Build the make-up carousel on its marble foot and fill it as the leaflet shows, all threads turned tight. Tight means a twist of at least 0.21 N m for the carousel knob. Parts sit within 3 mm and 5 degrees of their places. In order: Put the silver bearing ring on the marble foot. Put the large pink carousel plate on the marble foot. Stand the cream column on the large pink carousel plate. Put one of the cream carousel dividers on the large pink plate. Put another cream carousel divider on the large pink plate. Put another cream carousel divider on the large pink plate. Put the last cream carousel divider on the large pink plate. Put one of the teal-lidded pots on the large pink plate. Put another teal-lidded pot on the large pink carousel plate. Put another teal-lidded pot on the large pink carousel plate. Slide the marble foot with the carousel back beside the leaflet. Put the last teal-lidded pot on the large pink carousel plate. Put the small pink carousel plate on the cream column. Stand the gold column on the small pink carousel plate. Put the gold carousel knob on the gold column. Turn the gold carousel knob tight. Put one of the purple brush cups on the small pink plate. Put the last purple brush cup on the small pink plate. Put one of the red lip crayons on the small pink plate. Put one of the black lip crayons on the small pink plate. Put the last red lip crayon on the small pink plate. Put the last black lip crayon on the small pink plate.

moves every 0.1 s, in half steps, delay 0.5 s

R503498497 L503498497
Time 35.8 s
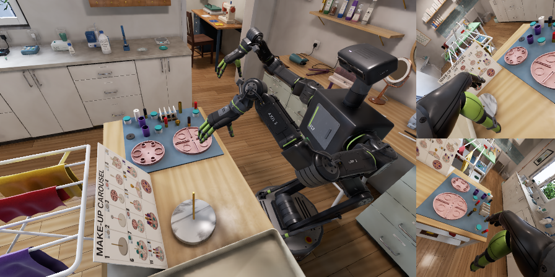C542 R537617508499600500401499488096t515488623i521606624m504606625r487607622l472604602e606618548 L515621391500600500599500512096t515512623i521394624m504394625r487393622l472396602e583607339

hold
R503498497497500499500
R502498493493502498500 L502498499
R501498489491504497500
R502498487486506496500
R503498482482508495500
R504498480477510493500
R503498476474512491500
R502496474469514489500
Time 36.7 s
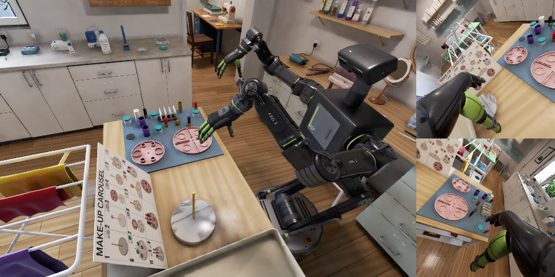C542 R537617507500600497401500489096t515488623i521606624m504606625r487607622l472604602e606618548 L515622391500600500599500512096t515512623i521394624m504394625r487393622l472396602e583607339

R501494470466516486500
R503492470463518482500
R502490468458520480500e503502501
R502486466455522476500e503500501
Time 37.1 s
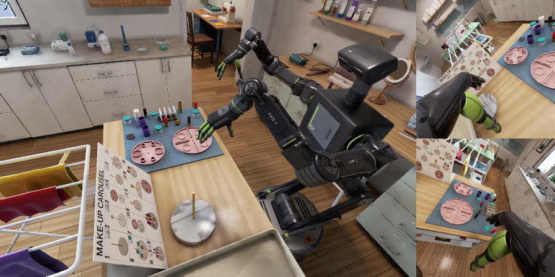C542 R537617503505598482400504495096t515488623i521606624m504606625r487607622l472604602e606619548 L514621391500600500599500512096t515512623i521394624m504394625r487393622l472396602e583607339

R502480468454524475500
R501476468451526469500
R500472466447526464500
R498466467442526462500
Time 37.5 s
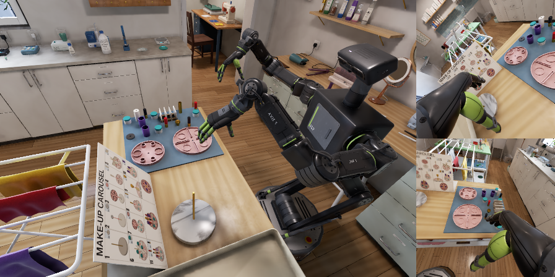C542 R537616496512589456401516505096t515488623i521606624m504606625r487607622l472604602e605620548 L514622391500600500599500512096t515512623i521394624m504394625r487393622l472396602e583607339

R498458467436524457500
R498450467430522457500
R500442466428514464500e514512506
R505440469431506482500e523512512
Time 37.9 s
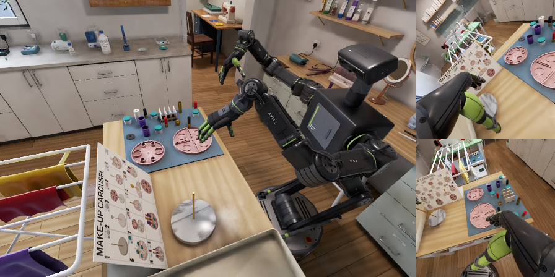C542 R537612489517568428408536512096t515488623i521606624m504606625r487607622l472604602e605620548 L515621391500600500599500512096t515512623i521394624m504394625r487393622l472396602e583607339

R506442473437504499500
R507446481445506511500
R503450491448510514500
R499456498452516513500
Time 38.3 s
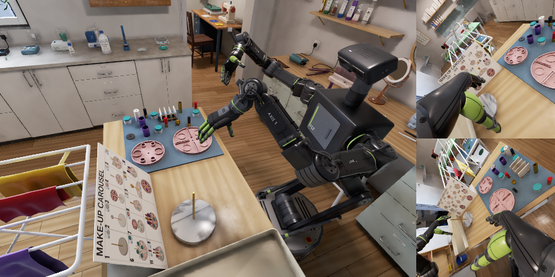C542 R536600480516514402428570498096t515488623i521606624m504606625r487607622l472604602e605622548 L514622391500600500599500512096t515512623i521394624m504394625r487393622l472396602e583607339

R492462507454524508500
R486472517458530501500
R479482526461534496500
R468492533463538489500
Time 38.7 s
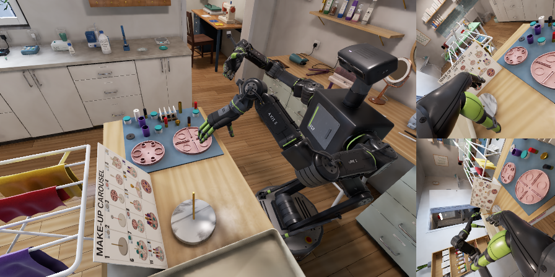C542 R537587476513469406428562469096t515488623i521606624m504606625r487607622l472604602e611625550 L515621391500600500599500512096t515512623i521394624m504394625r487393622l472396602e583607339

R459504542464540480500
R455514550464542472500
R455524556464542467500
R458536561465544463500
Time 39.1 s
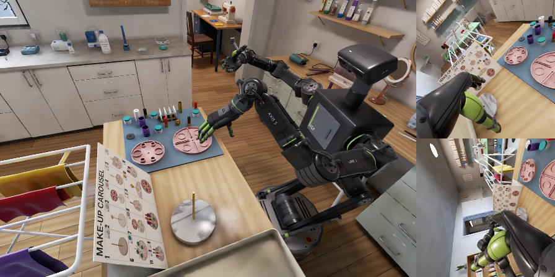C542 R535579478501442418421549464096t515488623i521606624m504606625r487607622l472604602e619626553 L514621391500600500599500512096t515512623i521394624m504394625r487393622l472396602e583607339

R464552564464544459500
R472566563467544456500
R482580562470544453500
R494590561472542450500
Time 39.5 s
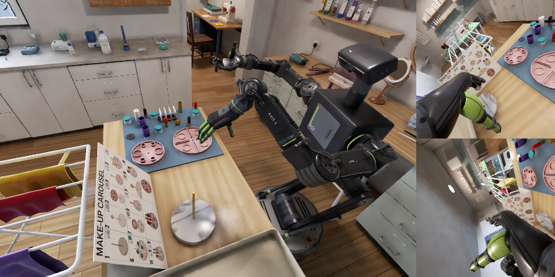C542 R524579488471425441419552474096t515488623i521606624m504606625r487607622l472604602e624625555 L514622391500600500599500512096t515512623i521394624m504394625r487393622l472396602e583607339

R503596564465542448500
R506598572446546448500
R504594574420552454500e475530495 Le499498503
R499578563406552467500
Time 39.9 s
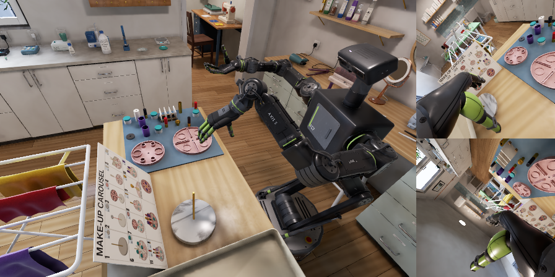C542 R513593506430431481433573484096t515488623i521606624m504606625r487607622l472604602e626624555 L514622391500600500599500512096t515512623i521394624m504394625r487393622l472396602e583607339

R494564546405550479500
R493546530410546486500
R493542513414544487500e462524487
R494538502419542488500e462518485
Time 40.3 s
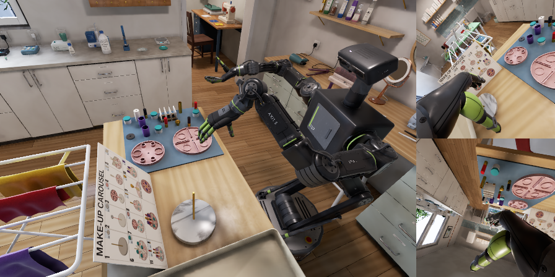C542 R512615522410465525458587473096t515488623i521606624m504606625r487607622l472604602e626624555 L515621391500600500599500512096t515512623i521394624m504394625r487393622l472396602e583607339

R495534491425540488500e464520484
R497532482429540487500e463520482
R496526474433538486500e463514482
R497520470436536484500e465508484
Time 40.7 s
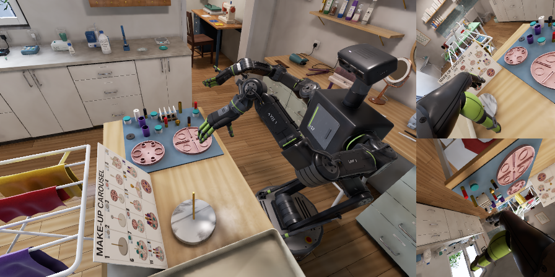C542 R511631533424513564455560434096t515488623i521606624m504606625r487607622l472604602e619632553 L514622391500600500599500512096t515512623i521394624m504394625r487393622l472396602e583607339

R500516466443532484500
R499510465447530485500
R499508463453530483500e469504482
R501504464457528484500
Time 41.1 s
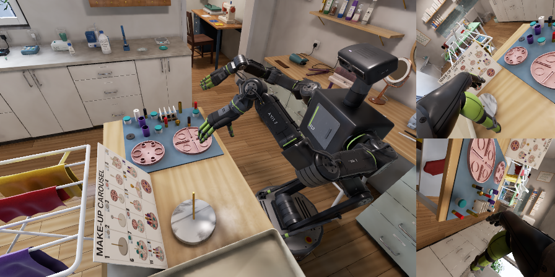C542 R510640532445552565440529425096t515488623i521606624m504606625r487607622l472604602e611635549 L514621391500600500599500512096t515512623i521394624m504394625r487393622l472396602e583607339

R502500466462524485500
R502498466466520486500
R501496468470518486500
R502496472473518488500e482496489
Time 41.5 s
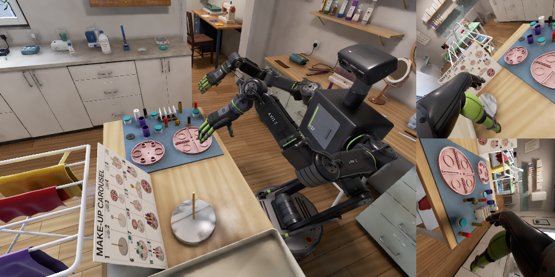C542 R510646523470586542423504436096t515488623i521606624m504606625r487607622l472604602e604638546 L514621391500600500599500512096t515512623i521394624m504394625r487393622l472396602e583607339

R502494474477514488500
R502494480482512489500
R503494482485510492500
R502494485490508495500
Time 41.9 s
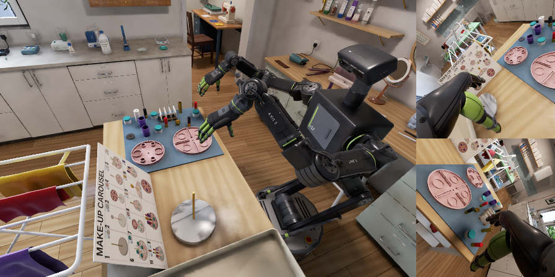C542 R511647515487597520413498450096t515488623i521606624m504606625r487607622l472604602e598638542 L514621391500600500599500512096t515512623i521394624m504394625r487393622l472396602e583607339

R503496489494504495500
R504496492497502497500
R503496497
hold
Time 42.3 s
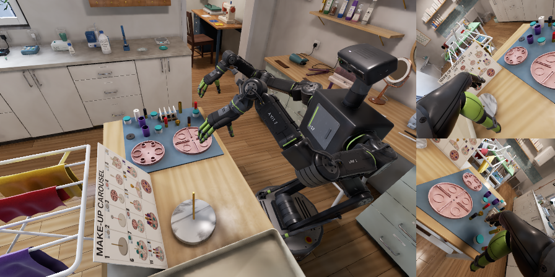C542 R511647510496600506409499459096t515488623i521606624m504606625r487607622l472604602e595638540 L514621391500600500599500512096t515512623i521394624m504394625r487393622l472396602e583607339

hold
hold
hold
hold
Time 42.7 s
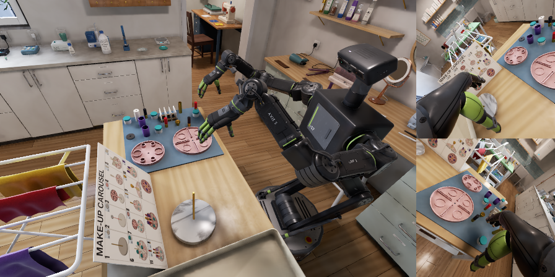C542 R511646508500600500407500463096t515488623i521606624m504606625r487607622l472604602e594638539 L514622391500600500599500512096t515512623i521394624m504394625r487393622l472396602e583607339

R505496496
hold
R503496497
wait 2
R502496499 L503496497
R502486499e501488502 L503488497e499492503
R503472497e501474502 L503474497e499478503
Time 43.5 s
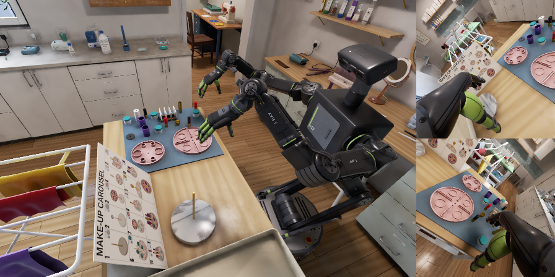C542 R512646508500600500407500463096t515488623i521606624m504606625r487607622l472604602e594638539 L514621391500600500599500512096t515512623i521394624m504394625r487393622l472396602e583607339

R503456497e497464499 L504458499e499464504
R504452499e495462497 L504452499e497460505
R502454499e497460497 L502452499e497458505
R502454499e497458499 L502454499e499456503
R501458497e499460498 L502458499e498460501
R503454497e499458498 L503456497e498458501
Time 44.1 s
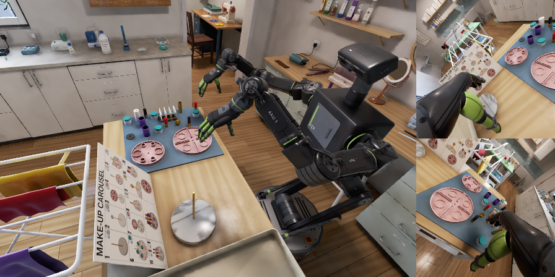C542 R512643508500600500407500463096t515488623i521606624m504606625r487607622l472604602e594635539 L514619391500600500599500512096t515512623i521394624m504394625r487393622l472396602e583605339

R503452497e499456498 L503454497e501456502
R504454499e500458500 L503456497e499458503
R504462499e500462500 L504462499e498462501
R504470499e503466501 L504470499e499468498
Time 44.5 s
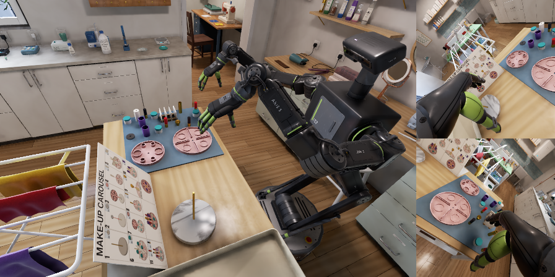C542 R512634508500600500407500463096t515488623i521606624m504606625r487607622l472604602e593626539 L514609391500600500599500512096t515512623i521394624m504394625r487393622l472396602e583595339

R501484497e503480501 Le499484498
Re499496498
hold
hold
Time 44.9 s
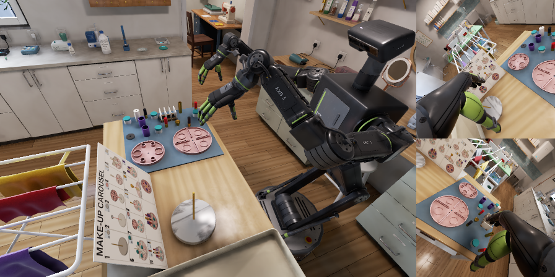C542 R512624508500600500407500463096t515488623i521606624m504606625r487607622l472604602e593617539 L514600391500600500599500512096t515512623i521394624m504394625r487393622l472396602e583586339

hold
B501499502
B505496510
B510492523
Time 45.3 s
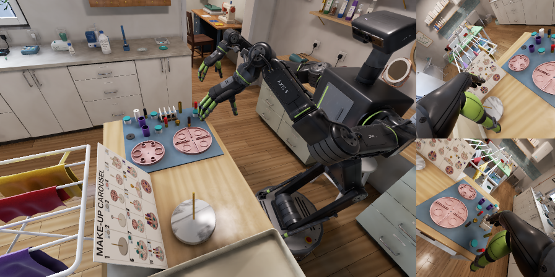C542 R511621508500600500407500463096t515488623i521606624m504606625r487607622l472604602e594612539 L514596391500600500599500512096t515512623i521394624m504394625r487393622l472396602e583582338

B516487536
L496500499 B521482547
B526479557
B530477565
R504496499 B532475571
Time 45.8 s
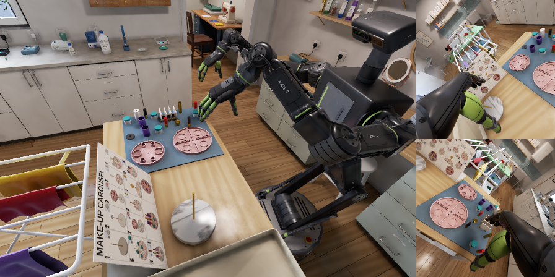C542 R510620506500600500408500462096t515488623i521606624m504606625r487607622l472604602e592612539 L515596389500600500599500513096t515512623i521394624m504394625r487393622l472396602e583582338

B534473575
B535473577
B535473577
B534474573
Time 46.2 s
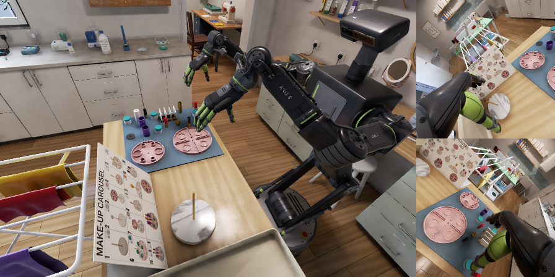C542 R490621491500600500414500450096t515488623i521606624m504606625r487607622l472604602e567612534 L510596376500600500596500527096t515512623i521394624m504394625r487393622l472396602e585582335

B532476569
B528479561
B523481552
B518485541
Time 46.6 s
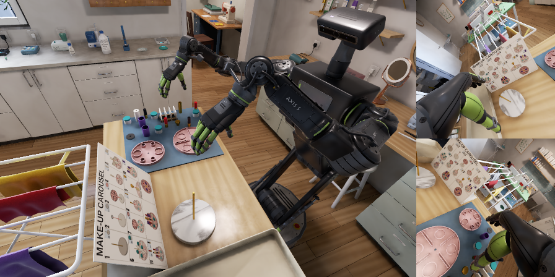C542 R463621462500600500427500432096t515488623i521606624m504606625r487607622l472604602e529612521 L508596354500600500588500547096t515512623i521394624m504394625r487393622l472396602e591582330

B513489530
B507494517
hold
hold
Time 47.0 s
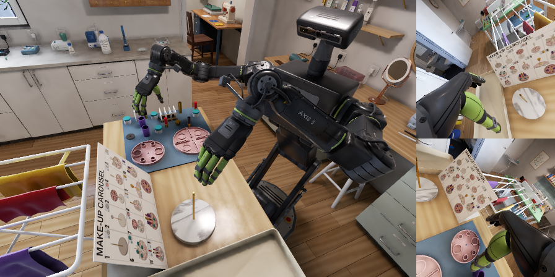C542 R444621428500600500443501418096t515488623i521606624m504606625r487607622l472604602e496612500 L510596332500600500576500564096t515512623i521394624m504394625r487393622l472396602e597582326

hold
hold
hold
hold
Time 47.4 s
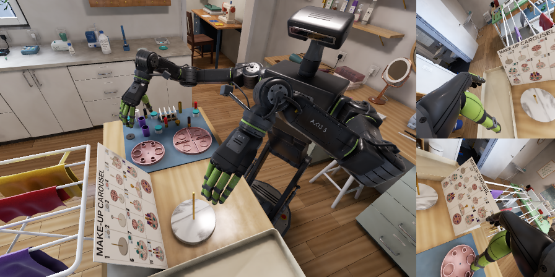C542 R438621412500600500451501413096t515488623i521606624m504606625r487607622l472604602e483612489 L514596323500600500570500571096t515512623i521394624m504394625r487393622l472396602e600582325

hold
hold
hold
hold
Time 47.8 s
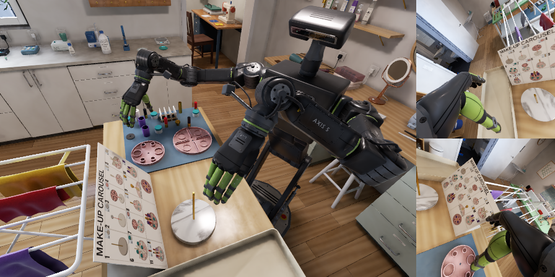C542 R439620413500600500451500413096t515488623i521606624m504606625r487607622l472604602e483612489 L514596323500600500570500571096t515512623i521394624m504394625r487393622l472396602e600582325

hold
Ri499500500m500487500r500495501
Ri496500500m500461491r500472499l501485506
Ri495500500m501444468r501440477l505454502
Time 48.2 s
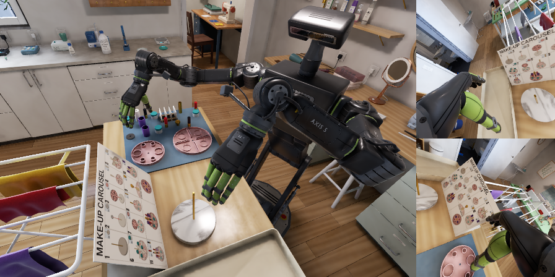C542 R438621412500600500451500413096t515488623i521606624m504606625r487607622l472604602e483612489 L514596323500600500570500571096t515512623i521394624m504394625r487393622l472396602e600582325

Ri496500500m502456454r502443452l507438477
Rm502480462r505470449l506455454
Rm501495481l504484459
Rr500500490l501500482
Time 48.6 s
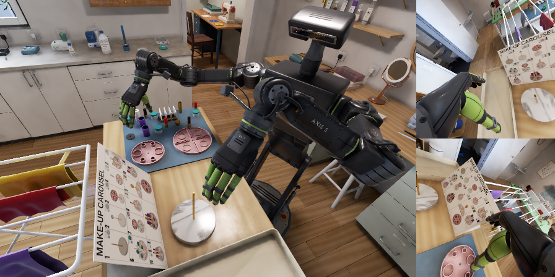C542 R439621413500600500451500413096t515488623i521606624m504603625r488606622l472604602e483612489 L514596323500600500570500571096t515512623i521394624m504394625r487393622l472396602e600582325

Rl500502495
R501500502500502500500t500509501i500486501r500500499l501501497 L506500500
R498506507499504498500t500512501i499483499 L515504500
R491518518497510497500t500513500i500486495 L530510497
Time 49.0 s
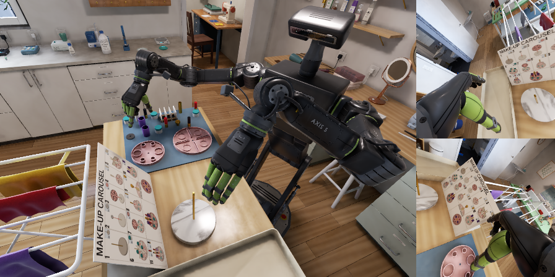C542 R439621412500600500451500413072t515488623i516605624m506545580r490540577l478539581e483612489 L514596323500600500570500571096t515512623i521394624m504394625r487393622l472396602e600582325

R481532531496518495500t500510496i500493492 L550518493
R471544543494526494500t500510491i500496492 L567526492
R462556554491530492500t500505493i500496493 L582534489
R458564559491534490500t500503494 L594538487
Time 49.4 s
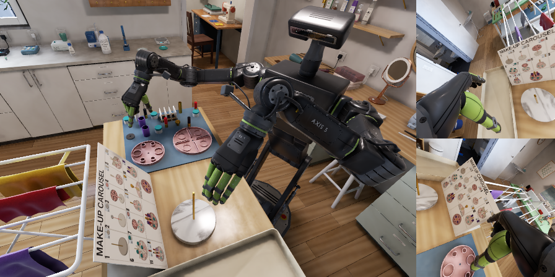C542 R438621413500600500450500413067t515490624i516601625m506543575r490540567l478539561e483612489 L514596323500600500570500571096t515512623i521394624m504394625r487393622l472396602e600582325

R457568562491536490500t500502499i500498500m500500499 L598540486
R458566559489536493500t498502497i499500500 L593538488
R457566562489536493500t500502497 L581534489
R457566562488536495500t500501497i500501499 L563526493e563510495
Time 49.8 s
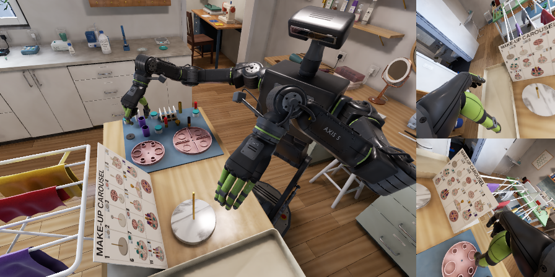C542 R434628418504600497440500420042t515507620i515584617m506543575r490540566l479539560e485614495 L523600322500600500570501571096t515512623i521394624m504394625r487393622l472396602e608586320

R457566562488536495500 L542516495e539506498
R457568562488534495500 L526508496e523508499
R457566562489534497500 Le506504500
R460568559487536498500
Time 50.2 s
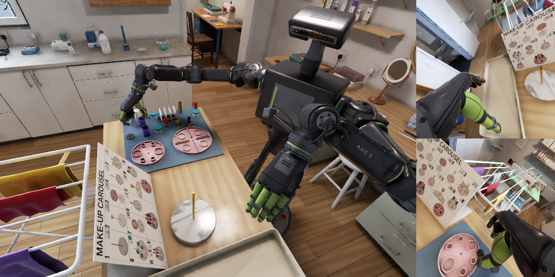C542 R424643431510599488421500438037t515511615i515581614m506543574r490540566l479539560e490616505 L543609319499600499570501571096t515512623i521394624m504394625r487393622l472396602e628594314

R458564561487536498500
R462564558487534500500
R468556550490530501500
R473544542492526500500
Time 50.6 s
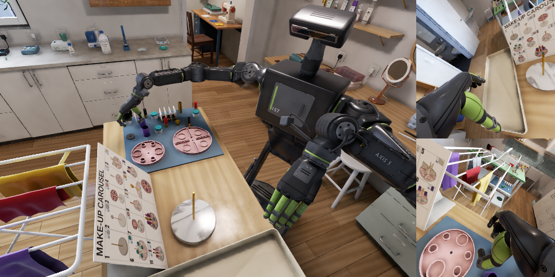C542 R414658444510597476408500461036t515512612i515582613m506543574r490540566l479539560e493617510 L552613317499600499570501571096t515512623i521394624m504394625r487393622l472396602e638596313

R483528526494518500500
R492514515496510501500
R498504507
hold
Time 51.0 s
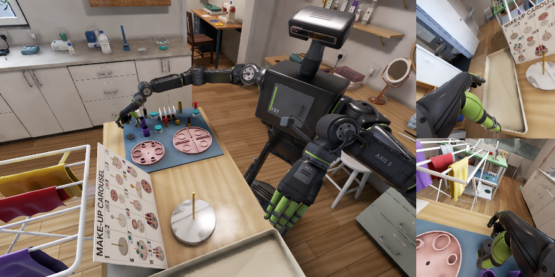C542 R404673456504593464401500486036t515512612i515582613m506543574r490540566l479539560e495622510 L553614317500600500570500571096t515512623i521394624m504394625r487393622l472396602e638596313

hold
R504496499
hold
L504498501
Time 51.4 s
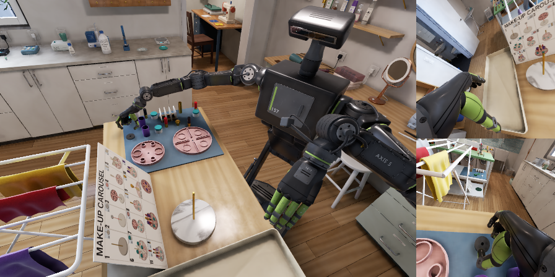C542 R399681463500591459400500500036t515512612i515582613m506543574r490540566l479539560e495626508 L553614317500600500570500571096t515512623i521394624m504394625r487393622l472396602e638596313

L506498500
hold
hold
hold
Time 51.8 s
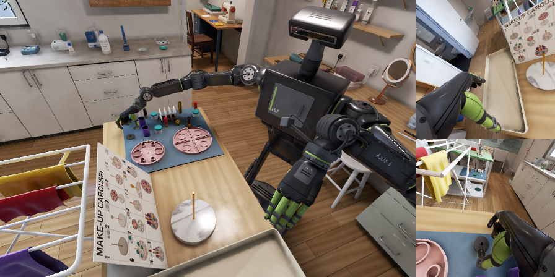C542 R399681463499591459400499501036t515512612i515582613m506543574r490540566l479539560e495626508 L553614317500600500570500571096t515512623i521394624m504394625r487393622l472396602e638596313

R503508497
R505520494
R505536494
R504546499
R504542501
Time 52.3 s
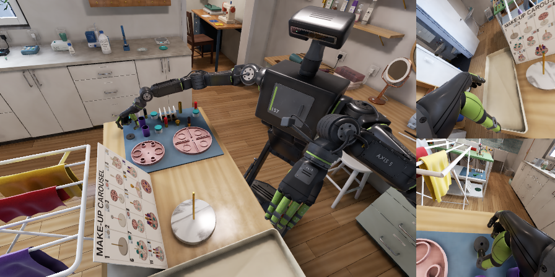C542 R399681463499591459400499501036t515512612i515582613m506543574r490540566l479539560e495626508 L553613317500600500570500571096t515512623i521394624m504394625r487393622l472396602e639596313

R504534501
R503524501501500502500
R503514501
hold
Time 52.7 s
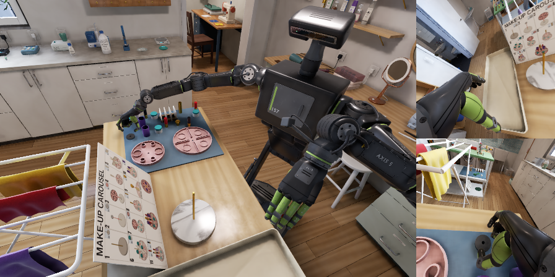C542 R399686462499591459400499501036t515512612i515582613m506543574r490540566l479539560e495628506 L553614317500600500570500571096t515512623i521394624m504394625r487393622l472396602e639596313

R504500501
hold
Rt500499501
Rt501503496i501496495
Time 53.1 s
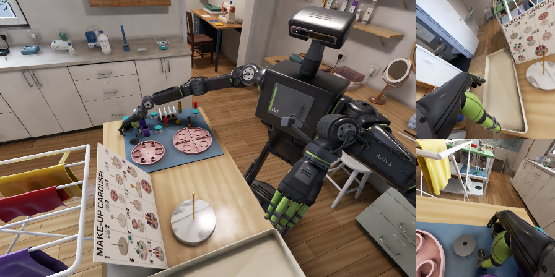C542 R399694462499591459400499501036t515512612i515582613m506543574r490540566l479539560e496633503 L553614317500600500570500571096t515512623i521394624m504394625r487393622l472396602e639596313

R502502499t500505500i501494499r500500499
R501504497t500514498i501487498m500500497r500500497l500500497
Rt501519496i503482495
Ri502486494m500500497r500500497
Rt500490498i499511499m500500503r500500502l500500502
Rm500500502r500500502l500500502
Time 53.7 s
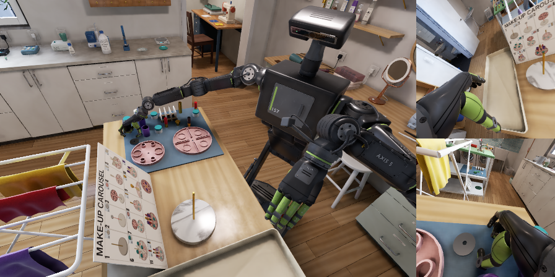C542 R399695462499591459400499501034t516513611i515581611m506543574r490540566l479539560e496633502 L553614317500600500570500571096t515512623i521394624m504394625r487393622l472396602e639596313

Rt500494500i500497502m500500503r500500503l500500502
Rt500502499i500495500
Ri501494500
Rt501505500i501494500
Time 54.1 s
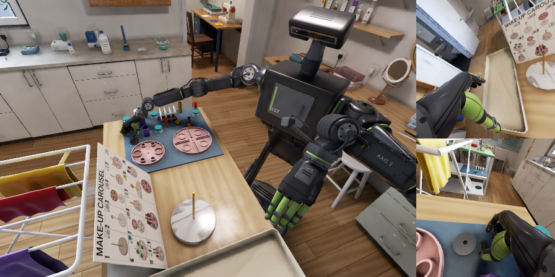C542 R399696462499591460400499501007t517531607i518563606m506543571r490540563l479539557e496634501 L553614317500600500570500571096t515512623i521394624m504394625r487393622l472396602e639596313

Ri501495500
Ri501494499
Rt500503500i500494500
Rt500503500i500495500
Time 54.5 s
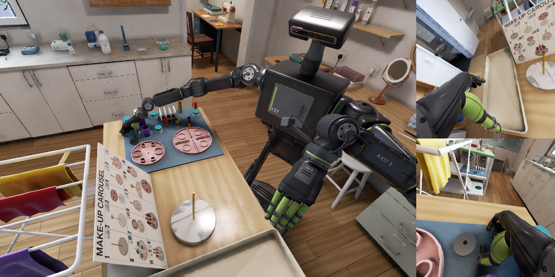C542 R399696462499591459400499501021t516520607i517570608m506543574r490540566l478539559e496634502 L553614317500600500570500571096t515512623i521394624m504394625r487393622l472396602e639596313

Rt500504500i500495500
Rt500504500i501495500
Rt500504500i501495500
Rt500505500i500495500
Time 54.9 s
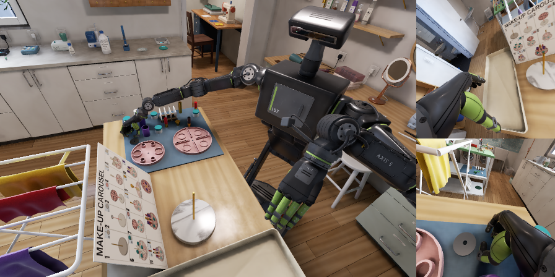C542 R399696462499591459400499501012t517526607i518563608m506543574r490540566l478539559e496634502 L553614317500600500570500571096t515512623i521394624m504394625r487393622l472396602e639596313

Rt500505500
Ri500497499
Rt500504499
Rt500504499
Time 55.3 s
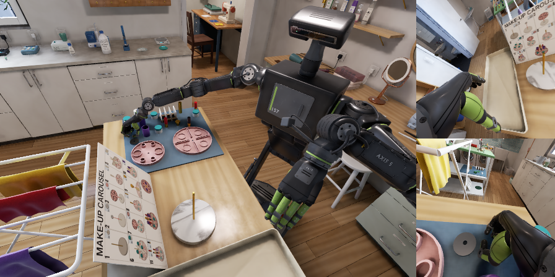C542 R399696462499591459400499501004t517530607i518556608m506543574r490540566l478539559e496634502 L553614317500600500570500571096t515512623i521394624m504394625r487393622l472396602e639596313

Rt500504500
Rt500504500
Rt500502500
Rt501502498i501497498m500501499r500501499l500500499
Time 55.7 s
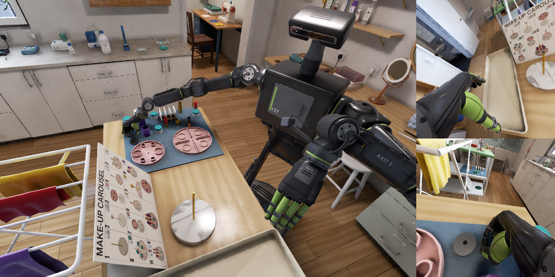C542 R399696462499591459400499501000t517536607i519552608m506543574r490540566l478539559e496634502 L553614317500600500570500571096t515512623i521394624m504394625r487393622l472396602e639596313

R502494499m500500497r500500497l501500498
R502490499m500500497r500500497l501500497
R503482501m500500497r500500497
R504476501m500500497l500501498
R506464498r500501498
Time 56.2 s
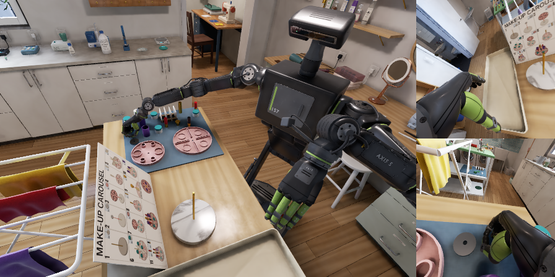C542 R399696462499591459400499501000t517540607i519552608m506543574r490540566l478539559e496634502 L553614317500600500570500571096t515512623i521394624m504394625r487393622l472396602e639596313

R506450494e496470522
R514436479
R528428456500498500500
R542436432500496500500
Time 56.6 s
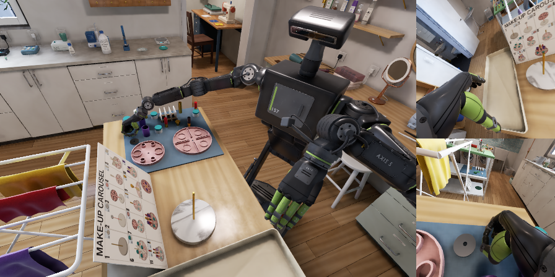C542 R399695462499591459400499501000t518540606i520551607m506543571r490540563l479539557e496633502 L553614317500600500570500571096t515512623i521394624m504394625r487393622l472396602e639596313

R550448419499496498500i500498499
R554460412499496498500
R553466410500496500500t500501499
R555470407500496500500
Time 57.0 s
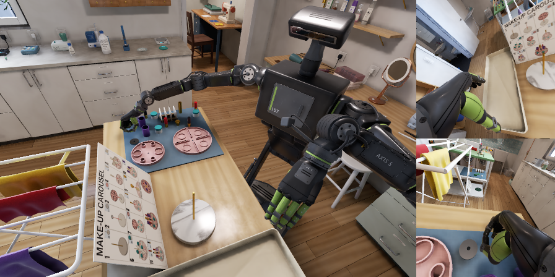C542 R401683459498591459400499501000t518540606i520551607m506543569r490541561l479540555e496627508 L553613317500600500570500571096t515512623i521394624m504394625r487393622l472396602e639596313

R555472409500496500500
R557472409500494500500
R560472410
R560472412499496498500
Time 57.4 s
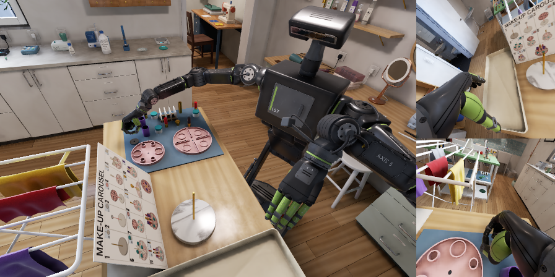C542 R411673441500592460400499498000t518539606i519551607m506543569r490541561l479540555e496622511 L553614317500600500570500571096t515512623i521394624m504394625r487393622l472396602e639596313

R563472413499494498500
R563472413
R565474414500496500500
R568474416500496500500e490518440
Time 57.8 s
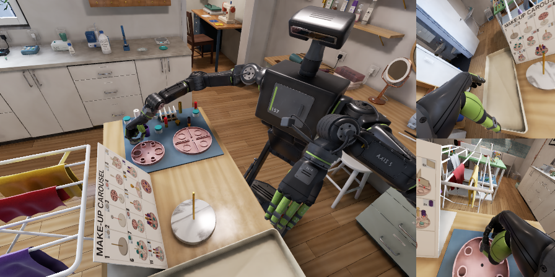C542 R423667422501592460400498495000t517539606i519551607m506543569r490541561l479540555e494626506 L553614317500600500570500571096t515512623i521394624m504394625r487393622l472396602e639596313

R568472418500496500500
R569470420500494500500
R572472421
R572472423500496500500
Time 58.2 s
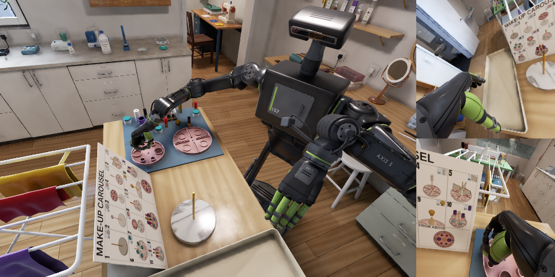C542 R436661403503591460400499492000t517539606i519551607m506543569r490541561l479540555e492632496 L553614317500600500570500571096t515512623i521394624m504394625r487393622l472396602e639596313

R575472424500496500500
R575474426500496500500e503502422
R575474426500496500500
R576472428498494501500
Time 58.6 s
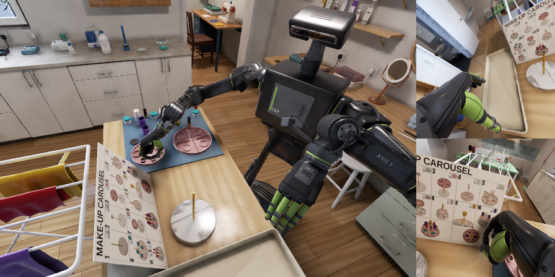C542 R451655385504592460401499488000t517539606i519551607m506543569r490541561l479540555e490636482 L553614317500600500570500571096t515512623i521394624m504394625r487393622l472396602e639596313

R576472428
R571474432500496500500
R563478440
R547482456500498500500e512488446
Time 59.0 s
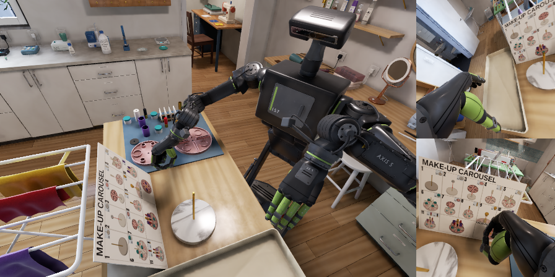C542 R467650368505592460401499486000t517539606i519551607m506543569r490541561l479540555e491638465 L553614317500600500570500571096t515512623i521394624m504394625r487393622l472396602e639596313

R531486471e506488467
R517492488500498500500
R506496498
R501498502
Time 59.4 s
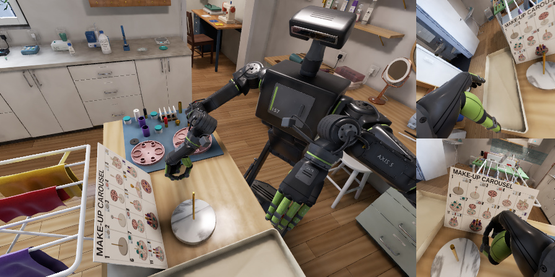C542 R483645353506591460402499483000t517539606i519551607m506543569r490541561l479540555e494637447 L553614317500600500570500571096t515512623i521394624m504394625r487393622l472396602e639596313

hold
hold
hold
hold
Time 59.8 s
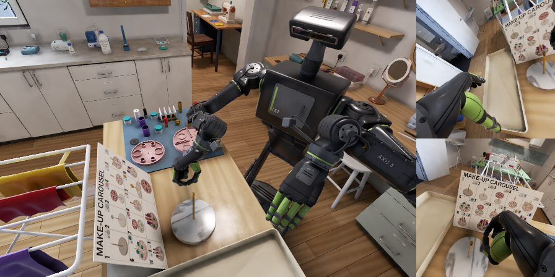C542 R489642347506592460402499482000t517539606i519551607m506543569r490541561l479540555e496635439 L553614317500600500570500571096t515512623i521394624m504394625r487393622l472396602e639596313

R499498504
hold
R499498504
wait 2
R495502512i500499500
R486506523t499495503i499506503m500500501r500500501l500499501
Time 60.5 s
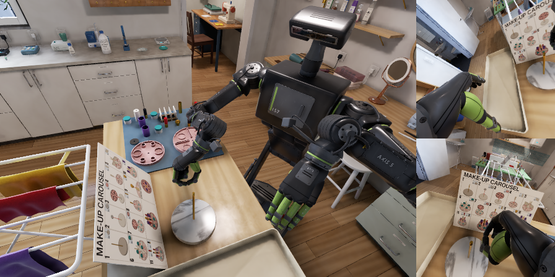C542 R489642347506592460402499481000t517539606i519551607m506543569r490541561l479540555e496635439 L553614317500600500570500571096t515512623i521394624m504394625r487393622l472396602e639596313

R473514540t498482506i497521505m500500502r500500502l500499503
R459520557t496475506i496525505m500500502r500501503l500498503
R447526571t498479503i497524503m500500502r500500502
R439530580m500500504r500500502l500500502
R439532584i499506500e487504598
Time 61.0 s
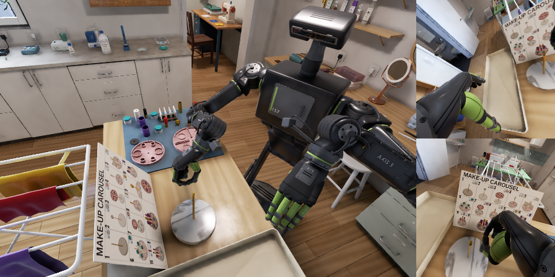C542 R488643348506592460402499481000t517539606i519551607m506543569r490541561l479540555e496636440 L553614317500600500570500571096t515512623i521394624m504394625r487393622l472396602e639596313

R439532584r500499501e489498600
R439532584r500499501e497496597
R440532584e502492592
R439530584e505484589
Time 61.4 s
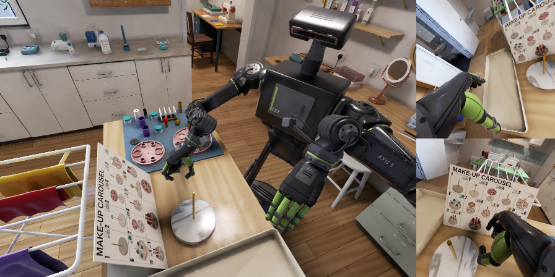C542 R480647359506592460402499482029t514516612i516577613m506543571r490541564l478538558e493639452 L553614317500600500570500571096t515512623i521394624m504394625r487393622l472396602e639596313

R437532585499502498500e507480584 L503498501
R439530584
R440532584
R439532584
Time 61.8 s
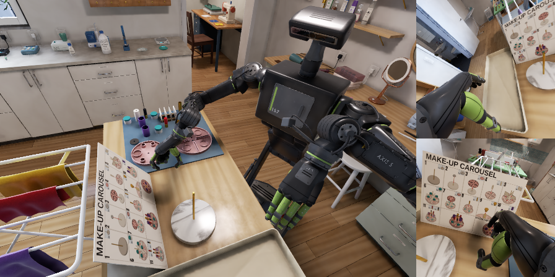C542 R466655377506591460402499481036t515511612i515583613m506543574r490540566l478539560e491639474 L553614317500600500570500571096t515512623i521394624m504394625r487393622l472396602e639596313

R438532582
R440530582
R440530584
R439530584
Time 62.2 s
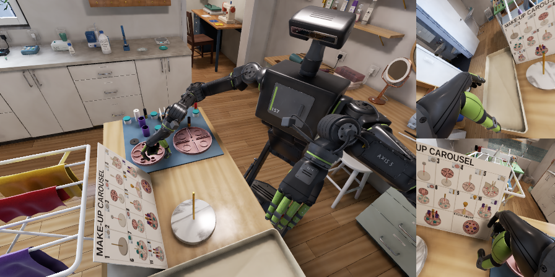C542 R452662395507591460402500482036t515511612i515583613m506543574r490540566l478539560e493635493 L553613317500600500570500571096t515512623i521394624m504394625r487393622l472396602e639596313

R438530582
R438530582
R440532584501502502500
R440534582
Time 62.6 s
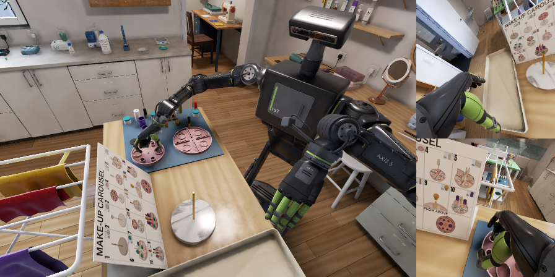C542 R438670412507591460402500482036t515511612i515583613m506543574r490540566l478539560e495629505 L553613317500600500570500571096t515512623i521394624m504394625r487393622l472396602e639596313

R441536579
R450536568
R461536554
R477530534e495518478
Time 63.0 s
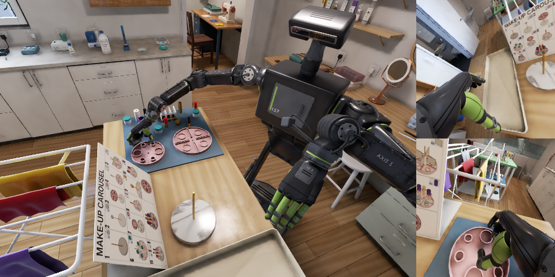C542 R424678430507591460402500482036t515511612i515583613m506543574r490540566l478539560e497624511 L553613317500600500570500571096t515512623i521394624m504394625r487393622l472396602e639596313

R493522517e496510487
R500510506
R503502501500500500500
hold
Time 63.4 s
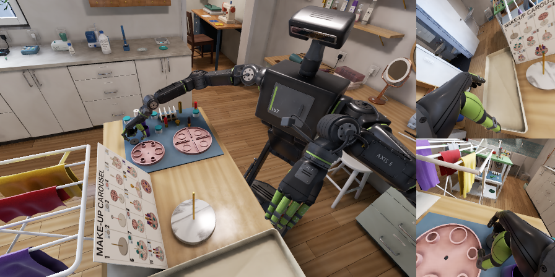C542 R411686447507591460401500483037t515511612i515583613m506543574r490540566l478539560e496627509 L553613317500600500570500571096t515512623i521394624m504394625r487393622l472396602e639596313

hold
hold
hold
R504496499
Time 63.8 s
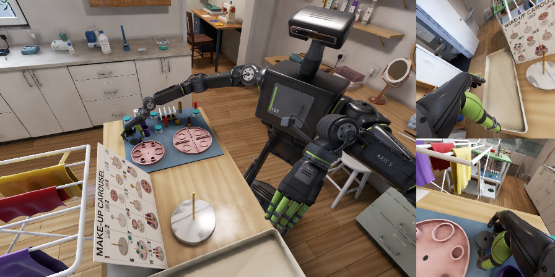C542 R407692452507591460402499483037t515511612i515583613m506543574r490540566l478539560e496629506 L553614317500600500570500571096t515512623i521394624m504394625r487393622l472396602e639596313

R506494498
R504496499
hold
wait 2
R503502501
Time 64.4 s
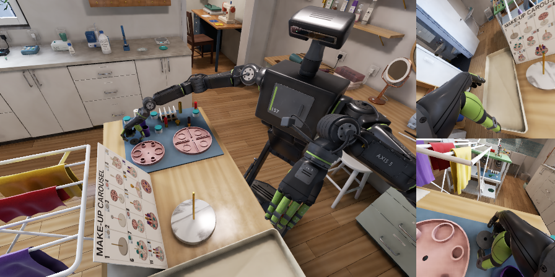C542 R407692452507591460402500483037t515511612i515583613m506543574r490540566l478539560e496630506 L553613317500600500570500571096t515512623i521394624m504394625r487393622l472396602e639596313

R503506501499502503500
R503510501
R503510501
R501508502
R501506502
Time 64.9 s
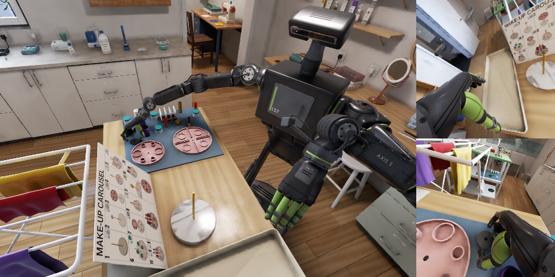C542 R407692451507591460402500483037t515511612i515583613m506543574r490540566l478539560e496630506 L553613317500600500570500571096t515512623i521394624m504394625r487393622l472396602e639596313

hold
hold
hold
R504504499t500502499i501499500
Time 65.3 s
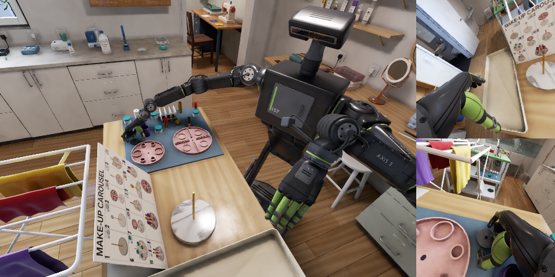C542 R407694452506591459401499483037t515511612i515583613m506543574r490540566l478539560e496631505 L553613317500600500570500571096t515512623i521394624m504394625r487393622l472396602e639596313

R506504498t500505500i501495500m500500499r500500499l501500499
R506504498t500508499i501492499m500500497r500500497l501500497
Rt500508499i501491498
Rm500500497r500500497l501500497
Rm500500497r500500497l501500497
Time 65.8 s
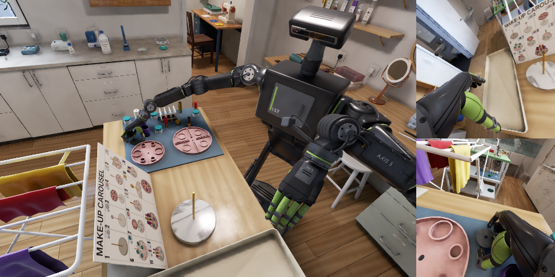C542 R407695452506591459401499484037t516511612i515583613m506543574r490540566l478539560e496632505 L553613317500600500570500571096t515512623i521394624m504394625r487393622l472396602e639596313

Rt499504499m500500497
Ri500497499m500500497r500500497l500500498
Rm500500497l500500498
Rm500500497r499501497l500501498
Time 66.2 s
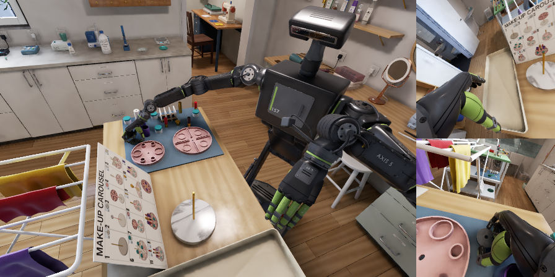C542 R407695452505591459401498484028t516517611i516577613m506543572r490540564l479539558e496632505 L553613317500600500570500571096t515512623i521394624m504394625r487393622l472396602e639596313

Ri501497499m500500497l500501498
hold
Rm500501498r500501499l500501499
hold
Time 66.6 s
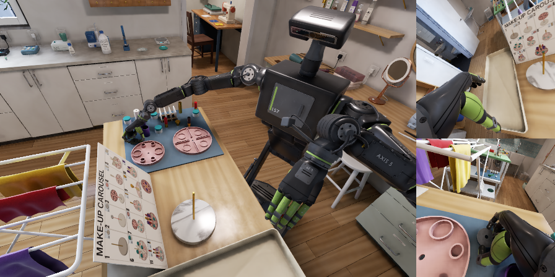C542 R407695452505591459401499484026t516518610i516575612m506543568r491540560l479539554e496632505 L553613317500600500570500571096t515512623i521394624m504394625r487393622l472396602e639596313

R502496499t500507498i501493497m500501499r500502499l500501499
R502492499t500508498i501492497
R502484499
R504476501
R506462498t501509496i501492496
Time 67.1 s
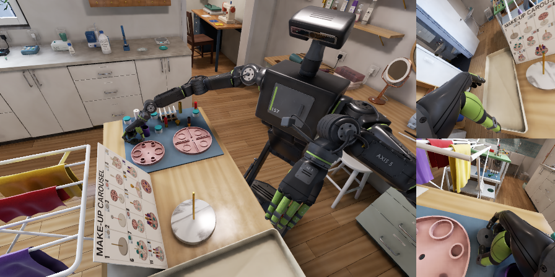C542 R407696452506591459401499484026t516518610i516575611m506544564r490541557l479541552e496632505 L553613317500600500570500571096t515512623i521394624m504394625r487393622l472396602e639596313

R508442493t501512494i501490494
R519432479
R535430458t501513495i502488495
R550436438t501512496i502489496
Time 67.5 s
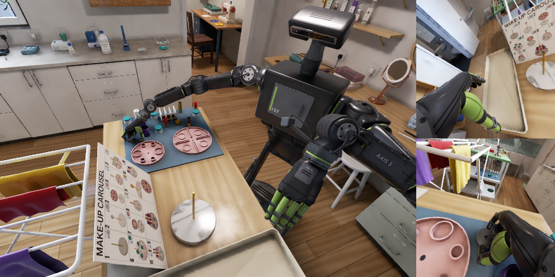C542 R407694452506591459401499484025t516519610i516574610m506545563r490542556l478541551e496631505 L553613317500600500570500571096t515512623i521394624m504394625r487393622l472396602e639596313

R561446426t500513496i502487496
R563458421
R565466419499498498500
R564468417
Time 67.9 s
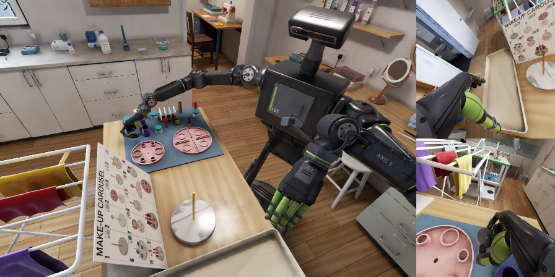C542 R409684450505591459401498484025t517520608i516575608m506545563r490542556l478541551e496625510 L553613317500600500570500571096t515512623i521394624m504394625r487393622l472396602e639596313

R566470416
R567470418500500500500
R567470418
R565470419e485528452
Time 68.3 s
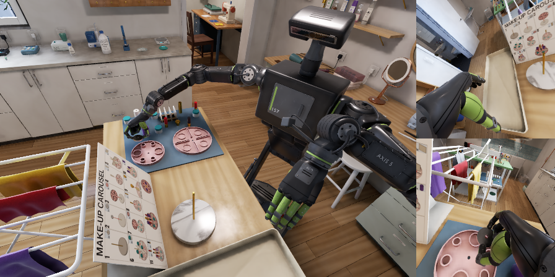C542 R422672433505591459401498483025t517520608i516575608m506545563r490542556l478541551e496619513 L553613317500600500570500571096t515512623i521394624m504394625r487393622l472396602e639596313

R565470419
R565470419500498500500
R567470418t501511496i502490497
R567470418
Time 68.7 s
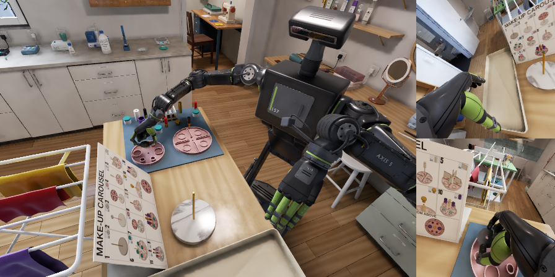C542 R434666417506591459401499483024t517520608i516574608m506545563r490542556l478541551e495624509 L553614317500600500570500571096t515512623i521394624m504394625r487393622l472396602e639596313

R565470419t501508497i501493498r500501499
R565470419t500506497i500495498
R565470419
R564470417e497506404
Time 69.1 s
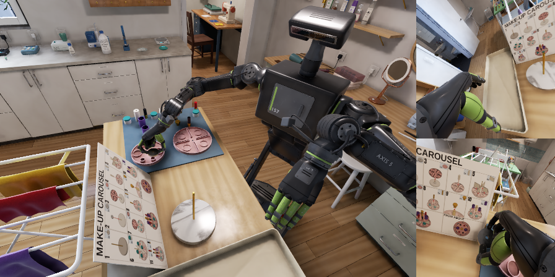C542 R450660397506591459402499483024t517520608i516574608m506545563r490542556l478541551e492631497 L553613317500600500570500571096t515512623i521394624m504394625r487393622l472396602e639596313

R565470419500498500500e502500405
R565470421i501494498e509498403
R565470419e515494401
R560472424e517490409
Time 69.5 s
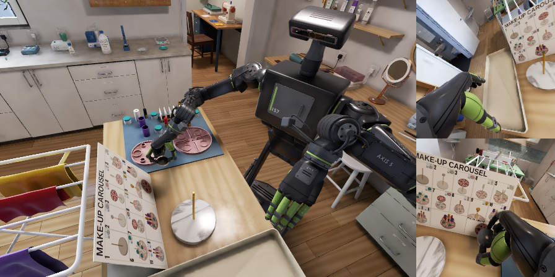C542 R464653380506591459402499482024t517520607i516574608m506545563r490543556l478541551e490637479 L553614317500600500570500571096t515512623i521394624m504394625r487393622l472396602e639596313

R551476436e517488421
R539482452
R526486471
R515490487
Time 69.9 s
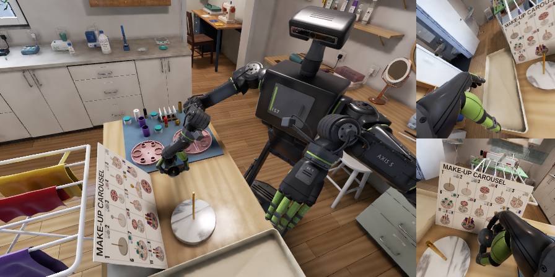C542 R478647362506591460402499482024t517520606i516574608m506545563r490543555l478541551e491638459 L553613317500600500570500571096t515512623i521394624m504394625r487393622l472396602e639596313

hold
R501498502
R499498503
hold
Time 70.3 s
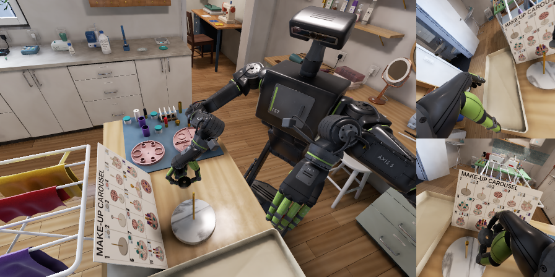C542 R487643349506591460402499482024t517520606i516574608m506545563r490543555l478541551e495635442 L554614317500600500570500571096t515512623i521394624m504394625r487393622l472396602e639596313

hold
hold
R499500504
R498500507
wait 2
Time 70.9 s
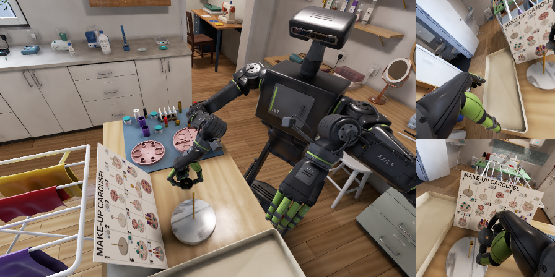C542 R489642347506591460402499482024t517520606i516574608m506545563r490543555l478541551e496635439 L553614317500600500570500571096t515512623i521394624m504394625r487393622l472396602e639596313

hold
R508496493
R516496484
R524494478
R528494475
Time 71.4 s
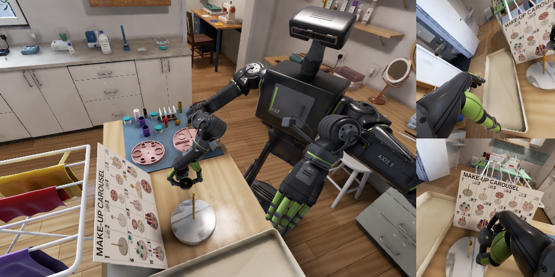C542 R489643348506591460402499482024t517520606i516574608m506545563r490543555l478541551e496635440 L553614317500600500570500571096t515512623i521394624m504394625r487393622l472396602e639596313

R524498476
R516504484
R509508495
R503512501
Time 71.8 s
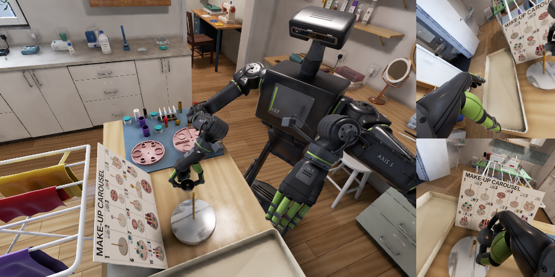C542 R491642345506591460402499481024t517520606i516574608m506545563r490543555l478541551e496635438 L553614317500600500570500571096t515512623i521394624m504394625r487393622l472396602e639596313

R501512504
R501510504
R501506502
hold
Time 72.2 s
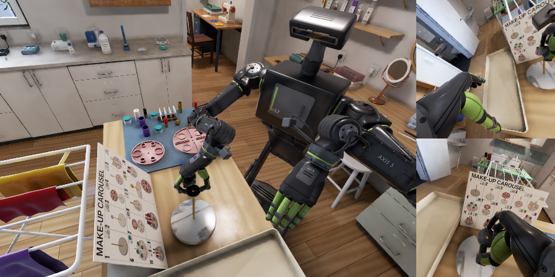C542 R496643340506591460402499481024t517520606i516574608m506545563r490543555l478541551e499635432 L554614317500600500570500571096t515512623i521394624m504394625r487393622l472396602e639596313

hold
hold
R499502504
R499506504
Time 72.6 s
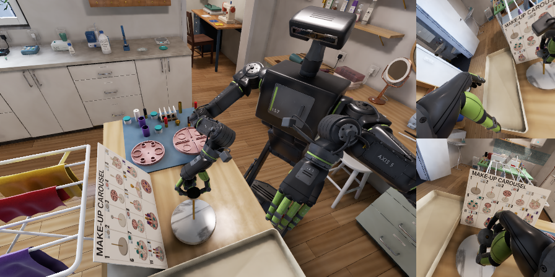C542 R496646340506591460402499481024t517520606i516574608m506545563r490543555l478541551e500636433 L553614317500600500570500571096t515512623i521394624m504394625r487393622l472396602e639596313

R499508504
R499508504
R501506504
Re496494501
hold
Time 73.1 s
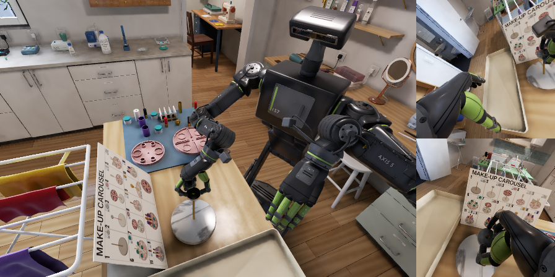C542 R496646340506591460402499481024t517520606i516574608m506545563r490543555l478541551e500637433 L553614317500600500570500571096t515512623i521394624m504394625r487393622l472396602e639596313

R499496503
R499500503
R499508504
R501522504
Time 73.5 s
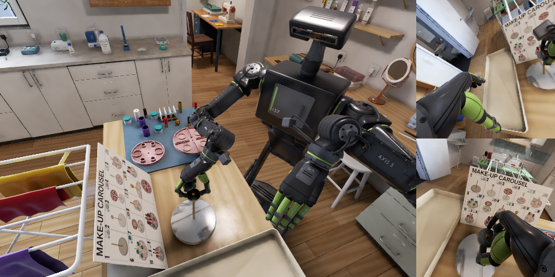C542 R496649341506591460402499482024t517520606i516574608m506545563r490543555l478541551e500638434 L553614317500600500570500571096t515512623i521394624m504394625r487393622l472396602e639596313

R501542504
R499560504
R499570504
R501572504
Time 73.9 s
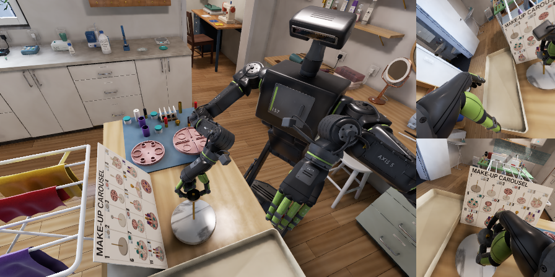C542 R496649340506591460402499481024t517520606i516574608m506545563r490543555l478541551e500637434 L553614317500600500570500571096t515512623i521394624m504394625r487393622l472396602e639596313

R501574504t500507498i501493498e511526515
R501574504t500506498i501494498e511522515
R499572504t500507499i501493498e514524512
R499570504t500508498i501491497e516524510
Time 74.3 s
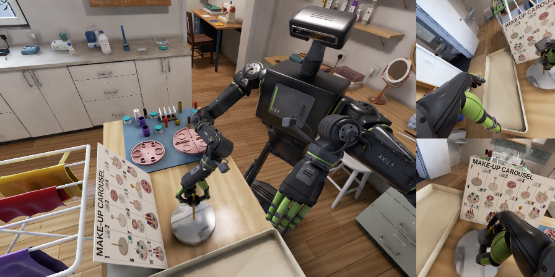C542 R496660340506591460402499481024t517520606i516574608m506545563r490543555l478541551e501641436 L553614317500600500570500571096t515512623i521394624m504394625r487393622l472396602e639596313

R501560504t500509498i501490497e515520508
R502546506t500511497i501489497e512514505
R501532504t500512497i502488496e507508502
R499520504
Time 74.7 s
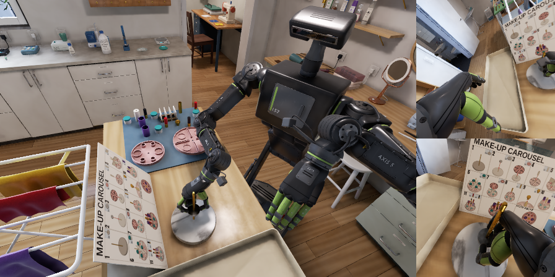C542 R496676340506591460402499481024t517520606i517574608m506545563r490543555l478541551e504647440 L553613317500600500570500571096t515512623i521394624m504394625r487393622l472396602e639596313

R499508504
hold
hold
R501496504t500506498i501494498
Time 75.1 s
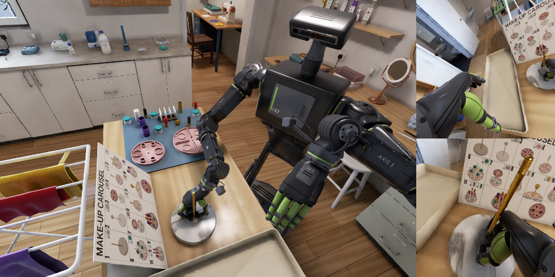C542 R496688340506591460402499481024t518521607i516575609m506545563r490543555l478541551e507651442 L553614317500600500570500571096t515512623i521394624m504394625r487393622l472396602e639596313

Rt499500500i500499500
R501494504t499498500i499502500
Rt498496501i499505500
R501496502t499491505i499510507m500499503r500499502l500499501
R499496503t499492506i499507506m500500506r500496503l501498505
R499488503m500500506r500499505l501498505
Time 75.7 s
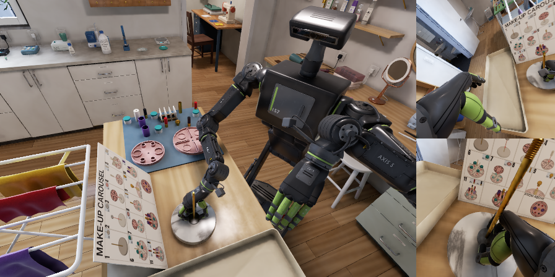C542 R496690340506591460402499482024t518521607i517574609m506545563r490543555l478541551e508652442 L553614317500600500570500571096t515512623i521394624m504394625r487393622l472396602e639596313

R498482507500498500500t499498502m500500506r500499504l501498504
R497478524503492501500m500499505r500500506l500500504
R492478542504486501500
R489482558506478500500m500500502r500500504l500500502
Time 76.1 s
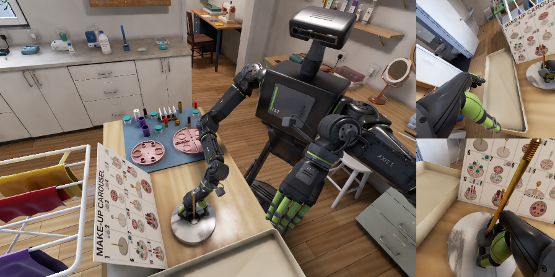C542 R496690341506591460402499482034t516514610i516583613m506544565r490542557l478541551e507652442 L553613317500600500570500571096t515512623i521394624m504394625r487393622l472396602e639596313

R488488569509470501500l500500501
R487492573509468503500
R487496573509468503500e464470578
R487496573509468501500
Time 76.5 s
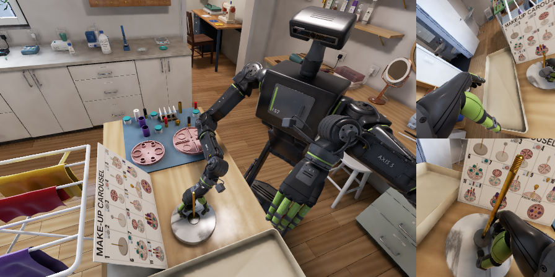C542 R495687344507592461403498478038t515511614i515584615m506543573r490540563l479539558e506651444 L553614317500600500570500571096t515512623i521394624m504394625r487393622l472396602e639596313

R489496571507470502500
R490496562508474504500
R493496550505478503500
R496498533503486501500
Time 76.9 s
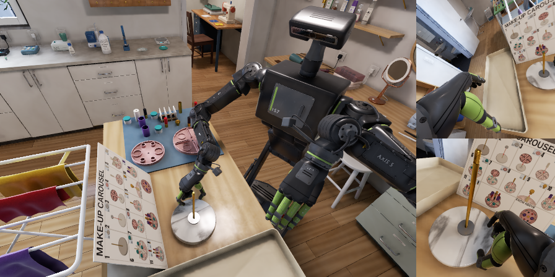C542 R492685358513594469410498457038t515511614i515584615m506544574r490540566l478539559e498648459 L553614317500600500570500571096t515512623i521394624m504394625r487393622l472396602e639596313

R498498521503492501500
R499498511
hold
hold
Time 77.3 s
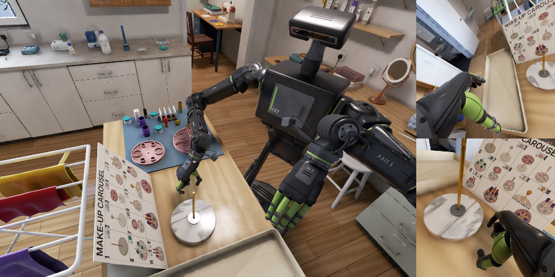C542 R490685373515596478420499439038t515511614i515584615m506544574r490540566l478539559e493642475 L553614317500600500570500571096t515512623i521394624m504394625r487393622l472396602e639596313

hold
hold
R502498499
hold
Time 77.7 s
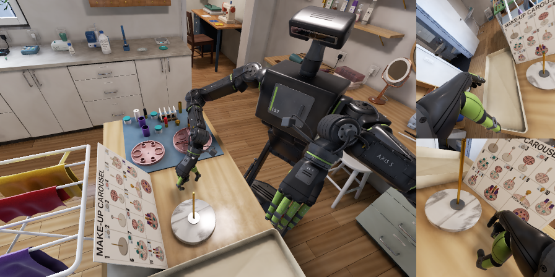C542 R489685377516597480424499435038t515511614i515584615m506544574r490540566l478539559e492639480 L553614317500600500570500571096t515512623i521394624m504394625r487393622l472396602e639596313

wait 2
Lm500501500
Li498500500m500515500r500508501l500501501
Li496500500m500547485r500538496l502520507
Li495500500m501554465r502562471l505552498
Lm502539454r503551451l507561471
Li498500500m502516466r503524453l505539452
Ll502512465
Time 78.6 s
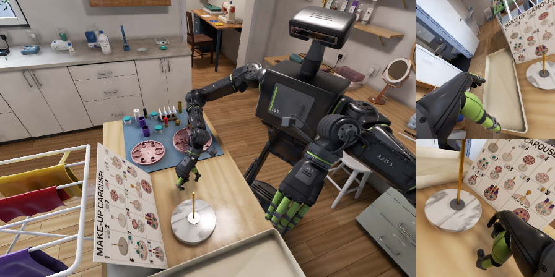C542 R489685376516597480424499435038t515511614i515584615m506544574r490540566l478539559e492639480 L553614317500600500570500571096t515512623i521394624m504394625r487393622l472396602e639596313

Lr500500491l500499484
Lr500500498l501500497
Rt500499501i500500501 Lr500500499l501500498
Rt501495505i499506506
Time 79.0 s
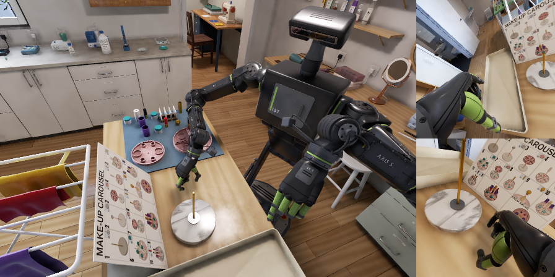C542 R489685376516597480424499435038t515511614i515584615m506544574r490540566l478539559e492639480 L553614317500600500570500571073t515512623i516396624m505452591r489456592l477450598e639596313

Rt503488509i499514509
Rt499482508i500515508
Rt498484504i501511503 Ll500499499
Rt500491501i501507500
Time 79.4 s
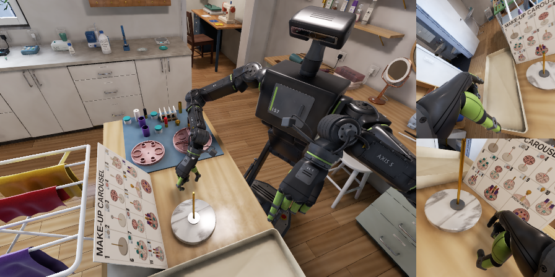C542 R489685376516597480424499435038t515511614i515584615m506544574r490540566l478539559e492639480 L553614317500600500570500571072t515512623i515394624m506457575r490460567l479462562e639596313

Rt500496499
hold
hold
hold
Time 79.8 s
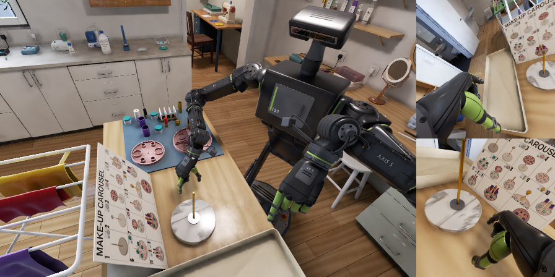C542 R489685376516597480424499435059t517498623i514599624m506544574r490540566l478539559e492639480 L553614317500600500570500571072t515512623i515394624m506457575r490460566l479462561e639596313

hold
hold
hold
hold
hold
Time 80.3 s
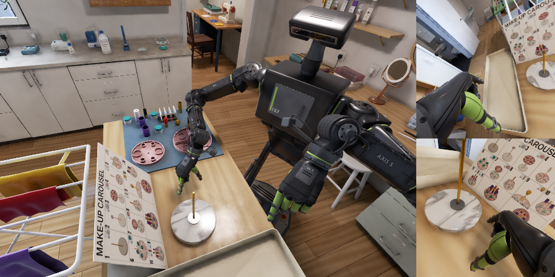C542 R489685376516597480424499435071t515488623i515604624m506544574r490540566l478539559e492639480 L553614317500600500570500571072t515512623i515394624m506457575r490460566l479461560e639596313

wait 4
R502490506501496502500t500511502i500495501 L497502511500504500500t500495501i500505501
R500482515503490501500t500518502i500488501 L495508523499508498500t500488502i500511502
R496478533503482503500t500516501i500489500 L486518542499514498500t500486501i500514501
R492478553504476505500t500511500i500492499 L479528559497522499500t500488500i500513500
R488482575506470506500t500512500i500491500 L472538576497530499500t500490500i500511500
R487488586506466506500t500514500i500488500 L469544587497534499500t500488500i500512500e459516504
R488492590506464506500t500512500i500489500 L468546592497534497500t500488500i500512500e455518504
R488494588507462508500t500509500i500489500 L468546590497534499500t500490500i500512500e448522508
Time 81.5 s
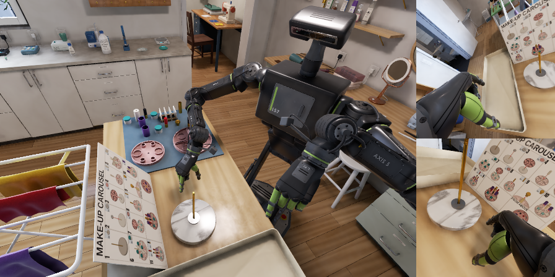C542 R489683378516597482427499431052t515501625i515593626m506544574r490540566l478539559e491637481 L552615320500600500573500568058t515504625i515403625m506457575r490460566l479461560e638597313

R488498590505462509500t500508500i500488500 L468548590497536499500t500491500i500512500e445522511
R488496590503464510500t500509500i500487500 L468546590496536499500t500491500i500512500
R488498590503464510500t500501499i500497499 L468544592496536499500t500490500i500506500
R490498589506462511500t501508498i501491498m500500499r500500499l501500499 L468546592498536501500t500496500
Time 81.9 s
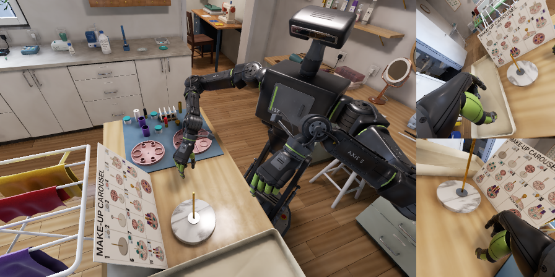C542 R486680395514599490445499416030t515517625i515580626m506544574r490540566l478539559e490627496 L546624337502600497586500551035t515489625i515420626m506457575r490460566l479461560e631600314

R490496587504462511500t500501499i500497499m500500501r499500500l501500500 L469546589498536501500t500491497i501511497m500500498r500499499l500500499
R490496587501462510500t500508498i501491498m500500499r500500499l500500499 L469548587496534501500t500495500i500502500m500500499r500499500l500500499
R490498589501464510500t501513497i502487496m500500497r500500497l500500498 L469546589496534501500t501490498i501509498m500500499r500500499
R491498591501464510500t501516496i502484495 L469546589496536501500t500500501i500496501m500500501r499500500l500500501
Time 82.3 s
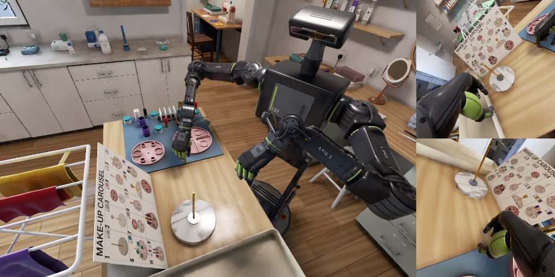C542 R483680412509599496467499406015t515526625i515568626m506544574r490540566l478539559e493613511 L539633354502600494596500529018t515478625i515433626m506457575r490460566l479461560e619604316

R491496591499462511500t499496503i498507503m500500502r500500502l500500502 L469546589496536501500i499497501e439518540
R490496589497460511500t499494502i499507503m500500502r500500502l500500501 L469548589496536501500i499495501r500500501
R490498589497462511500t499492502i498509503m500500502r500500502l500500502 L469546589497536503500
R490498589497462511500m500500501 L471544589497534503500
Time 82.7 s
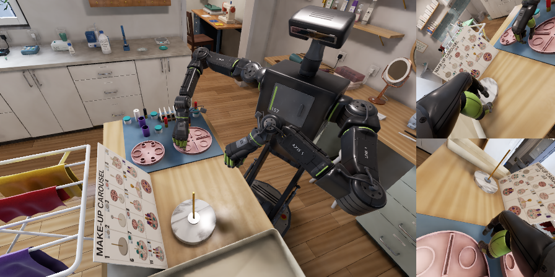C542 R479680434500600499497499400003t515533623i516559623m506544573r490540565l479539558e500601522 L530645376500600490600500500004t515468624i516440625m507457573r490459566l479461559e606611321

R490500589497462511500 L469546589497534503500
R490504587495464510500i500501500 L469546587497536503500
R491510578494466508500 L469546587499536504500
R493514563496472508500 L471546587499534504500
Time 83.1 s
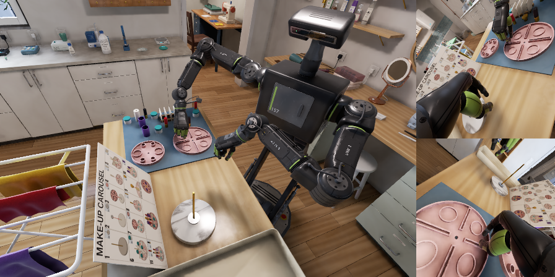C542 R476680454492600498524500403002t515535624i516559625m507544573r490540565l478539559e506590528 L522656395497599487596499473005t515468624i515438625m507457574r490460566l479461560e592616330

R496516541498480507500 L470548585497534505500e466538572
R500516521499488504500 L471550582497534505500e476552577
R502510508501494502500 L476550570499532504500e485554572
L481546554499526503500e493548563
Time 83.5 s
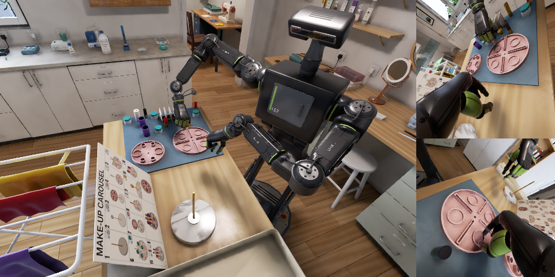C542 R473681473486599491549499413006t515531624i515562625m507544574r490540566l478539560e511587532 L515666415492599485586499448006t515468624i515438625m507457574r490460566l479461560e581621341

L489536533499518503500e499538544
L497522516501510504500e503526524
L501512504501504502500e504514511
hold
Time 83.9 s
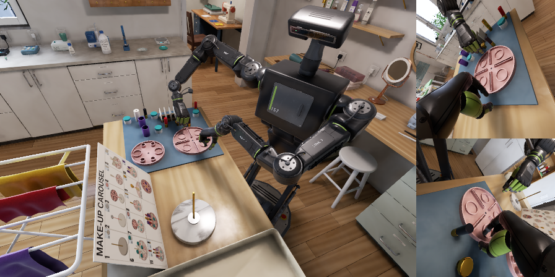C542 R471685480483598487560500420006t515531624i515562625m507544574r490540566l478539560e511588532 L508677433487598486570499428006t515468624i515438625m507457574r490460566l479461560e574629356

hold
hold
hold
hold
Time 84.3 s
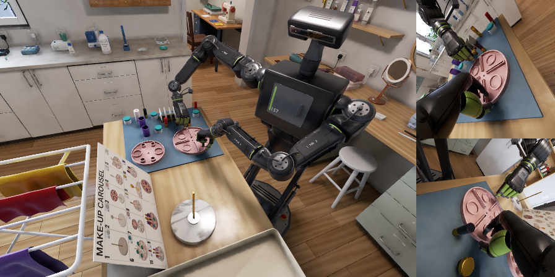C542 R471685480483598487560500420006t515531624i515562625m507544574r490540566l478539560e511588532 L505684440484598487561500421006t515468624i515438625m507457574r490460566l479461560e574637365

R504496499
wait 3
R500506500 L500504494
R498516501 L497510490
R500524500 L500518492
R502524499 L501522496
R504520499 L501520497501500502500
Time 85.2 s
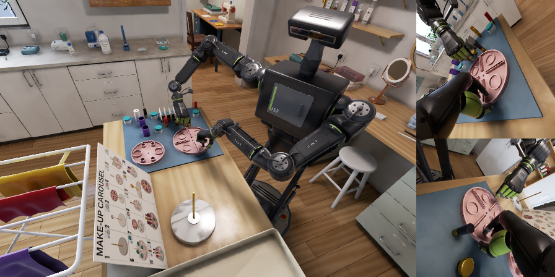C542 R472685480483598488560500420006t515531624i515562625m507544574r490540566l478539560e511588532 L505685440484598487561500420006t515468624i515438625m507457574r490460566l479461560e574638366

R503514501500500500500 L503512501
L504506501
R501506502
Ri500501500 L502502499
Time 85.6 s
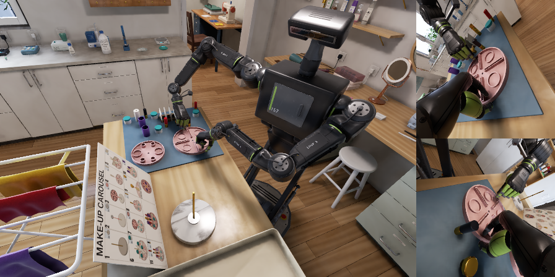C542 R471689480483598488560500420006t515531624i515562625m507544574r490540566l478539560e510590531 L504688438484598487561500420006t515468624i515438625m507457574r490460566l479461560e575639365

hold
Rt500504500i500497500 Lt500496500i501503501
R503502501t501508498i501493498m500500499l500500499 L502500499t500492498i501506498m500500499r500500499l500500499
R501498502t502517494i503484494m500500497r500500497l501500497 L502498499t502481494i503516494m500500497r500500497l500500497
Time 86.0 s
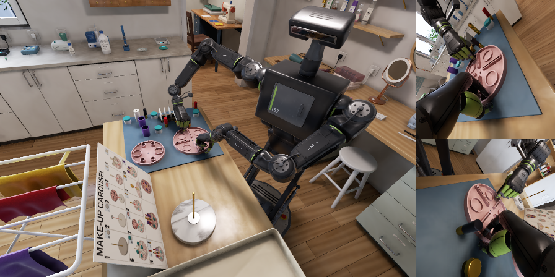C542 R471691480484598487560500420006t515531624i515561625m507544574r490540566l478539560e508591530 L504690438483598488561501420006t515468624i515438625m507457574r490460566l479461560e575640366

R501498502t503525490i505475489m500500497 Lt503473489i505525488m500500497l501500497
Rt503525488i505475487m500500497r500500497l501501497 Lt503474487i505526487m500500497r500500497l501499497
Ri505476487m500500497r500500497l501501498 Li505526486m500500497r500500497l501499497
Rt503522488i505475486m500500497r500500497l500500498 Lt503476487m500500497r500500497
R502490499i505474486m500500497r500500497l500500498 L504492499i505526485m500500497r500500497l500500498
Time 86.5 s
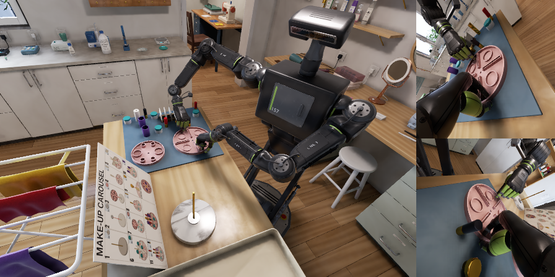C542 R471691480484598487560499420002t515535624i516560625m507544574r490540566l478539559e508592530 L504690438483598488561501420001t515465624i516441625m507457574r490460566l479461560e575640366

R502484499t502522488m500500497r500500497l500500498 L504484499m500500497r500500497l500500498
R503478501m500500497l500501498 L504478499m500500497l500500498
R503474501 L502474499m500500497r500499498l500499498
R503476501m500500497r500501498l500501498 L502476499
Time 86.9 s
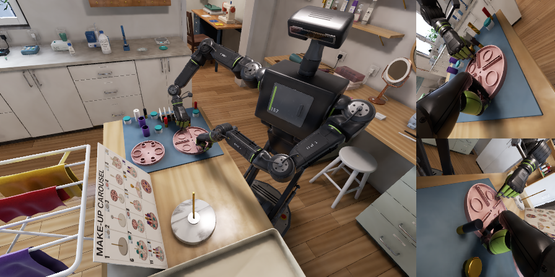C542 R471691480484598487560500420000t516544621i517554623m507544569r490540561l479540555e509591530 L504690438483598488561500420000t516456622i517446623m507456570r490460562l479460555e575640366

R502482499 L504482499m500499498r500499498l500499499
R502488499
Rm500501499r499502499l500501500
Lm500499499r499499499
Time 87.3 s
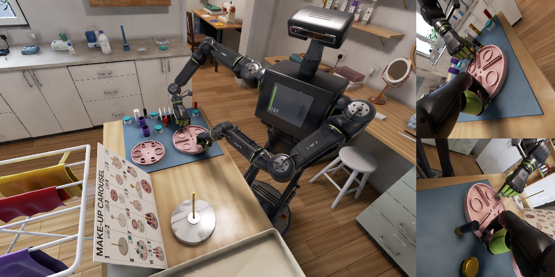C542 R471688480484598487560500420000t516544621i517554623m507544566r491540558l479540553e509590531 L504687438483598488561501420000t516456621i517446623m507456566r490460558l479460553e575639365

hold
R503496501 L503494501
R503486501 L504486499
R502474499 L503474497
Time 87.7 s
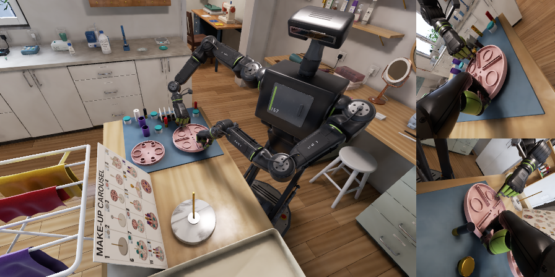C542 R471686480484598487560500420000t516544621i517554623m507544563r491541557l478541551e511589532 L504685438483598488561501420000t516456622i517446623m507455564r490459557l478459551e574638365

R500452492 L501454491
R497434484 L497434482
R494420466 L492420467e483440472
R488416447 L488416447e484420457
R480424431 L482424430e493414450
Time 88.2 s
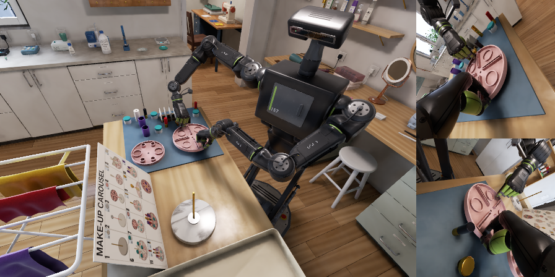C542 R471685480484598487560500420000t516544621i517554623m507545563r490543556l478542551e511588532 L504684438483598488561500420000t516456622i517446623m507454563r490458556l478459551e574638365

R476436417 L476436417e501416449
R474450412 L473450408e510432453
R475458407 L474458403e518458459
R476462405 L478462402e518466465
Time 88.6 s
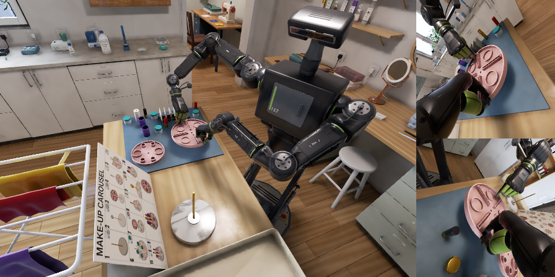C542 R470672477483598488560500420000t516544621i517553623m507545563r490543556l478542551e514585534 L503671434483598488561500420000t516456622i517446623m507454563r490458556l478459551e572630360

R478464404 L479464402e519460467
R484466402 L483464400e518470471
R490464402 L490464401e523484472
R497462403 L498464400e526488471
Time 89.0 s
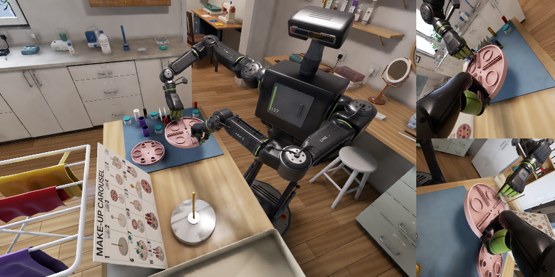C542 R466660462484598488560500420000t516544621i517553623m507545563r490543556l478542551e509589530 L499659420483598487560500420000t516456622i517446623m507454563r490458556l478459551e573613349

R502462401e455532424 L504462398
R507462401e458520419 L510462398
R513464402e464516419 L515464401t504477488i505527485r500499500
R520466404e468510418 L521464401
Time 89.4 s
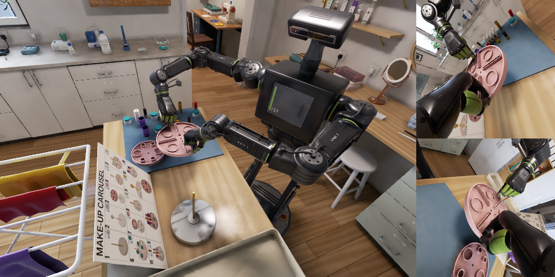C542 R460652439484598488560500420000t516544621i517553623m507545563r490543556l478542551e498600520 L493650396483598488560500420000t516456622i517446623m507454563r490458556l478459551e578606341

R527464406 L528462401
R534464408 L535464405
R538464408 L540464406
R541466410 L544466406
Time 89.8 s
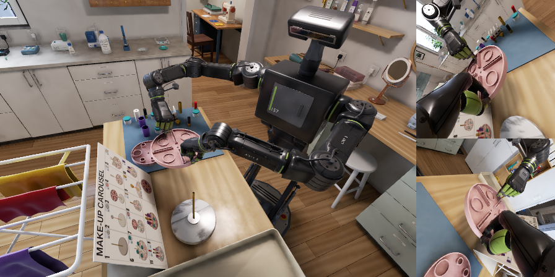C542 R460644417484598487560500420000t516544621i517554623m507545563r490543556l478542551e488608504 L492643375483598488560501420000t516456621i517446623m507454563r490458556l478459551e584603334

R543470411 L546468408
R545476410t502522489i505473485 L546476408
R544486413 L545486408
R537508425e504494432 L539506423
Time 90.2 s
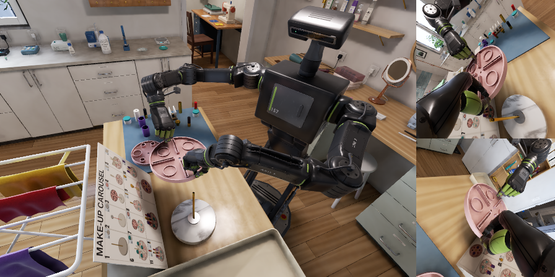C542 R465637396484598488560500420000t516544621i517554623m507545563r490543556l478542551e482609486 L497636354483598488560501420000t516456622i517446624m507455563r490457556l478459551e592601328

R527526445e506506452 L530524442
R516530472e505512475 L519528469
R506526494 L509524489
R501514504 L504512499498500501500
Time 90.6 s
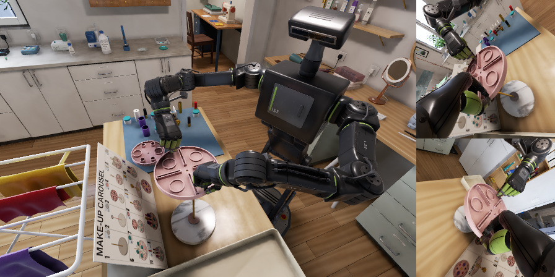C542 R474630376483598488560500420000t516544621i517554623m507545563r490543556l478542551e480608468 L506629334483598488560501420000t516456622i517446624m507455563r490457556l478459551e600600323

hold
hold
hold
R499508509 L499506504
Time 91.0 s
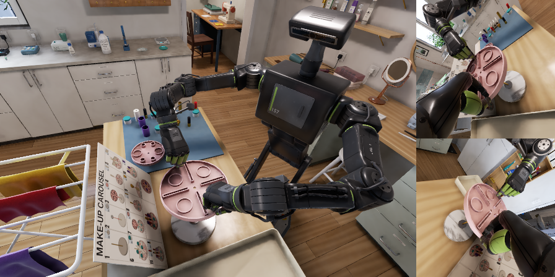C542 R480633363483598488560500420000t516544621i517553624m507545563r490543556l478542551e481609457 L512633321483598488560501420000t516456622i517446624m507455563r490457556l478459551e604602321

R496516514 L497514509
R495520516 L495518510500502500500
R496520514500502500500 L496516508
R499518509 L499514504
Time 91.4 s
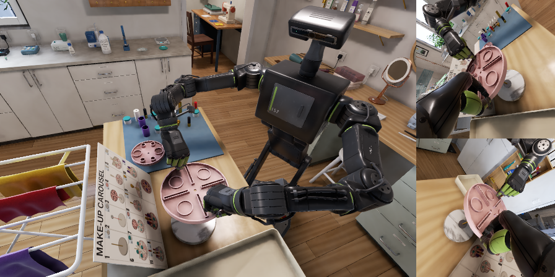C542 R480636362483598487560500420000t516544621i517554624m507545563r490543556l478542551e482610457 L513635320483598488560501420000t516456622i517446624m507455563r490457556l478459551e605603321

R500516506 L503514503
R500514506 L504512501
R502512506 L503510501
R502508506
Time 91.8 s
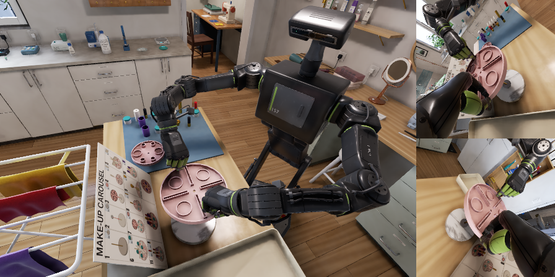C542 R479639364483598487560500420000t516544621i517554624m507545563r490543556l478542551e482611459 L511638321483598488559501419000t516456622i517446624m507455563r490457556l478459551e604605321

hold
hold
R500506506 L505504503t504478488i506528484
R500510506 L505508503
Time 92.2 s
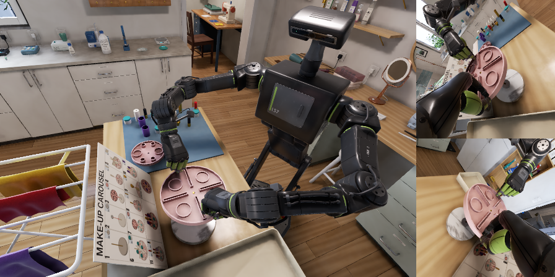C542 R479642364483598487559499419000t516544621i517554624m507545563r490543556l478542551e482613460 L511641322482598488559501419000t516456622i517446624m507455563r490457556l478459551e604606321

R500512506 L503510501
R502512506 L503508501
L503506503
hold
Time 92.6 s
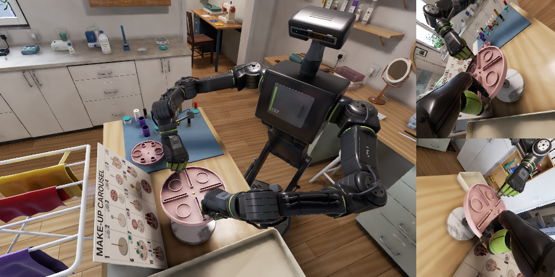C542 R479643364483598487559500419000t516544621i517554624m507545563r490543556l478542551e482613460 L511642322483598488559501419000t516456622i517446624m507455563r490457556l478459551e604607321

hold
hold
R500510506i505473484 L503508501
R500524508 L503520501
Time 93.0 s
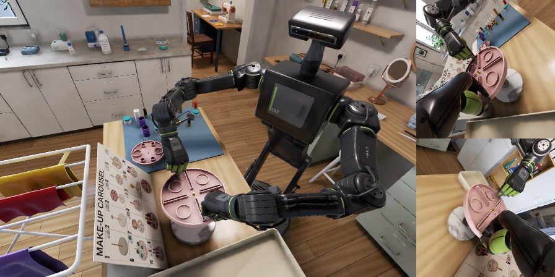C542 R479645364483598487559500419000t516544621i517554624m507545563r490543556l478542551e482614461 L511644322483598488559501419000t516456622i517446624m507455563r490457556l478459551e604608321

R502544508 L503540501
R502560506 L505558503
R500572506 L505570503e500530506
R502576508 L504572501
R502576508 L504572501
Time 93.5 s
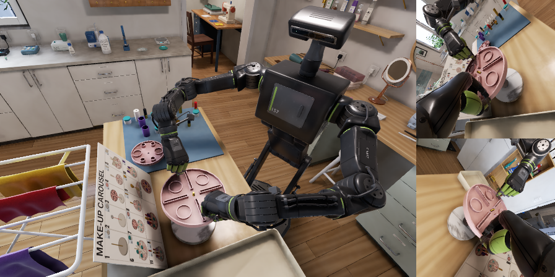C542 R479646364483598487559499419000t516544621i517554624m507545563r490543556l478542551e482615461 L511645322482598488559501419000t516456622i517446624m507455563r490457556l478459551e604609321

R500576508e508526500 L505574503
R500576508 L505572503
R500572508 L505570503
R503564510 L504560501
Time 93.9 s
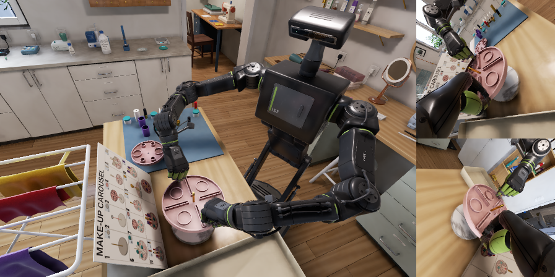C542 R479657364484598487559499419000t516544621i517554624m507545563r490543556l478542551e483620462 L511657322483598488559501419000t516456622i517446624m507455563r490457556l478459551e605614322

R503550510 L504546501
R500534508 L505532503497500499500
R500522508503498501500 L505520503
R500512508
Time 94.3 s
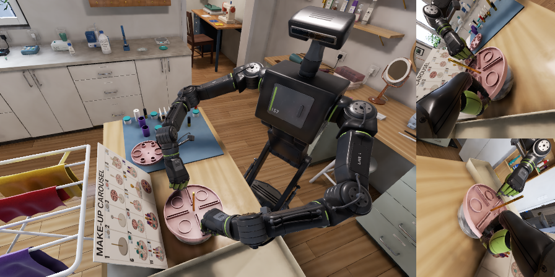C542 R479673364483598487559499419000t516544621i517554624m507545563r490543556l478542551e485626462 L511673322482598489559501419000t516456622i517446624m507455563r490457556l478459551e604622324

hold
hold
R503502510t502516492i504478488 Lt503483492i505522488
Rt501506498i501492497 L504498501t501494498i502508497
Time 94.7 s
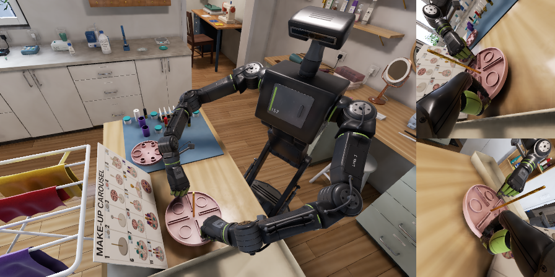C542 R479684364484598487559499419000t516544621i517554624m507545563r490543556l478542551e487631462 L511683322483598488559501419000t516456621i517446624m507455563r490457556l478459551e603627327

Rt500499500i500501500 Lt500501500i500499500
Rt500497500i500503500 Lt500503500i500497500
Rt500496500i500503500 Lt500504500i499497500
R502500506 Lt500504500
R499490504500500500500i500501500 L501500504
R498478507500502500500t500499500
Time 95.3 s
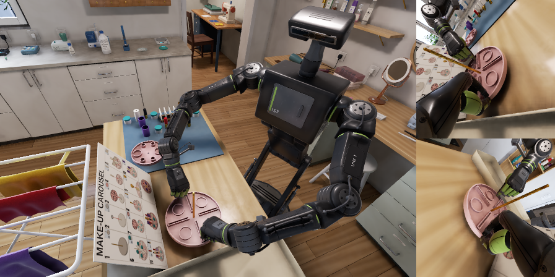C542 R479685364483598487559500420000t516544622i517554624m507545563r490543556l478542551e487631461 L511684322483598488559500419000t516456622i517446624m507455563r490457556l478459551e603627327

R490464522501512497500 Lt500503501m500500502r500501501l500501501
R482458537503520497500 Lt500505502i500498501m500499504r500502504l500501504
R478466545503524495500t500496501m500499503r500499502l500499502 Lt500506502i500497501m500502506r500501503l500501503
R477478547503526495500t499494502i499502501m500500504r500499504 Lt500505502m500504505r500502504l501502503
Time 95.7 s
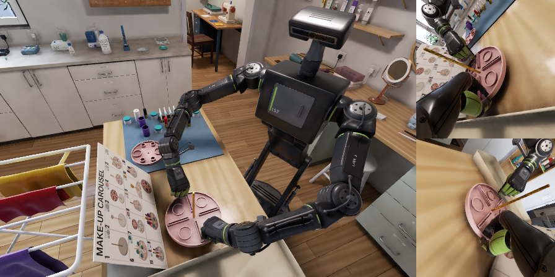C542 R479685364483598488560500420000t516540622i516558624m507545563r490543556l478542551e487631461 L511684321483598488559500419000t515459622i516442624m507455563r490457556l478459551e603627327

R482488537503520495500t499493502i499503501m500498505r500497505l501498505 Lt500504501i500498500m499502505r500501505l501502503
R490492522501512497500m499499506r500499506l500499504 Li499498500m499501503l501501503
R497496509501506497500t500497501m499501504l500500503 Lm500500502r500499503
Ri499501500m500501504r500501503l500500502 Lm500500502r500500502l500500502
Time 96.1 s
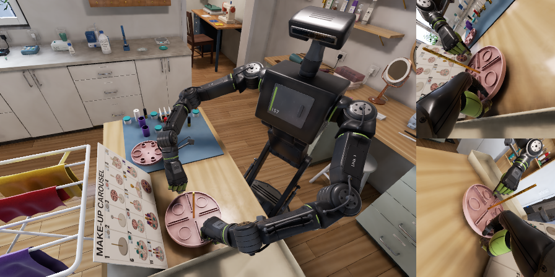C542 R476679369484598490553500415000t516539622i516559624m507545563r490543556l478542551e486628466 L511684322483598488559500419001t515463623i516441625m507454565r490459558l478459553e603627327

Rm500499503r500500502
Rm500499503r500500502l501500501 Lm500499502r500500501
Rm500500502l501500501 Ll500499501
hold
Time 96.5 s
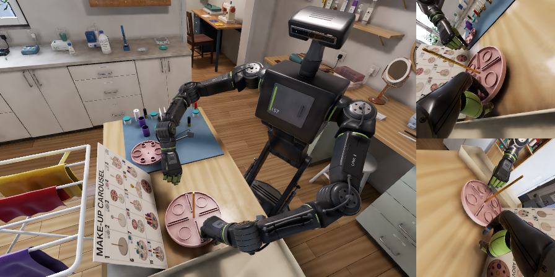C542 R472676377486599494540500408005t515532624i516562625m507543569r490540562l478540556e485626474 L511684322483598488559500419006t515469624i516438625m506457571r490460564l479462557e603627327

Rt500498500i500502500m500500501
Rt500490502i500513502m499501509
Rt500475502i503527502m498514534
Rt500467500i506534500m497543547l500499501
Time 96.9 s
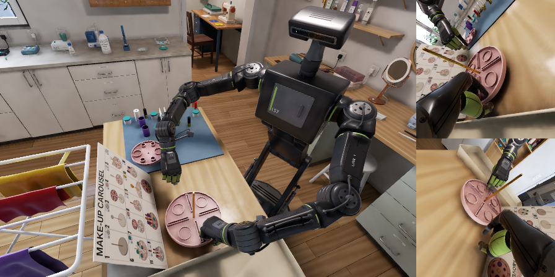C542 R472676377487599494539500408008t515531624i515563625m506543574r490540566l479540558e485626474 L511684322483598488559500419007t515469624i515437625m506457574r490460566l478461559e603627327

Rt500469497i506524498m499557537
Ri506515497m502541515
Rm503523501
Rt500497499m502510499
hold
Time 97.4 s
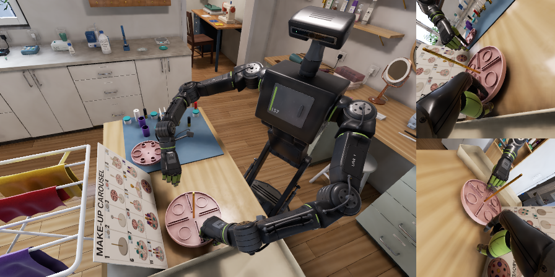C542 R472676377487599494539500408027t515519626i516578628m505545589r490540566l479540559e485626474 L511684322483598488559500419007t515469624i515437625m506457574r490460566l478461560e603627327

Rm500502500
hold
hold
hold
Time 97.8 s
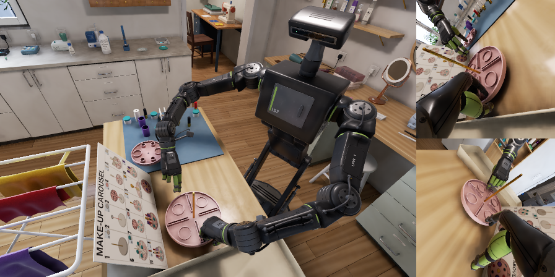C542 R472676377487599494539500408096t515490624i523603625m505598626r490540566l479539559e485626474 L511684322483598488559500419007t515469624i515437625m506457574r490460566l478461560e603627327

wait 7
R499496509500504500500t500516501i500489500m500488500 L503486501
R493496517500508500500i500488500e498490513 L504474501503498501500
R483494533501516497500t500513501i500489500m500488500 L515456502502490499500
R475492548503522495500t500512500i500489500m500488500 L529442506503482497500e543474470
R469492562502530493500t500513500i500488500m500488500 L549434508505474496500e565468461
R465490570501534491500t500511500i500489500m500488500 L568434510506468494500
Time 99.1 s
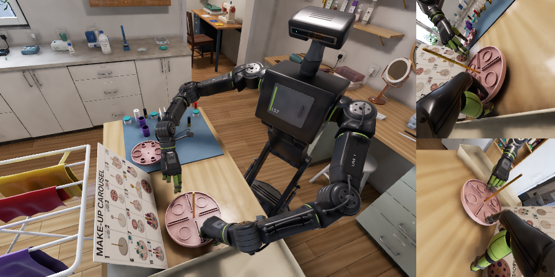C542 R472676377487599494539500408096t515489623i524604625m506606625r490540566l479539559e485626474 L511684322483598488559500419007t515469624i515437625m506457574r490460566l478461560e603627327

R463490575501536491500t500503500i500495500m500495500 L577436511506466494500
R463492575501536491500t500502500i500496500m500495500 L579440513509466495500
R458492574501536491500t500502500m500498500 L579442513509466495500
R458492574500536492500t501514498i499492499m500492498r500500498l500500498 L579444511508464493500
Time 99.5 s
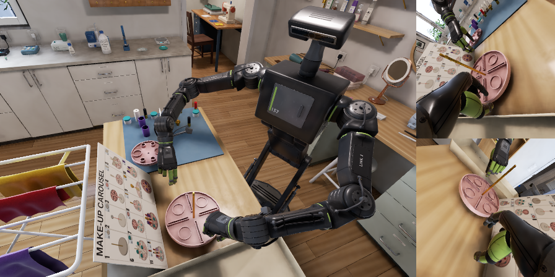C542 R467675385489599497526500404063t515509625i524586626m506588625r490540566l479539559e485623481 L515674322485598488566501425007t515469624i515437625m506457574r490460566l478461560e608624323

R460492573500536492500t500505499i500497499m500497499r500500499l501500500 L581444510509464495500
R461490575500536492500t500497500i500501500m500500501r500500501l500500501 L581444510509466495500
R461490575498536494500m500502501r500500501 L581444510509466495500
R461492575498536494500 L579444511510466497500
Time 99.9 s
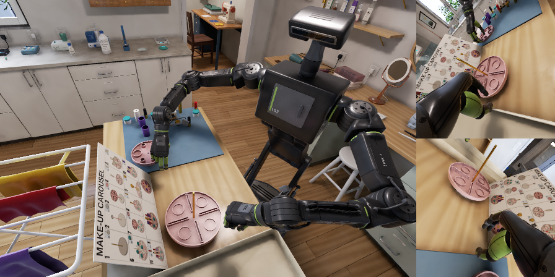C542 R458674401496600500499500400047t515516625i524577626m506579625r490540566l479539559e487619494 L532661325492599490583501445007t515469624i515437625m506457574r490460566l478461560e627617316

R461492575498536492500i500501500 L572450509510470497500
R459492576496536493500 L559460507508474498500
R458492574496536493500 L539472504506482498500
R461492575496534493500 L526484504503490497500
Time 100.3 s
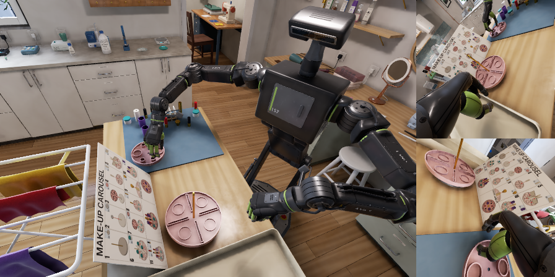C542 R449672417502600500473500404040t515520624i523575625m506576625r490540566l479539560e490614505 L549650327497600494595501468007t515469624i515437625m506457574r490460566l478461560e646611315

R461492575496536493500 L513492502
R461492577494536494500
R461490575494536495500 L502498499500500500500
R461490577494536495500
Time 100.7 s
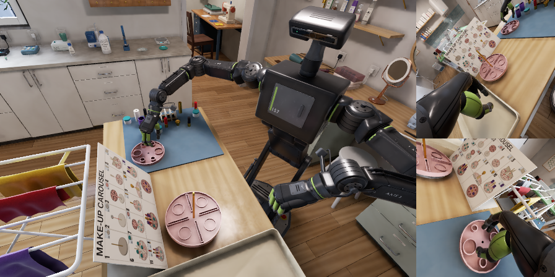C542 R441671432507600496451500413044t515517624i523576625m506576625r490540566l478539560e494608514 L562641329499600499599501488007t515469624i515437625m506457574r490460566l478461560e661605317

R463492575494536495500
R461492577492536496500
R461490577493536498500
R461490577493536498500
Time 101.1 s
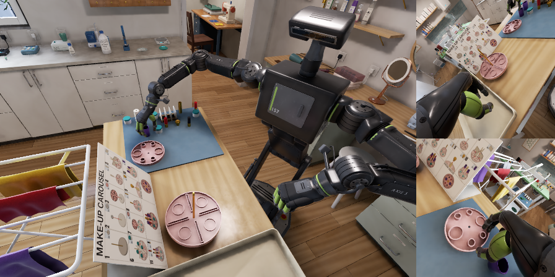C542 R431670450511599489427500432044t515517624i523576625m506576625r490540566l478539560e498603520 L565639329500600500600500493007t515469624i515437625m506457574r490460566l478461560e664604318

R465492576493534498500
R463490577491536499500
R463492575491536499500
R465494574494536500500
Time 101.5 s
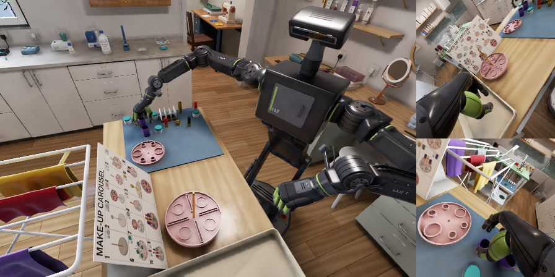C542 R423669464511598482413500451044t515517624i523576625m506576625r490540566l478539560e500599523 L565639329500600500600500493007t515469624i515437625m506457574r490460566l478461560e664604318

R465496576494536500500
R465498574492534500500
R468504565492532500500
R477510553494526502500
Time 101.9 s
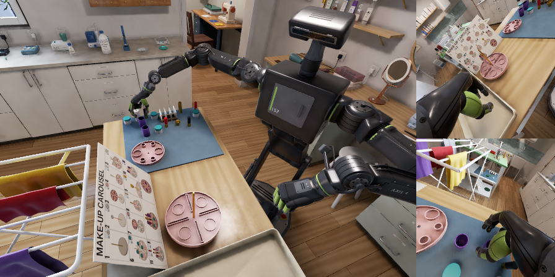C542 R413668482506596472402500479044t515517624i523576625m506576625r490540566l478539560e502596524 L565639329500600500600500493007t515469624i515437625m506457574r490460566l478461560e664604318

R487512533497518503500
R495512516499512503500
R500506506
hold
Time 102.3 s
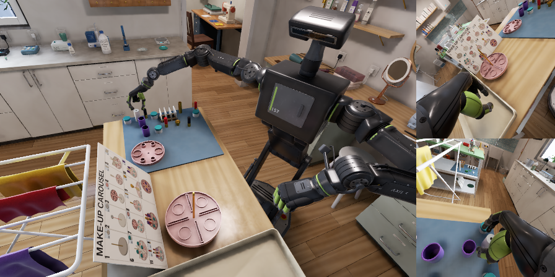C542 R404668498499594465400501505044t515517624i523576625m506576625r490540566l478539560e501598524 L565639329500600500600500493007t515469624i515437625m506457574r490460566l478461560e664604318

R503496501500500500500
hold
hold
hold
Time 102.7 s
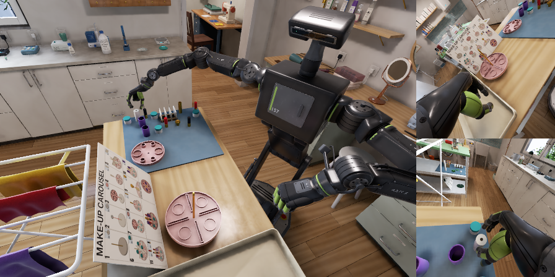C542 R401671504494593463401500517044t515517624i523576625m506576625r490540566l478539560e500600522 L565639329500600500600500493007t515469624i515437625m506457574r490460566l478461560e664604318

hold
R503496497
hold
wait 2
R501504497
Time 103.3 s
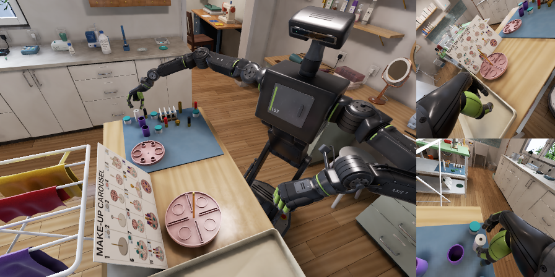C542 R401671504494593463402500518044t515517624i523576625m506576625r490540566l478539560e500601522 L565639329500600500600500493007t515469624i515437625m506457574r490460566l478461560e664604318

R501514496
R501526496
R502532499t500504500i500496500m500496500
R502526499t500505500i500498500m500498500l501500499
R504516499t500503500i500497500m500497500l501500500
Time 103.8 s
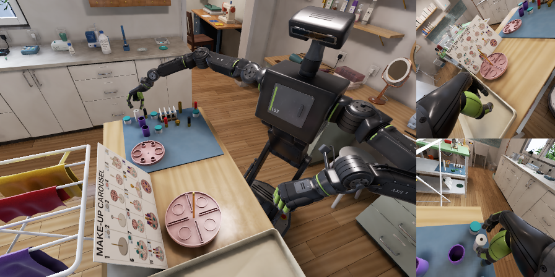C542 R401671504494593463402500518044t515517624i523576625m506576625r490540566l478539560e500601522 L565639329500600500600500493007t515469624i515437625m506457574r490460566l478461560e664604318

R503506501t500505499i500498500m500497499l500500499
Rt500499500i500501500m500499500l500500501
Rt500499500i501500500l500500501
R504496499t500503500i500496500m500496500l501500500
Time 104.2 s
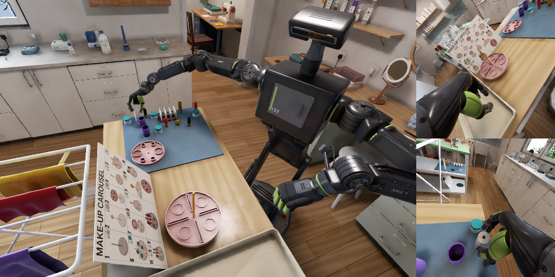C542 R400677503494593463402500518042t515518624i523575625m506575625r490540566l478539560e498604521 L565639329500600500600500493007t515469624i515437625m506457574r490460566l478461560e664604318

Rt500504500
Rt500504500i500495500m500496500
Rt500503500i500496500m500496500
Rt500503500i500496500m500499500
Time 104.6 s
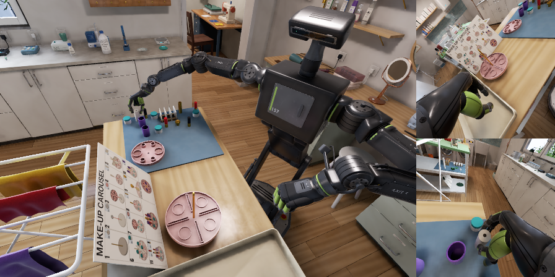C542 R400679503494593463402500518035t515522624i523573625m506572625r490540566l479539560e498606520 L565639329500600500600500493007t515469624i515437625m506457574r490460566l478461560e664604318

Rt500499500i500495500m500501500
Rt500502500i500499500m500499500
Rt501510498i499497499m500495499r500500498l500500498
Rt501514497i499496498m500494498r500500497l500500497
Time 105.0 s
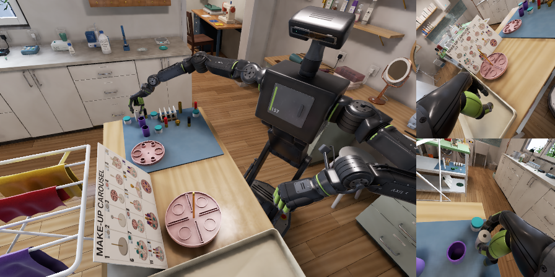C542 R401679503494593463402500518028t515525624i524568625m506568625r490540566l479539560e498605520 L565639329500600500600500493007t515469624i515437625m506457574r490460566l478461560e664604318

Rt501510498r500500497
R502494499t500510497r500500497l501500497
R502484499t500511497i499495499r500500497
R502470499m500494498r500500497l501501498
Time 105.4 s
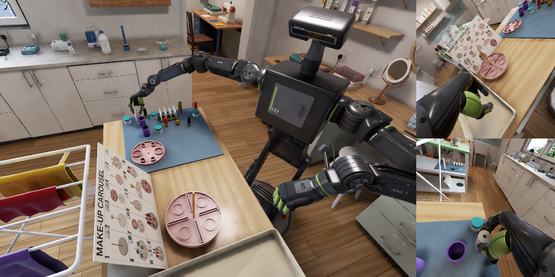C542 R401679503494593463402500518026t515525624i524566626m506567625r490540566l479539559e498605520 L565639329500600500600500493007t515469624i515437625m506457574r490460566l478461560e664604318

R504448499r500500497l500500498
R507428496t501512497i499494499l500500498
R515412481500498500500r500501497l500500498
R523408461500494500500t501513497i499494498m499493498l500501498
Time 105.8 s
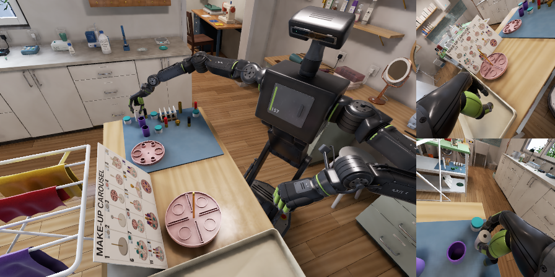C542 R401679503494593463402500518024t515527624i524565625m506566625r490540562l479539556e498605520 L565639329500600500600500493007t515469624i515437625m506457574r490460566l478461560e664604318

R536418441500490500500t501514497i499493498e524460524
R545434423498486501500t501515496m499492497r499501499l500501499e526468521
R550452413498484501500t501517495i499492498m500491497l500501499e519474515
R553468408500484500500r500502499e513480508
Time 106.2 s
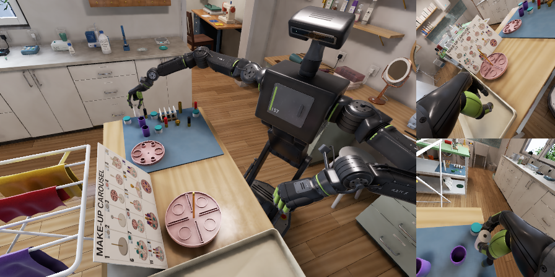C542 R401670503493593463402500518024t515527624i523565625m507567625r490540559l479539553e500600523 L565639329500600500600500493007t515469624i515437625m506457574r490460566l478461560e664604318

R554476405499484498500l500501500e508488504
R553480403499484498500e503496501
R556480405500484500500e497502499
R555480403498484501500
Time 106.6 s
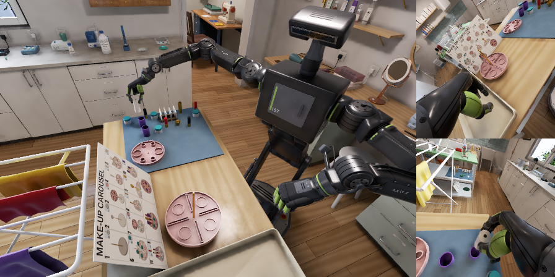C542 R409651488496593463400499510023t515527624i523565625m506566625r490541557l478541551e506591528 L565639329500600500600500493007t515469624i515437625m506457574r490460566l478461560e664604318

R555480403497484499500
R556480405499484498500
R556482405500484500500
R555482403500484500500
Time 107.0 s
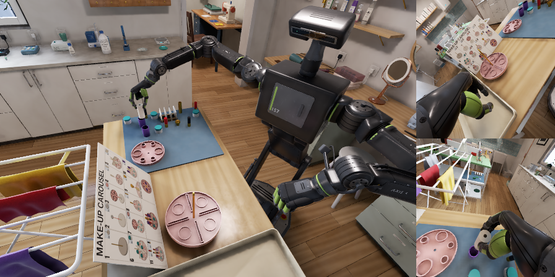C542 R420647468500593463400500498023t515528624i523565625m506566625r490543556l478542551e508588529 L565638329500600500600500493007t515469624i515437625m506457574r490460566l478461560e663604318

R554480405500484500500
R556480405499484498500
R556482405499484498500
R555482403500484500500
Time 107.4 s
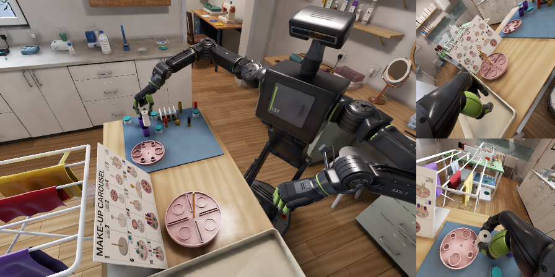C542 R432643447505593463401500487023t515528624i523565625m506566625r490543556l478542551e505590527 L565639329500600500600500493007t515469624i515437625m506457574r490460566l478461560e663604318

R553480403498484501500
R555480403498484501500
R556480405500484500500e463542417
R554480405500484500500e466530412
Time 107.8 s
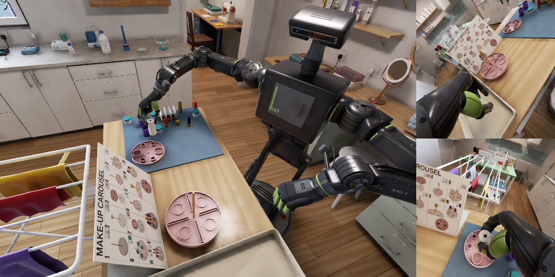C542 R444639427510593464403500475023t515528624i523565625m506566625r490543556l478542551e499599521 L565639329500600500600500493007t515469624i515437625m506457574r490460566l478461560e664604318

R554482405500484500500
R554482405500486500500
R556480405500486500500
R554480405498484501500
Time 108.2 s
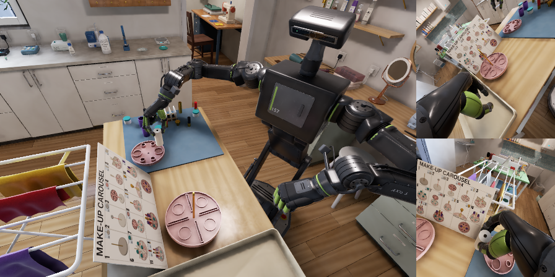C542 R456635406513593465407500464023t515528624i523565625m506566625r490543556l478542551e490611507 L565639329500600500600500493007t515469624i515437625m506457574r490460566l478461560e664604318

R554482405498484501500
R554482405500484500500
R554480405500484500500e503490403
R551480408498486501500e507484410
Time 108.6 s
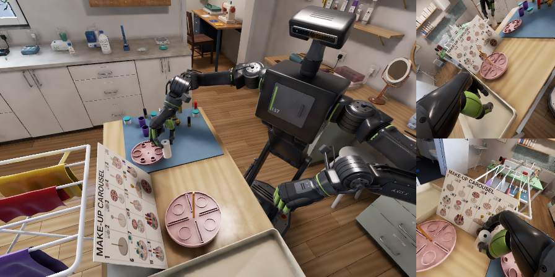C542 R468631385517593467411500454023t515528624i523565625m506566625r490543556l478542551e484617487 L565639329500600500600500493007t515469624i515437625m506457574r490460566l478461560e664604318

R548482418498488501500
R540486433500488500500
R527488454498492501500
R517490474498496501500
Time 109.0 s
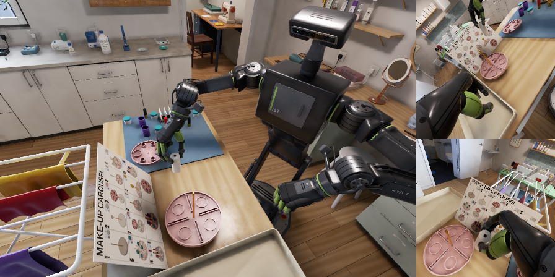C542 R480628364521593470418500443023t515528624i523565625m506566625r490543556l478542551e483618465 L565639329500600500600500493007t515469624i515437625m506457574r490460566l478461560e664604318

R508496491
hold
hold
hold
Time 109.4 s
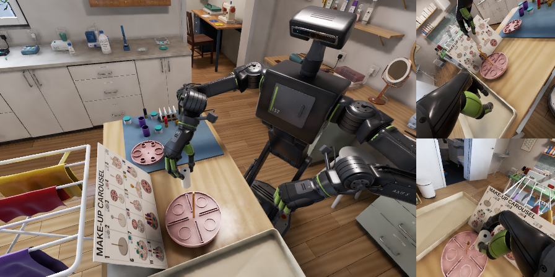C542 R489625347524593472424500436023t515528624i523565625m506566625r490543556l478542551e485615447 L565639329500600500600500493007t515469624i515437625m506457574r490460566l478461560e664604318

hold
hold
hold
R498498507
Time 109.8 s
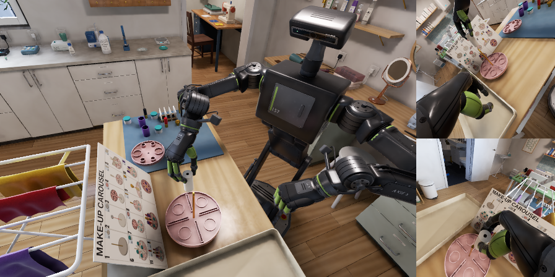C542 R491624345524593472424500435023t515528624i523565625m506566625r490543556l478542551e486615443 L565639329500600500600500493007t515469624i515437625m506457574r490460566l478461560e664604318

hold
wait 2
R508500500
R515502495501500502500
R522504491501500504500
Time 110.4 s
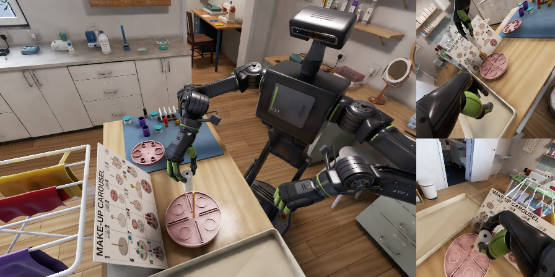C542 R491624345524593472424500435023t515528624i523565625m506566625r490543556l478542551e486615444 L565639329500600500600500493007t515469624i515437625m506457574r490460566l478461560e664604318

R526506488501500504500
R518508492501500504500
R508510498
R501512504
R499512504
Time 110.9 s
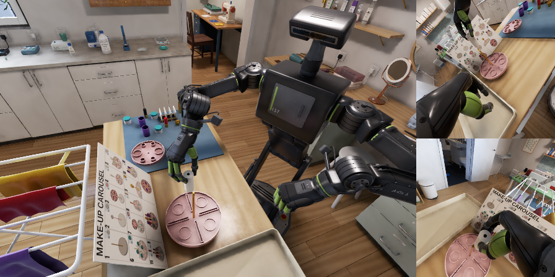C542 R492625344523593472424499435023t515528624i523565625m506566625r490543556l478542551e486615443 L565639329500600500600500493007t515469624i515437625m506457574r490460566l478461560e664604318

R499510504
R501508502
hold
hold
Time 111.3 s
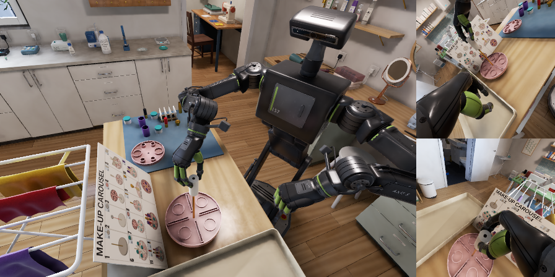C542 R496627342521594473424498435023t515528624i523565625m506566625r490543556l478542551e487616441 L565639329500600500600500493007t515469624i515437625m506457574r490460566l478461560e664604318

hold
R499502504
R499508504
R499510504
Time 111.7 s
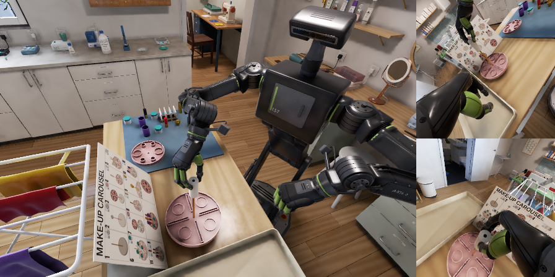C542 R495630342521594473424498435023t515528624i523565625m506566625r490543556l478542551e488617441 L565639329500600500600500493007t515469624i515437625m506457574r490460566l478461560e664604318

R499508504
R499504504
Rt500516496
hold
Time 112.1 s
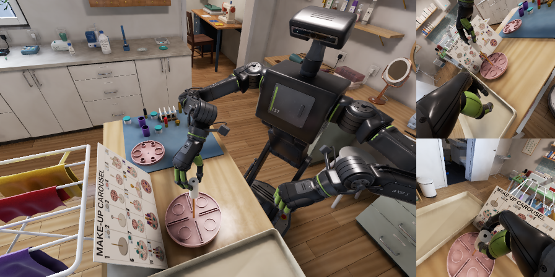C542 R495631342521594473424498435023t515528624i523565625m506566625r490543556l478542551e488618441 L565639329500600500600500493007t515469624i515437625m506457574r490460566l478461560e664604318

hold
R501508504
R501520504
R501540504
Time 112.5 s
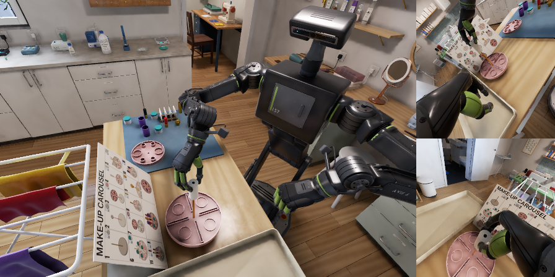C542 R495633342521594473424498435023t515528624i523565625m506566625r490543556l478542551e488619442 L565639329500600500600500493007t515469624i515437625m506457574r490460566l478461560e664604318

R501556502
R499566504e504528513
R499570504
R500570506
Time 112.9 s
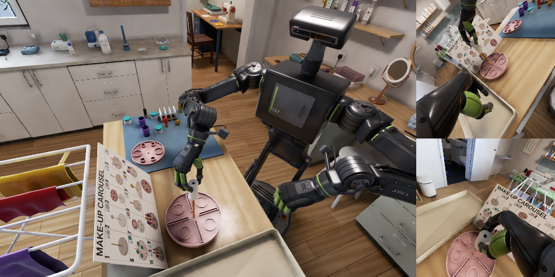C542 R495633342521594472424498435023t514527624i523565625m506566625r490543556l478542551e488619442 L565639329500600500600500493007t515469624i515437625m506457574r490460566l478461560e664604318

R502570506
R502572506
R500568506
R500556506
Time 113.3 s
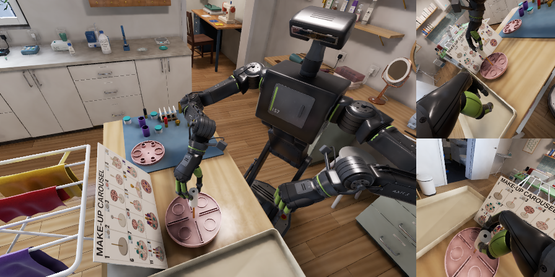C542 R495645342521594473424498435023t514528624i523565625m506566625r490543556l478542551e489625445 L565639329500600500600500493007t515469624i515437625m506457574r490460566l478461560e664604318

R500542506
R502528506
R501518504
R499510504
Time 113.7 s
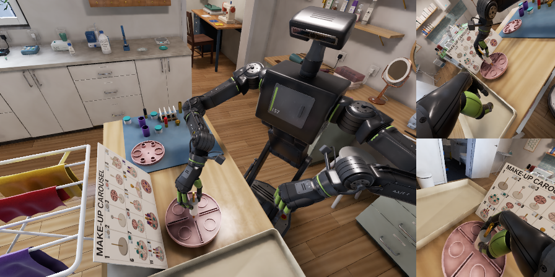C542 R495660342521594472424498435023t515528624i523565625m506567625r490543556l478542551e491632447 L565639329500600500600500493007t515469624i515437625m506457574r490460566l478461560e664604318

hold
hold
Rt501508498i500495499m500495498
R500498506t499500500i500499500m500499500
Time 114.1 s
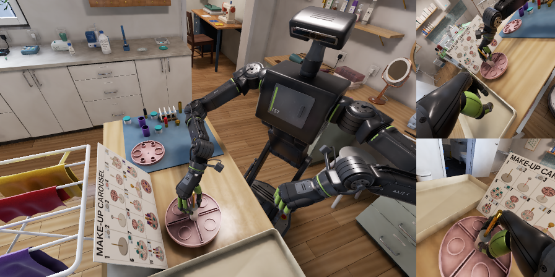C542 R495670342521594472424498435023t515528624i524566625m506567625r490543556l478542551e493637449 L565639329500600500600500493007t515469624i515437625m506457574r490460566l478461560e664604318

Rt500498500i500502500m500502500
Rt500496500i499504500m500504500
Rt500490500i499510500m500509500r500499502l500499501
R501496502i499510500m500509500r500497503l500500503
R501486502i500506500m500504500r500498506l500499504e494488495
R499474503t500498500i500501500r500499504l501497504
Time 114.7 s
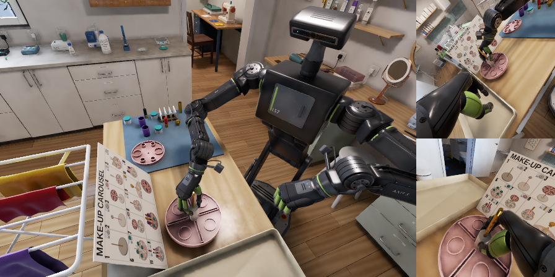C542 R495671342521594472424498435025t515528624i524566626m506568626r490543556l478542551e493637449 L565639329500600500600500493007t515469624i515437625m506457574r490460566l478461560e664604318

R492458513501502502500i501499500l501498505
R486448528503502501500t500508500i500493500m500493500r500500505l501499504
R472460557503504501500t500513500i500487500m500487500
R459480584505506503500t500512500i500486500m500487500
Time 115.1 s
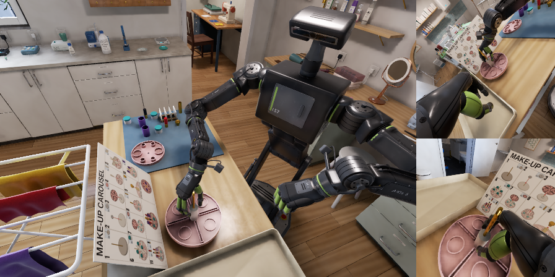C542 R495671343521594472424498435044t515518624i523577626m506577626r490541559l478541553e493637449 L565639329500600500600500493007t515469624i515437625m506457574r490460566l478461560e664604318

R453494597505506503500t500502500i500497499m500498499
R453498599505506503500t500506498i500496498m500496498r500500499e484480589
R455502598505506503500t500503500i500496500m500496500r499500500
R455502598506506505500i500497500
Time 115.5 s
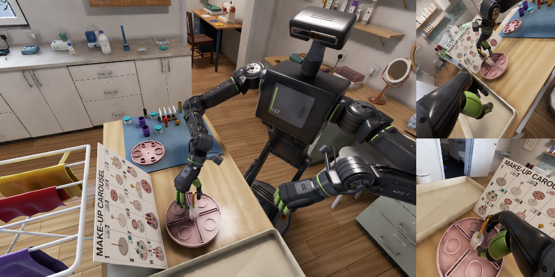C542 R493662346520594473423498436037t515521625i524573626m506573626r490540564l479539559e490633450 L565639329500600500600500493007t515469624i515437625m506457574r490460566l478461560e664604318

R457502597507506502500t500502501i500498501
R457500597507506502500t500506498i500497499m500497498r500500499
R457502597505506503500t500501500i500499500m500499500r501500500
R457502597505506503500m500501500
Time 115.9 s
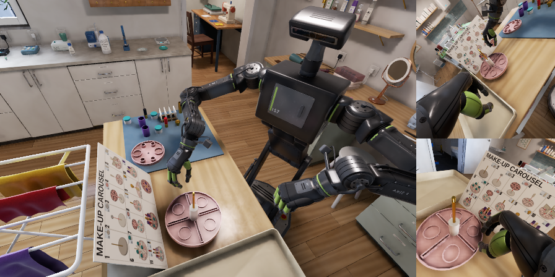C542 R482661367516596475420498440018t515531624i524563625m506564625r490540566l479539559e486630468 L565639329500600500600500493007t515469624i515437625m506457574r490460566l478461560e664604318

R460502599506506505500
R462502600506506505500
R464502599507506502500
R466502599507506502500
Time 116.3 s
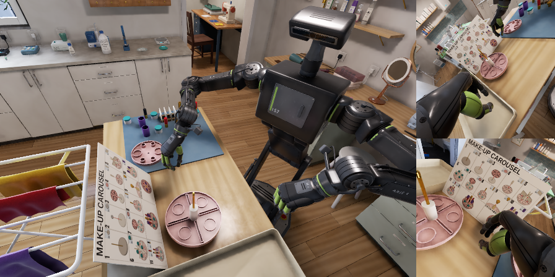C542 R473662388513597479418499443009t515535624i524559625m506559624r490540566l479539559e486625487 L565639329500600500600500493007t515469624i515437625m506457574r490460566l478461560e664604318

R467502601505508503500
R467502601505508503500
R469500600505506503500
R471500601507506502500
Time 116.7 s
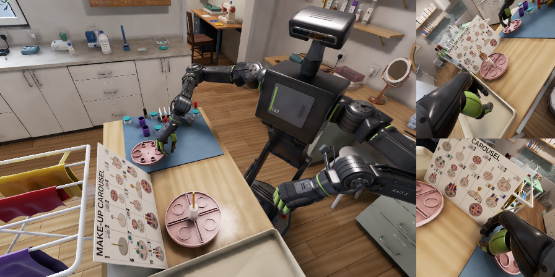C542 R463664409509598482415499447012t515533624i524560625m506561625r491540566l479539559e491616506 L565639329500600500600500493007t515469624i515437625m506457574r490460566l478461560e664604318

R474502603507506502500
R474502603505506503500
R476502602505508503500e538454528
R476500604507508502500e534458521
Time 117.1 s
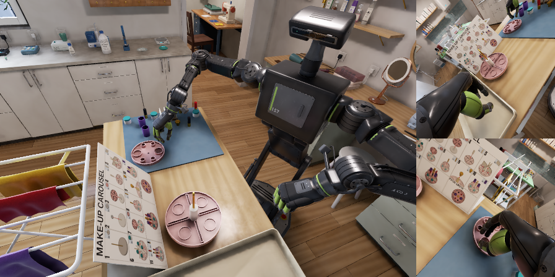C542 R456665428507599485413499451012t515533624i524560625m506561625r491540566l479539559e498603520 L565639329500600500600500493007t515469624i515437625m506457574r490460566l478461560e664604318

R478500603508506504500
R480502603508506504500
R480502603505506503500
R479502605505506503500
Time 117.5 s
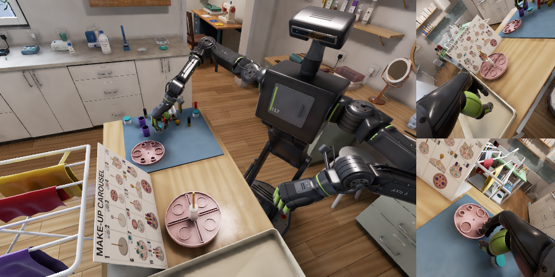C542 R449666453505599490410500456012t515533624i524560625m506561625r491540566l479539559e506589528 L565639329500600500600500493007t515469624i515437625m506457574r490460566l478461560e664604318

R480504603507508502500
R481506600507508502500
R483512587
R487518571503502501500
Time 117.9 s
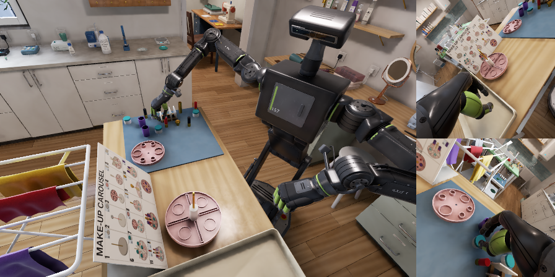C542 R443667476502600494408500460012t515533624i524560625m506561625r491540566l479539559e513580531 L565639329500600500600500493007t515469624i515437625m506457574r490460566l478461560e664604318

R492520547503502501500
R497516524
R500508508
R503500501502500499500
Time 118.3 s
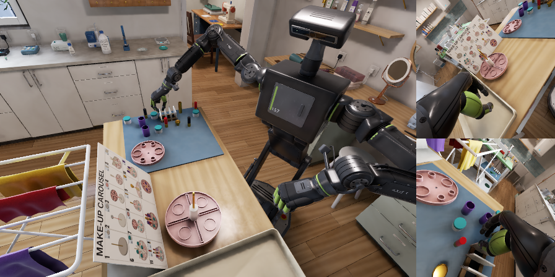C542 R438669498501600498406500465012t515533624i524560625m506561625r491540566l479539559e516575532 L565639329500600500600500493007t515469624i515437625m506457574r490460566l478461560e664604318

hold
hold
hold
hold
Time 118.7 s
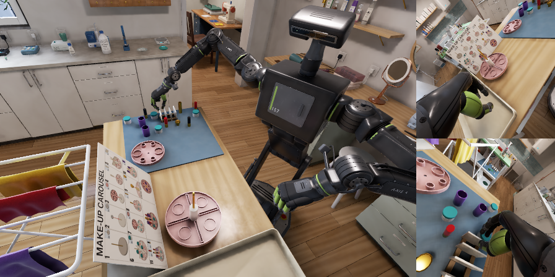C542 R436673507500600499406500466012t515533624i524560625m506561625r491540566l479539559e517580535 L565638330500600500600500493007t515469624i515437625m506457574r490460566l478461560e664604318

R503498497
hold
R503496497
hold
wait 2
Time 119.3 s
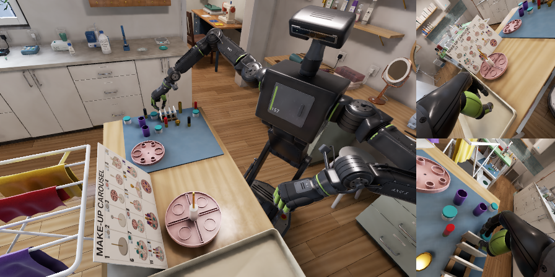C542 R436673507500600500406500466012t515533624i524560625m506561625r491540566l479539559e517580534 L565639329500600500600500493007t515469624i515437625m506457574r490460566l478461560e664604318

R502504499
R500512500
R500522500
R500526500499500503500t500505500i500495500m500496500
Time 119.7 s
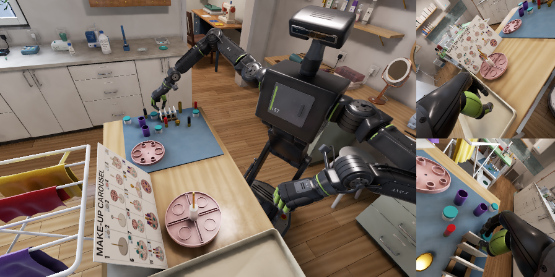C542 R436673506501600500406500466012t515533624i524560625m506561625r491540566l479539559e517580534 L565639329500600500600500493007t515469624i515437625m506457574r490460566l478461560e664604318

R502522499
R503516501t500505500i500495500m500495500
Rt500505500i500495500m500495500
Rt500505500i500495500m500495500
Rt500502499i500498499m500499500
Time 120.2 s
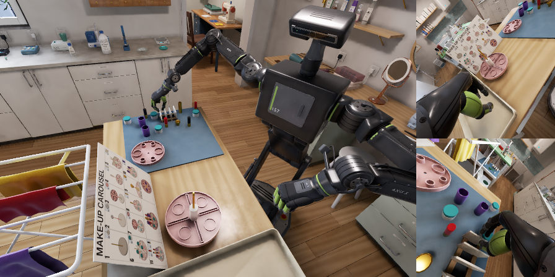C542 R436676506500600500406500466012t515533624i524560625m506561625r491540566l479539559e515581534 L565638329500600500600500493007t515469624i515437625m506457574r490460566l478461560e664604318

Rt501510497i499496498m499498498r499500499
Rt501517494i498493497m499495497r500500497l500500498
Rt502521492i497490496m499492496r500500497l501500497
Rt502519492r500500497
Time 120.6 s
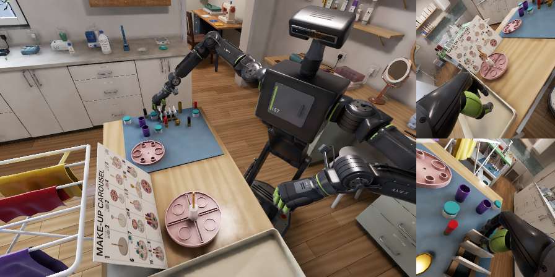C542 R436680506500600499406499466003t515538625i524555626m506556625r491540566l479539559e514584533 L565639330500600500600500493007t515469624i515437625m506457574r490460566l478461560e664604318

R504496499t502519492i497489495m500491495r500500497l501501497
R504486499r500500497
R502470499i498489496r500500497l500500498
R501446497m499491496r500500497l500500498
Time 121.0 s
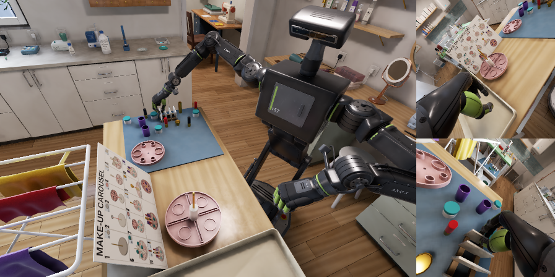C542 R436680506500600499406499466000t515540625i524554626m506555625r490540565l479539559e514584533 L565639329500600500600500493007t515469624i515437625m506457574r490460566l478461560e664604318

R503426491
R507414470500494500500
R510414446500488500500r499501498l500501499
R513432421502480499500
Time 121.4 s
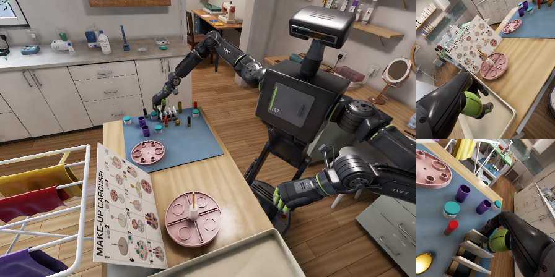C542 R436680506500600499406499466000t515540624i524554626m507554625r490540561l479540555e514583533 L565639329500600500600500493007t515469624i515437625m506457574r490460566l478461560e664604318

R516458403502474499500 L502498499
R516480392500472500500r500502499l500501499
R518494390500472500500
R519502387500472500500
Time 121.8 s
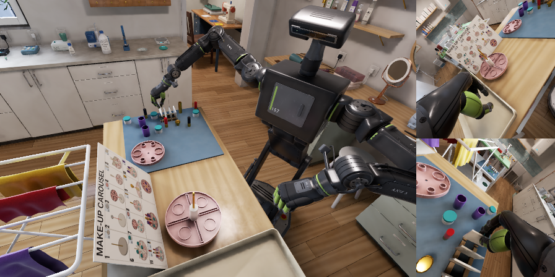C542 R436666504499600500406499465000t515540624i525553626m507554625r491540558l479540553e519577535 L565638330500600500600500493007t515469624i515437625m506457574r490460566l478461560e664604318

R520504389500470500500
R520506389500470500500
R520506389500472500500
R523504388501472502500
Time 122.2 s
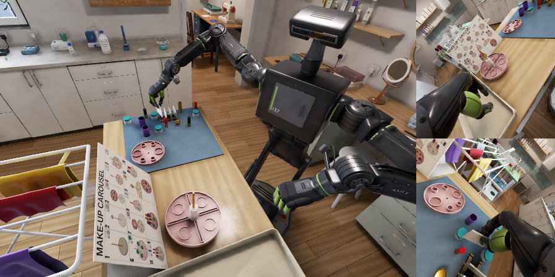C542 R439655484499600501414500449000t515540624i525553626m507554625r490541557l478541552e518574533 L565638329500600500600500493007t515469624i515437625m506457574r490460566l478461560e664604318

R525504392499470503500t503519492
R526504391498470501500
R526504391500472500500
R529504392501472502500
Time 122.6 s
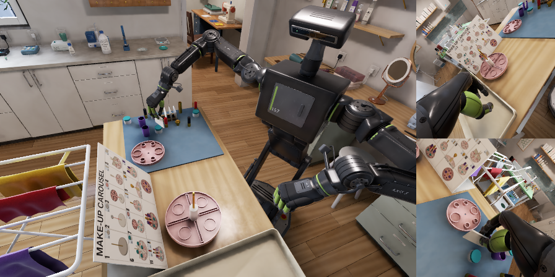C542 R443657460499600501427500432000t515540624i525553626m507554625r490542556l478542551e509583529 L565638329500600500600500493007t515469624i515437625m506457574r490460566l478461560e664604318

R529504392499472503500
R531502392499472503500e464564419
R533502393501472502500e466550412
R536504394501470502500
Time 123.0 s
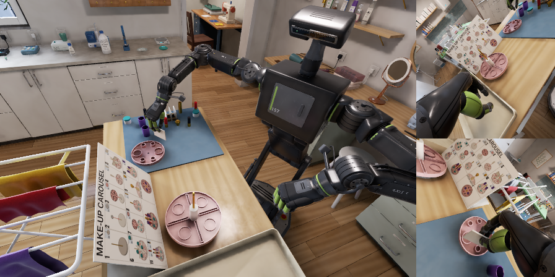C542 R448658436498600501444500417000t515540624i525553626m507554625r490542556l478542551e499599522 L565638329500600500600500493007t515469624i515437625m506457574r490460566l478461560e664604318

R537504396501470502500
R537504396499472503500
R538504396498472501500
R541506397498472501500
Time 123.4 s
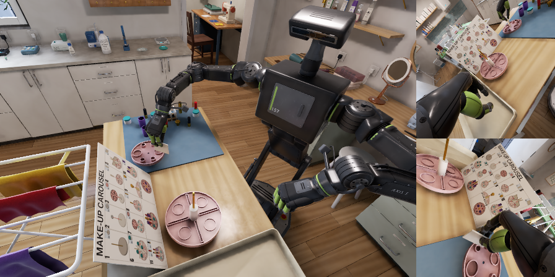C542 R453659415497600501460499408000t515540624i525553626m507554625r490542556l478542551e491616506 L565638329500600500600500493007t515469624i515437625m506457574r490460566l478461560e664604318

R542504399499472503500
R543504398499472503500
R543502396499472503500
R541504397499472503500t504519493m498490495
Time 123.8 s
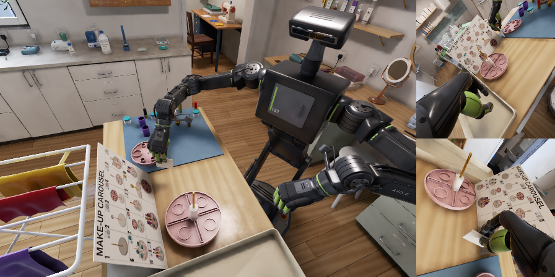C542 R461660389495600500483500401000t515540624i525553626m507554625r490542556l478542551e486624486 L565638329500600500600500493007t515469624i515437625m506457574r490460566l478461560e664604318

R540504401498472501500
R537502411498474501500
R531502425499478503500
R522500449499486503500
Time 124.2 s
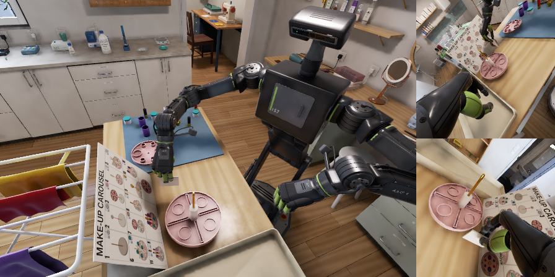C542 R470662367495600499505500400000t515540624i525553626m507554625r490542556l478542551e486628464 L565638329500600500600500493007t515469624i515437625m506457574r490460566l478461560e664604318

R514498470498492501500
R505498490498496501500
R502498499
hold
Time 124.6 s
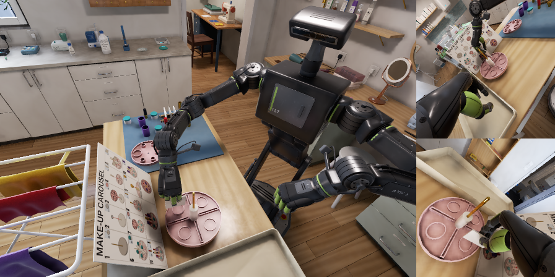C542 R479663345494600498525500403000t516540625i525553626m506554625r490542556l478542551e491627441 L565639329500600500600500493007t515469624i515437625m506457574r490460566l478461560e664604318

hold
hold
hold
R499496504
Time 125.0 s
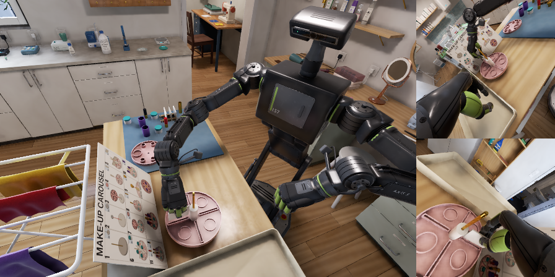C542 R483664337494600498533500406000t516540625i525553626m506554625r490542556l478542551e494625432 L565639329500600500600500493007t515469624i515437625m506457574r490460566l478461560e664604318

R498498507
hold
R499498504
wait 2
R499504503497502499500
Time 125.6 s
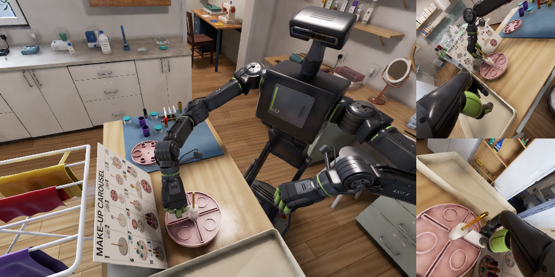C542 R483664336493600497533500406000t516540625i525553626m506554625r490542556l478542551e494625432 L565639329500600500600500493007t515469624i515437625m506457574r490460566l478461560e664604318

R497512503495504497500
R495516504495504497500
R495516504495504497500
R497510503e501502502
R501508502i496489495e500498500
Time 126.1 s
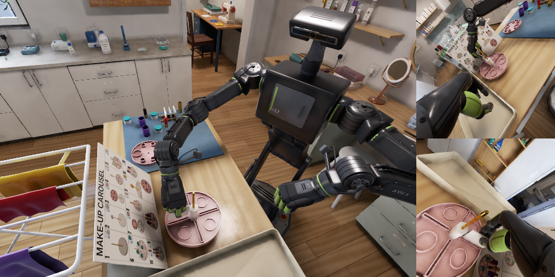C542 R482664337493600497533500406000t516540625i525553626m506554625r490542556l478542551e494625433 L565639329500600500600500493007t515469624i515437625m506457574r490460566l478461560e664604318

R501504502
R501506504
R501504504
R501504504
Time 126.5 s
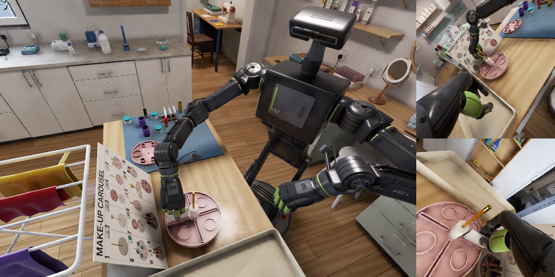C542 R481667337495600494530496405000t516540625i525553626m506554625r490542556l478542551e495628434 L565639329500600500600500493007t515469624i515437625m506457574r490460566l478461560e664604318

R504502505
R506502505
R504502505501500497500
R501504504502500493500
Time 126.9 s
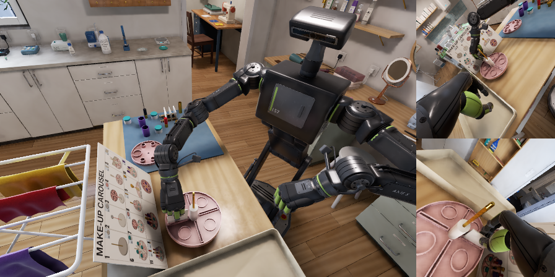C542 R481669337495600494530495405000t515540625i523553626m506554625r490542556l478542551e494628434 L565639329500600500600500493007t515469624i515437625m506457574r490460566l478461560e664604318

R496506501503500491500
R494508502503500491500
R498508501
R499510503t503520492m500492496
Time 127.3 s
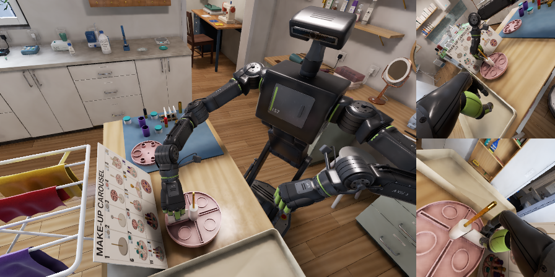C542 R482669337495600493530495405000t515540625i523553625m506554625r490542556l478542551e494628435 L565638329500600500600500493007t515469624i515437625m506457574r490460566l478461560e664604318

R501512504
R501512504
R501510504
hold
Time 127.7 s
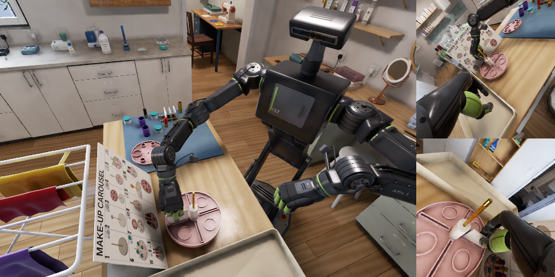C542 R481670337500600495530495405000t515540625i523553625m506554625r490542556l478542551e495628432 L565638329500600500600500493007t515469624i515437625m506457574r490460566l478461560e664604318

hold
R501500504i498490496
R501490504
R503476503499498504500
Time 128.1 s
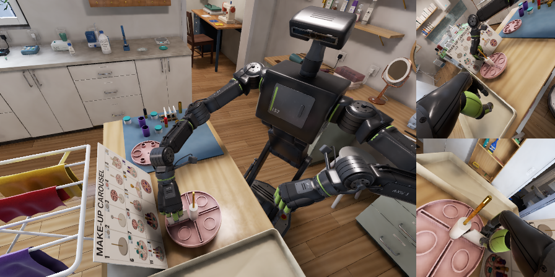C542 R480671336502600495529495405000t515540624i523553625m507554625r490542556l478542551e496628432 L565638329500600500600500493007t515469624i515437625m506457574r490460566l478461560e664604318

R506464505497498509500
R506466505497500509500
R504474505498500507500
R503484503499500503500
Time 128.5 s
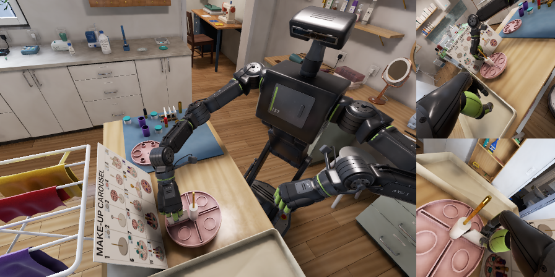C542 R480670336502600496529495405000t515540625i523553625m507554625r490542556l478542551e496627431 L565639329500600500600500493007t515469624i515437625m506457574r490460566l478461560e664604318

hold
hold
hold
R501506504499500503500
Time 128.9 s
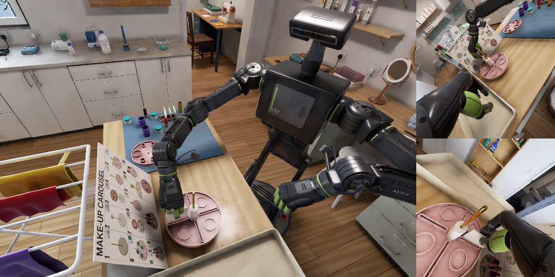C542 R481665336496600494530495405000t515540625i523553626m507554625r490542556l478542551e494626434 L565638329500600500600500493007t515469624i515437625m506457574r490460566l478461560e664604318

R504514505497498505500
R504518505499496504500
R501514504499498504500
R501510504499498504500m499491495
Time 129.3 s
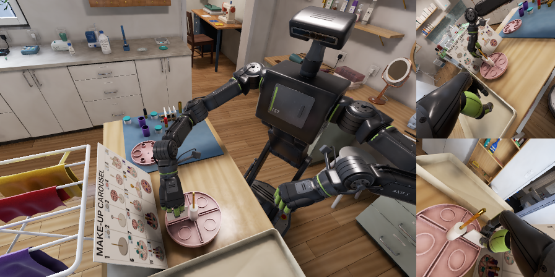C542 R481664337496600494530495405000t515540625i523553626m507554625r490542556l478542551e494626434 L565639329500600500600500493007t515469624i515437625m506457574r490460566l478461560e664604318

R501508504
R501506504
R501506504
R501504504
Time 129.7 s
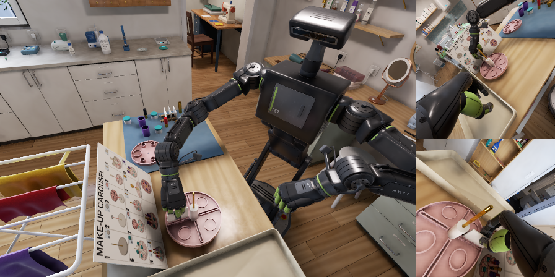C542 R481666337493600493532495405000t515540625i523553626m507554625r490542556l478542551e494628435 L565638329500600500600500493007t515469624i515437625m506457574r490460566l478461560e664604318

R501504504
R503500503
R506498505
R503500503501502496500
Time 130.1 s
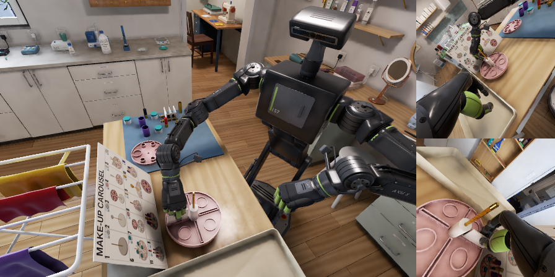C542 R481669337491599493533496406000t515540625i523553626m507554625r490542556l478542551e494629435 L565639329500600500600500493007t515469624i515437625m506457574r490460566l478461560e664604318

R499502503502502493500
R496500499501500491500
R494500500501500491500
R494502502
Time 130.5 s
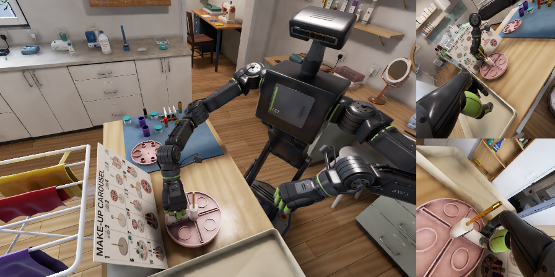C542 R482670337491599493533496406000t515540625i523553626m507554625r490542556l478542551e495629436 L565639329500600500600500493007t515469624i515437625m506457574r490460566l478461560e664604318

R497504503
R499506503500500500500
R499504503
hold
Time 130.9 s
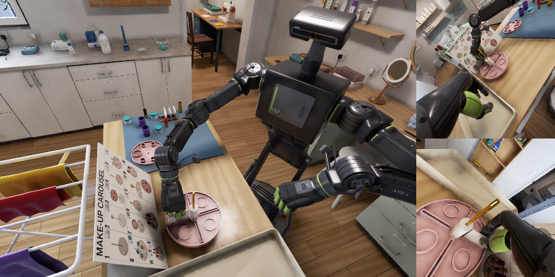C542 R482671337497600494532495405000t515540625i523553626m507554625r490542556l478542551e495629434 L565639329500600500600500493007t515469624i515437625m506457574r490460566l478461560e664604318

Ri499490496
hold
hold
Rt501510497i498496499m499495498
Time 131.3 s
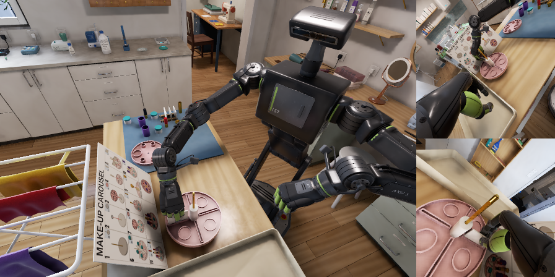C542 R481672337498600495532496405000t515540625i523553626m507554625r490542556l478542551e496629433 L565639329500600500600500493007t515469624i515437625m506457574r490460566l478461560e664604318

Rt499500500i499500500m500499500
Rt500498500i499502500m500502500
Rt500496500i500505500m500504500
Rt500494499i501510500m500508499r500499502l500499501
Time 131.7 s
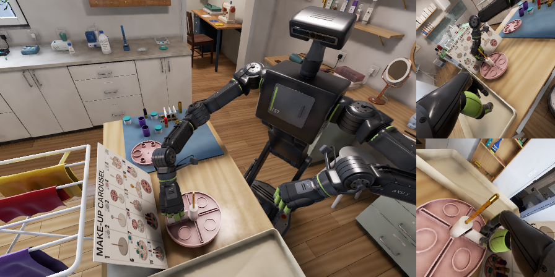C542 R481672337498600495532496405000t516540625i525553626m507554625r490542556l478542551e496629433 L565639329500600500600500493007t515469624i515437625m506457574r490460566l478461560e664604318

R501496504i500506500m500505500r500497503l500499503
R501486504m499503500r500499506l500499503
R500474506500502500500t500500501i499498499m499499500r500499504l501498504
R495460518500506500500t500501500r500500503l501499505
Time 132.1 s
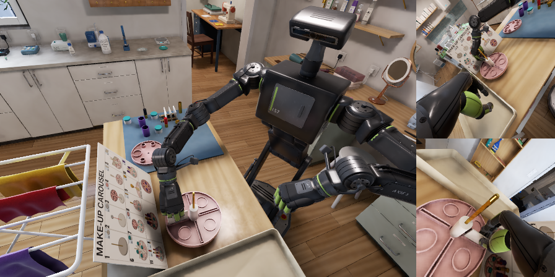C542 R481672337498600495532496405003t515537625i524555626m507555625r490542556l478542551e496629433 L565639329500600500600500493007t515469624i515437625m506457574r490460566l478461560e664604318

R491454537500510500500i500499500m500499500r500500502
R479464567501518502500r500500502l500500502e467496569
R471482593501524502500r500500502l500500502e465502597
R468494604501526502500r500500502
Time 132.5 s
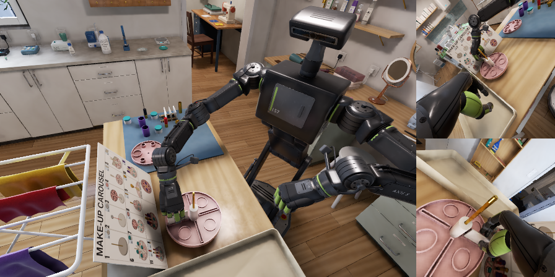C542 R481671337498600495532496405015t515532624i524562626m507561625r490540560l478541554e496629433 L565639329500600500600500493007t515469624i515437625m506457574r490460566l478461560e664604318

R468498604500526500500r500500502
R468500604502528499500
R467502603503528501500
R469502602501526502500
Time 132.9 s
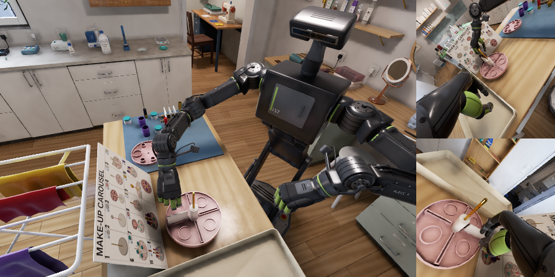C542 R477663347496600495521496402012t515533624i524561626m506560625r490540564l478539559e491627442 L565638329500600500600500493007t515469624i515437625m506457574r490460566l478461560e664604318

R471502601501526502500
R470502604503528501500
R472502603503528501500
R474502605503526501500
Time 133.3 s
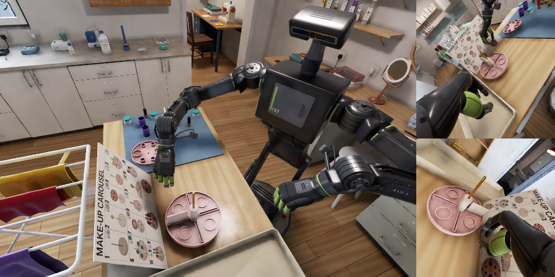C542 R470663369494600496501496400012t515533624i524561626m506560625r490540566l478539560e486629466 L565638329500600500600500493007t515469624i515437625m506457574r490460566l478461560e664604318

R474500605503526501500
R476500604503528501500
R478502603503528501500
R480502603503526501500
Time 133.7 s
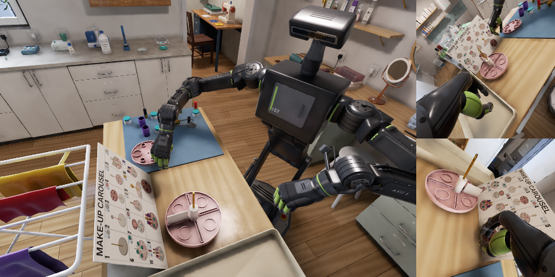C542 R463664388493600498483496402012t515533624i524561626m506560625r490540566l478539560e487626487 L565638329500600500600500493007t515469624i515437625m506457574r490460566l478461560e664604318

R481500605503526501500
R481500607503528501500
R483502606503528501500
R484502603503526501500
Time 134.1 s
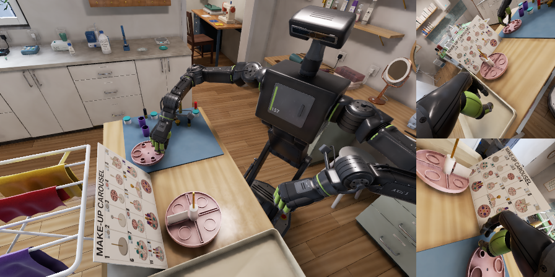C542 R456665414491600501461497408012t515533624i524561626m506560625r490540566l478539560e492617507 L565638329500600500600500493007t515469624i515437625m506457574r490460566l478461560e664604318

R487500605503526501500e539430530
R487500607503528501500e539436523
R487500607501528502500e540440521
R492502607503528501500
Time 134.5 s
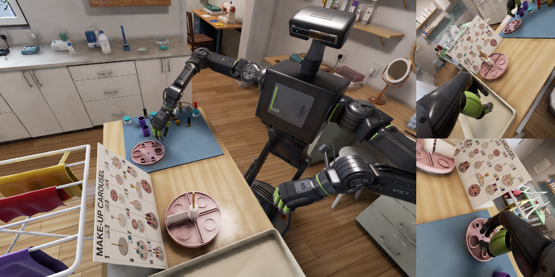C542 R452666437491600504443498418012t515533624i524561626m506560625r490540566l478539560e499600521 L565638329500600500600500493007t515469624i515437625m506457574r490460566l478461560e664604318

R491500605503528501500
R491500605503528501500
R491502605503526501500
R492504607503526501500
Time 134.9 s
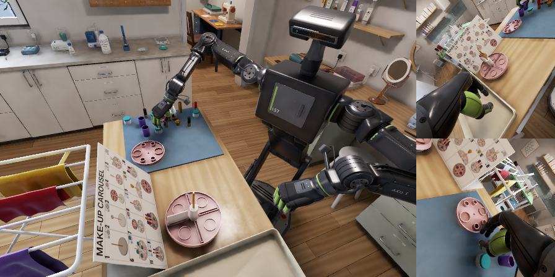C542 R448667460491599507427499431012t515533624i524561626m506560625r490540566l478539560e507584528 L565639329500600500600500493007t515469624i515437625m506457574r490460566l478461560e664604318

R493506603504526501500
R493512592504522499500
R494516573502516499500
R498518547501510502500
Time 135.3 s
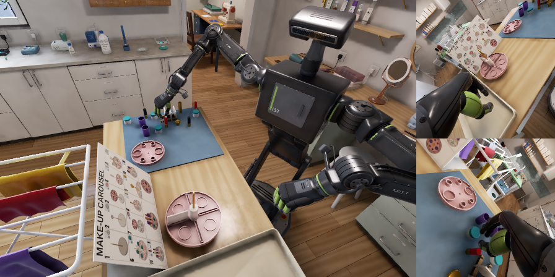C542 R445668483492599510415499448012t515533624i524561626m506560625r490540566l478539560e515574531 L565638329500600500600500493007t515469624i515437625m506457574r490460566l478461560e663604318

R501518523
R500510506500502500500
hold
R502496499502500499500
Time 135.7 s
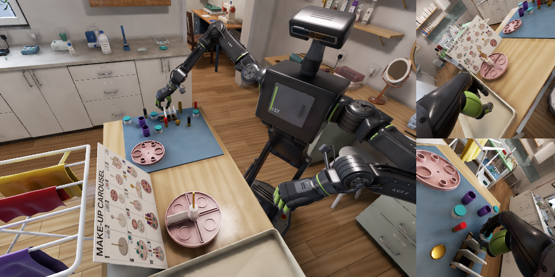C542 R444670502494599512408500462012t515533624i524561626m506560625r490540566l478539560e519571532 L565638330500600500600500493007t515469624i515437625m506457574r490460566l478461560e663604318

hold
hold
hold
hold
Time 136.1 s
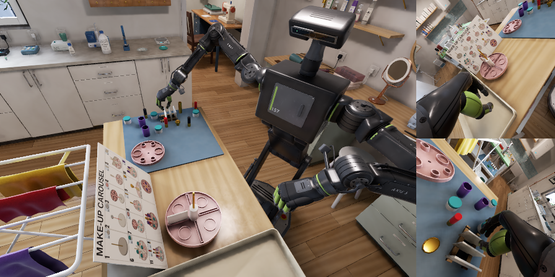C542 R443674509495599513406499466012t515533624i524561626m506560625r490540566l478539560e519574533 L565638330500600500600500493007t515469624i515437625m506457574r490460566l478461560e664604318

R503496497
hold
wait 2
R502504499
R502512499
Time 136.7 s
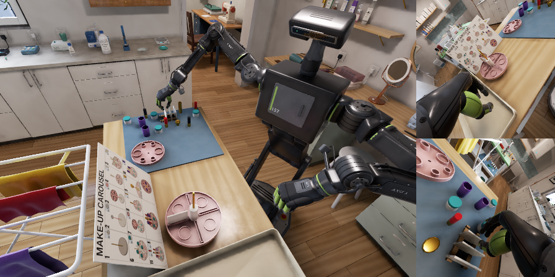C542 R443674509495599513406500466012t515533624i524561626m506560625r490540566l478539560e519573533 L565638330500600500600500493007t515469624i515437625m506457574r490460566l478461560e663604318

R503522501
R504526501
R504516499e503524510
R502504499e510518512
Re512520513
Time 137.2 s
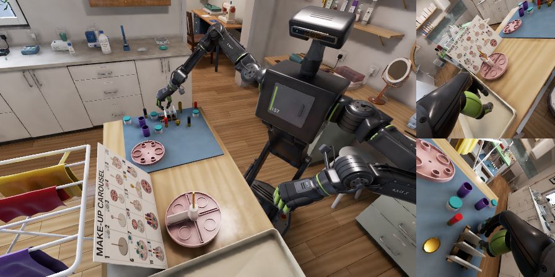C542 R443674508495599513406500466012t515533624i524561626m506560625r490540566l478539560e519574533 L565638329500600500600500493007t515469624i515437625m506457574r490460566l478461560e663604318

Re515522514
R504498501e515522514
Re514520512
R502498499e517522514
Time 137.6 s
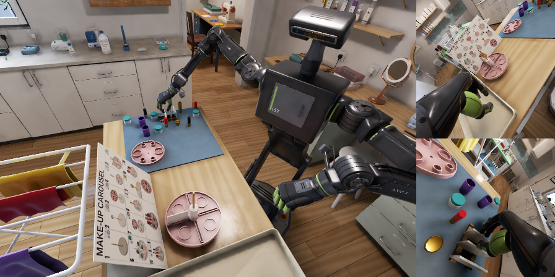C542 R443679508495599513406500466012t515533624i524561626m506560625r490540566l478539560e518579535 L565638330500600500600500493007t515469624i515437625m506457574r490460566l478461560e663604318

Re517528514
R502498499497500499500e517532514
Re516530512
R502498499t500504500i500494500m500495500e516526510
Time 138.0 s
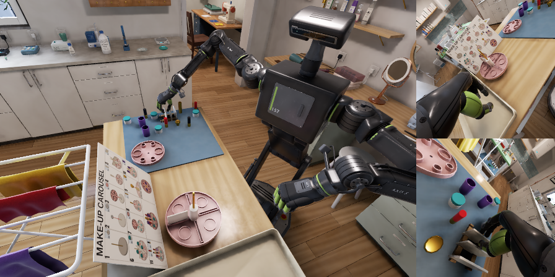C542 R443679509495599514406500466012t515533624i524561626m506560625r490540566l478539560e521583538 L565638329500600500600500493007t515469624i515437625m506457574r490460566l478461560e663604318

R504504499e508522506
R503508497t500504500i500494499m500495500e498512501
R502506499t500504500i500494499m500495500
Rt500504500i500498500m500495500
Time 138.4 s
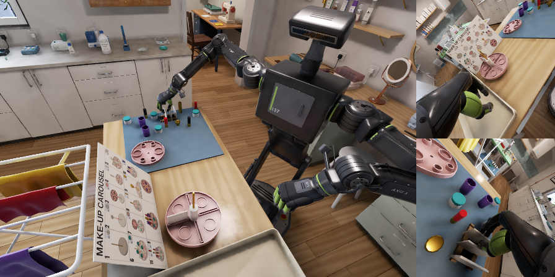C542 R443679509495599513406500466012t515533624i524561626m506560625r490540566l478539560e525589541 L565638329500600500600500493007t515469624i515437625m506457574r490460566l478461560e664604318

Rt500504498i499499499m500499499l500500499
Rt501511496i498496498m499497497r500500498l500500498
Rt502517493i498492497m499494496r500500497l501500497
Ri498491497m499492496r500500497
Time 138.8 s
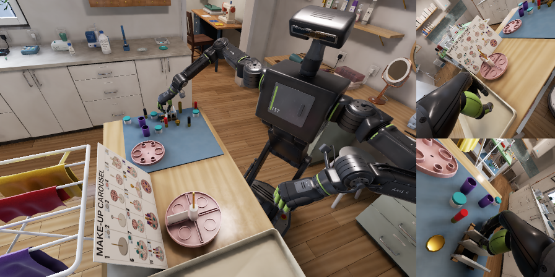C542 R443680509495599513406500466003t515537624i524555626m506555625r490540566l478539560e527593542 L565638330500600500600500493007t515469624i515437625m506457574r490460566l478461560e664603318

Rt502516494r500500497l501501497
R502496499i498491496r500500497
R502486499r500500497l500500498
R502472499r500500497l500500498
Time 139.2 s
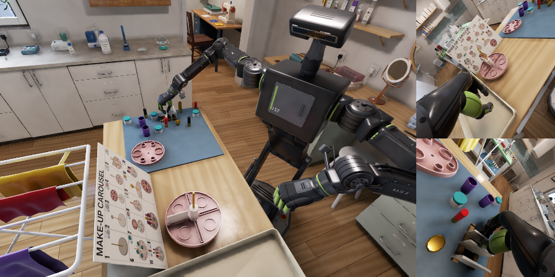C542 R443680509495599513406500466001t515538624i524554625m506554625r490540566l478539559e526593542 L565638329500600500600500493007t515469624i515437625m506457574r490460566l478461560e664603318

R503450497
R503428495r500501497l500501498
R503408489
R504398478e525484507
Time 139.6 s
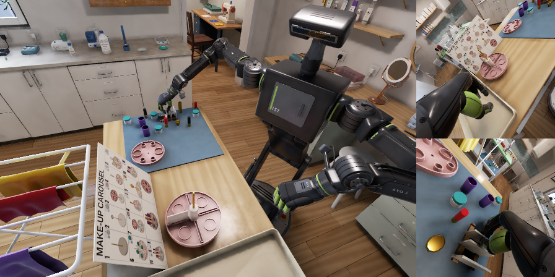C542 R443680509495599513406500466000t515539624i524553625m506553625r490540562l479540556e526593542 L565638330500600500600500493007t515469624i515437625m506457574r490460566l478461560e664603318

R506400458r499501499l500501499e514494504 Le502498499
R507410441
R507428422497500499500
R510450407r500502499l500500499
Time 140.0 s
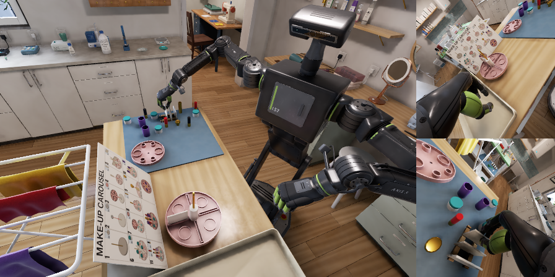C542 R443671508495599513406500466000t515539624i524553625m506553625r490540558l479540553e530590543 L565638330500600500600500493007t515469624i515437625m506457574r490460566l478461560e664603318

R509470396
R510484392
R512490391
R513492393
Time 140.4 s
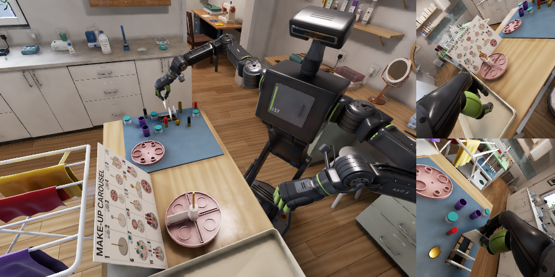C542 R444650500495599513406499466000t515539624i524553625m506553625r490541557l478542552e533588544 L565638330500600500600500493007t515469624i515437625m506457574r490460566l478461560e664603318

R512494391
R512494391
R512492391497500499500
R513492393
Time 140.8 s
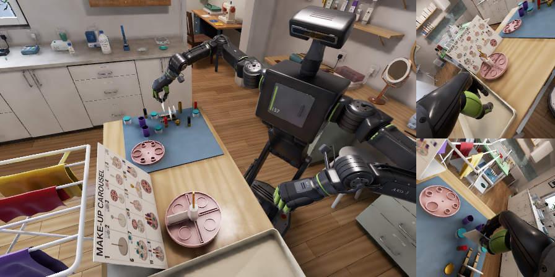C542 R446643479496599512406500466000t515539624i524553625m506553625r490543556l478542551e522589539 L565638329500600500600500493007t515469624i515437625m506457574r490460566l478461560e664603318

R513492393
R514492393
R514492393e443520405
R514492393e450512402
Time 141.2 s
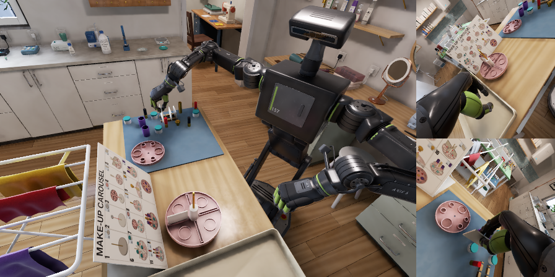C542 R449642455496599512406500466000t515539624i524553625m506553625r490543556l478542551e506595529 L565638329500600500600500493007t515469624i515437625m506457574r490460566l478461560e664603318

R514490393
R517492394498500501500
R517492394
R518492396
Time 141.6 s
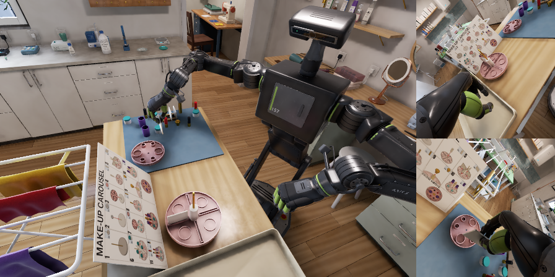C542 R451640432496599510406500467000t515539624i524553625m506553625r490543556l478542551e491602511 L565638329500600500600500493007t515469624i515437625m506457574r490460566l478461560e664603318

R519492395
R521492395
R524492396498500501500
R526492397e514492397
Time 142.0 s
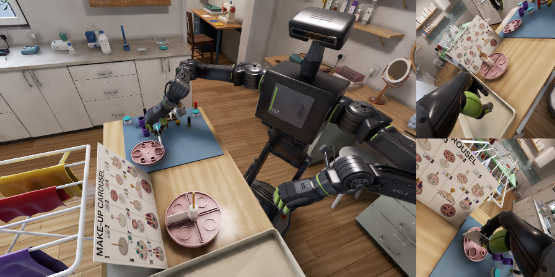C542 R454639408497599510406500467000t515539624i524553625m506553625r490543556l478542551e482604488 L565638329500600500600500493007t515469624i515437625m506457574r490460566l478461560e664604318

R529492399e521490401
R533492397e529486399
R538492400498500501500
R543492403
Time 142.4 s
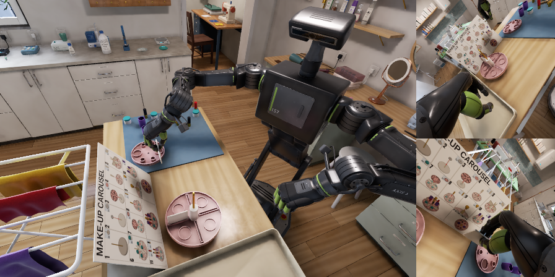C542 R459638385497599510406500467000t515539624i524553625m506553625r490543556l478542551e480606465 L565638329500600500600500493007t515469624i515437625m506457574r490460566l478461560e664603318

R551492408496500501500
R561492416e552482419
R576494428e554480424
R585500444498500501500e550494440
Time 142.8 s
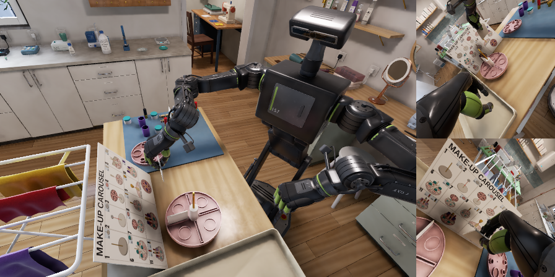C542 R464636365497600509406500467000t515539624i524553625m506553625r490543556l478542551e485603442 L565638329500600500600500493007t515469624i515437625m506457574r490460566l478461560e664603318

R585526458e545514450
R578550467e540528462
R558576478497500499500e531542473
R539590485e524548484
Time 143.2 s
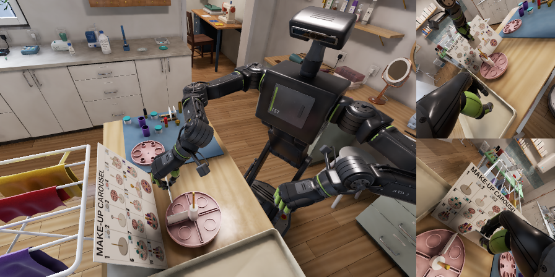C542 R474635344497600508406500467000t515539624i524553625m506553625r490543556l478542551e495600423 L565639329500600500600500493007t515469624i515437625m506457574r490460566l478461560e664603318

R522590495e517546493
R513576500
R505552503
R503530503
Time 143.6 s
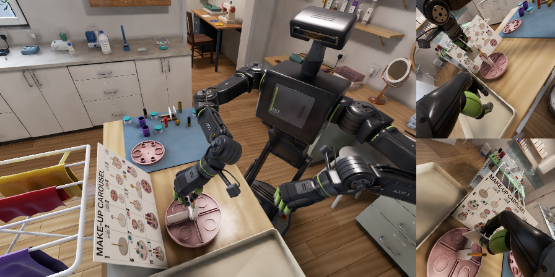C542 R494641331497600508406500467000t515539624i524553625m506553625r490543556l478542551e505602412 L566639329500600500600500493007t515469624i515437625m506457574r490460566l478461560e664603318

R501514504
hold
hold
hold
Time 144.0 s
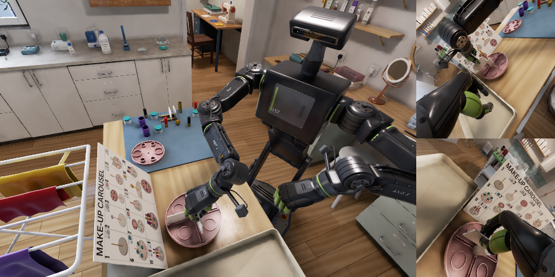C542 R500659328497600507406500467000t515539624i524553625m506553625r490543556l478542551e509612410 L565639329500600500600500493007t515469624i515437625m506457574r490460566l478461560e664603318

hold
R499496504
R498496507
hold
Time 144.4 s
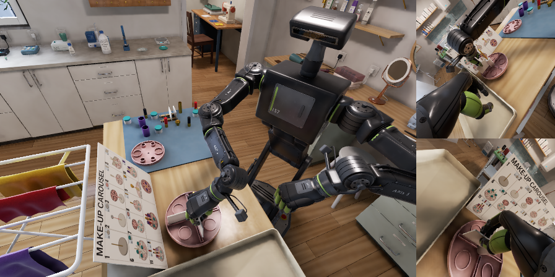C542 R501664328497600507406500467000t515539624i524553625m506553625r490543556l478542551e509614410 L565639329500600500600500493007t515469624i515437625m506457574r490460566l478461560e664603318

R499498504
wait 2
R500506500
R500516500498502501500
R500520500
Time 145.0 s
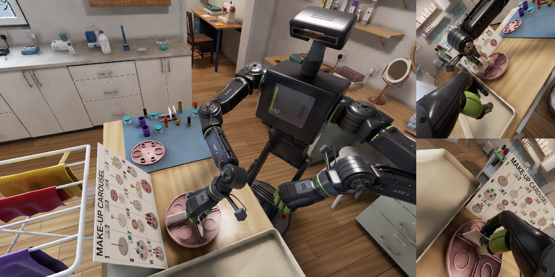C542 R500664328497600507406500467000t515539624i524553625m506553625r490543556l478542551e509614410 L565639329500600500600500493007t515469624i515437625m506457574r490460566l478461560e664603318

R499518498500502500500
R499510498
R503506501
R501506504
R499506504
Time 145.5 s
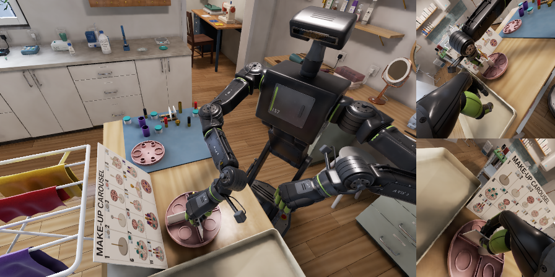C542 R500666328497600506405500467000t515539624i524553625m506553625r490543556l478542551e510615410 L565639329500600500600500493007t515469624i515437625m506457574r490460566l478461560e664603318

R499504504
R499502504
R500502506
R499500509
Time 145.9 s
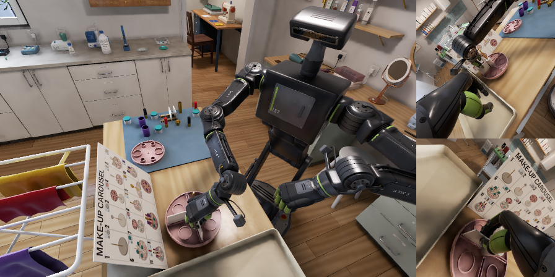C542 R500669327497600507405500468000t515539624i524553625m506553625r490543556l478542551e511617409 L565639329500600500600500493007t515469624i515437625m506457574r490460566l478461560e664603318

R500500506502500499500
R501500502504500501500
R503500497508500504500
R503500495509500503500
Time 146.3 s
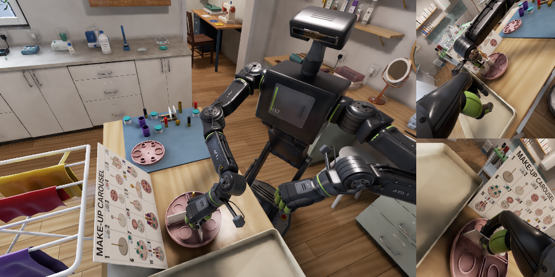C542 R500671327497600507405500468000t515539624i524553625m506553625r490543556l478542551e511618409 L565639329500600500600500493007t515469624i515437625m506457574r490460566l478461560e664603318

R501502497
R501506502503500501500
R501506502
R501504502
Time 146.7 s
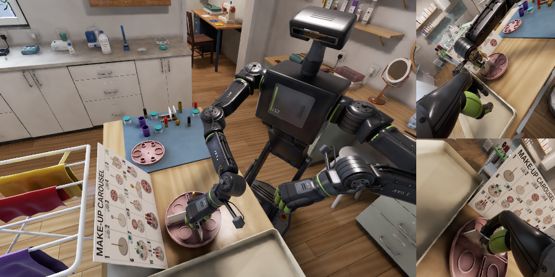C542 R500671328497600509405500468000t515539624i524553625m506553625r490543556l478542551e512618409 L565639329500600500600500493007t515469624i515437625m506457574r490460566l478461560e664603318

hold
hold
hold
hold
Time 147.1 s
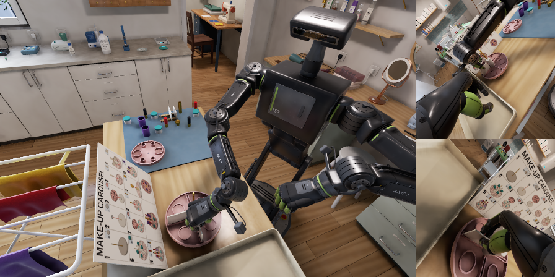C542 R500673327496599513405500468000t515539624i524553625m506553625r490543556l478542551e515617406 L565639329500600500600500493007t515469624i515437625m506457574r490460566l478461560e664603318

Rt500508497i498495498m500496498
Rt501500500i500499500m500499500
R501496504t500498500i500502500m500502500
Rt500496500i501504500m500505500
Rt500496500i500505500m500505500
R499496503t500497500i500505500m500505500r500499501l500500501
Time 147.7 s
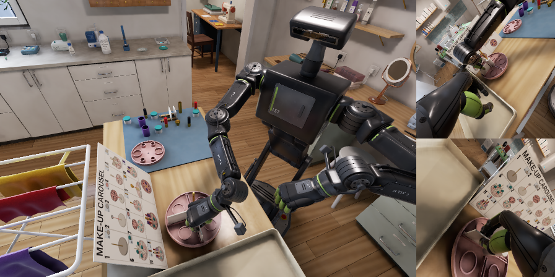C542 R500673327495599513405500468000t515539624i524553625m506553625r490543556l478542551e516618406 L565639329500600500600500493007t515469624i515437625m506457574r490460566l478461560e664603318

R499486503i500504500r500498504l500499504
R501470502i500502500m500501500l500499503
R499446504r500499506l501498505
R497424505l501500503e487454500
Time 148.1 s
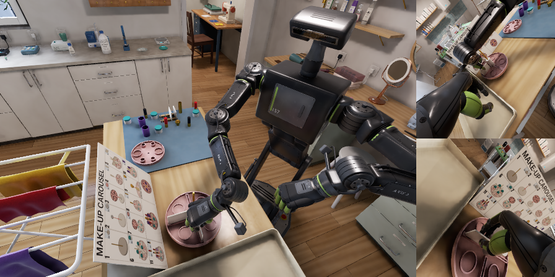C542 R501673327495599513405500468006t515535624i524556625m506557625r490543556l478542551e516618406 L565639329500600500600500493007t515469624i515437625m506457574r490460566l478461560e664603318

R490406507r500499504l500500503e483434499
R479396513r500499503l500500502e479432507
R458402526r500500502
R439416534r500500502
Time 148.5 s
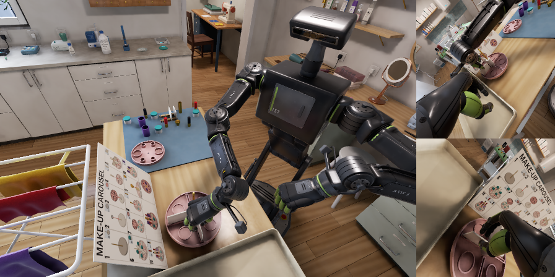C542 R501669326495599513405500468012t515533624i524560625m506560625r490541560l478541554e516616406 L565639329500600500600500493007t515469624i515437625m506457574r490460566l478461560e664603318

R420452546502500499500l501500501
R411480555504500501500
R418502572l500499501e445502559
R430512585l500499501e439506574
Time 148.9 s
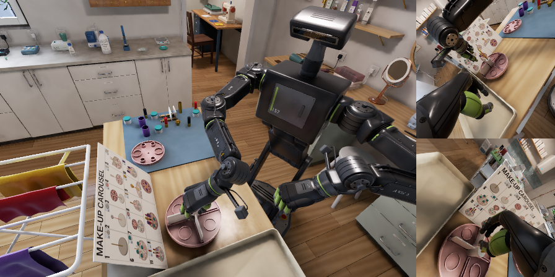C542 R497649328495599513405499468012t515533624i524560625m506560625r490540565l478540558e511605407 L565638329500600500600500493007t515469624i515437625m506457574r490460566l478461560e664603318

R445516597503500501500
R457516604
R465516608503500501500
R469516608
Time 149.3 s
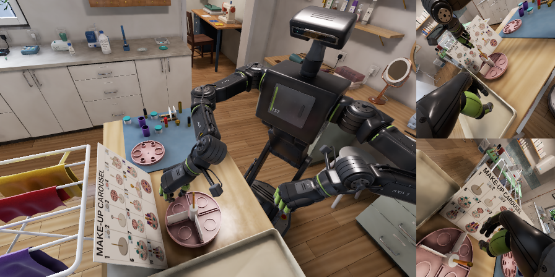C542 R480640338495599515405500468012t515533624i524560625m506560625r490540566l479540559e501599415 L565639329500600500600500493007t515469624i515437625m506457574r490460566l478461560e664603318

R474518611504500499500e470508598
R476516610504500499500e477504601
R480516611504500501500e485504599
R484516610e492504601
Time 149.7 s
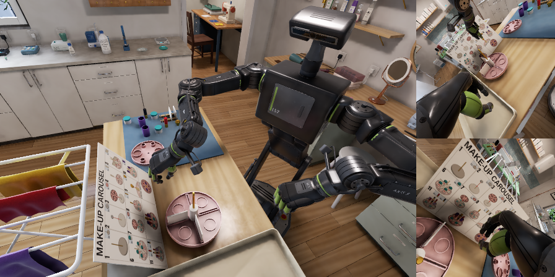C542 R468644359494599516405499468012t515533624i524560625m506560625r490540566l479539560e488601434 L565638329500600500600500493007t515469624i515437625m506457574r490460566l478461560e664603318

R487516611504500499500e500504605
R487514611
R489516611503500501500
R491516610503500501500
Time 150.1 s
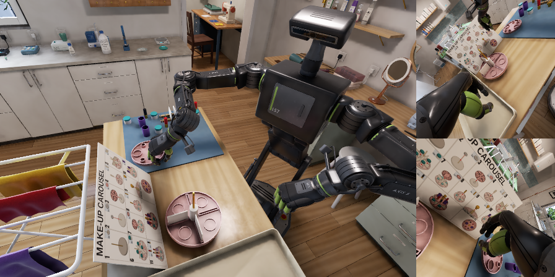C542 R462648382493598517405499468012t515533624i524560625m506560625r490540566l479539560e481604457 L565638329500600500600500493007t515469624i515437625m506457574r490460566l478461560e664603318

R493516611504500501500
R494514613
R493516611
R495514611502500499500
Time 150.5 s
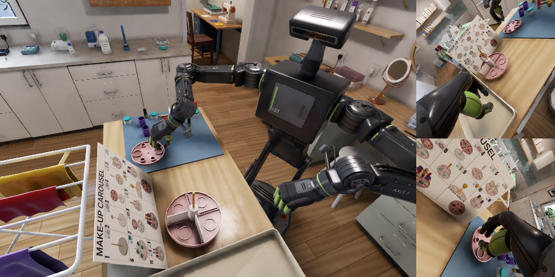C542 R458652406493598519405500468012t515533624i524560625m506560625r490540566l479539560e481604480 L565638329500600500600500493007t515469624i515437625m506457574r490460566l478461560e664603318

R495514611504500501500
R495516611
R495516611503500501500
R497514610
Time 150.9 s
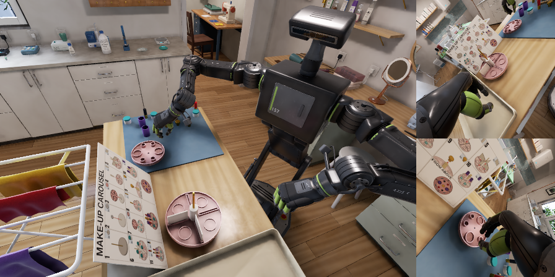C542 R456656430492597521405499467012t515533624i524560625m506560625r490540566l479539560e487603503 L565638329500600500600500493007t515469624i515437625m506457574r490460566l478461560e664603318

R497514610503500501500e573474559
R496514613503500501500e576474554
R497514610e573474544
R497514610503500501500
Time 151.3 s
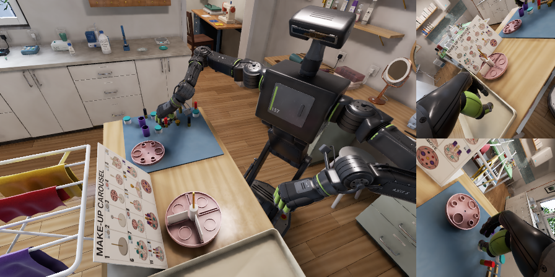C542 R454659451492597523405500467012t515533624i524560625m506560625r490540566l479539560e500599522 L565638329500600500600500493007t515469624i515437625m506457574r490460566l478461560e664603318

R495518611
R496520606503500501500
R498524593
R497526578503500501500
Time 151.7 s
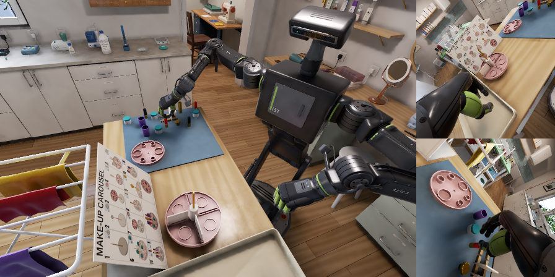C542 R452664478491596525406499467012t515533624i524560625m506560625r490540566l479539560e516593536 L565638329500600500600500493007t515469624i515437625m506457574r490460566l478461560e664603318

R497524551
R500520525
R500510508
hold
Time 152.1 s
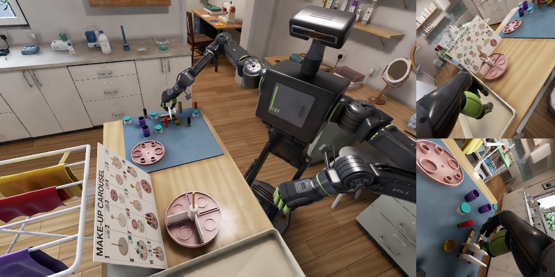C542 R451668501490596527406500467012t515533624i524560625m506560625r490540566l479539560e529587542 L565638330500600500600500493007t515469624i515437625m506457574r490460566l478461560e664603318

hold
hold
hold
R503498497
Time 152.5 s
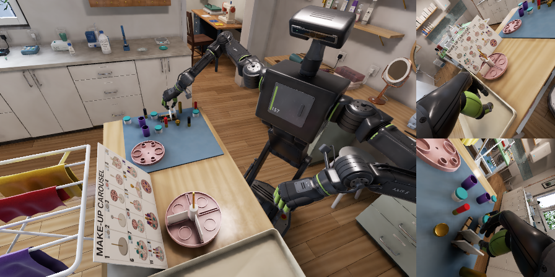C542 R450674511490596527406500467012t515533624i524560625m506560625r490540566l479539560e531586543 L565638330500600500600500493007t515469624i515437625m506457574r490460566l478461560e664603318

R503498495
R503498495
hold
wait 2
R499502503
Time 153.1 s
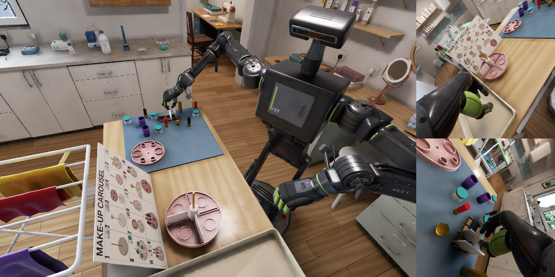C542 R450674511490596527406499467012t515533624i524560625m506560625r490540566l479539560e531586543 L565638330500600500600500493007t515469624i515437625m506457574r490460566l478461560e664603318

R495510504500498500500
R497518503
R500524500499498498500t500503500i499496500m500496500
R502520499
R502514499t500503500i500496500m500496500
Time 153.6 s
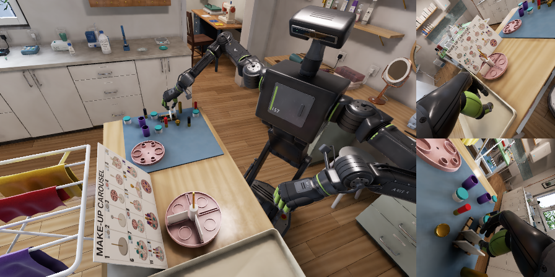C542 R450674510490596527406499467012t515533624i524560625m506560625r490540566l479539560e531586543 L565638330500600500600500493007t515469624i515437625m506457574r490460566l478461560e664603318

R502506499t500503500i500496500m500495500
Rt500503500i500496500
Rt500503500i500495500m500495500
Rt500503499i500499499m500499499r500500499
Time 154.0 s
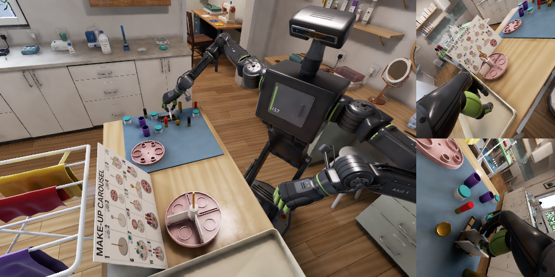C542 R449678511490596527406500466011t515534624i524559625m506559625r490540566l479539560e529587542 L565638330500600500600500493007t515469624i515437625m506457574r490460566l478461560e664603318

Rt501510496i499497498m500496497r500500497l500501498
Rt502517493i498494497m499494496l501500497
Rt502517494i498493497m499493496r500500497l501501497
R502496499i498492497m499492496r500500497l501501497
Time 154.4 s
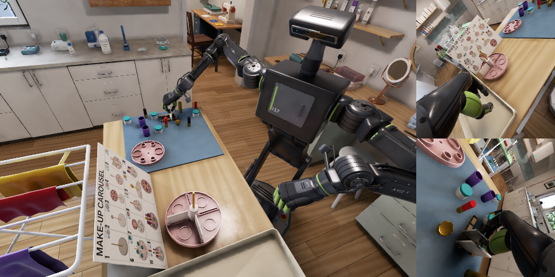C542 R450680511490596527406500465002t515537624i524554625m506554626r490540566l479539560e528588542 L565638329500600500600500493007t515469624i515437625m506457574r490460566l478461560e664603318

R502486499r500500497e507500502
R501472497r500500497l500500498e514494506
R505450494500496500500r500500497l500500498
R508434485500490500500
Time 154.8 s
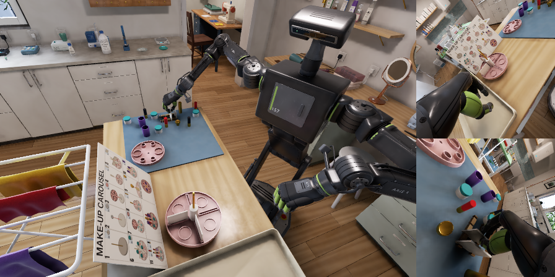C542 R450680511490596527406500465000t515539623i524554625m506553625r490540564l479539558e528588542 L565638330500600500600500493007t515469624i515437625m506457574r490460566l478461560e664603318

R517434455500482500500r500501498l500501498
R527444426500476500500
R534462408500474500500
R538478400497474499500r500501499l500501498
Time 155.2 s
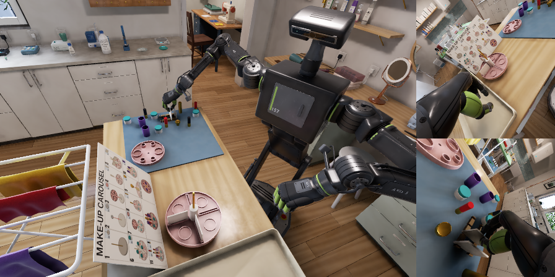C542 R449676511490596527406500465000t515539624i524554625m505553625r490540560l479540554e530588543 L565638330500600500600500493007t515469624i515437625m506457574r490460566l478461560e664603318

R539490398497472499500
R539496398499472498500e470520493
R537496398499474498500t501515494r499501499
R537496398497474499500
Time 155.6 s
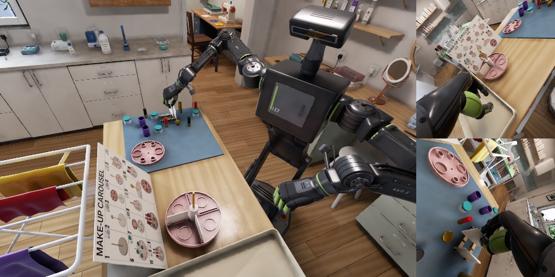C542 R454664499486596525412500452000t515539624i524554625m505553625r490541558l478541552e533581543 L565638330500600500600500493007t515469624i515437625m506457574r490460566l478461560e664603318

R537496398497474499500
R539498398499472498500
R539498398499472498500
R539496398497472499500
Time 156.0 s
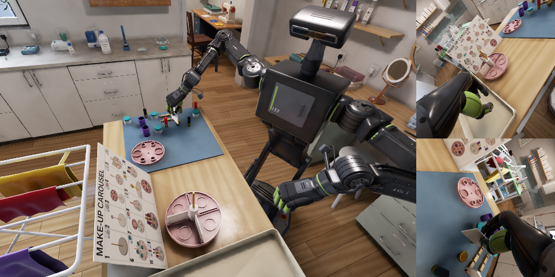C542 R461662480483596522422500437000t515539624i524554625m505553625r490541557l478542551e529583542 L565638329500600500600500493007t515469624i515437625m506457574r490460566l478461560e664603318

R538496400497474499500
R538496400499474498500
R539496398499474498500
R539496398498472501500
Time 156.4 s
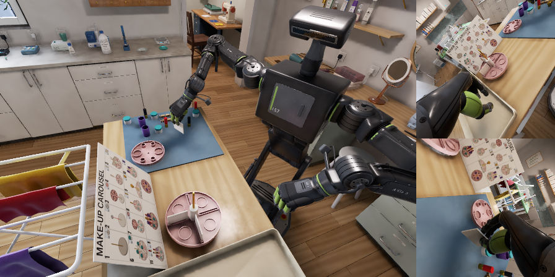C542 R470661455479596517439501421000t515539624i524554625m505553625r490542556l478542550e518588537 L565638329500600500600500493007t515469624i515437625m506457574r490460566l478461560e664603318

R538496400498472501500
R538496400497474499500e447538412
R540496399499474498500e450528407
R538494400499472498500e459528402
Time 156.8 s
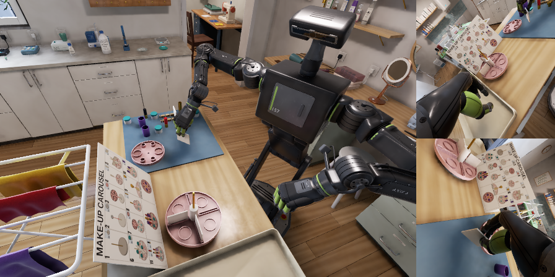C542 R478661433478597512455501411000t515539624i524554625m505553625r490542556l478542550e503597526 L565638329500600500600500493007t515469624i515437625m506457574r490460566l478461560e664603318

R538494400497472499500e467526403
R538496400497474499500
R538496400498474501500
R538496400500474500500
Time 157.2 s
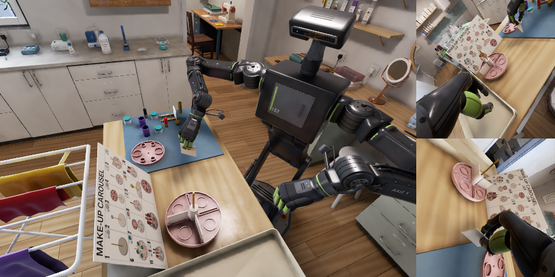C542 R486661410476597506474500403000t515539623i524554625m505553625r490542556l478542550e491606509 L565639329500600500600500493007t515469624i515437625m506457574r490460566l478461560e664603318

R538496400499472498500
R538496400497472499500
R536498403497474499500
R536502403497474499500e512502406
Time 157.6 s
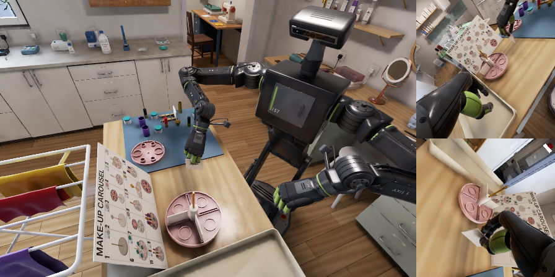C542 R495660388476597501494500400000t515539623i524554625m505553625r490542556l478542550e483612487 L565638329500600500600500493007t515469624i515437625m506457574r490460566l478461560e664603318

R532508415497476499500e516500417
R525512431497480499500
R516516457500486500500
R509516481500492500500
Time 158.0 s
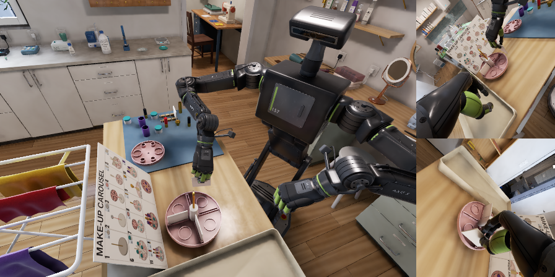C542 R502660368477597498512500401000t515539623i524554625m505553625r490542556l478542550e482615465 L565639329500600500600500493007t515469624i515437625m506457574r490460566l478461560e664603318

R503508495
hold
R501498504498500501500
hold
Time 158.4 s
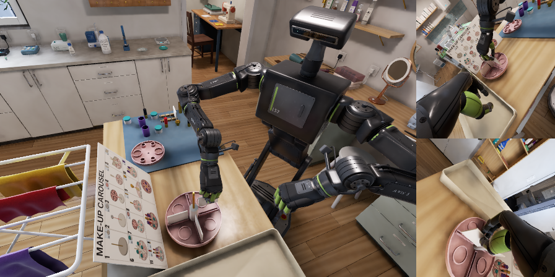C542 R509661349479597493530500405000t515539623i524554625m505553625r490542556l478542550e485615447 L565639329500600500600500493007t515469624i515437625m506457574r490460566l478461560e664603318

hold
R499498503
hold
R499502504500498500500
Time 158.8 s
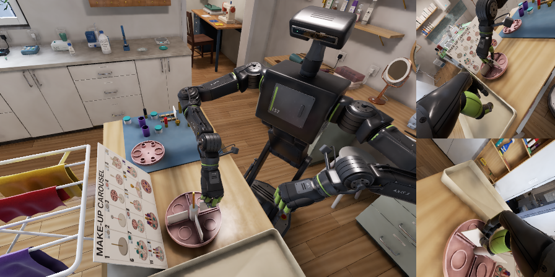C542 R510664346479597493533500406000t515539623i524554625m505553625r490542556l478542550e486617444 L565638329500600500600500493007t515469624i515437625m506457574r490460566l478461560e664603318

R498508507497496499500
R498514507497494497500
R498514507497492497500i498491496r500501499
R498512507497494499500
R499508504
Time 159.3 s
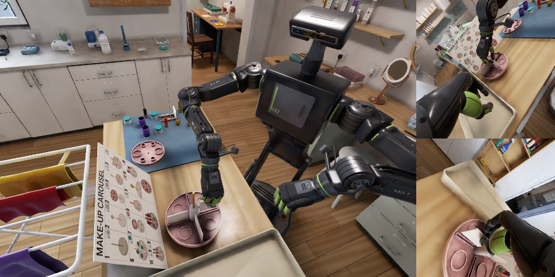C542 R510664346479597492533500406000t515539623i524554625m505553625r490542556l478542550e486617444 L565639329500600500600500493007t515469624i515437625m506457574r490460566l478461560e664603318

R501506504
R501506502
R501506502
R501504502
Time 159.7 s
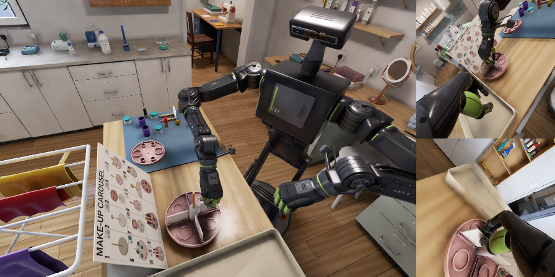C542 R510667347481598490538498407000t515539624i523553625m505553625r490543556l478542550e486619446 L565639329500600500600500493007t515469624i515437625m506457574r490460566l478461560e664603318

R499502503
R494500502
R496500501499500503500
R501500502497500505500
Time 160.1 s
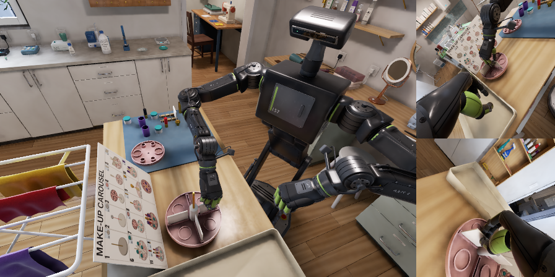C542 R510669347481598490538498408000t515539624i523553625m505553625r490543556l478542550e486620447 L565639329500600500600500493007t515469624i515437625m506457574r490460566l478461560e664603318

R506502505498500507500
R506502506497500509500
R506504506496500508500
R504506505
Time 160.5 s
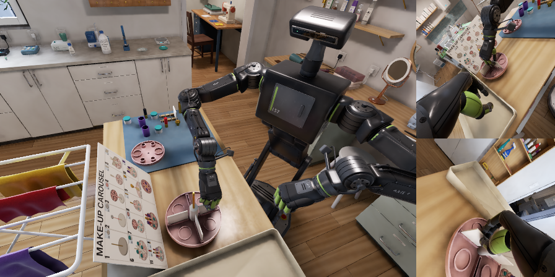C542 R509670347481598489538498408000t515539624i523553625m505553625r490543556l478542550e486620447 L565639329500600500600500493007t515469624i515437625m506457574r490460566l478461560e664603318

R503506503
R503504503
R503502503
hold
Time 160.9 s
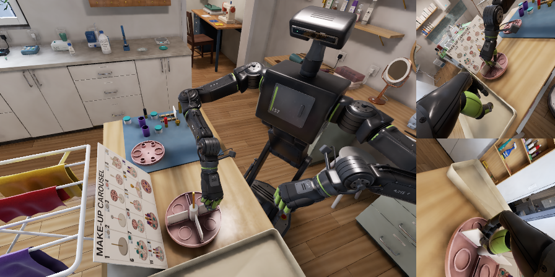C542 R510671347475596487538498408000t515539624i523553625m505553625r490543556l478542550e487621447 L565639329500600500600500493007t515469624i515437625m506457574r490460566l478461560e664603318

hold
hold
hold
hold
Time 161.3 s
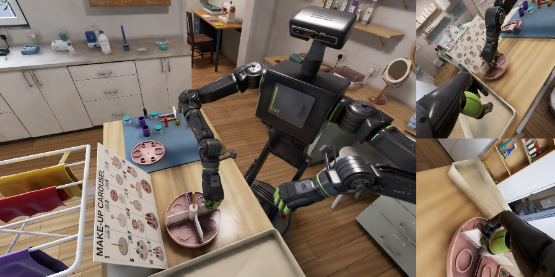C542 R510672347475596487538497408000t515539624i523553625m505553625r490543556l478542550e487622447 L565639329500600500600500493007t515469624i515437625m506457574r490460566l478461560e664603318

R500498506
hold
hold
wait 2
Rt500508497i499496498m500496498
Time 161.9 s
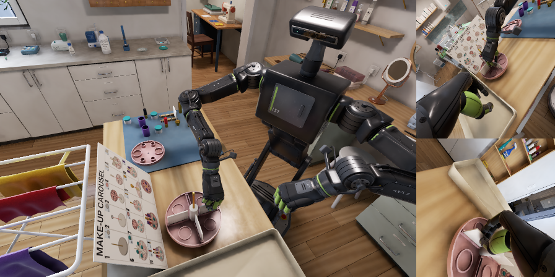C542 R510672347475596487538497408000t515539624i523553625m505553625r490543556l478542550e487622447 L565639329500600500600500493007t515469624i515437625m506457574r490460566l478461560e664603318

Rt500499500i500499500m500499500
Rt500498500i500502500m500502500
Rt500497500i500504500m500504500
Rt500497500i500505500m500505500
R499494503i500504500m500505500r500500501l500500501
R499486503i500503500m500504500r500498504l500498504
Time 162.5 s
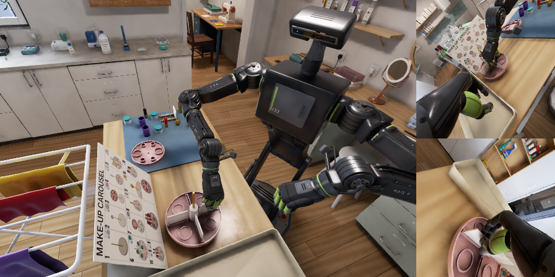C542 R510672348475596487538497408000t515539624i523554625m505553625r490543556l478542550e487622448 L565639329500600500600500493007t515469624i515437625m506457574r490460566l478461560e664603318

R499472504i500501500m501501500r500497505l501497504
R497452511m501500500r500499506l500499503
R492438521500504500500r500500503l500500502
R478442549501512497500r500500502l500500502
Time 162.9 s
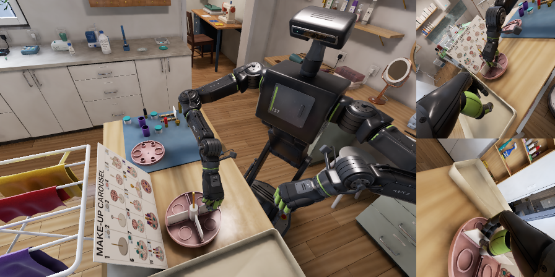C542 R510672348475596487538497408005t515536624i523556625m505556625r490543556l478542550e487622448 L565639329500600500600500493007t515469624i515437625m506457574r490460566l478461560e664603318

R466456578503520495500r500500502e479468567
R459474597502526493500r500500502l501500502e482478590
R457490602504530492500r500500502
R455502602504530492500r500500502l500500502
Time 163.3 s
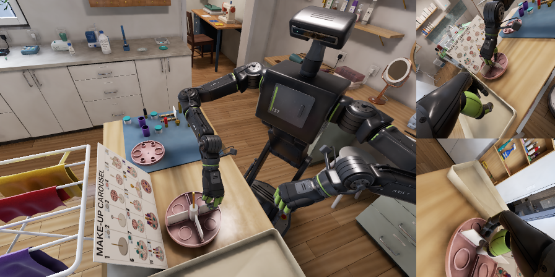C542 R510667348475596487538497408011t515534624i524560625m506560625r490540561l478540554e486619449 L565639329500600500600500493007t515469624i515437625m506457574r490460566l478461560e664603318

R455504598501530491500l500500502
R458506599501530491500
R458506599502530493500
R458506599502528493500l501499501
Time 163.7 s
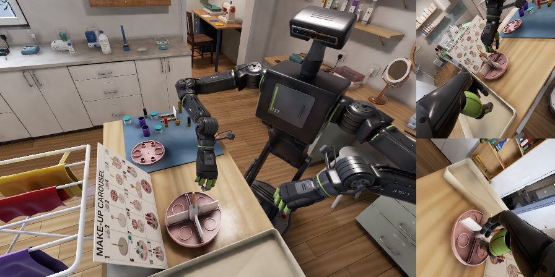C542 R505658360476596490528497404011t515534624i524560625m506560625r490541564l478540556e482614462 L565639329500600500600500493007t515469624i515437625m506457574r490460566l478461560e664603318

R458506601502528493500
R461506602500530492500
R463506602500530492500
R465504603500530492500
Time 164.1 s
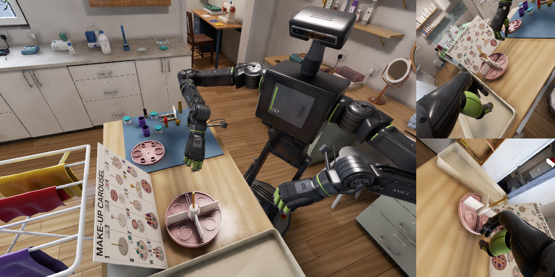C542 R494659385481598497503497400011t515534624i524560625m506560625r490541566l478540559e482612485 L565638329500600500600500493007t515469624i515437625m506457574r490460566l478461560e664603318

R465504603498530494500
R467506603498528494500
R470506604498530492500
R470506606498530492500e567460561
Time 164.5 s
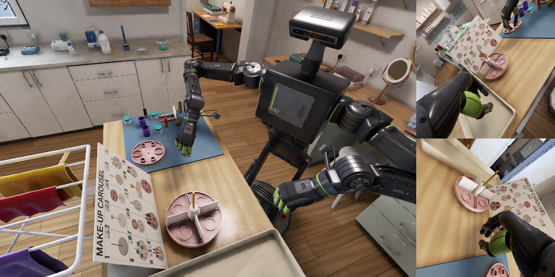C542 R484660406487599501481498402011t515534624i524560625m506560625r490541566l479539560e489607506 L565638329500600500600500493007t515469624i515437625m506457574r490460566l478461560e664603318

R470504606498530492500
R472504605496530493500
R477506606496530495500
R477506608496530495500
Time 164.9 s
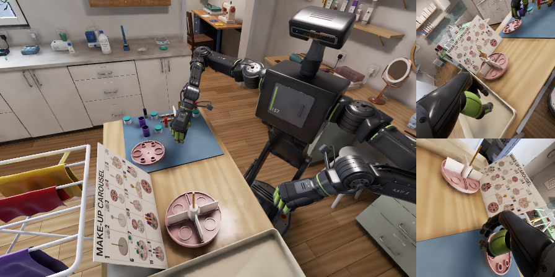C542 R476662429492600502460498408011t515534624i524560625m506560625r490541566l479539560e502598524 L565638329500600500600500493007t515469624i515437625m506457574r490460566l478461560e664603318

R477504608496528495500e555468522
R479504605494528495500e550474518
R481506605494530495500e547480517
R482506608494530495500e545492515
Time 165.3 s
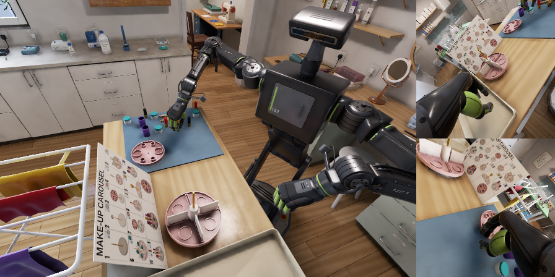C542 R470663448498600500442499418011t515534624i524560625m506560625r490541566l479539560e516589536 L565638329500600500600500493007t515469624i515437625m506457574r490460566l478461560e664603318

R482506608494530495500
R481508607494530495500
R482510604494528495500
R485516591495522497500
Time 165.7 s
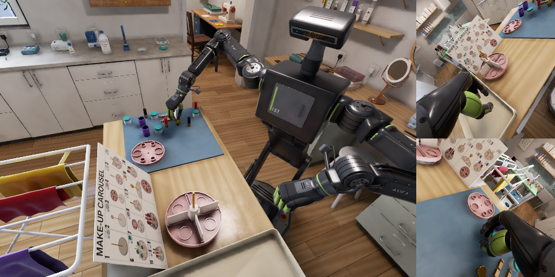C542 R464665474502600496424499435011t515534624i524560625m506560625r490541566l479539560e528582541 L565638329500600500600500493007t515469624i515437625m506457574r490460566l478461560e664603318

R487520573497516499500
R492522547499510498500
R497518524500506500500
R500510506
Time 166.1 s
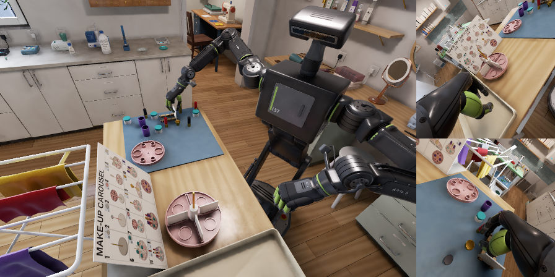C542 R460667495504600491413499451011t515534624i524560625m506560625r490541566l479539560e537582544 L565638329500600500600500493007t515469624i515437625m506457574r490460566l478461560e664603318

hold
hold
R502496499
R502498499
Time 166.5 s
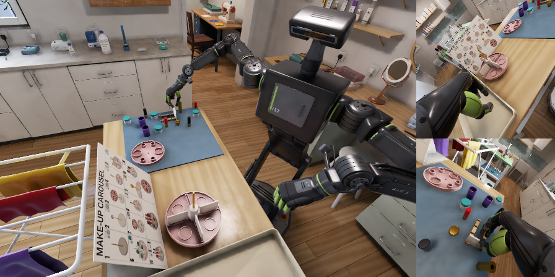C542 R457672514505599487406500466011t515534624i524560625m506560625r490541566l479539560e541589546 L565638330500600500600500493007t515469624i515437625m506457574r490460566l478461560e664603318

R501504497
R501512497
R501520497
R501524497500498500500t500503500i500497500m500496500
R500520500
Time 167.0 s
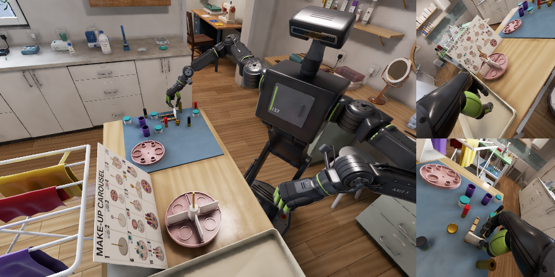C542 R456673515505599487406500467011t515534624i524560625m506560625r490541566l479539560e541589546 L565638330500600500600500493007t515469624i515437625m506457574r490460566l478461560e664603318

R502514499500500500500t500503500i500496500m500496500
Rt500503500i500496500m500495500
Rt500503500i500496500
R502498499t500499500i500496500m499500500
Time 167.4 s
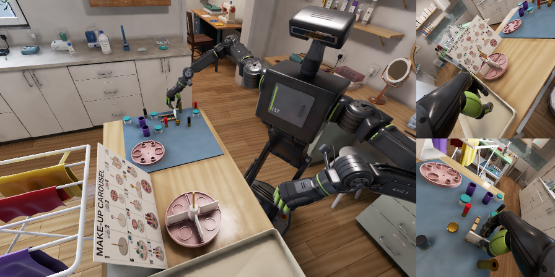C542 R456676514505599487406500466011t515534624i524560625m506560625r490541566l479539560e540590546 L565638330500600500600500493007t515469624i515437625m506457574r490460566l478461560e664603318

Rt501500500i500498500m500499499
Rt501508498i499498499m500496498r500500499l500500499
Rt502516495i498496498m500493497r500500497l500500497
Rt502519493i498493497m499491496l501500497
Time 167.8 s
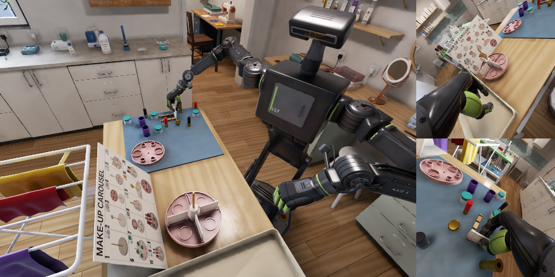C542 R456680514505599487406500466003t515537624i524555625m506555625r490541566l479539560e539593546 L565638330500600500600500493007t515469624i515437625m506457574r490460566l478461560e664603318

R502496499r500500497
R502486499i499492497m499490496r500500497l501501497
R501474497
R502452493m499490495r500500497l500500498
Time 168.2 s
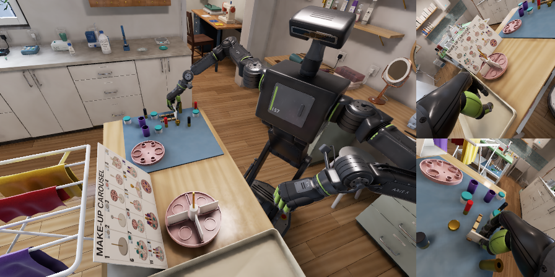C542 R456680514505599487406500466002t515536624i524553625m506554625r490541566l479539560e539593546 L565638330500600500600500493007t515469624i515437625m506457574r490460566l478461560e664603318

R503434484r500501497l500500498
R503434455
R505444423503500501500
R507462401t501517493m499491495r500501498l500501498
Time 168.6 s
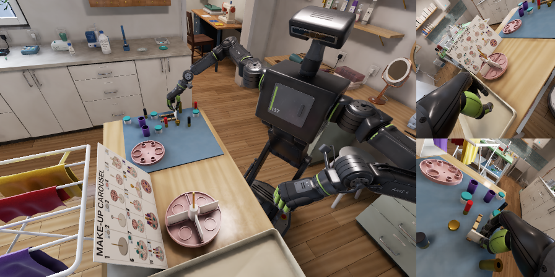C542 R456680514505599487406500466000t515539624i523553625m506553625r490540562l479539557e539592546 L565638330500600500600500493007t515469624i515437625m506457574r490460566l478461560e664603318

R508480391e450444468
R509494388e451486478
R509500390500500500500r499501499l500501499e460524494
R511500394
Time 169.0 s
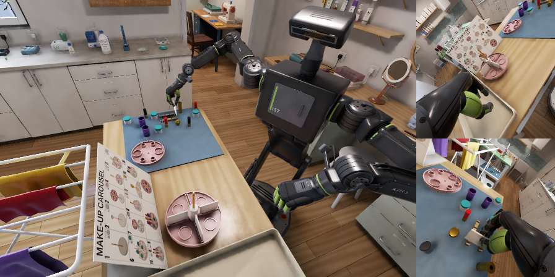C542 R457669512505599487406500466000t515539624i524553625m506553625r490541559l479540553e541585546 L565638330500600500600500493007t515469624i515437625m506457574r490460566l478461560e664603318

R511500394
R511498396501502502500
R514498393
R514498393502500499500
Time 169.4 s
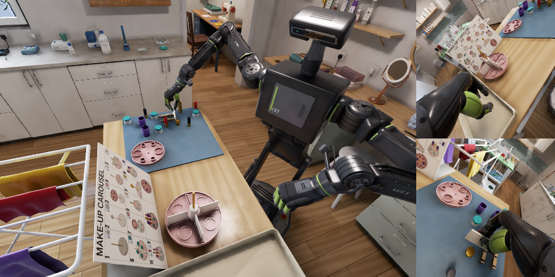C542 R459663488505599488406500466000t515539624i524553625m506553625r490542557l479541551e531574540 L565638329500600500600500493007t515469624i515437625m506457574r490460566l478461560e664603318

R516500392502500499500
R519500395
R522500397501500502500
R523500394503500501500
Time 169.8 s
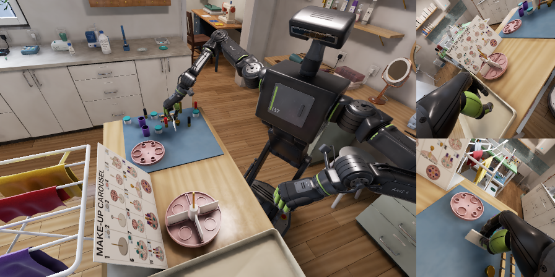C542 R461663465504599489406500466000t515539624i524553625m506553625r490543556l478541551e521584538 L565638330500600500600500493007t515469624i515437625m506457574r490460566l478461560e664603318

R526500395
R528500395
R528500397501500502500e448544395
R531498398
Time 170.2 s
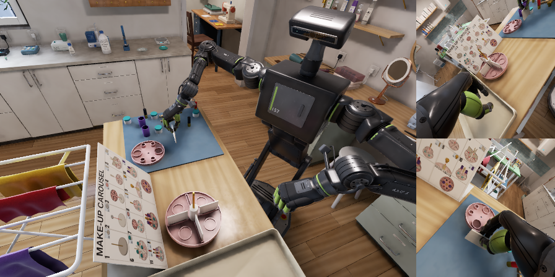C542 R464663444504599490406500466000t515539624i524553625m506553625r490543556l478541551e505595528 L565638329500600500600500493007t515469624i515437625m506457574r490460566l478461560e664603318

R531498398501500502500
R533500399
R533500399503500501500
R536498401e491520385
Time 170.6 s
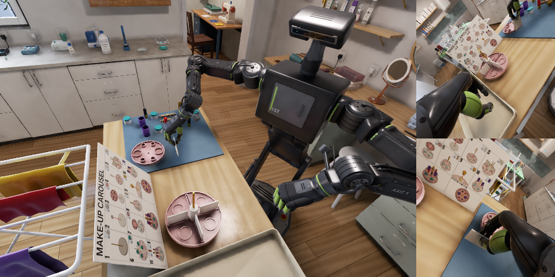C542 R469663422504599491406500467000t515539624i524553625m506553625r490543556l478541551e491608509 L565638329500600500600500493007t515469624i515437625m506457574r490460566l478461560e664603318

R536500401e500514387
R536498401t500516494e509512388
R535500403e516510392
R530498415501500502500
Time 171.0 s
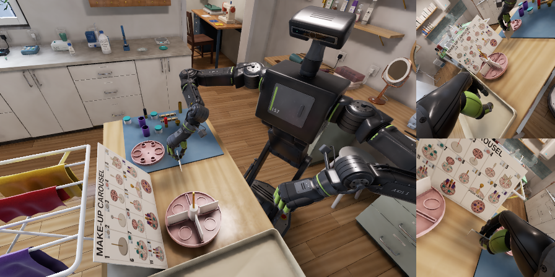C542 R476664396503600491406500467000t515539624i524553625m506553625r490543556l478541551e483616485 L565638329500600500600500493007t515469624i515437625m506457574r490460566l478461560e664603318

R526498429
R518498450
R510498472
R503496491
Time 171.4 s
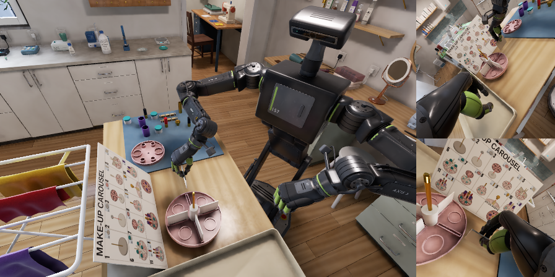C542 R484664374503600493406500467000t515539624i524553625m506553625r490543556l478541551e483619460 L565639329500600500600500493007t515469624i515437625m506457574r490460566l478461560e664603318

R502496499
hold
hold
R500506500501498502500
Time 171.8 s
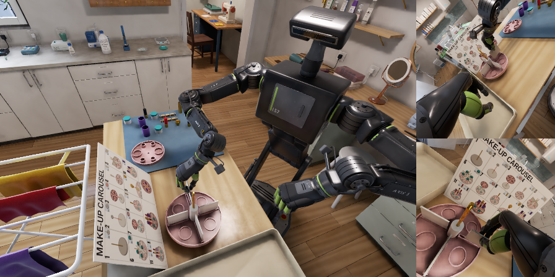C542 R490664358502600494406500467000t515539624i524553625m506553625r490543556l478541551e488621444 L565639329500600500600500493007t515469624i515437625m506457574r490460566l478461560e664603318

R500514500499494504500
R498516501500494506500
R498514501500494506500
R500512500
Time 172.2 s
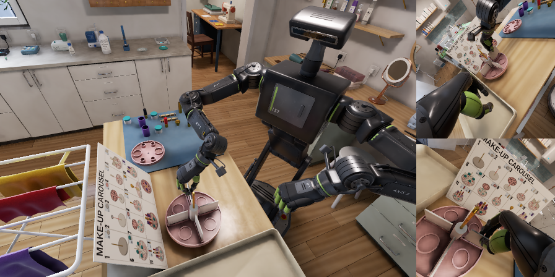C542 R490664356502600493406500467000t515539624i524553625m506553625r490543556l478541551e488621442 L565638329500600500600500493007t515469624i515437625m506457574r490460566l478461560e664603318

R501508502
R499506503498500501500
R499506503
R501506504
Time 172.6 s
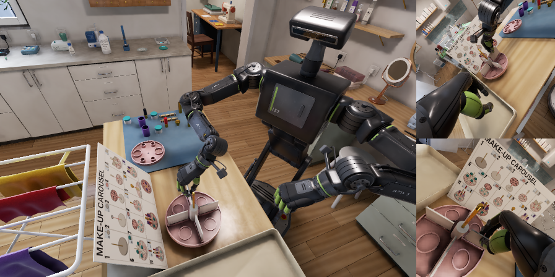C542 R490666356500600493407498465000t515539624i524553625m506553625r490543556l478541551e489622442 L565639329500600500600500493007t515469624i515437625m506457574r490460566l478461560e664603318

hold
R502500499
R503500497
R502500499497500499500
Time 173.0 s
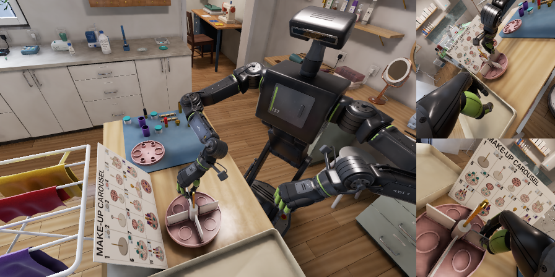C542 R490668355498600493407495463000t515539624i524553625m506553625r490543556l478541551e489623442 L565639329500600500600500493007t515469624i515437625m506457574r490460566l478461560e664603318

R499500504495500497500
R497502509491500497500
R497504511491500497500
R499504509493500498500
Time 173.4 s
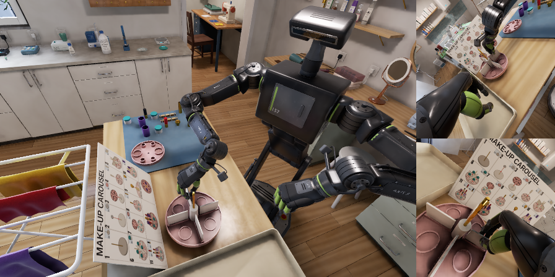C542 R490670355498600493407495463000t515539624i524553625m506553625r490543556l478541551e489623442 L565639329500600500600500493007t515469624i515437625m506457574r490460566l478461560e664603318

R499504504
R501506502e498496501
R499506504
hold
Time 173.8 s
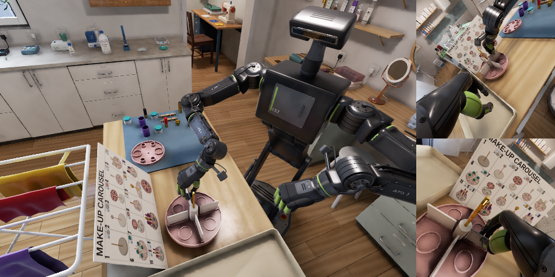C542 R490670355499599489407495463000t515539624i524553625m506552625r490543556l478541551e489624444 L565639329500600500600500493007t515469624i515437625m506457574r490460566l478461560e664603318

hold
hold
R501498502t500508497i499496498m500495497
R501496502t499500500i500499500m500499500
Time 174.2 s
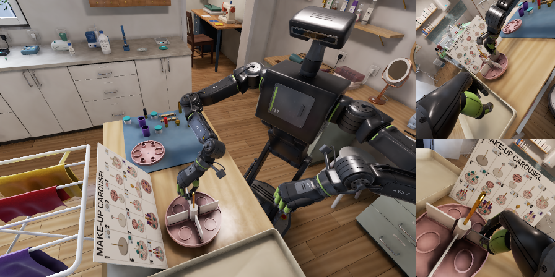C542 R490672356500599486407495463000t515539624i524553625m506552625r490543556l478541551e488625446 L565639329500600500600500493007t515469624i515437625m506457574r490460566l478461560e664603318

Rt500498500i500502500m500502500
Rt500496500i500504500m500504500
Rt500495500i500508500m500508500r500499502l500499501
R501496502m500507500r500499504l501498505
R501486502t501498500i500504500m500504500l501498505
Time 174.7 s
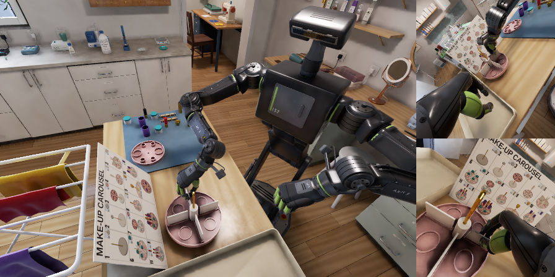C542 R490672356500599486407495463000t515539624i524553625m506553625r490543556l478541551e488625446 L565638329500600500600500493007t515469624i515437625m506457574r490460566l478461560e664603318

R500474506t501495500i500505500m500506500r500499506l501498504
R495460523502498499500t501484500i500516500m500517500l500500504
R489454543504494501500t500482500i500518500m500518500r500499504
R481466573507488502500r500500502l500500502
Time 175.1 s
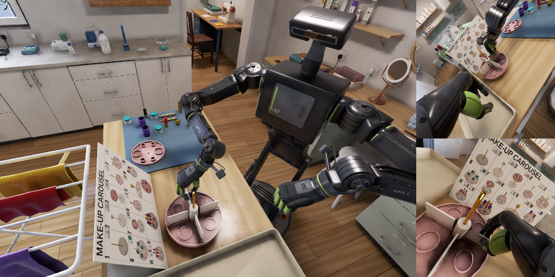C542 R490672356500599486407495463008t514534624i524558625m506557625r490542557l478541551e488625446 L565639329500600500600500493007t515469624i515437625m506457574r490460566l478461560e664603318

R476482598507486502500r500500502
R474494609509486501500e483478606
R474500609509484503500e491474605
R473502607509484503500e499474611
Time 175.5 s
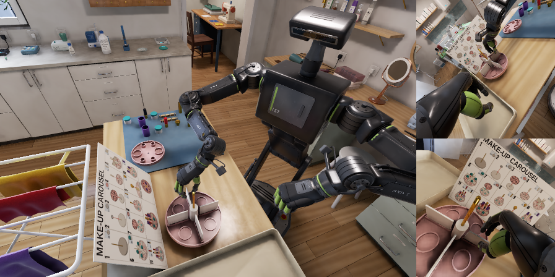C542 R489667358500599487408495462027t515526624i524567625m506568625r490541563l479539557e487623448 L565639329500600500600500493007t515469624i515437625m506457574r490460566l478461560e664603318

R475504608509484503500
R475502608508486504500
R479504607508486504500
R484504608509486503500
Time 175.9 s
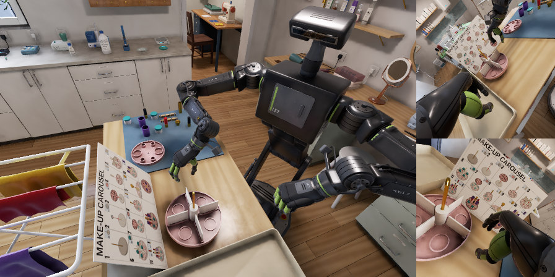C542 R484663376499600492411496454052t515513624i524580625m506580625r490540566l478539559e482618466 L565638329500600500600500493007t515469624i515437625m506457574r490460566l478461560e664603318

R486504609509484503500
R491502610508484504500
R495502611508486504500
R499502611508486506500
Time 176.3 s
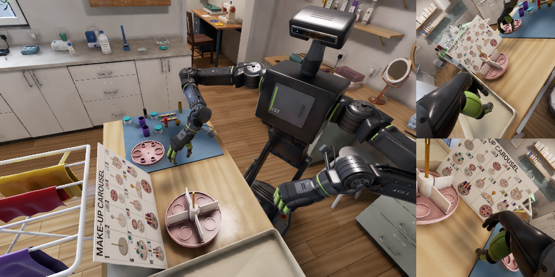C542 R478664400496600498418496443052t515513624i524580625m506580625r490540566l478539559e484612491 L565638329500600500600500493007t515469624i515437625m506457574r490460566l478461560e664603318

R503504610506486506500
R507502609506484506500e587442571
R510502610508484506500e594444565
R516502610506486506500
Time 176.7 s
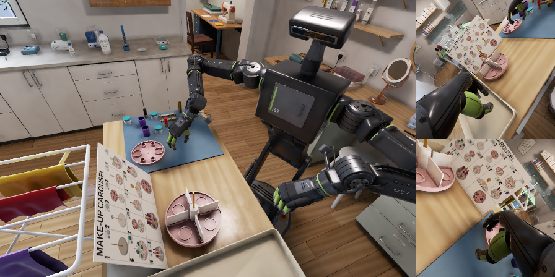C542 R474665424493600504425497434052t515513624i524580625m506580625r490540566l478539559e494604515 L565638329500600500600500493007t515469624i515437625m506457574r490460566l478461560e664603318

R520502609506486506500
R524502608506486506500
R525504607506486506500
R528504609506484506500
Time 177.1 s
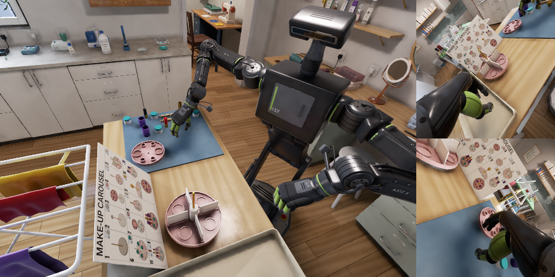C542 R474666448487599508433497426052t515513624i524580625m506580625r490540566l478539559e511591533 L565638329500600500600500493007t515469624i515437625m506457574r490460566l478461560e664603318

R531502606506484506500
R531504606506486506500
R533506605506486506500
R532514603504486507500
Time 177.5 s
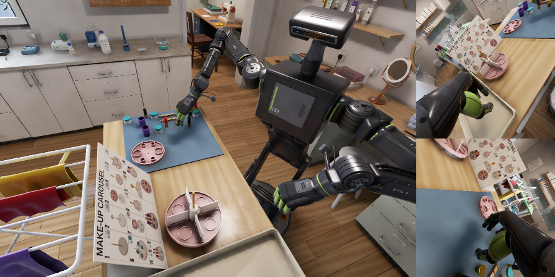C542 R477667472481597511442498419052t515513624i524580625m506580625r490540566l478539559e531578541 L565638329500600500600500493007t515469624i515437625m506457574r490460566l478461560e664603318

R532524601504486507500
R526538582504486507500
R519548559504488505500
R510542532503492503500
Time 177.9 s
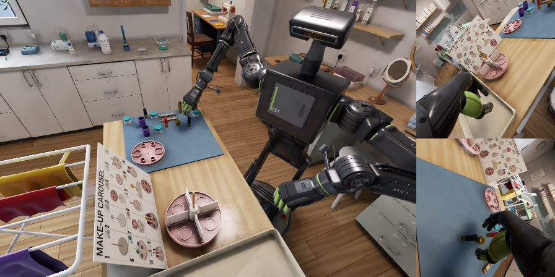C542 R482668492475596513450499413052t515513624i524580625m506580625r490540566l478539559e545565540 L565638329500600500600500493007t515469624i515437625m506457574r490460566l478461560e664603318

R504530511503496501500
R502514499
hold
R501498497
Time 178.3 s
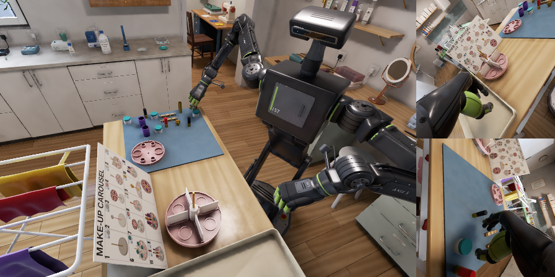C542 R489674516467593513461499408052t515513624i524580625m506580625r490540566l478539559e552565541 L565638330500600500600500493007t515469624i515437625m506457574r490460566l478461560e664603318

hold
hold
hold
R499500498
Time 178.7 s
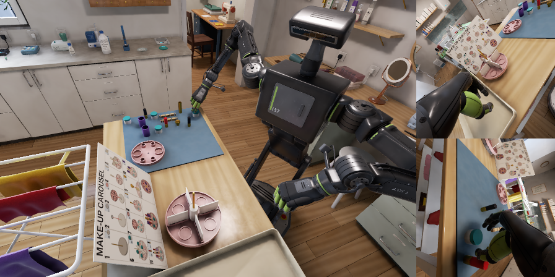C542 R490681521465593513465500406052t515513624i524580625m506580625r490540566l478539559e552571544 L565638330500600500600500493007t515469624i515437625m506457574r490460566l478461560e664603318

hold
R499498498
hold
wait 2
R502506499
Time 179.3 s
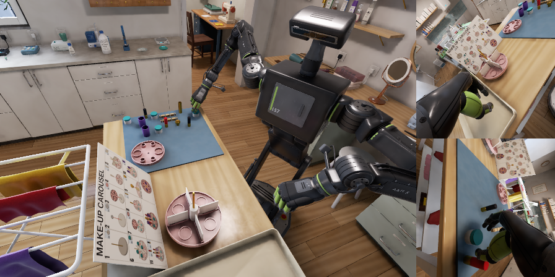C542 R490681521465593513465500406052t515513624i524580625m506580625r490540566l478539559e552571544 L565638330500600500600500493007t515469624i515437625m506457574r490460566l478461560e664603318

R500514500
R500520500
R500524500t500501500
R502520499t500506500i500497500m500497500r500500499l501501500
R501514497t500503500r501500500
R499506498t500506500i499497500m500497500r500500499
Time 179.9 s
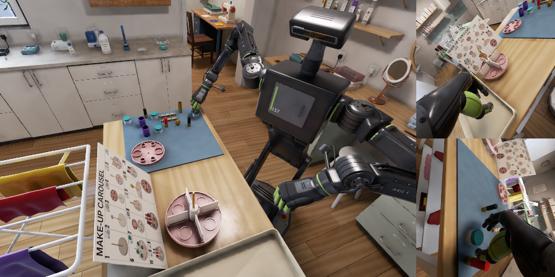C542 R491682521465593513465500406052t515513624i524580625m506580625r490540566l478539559e552572544 L565638330500600500600500493007t515469624i515437625m506457574r490460566l478461560e664603318

Rt500499500i499500500m501500500r500500501
Rt500499500i500499500m501500500
Rt500504500i501496500m500495500
Rt500504500
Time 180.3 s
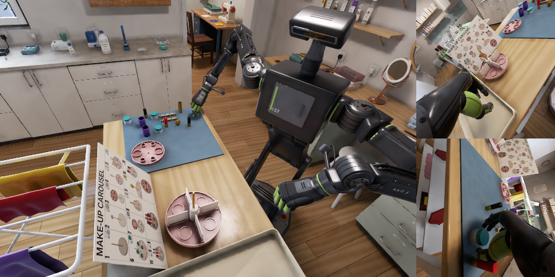C542 R490687521465593513465500406050t515515624i524580625m506580625r490540566l479539559e551577546 L565638330500600500600500493007t515469624i515437625m506457574r490460566l478461560e664603318

Rt500504500i500495500m500495500
Rt500504500i500495500m500495500
Rt500500499i499500500m500499500
Rt501507499i499498500m500498499r500500499
R502500499t501514497i499495499m500495498r500500497l500500497
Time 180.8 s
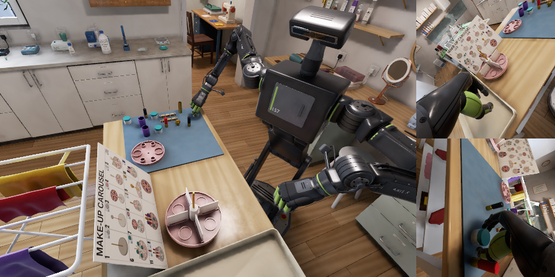C542 R490688521465593513465500406043t515518624i524576625m507576625r490540566l479539559e551578546 L565638330500600500600500493007t515469624i515437625m506457574r490460566l478461560e664603318

Rt501518496i499492498m499492497
R501496497r500500497
R499486498500498500500i499491499m500491498r500500497l501501498
R499472498t501516497r500500497l501501498
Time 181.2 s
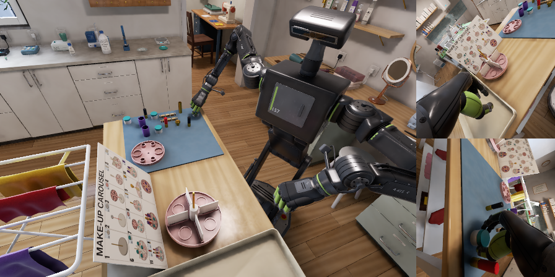C542 R490688521465593513465500406038t515520624i524573625m507572626r490540567l479539559e551578546 L565638330500600500600500493007t515469624i515437625m506457574r490460566l478461560e664603318

R498448492r500500497l500500498
R494430481i500492498r500500497l500500498
R486426454
R477434426500498500500t501517496r500501497l500501498
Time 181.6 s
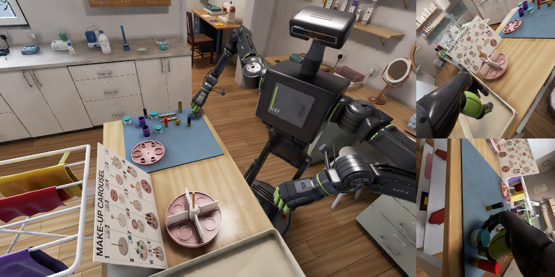C542 R490688521465593513465500406035t515522624i523573625m506572625r490540563l479540556e551578546 L565638330500600500600500493007t515469624i515437625m506457574r490460566l478461560e664603318

R472448406499498498500
R470464398
R468474397r499501499l500501499
R468476397497498499500
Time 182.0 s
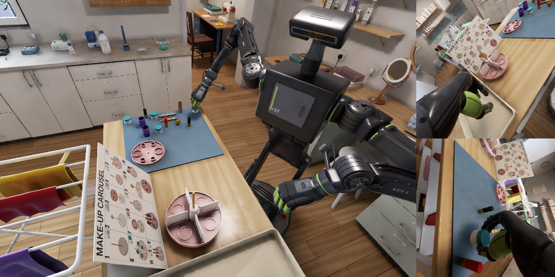C542 R489676518465593513466500406035t515522624i524572626m506571625r490540559l479540553e552568543 L565638330500600500600500493007t515469624i515437625m506457574r490460566l478461560e664603318

R469478396
R468478393r500502499
R471478394500498500500
R473478393
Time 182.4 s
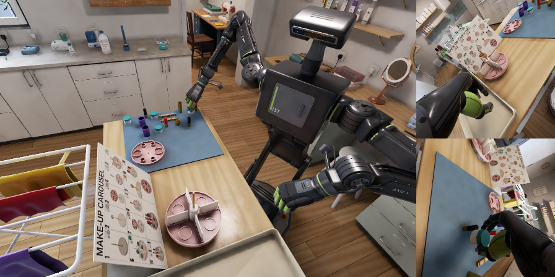C542 R484666497466593513466501406035t515522624i524572625m507571625r490541557l478541552e547560538 L565638329500600500600500493007t515469624i515437625m506457574r490460566l478461560e664603318

R476478392497498499500
R480476391
R487476391498498501500e427562481
R492474389498496501500e427588481
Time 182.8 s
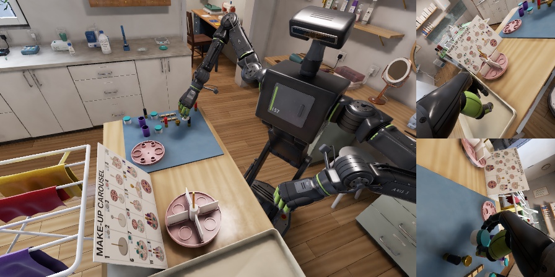C542 R477661475467594512467500406035t515522624i524572625m507571625r490543556l478542551e534562536 L565638330500600500600500493007t515469624i515437625m506457574r490460566l478461560e664603318

R497474390
R502476392498498501500
R507476395498498501500
R513478395499498498500e439672406
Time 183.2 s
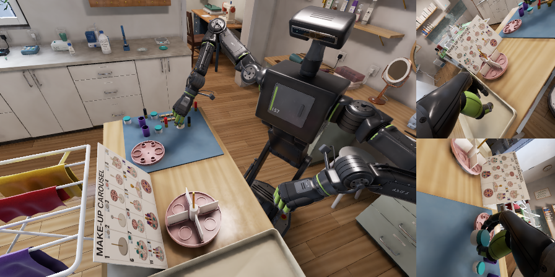C542 R472657451468594511468500405035t515522624i524572625m507571625r490543556l478542551e518568530 L565638329500600500600500493007t515469624i515437625m506457574r490460566l478461560e664603318

R519478395
R525476394500498500500
R531476394
R534474395498498501500
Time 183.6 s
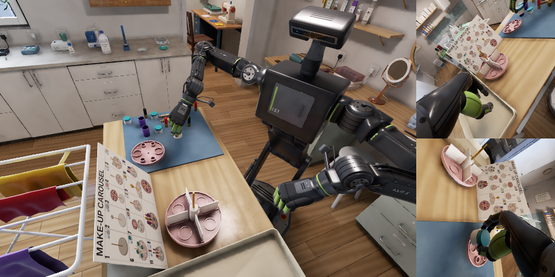C542 R472653431469594510469499405035t515522624i524572625m507571625r490543556l478542551e501593524 L565638329500600500600500493007t515469624i515437625m506457574r490460566l478461560e664603318

R539476398
R544478400
R547478403499500498500
R550478405499498498500
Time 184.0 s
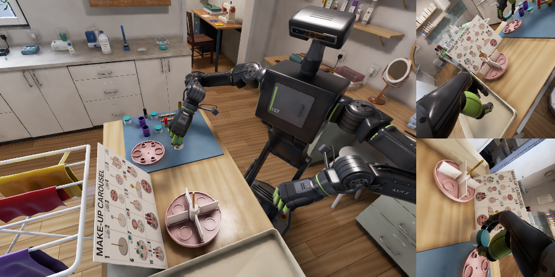C542 R475648408470595509470500404035t515522624i524572625m507571625r490543556l478542551e490624500 L565638329500600500600500493007t515469624i515437625m506457574r490460566l478461560e664603318

R552476406497498499500
R554476405
R555480407497498499500
R555484407
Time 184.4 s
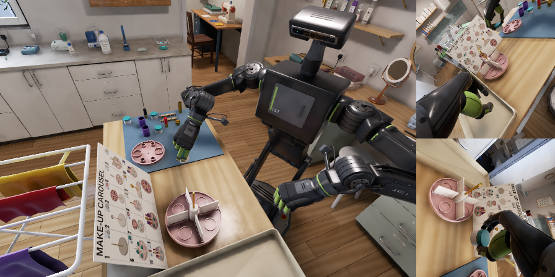C542 R483643385470595508471499404035t515522624i524572625m507571625r490543556l478542551e487631471 L565639329500600500600500493007t515469624i515437625m506457574r490460566l478461560e664603318

R551502410497498499500e537486417
R549526415e538496434
R541558430497498499500
R530584449
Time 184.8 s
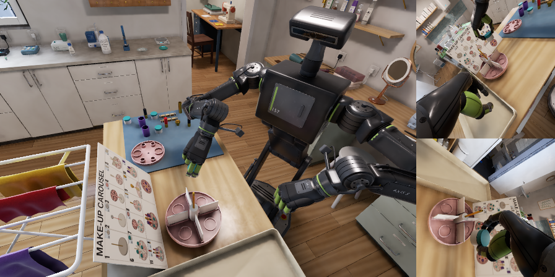C542 R496638361472596508472499404035t515522624i524572625m507571625r490543556l478542551e490630446 L565639329500600500600500493007t515469624i515437625m506457574r490460566l478461560e664603318

R519602467497498499500
R513606481
R508598493497498497500
R504586499
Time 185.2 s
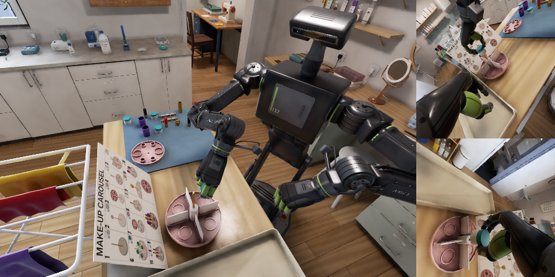C542 R507641342472596507473499404035t515522624i524572625m507571625r490543556l478542551e498627428 L565639329500600500600500493007t515469624i515437625m506457574r490460566l478461560e664603318

R499562503
R499538504
R499518504
hold
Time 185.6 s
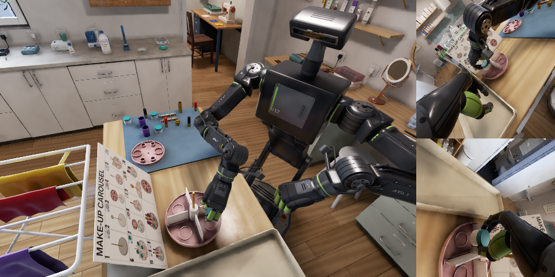C542 R512662334473596506474499403035t515522624i524572625m507571625r490543556l478542551e505635425 L565639329500600500600500493007t515469624i515437625m506457574r490460566l478461560e664603318

R501496502498500501500
hold
R499498504
R498502507499500498500
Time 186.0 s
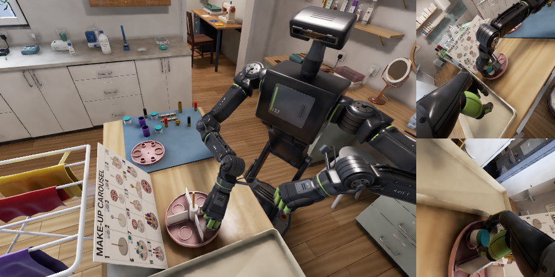C542 R512674334474596506475499403035t515522624i524572625m507571625r490543556l478542551e508642428 L565638329500600500600500493007t515469624i515437625m506457574r490460566l478461560e664603318

R497504509497500497500
R499506509497500497500
R500506506
R499504503
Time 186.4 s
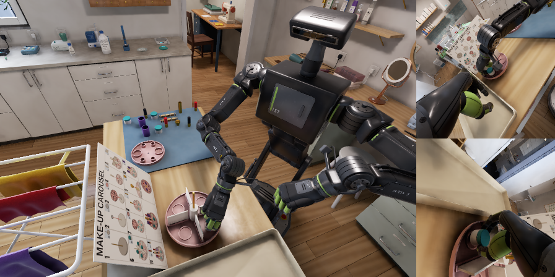C542 R512675334474596505475498403035t515522624i524572625m507571625r490543556l478542551e508642428 L565639329500600500600500493007t515469624i515437625m506457574r490460566l478461560e664603318

R499504503
R499504504501500504500
R497502505502500508500
R501502502506500511500e502490487
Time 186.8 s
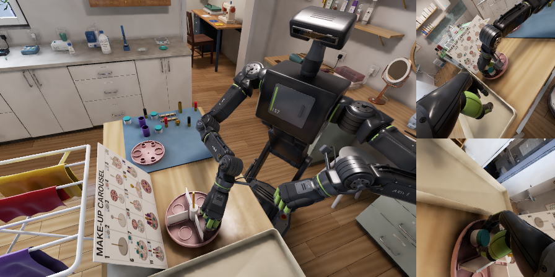C542 R512676335476597504475497403035t515522624i524572625m507571625r490543556l478542551e507643430 L565639329500600500600500493007t515469624i515437625m506457574r490460566l478461560e664603318

R504504501507500515500
R506504500506500511500
R506504500504500507500
R503500501501500504500
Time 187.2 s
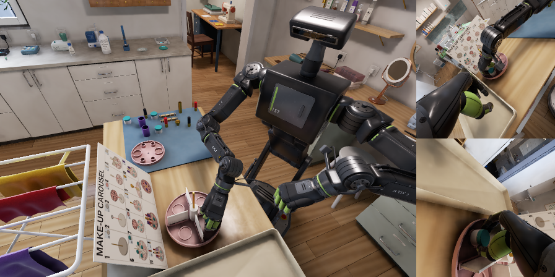C542 R511678335474596504475497403035t515522624i524572625m507571625r490543556l478542551e508644430 L565639329500600500600500493007t515469624i515437625m506457574r490460566l478461560e664603318

hold
hold
hold
hold
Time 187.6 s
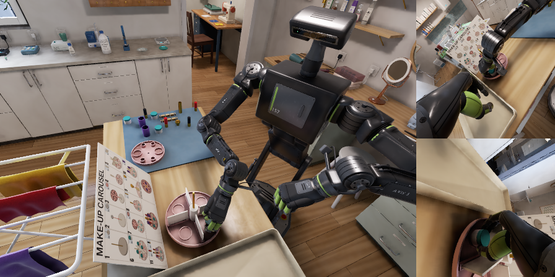C542 R512679335466594508475499403035t515522624i524572625m507571625r490543556l478542551e509643428 L565639329500600500600500493007t515469624i515437625m506457574r490460566l478461560e664603318

R501498504
hold
Rt502517496m499492497
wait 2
R499496504t501509498i499496499m500495498
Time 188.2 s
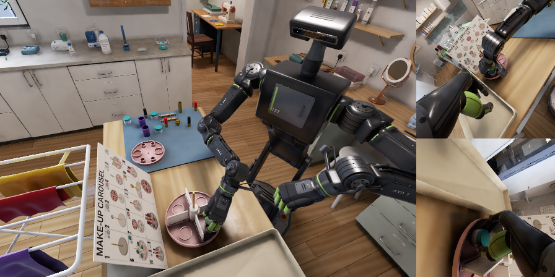C542 R512679335465593508475499403035t515522624i524572625m507571625r490543556l478542551e509643427 L565639329500600500600500493007t515469624i515437625m506457574r490460566l478461560e664603318

Rt500501500i500499500m501500500
Rt499498500i500502500m500502500
R501496502t499496500i500504500m500504500
Rt500493500i500508500m500509500r500499502l500499501
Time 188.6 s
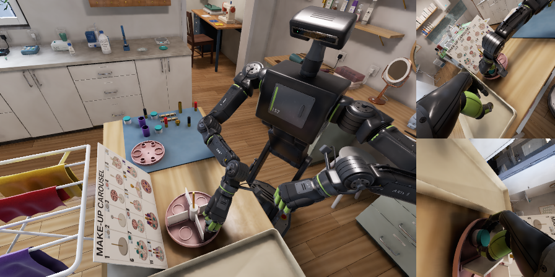C542 R512679335465593508475499403035t515522624i524572625m506571625r490543556l478542551e509643427 L565639329500600500600500493007t515469624i515437625m506457574r490460566l478461560e664603318

R501494504i500506500m500507500r500498504l500498503
R501486504t500496500r500496505l501498506
R499474503t500499500r500499506l500500504
R499452503r500500504l500500503
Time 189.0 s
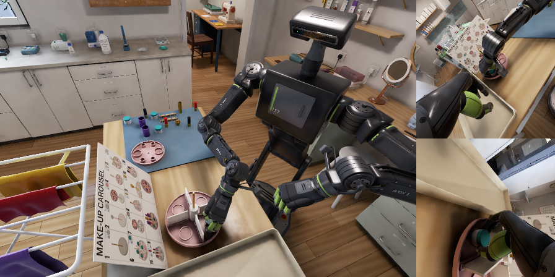C542 R512679335465593508475499403038t515520624i524573625m506572625r490543556l478542551e509643427 L565639329500600500600500493007t515469624i515437625m506457574r490460566l478461560e664603318

R500430508r500501503l500500502
R503414524500498500500r500500502
R505410542500496500500r500500502
R510436570500492500500l501500501e463486537
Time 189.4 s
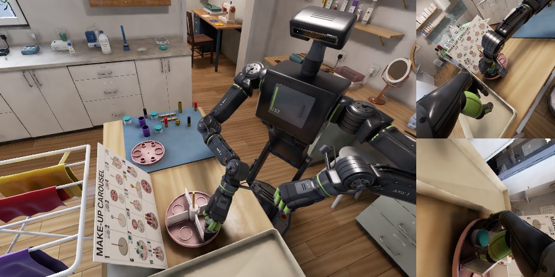C542 R512678335465593508475499403051t515514624i524580625m506580625r490542559l478540553e509642427 L565639329500600500600500493007t515469624i515437625m506457574r490460566l478461560e664603318

R509470596500490500500
R496496608502488499500l500499501
R480506609502488499500l500499501
R467512607502490499500
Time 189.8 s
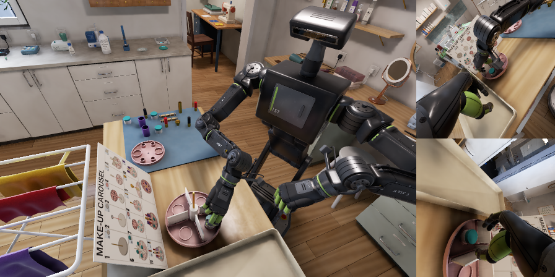C542 R512665337465593508476499403052t515513624i524580625m506581625r490541564l478540558e506638426 L565639329500600500600500493007t515469624i515437625m506457574r490460566l478461560e664603318

R460514605502490499500
R457516602502488499500
R452514599502488499500
R449512598502490499500e484462637
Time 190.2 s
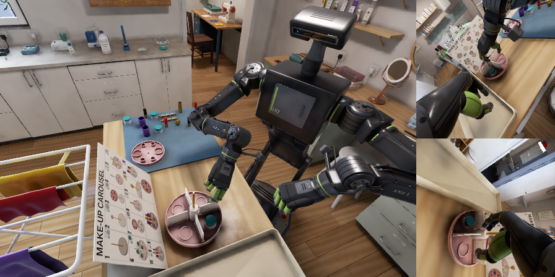C542 R513656355464593505483498402052t515513624i524580625m506581625r490541566l479540559e498638439 L565638329500600500600500493007t515469624i515437625m506457574r490460566l478461560e664603318

R447512598500490500500
R447512597500490500500
R445512593499490498500
R443512593499488498500
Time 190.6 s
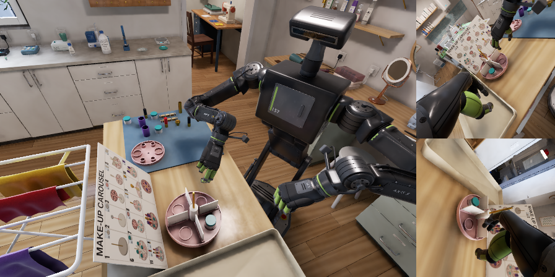C542 R505659376463593502491499400052t515513624i524580625m506581625r490541566l478539560e491639464 L565639329500600500600500493007t515469624i515437625m506457574r490460566l478461560e664603318

R442512594502488499500
R443512591502490499500
R442512589500490500500
R442512589500488500500
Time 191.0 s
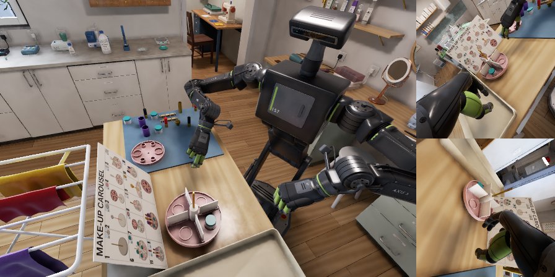C542 R493662397463593500499499400052t515513624i524580625m506581625r490541566l478539560e490628494 L565638329500600500600500493007t515469624i515437625m506457574r490460566l478461560e664603318

R442510589500488500500
R443510585498490501500
R444510583498490501500e526462521
R443510585500490500500e523486520
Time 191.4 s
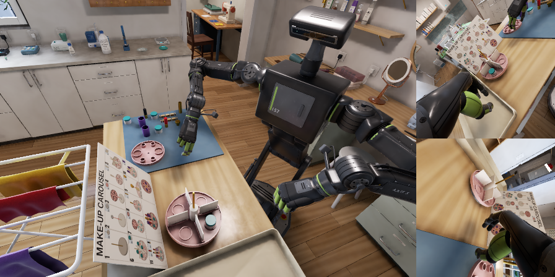C542 R480665417464593497508500400052t515513624i524580625m506581625r490541566l478539560e496608517 L565638329500600500600500493007t515469624i515437625m506457574r490460566l478461560e664603318

R442510588500490500500e521500519
R444510589500488500500e515508514
R446510588498486501500
R444512587499488503500
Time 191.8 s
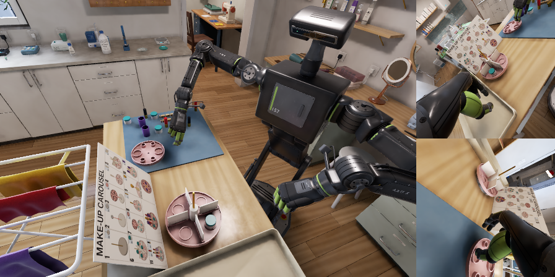C542 R467669435464593494516500401052t515513624i524580625m506581625r490541566l478539560e503591526 L565638329500600500600500493007t515469624i515437625m506457574r490460566l478461560e664603318

R444516587501488502500
R449522577500490500500
R457524564500492500500
R473522542
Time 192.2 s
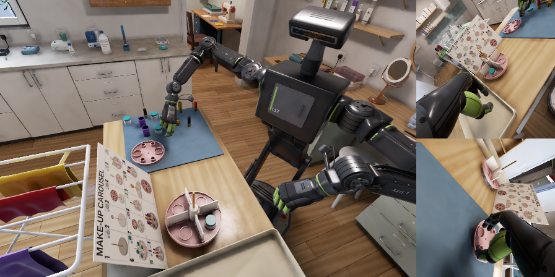C542 R454672454465593491523500403052t515513624i524580625m506581625r490541566l478539560e508590529 L565639329500600500600500493007t515469624i515437625m506457574r490460566l478461560e664603318

R488520523
R499512509503500501500
hold
hold
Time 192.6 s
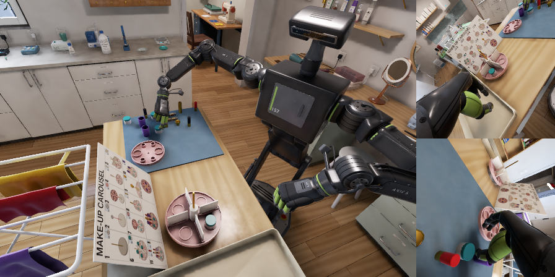C542 R441676472465593487531499405052t515513624i524580625m506581625r490541566l478539560e506594529 L565638329500600500600500493007t515469624i515437625m506457574r490460566l478461560e664603318

hold
hold
hold
hold
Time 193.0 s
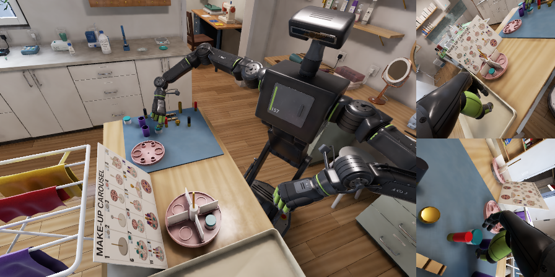C542 R437680478466593487533499406052t515513624i524580625m506581625r490541566l478539560e504597526 L565638329500600500600500493007t515469624i515437625m506457574r490460566l478461560e664603318

R503496497
hold
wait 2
R504504499
R503512497
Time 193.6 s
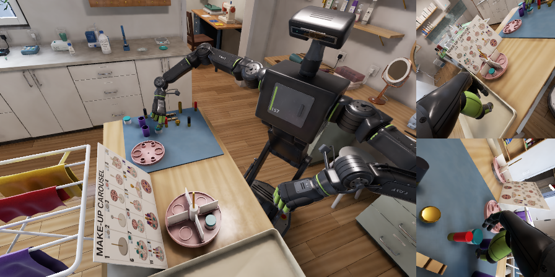C542 R437680478465593487533500406052t515513624i524580625m506581625r490541566l478539560e504597526 L565638329500600500600500493007t515469624i515437625m506457574r490460566l478461560e664603318

R502522499501500502500
R501526502
R503522501t500506500i499497500m500498500
R504514499t500503500m500497500
R502506499t500506500i500497500m500497500l501500499
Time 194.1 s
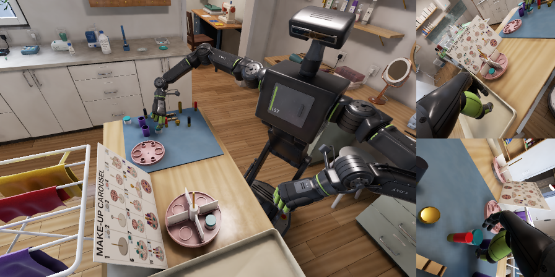C542 R437681478465593487533500406052t515513624i524580625m506581625r490541566l478539560e504597526 L565638329500600500600500493007t515469624i515437625m506457574r490460566l478461560e664603318

Rt500499500i501500500m501500500l501500500
Rt500499500i500499500m500499500
Rt500504500i500495500m500495500
Rt500504500
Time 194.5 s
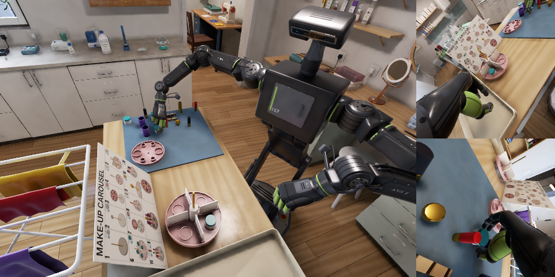C542 R437687478465593488533500406048t515516624i524579625m506579625r490541566l478539560e502599525 L565638329500600500600500493007t515469624i515437625m506457574r490460566l478461560e664603318

Rt500505500i500495500m500495500
Rt500501500i500499500m500495500
Ri500499500m500499500
Rt500508498i499496499m500498499r500500499l500500499
Rt501515497i499493499m500495498r500500497l500500497
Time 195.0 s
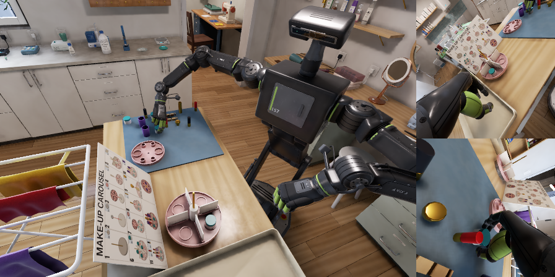C542 R437688478465593488533500406045t515517624i524577625m506577625r490541566l479539559e502599524 L565638329500600500600500493007t515469624i515437625m506457574r490460566l478461560e664603318

Rt501515497i499493499m500494498
R504494499t501515497i499491498m500492498r500500497l501500497
R504486499r500500497
R504472499t501515497l501501498
R507450496t501516497r500500497l500500498
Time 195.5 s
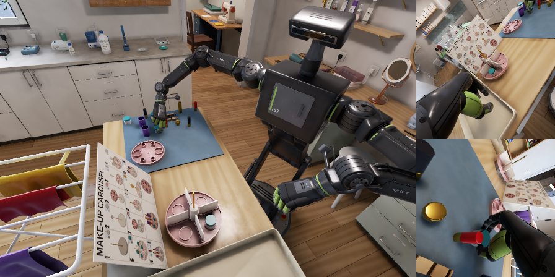C542 R437687478465593488533500406038t515520625i524573626m506572626r490541566l479539559e502599524 L565638329500600500600500493007t515469624i515437625m506457574r490460566l478461560e664603318

R513434488500496500500l500500498
R531434465499490498500t501517496r500501497l500500498
R550446440499486498500l500501498
R562462424499482498500m499492498
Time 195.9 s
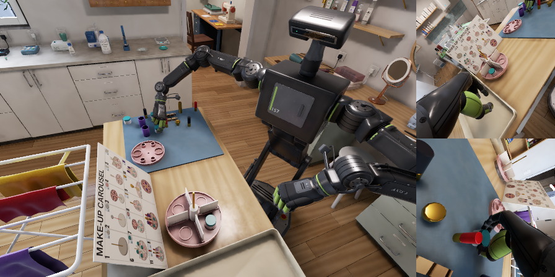C542 R437687478465593488533500406035t515522624i524572625m506572625r490540562l479539556e502599525 L565638329500600500600500493007t515469624i515437625m506457574r490460566l478461560e664603318

R567478418501478497500t501517496i499491498r499501498l500501499
R567492418501476496500
R568496416499478496500
R568498416499478498500
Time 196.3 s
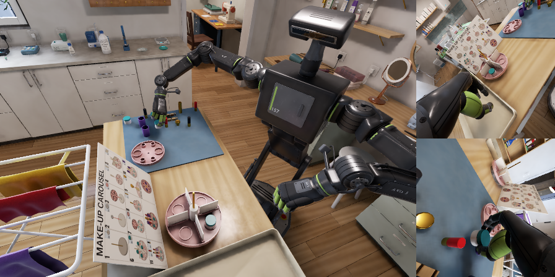C542 R440675474465593486536500407035t515522624i524572625m506572625r490541559l479540553e506594528 L565638330500600500600500493007t515469624i515437625m506457574r490460566l478461560e664603318

R565498414501478497500
R563498413501478496500
R562498411501476496500
R558498411501476497500
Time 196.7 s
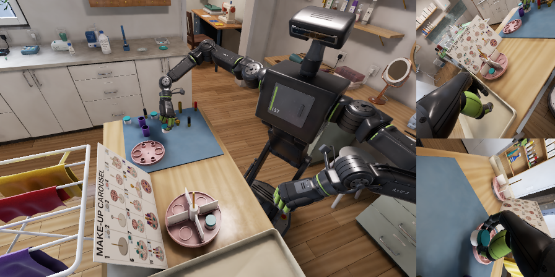C542 R452670459468593483548500412035t515522624i524572625m506572625r490542557l478541551e506593528 L565638329500600500600500493007t515469624i515437625m506457574r490460566l478461560e664603318

R555498409501478497500
R552498406501478497500
R548496405499478498500e461544429
R547498403501478497500e461540416
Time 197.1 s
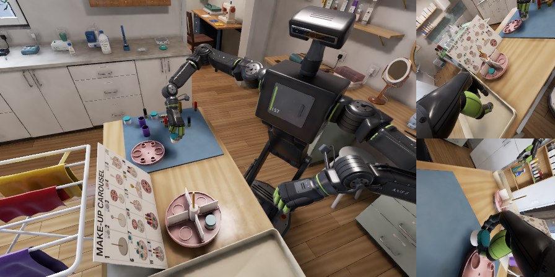C542 R468670438475594478564499423035t515522624i524572625m506571625r490542556l478541551e501598524 L565638329500600500600500493007t515469624i515437625m506457574r490460566l478461560e664603318

R545498402501478497500e462534407
R541498403501478497500e468534399
R538496402502478499500
R536496401502478499500
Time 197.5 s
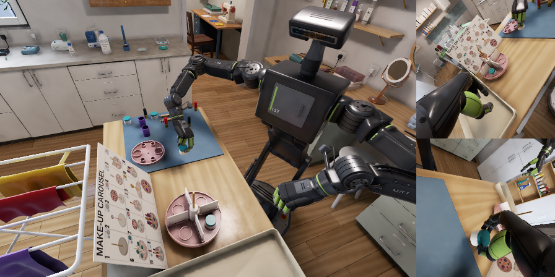C542 R480670418480595476576499435035t515522624i524572625m506571625r490542556l478541551e493608512 L565638329500600500600500493007t515469624i515437625m506457574r490460566l478461560e664603318

R535498399501478497500
R533502399499478498500
R533504404500478500500
R530510415502482499500e514504397
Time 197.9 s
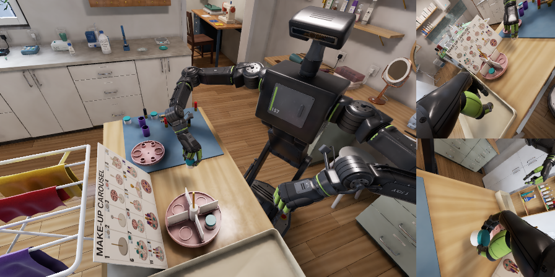C542 R489670399486596474585498447035t515522624i524572625m506571625r490542556l478541551e485616493 L565639329500600500600500493007t515469624i515437625m506457574r490460566l478461560e664603318

R525514431500488500500
R514516458498492501500
R507516481
R503508495
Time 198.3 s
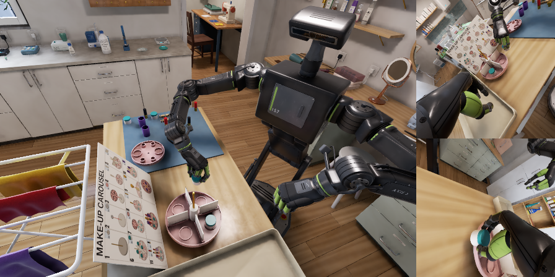C542 R497670374492596474593498464035t515522624i524572625m506571625r490542556l478541551e483622468 L565638329500600500600500493007t515469624i515437625m506457574r490460566l478461560e664603318

hold
Rt500517496m501492497r500501500l500501500
hold
hold
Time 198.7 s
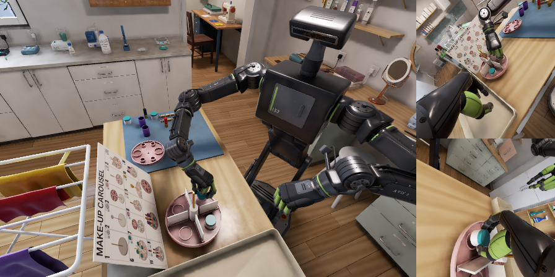C542 R503674359495596474597498474035t515522624i524572625m506571625r490542556l478541551e487623449 L565639329500600500600500493007t515469624i515437625m506457574r490460566l478461560e664603318

hold
R499498504
R498498507
hold
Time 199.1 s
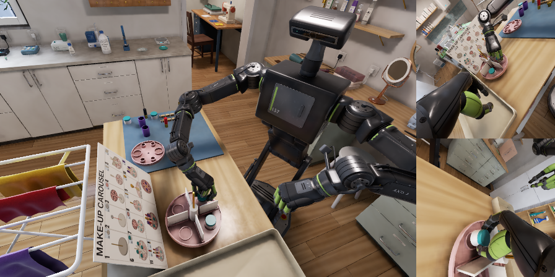C542 R503675358495596474597498474035t515522624i524572625m506571625r490542556l478541551e487624448 L565638329500600500600500493007t515469624i515437625m506457574r490460566l478461560e664603318

R501498502502500499500
R501498502
hold
R501498502
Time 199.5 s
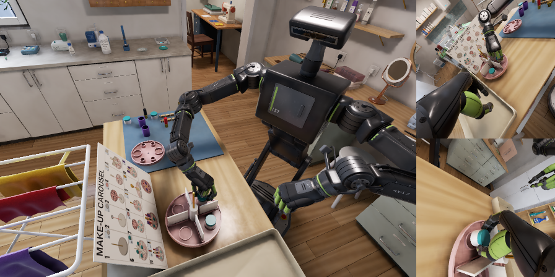C542 R503675358495596473597498474035t515522624i524572625m507572625r490543556l478542551e487624449 L565639329500600500600500493007t515469624i515437625m506457574r490460566l478461560e664603318

R498502501503500501500
R498504501504500501500
R498504501504500501500
R498506501504500501500
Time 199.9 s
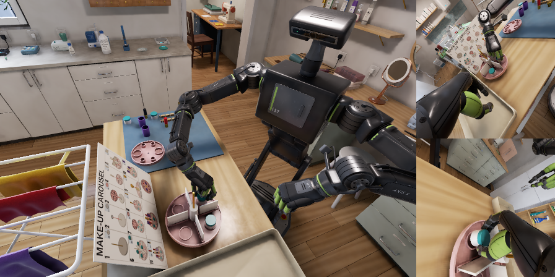C542 R503675358495597474597498474035t515522624i524572625m507572625r490543556l478542551e487624448 L565639329500600500600500493007t515469624i515437625m506457574r490460566l478461560e664603318

R498506501
R499504503
R501504502t502517496m499491497
R501504502498500501500
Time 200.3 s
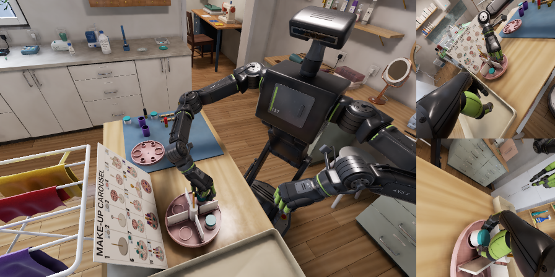C542 R503676358495597476597499474035t514522624i524572625m507572625r490543556l478542551e488624447 L565638329500600500600500493007t515469624i515437625m506457574r490460566l478461560e664603318

R500502500494500502500
R499502503489500504500
R502504506485500507500
R503506510487500506500
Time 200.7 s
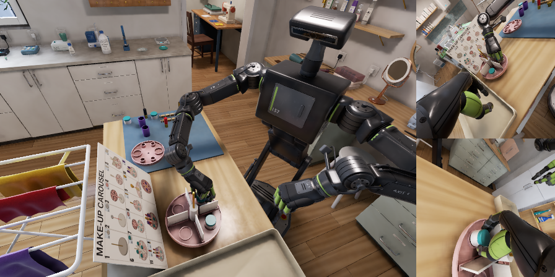C542 R502678358495597478597499474035t514522624i524572625m507572625r490543556l478542551e488624446 L565639329500600500600500493007t515469624i515437625m506457574r490460566l478461560e664603318

R502504508490500503500
R502502506494500502500
hold
hold
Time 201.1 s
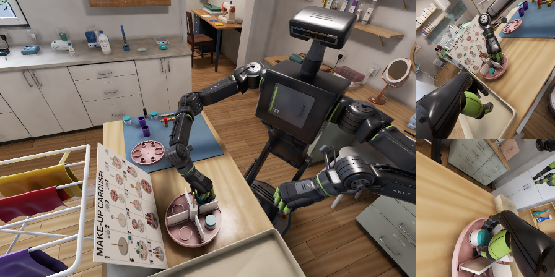C542 R502678357494597475597499474035t515522624i524572625m506571625r490543556l478542551e488625447 L565639329500600500600500493007t515469624i515437625m506457574r490460566l478461560e664603318

Rt501513497i499493499m500494498
Rt500504500i500498500m500498500
Rt500499500i500501500m500501500
Rt500497500i500503500m500503500
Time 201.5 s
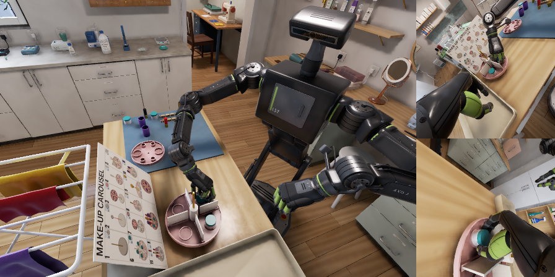C542 R502680358491594467597501474035t515522624i524572625m506571625r490543556l478542551e487627452 L565638329500600500600500493007t515469624i515437625m506457574r490460566l478461560e664603318

Rt500496500i500505500m500505500
R501496502t500492500i500508500m500508500r500499502l501498502
R501486502500502500500t500494500i500505500m500505500r500498506l500499503
R502472506500506500500t500497500r500500505l501498506
R507460517502514499500r500500503
R514456531504522499500r500500502l500500503
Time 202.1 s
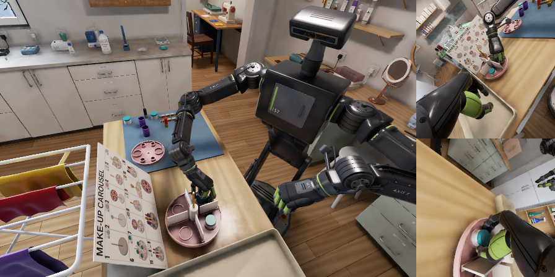C542 R502680358490594467597501474040t515519624i524574625m506574625r490543556l478542551e487627452 L565639329500600500600500493007t515469624i515437625m506457574r490460566l478461560e664603318

R523466545504530499500r500500502l500500502e483476553
R528480556506536498500r500500502
R529490560505536496500r500500502
R529494560505538496500l501500501
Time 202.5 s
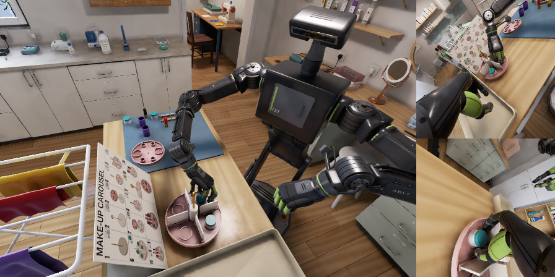C542 R502676359489594468596501471052t515513625i524580625m506580625r490541562l479540556e487626453 L565639329500600500600500493007t515469624i515437625m506457574r490460566l478461560e664603318

R524496562505538496500r500499501
R518498564505538494500r500499501
R508498565505538494500
R500498565503538497500
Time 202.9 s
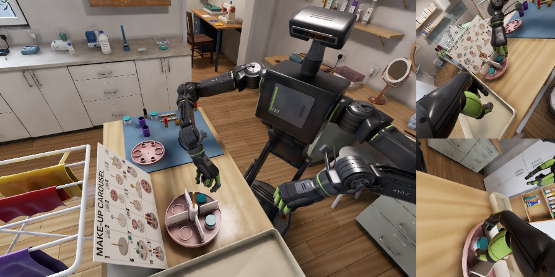C542 R507670369484595474586501450052t515513625i524580625m506580625r490541564l478539559e483621464 L565638329500600500600500493007t515469624i515437625m506457574r490460566l478461560e664603318

R491498564503536497500
R484498564503538495500
R480498563503538495500
R477498562503538495500
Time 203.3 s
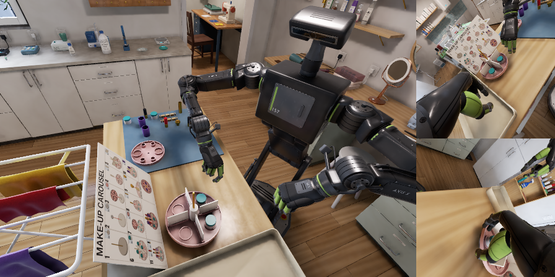C542 R511670381481596481572501430052t515513625i524580625m506580625r490541565l479539559e483619478 L565638329500600500600500493007t515469624i515437625m506457574r490460566l478461560e664603318

R474498558503538495500
R472498559503538495500
R471498560503536495500
R470498558503536495500
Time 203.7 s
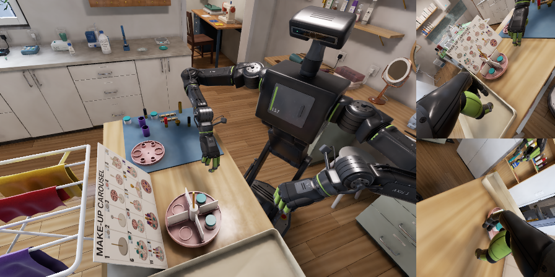C542 R508670396480597490546500411052t515513625i524580625m506580625r490540566l479539559e485616493 L565638329500600500600500493007t515469624i515437625m506457574r490460566l478461560e664603318

R467498556501538496500
R467498554501538496500
R467498556501538496500
R465498555501536496500
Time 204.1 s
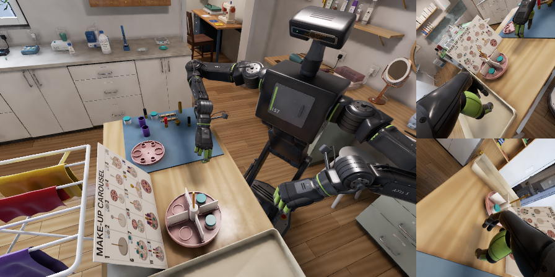C542 R503670408481598496522500403052t515513625i524580625m506580625r490540566l479539559e490611507 L565638329500600500600500493007t515469624i515437625m506457574r490460566l478461560e664603318

R463498556499536496500
R463498556499538496500
R463498556498538494500
R462498554498538494500
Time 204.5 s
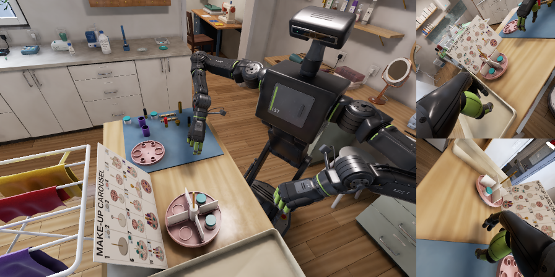C542 R496670420485599501494500400052t515513625i524580625m506580625r490540566l479539559e496604518 L565638329500600500600500493007t515469624i515437625m506457574r490460566l478461560e664603318

R462498554499538496500
R462498554497536497500e527480521
R462498554497538497500e527484521
R462496552497538497500e524486517
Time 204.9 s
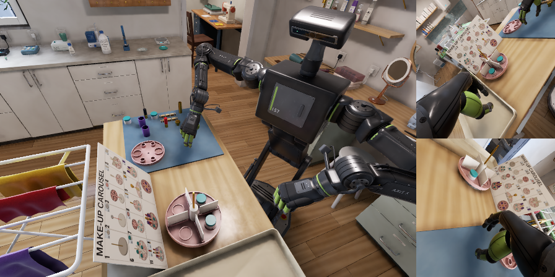C542 R487670434491599504464500407052t515513625i524580625m506580625r490540566l479539559e503596526 L565638329500600500600500493007t515469624i515437625m506457574r490460566l478461560e664603318

R462498554497538497500
R460496552497538497500
R460498552497536499500
R460498552496536499500
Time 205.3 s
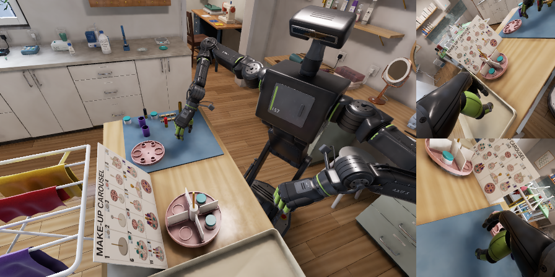C542 R479670444495600504442501419052t515513625i524580625m506580625r490540566l479539559e509591531 L565638329500600500600500493007t515469624i515437625m506457574r490460566l478461560e664603318

R460498552496538499500
R460498552495538497500
R460498552496538499500
R462496552496538499500
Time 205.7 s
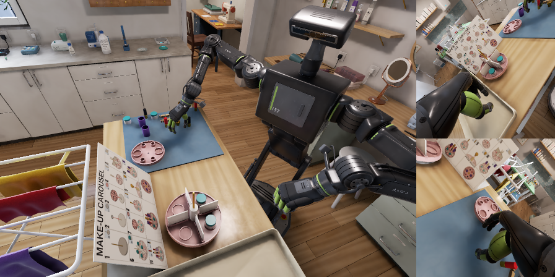C542 R470670455499600502421501438052t515513625i524580625m506580625r490540566l479539559e514588534 L565638329500600500600500493007t515469624i515437625m506457574r490460566l478461560e664603318

R462496552496538499500
R460498552496536499500
R460498552496536501500
R462498552496538501500
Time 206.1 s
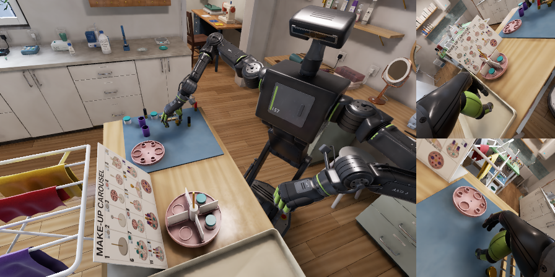C542 R460670467502600498406501466052t515513625i524580625m506580625r490540566l479539559e517586536 L565638329500600500600500493007t515469624i515437625m506457574r490460566l478461560e664603318

R462496552494538502500e501512502
R462498552494538502500
R461498550496538501500
R463498549496538501500
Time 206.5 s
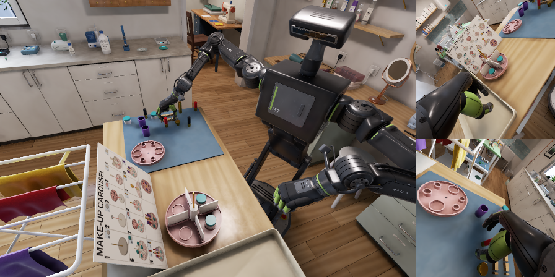C542 R451670479501600494400501493052t515513625i524580625m506580625r490540566l479539559e518586537 L565638329500600500600500493007t515469624i515437625m506457574r490460566l478461560e664603318

R462498552497536503500
R462502552497536503500
R462508552495538504500
R462514552495536506500
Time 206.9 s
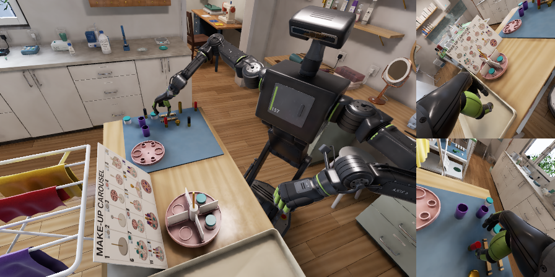C542 R442670490498599490402501522052t515513625i524580625m506580625r490540566l479539559e518587537 L565638329500600500600500493007t515469624i515437625m506457574r490460566l478461560e664603318

R464530551497530505500
R468540544499520503500
R479538527501510502500
R493526511
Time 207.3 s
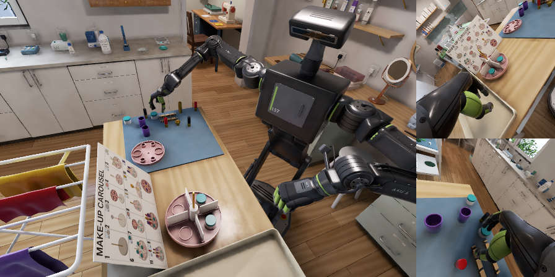C542 R433671501494599487412501548052t515513625i524580625m506580625r490540566l479539559e516589535 L565638329500600500600500493007t515469624i515437625m506457574r490460566l478461560e664603318

R501512504
R504500499500500500500
hold
R502496499
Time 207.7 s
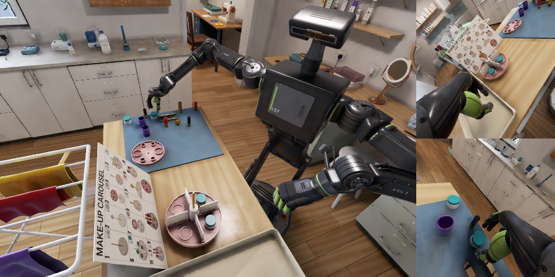C542 R425677510490598486423501563052t515513625i524580625m506580625r490540566l479539559e510593532 L565638329500600500600500493007t515469624i515437625m506457574r490460566l478461560e664603318

R502498499
R501502496
R500508494501502502500
R501514496
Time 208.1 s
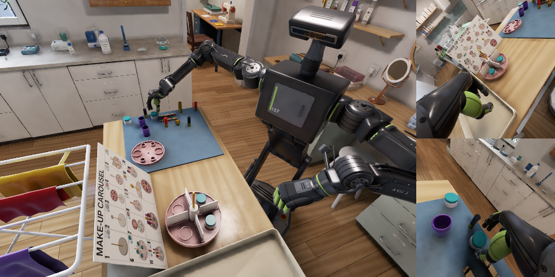C542 R424681511490599487424501564052t515513625i524580625m506580625r490540566l479539559e508594531 L565638329500600500600500493007t515469624i515437625m506457574r490460566l478461560e664603318

R501520497t500501500
R502518499t500506500i500497500m500498500
R503512501t500503500m500497500
R502504499t500506499i500497499
R504500499t500499500i500499500
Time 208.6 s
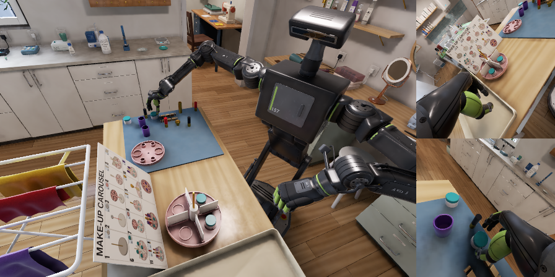C542 R424682511489598487424500565052t515513625i524580625m506580625r490540566l479539559e508595530 L565638329500600500600500493007t515469624i515437625m506457574r490460566l478461560e664603318

Rt500499500
Rt500504500i500496500m500495500
Rt500505500i500495500
Ri500495500m500495500
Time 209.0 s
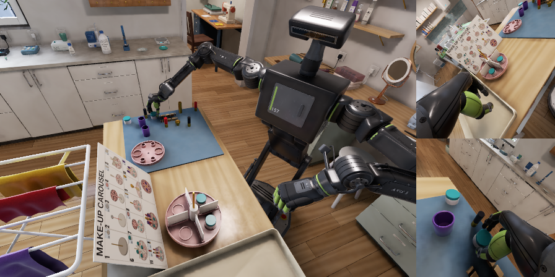C542 R423686510489598487424500565048t515516625i524579625m506579625r490540566l479539559e506596528 L565638329500600500600500493007t515469624i515437625m506457574r490460566l478461560e664603318

R502496499t500499500i500496500m501500500
Rt500501500i499500500
Rt500508499i500498500m500497499r500500499l500500499
Rt501515497i499495499m499493498r500500497l500500497
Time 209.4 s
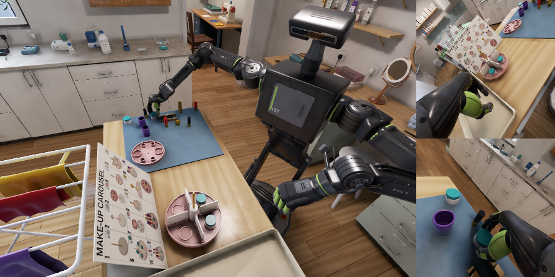C542 R424687510489598487424500565043t515518624i524576625m506576625r490540566l479539559e506596528 L565638329500600500600500493007t515469624i515437625m506457574r490460566l478461560e664603318

Rt501518496i499492498m499491498
Rt501516496i499492498r500500497l501500497
R502486499t501517496i499491498m500490497r500500497
R504472499l501501498
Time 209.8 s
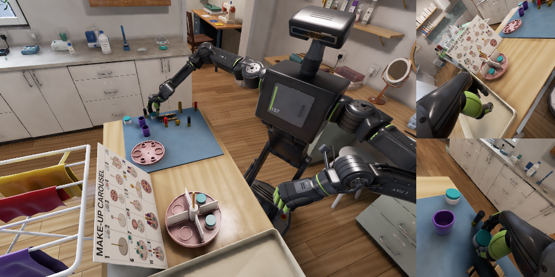C542 R423687510489598487424500565038t515519625i524572625m507573625r490540566l479539559e506596528 L565638329500600500600500493007t515469624i515437625m506457574r490460566l478461560e664603318

R505450494501498502500r500500497l500500498
R508434487500496500500
R516432459498488501500r500501497l500500498
R526442429498478501500
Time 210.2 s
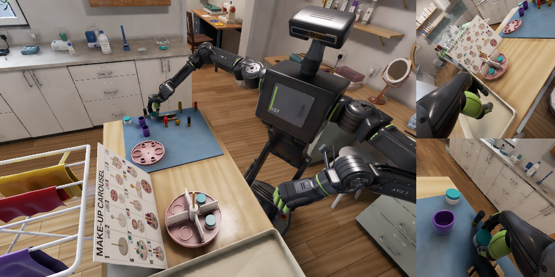C542 R423687510489598487424500565035t515523624i523572625m506572625r490540562l479539556e506596528 L565638329500600500600500493007t515469624i515437625m506457574r490460566l478461560e664603318

R530460409498470501500e511502509
R531476400498466501500r500501499l500501499
R533488399498464501500
R535494399498464501500
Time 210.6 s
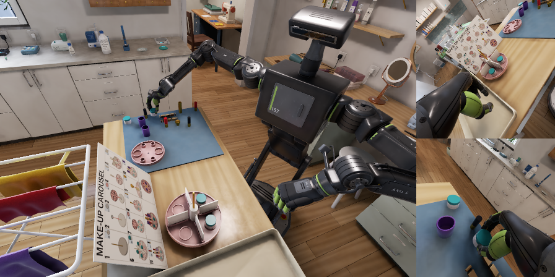C542 R424678509489598487423500564034t515522624i523571625m506572625r490540559l479540554e509593531 L565638329500600500600500493007t515469624i515437625m506457574r490460566l478461560e664603318

R535494397496464501500r499501499l500501499
R535494397496464501500
R535494399496464499500
R535494399497466499500
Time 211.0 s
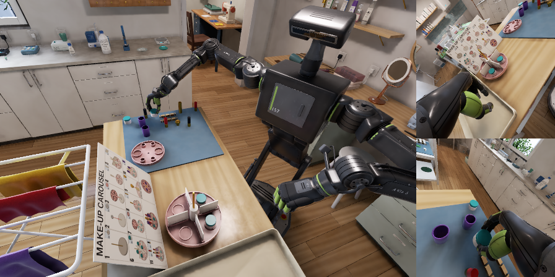C542 R430669491491598484412499547034t515522624i523571625m506572625r490541557l479540552e512592533 L565638329500600500600500493007t515469624i515437625m506457574r490460566l478461560e664603318

R533496399497466499500
R535494397496464501500
R535494399496464501500
R535494399497464499500
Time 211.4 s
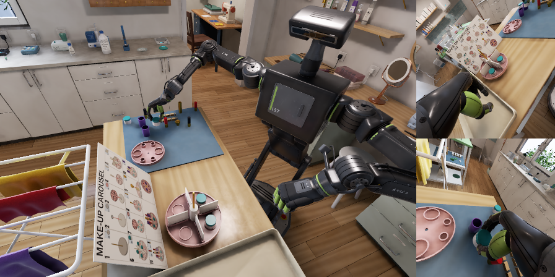C542 R437668471494598481403499525034t515522624i523571625m506572625r490542556l478541551e509594531 L565638329500600500600500493007t515469624i515437625m506457574r490460566l478461560e664603318

R533494399497466499500
R533494399496466499500
R533494399496464499500
R535494399497464499500
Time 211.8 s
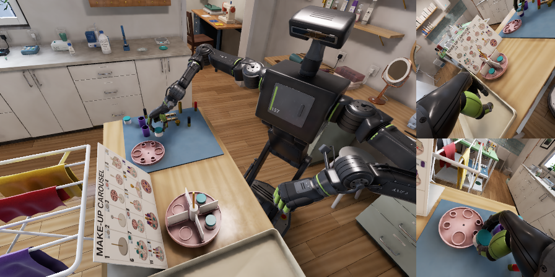C542 R445667446501597478400500496034t515522624i523571625m506572625r490542556l478542551e502598525 L565638329500600500600500493007t515469624i515437625m506457574r490460566l478461560e664603318

R535492397497464499500e464522434
R533492397497466499500e466514431
R533494397496466499500
R535494399496464499500t500517496m500491498r500501500
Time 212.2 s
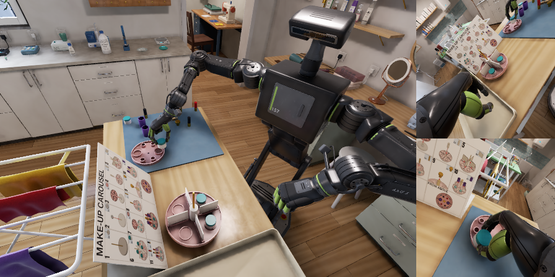C542 R453666424507597477405500470034t515522624i523571625m506572625r490542556l478542551e495603516 L565638329500600500600500493007t515469624i515437625m506457574r490460566l478461560e664603318

R535494399497464499500
R533494397497466499500
R533494397497466499500
R533496399497466499500
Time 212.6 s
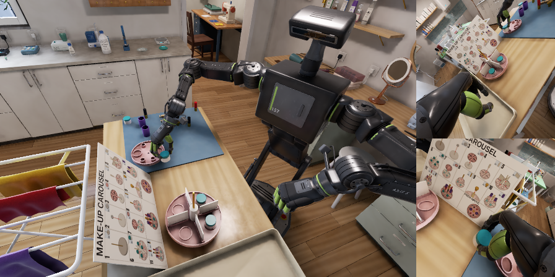C542 R459666405513597478414500448034t515522624i523571625m506572625r490542556l478542551e487608502 L565638329500600500600500493007t515469624i515437625m506457574r490460566l478461560e664603318

R534506401497466499500e498512400
R533514404497468499500e505510402
R526528423497478499500
R519540446498488501500
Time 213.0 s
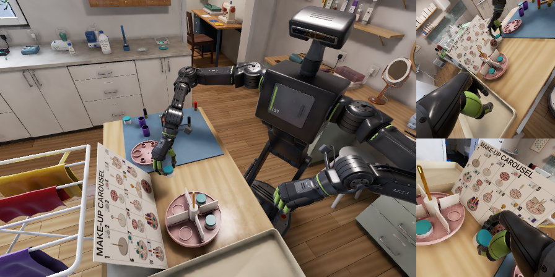C542 R468665380521596482434500425034t514523624i523571625m506572625r490543556l478542551e482612484 L565638329500600500600500493007t515469624i515437625m506457574r490460566l478461560e664603318

R511538474
R504526492
R501514502
hold
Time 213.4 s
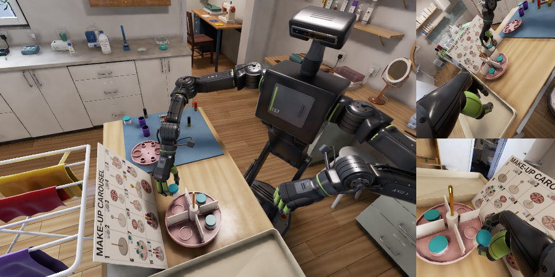C542 R475666358526596487455500411034t514523624i523571625m506572625r490543556l478542551e482615463 L565638329500600500600500493007t515469624i515437625m506457574r490460566l478461560e664603318

hold
hold
R504498501501500502500
R506500498
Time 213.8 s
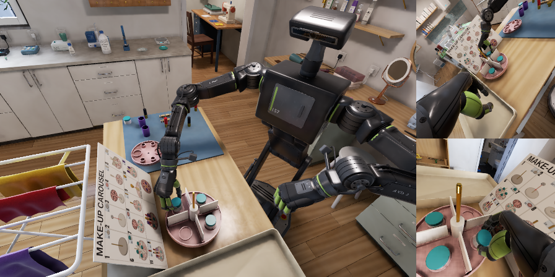C542 R478674350527596488460500408034t514523624i523571625m506572626r490543556l478542551e484619454 L565639329500600500600500493007t515469624i515437625m506457574r490460566l478461560e664603318

R508500498501500504500
R506502500
R504502501501500502500
R503504501501500502500
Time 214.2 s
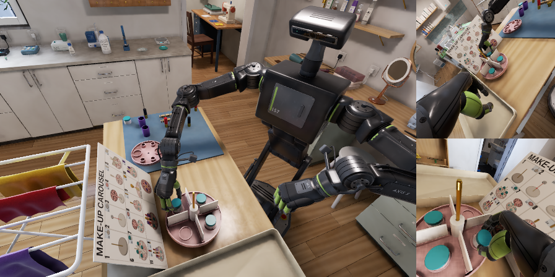C542 R478675350526596488460500409034t514523624i523571625m506572626r490543556l478542551e484619454 L565639329500600500600500493007t515469624i515437625m506457574r490460566l478461560e664603318

R501506502
R501506502
R499502503501500504500
R497500505502500508500
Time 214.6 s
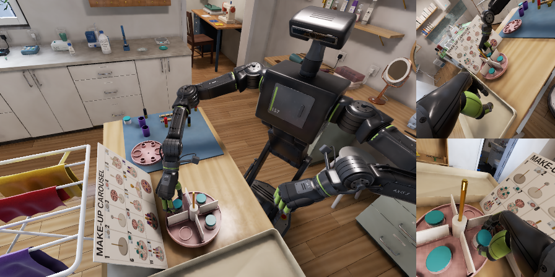C542 R479676349525596489460500408034t514523624i523571625m506572626r490543556l478542551e484619453 L565639329500600500600500493007t515469624i515437625m506457574r490460566l478461560e664603318

R503500503506500511500t502517496m500490497
R506502500507500515500
R508504498506500513500
R506504500
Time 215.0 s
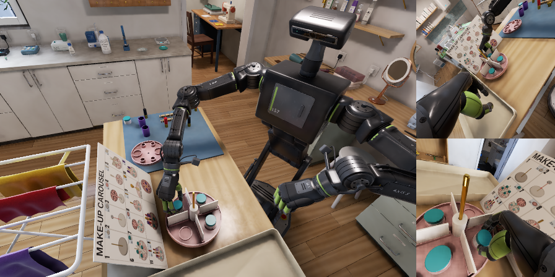C542 R479678349523597489460500408034t514523624i523571625m506572626r490543556l478542551e485620453 L565639329500600500600500493007t515469624i515437625m506457574r490460566l478461560e664603318

R504502501501500502500
hold
hold
hold
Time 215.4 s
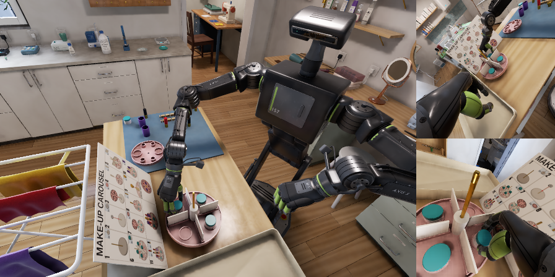C542 R479678349516598492460500408034t515522624i523571625m507572625r490543556l478542551e485619451 L565638329500600500600500493007t515469624i515437625m506457574r490460566l478461560e664603318

R501496504t501509498i500496499m500495498
Rt500499500i500499500m500499500
R501496502t500498500i500502500m500502500
R501496502t500497500i500504500m500504500
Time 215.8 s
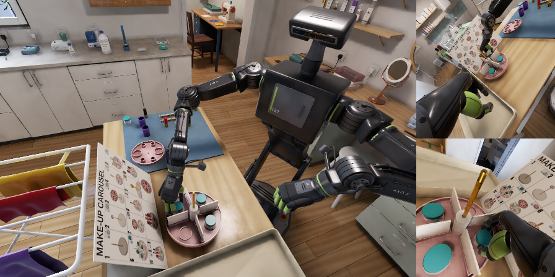C542 R480679349513599494460500409034t515522624i523571625m507572625r490543556l478542551e485619450 L565638329500600500600500493007t515469624i515437625m506457574r490460566l478461560e664603318

Rt500493500i500509500m500508500r500499502l500499501
R501496502i500507500r500500504l501497503
R501488502m500503500r500499504l501498505
R499478504r500499503
R496464514r500497504l500500502
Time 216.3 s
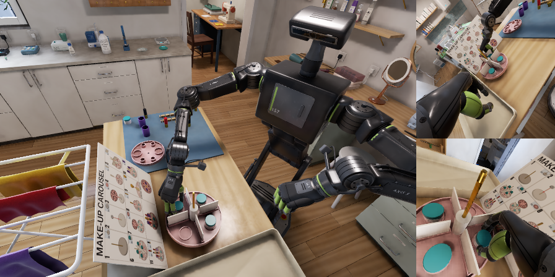C542 R480679349513599494460500408039t515520624i524573625m507574625r490543556l478542551e485619451 L565639329500600500600500493007t515469624i515437625m506457574r490460566l478461560e664603318

R491454526r500498504l500500502e488472523
R481456552
R472470578r500500502l501500502
R466482592r500500502
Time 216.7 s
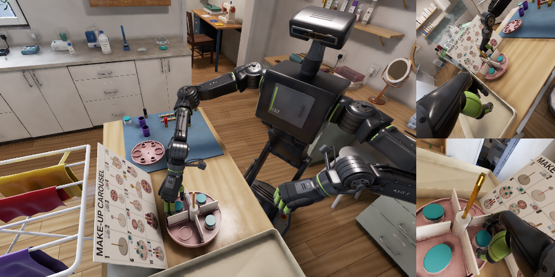C542 R480677349513599494460500408052t515513624i524580625m507580625r490542560l479539555e485619451 L565639329500600500600500493007t515469624i515437625m506457574r490460566l478461560e664603318

R465488595l500500502
R464490593
R468492590l500500501
R472492578
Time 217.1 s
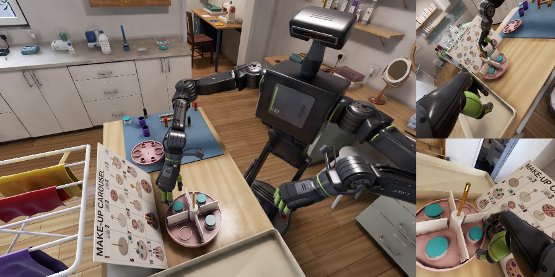C542 R477670354513599494460499409052t515513624i524580625m507580625r490540564l478539557e482614457 L565639329500600500600500493007t515469624i515437625m506457574r490460566l478461560e664603318

R478494564
R485496545e505490530
R491496526e503492518
R497496511e500492506
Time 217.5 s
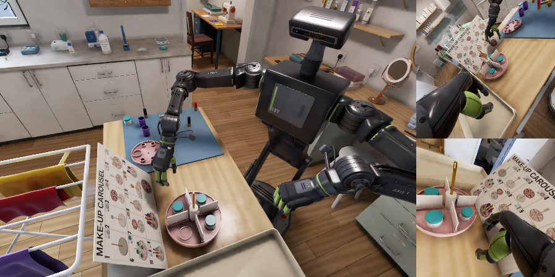C542 R469667374513599493459499409052t515513624i524580625m507580625r490540566l478539559e481612476 L565638329500600500600500493007t515469624i515437625m506457574r490460566l478461560e664603318

Re500500500
hold
hold
B500500501
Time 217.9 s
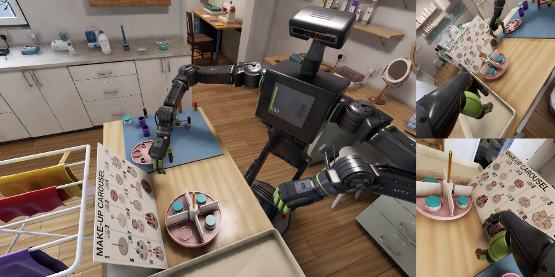C542 R463666388513599494460499409052t515513624i524580625m507580625r490540566l478539560e483610488 L565638329500600500600500493007t515469624i515437625m506457574r490460566l478461560e664603318

B504503511
B510507528
B515511543
B517512548
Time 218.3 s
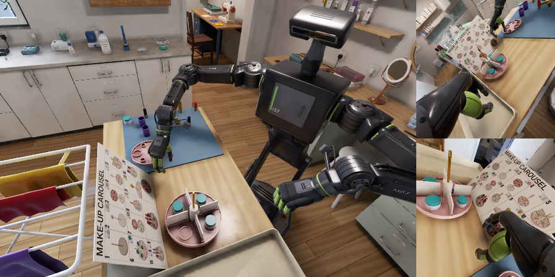C542 R463666389513599494460500409052t515513624i524580625m507580625r490540566l478539560e483609489 L565638329500600500600500493007t515469624i515437625m506457574r490460566l478461560e664603318

B515510541
B509506526
hold
hold
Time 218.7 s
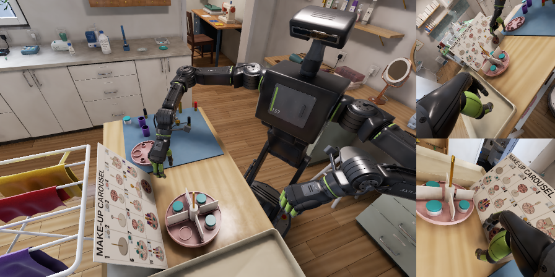C542 R465666379513599494465499406052t515513624i524580625m507580625r490540566l478539560e481609482 L571638325500600499600500498007t515469624i515437625m506457574r490460566l478461560e668603318

hold
hold
hold
hold
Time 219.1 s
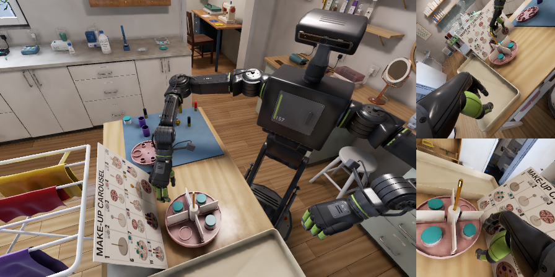C542 R472667357514599497474500403052t515513624i524580625m507580625r490540566l478539560e475609460 L581639313500600501600500508007t515469624i515437625m506457574r490460566l478461560e681603319

hold
hold
hold
hold
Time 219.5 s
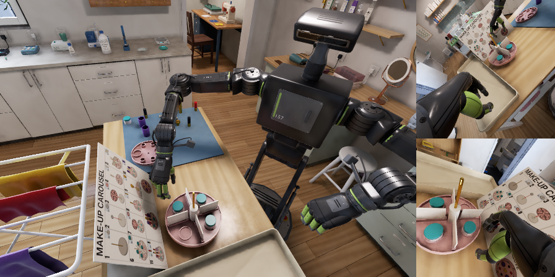C542 R471666359514599496474499403052t515513624i524580625m507580625r490540566l478539560e476609460 L581638316500600500600500508007t515469624i515437625m506457574r490460566l478461560e681603319

R500502500 L500502500
R502514499e499516496 L500514500e497516499
R503528501e499532498 L503528501e497532499
R503540503e500546500 L503540503e500546500
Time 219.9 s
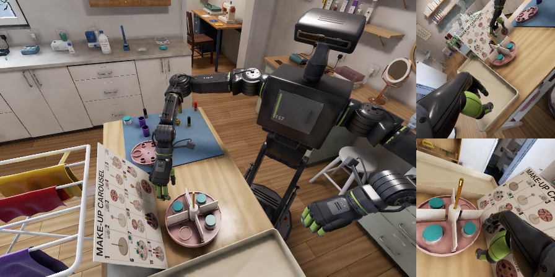C542 R472666358514599496474500403052t515513624i524580625m507580625r490540566l478539560e476609460 L581639315500600500600500508007t515469624i515437625m506457574r490460566l478461560e681603319

R501548502e501548497 L503548503e500548500
R501552502e501548496 L501554502e500546500
R500544500e499542498 L500544500e497542499
R503544501e499544498 L502544499e497544499
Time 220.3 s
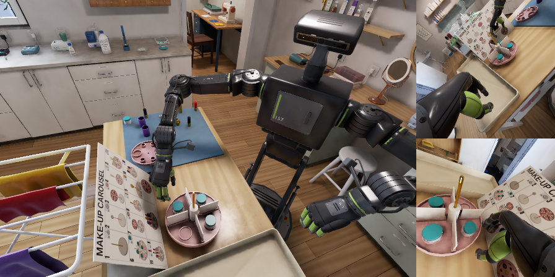C542 R471669358514599496474500403052t515513624i524580625m507580625r490540566l478539560e476610460 L581641315500600500600500508007t515469624i515437625m506457574r490460566l478461560e681604319

R503540501e499546498 L503542501e500546500
R501540502e499546498 L503542501e498546501
R501542502e499544498 L501540502e497544499
R501538504e499542498 L500534500e497542499
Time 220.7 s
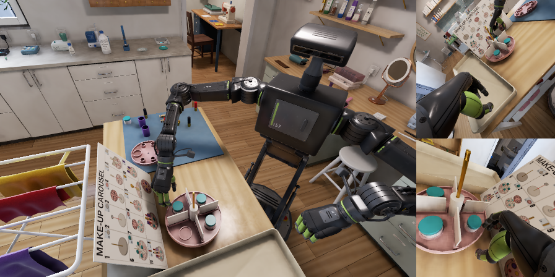C542 R471678358514599496474499403052t515513624i524580625m507580625r490540566l478539560e476620460 L581651315500600500600500508007t515469624i515437625m506457574r490460566l478461560e681614319

R502540508e499534498 L500520500e497530499
Ri500504502 L497506499
hold
Ri500505502
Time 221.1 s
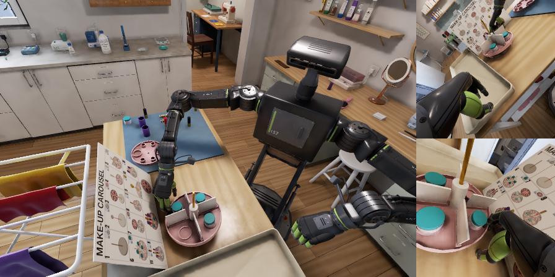C542 R471688358514599494474498403051t515513624i524578625m507580625r490540566l478539560e476630460 L582662315500600500600500508007t515469624i515437625m506457574r490460566l478461560e681624319

hold
Ri499506502
R502534508i499507502
R502524508
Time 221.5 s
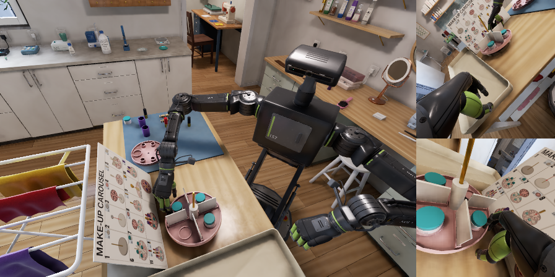C542 R471688358513599491474495404051t515513624i524578624m507580625r490540566l478539560e475635461 L582665316500600500600500508007t515469624i515437625m506457574r490460566l478461560e681630319

R497510518512502498500i500508501
R489488533511506501500
R479470555509512501500
R466462580506520505500i498498500
R450468602506526506500i495494500
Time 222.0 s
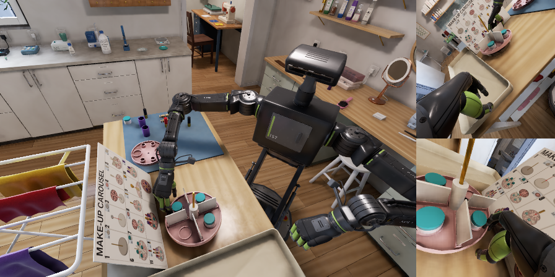C542 R471688358513599491474495404051t515513624i524578625m507580625r490540566l478539560e475635461 L582665315500600500600500508007t515469624i515437625m506457574r490460566l478461560e681630319

R444478610506530506500i494491500
R447488611504530505500i494489500
R451490610504530505500i493488500
R452490607506530506500i493487499
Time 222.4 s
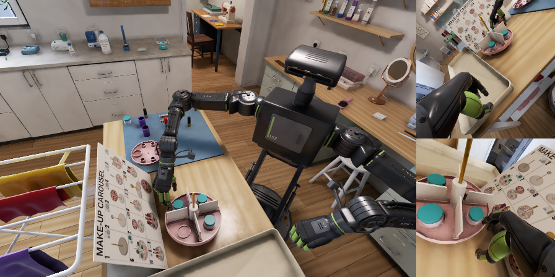C542 R471685363513599495471499404057t515513624i528589626m507580625r490540566l478539560e476633466 L582666314500600500600500508007t515469624i515437625m506457574r490460566l478461560e681630319

R452490607506530506500i494488499
R448490609506530506500i495488498
R446490609504530505500
R446490607504530505500
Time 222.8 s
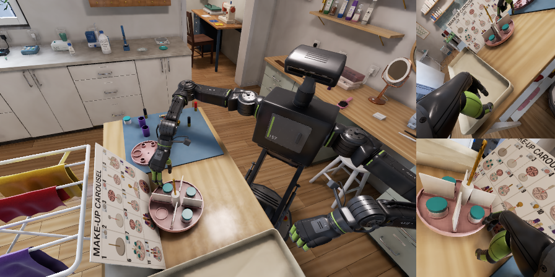C542 R460681387508600496453501412056t515513624i527587626m507580625r490540566l478539560e481629484 L581665315500600500600500508007t515469624i515437625m506457574r490460566l478461560e681630319

R445488605506530505500
R437488608508532506500
R432488616509534508500
R433488613506532506500i494490499e528496529
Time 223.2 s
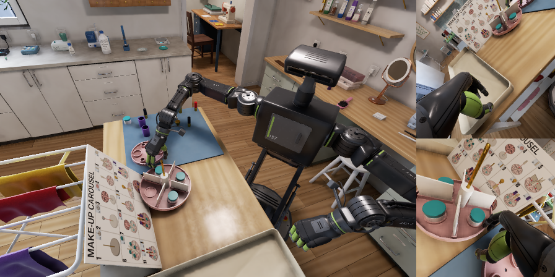C542 R450680408504600499436502423052t515513624i523580625m507580625r490540566l478539560e489625498 L582665315500600500600500508007t515469624i515437625m506457574r490460566l478461560e681630319

R430488612506532506500
R429488608506532506500
R427488609508534506500
R427488609508534504500i494494498
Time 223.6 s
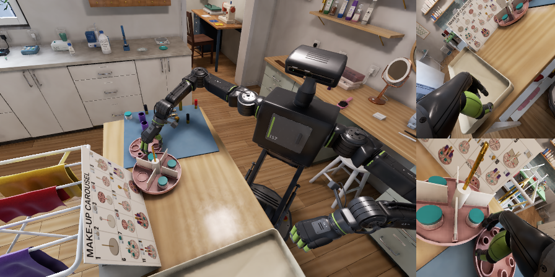C542 R440679427502600503423503436053t515513624i525581625m507580625r490540566l478539560e496621507 L582666314500600500600500508007t515469624i515437625m506457574r490460566l478461560e681630319

R425488609508534504500
R425488608508532506500i494497499
R424486606510532505500i495499500
R426488603509532503500i495501500
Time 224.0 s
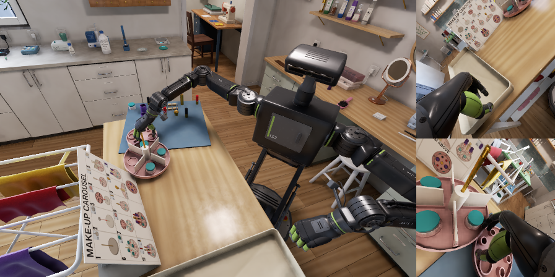C542 R427678446501600506412504452051t515513624i525577625m507580625r490540566l478539560e500620511 L582665315500600500600500508007t515469624i515437625m506457574r490460566l478461560e681629319

R430494589507530502500i501505501
R431498580507528502500i502506501
R430506579509526501500i503505501
R439518572507522502500i504503500
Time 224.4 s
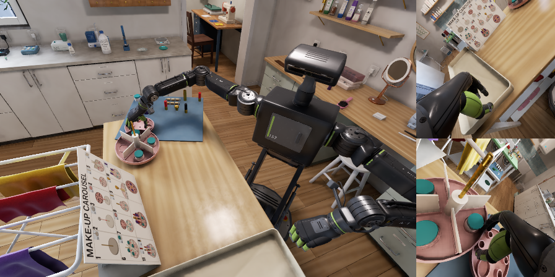C542 R414677463502599510405505468049t515513624i523574624m507580625r490540566l478539560e499620510 L581665315500600500600500508007t515469624i515437625m506457574r490460566l478461560e681629319

R453534557505514503500i503501500
R468538539503508503500
R484532522
R497520509
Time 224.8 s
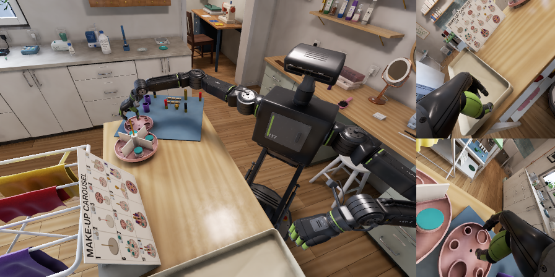C542 R396677486504599515400506493051t515513624i520578625m507580625r490540566l478539560e492622503 L581665316500600500600500508007t515469624i515437625m506457574r490460566l478461560e680629319

hold
R502498499
hold
hold
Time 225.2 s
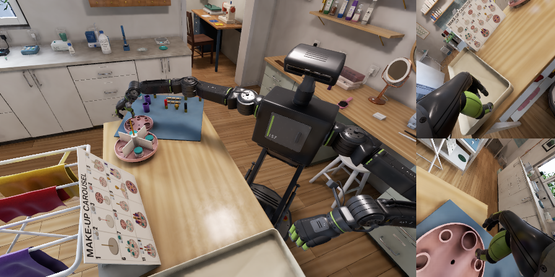C542 R386684496506598517400505502052t515513624i524580625m507580625r490540566l478539560e484627491 L581665315500600500600500508007t515469624i515437625m506457574r490460566l478461560e681629319

hold
hold
R503496497
R505496494
hold
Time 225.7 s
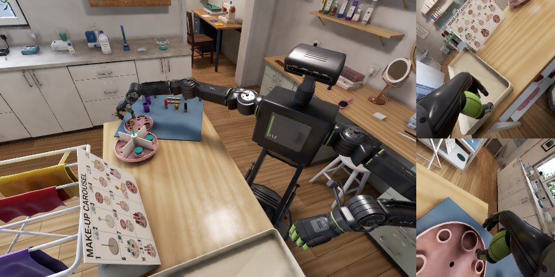C542 R386686497505598518400505502052t515513624i524580625m507580625r490540566l478539560e483628489 L581665315500600500600500508007t515469624i515437625m506457574r490460566l478461560e681629319

hold
hold
L502496499
R502486499e499490496 L502488499e497492499
R502470499e499474496 L502472499e497476499
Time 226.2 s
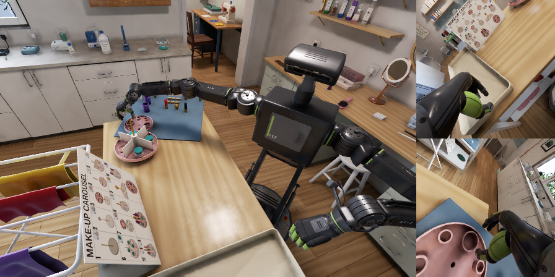C542 R386686496505598518400505502052t515513624i524580625m507580625r490540566l478539560e483628489 L581665315500600500600500508007t515469624i515437625m506457574r490460566l478461560e681629319

R502456499e499458496 L502458499e500460500
R502446499e499452498 L502448499e497452499
R504438499e500450500 L503440501e497450499
R504442499e500452500 L503444501e497452499
R502448499500500500500e499454498 L503452501e497454499
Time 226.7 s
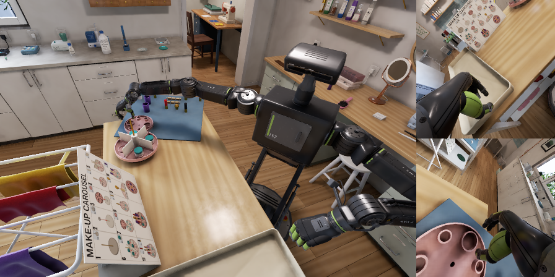C542 R386684496505598518400505502052t515513624i524580625m507580625r490540566l478539560e483627489 L581663315500600500600500508007t515469624i515437625m506457574r490460566l478461560e681629319

R503452501e499456496 L502456499e499454498
R503456501e499458498 L502456499e500456500
R504462499e499460498 L504462499e500460500
R504472499e499464496 L504474501e501464502
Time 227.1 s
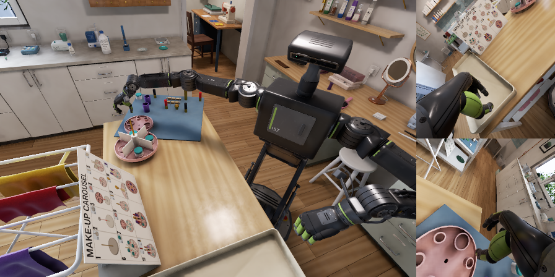C542 R386673496505598518400505502052t515513624i524580625m507580625r490540566l478539560e484617490 L581652315500600500600500508007t515469624i515437625m506457574r490460566l478461560e680619319

L504488501
hold
hold
hold
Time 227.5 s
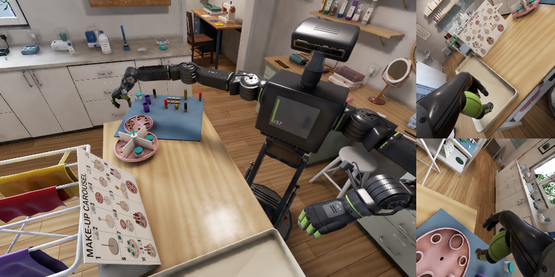C542 R386664496505598518400505502052t515513624i524580625m507580625r490540566l478539560e483607489 L581643315500600500600500508007t515469624i515437625m506457574r490460566l478461560e680609319

hold
R508490491500498500500t500507500i500493500m500493500 L502498499
R512484479498494501500t500512500i500488500m500488500
R524476463496490501500t500512500i500489500m500489500
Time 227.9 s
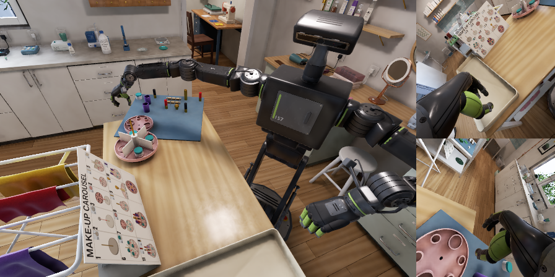C542 R386662496505598518400505502052t515513624i524580625m507580625r490540566l478539560e483603489 L581641315500600500600500508007t515469624i515437625m506457574r490460566l478461560e681605319

R533468446494486502500t501504499i500498499m500498499
R542460428492482502500t500502500i500498500m500498500
R547456416490478501500t500503499i500497499m500497499
R548454412489476499500t501510498i499493499m499493498r500500497l501501498e520494529
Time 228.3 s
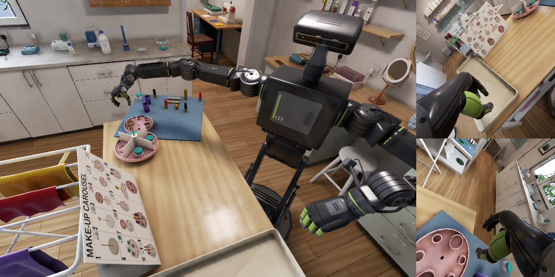C542 R387661495505598518400505501045t515517624i524576626m507576626r490540566l478539560e484602490 L581640315500600500600500508007t515469624i515437625m506457574r490460566l478461560e681605319

R546452412491476499500t500501500i500499500m500499500r500501500l501500500
R546454412491478499500t500505499i500498500m500498500r500501499l500500499
R548454412489478499500t499496501i501503501m500503501r500500501l500500501
R548456412489476499500m500502501l500500501
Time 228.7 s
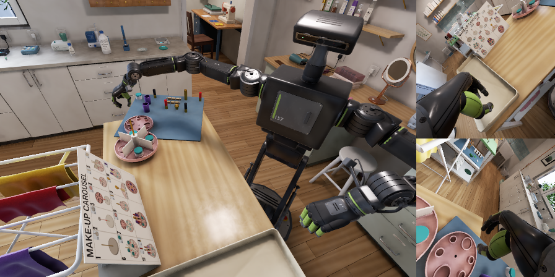C542 R394654482502599514401503489029t515525624i524569625m507569625r490540566l478539560e489598499 L581640315500600500600500508007t515469624i515437625m506457574r490460566l478461560e681605319

R548458412491476499500
R542468420491480499500
R537478432493486498500
R525494454496492499500
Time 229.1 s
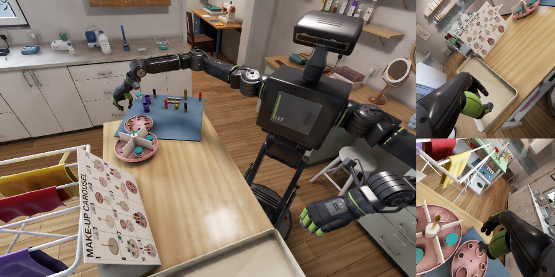C542 R404644462500600508404502472020t515530623i523565625m506565624r490541565l479539559e493597504 L581640315500600500600500508007t515469624i515437625m506457574r490460566l478461560e681605319

R516506476
R508506491
R504500499
hold
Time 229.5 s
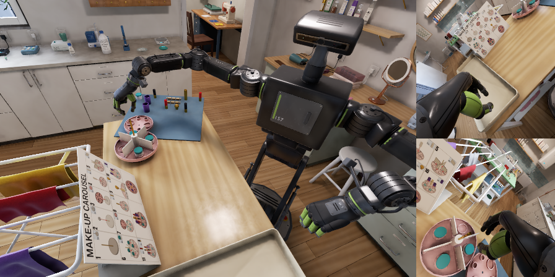C542 R413637444499600501410500457026t515527624i524567625m506567625r490540566l479539560e493596504 L581640315500600500600500508007t515469624i515437625m506457574r490460566l478461560e681605319

hold
hold
hold
R503496503
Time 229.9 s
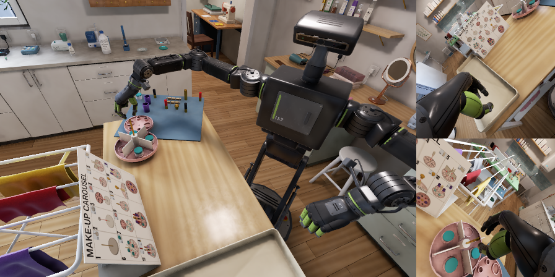C542 R415638439500600500411500455026t515527624i524567625m506567625r490540566l479539560e493597503 L581640315500600500600500508007t515469624i515437625m506457574r490460566l478461560e680605319

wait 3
R504504501t501503500i499498500m500498500
R504516501t501510498i499495499m500495498r500500498l500500498
R504528501t501504499i500497499m500497499r500501500l501500500
R504534501t501509498i500495499m500495499r500501498l500500498
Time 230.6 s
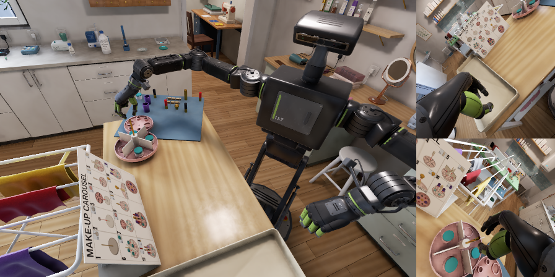C542 R415638440500600500411500455026t515527624i524567625m506567625r490540566l479539560e493597503 L581640315500600500600500508007t515469624i515437625m506457574r490460566l478461560e680605319

R504534501t499495502i500502501m500502501r500500501l500500501
R503530501500500500500
R503522501
R503514501t500498500
R504506501
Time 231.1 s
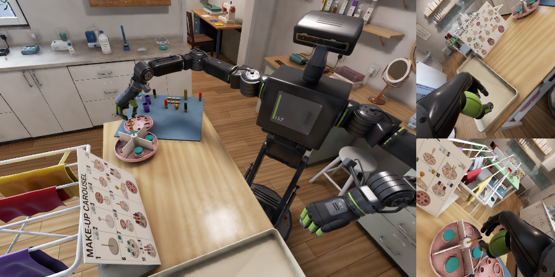C542 R416642440500600500411500455016t516533623i523564625m506564624r490540565l479539559e493597504 L581640315500600500600500508007t515469624i515437625m506457574r490460566l478461560e680605319

hold
hold
Rt500505500i500495500m500495500
hold
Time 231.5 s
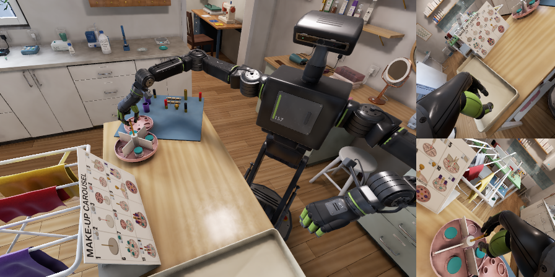C542 R416649440500600500411500455021t515529625i523565626m506565625r490540566l478539559e493596504 L581640315500600500600500508007t515469624i515437625m506457574r490460566l478461560e680605319

Rt500501500i500498500m500499500
Rt501508498i500495499m500497499r500500499l501500499
Rt500504500i500494500m500495500r500500501l501500500
Rm500496500
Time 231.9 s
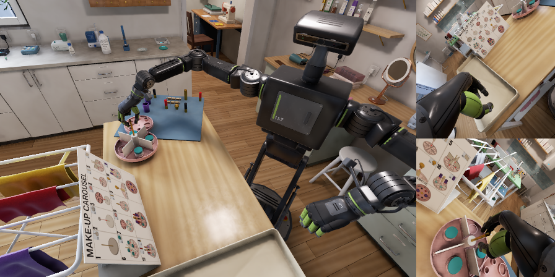C542 R416650440500600500411500455022t515529624i523565626m506565625r490540566l478539559e493596504 L581640315500600500600500508007t515469624i515437625m506457574r490460566l478461560e680605319

Rt500501501i500501500m500496501r500500501
Rt500503500i500501499m500495500
Rt500504500m500495500
Rt500504500m500494499
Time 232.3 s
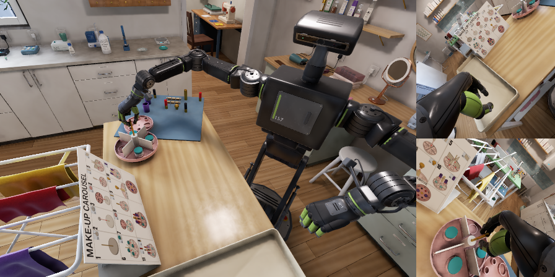C542 R416650440500600500411500455009t515536623i524559625m506560625r490540565l479539559e493596504 L581640315500600500600500508007t515469624i515437625m506457574r490460566l478461560e680605319

Rt500504500
Rt501508497i499496499m500495498r500500499l500500499
Rt502518492i498490497m499492495r500500497l500500497
Rt502521489i498488495m499490493
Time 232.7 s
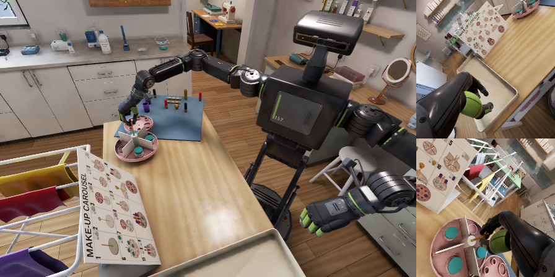C542 R416650440500600500411500455003t515538624i524558625m506555626r490540566l479539559e493596504 L581640315500600500600500508007t515469624i515437625m506457574r490460566l478461560e680605319

Ri498489496m499492495r500500497l501500497
R500492500t503522488i498489495m499492495r500500497
R502486499t503525487i497488495m499491495r500500497l501501498
R502482499t503528485i497486494m499490494r500500497l500500498
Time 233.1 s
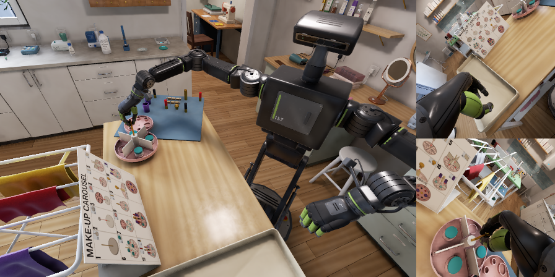C542 R416650440500600500411500455000t515542624i524558625m506551625r490540566l479539559e493596504 L581640315500600500600500508007t515469624i515437625m506457574r490460566l478461560e681605319

R498480501r500500497l500500498
R496480499l500500498
R495482497r500501498l500501498
R495482497
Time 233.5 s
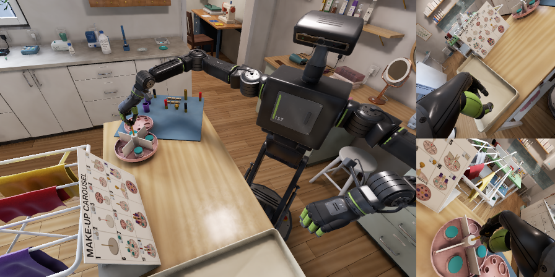C542 R416650440501600500411501455000t517545622i524555624m506548623r490540562l479539555e493596504 L581640315500600500600500508007t515469624i515437625m506457574r490460566l478461560e680605319

R495484497m500496498r499501498l500501499
Rr499501499l500501499
hold
R497490497t503524486i496489495r500502499
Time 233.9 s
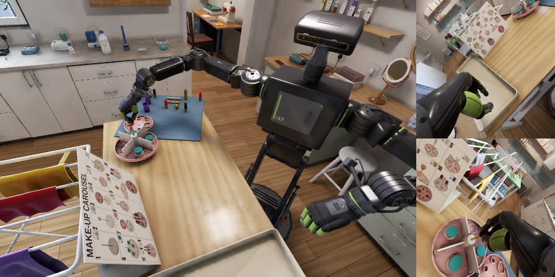C542 R417647440500600500411501455000t516549621i524552623m505541619r491540559l479540553e493596504 L582640315500600500600500508007t515469624i515437625m506457574r490460566l478461560e680605319

hold
hold
Rt501514493i498495497m500503501r500499502l500500501
Rt499492501i501507501m501514504r500499504l501499503
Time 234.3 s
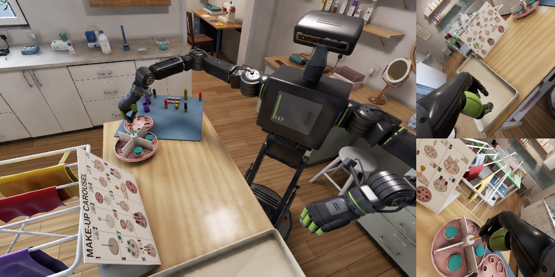C542 R416646440501600501411501455000t516548621i525552623m505541619r490541557l478541551e493596504 L581640315500600500600500508007t515469624i515437625m506457574r490460566l478461560e680605319

Rt499478503i500513501m502526506r500497507l501498507
Rt498474503i501514502m501524506r500499507l500499504
Rt498482502i500513501m500520503
Rt500494501i499505501m500508501r500500502l500500502
Rm500502500r500500502l500500502
Rr500500501
Ri500499500m500498500l500500501
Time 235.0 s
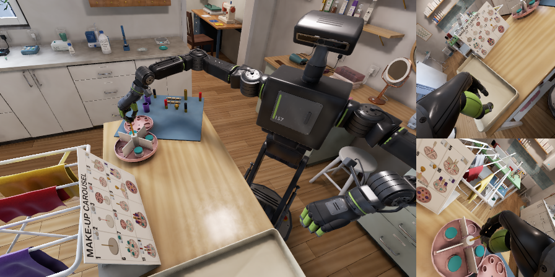C542 R416645440500600500411500455000t517541622i524559624m506553622r490541561l479540555e493596504 L581640315500600500600500508007t515469624i515437625m506457574r490460566l478461560e680605319

Rm500499500
hold
Rt500495500i500505500m500505500l501499501
R504492501
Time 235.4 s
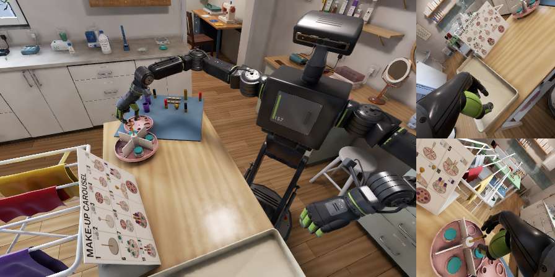C542 R416646439500600500411500455032t515524625i524570626m506571625r490540565l478540558e493596504 L581640315500600500600500508007t515469624i515437625m506457574r490460566l478461560e680605319

R504484501
R503474501
R502468499
R504472499
R504480499
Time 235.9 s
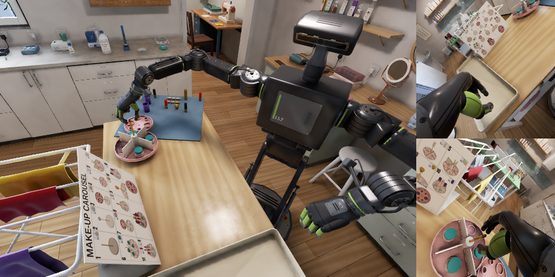C542 R416645440500600500411500455035t515522625i523572626m506572625r490540566l479539560e493596504 L581640315500600500600500508007t515469624i515437625m506457574r490460566l478461560e680605319

R503490501
R503494501
hold
hold
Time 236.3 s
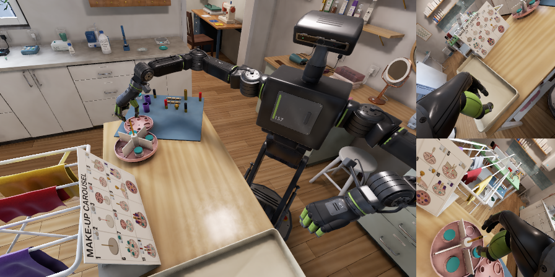C542 R416641440500600500411500455040t515520625i523574626m506574625r490540566l479539560e493596504 L581640315500600500600500508007t515469624i515437625m506457574r490460566l478461560e680605319

hold
Rt500496500i500505501m500496498
Rt500487501i498515501m499483488
Rt500477500i496522500m499471468
Rt500475498i495524497m500477459
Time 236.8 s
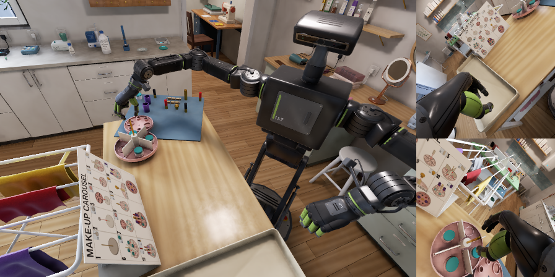C542 R416639440500600500411500455040t515520625i523574626m506574625r490540566l479539560e493596504 L581640315500600500600500508007t515469624i515437625m506457574r490460566l478461560e680605319

Rt500481497i494516497m501489466
Rt500490498m501497486
Rm500499494
Rm500500497
R503498501t500505501i499495501
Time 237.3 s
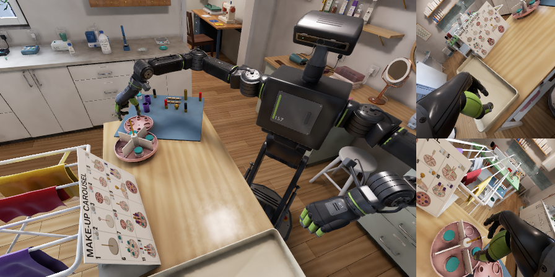C542 R416639440500600500411500455055t515502626i521594627m505549601r490540566l479539560e493596504 L581640315500600500600500508007t515469624i515437625m506457574r490460566l478461560e680605319

R503504510497500499500t500512502i499489502
R503514518492500496500t500514501i500486501
R504530534485502492500t500512500i500487500e520500523
R506546544477502488500t500510500i500490500e525504528
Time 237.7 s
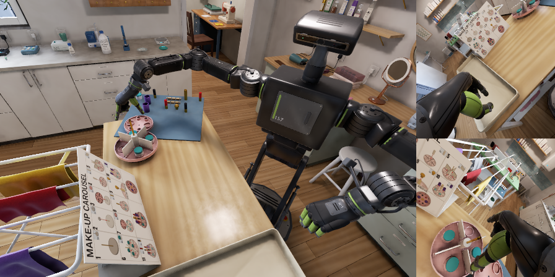C542 R416639440500600500411500455072t515488623i516606624m506543576r490540566l479539560e493596504 L581640315500600500600500508007t515469624i515437625m506457574r490460566l478461560e680605319

R503566535470502486500t500512500i500489500
R498582515467504487500t500505500i500496500m500500499
R496574487469504489500t501515499i501486499m500500497r500500498l500501498
R494556466474504489500t500503500i500496500m500501500r499500500l500501500
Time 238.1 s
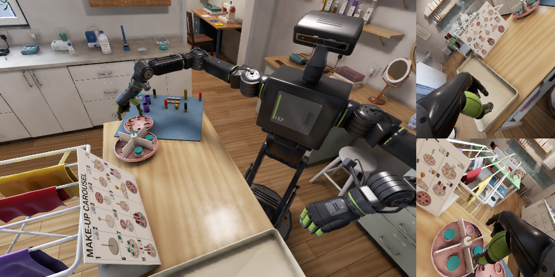C542 R416641441502600498411500455055t515499625i515594626m506543575r490540566l479539560e494596505 L581640315500600500600500508007t515469624i515437625m506457574r490460566l478461560e680605319

R496536466482504491500t500502500m500500501r500500501
R499520477490502495500r500500501l500500501
R501508491
R504500499498500501500
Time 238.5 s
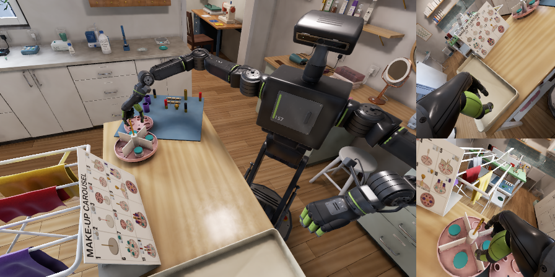C542 R416657447512596475410500457035t515512625i515581626m506543574r490540566l479539560e497597508 L581640315500600500600500508007t515469624i515437625m506457574r490460566l478461560e681605319

hold
hold
hold
hold
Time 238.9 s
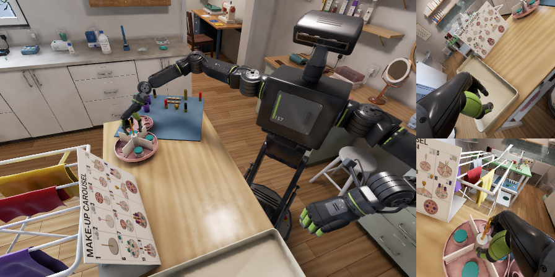C542 R415665440517592464409501458029t515516625i515577626m506543574r490540566l479540560e493599503 L581640315500600500600500508007t515469624i515437625m506457574r490460566l478461560e681605319

hold
R503504501t500501500i500499500
R503512501
R501518502
R500520500t500505500i500496500
R502516499t500509499i500491499m500500499r500500499l500500499
R503510501t500503500i500497500m500501500r500500499l500499500
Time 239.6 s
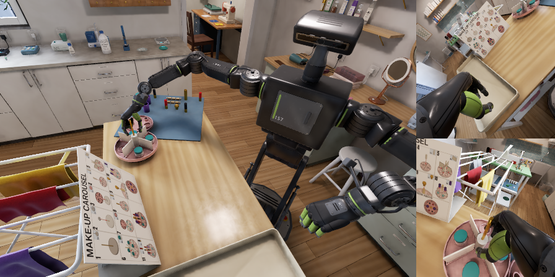C542 R415665440517591463409500458029t515516625i515577626m506543574r490540566l478540560e493599503 L581640315500600500600500508007t515469624i515437625m506457574r490460566l478461560e681605319

R503504501t500511498i501489498m500500499r500500499l501500499
Rt500498500i500502500m500500501r500500501l501500500
Rr500500501
Rt500502500i500496500
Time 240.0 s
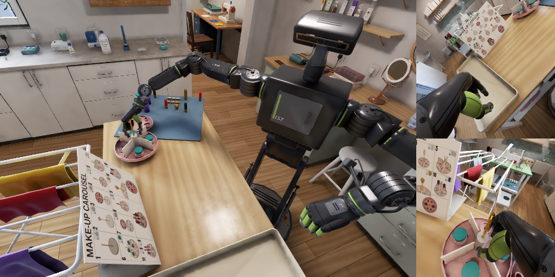C542 R415669440517591463409500458026t515518625i515575626m506543574r490540566l478540560e491600502 L581640315500600500600500508007t515469624i515437625m506457574r490460566l478461560e681605319

Rt501518496i502481496m500500497r500500498l500500499
Rt503531490i504470489r500500497l500500497
Rt503531488i505467486m500500497r500500497
Rt503532487i505467486m500500497r500500497l501500497
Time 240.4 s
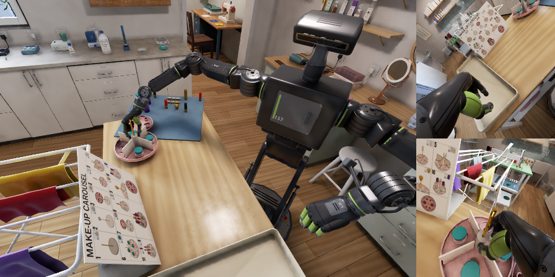C542 R414671440517591463409500458015t515526624i516569625m506544574r490540565l479539559e491600501 L581640315500600500600500508007t515469624i515437625m506457574r490460566l478461560e681605319

Rm500500497r500500497
Rm500500497r500500497l501501498
R510496497m500500497r500500497l500500498
R513496494
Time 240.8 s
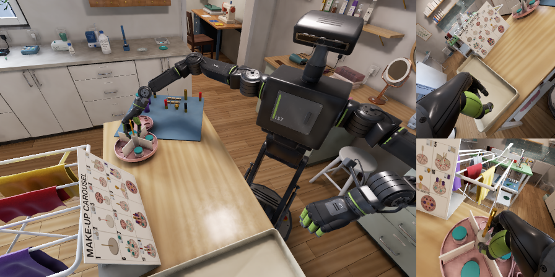C542 R414671440517591463409500458013t516528624i515568625m506543572r490540564l479539558e491600501 L581640315500600500600500508007t515469624i515437625m506457574r490460566l478461560e681605319

R517496493t504530488m500500497r500501497l500500498
R520496490
R524496488
R526498488t509528489m500501498r499501499l500501499
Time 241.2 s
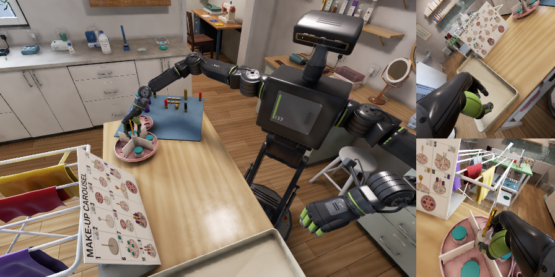C542 R414671440517591463409500458012t515529623i517568625m506544568r490540561l479540555e491600501 L581640315500600500600500508007t515469624i515437625m506457574r490460566l478461560e681605319

R527498487
R527498487
R527498485t511526489r500502499l500501499
R525498486
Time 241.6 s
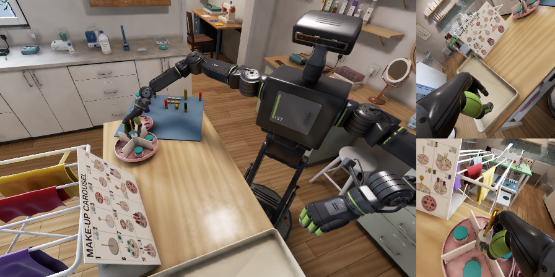C542 R416671439516592463409500459010t512531623i517569626m506544565r490541557l479540552e492600503 L581640315500600500600500508007t515469624i515437625m506457574r490460566l478461560e681605319

Rt512526489
hold
hold
hold
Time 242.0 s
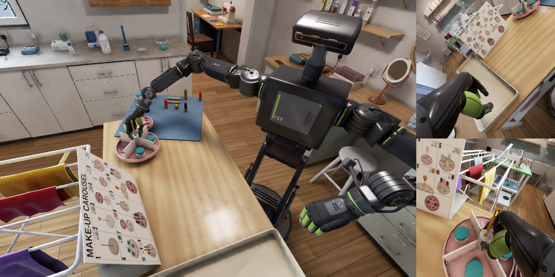C542 R418671439516592463409500459010t510533622i517570626m506545563r490541557l478541551e493599504 L581640315500600500600500508007t515469624i515437625m506457574r490460566l478461560e681605319

Rt511526489
R517498488
R524498484
R532496475t512527489
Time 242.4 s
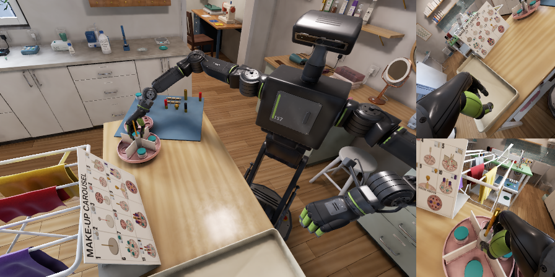C542 R420671438516592463409500459010t512532623i517570626m506545563r490543556l478542551e494599505 L581640315500600500600500508007t515469624i515437625m506457574r490460566l478461560e681605319

R540496468
R545496465i504464484
R547496464
R549496464
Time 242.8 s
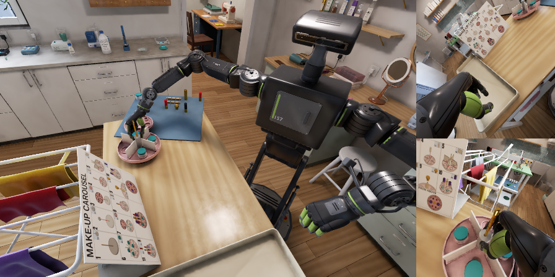C542 R420671438516592463409499459010t513532623i517570626m506545563r490543556l478542551e494598505 L581640315500600500600500508007t515469624i515437625m506457574r490460566l478461560e681605319

R551496461i506467486
R550494459
R548494460t505530487i506468487
R548494460
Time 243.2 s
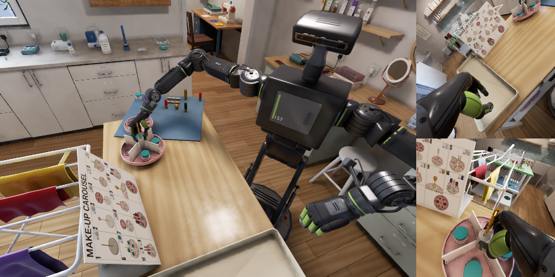C542 R426671433516592463409500459011t516531623i516569625m506545563r490543556l478542551e495597506 L581640315500600500600500508007t515469624i515437625m506457574r490460566l478461560e681605319

R550494459
R552496458
R552496458e497510499
R552496458
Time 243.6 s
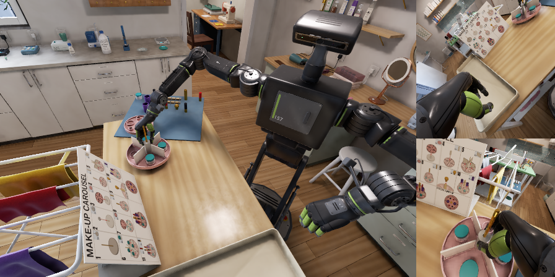C542 R434671428516592463409500459011t518530624i515568625m506545563r490543556l478542551e496595507 L581640315500600500600500508007t515469624i515437625m506457574r490460566l478461560e681605319

R549496462
R551496461
R551496461
R547496464t504529487i506467486
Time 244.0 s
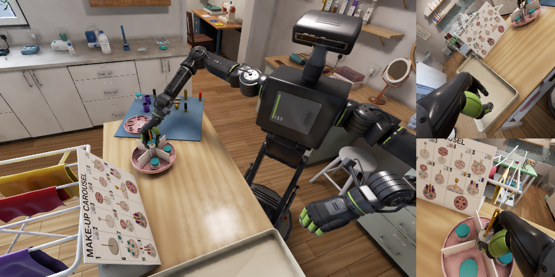C542 R443671421516592463409500459011t517530624i515568625m506545563r490543556l478542551e496595507 L581640315500600500600500508007t515469624i515437625m506457574r490460566l478461560e681605319

R544496467
R539496471
R533496477
R524496482
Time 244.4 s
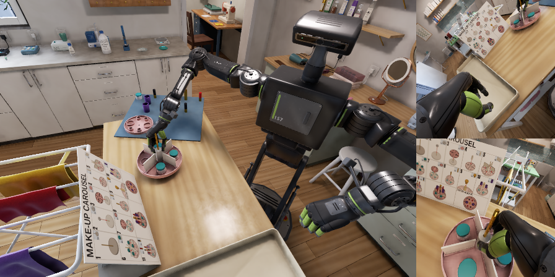C542 R451671415516592463409500459011t518530624i515568625m506545563r490543556l478542551e496596507 L581640315500600500600500508007t515469624i515437625m506457574r490460566l478461560e681605319

hold
R515496489
hold
hold
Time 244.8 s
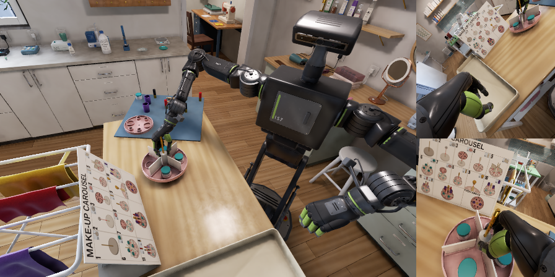C542 R458671410516592463409500459011t516531623i515569625m506545563r490543556l478542551e494597506 L581640315500600500600500508007t515469624i515437625m506457574r490460566l478461560e681605319

hold
hold
R517496482499500498500
R523496474499502498500
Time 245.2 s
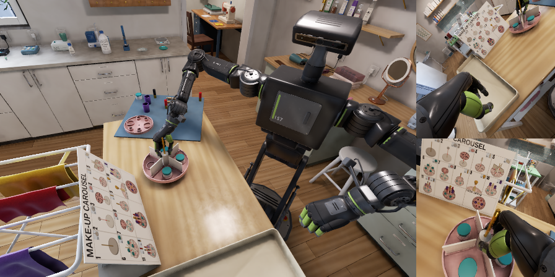C542 R459671409516592463409500459011t515531623i515569625m506545563r490543556l478542551e494597505 L581640315500600500600500508007t515469624i515437625m506457574r490460566l478461560e681605319

R530496463497504499500
R534496456498506501500t509528488
R535496451498506501500
R536496449497508499500
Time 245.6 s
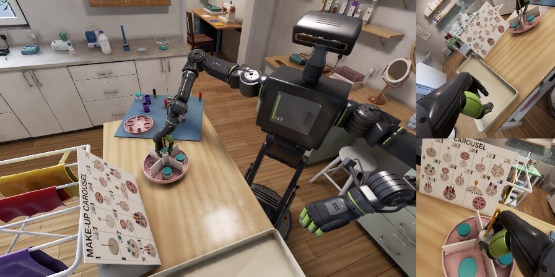C542 R459671409516592463409500459011t515531623i515569625m506545563r490543556l478542551e494597505 L581640315500600500600500508007t515469624i515437625m506457574r490460566l478461560e681605319

R536496449497508499500
R536494449498508501500
R538494448498508501500
R539496446497508499500
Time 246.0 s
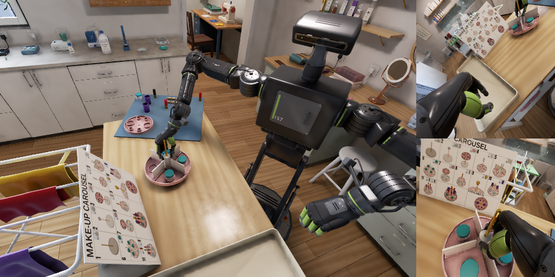C542 R462671404514592463407500463011t514531623i515569625m506545563r490543556l478542551e492599502 L581640315500600500600500508007t515469624i515437625m506457574r490460566l478461560e681605319

R538496446499508498500
R536496447500508500500e471510442
R538496446498506501500e474510439
R536496447498506501500e479518440
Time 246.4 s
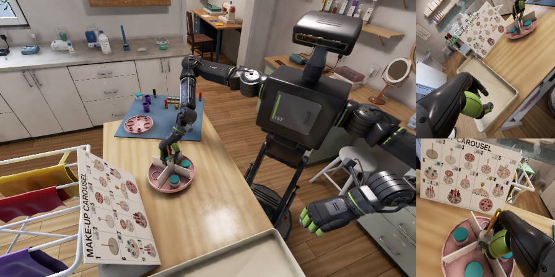C542 R468671396512592462405500470011t515531623i515569625m506545563r490543556l478542551e486602495 L581640315500600500600500508007t515469624i515437625m506457574r490460566l478461560e681605319

R532496454497508499500e484518442
R529496459497506499500
R525496467498504501500
R521496474
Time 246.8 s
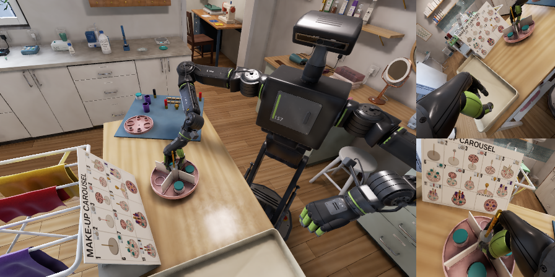C542 R473670387509592461403500478011t514531623i515569625m506545563r490543556l478542551e481605484 L581640315500600500600500508007t515469624i515437625m506457574r490460566l478461560e681605319

R515496483499500498500
hold
hold
hold
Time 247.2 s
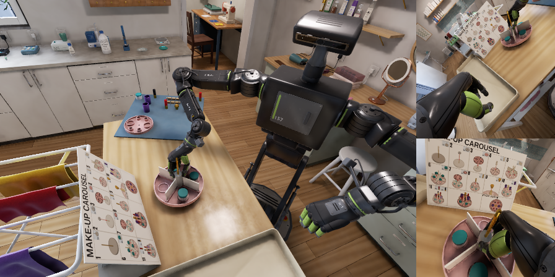C542 R478670379506592460401500484011t515531623i516569625m506545563r490543556l478542551e478608473 L581640315500600500600500508007t515469624i515437625m506457574r490460566l478461560e681605319

Rt509528488
R510496491498498501500
R514496483
R517496476497496499500
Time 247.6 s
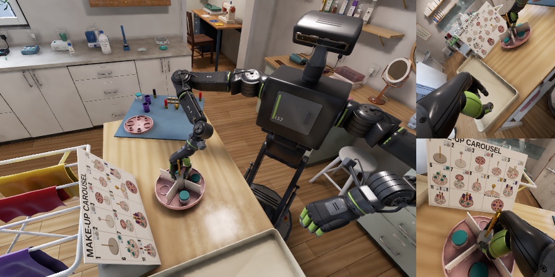C542 R480670377506592461401500485011t514531623i516569625m506545563r490543556l478542551e477609470 L581640315500600500600500508007t515469624i515437625m506457574r490460566l478461560e681605319

R525496465497494499500
R530496457497492499500
R532496450497490499500
R534496449498490501500
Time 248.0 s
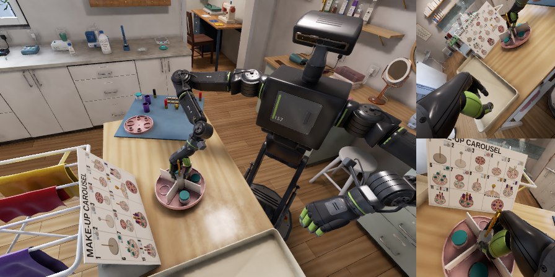C542 R480670377506592460401500485011t515531623i516569625m506545563r490543556l478542551e477609470 L581640315500600500600500508007t515469624i515437625m506457574r490460566l478461560e681605319

R534496449498492501500
R534496449499492498500
R534496449499490498500e498502453
R534496449497490499500e500502452
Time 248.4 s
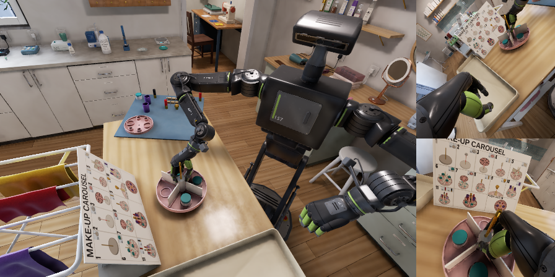C542 R482670372507592460401500483011t515531623i515569625m506545563r490543556l478542551e476610465 L581640315500600500600500508007t515469624i515437625m506457574r490460566l478461560e681605319

R534496449497490499500e502506453
R534496449497490499500e504506453
R534496449497490499500
R535496451497492499500
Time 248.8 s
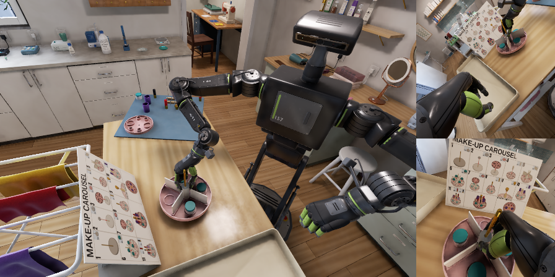C542 R487670364508592461402500478011t515531623i515569625m506545563r490543556l478542551e475612456 L581640315500600500600500508007t515469624i515437625m506457574r490460566l478461560e681605319

R534496454497492499500
R531496459497492499500
R525496467
R521496474497494499500
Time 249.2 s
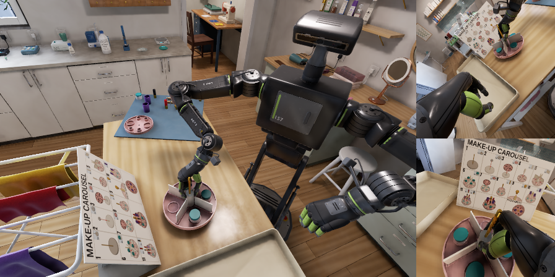C542 R492670355511592462404500473011t515531623i515569625m506545563r490543556l478542551e476613447 L581640315500600500600500508007t515469624i515437625m506457574r490460566l478461560e681605319

hold
hold
R511496494
R508496498
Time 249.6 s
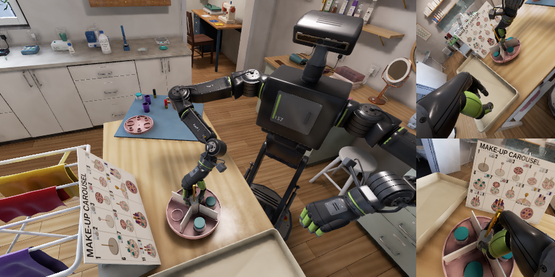C542 R496670348512592462405500469011t515531623i515568625m506545563r490543556l478542551e477614440 L581640315500600500600500508007t515469624i515437625m506457574r490460566l478461560e681605319

R505496503
R504494505
hold
hold
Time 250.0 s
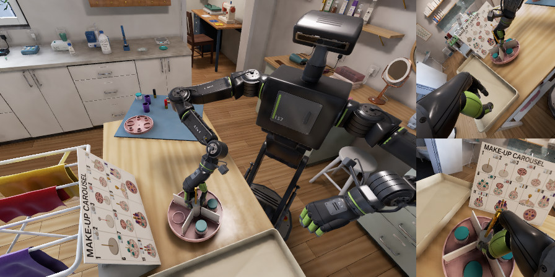C542 R498670346513592462406500467011t515531623i515568625m506545563r490543556l478542551e477614438 L581640315500600500600500508007t515469624i515437625m506457574r490460566l478461560e681605319

hold
Rt502515496i502482495 L500502506499500504500
Rt499500500i500500501 L495510512499498509500
Rt500498500i500502500 L488524521498496515500
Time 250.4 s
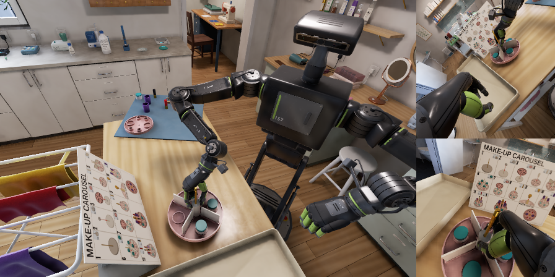C542 R498670346513591462406500466011t518530623i516568625m506545563r490543556l478542551e477614440 L581640315500600500600500508007t515469624i515437625m506457574r490460566l478461560e681605319

Rt500496500i500503500 L480534529498494521500
R503498501t500488500i500507499m500499503r500499502l500499501 L472544536496494528500
R501496502t498489500i500508499m500500506r500497503l501498505 L465552542496492533500
R501488502i500505500m500499507r500499505l500499504 L464556547494492535500
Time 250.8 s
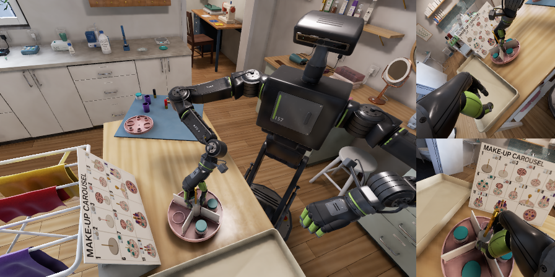C542 R498670347513591461406499466012t519530623i516568625m506545563r490543556l478542551e477614440 L581641315499600500600501508007t515469624i515437625m506457574r490460566l478461560e681605320

R498476507t498498500i500499500m500500506r500499503l501498504 L465554549494492535500
R493466525497502499500t498500501m500500505r500500502l501499504 L465554549494494535500
R489460545496502495500t498505501i499496500m500500504r500499506l501499504e491476551 L465552549494494533500
R481464573493504492500i499496500l500500503e492474587 L464554547492492534500
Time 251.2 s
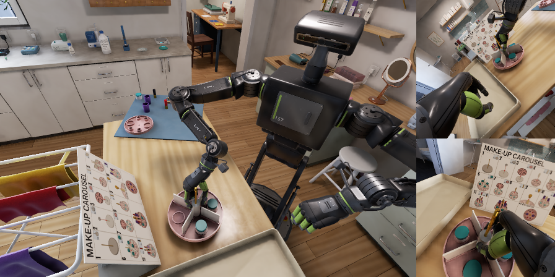C542 R498670346514591461406500466017t518527624i516573626m506545563r490543556l478542551e477614440 L577646319487599498598514511007t515469624i515437625m506457574r490460566l478461560e684609322

R473472594491504490500t500504500i500496500e498476620 L463554547491492537500
R453474597488506489500t500503499r500500501e511478635 L468550544491494532500
R433472582488506487500t501512497i501489498m500500498r500500498l501501499e522474631 L473542536491494526500
R416472566488506487500t500502500i500498500m500501500r500500499l501500500e530474616 L480530523493494519500
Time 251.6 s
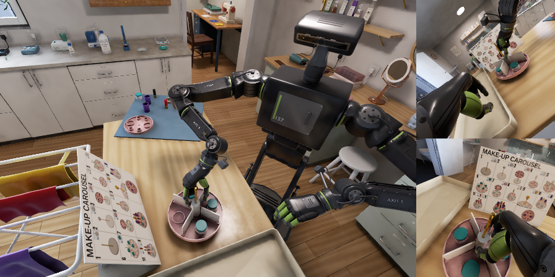C542 R498666349514591461406500467028t516517624i516577625m506544572r490541561l479539556e476613443 L567660330459591493589542516007t515469624i515437625m506457574r490460566l478461560e684621325

R407472557488506489500t501508499i501492499m500500498r500501498l500500499e533474597 L490520514497496511500
R404472547488506489500t499494501i499504501m500500501r500500501l500500501 L495510506
R403470543488506489500t500494501 L501502502499500503500
R401472539488506489500i499505501
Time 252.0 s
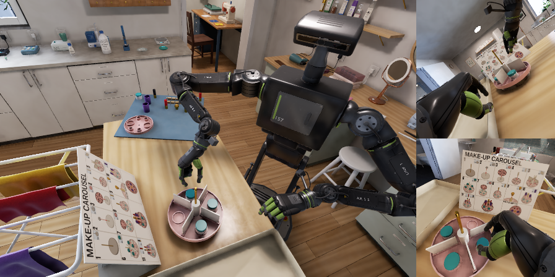C542 R491659366519587454405505470020t515523624i515573625m506543574r490540566l478539559e476607466 L558671339438578486575563518007t515469624i515437625m506457574r490460566l478461560e682645337

R399470538488506489500
R398472536488506489500
R399472534486506490500
R401474533487506492500
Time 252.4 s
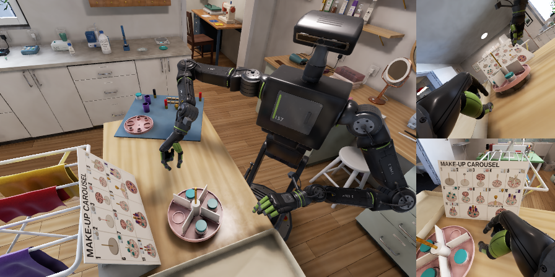C542 R471653378524581446404511473011t515529623i516566624m506543573r490540565l479539559e482602488 L555675343432571482569570518007t515469624i515437625m506457574r490460566l478461560e681656349

R401476533489506491500
R403496533489504491500
R405520532486504490500
R420552527486506490500
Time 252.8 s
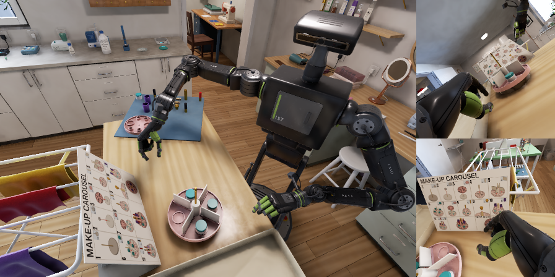C542 R449647386529573438404517476020t515523624i515571625m506543574r490540566l479539560e486600494 L555675343431571482568571518007t515469624i515437625m506457574r490460566l478461560e681657349

R440580521489508491500
R459598517489508491500
R474602512487506492500
R487594506489506493500
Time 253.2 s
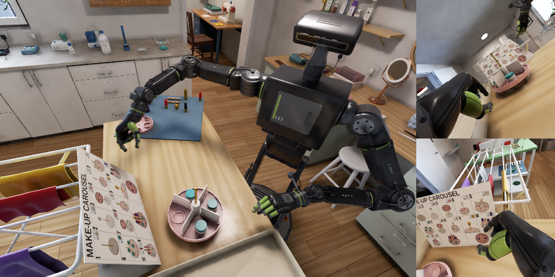C542 R430643392531566431405522478020t515523624i515571625m506543574r490540566l479539560e484601491 L555675343432571482568571518007t515469624i515437625m506457574r490460566l478461560e681657349

R497580503492506494500e501562468
R501558502492504496500e505552477
R503536503e503536484
R502514499
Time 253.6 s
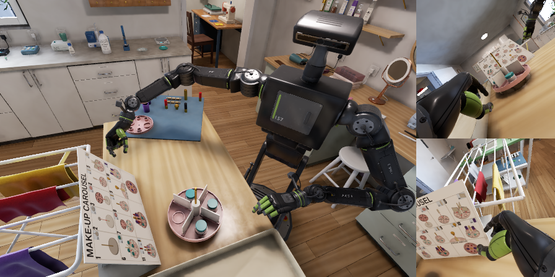C542 R413660397534555424406529479020t515523624i515571625m506543574r490540566l479539560e480607482 L555675343432571482568571518007t515469624i515437625m506457574r490460566l478461560e681657349

R502502499500502500500
hold
R504496501500500500500
hold
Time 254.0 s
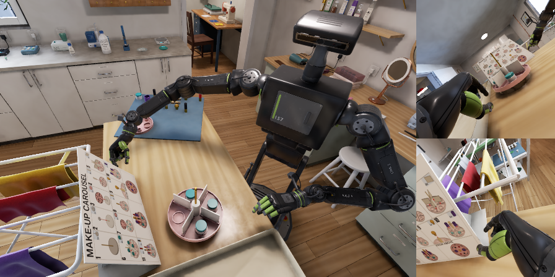C542 R410676398534548419407532480020t515523624i515571625m506543574r490540566l479539560e480620475 L555675343432571482568571518007t515469624i515437625m506457574r490460566l478461560e681657349

R506496494
R508496487
R514498479
R519500473e502510499
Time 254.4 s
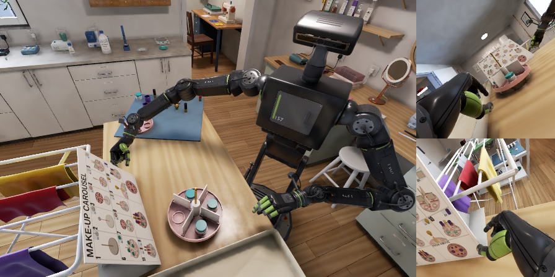C542 R410680398533547418407532481020t515523624i515571625m506543574r490540566l479539560e480622474 L555675343432571482568571518007t515469624i515437625m506457574r490460566l478461560e681657349

R517500474e504512499
R514498479e502508499
R511496482500500500500e501506497
R510498486
hold
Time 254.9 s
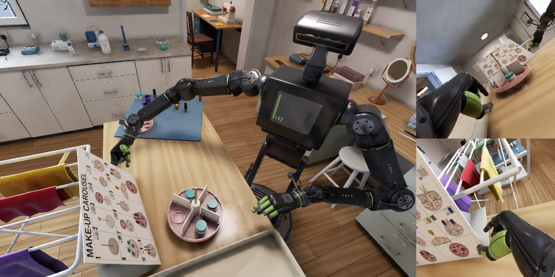C542 R411680396533547418407533481020t515523624i515571625m506543574r490540566l479539560e480622474 L555676343432571482568571518007t515469624i515437625m506457574r490460566l478461560e681657349

hold
Rt500506500i500495500
hold
Rt500506500i500494500
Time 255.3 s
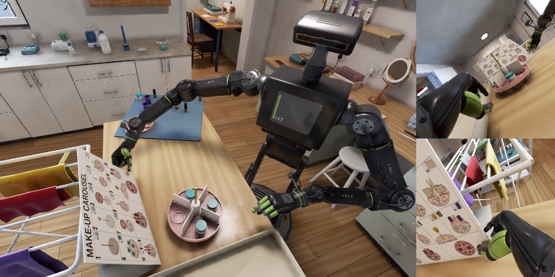C542 R414680390534547418407533481020t515523624i515571625m506543574r490540566l479539560e481623474 L555676343432571482568571518007t515469624i515437625m506457574r490460566l478461560e681657349

Rt500505500i500494500
Rt500504500i501494500
Rt500504500i501494500
Rt500504500i501494500
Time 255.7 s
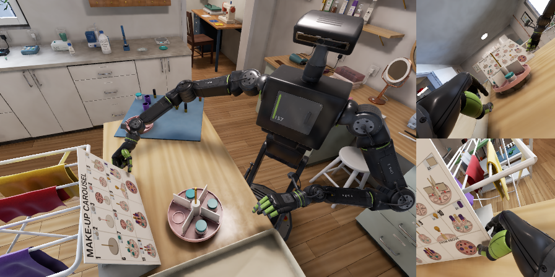C542 R415681389534547418408533481018t515524624i515570626m506543574r490540566l479539560e481624473 L555676343432571482568571518007t515469624i515437625m506457574r490460566l478461560e681657349

Rt499505500i500494500
Rt499505500i500494500
Rt500505500i501494500
Rt500505500i500499499
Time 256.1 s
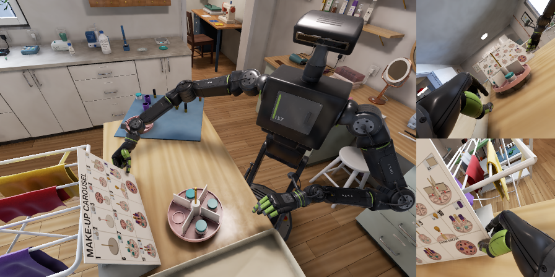C542 R415681389534547418408533481007t515531625i515562626m506543574r490540566l479539560e481624473 L555676343432571482568571518007t515469624i515437625m506457574r490460566l478461560e681657349

Rt500501500i500497499
Rt502514495i503485495m500500499r500500499l500500499
Rt503527487i505473487m500500497r500500497l500500497
Rt505538480i507467480l501500497
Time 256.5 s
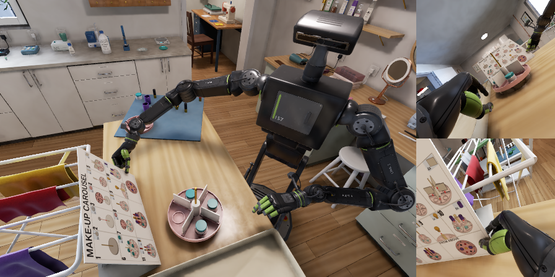C542 R415681389534547418407533481000t515536625i516556626m506543574r490540566l479539560e481624473 L555675343432571482568571518007t515469624i515437625m506457574r490460566l478461560e681657349

Ri506469481m500500497r500500497
R507496502501502502500t505535481m500500497r500500497l501501498
R516496505501506502500t505534482m500500497l501500498
R524496509501508502500m500500497r500500497l500500498
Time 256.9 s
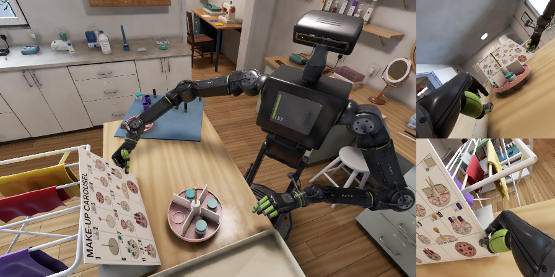C542 R415681389534547418408533480000t515536625i517552626m506543574r490540566l479539560e481624473 L555675343432571482568571518007t515469624i515437625m506457574r490460566l478461560e681657349

R529496512500508500500m500500497l500500498e510490537
R529494512500508500500m500500497r500501497l500500498
R528494510501508502500
R530496509501508502500m500501497l500501498
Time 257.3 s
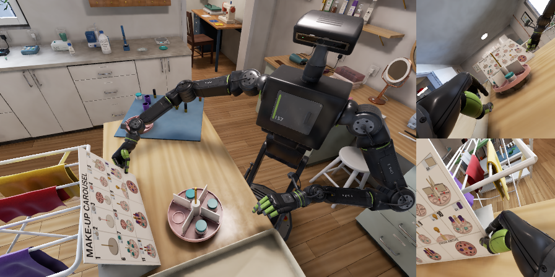C542 R415681389534547418408533481000t515539624i517551625m506544570r490540562l479540556e481623474 L555676343432571482568571518007t515469624i515437625m506457574r490460566l478461560e681657349

R531498511500508500500r499501498
R531496511500508500500
R529496512501506502500
R526494509501506502500r500502499l500501499
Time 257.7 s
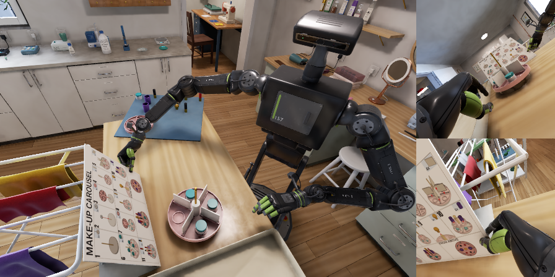C542 R420680392529547417407533486000t515539624i517551625m506544566r490540559l479540553e483620481 L555676343432571482568571518007t515469624i515437625m506457574r490460566l478461560e681657349

R521496508500506500500
R514496504
hold
hold
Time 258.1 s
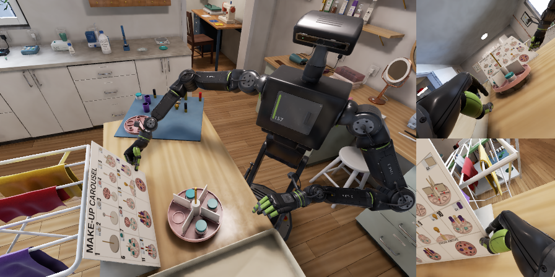C542 R425680393524547415406533491000t515539624i517551625m506545563r490541557l478541552e484615487 L555676343432571482568571518007t515469624i515437625m506457574r490460566l478461560e681657349

hold
Rt504528487i505474487
Rt502511496i502490496
Rt500499500i500501500
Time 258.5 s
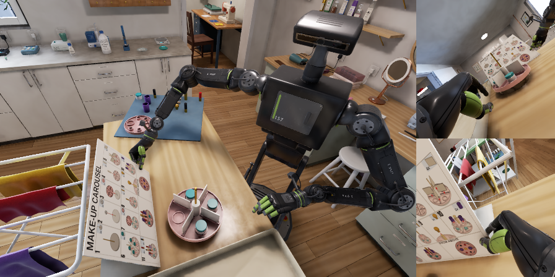C542 R430680395521547414406533495000t515539624i517551625m506545563r490543556l478542551e484611489 L555675343432571482568571518007t515469624i515437625m506457574r490460566l478461560e681657349

Rt500497500i500502500
Rt500495500i499504500
Rt500485500i498518500m500499505r500499502l500499501
Ri498519499m500499504r500498506l501498505
Ri499512499m500498505r500499505l500499504
Rm500500506r500499503l501499506
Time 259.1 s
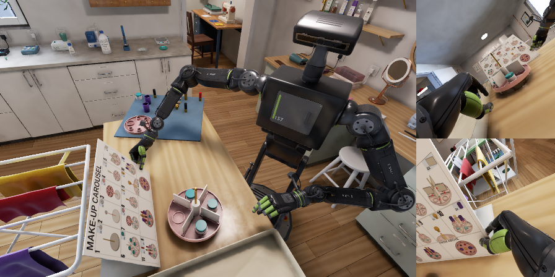C542 R430680395521547414406533495000t515538624i517553626m506545563r490543556l478542551e484611489 L555675343432571482568571518007t515469624i515437625m506457574r490460566l478461560e681657349

Rm500500506r500498504
Rm500501504l501499504
hold
Rr500500502l500500501
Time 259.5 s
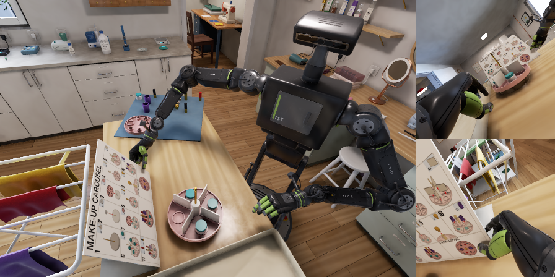C542 R430680395521547414406533495018t515524624i515570625m507544567r490541560l478540554e484611489 L555675343432571482568571518007t515469624i515437625m506457574r490460566l478461560e681657349

Rr500501501
R503496501m500500501r500501501
R500496508
R496494522
R494492540503498503500
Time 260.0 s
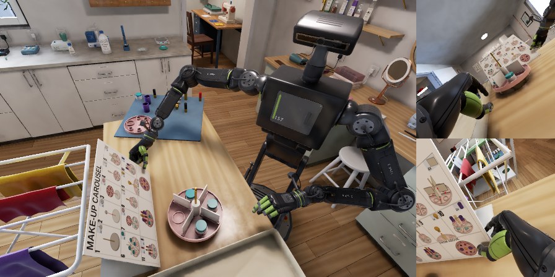C542 R430680395521547414406533495020t515522624i515571625m507544573r490539565l479539560e484611489 L555675343432571482568571518007t515469624i515437625m506457574r490460566l478461560e681657349

R492490553504496505500
R494490542504496505500
R498494520
R503496501e506512506
R503498497e509522508
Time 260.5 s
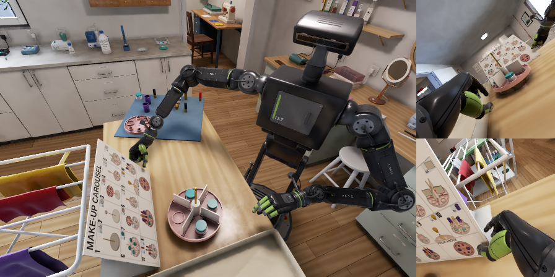C542 R429680399521548414406533495020t515522624i515571625m507543574r490540566l479539560e485611491 L555676343432571482568571518007t515469624i515437625m506457574r490460566l478461560e681657349

Re509522508
hold
Re508520506
R503496497500498500500e513528508
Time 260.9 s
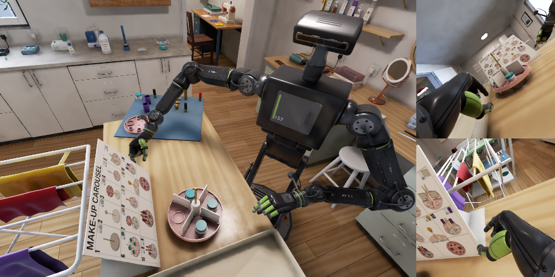C542 R428679406521550416405530494020t515522624i515571625m507543574r490540566l479539560e487609495 L555675343432571482568571518007t515469624i515437625m506457574r490460566l478461560e681657349

Re513534507
Re514538506
Rt500497500i500503500e519542507
R516494505507494508500t500485500i500515500e514516512
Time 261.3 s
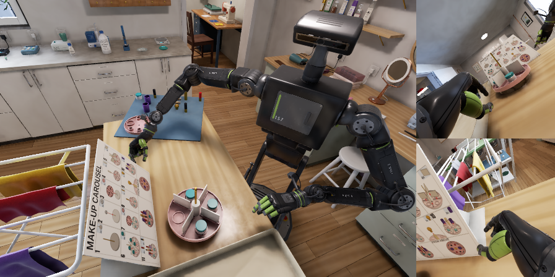C542 R428679406521550416405530495020t515522624i515571625m507543574r490540566l479539560e488613496 L555676343432571482568571518007t515469624i515437625m506457574r490460566l478461560e681657349

R537488509516486518500t500473500i500526500e507468523
R552484505520482523500t501475500i500524500e501446523
R559484494519480526500t501482499e501454516
R560488490517480526500t500491499i500508499
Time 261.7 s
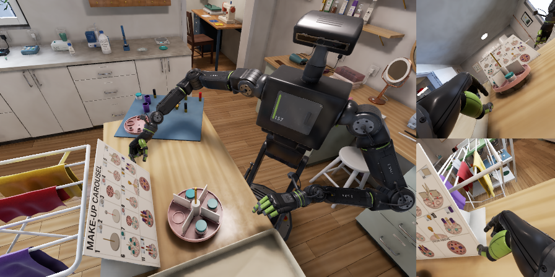C542 R428679406521550416405531494020t515522624i515571625m507543574r490540566l479539560e491619498 L555676343432571482568571518007t515469624i515437625m506457574r490460566l478461560e681657349

R560488492517480526500t500496499
R556488493515480529500
R555488493513480529500
R556488491512480530500
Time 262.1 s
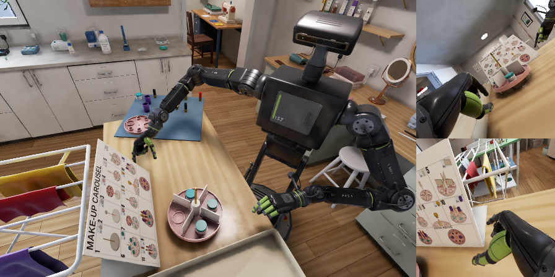C542 R435678408521562424402518488062t515495625i515599625m507543574r490540566l479539560e493615501 L555675343432571482568571518007t515469624i515437625m506457574r490460566l478461560e681657349

R555490489512480530500
R557490486510480532500
R555490483508480531500
R555492481506480532500
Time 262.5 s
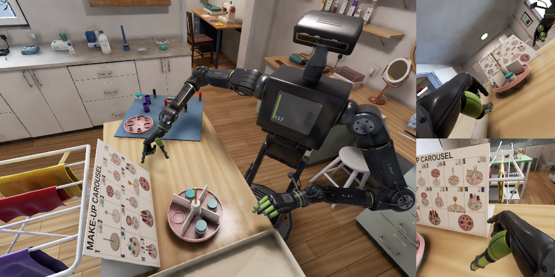C542 R447676407517574435403500475069t515489623i515603625m507543574r490540566l479539560e499619507 L555675343432571482568571518007t515469624i515437625m506457574r490460566l478461560e681657349

R554494479504480532500
R553494475501480531500
R550496474499480532500
R550496472498480532500
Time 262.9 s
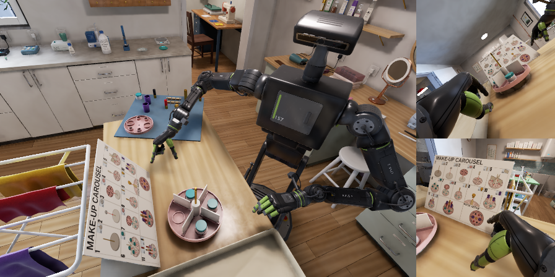C542 R458674405507582443410480461069t515489623i515603625m507543574r490540566l479539560e507627511 L555675343432571482568571518007t515469624i515437625m506457574r490460566l478461560e681657349

R547496470498480532500
R547498469495480531500
R547498469493480532500
R547498470491480530500
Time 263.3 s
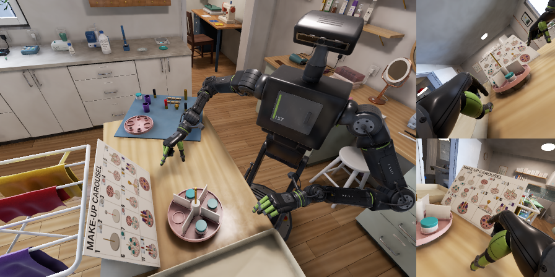C542 R468673401496584446422464449069t515489623i515603625m507543574r490540566l479539560e514635511 L555675343432571482568571518007t515469624i515437625m506457574r490460566l478461560e681657349

R545498471489480531500
R545500471488480529500
R545500471486480530500
R542502468484480528500
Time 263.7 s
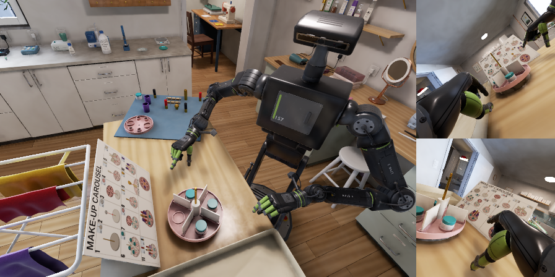C542 R478672395484580443441446440069t515489623i515603625m507543574r490540566l479539560e521644510 L555675343432571482568571518007t515469624i515437625m506457574r490460566l478461560e681657349

R538506467483480526500
R529512466484482524500
R519516469486484521500
R512516471486488517500
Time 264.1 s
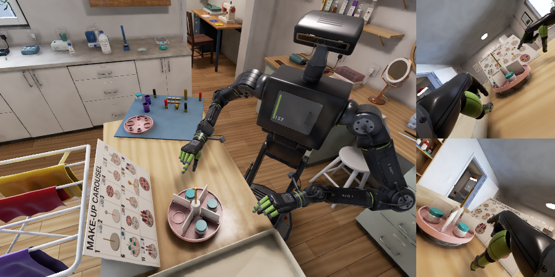C542 R488672387475570433468428438069t515489623i515603625m507543574r490540566l479539560e529652507 L555675343431571482568571518007t515469624i515437625m506457574r490460566l478461560e681657349

R506518473489490512500
R502518474494494506500
R502514479497496503500
R500508487
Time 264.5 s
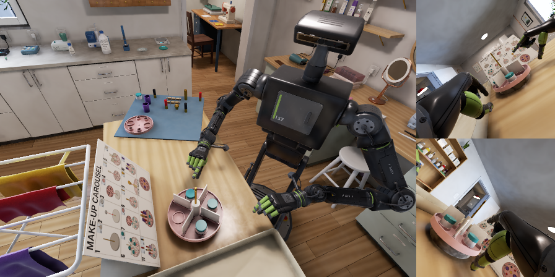C542 R496673379472556422491417444069t515489623i515603625m507543574r490540566l479539560e535659502 L555675343431571482568571518007t515469624i515437625m506457574r490460566l478461560e681657349

hold
R500500500
hold
hold
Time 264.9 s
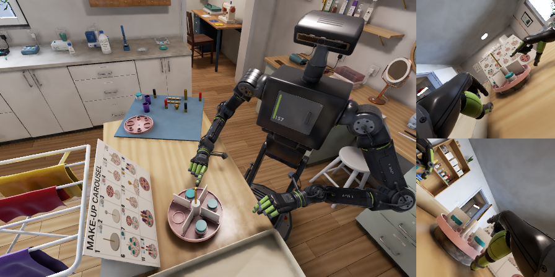C542 R497677373473548416501413450069t515489623i515603625m507543574r490540566l479539560e537665495 L555675343432571482568571518007t515469624i515437625m506457574r490460566l478461560e681657349

hold
hold
R498500501
hold
R498500501
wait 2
R498504494
R496510489
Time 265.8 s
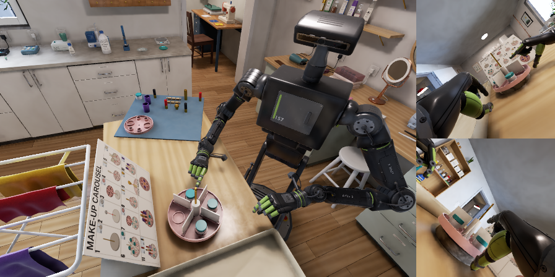C542 R497678372473548416502413450069t515489623i515603625m507543574r490540566l479539560e536665493 L555675343431571482568571518007t515469624i515437625m506457574r490460566l478461560e681657349

R496512480
R497510478
R500506479
R500500481
R502498485
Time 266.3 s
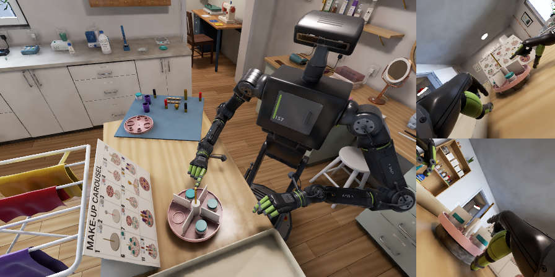C542 R496679372473548416502413450069t515489623i515603625m507543574r490540566l479539560e536666493 L555675343431571482568571518007t515469624i515437625m506457574r490460566l478461560e681657349

R500498487
R494498489500496500500
R489498487500492500500
R487498485500490500500
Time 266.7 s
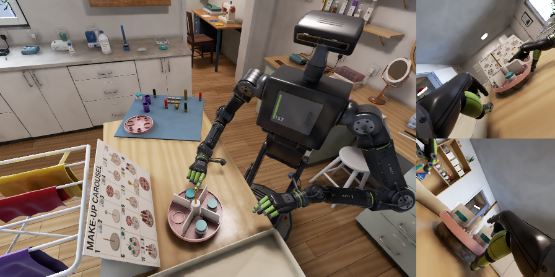C542 R496681368473547416502413450069t515489623i515603625m507543574r490540566l479539560e535668489 L555675343432571482568571518007t515469624i515437625m506457574r490460566l478461560e681657349

R487498485500490500500t500503501
R487498485500490500500
R488498481498490501500t500505502
R487500479498490501500t500507502
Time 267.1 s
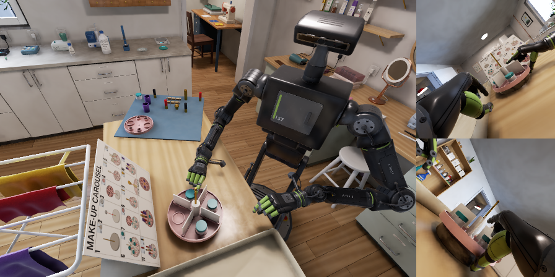C542 R495681364475548416503413450071t515487623i515603625m507543574r490540566l479539560e533669486 L555675343431571482568571518007t515469624i515437625m506457574r490460566l478461560e681657349

R485502478498490501500t498510503e476500478
R485504478498490501500t498512504
R486502475498490501500t498513504
R488500474496490501500t499514504m499500500
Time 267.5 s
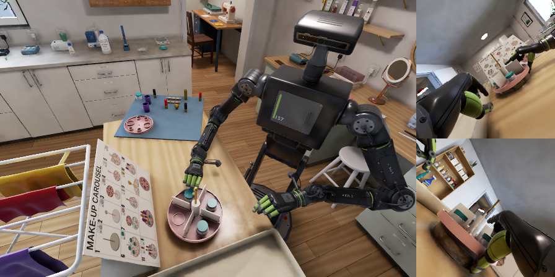C542 R493681362481548415506414450074t515484622i515603625m507543574r490540566l479539560e525666485 L555675343431571482568571518007t515469624i515437625m506457574r490460566l478461560e681657349

R490500474496490501500t500514505
R494498475496490501500t502514505
R497498476497490499500t504513504m500500501
R498498480
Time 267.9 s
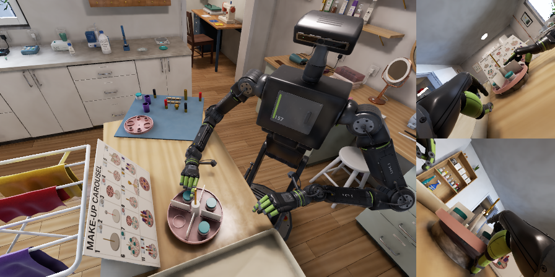C542 R491681360488549414510414450075t515483621i515603625m507544574r490540566l479539560e519665482 L555675343431571482568571518007t515469624i515437625m506457574r490460566l478461560e681657349

Rt505514503
Rt505515504
Rt505515504
Rt505516504
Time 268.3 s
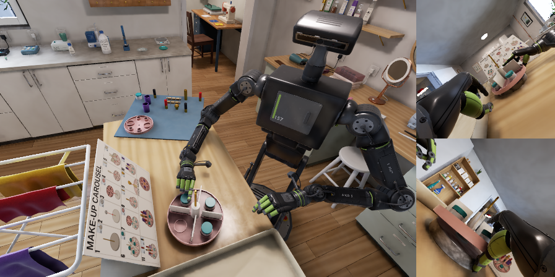C542 R488681357494548413514414451071t512487622i515603625m506544574r490540566l479539560e513663479 L555675343432571482568571518007t515469624i515437625m506457574r490460566l478461560e681657349

Rt505516504
hold
Rt505516504
Rt506517504m501500500
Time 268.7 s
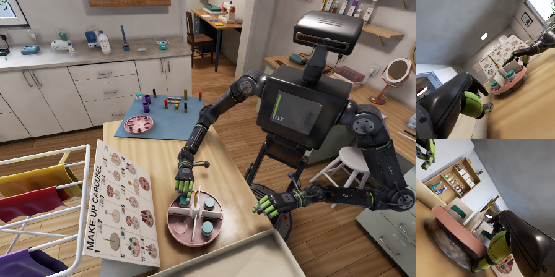C542 R487681356495549413514414451072t513487622i515603625m506544574r490540566l479539560e511662477 L555675343432571482568571518007t515469624i515437625m506457574r490460566l478461560e681657349

Rt506517505
hold
hold
Rt506516504
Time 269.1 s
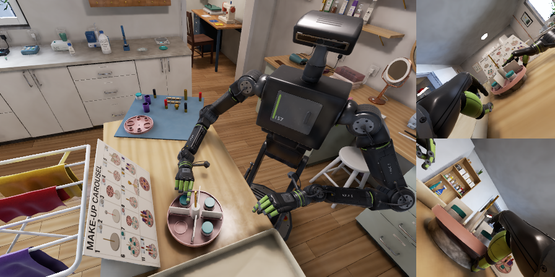C542 R487681356495549413514414450071t514487623i515603625m506544574r490540566l479539560e511662477 L555675343432571482568571518007t515469624i515437625m506457574r490460566l478461560e681657349

Rm499500500
hold
hold
Re488492495
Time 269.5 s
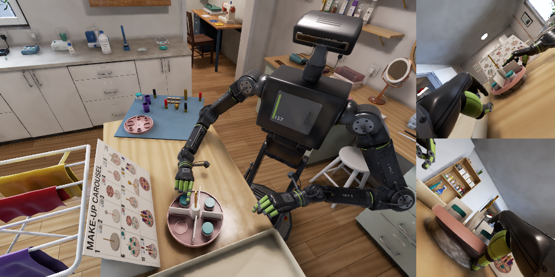C542 R487681356495549413514414450069t514489623i515603625m507544574r490540566l479539560e511662477 L555675343432571482568571518007t515469624i515437625m506457574r490460566l478461560e681657349

Re476482497
Rt506514504e474480498
Re474482496
Rt506513503e475482493
Re475480493
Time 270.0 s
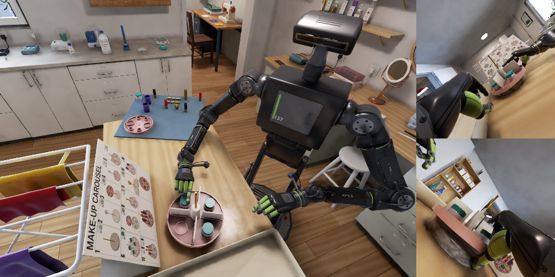C542 R487681356495549413515414451068t515490624i515603625m506543574r490540566l479539560e511662477 L555675343432571482568571518007t515469624i515437625m506457574r490460566l478461560e681657349

Re474480491
Rt507513503e476480491
Re476478489
Re475476487
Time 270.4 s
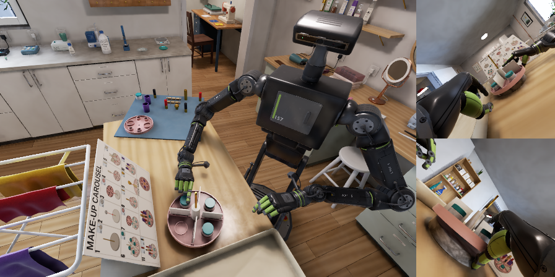C542 R487681356495549413515414451068t515490624i515603625m506543574r490540566l479539560e504656478 L555675343432571482568571518007t515469624i515437625m506457574r490460566l478461560e681657349

Re475476487
Re476476484
R506496494496500499500e476476483
Rt507512503e475476481
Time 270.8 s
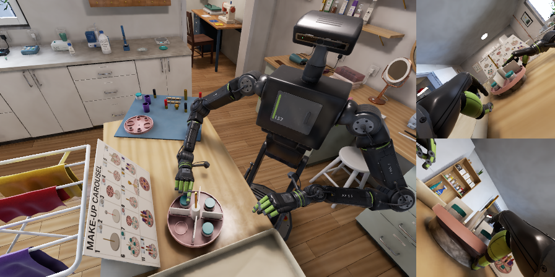C542 R487681356495549413515414451069t515489623i515603625m506543574r490540566l479539560e498651477 L555675343432571482568571518007t515469624i515437625m506457574r490460566l478461560e681657349

Re479478481
R505494496
R503494501
R504494507
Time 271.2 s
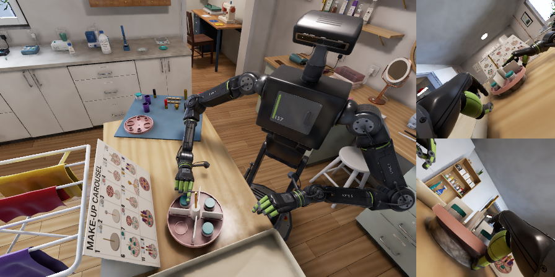C542 R488681356495549413515414451069t515490624i515603625m506543574r490540566l479539560e492645476 L555675343432571482568571518007t515469624i515437625m506457574r490460566l478461560e681657349

R504494511t504509502
R502494518
R500494525t502503501
R494492529t500499500
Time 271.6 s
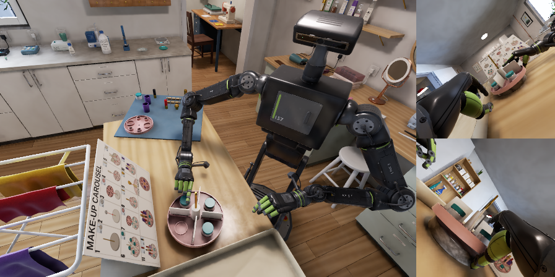C542 R487681356495549413515414451067t517491624i515603625m506543574r490540566l479539560e488639473 L555675343432571482568571518007t515469624i515437625m506457574r490460566l478461560e681657349

R493492530t498496499
R494492527t496493498
R500488525500504500500t496493498
R515486522500514500500t497495498
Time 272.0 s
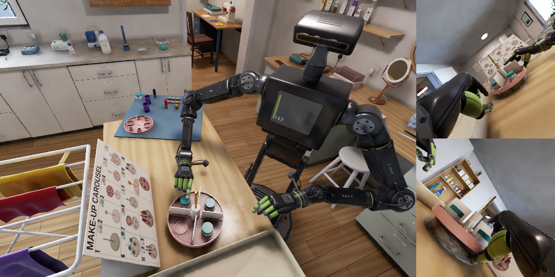C542 R487681359495548412515413452061t520498626i515603625m506543574r490540566l479539560e488638475 L555676342432571482568571518007t515469624i515437625m506457574r490460566l478461560e681657349

R530488522500526500500t498497499
R540490519501532502500
R543492516501532502500e524520524
R543494511500532500500
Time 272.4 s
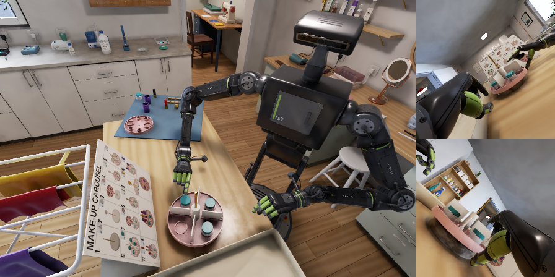C542 R485679365495547412514413452065t517493625i515603625m506543574r490540566l479539560e488635479 L555675343432571482568571518007t515469624i515437625m506457574r490460566l478461560e681657349

R544494505500532500500
R544496501501532502500
R543498497499532503500
R544500493501532502500
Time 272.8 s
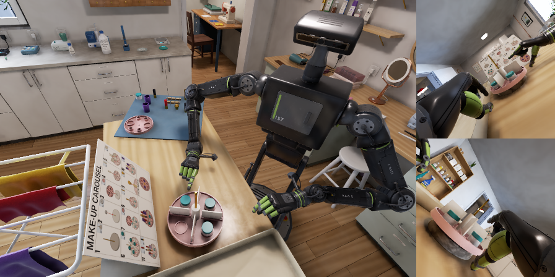C542 R490677370478548415505413450069t515489623i515603625m506543574r490540566l479539560e491635486 L555675343431571482568571518007t515469624i515437625m506457574r490460566l478461560e681657349

R542500487501532502500
R541502483501532502500
R538504480501532502500
R534506475501532502500
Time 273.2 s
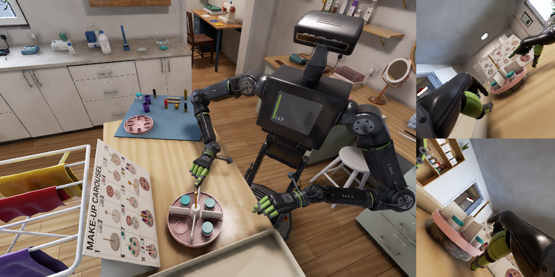C542 R498676371461548421494413450069t515489623i515603625m506543574r490540566l479539560e498643489 L555675343432571482568571518007t515469624i515437625m506457574r490460566l478461560e681657349

R533506471500532500500
R530506468500532500500
R525506471500530500500
R514504483500518500500
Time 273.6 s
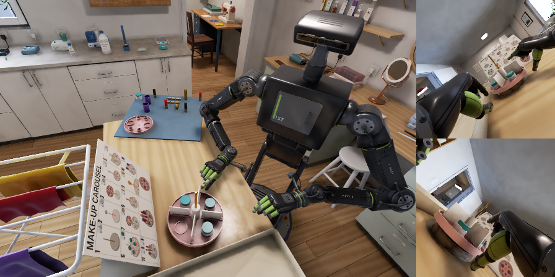C542 R507677369441548435481413454069t515489623i515603625m506543574r490540566l479539560e510658484 L555675343432571482568571518007t515469624i515437625m506457574r490460566l478461560e681657349

R505500494
hold
hold
R495502497
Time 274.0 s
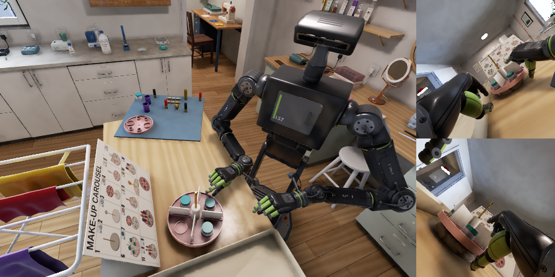C542 R513679363427548451471413459069t515489623i515603625m506543574r490540566l479539560e527672472 L555675343432571482568571518007t515469624i515437625m506457574r490460566l478461560e681657349

R489504493
R486504488
R485504486
R484502484e485498486
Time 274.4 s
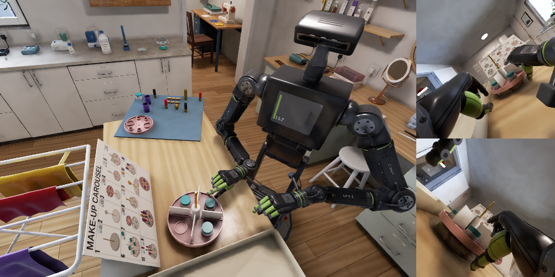C542 R514679362425548455468414461069t515489623i515603625m506543574r490540566l479539560e532675467 L555675342431571482568571518007t515469624i515437625m506457574r490460566l478461560e681657349

R485500486498498501500e485498486
R488500489
R491498490
R493498492
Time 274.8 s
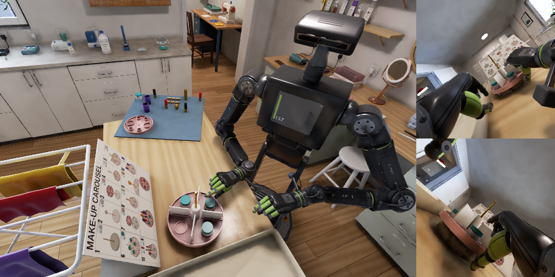C542 R512680360425548455468414461069t515489623i515603625m506543574r490540566l479539560e532675466 L555675342431571482568571518007t515469624i515437625m506457574r490460566l478461560e681657349

R494500494
R492498494500498500500
R488498495500494500500
R486498496500492500500t501503501
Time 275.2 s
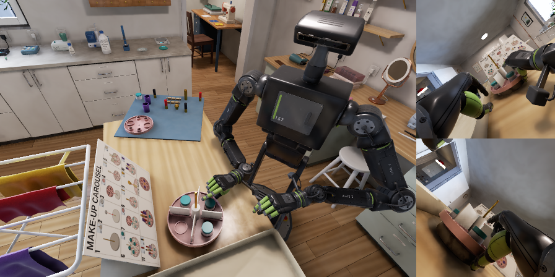C542 R509680357425547454469413461069t515489623i515603625m506543574r490540566l479539560e529674464 L555676342431571482568571518007t515469624i515437625m506457574r490460566l478461560e681657349

R484498495501492502500
R482500495499494503500t501505502
R480500496498494501500t501507502
R477502495498492501500t501508503
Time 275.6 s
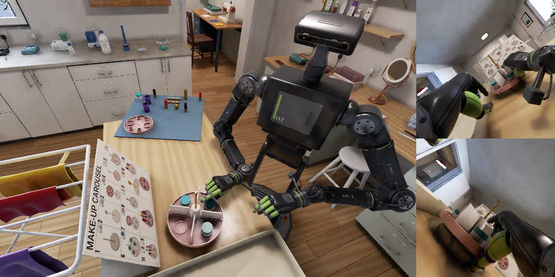C542 R508681355426548453469413461072t514486622i515603625m506543574r490540566l479539560e529674462 L555675343431571482568571518007t515469624i515437625m506457574r490460566l478461560e681657349

R477502493499492503500t500510503
R475502493499494504500
R474502491499494504500t499512504
R474502491497494503500t498513504
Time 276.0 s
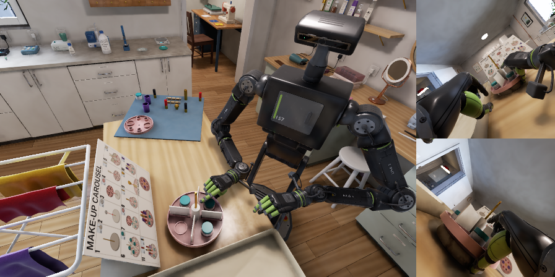C542 R507680355429548449471414459074t516484622i515603625m506543574r490540566l479539560e526673464 L556675343431570482568571518007t515469624i515437625m506457574r490460566l478461560e681657349

R474502491497492503500t497514504
R474502491497492505500t497516504
R474502491497494505500t497517504
R474502491497494505500t497517505
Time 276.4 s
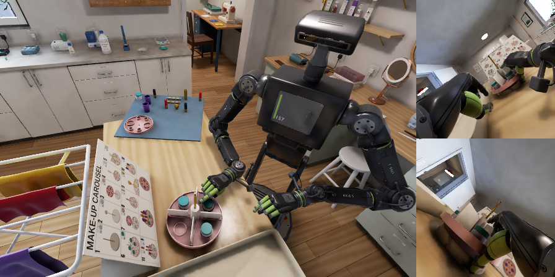C542 R505680355432549445473414457075t517484621i515603625m506543574r490540566l479539560e522671466 L556675343431570482568571518007t515469624i515437625m506457574r490460566l478461560e681657349

R479500492495494506500t497517504
R481498493495496506500t498517504
Rt498517504 L497500499
Rt498517504
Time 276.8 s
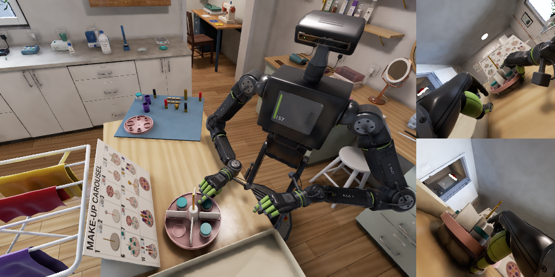C542 R503680354436549441475414455074t516484622i515603625m506543574r490540566l479539560e519669467 L556675343431570482568571518007t515469624i515437625m506457574r490460566l478461560e681657349

Rt498517504
R492496494t499517504
hold
hold
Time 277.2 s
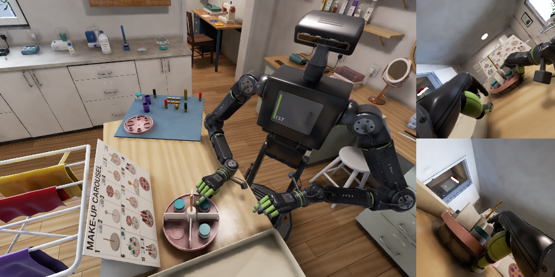C542 R501681353438549439477414454071t515487623i515603625m506543574r490540566l479539560e516668468 L556675343431570482568571518007t515469624i515437625m506457574r490460566l478461560e681657349

hold
R496494501 L499490498
R500494506 L499476498
R502494512t501514503 L503454495501500497500
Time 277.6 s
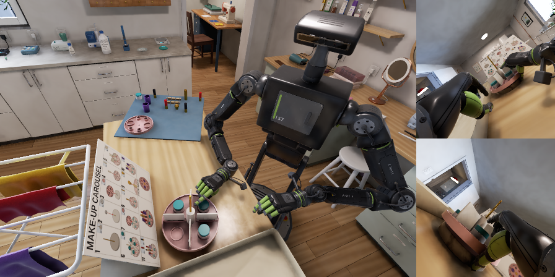C542 R501681353437549439477414454069t514489623i515603625m506543574r490540566l479539560e516668468 L555675343431571482568571518007t515469624i515437625m506457574r490460566l478461560e681657349

R505492517t501511502 L506436492501500496500
R509494522t501506501 L508428487503502484500
R515496527t501500500 L515430481506506473500
R518492530t500496500 L523436472508508466500
R517484534t500492498e492486528 L531444465508508466500
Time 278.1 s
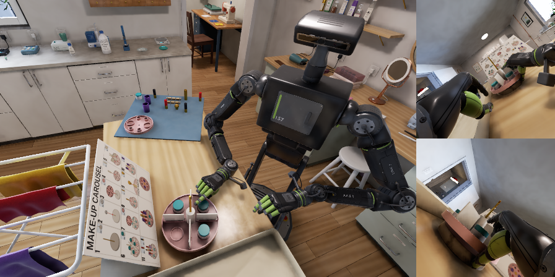C542 R501681354437548439478414455065t514493625i515603625m506543574r490540566l479539560e516668469 L555673342431570482568571518007t515469624i515437625m506457574r490460566l478461560e681656347

R515470539t500490498 L535452459508508466500
R509460543t500492498 L540460454508508466500
R490448554498502501500 L541464451508508464500
R466442559495506504500 L541468451506506465500
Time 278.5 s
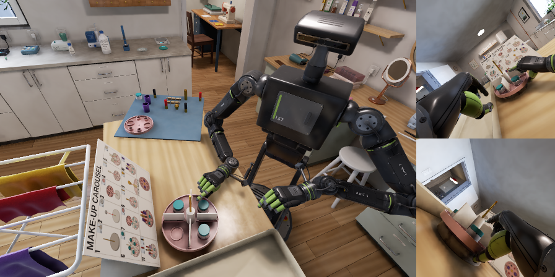C542 R503680358437547438479413456057t515501626i515603625m506543574r490540566l479539560e517667473 L557659339439578485576563518007t515469624i515437625m506457574r490460566l478461560e680641332

R445444559493508504500 L540470454506508467500
R433448555493508504500 L538470454506508467500
R429450554493508504500 L534472460505508469500
R429452554493508504500 L528478468502506474500
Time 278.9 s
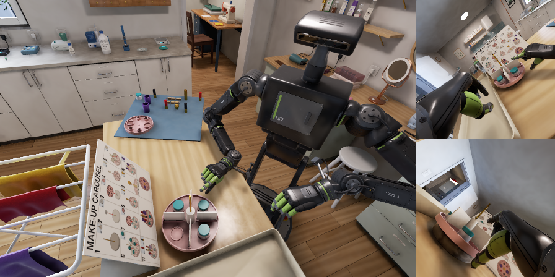C542 R505675366437547438479413455067t515491624i515603625m506543574r490540566l479539560e515663480 L566650331461592492590540516007t515469624i515437625m506457574r490460566l478461560e682618322

R429450554493508504500 L521486479501504483500
R433450553493508504500 L513490488501502489500
R441456546495508504500 L506494494
R449464539495506504500
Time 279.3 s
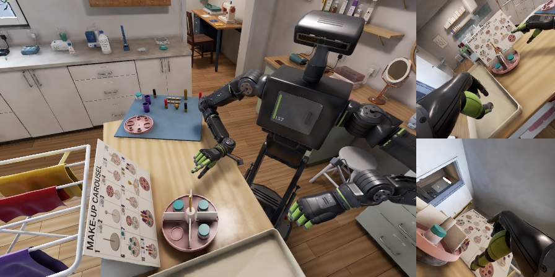C542 R495663379433543440479411460069t515489623i515603625m506543574r490540566l479539560e507652490 L576644320485599498598515512007t515469624i515437625m506457574r490460566l478461560e682608321

R465474528497506503500
R478484517
hold
R499496503
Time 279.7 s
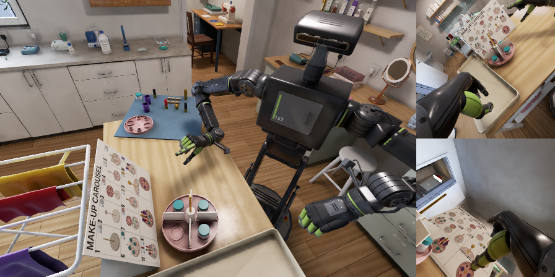C542 R479652390429538441479408466069t515489623i515603625m506543574r490540566l479539560e498633498 L581641315499600500600501509007t515469624i515437625m506457574r490460566l478461560e680606319

hold
hold
R503498501498500501500
hold
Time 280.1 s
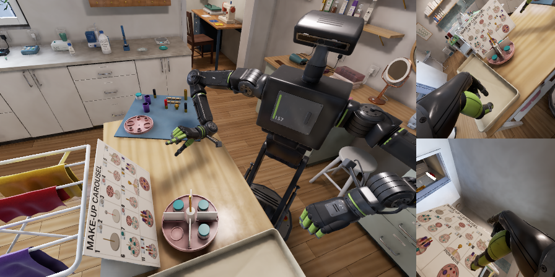C542 R470647396426536443480407469069t515489623i515603625m506543574r490540566l479539560e493620499 L581641314500600500600500509007t515469624i515437625m506457574r490460566l478461560e680606319

R501498502 B499497499
B494489495
B488478489
B481466484
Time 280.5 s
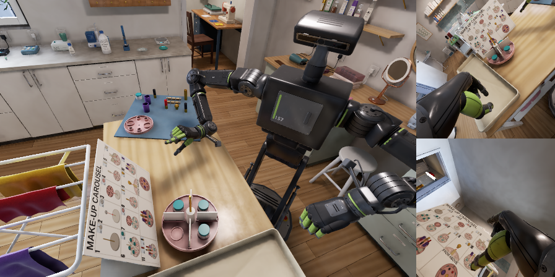C542 R470647396426536443480407469069t515489623i515603625m506543574r490540566l479539560e493620499 L581641314500600500600500509007t515469624i515437625m506457574r490460566l478461560e680606319

B476457480
B472450477
B470446475
B469446474
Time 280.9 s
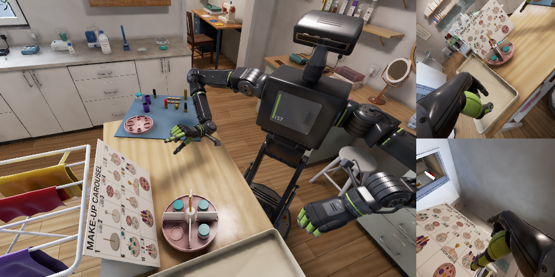C542 R469646400425535444480407469069t515489623i515603625m506543574r490540566l479539560e492620502 L579641316500600500600500508007t515469624i515437625m506457574r490460566l478461560e678606320

B470448475
B473452477
B477459481
B482468485
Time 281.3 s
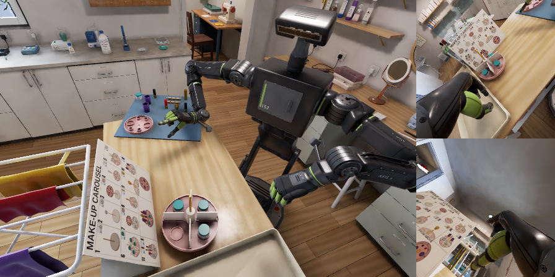C542 R457647430422535448478407471069t515489623i515603625m506543574r490540566l479539560e488619526 L562640340500600500600500501007t515469624i515437625m506457574r490460566l478461560e663605334

L505500494 B489479490
B495491495
hold
L502502493502502499500
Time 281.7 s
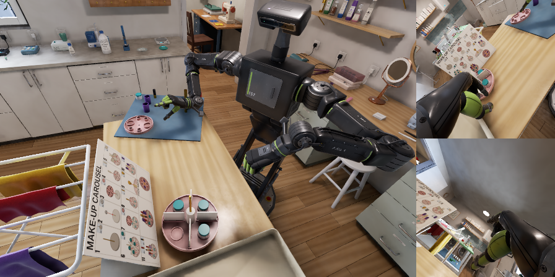C542 R448647460419535453476407472069t515489623i515603625m506543574r490540566l479539560e485620558 L547640364500600499600500495007t515469624i515437625m506457574r490460566l478461560e646606354

hold
hold
hold
hold
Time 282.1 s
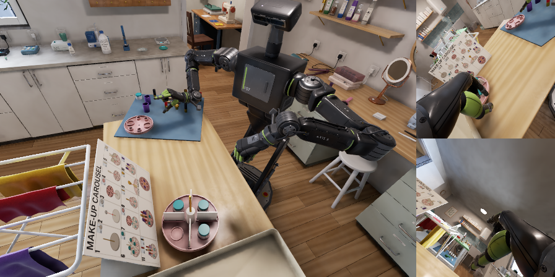C542 R445647476417535456475407473069t515489623i515603625m506543574r490540566l479539560e485620572 L540640377500600499600500492007t515469624i515437625m506457574r490460566l478461560e639606363

hold
hold
hold
hold
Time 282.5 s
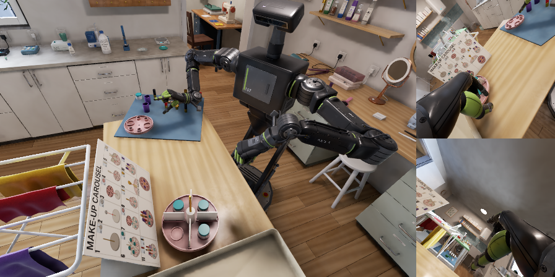C542 R445647475417535456475407473069t515489623i515603625m506543574r490540566l479539560e485620572 L540641375500600500600500491007t515469624i515437625m506457574r490460566l478461560e638606362

R497494497499498503500
R493490490499494504500
R489488485500490506500e502504499
R485484480500488508500e504508499
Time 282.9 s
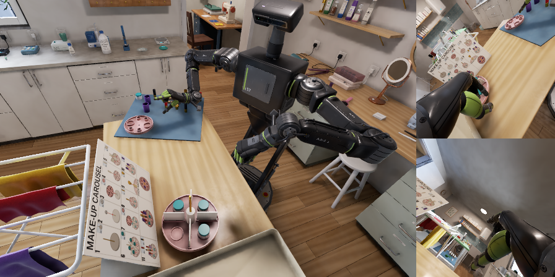C542 R445647475417535456475407473069t515489623i515603625m506543574r490540566l479539560e485620572 L540640375500600500600500491007t515469624i515437625m506457574r490460566l478461560e638606363

R480482477500486508500e504508501
R473478475503484510500e502504499
R469480474506484511500e502508499
R463478476506484513500e501510497
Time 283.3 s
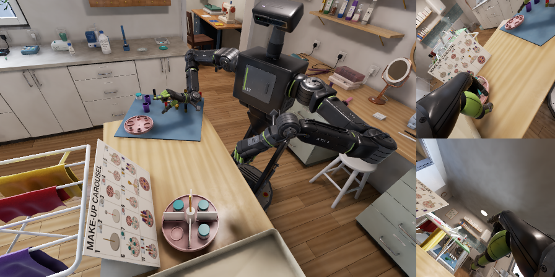C542 R444645473418533454478406473069t515489623i515603625m506543574r490540566l479539560e485620572 L540640375500600500600500491007t515469624i515437625m506457574r490460566l478461560e638606363

R457478482510484512500e504510501
R448480489516486510500e507510502
R439484498519490507500e506512500
R428484510520494504500e506512500
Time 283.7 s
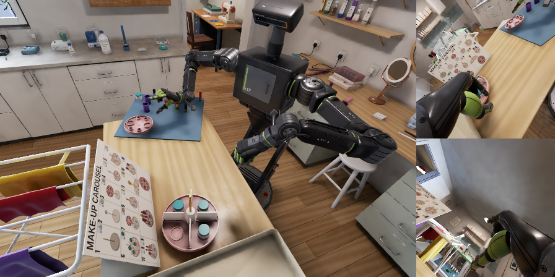C542 R438642467421529446487406469069t515489623i515603625m506543574r490540566l479539560e485621572 L540640375500600500600500491007t515469624i515437625m506457574r490460566l478461560e638606363

R418488526523498501500e506512500
R411492545528506495500e509512503
R403498566529512491500e509514501
R402502588527518485500e511516501
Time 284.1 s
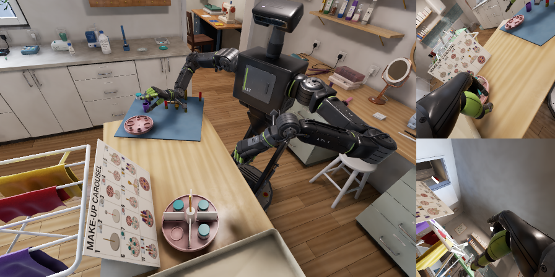C542 R428638463425528440498409459069t515489623i515603625m506543574r490540566l479539560e486624572 L540640375500600500600500491007t515469624i515437625m506457574r490460566l478461560e638606363

R401506611527526479500e511516501
R408512634523532474500
R418516654519538469500e515524500
R434520670516542464500e515532495
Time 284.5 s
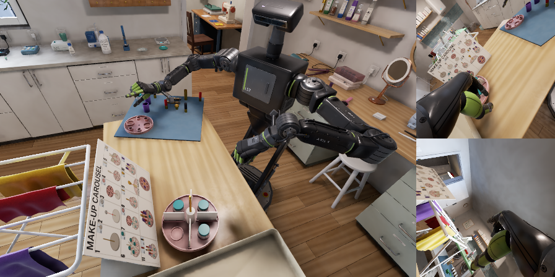C542 R409637471425540447497418443069t515489623i515603625m506543574r490540566l479539560e488627572 L540641375500600500600500491007t515469624i515437625m506457574r490460566l478461560e638606363

R454526680510546459500e514526498
R475530682503548457500e513518500
R498530679498548454500e513514500
R519528668493548456500e511512503
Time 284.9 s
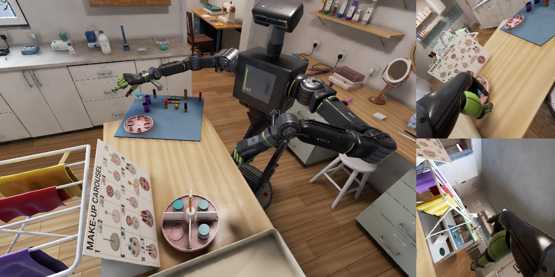C542 R388640497426560472471433432069t515489623i515603625m506543574r490540566l479539560e489628573 L540641375500600500600500491007t515469624i515437625m506457574r490460566l478461560e639606363

R537522652487544460500e514510504
R550520633484540463500e512508505
R557514614483534466500e510504505
R560516597482530468500e510504505
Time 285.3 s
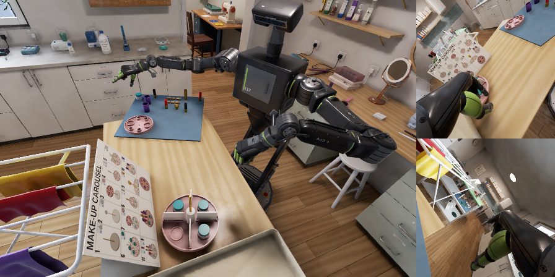C542 R379648537444583497431452446069t515489623i515603625m506543574r490540566l479539560e492633573 L540640376500600500600500491007t515469624i515437625m506457574r490460566l478461560e638606363

R559514580483526472500e508502506
R556512564483522474500e508502504
R551512549485518478500e508502504
R545508536486514483500e507502502
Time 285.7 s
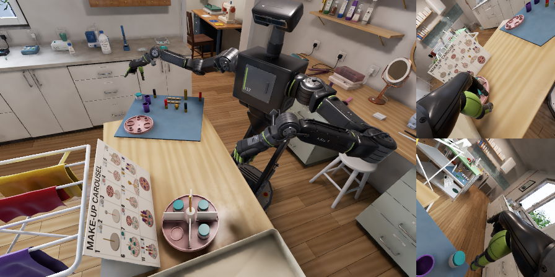C542 R388654569471596501407472475069t515489623i515603625m506543574r490540566l479539560e495635573 L540640376500600500600500491007t515469624i515437625m506457574r490460566l478461560e638605363

R536506527489510487500
R524502517493508490500
R515500508496504495500 L502500499
R507498502
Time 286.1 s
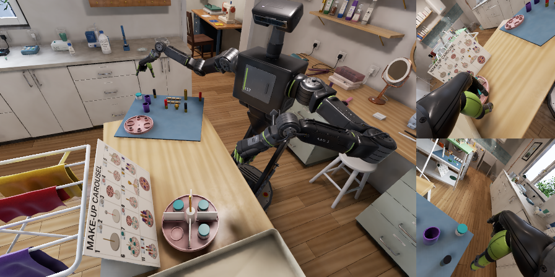C542 R401658585491599490401491496069t515489623i515603625m506543574r490540566l479539560e497636574 L540640376500600500600500491007t515469624i515437625m506457574r490460566l478461560e638606363

R502498499500500500500
hold
hold
hold
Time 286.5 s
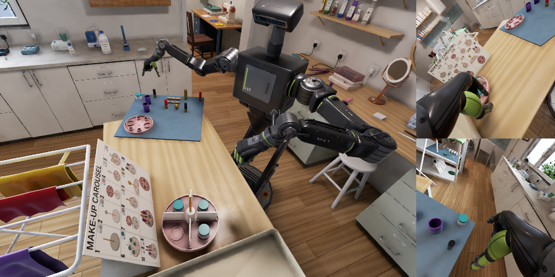C542 R408660590499599483400500504069t515489623i515603625m506543574r490540566l479539560e499636575 L540640376500600500600500491007t515469624i515437625m506457574r490460566l478461560e638605363

hold
R504496499
R506494498
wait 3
Rt500499500i501503499
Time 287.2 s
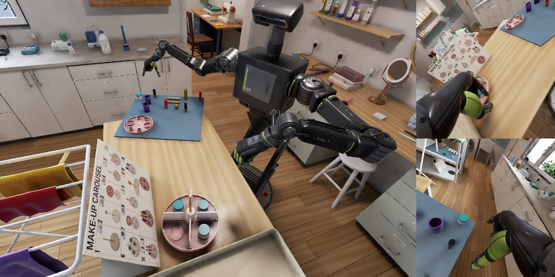C542 R408660590499598483400500504069t515489623i515603625m506543574r490540566l479539560e499636575 L540640376500600500600500491007t515469624i515437625m506457574r490460566l478461560e638605363

Rt500494498i502509497m500503510r500500503l500500501
Rt500486493i503518491m498523533r499505524l501499512
Rt500480487i505522485m498561538r495540547l497516538
Rt502482486i504517488m499574522r495576538l493557540
Rt501489490i503510490m500562499r495581510l490582510
Rt498495495r502549491l493566484
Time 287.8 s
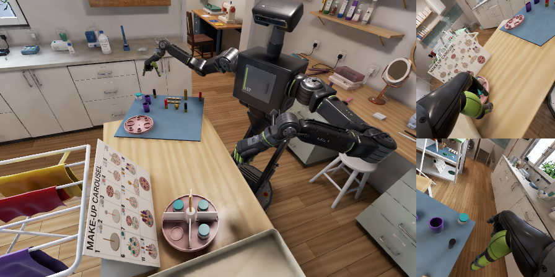C542 R409660590499598483400500504071t515488623i515604624m506544575r490540566l479539560e499637575 L540640376500600500600500491007t515469624i515437625m506457574r490460566l478461560e638605363

Rt499498498r503518492l498531480
Ri500501499r503506496l500509491
hold
R501498497e511486515
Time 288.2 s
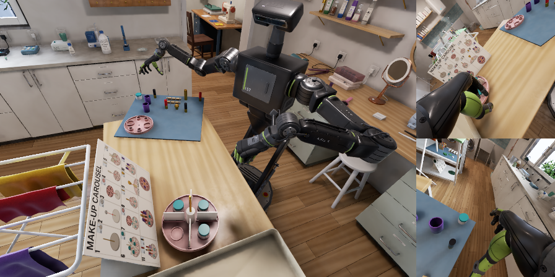C542 R409660590499598483400500504096t516467610i520626611m504611615r485597616l473576606e499637575 L540640376500600500600500491007t515469624i515437625m506457574r490460566l478461560e638605363

Re519474528
Re519470528
Re516470524
R501498497e516466524
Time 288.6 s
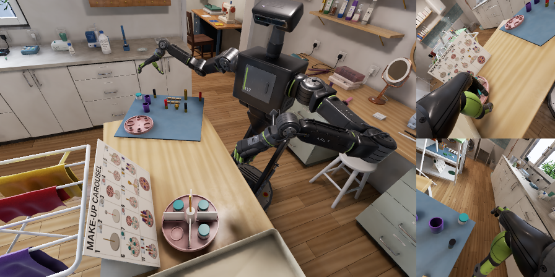C542 R409660590499598483400500504096t515464606i521629607m504630609r488629605l469624584e499637575 L540640376500600500600500491007t515469624i515437625m506457574r490460566l478461560e638605363

R501500497e514464523
Re512466519
Re510464518
Re509464516
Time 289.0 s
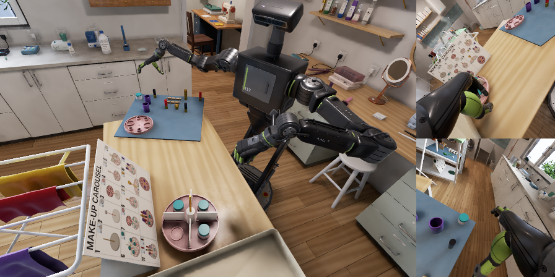C542 R409660590499599483400500504096t515464606i521630607m504631609r488630604l469625583e502632580 L540640376500600500600500491007t515469624i515437625m506457574r490460566l478461560e638606363

R501498497e504466513
Re500478508
hold
hold
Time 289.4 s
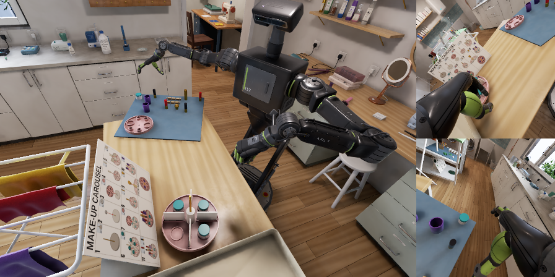C542 R409660590499599483400500504096t515464606i521630607m504631609r488630604l469625583e506625584 L540640376500600500600500491007t515469624i515437625m506457574r490460566l478461560e638606363

R504506501
R504520501e501518496
R503540501500502500500e496536489
R503556501e497546484
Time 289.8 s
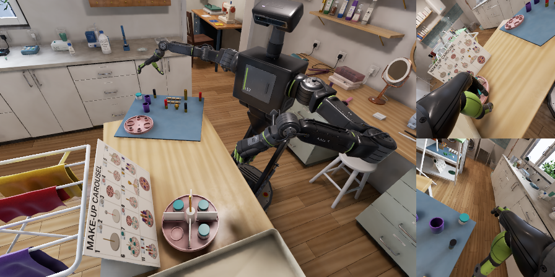C542 R409660590499599483400500504096t515464606i521630607m504631609r488630604l469625583e507618587 L540640376500600500600500491007t515469624i515437625m506457574r490460566l478461560e638606363

R503570503500502500500e500542485
R505578503500504500500
R504580501
R504580499500502500500
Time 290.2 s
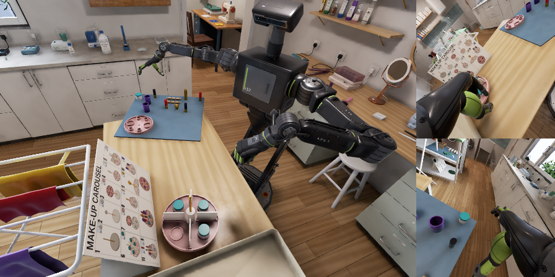C542 R409663590499599483400500505096t515464606i521630607m504631609r488630604l469625583e507620587 L540640376500600500600500491007t515469624i515437625m506457574r490460566l478461560e638606363

R501578497500504500500
R501574496
R502560493501502502500
R503546495
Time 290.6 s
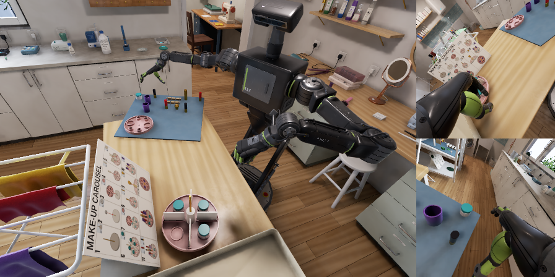C542 R409677591499598483400500506096t515464606i521630607m504631609r488630604l469625583e507628584 L540641376500600500600500491007t515469624i515437625m506457574r490460566l478461560e638606363

R501532497
R501522497500502500500
R501510497
hold
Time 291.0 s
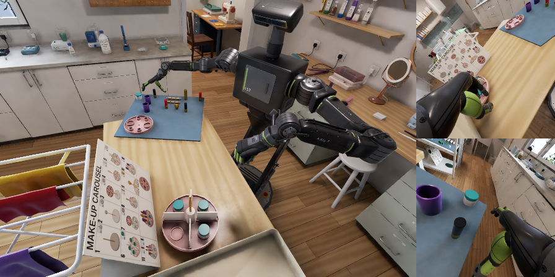C542 R409697590499598482400501508096t515464606i521630607m504631609r488630604l469625583e505635580 L540640376500600500600500491007t515469624i515437625m506457574r490460566l478461560e638606363

hold
R503498495
R501498491501498502500
R501498489
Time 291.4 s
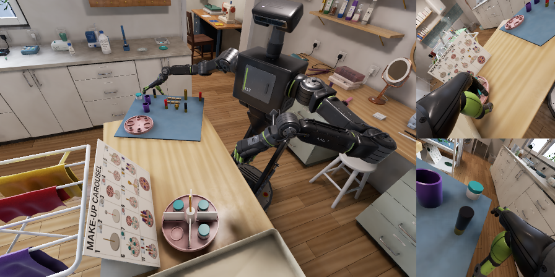C542 R409703589499598482400501509096t515464606i521630607m504631609r488630604l469625583e504639577 L540640376500600500600500491007t515469624i515437625m506457574r490460566l478461560e638606363

R502496487
R502496485
R500498485
R498498486
R497496484500498500500
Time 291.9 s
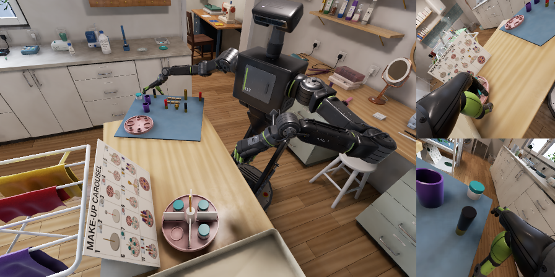C542 R409704588498598482400500509096t515464606i521630607m504631609r488630604l469625583e504639577 L540640376500600500600500491007t515469624i515437625m506457574r490460566l478461560e638606363

R495496478500496500500i502500500
R492496473500496500500
R492496469500494500500t503500500i503500500
R491498465503494501500t504500500
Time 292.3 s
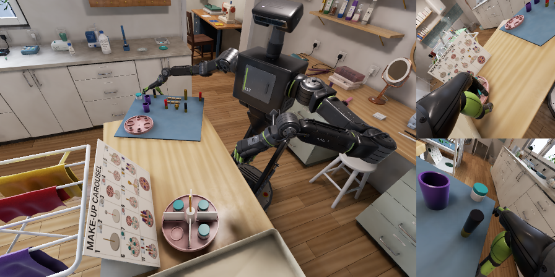C542 R409704586498598483400500509096t515463606i520630607m504631609r488630604l469625583e505640577 L540640376500600500600500491007t515469624i515437625m506457574r490460566l478461560e638606363

R490498461503494501500i503500500
R492496461500494500500t505500499
R492496461500494500500
R492498461500494500500t506500500
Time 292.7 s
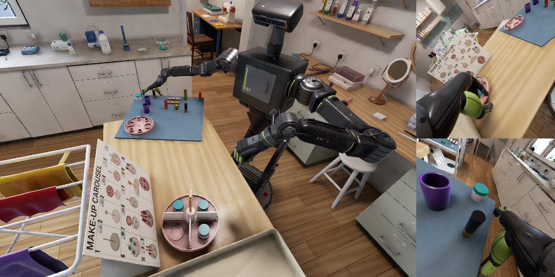C542 R408704582499598482400500507096t513464606i520630607m504631609r488630604l469625583e505640576 L540640376500600500600500491007t515469624i515437625m506457574r490460566l478461560e638606363

R492498461500496500500e492496496
R494498460500496500500t507499500i499500500
R494498460501496502500
R494498460501496502500t508499500
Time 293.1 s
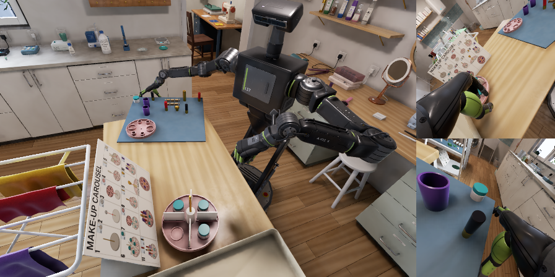C542 R406704575500599483400500502096t513464606i522630607m504631609r488630604l469625583e503640575 L540640376500600500600500491007t515469624i515437625m506457574r490460566l478461560e638606363

R494498460500496500500
R494498460500496500500t509500500
R495496464t507500500
R497496470501498502500
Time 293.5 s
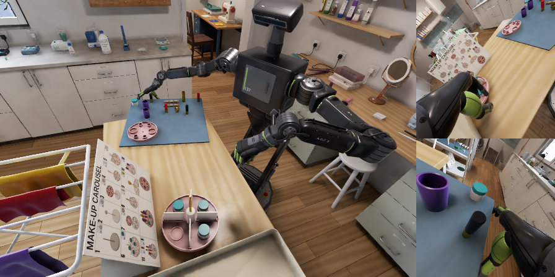C542 R404704569501599483400500497096t513464606i523630607m504631609r488630604l469625583e501640574 L540640376500600500600500491007t515469624i515437625m506457574r490460566l478461560e638606363

R499496475
R500496479500500500500
R499496484498500501500
R498496488t504500500
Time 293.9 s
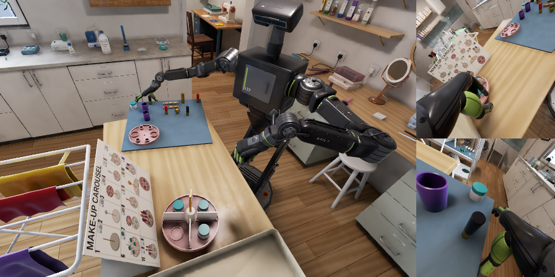C542 R403704560502599483400500492096t515463606i521630607m504631609r488630604l469625583e499640573 L540640376500600500600500491007t515469624i515437625m506457574r490460566l478461560e639606363

hold
hold
Rt504501500
hold
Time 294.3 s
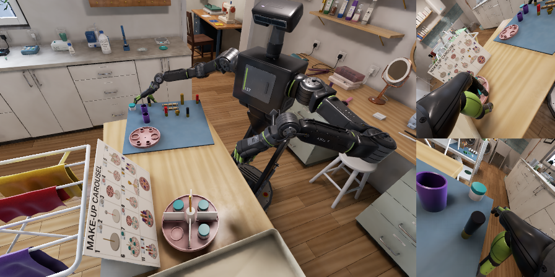C542 R402704555502599483401500489096t517463606i521630607m504631609r488630604l469625583e499641572 L540640376500600500600500491007t515469624i515437625m506457574r490460566l478461560e638606363

R501498496
R502498493t504501501
R503498489500500500500
R505498482t505501501
R505498477
R508498472502500499500
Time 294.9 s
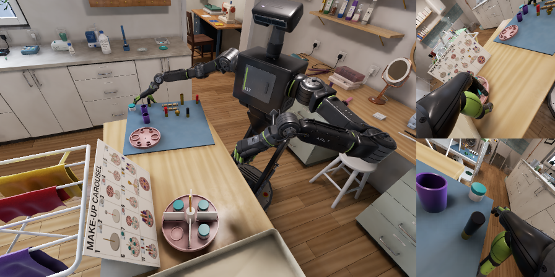C542 R402704554502598483401500489096t516463605i521630607m504631609r488630604l469625583e498641572 L540640376500600500600500491007t515469624i515437625m506457574r490460566l478461560e638606363

R509498470
R511498467501500502500
R511498463501498502500t505499499
R511498463500498500500
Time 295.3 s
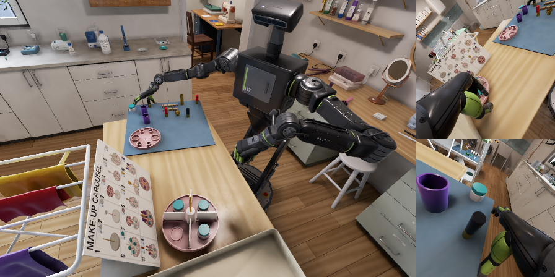C542 R402704552502598482401500488096t515464606i521630607m504631609r488630604l469625583e499641572 L540640376500600500600500491007t515469624i515437625m506457574r490460566l478461560e638606363

R511498463
R511500461500500500500t505499499
R513498460500498500500
R513498462500498500500t505499499
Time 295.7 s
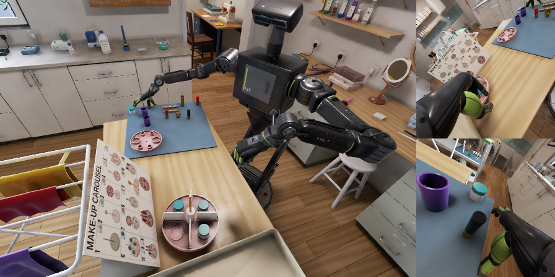C542 R404704546502599483401500486096t515465607i521630607m504631609r488630604l469625583e499642572 L540640376500600500600500491007t515469624i515437625m506457574r490460566l478461560e638606363

R511500463
R510498465500500500500
R509498470500498500500t505499498
R509498474
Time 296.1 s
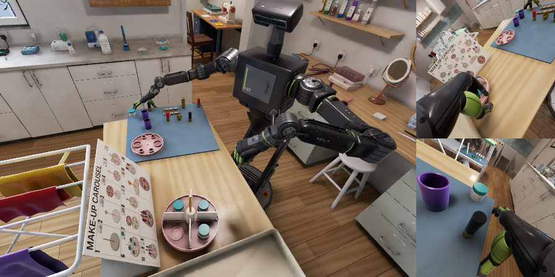C542 R405704539503599483401500484096t515464606i521630607m504631609r488630604l469625583e500643571 L540640376500600500600500491007t515469624i515437625m506457574r490460566l478461560e638606363

R508498479t504498498
R505498484
R504498486
hold
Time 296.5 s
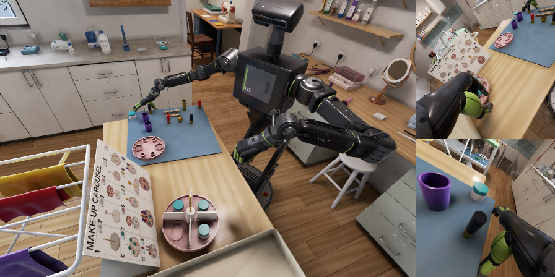C542 R407704532503599483402500481096t515464605i521630607m504631609r488630604l469625583e500644570 L540640376500600500600500491007t515469624i515437625m506457574r490460566l478461560e638606363

hold
hold
R502496506
R500490513
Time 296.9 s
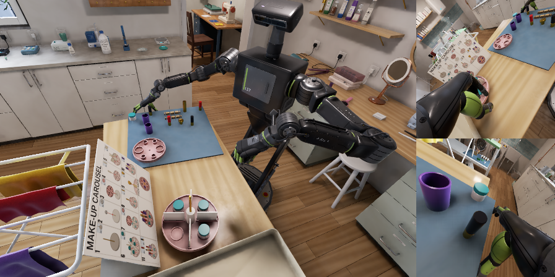C542 R408704529504598483402500480096t515463605i521630607m504631609r488630604l469625583e500645570 L540640376500600500600500491007t515469624i515437625m506457574r490460566l478461560e638606363

R497478518501500502500t503498498
R497462518t500499499
R498438513t497500501
R500418506500498500500t497501501
R496404499500492500500
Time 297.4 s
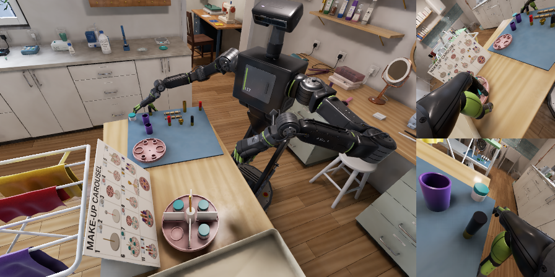C542 R408704528504598483402500480096t516463605i521630607m504631609r488630604l469625583e500645570 L540640376500600500600500491007t515469624i515437625m506457574r490460566l478461560e638606363

R491404492500488500500
R477410474500486500500e458450501
R463424457499484498500
R452440442500484500500
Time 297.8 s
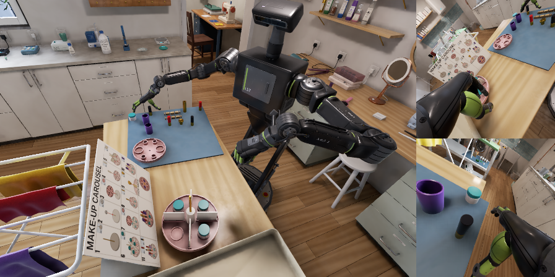C542 R407698532503599483402500480096t518462605i521630607m504631609r488630604l469625583e500641573 L540641375500600500600500491007t515469624i515437625m506457574r490460566l478461560e638606363

R449456437500486500500
R453466445500490500500
R461470458501492502500
R474478470499494503500
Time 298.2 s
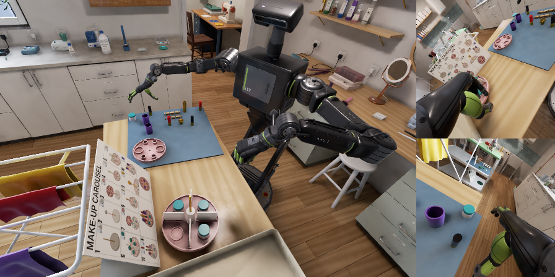C542 R405677530504599483404499473096t515463606i521630607m504631609r488630604l469625583e495633575 L540640376500600500600500491007t515469624i515437625m506457574r490460566l478461560e638606363

R485484480498496501500
R494492489
hold
hold
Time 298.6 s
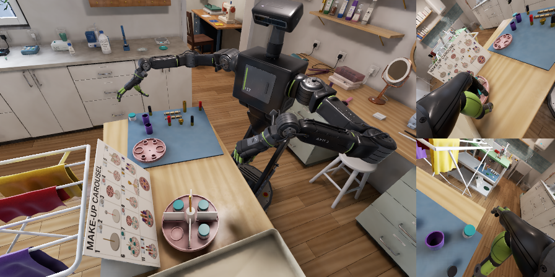C542 R394667517507599484407501463096t515463606i521630607m504631609r488630604l469625583e481620568 L540641375501600500600499491007t515469624i515437625m506457574r490460566l478461560e638606363

hold
R502496499
Rt500502502i500498502m500499500
Rt501507508i501491509m501495505r499484508l500496505
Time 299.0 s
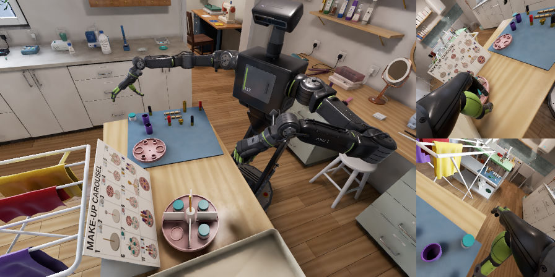C542 R390664512507598484409500459096t515463606i521630607m504631609r488630604l469625583e476621562 L540640376500600500600500491007t515469624i515437625m506457574r490460566l478461560e638605363

Rt501514512i502483514m502487510r499444508l503467521
Rt499520514i502482513m502482514r501417478l507429512
Rt502516509i501483509r503434459l509423477
Rt502510505i500491505m501488507r502471458l506454457
Rt499504502r501494480l502487469
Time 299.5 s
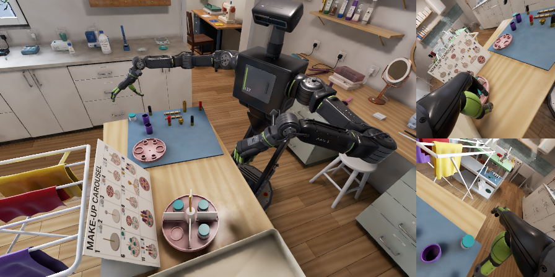C542 R389664512507598484409500459096t516464606i521630607m504630609r488630604l469625583e476621562 L540640375500600500600500491007t515469624i515437625m506457574r490460566l478461560e639605363

Rm500496501l501499490
Rt498504501i500496501m500495500r500500497l501500495
R504504499t499514502i500488501m500488500
R505512494t500515501m500488500
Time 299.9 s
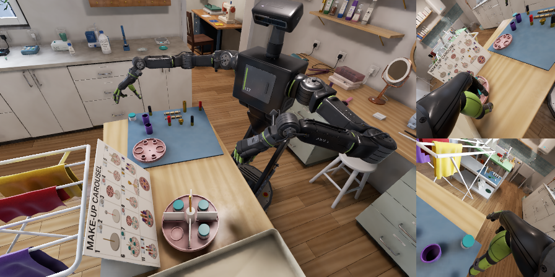C542 R389664512507598484409500459096t516483621i523610623m506613622r489546588l476552594e476621562 L540640375500600500600500491007t515469624i515437625m506457574r490460566l478461560e638605363

R505530490i501493499m500488500
R506546486501500502500t500506500i501492499m500488500
R508558485i500490499m500488500
R508556485t500503498i500490500m500495500
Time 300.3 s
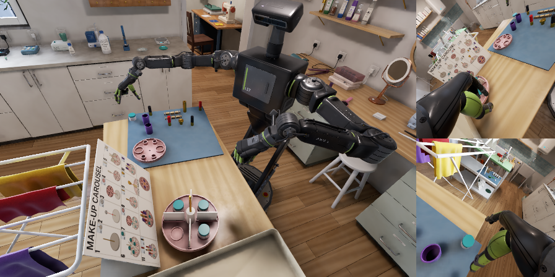C542 R389664512507598484409500459096t515487623i523604625m506606625r490540568l479539563e476621562 L540640375500600500600500491007t515469624i515437625m506457574r490460566l478461560e638605363

R507544489t500509500m500496500
R506526492t500507500i500497500m500496499l500500499
R505510494t500502500m500498500l500499500
R504502499t500505500i500497500m500497500l500500499
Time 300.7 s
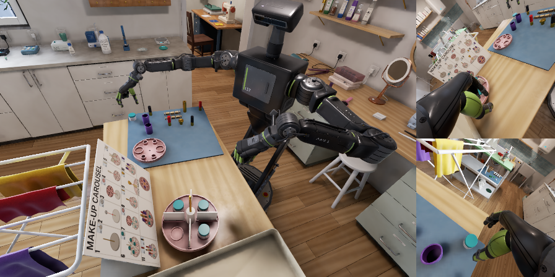C542 R390669510507598484409500459072t515504627i524591626m506591625r490540566l479539560e477625561 L540640376500600500600500491007t515469624i515437625m506457574r490460566l478461560e638605363

Rt501517498i499492499m500492499r500500498l500500498
Rt500502500i500501500m500501500r501500500l501500500
R502496499r500500501
hold
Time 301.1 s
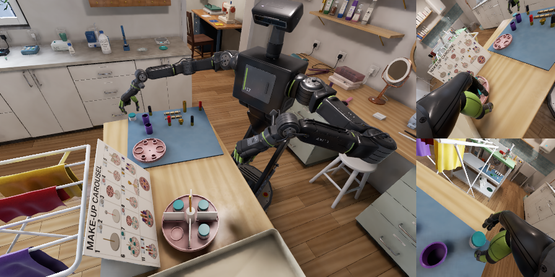C542 R391680507507599484409500459056t515510625i524580626m506582625r490540566l479539560e478630559 L540640375500600500600500491007t515469624i515437625m506457574r490460566l478461560e638605363

Rm500501500
Ri500501500
Rt500499500
hold
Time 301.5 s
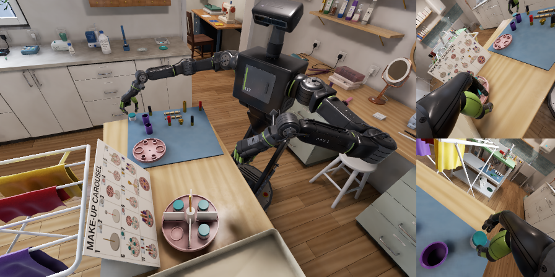C542 R391681507506599484409500459039t516521624i523575625m506576625r490540565l478539558e478630559 L540640376500600500600500491007t515469624i515437625m506457574r490460566l478461560e638605363

hold
R504500499
R505506496
R505514496
R504520499t500503500i500497500m500497500
R503518501t500505500i500498500m500498500
R503514501t500502500i500498500m500498500
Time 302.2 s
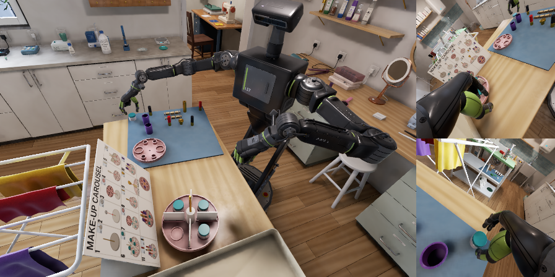C542 R391681507507599484409500459052t515514624i524580625m506580625r490540566l479539559e478630559 L540640375500600500600500491007t515469624i515437625m506457574r490460566l478461560e638605363

Rt500505500i500498500m500498500r500500499
Rt500499500i500499500m500499500r501500500
R502496499t500503500i500497500m500497500
Rt500504500i500495500m500495500
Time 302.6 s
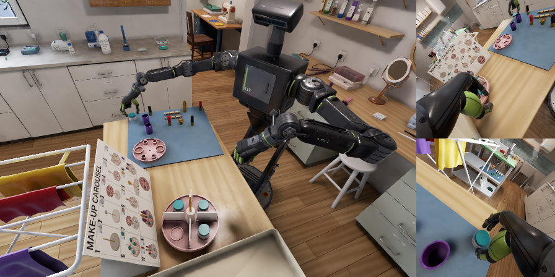C542 R391685506507599484409500459049t515515624i524579625m506579625r490540566l479539559e478632558 L540640375500600500600500491007t515469624i515437625m506457574r490460566l478461560e638605363

Rr499500500
Rt500504500i500495500m500495500
Rt500502500i500499500m500499500
Rt500509498i500497499m500497499r500500498l500500499
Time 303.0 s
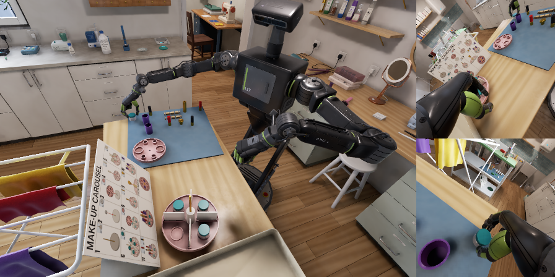C542 R391687506507599484409500459044t515518625i524577625m506577625r490540566l479539559e478633557 L540640376500600500600500491007t515469624i515437625m506457574r490460566l478461560e638605363

Rt501516497i499494499m500494498r500500497l500500497
Rt501518496i499492499m500492498l501500497
Ri499491499m500491498r500500497
R503488501t501517496i499490498r500500497l501501497
R503476501m500491497
R504460499500494500500t502518496i499491498r500500497l500500498
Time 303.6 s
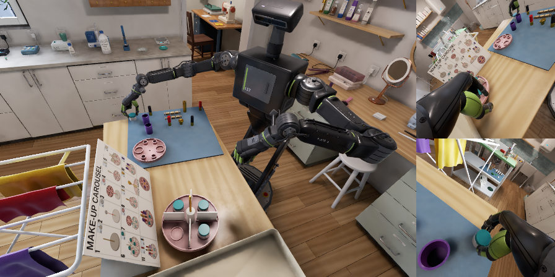C542 R391687506507599484409500459037t515521625i524573625m506573625r490540566l479539559e478633557 L540640375500600500600500491007t515469624i515437625m506457574r490460566l478461560e638605363

R508448498499486498500r500501497l500500498
R513442494499476498500
R520446490500468500500
R531454484500464500500r500501498l500501499
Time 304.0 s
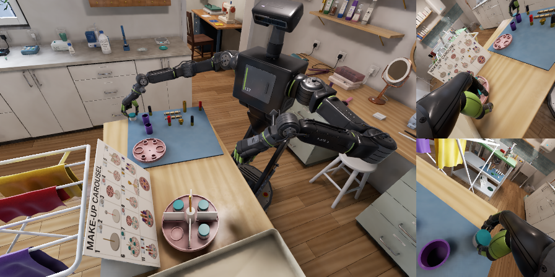C542 R391686506507599484409500459035t515523624i524572626m506572625r490540562l479539556e478633558 L540641375500600500600500491007t515469624i515437625m506457574r490460566l478461560e638605363

R538460482498464501500
R544468480500462500500
R545474477499462498500r500501499l500501499
R547476477499462498500
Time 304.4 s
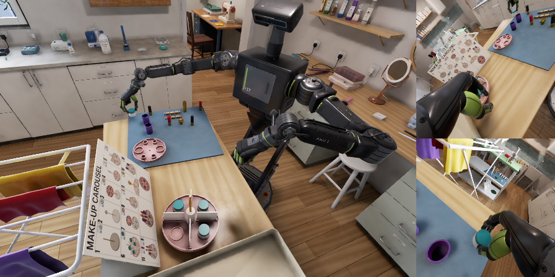C542 R392677506509598485413500450034t515522625i524572625m507572625r490541558l479540553e477629559 L540640376500600500600500491007t515469624i515437625m506457574r490460566l478461560e638605363

R549478476500462500500
R549482476500464500500
R549484476499464498500
R551484476499462498500
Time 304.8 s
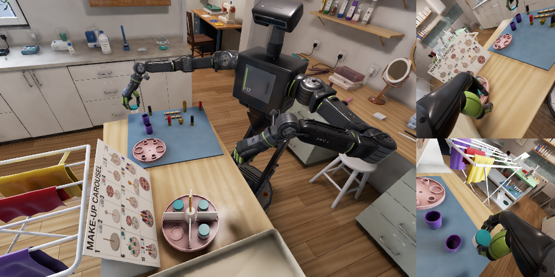C542 R400669502512599488430500429034t515522625i524572625m507572625r490541557l478541552e477626560 L540640376500600500600500491007t515469624i515437625m506457574r490460566l478461560e638605363

R551484476499462498500
R551486476499464498500
R551486476500464500500
R551486476500462500500
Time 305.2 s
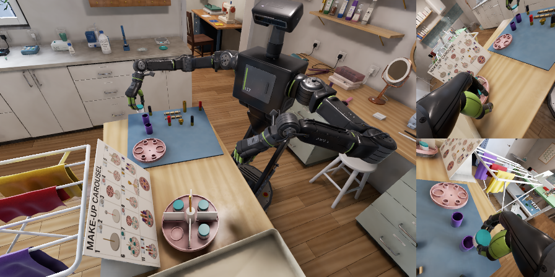C542 R410665497515599492452500412034t515522625i524571625m507572625r490542556l478542551e477625561 L540640375500600500600500491007t515469624i515437625m506457574r490460566l478461560e638605363

R549486476499464498500
R546486479499466498500
R539488484500472500500t503518496r499501500
R529490487498480501500
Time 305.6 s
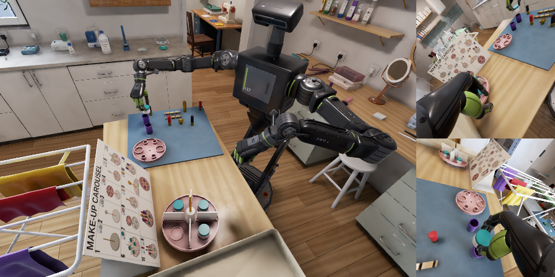C542 R419662493517598496475500403034t515522625i524571625m507572625r490542556l478542551e476626559 L540640375500600500600500491007t515469624i515437625m506457574r490460566l478461560e638605363

R520494491499486498500
R511494496
hold
hold
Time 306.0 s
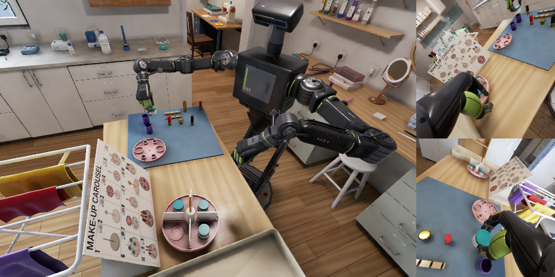C542 R429660488518598501503500400034t515522625i524571625m507572625r490542556l478542551e475627556 L540640375500600500600500491007t515469624i515437625m506457574r490460566l478461560e638605363

hold
hold
hold
R503498501
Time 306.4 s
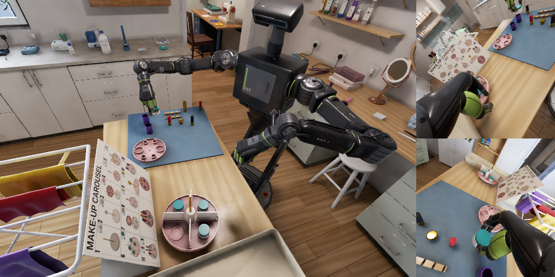C542 R435658485517598503517500401034t516522625i524572625m507572625r490543556l478542551e474628555 L540640375500600500600500491007t515469624i515437625m506457574r490460566l478461560e638605363

hold
R503498501
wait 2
B501501501
B504507505
B510517511
B516528517
B522537523
B526544528
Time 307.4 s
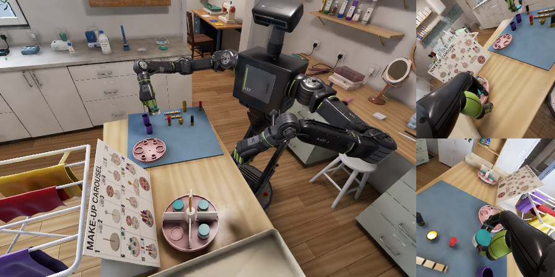C542 R435659486518598503517500401034t516522625i524572625m507572625r490543556l478542551e474628555 L540640375500600500600500491007t515469624i515437625m506457574r490460566l478461560e638605363

B529550532
B531554534
B532556536
B532557537
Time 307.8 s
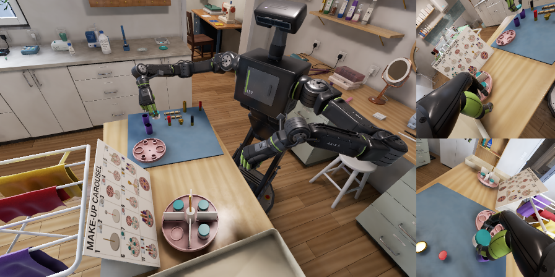C542 R436659475518598503519499402034t516522625i524572625m507572625r490543556l478542551e474628544 L545640368501600499600499494007t515469624i515437625m506457574r490460566l478461560e644605357

B531555535
Rt501518496 B529552533
B527547530
B523540525
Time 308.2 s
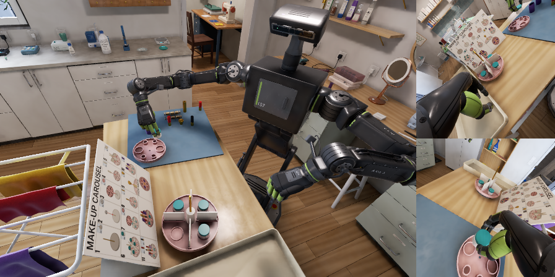C542 R444659437517598505529500404034t516522625i524572625m507572625r490543556l478542551e475628510 L563641340500600500600500503007t515469624i515437625m506457574r490460566l478461560e662606340

R499498504498500501500 B518531520
B513521514
B507511507
hold
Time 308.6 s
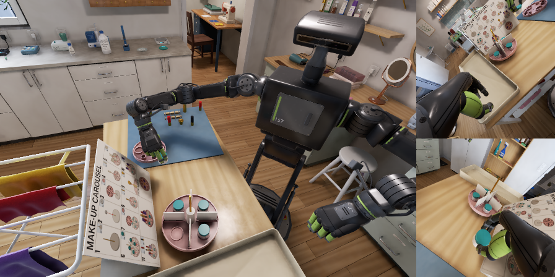C542 R460659391516598507540500408034t516522625i524572625m507572625r490543556l478542551e481628473 L589641310500600500599500515007t515469624i515437625m506457574r490460566l478461560e685605323

hold
hold
hold
hold
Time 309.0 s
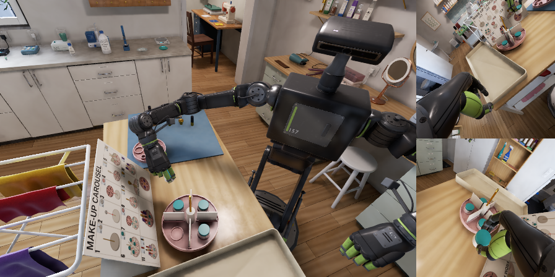C542 R469658371515599508545500411034t516522625i524572625m507572625r490543556l478542551e486628451 L602641296500600501598500520007t515469624i515437625m506457574r490460566l478461560e699605314

hold
hold
hold
hold
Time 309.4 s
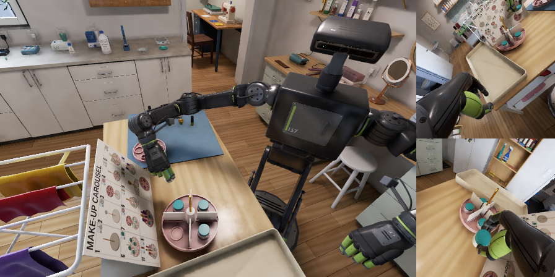C542 R468659372516598507545500411034t516522625i524572625m507572625r490543556l478542551e486628450 L602640297500600500598500520007t515469624i515437625m506457574r490460566l478461560e700605313

hold
R505488494500498500500
R507480483499496503500
R513480460497492505500
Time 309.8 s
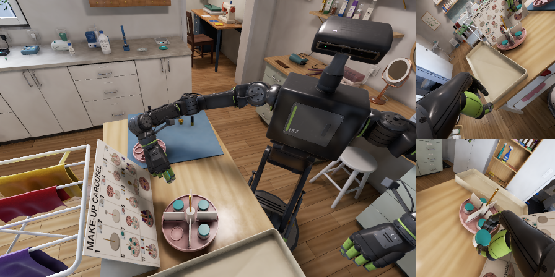C542 R469659371516598508545500411034t516522625i524572625m507572625r490543556l478542551e486628449 L602641297500600500598500520007t515469624i515437625m506457574r490460566l478461560e699606313

R519484435497488505500
R524490411495484506500
R526498397494482508500
R528508395494482508500
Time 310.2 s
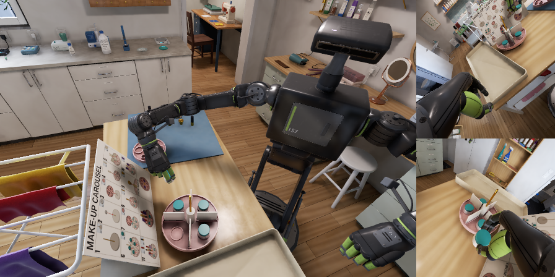C542 R469657370516598507546500411034t516522625i524572625m507572625r490543556l478542551e486628449 L602640297500600500598500520007t515469624i515437625m506457574r490460566l478461560e700605313

R529516399494484506500
R526538408494486506500
R522560422495488506500
R515572447
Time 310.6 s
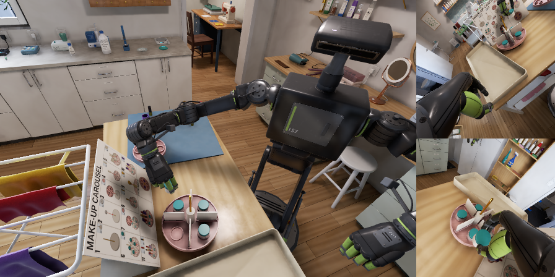C542 R473655355511599506554499416034t516522625i524572625m507572625r490543556l478542551e485631435 L602640297500600500598500520007t515469624i515437625m506457574r490460566l478461560e699605313

R508574472
R504558492498500501500
R502536499
R501512502
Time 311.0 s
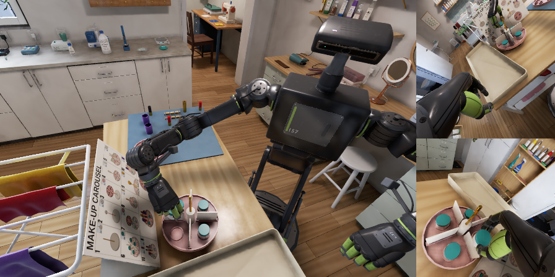C542 R477660335506600504563499422034t516522625i524572625m507572625r490543556l478542551e488633414 L602641297500600500598500520007t515469624i515437625m506457574r490460566l478461560e700605313

hold
R501498502
hold
hold
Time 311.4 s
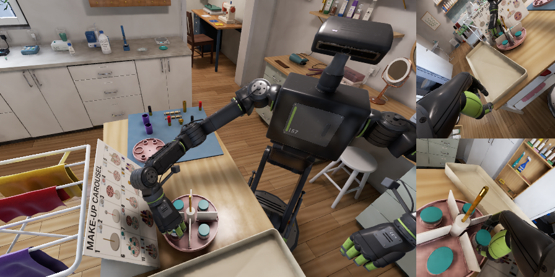C542 R480675327505600503566499425034t516522625i524572625m507572625r490543556l478542551e492637407 L602641297500600500598500520007t515469624i515437625m506457574r490460566l478461560e700605313

R503498497498500501500
R505498494
R505500496
R502502499
R501504502
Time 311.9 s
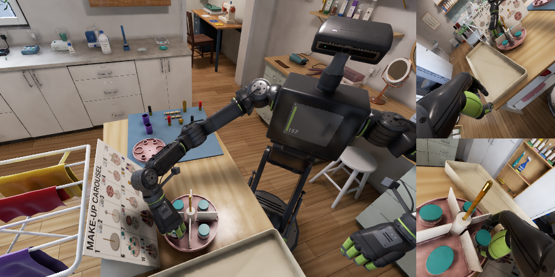C542 R480677327505600503565499424034t516522625i524572625m507572625r490543556l478542551e492638408 L602641297500600500598500520007t515469624i515437625m506457574r490460566l478461560e700605313

R501504504
R503504503501500497500
R503502503505500494500
R498502501510500491500
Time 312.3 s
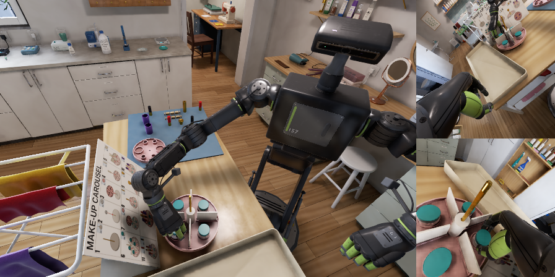C542 R480677326505600502566499424034t516522625i524572625m507572625r490543556l478542551e493638407 L602641297500600500598500520007t515469624i515437625m506457574r490460566l478461560e700605313

R495504497511500488500
R497504497508500491500
R499502498505500496500
Rt500518495m500492498
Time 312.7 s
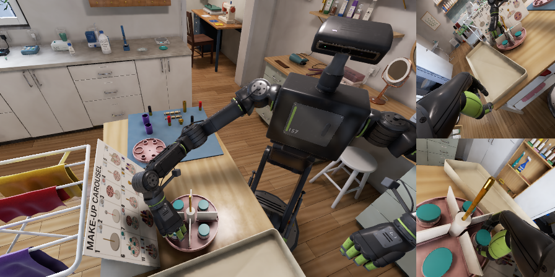C542 R480678326505600503565499424034t516522625i524572625m507572625r490543556l478542551e493639407 L602641297500600500598500520007t515469624i515437625m506457574r490460566l478461560e700605313

R501500502
hold
hold
R499500504500502500500
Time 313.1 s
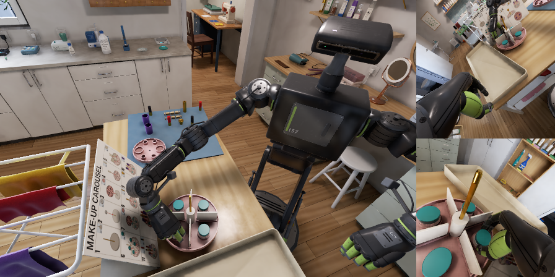C542 R480679325513599509565499424034t516522625i524572625m507572625r490543556l478542551e494636401 L602641296500600500598500520007t515469624i515437625m506457574r490460566l478461560e700605313

R497500505500506500500
R497500505500508500500
R497500505500508500500
R496498508500506500500
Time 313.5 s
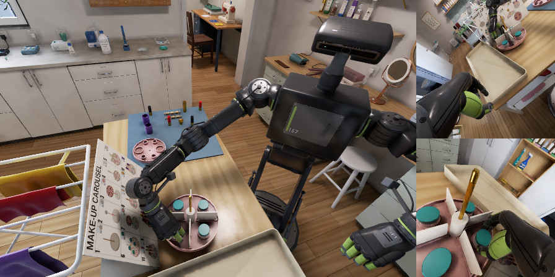C542 R480680325513599510565499424034t515522624i524572625m507572625r490543556l478542551e494636400 L602640297500600500598500520007t515469624i515437625m506457574r490460566l478461560e700605313

R496500508500506500500t501513497i499493498m499494498
R497498505t500504499i499498499m500498499
Rt500499500i500501500m500501500
Rt500497500i500503500m500503500
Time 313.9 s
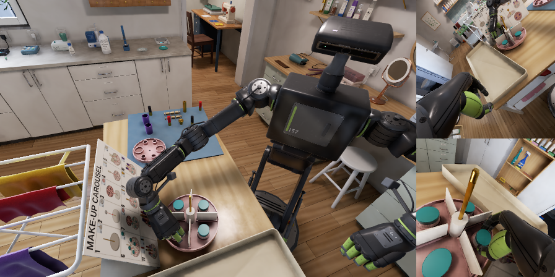C542 R480680325513599510563499422034t515523624i524572625m507572625r490543556l478542551e494636401 L602641297500600500598500520007t515469624i515437625m506457574r490460566l478461560e700605313

Rt500495500i500505500m500505500
Rt500491500i500508500m500508500r500498503l500499504
R503496501t500494500i500505500m500505500r500499503l500499503
R503488501r500498506l501498506
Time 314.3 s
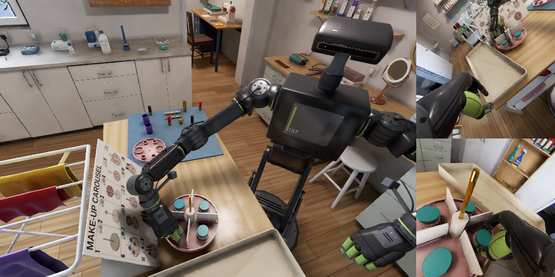C542 R479680326514599509559499420035t515522624i524572625m506573625r490543556l478542551e494637403 L602641297500600500598500520007t515469624i515437625m506457574r490460566l478461560e700605313

R503480501500502500500l501500503
R501466502500506500500r500500504l500500503
R500456506500508500500r500500502l500500502
R500446513502516499500r500500502
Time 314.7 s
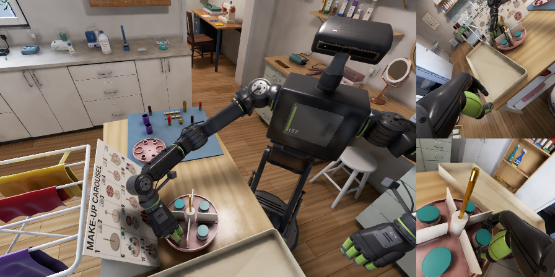C542 R479680326514599510559499420047t515516624i524578625m507578625r490542557l478541552e493637403 L602641297500600500598500520007t515469624i515437625m506457574r490460566l478461560e700605313

R498444520501524497500r500500502
R497450524499524498500r500500502l501500501
R497462524500520500500
R497474518502514499500
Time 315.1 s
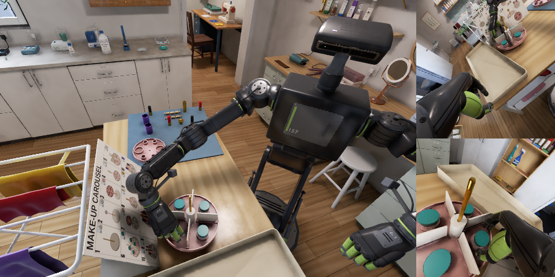C542 R479676326514599509558499418052t515513624i524580625m507581625r490541563l478540557e493636404 L602641297500600500598500520007t515469624i515437625m506457574r490460566l478461560e700605313

R499484511501508497500
Rl500499500
hold
hold
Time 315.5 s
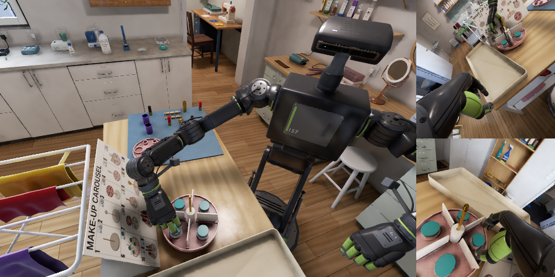C542 R478665330516598507545499411052t515513624i524580625m507581625r490541566l478540559e490636411 L602641297500600500598500520007t515469624i515437625m506457574r490460566l478461560e700605313

Ri499501500m500499500
Rt500494501i498508501m499490497
Rt500485501i495517501m498471479
Rt500479500i494518500m499466460
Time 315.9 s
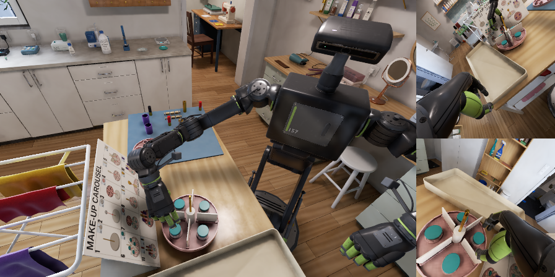C542 R478661332517598507539499408052t515513624i524580625m507581625r490541566l479539559e489635414 L602641297500600500598500520007t515469624i515437625m506457574r490460566l478461560e700605313

Rt501482498i494516497m501478458
Rt500489498i496508497m501492476
hold
Rm500500495
hold
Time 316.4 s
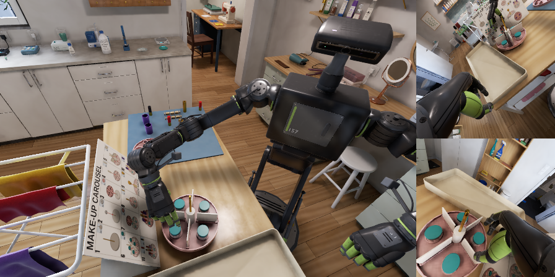C542 R478661332517598507539499408059t515502625i521594627m504557611r490541566l479539559e489635414 L602641297500600500598500520007t515469624i515437625m506457574r490460566l478461560e700605313

R499494504500502500500t500511501i500496500
R499488509500506500500e493492513
R493484523500512500500t500507501
R484486543500520500500t500504500
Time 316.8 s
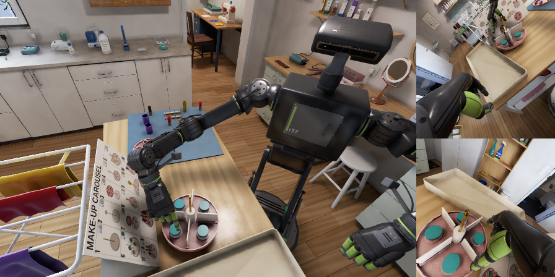C542 R478661332517598507539499408070t515488623i515602625m506543578r490541566l479539559e489635414 L602641297500600500598500520007t515469624i515437625m506457574r490460566l478461560e700605313

R477494560501528497500
R470502572501534497500t500501500i499506498
R468508579501538497500t500505501i500502500r500500499
R468510579499538498500t500501500i500504498r500499500
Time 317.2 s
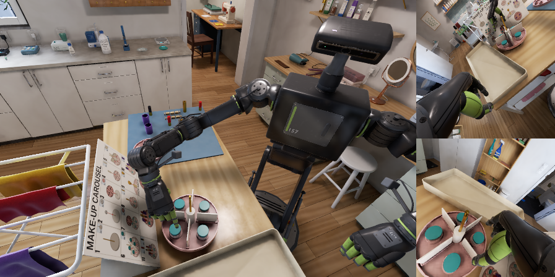C542 R477660333518598506536500407056t515498624i516594627m506544574r490541566l479539559e488635416 L602641297500600500598500520007t515469624i515437625m506457574r490460566l478461560e700605313

R470512579499536498500t500499500
R470514579501536497500i500500499
R470514577501538497500t500500499
R472514576499538498500t500508500i500493501m501500499r500501499l500501499e523480579
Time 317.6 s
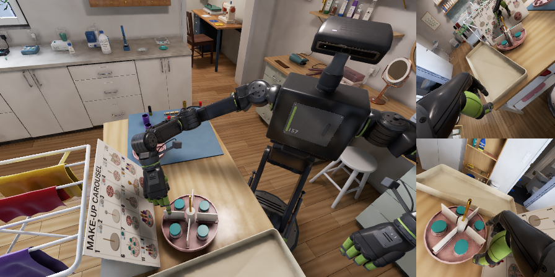C542 R471660346520598503514500401054t515500624i515594627m506544574r490540566l479539559e487635431 L602640297500600500598500520007t515469624i515437625m506457574r490460566l478461560e700605313

R472514576499536498500t500499500i500497500m501500500r500501500l500501500
R472516576501536497500t500497500m500500501
R470516577501536497500l501500501
R470516579499538498500
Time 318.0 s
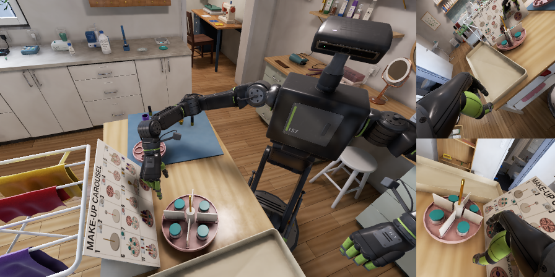C542 R464663363522598497486500401054t515501625i515596625m506544574r490540566l479539559e488630452 L602640297500600500598500520007t515469624i515437625m506457574r490460566l478461560e700605313

R470516579499538498500
R471516580501536497500
R471516580501536497500
R470516579499538498500
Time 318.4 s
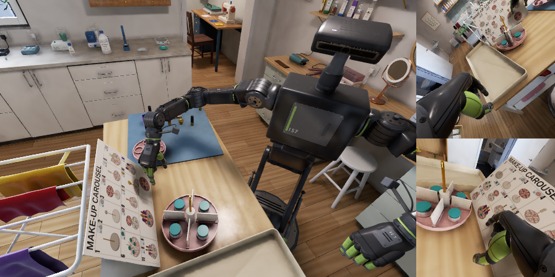C542 R457666379522597490459499409052t515501624i515593626m506544574r490541566l478540559e494629468 L602640297500600500598500520007t515469624i515437625m506457574r490460566l478461560e700606313

R470516577499538498500
R470516579499538498500
R470516577497538499500
R470518577497538499500e533510517
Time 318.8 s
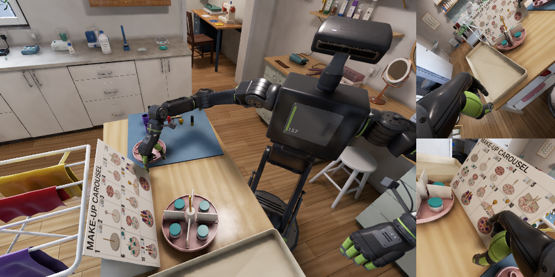C542 R449670396519597483435500424053t515500624i515593626m506544575r490541566l479539560e505636476 L602640297500600500598500520007t515469624i515437625m506457574r490460566l478461560e699606313

R472518576500536500500
R472520576500536500500
R474524569498536501500
R478526557498532501500
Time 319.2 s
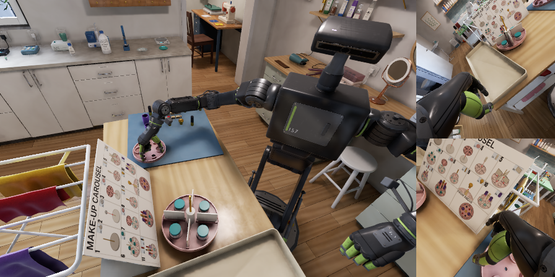C542 R442674413515596476416500446053t515500624i515593626m506544575r490541566l479539560e513641481 L602640297500600500598500520007t515469624i515437625m506457574r490460566l478461560e699606313

R485524540500524500500
R493520523500516500500
R497512509500508500500
R501504502
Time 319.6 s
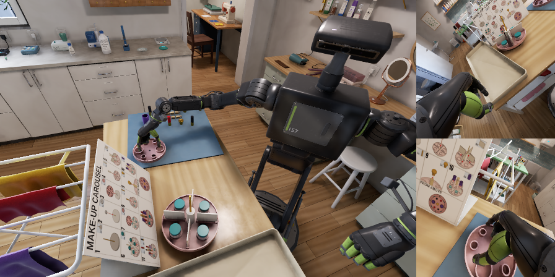C542 R435678429509595471404500471053t515500624i515593626m506544575r490541566l479539560e520644484 L602640297500600500598500520007t515469624i515437625m506457574r490460566l478461560e699605313

R502500499
hold
hold
hold
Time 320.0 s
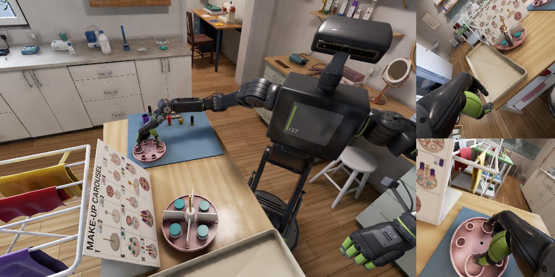C542 R432684437504595469401500487053t515500624i515593626m506544575r490541566l479539560e523647484 L602640297500600500598500520007t515469624i515437625m506457574r490460566l478461560e699605313

hold
R501496497
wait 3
R501504504
R502512508500502500500
R502522508
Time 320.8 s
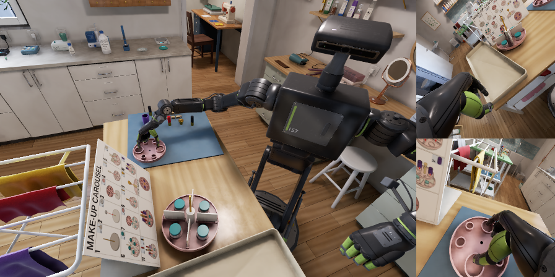C542 R432684437504595469401500487053t515500624i515593626m506544575r490541566l479539560e523647484 L602640297500600500598500520007t515469624i515437625m506457574r490460566l478461560e699605313

R504526505501502502500t500504500i500497500
R503522503t500505500i500496500m500500499r500500499l500500499
R503514501t500503500i500498500r500499500l500499500
R500506500t500507500i500494500r500500499l500500499
Rt500499500i499500500r500500501l500500501
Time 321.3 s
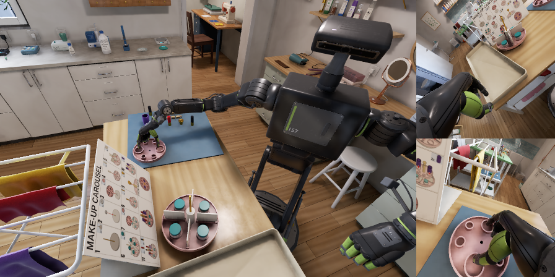C542 R432686437504595470401500488053t515500624i515593626m506544575r490541566l479539560e524648483 L602640297500600500598500520007t515469624i515437625m506457574r490460566l478461560e699605313

R502498499t500498500m500500501r500500501
Rt500502500i500498500r501500500
Rt500511500i501490500m500500499r500500498l500500498
Rt500504500i500497500m501500500r500500499l500500499
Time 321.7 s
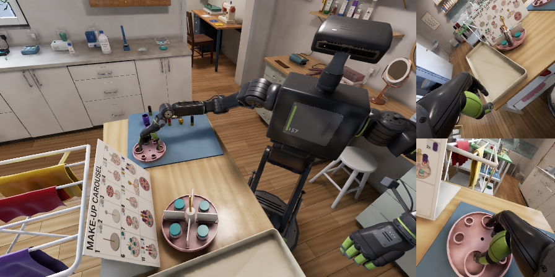C542 R432691438503595470401500489047t515504624i515590626m506544574r490540566l479539559e525649483 L602640297500600500598500520007t515469624i515437625m506457574r490460566l478461560e699605313

hold
Rt500508500i500492500m500500499r500500499l501500499
Rt501515499i501484499m500500497r500500497l501500497
Rt501517499i502482499
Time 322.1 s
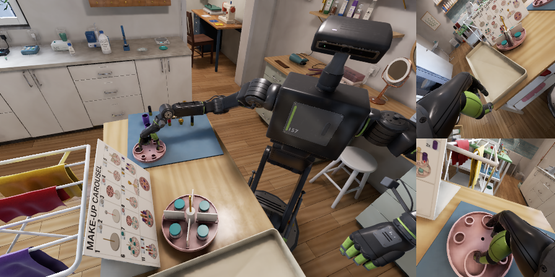C542 R432691438503595470401500489044t515507624i515587626m506544574r490540566l479539560e525649482 L602640297500600500598500520007t515469624i515437625m506457574r490460566l478461560e699605313

R502492499t501518498i502482498m500500497r500500497l501500497
R502486499i501482498m500500497r500500497
R500478500t501518498m500500497l500501498
R502472499m500500497r500500497l500500498
R503460497
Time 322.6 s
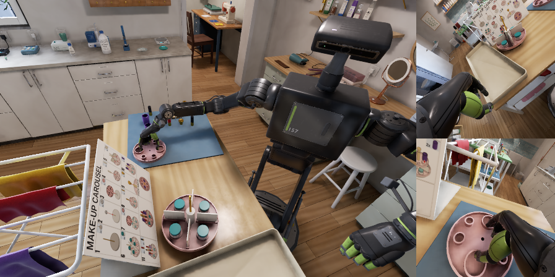C542 R432691438503595470401500489041t515509624i515585625m507544572r490540563l479539557e525649482 L602640297500600500598500520007t515469624i515437625m506457574r490460566l478461560e699605313

R508446493500498500500i502482499m500500497r500501497l500501498
R522430476500488500500
R537422459500478500500m500500497
R553426443500470500500m500501498r499501499l500501499
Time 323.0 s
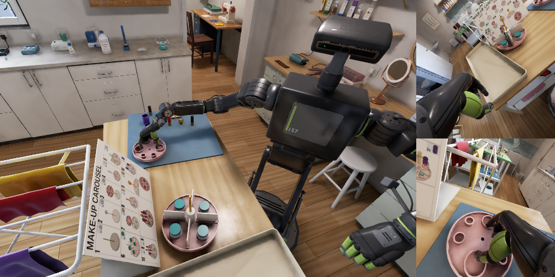C542 R432688438503595470401500489040t515509624i515585625m507544568r490540560l479540554e525649483 L602640297500600500598500520007t515469624i515437625m506457574r490460566l478461560e699605313

R563438434499466498500
R567446426499462498500e488482508
R570452423499460498500m500501499r500502499e483482505
R572456421499462498500e479484498
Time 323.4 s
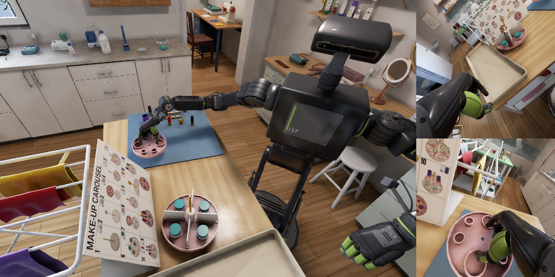C542 R435676435505595470401500483040t515509624i515585625m507544565r490541557l479541552e524646485 L602640297500600500598500520007t515469624i515437625m506457574r490460566l478461560e699605313

R568456418499462498500e470482493
R563454415498462501500e460478487
R561456416500462500500
R559456414499462498500
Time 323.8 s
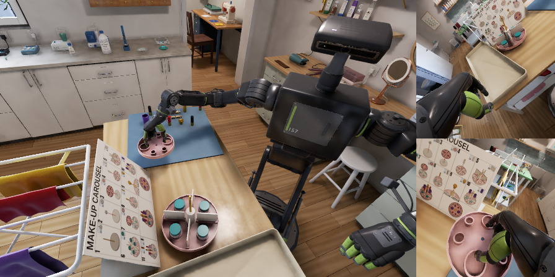C542 R448664420512595472409500458041t515509624i515585625m507545563r490542556l478541551e522642487 L602640297500600500598500520007t515469624i515437625m506457574r490460566l478461560e699605313

R554454412499462498500
R551456408499462498500
R548456407497462499500
R543454405497464499500
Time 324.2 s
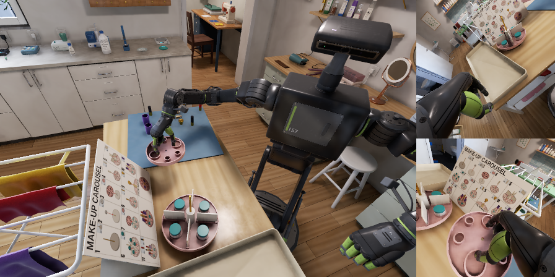C542 R463655403519595477424499435041t515509624i515585625m507545562r490543556l478541551e516638486 L602641297500600500598500520007t515469624i515437625m506457574r490460566l478461560e699605313

R541454403498464501500
R536454403498464501500
R535456403497464499500
R533460399497464499500e469340401
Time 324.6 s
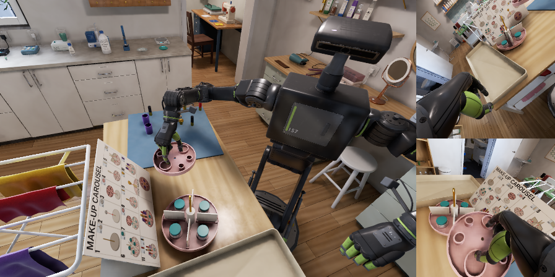C542 R475646383526595484446501416041t515509624i515585625m507545562r490543556l478541551e502629479 L602640297500600500598500520007t515469624i515437625m506457574r490460566l478461560e699606313

R533470397498466501500
R531494406497476499500
R525514427496486499500
R515524460
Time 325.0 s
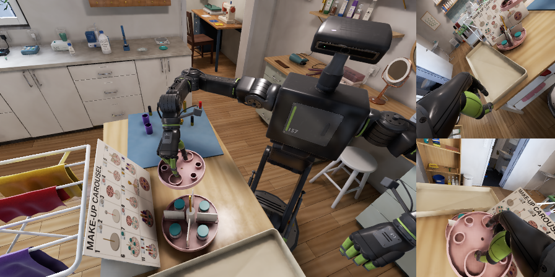C542 R483637363530595492472501404041t515509624i515585625m507545562r490543556l478541551e487605466 L602641297501600500598499520007t515469624i515437625m506457574r490460566l478461560e699606313

R504520486
R497510499
R499502503
hold
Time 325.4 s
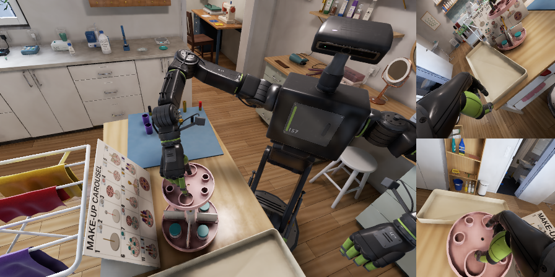C542 R490634343531595499494501400041t515509624i515585625m507545562r490543556l478541551e483577443 L602641296500600500598500520007t515469624i515437625m506457574r490460566l478461560e699605313

hold
R501504502
R499510503t503518499
R499512504
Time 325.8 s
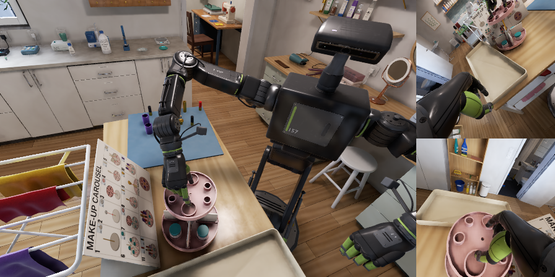C542 R492637339531595499495500400041t515509624i515585625m507545562r490543556l478541551e482577437 L602640297500600500598500520007t515469624i515437625m506457574r490460566l478461560e700605313

R499512503
R501512502
R503510501t500518498
R503504501
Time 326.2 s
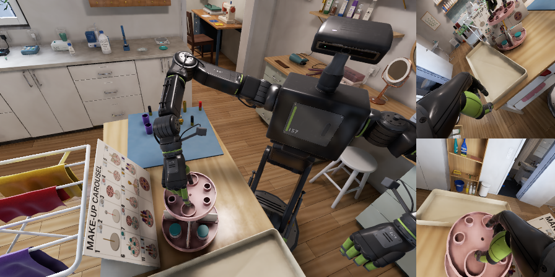C542 R491639339531595498495500400041t515509624i515585625m507545562r490543556l478541551e482577437 L602641297500600500598500520007t515469624i515437625m506457574r490460566l478461560e700605313

hold
hold
hold
hold
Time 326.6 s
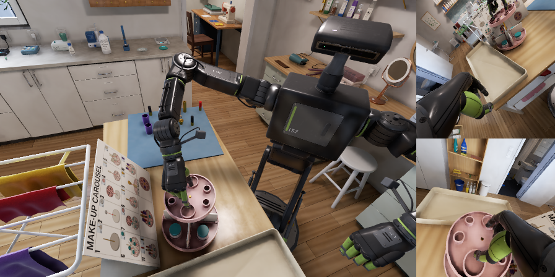C542 R491642339531595498495500400041t517509625i515585625m507545562r490543556l478541551e482578437 L602641297500600500598500520007t515469624i515437625m506457574r490460566l478461560e700605313

hold
R501496504
hold
hold
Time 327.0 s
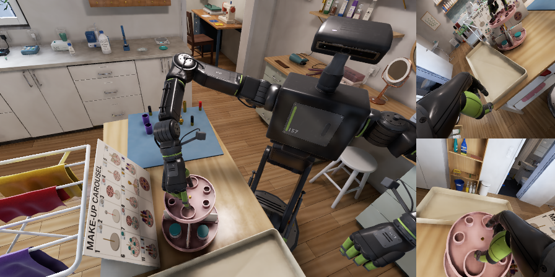C542 R491643339531595498495500400041t516509624i515585625m507545562r490543556l478541551e482578437 L602641297500600500598500520007t515469624i515437625m506457574r490460566l478461560e700605313

hold
R503502501
R503506501
R503510501
R503508503
R503504503
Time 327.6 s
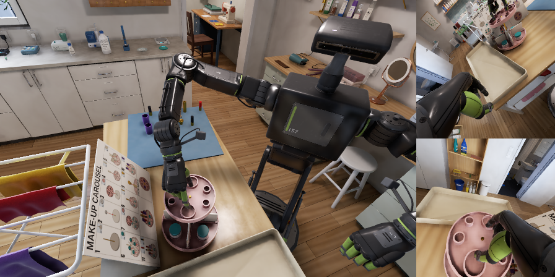C542 R491643339531595498495500400041t516509624i515585625m507545562r490543556l478541551e482579437 L602641297500600500598500520007t515469624i515437625m506457574r490460566l478461560e700605313

hold
hold
hold
R503504501
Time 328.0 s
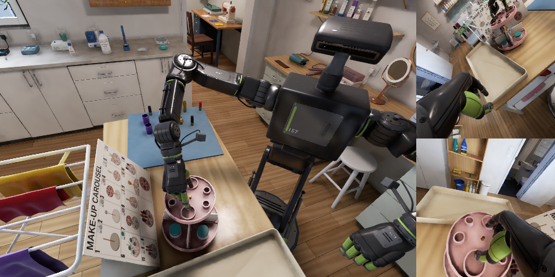C542 R491645339531595498495500400041t516509624i515585625m507545562r490543556l478541551e481579437 L602641297500600500598500520007t515469624i515437625m506457574r490460566l478461560e700605313

R503514501
R503532501
R501546502
R501556502e497508478
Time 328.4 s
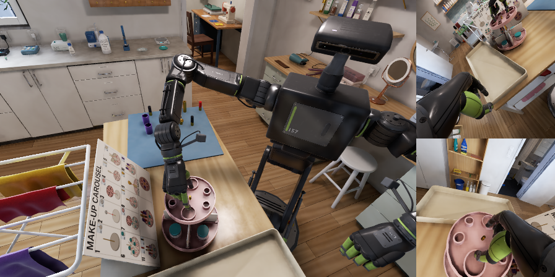C542 R491645339531595498495500400041t516509624i515585626m507545562r490543556l478541551e481579437 L602641297500600500598500520007t515469624i515437625m506457574r490460566l478461560e700605313

R503556501e497508478
R503546501e497512482
R501532502e496514489
R501522504e498510492
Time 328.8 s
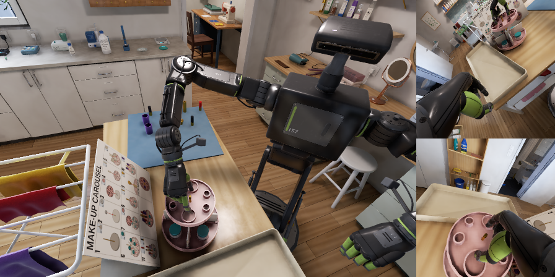C542 R491649339531595498495500400041t515509624i515585625m507545562r490543556l478541551e481580436 L602640297500600500598500520007t515469624i515437625m506457574r490460566l478461560e700605313

R503514503
hold
hold
hold
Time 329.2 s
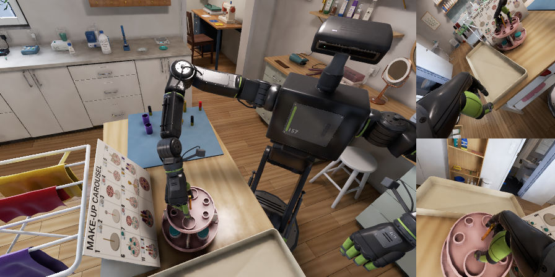C542 R491662339531595498495500400041t515509624i515585626m507545562r490543556l478541551e480583432 L602640297500600500598500520007t515469624i515437625m506457574r490460566l478461560e700605313

Rt501513499i501486499
Rt500505500i500495500
R503498501t500499500i500501500
Rt500497500i500503500
Rt500495500i500505500
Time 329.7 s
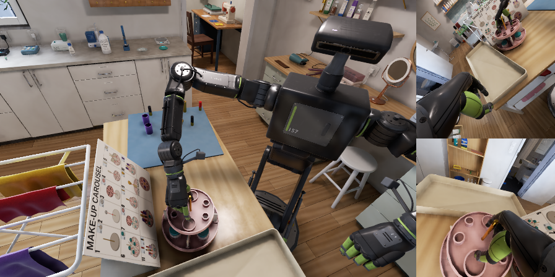C542 R491665339531595498495499400041t515509624i515585626m507545562r490543556l478541551e480584431 L602641297500600500598500520007t515469624i515437625m506457574r490460566l478461560e700605313

R501496502t500493500i500506500m500499505r500498504l500500503
R501488502t500494500m500499506r500499504l500499503
R497476505t500497500i500501500m500500506r500498506l501498506
R489462518501502502500t499500500m500500506r500500504
R478454536501506502500t500501500m500499505r500500503l500500503
R467462548501508502500m500499504r500500502l500500502
R462478554501508504500r500500502
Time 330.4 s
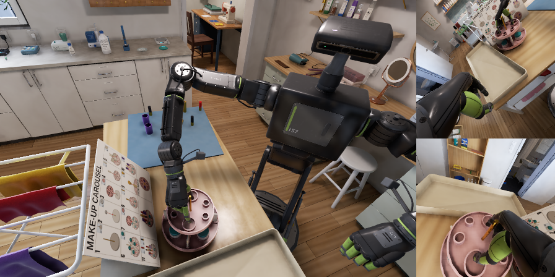C542 R491665339531595498495500400051t515502624i515592625m507545565r490542558l478541553e480584431 L602641297500600500598500520007t515469624i515437625m506457574r490460566l478461560e700605313

R470490543501508504500
R483496526r500499501l500500501
R493498513r500499501
Rr500499501
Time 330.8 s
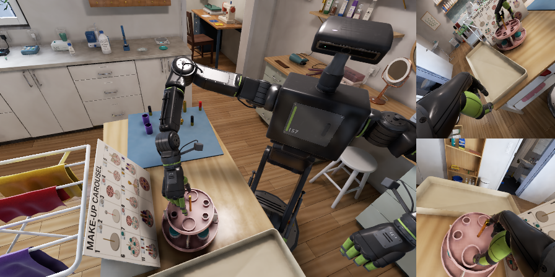C542 R487657344530595497492500400052t515501624i515593625m507544573r490541563l478540558e481582437 L602641297500600500598500520007t515469624i515437625m506457574r490460566l478461560e700605313

hold
hold
hold
Rt500498500i501502500m499500504
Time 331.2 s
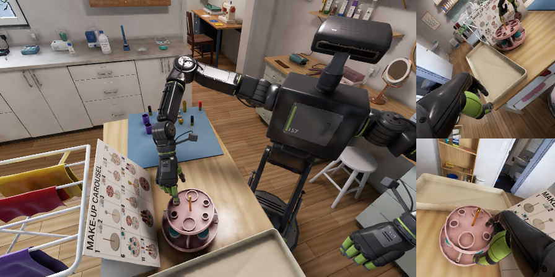C542 R482655352528596496487500401052t515502624i515593625m507544574r490541565l478539559e482585447 L602640297500600500598500520007t515469624i515437625m506457574r490460566l478461560e700605313

Rt500494500i504506500m499502521
Rt500490499i506508500m498523541
Rt500489498i506509499m500555543
Rt500492499i505507499m501552527
Rm502537507
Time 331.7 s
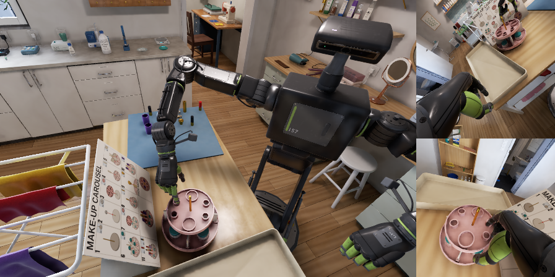C542 R482655352528596496488500401052t515501624i515593625m507544574r490540566l478539560e482585448 L602641297500600500598500520007t515469624i515437625m506457574r490460566l478461560e700605313

Rm501516500
hold
hold
R502488508501502502500t500511502i500495501m500494500
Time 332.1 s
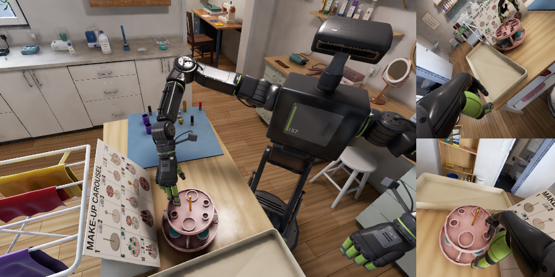C542 R482655352528596496488500401087t515490623i522603625m505581623r490540566l478539560e482585448 L602641297500600500598500520007t515469624i515437625m506457574r490460566l478461560e700605313

R504482520501504502500t500517502i500488501m500488500
R506480544499506503500t500515501i500487501m500488500
R506484567501508502500t500510500i500489500m500488500
R509490575501508502500t500510500i500489500m500488500
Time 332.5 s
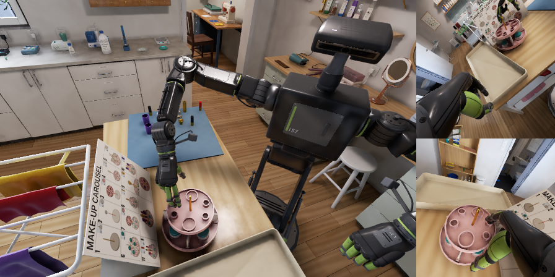C542 R482655352528596496488500401096t515487623i524606624m506606625r490540566l478539560e482585448 L602640297500600500598500520007t515469624i515437625m506457574r490460566l478461560e700605313

R511496576501508504500t500513500i500490500m500488500e544654572
R510500579501508504500t500512500i500489500m500488500
R510504593504510505500t500510500i500489500m500488500
R512504603504512505500t500500499i500499500m500498500
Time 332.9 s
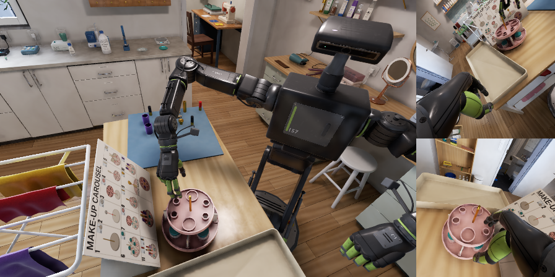C542 R482653356527596496485500401077t515503625i524594626m506595625r490540566l478539560e483588455 L602641296500600500598500520007t515469624i515437625m506457574r490460566l478461560e700605313

R511506610504512505500t500499500i500498500m500498500
R510508612504512505500t500502499i500497499m500498499e592554553
R510508612504512505500t501510499i500492499m500493499r500501498l501500498e593538550
R508506611503510503500t500501500i500499500m500499500r500500501l501500500
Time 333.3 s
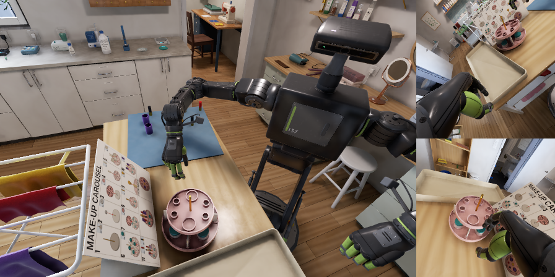C542 R483652372524597493478499402049t515517625i524580626m506580626r490540566l478539560e493618472 L602640297500600500598500520007t515469624i515437625m506457574r490460566l478461560e699606313

R505506610503510503500t500505500i500497500m500497500r500500499l501500500
R505506608504512505500t499498500i500500501m500501500r500500501
R503506610506512505500i500499500l500500501
R501506609505512503500t500498500
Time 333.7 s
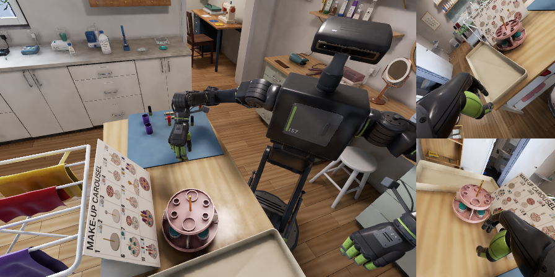C542 R485654398519598492467499405038t515520624i524574625m506573625r490540566l478539559e512637483 L602640297500600500598500520007t515469624i515437625m506457574r490460566l478461560e699606313

R499506609503512503500
R497506610504512505500
R494506607504512505500
R491506605503512503500
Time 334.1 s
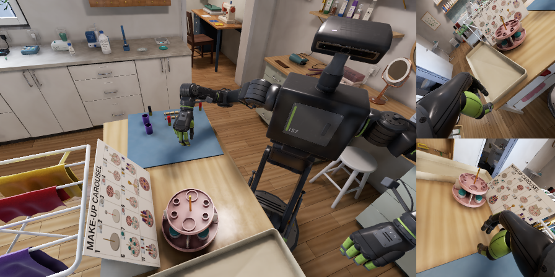C542 R486656418516598491460498408031t515525624i524571625m506570625r490540565l479539559e532644491 L602640297500600500598500520007t515469624i515437625m506457574r490460566l478461560e699606313

R491506605503512503500
R489508604506512505500
R487508605506512505500
R485506605504512505500
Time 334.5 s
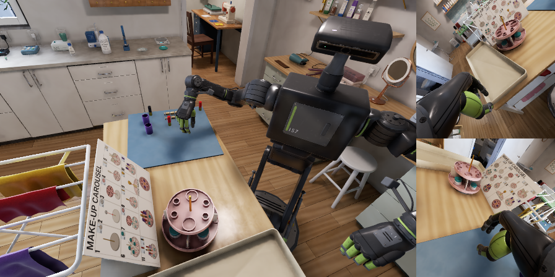C542 R486658445511599492450499413034t515523624i524571625m506572625r490540566l479539560e548645495 L602640297500600500598500520007t515469624i515437625m506457574r490460566l478461560e699606313

R482506604504514505500
R482506602505514503500
R480506603505512503500e486484509
R480506603506512505500e480484509
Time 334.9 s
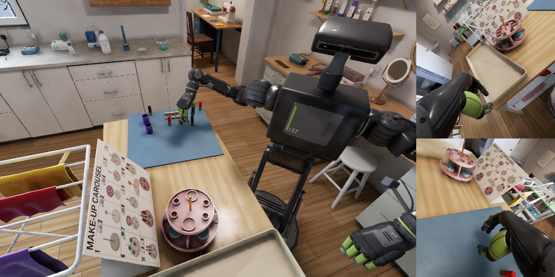C542 R483660468508599494442499418034t515523624i524571625m506572625r490540566l479539560e557643497 L602640297500600500598500520007t515469624i515437625m506457574r490460566l478461560e699606313

R479506601506514505500
R477506601506514505500e466486504
R479510601506512505500e457488503
R479514595505512503500
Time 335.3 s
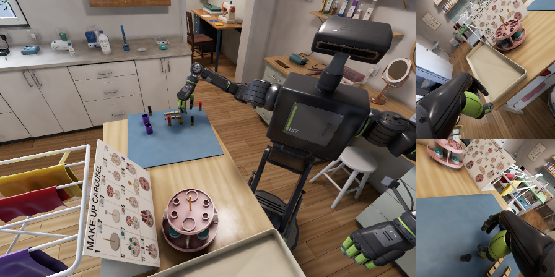C542 R480662491505600495435499424034t515523624i524571625m506572625r490540566l479539560e558640499 L602640297500600500598500520007t515469624i515437625m506457574r490460566l478461560e699606313

R482518583505510503500
R487520565505506503500
R491520538504504501500
R495514516e482502495
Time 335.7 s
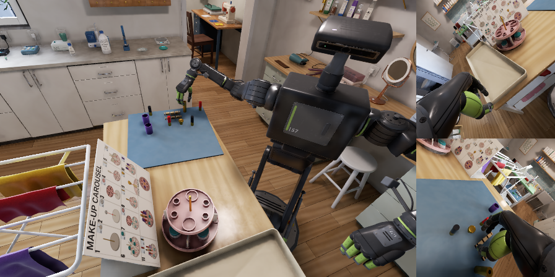C542 R475663514501600497428499431034t515523624i524571625m506572625r490540566l479539560e552637500 L602640297500600500598500520007t515469624i515437625m506457574r490460566l478461560e699605313

R499506503
hold
hold
hold
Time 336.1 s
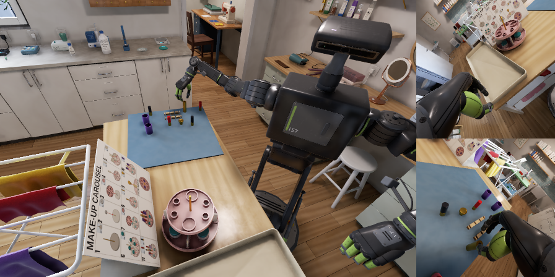C542 R472668530500600499423499436034t515523624i524571625m506572625r490540566l479539560e544631502 L602640297500600500598500520007t515469624i515437625m506457574r490460566l478461560e699606313

hold
R499498496
R498498494
hold
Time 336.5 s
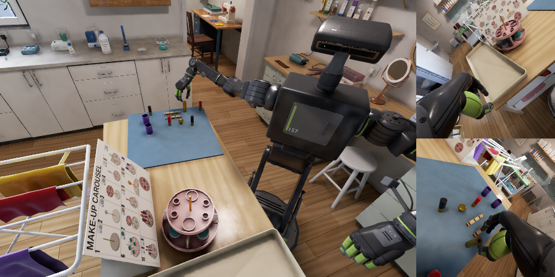C542 R472670532500600500423500436034t515523624i524571625m506572625r490540566l479539560e541631501 L602640297500600500598500520007t515469624i515437625m506457574r490460566l478461560e699606313

hold
hold
R503502501
R506508505
R508520506
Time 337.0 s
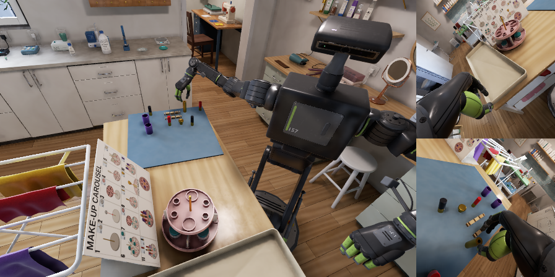C542 R471670531500600500423500436034t515523624i524571625m506572625r490540566l479539560e542632501 L602640297500600500598500520007t515469624i515437625m506457574r490460566l478461560e699606313

R508530504
R505532503
R500528500t500504500i500497500m500496500
R499522498
R499514496t500501500i500499500m500500501
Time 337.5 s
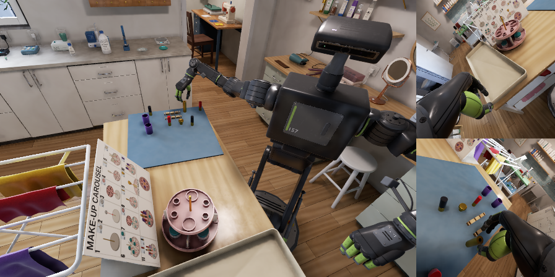C542 R472672532500600500423500436034t515523624i524571625m506572625r490540566l479539560e542632501 L602640297500600500598500520007t515469624i515437625m506457574r490460566l478461560e699606313

R501506497t500505499i500497499m500498499r500500499l500500499
Rt500501500i500499500m500499500r499500500
Rt500506499i500497500m500496499r500500498l500500498
Rt500501501i500497501m500497501r500500501l500499500
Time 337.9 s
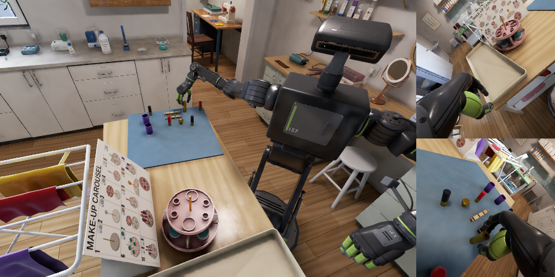C542 R473678533500600500423500436032t515523624i524570625m506571625r490540566l479539560e541634500 L602640297500600500598500520007t515469624i515437625m506457574r490460566l478461560e699606313

R499496498498502501500t500502501i500496501m500496501r500500501
Rt500502501i500495500m500496501l500500501
R499498498500500500500t500504500i500493500m500495500
Rt500505500i500493500m500494500
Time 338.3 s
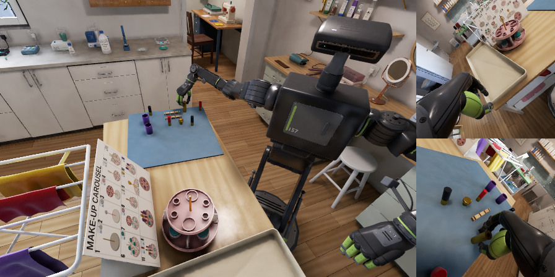C542 R473681533500600500423500436024t515528624i524567625m506568625r490540566l479539559e541635500 L602640297500600500598500520007t515469624i515437625m506457574r490460566l478461560e699606313

R501498497t500503499i500498499m500498499
Rt501509497i499497498m500497498r500500498l501500499
Rt501515495i498495497m500495497r500500497l501500497
R499496498t501515495i498493497m500493497r500500497
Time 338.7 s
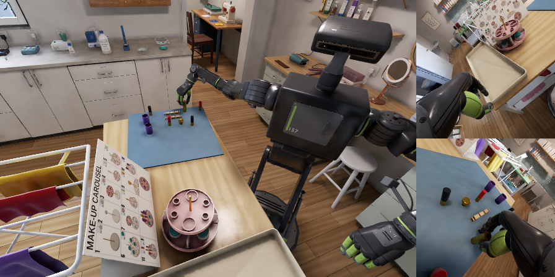C542 R473680533500600499423499437017t515531625i524562626m506563626r490540566l478539559e541634500 L602640297500600500598500520007t515469624i515437625m506457574r490460566l478461560e699606313

R499486498r500500497l501500497
R501472496t501511497i499493498m500494497r500500497
R502454485500496500500t501508498i499494499m500495498r500500497l500500498
R505442469500494500500r500500497l500500498
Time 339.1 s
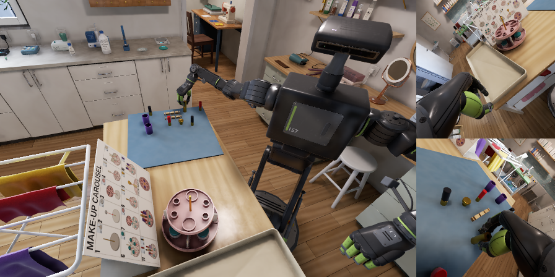C542 R473681533500600499423500436015t515531625i524560626m506561626r490540566l479539559e541634500 L602640297500600500598500520007t515469624i515437625m506457574r490460566l478461560e699606313

R506442439500492500500t501509497l500501498
R510454411500488500500t502510497i499494498r500501497l500501498
R511464394500486500500
R511468389500486500500t502512497m500494498l500501498
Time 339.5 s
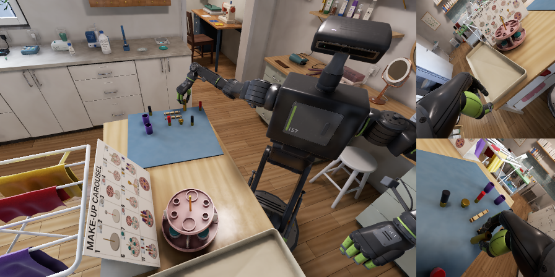C542 R473677532500600499423500436013t515533624i524560625m506561625r490540561l479539555e541634500 L602640297500600500598500520007t515469624i515437625m506457574r490460566l478461560e699606313

R511472389497486499500t502513496i498493497m499494497r500501499
R509474390497486499500t502514496m499493497l500501499
R510476392497486499500r500501499
R509476390498486501500m500494498r499501499
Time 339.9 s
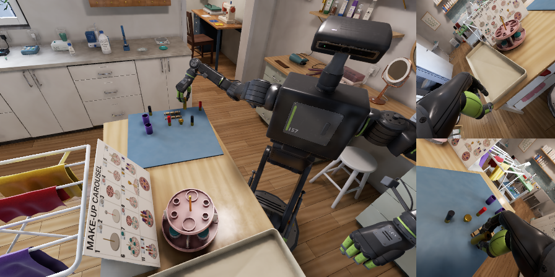C542 R474666518500600500428500431014t515532624i524560626m506561625r490540558l479540553e547637500 L602640297500600500598500520007t515469624i515437625m506457574r490460566l478461560e699606313

R509476390498486501500r499501499
R511474389499486498500
R510474392499488498500
R510474392498488501500e470512486
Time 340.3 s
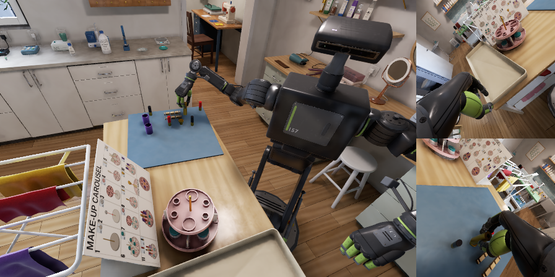C542 R476660495500600500435500424013t515532624i524560625m506561625r490541557l478541551e552643497 L602640297500600500598500520007t515469624i515437625m506457574r490460566l478461560e699606313

R510474392498486501500
R510476392497486499500
R510476392499486498500
R510474392500486500500
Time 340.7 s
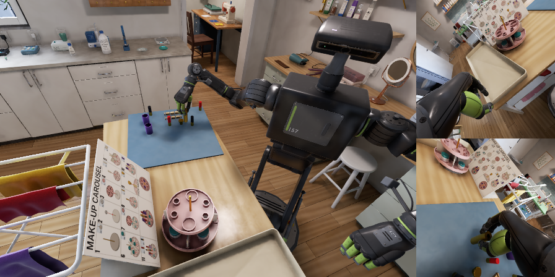C542 R478655472500600501443500418013t516533624i524560625m506561625r490542556l478542551e551646494 L602640297500600500598500520007t515469624i515437625m506457574r490460566l478461560e699606313

R511474394498486501500
R509474395498488501500
R509476395500488500500
R511474394498486501500t501513496r500501500
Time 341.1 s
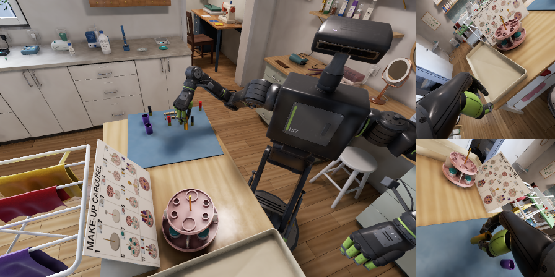C542 R481650448500600500452500412013t516533624i524560625m506561625r490542556l478542551e544648492 L602640297500600500598500520007t515469624i515437625m506457574r490460566l478461560e699606313

R511474394498486501500
R511474394498488501500
R511474394498488501500
R510474392498486501500
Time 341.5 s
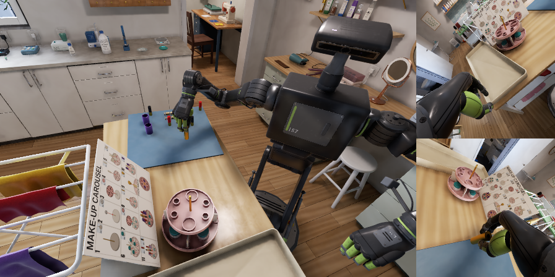C542 R482644425500600500461500408013t516533624i524560625m506561625r489542556l478542551e530644490 L602640297500600500598500520007t515469624i515437625m506457574r490460566l478461560e699606313

R508474393500486500500
R509474395497488499500
R511474394497488499500
R511472394498488501500
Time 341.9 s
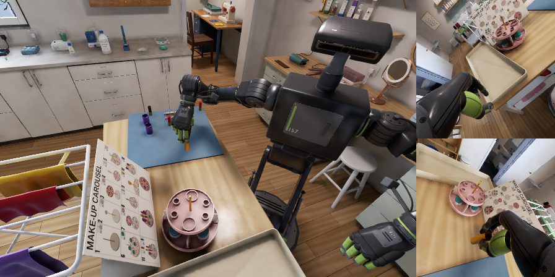C542 R485639402500600500470500404013t515533624i524560625m506561625r490543556l478542551e512635484 L602640297500600500598500520007t515469624i515437625m506457574r490460566l478461560e699606313

R511472394498486501500
R509472396496486501500
R508476405496488501500e484406415
R506478420496490501500
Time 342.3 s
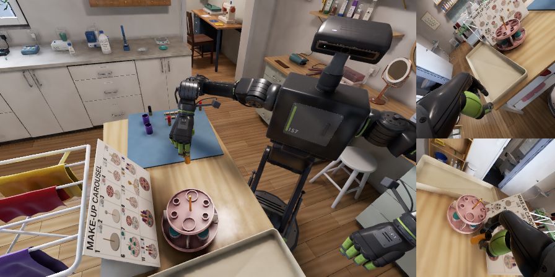C542 R487634378501600500480501402013t515533624i524560625m506561625r490543556l478542551e493616473 L602641297500600500598500520007t515469624i515437625m506457574r490460566l478461560e699606313

R505484444496494499500
R504488465496496499500
R502492487
hold
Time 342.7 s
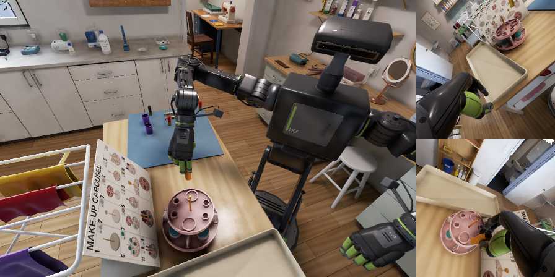C542 R489629356500600501491501400013t515533624i524560625m506561625r490543556l478542551e484588457 L602641297500600500598500520007t515469624i515437625m506457574r490460566l478461560e699606313

hold
R500498500
hold
R503500491501500502500
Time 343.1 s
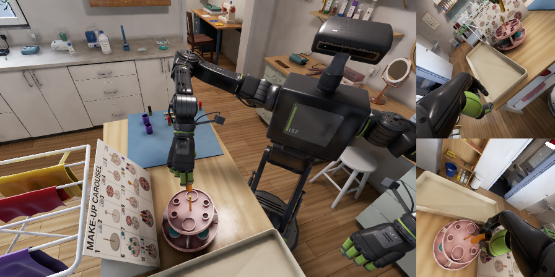C542 R490627345500600500495500400013t515533624i524560625m506561625r490543556l478542551e483578445 L602641297500600500598500520007t515469624i515437625m506457574r490460566l478461560e700606313

R509500482501500504500
R510504478501500504500t500513496
R509508481501500504500
R505510490
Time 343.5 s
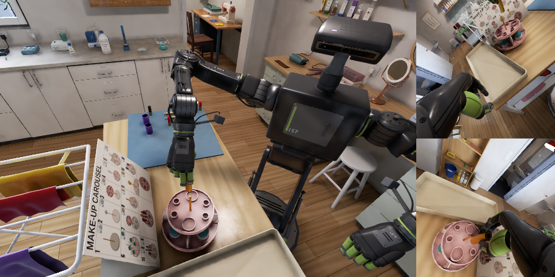C542 R490626344500600499495499400013t515533624i524560625m506561625r490543556l478542551e483577444 L602640297500600500598500520007t515469624i515437625m506457574r490460566l478461560e700605313

R502512499
R501514504t501508498i499494499m501496498
R501512504
Ri499494498
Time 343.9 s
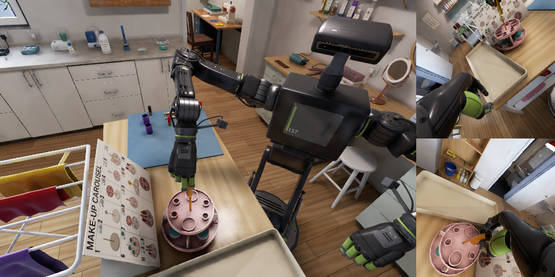C542 R491627340498600500495500400013t515533624i524560625m506561625r490543556l478542551e483575440 L602641297500600500598500520007t515469624i515437625m506457574r490460566l478461560e699606313

Rt501509497
hold
hold
hold
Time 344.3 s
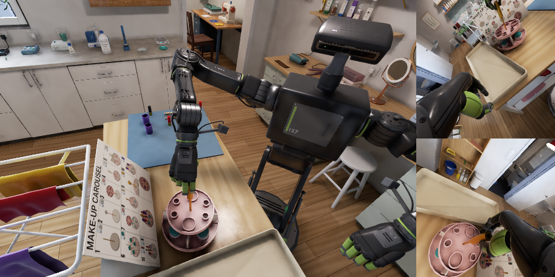C542 R491631340497600500495500400013t514532624i524560626m506561625r490543556l478542551e483574438 L602641297500600500598500520007t515469624i515437625m506457574r490460566l478461560e700606313

hold
R501498504
R502498506
Rt502510497
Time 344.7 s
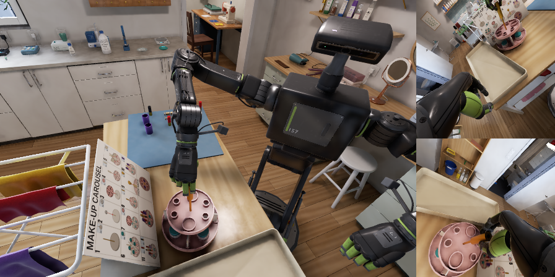C542 R491631340497600500495500400014t514532624i524560625m507561625r490543556l478542551e483574438 L602641297500600500598500520007t515469624i515437625m506457574r490460566l478461560e700606313

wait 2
R503502501
R503508501
R503510501
R503508501
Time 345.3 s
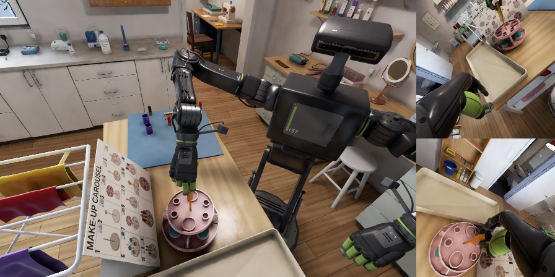C542 R491631340497600500495500400014t514532624i524560625m507561625r490543556l478542551e483575439 L602641297500600500598500520007t515469624i515437625m506457574r490460566l478461560e700606313

hold
hold
hold
R501506504t503510498
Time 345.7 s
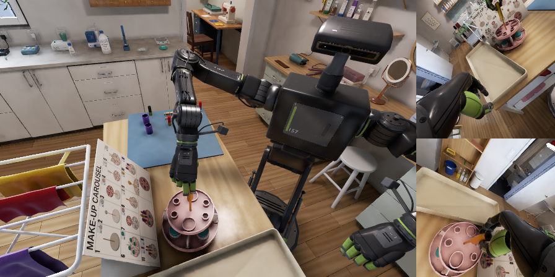C542 R492632340497600500495500400014t515532624i524560625m507561625r490543556l478542551e483575438 L602641297500600500598500520007t515469624i515437625m506457574r490460566l478461560e700606313

R501516504
R501532504
R501546502
R501556502
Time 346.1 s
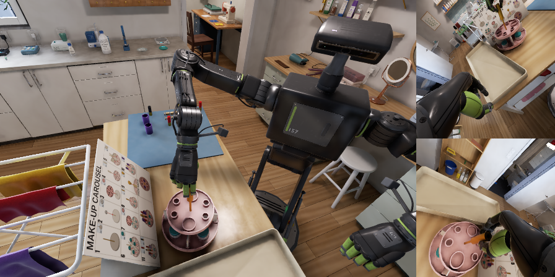C542 R492633340497600500495500400014t515532624i524560625m507561625r490543556l478542551e483575438 L602641297500600500598500520007t515469624i515437625m506457574r490460566l478461560e700606313

R503556503t501511497i498492498m499494498
R504544505t501512496i498492497
R504532505t502513496i498491497m499493497e500496487
R501522504
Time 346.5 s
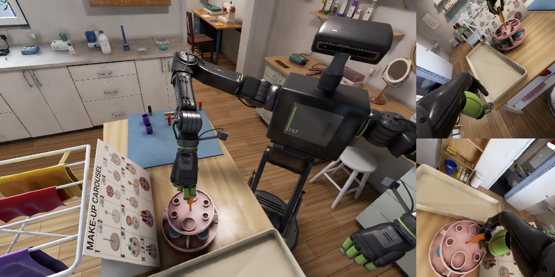C542 R492638340497600500495500400014t516533624i524560625m507561625r490543556l478542551e482576438 L602641297500600500598500520007t515469624i515437625m506457574r490460566l478461560e700605313

R501514504t502512496
R501508504
hold
hold
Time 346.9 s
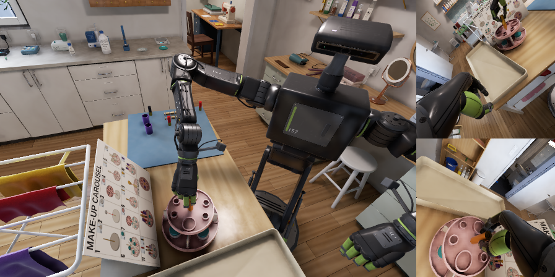C542 R492649340497600500495500400013t515534624i524561626m506562625r490543556l478542551e482578436 L602641297500600500598500520007t515469624i515437625m506457574r490460566l478461560e700606313

hold
Rt501506499i499495499m500496499
R501496504t500499500i500499500m500499500
Rt500498500i500502500m500502500
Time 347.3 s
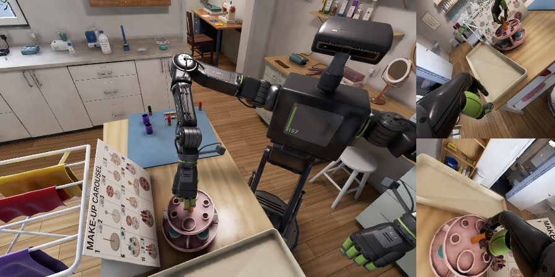C542 R492652340497600500496500400013t516534624i524561626m505562625r490543556l478542551e482578434 L602641297500600500598500520007t515469624i515437625m506457574r490460566l478461560e700605313

Rt500496500i500504500m500504500
Rt500491500i500510499m500509499r500499502l500499501
R501496502i499510499m501509499r500500504l501497503
R501486502t500494500i500505500m501505500r500499504l501498505
R500474500t500495500i500504500m501503500l501499503
R501452502t500494500i500504500m500504500r500497504l500500502
R497432505r500498505l500500502
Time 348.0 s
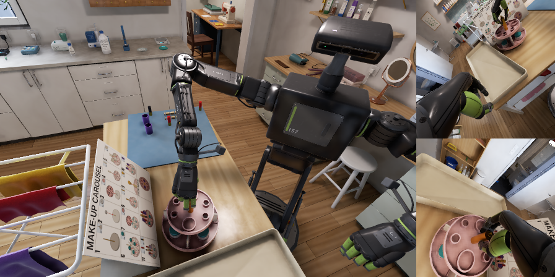C542 R492652340497600500495500400018t515531624i524564626m505565626r490543556l478542551e482578434 L602641297500600500598500520007t515469624i515437625m506457574r490460566l478461560e700605313

R479430526500504500500
R457442549500506500500l501500502
R443474571500506500500r500500501l501500502
R440504582500508500500
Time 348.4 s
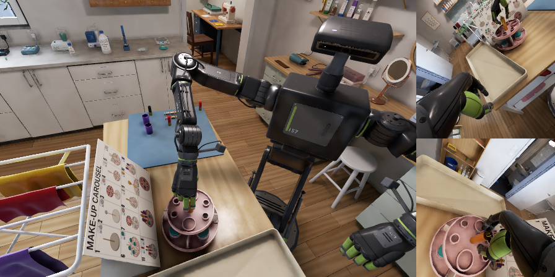C542 R492650340497600500495500400035t515522624i524573625m506573625r490542560l479539555e482577435 L602641297500600500598500520007t515469624i515437625m506457574r490460566l478461560e700605313

R451522591502510499500l500500501
R464526597502508499500l500500501
R476528602500508500500e535634579
R482528604501508502500e549632568
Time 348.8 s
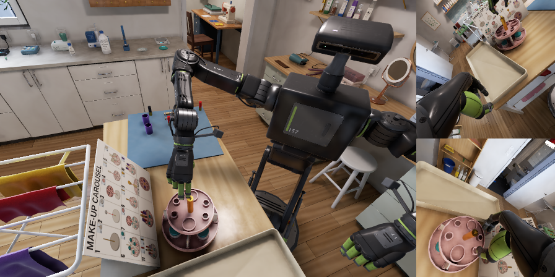C542 R487636345497600500493500400044t515518624i524576625m506576625r490540565l478539557e483577444 L602641297500600500598500520007t515469624i515437625m506457574r490460566l478461560e700605313

R486528607503510501500e560620559
R488526602502508499500
R491526604502508499500
R493526605503510501500
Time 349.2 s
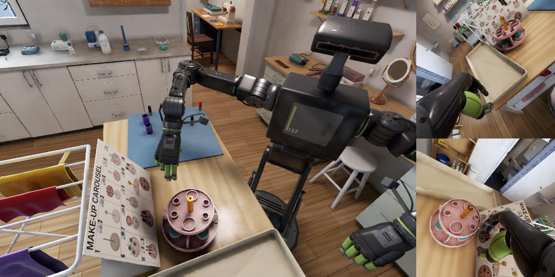C542 R476640364498600500487500401044t515518624i524576625m506577625r490540566l478539559e485597463 L602640297500600500598500520007t515469624i515437625m506457574r490460566l478461560e700605313

R493526605503510501500
R493526605502508499500e575540537
R496526606502508499500
R496528606502510499500
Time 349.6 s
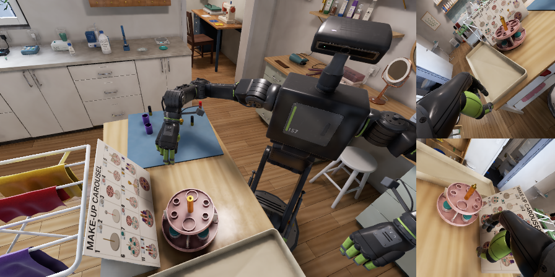C542 R472646386498600499480499402044t515518624i524577625m506577625r490540566l478539559e498624476 L602640297500600500598500520007t515469624i515437625m506457574r490460566l478461560e699606313

R497526604502510499500
R497526604502510499500
R497526604502508499500
R497526604502508499500
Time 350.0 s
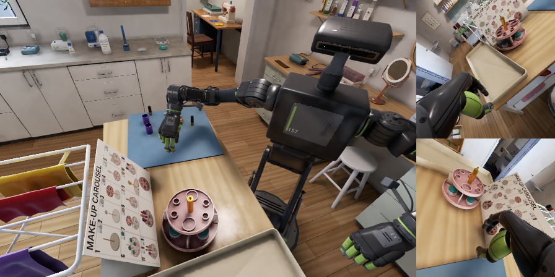C542 R470652408499600499474499404044t515518624i524577625m506577625r490540566l478539559e515638485 L602640297500600500598500520007t515469624i515437625m506457574r490460566l478461560e699606313

R499526603500508500500
R499526603500510500500
R497526604502510499500
R497526604502508499500
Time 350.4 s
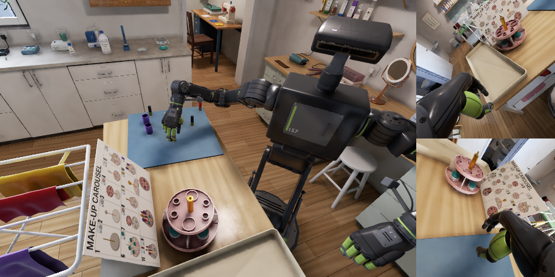C542 R469659431499600500467500406044t515518624i524577625m506577625r490540566l478539559e531644490 L602640297500600500598500520007t515469624i515437625m506457574r490460566l478461560e699606313

R499528603502508499500
R498528601502510499500
R496530602502510499500
R497532597501508502500
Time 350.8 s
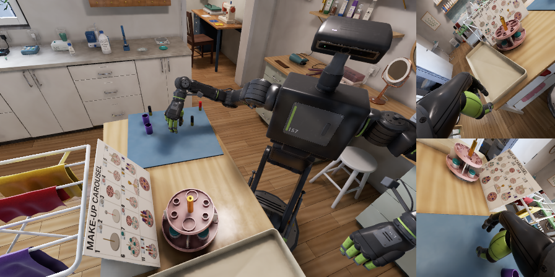C542 R469664451499600500462499408044t515518624i524577625m506577625r490540566l478539559e542645493 L602640297500600500598500520007t515469624i515437625m506457574r490460566l478461560e699606313

R499532582501506502500
R498532568502506499500
R498528540
R500522519
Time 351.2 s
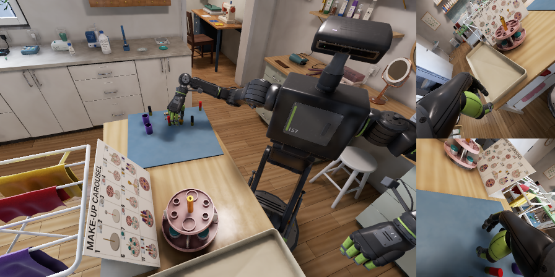C542 R468671477500600500455500411044t515518624i524577625m506577625r490540566l478539559e546644495 L602640297500600500598500520007t515469624i515437625m506457574r490460566l478461560e699606313

hold
R502502499
hold
hold
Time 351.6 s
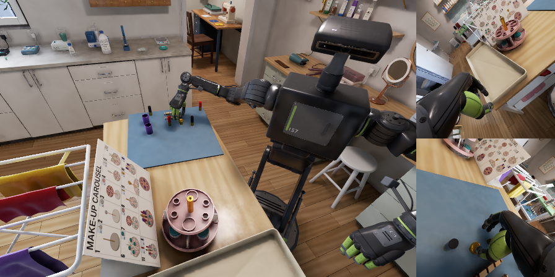C542 R468678494500600499450499413044t515518624i524577625m506577625r490540566l478539559e546642496 L602640297500600500598500520007t515469624i515437625m506457574r490460566l478461560e699606313

hold
hold
R499498496
hold
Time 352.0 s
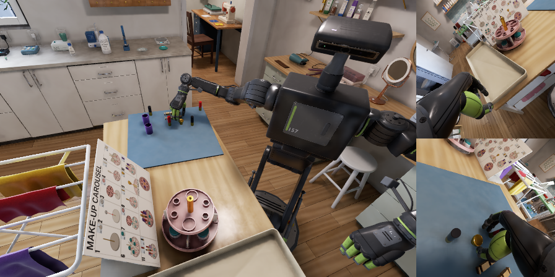C542 R468682498500600500450500414044t515518624i524577625m506577625r490540566l478539559e545642496 L602640297500600500598500520007t515469624i515437625m506457574r490460566l478461560e699606313

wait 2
R503502501
R506510505
R506518505498502501500
R505524503t500504500i500495500m500495500
R503522501i500498500m500498500
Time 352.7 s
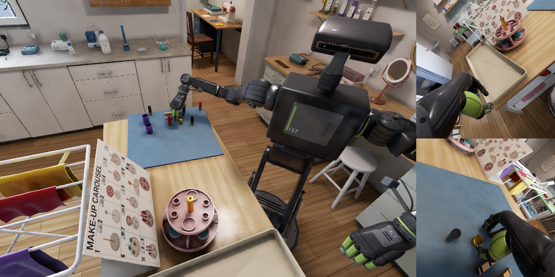C542 R468682498500600500450500414044t515518624i524577625m506577625r490540566l478539559e545642496 L602640297500600500598500520007t515469624i515437625m506457574r490460566l478461560e699606313

R502514499i500496500m500496500
R499506498t500505500
Rt500499500i500500501m501500500
Rt500506499i500497499m500497499r500500499l500500499
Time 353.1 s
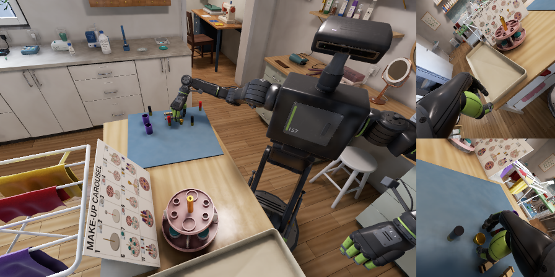C542 R469685499500600500449500414044t515518624i524576625m506576625r490540566l478539559e546643496 L602640297500600500598500520007t515469624i515437625m506457574r490460566l478461560e699606313

Rt500504500i500494500m500495500r500501500l501500500
hold
Rt500502501i500496501m500496501r500500501l500500501
R502498499t500498500i500501500m500495500
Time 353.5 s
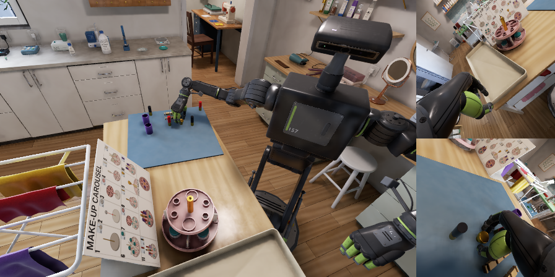C542 R469689499500600499449500414034t515523624i524572625m506572625r490540566l478539559e546644495 L602640297500600500598500520007t515469624i515437625m506457574r490460566l478461560e699606313

Rt500503499i500497499m500499499
Rt501510497i499494498m500497498r500500498l501500498
Rt501514497i499493498m500497498r500500497
Rt501512498m500496499r500500497l501501497
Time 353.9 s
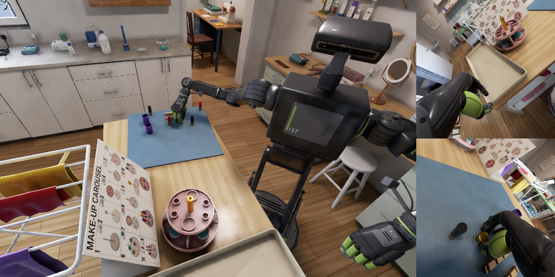C542 R469689499500600499449500414027t515526624i524568626m506568625r490540566l479539559e546644495 L602640297500600500598500520007t515469624i515437625m506457574r490460566l478461560e699606313

R499496498m500495499r500500497l501500497
R499486498t501511497i499493498r500500497l501500497
R501474496501498502500t501512497r500500497l500500498
R502454485501492502500r500500497l500500498
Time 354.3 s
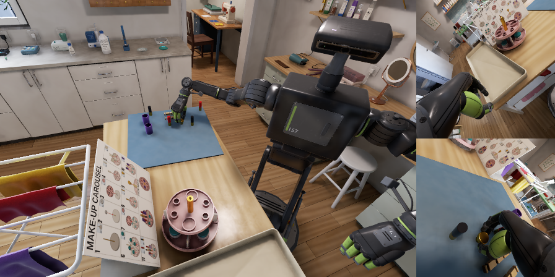C542 R469689499500600500449500414025t515527624i524566625m506566625r490540565l479539559e546644495 L602640297500600500598500520007t515469624i515437625m506457574r490460566l478461560e699606313

R502440468500486500500m499495498r500501497l500500498
R504440438502478499500t501513497l500501498
R503450411500468500500t501514496i499492498m500494497r500501498l500501498
R505458396499464498500t501516495
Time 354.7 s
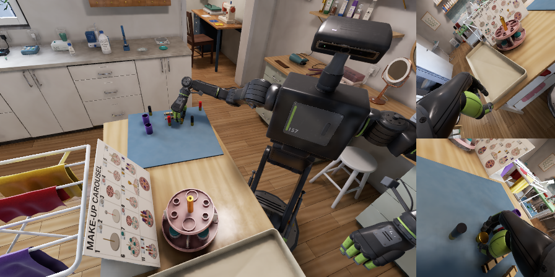C542 R469688499500600500449500414024t515527624i524566625m506566625r490540562l479539555e546644495 L602640297500600500598500520007t515469624i515437625m506457574r490460566l478461560e699606313

R506462393499464498500i499491498m500494498r500501498l500501499
R506466393499464498500m500493498
R506468393498466501500r499501499l500501499
R506466393498466501500e458492492
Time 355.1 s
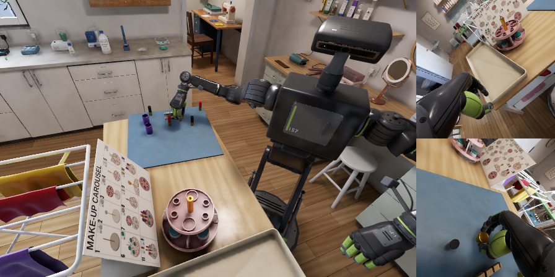C542 R469677492499600500458500409024t515527624i524566625m506566625r490541558l479540553e546642497 L602640297500600500598500520007t515469624i515437625m506457574r490460566l478461560e699606313

R506466393499464498500
R509468395499464498500
R510468392498464501500
R511466394498466501500
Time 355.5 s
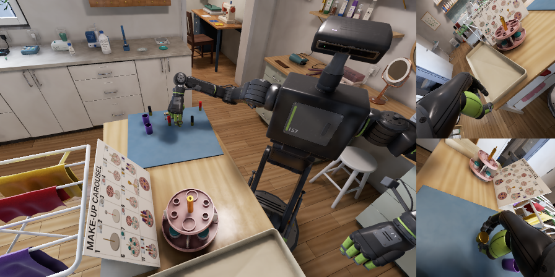C542 R470668467500600500487500401023t515528624i524566625m506567625r490542556l478541551e540641496 L602640297500600500598500520007t515469624i515437625m506457574r490460566l478461560e699606313

R513466395500466500500
R516466397499466498500
R518468396497466499500
R518468396498466501500e425452463
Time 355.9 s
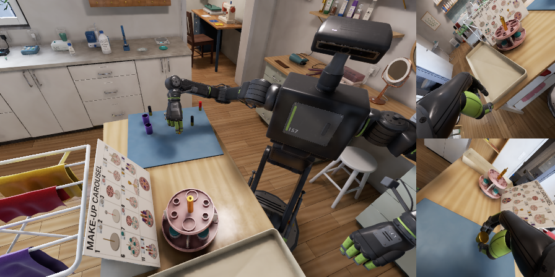C542 R472661444500600500514500401023t515528624i524566625m507566625r490542556l478542551e530639493 L602640297500600500598500520007t515469624i515437625m506457574r490460566l478461560e699606313

R520466397498464501500e424438459
R522466397498464501500
R524466396498466501500
R526466397497466499500t503515496r500501500
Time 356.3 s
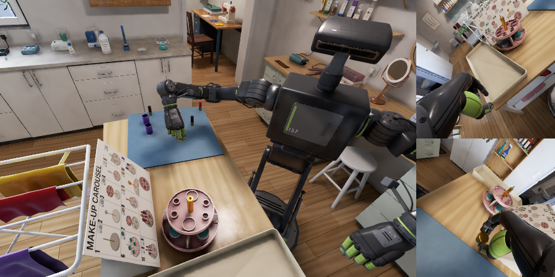C542 R475654421500600500539500408023t515528624i524566625m507566625r490542556l478542551e515635487 L602640297500600500598500520007t515469624i515437625m506457574r490460566l478461560e699606313

R526466397497466499500
R527466399498466501500
R529466399498466501500e466364391
R531466398497466499500e479394379
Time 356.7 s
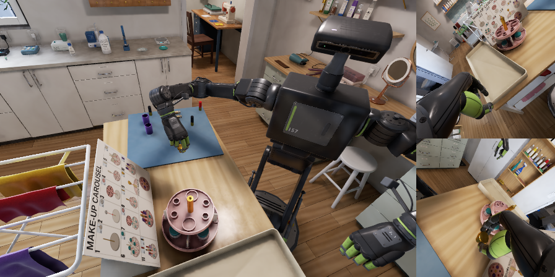C542 R479647398500600500562500422023t515528624i524566625m507566625r490542556l478542551e498622477 L602640297500600500598500520007t515469624i515437625m506457574r490460566l478461560e699605313

R532468396497464499500
R532468396496464499500
R533472397496466499500
R530482409498472501500
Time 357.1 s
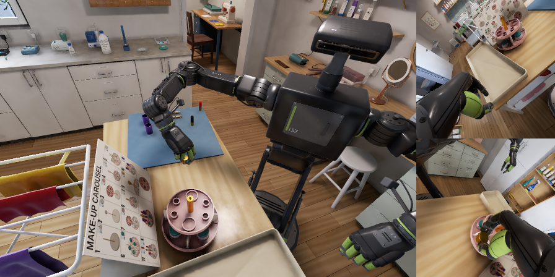C542 R484641379500600501579500438023t516528624i524566625m506566625r490543556l478542551e485594461 L602641297501600500598499520007t515469624i515437625m506457574r490460566l478461560e699605313

R526492423498480501500
R518502450498488501500
R509508476498494501500
R504506492
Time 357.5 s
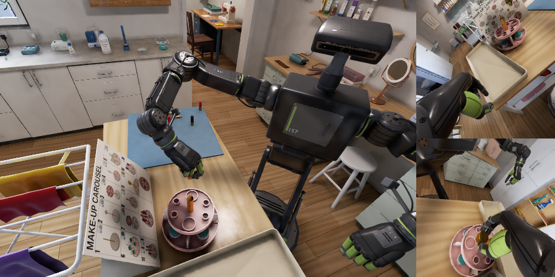C542 R490635356500600501592500461023t516528624i524566625m506566625r490543556l478542551e482575433 L602640297500600500598500520007t515469624i515437625m506457574r490460566l478461560e699605313

hold
hold
hold
hold
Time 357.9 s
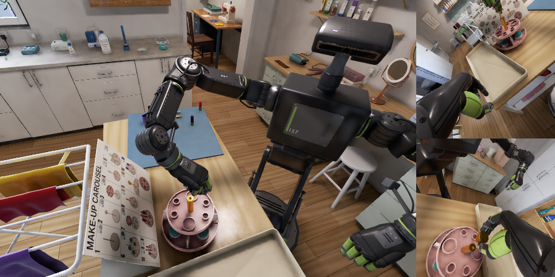C542 R496633339500600500597500477023t516528624i524566625m506566625r490543556l478542551e485572413 L602641296500600500598500520007t515469624i515437625m506457574r490460566l478461560e700605313

Rt500515495
R502498506
hold
R500498506
hold
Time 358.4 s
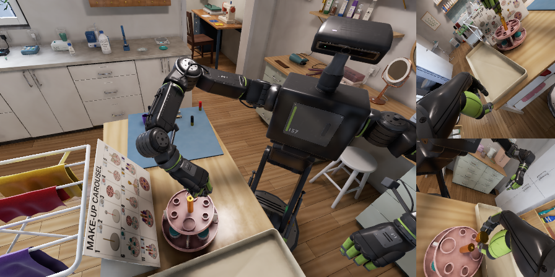C542 R496634338500600500597500477023t516528624i524566625m506566625r490543556l478542551e486573411 L602640297500600500598500520007t515469624i515437625m506457574r490460566l478461560e700605313

R501498502
hold
R497498503
R485500507t502515496
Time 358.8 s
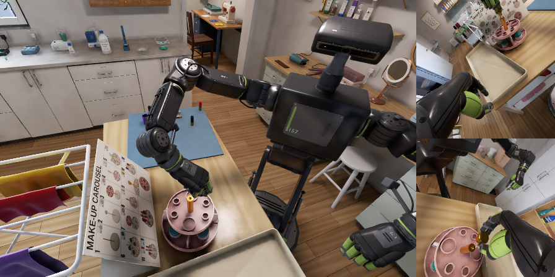C542 R496634339500600500597500477023t515528624i524566625m506566625r490543556l478542551e485573412 L602641297500600500598500520007t515469624i515437625m506457574r490460566l478461560e700605313

R479504507
R479508507
R487510504
R495512504
R501512502
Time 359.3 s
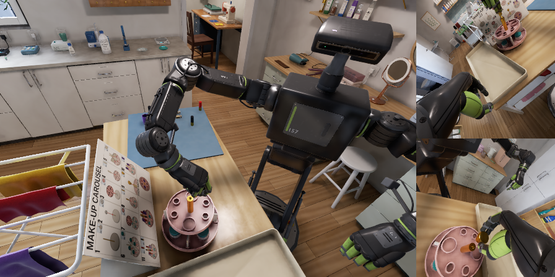C542 R495634339500600500597500477023t515528624i524566625m506566625r490543556l478542551e485573412 L602641297500600500598500520007t515469624i515437625m506457574r490460566l478461560e700605313

R503512501
R501514504
hold
hold
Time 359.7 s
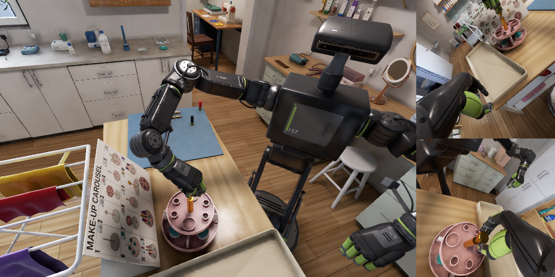C542 R491637340500600500597500477023t515528624i524566625m506566625r490543556l478542551e485575412 L602641297500600500598500520007t515469624i515437625m506457574r490460566l478461560e700605313

hold
R501498504500538500500
R501498504503578501500t503513497i498492498m500494498
R501498504501594502500t503512497i498493498
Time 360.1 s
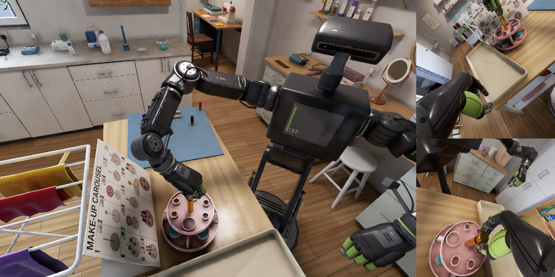C542 R491639340500600500597500477023t515528624i524566625m506566625r490543556l478542551e484576412 L602641297500600500598500520007t515469624i515437625m506457574r490460566l478461560e700605313

R499498504501596502500t503511498e505468570
R499498504500598500500m500495498
R501498502499596503500t503510498i499493498e532426530
R501500502499590503500
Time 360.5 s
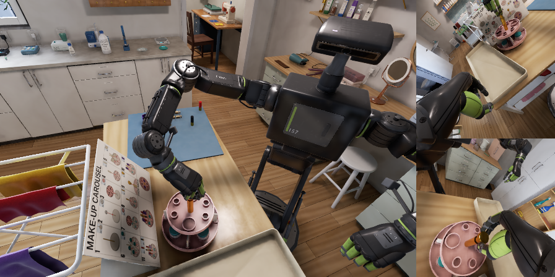C542 R491639340500600500591500459023t515528624i524565625m506566625r490543556l478542551e484575415 L602641296500600500598500520007t515469624i515437625m506457574r490460566l478461560e700605313

R501498502501584502500
R499498503501566502500
R497498503501544502500e566432450
R497498505501530502500e534470475
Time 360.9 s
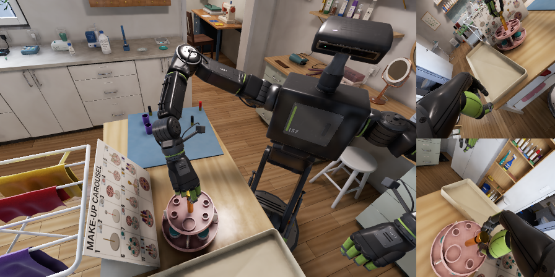C542 R491639339500600501550501414024t515528624i524566625m506567625r490543556l478542551e485569429 L602640297500600500598500520007t515469624i515437625m506457574r490460566l478461560e700605313

R497498505500524500500e510490493
R497498505500524500500e503498497
R499498504500526500500t500510497
R499498504501526502500e501500496
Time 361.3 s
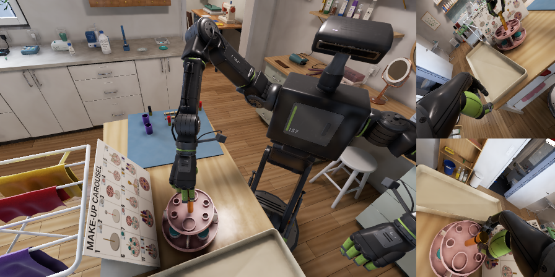C542 R492639339500600500493500400024t516527624i524566625m507566625r490543556l478542551e499546423 L602641297500600500598500520007t515469624i515437625m506457574r490460566l478461560e699605313

R499498503501524502500e494504500
R497498503498518501500
hold
hold
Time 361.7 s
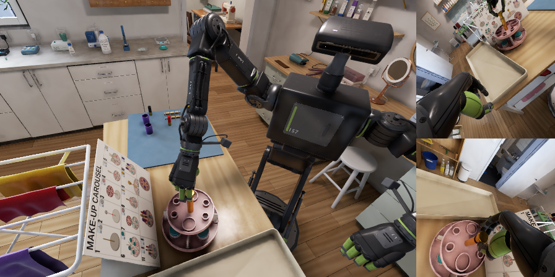C542 R492639339501600500471500404024t517528624i524566625m507566625r490543556l478542551e504542420 L602641297500600500598500520007t515469624i515437625m506457574r490460566l478461560e700605313

hold
R499498503503534501500e481520500
R501500502503568501500e465538494
R500498500498586501500e463546476
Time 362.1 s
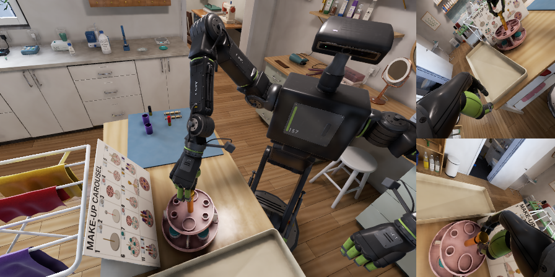C542 R492639339500600500458500409024t516527624i524566625m507566625r490543556l478542551e503543420 L602641296500600500598500520007t515469624i515437625m506457574r490460566l478461560e700605313

R500498500498592501500e469548455
R500498500501594502500e474554439
R502498499501596502500e478560431
R502498499500596500500i499495499m500497499e492552427
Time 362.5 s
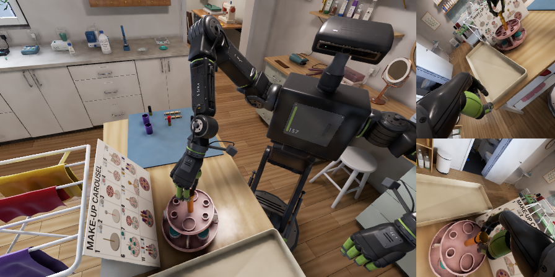C542 R492639339500600500449500414024t516527624i524566625m507566625r490543556l478542551e502544421 L602641297500600500598500520007t515469624i515437625m506457574r490460566l478461560e700605313

R500498500500594500500e504542427
R502498499502594499500e506544431
R502498499500594500500e497564438
R502498499500568500500e494558460
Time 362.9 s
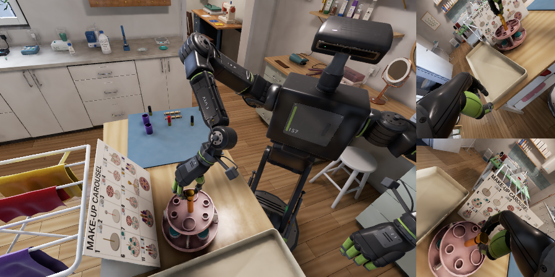C542 R492639339500600500404500472024t515527624i524565625m507566625r490543556l478542551e495555413 L602641297500600500598500520007t515469624i515437625m506457574r490460566l478461560e699605313

R503498501502528499500t504509498m499494498
hold
hold
Rm500495498
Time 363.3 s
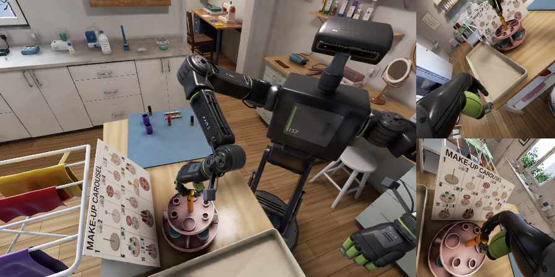C542 R491639339500600500409500542024t514527624i524565625m507567625r490543556l478542551e494565398 L602640297500600500598500520007t515469624i515437625m506457574r490460566l478461560e699606313

Rt501504499i499497499m500498499
Rt499499500i500501500m500501500
Rt499497500i500502500m500503500
R501500502t500495500i500504500m500504500
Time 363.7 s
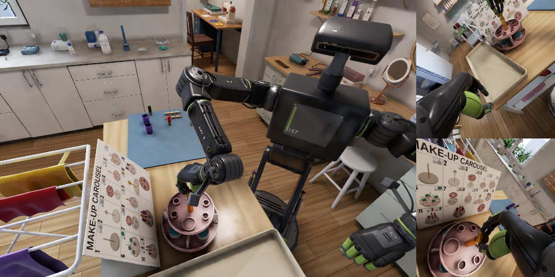C542 R491639339500600501420499560024t515528624i524566626m506567625r490543556l478542551e493572394 L602641297500600500598500520007t515469624i515437625m506457574r490460566l478461560e700606313

Rt500494501i500506500m500505500r500498502l500499501
Rr500499504l501498505
Rt500498500m500501500l500499504
Ri499500500r500499506l501498504
Rl501499504
Rr500499505l501500504
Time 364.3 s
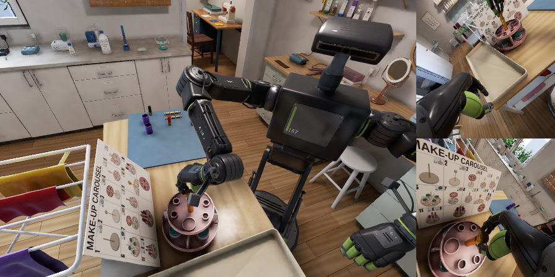C542 R491639339500600500420500560028t515526624i524569626m506570625r490543556l478542551e493572393 L602641297500600500598500520007t515469624i515437625m506457574r490460566l478461560e700606313

R501498502498470501500r500500502e500480515
R501498502499426498500r500500502
R504496505499400498500
R502498508499396498500
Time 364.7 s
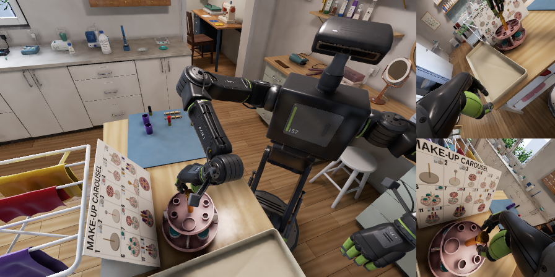C542 R491639339500600501420500560038t515521624i524574626m506573625r490541560l478540555e493572393 L602641297500600500598500520007t515469624i515437625m506457574r490460566l478461560e700606313

R502498506499396498500
R501498504499394498500e473506594
R501500504497394499500e481504598
R501498504497396499500
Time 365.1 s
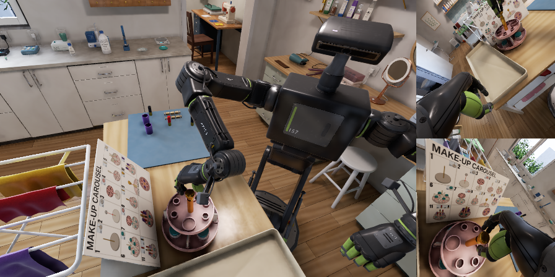C542 R492639338500600500407500537037t515521624i523573626m506573625r490540566l479539559e492569398 L602641296500600500598500520007t515469624i515437625m506457574r490460566l478461560e700605313

R500498506499406498500e491512578
R497498505499420498500e502492554
R499498503497428499500e507486536
R499498503497432499500e503496524
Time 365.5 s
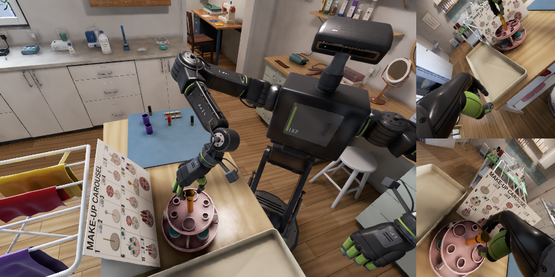C542 R492639339500600501405501470037t515521624i523573626m506573625r490540566l479539559e486569416 L602640297500600500598500520007t515469624i515437625m506457574r490460566l478461560e700605313

R499496503498434501500
R499496503498436501500
R499498503499434498500
R497498503499430498500
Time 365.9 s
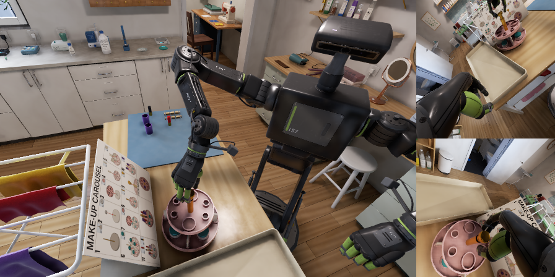C542 R492640340500600501456501410037t515521624i523573626m506573625r490540566l479539559e484570433 L602640297500600500598500520007t515469624i515437625m506457574r490460566l478461560e700605313

R499498503500426500500
R501498502500420500500
R501498502499408498500
R500498500499400498500e503504415
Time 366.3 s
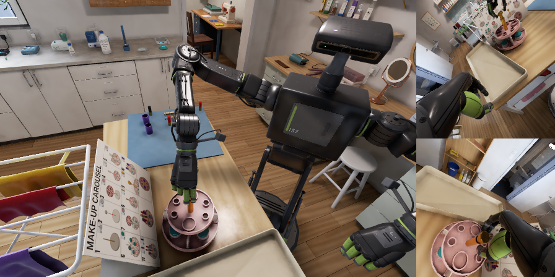C542 R492640340500600500504500400037t515521624i523573626m506573625r490540566l479539559e484572437 L602641297500600500598500520007t515469624i515437625m506457574r490460566l478461560e700605313

R500498500497396499500e514486399
R499498498497394499500t500504501i500494500m500495500
R500498500500394500500e533490385
R500498500500412500500t500505500i500494500m500495500e536484403
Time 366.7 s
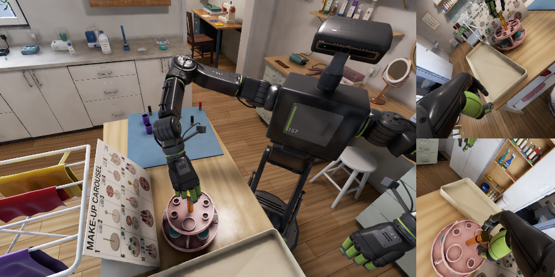C542 R491640340500600501555501417037t515521624i523573626m506573625r490540566l479539559e481579432 L602640297500600500598500520007t515469624i515437625m506457574r490460566l478461560e700605313

R500496500501454502500t500506500i500499500m501500500
R499498504501488502500t500506500
Rt500502500
Rt501504499i500494499m500496499r500500499
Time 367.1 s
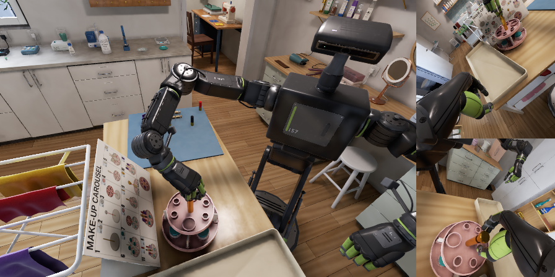C542 R490640340501600499597499478035t515522624i523572626m506572625r490540566l479539559e483579412 L602641297500600500598500520007t515469624i515437625m506457574r490460566l478461560e700606313

Rt502507497i500492498m499493498r500500497l500500498
Rt502511497i499491498m499491498
Rr500500497l501500497
Rm500493498r500500497
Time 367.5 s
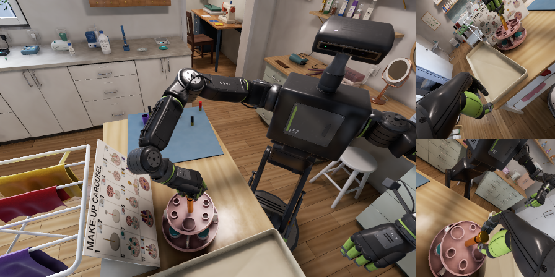C542 R491640339500600500598500518027t515527625i524569626m507570626r490540566l479539559e488577400 L602641296500600500598500520007t515469624i515437625m506457574r490460566l478461560e700605313

Ri499494498r500500497l501501498
R500498500500504500500r500500497l500500498
R501498502500538500500r500500497l500500498
R501498504501576502500
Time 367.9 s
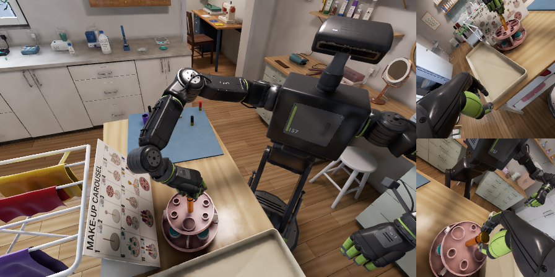C542 R491640340500600500598500518024t515528624i524566626m506569625r490540564l479540558e488577400 L602641297500600500598500520007t515469624i515437625m506457574r490460566l478461560e700605313

R500498506501596502500t500511497m500494498r500501497l500501498
R501498504499602503500e488476594
R501498504498602501500
R501498504500602500500r500501499l500501499
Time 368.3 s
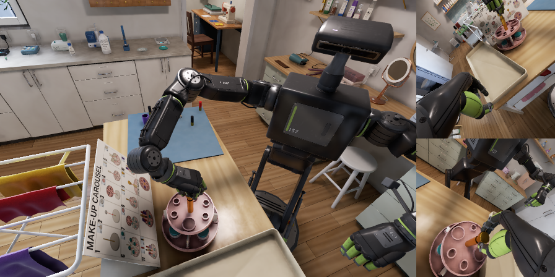C542 R491640340500600500599500517024t515528624i524566625m506568626r490540561l479540555e488577400 L602641297500600500598500520007t515469624i515437625m506457574r490460566l478461560e700605313

R501500502501602502500e518450557
R503500501499602503500
R503500501499596503500t502510497r499502499e565386486
R503500501501590502500
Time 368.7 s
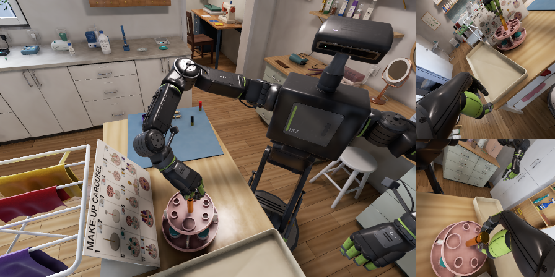C542 R491640340499600501589501455024t515529624i524566625m507569625r490541557l479541552e484573417 L602641297500600500598500520007t515469624i515437625m506457574r490460566l478461560e700605313

R499498504501572502500e591398436
R499498504501544502500e547458469
R499498504500528500500e510490493
R499498504499524498500t501507498i499496499m499495498e499498498
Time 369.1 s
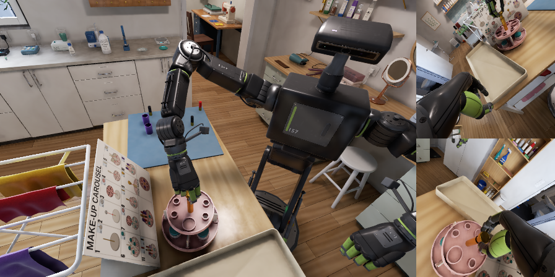C542 R492640340500600500534500406024t515528624i524566625m507569625r490541557l478542551e488562430 L602640297500600500598500520007t515469624i515437625m506457574r490460566l478461560e700606313

R497500505500522500500i499495499e501500496
R499500504501522502500t500508498i499494499m500494498
R501498504501522502500t500509498i499493499m500493498e497504497
R499498503500522500500t500510498
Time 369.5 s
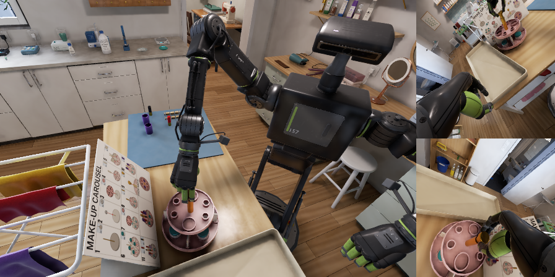C542 R492640339500600500486500401024t515528624i524566625m507568625r490543556l478542551e503543421 L602641296500600500598500520007t515469624i515437625m506457574r490460566l478461560e699606313

R499500504500524500500e486512502
R499500504500538500500e478524503
R501502502500568500500e465540490
R501500502500592500500e463550468
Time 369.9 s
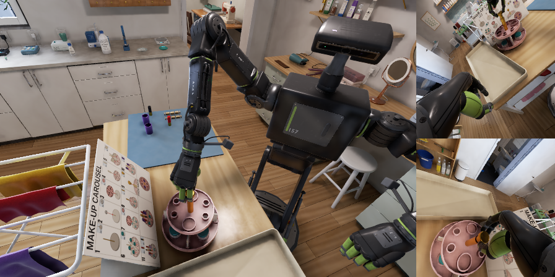C542 R492640339500600500470500405024t516529624i524567625m506569625r490543556l478542551e504542420 L602641297500600500598500520007t515469624i515437625m506457574r490460566l478461560e700606313

R500500500501600502500e468554445
R500500500503600501500e475558433
R501500502500600500500e483558428
R499500503500600500500t501506499i499497499m500496499e497546423
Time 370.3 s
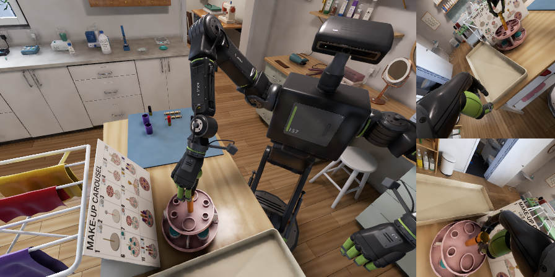C542 R493639339500600500449500414024t515529624i524566626m506569625r490543556l478542551e501544421 L602641297500600500598500520007t515469624i515437625m506457574r490460566l478461560e700605313

R499500503502600499500t500501500i500499500m500499500e506542425
R501500502502580499500t500498500i500502500m500502500e501544443
R501502504500542500500t500497500i500504500m500504500
R501500504500512500500t500493500i500508500m500507500r500499502l500499501
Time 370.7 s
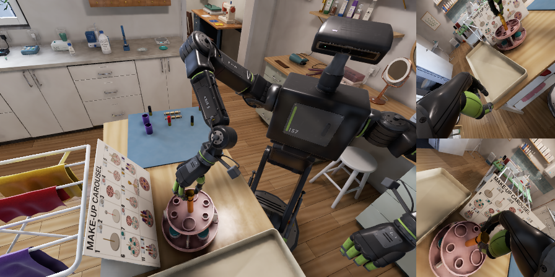C542 R492639339499600500409499459024t515529624i524566626m506568625r490543556l478542551e495555411 L602641297500600500598500520007t515469624i515437625m506457574r490460566l478461560e700606313

Ri499507500m500505500r500498504l501498503
R501498502500480500500i499503500m500501500r500499503l501497504
R501498502499442498500m500498500r500499506l501499505e481500540
R501498504499412498500
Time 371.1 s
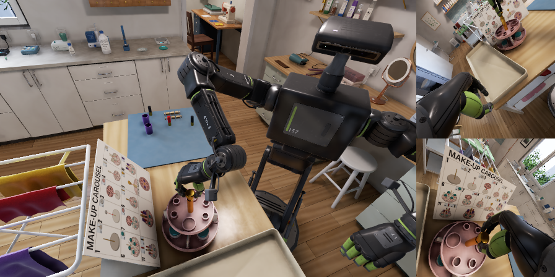C542 R492639338500600500407500536026t515527625i525567626m506570626r490543556l478542551e494565397 L602641296500600500598500520007t515469624i515437625m506457574r490460566l478461560e700605313

R502498506499400498500r500499505l500500503
R502498506499400498500r500500502
R502498506497400499500r500500502l500500502
R501498504497400499500e478524595
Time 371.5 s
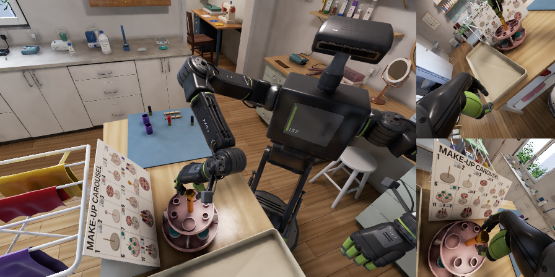C542 R492640339500600500407500536039t515521625i524574626m506575626r490541559l479539554e494566397 L602641297500600500598500520007t515469624i515437625m506457574r490460566l478461560e700605313

R499500504499400498500
R499498504499406498500e493514571
R499498504497420499500e502494547
R499496503497430499500
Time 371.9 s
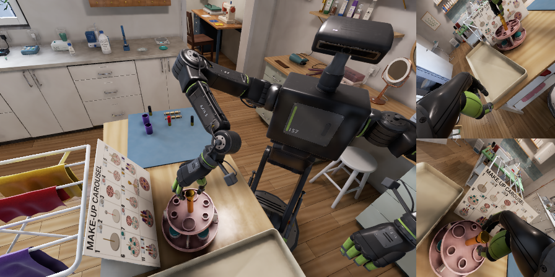C542 R492640339500600501405500468038t515520625i524574626m506573626r490540565l478539558e487567414 L602640297500600500598500520007t515469624i515437625m506457574r490460566l478461560e700605313

R499496503499432498500
R497498503499432498500
R499498503497432499500
R499498503498430501500
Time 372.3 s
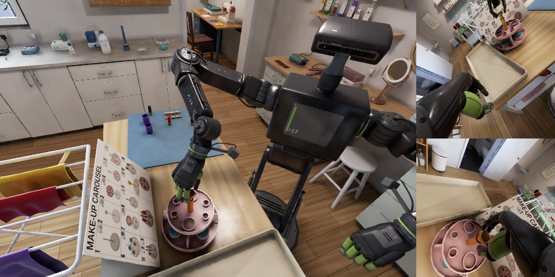C542 R492640340500600501452501412038t515520625i524574626m506573626r490540566l478539560e484571432 L602640297500600500598500520007t515469624i515437625m506457574r490460566l478461560e700606313

R499498503500426500500
R501498502499422498500
R501498502499414498500
R499498503499406498500e504494421
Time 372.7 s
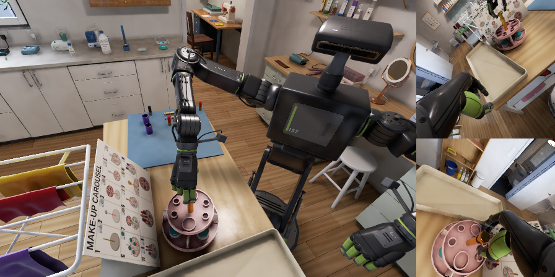C542 R492640340500600500501500400038t515520625i524574626m506573626r490540566l478539560e483574437 L602641297500600500598500520007t515469624i515437625m506457574r490460566l478461560e700605313

R498498501497400499500
R499496498497398499500t500505500i500494500m500495500e517498400
R500498500500398500500i500493500m500494500e528488390
R500498500500404500500t500505500i500493500m500494500e538480394
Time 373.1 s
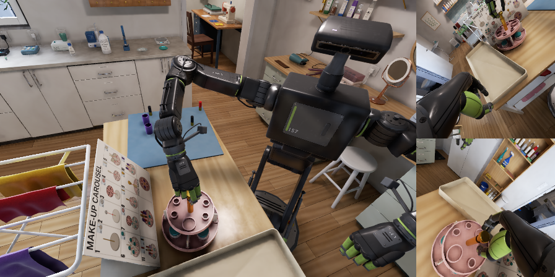C542 R491640340500600501546501411038t515520625i524574626m506573626r490540566l478539560e481580432 L602640297500600500598500520007t515469624i515437625m506457574r490460566l478461560e700605313

R500498500500438500500t500505500i500498499m500500499
Rt500505500i500499499m500501499
Rt500505500
Rt500503499i500495499m500496499
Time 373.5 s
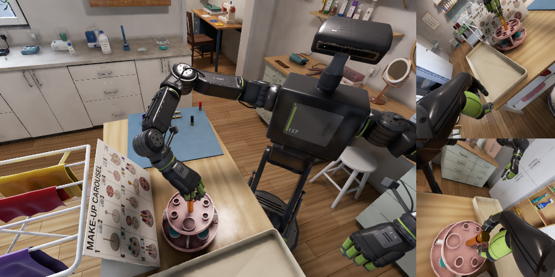C542 R490640340501600500596499471036t515521625i524572626m506572626r490540566l478539560e483580414 L602641297500600500598500520007t515469624i515437625m506457574r490460566l478461560e700606313

R499498504t501506498i499493499m500493499r500500498l501500498
Rt502510497i499491498m500492498r500500497
Rr500500497l501500497
Ri499494498r500500497
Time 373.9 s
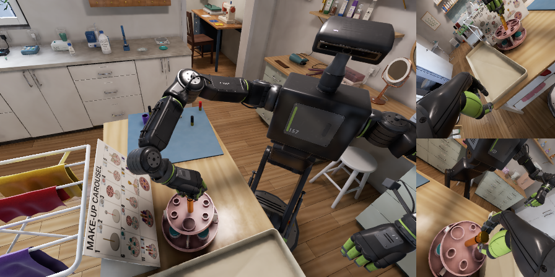C542 R491640339501600500598499517027t515527625i524569626m506570625r490540566l478539560e488578400 L602641296500600500598500520007t515469624i515437625m506457574r490460566l478461560e700605313

Ri499494499r500500497l501500497
Rr500500497
R499498503500518500500r500500497l500500498
R501498504501556502500r500501497l500500498e487486546
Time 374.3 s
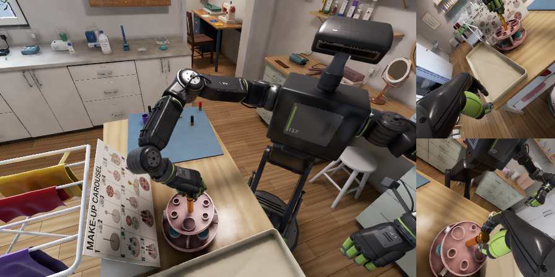C542 R490640340501600500599499517024t514528624i524567625m506569625r490540564l479539558e488578400 L602641297500600500598500520007t515469624i515437625m506457574r490460566l478461560e700605313

R502498506499588503500
R502498506499600503500t502510497r500501498l500501498
R501500504500602500500
R501500504500602500500
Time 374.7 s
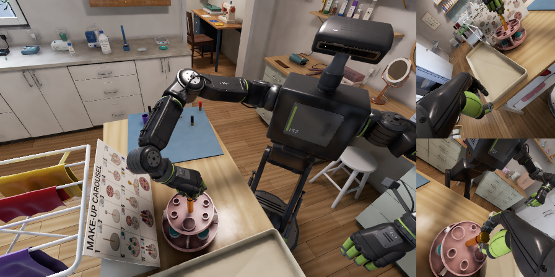C542 R490640340501600500599499517024t514529624i524566626m506569625r490540561l479539555e488578400 L602641297500600500598500520007t515469624i515437625m506457574r490460566l478461560e700605313

R501498504501602502500r500501499l500501499e511456570
R503500503501602502500
R504500501499598503500e552400507
R503500501499594503500r499501499l500501500
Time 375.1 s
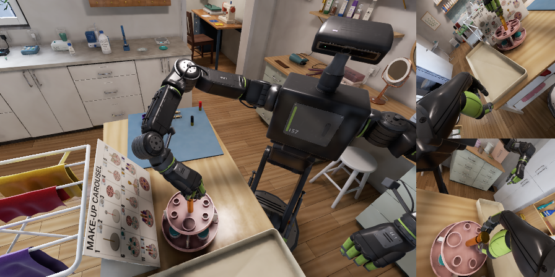C542 R491640340500600500596500472024t514529624i524566626m507569625r490541558l479539553e484574415 L602641297500600500598500520007t515469624i515437625m506457574r490460566l478461560e700605313

R501498504501584502500e600378433
R499498504501558502500e570426449
R501500504501534502500e527474479
R499498504500524500500e505496496
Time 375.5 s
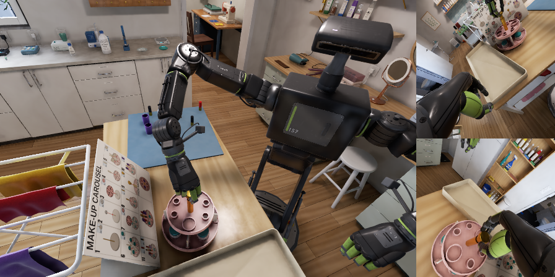C542 R492640340500600501543501410024t515529624i524566626m507569625r490542557l478541551e486565430 L602640297500600500598500520007t515469624i515437625m506457574r490460566l478461560e700605313

R497498505500522500500e501500497
R499500504500522500500
R501500504501522502500e501500496
R501500504501522502500
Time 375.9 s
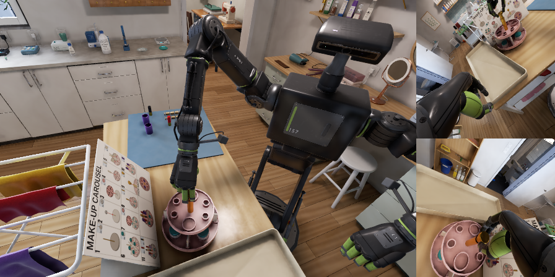C542 R492640339500600500486500401024t515528624i524566626m507568625r489543556l478542551e503543421 L602641296500600500598500520007t515469624i515437625m506457574r490460566l478461560e699605313

R499500504500522500500e490510501
R499498504500522500500e486512502
R501500502502542499500e473526502
R501500502500572500500e464542486
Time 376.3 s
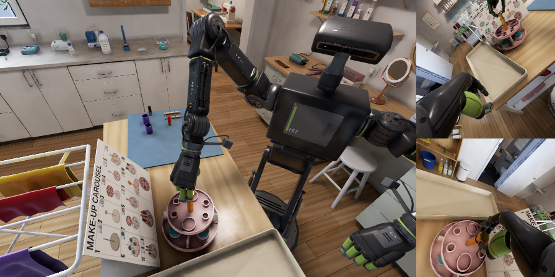C542 R492640339500600500472500404024t516529624i525567626m507568625r489543556l478542551e504542420 L602641297500600500598500520007t515469624i515437625m506457574r490460566l478461560e700605313

R501500502500592500500e466548465
R500500500501600502500e471552442
R500500500501602502500e476558430
R500500500500600500500t501509498e485558425
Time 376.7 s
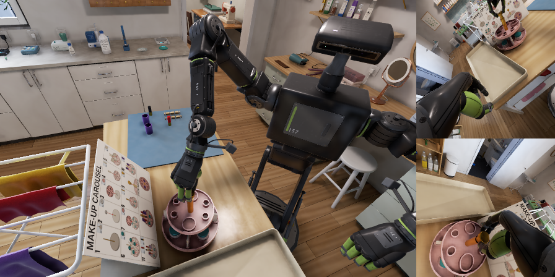C542 R492640339500600500455500411024t516529624i525567626m507569625r489543556l478542551e502544421 L602640296500600500598500520007t515469624i515437625m506457574r490460566l478461560e700605313

R501500502500600500500t500504499i499497499m500497499e501544424
R499500503502598499500t501500500i500501500m500501500e508542426
R501500502502574499500t500498500i500503500m500503500e503540449
R501500504502534499500t501496500i500505500m500504500
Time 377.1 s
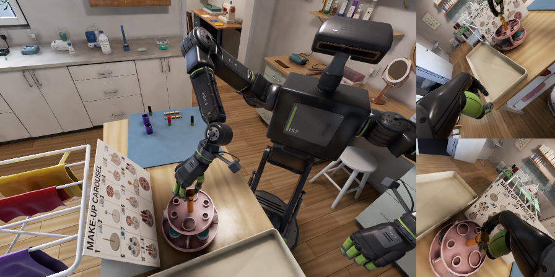C542 R492640339500600500411500454024t516528624i524566626m507568625r489543556l478542551e495553414 L602641297500600500598500520007t515469624i515437625m506457574r490460566l478461560e700605313

Rt500494500i500507500m500505500r500499502l500499502
Rm500503500r500499504l500499503
R501498502498474501500i499502500m500501500r501497505l501498505
R501498502500434500500m500499500r500499506l501499503e478498545
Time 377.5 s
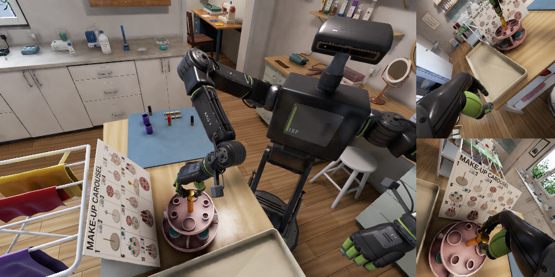C542 R492640339500600500404500527025t515527624i524566626m507569625r489543556l478542551e494563399 L602641297500600500598500520007t515469624i515437625m506457574r490460566l478461560e700605313

R501498504499408498500r500500504l500500503
R501498504499400498500t500499500r500501503l500500502
R502498506499400498500r500500502
R502498506499400498500r500500502l501500501
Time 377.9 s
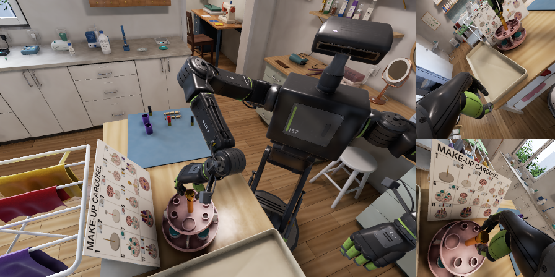C542 R492640339500600500409500541036t515523624i524573626m507574625r490542557l478541552e494566396 L602641297500600500598500520007t515469624i515437625m506457574r490460566l478461560e700605313

R501498504497400499500l501500501e479522595
R499500504497400499500r500500501
R499498504499408498500l500499501e496510566
R499496504499422498500e503492543
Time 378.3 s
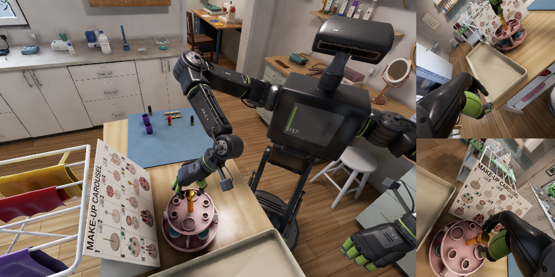C542 R492640339500600501402500482038t515521624i524574626m507573625r490541564l478540557e489566410 L602641297500600500598500520007t515469624i515437625m506457574r490460566l478461560e700605313

R499496503497430499500
R499498503497432499500
R497498503499432498500
R499496503499432498500
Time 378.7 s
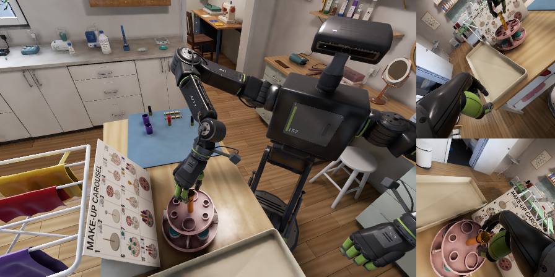C542 R492640339500600501440500420038t515520624i523574626m507573625r490541566l479540559e484571429 L602641297500600500598500520007t515469624i515437625m506457574r490460566l478461560e700606313

R499498503499430498500
R499498503497426499500
R501498502498420501500
R501498502500410500500
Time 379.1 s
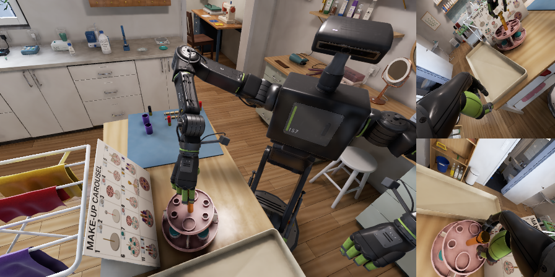C542 R492640340500600500491500400038t515520624i523574626m507573625r490541566l478539559e483572437 L602641297500600500598500520007t515469624i515437625m506457574r490460566l478461560e700605313

R499498503499404498500e506492418
R498498501499400498500
R499496498498400501500t500504500i500494500m500495500e518494398
R500500500500400500500
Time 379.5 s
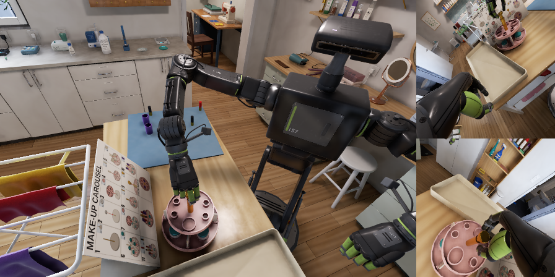C542 R491640340500600500542500409038t515520624i523574626m507573625r490541566l478539559e481579434 L602641297500600500598500520007t515469624i515437625m506457574r490460566l478461560e700605313

R500498500500410500500t500504500i500494500m500495500
R501498502500446500500t500503501i500499500m500500499
R499498503500482500500t500503501m500501500
R497498505t500504500
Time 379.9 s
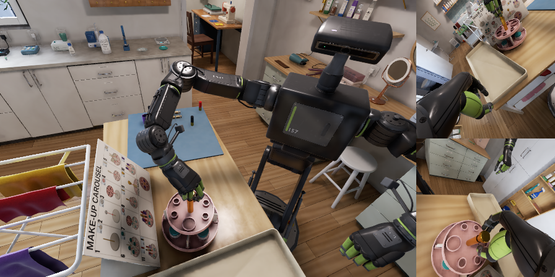C542 R490640340500600500590500457038t515520624i523574626m507573625r490540566l478539559e482580418 L602641297500600500598500520007t515469624i515437625m506457574r490460566l478461560e700606313

Rt500506499
Rt500506500
Rt499500500i500498500m500498500
Rt500503499i500495499m500496499r500500499
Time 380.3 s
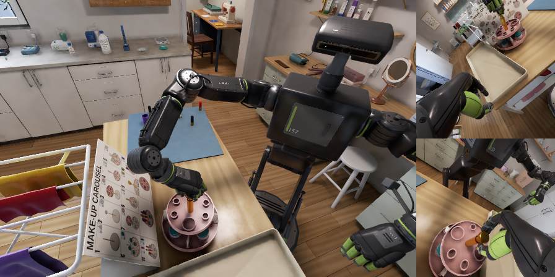C542 R491640340500600500599500516029t515525624i524569626m507569625r490540566l478539559e487578401 L602641296500600500598500520007t515469624i515437625m506457574r490460566l478461560e700605313

R501500502t501508497i499493498m500494498r500500497l501501498
Rt501511497i499493498m500493498
Rr500500497l501501497
Rr500500497
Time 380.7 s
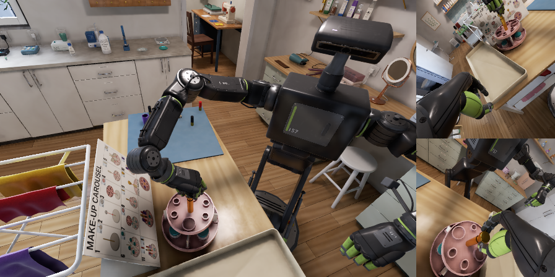C542 R490640340501600500599499517026t515529625i524569626m507572626r490540566l478539559e488578400 L602640297500600500598500520007t515469624i515437625m506457574r490460566l478461560e700605313

Rr500500497l500500498
Rr500500497l500500498
hold
Rr500501497l500501498
hold
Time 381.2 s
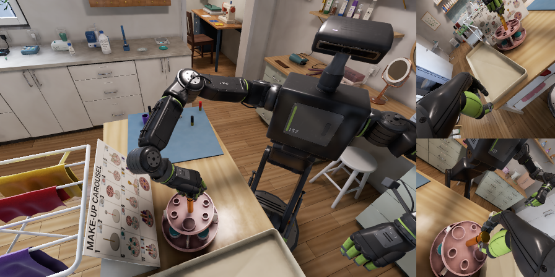C542 R490640340500600500599500517024t515530624i524567625m507570625r490541563l479540557e488578400 L602641297500600500598500520007t515469624i515437625m506457574r490460566l478461560e700605313

R501500502500524500500
R501500504501566502500r500501498l500501498e484486555
R501500504499592503500
R501500504499600503500
R501500504500602500500
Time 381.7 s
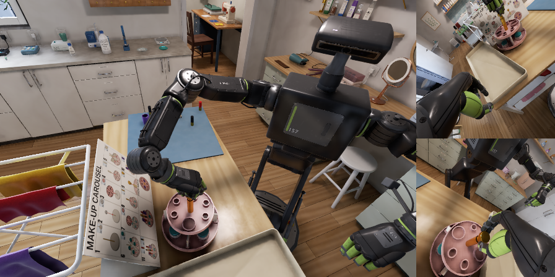C542 R490640340500600500599500517024t515530624i524567625m507570625r490541559l479541554e488578400 L602641297500600500598500520007t515469624i515437625m506457574r490460566l478461560e700605313

R503500501500602500500e502466581
R503500501501602502500
R503500501499602503500
R503500501499594503500e554402500
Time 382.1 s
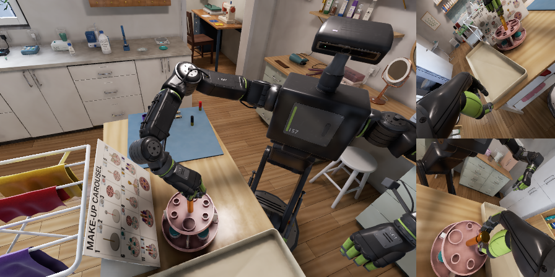C542 R490640340500600501599500486024t515530624i524567625m507570625r490542557l478542552e485575411 L602641297500600500598500520007t515469624i515437625m506457574r490460566l478461560e700605313

R502500499500582500500
R500500500501574502500
R499498503501556502500e568430449
R499498503501534502500e528476481
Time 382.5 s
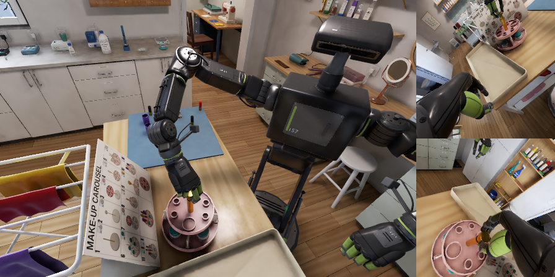C542 R491640340500600501555501417024t516530624i524567625m507570625r490542556l478542551e485568428 L602640297500600500598500520007t515469624i515437625m506457574r490460566l478461560e700605313

R499500503500522500500e503498497
R497500503500520500500e501500497
R497500503500522500500
R499500503501522502500
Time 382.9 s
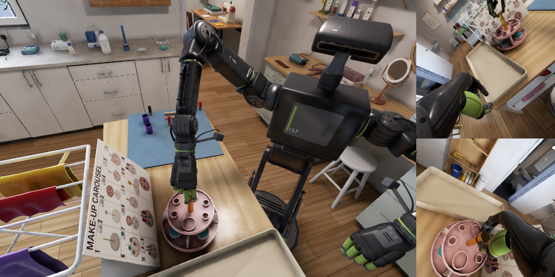C542 R492640340500600500496500400024t515529624i524567625m507569625r490542556l478542551e500546422 L602641297500600500598500520007t515469624i515437625m506457574r490460566l478461560e699605313

R499500503501520502500e496502499
R499500503500520500500
R499500503500520500500e487512504
R499500503500524500500e481516506
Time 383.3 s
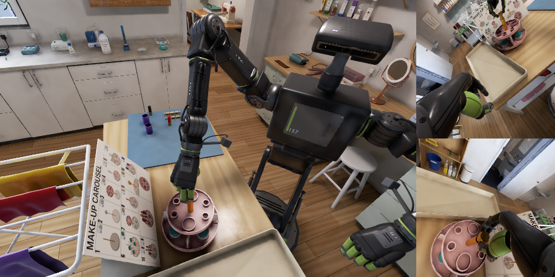C542 R492640340500600500476500403024t516529624i524567625m507569625r490542556l478542551e503543420 L602640297500600500598500520007t515469624i515437625m506457574r490460566l478461560e699606313

R499500503500548500500e471530501
R500500500501578502500e465542482
R500500500501594502500t501510497i499496499m499496498r499501500e467550460
R500500500500598500500t501511497i499495499m499495498e473554441
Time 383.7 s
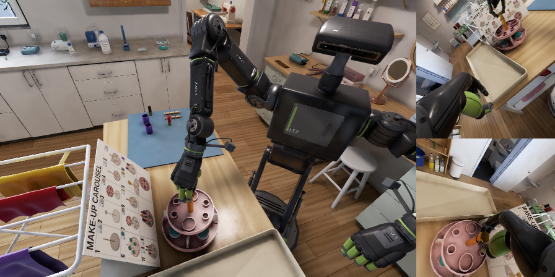C542 R493640339500600500461500408024t516529624i524567625m507569625r490542556l478542551e504543420 L602640296500600500598500520007t515469624i515437625m506457574r490460566l478461560e700605313

R498500501500600500500e478558431
R498500501501600502500t501510497i499496499m500496499e491552423
R498500501501600502500t500504499i500499500m500499500e501548422
R499500503501596502500t500499500i500501500m500501500e507544429
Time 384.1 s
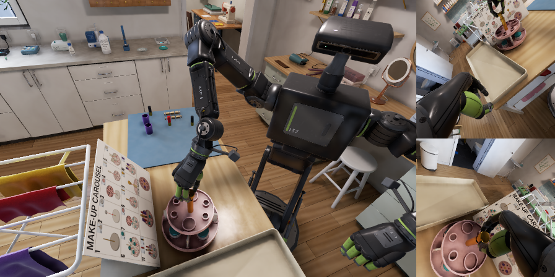C542 R493640339500600500431500428024t516529624i524567625m507569625r490542556l478542551e498549419 L602641297500600500598500520007t515469624i515437625m506457574r490460566l478461560e700605313

R499500504502566499500t501498500i500503500m500503500e505534455
R501500504502528499500t501496500i500505500m500505500
Rt500493500i500506500m500505500r500498503l501498502
R501498504500496500500i500503500m500501500r501497504l500499503
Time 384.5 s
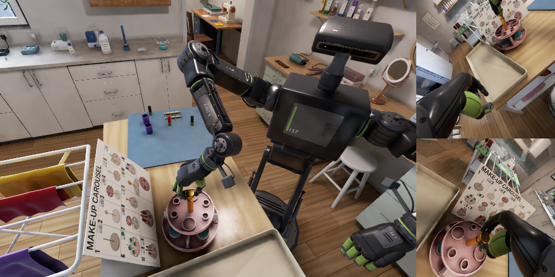C542 R492640338500600499400500494024t515529624i524567625m506569625r490543556l478542551e493560406 L602641296500600500598500520007t515469624i515437625m506457574r490460566l478461560e699605313

R501498502499466498500r500499506l501498505
R501498502499426498500t500499500r500500504l500499504
R501498504499406498500r500500502l500500502e468502573
R502498506499400498500r500500502l500500502
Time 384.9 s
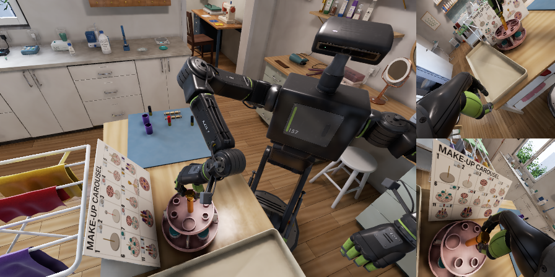C542 R492640339500600500409500541030t515526624i524570625m506572625r490543556l478542551e494567396 L602641296500600500598500520007t515469624i515437625m506457574r490460566l478461560e700606313

R502498506497400499500r500500502
R502498506497400499500r500500502
R501498504499400498500r500500502l500500501
R499500504499400498500e485528585
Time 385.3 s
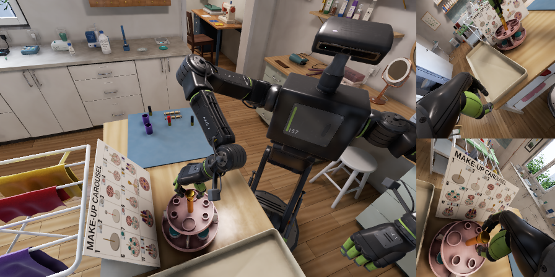C542 R492640338500600500401500516038t515520624i524573625m506574625r490541562l478540556e492566401 L602641296500600500598500520007t515469624i515437625m506457574r490460566l478461560e700606313

R499498504497412499500l501500501e496508562
R499496503497424499500e506488538
R499496503499430498500
R499496503499432498500l500499501
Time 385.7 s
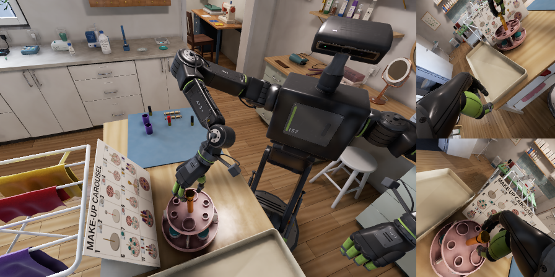C542 R492640339500600500417500444038t515520624i524573625m506573625r490540564l478540558e485569421 L602640297500600500598500520007t515469624i515437625m506457574r490460566l478461560e700606313

R499498503497434499500
R497498503497434499500
R497498503500432500500
R499498503500426500500
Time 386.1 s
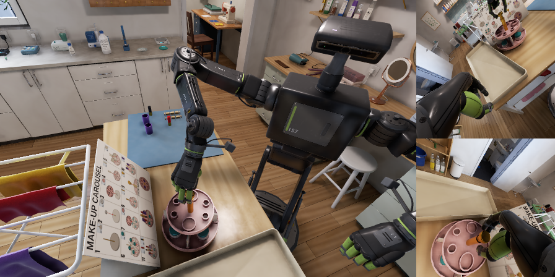C542 R492640340500600500469500405038t515520624i524573625m506573625r490540566l479540559e484571434 L602640297500600500598500520007t515469624i515437625m506457574r490460566l478461560e700605313

R501498502499420498500
R501498502499410498500e499506435
R500498500497402499500e506490414
R499498498497400499500
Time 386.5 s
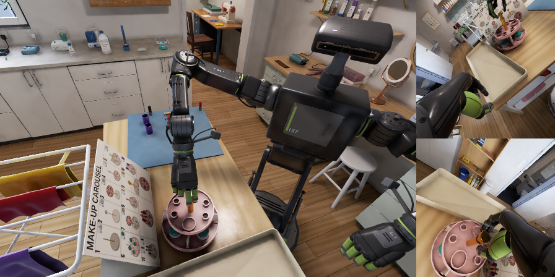C542 R492640340500600500518500402038t515520624i524573625m506573625r490540566l479539560e482577437 L602641297500600500598500520007t515469624i515437625m506457574r490460566l478461560e700605313

R500498500499400498500t500505500i500495500m500495500e519500400
R498498501500400500500
R500498500500412500500t500505500i500495500m500495500e538482400
R501498502500450500500t500504500i499500500m501500500
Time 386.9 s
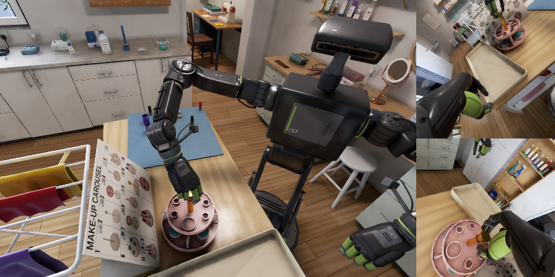C542 R491641340500600501570501429038t515520624i524573625m506573625r490540566l479539560e481581428 L602640297500600500598500520007t515469624i515437625m506457574r490460566l478461560e700605313

R499496503501484502500t500504500m500501500
Rt500504500
Rt500504500
Rt500502499i500497499m500497499l500500499
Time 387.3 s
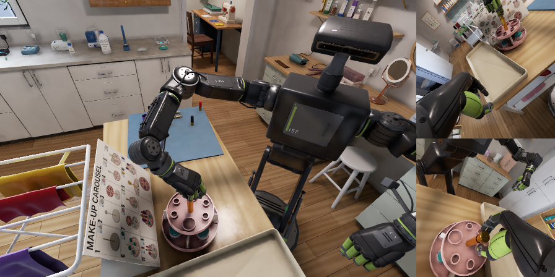C542 R490640340501600500600499495031t515524624i524570625m506571625r490540566l479539560e485579407 L602641297500600500598500520007t515469624i515437625m506457574r490460566l478461560e700605313

Rt501506498i500495499m500494498r500500498l500501498
Rt501509497i500493499m500492498r500500497l501500497
Rr500500497l501501497
Rr500500497
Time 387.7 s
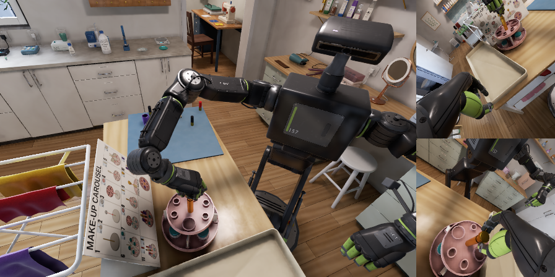C542 R490640340500600500598500518028t515528624i523570626m506571626r490540566l479539560e488577400 L602641297500600500598500520007t515469624i515437625m506457574r490460566l478461560e700605313

Rt500509498r500500497l501501498
R501500504498530501500r500500497l500500498
R501500504498570501500r500500497l500500498e482484562
R502498506500592500500
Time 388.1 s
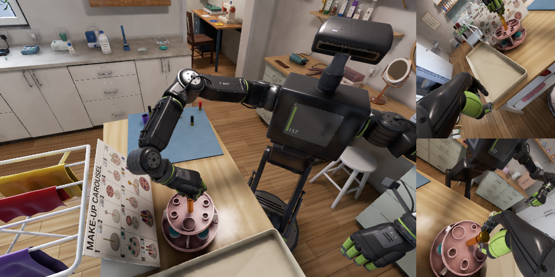C542 R490640340500600501598500517025t515529624i524569625m506570625r490540565l478539558e488578400 L602641297500600500598500520007t515469624i515437625m506457574r490460566l478461560e700605313

R502498506501598502500r500501497l500501498
R503500503501602502500
R503500503500602500500t503510498l500501498
R503498503498600501500e515450562
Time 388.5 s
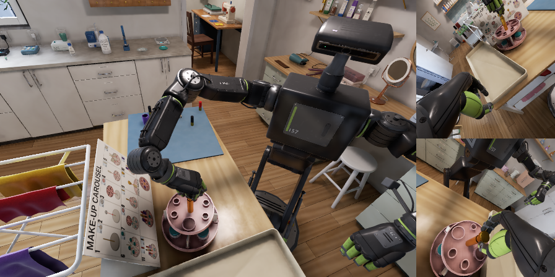C542 R490640340500600500600500509024t515529624i524568625m506569625r490540561l479540555e487577402 L602641296500600500598500520007t515469624i515437625m506457574r490460566l478461560e700605313

R503500501499598503500r499501499l500501499
R504500501501590502500
R504498501501578502500
R503498501501568502500
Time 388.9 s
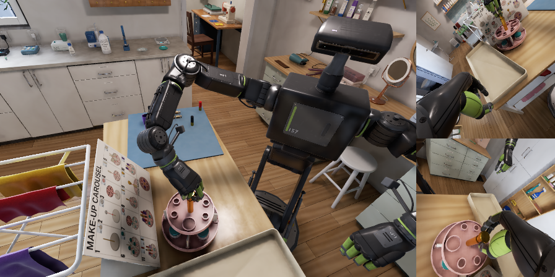C542 R491640340500600501581501441024t514529624i524567625m506569625r490541557l478541552e484572421 L602640297500600500598500520007t515469624i515437625m506457574r490460566l478461560e700606313

R501500502501554502500e569430447
R501498502500534500500e532472475
R501498504500522500500e506496494
R499500503500520500500e499500498
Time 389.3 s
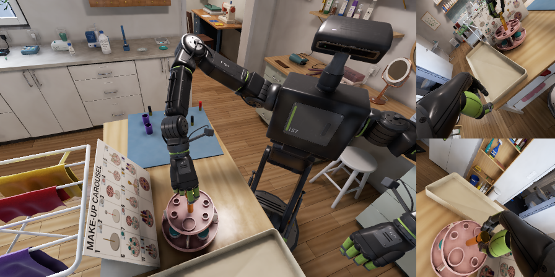C542 R492640340500600500523500403024t515529624i524567625m506569625r490542556l478542551e490557429 L602640297500600500598500520007t515469624i515437625m506457574r490460566l478461560e700605313

R499500503500522500500e501500496
R501498502500522500500
R501498502501520502500e501500496
R501500502500520500500
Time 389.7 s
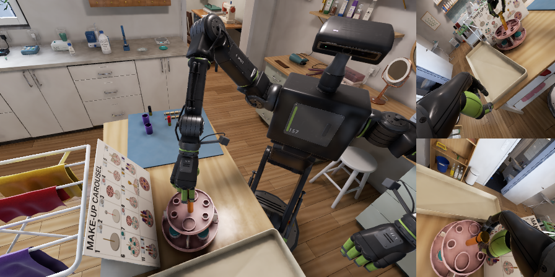C542 R492640340500600500484500401024t515529624i524567625m506569625r490542556l478542551e503543420 L602641296500600500598500520007t515469624i515437625m506457574r490460566l478461560e699606313

R499500503500520500500e489512504
R501498502500520500500e487514504
R501500502500538500500e475524501
R500500500500566500500e465538490
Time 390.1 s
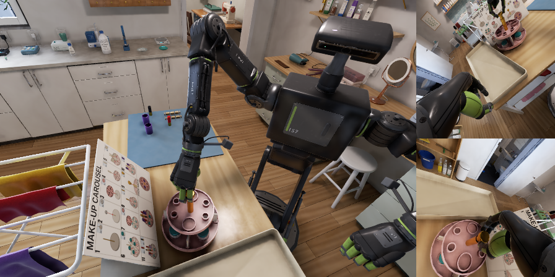C542 R492640340500600500471500404024t516530624i524568625m506569625r490542556l478542551e504542420 L602640297500600500598500520007t515469624i515437625m506457574r490460566l478461560e700605313

R500500500501588502500e464548467
R501500497501598502500e471552446
R499500498501600502500e476558432
R500500500501600502500e485558427
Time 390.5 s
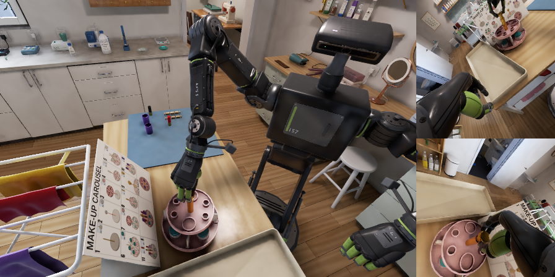C542 R493640339500600500456500410024t515530624i524568625m506569625r490542556l478542551e502544421 L602641297500600500598500520007t515469624i515437625m506457574r490460566l478461560e700606313

R498500501500600500500t501506498i499498499m500498499r500501500e503542422
R498500501500600500500t500501500i499500500m500499500r500500499e509538424
R501500502500580500500t500499500i500502500m500502500r500499500e503542442
R501500502502542499500t501497500i501505500m500504500r500499500
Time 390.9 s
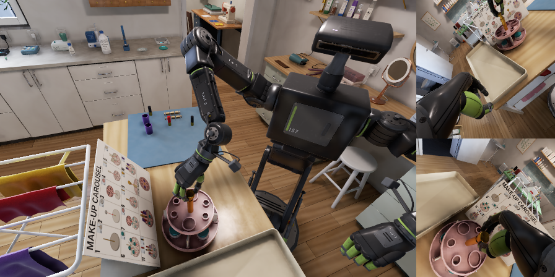C542 R492640339500600500413500451024t515529624i524567625m506569625r490542556l478542551e495553415 L602641297500600500598500520007t515469624i515437625m506457574r490460566l478461560e700605313

Rt501492500i500507500m500506500r500499502l500499501
Ri500504500r500501504l501498503
R501498504500480500500m500501500r500500505l501498506
R501498504500442500500t500499500m500498500l500500504e481500540
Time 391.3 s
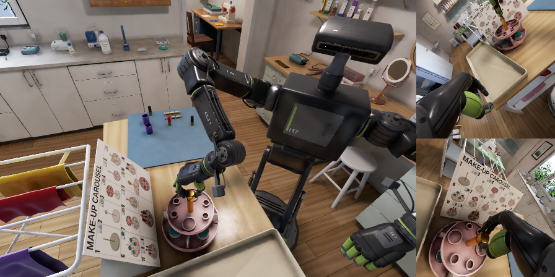C542 R492640339500600499401500514025t515528624i524567625m506569625r490542556l478542551e494563400 L602640296500600500598500520007t515469624i515437625m506457574r490460566l478461560e699605313

R501498504499412498500i500499500r500498504l500500502
R501498504499402498500r500498503l500500502
R502498506499402498500r500499503
R502500506499400498500
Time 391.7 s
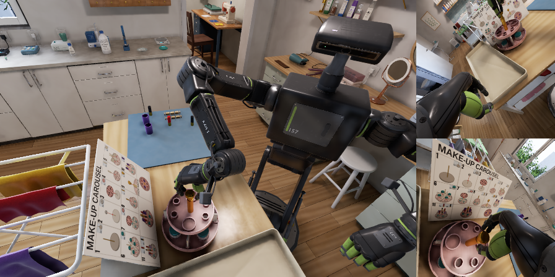C542 R492640339500600500409500541038t515521625i524574625m506575626r490541558l478541552e494566396 L602641297500600500598500520007t515469624i515437625m506457574r490460566l478461560e700605313

R501500504497400499500r500501502l501500501
R501498504497400499500
R499498504499406498500e492518574
R497498505499420498500l500499501e504492547
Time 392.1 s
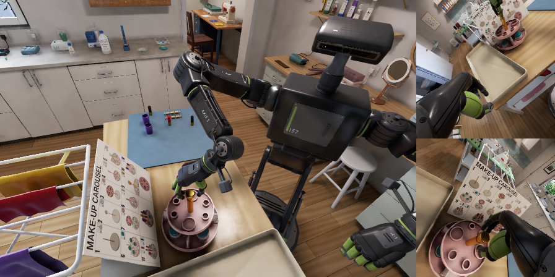C542 R492640339500600501401500486038t515520625i524573625m506573625r490540563l478540557e489566409 L602641297500600500598500520007t515469624i515437625m506457574r490460566l478461560e700605313

R499496503497430499500e508482527
R499496503497434499500
R499498503499436498500
R499498503499436498500
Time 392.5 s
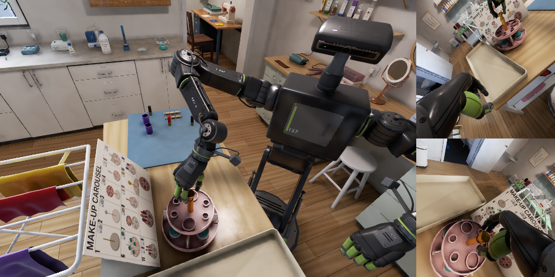C542 R493640339499600501437500422038t515520625i524573625m506573625r490540566l479540559e483572428 L602641297500600500598500520007t515469624i515437625m506457574r490460566l478461560e700605313

R499498503499432498500
R499498503500428500500
R499498503498424501500
R501498502499416498500
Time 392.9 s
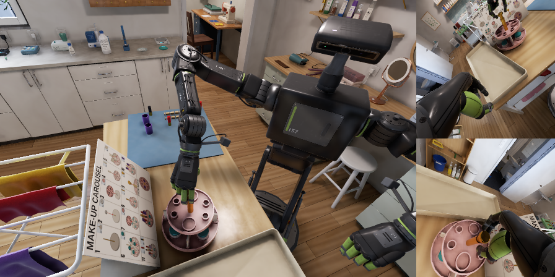C542 R492640340499600500482500402038t515520625i524573625m506573625r490540566l478539559e484571436 L602640297500600500598500520007t515469624i515437625m506457574r490460566l478461560e700606313

R501498502499406498500e503494424
R500498500497400499500
R497496499497400499500t500503500i500498500m500497500
R498498501500400500500t500506500i500495500m500495500e525494392
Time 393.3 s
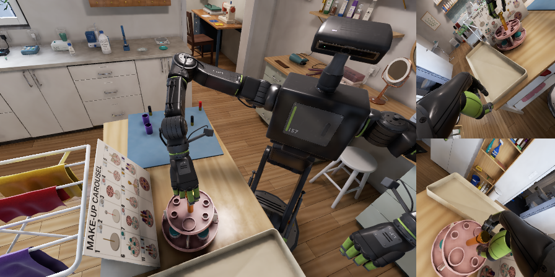C542 R491641340500600501537501407038t515520625i524573625m506573625r490540566l478539559e481578435 L602640297500600500598500520007t515469624i515437625m506457574r490460566l478461560e700606313

R500498500500400500500m500495500e540476387
R500496500500428500500t500505500i500495500m500499500
R501498502500470500500t500505500i500501500
Rt500505500
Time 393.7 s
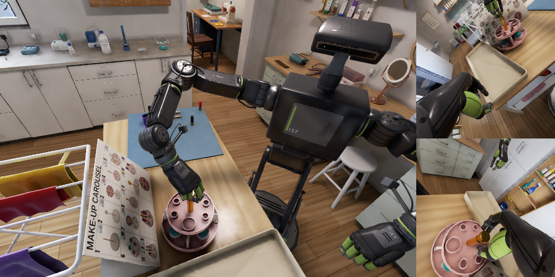C542 R491640340500600500587500450038t515520625i524573625m506573625r490540566l478539559e482580421 L602640297500600500598500520007t515469624i515437625m506457574r490460566l478461560e700605313

Rt500502499i499497499m500498499
Rt501505498i499494499m500495498r500500499l501500499
Rt501509497i499493499m500492498r500500497l501500497
Rt501510497m500492498
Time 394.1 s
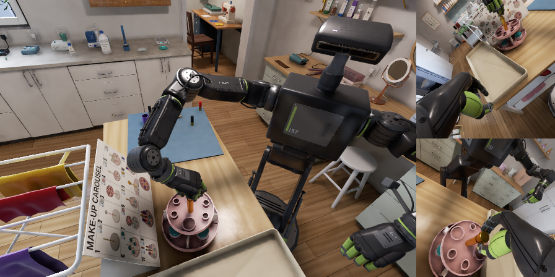C542 R490640339501600500599499515028t515526625i524569626m506570626r490540566l478539559e488577401 L602641296500600500598500520007t515469624i515437625m506457574r490460566l478461560e700605313

Rt501507498i500496499m500494498r500500497l501500497
Rm500495498r500500497
Rr500500497l500500498
R499498503500512500500t500508498i499495499r500500497l500500498
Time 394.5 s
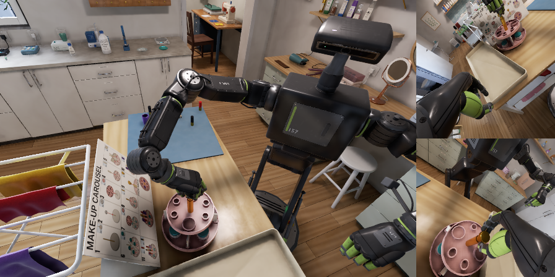C542 R490640340501600500598499517026t515528624i524569625m506571626r490540566l478539559e488578400 L602640297500600500598500520007t515469624i515437625m506457574r490460566l478461560e700605313

R501498504501548502500t500509498m500494498r500500497l500501498e489486539
R501498504501584502500t501510498m500493498r500501497l500501498
R502498506501598502500l500501498
R501498504498602501500i499495499
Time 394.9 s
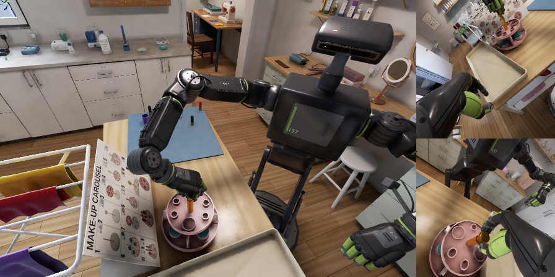C542 R490641340500600500598500517025t516529624i524568625m506569625r490540562l479539556e488578400 L602641297500600500598500520007t515469624i515437625m506457574r490460566l478461560e700605313

R503498503498602501500r500501499l500501499e498472587
R503498503501600502500
R503498501501600502500
R504498501499596503500r499501499l500501499e545412515
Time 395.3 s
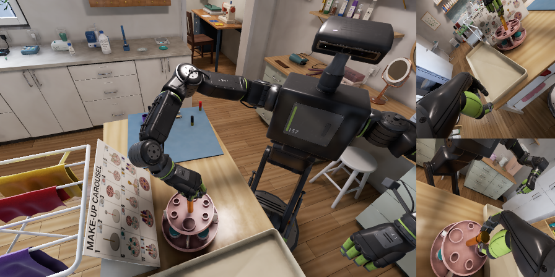C542 R491641340500600501600500494024t515529624i524567625m506569625r490540559l479540553e485575408 L602641296500600500598500520007t515469624i515437625m506457574r490460566l478461560e700605313

R503498501498582501500
R503498501500568500500
R501498502501560502500t502508498i499496499m500495499r500501499e578412440
R501498502501546502500t502507498i499497499r500501500e557444455
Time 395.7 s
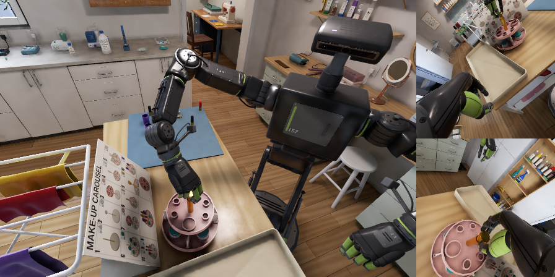C542 R491641340500600501562501421024t515529624i524567625m506569625r490541557l478541551e485569426 L602641297500600500598500520007t515469624i515437625m506457574r490460566l478461560e700606313

R501498504501530502500e522480483
R499498504500522500500t501507498l501500501e502498499
R499498503500520500500i499496499e499500498
R499498503500520500500t501508498i499495499m500494498e501500496
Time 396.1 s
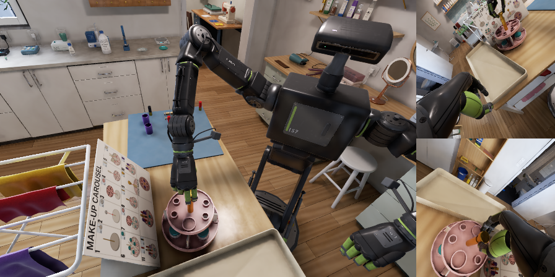C542 R492641340501600500511500401024t515529624i524567625m506569625r490542556l478542551e496550425 L602640297500600500598500520007t515469624i515437625m506457574r490460566l478461560e699606313

R501498502500520500500t500509498
R501500502500520500500t500510498i499494499m500493498e499502496
R501500502500520500500e490510503
R499498503500522500500t501506498i499497499m500495498
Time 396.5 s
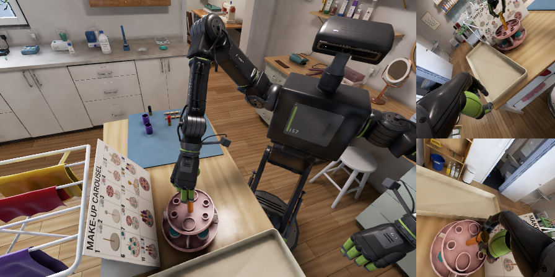C542 R492640340500600500479500402024t516529624i524568625m506569626r490543556l478542551e503543420 L602641296500600500598500520007t515469624i515437625m506457574r490460566l478461560e700605313

R499500503500522500500e485514505
R501500502501542502500t501507498e470530503
R501500502501572502500e463542489
R500500500498592501500e468548464
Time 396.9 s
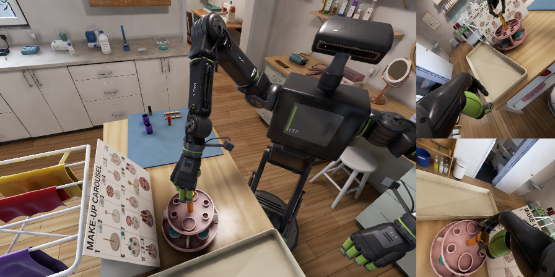C542 R493640339500600500465500406024t516529624i524567625m506569626r490543556l478542551e504542419 L602641296500600500598500520007t515469624i515437625m506457574r490460566l478461560e700605313

R500498500498598501500t500509498i500496499e472552446
R500498500501600502500t501510498m499494499e476558432
R500500500503600501500e489554424
R500500500503600501500t501505499i499498500m500497499e504540421
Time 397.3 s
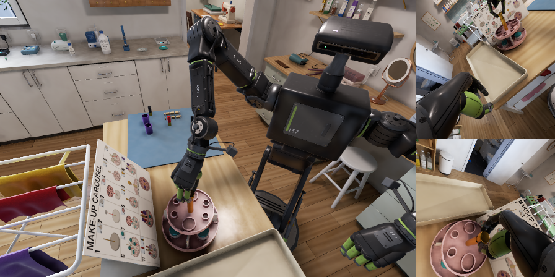C542 R493640339500600500446500416025t516528624i524567625m507569625r490543556l478542551e500546421 L602640297500600500598500520007t515469624i515437625m506457574r490460566l478461560e700605313

R499500503500598500500t501500500i500501500m501501500e508540426
R501500502500572500500t500497500i500503500m501503500e503538451
R501500504502534499500t500495500i500505500m500504500
Rt500496500m500503499
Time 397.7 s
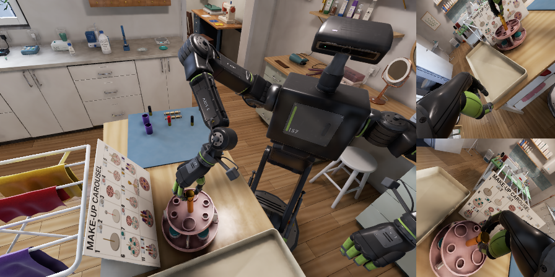C542 R492640339500600499404500472024t515528624i524567625m506569625r490543556l478542551e494557411 L602640297500600500598500520007t515469624i515437625m506457574r490460566l478461560e700605313

R499496504t500496500
R499498503500474500500r500498504l500500503
R501498502500434500500t500498500r500499504l501498505e478498545
R501498504497408499500t500498500i500501500r500497504l501497504
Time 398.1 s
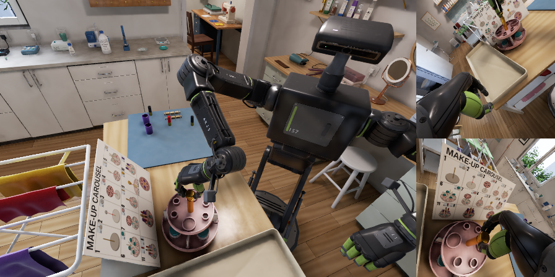C542 R492640338500600499406500533026t515528624i524568625m507570626r490543556l478542551e494566397 L602641296500600500598500520007t515469624i515437625m506457574r490460566l478461560e700605313

R502498506497400499500r500499505l501498504
R502500506499400498500r500499505l500499503
R501498504499400498500r500501503
R501498504499400498500r500500502l500500502
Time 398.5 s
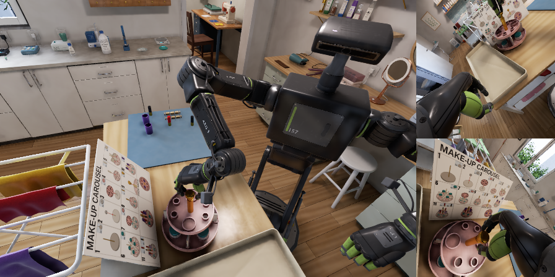C542 R492641339500600500408500539035t515523624i524572625m507574625r490543557l478542551e494566397 L602640297500600500598500520007t515469624i515437625m506457574r490460566l478461560e700606313

R502500506499402498500
R499498504497408499500e494514569
R497498503497422499500e506488544
R499496503497432499500e508482525
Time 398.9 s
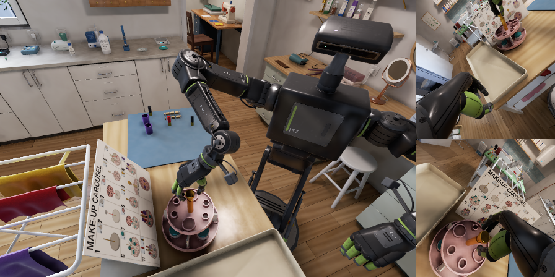C542 R492641339500600500407500464038t515521624i524573625m507574625r490540564l479539558e487567414 L602641297500600500598500520007t515469624i515437625m506457574r490460566l478461560e700605313

R499496503499434498500
R499496503499436498500
R499498503497434499500
R497498503497432499500
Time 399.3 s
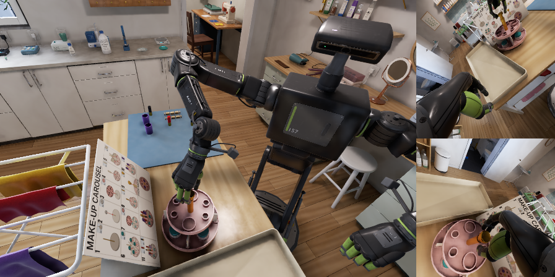C542 R493641340500600501454501411038t515521624i524573625m507574625r490540566l479539560e483573432 L602641297500600500598500520007t515469624i515437625m506457574r490460566l478461560e700605313

R499498503500428500500
R501498502500422500500
R501498502499414498500
R499500503499404498500e504494421
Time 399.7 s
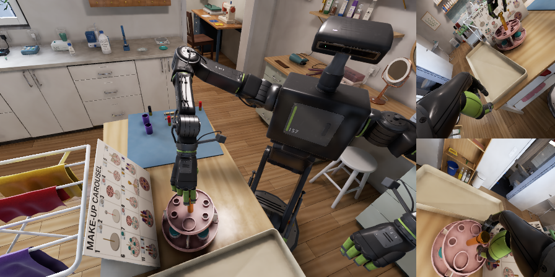C542 R492641340500600501502501400038t515521624i524573625m507574625r490540566l479539560e483573436 L602641297500600500598500520007t515469624i515437625m506457574r490460566l478461560e700605313

R498498501497400499500
R499494498497400499500t500504500i500496500m500496500e516498398
R500498500500400500500e526494391
R500498500500404500500t500504500i500496500m500496500e539480391
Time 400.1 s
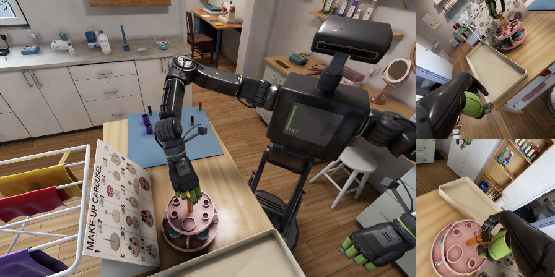C542 R491641340500600500546501411038t515521624i524573625m507574625r490540566l479539560e481580432 L602640297500600500598500520007t515469624i515437625m506457574r490460566l478461560e700605313

R500498500500436500500t500503500i500496500m500501500
Rt500503500i500496500
Rt500503500i499500500
Rt500503500
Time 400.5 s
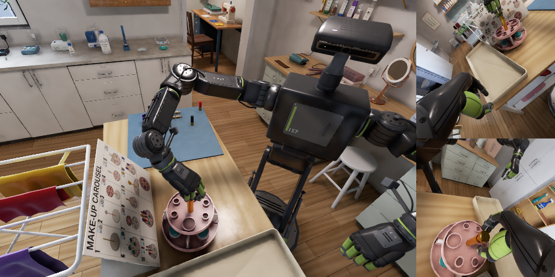C542 R490641340501600500596499471036t515521624i524572625m507573625r490540566l479539560e483580414 L602641297500600500598500520007t515469624i515437625m506457574r490460566l478461560e700605313

Rt500504500
hold
Rt500501500i500498500m500499500
Rt500504498i500495499m499497499r500500498l500500498
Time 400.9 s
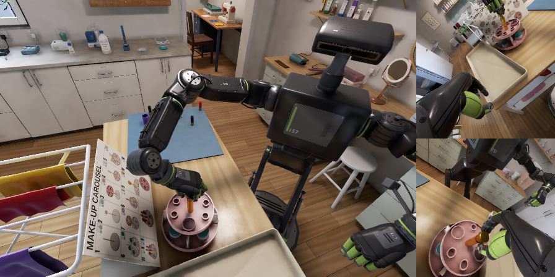C542 R491641339501600500598499518029t515526624i524568625m507572625r490540566l479539560e488578400 L602641296500600500598500520007t515469624i515437625m506457574r490460566l478461560e700605313

Rt500506498m499496499r500500497l501500497
Rt501507498i499495499r500500497
R501498504500518500500r500500497l501501497
R501498504501558502500r500500497e486486548
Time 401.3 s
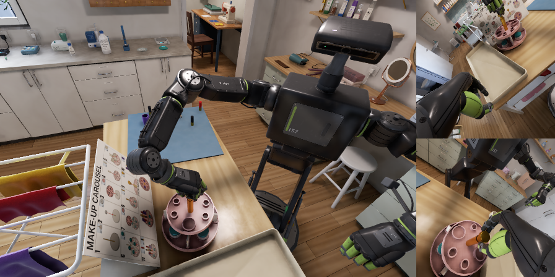C542 R490641340500600500598500517027t515529624i523570626m507572625r490540566l479539560e488578400 L602640297500600500598500520007t515469624i515437625m506457574r490460566l478461560e700605313

R502498506499588503500t500507499r500500497l500500498
R504498505498598501500t500508499i499495499m500497500r500500497l500500498
R503498503500600500500t501509498i499494499l500500498
R503498501500600500500t502510497m500496499r500501497l500501498e502468579
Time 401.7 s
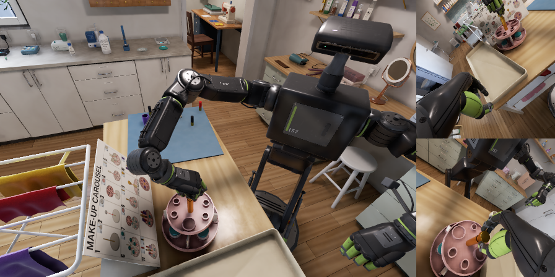C542 R490641340500600500599500516025t515529624i524569625m506571625r490540563l479539557e488578400 L602641297500600500598500520007t515469624i515437625m506457574r490460566l478461560e700605313

R504500501501602502500l500501498
R504500501499600503500
R504500499499598503500e551404503
R504498499501592502500r500501499l500501499
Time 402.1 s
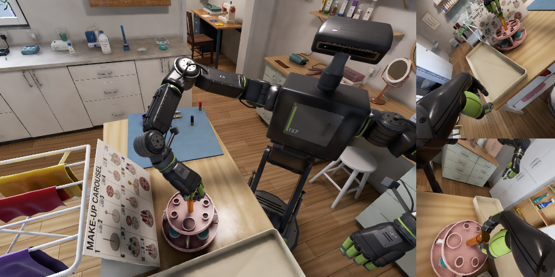C542 R491641340500600500589500454025t514530624i523568625m506571625r490540559l479540554e484574415 L602640297500600500598500520007t515469624i515437625m506457574r490460566l478461560e700605313

R500498500501584502500e594386433
R498498501498558501500e565434452
R501498502498532501500r499502499e526478481
R499498503500520500500e503498497
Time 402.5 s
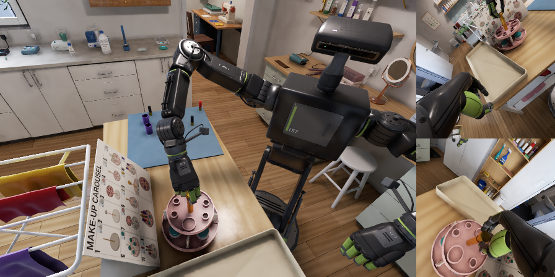C542 R492641340500600500534500406024t514530624i524568625m506570625r490541557l478541552e487564429 L602640297500600500598500520007t515469624i515437625m506457574r490460566l478461560e700606313

R496498501500520500500e499502498
R498498501500520500500
R499498503501518502500
R498498501501518502500
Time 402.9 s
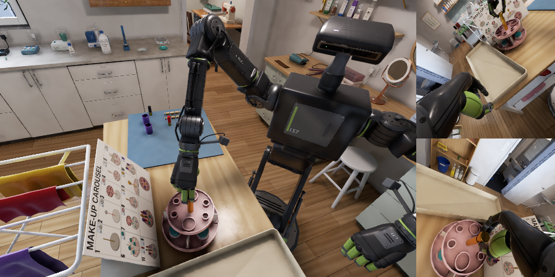C542 R493641340500600500484500401024t514530624i524568625m506570625r490542556l478542551e503543420 L602641296500600500598500520007t515469624i515437625m506457574r490460566l478461560e699605313

R498498501500520500500e490508503
R499498503500520500500
R499500503500518500500e485514505
R498500501500528500500e477522505
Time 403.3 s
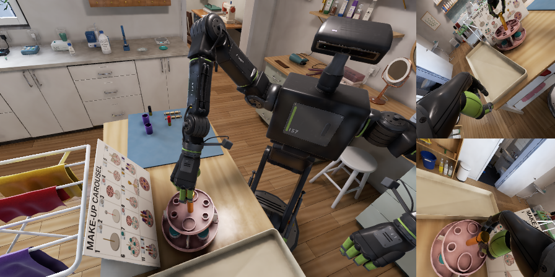C542 R493641340500600500471500404024t515530624i524568626m506570625r490543556l478542551e504542420 L602641297500600500598500520007t515469624i515437625m506457574r490460566l478461560e699606313

R500500500500558500500e467536496
R500500500501582502500e465546475
R499500498501594502500e469552453
R499500498501600502500e476554436
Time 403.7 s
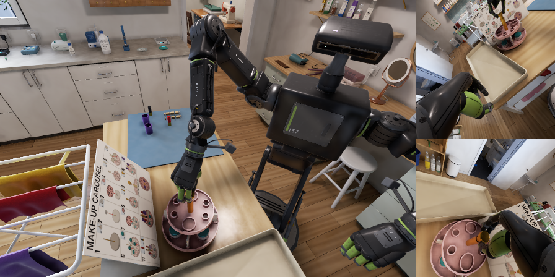C542 R493641339500600500458500409024t515530624i524568626m506570625r490543556l478542551e503543420 L602640297500600500598500520007t515469624i515437625m506457574r490460566l478461560e699606313

R498500501500602500500e482560428
R498500501500600500500t502507498i499497499m501498499e499544423
R498500501500600500500t501502500i500499500m500499500e513532421
R499498503503590501500t500499500i500502500m500502500e507542435
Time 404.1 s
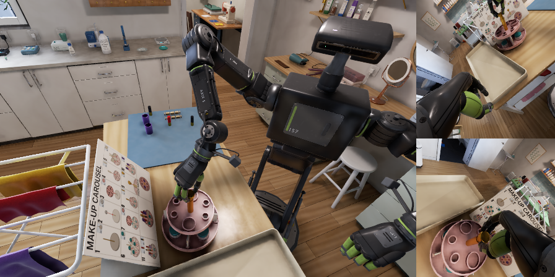C542 R493641339500600500422500438024t515529624i524568626m506570625r490543556l478542551e497550419 L602641297500600500598500520007t515469624i515437625m506457574r490460566l478461560e700605313

R501500504502554499500t500497500i500504500m499504500
R501500504502518499500t500496500i500505500m500505500
Rm500502500
R501498504500490500500t501496500m500499500r500499502l500499501
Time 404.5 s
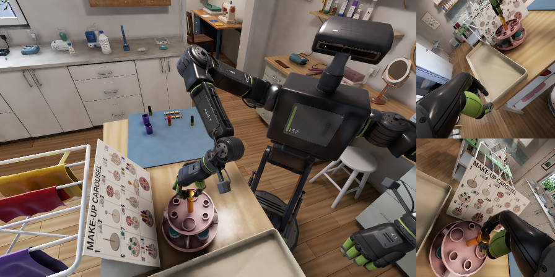C542 R492641338500600499400500499025t514529624i523567625m506570625r490543556l478542551e493561404 L602641296500600500598500520007t515469624i515437625m506457574r490460566l478461560e699605313

R501500504499456498500t501496500i500501500r500498506l501498505e482504531
R501500504499422498500r500499504l500498504
R501498504499406498500m501500501r501497504l501499506
R502498506499404498500r501498504
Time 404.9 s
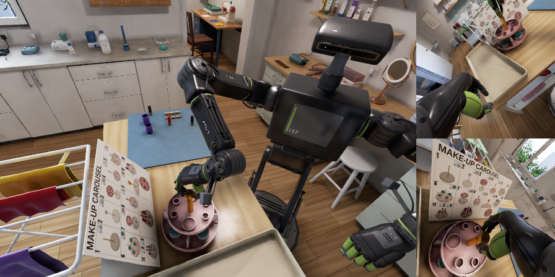C542 R492641338500600500409500541033t514525624i524572625m506574625r490543556l478542551e494566396 L602641297500600500598500520007t515469624i515437625m506457574r490460566l478461560e700606313

R502498506499404498500l501500504
R501498504497404499500r500500502e476516591
R499498504497404499500r499500502
R499498504499406498500r499501501
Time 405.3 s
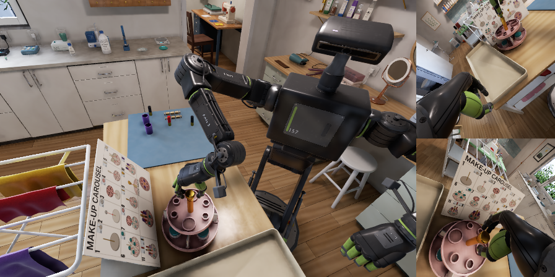C542 R492641339500600500400500502037t515521624i524573626m506573625r490541560l478540555e491566402 L602641296500600500598500520007t515469624i515437625m506457574r490460566l478461560e700605313

R499500504499416498500r500501501e494514561
R499498504497426499500r500501501e504492539
R499496503497430499500
R499496503499434498500
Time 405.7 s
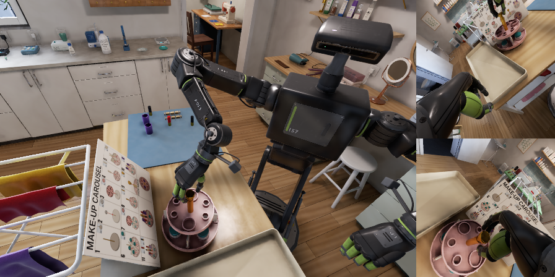C542 R492641339500600500424500436037t515521624i524573626m507573626r491539564l479539559e485568421 L602640297500600500598500520007t515469624i515437625m506457574r490460566l478461560e700605313

R499500503500434500500
R499498503498432501500
R499498503499430498500
R499498503499430498500
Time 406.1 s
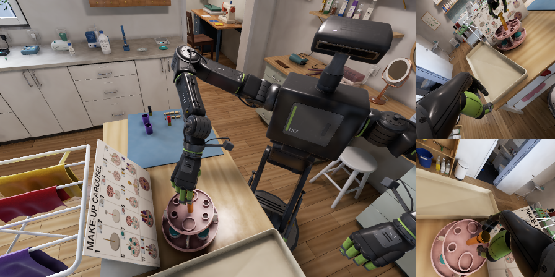C542 R492641340500600500475500403037t515521624i524573626m507573626r490540566l479540560e484571434 L602640297500600500598500520007t515469624i515437625m506457574r490460566l478461560e700605313

R501498502499422498500
R501498502499410498500e499506437
R498498501497404499500e506492418
R498496501498402501500
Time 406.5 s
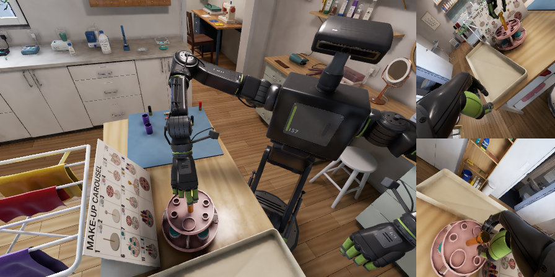C542 R492641340500600500524500403037t515521624i524573626m507573626r490540566l479540560e482576436 L602641297500600500598500520007t515469624i515437625m506457574r490460566l478461560e700605313

R500498500498402501500e517498400
R500500500499402498500t500502501i500497500m500497500e530490394
R500498500500404500500t500504501i500495500m500494500e541478391
R500498500500404500500t500505500i500495500e549478396
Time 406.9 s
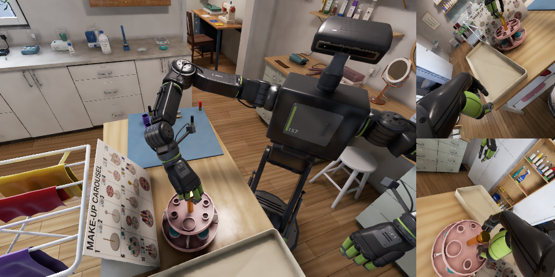C542 R491641340500600501575500434037t515521624i524573626m507573626r490540566l479540560e481581428 L602641297500600500598500520007t515469624i515437625m506457574r490460566l478461560e700605313

R498498501501432502500t500506500i500494500m500500499
R499498503501472502500t500506500i500499500
Rt500505500
R495498506500500500500t500502499i500496499m500499500
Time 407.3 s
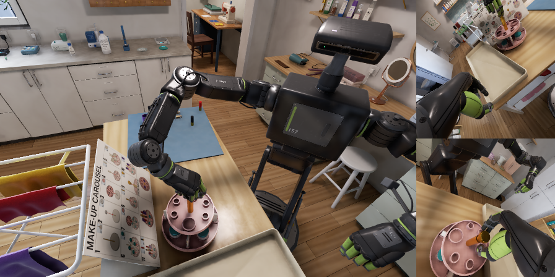C542 R490641340501600500600499501035t515522625i524572626m507572626r490540566l479540560e485579408 L602641297500600500598500520007t515469624i515437625m506457574r490460566l478461560e700606313

Rt501505498i499493498m500496499r500500499l500500499
R501500502t501508498i499492499m500494499r500500497l500500497
Rt502515496i499490498m499490497
Rt503524491i498486496m499487495r500500497l501500497
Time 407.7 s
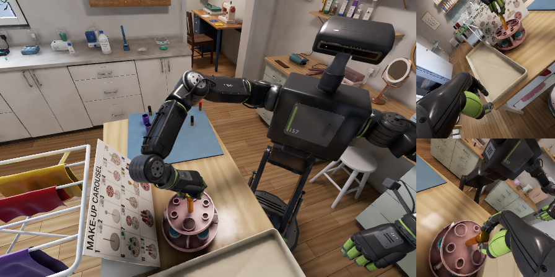C542 R491641339500600500592500539027t515527625i524569626m507570625r490540566l479540560e491576394 L602641296500600500598500520007t515469624i515437625m506457574r490460566l478461560e700605313

Rt504532486i497482494m499483494r500500497
Rl501501498
Rt504529488i498483494m500484494r500500497l500500498
Rt504531486i498482493m500483493l500500498
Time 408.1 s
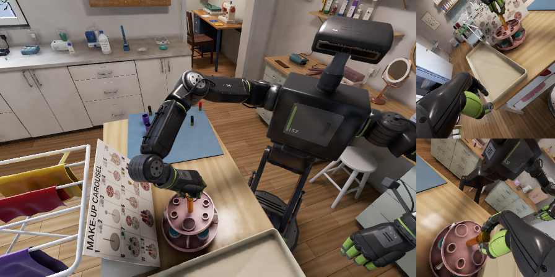C542 R490641340501600500592499539024t515529624i524567626m507570625r490540564l479540558e491576394 L602641297500600500598500520007t515469624i515437625m506457574r490460566l478461560e700605313

R501500502500524500500r500501497l500500498
R501500504501556502500t503530487i496483494l500501498
R501498504499576503500t503529488i496484495m499484494r500501498l500501498
R501498504498582501500t504531486i497483494m499483493r500501498
R503498501500582500500
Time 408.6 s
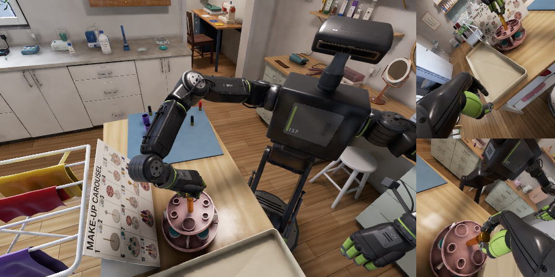C542 R490641340501600500592499539022t515531624i524566626m506569625r490540560l479540555e491576394 L602641297500600500598500520007t515469624i515437625m506457574r490460566l478461560e700605313

R503498501500580500500
R503498501498558501500t504530487m500484494r499502499l500501499
R503498501498526501500t503529488i496484495
R500498500500506500500t504531486i496483494
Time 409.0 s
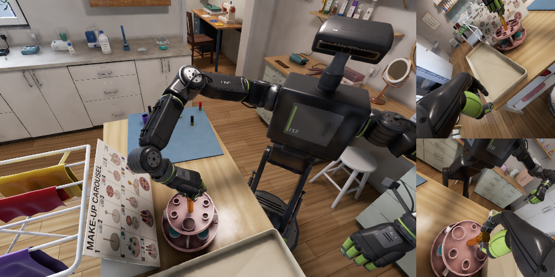C542 R490641340500600500600500506022t515531624i524566625m506569625r490541557l478541552e488575402 L602641297500600500598500520007t515469624i515437625m506457574r490460566l478461560e700605313

hold
hold
R500498500501524502500
R502498499501558502500
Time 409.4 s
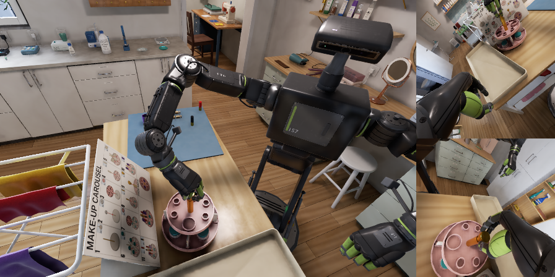C542 R491641340500600500589500454021t515531624i525566625m505569625r490542556l478541551e485572417 L602640297500600500598500520007t515469624i515437625m506457574r490460566l478461560e700605313

R503498501498554501500e498494547
R500498500498526501500
hold
hold
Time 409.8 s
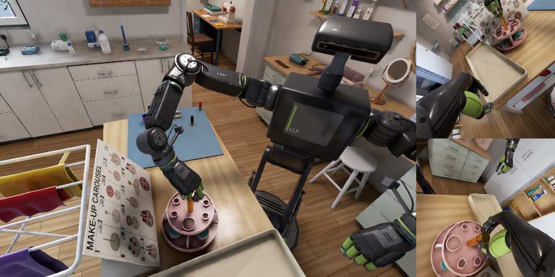C542 R491641340500600500587500451022t515531624i524566625m506569625r490543555l478542551e484572418 L602641297500600500598500520007t515469624i515437625m506457574r490460566l478461560e699605313

Rt504528489i498484495m500485494
R500498500t501513496i499493498m500493498
Rt500499500i500501500m500501500
Rt500498500i499503500m500503500
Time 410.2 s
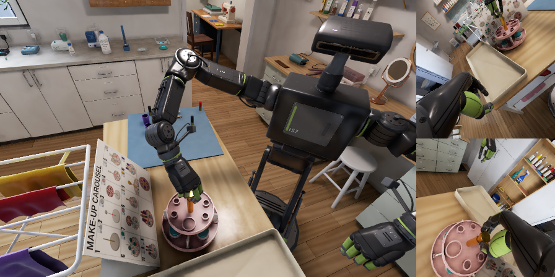C542 R491641340501600500569499427022t514531624i524566625m506569625r490543555l478542551e484570425 L602640297500600500598500520007t515469624i515437625m506457574r490460566l478461560e700606313

Rt500497500i499505500m500505500
Rt500492500i499507500m500507500r500499502l500499501
Rt500491500i500506500m500503500r500498506l501498505
Rt500495500i500502500m500499500r500499504l500498504
Rr500499506l501499505
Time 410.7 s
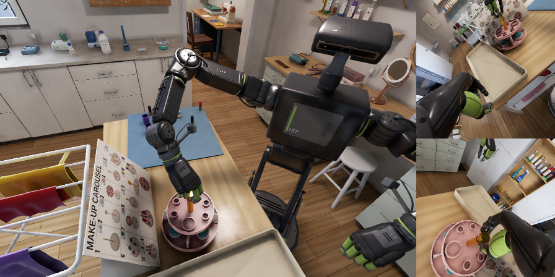C542 R491641340500600500568500427024t515529624i524566625m506569625r490543555l478542551e484570425 L602641297500600500598500520007t515469624i515437625m506457574r490460566l478461560e699606313

Rr500499505l501499504
Rt500502500i500498500r500499505l501499504
R500498500t500505500i500496500m501496500
R497498499i500496500
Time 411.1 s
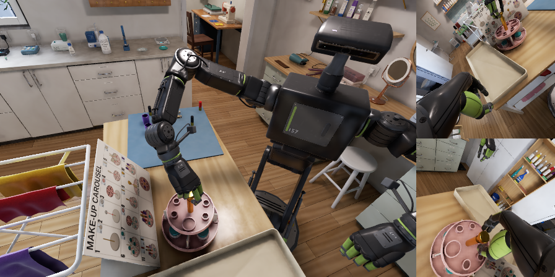C542 R491641340500600500568500427036t515523624i523573625m506575625r490542557l478541551e484570425 L602641297500600500598500520007t515469624i515437625m506457574r490460566l478461560e700605313

Rt500504500i500496500m500496500
Rt500503500i500498500m500496500
Rt500503500i500501500m500496500
Rt500503500i500501500m500501500
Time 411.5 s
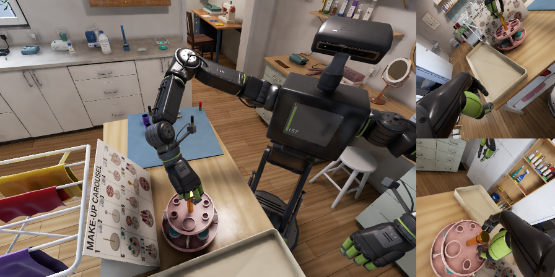C542 R491641340500600500568500427039t515520624i523573625m506573625r490541564l479539558e484570425 L602640297500600500598500520007t515469624i515437625m506457574r490460566l478461560e700605313

Rt500503500
Rt500501500i500499500m500498500
Rt501510497i499493498m500492498r500500499l500501499
Rt502522493i499487497m499487496r500500497l501500497
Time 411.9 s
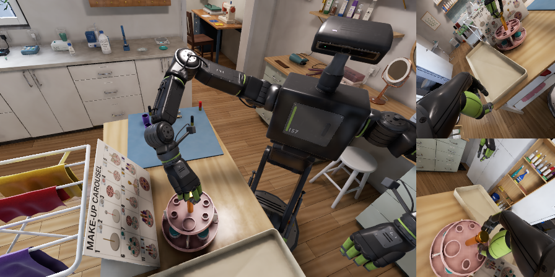C542 R491641340500600500568500427030t515525624i524570625m506569625r490540566l479539559e484570425 L602641297500600500598500520007t515469624i515437625m506457574r490460566l478461560e700605313

Rt504532487i498483495m499482493l501500497
Rr500500497l501500497
Rt503532486i498483495r500500497
R501498504500516500500m499483493l500500498
R501498504500536500500r500500497l500500498e501492525
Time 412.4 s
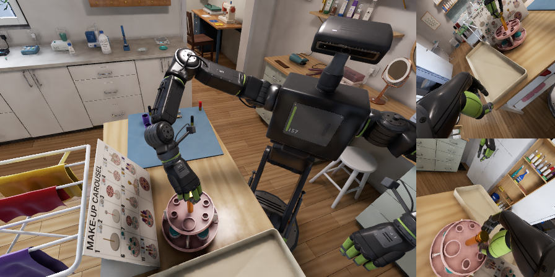C542 R491641340500600500568500427026t515528624i523570625m507569625r490540566l479539559e484570425 L602641297500600500598500520007t515469624i515437625m506457574r490460566l478461560e700605313

R501498504500548500500
R501498502501550502500t506531487r500501497l500501498
R499498503501538502500
hold
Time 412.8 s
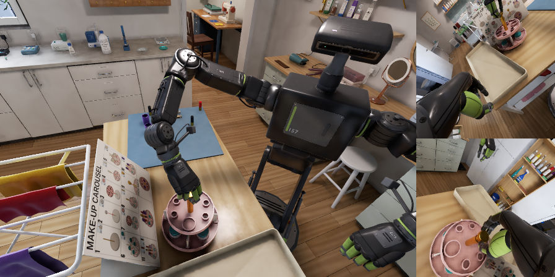C542 R491641340500600500568500427023t515530624i524568625m506567625r490540562l479539555e484570425 L602641297500600500598500520007t515469624i515437625m506457574r490460566l478461560e700605313

Rt508531487r500501498l500501499
hold
hold
R501498502500514500500r499502499l500501499
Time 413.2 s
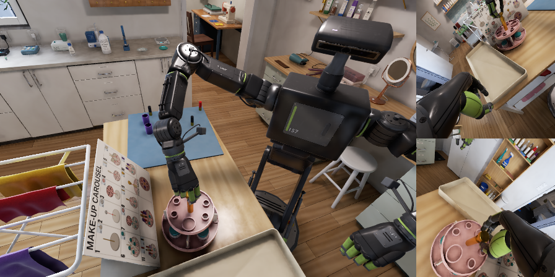C542 R491641340500600500543500410022t512531623i525567625m505567625r490540559l479540553e486566430 L602640297500600500598500520007t515469624i515437625m506457574r490460566l478461560e700605313

R501498502501530502500e516472497
R501498502501540502500
R501498502501542502500e532448482
R501498502500530500500
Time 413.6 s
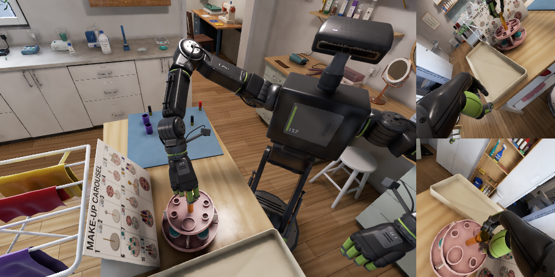C542 R491641340500600500536500407021t513531623i525567625m505567625r490542556l478541551e487564430 L602641297500600500598500520007t515469624i515437625m506457574r490460566l478461560e700605313

R500498500500514500500
Rt510531487
hold
R499498503500502500500
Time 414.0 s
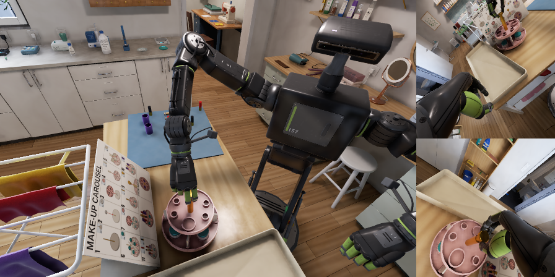C542 R491641340500600500519500402021t513531623i525567625m505567625r489543556l478542551e490559430 L602641297500600500598500520007t515469624i515437625m506457574r490460566l478461560e700606313

R501498502500518500500e521472481
R500498500501540502500e557434448
R501498502501538502500t511532486i496483494
hold
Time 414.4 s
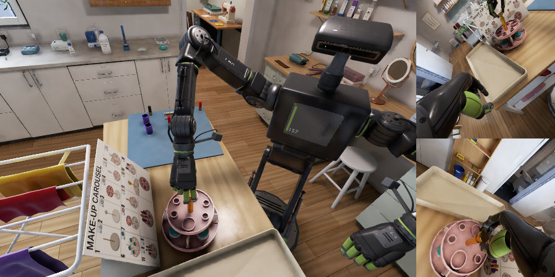C542 R492641340500600500506500400021t512530623i525567625m505566625r489543556l478542551e493554428 L602641297500600500598500520007t515469624i515437625m506457574r490460566l478461560e699605313

hold
hold
R501498502500512500500e506496494
R503498501502522499500
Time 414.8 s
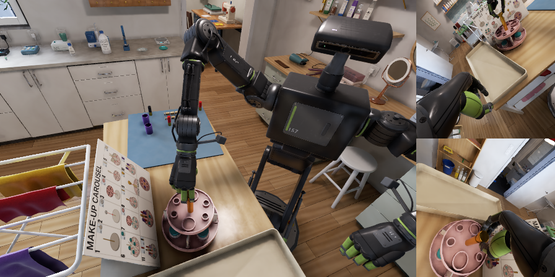C542 R492641340500600500489500401021t512530624i525567625m505566625r489543556l478542551e498547423 L602640297500600500598500520007t515469624i515437625m506457574r490460566l478461560e699605313

R503498501500524500500
R503498501500524500500t513532486m501484493
R501498502500524500500
hold
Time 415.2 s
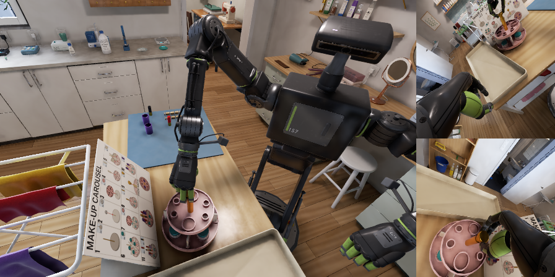C542 R492641340500600500484500401021t512530624i525567625m504565625r489543556l478542551e502543420 L602641297500600500598500520007t515469624i515437625m506457574r490460566l478461560e699605313

hold
R503498501t515533485
hold
R503498501500508500500e490508503
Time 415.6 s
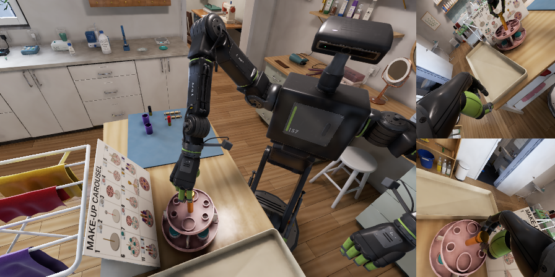C542 R492641340500600500471500404021t511530623i525566625m505566625r489543556l478542551e504542419 L602641297500600500598500520007t515469624i515437625m506457574r490460566l478461560e700605313

R504498501500524500500e478520511
R504498501500532500500e474526510
R504498501500522500500
Rt516533485i496482494m500486494
hold
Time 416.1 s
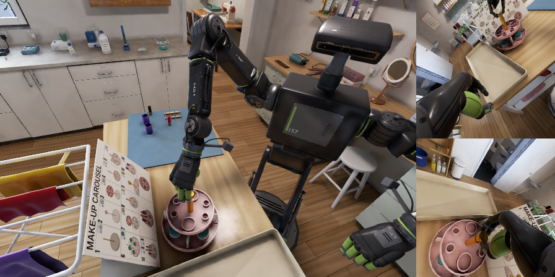C542 R492641340500600500465500406021t512530624i524567625m506565625r489543556l478542551e504542419 L602640297500600500598500520007t515469624i515437625m506457574r490460566l478461560e700605313

hold
R506498500500518500500e491510497
R506498500500530500500t517533485e486518494
R506498500499522498500
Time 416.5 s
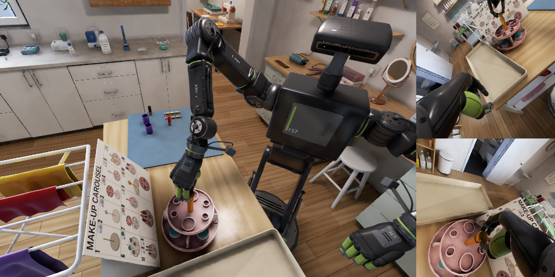C542 R491641340500600500451500413021t511530624i524567625m506565624r489543556l478542551e500546421 L602640297500600500598500520007t515469624i515437625m506457574r490460566l478461560e700605313

R510498497499510498500t513526490i498486496m499491496
Rt505509498i499495499m500498499e496506495
R510496497t500499500i500501500m500502500
Rt500497500i500503500m500504500e494506500
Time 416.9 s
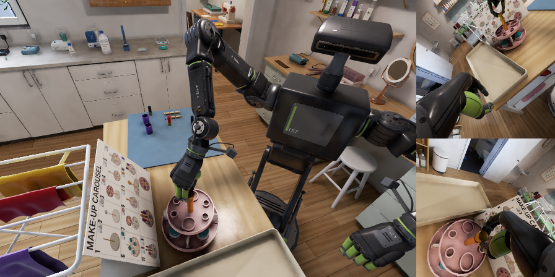C542 R491641340499600500444499417020t512530624i522567625m507563624r489543556l478542551e499547421 L602640297500600500598500520007t515469624i515437625m506457574r490460566l478461560e700605313

Rt501495500i500505500m500506501
R506498500t504490500i501509500m500510501r500498504l501498504
Rt505490500i501505500m500510501l500499503
R501488504t503495500i501500500m500505500r500498507l501498506e500502506
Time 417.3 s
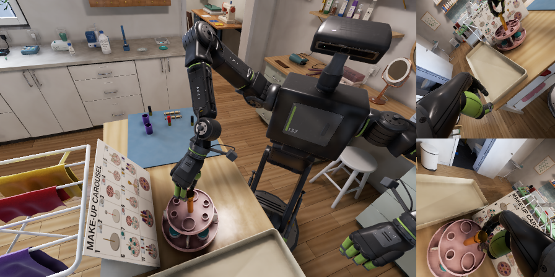C542 R491641340499600500438499421021t511530624i522568625m507563624r489543556l478542551e498549421 L602640297500600500598500520007t515469624i515437625m506457574r490460566l478461560e699606313

R497474505t501495500i501503500m500505500r500500504l500499503e497504516
R481464512503498501500r500500504l500500503e486514536
R460462521503498503500l501500502e481520546
R436484537504498505500r500500502l501500502
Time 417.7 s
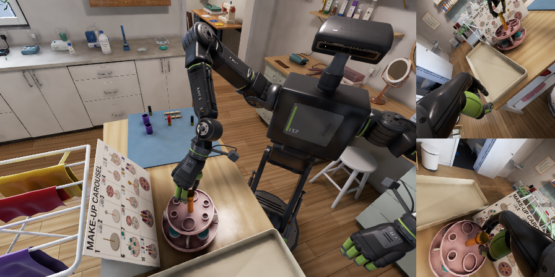C542 R492640339500600500438500421038t513521624i523576625m507572625r490542558l478541553e497549421 L602641296500600500598500520007t515469624i515437625m506457574r490460566l478461560e700605313

R418506551504498507500
R419522570507498508500r500499501l500500501
R432526582507498508500
R442528589507498508500r500499501
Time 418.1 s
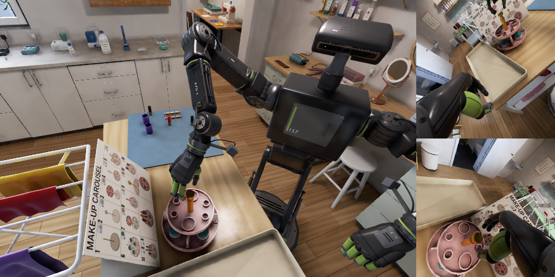C542 R489635341499600501439500421049t515515624i524579625m507579625r490541564l478540557e495551426 L602641297500600500598500520007t515469624i515437625m506457574r490460566l478461560e700605313

R448528594507498508500
R453528597505498509500e509538581
R457528597505496509500e522514571
R462528598507496508500e531488553
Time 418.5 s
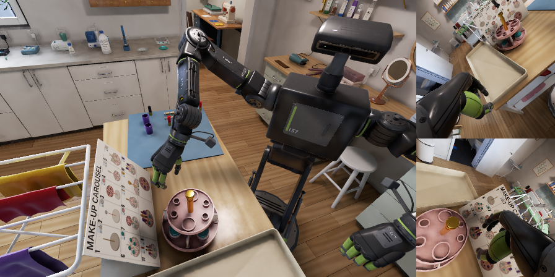C542 R474636350495600504440500420050t515514624i524579625m507579625r490541565l478539559e491557439 L602641297500600500598500520007t515469624i515437625m506457574r490460566l478461560e700605313

R462528600509498508500e535472539
R463528602507500508500e535470531
R463528602507500508500
R465528603507498508500
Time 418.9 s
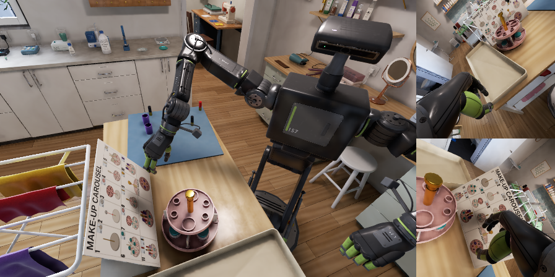C542 R461644373488599508442499419050t515514624i524579625m507579625r490540566l478539559e491567457 L602641297500600500598500520007t515469624i515437625m506457574r490460566l478461560e700605313

R467528603507498508500
R467528603507498508500
R469528602504498507500
R469530602504498507500
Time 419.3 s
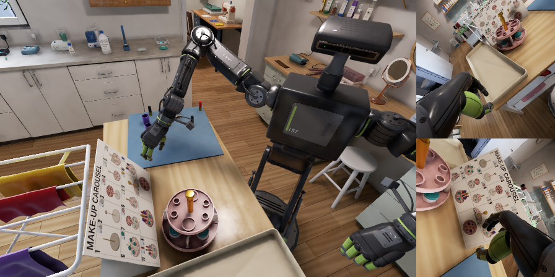C542 R452651394482598512444499417050t515514624i524579625m507579625r490540566l478539559e498563467 L602640297500600500598500520007t515469624i515437625m506457574r490460566l478461560e699606313

R469528602507498508500
R469528602507498508500
R471528601507498508500
R471530601505498509500
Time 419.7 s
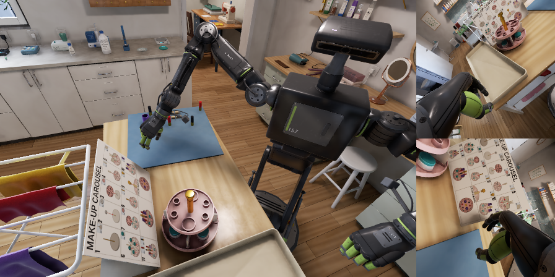C542 R444657416476596516445500416050t515514624i524579625m507579625r490540566l478539559e503560473 L602640297500600500598500520007t515469624i515437625m506457574r490460566l478461560e699606313

R471528599505498509500
R469528602507498508500
R470528598507498508500
R473524588504498507500
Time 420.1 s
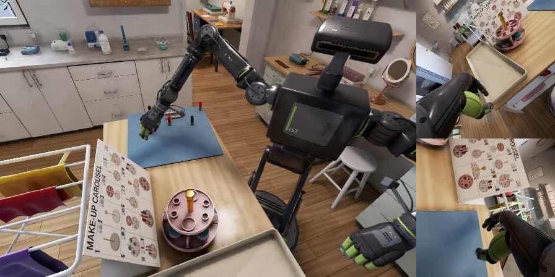C542 R436664438470593519447500415050t515514624i524579625m507579625r490540566l478539559e506564479 L602640297500600500598500520007t515469624i515437625m506457574r490460566l478461560e699606313

R479520574504498505500
R485512553504498505500
R491506532
hold
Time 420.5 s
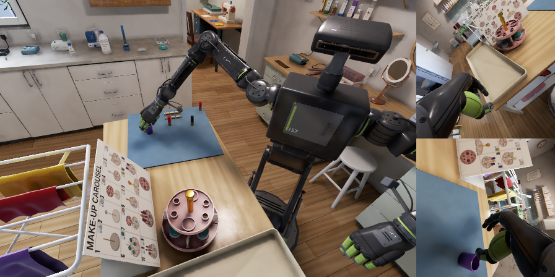C542 R429671460464591522448500414050t515514624i524579625m507579625r490540566l478539559e507571485 L602640297500600500598500520007t515469624i515437625m506457574r490460566l478461560e699605313

R501498502
hold
hold
hold
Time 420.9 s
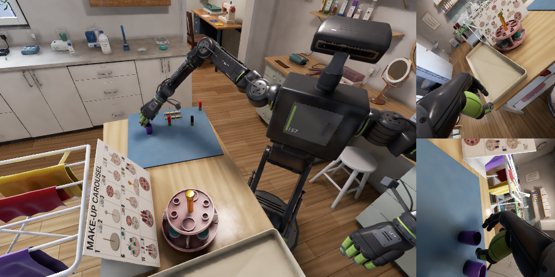C542 R424676474460589523450500413050t515514624i524579625m507579625r490540566l478539559e506577487 L602640297500600500598500520007t515469624i515437625m506457574r490460566l478461560e699605313

R502498499501500502500
R502496499
hold
hold
hold
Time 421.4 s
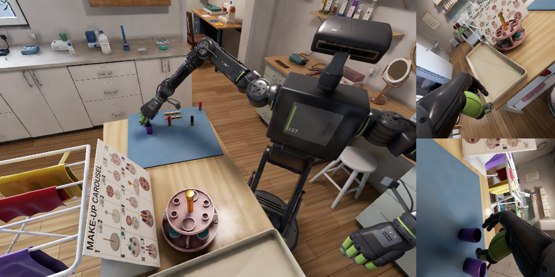C542 R424676475460589523450500413050t515514624i524579625m507579625r490540566l478539559e506578487 L602640297500600500598500520007t515469624i515437625m506457574r490460566l478461560e699605313

R505504496
R506514494
R506524494
R503528497500502500500t500501500
R502524499t501505500i500498500m500498500r500500499
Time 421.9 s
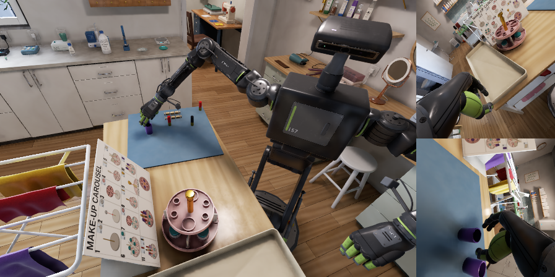C542 R424676475459588523450500413050t515514624i524579625m507579625r490540566l478539559e506578487 L602640297500600500598500520007t515469624i515437625m506457574r490460566l478461560e699605313

R502516499t500503500i500497500m500497500r500501500
R502508499t500504500m500498500
Rt500499500i500501500m500501500r500500501
Rt500504500i500498500m500498500r500500499
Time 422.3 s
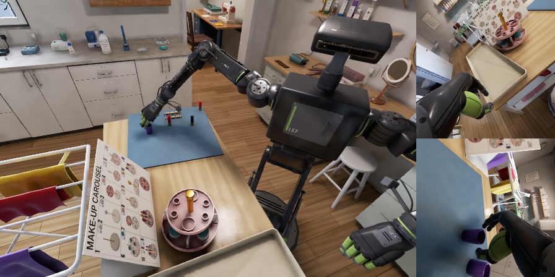C542 R425680474459588524450500414050t515514624i524579625m507579625r490540566l478539559e506581488 L602640297500600500598500520007t515469624i515437625m506457574r490460566l478461560e699605313

Ri500495500m500496500r500499500
hold
Rt500503500i500496500m500496500r500500501
Rt500498500i500496500m500496500
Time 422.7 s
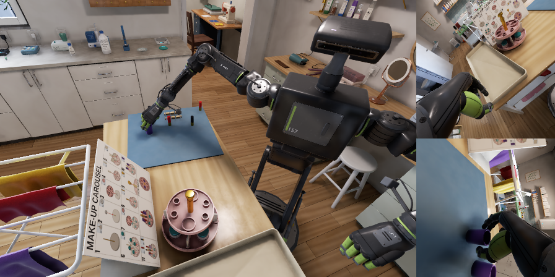C542 R424683474459588524449500414043t515518624i524577625m507577625r490541566l478539559e506584488 L602640297500600500598500520007t515469624i515437625m506457574r490460566l478461560e699605313

Ri500501500m500499500
Rt500505500i500499500r500500499
Rt501511499i499497499m500498499r500500497l501500498
Rt501514498i499494499m499495499
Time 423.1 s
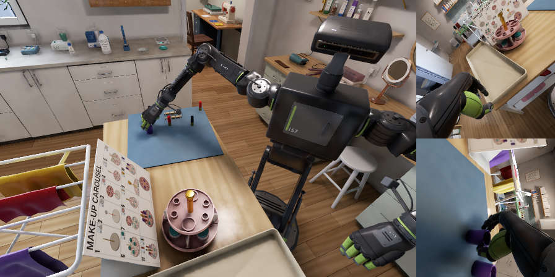C542 R424683474459588524449500414037t515521624i524573625m507574625r490540566l478539559e506585488 L602640297500600500598500520007t515469624i515437625m506457574r490460566l478461560e699605313

R502494499t501511498m499494498r500500497l501500497
R502486499t501512498i500492499m500492498r500500497
R504474499500498500500r500500497l501500498
R506456492500494500500r500500497l500500498
R510444478501490502500t501513497i499494499m500494499r500500497l500500498
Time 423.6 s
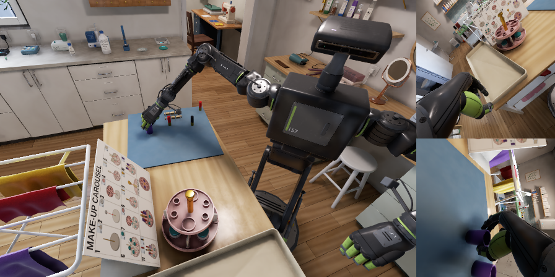C542 R424683474459588524449500414035t515522624i524572625m507572625r490540565l479539558e506585488 L602640297500600500598500520007t515469624i515437625m506457574r490460566l478461560e699605313

R520446450499482503500t500509498i499496499m499496499l500500498
R530456423499476503500r500501497l500501498
R536466409499472503500t501509498l500501498
R539472404499470504500m500496499
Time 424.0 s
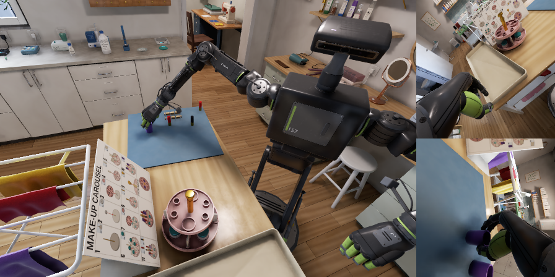C542 R425680474459588523450500413034t515522625i524570625m507571625r490540561l479540555e506582488 L602640297500600500598500520007t515469624i515437625m506457574r490460566l478461560e699605313

R539476404497468505500t501511498m500495499r500501499l500501499
R539478404497468503500t501509498m500496499
R541478405499470503500r500502499
R543478405497470503500
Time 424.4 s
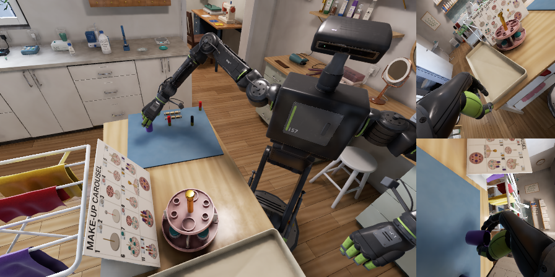C542 R430670461455588517463499407034t515522624i524570625m506571625r490540558l478540552e509573488 L602640297500600500598500520007t515469624i515437625m506457574r490460566l478461560e699605313

R544478406497470503500
R546478408497470503500
R549478409497470503500
R551478408496468501500
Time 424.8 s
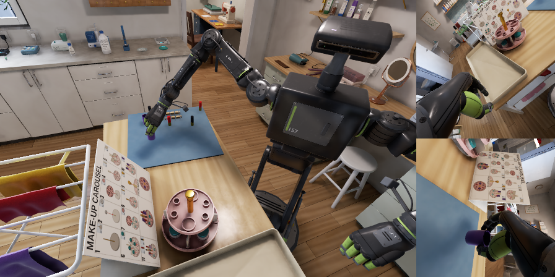C542 R438665440450586505486497401034t515522624i524571625m506571625r490541557l478541551e511570487 L602640297500600500598500520007t515469624i515437625m506457574r490460566l478461560e699605313

R551478410496468501500
R554478412496470501500
R556476413494470502500
R557478415494470502500
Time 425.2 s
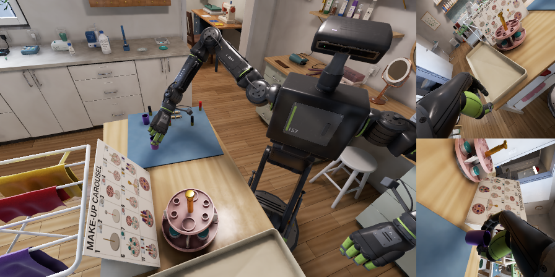C542 R446661422448585494505496400034t515522624i524571625m506571625r490542556l478541551e510567485 L602640297500600500598500520007t515469624i515437625m506457574r490460566l478461560e699605313

R560478416496470501500
R560478418496470501500
R563478419494468502500
R563478419494468502500t500511498i499495499m500495498
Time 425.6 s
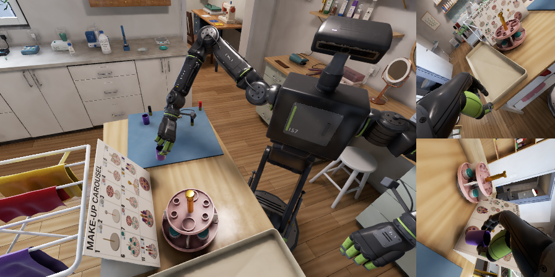C542 R457656402449584480528494404034t515522624i524571625m506571625r490542556l478541551e506565480 L602640297500600500598500520007t515469624i515437625m506457574r490460566l478461560e699605313

R565480419494470502500t500512498
R563484419496472499500t500513498i499494499m500494498
R556492430496476499500t501513498
R547498443496482499500
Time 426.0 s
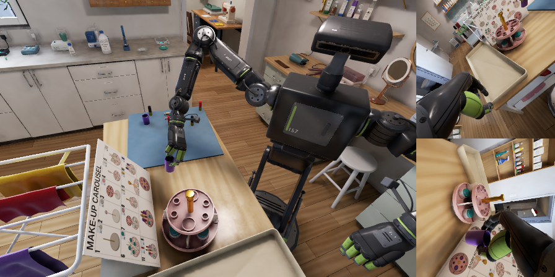C542 R472651381455582465551491415034t515522624i524571625m506571625r490542556l478541551e501564473 L602640297500600500598500520007t515469624i515437625m506457574r490460566l478461560e699605313

R532506463496488501500
R517510482498494501500
R507508496
hold
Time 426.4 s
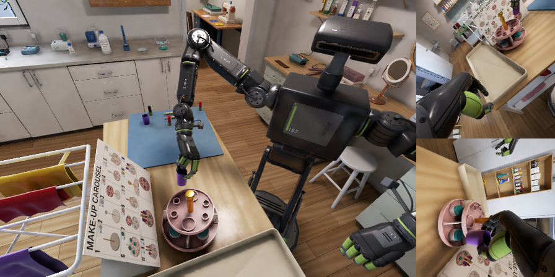C542 R486647363464581453568489428034t514522624i523571625m506571625r490542556l478541551e494564462 L602640297500600500598500520007t515469624i515437625m506457574r490460566l478461560e699605313

hold
hold
R506500498499500498500
R512502498
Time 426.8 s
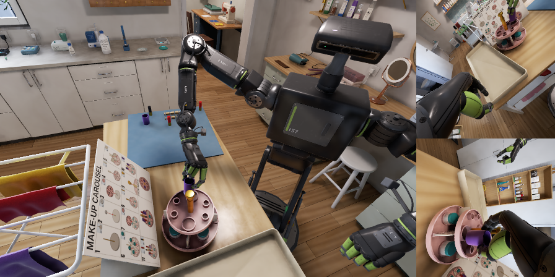C542 R491649356467580450573489433034t514522624i523571625m506571625r490542556l478541551e490567456 L602641297500600500598500520007t515469624i515437625m506457574r490460566l478461560e699605313

R513504500499500498500
R513504500499500498500t501509498i500496499m500496499
R508504500r499501500
R504504501
R501506502
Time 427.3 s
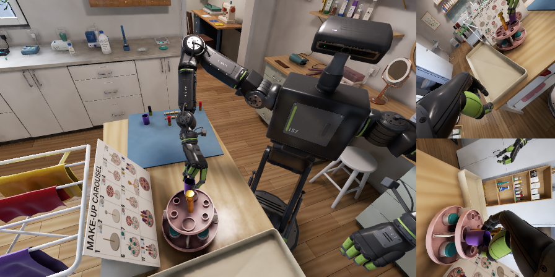C542 R492650356467580450573488433034t514522624i523571625m506571625r490542556l478541551e489568455 L602640297500600500598500520007t515469624i515437625m506457574r490460566l478461560e699605313

R501506502
R501502504504500499500
R501500504510500499500
R501500496516500499500
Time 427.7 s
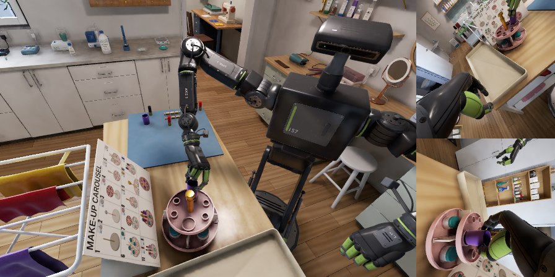C542 R494651356468580449573487433034t514522624i524571625m506571625r490543556l478541551e488570455 L602641297500600500598500520007t515469624i515437625m506457574r490460566l478461560e699605313

R501500489523500499500
R502500487523500499500
R503500489516498499500
R501500496508488498500
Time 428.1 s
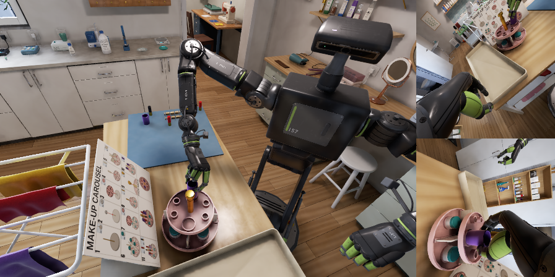C542 R494653356469580450573487433034t514522624i524571625m506571625r490543556l478541551e488571455 L602641297500600500598500520007t515469624i515437625m506457574r490460566l478461560e699605313

R499500503502476499500
R499502504500468500500
R499502503500466500500
R499504503500468500500
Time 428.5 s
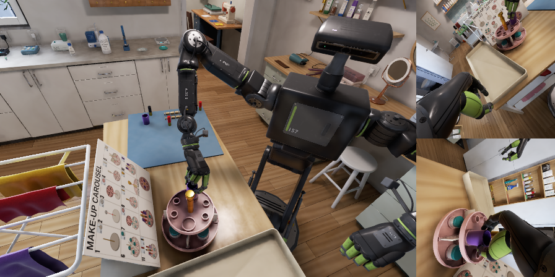C542 R494653354469588463573497432034t515522624i524571625m506571625r490543556l478541551e490559441 L602641297500600500598500520007t515469624i515437625m506457574r490460566l478461560e699605313

R499504503499472498500t501510498i499495499m500495499
R501504502499484498500t501511498i499494499
R503502503500494500500
R503500503t501509499i499496500
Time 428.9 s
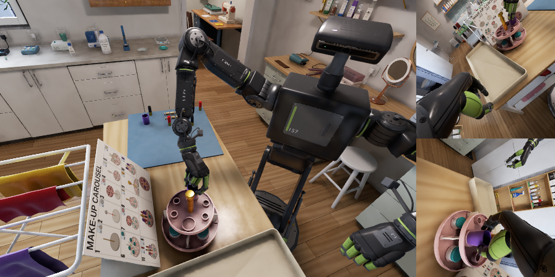C542 R494654354474589463581499441034t514522624i524571625m506571625r490543556l478541551e491557435 L602640297500600500598500520007t515469624i515437625m506457574r490460566l478461560e700605313

Ri499496499
Rm500496499
Ri500496499
hold
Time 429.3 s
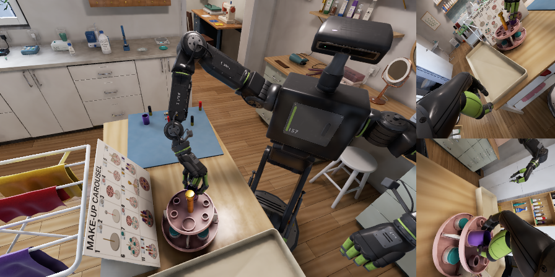C542 R493655354484589458592498461034t514522624i524571625m506571625r490543556l478541551e490559432 L602641297500600500598500520007t515469624i515437625m506457574r490460566l478461560e699605313

hold
hold
R503498503
hold
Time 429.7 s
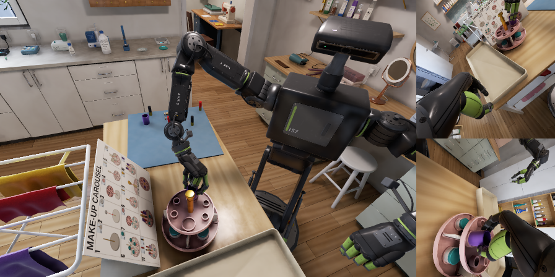C542 R494656354484589458592499461034t514521624i523570625m506571625r490543556l478541551e490559432 L602640297500600500598500520007t515469624i515437625m506457574r490460566l478461560e700605313

hold
hold
Rt501505499i500498499m500498499
R501496502t501500500i500500501m500499500
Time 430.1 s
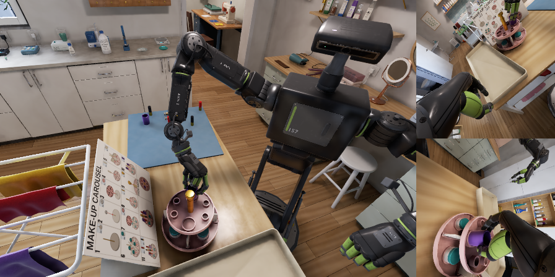C542 R494656354484589458592499461034t514521624i524570625m506571625r490543556l478541551e490559432 L602641297500600500598500520007t515469624i515437625m506457574r490460566l478461560e700605313

Rt500498500i500502500m500502500
Rt500496500i500504500m500504500
Rt500493500i500508500m500508500r500499502l500499501
R503496501t500495500m500506500r500500504l500499504
R503486501i500504500r500499504l500499503
R501474502500498500500t501500500r500499503l501499505
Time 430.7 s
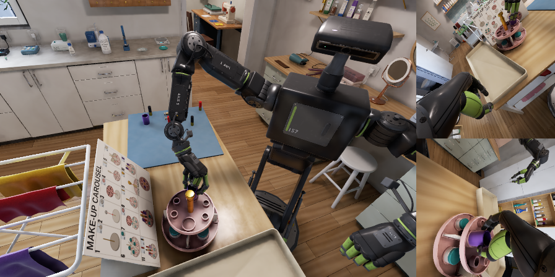C542 R494656354484589458592499461035t514521624i524570625m506571625r490543556l478541551e490559432 L602641297500600500598500520007t515469624i515437625m506457574r490460566l478461560e700605313

R499450503502494499500r501497504
R494430506506490498500r500498504l501499504
R477418522510482497500r500499503l500500502e526466509
R460422540511474496500r500500502e511488522
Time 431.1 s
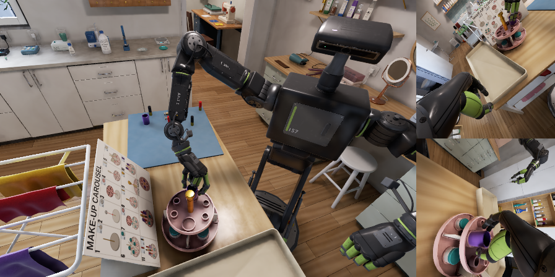C542 R494655354484589458592499461047t514515625i524577626m506577625r490542557l478541552e490559432 L602641297500600500598500520007t515469624i515437625m506457574r490460566l478461560e700605313

R440448561513472496500r500500502l500500501e493512523
R427480573516472497500
R422506577516472497500
R423518575515472500500
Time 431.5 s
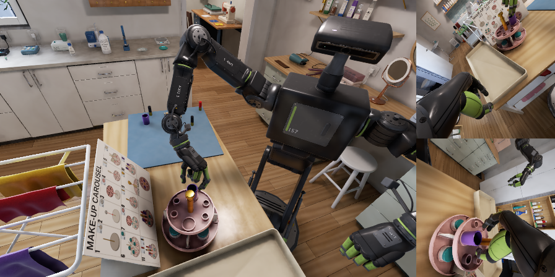C542 R493646355486590459594499465050t515514625i524579626m507579625r490540563l479539558e494552433 L602641297500600500598500520007t515469624i515437625m506457574r490460566l478461560e700605313

R425524574515472500500
R427524575515472502500
R430526579515472502500
R433526580515472502500
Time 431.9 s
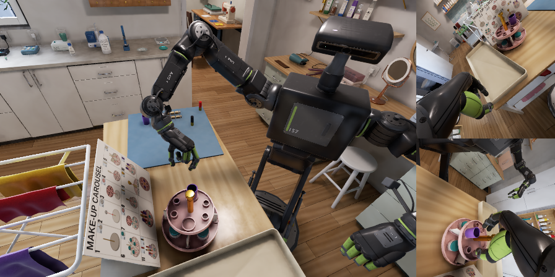C542 R482634366496594465599499484050t515514625i524579626m506579625r490540566l478539560e494553437 L602640297500600500598500520007t515469624i515437625m506457574r490460566l478461560e700605313

R433528582516470503500
R436528583516470503500
R439526586514472506500
R444526587514472506500
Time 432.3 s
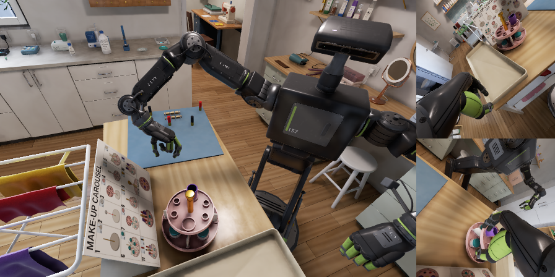C542 R467638380502596474600499502050t515514625i524579626m506579625r490540566l478539560e489561434 L602641297500600500598500520007t515469624i515437625m506457574r490460566l478461560e699605313

R449528590514472506500
R450528593515470508500
R453526597513470508500
R457526597513472508500
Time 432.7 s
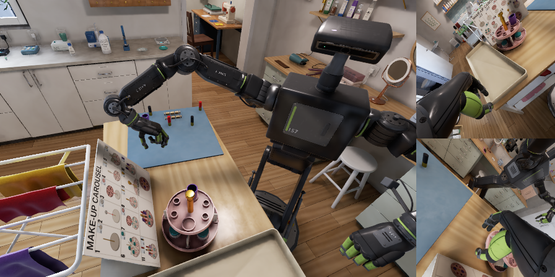C542 R452644398505599485597499523050t515514625i524579626m506579625r490540566l478539560e484569429 L602640297500600500598500520007t515469624i515437625m506457574r490460566l478461560e700605313

R462526600513472508500
R465526601514470510500
R467526603512470511500
R472524603512472511500
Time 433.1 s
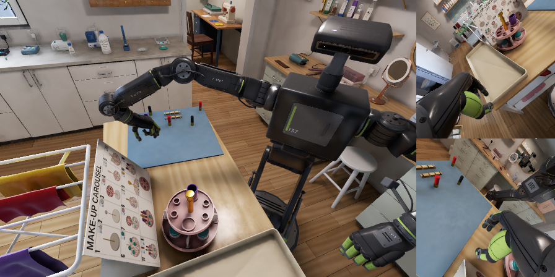C542 R438651419503600497589499545050t515514625i524579626m506579625r490540566l478539560e482577427 L602640297500600500598500520007t515469624i515437625m506457574r490460566l478461560e700605313

R476524604510472512500
R479524605510470512500e505494536
R479524605510470512500
R479524607511472513500
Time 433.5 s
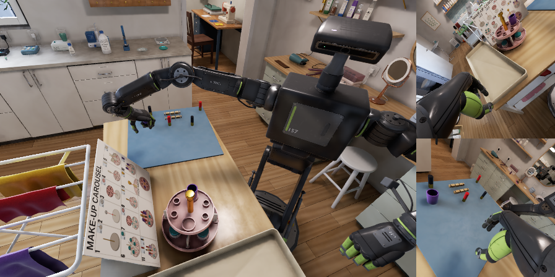C542 R429657441496600506578499562050t515514625i524579626m506579625r490540566l478539560e481582431 L602640297500600500598500520007t515469624i515437625m506457574r490460566l478461560e700605313

R481528607509472514500
R482530602506472513500
R484532589506474511500
R489534573506478511500
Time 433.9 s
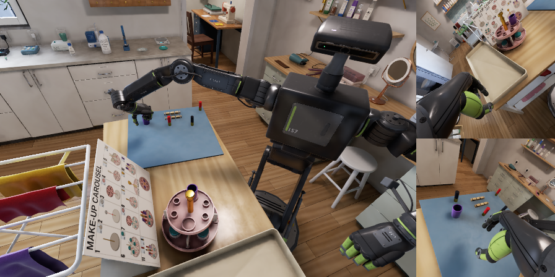C542 R423661460488599511566500576050t515514625i524579626m506579625r490540566l478539560e481582439 L602640297500600500598500520007t515469624i515437625m506457574r490460566l478461560e700606313

R494530546505484509500
R499524523502490506500
R503512510
R503502503
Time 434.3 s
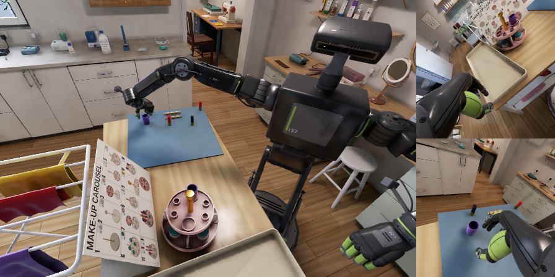C542 R418667482477596513549500587050t515514625i524579626m506579625r490540566l478539560e482583448 L602640297500600500598500520007t515469624i515437625m506457574r490460566l478461560e699606313

hold
hold
R504506505
R503514510
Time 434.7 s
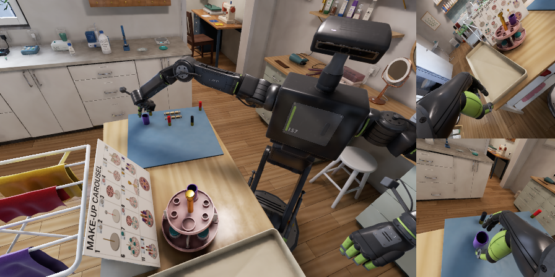C542 R414674495469594512536500593050t515514625i524579626m506579625r490540566l478539560e483587453 L602640297500600500598500520007t515469624i515437625m506457574r490460566l478461560e699606313

R503524510
R504530505t500501500
R503526501t500505500i500497500m500498500r500500499l501500499
R502516499501500502500t500503500m500497500r500501500l501500500
R503506501t500505500
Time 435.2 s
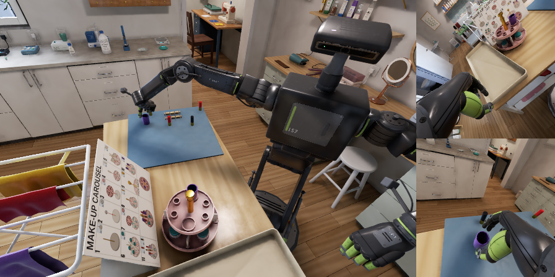C542 R414676496468594512535500594050t515514625i524579626m506579625r490540566l478539560e483587453 L602640297500600500598500520007t515469624i515437625m506457574r490460566l478461560e699606313

Rt500500499
Rt500499500
R504498499t500504500i500494500m500495500
Rt500504500
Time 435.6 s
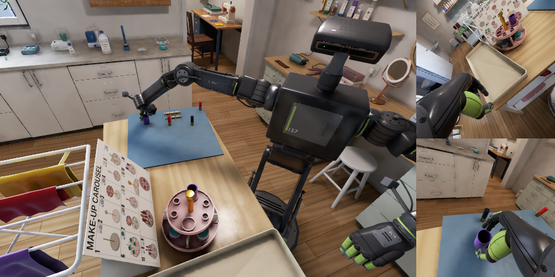C542 R414682497468594512535500594048t515516625i524579626m506579625r490540566l478539560e483593456 L602640297500600500598500520007t515469624i515437625m506457574r490460566l478461560e699606313

Rt500505500i500494500m500495500
Rt500499500i500494500m500499500
Ri500494500
Rt500505499i500498499m500498499
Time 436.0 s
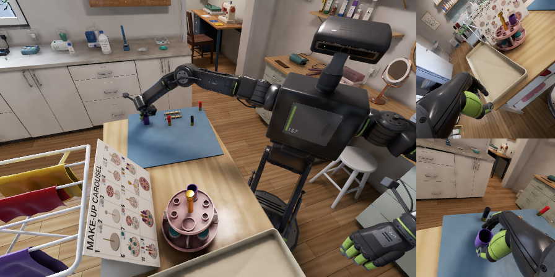C542 R414683497468594512535500594043t515519624i524576626m506576625r490541566l479539560e483594456 L602640297500600500598500520007t515469624i515437625m506457574r490460566l478461560e699606313

Rt501512498i499498499m500495499r500500497l500500498
Rt501510498i499499499m500497499
Ri499497499m500496499r500500497l501500497
R503496501t500509499i500495499r500500497e505506515
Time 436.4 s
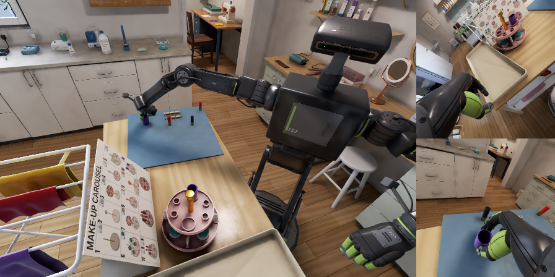C542 R415683497468594512535500594035t515521625i524570626m506572626r490541566l479539560e483594456 L602640297500600500598500520007t515469624i515437625m506457574r490460566l478461560e699606313

R503496503m500495499r500500497l501500497e508510527
R503496503r500500497e510510526
Rr500500497l500500498e506510519
Rt501510498i499496499l500500498e507510517
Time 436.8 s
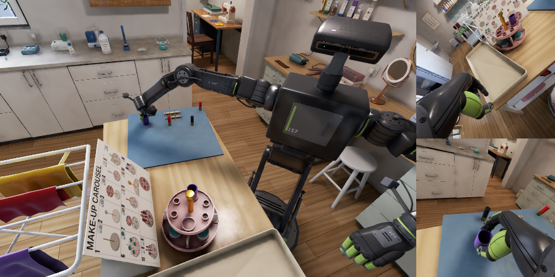C542 R414683497468594512535500594034t515522624i524569626m507571625r490541565l479539559e483594456 L602640297500600500598500520007t515469624i515437625m506457574r490460566l478461560e699606313

R505496503r500501497l500500498
Rm499495498l500501498e506508513
Rt501510498i499495499
R503498501m500494498r499501499l500501499e506510511 Le502500499
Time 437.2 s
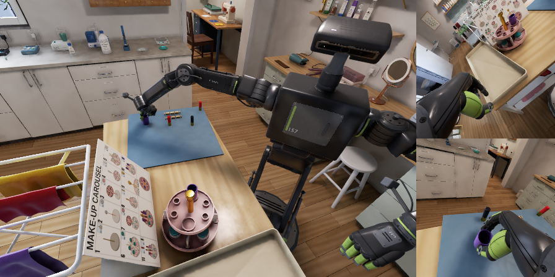C542 R414683497468594512535500594033t515522624i524569625m507571625r490540561l479539555e484596460 L602640297500600500598500520007t515469624i515437625m506457574r490460566l478461560e699605313

Rt501511498l500501499e505506509
Rr500501499
R503494503r500502499l500501499
Ri499494499e504510507
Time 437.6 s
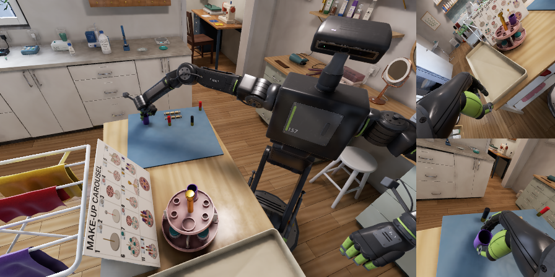C542 R415683497468594512535500594033t515522624i524569625m506571625r490541557l479540552e486597463 L602640297500600500598500520007t515469624i515437625m506457574r490460566l478461560e700605313

Rt500512498e504510507
R503496501500502500500t500512497e506512511 Le500502500
Re506512513
R504498499
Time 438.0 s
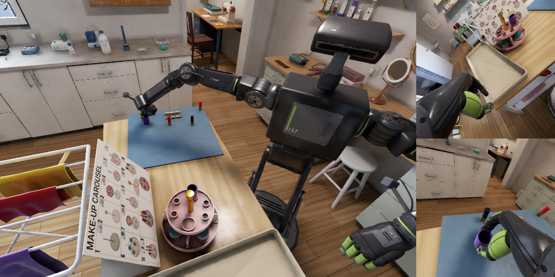C542 R414683497468594512534500594033t516522624i524569625m507571625r490542556l478541551e486598465 L602640297500600500598500520007t515469624i515437625m506457574r490460566l478461560e700605313

R504500501
hold
Re504508507 Le501500502
R503498501
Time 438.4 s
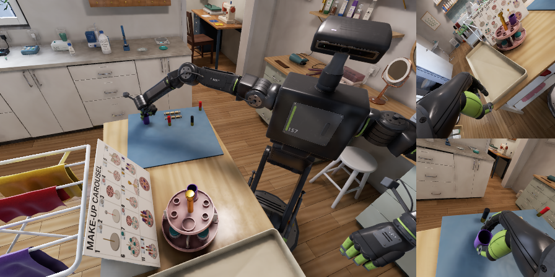C542 R415683498468594512535500594033t515522624i523569626m507571625r490543556l478542550e487598465 L602640297500600500598500520007t515469624i515437625m506457574r490460566l478461560e700605313

R504498499
R505496503
hold
R503498501
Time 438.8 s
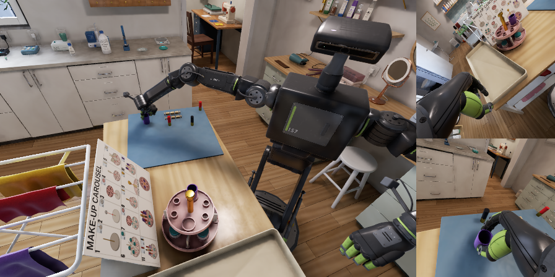C542 R415683497468594512535500594033t515522624i523569626m507571625r490543556l478542550e487599466 L602640297500600500598500520007t515469624i515437625m506457574r490460566l478461560e700605313

hold
hold
R504498501
R504490501
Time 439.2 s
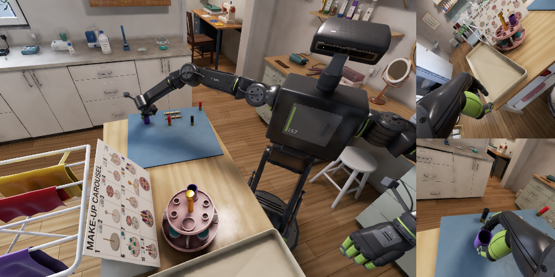C542 R415683497468594512535500594033t515522624i523569626m507571625r490543556l478542550e488599467 L602640297500600500598500520007t515469624i515437625m506457574r490460566l478461560e700605313

R503478501500502500500
R503456495500506500500e507486515
R507436487500512500500
R513430462498522501500e510490520
R523434434499530503500
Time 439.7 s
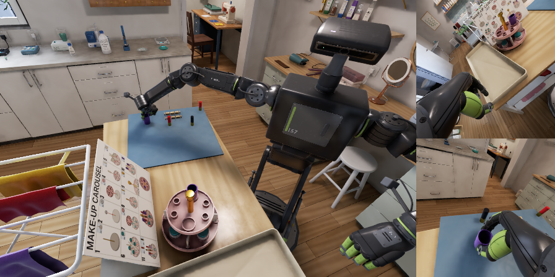C542 R415684497468594512535500594033t515522624i523569626m507571625r490543556l478542550e488599467 L602640297500600500598500520007t515469624i515437625m506457574r490460566l478461560e700605313

R528448403499536503500
R531466394499538503500
R532480389499538503500
R532484389499540503500
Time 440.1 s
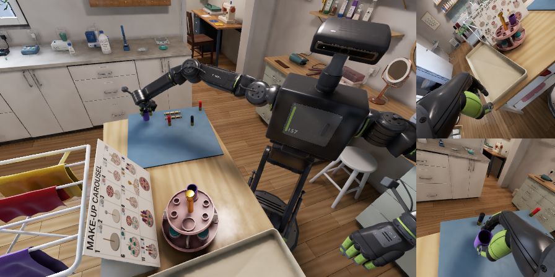C542 R416673496469594514541500591033t515522624i523569626m507571625r490543556l478542550e489596470 L602640297500600500598500520007t515469624i515437625m506457574r490460566l478461560e700605313

R532488389499540503500
R535490391499538503500
R530492409501530502500e481516454
R522494436501522502500e484496463 Le499506498
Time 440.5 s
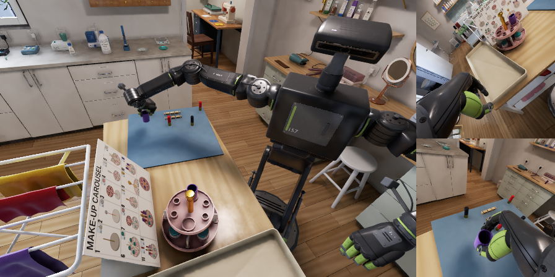C542 R421663476471593521563502578033t515522624i523569626m507571625r490543556l478542550e489597469 L602641297501600500598499520007t515469624i515437625m506457574r490460566l478461560e700605313

R517494453498518501500e487474464 Le497508497
R517492455498516501500e489474466 Le497506497
R516490451499518503500e489480466
R520490437501522502500e488484456 Le502500499
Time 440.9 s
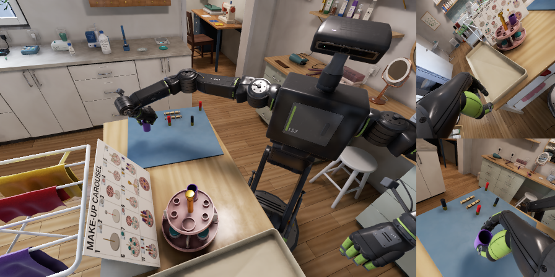C542 R428661453476593528582504557033t515522624i523569626m507571625r490543556l478542550e484603460 L602640297501600500598499520007t515469624i515437625m506457574r490460566l478461560e700605313

R527488414501530502500e486480437
R532484396501536504500e488480428
R535484391501538504500e489488426
R533484393501538502500e496494428
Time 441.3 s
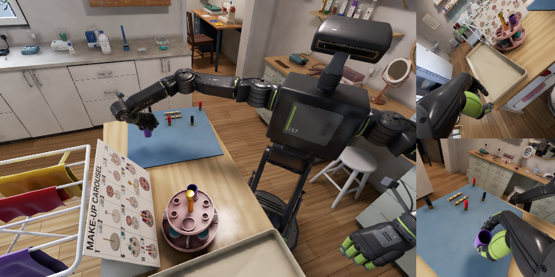C542 R432660442479593531588505546033t515522624i523569626m507571625r490543556l478542550e482600453 L602641297500600500598500520007t515469624i515437625m506457574r490460566l478461560e699606313

R534486395501538502500e499500429
R536486394501538502500e501502429
R537486396501538504500
R536484394501538504500
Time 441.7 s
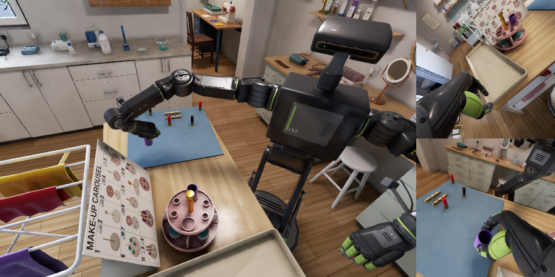C542 R438657423484592536597507525033t515522624i523569626m507571625r490543556l478542550e479596441 L602641297500600500598499520007t515469624i515437625m506457574r490460566l478461560e700605313

R536484394501536502500
R537486396501536502500
R539486398501538504500
R542486399501538504500
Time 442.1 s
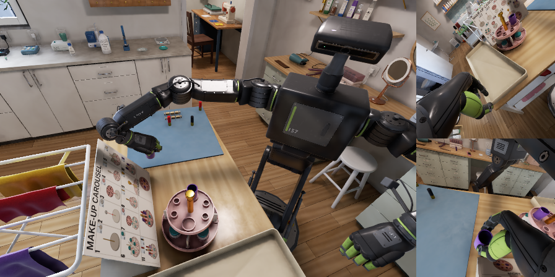C542 R445654400494591540600508496033t515522624i523569626m507571625r490543556l478542550e479595425 L602641297500600500598500520007t515469624i515437625m506457574r490460566l478461560e700606313

R542486401503538501500
R544486400503538501500
R546486400501538502500
R549486403503538501500
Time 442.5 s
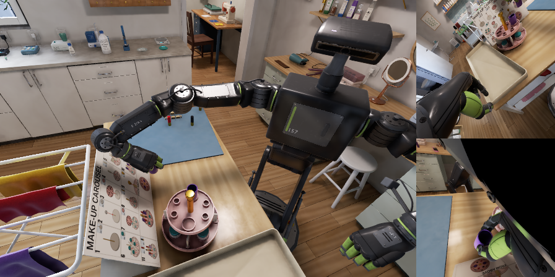C542 R453652377504591542595510469033t515522624i523569626m507571625r490543556l478542550e481596411 L602640297500600500598500520007t515469624i515437625m506457574r490460566l478461560e700606313

R554484405503538501500
R563486415503536501500
R575486426503536501500
R577494438501536502500e490472522
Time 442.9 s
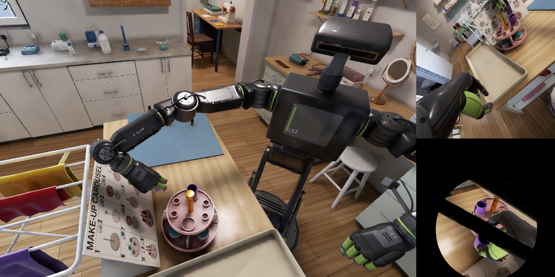C542 R463649355515590541582512444033t515522624i523569626m507571625r490543556l478542550e485597400 L602641297500600500598500520007t515469624i515437625m506457574r490460566l478461560e700606313

R571504452501532502500e491482518
R551512469500524500500e494494508
R527518485500514500500
R510514497500508500500
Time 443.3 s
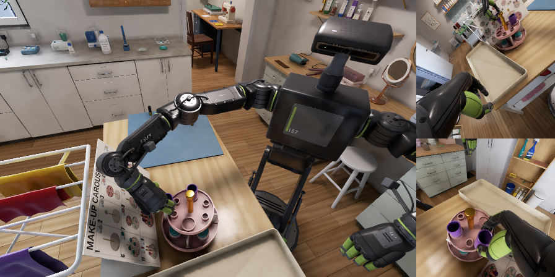C542 R476647334525589538563515424033t515522624i523569626m507571625r490543556l478542550e487596394 L602641297500600500598500520007t515469624i515437625m506457574r490460566l478461560e700606313

hold
hold
hold
R504498501498500501500
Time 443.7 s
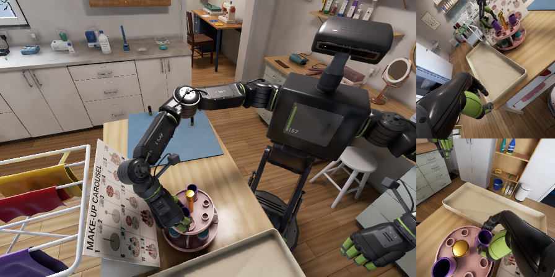C542 R489648325531589534548516414033t515522624i523569626m507571625r490543556l478542550e486592398 L602641297500600500598500520007t515469624i515437625m506457574r490460566l478461560e700605313

R508500500497500503500
R510500499
R510502499499500503500
R506504500
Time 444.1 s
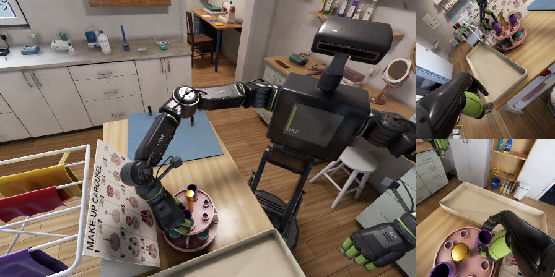C542 R490650324533589533544516412033t515522624i523569626m507571625r490543556l478542550e485592399 L602641297500600500598500520007t515469624i515437625m506457574r490460566l478461560e700606313

R503504501
R501504502
R501504502498500501500
R502504499496500501500
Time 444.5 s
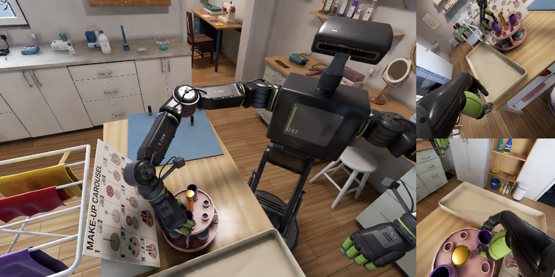C542 R491650324532589532544516412033t515522624i523569626m507571625r490543556l478542550e485592400 L602641297500600500598500520007t515469624i515437625m506457574r490460566l478461560e700606313

R501502502492500500500
R500500508484500501500
R500500515475500501500
R501500516478500503500
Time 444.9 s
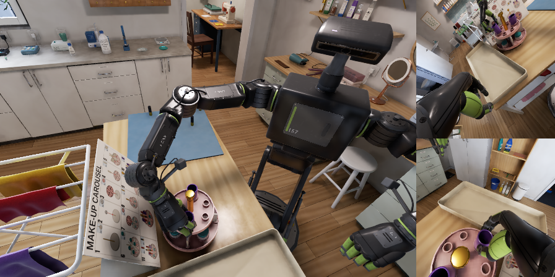C542 R492651323531590531544516412033t515522624i523569626m507571625r490543556l478542550e485592400 L602641297500600500598500520007t515469624i515437625m506457574r490460566l478461560e700606313

R502500514484498501500
R502500508491488499500
R503502503497478499500
R504502501500468500500
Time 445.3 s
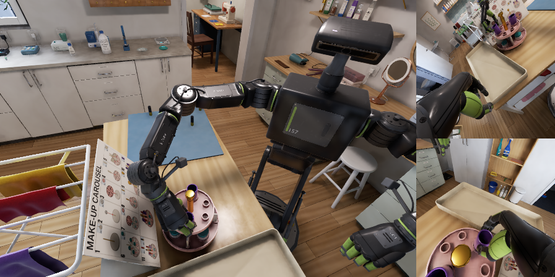C542 R492653323530592525544510411033t515522624i523569626m507571625r490543556l478542550e484593403 L602641296500600500598500520007t515469624i515437625m506457574r490460566l478461560e700606313

R503502501500464500500
R503502503500468500500
R503502503500472500500
R503502503500484500500
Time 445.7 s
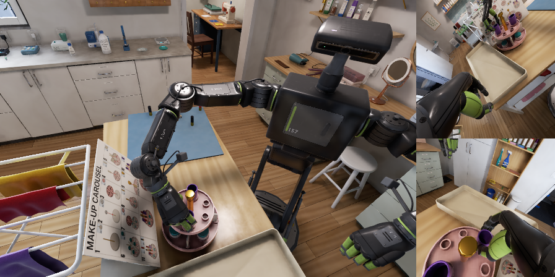C542 R492653325529594515549499413033t515522624i523569626m507571625r490543556l478542550e481594410 L602640297500600500598500520007t515469624i515437625m506457574r490460566l478461560e700606313

R503504503
hold
R501500502
R501498502
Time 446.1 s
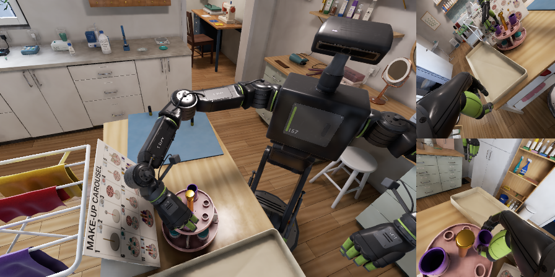C542 R492654326525594522569499427033t515522624i523569626m507571625r490543556l478542550e484597402 L602641297500600500598500520007t515469624i515437625m506457574r490460566l478461560e700606313

hold
Rt501509499i500496499m499495499
R501496502t500503500i500499500m500498500
Rt500499500i500501500m500501500
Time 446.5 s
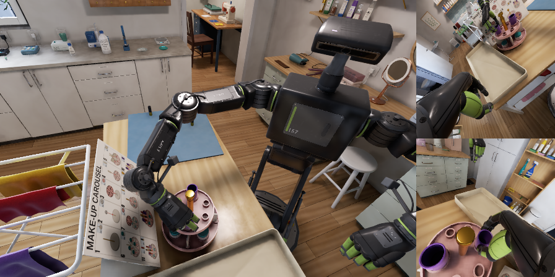C542 R492655326524594523572499431033t515522624i523569626m507571625r490543556l478542550e485598399 L602641297500600500598500520007t515469624i515437625m506457574r490460566l478461560e700606313

Rt500497500i500503500m501503500
Rt500495500i500505500m500505500
Rt500493500i500509500m500507500r500498504l500498504
R503494501t500496500m500505500l500499503
R503486501m500502500r500498507l501498505
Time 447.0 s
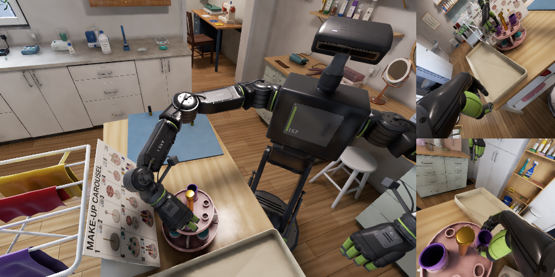C542 R492655326524594523572499431034t515521624i524569626m506571625r490543556l478542550e485598399 L602641297500600500598500520007t515469624i515437625m506457574r490460566l478461560e700606313

R501472504r500500504l501499503
R499450504499504503500r500500504
R498428507497508503500t500506500i500495500m500495500r500499504l500500504
R485412519495512504500t500505500r500499503
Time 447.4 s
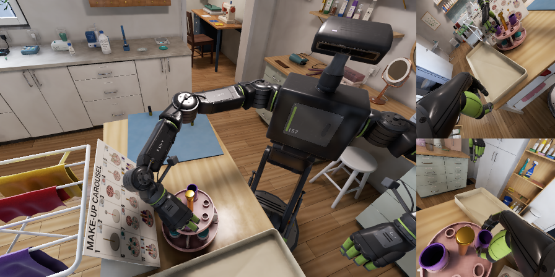C542 R492655326524594523572499431045t515516624i524575626m506577625r490543557l478541551e485598399 L602641297500600500598500520007t515469624i515437625m506457574r490460566l478461560e700606313

R470412532495516506500t500505500i500494500m500495500
R450442554496518508500t500504500i500494500m500495500
R437476572495518506500t500504500i500495500m500495500
R438504589495518506500t500504500
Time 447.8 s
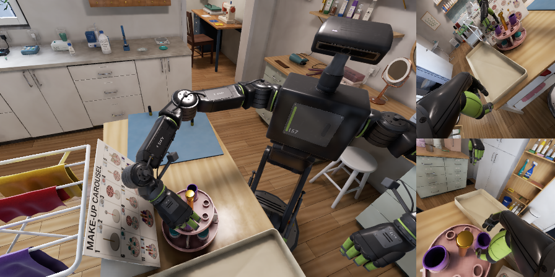C542 R492649326523595523571499430050t515514624i524579626m507579625r490541563l479539556e485595400 L602641297500600500598500520007t515469624i515437625m506457574r490460566l478461560e700606313

R448516596494518508500t500504499i500497499l501500499
R463522602496520508500t500499500i500499500l501500500
R472522603496518508500t500500501
R477522606496518508500t500500501i500501500
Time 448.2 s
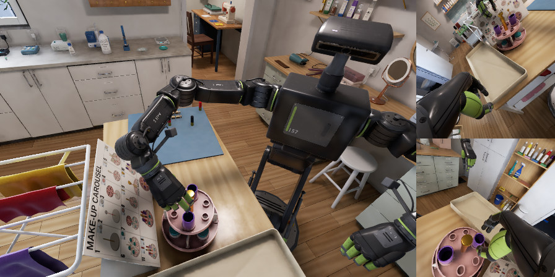C542 R485633332521596517563500422037t515521624i524572626m506573625r490540566l478539560e482587412 L602640297500600500598500520007t515469624i515437625m506457574r490460566l478461560e700606313

R479520605496518508500t500501500
R481520607498518507500
R484522608499518509500
R485522605499518509500
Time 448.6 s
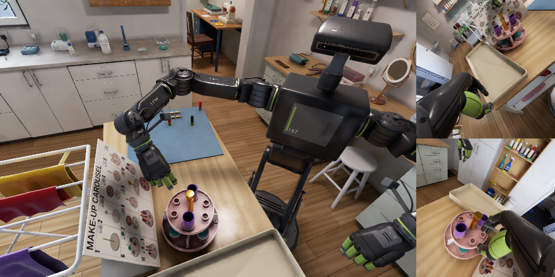C542 R473636351518598510551499414029t515525624i524568625m506569625r490540566l479539559e479590435 L602641297500600500598500520007t515469624i515437625m506457574r490460566l478461560e700606313

R487520605499518509500e554548586
R489520606499518509500
R489522604498518507500
R490522608500518508500
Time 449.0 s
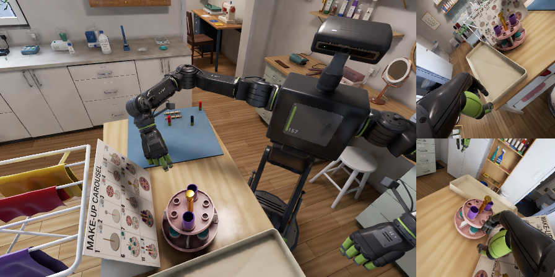C542 R468641371514599505540499409030t515524625i524569625m506569625r490540566l479539560e484598459 L602640297500600500598500520007t515469624i515437625m506457574r490460566l478461560e700606313

R490522608500518508500e569538558
R492522607499518509500e571538551
R491520604499518509500e568530544
R491520605501520510500e567520540
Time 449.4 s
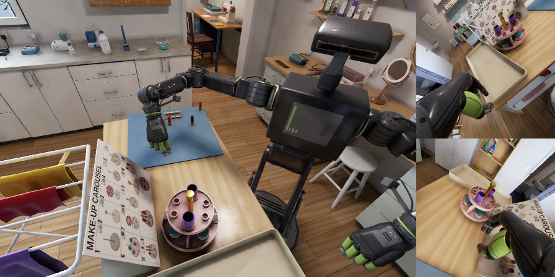C542 R463646397507600501525499403030t515524625i524569625m506569625r490540566l479539560e495608479 L602640297500600500598500520007t515469624i515437625m506457574r490460566l478461560e699606313

R493520605503520510500e563520533
R493522605502518508500e558520526
R491522605500518508500e555516521
R489522606501518510500e552514517
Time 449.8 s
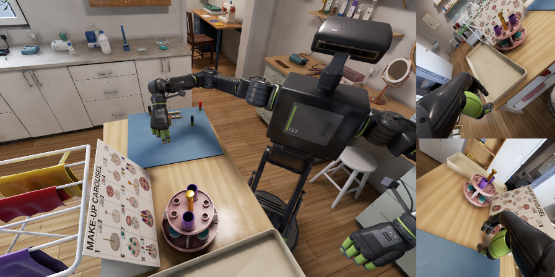C542 R460652420501600499512499401030t515524625i524569625m506569625r490540566l479539560e510616492 L602640297500600500598500520007t515469624i515437625m506457574r490460566l478461560e699606313

R491522604503518510500e544512513
R491522604503518510500e539510511
R493522603502518508500e532510507
R491524604502520508500
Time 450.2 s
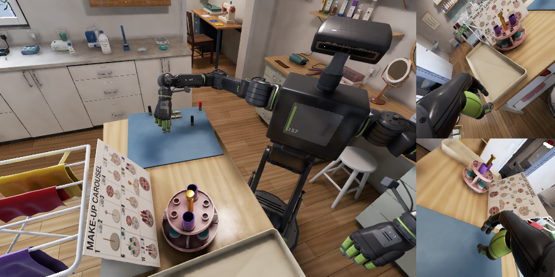C542 R458657443494600500497500400030t515524625i524569625m506569625r490540566l479539560e524621499 L602640297500600500598500520007t515469624i515437625m506457574r490460566l478461560e699606313

R491526599503520510500
R492530588505516509500
R494532569504514507500
R497528543503510503500
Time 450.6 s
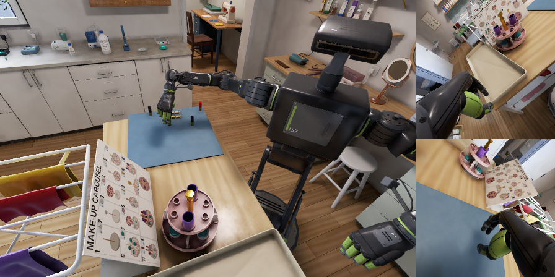C542 R455662466487599501484499401030t515524625i524569625m506569625r490540566l479539560e534623502 L602640297500600500598500520007t515469624i515437625m506457574r490460566l478461560e699606313

R500522521503506501500
R499510504
hold
R501496497501500502500
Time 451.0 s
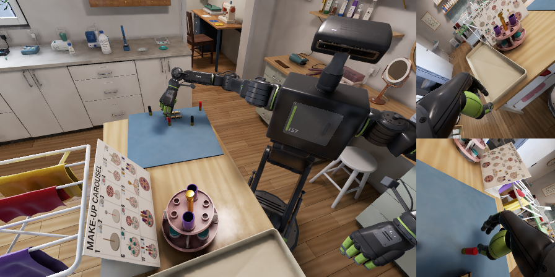C542 R452668488482598505470499404030t515524625i524569625m506569625r490540566l479539560e539625503 L602640297500600500598500520007t515469624i515437625m506457574r490460566l478461560e699606313

hold
hold
hold
hold
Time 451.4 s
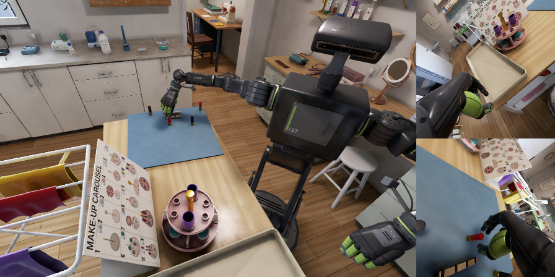C542 R452674495481598507465500406030t515524625i524569625m506569625r490540566l479539560e539627503 L602640297500600500598500520007t515469624i515437625m506457574r490460566l478461560e699606313

R499498496
R498496494
Re497506497
hold
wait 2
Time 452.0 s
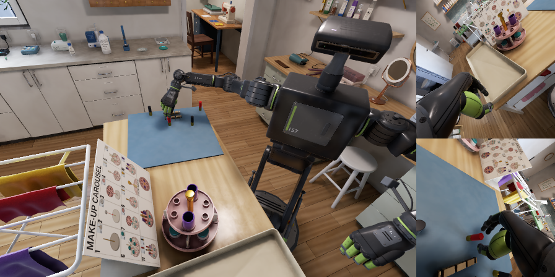C542 R452673495480598507465500406030t515524625i524569625m506569625r490540566l479539560e540627503 L602640297500600500598500520007t515469624i515437625m506457574r490460566l478461560e699606313

R499506498
R497512499
R497520499501500497500
R499524498t500504500i500497500m500497500
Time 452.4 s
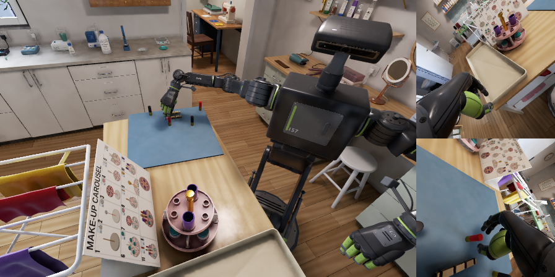C542 R451673494480598507465500406030t515524625i524569625m506569625r490540566l479539560e539627502 L602640297500600500598500520007t515469624i515437625m506457574r490460566l478461560e699605313

R501522497t500505499i500499500m500498499r500500499l500500499
R501514497t500503500i500497500m500497500r499500500l500499500
R502506499t500503499i500499500r500500499l500499500
Rt500499500i500501500m500501500r500500501
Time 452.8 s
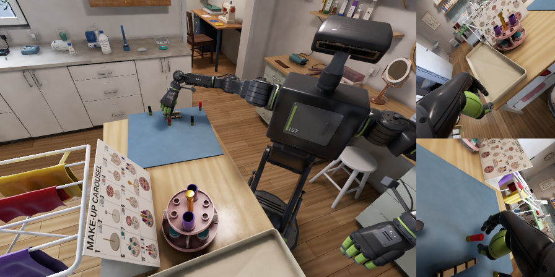C542 R451675494480598507465500406030t515524625i524569625m506569625r490540566l479539560e539628502 L602640297500600500598500520007t515469624i515437625m506457574r490460566l478461560e699605313

Rt500499500i500499500m500499500
Rt500503500i500496500m500495500l500501500
Rm500496500
Ri500495500m500495500
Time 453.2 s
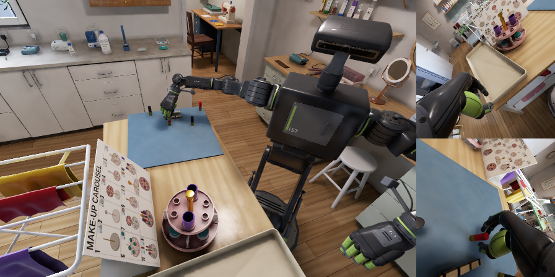C542 R451680494481598508465501406024t515528624i524567625m506567625r490540566l479539559e538629501 L602640297500600500598500520007t515469624i515437625m506457574r490460566l478461560e699605313

Rt500503500i500495500m500495500
Rt500500501i500495500m500495500
Rt500499500i500499500m500499500
Rt500505499i500499500m500499499r500500499
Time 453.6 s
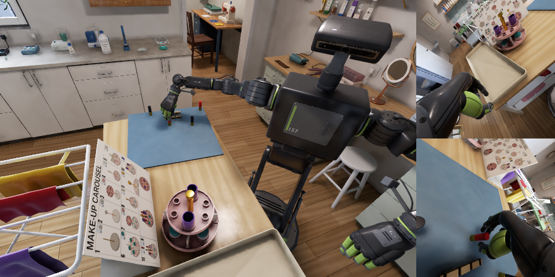C542 R451680494481598508465501406021t515529624i524565625m506565625r490540566l479539559e538629501 L602640297500600500598500520007t515469624i515437625m506457574r490460566l478461560e699605313

Rt501510497i499498499m500497498r500500497l500500497
Rl501500497
Rt500509497i499495498m499495498r500500497e503478510
Rt500508498r500500497l501501498e502452518
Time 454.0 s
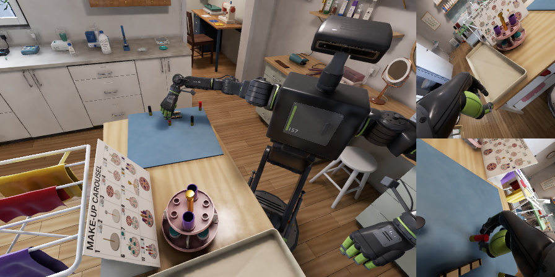C542 R451680494481598508465501406014t515531625i524560626m507560626r490540567l478539559e538629501 L602640297500600500598500520007t515469624i515437625m506457574r490460566l478461560e699605313

Rr500500497l501500498e500440519
R502496499r500500497l500500498e495436516
R500496500r500500497l500500498e489438512
R500496500e490438507
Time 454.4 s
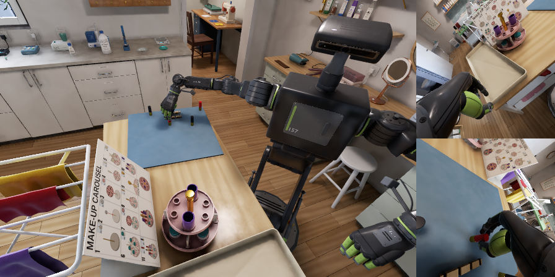C542 R451680494481598508465501406013t516532624i524560626m507560625r490540564l479539557e538629501 L602640297500600500598500520007t515469624i515437625m506457574r490460566l478461560e699605313

R499496498501502502500r500501497l500501498e485442505
Re482444502
R502496499e479448498
R502496499r500501499l500501499e478454496
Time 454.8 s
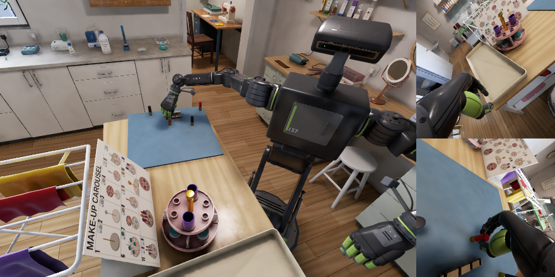C542 R451680494481598508466501406012t515532624i524560625m506560625r490540561l479540555e538618505 L602640297500600500598500520007t515469624i515437625m506457574r490460566l478461560e699606313

R500492500e479458492
R499484498
R502470493r499502499
R502450485
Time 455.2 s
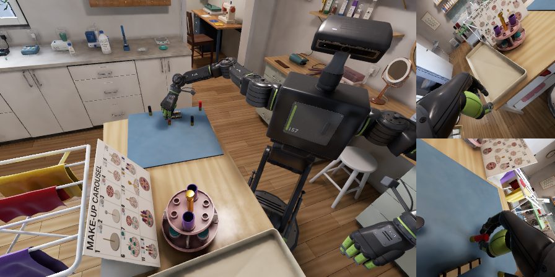C542 R451680494481598508465501406012t515532624i524560625m506560625r490541557l478541552e534605506 L602640297500600500598500520007t515469624i515437625m506457574r490460566l478461560e699605313

R501442464499500498500
R504448432
R502458407497498497500
R503468396
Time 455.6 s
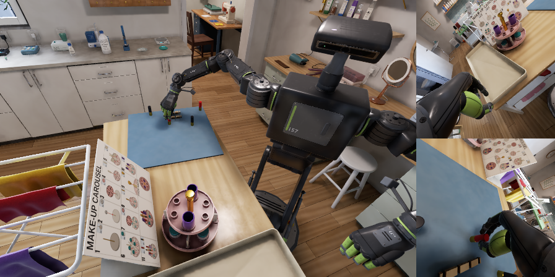C542 R451679494481598508465501406012t515532624i524560625m506560625r490541557l478542551e531596505 L602641297500600500598500520007t515469624i515437625m506457574r490460566l478461560e699606313

R504476392497500497500
R504478392497500497500
R504478394497500497500
R504478394499498496500
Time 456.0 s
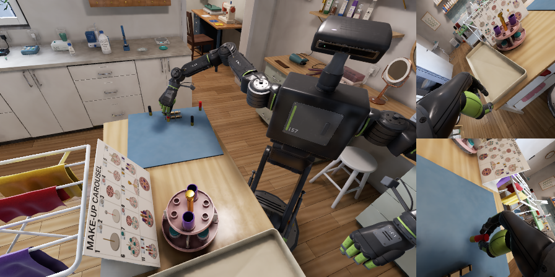C542 R451669486482598508465501406012t515532624i524560625m506560625r490543556l478542551e532586504 L602640297500600500598500520007t515469624i515437625m506457574r490460566l478461560e699606313

R507480395499498496500
R509480395497500497500
R511478396
R513478395497498499500
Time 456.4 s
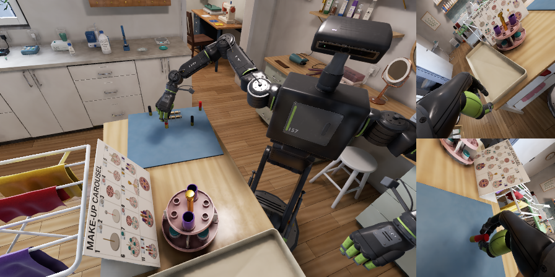C542 R452663464484599506465500406012t515532624i524560625m506560625r490543556l478542551e528577500 L602640297500600500598500520007t515469624i515437625m506457574r490460566l478461560e699606313

R515478395497498497500e462470451
R516478397497500497500
R518478396497500497500
R522478397
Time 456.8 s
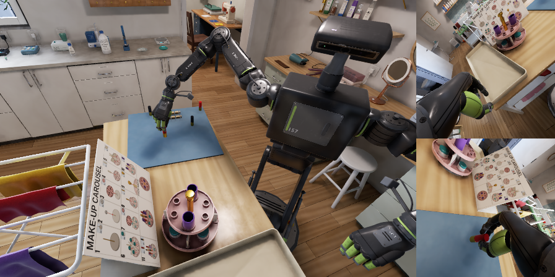C542 R453660444487599505466500406012t515532624i524560625m506560625r490543556l478542551e519568492 L602640297500600500598500520007t515469624i515437625m506457574r490460566l478461560e699606313

R524478396497498499500
R526478397497498497500
R529480399t499508498i499496499
R529480401497500497500
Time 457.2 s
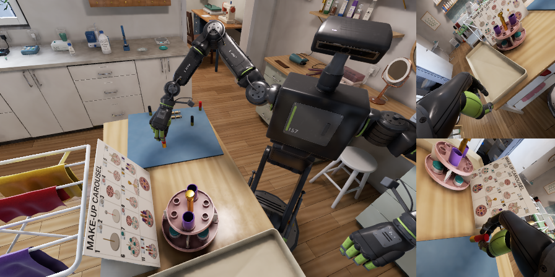C542 R457655418490599503466499406012t515532624i524560625m506560625r490543556l478542551e511559480 L602640297500600500598500520007t515469624i515437625m506457574r490460566l478461560e699606313

R531478400495500497500
R531478400495498497500
R532480402497498497500
R532482402497500497500
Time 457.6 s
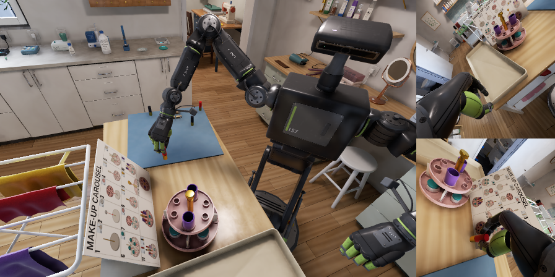C542 R462651396492600502467499406012t515532624i524560625m506560625r490543556l478542551e504551463 L602640297500600500598499520007t515469624i515437625m506457574r490460566l478461560e699606313

R531486411
R522492436497498499500
R515498460497498499500
R511500469
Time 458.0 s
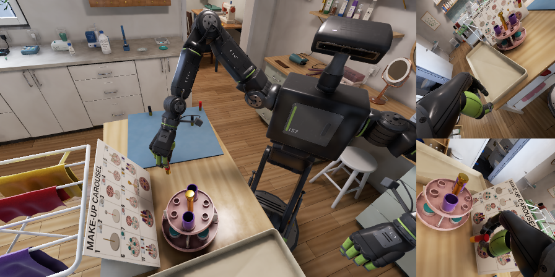C542 R468647374495600500467498406012t514532624i523559625m506560625r490543556l478542551e502544443 L602641297501600500598499520007t515469624i515437625m506457574r490460566l478461560e699606313

R509502474497500499500
R506508479
R502510487497500499500
R501506496
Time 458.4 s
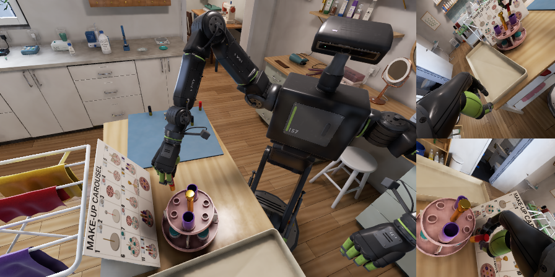C542 R475644355497600499467498405012t514532624i523559625m506560625r490543556l478542551e504541426 L602641296500600500598500520007t515469624i515437625m506457574r490460566l478461560e699606313

hold
hold
hold
hold
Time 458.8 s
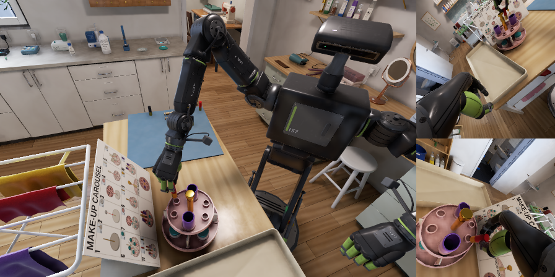C542 R477645349498600498468498405012t514532624i523559625m506560625r490543556l478542551e504543420 L602640297500600500598500520007t515469624i515437625m506457574r490460566l478461560e700606313

R501502502501498496500
R502504499500500494500
R504506499500500492500
R504506501501500491500
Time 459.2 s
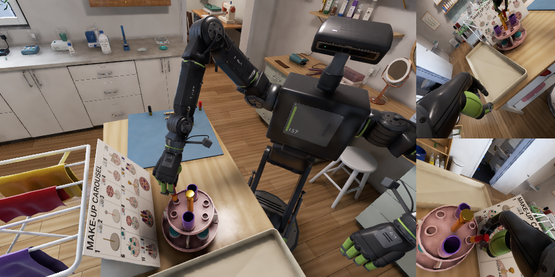C542 R477646348498600498468497405012t514532624i523559625m506560625r490543556l478542551e503543420 L602641297500600500598500520007t515469624i515437625m506457574r490460566l478461560e700606313

R501504502
R501504502
R503504501
R503504501
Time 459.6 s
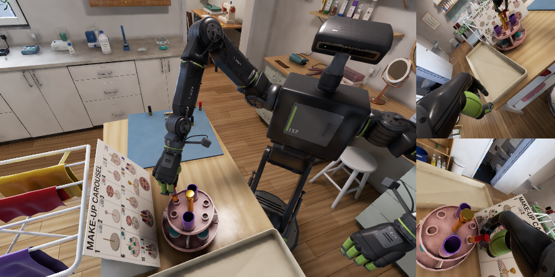C542 R477647348500600498468498405012t514532624i523559625m506560625r490543556l478542551e501545420 L602641297500600500598500520007t515469624i515437625m506457574r490460566l478461560e700606313

R501502502501500502500t501509498m501496499
R499502504501500504500
R499500504504498507500
R503500501504498507500
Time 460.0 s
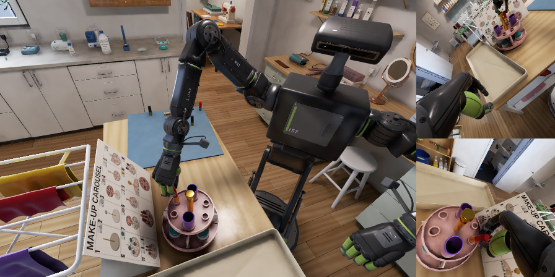C542 R477649347504600499468500405012t514532624i523559625m506560625r490543556l478542551e500546420 L602641297500600500598500520007t515469624i515437625m506457574r490460566l478461560e700606313

hold
R501498502501500502500
hold
hold
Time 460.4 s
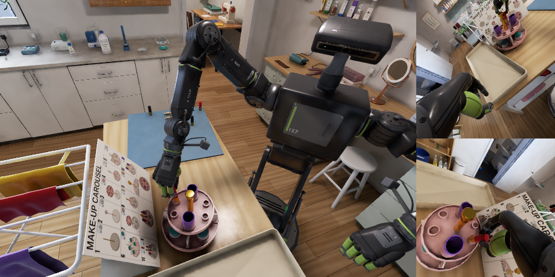C542 R477650348503600499468500405012t515533624i523560625m507560626r490543556l478542551e500546419 L602641297500600500598500520007t515469624i515437625m506457574r490460566l478461560e700606313

hold
hold
hold
hold
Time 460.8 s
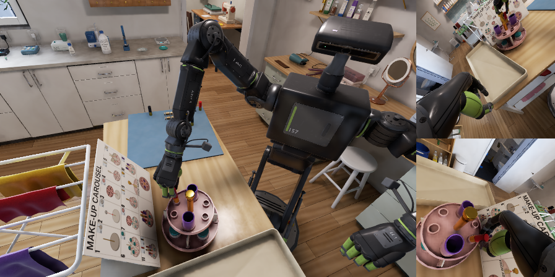C542 R477650348500600501469501405012t515533624i524560625m507560626r490543556l478542551e502545417 L602641297500600500598500520007t515469624i515437625m506457574r490460566l478461560e700606313

R501498504
R502498506
Rm499494498
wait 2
R501490502e496502508
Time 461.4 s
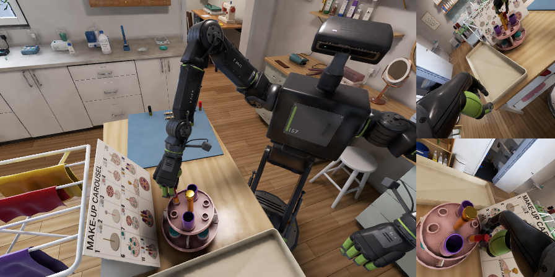C542 R477650348499600501469501405012t515533624i524560625m507560626r490543556l478542551e502545417 L602641297500600500598500520007t515469624i515437625m506457574r490460566l478461560e700606313

R501484502e498500513
R499478503499500496500e495500523
R499478503496502493500
R500488500496502493500
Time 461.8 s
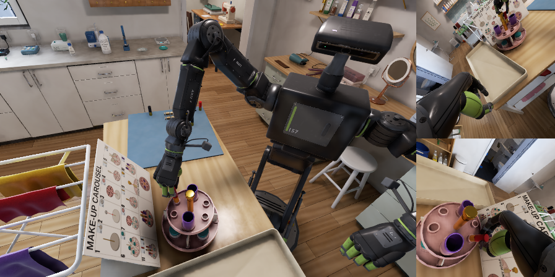C542 R477650348499600501469501405012t515532624i524560625m506560626r490543556l478542551e502545417 L602641297500600500598500520007t515469624i515437625m506457574r490460566l478461560e700606313

R502502499498500494500
R502504499499500496500
hold
hold
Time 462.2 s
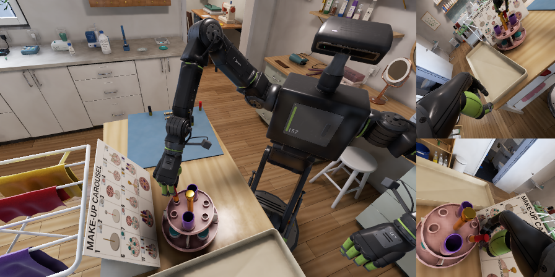C542 R477648348500600501469501405012t515532624i523560625m506560626r490543556l478542551e501545420 L602641297500600500598500520007t515469624i515437625m506457574r490460566l478461560e700606313

hold
R505498503501500510500
R505498503500500513500
R505500503499500509500
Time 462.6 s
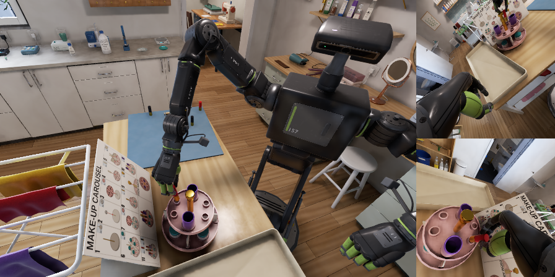C542 R477647348505600499468500405012t515532624i523560625m506560626r490543556l478542551e499547423 L602641297500600500598500520007t515469624i515437625m506457574r490460566l478461560e700605313

R503504503
R501504502
R499504503
R497502503500498500500
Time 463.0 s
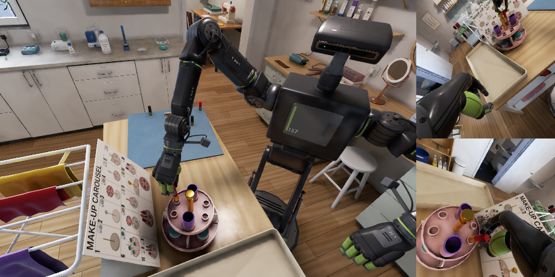C542 R477647348501600499468499405012t515532624i523560625m506560626r490543556l478542551e500545421 L602640297500600500598500520007t515469624i515437625m506457574r490460566l478461560e700605313

R497500505503498501500
hold
R501498502
hold
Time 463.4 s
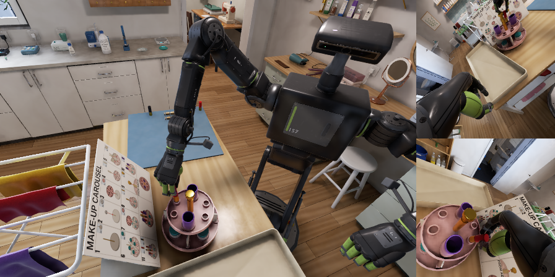C542 R477648348498600498468498405012t515532624i523560625m506560626r490543556l478542551e502544419 L602641297500600500598500520007t515469624i515437625m506457574r490460566l478461560e700605313

hold
hold
hold
hold
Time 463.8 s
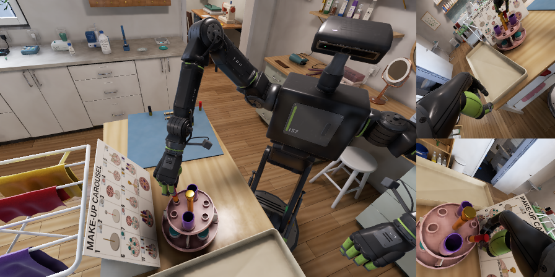C542 R477649348498600499469499405012t515532624i523560625m506560626r490543556l478542551e502544418 L602641297500600500598500520007t515469624i515437625m506457574r490460566l478461560e700605313

R501498502
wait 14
R496490499497502503500e503498497
R499486503499502503500e454542573
R508482504e448548588
R510478505e508490512
R514480504503500501500e450546587
R511496503501502504500e451544566
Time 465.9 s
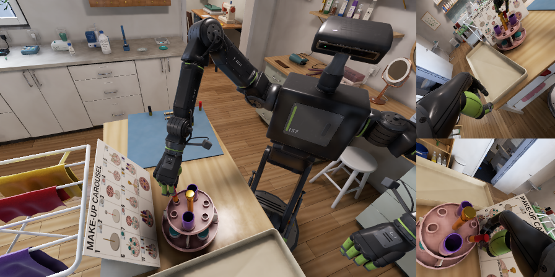C542 R477649348498600499469499405012t515532624i523560625m506560626r490543556l478542551e502544418 L602641297500600500598500520007t515469624i515437625m506457574r490460566l478461560e700605313

Re449548558
R506506498e449548558
Re449548558
Re449546558
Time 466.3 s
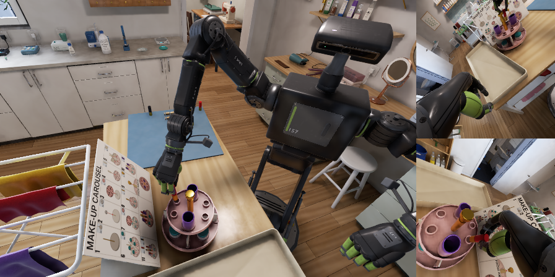C542 R477645348497600498468498405012t515532624i523560625m506560626r490543556l478542551e503543419 L602641297500600500598500520007t515469624i515437625m506457574r490460566l478461560e700605313

Re451546557
Re451546557
Re451546557
Re497506497
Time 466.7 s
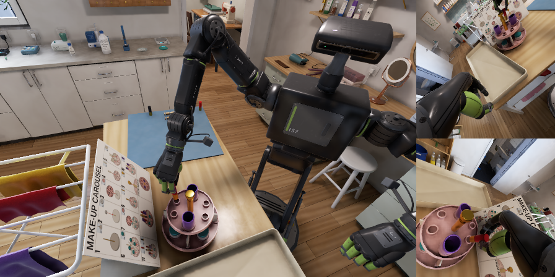C542 R477645348498600499468498405012t515532624i523560625m506560626r490543556l478542551e503542420 L602641297500600500598500520007t515469624i515437625m506457574r490460566l478461560e700605313

hold
R506500500e488494495
R503488501e494494506
R504484505e502498514
R504472507e507492517
R506468506e510488518
R506468505e499498530
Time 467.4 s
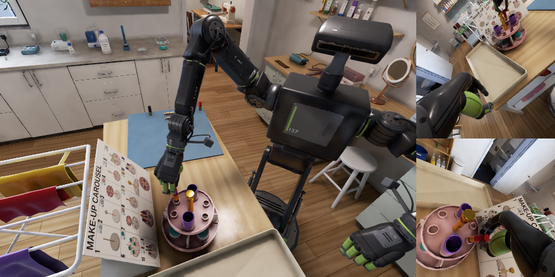C542 R478646348497600498469497405012t515532624i523560625m506560626r490543556l478542551e503542419 L602641297500600500598499520007t515469624i515437625m506457574r490460566l478461560e700605313

R506468505e481514552
R506468505e469526567
R506474506e474526552
R502478506e486518534
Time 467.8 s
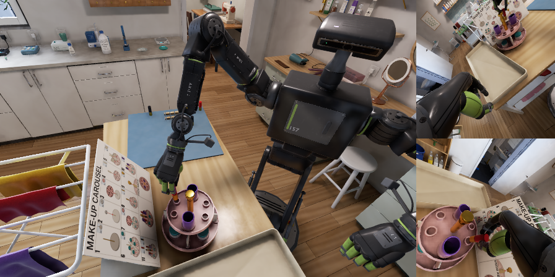C542 R477644348495600498467496406012t515532624i523560625m506560626r490543556l478542551e503541420 L602641297500600500598500520007t515469624i515437625m506457574r490460566l478461560e700604313

R502464520e485522559
R504440539e491526591
R504442566e503524604
R502460585e516524604
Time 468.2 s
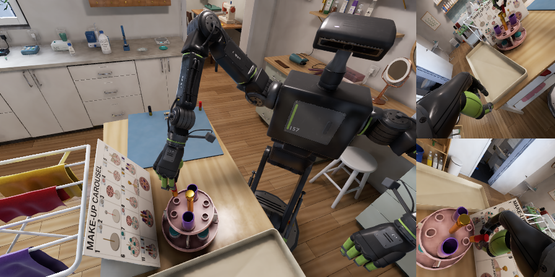C542 R477640348495600498467497406012t515532624i523560625m506559626r490543556l478542551e499543429 L602641296500600500598500520007t515469624i515437625m506457574r490460566l478461560e700604313

R502476594e523526600
R503486596e532524595
R504490587t501509497i500497499m500494497e538518582
R504492578e543512568
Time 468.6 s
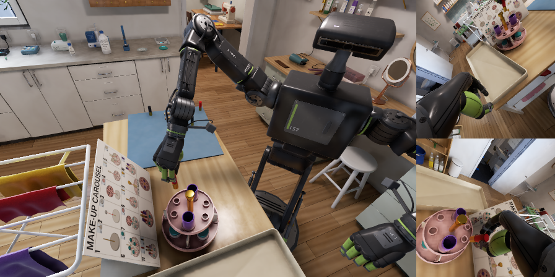C542 R478631352495600498467497405012t515532624i523560625m506559626r490543556l478542551e497548443 L602641296500600500598500520007t515469624i515437625m506457574r490460566l478461560e700604313

R502492560502502499500
R500494540
R500498521
hold
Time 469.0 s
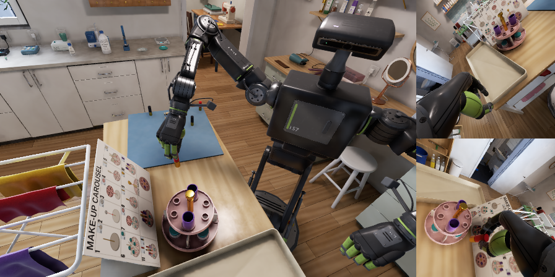C542 R478625371495600498468496405012t515532624i523560625m506559626r490543556l478542551e502553465 L602640297500600500598500520007t515469624i515437625m506457574r490460566l478461560e700604313

hold
hold
R503498501
R504498499500498500500
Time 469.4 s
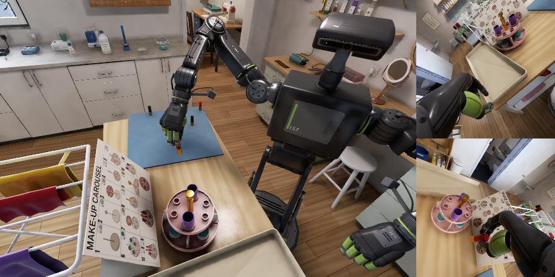C542 R479624383495600498468497405012t516532624i524560625m506559626r490543556l478542551e509555477 L602640297500600500598500520007t515469624i515437625m506457574r490460566l478461560e700604313

R506502492500494500500e484520501
R506504486499492498500e473536502
R504506480499490498500e466546500
R505506475500488500500e463550495
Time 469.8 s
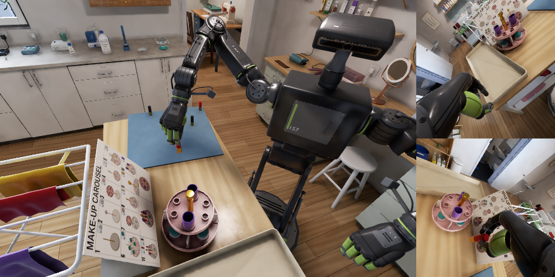C542 R478624384496600499467497405012t516532624i524560625m506559626r490543556l478542551e509555477 L602641297500600500598500520007t515469624i515437625m506457574r490460566l478461560e700604313

R506506471500488500500e457560490
R504504465500488500500e451574484
R501502462498490501500e452576475
R498500459498492501500e454578466
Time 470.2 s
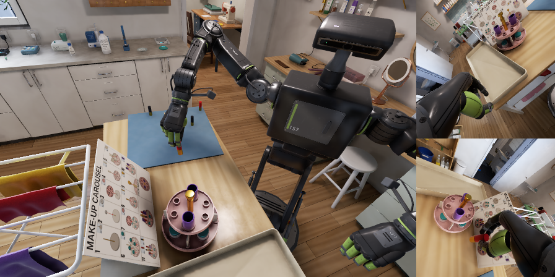C542 R479625382496600499472498404012t516532624i524560625m506559626r490543556l478542551e506559478 L602641297500600500598500520007t515469624i515437625m506457574r490460566l478461560e700604313

R495498458e455584456
R492496461500500500500e459588450
R490494469500504500500
R491494478500508500500
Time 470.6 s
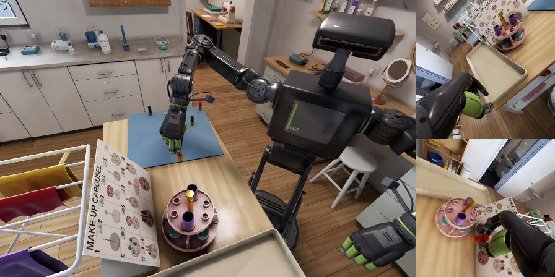C542 R480626375497600498480497402012t516532624i524560625m506559626r490543556l478542551e497573475 L602640297500600500598500520007t515469624i515437625m506457574r490460566l478461560e700604313

R493496483500508500500e484590448
R493496485501508502500e489582451
R493500485501510502500e494572447
R496500487500510500500e498564448
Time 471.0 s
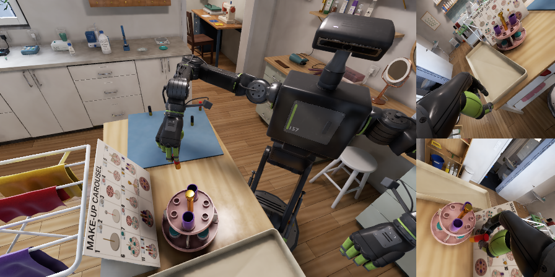C542 R478626367497600497483497402012t516532624i524560625m506559626r490543556l478542551e487591467 L602641297500600500598500520007t515469624i515437625m506457574r490460566l478461560e700604313

R497500490500510500500e501552458
R498502492500510500500e502538468
R499500496t499509497e503530476
R500500500501504502500e503520482
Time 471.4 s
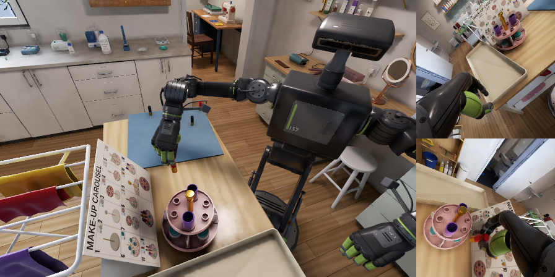C542 R476626362497600498477497403012t516532624i524560625m506559626r490543556l478542551e484609456 L602641297500600500598500520007t515469624i515437625m506457574r490460566l478461560e700604313

hold
hold
hold
hold
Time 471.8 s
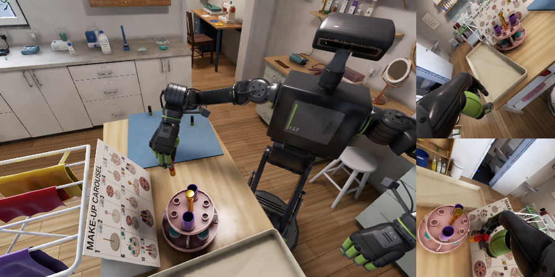C542 R474626359498600498469497405012t516532624i524560625m506559626r490543556l478542551e484621447 L602641297500600500598500520007t515469624i515437625m506457574r490460566l478461560e700604313

hold
R504498501
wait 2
R503506495e497516490 Le497512497
R505520488
R508540479
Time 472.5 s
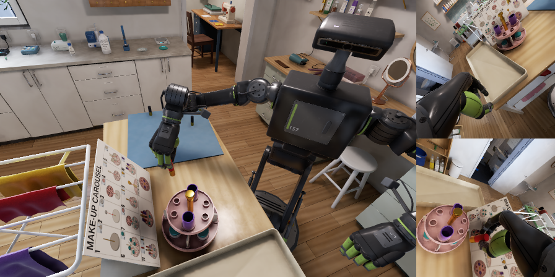C542 R474627359497600498467497405012t515532624i524559625m506559626r490543556l478542551e484623445 L602641297500600500598500520007t515469624i515437625m506457574r490460566l478461560e700604313

R509552470498500501500
R510568465
R511566467
R509548476
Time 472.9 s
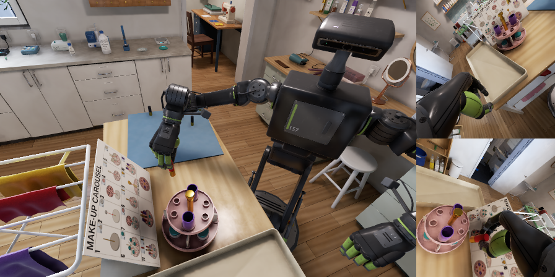C542 R475627358497600498468497405012t515532624i524559625m506559626r490543556l478542551e484624444 L602641297500600500598500520007t515469624i515437625m506457574r490460566l478461560e700605313

R507526487
R505510494
hold
hold
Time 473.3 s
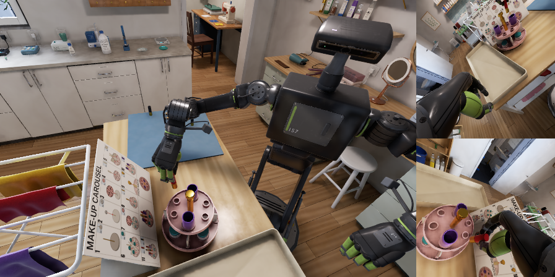C542 R476639352497600498468497405012t515532624i524559625m506559626r490543556l478542551e486630442 L602640297500600500598500520007t515469624i515437625m506457574r490460566l478461560e699605313

hold
R500502500496500493500
R497506497494500489500
R497506499496500493500
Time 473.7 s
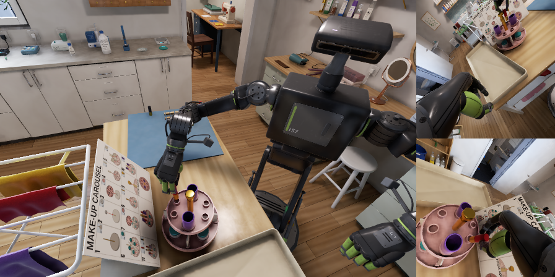C542 R477646348497600498468497405012t515532624i524559625m506559626r490543556l478542551e487634440 L602641297500600500598500520007t515469624i515437625m506457574r490460566l478461560e700605313

R500504500
R503504501
R503504501
R501502502
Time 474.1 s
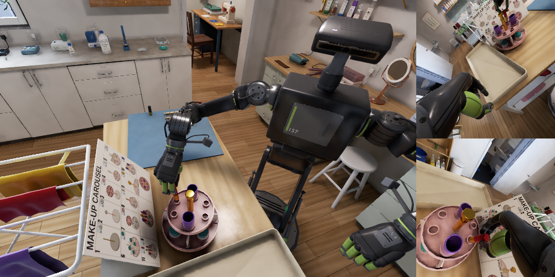C542 R477647348500600496468496405012t515532624i524559625m506559626r490543556l478542551e487635440 L602641297500600500598500520007t515469624i515437625m506457574r490460566l478461560e700605313

R501500502503500503500
R506500500508500512500
R513502496511500522500
R517504493511500522500
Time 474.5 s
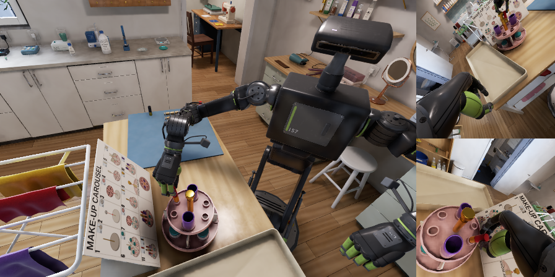C542 R477649347502600495467496406012t515532624i524559625m506559626r490543556l478542551e488636441 L602641297500600500598500520007t515469624i515437625m506457574r490460566l478461560e700605313

R515504493509500516500
R510506497505500509500
R504508501
R503510501
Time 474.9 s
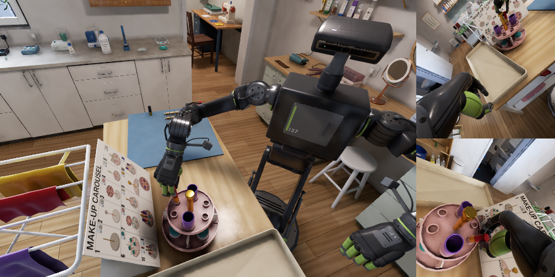C542 R478649347496600498468497405012t515532624i524559625m506559626r490543556l478542551e488635440 L602640297500600500598500520007t515469624i515437625m506457574r490460566l478461560e700605313

R501508502
R501504502
hold
hold
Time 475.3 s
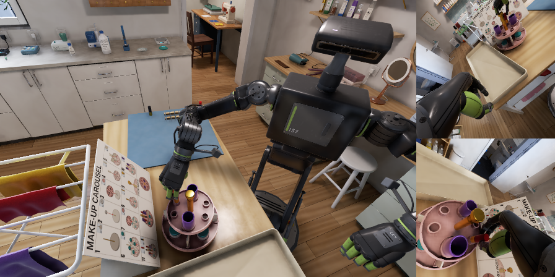C542 R480651346486599504468499405012t515532624i524559625m506559626r490543556l478542551e488636436 L602641297500600500598500520007t515469624i515437625m506457574r490460566l478461560e700605313

hold
hold
hold
hold
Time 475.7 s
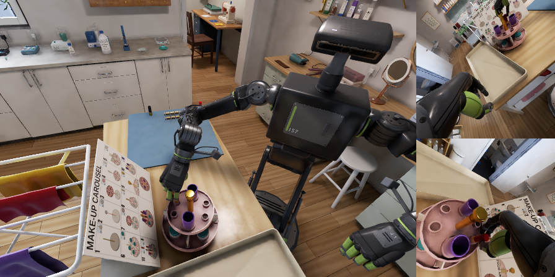C542 R479653346486599504468499405012t515532624i524559625m506559626r490543556l478542551e488636437 L602640297500600500598500520007t515469624i515437625m506457574r490460566l478461560e700605313

hold
Rt501509498i499496499
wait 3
Rt500507498i499497499m500496498
Rt500503499i500499499m500498499
R503496501t500499500i500501500m500501500
Rt500497500i500503500m500503500
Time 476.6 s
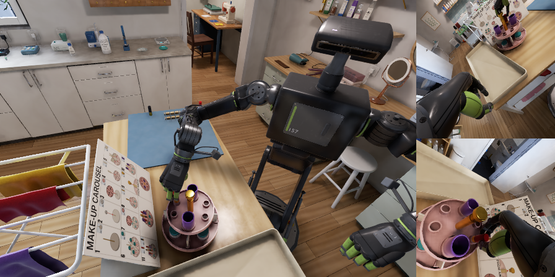C542 R479653346486599504468499405012t516532624i524559625m506559625r490543556l478542551e488636437 L602641297500600500598500520007t515469624i515437625m506457574r490460566l478461560e700605313

Rt500495500i500505500m500505500
R501496502t500492500i500509500m500510500r500499502l500500502
R501486502t500495500i500507500m500507500r500498506l501498505
R501472504r500499504l500499503
R499450511501500502500l501498505
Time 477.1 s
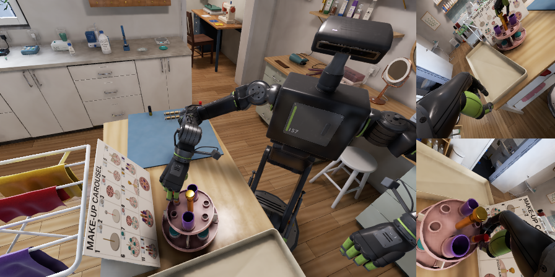C542 R480653346486599504468499405014t516531624i524560625m506560626r490543556l478542551e488636437 L602641297500600500598500520007t515469624i515437625m506457574r490460566l478461560e700605313

R495436525r500498504
R486446557501502504500
R481468586502502506500l500500502
R480490590r500500502e503444610
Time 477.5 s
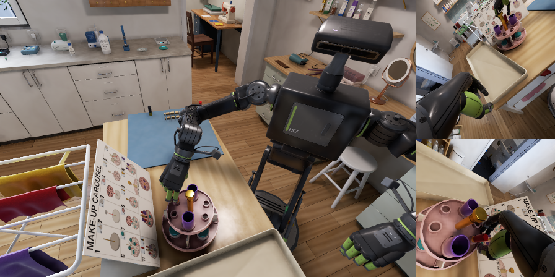C542 R480652346486599504468499405030t515524624i524569625m506569626r490542559l478541553e488636436 L602641297500600500598500520007t515469624i515437625m506457574r490460566l478461560e700605313

R484502576503498503500e512460593
R488508567503498503500r500501501e526506561
R485512572501500504500e541550550
R483516585501500504500e555572548
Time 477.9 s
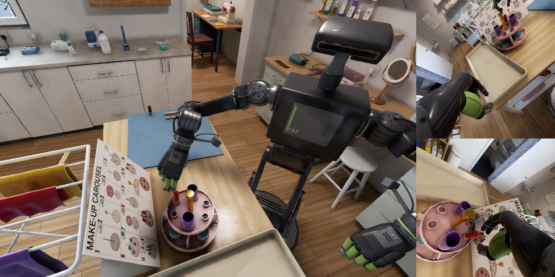C542 R478641352484599504467499405031t515524624i524570625m506570626r490539564l479539558e485630439 L602641296500600500598500520007t515469624i515437625m506457574r490460566l478461560e700605313

R481518598504500505500
R481520605504502505500
R484522608504502505500
R486522609504500505500
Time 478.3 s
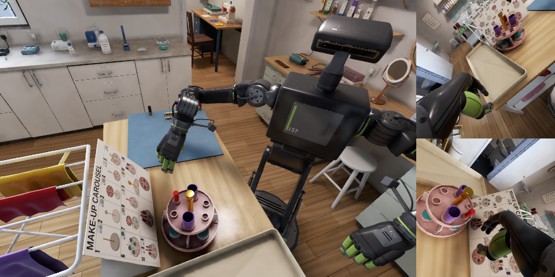C542 R474641369481598505468499405031t515524624i524570625m506570626r490540566l478539560e488624459 L602640297500600500598500520007t515469624i515437625m506457574r490460566l478461560e700605313

R492522609504500505500
R497524610504502505500
R503524610504502505500
R507524609504500505500
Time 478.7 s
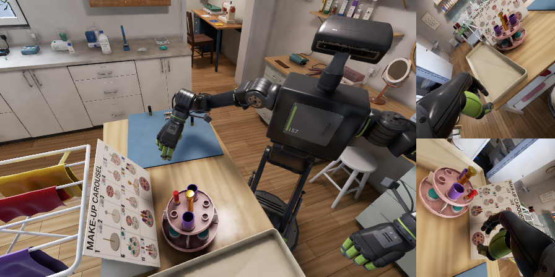C542 R469645389478597506467498406031t515524624i524570625m506570626r490540566l478539560e502640469 L602640297500600500598500520007t515469624i515437625m506457574r490460566l478461560e700605313

R511524608504500505500
R515524607503500503500
R519524607503500503500
R523522606502502506500
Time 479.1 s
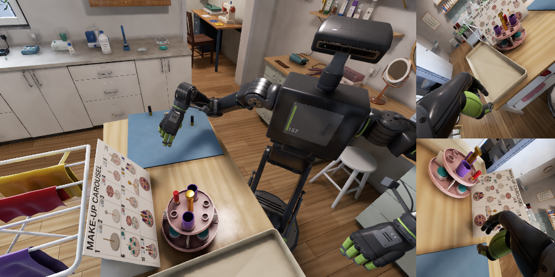C542 R466650413474596508466499406031t515524624i524570625m506570626r490540566l478539560e520651477 L602640297500600500598500520007t515469624i515437625m506457574r490460566l478461560e699605313

R529522604502502506500
R532522603504500505500
R534522602503500503500
R534522602503502503500
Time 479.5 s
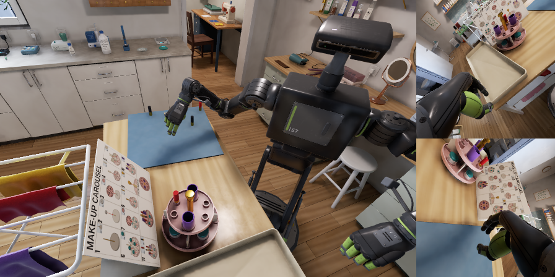C542 R468655437470595510466499406031t515524624i524570625m506570626r490540566l478539560e537656482 L602640297500600500598500520007t515469624i515437625m506457574r490460566l478461560e699605313

R534524602504502505500
R536526602502500506500
R533528592501500504500e534498496
R527532578503500503500e517508488
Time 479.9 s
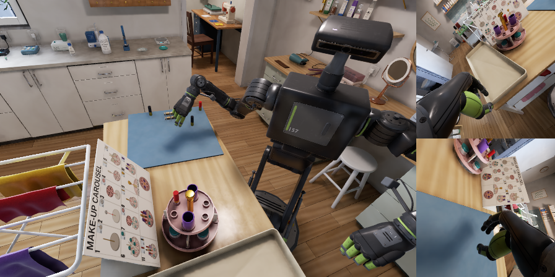C542 R473660457467594511466499406031t515524624i524570625m506570626r490540566l478539560e554657485 L602640297500600500598500520007t515469624i515437625m506457574r490460566l478461560e699605313

R519532553503500503500e511510488
R509526529e508506491
R504516511
hold
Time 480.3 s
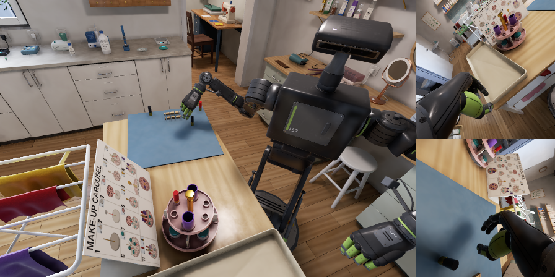C542 R482666483463592513465499406031t515524624i524570625m506570626r490540566l478539560e567655486 L602640297500600500598500520007t515469624i515437625m506457574r490460566l478461560e699605313

hold
hold
hold
hold
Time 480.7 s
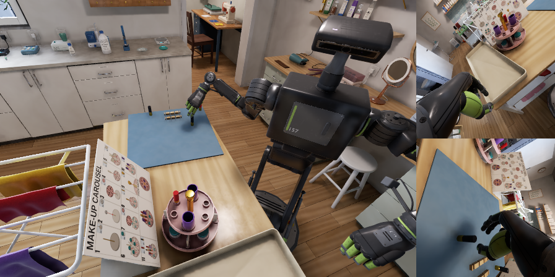C542 R486672495460591514465499406031t515524624i524570625m506570626r490540566l478539560e570657484 L602640297500600500598500520007t515469624i515437625m506457574r490460566l478461560e699605313

R497498499
R495498497
hold
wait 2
R503506501
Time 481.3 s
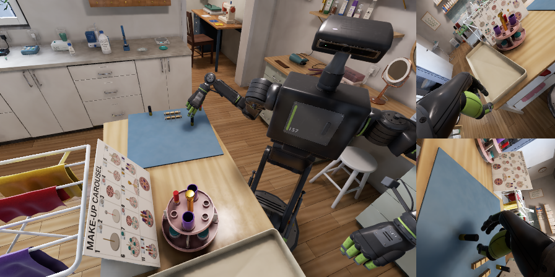C542 R486673496461591514465499406031t515524624i524570625m506570626r490540566l478539560e570657484 L602640297500600500598500520007t515469624i515437625m506457574r490460566l478461560e699605313

R508516504
R506526505503502501500
R503532501t500504500i500496500m500496500
R500528500i500498500m500497499
R499520498i500497500m500497500
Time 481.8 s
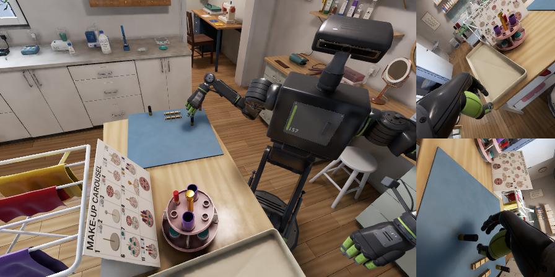C542 R486673495461591514465499406031t515524624i524570625m506570626r490540566l478539560e570657484 L602640297500600500598500520007t515469624i515437625m506457574r490460566l478461560e699605313

Rt500503500m500498500
R500502500t500499500i499500500m500501500
Rt499500500i500499500m499500500
Rt499504500i500495500m500495500
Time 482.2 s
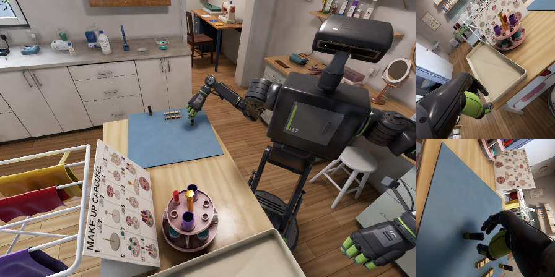C542 R487678496460591515465500407031t515524624i524569625m506569626r490540566l478539560e572658482 L602640297500600500598500520007t515469624i515437625m506457574r490460566l478461560e699605313

Rt500504500m500495500
Rt500504500i500495500m500495500
Rt500504500i500495500m500495500
Rt500499500i500499500m500495500
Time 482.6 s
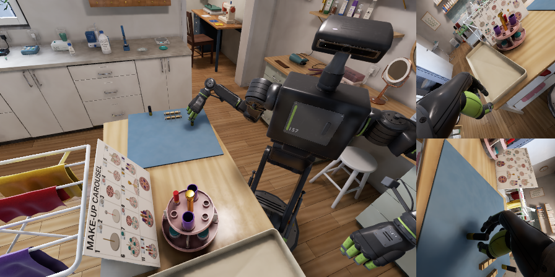C542 R487681496460591515465500407023t515528624i523566625m506566625r490540566l478539560e572659481 L602640297500600500598500520007t515469624i515437625m506457574r490460566l478461560e699605313

Rt500502499i500498499m500499499
Rt501508498i499497499m500498498r500500499l501500499
Rt501510498r500500497l501500497
R499494498i499497499
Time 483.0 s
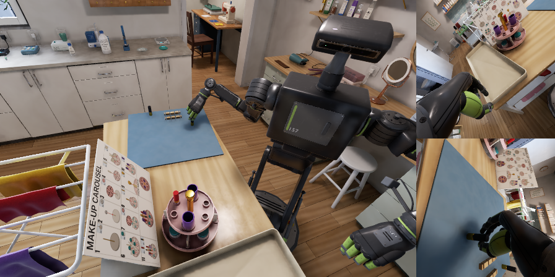C542 R487681496460591515465500406015t515531624i524561626m506561626r490540566l478539560e572659481 L602640297500600500598500520007t515469624i515437625m506457574r490460566l478461560e699605313

R499482498i499495499m500496499r500500497l501500497
R498466492500496500500i499495498r500500497
R495448483500494500500l500500498
R485442461501490502500r500500497l500500498
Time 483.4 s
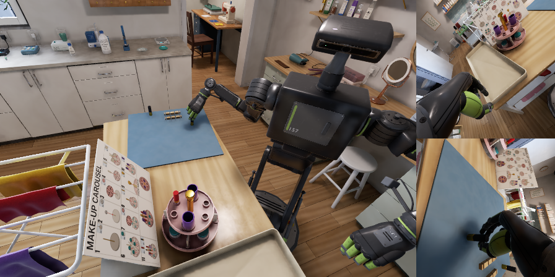C542 R487681496460591515465500406014t515531624i524560626m506560625r490540565l479539559e572659481 L602640297500600500598500520007t515469624i515437625m506457574r490460566l478461560e699605313

R476448430503484501500l500501498e469500508
R469460409503480501500t501508497r500501498l500501498
R465466402503478501500r500501498l500501498
R464470400501478502500
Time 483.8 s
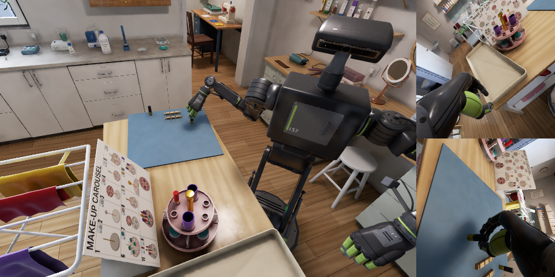C542 R486676495460591515466500406013t515532624i524560625m506560626r490540561l479539555e571658482 L602640297500600500598500520007t515469624i515437625m506457574r490460566l478461560e699605313

R466472399501478502500
R467472401501478504500r500501499l500501499
R469472401501478504500e435502493
R473472400501478502500
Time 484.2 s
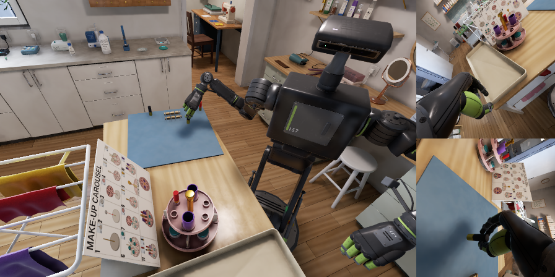C542 R481666480457590511478502403013t515532624i524560625m506560626r490540558l478540553e566657484 L602640297500600500598500520007t515469624i515437625m506457574r490460566l478461560e699605313

R476472398501478502500t500508498r499501499
R483472399501478504500
R489470399501478504500
R497470398499478504500
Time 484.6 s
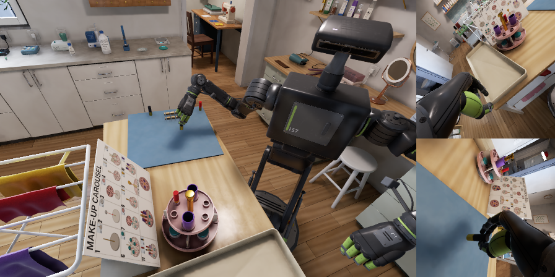C542 R473660458454589505494503400013t515532624i524560625m506560626r490541557l478541551e554657485 L602640297500600500598500520007t515469624i515437625m506457574r490460566l478461560e699605313

R505470398499478503500
R512468398501478502500
R519468400501480504500
R528470401499478504500
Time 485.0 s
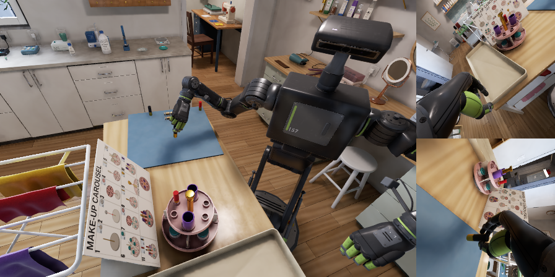C542 R469654436452588499511504401013t515532624i524560625m506560626r490542556l478542551e539655483 L602640297500600500598500520007t515469624i515437625m506457574r490460566l478461560e699605313

R533470404499478503500
R540470406499478503500
R546470406499478503500
R551470408499478503500
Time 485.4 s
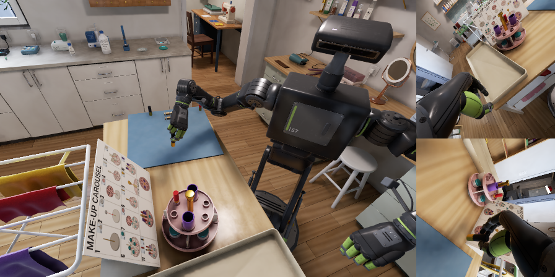C542 R470647413451587492526506404013t515532624i524560625m506560626r490542556l478542551e524651480 L602640297500600500598500520007t515469624i515437625m506457574r490460566l478461560e699605313

R556470413497478503500
R561470416497478503500
R561472416497478503500
R556476426499480503500
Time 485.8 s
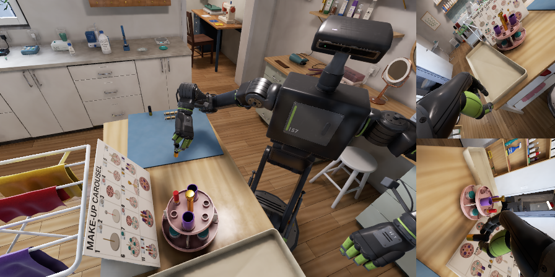C542 R477641392451586484541507409013t515532624i524560625m506560626r490542556l478542551e509643475 L602640297500600500598500520007t515469624i515437625m506457574r490460566l478461560e699605313

R545482444499484503500t501508498i500496499m499496498r500501500
R534488456496488501500
R531490459496490499500
R538502448496486501500e503348444
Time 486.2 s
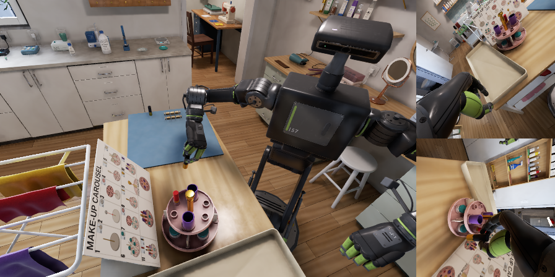C542 R489635372452584476555508417013t515532624i524560625m506560626r490542556l478542551e494628468 L602641297500600500598500520007t515469624i515437625m506457574r490460566l478461560e699605313

R550522432497482503500e502374405
R547546437498480501500
R533562458497480499500
R517556482496484499500
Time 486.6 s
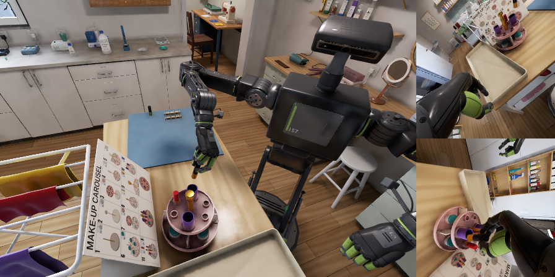C542 R498632360453583471564509423013t515532624i524560625m506559625r490543556l478542551e486596464 L602641297500600500598500520007t515469624i515437625m506457574r490460566l478461560e699605313

R508540498496490501500
R503520503496494501500
hold
hold
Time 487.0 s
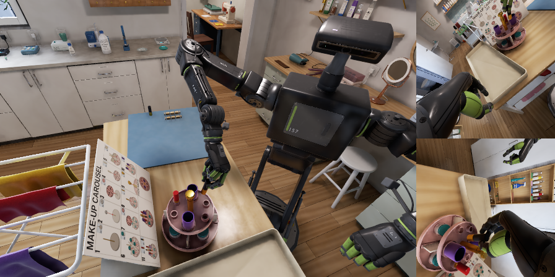C542 R507637348455583467571511430012t515532624i524560625m505559625r490543556l478542551e486569447 L602641297500600500598500520007t515469624i515437625m506457574r490460566l478461560e699605313

R502498499
hold
R500500500501500497500
R498502501505500494500
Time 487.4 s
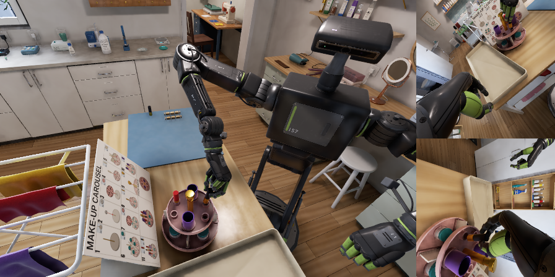C542 R509647346457582461577510436012t515532624i524560625m505559625r490543556l478542551e484571441 L602640297500600500598500520007t515469624i515437625m506457574r490460566l478461560e700605313

R497504499506500492500
R497504499506500492500
R500504500505500494500
R501504502
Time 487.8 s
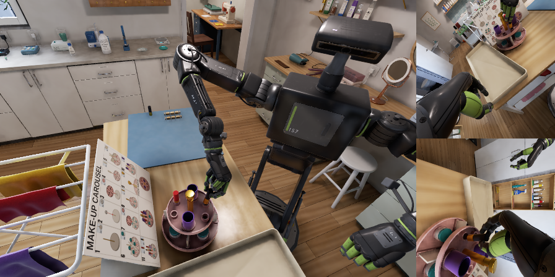C542 R509647345458582461577510437012t515532624i524560625m505559625r490543556l478542551e484571441 L602641297500600500598500520007t515469624i515437625m506457574r490460566l478461560e700605313

R501506502
R501506502
R503502501
R505500503501500497500
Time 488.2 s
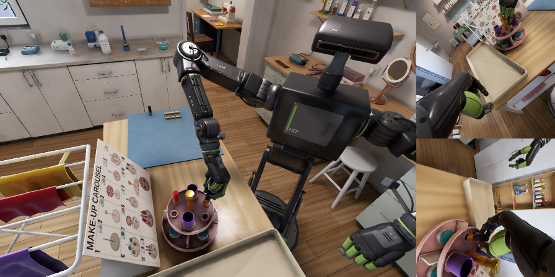C542 R508648345462586465577508437012t515532624i524560625m505559625r490543556l478542551e485568438 L602641297500600500598500520007t515469624i515437625m506457574r490460566l478461560e700605313

R501500502505500490500
R491500499507500481500
R486502496508500479500i498495498
R486504496506500479500
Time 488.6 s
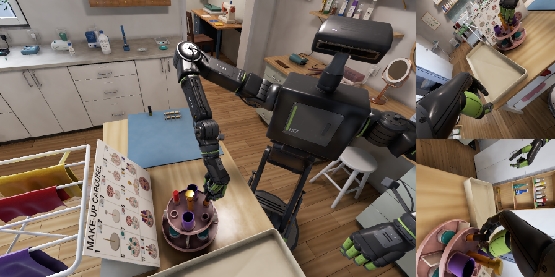C542 R508650345463586465577508437012t515532624i524560625m505559625r490543556l478542551e485568437 L602641297500600500598500520007t515469624i515437625m506457574r490460566l478461560e700605313

R491504499503500484500
R498506501
R503508501
R502508499
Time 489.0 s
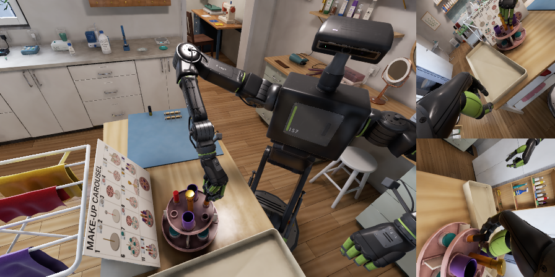C542 R508650345471590469578503437012t515532624i524560625m505559625r490543556l478542551e484570437 L602641297500600500598500520007t515469624i515437625m506457574r490460566l478461560e700605313

R500506500
R501502502
hold
hold
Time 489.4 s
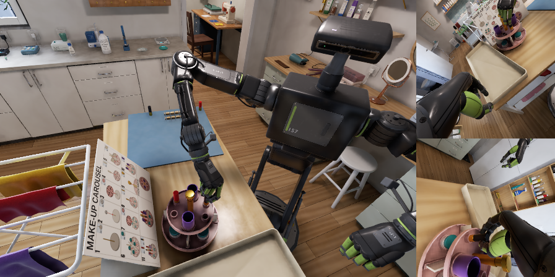C542 R506652344479594471578498437012t514532624i523560625m505559625r490543556l478542551e482577438 L602641297500600500598500520007t515469624i515437625m506457574r490460566l478461560e700605313

Ri500495499
Rt501503499i500498499m500498499
R503498501t500499500i499500500m500501500
Rt500498500i499503500m500503500
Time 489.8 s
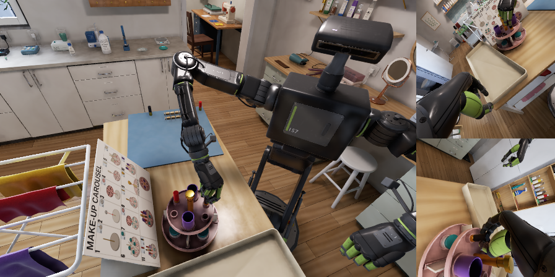C542 R506653344479593471578498437012t514532624i523560625m505559625r490543556l478542551e482577438 L602641297500600500598500520007t515469624i515437625m506457574r490460566l478461560e700605313

Rt500496500i500505500m500505500
Rt500493500i500508500m500509500r500499502l500499502
R501496502t501495500r501497504l501498503
R501486502m501504500r500498506l501498505
R501472502r500499504
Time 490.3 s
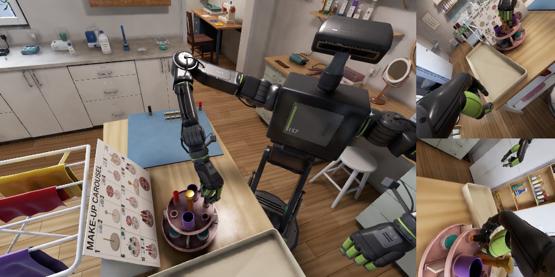C542 R506653344479593471578498437014t514531624i524560625m505560625r490543556l478542551e482577438 L602641297500600500598500520007t515469624i515437625m506457574r490460566l478461560e700605313

R500452508500502500500
R496436520502504499500i501500500r500500502l500500502
R487442552504514499500r500500502
R478460582504522499500r500500502l500500502
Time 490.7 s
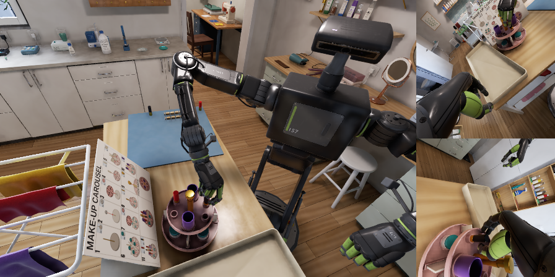C542 R506653344479593471578498437029t515525624i523569625m505569625r490540559l478540554e482577438 L602641297500600500598500520007t515469624i515437625m506457574r490460566l478461560e700605313

R478482589503524497500r500500502
R481498579503524497500r500500502l501500501
R482508577503526497500e534678561
R478512584505528496500l500500501e555666548
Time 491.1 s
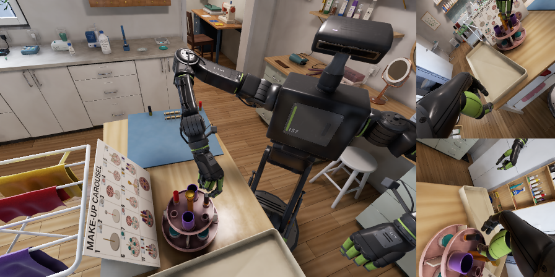C542 R505642347478594472576499435030t515524624i524569625m506569625r490540563l478539557e483576443 L602641297500600500598500520007t515469624i515437625m506457574r490460566l478461560e700605313

R474516596508532498500e571638547
R473514601505534496500e581612544
R474516605505534496500
R475516606505534496500
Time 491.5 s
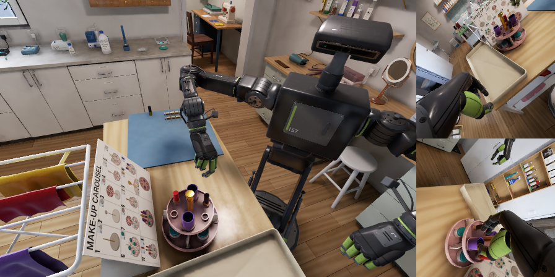C542 R501639365476594477564497423030t515524624i524569625m506569625r490540566l479539559e486600464 L602640297500600500598500520007t515469624i515437625m506457574r490460566l478461560e700605313

R475516606505536496500
R477516608505536494500
R479516607505534494500
R481516607505534494500
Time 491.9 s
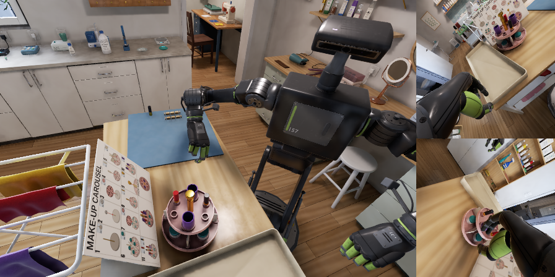C542 R495642382475596484546497411030t515524624i524569625m506569625r490540566l478539560e501632474 L602641297500600500598500520007t515469624i515437625m506457574r490460566l478461560e699605313

R486516607505534494500
R487516607503534495500
R489516606502534493500e578492534
R492516609502534493500e580478540
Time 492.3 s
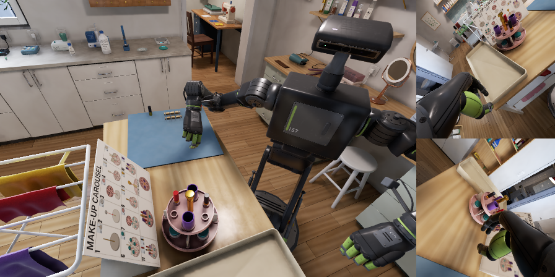C542 R490646405476597492522497402030t515524624i524569625m506569625r490540566l478539560e520646482 L602640297500600500598500520007t515469624i515437625m506457574r490460566l478461560e699605313

R494516609501534496500e575486527
R496516608501536496500
R500516607500534494500
R504516606500534494500
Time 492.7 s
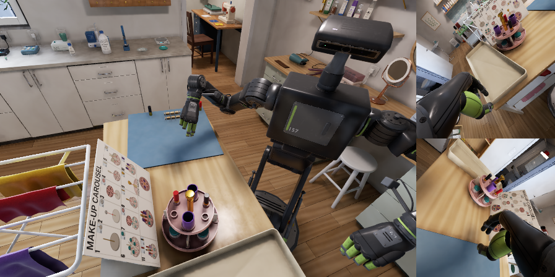C542 R486651431480598499493498400030t515524624i524569625m506569625r490540566l478539560e538651486 L602640297500600500598500520007t515469624i515437625m506457574r490460566l478461560e699605313

R506516605499534496500
R508514604499534496500
R510514606498534494500e530498497
R512516605498534494500e521504493
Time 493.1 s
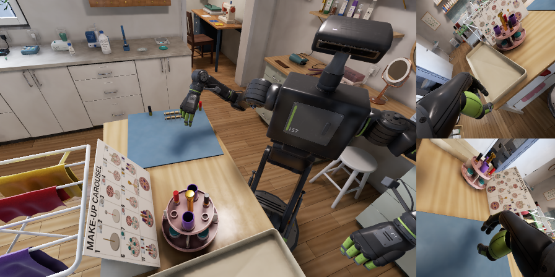C542 R485654452485599503471498404030t515524624i524569625m506569625r490540566l478539560e554649492 L602640297500600500598500520007t515469624i515437625m506457574r490460566l478461560e699605313

R513516603499534496500e518500498
R516516604499534496500e520492504
R518516605497534497500e517488507
R518516605497534497500e511486509
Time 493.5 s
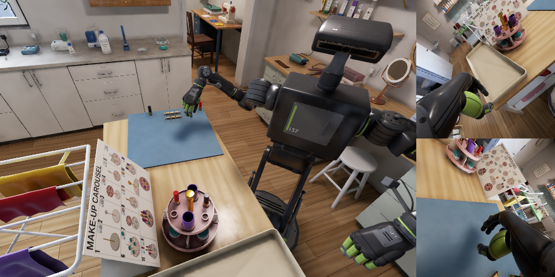C542 R487658478491599505445499417030t515524624i524569625m506569625r490540566l478539560e564648493 L602640297500600500598500520007t515469624i515437625m506457574r490460566l478461560e699605313

R518516603496534495500e506484511
R518516603497534497500e497486509
R517520600497532497500e480496504
R514524584499526498500e478498505
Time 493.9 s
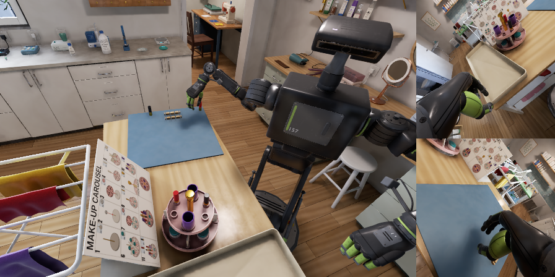C542 R491662501495600504425499434030t515524624i524569625m506569625r490540566l478539560e568648492 L602640297500600500598500520007t515469624i515437625m506457574r490460566l478461560e699605313

R510528564499518498500e485494507
R504524541499510498500
R502518520502506499500
R502510506
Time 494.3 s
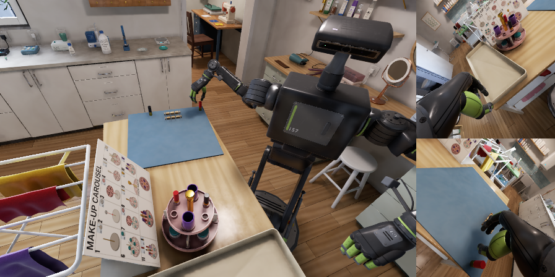C542 R496667524499600501411499455030t515524624i524569625m506569625r490540566l478539560e569644495 L602640297500600500598500520007t515469624i515437625m506457574r490460566l478461560e699605313

R499502498
hold
hold
R502506499
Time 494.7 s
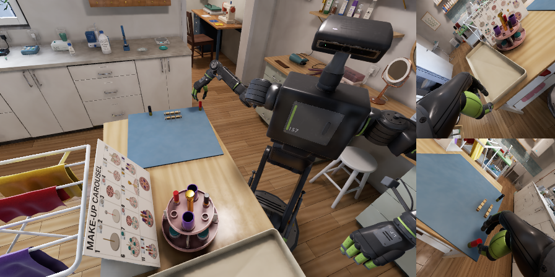C542 R498672536500600499406499465030t515524624i524569625m506569625r490540566l478539560e566643496 L602640297500600500598500520007t515469624i515437625m506457574r490460566l478461560e699605313

R505514503
R504524501
R500530500t500503500i500497500m500497500
R499526498i499499500m500498500r500500499l501500499
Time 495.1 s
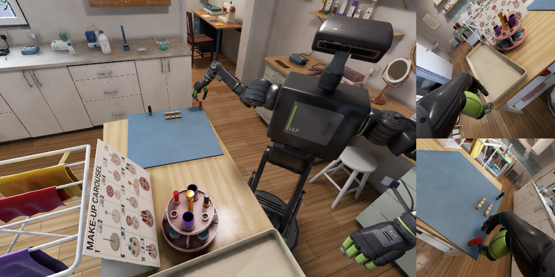C542 R498673537500600500406500466030t515524624i524569625m506569625r490540566l478539560e566644496 L602640297500600500598500520007t515469624i515437625m506457574r490460566l478461560e699605313

R499518498i500497500m500497500r500501500l501500500
Rt500502500i500499500r500500499
R499500498t500501500i500499500m500499500r500500501
Rt500503500i500499500m500499500r500500499
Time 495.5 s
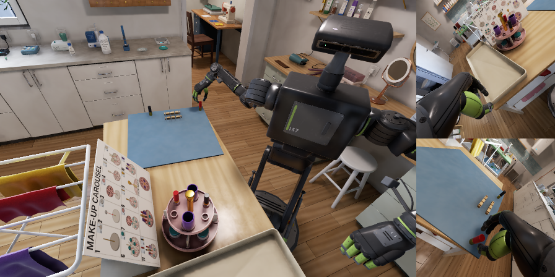C542 R499677538500600500406500466030t515524624i524569625m506569625r490540566l478539560e566645495 L602640297500600500598500520007t515469624i515437625m506457574r490460566l478461560e699605313

Ri500496500m500496500r500500501
Rt500503500i500496500m500495500
Rt500503500i500496500m500495500
Ri500496500m500495500
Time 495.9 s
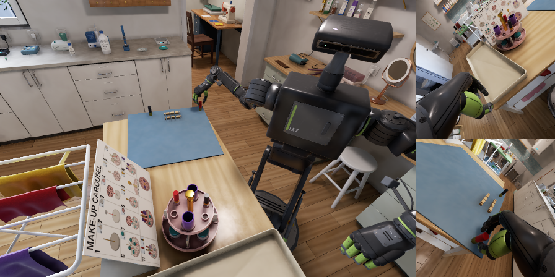C542 R499681538500600500406500466023t515528624i524566625m506566625r490540566l479539560e566646494 L602640297500600500598500520007t515469624i515437625m506457574r490460566l478461560e699605313

Rt500500501i500496500m499500500
Rt500498500i500495500m500501500
Rt500502500i500499500m500498500r500500499
Rt500508498i499499499m500496499r500500498l500500499
Rt501507498i499500499r500500497l500500497
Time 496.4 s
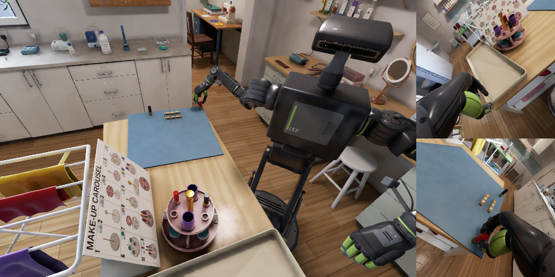C542 R499681538500600500406500466016t515531624i524563625m506562625r490540566l479539560e566646494 L602640297500600500598500520007t515469624i515437625m506457574r490460566l478461560e699605313

Rt500506499i499498500m500497499r500500497
R499492498t500505499i500497500m500496499r500500497l500500497
R499480498t500506499i500496499r500500497
R499462490500496500500m500495498l500501498
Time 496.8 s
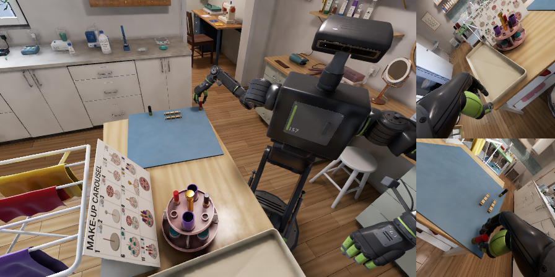C542 R499681538500600500406500466015t515529625i524559626m506560626r490540566l479539560e566646494 L602640297500600500598500520007t515469624i515437625m506457574r490460566l478461560e699605313

R496446474502492499500t500507498r500501498l500501498
R490442449502488499500m500496498r500501498
R485452419502482499500l500501498
R482462397502476499500r500501498e502520485
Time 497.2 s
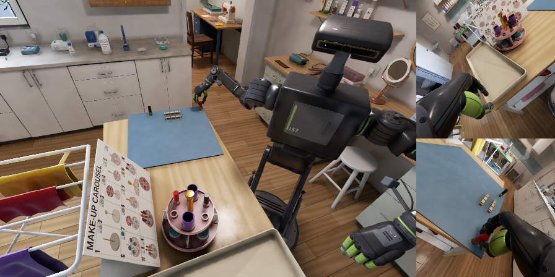C542 R499681538500600500406500466013t515532624i524560626m506559626r490540563l479539557e566646494 L602640297500600500598500520007t515469624i515437625m506457574r490460566l478461560e699605313

R482470390501474497500t500508498i499497499e497524484
R480476391501476497500t500509498i499496499m500495498r499501498l500500499
R480478389501476497500
R480478389502474499500r500501498l500501499
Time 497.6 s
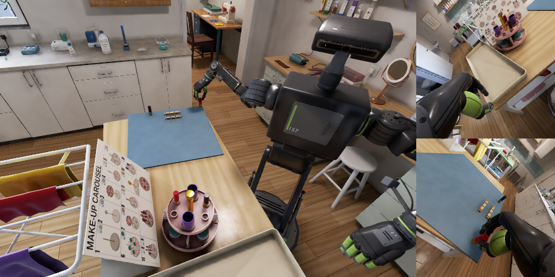C542 R498671533500600501408500461012t515531624i524559625m506559626r490541560l479540554e567644495 L602640297500600500598500520007t515469624i515437625m506457574r490460566l478461560e699605313

R480476389502474499500
R480476389500476500500e480500502
R482478390500476500500e480488510
R486478389502476499500
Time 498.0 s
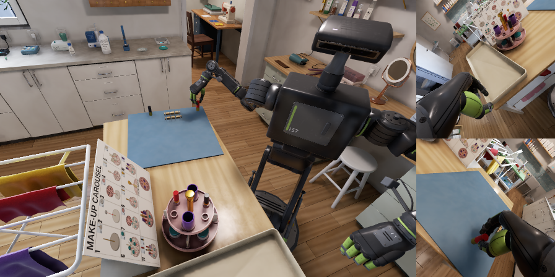C542 R494664510501600503416502446012t515532624i524559625m507559626r490542558l478541552e568648492 L602640297500600500598500520007t515469624i515437625m506457574r490460566l478461560e699605313

R488476388502476499500
R490476388502476499500
R492476387502474499500
R495476390502476499500
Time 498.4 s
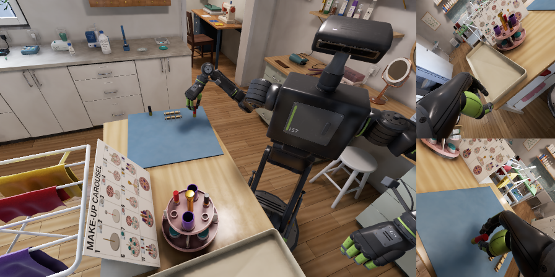C542 R489659487500600506428504431012t515532625i524559626m507559626r490543556l478542551e564650491 L602640297500600500598500520007t515469624i515437625m506457574r490460566l478461560e699605313

R497476390500476500500
R501478391501476502500
R503476390503476501500
R505476389503476501500
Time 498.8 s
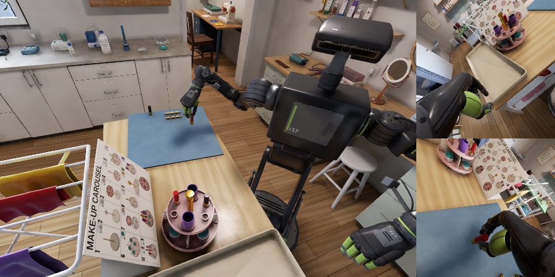C542 R487654462499600508442506419012t515532625i524559626m507559626r490543556l478542551e556648493 L602640297500600500598500520007t515469624i515437625m506457574r490460566l478461560e699605313

R508476391501476502500
R512476391500476500500
R514476391502476499500
R516476390503476501500
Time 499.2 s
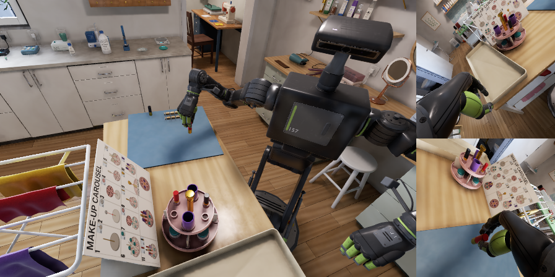C542 R486649439498600509457507410012t515532625i524559626m507559626r490543556l478542551e540645493 L602640297500600500598500520007t515469624i515437625m506457574r490460566l478461560e699605313

R518476392501476502500t501509498m499495498e405430446
R521474393501474502500
R523474392501476502500
R525476394499476503500
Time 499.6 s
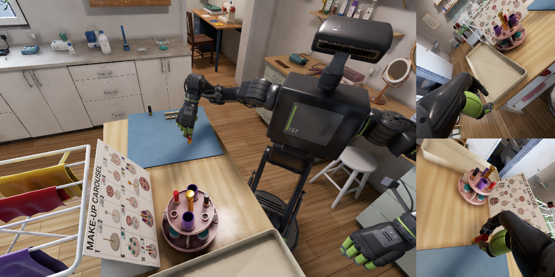C542 R487644415495599511475509404012t515532625i524559626m507559626r490543556l478542551e518637488 L602640297500600500598500520007t515469624i515437625m506457574r490460566l478461560e699605313

R527476393498476501500
R528474395498476501500
R528474395499476503500e476376398
R527476393499476503500e488398388
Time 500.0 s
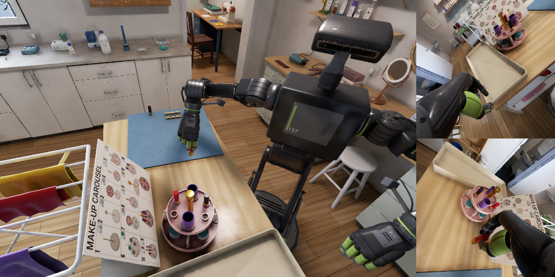C542 R491639391492599512493512401012t515532625i524559626m506559626r490543556l478542551e497620476 L602640297500600500598500520007t515469624i515437625m506457574r490460566l478461560e699605313

R528482390498476501500
R529496392498476501500
R528520397498480501500
R522542418496488501500
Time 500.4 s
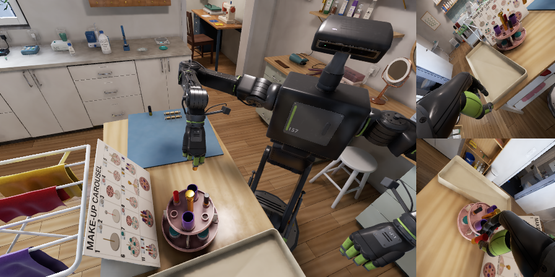C542 R497634368488599512511514402012t516532625i524559626m506559626r490543556l478542551e484590459 L602641297501600500598499520007t515469624i515437625m506457574r490460566l478461560e699605313

R515560447496494501500
R507558475
R501542491
R499524498
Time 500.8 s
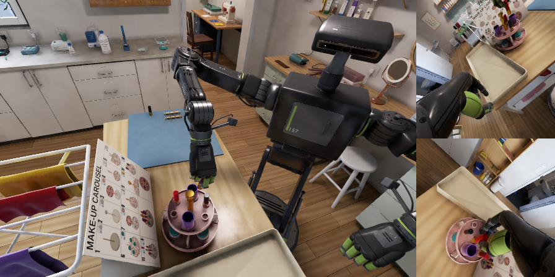C542 R502632345485598511528515405012t516532625i524559626m506559626r490543556l478542551e484571434 L602641297500600500598500520007t515469624i515437625m506457574r490460566l478461560e699605313

hold
hold
hold
hold
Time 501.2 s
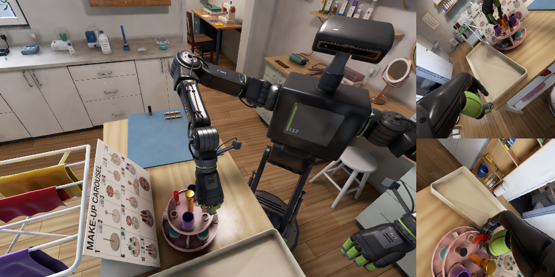C542 R506643332483598511534516407012t516532625i524559626m506559626r490543556l478542551e485570418 L602641296500600500598500520007t515469624i515437625m506457574r490460566l478461560e700605313

hold
R499498504
hold
R501496504
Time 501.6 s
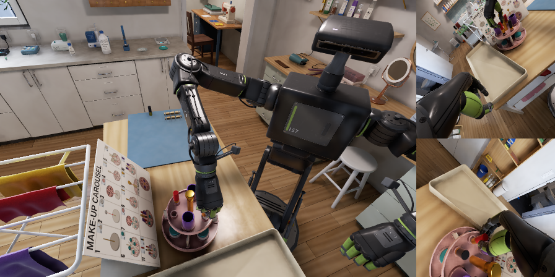C542 R506647331483598509534515407012t516532625i524559626m506559626r490543556l478542551e485571417 L602641297500600500598500520007t515469624i515437625m506457574r490460566l478461560e700605313

hold
hold
R504502499502500499500
R507504496504500499500
R507504496
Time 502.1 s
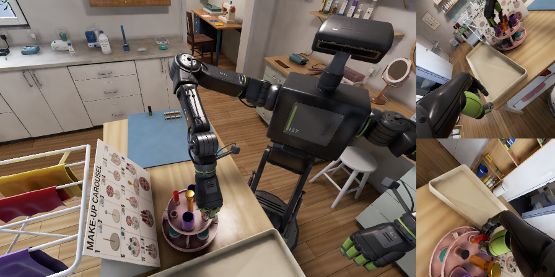C542 R506646331483598509534514407012t516532625i524559626m506559626r490543556l478542551e484572417 L602641297500600500598500520007t515469624i515437625m506457574r490460566l478461560e700605313

R502504499
R501504502t500509497m500496498
R501504502
R503504501499500498500
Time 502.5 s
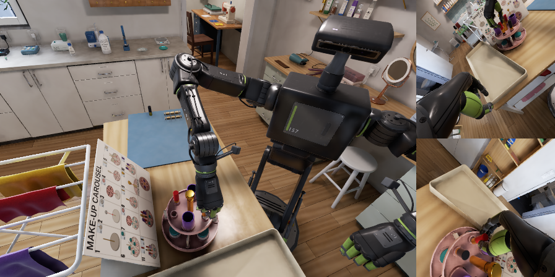C542 R507647331484598510534515407012t516532625i524559626m506559626r490543556l478542551e485571417 L602641297500600500598500520007t515469624i515437625m506457574r490460566l478461560e700605313

R501502502498500494500
R495500506492500488500e495508516
R488500510488500481500e491514530
R487500511487500479500e489520533
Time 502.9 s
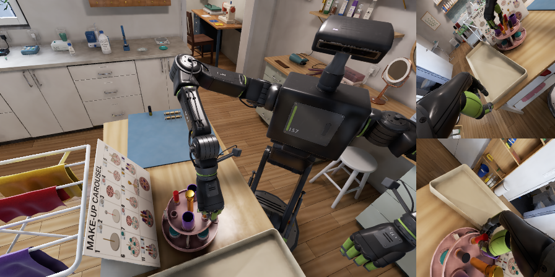C542 R507648330484598511534516407012t515532625i524559626m506559626r490543556l478542551e485572415 L602641297500600500598500520007t515469624i515437625m506457574r490460566l478461560e700605313

R487504511490500482500e489522526
R492506507e495512510
R497508503e499502498
R503510501e502496493
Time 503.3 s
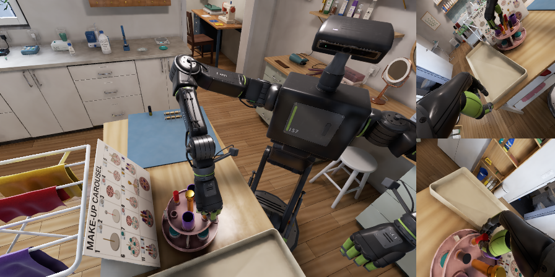C542 R507649331490599508535511407012t515532624i524559626m506559626r490543556l478542551e484573416 L602641296500600500598500520007t515469624i515437625m506457574r490460566l478461560e700605313

R503508501e502494493
R501504502e502496493
Re501498497
hold
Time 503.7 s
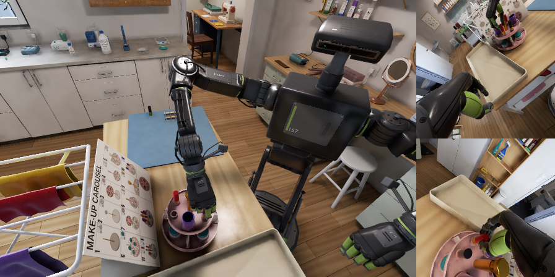C542 R504650332500600502536502407012t515532624i524559626m506559626r490543556l478542551e482576422 L602640297500600500598500520007t515469624i515437625m506457574r490460566l478461560e700605313

hold
hold
hold
R503498503
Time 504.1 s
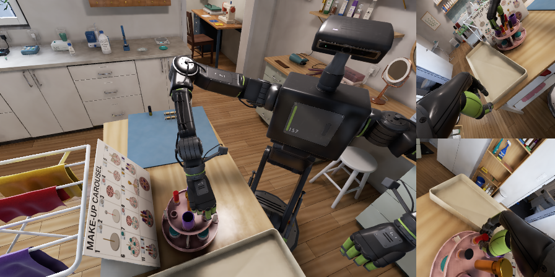C542 R505652332500600502536502407012t515532624i524559626m506559626r490543556l478542551e483575421 L602641297500600500598500520007t515469624i515437625m506457574r490460566l478461560e700605313

hold
hold
hold
Rt500504499i500498499m500498499
R501496502t500501500i500499500m500499500e503492495
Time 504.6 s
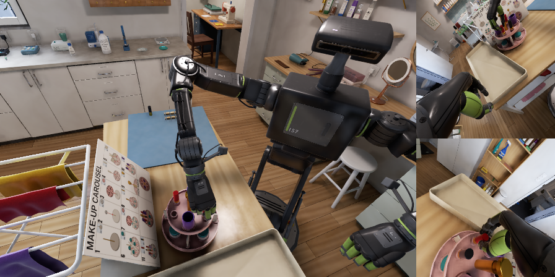C542 R505652332500600502536502407012t515532624i524559626m506559626r490543556l478542551e483575421 L602641297500600500598500520007t515469624i515437625m506457574r490460566l478461560e700605313

Rt500498500i500502500m500502500e503490497
Rt500496500i500504500m500504500
Rt500492500i500511500m500510500r500499502l500499501
R503496501i500509500m500509500r500497503l501497503
R501486502500502500500t500497500m500505500r500498506l500499503
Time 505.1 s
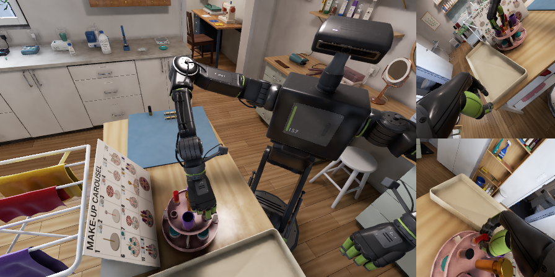C542 R505652332500600502536502407012t515532624i524559626m506559626r490543556l478542551e483575421 L602641297500600500598500520007t515469624i515437625m506457574r490460566l478461560e700605313

R501472502500504500500i500501500l501499505e506482505
R499448504500508500500r500500503e511468513
R499428511498512501500r500500502l501499504e512462526
R492418534500522500500r500500502l500500502e512464553
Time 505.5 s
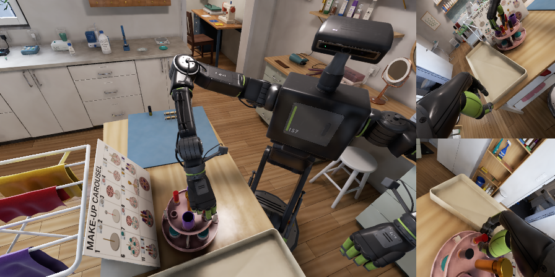C542 R505652332500600502536502407022t515527625i524564626m506564626r490542557l478542552e483574421 L602641297500600500598500520007t515469624i515437625m506457574r490460566l478461560e700605313

R481422559500528500500r500500502l500500502e509478581
R472446584500532500500r500500502e505504603
R465474601501534502500e503532616
R464500606503532501500
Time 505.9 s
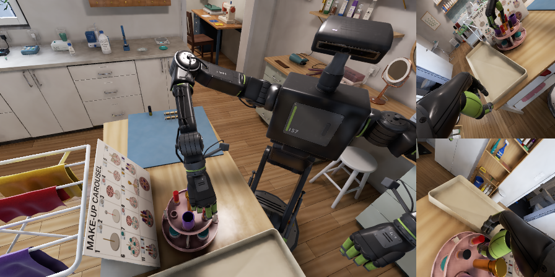C542 R505646332500600502533502405031t515524625i524570626m506570626r490540562l479540557e484570422 L602641297500600500598500520007t515469624i515437625m506457574r490460566l478461560e700605313

R467512601502530499500
R474516584502526499500
R484514562503518501500e499674544 Le497500499
R489512552503514501500e508672512
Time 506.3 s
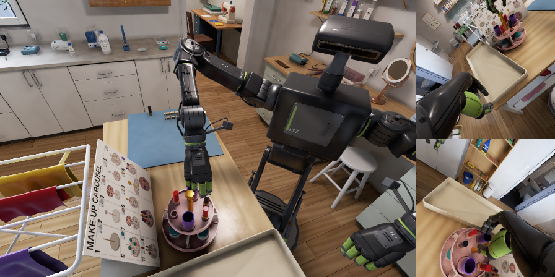C542 R501631343501600501514501401031t515524625i524570626m506570626r490540565l479539560e486566439 L602641297500600500598500520007t515469624i515437625m506457574r490460566l478461560e700605313

R487512552503516501500e521642508
R480514569503520501500e539622517
R472518591503526501500e557614528
R466520605503532501500e570600535
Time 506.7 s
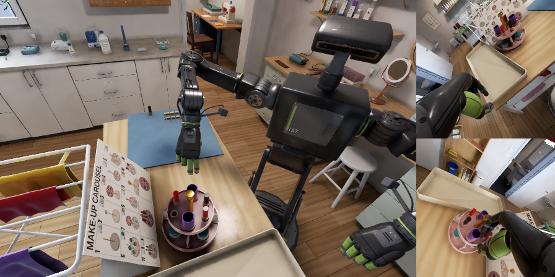C542 R494632363502600500492500400031t515524625i524570626m506570626r490540566l479539560e486589463 L602640297500600500598500520007t515469624i515437625m506457574r490460566l478461560e699605313

R463522610503534501500e574582535
R463522608504534501500
R462522606504532501500e571540545
R460522605503532501500e570524549
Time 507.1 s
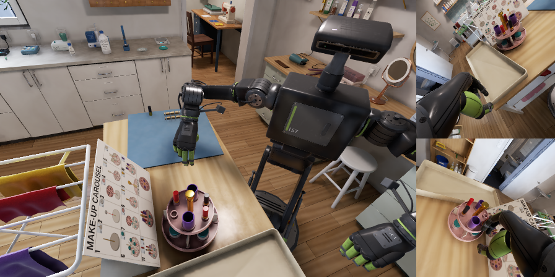C542 R490635375501600499479500402031t515524625i524570626m506570626r490540566l479539560e491623466 L602641296500600500598500520007t515469624i515437625m506457574r490460566l478461560e699605313

R459522603503532501500e569508554
R457520604503534501500e565504547
R455520604503534501500e558508532
R455522602503532501500
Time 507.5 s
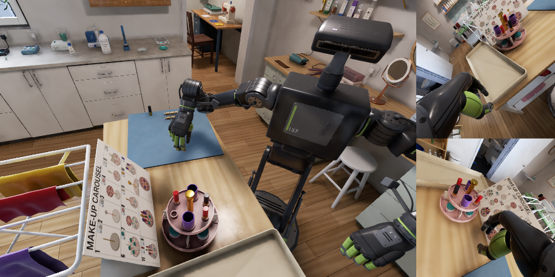C542 R482640397501600499455500411031t515524625i524570626m506570626r490540566l479539560e506642473 L602641297500600500598500520007t515469624i515437625m506457574r490460566l478461560e699605313

R452520601503532501500
R452520599503534501500
R452520599502534499500
R451520597501532502500
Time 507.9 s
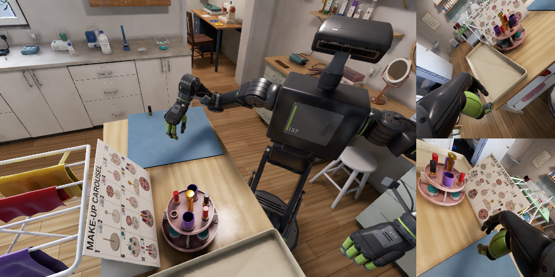C542 R475644416501600499438500422031t515524625i524570626m506570626r490540566l479539560e521646483 L602640297500600500598500520007t515469624i515437625m506457574r490460566l478461560e699605313

R448520596501532502500
R447520597503534501500
R446520595503534501500
R445520593503532501500
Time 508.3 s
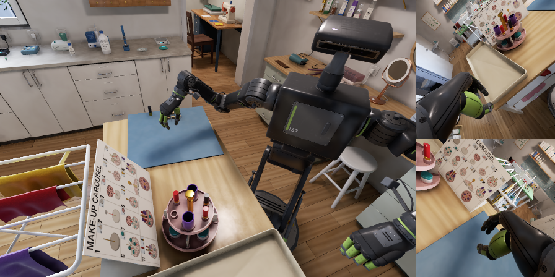C542 R463650441501600499418500442031t515524625i524570626m506570626r490540566l479539560e530649486 L602640297500600500598500520007t515469624i515437625m506457574r490460566l478461560e699605313

R443518593501532502500
R443518593501534502500
R443518591503534501500
R443518591503534501500
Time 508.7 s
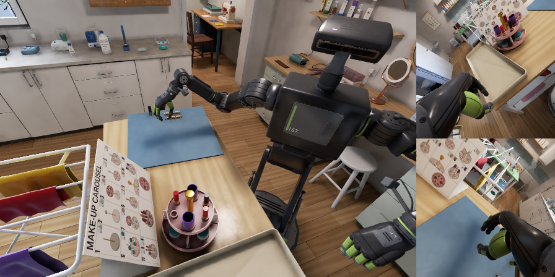C542 R452655462501600499407501464031t515524625i524570626m506570626r490540566l479539560e532649487 L602640297500600500598500520007t515469624i515437625m506457574r490460566l478461560e699605313

R441518592503532503500
R442520589503532503500
R442522589503534501500
R448524581503532501500
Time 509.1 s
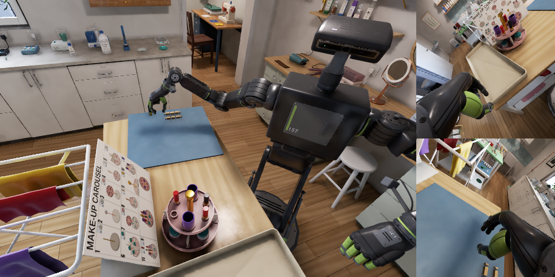C542 R441659480501600499401501485031t515524625i524570626m506570626r490540566l479539560e529646487 L602640297500600500598500520007t515469624i515437625m506457574r490460566l478461560e699605313

R456526568503528503500
R471524547503520503500
R483520526503512501500
R493512511503506501500
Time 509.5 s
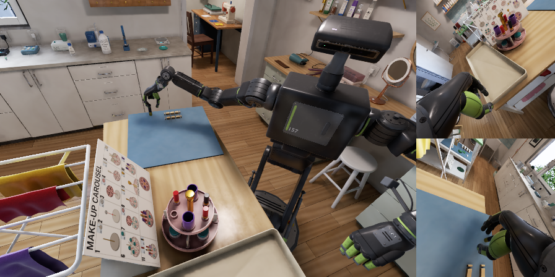C542 R429664500501600499400501509031t515524625i524570626m506570626r490540566l479539560e520640487 L602640297500600500598500520007t515469624i515437625m506457574r490460566l478461560e699605313

hold
hold
hold
hold
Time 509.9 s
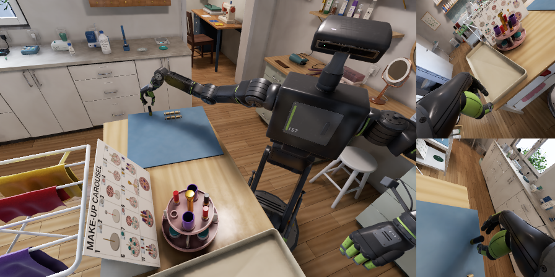C542 R418672517501600499405501532031t515524625i524570626m506570626r490540566l479539560e510633484 L602640297500600500598500520007t515469624i515437625m506457574r490460566l478461560e700605313

hold
R501496497
R501496496
hold
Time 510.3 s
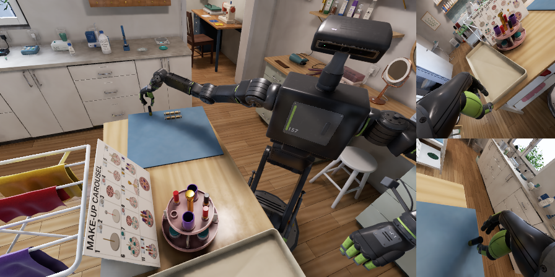C542 R417674519500600500406500534031t515524625i524570626m506570626r490540566l479539560e509632483 L602640297500600500598500520007t515469624i515437625m506457574r490460566l478461560e700605313

hold
R504504501
R507514502498502501500
R507524502
R504528501t500501500i500498500m500499500
R502524499t500505499i499496499m500497499l500500499
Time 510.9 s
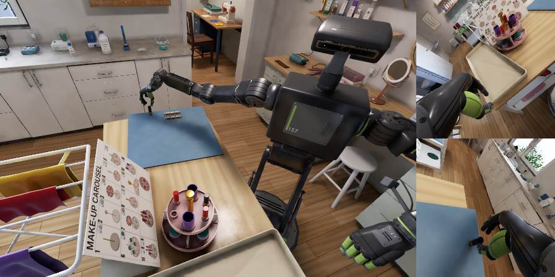C542 R417674518500600500406500534031t515524625i524570626m506570626r490540566l479539560e509633483 L602640297500600500598500520007t515469624i515437625m506457574r490460566l478461560e700605313

R502516499t500504500i500497500m500496500l500499500
R502506499t500504499i500497499m500498499l500500499
Rt500499500i500501500m501500500l501500500
Rt500499500i499500500m501500500
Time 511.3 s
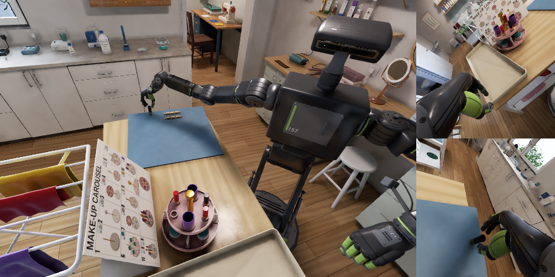C542 R418678519500600499406500535031t515524625i524570626m506570626r490540566l479539560e510634483 L602640297500600500598500520007t515469624i515437625m506457574r490460566l478461560e700605313

Rt500502500i500496500m500496500l500500501
Ri500496500
Rt500504500i500496500m499495500
Ri500496500m500496500
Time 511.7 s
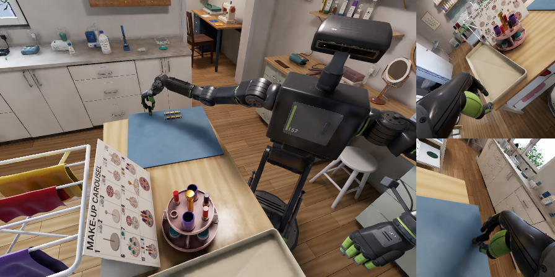C542 R418681519500600499406500535023t515528624i524566625m507566625r490540566l479539559e510635482 L602640297500600500598500520007t515469624i515437625m506457574r490460566l478461560e700605313

Rt500503500i500496500m500496500
Rt500498500i500495500m500501500
Ri500495500m500501500
Rt500501500i500499500m500499500
Rt500506499i500499499m500496499l500500499
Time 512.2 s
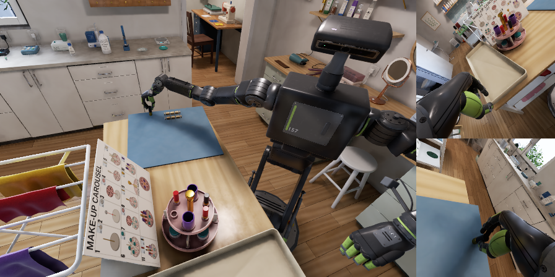C542 R418681519500600499406500535016t515531624i524562625m506562625r490540566l479539560e510635482 L602640297500600500598500520007t515469624i515437625m506457574r490460566l478461560e700605313

Rr500500497l501500497
hold
R501486497r500500497l501500497
R501474497501498502500t500505499m500496499r500501498
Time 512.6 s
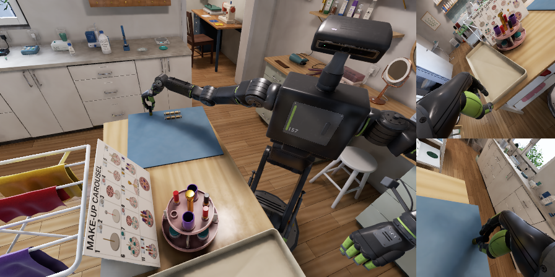C542 R418681519500600499406500535015t515529624i524556625m506562625r490540566l479539560e510635482 L602640297500600500598500520007t515469624i515437625m506457574r490460566l478461560e700605313

R503456489501494502500t500506499i499499500r500501498l500501498
R509446474500488500500m500495498r500501498
R514448443498478501500i499498500r499501498l500501498
R519460414496470499500t500506498i500497499r499501498e526520509
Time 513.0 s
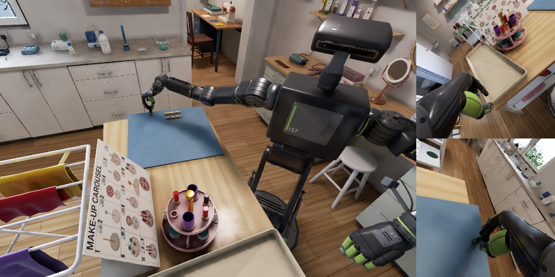C542 R418681519500600499406500535013t515531624i524556625m506561626r490540563l479539557e510635482 L602640297500600500598500520007t515469624i515437625m506457574r490460566l478461560e700605313

R521470399496466499500t500507498m499494498r500501498l500501498e525522505
R521478395497464499500t500508498r500501498
R521482395496464499500r500501498l500501498
R521484395496464499500r500501498
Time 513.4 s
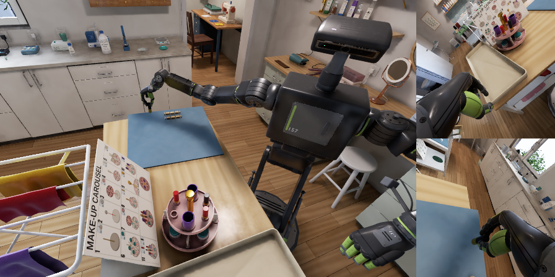C542 R418672515499600500404499529012t516532624i523557625m507561626r491541561l479540555e511635484 L602640297500600500598500520007t515469624i515437625m506457574r490460566l478461560e700605313

R521482393496464499500m500494497
R521482395496464499500
R523482392495462497500
R523484392495464497500
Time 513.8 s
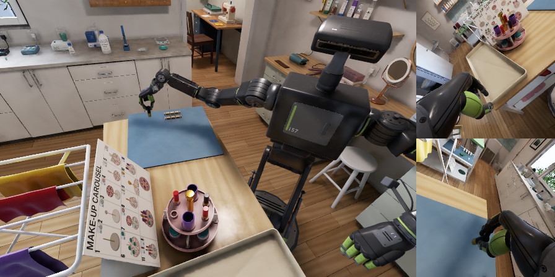C542 R423666494500600498400500504011t516532624i524555625m506560626r490542558l479541553e517640485 L602640297500600500598500520007t515469624i515437625m506457574r490460566l478461560e699605313

R521482393496464499500
R521482395496464499500
R521482395497464497500
R521482395497464497500
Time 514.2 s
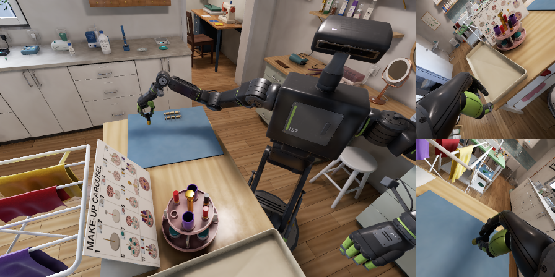C542 R426663474500600496402499481011t516532624i524555625m506560626r490543557l478542552e518643483 L602640297500600500598500520007t515469624i515437625m506457574r490460566l478461560e699605313

R521482395495464497500
R522482397495464497500
R522482397497464499500e465476484
R524482396497464499500
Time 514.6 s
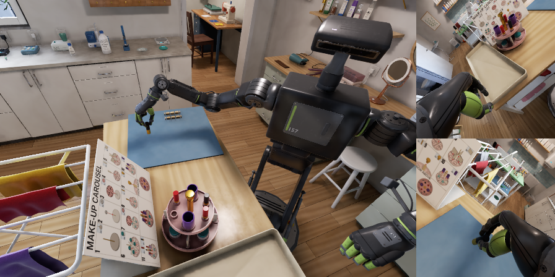C542 R432659448503600494412500452011t516532624i524555625m506560626r490543557l478542552e516644480 L602640297500600500598500520007t515469624i515437625m506457574r490460566l478461560e699605313

R524482396497464497500
R524482398497466497500
R526480397497466497500
R526480397497464497500t499508498r499500499l500500499
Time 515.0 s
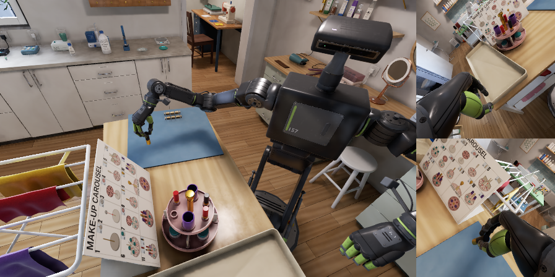C542 R436656425507600493428500430011t516532624i524555625m506560626r490543557l478542552e509642476 L602640297500600500598500520007t515469624i515437625m506457574r490460566l478461560e699605313

R527482399497464497500
R526482404495468497500
R524484415496472499500
R520486431497476499500
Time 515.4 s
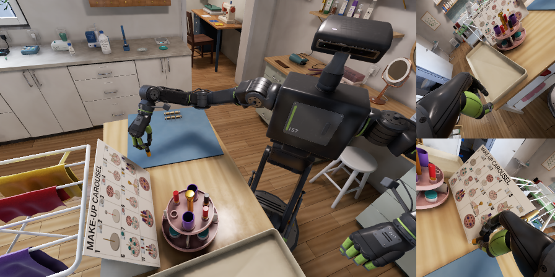C542 R441653402511599495450501414011t516532624i524555625m506560626r490543557l478542552e500635471 L602641297500600500598499520007t515469624i515437625m506457574r490460566l478461560e699605313

R518486438497478499500e478502444
R522486430497478497500
R529486418497474497500
R535482411497468499500
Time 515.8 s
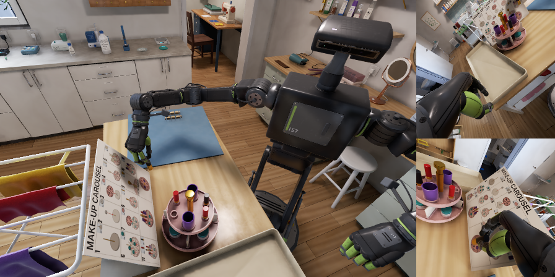C542 R447650383514599497471501404011t515532624i524555625m506560626r490543556l478542551e490623464 L602641297501600500598499520007t515469624i515437625m506457574r490460566l478461560e699605313

R543482409499466498500
R553482410499466498500
R566484416499466498500
R570490428499470498500
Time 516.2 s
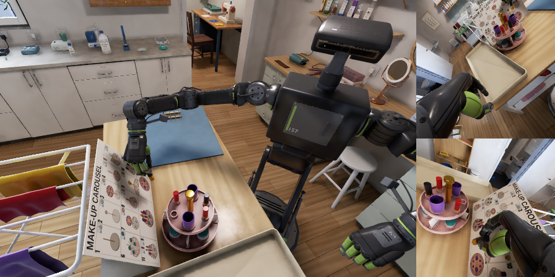C542 R451647368516599499489500401011t515532624i524555625m506560626r489543556l478542551e485622451 L602640297500600500598500520007t515469624i515437625m506457574r490460566l478461560e699605313

R564500442499476498500
R546510460499484498500
R527516479499490498500
R512512492
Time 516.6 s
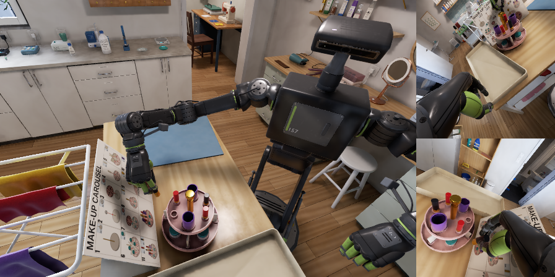C542 R462644346518598503518500402011t515532624i524555625m506560626r489543556l478542551e483625429 L602641297501600500598499520007t515469624i515437625m506457574r490460566l478461560e699605313

hold
hold
hold
hold
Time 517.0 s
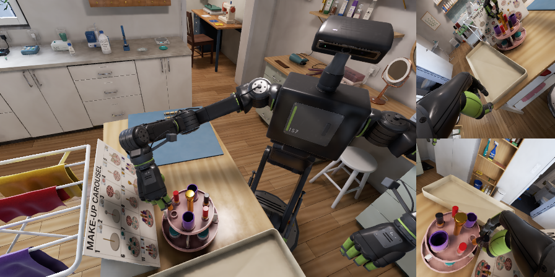C542 R473644335518598506533500405011t515532624i524555625m506560626r489543556l478542551e485627415 L602641297500600500598500520007t515469624i515437625m506457574r490460566l478461560e700605313

hold
R501500504
R502500506
hold
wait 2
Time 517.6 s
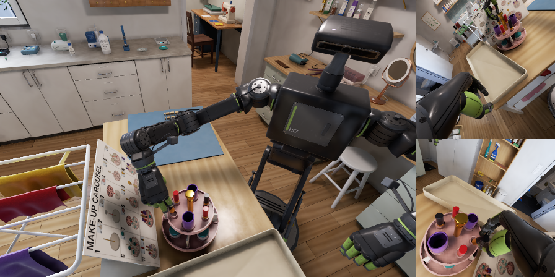C542 R475646334519598506534500406011t515532624i524555625m506560626r489543556l478542551e486628414 L602641297500600500598500520007t515469624i515437625m506457574r490460566l478461560e700605313

R508500498503500501500
R511502494
R512502492503498503500
R512502492
R507502496501500502500
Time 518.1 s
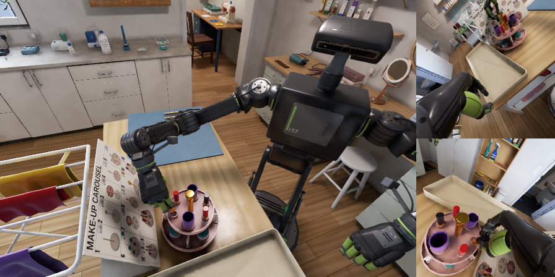C542 R475646334519598506534499406011t515532624i524555625m506560626r489543556l478542551e486628415 L602641297500600500598500520007t515469624i515437625m506457574r490460566l478461560e700605313

R503504501
R501504502
R501504502
R501502502499500503500
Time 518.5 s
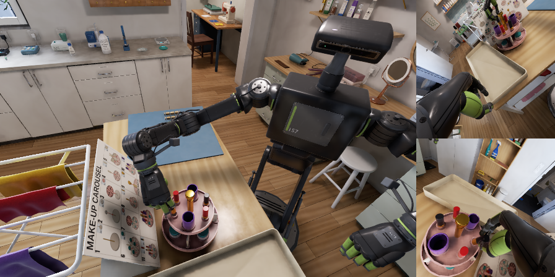C542 R476647333517598508535502406011t515532624i524555625m506560626r489543556l478542551e486628414 L602641297500600500598500520007t515469624i515437625m506457574r490460566l478461560e700605313

R501502502497500505500
R508500504494500514500
R514500506492500521500
R517502507492500521500
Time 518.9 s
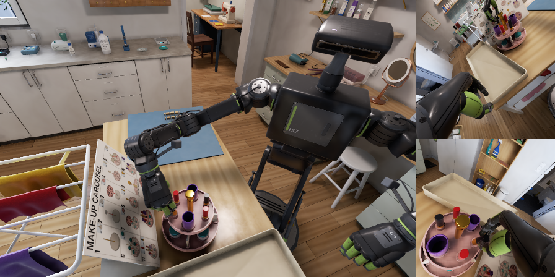C542 R477648332517598509535502406011t515532624i524555625m506560626r489543556l478542551e486629413 L602641297500600500598500520007t515469624i515437625m506457574r490460566l478461560e700605313

R515504508493500517500
R510506505497500509500
R505510503
R503510501
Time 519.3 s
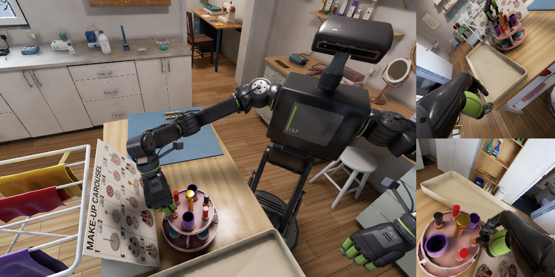C542 R477649332512599506535502406011t515532624i524555625m506560626r489543556l478542551e486630415 L602641297500600500598500520007t515469624i515437625m506457574r490460566l478461560e700605313

R503508501
R503504503
hold
R501498502
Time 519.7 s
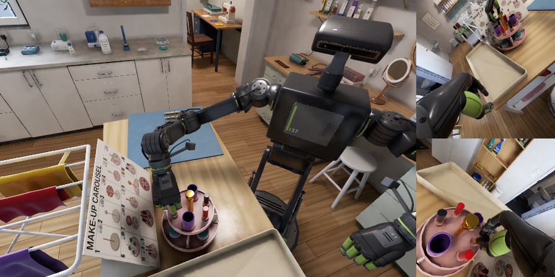C542 R479650333499600502534502406011t515532624i524555625m506560626r489543556l478542551e486632421 L602640297500600500598500520007t515469624i515437625m506457574r490460566l478461560e700605313

hold
Rt499506498i500499500m500496498
R501496502t500502499i500499500m500499499
Rt500499500i500501500m500501500
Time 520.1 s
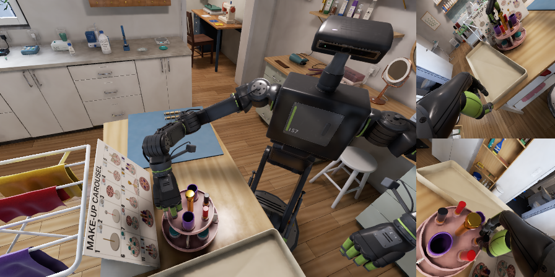C542 R480653333499600502534502406011t515532624i524555625m506560625r489543556l478542551e486633421 L602641297500600500598500520007t515469624i515437625m506457574r490460566l478461560e700605313

Rt500497500i500503500m500503500
Rt500495500i500506500m500505500
Rt500492500i500512500m500508500r500498504l501498504
R503496501t500495500m500506500r500499504l500499503
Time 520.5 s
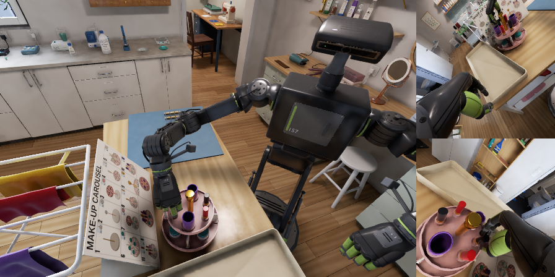C542 R480653333499600502534502406011t515532624i524555625m506560625r489543556l478542551e486632421 L602641297500600500598500520007t515469624i515437625m506457574r490460566l478461560e700605313

R503488501t500498500m500503500r500498507l501498506
R501476504l500499503
R499458511i500501501r500500504l500500503
R495446525r500500502l500500502
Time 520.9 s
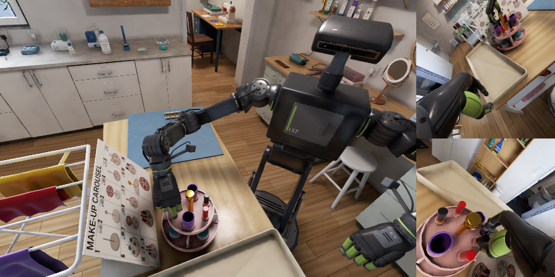C542 R479653333499600502534502406018t515529624i524558625m506564625r489543556l478542551e486632421 L602641297500600500598500520007t515469624i515437625m506457574r490460566l478461560e700605313

R486454557r500500502
R481472586l501500501
R481484600l501500501
R486492603
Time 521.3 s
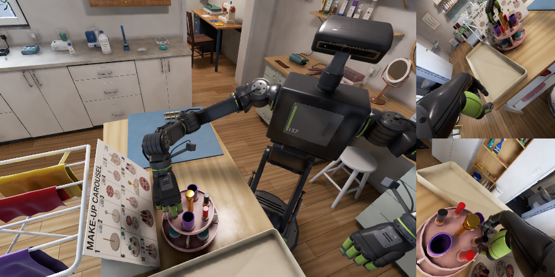C542 R480650333499600502534502406030t515524624i524568625m506570625r490540563l478539557e486632421 L602641297500600500598500520007t515469624i515437625m506457574r490460566l478461560e700605313

R496496594
R506496580e508450598
R513494569e510436593
R519494559500498500500e515462569
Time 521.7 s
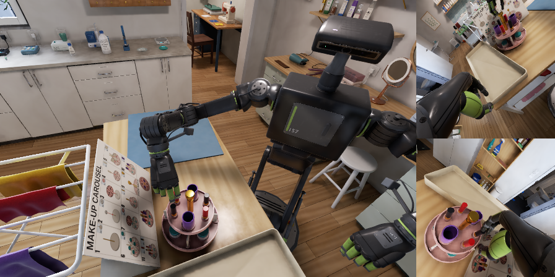C542 R477642344499600502534502406031t515524624i524569626m506570625r490540565l478539558e484627430 L602641296500600500598500520007t515469624i515437625m506457574r490460566l478461560e700605313

R524496551e519510540
R524496549
R523498552
R525496559
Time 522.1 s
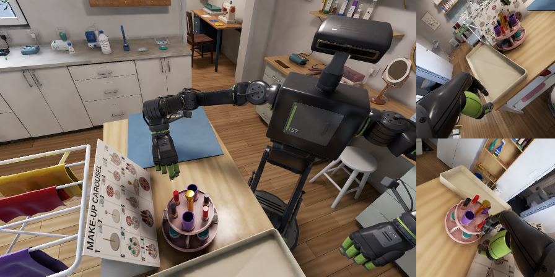C542 R475641362499600501534501406031t515524624i524569626m506570625r490540566l479539559e484620452 L602640297500600500598500520007t515469624i515437625m506457574r490460566l478461560e700605313

R527498559
R520498544
R512498526
R506498511
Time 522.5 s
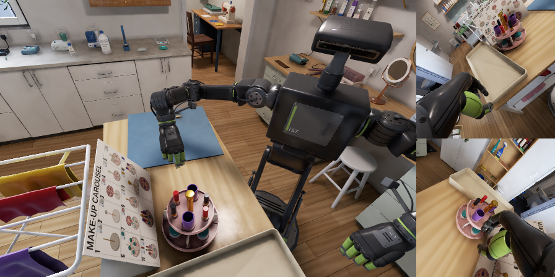C542 R479640376499600501535501406031t515524624i524569626m506570625r490540566l479539559e488620463 L602641297500600500598500520007t515469624i515437625m506457574r490460566l478461560e700605313

R503500503
hold
hold
hold
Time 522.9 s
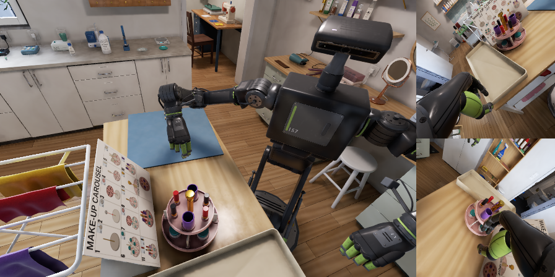C542 R483640387499600500534501406031t515524624i524569626m506570625r490540566l479539559e495631467 L602640297500600500598500520007t515469624i515437625m506457574r490460566l478461560e699605313

hold
R503496501
R504496499
hold
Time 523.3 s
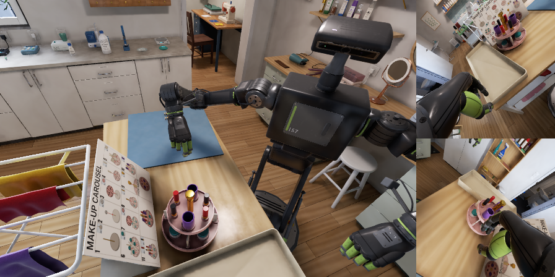C542 R484640389499600501534502406031t515524624i524569626m506570625r490540566l479539559e496632467 L602641297500600500598500520007t515469624i515437625m506457574r490460566l478461560e699605313

R503498501
hold
hold
hold
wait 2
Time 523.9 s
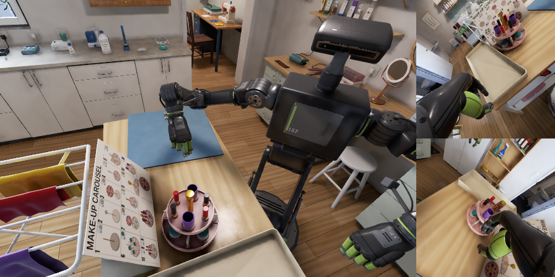C542 R484640388499600501534502406031t515524624i524569626m506570625r490540566l479539559e495632467 L602641297500600500598500520007t515469624i515437625m506457574r490460566l478461560e699605313

hold
hold
hold
hold
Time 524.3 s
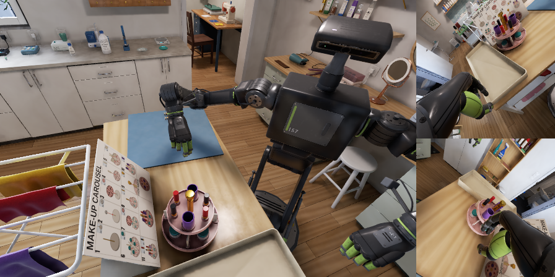C542 R484640388499600501534502406031t515524624i524569626m506570625r490540566l479539559e495632467 L602641297500600500598500520007t515469624i515437625m506457574r490460566l478461560e699605313

hold
hold
hold
hold
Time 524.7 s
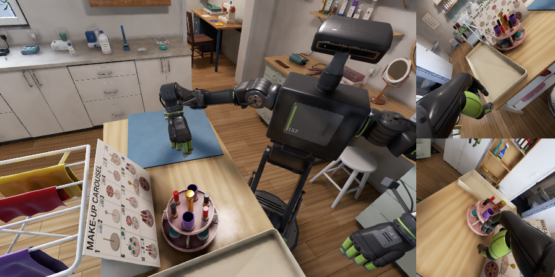C542 R484640388499600501534502406031t515524624i524569626m506570625r490540566l479539559e495632467 L602641297500600500598500520007t515469624i515437625m506457574r490460566l478461560e699605313

done
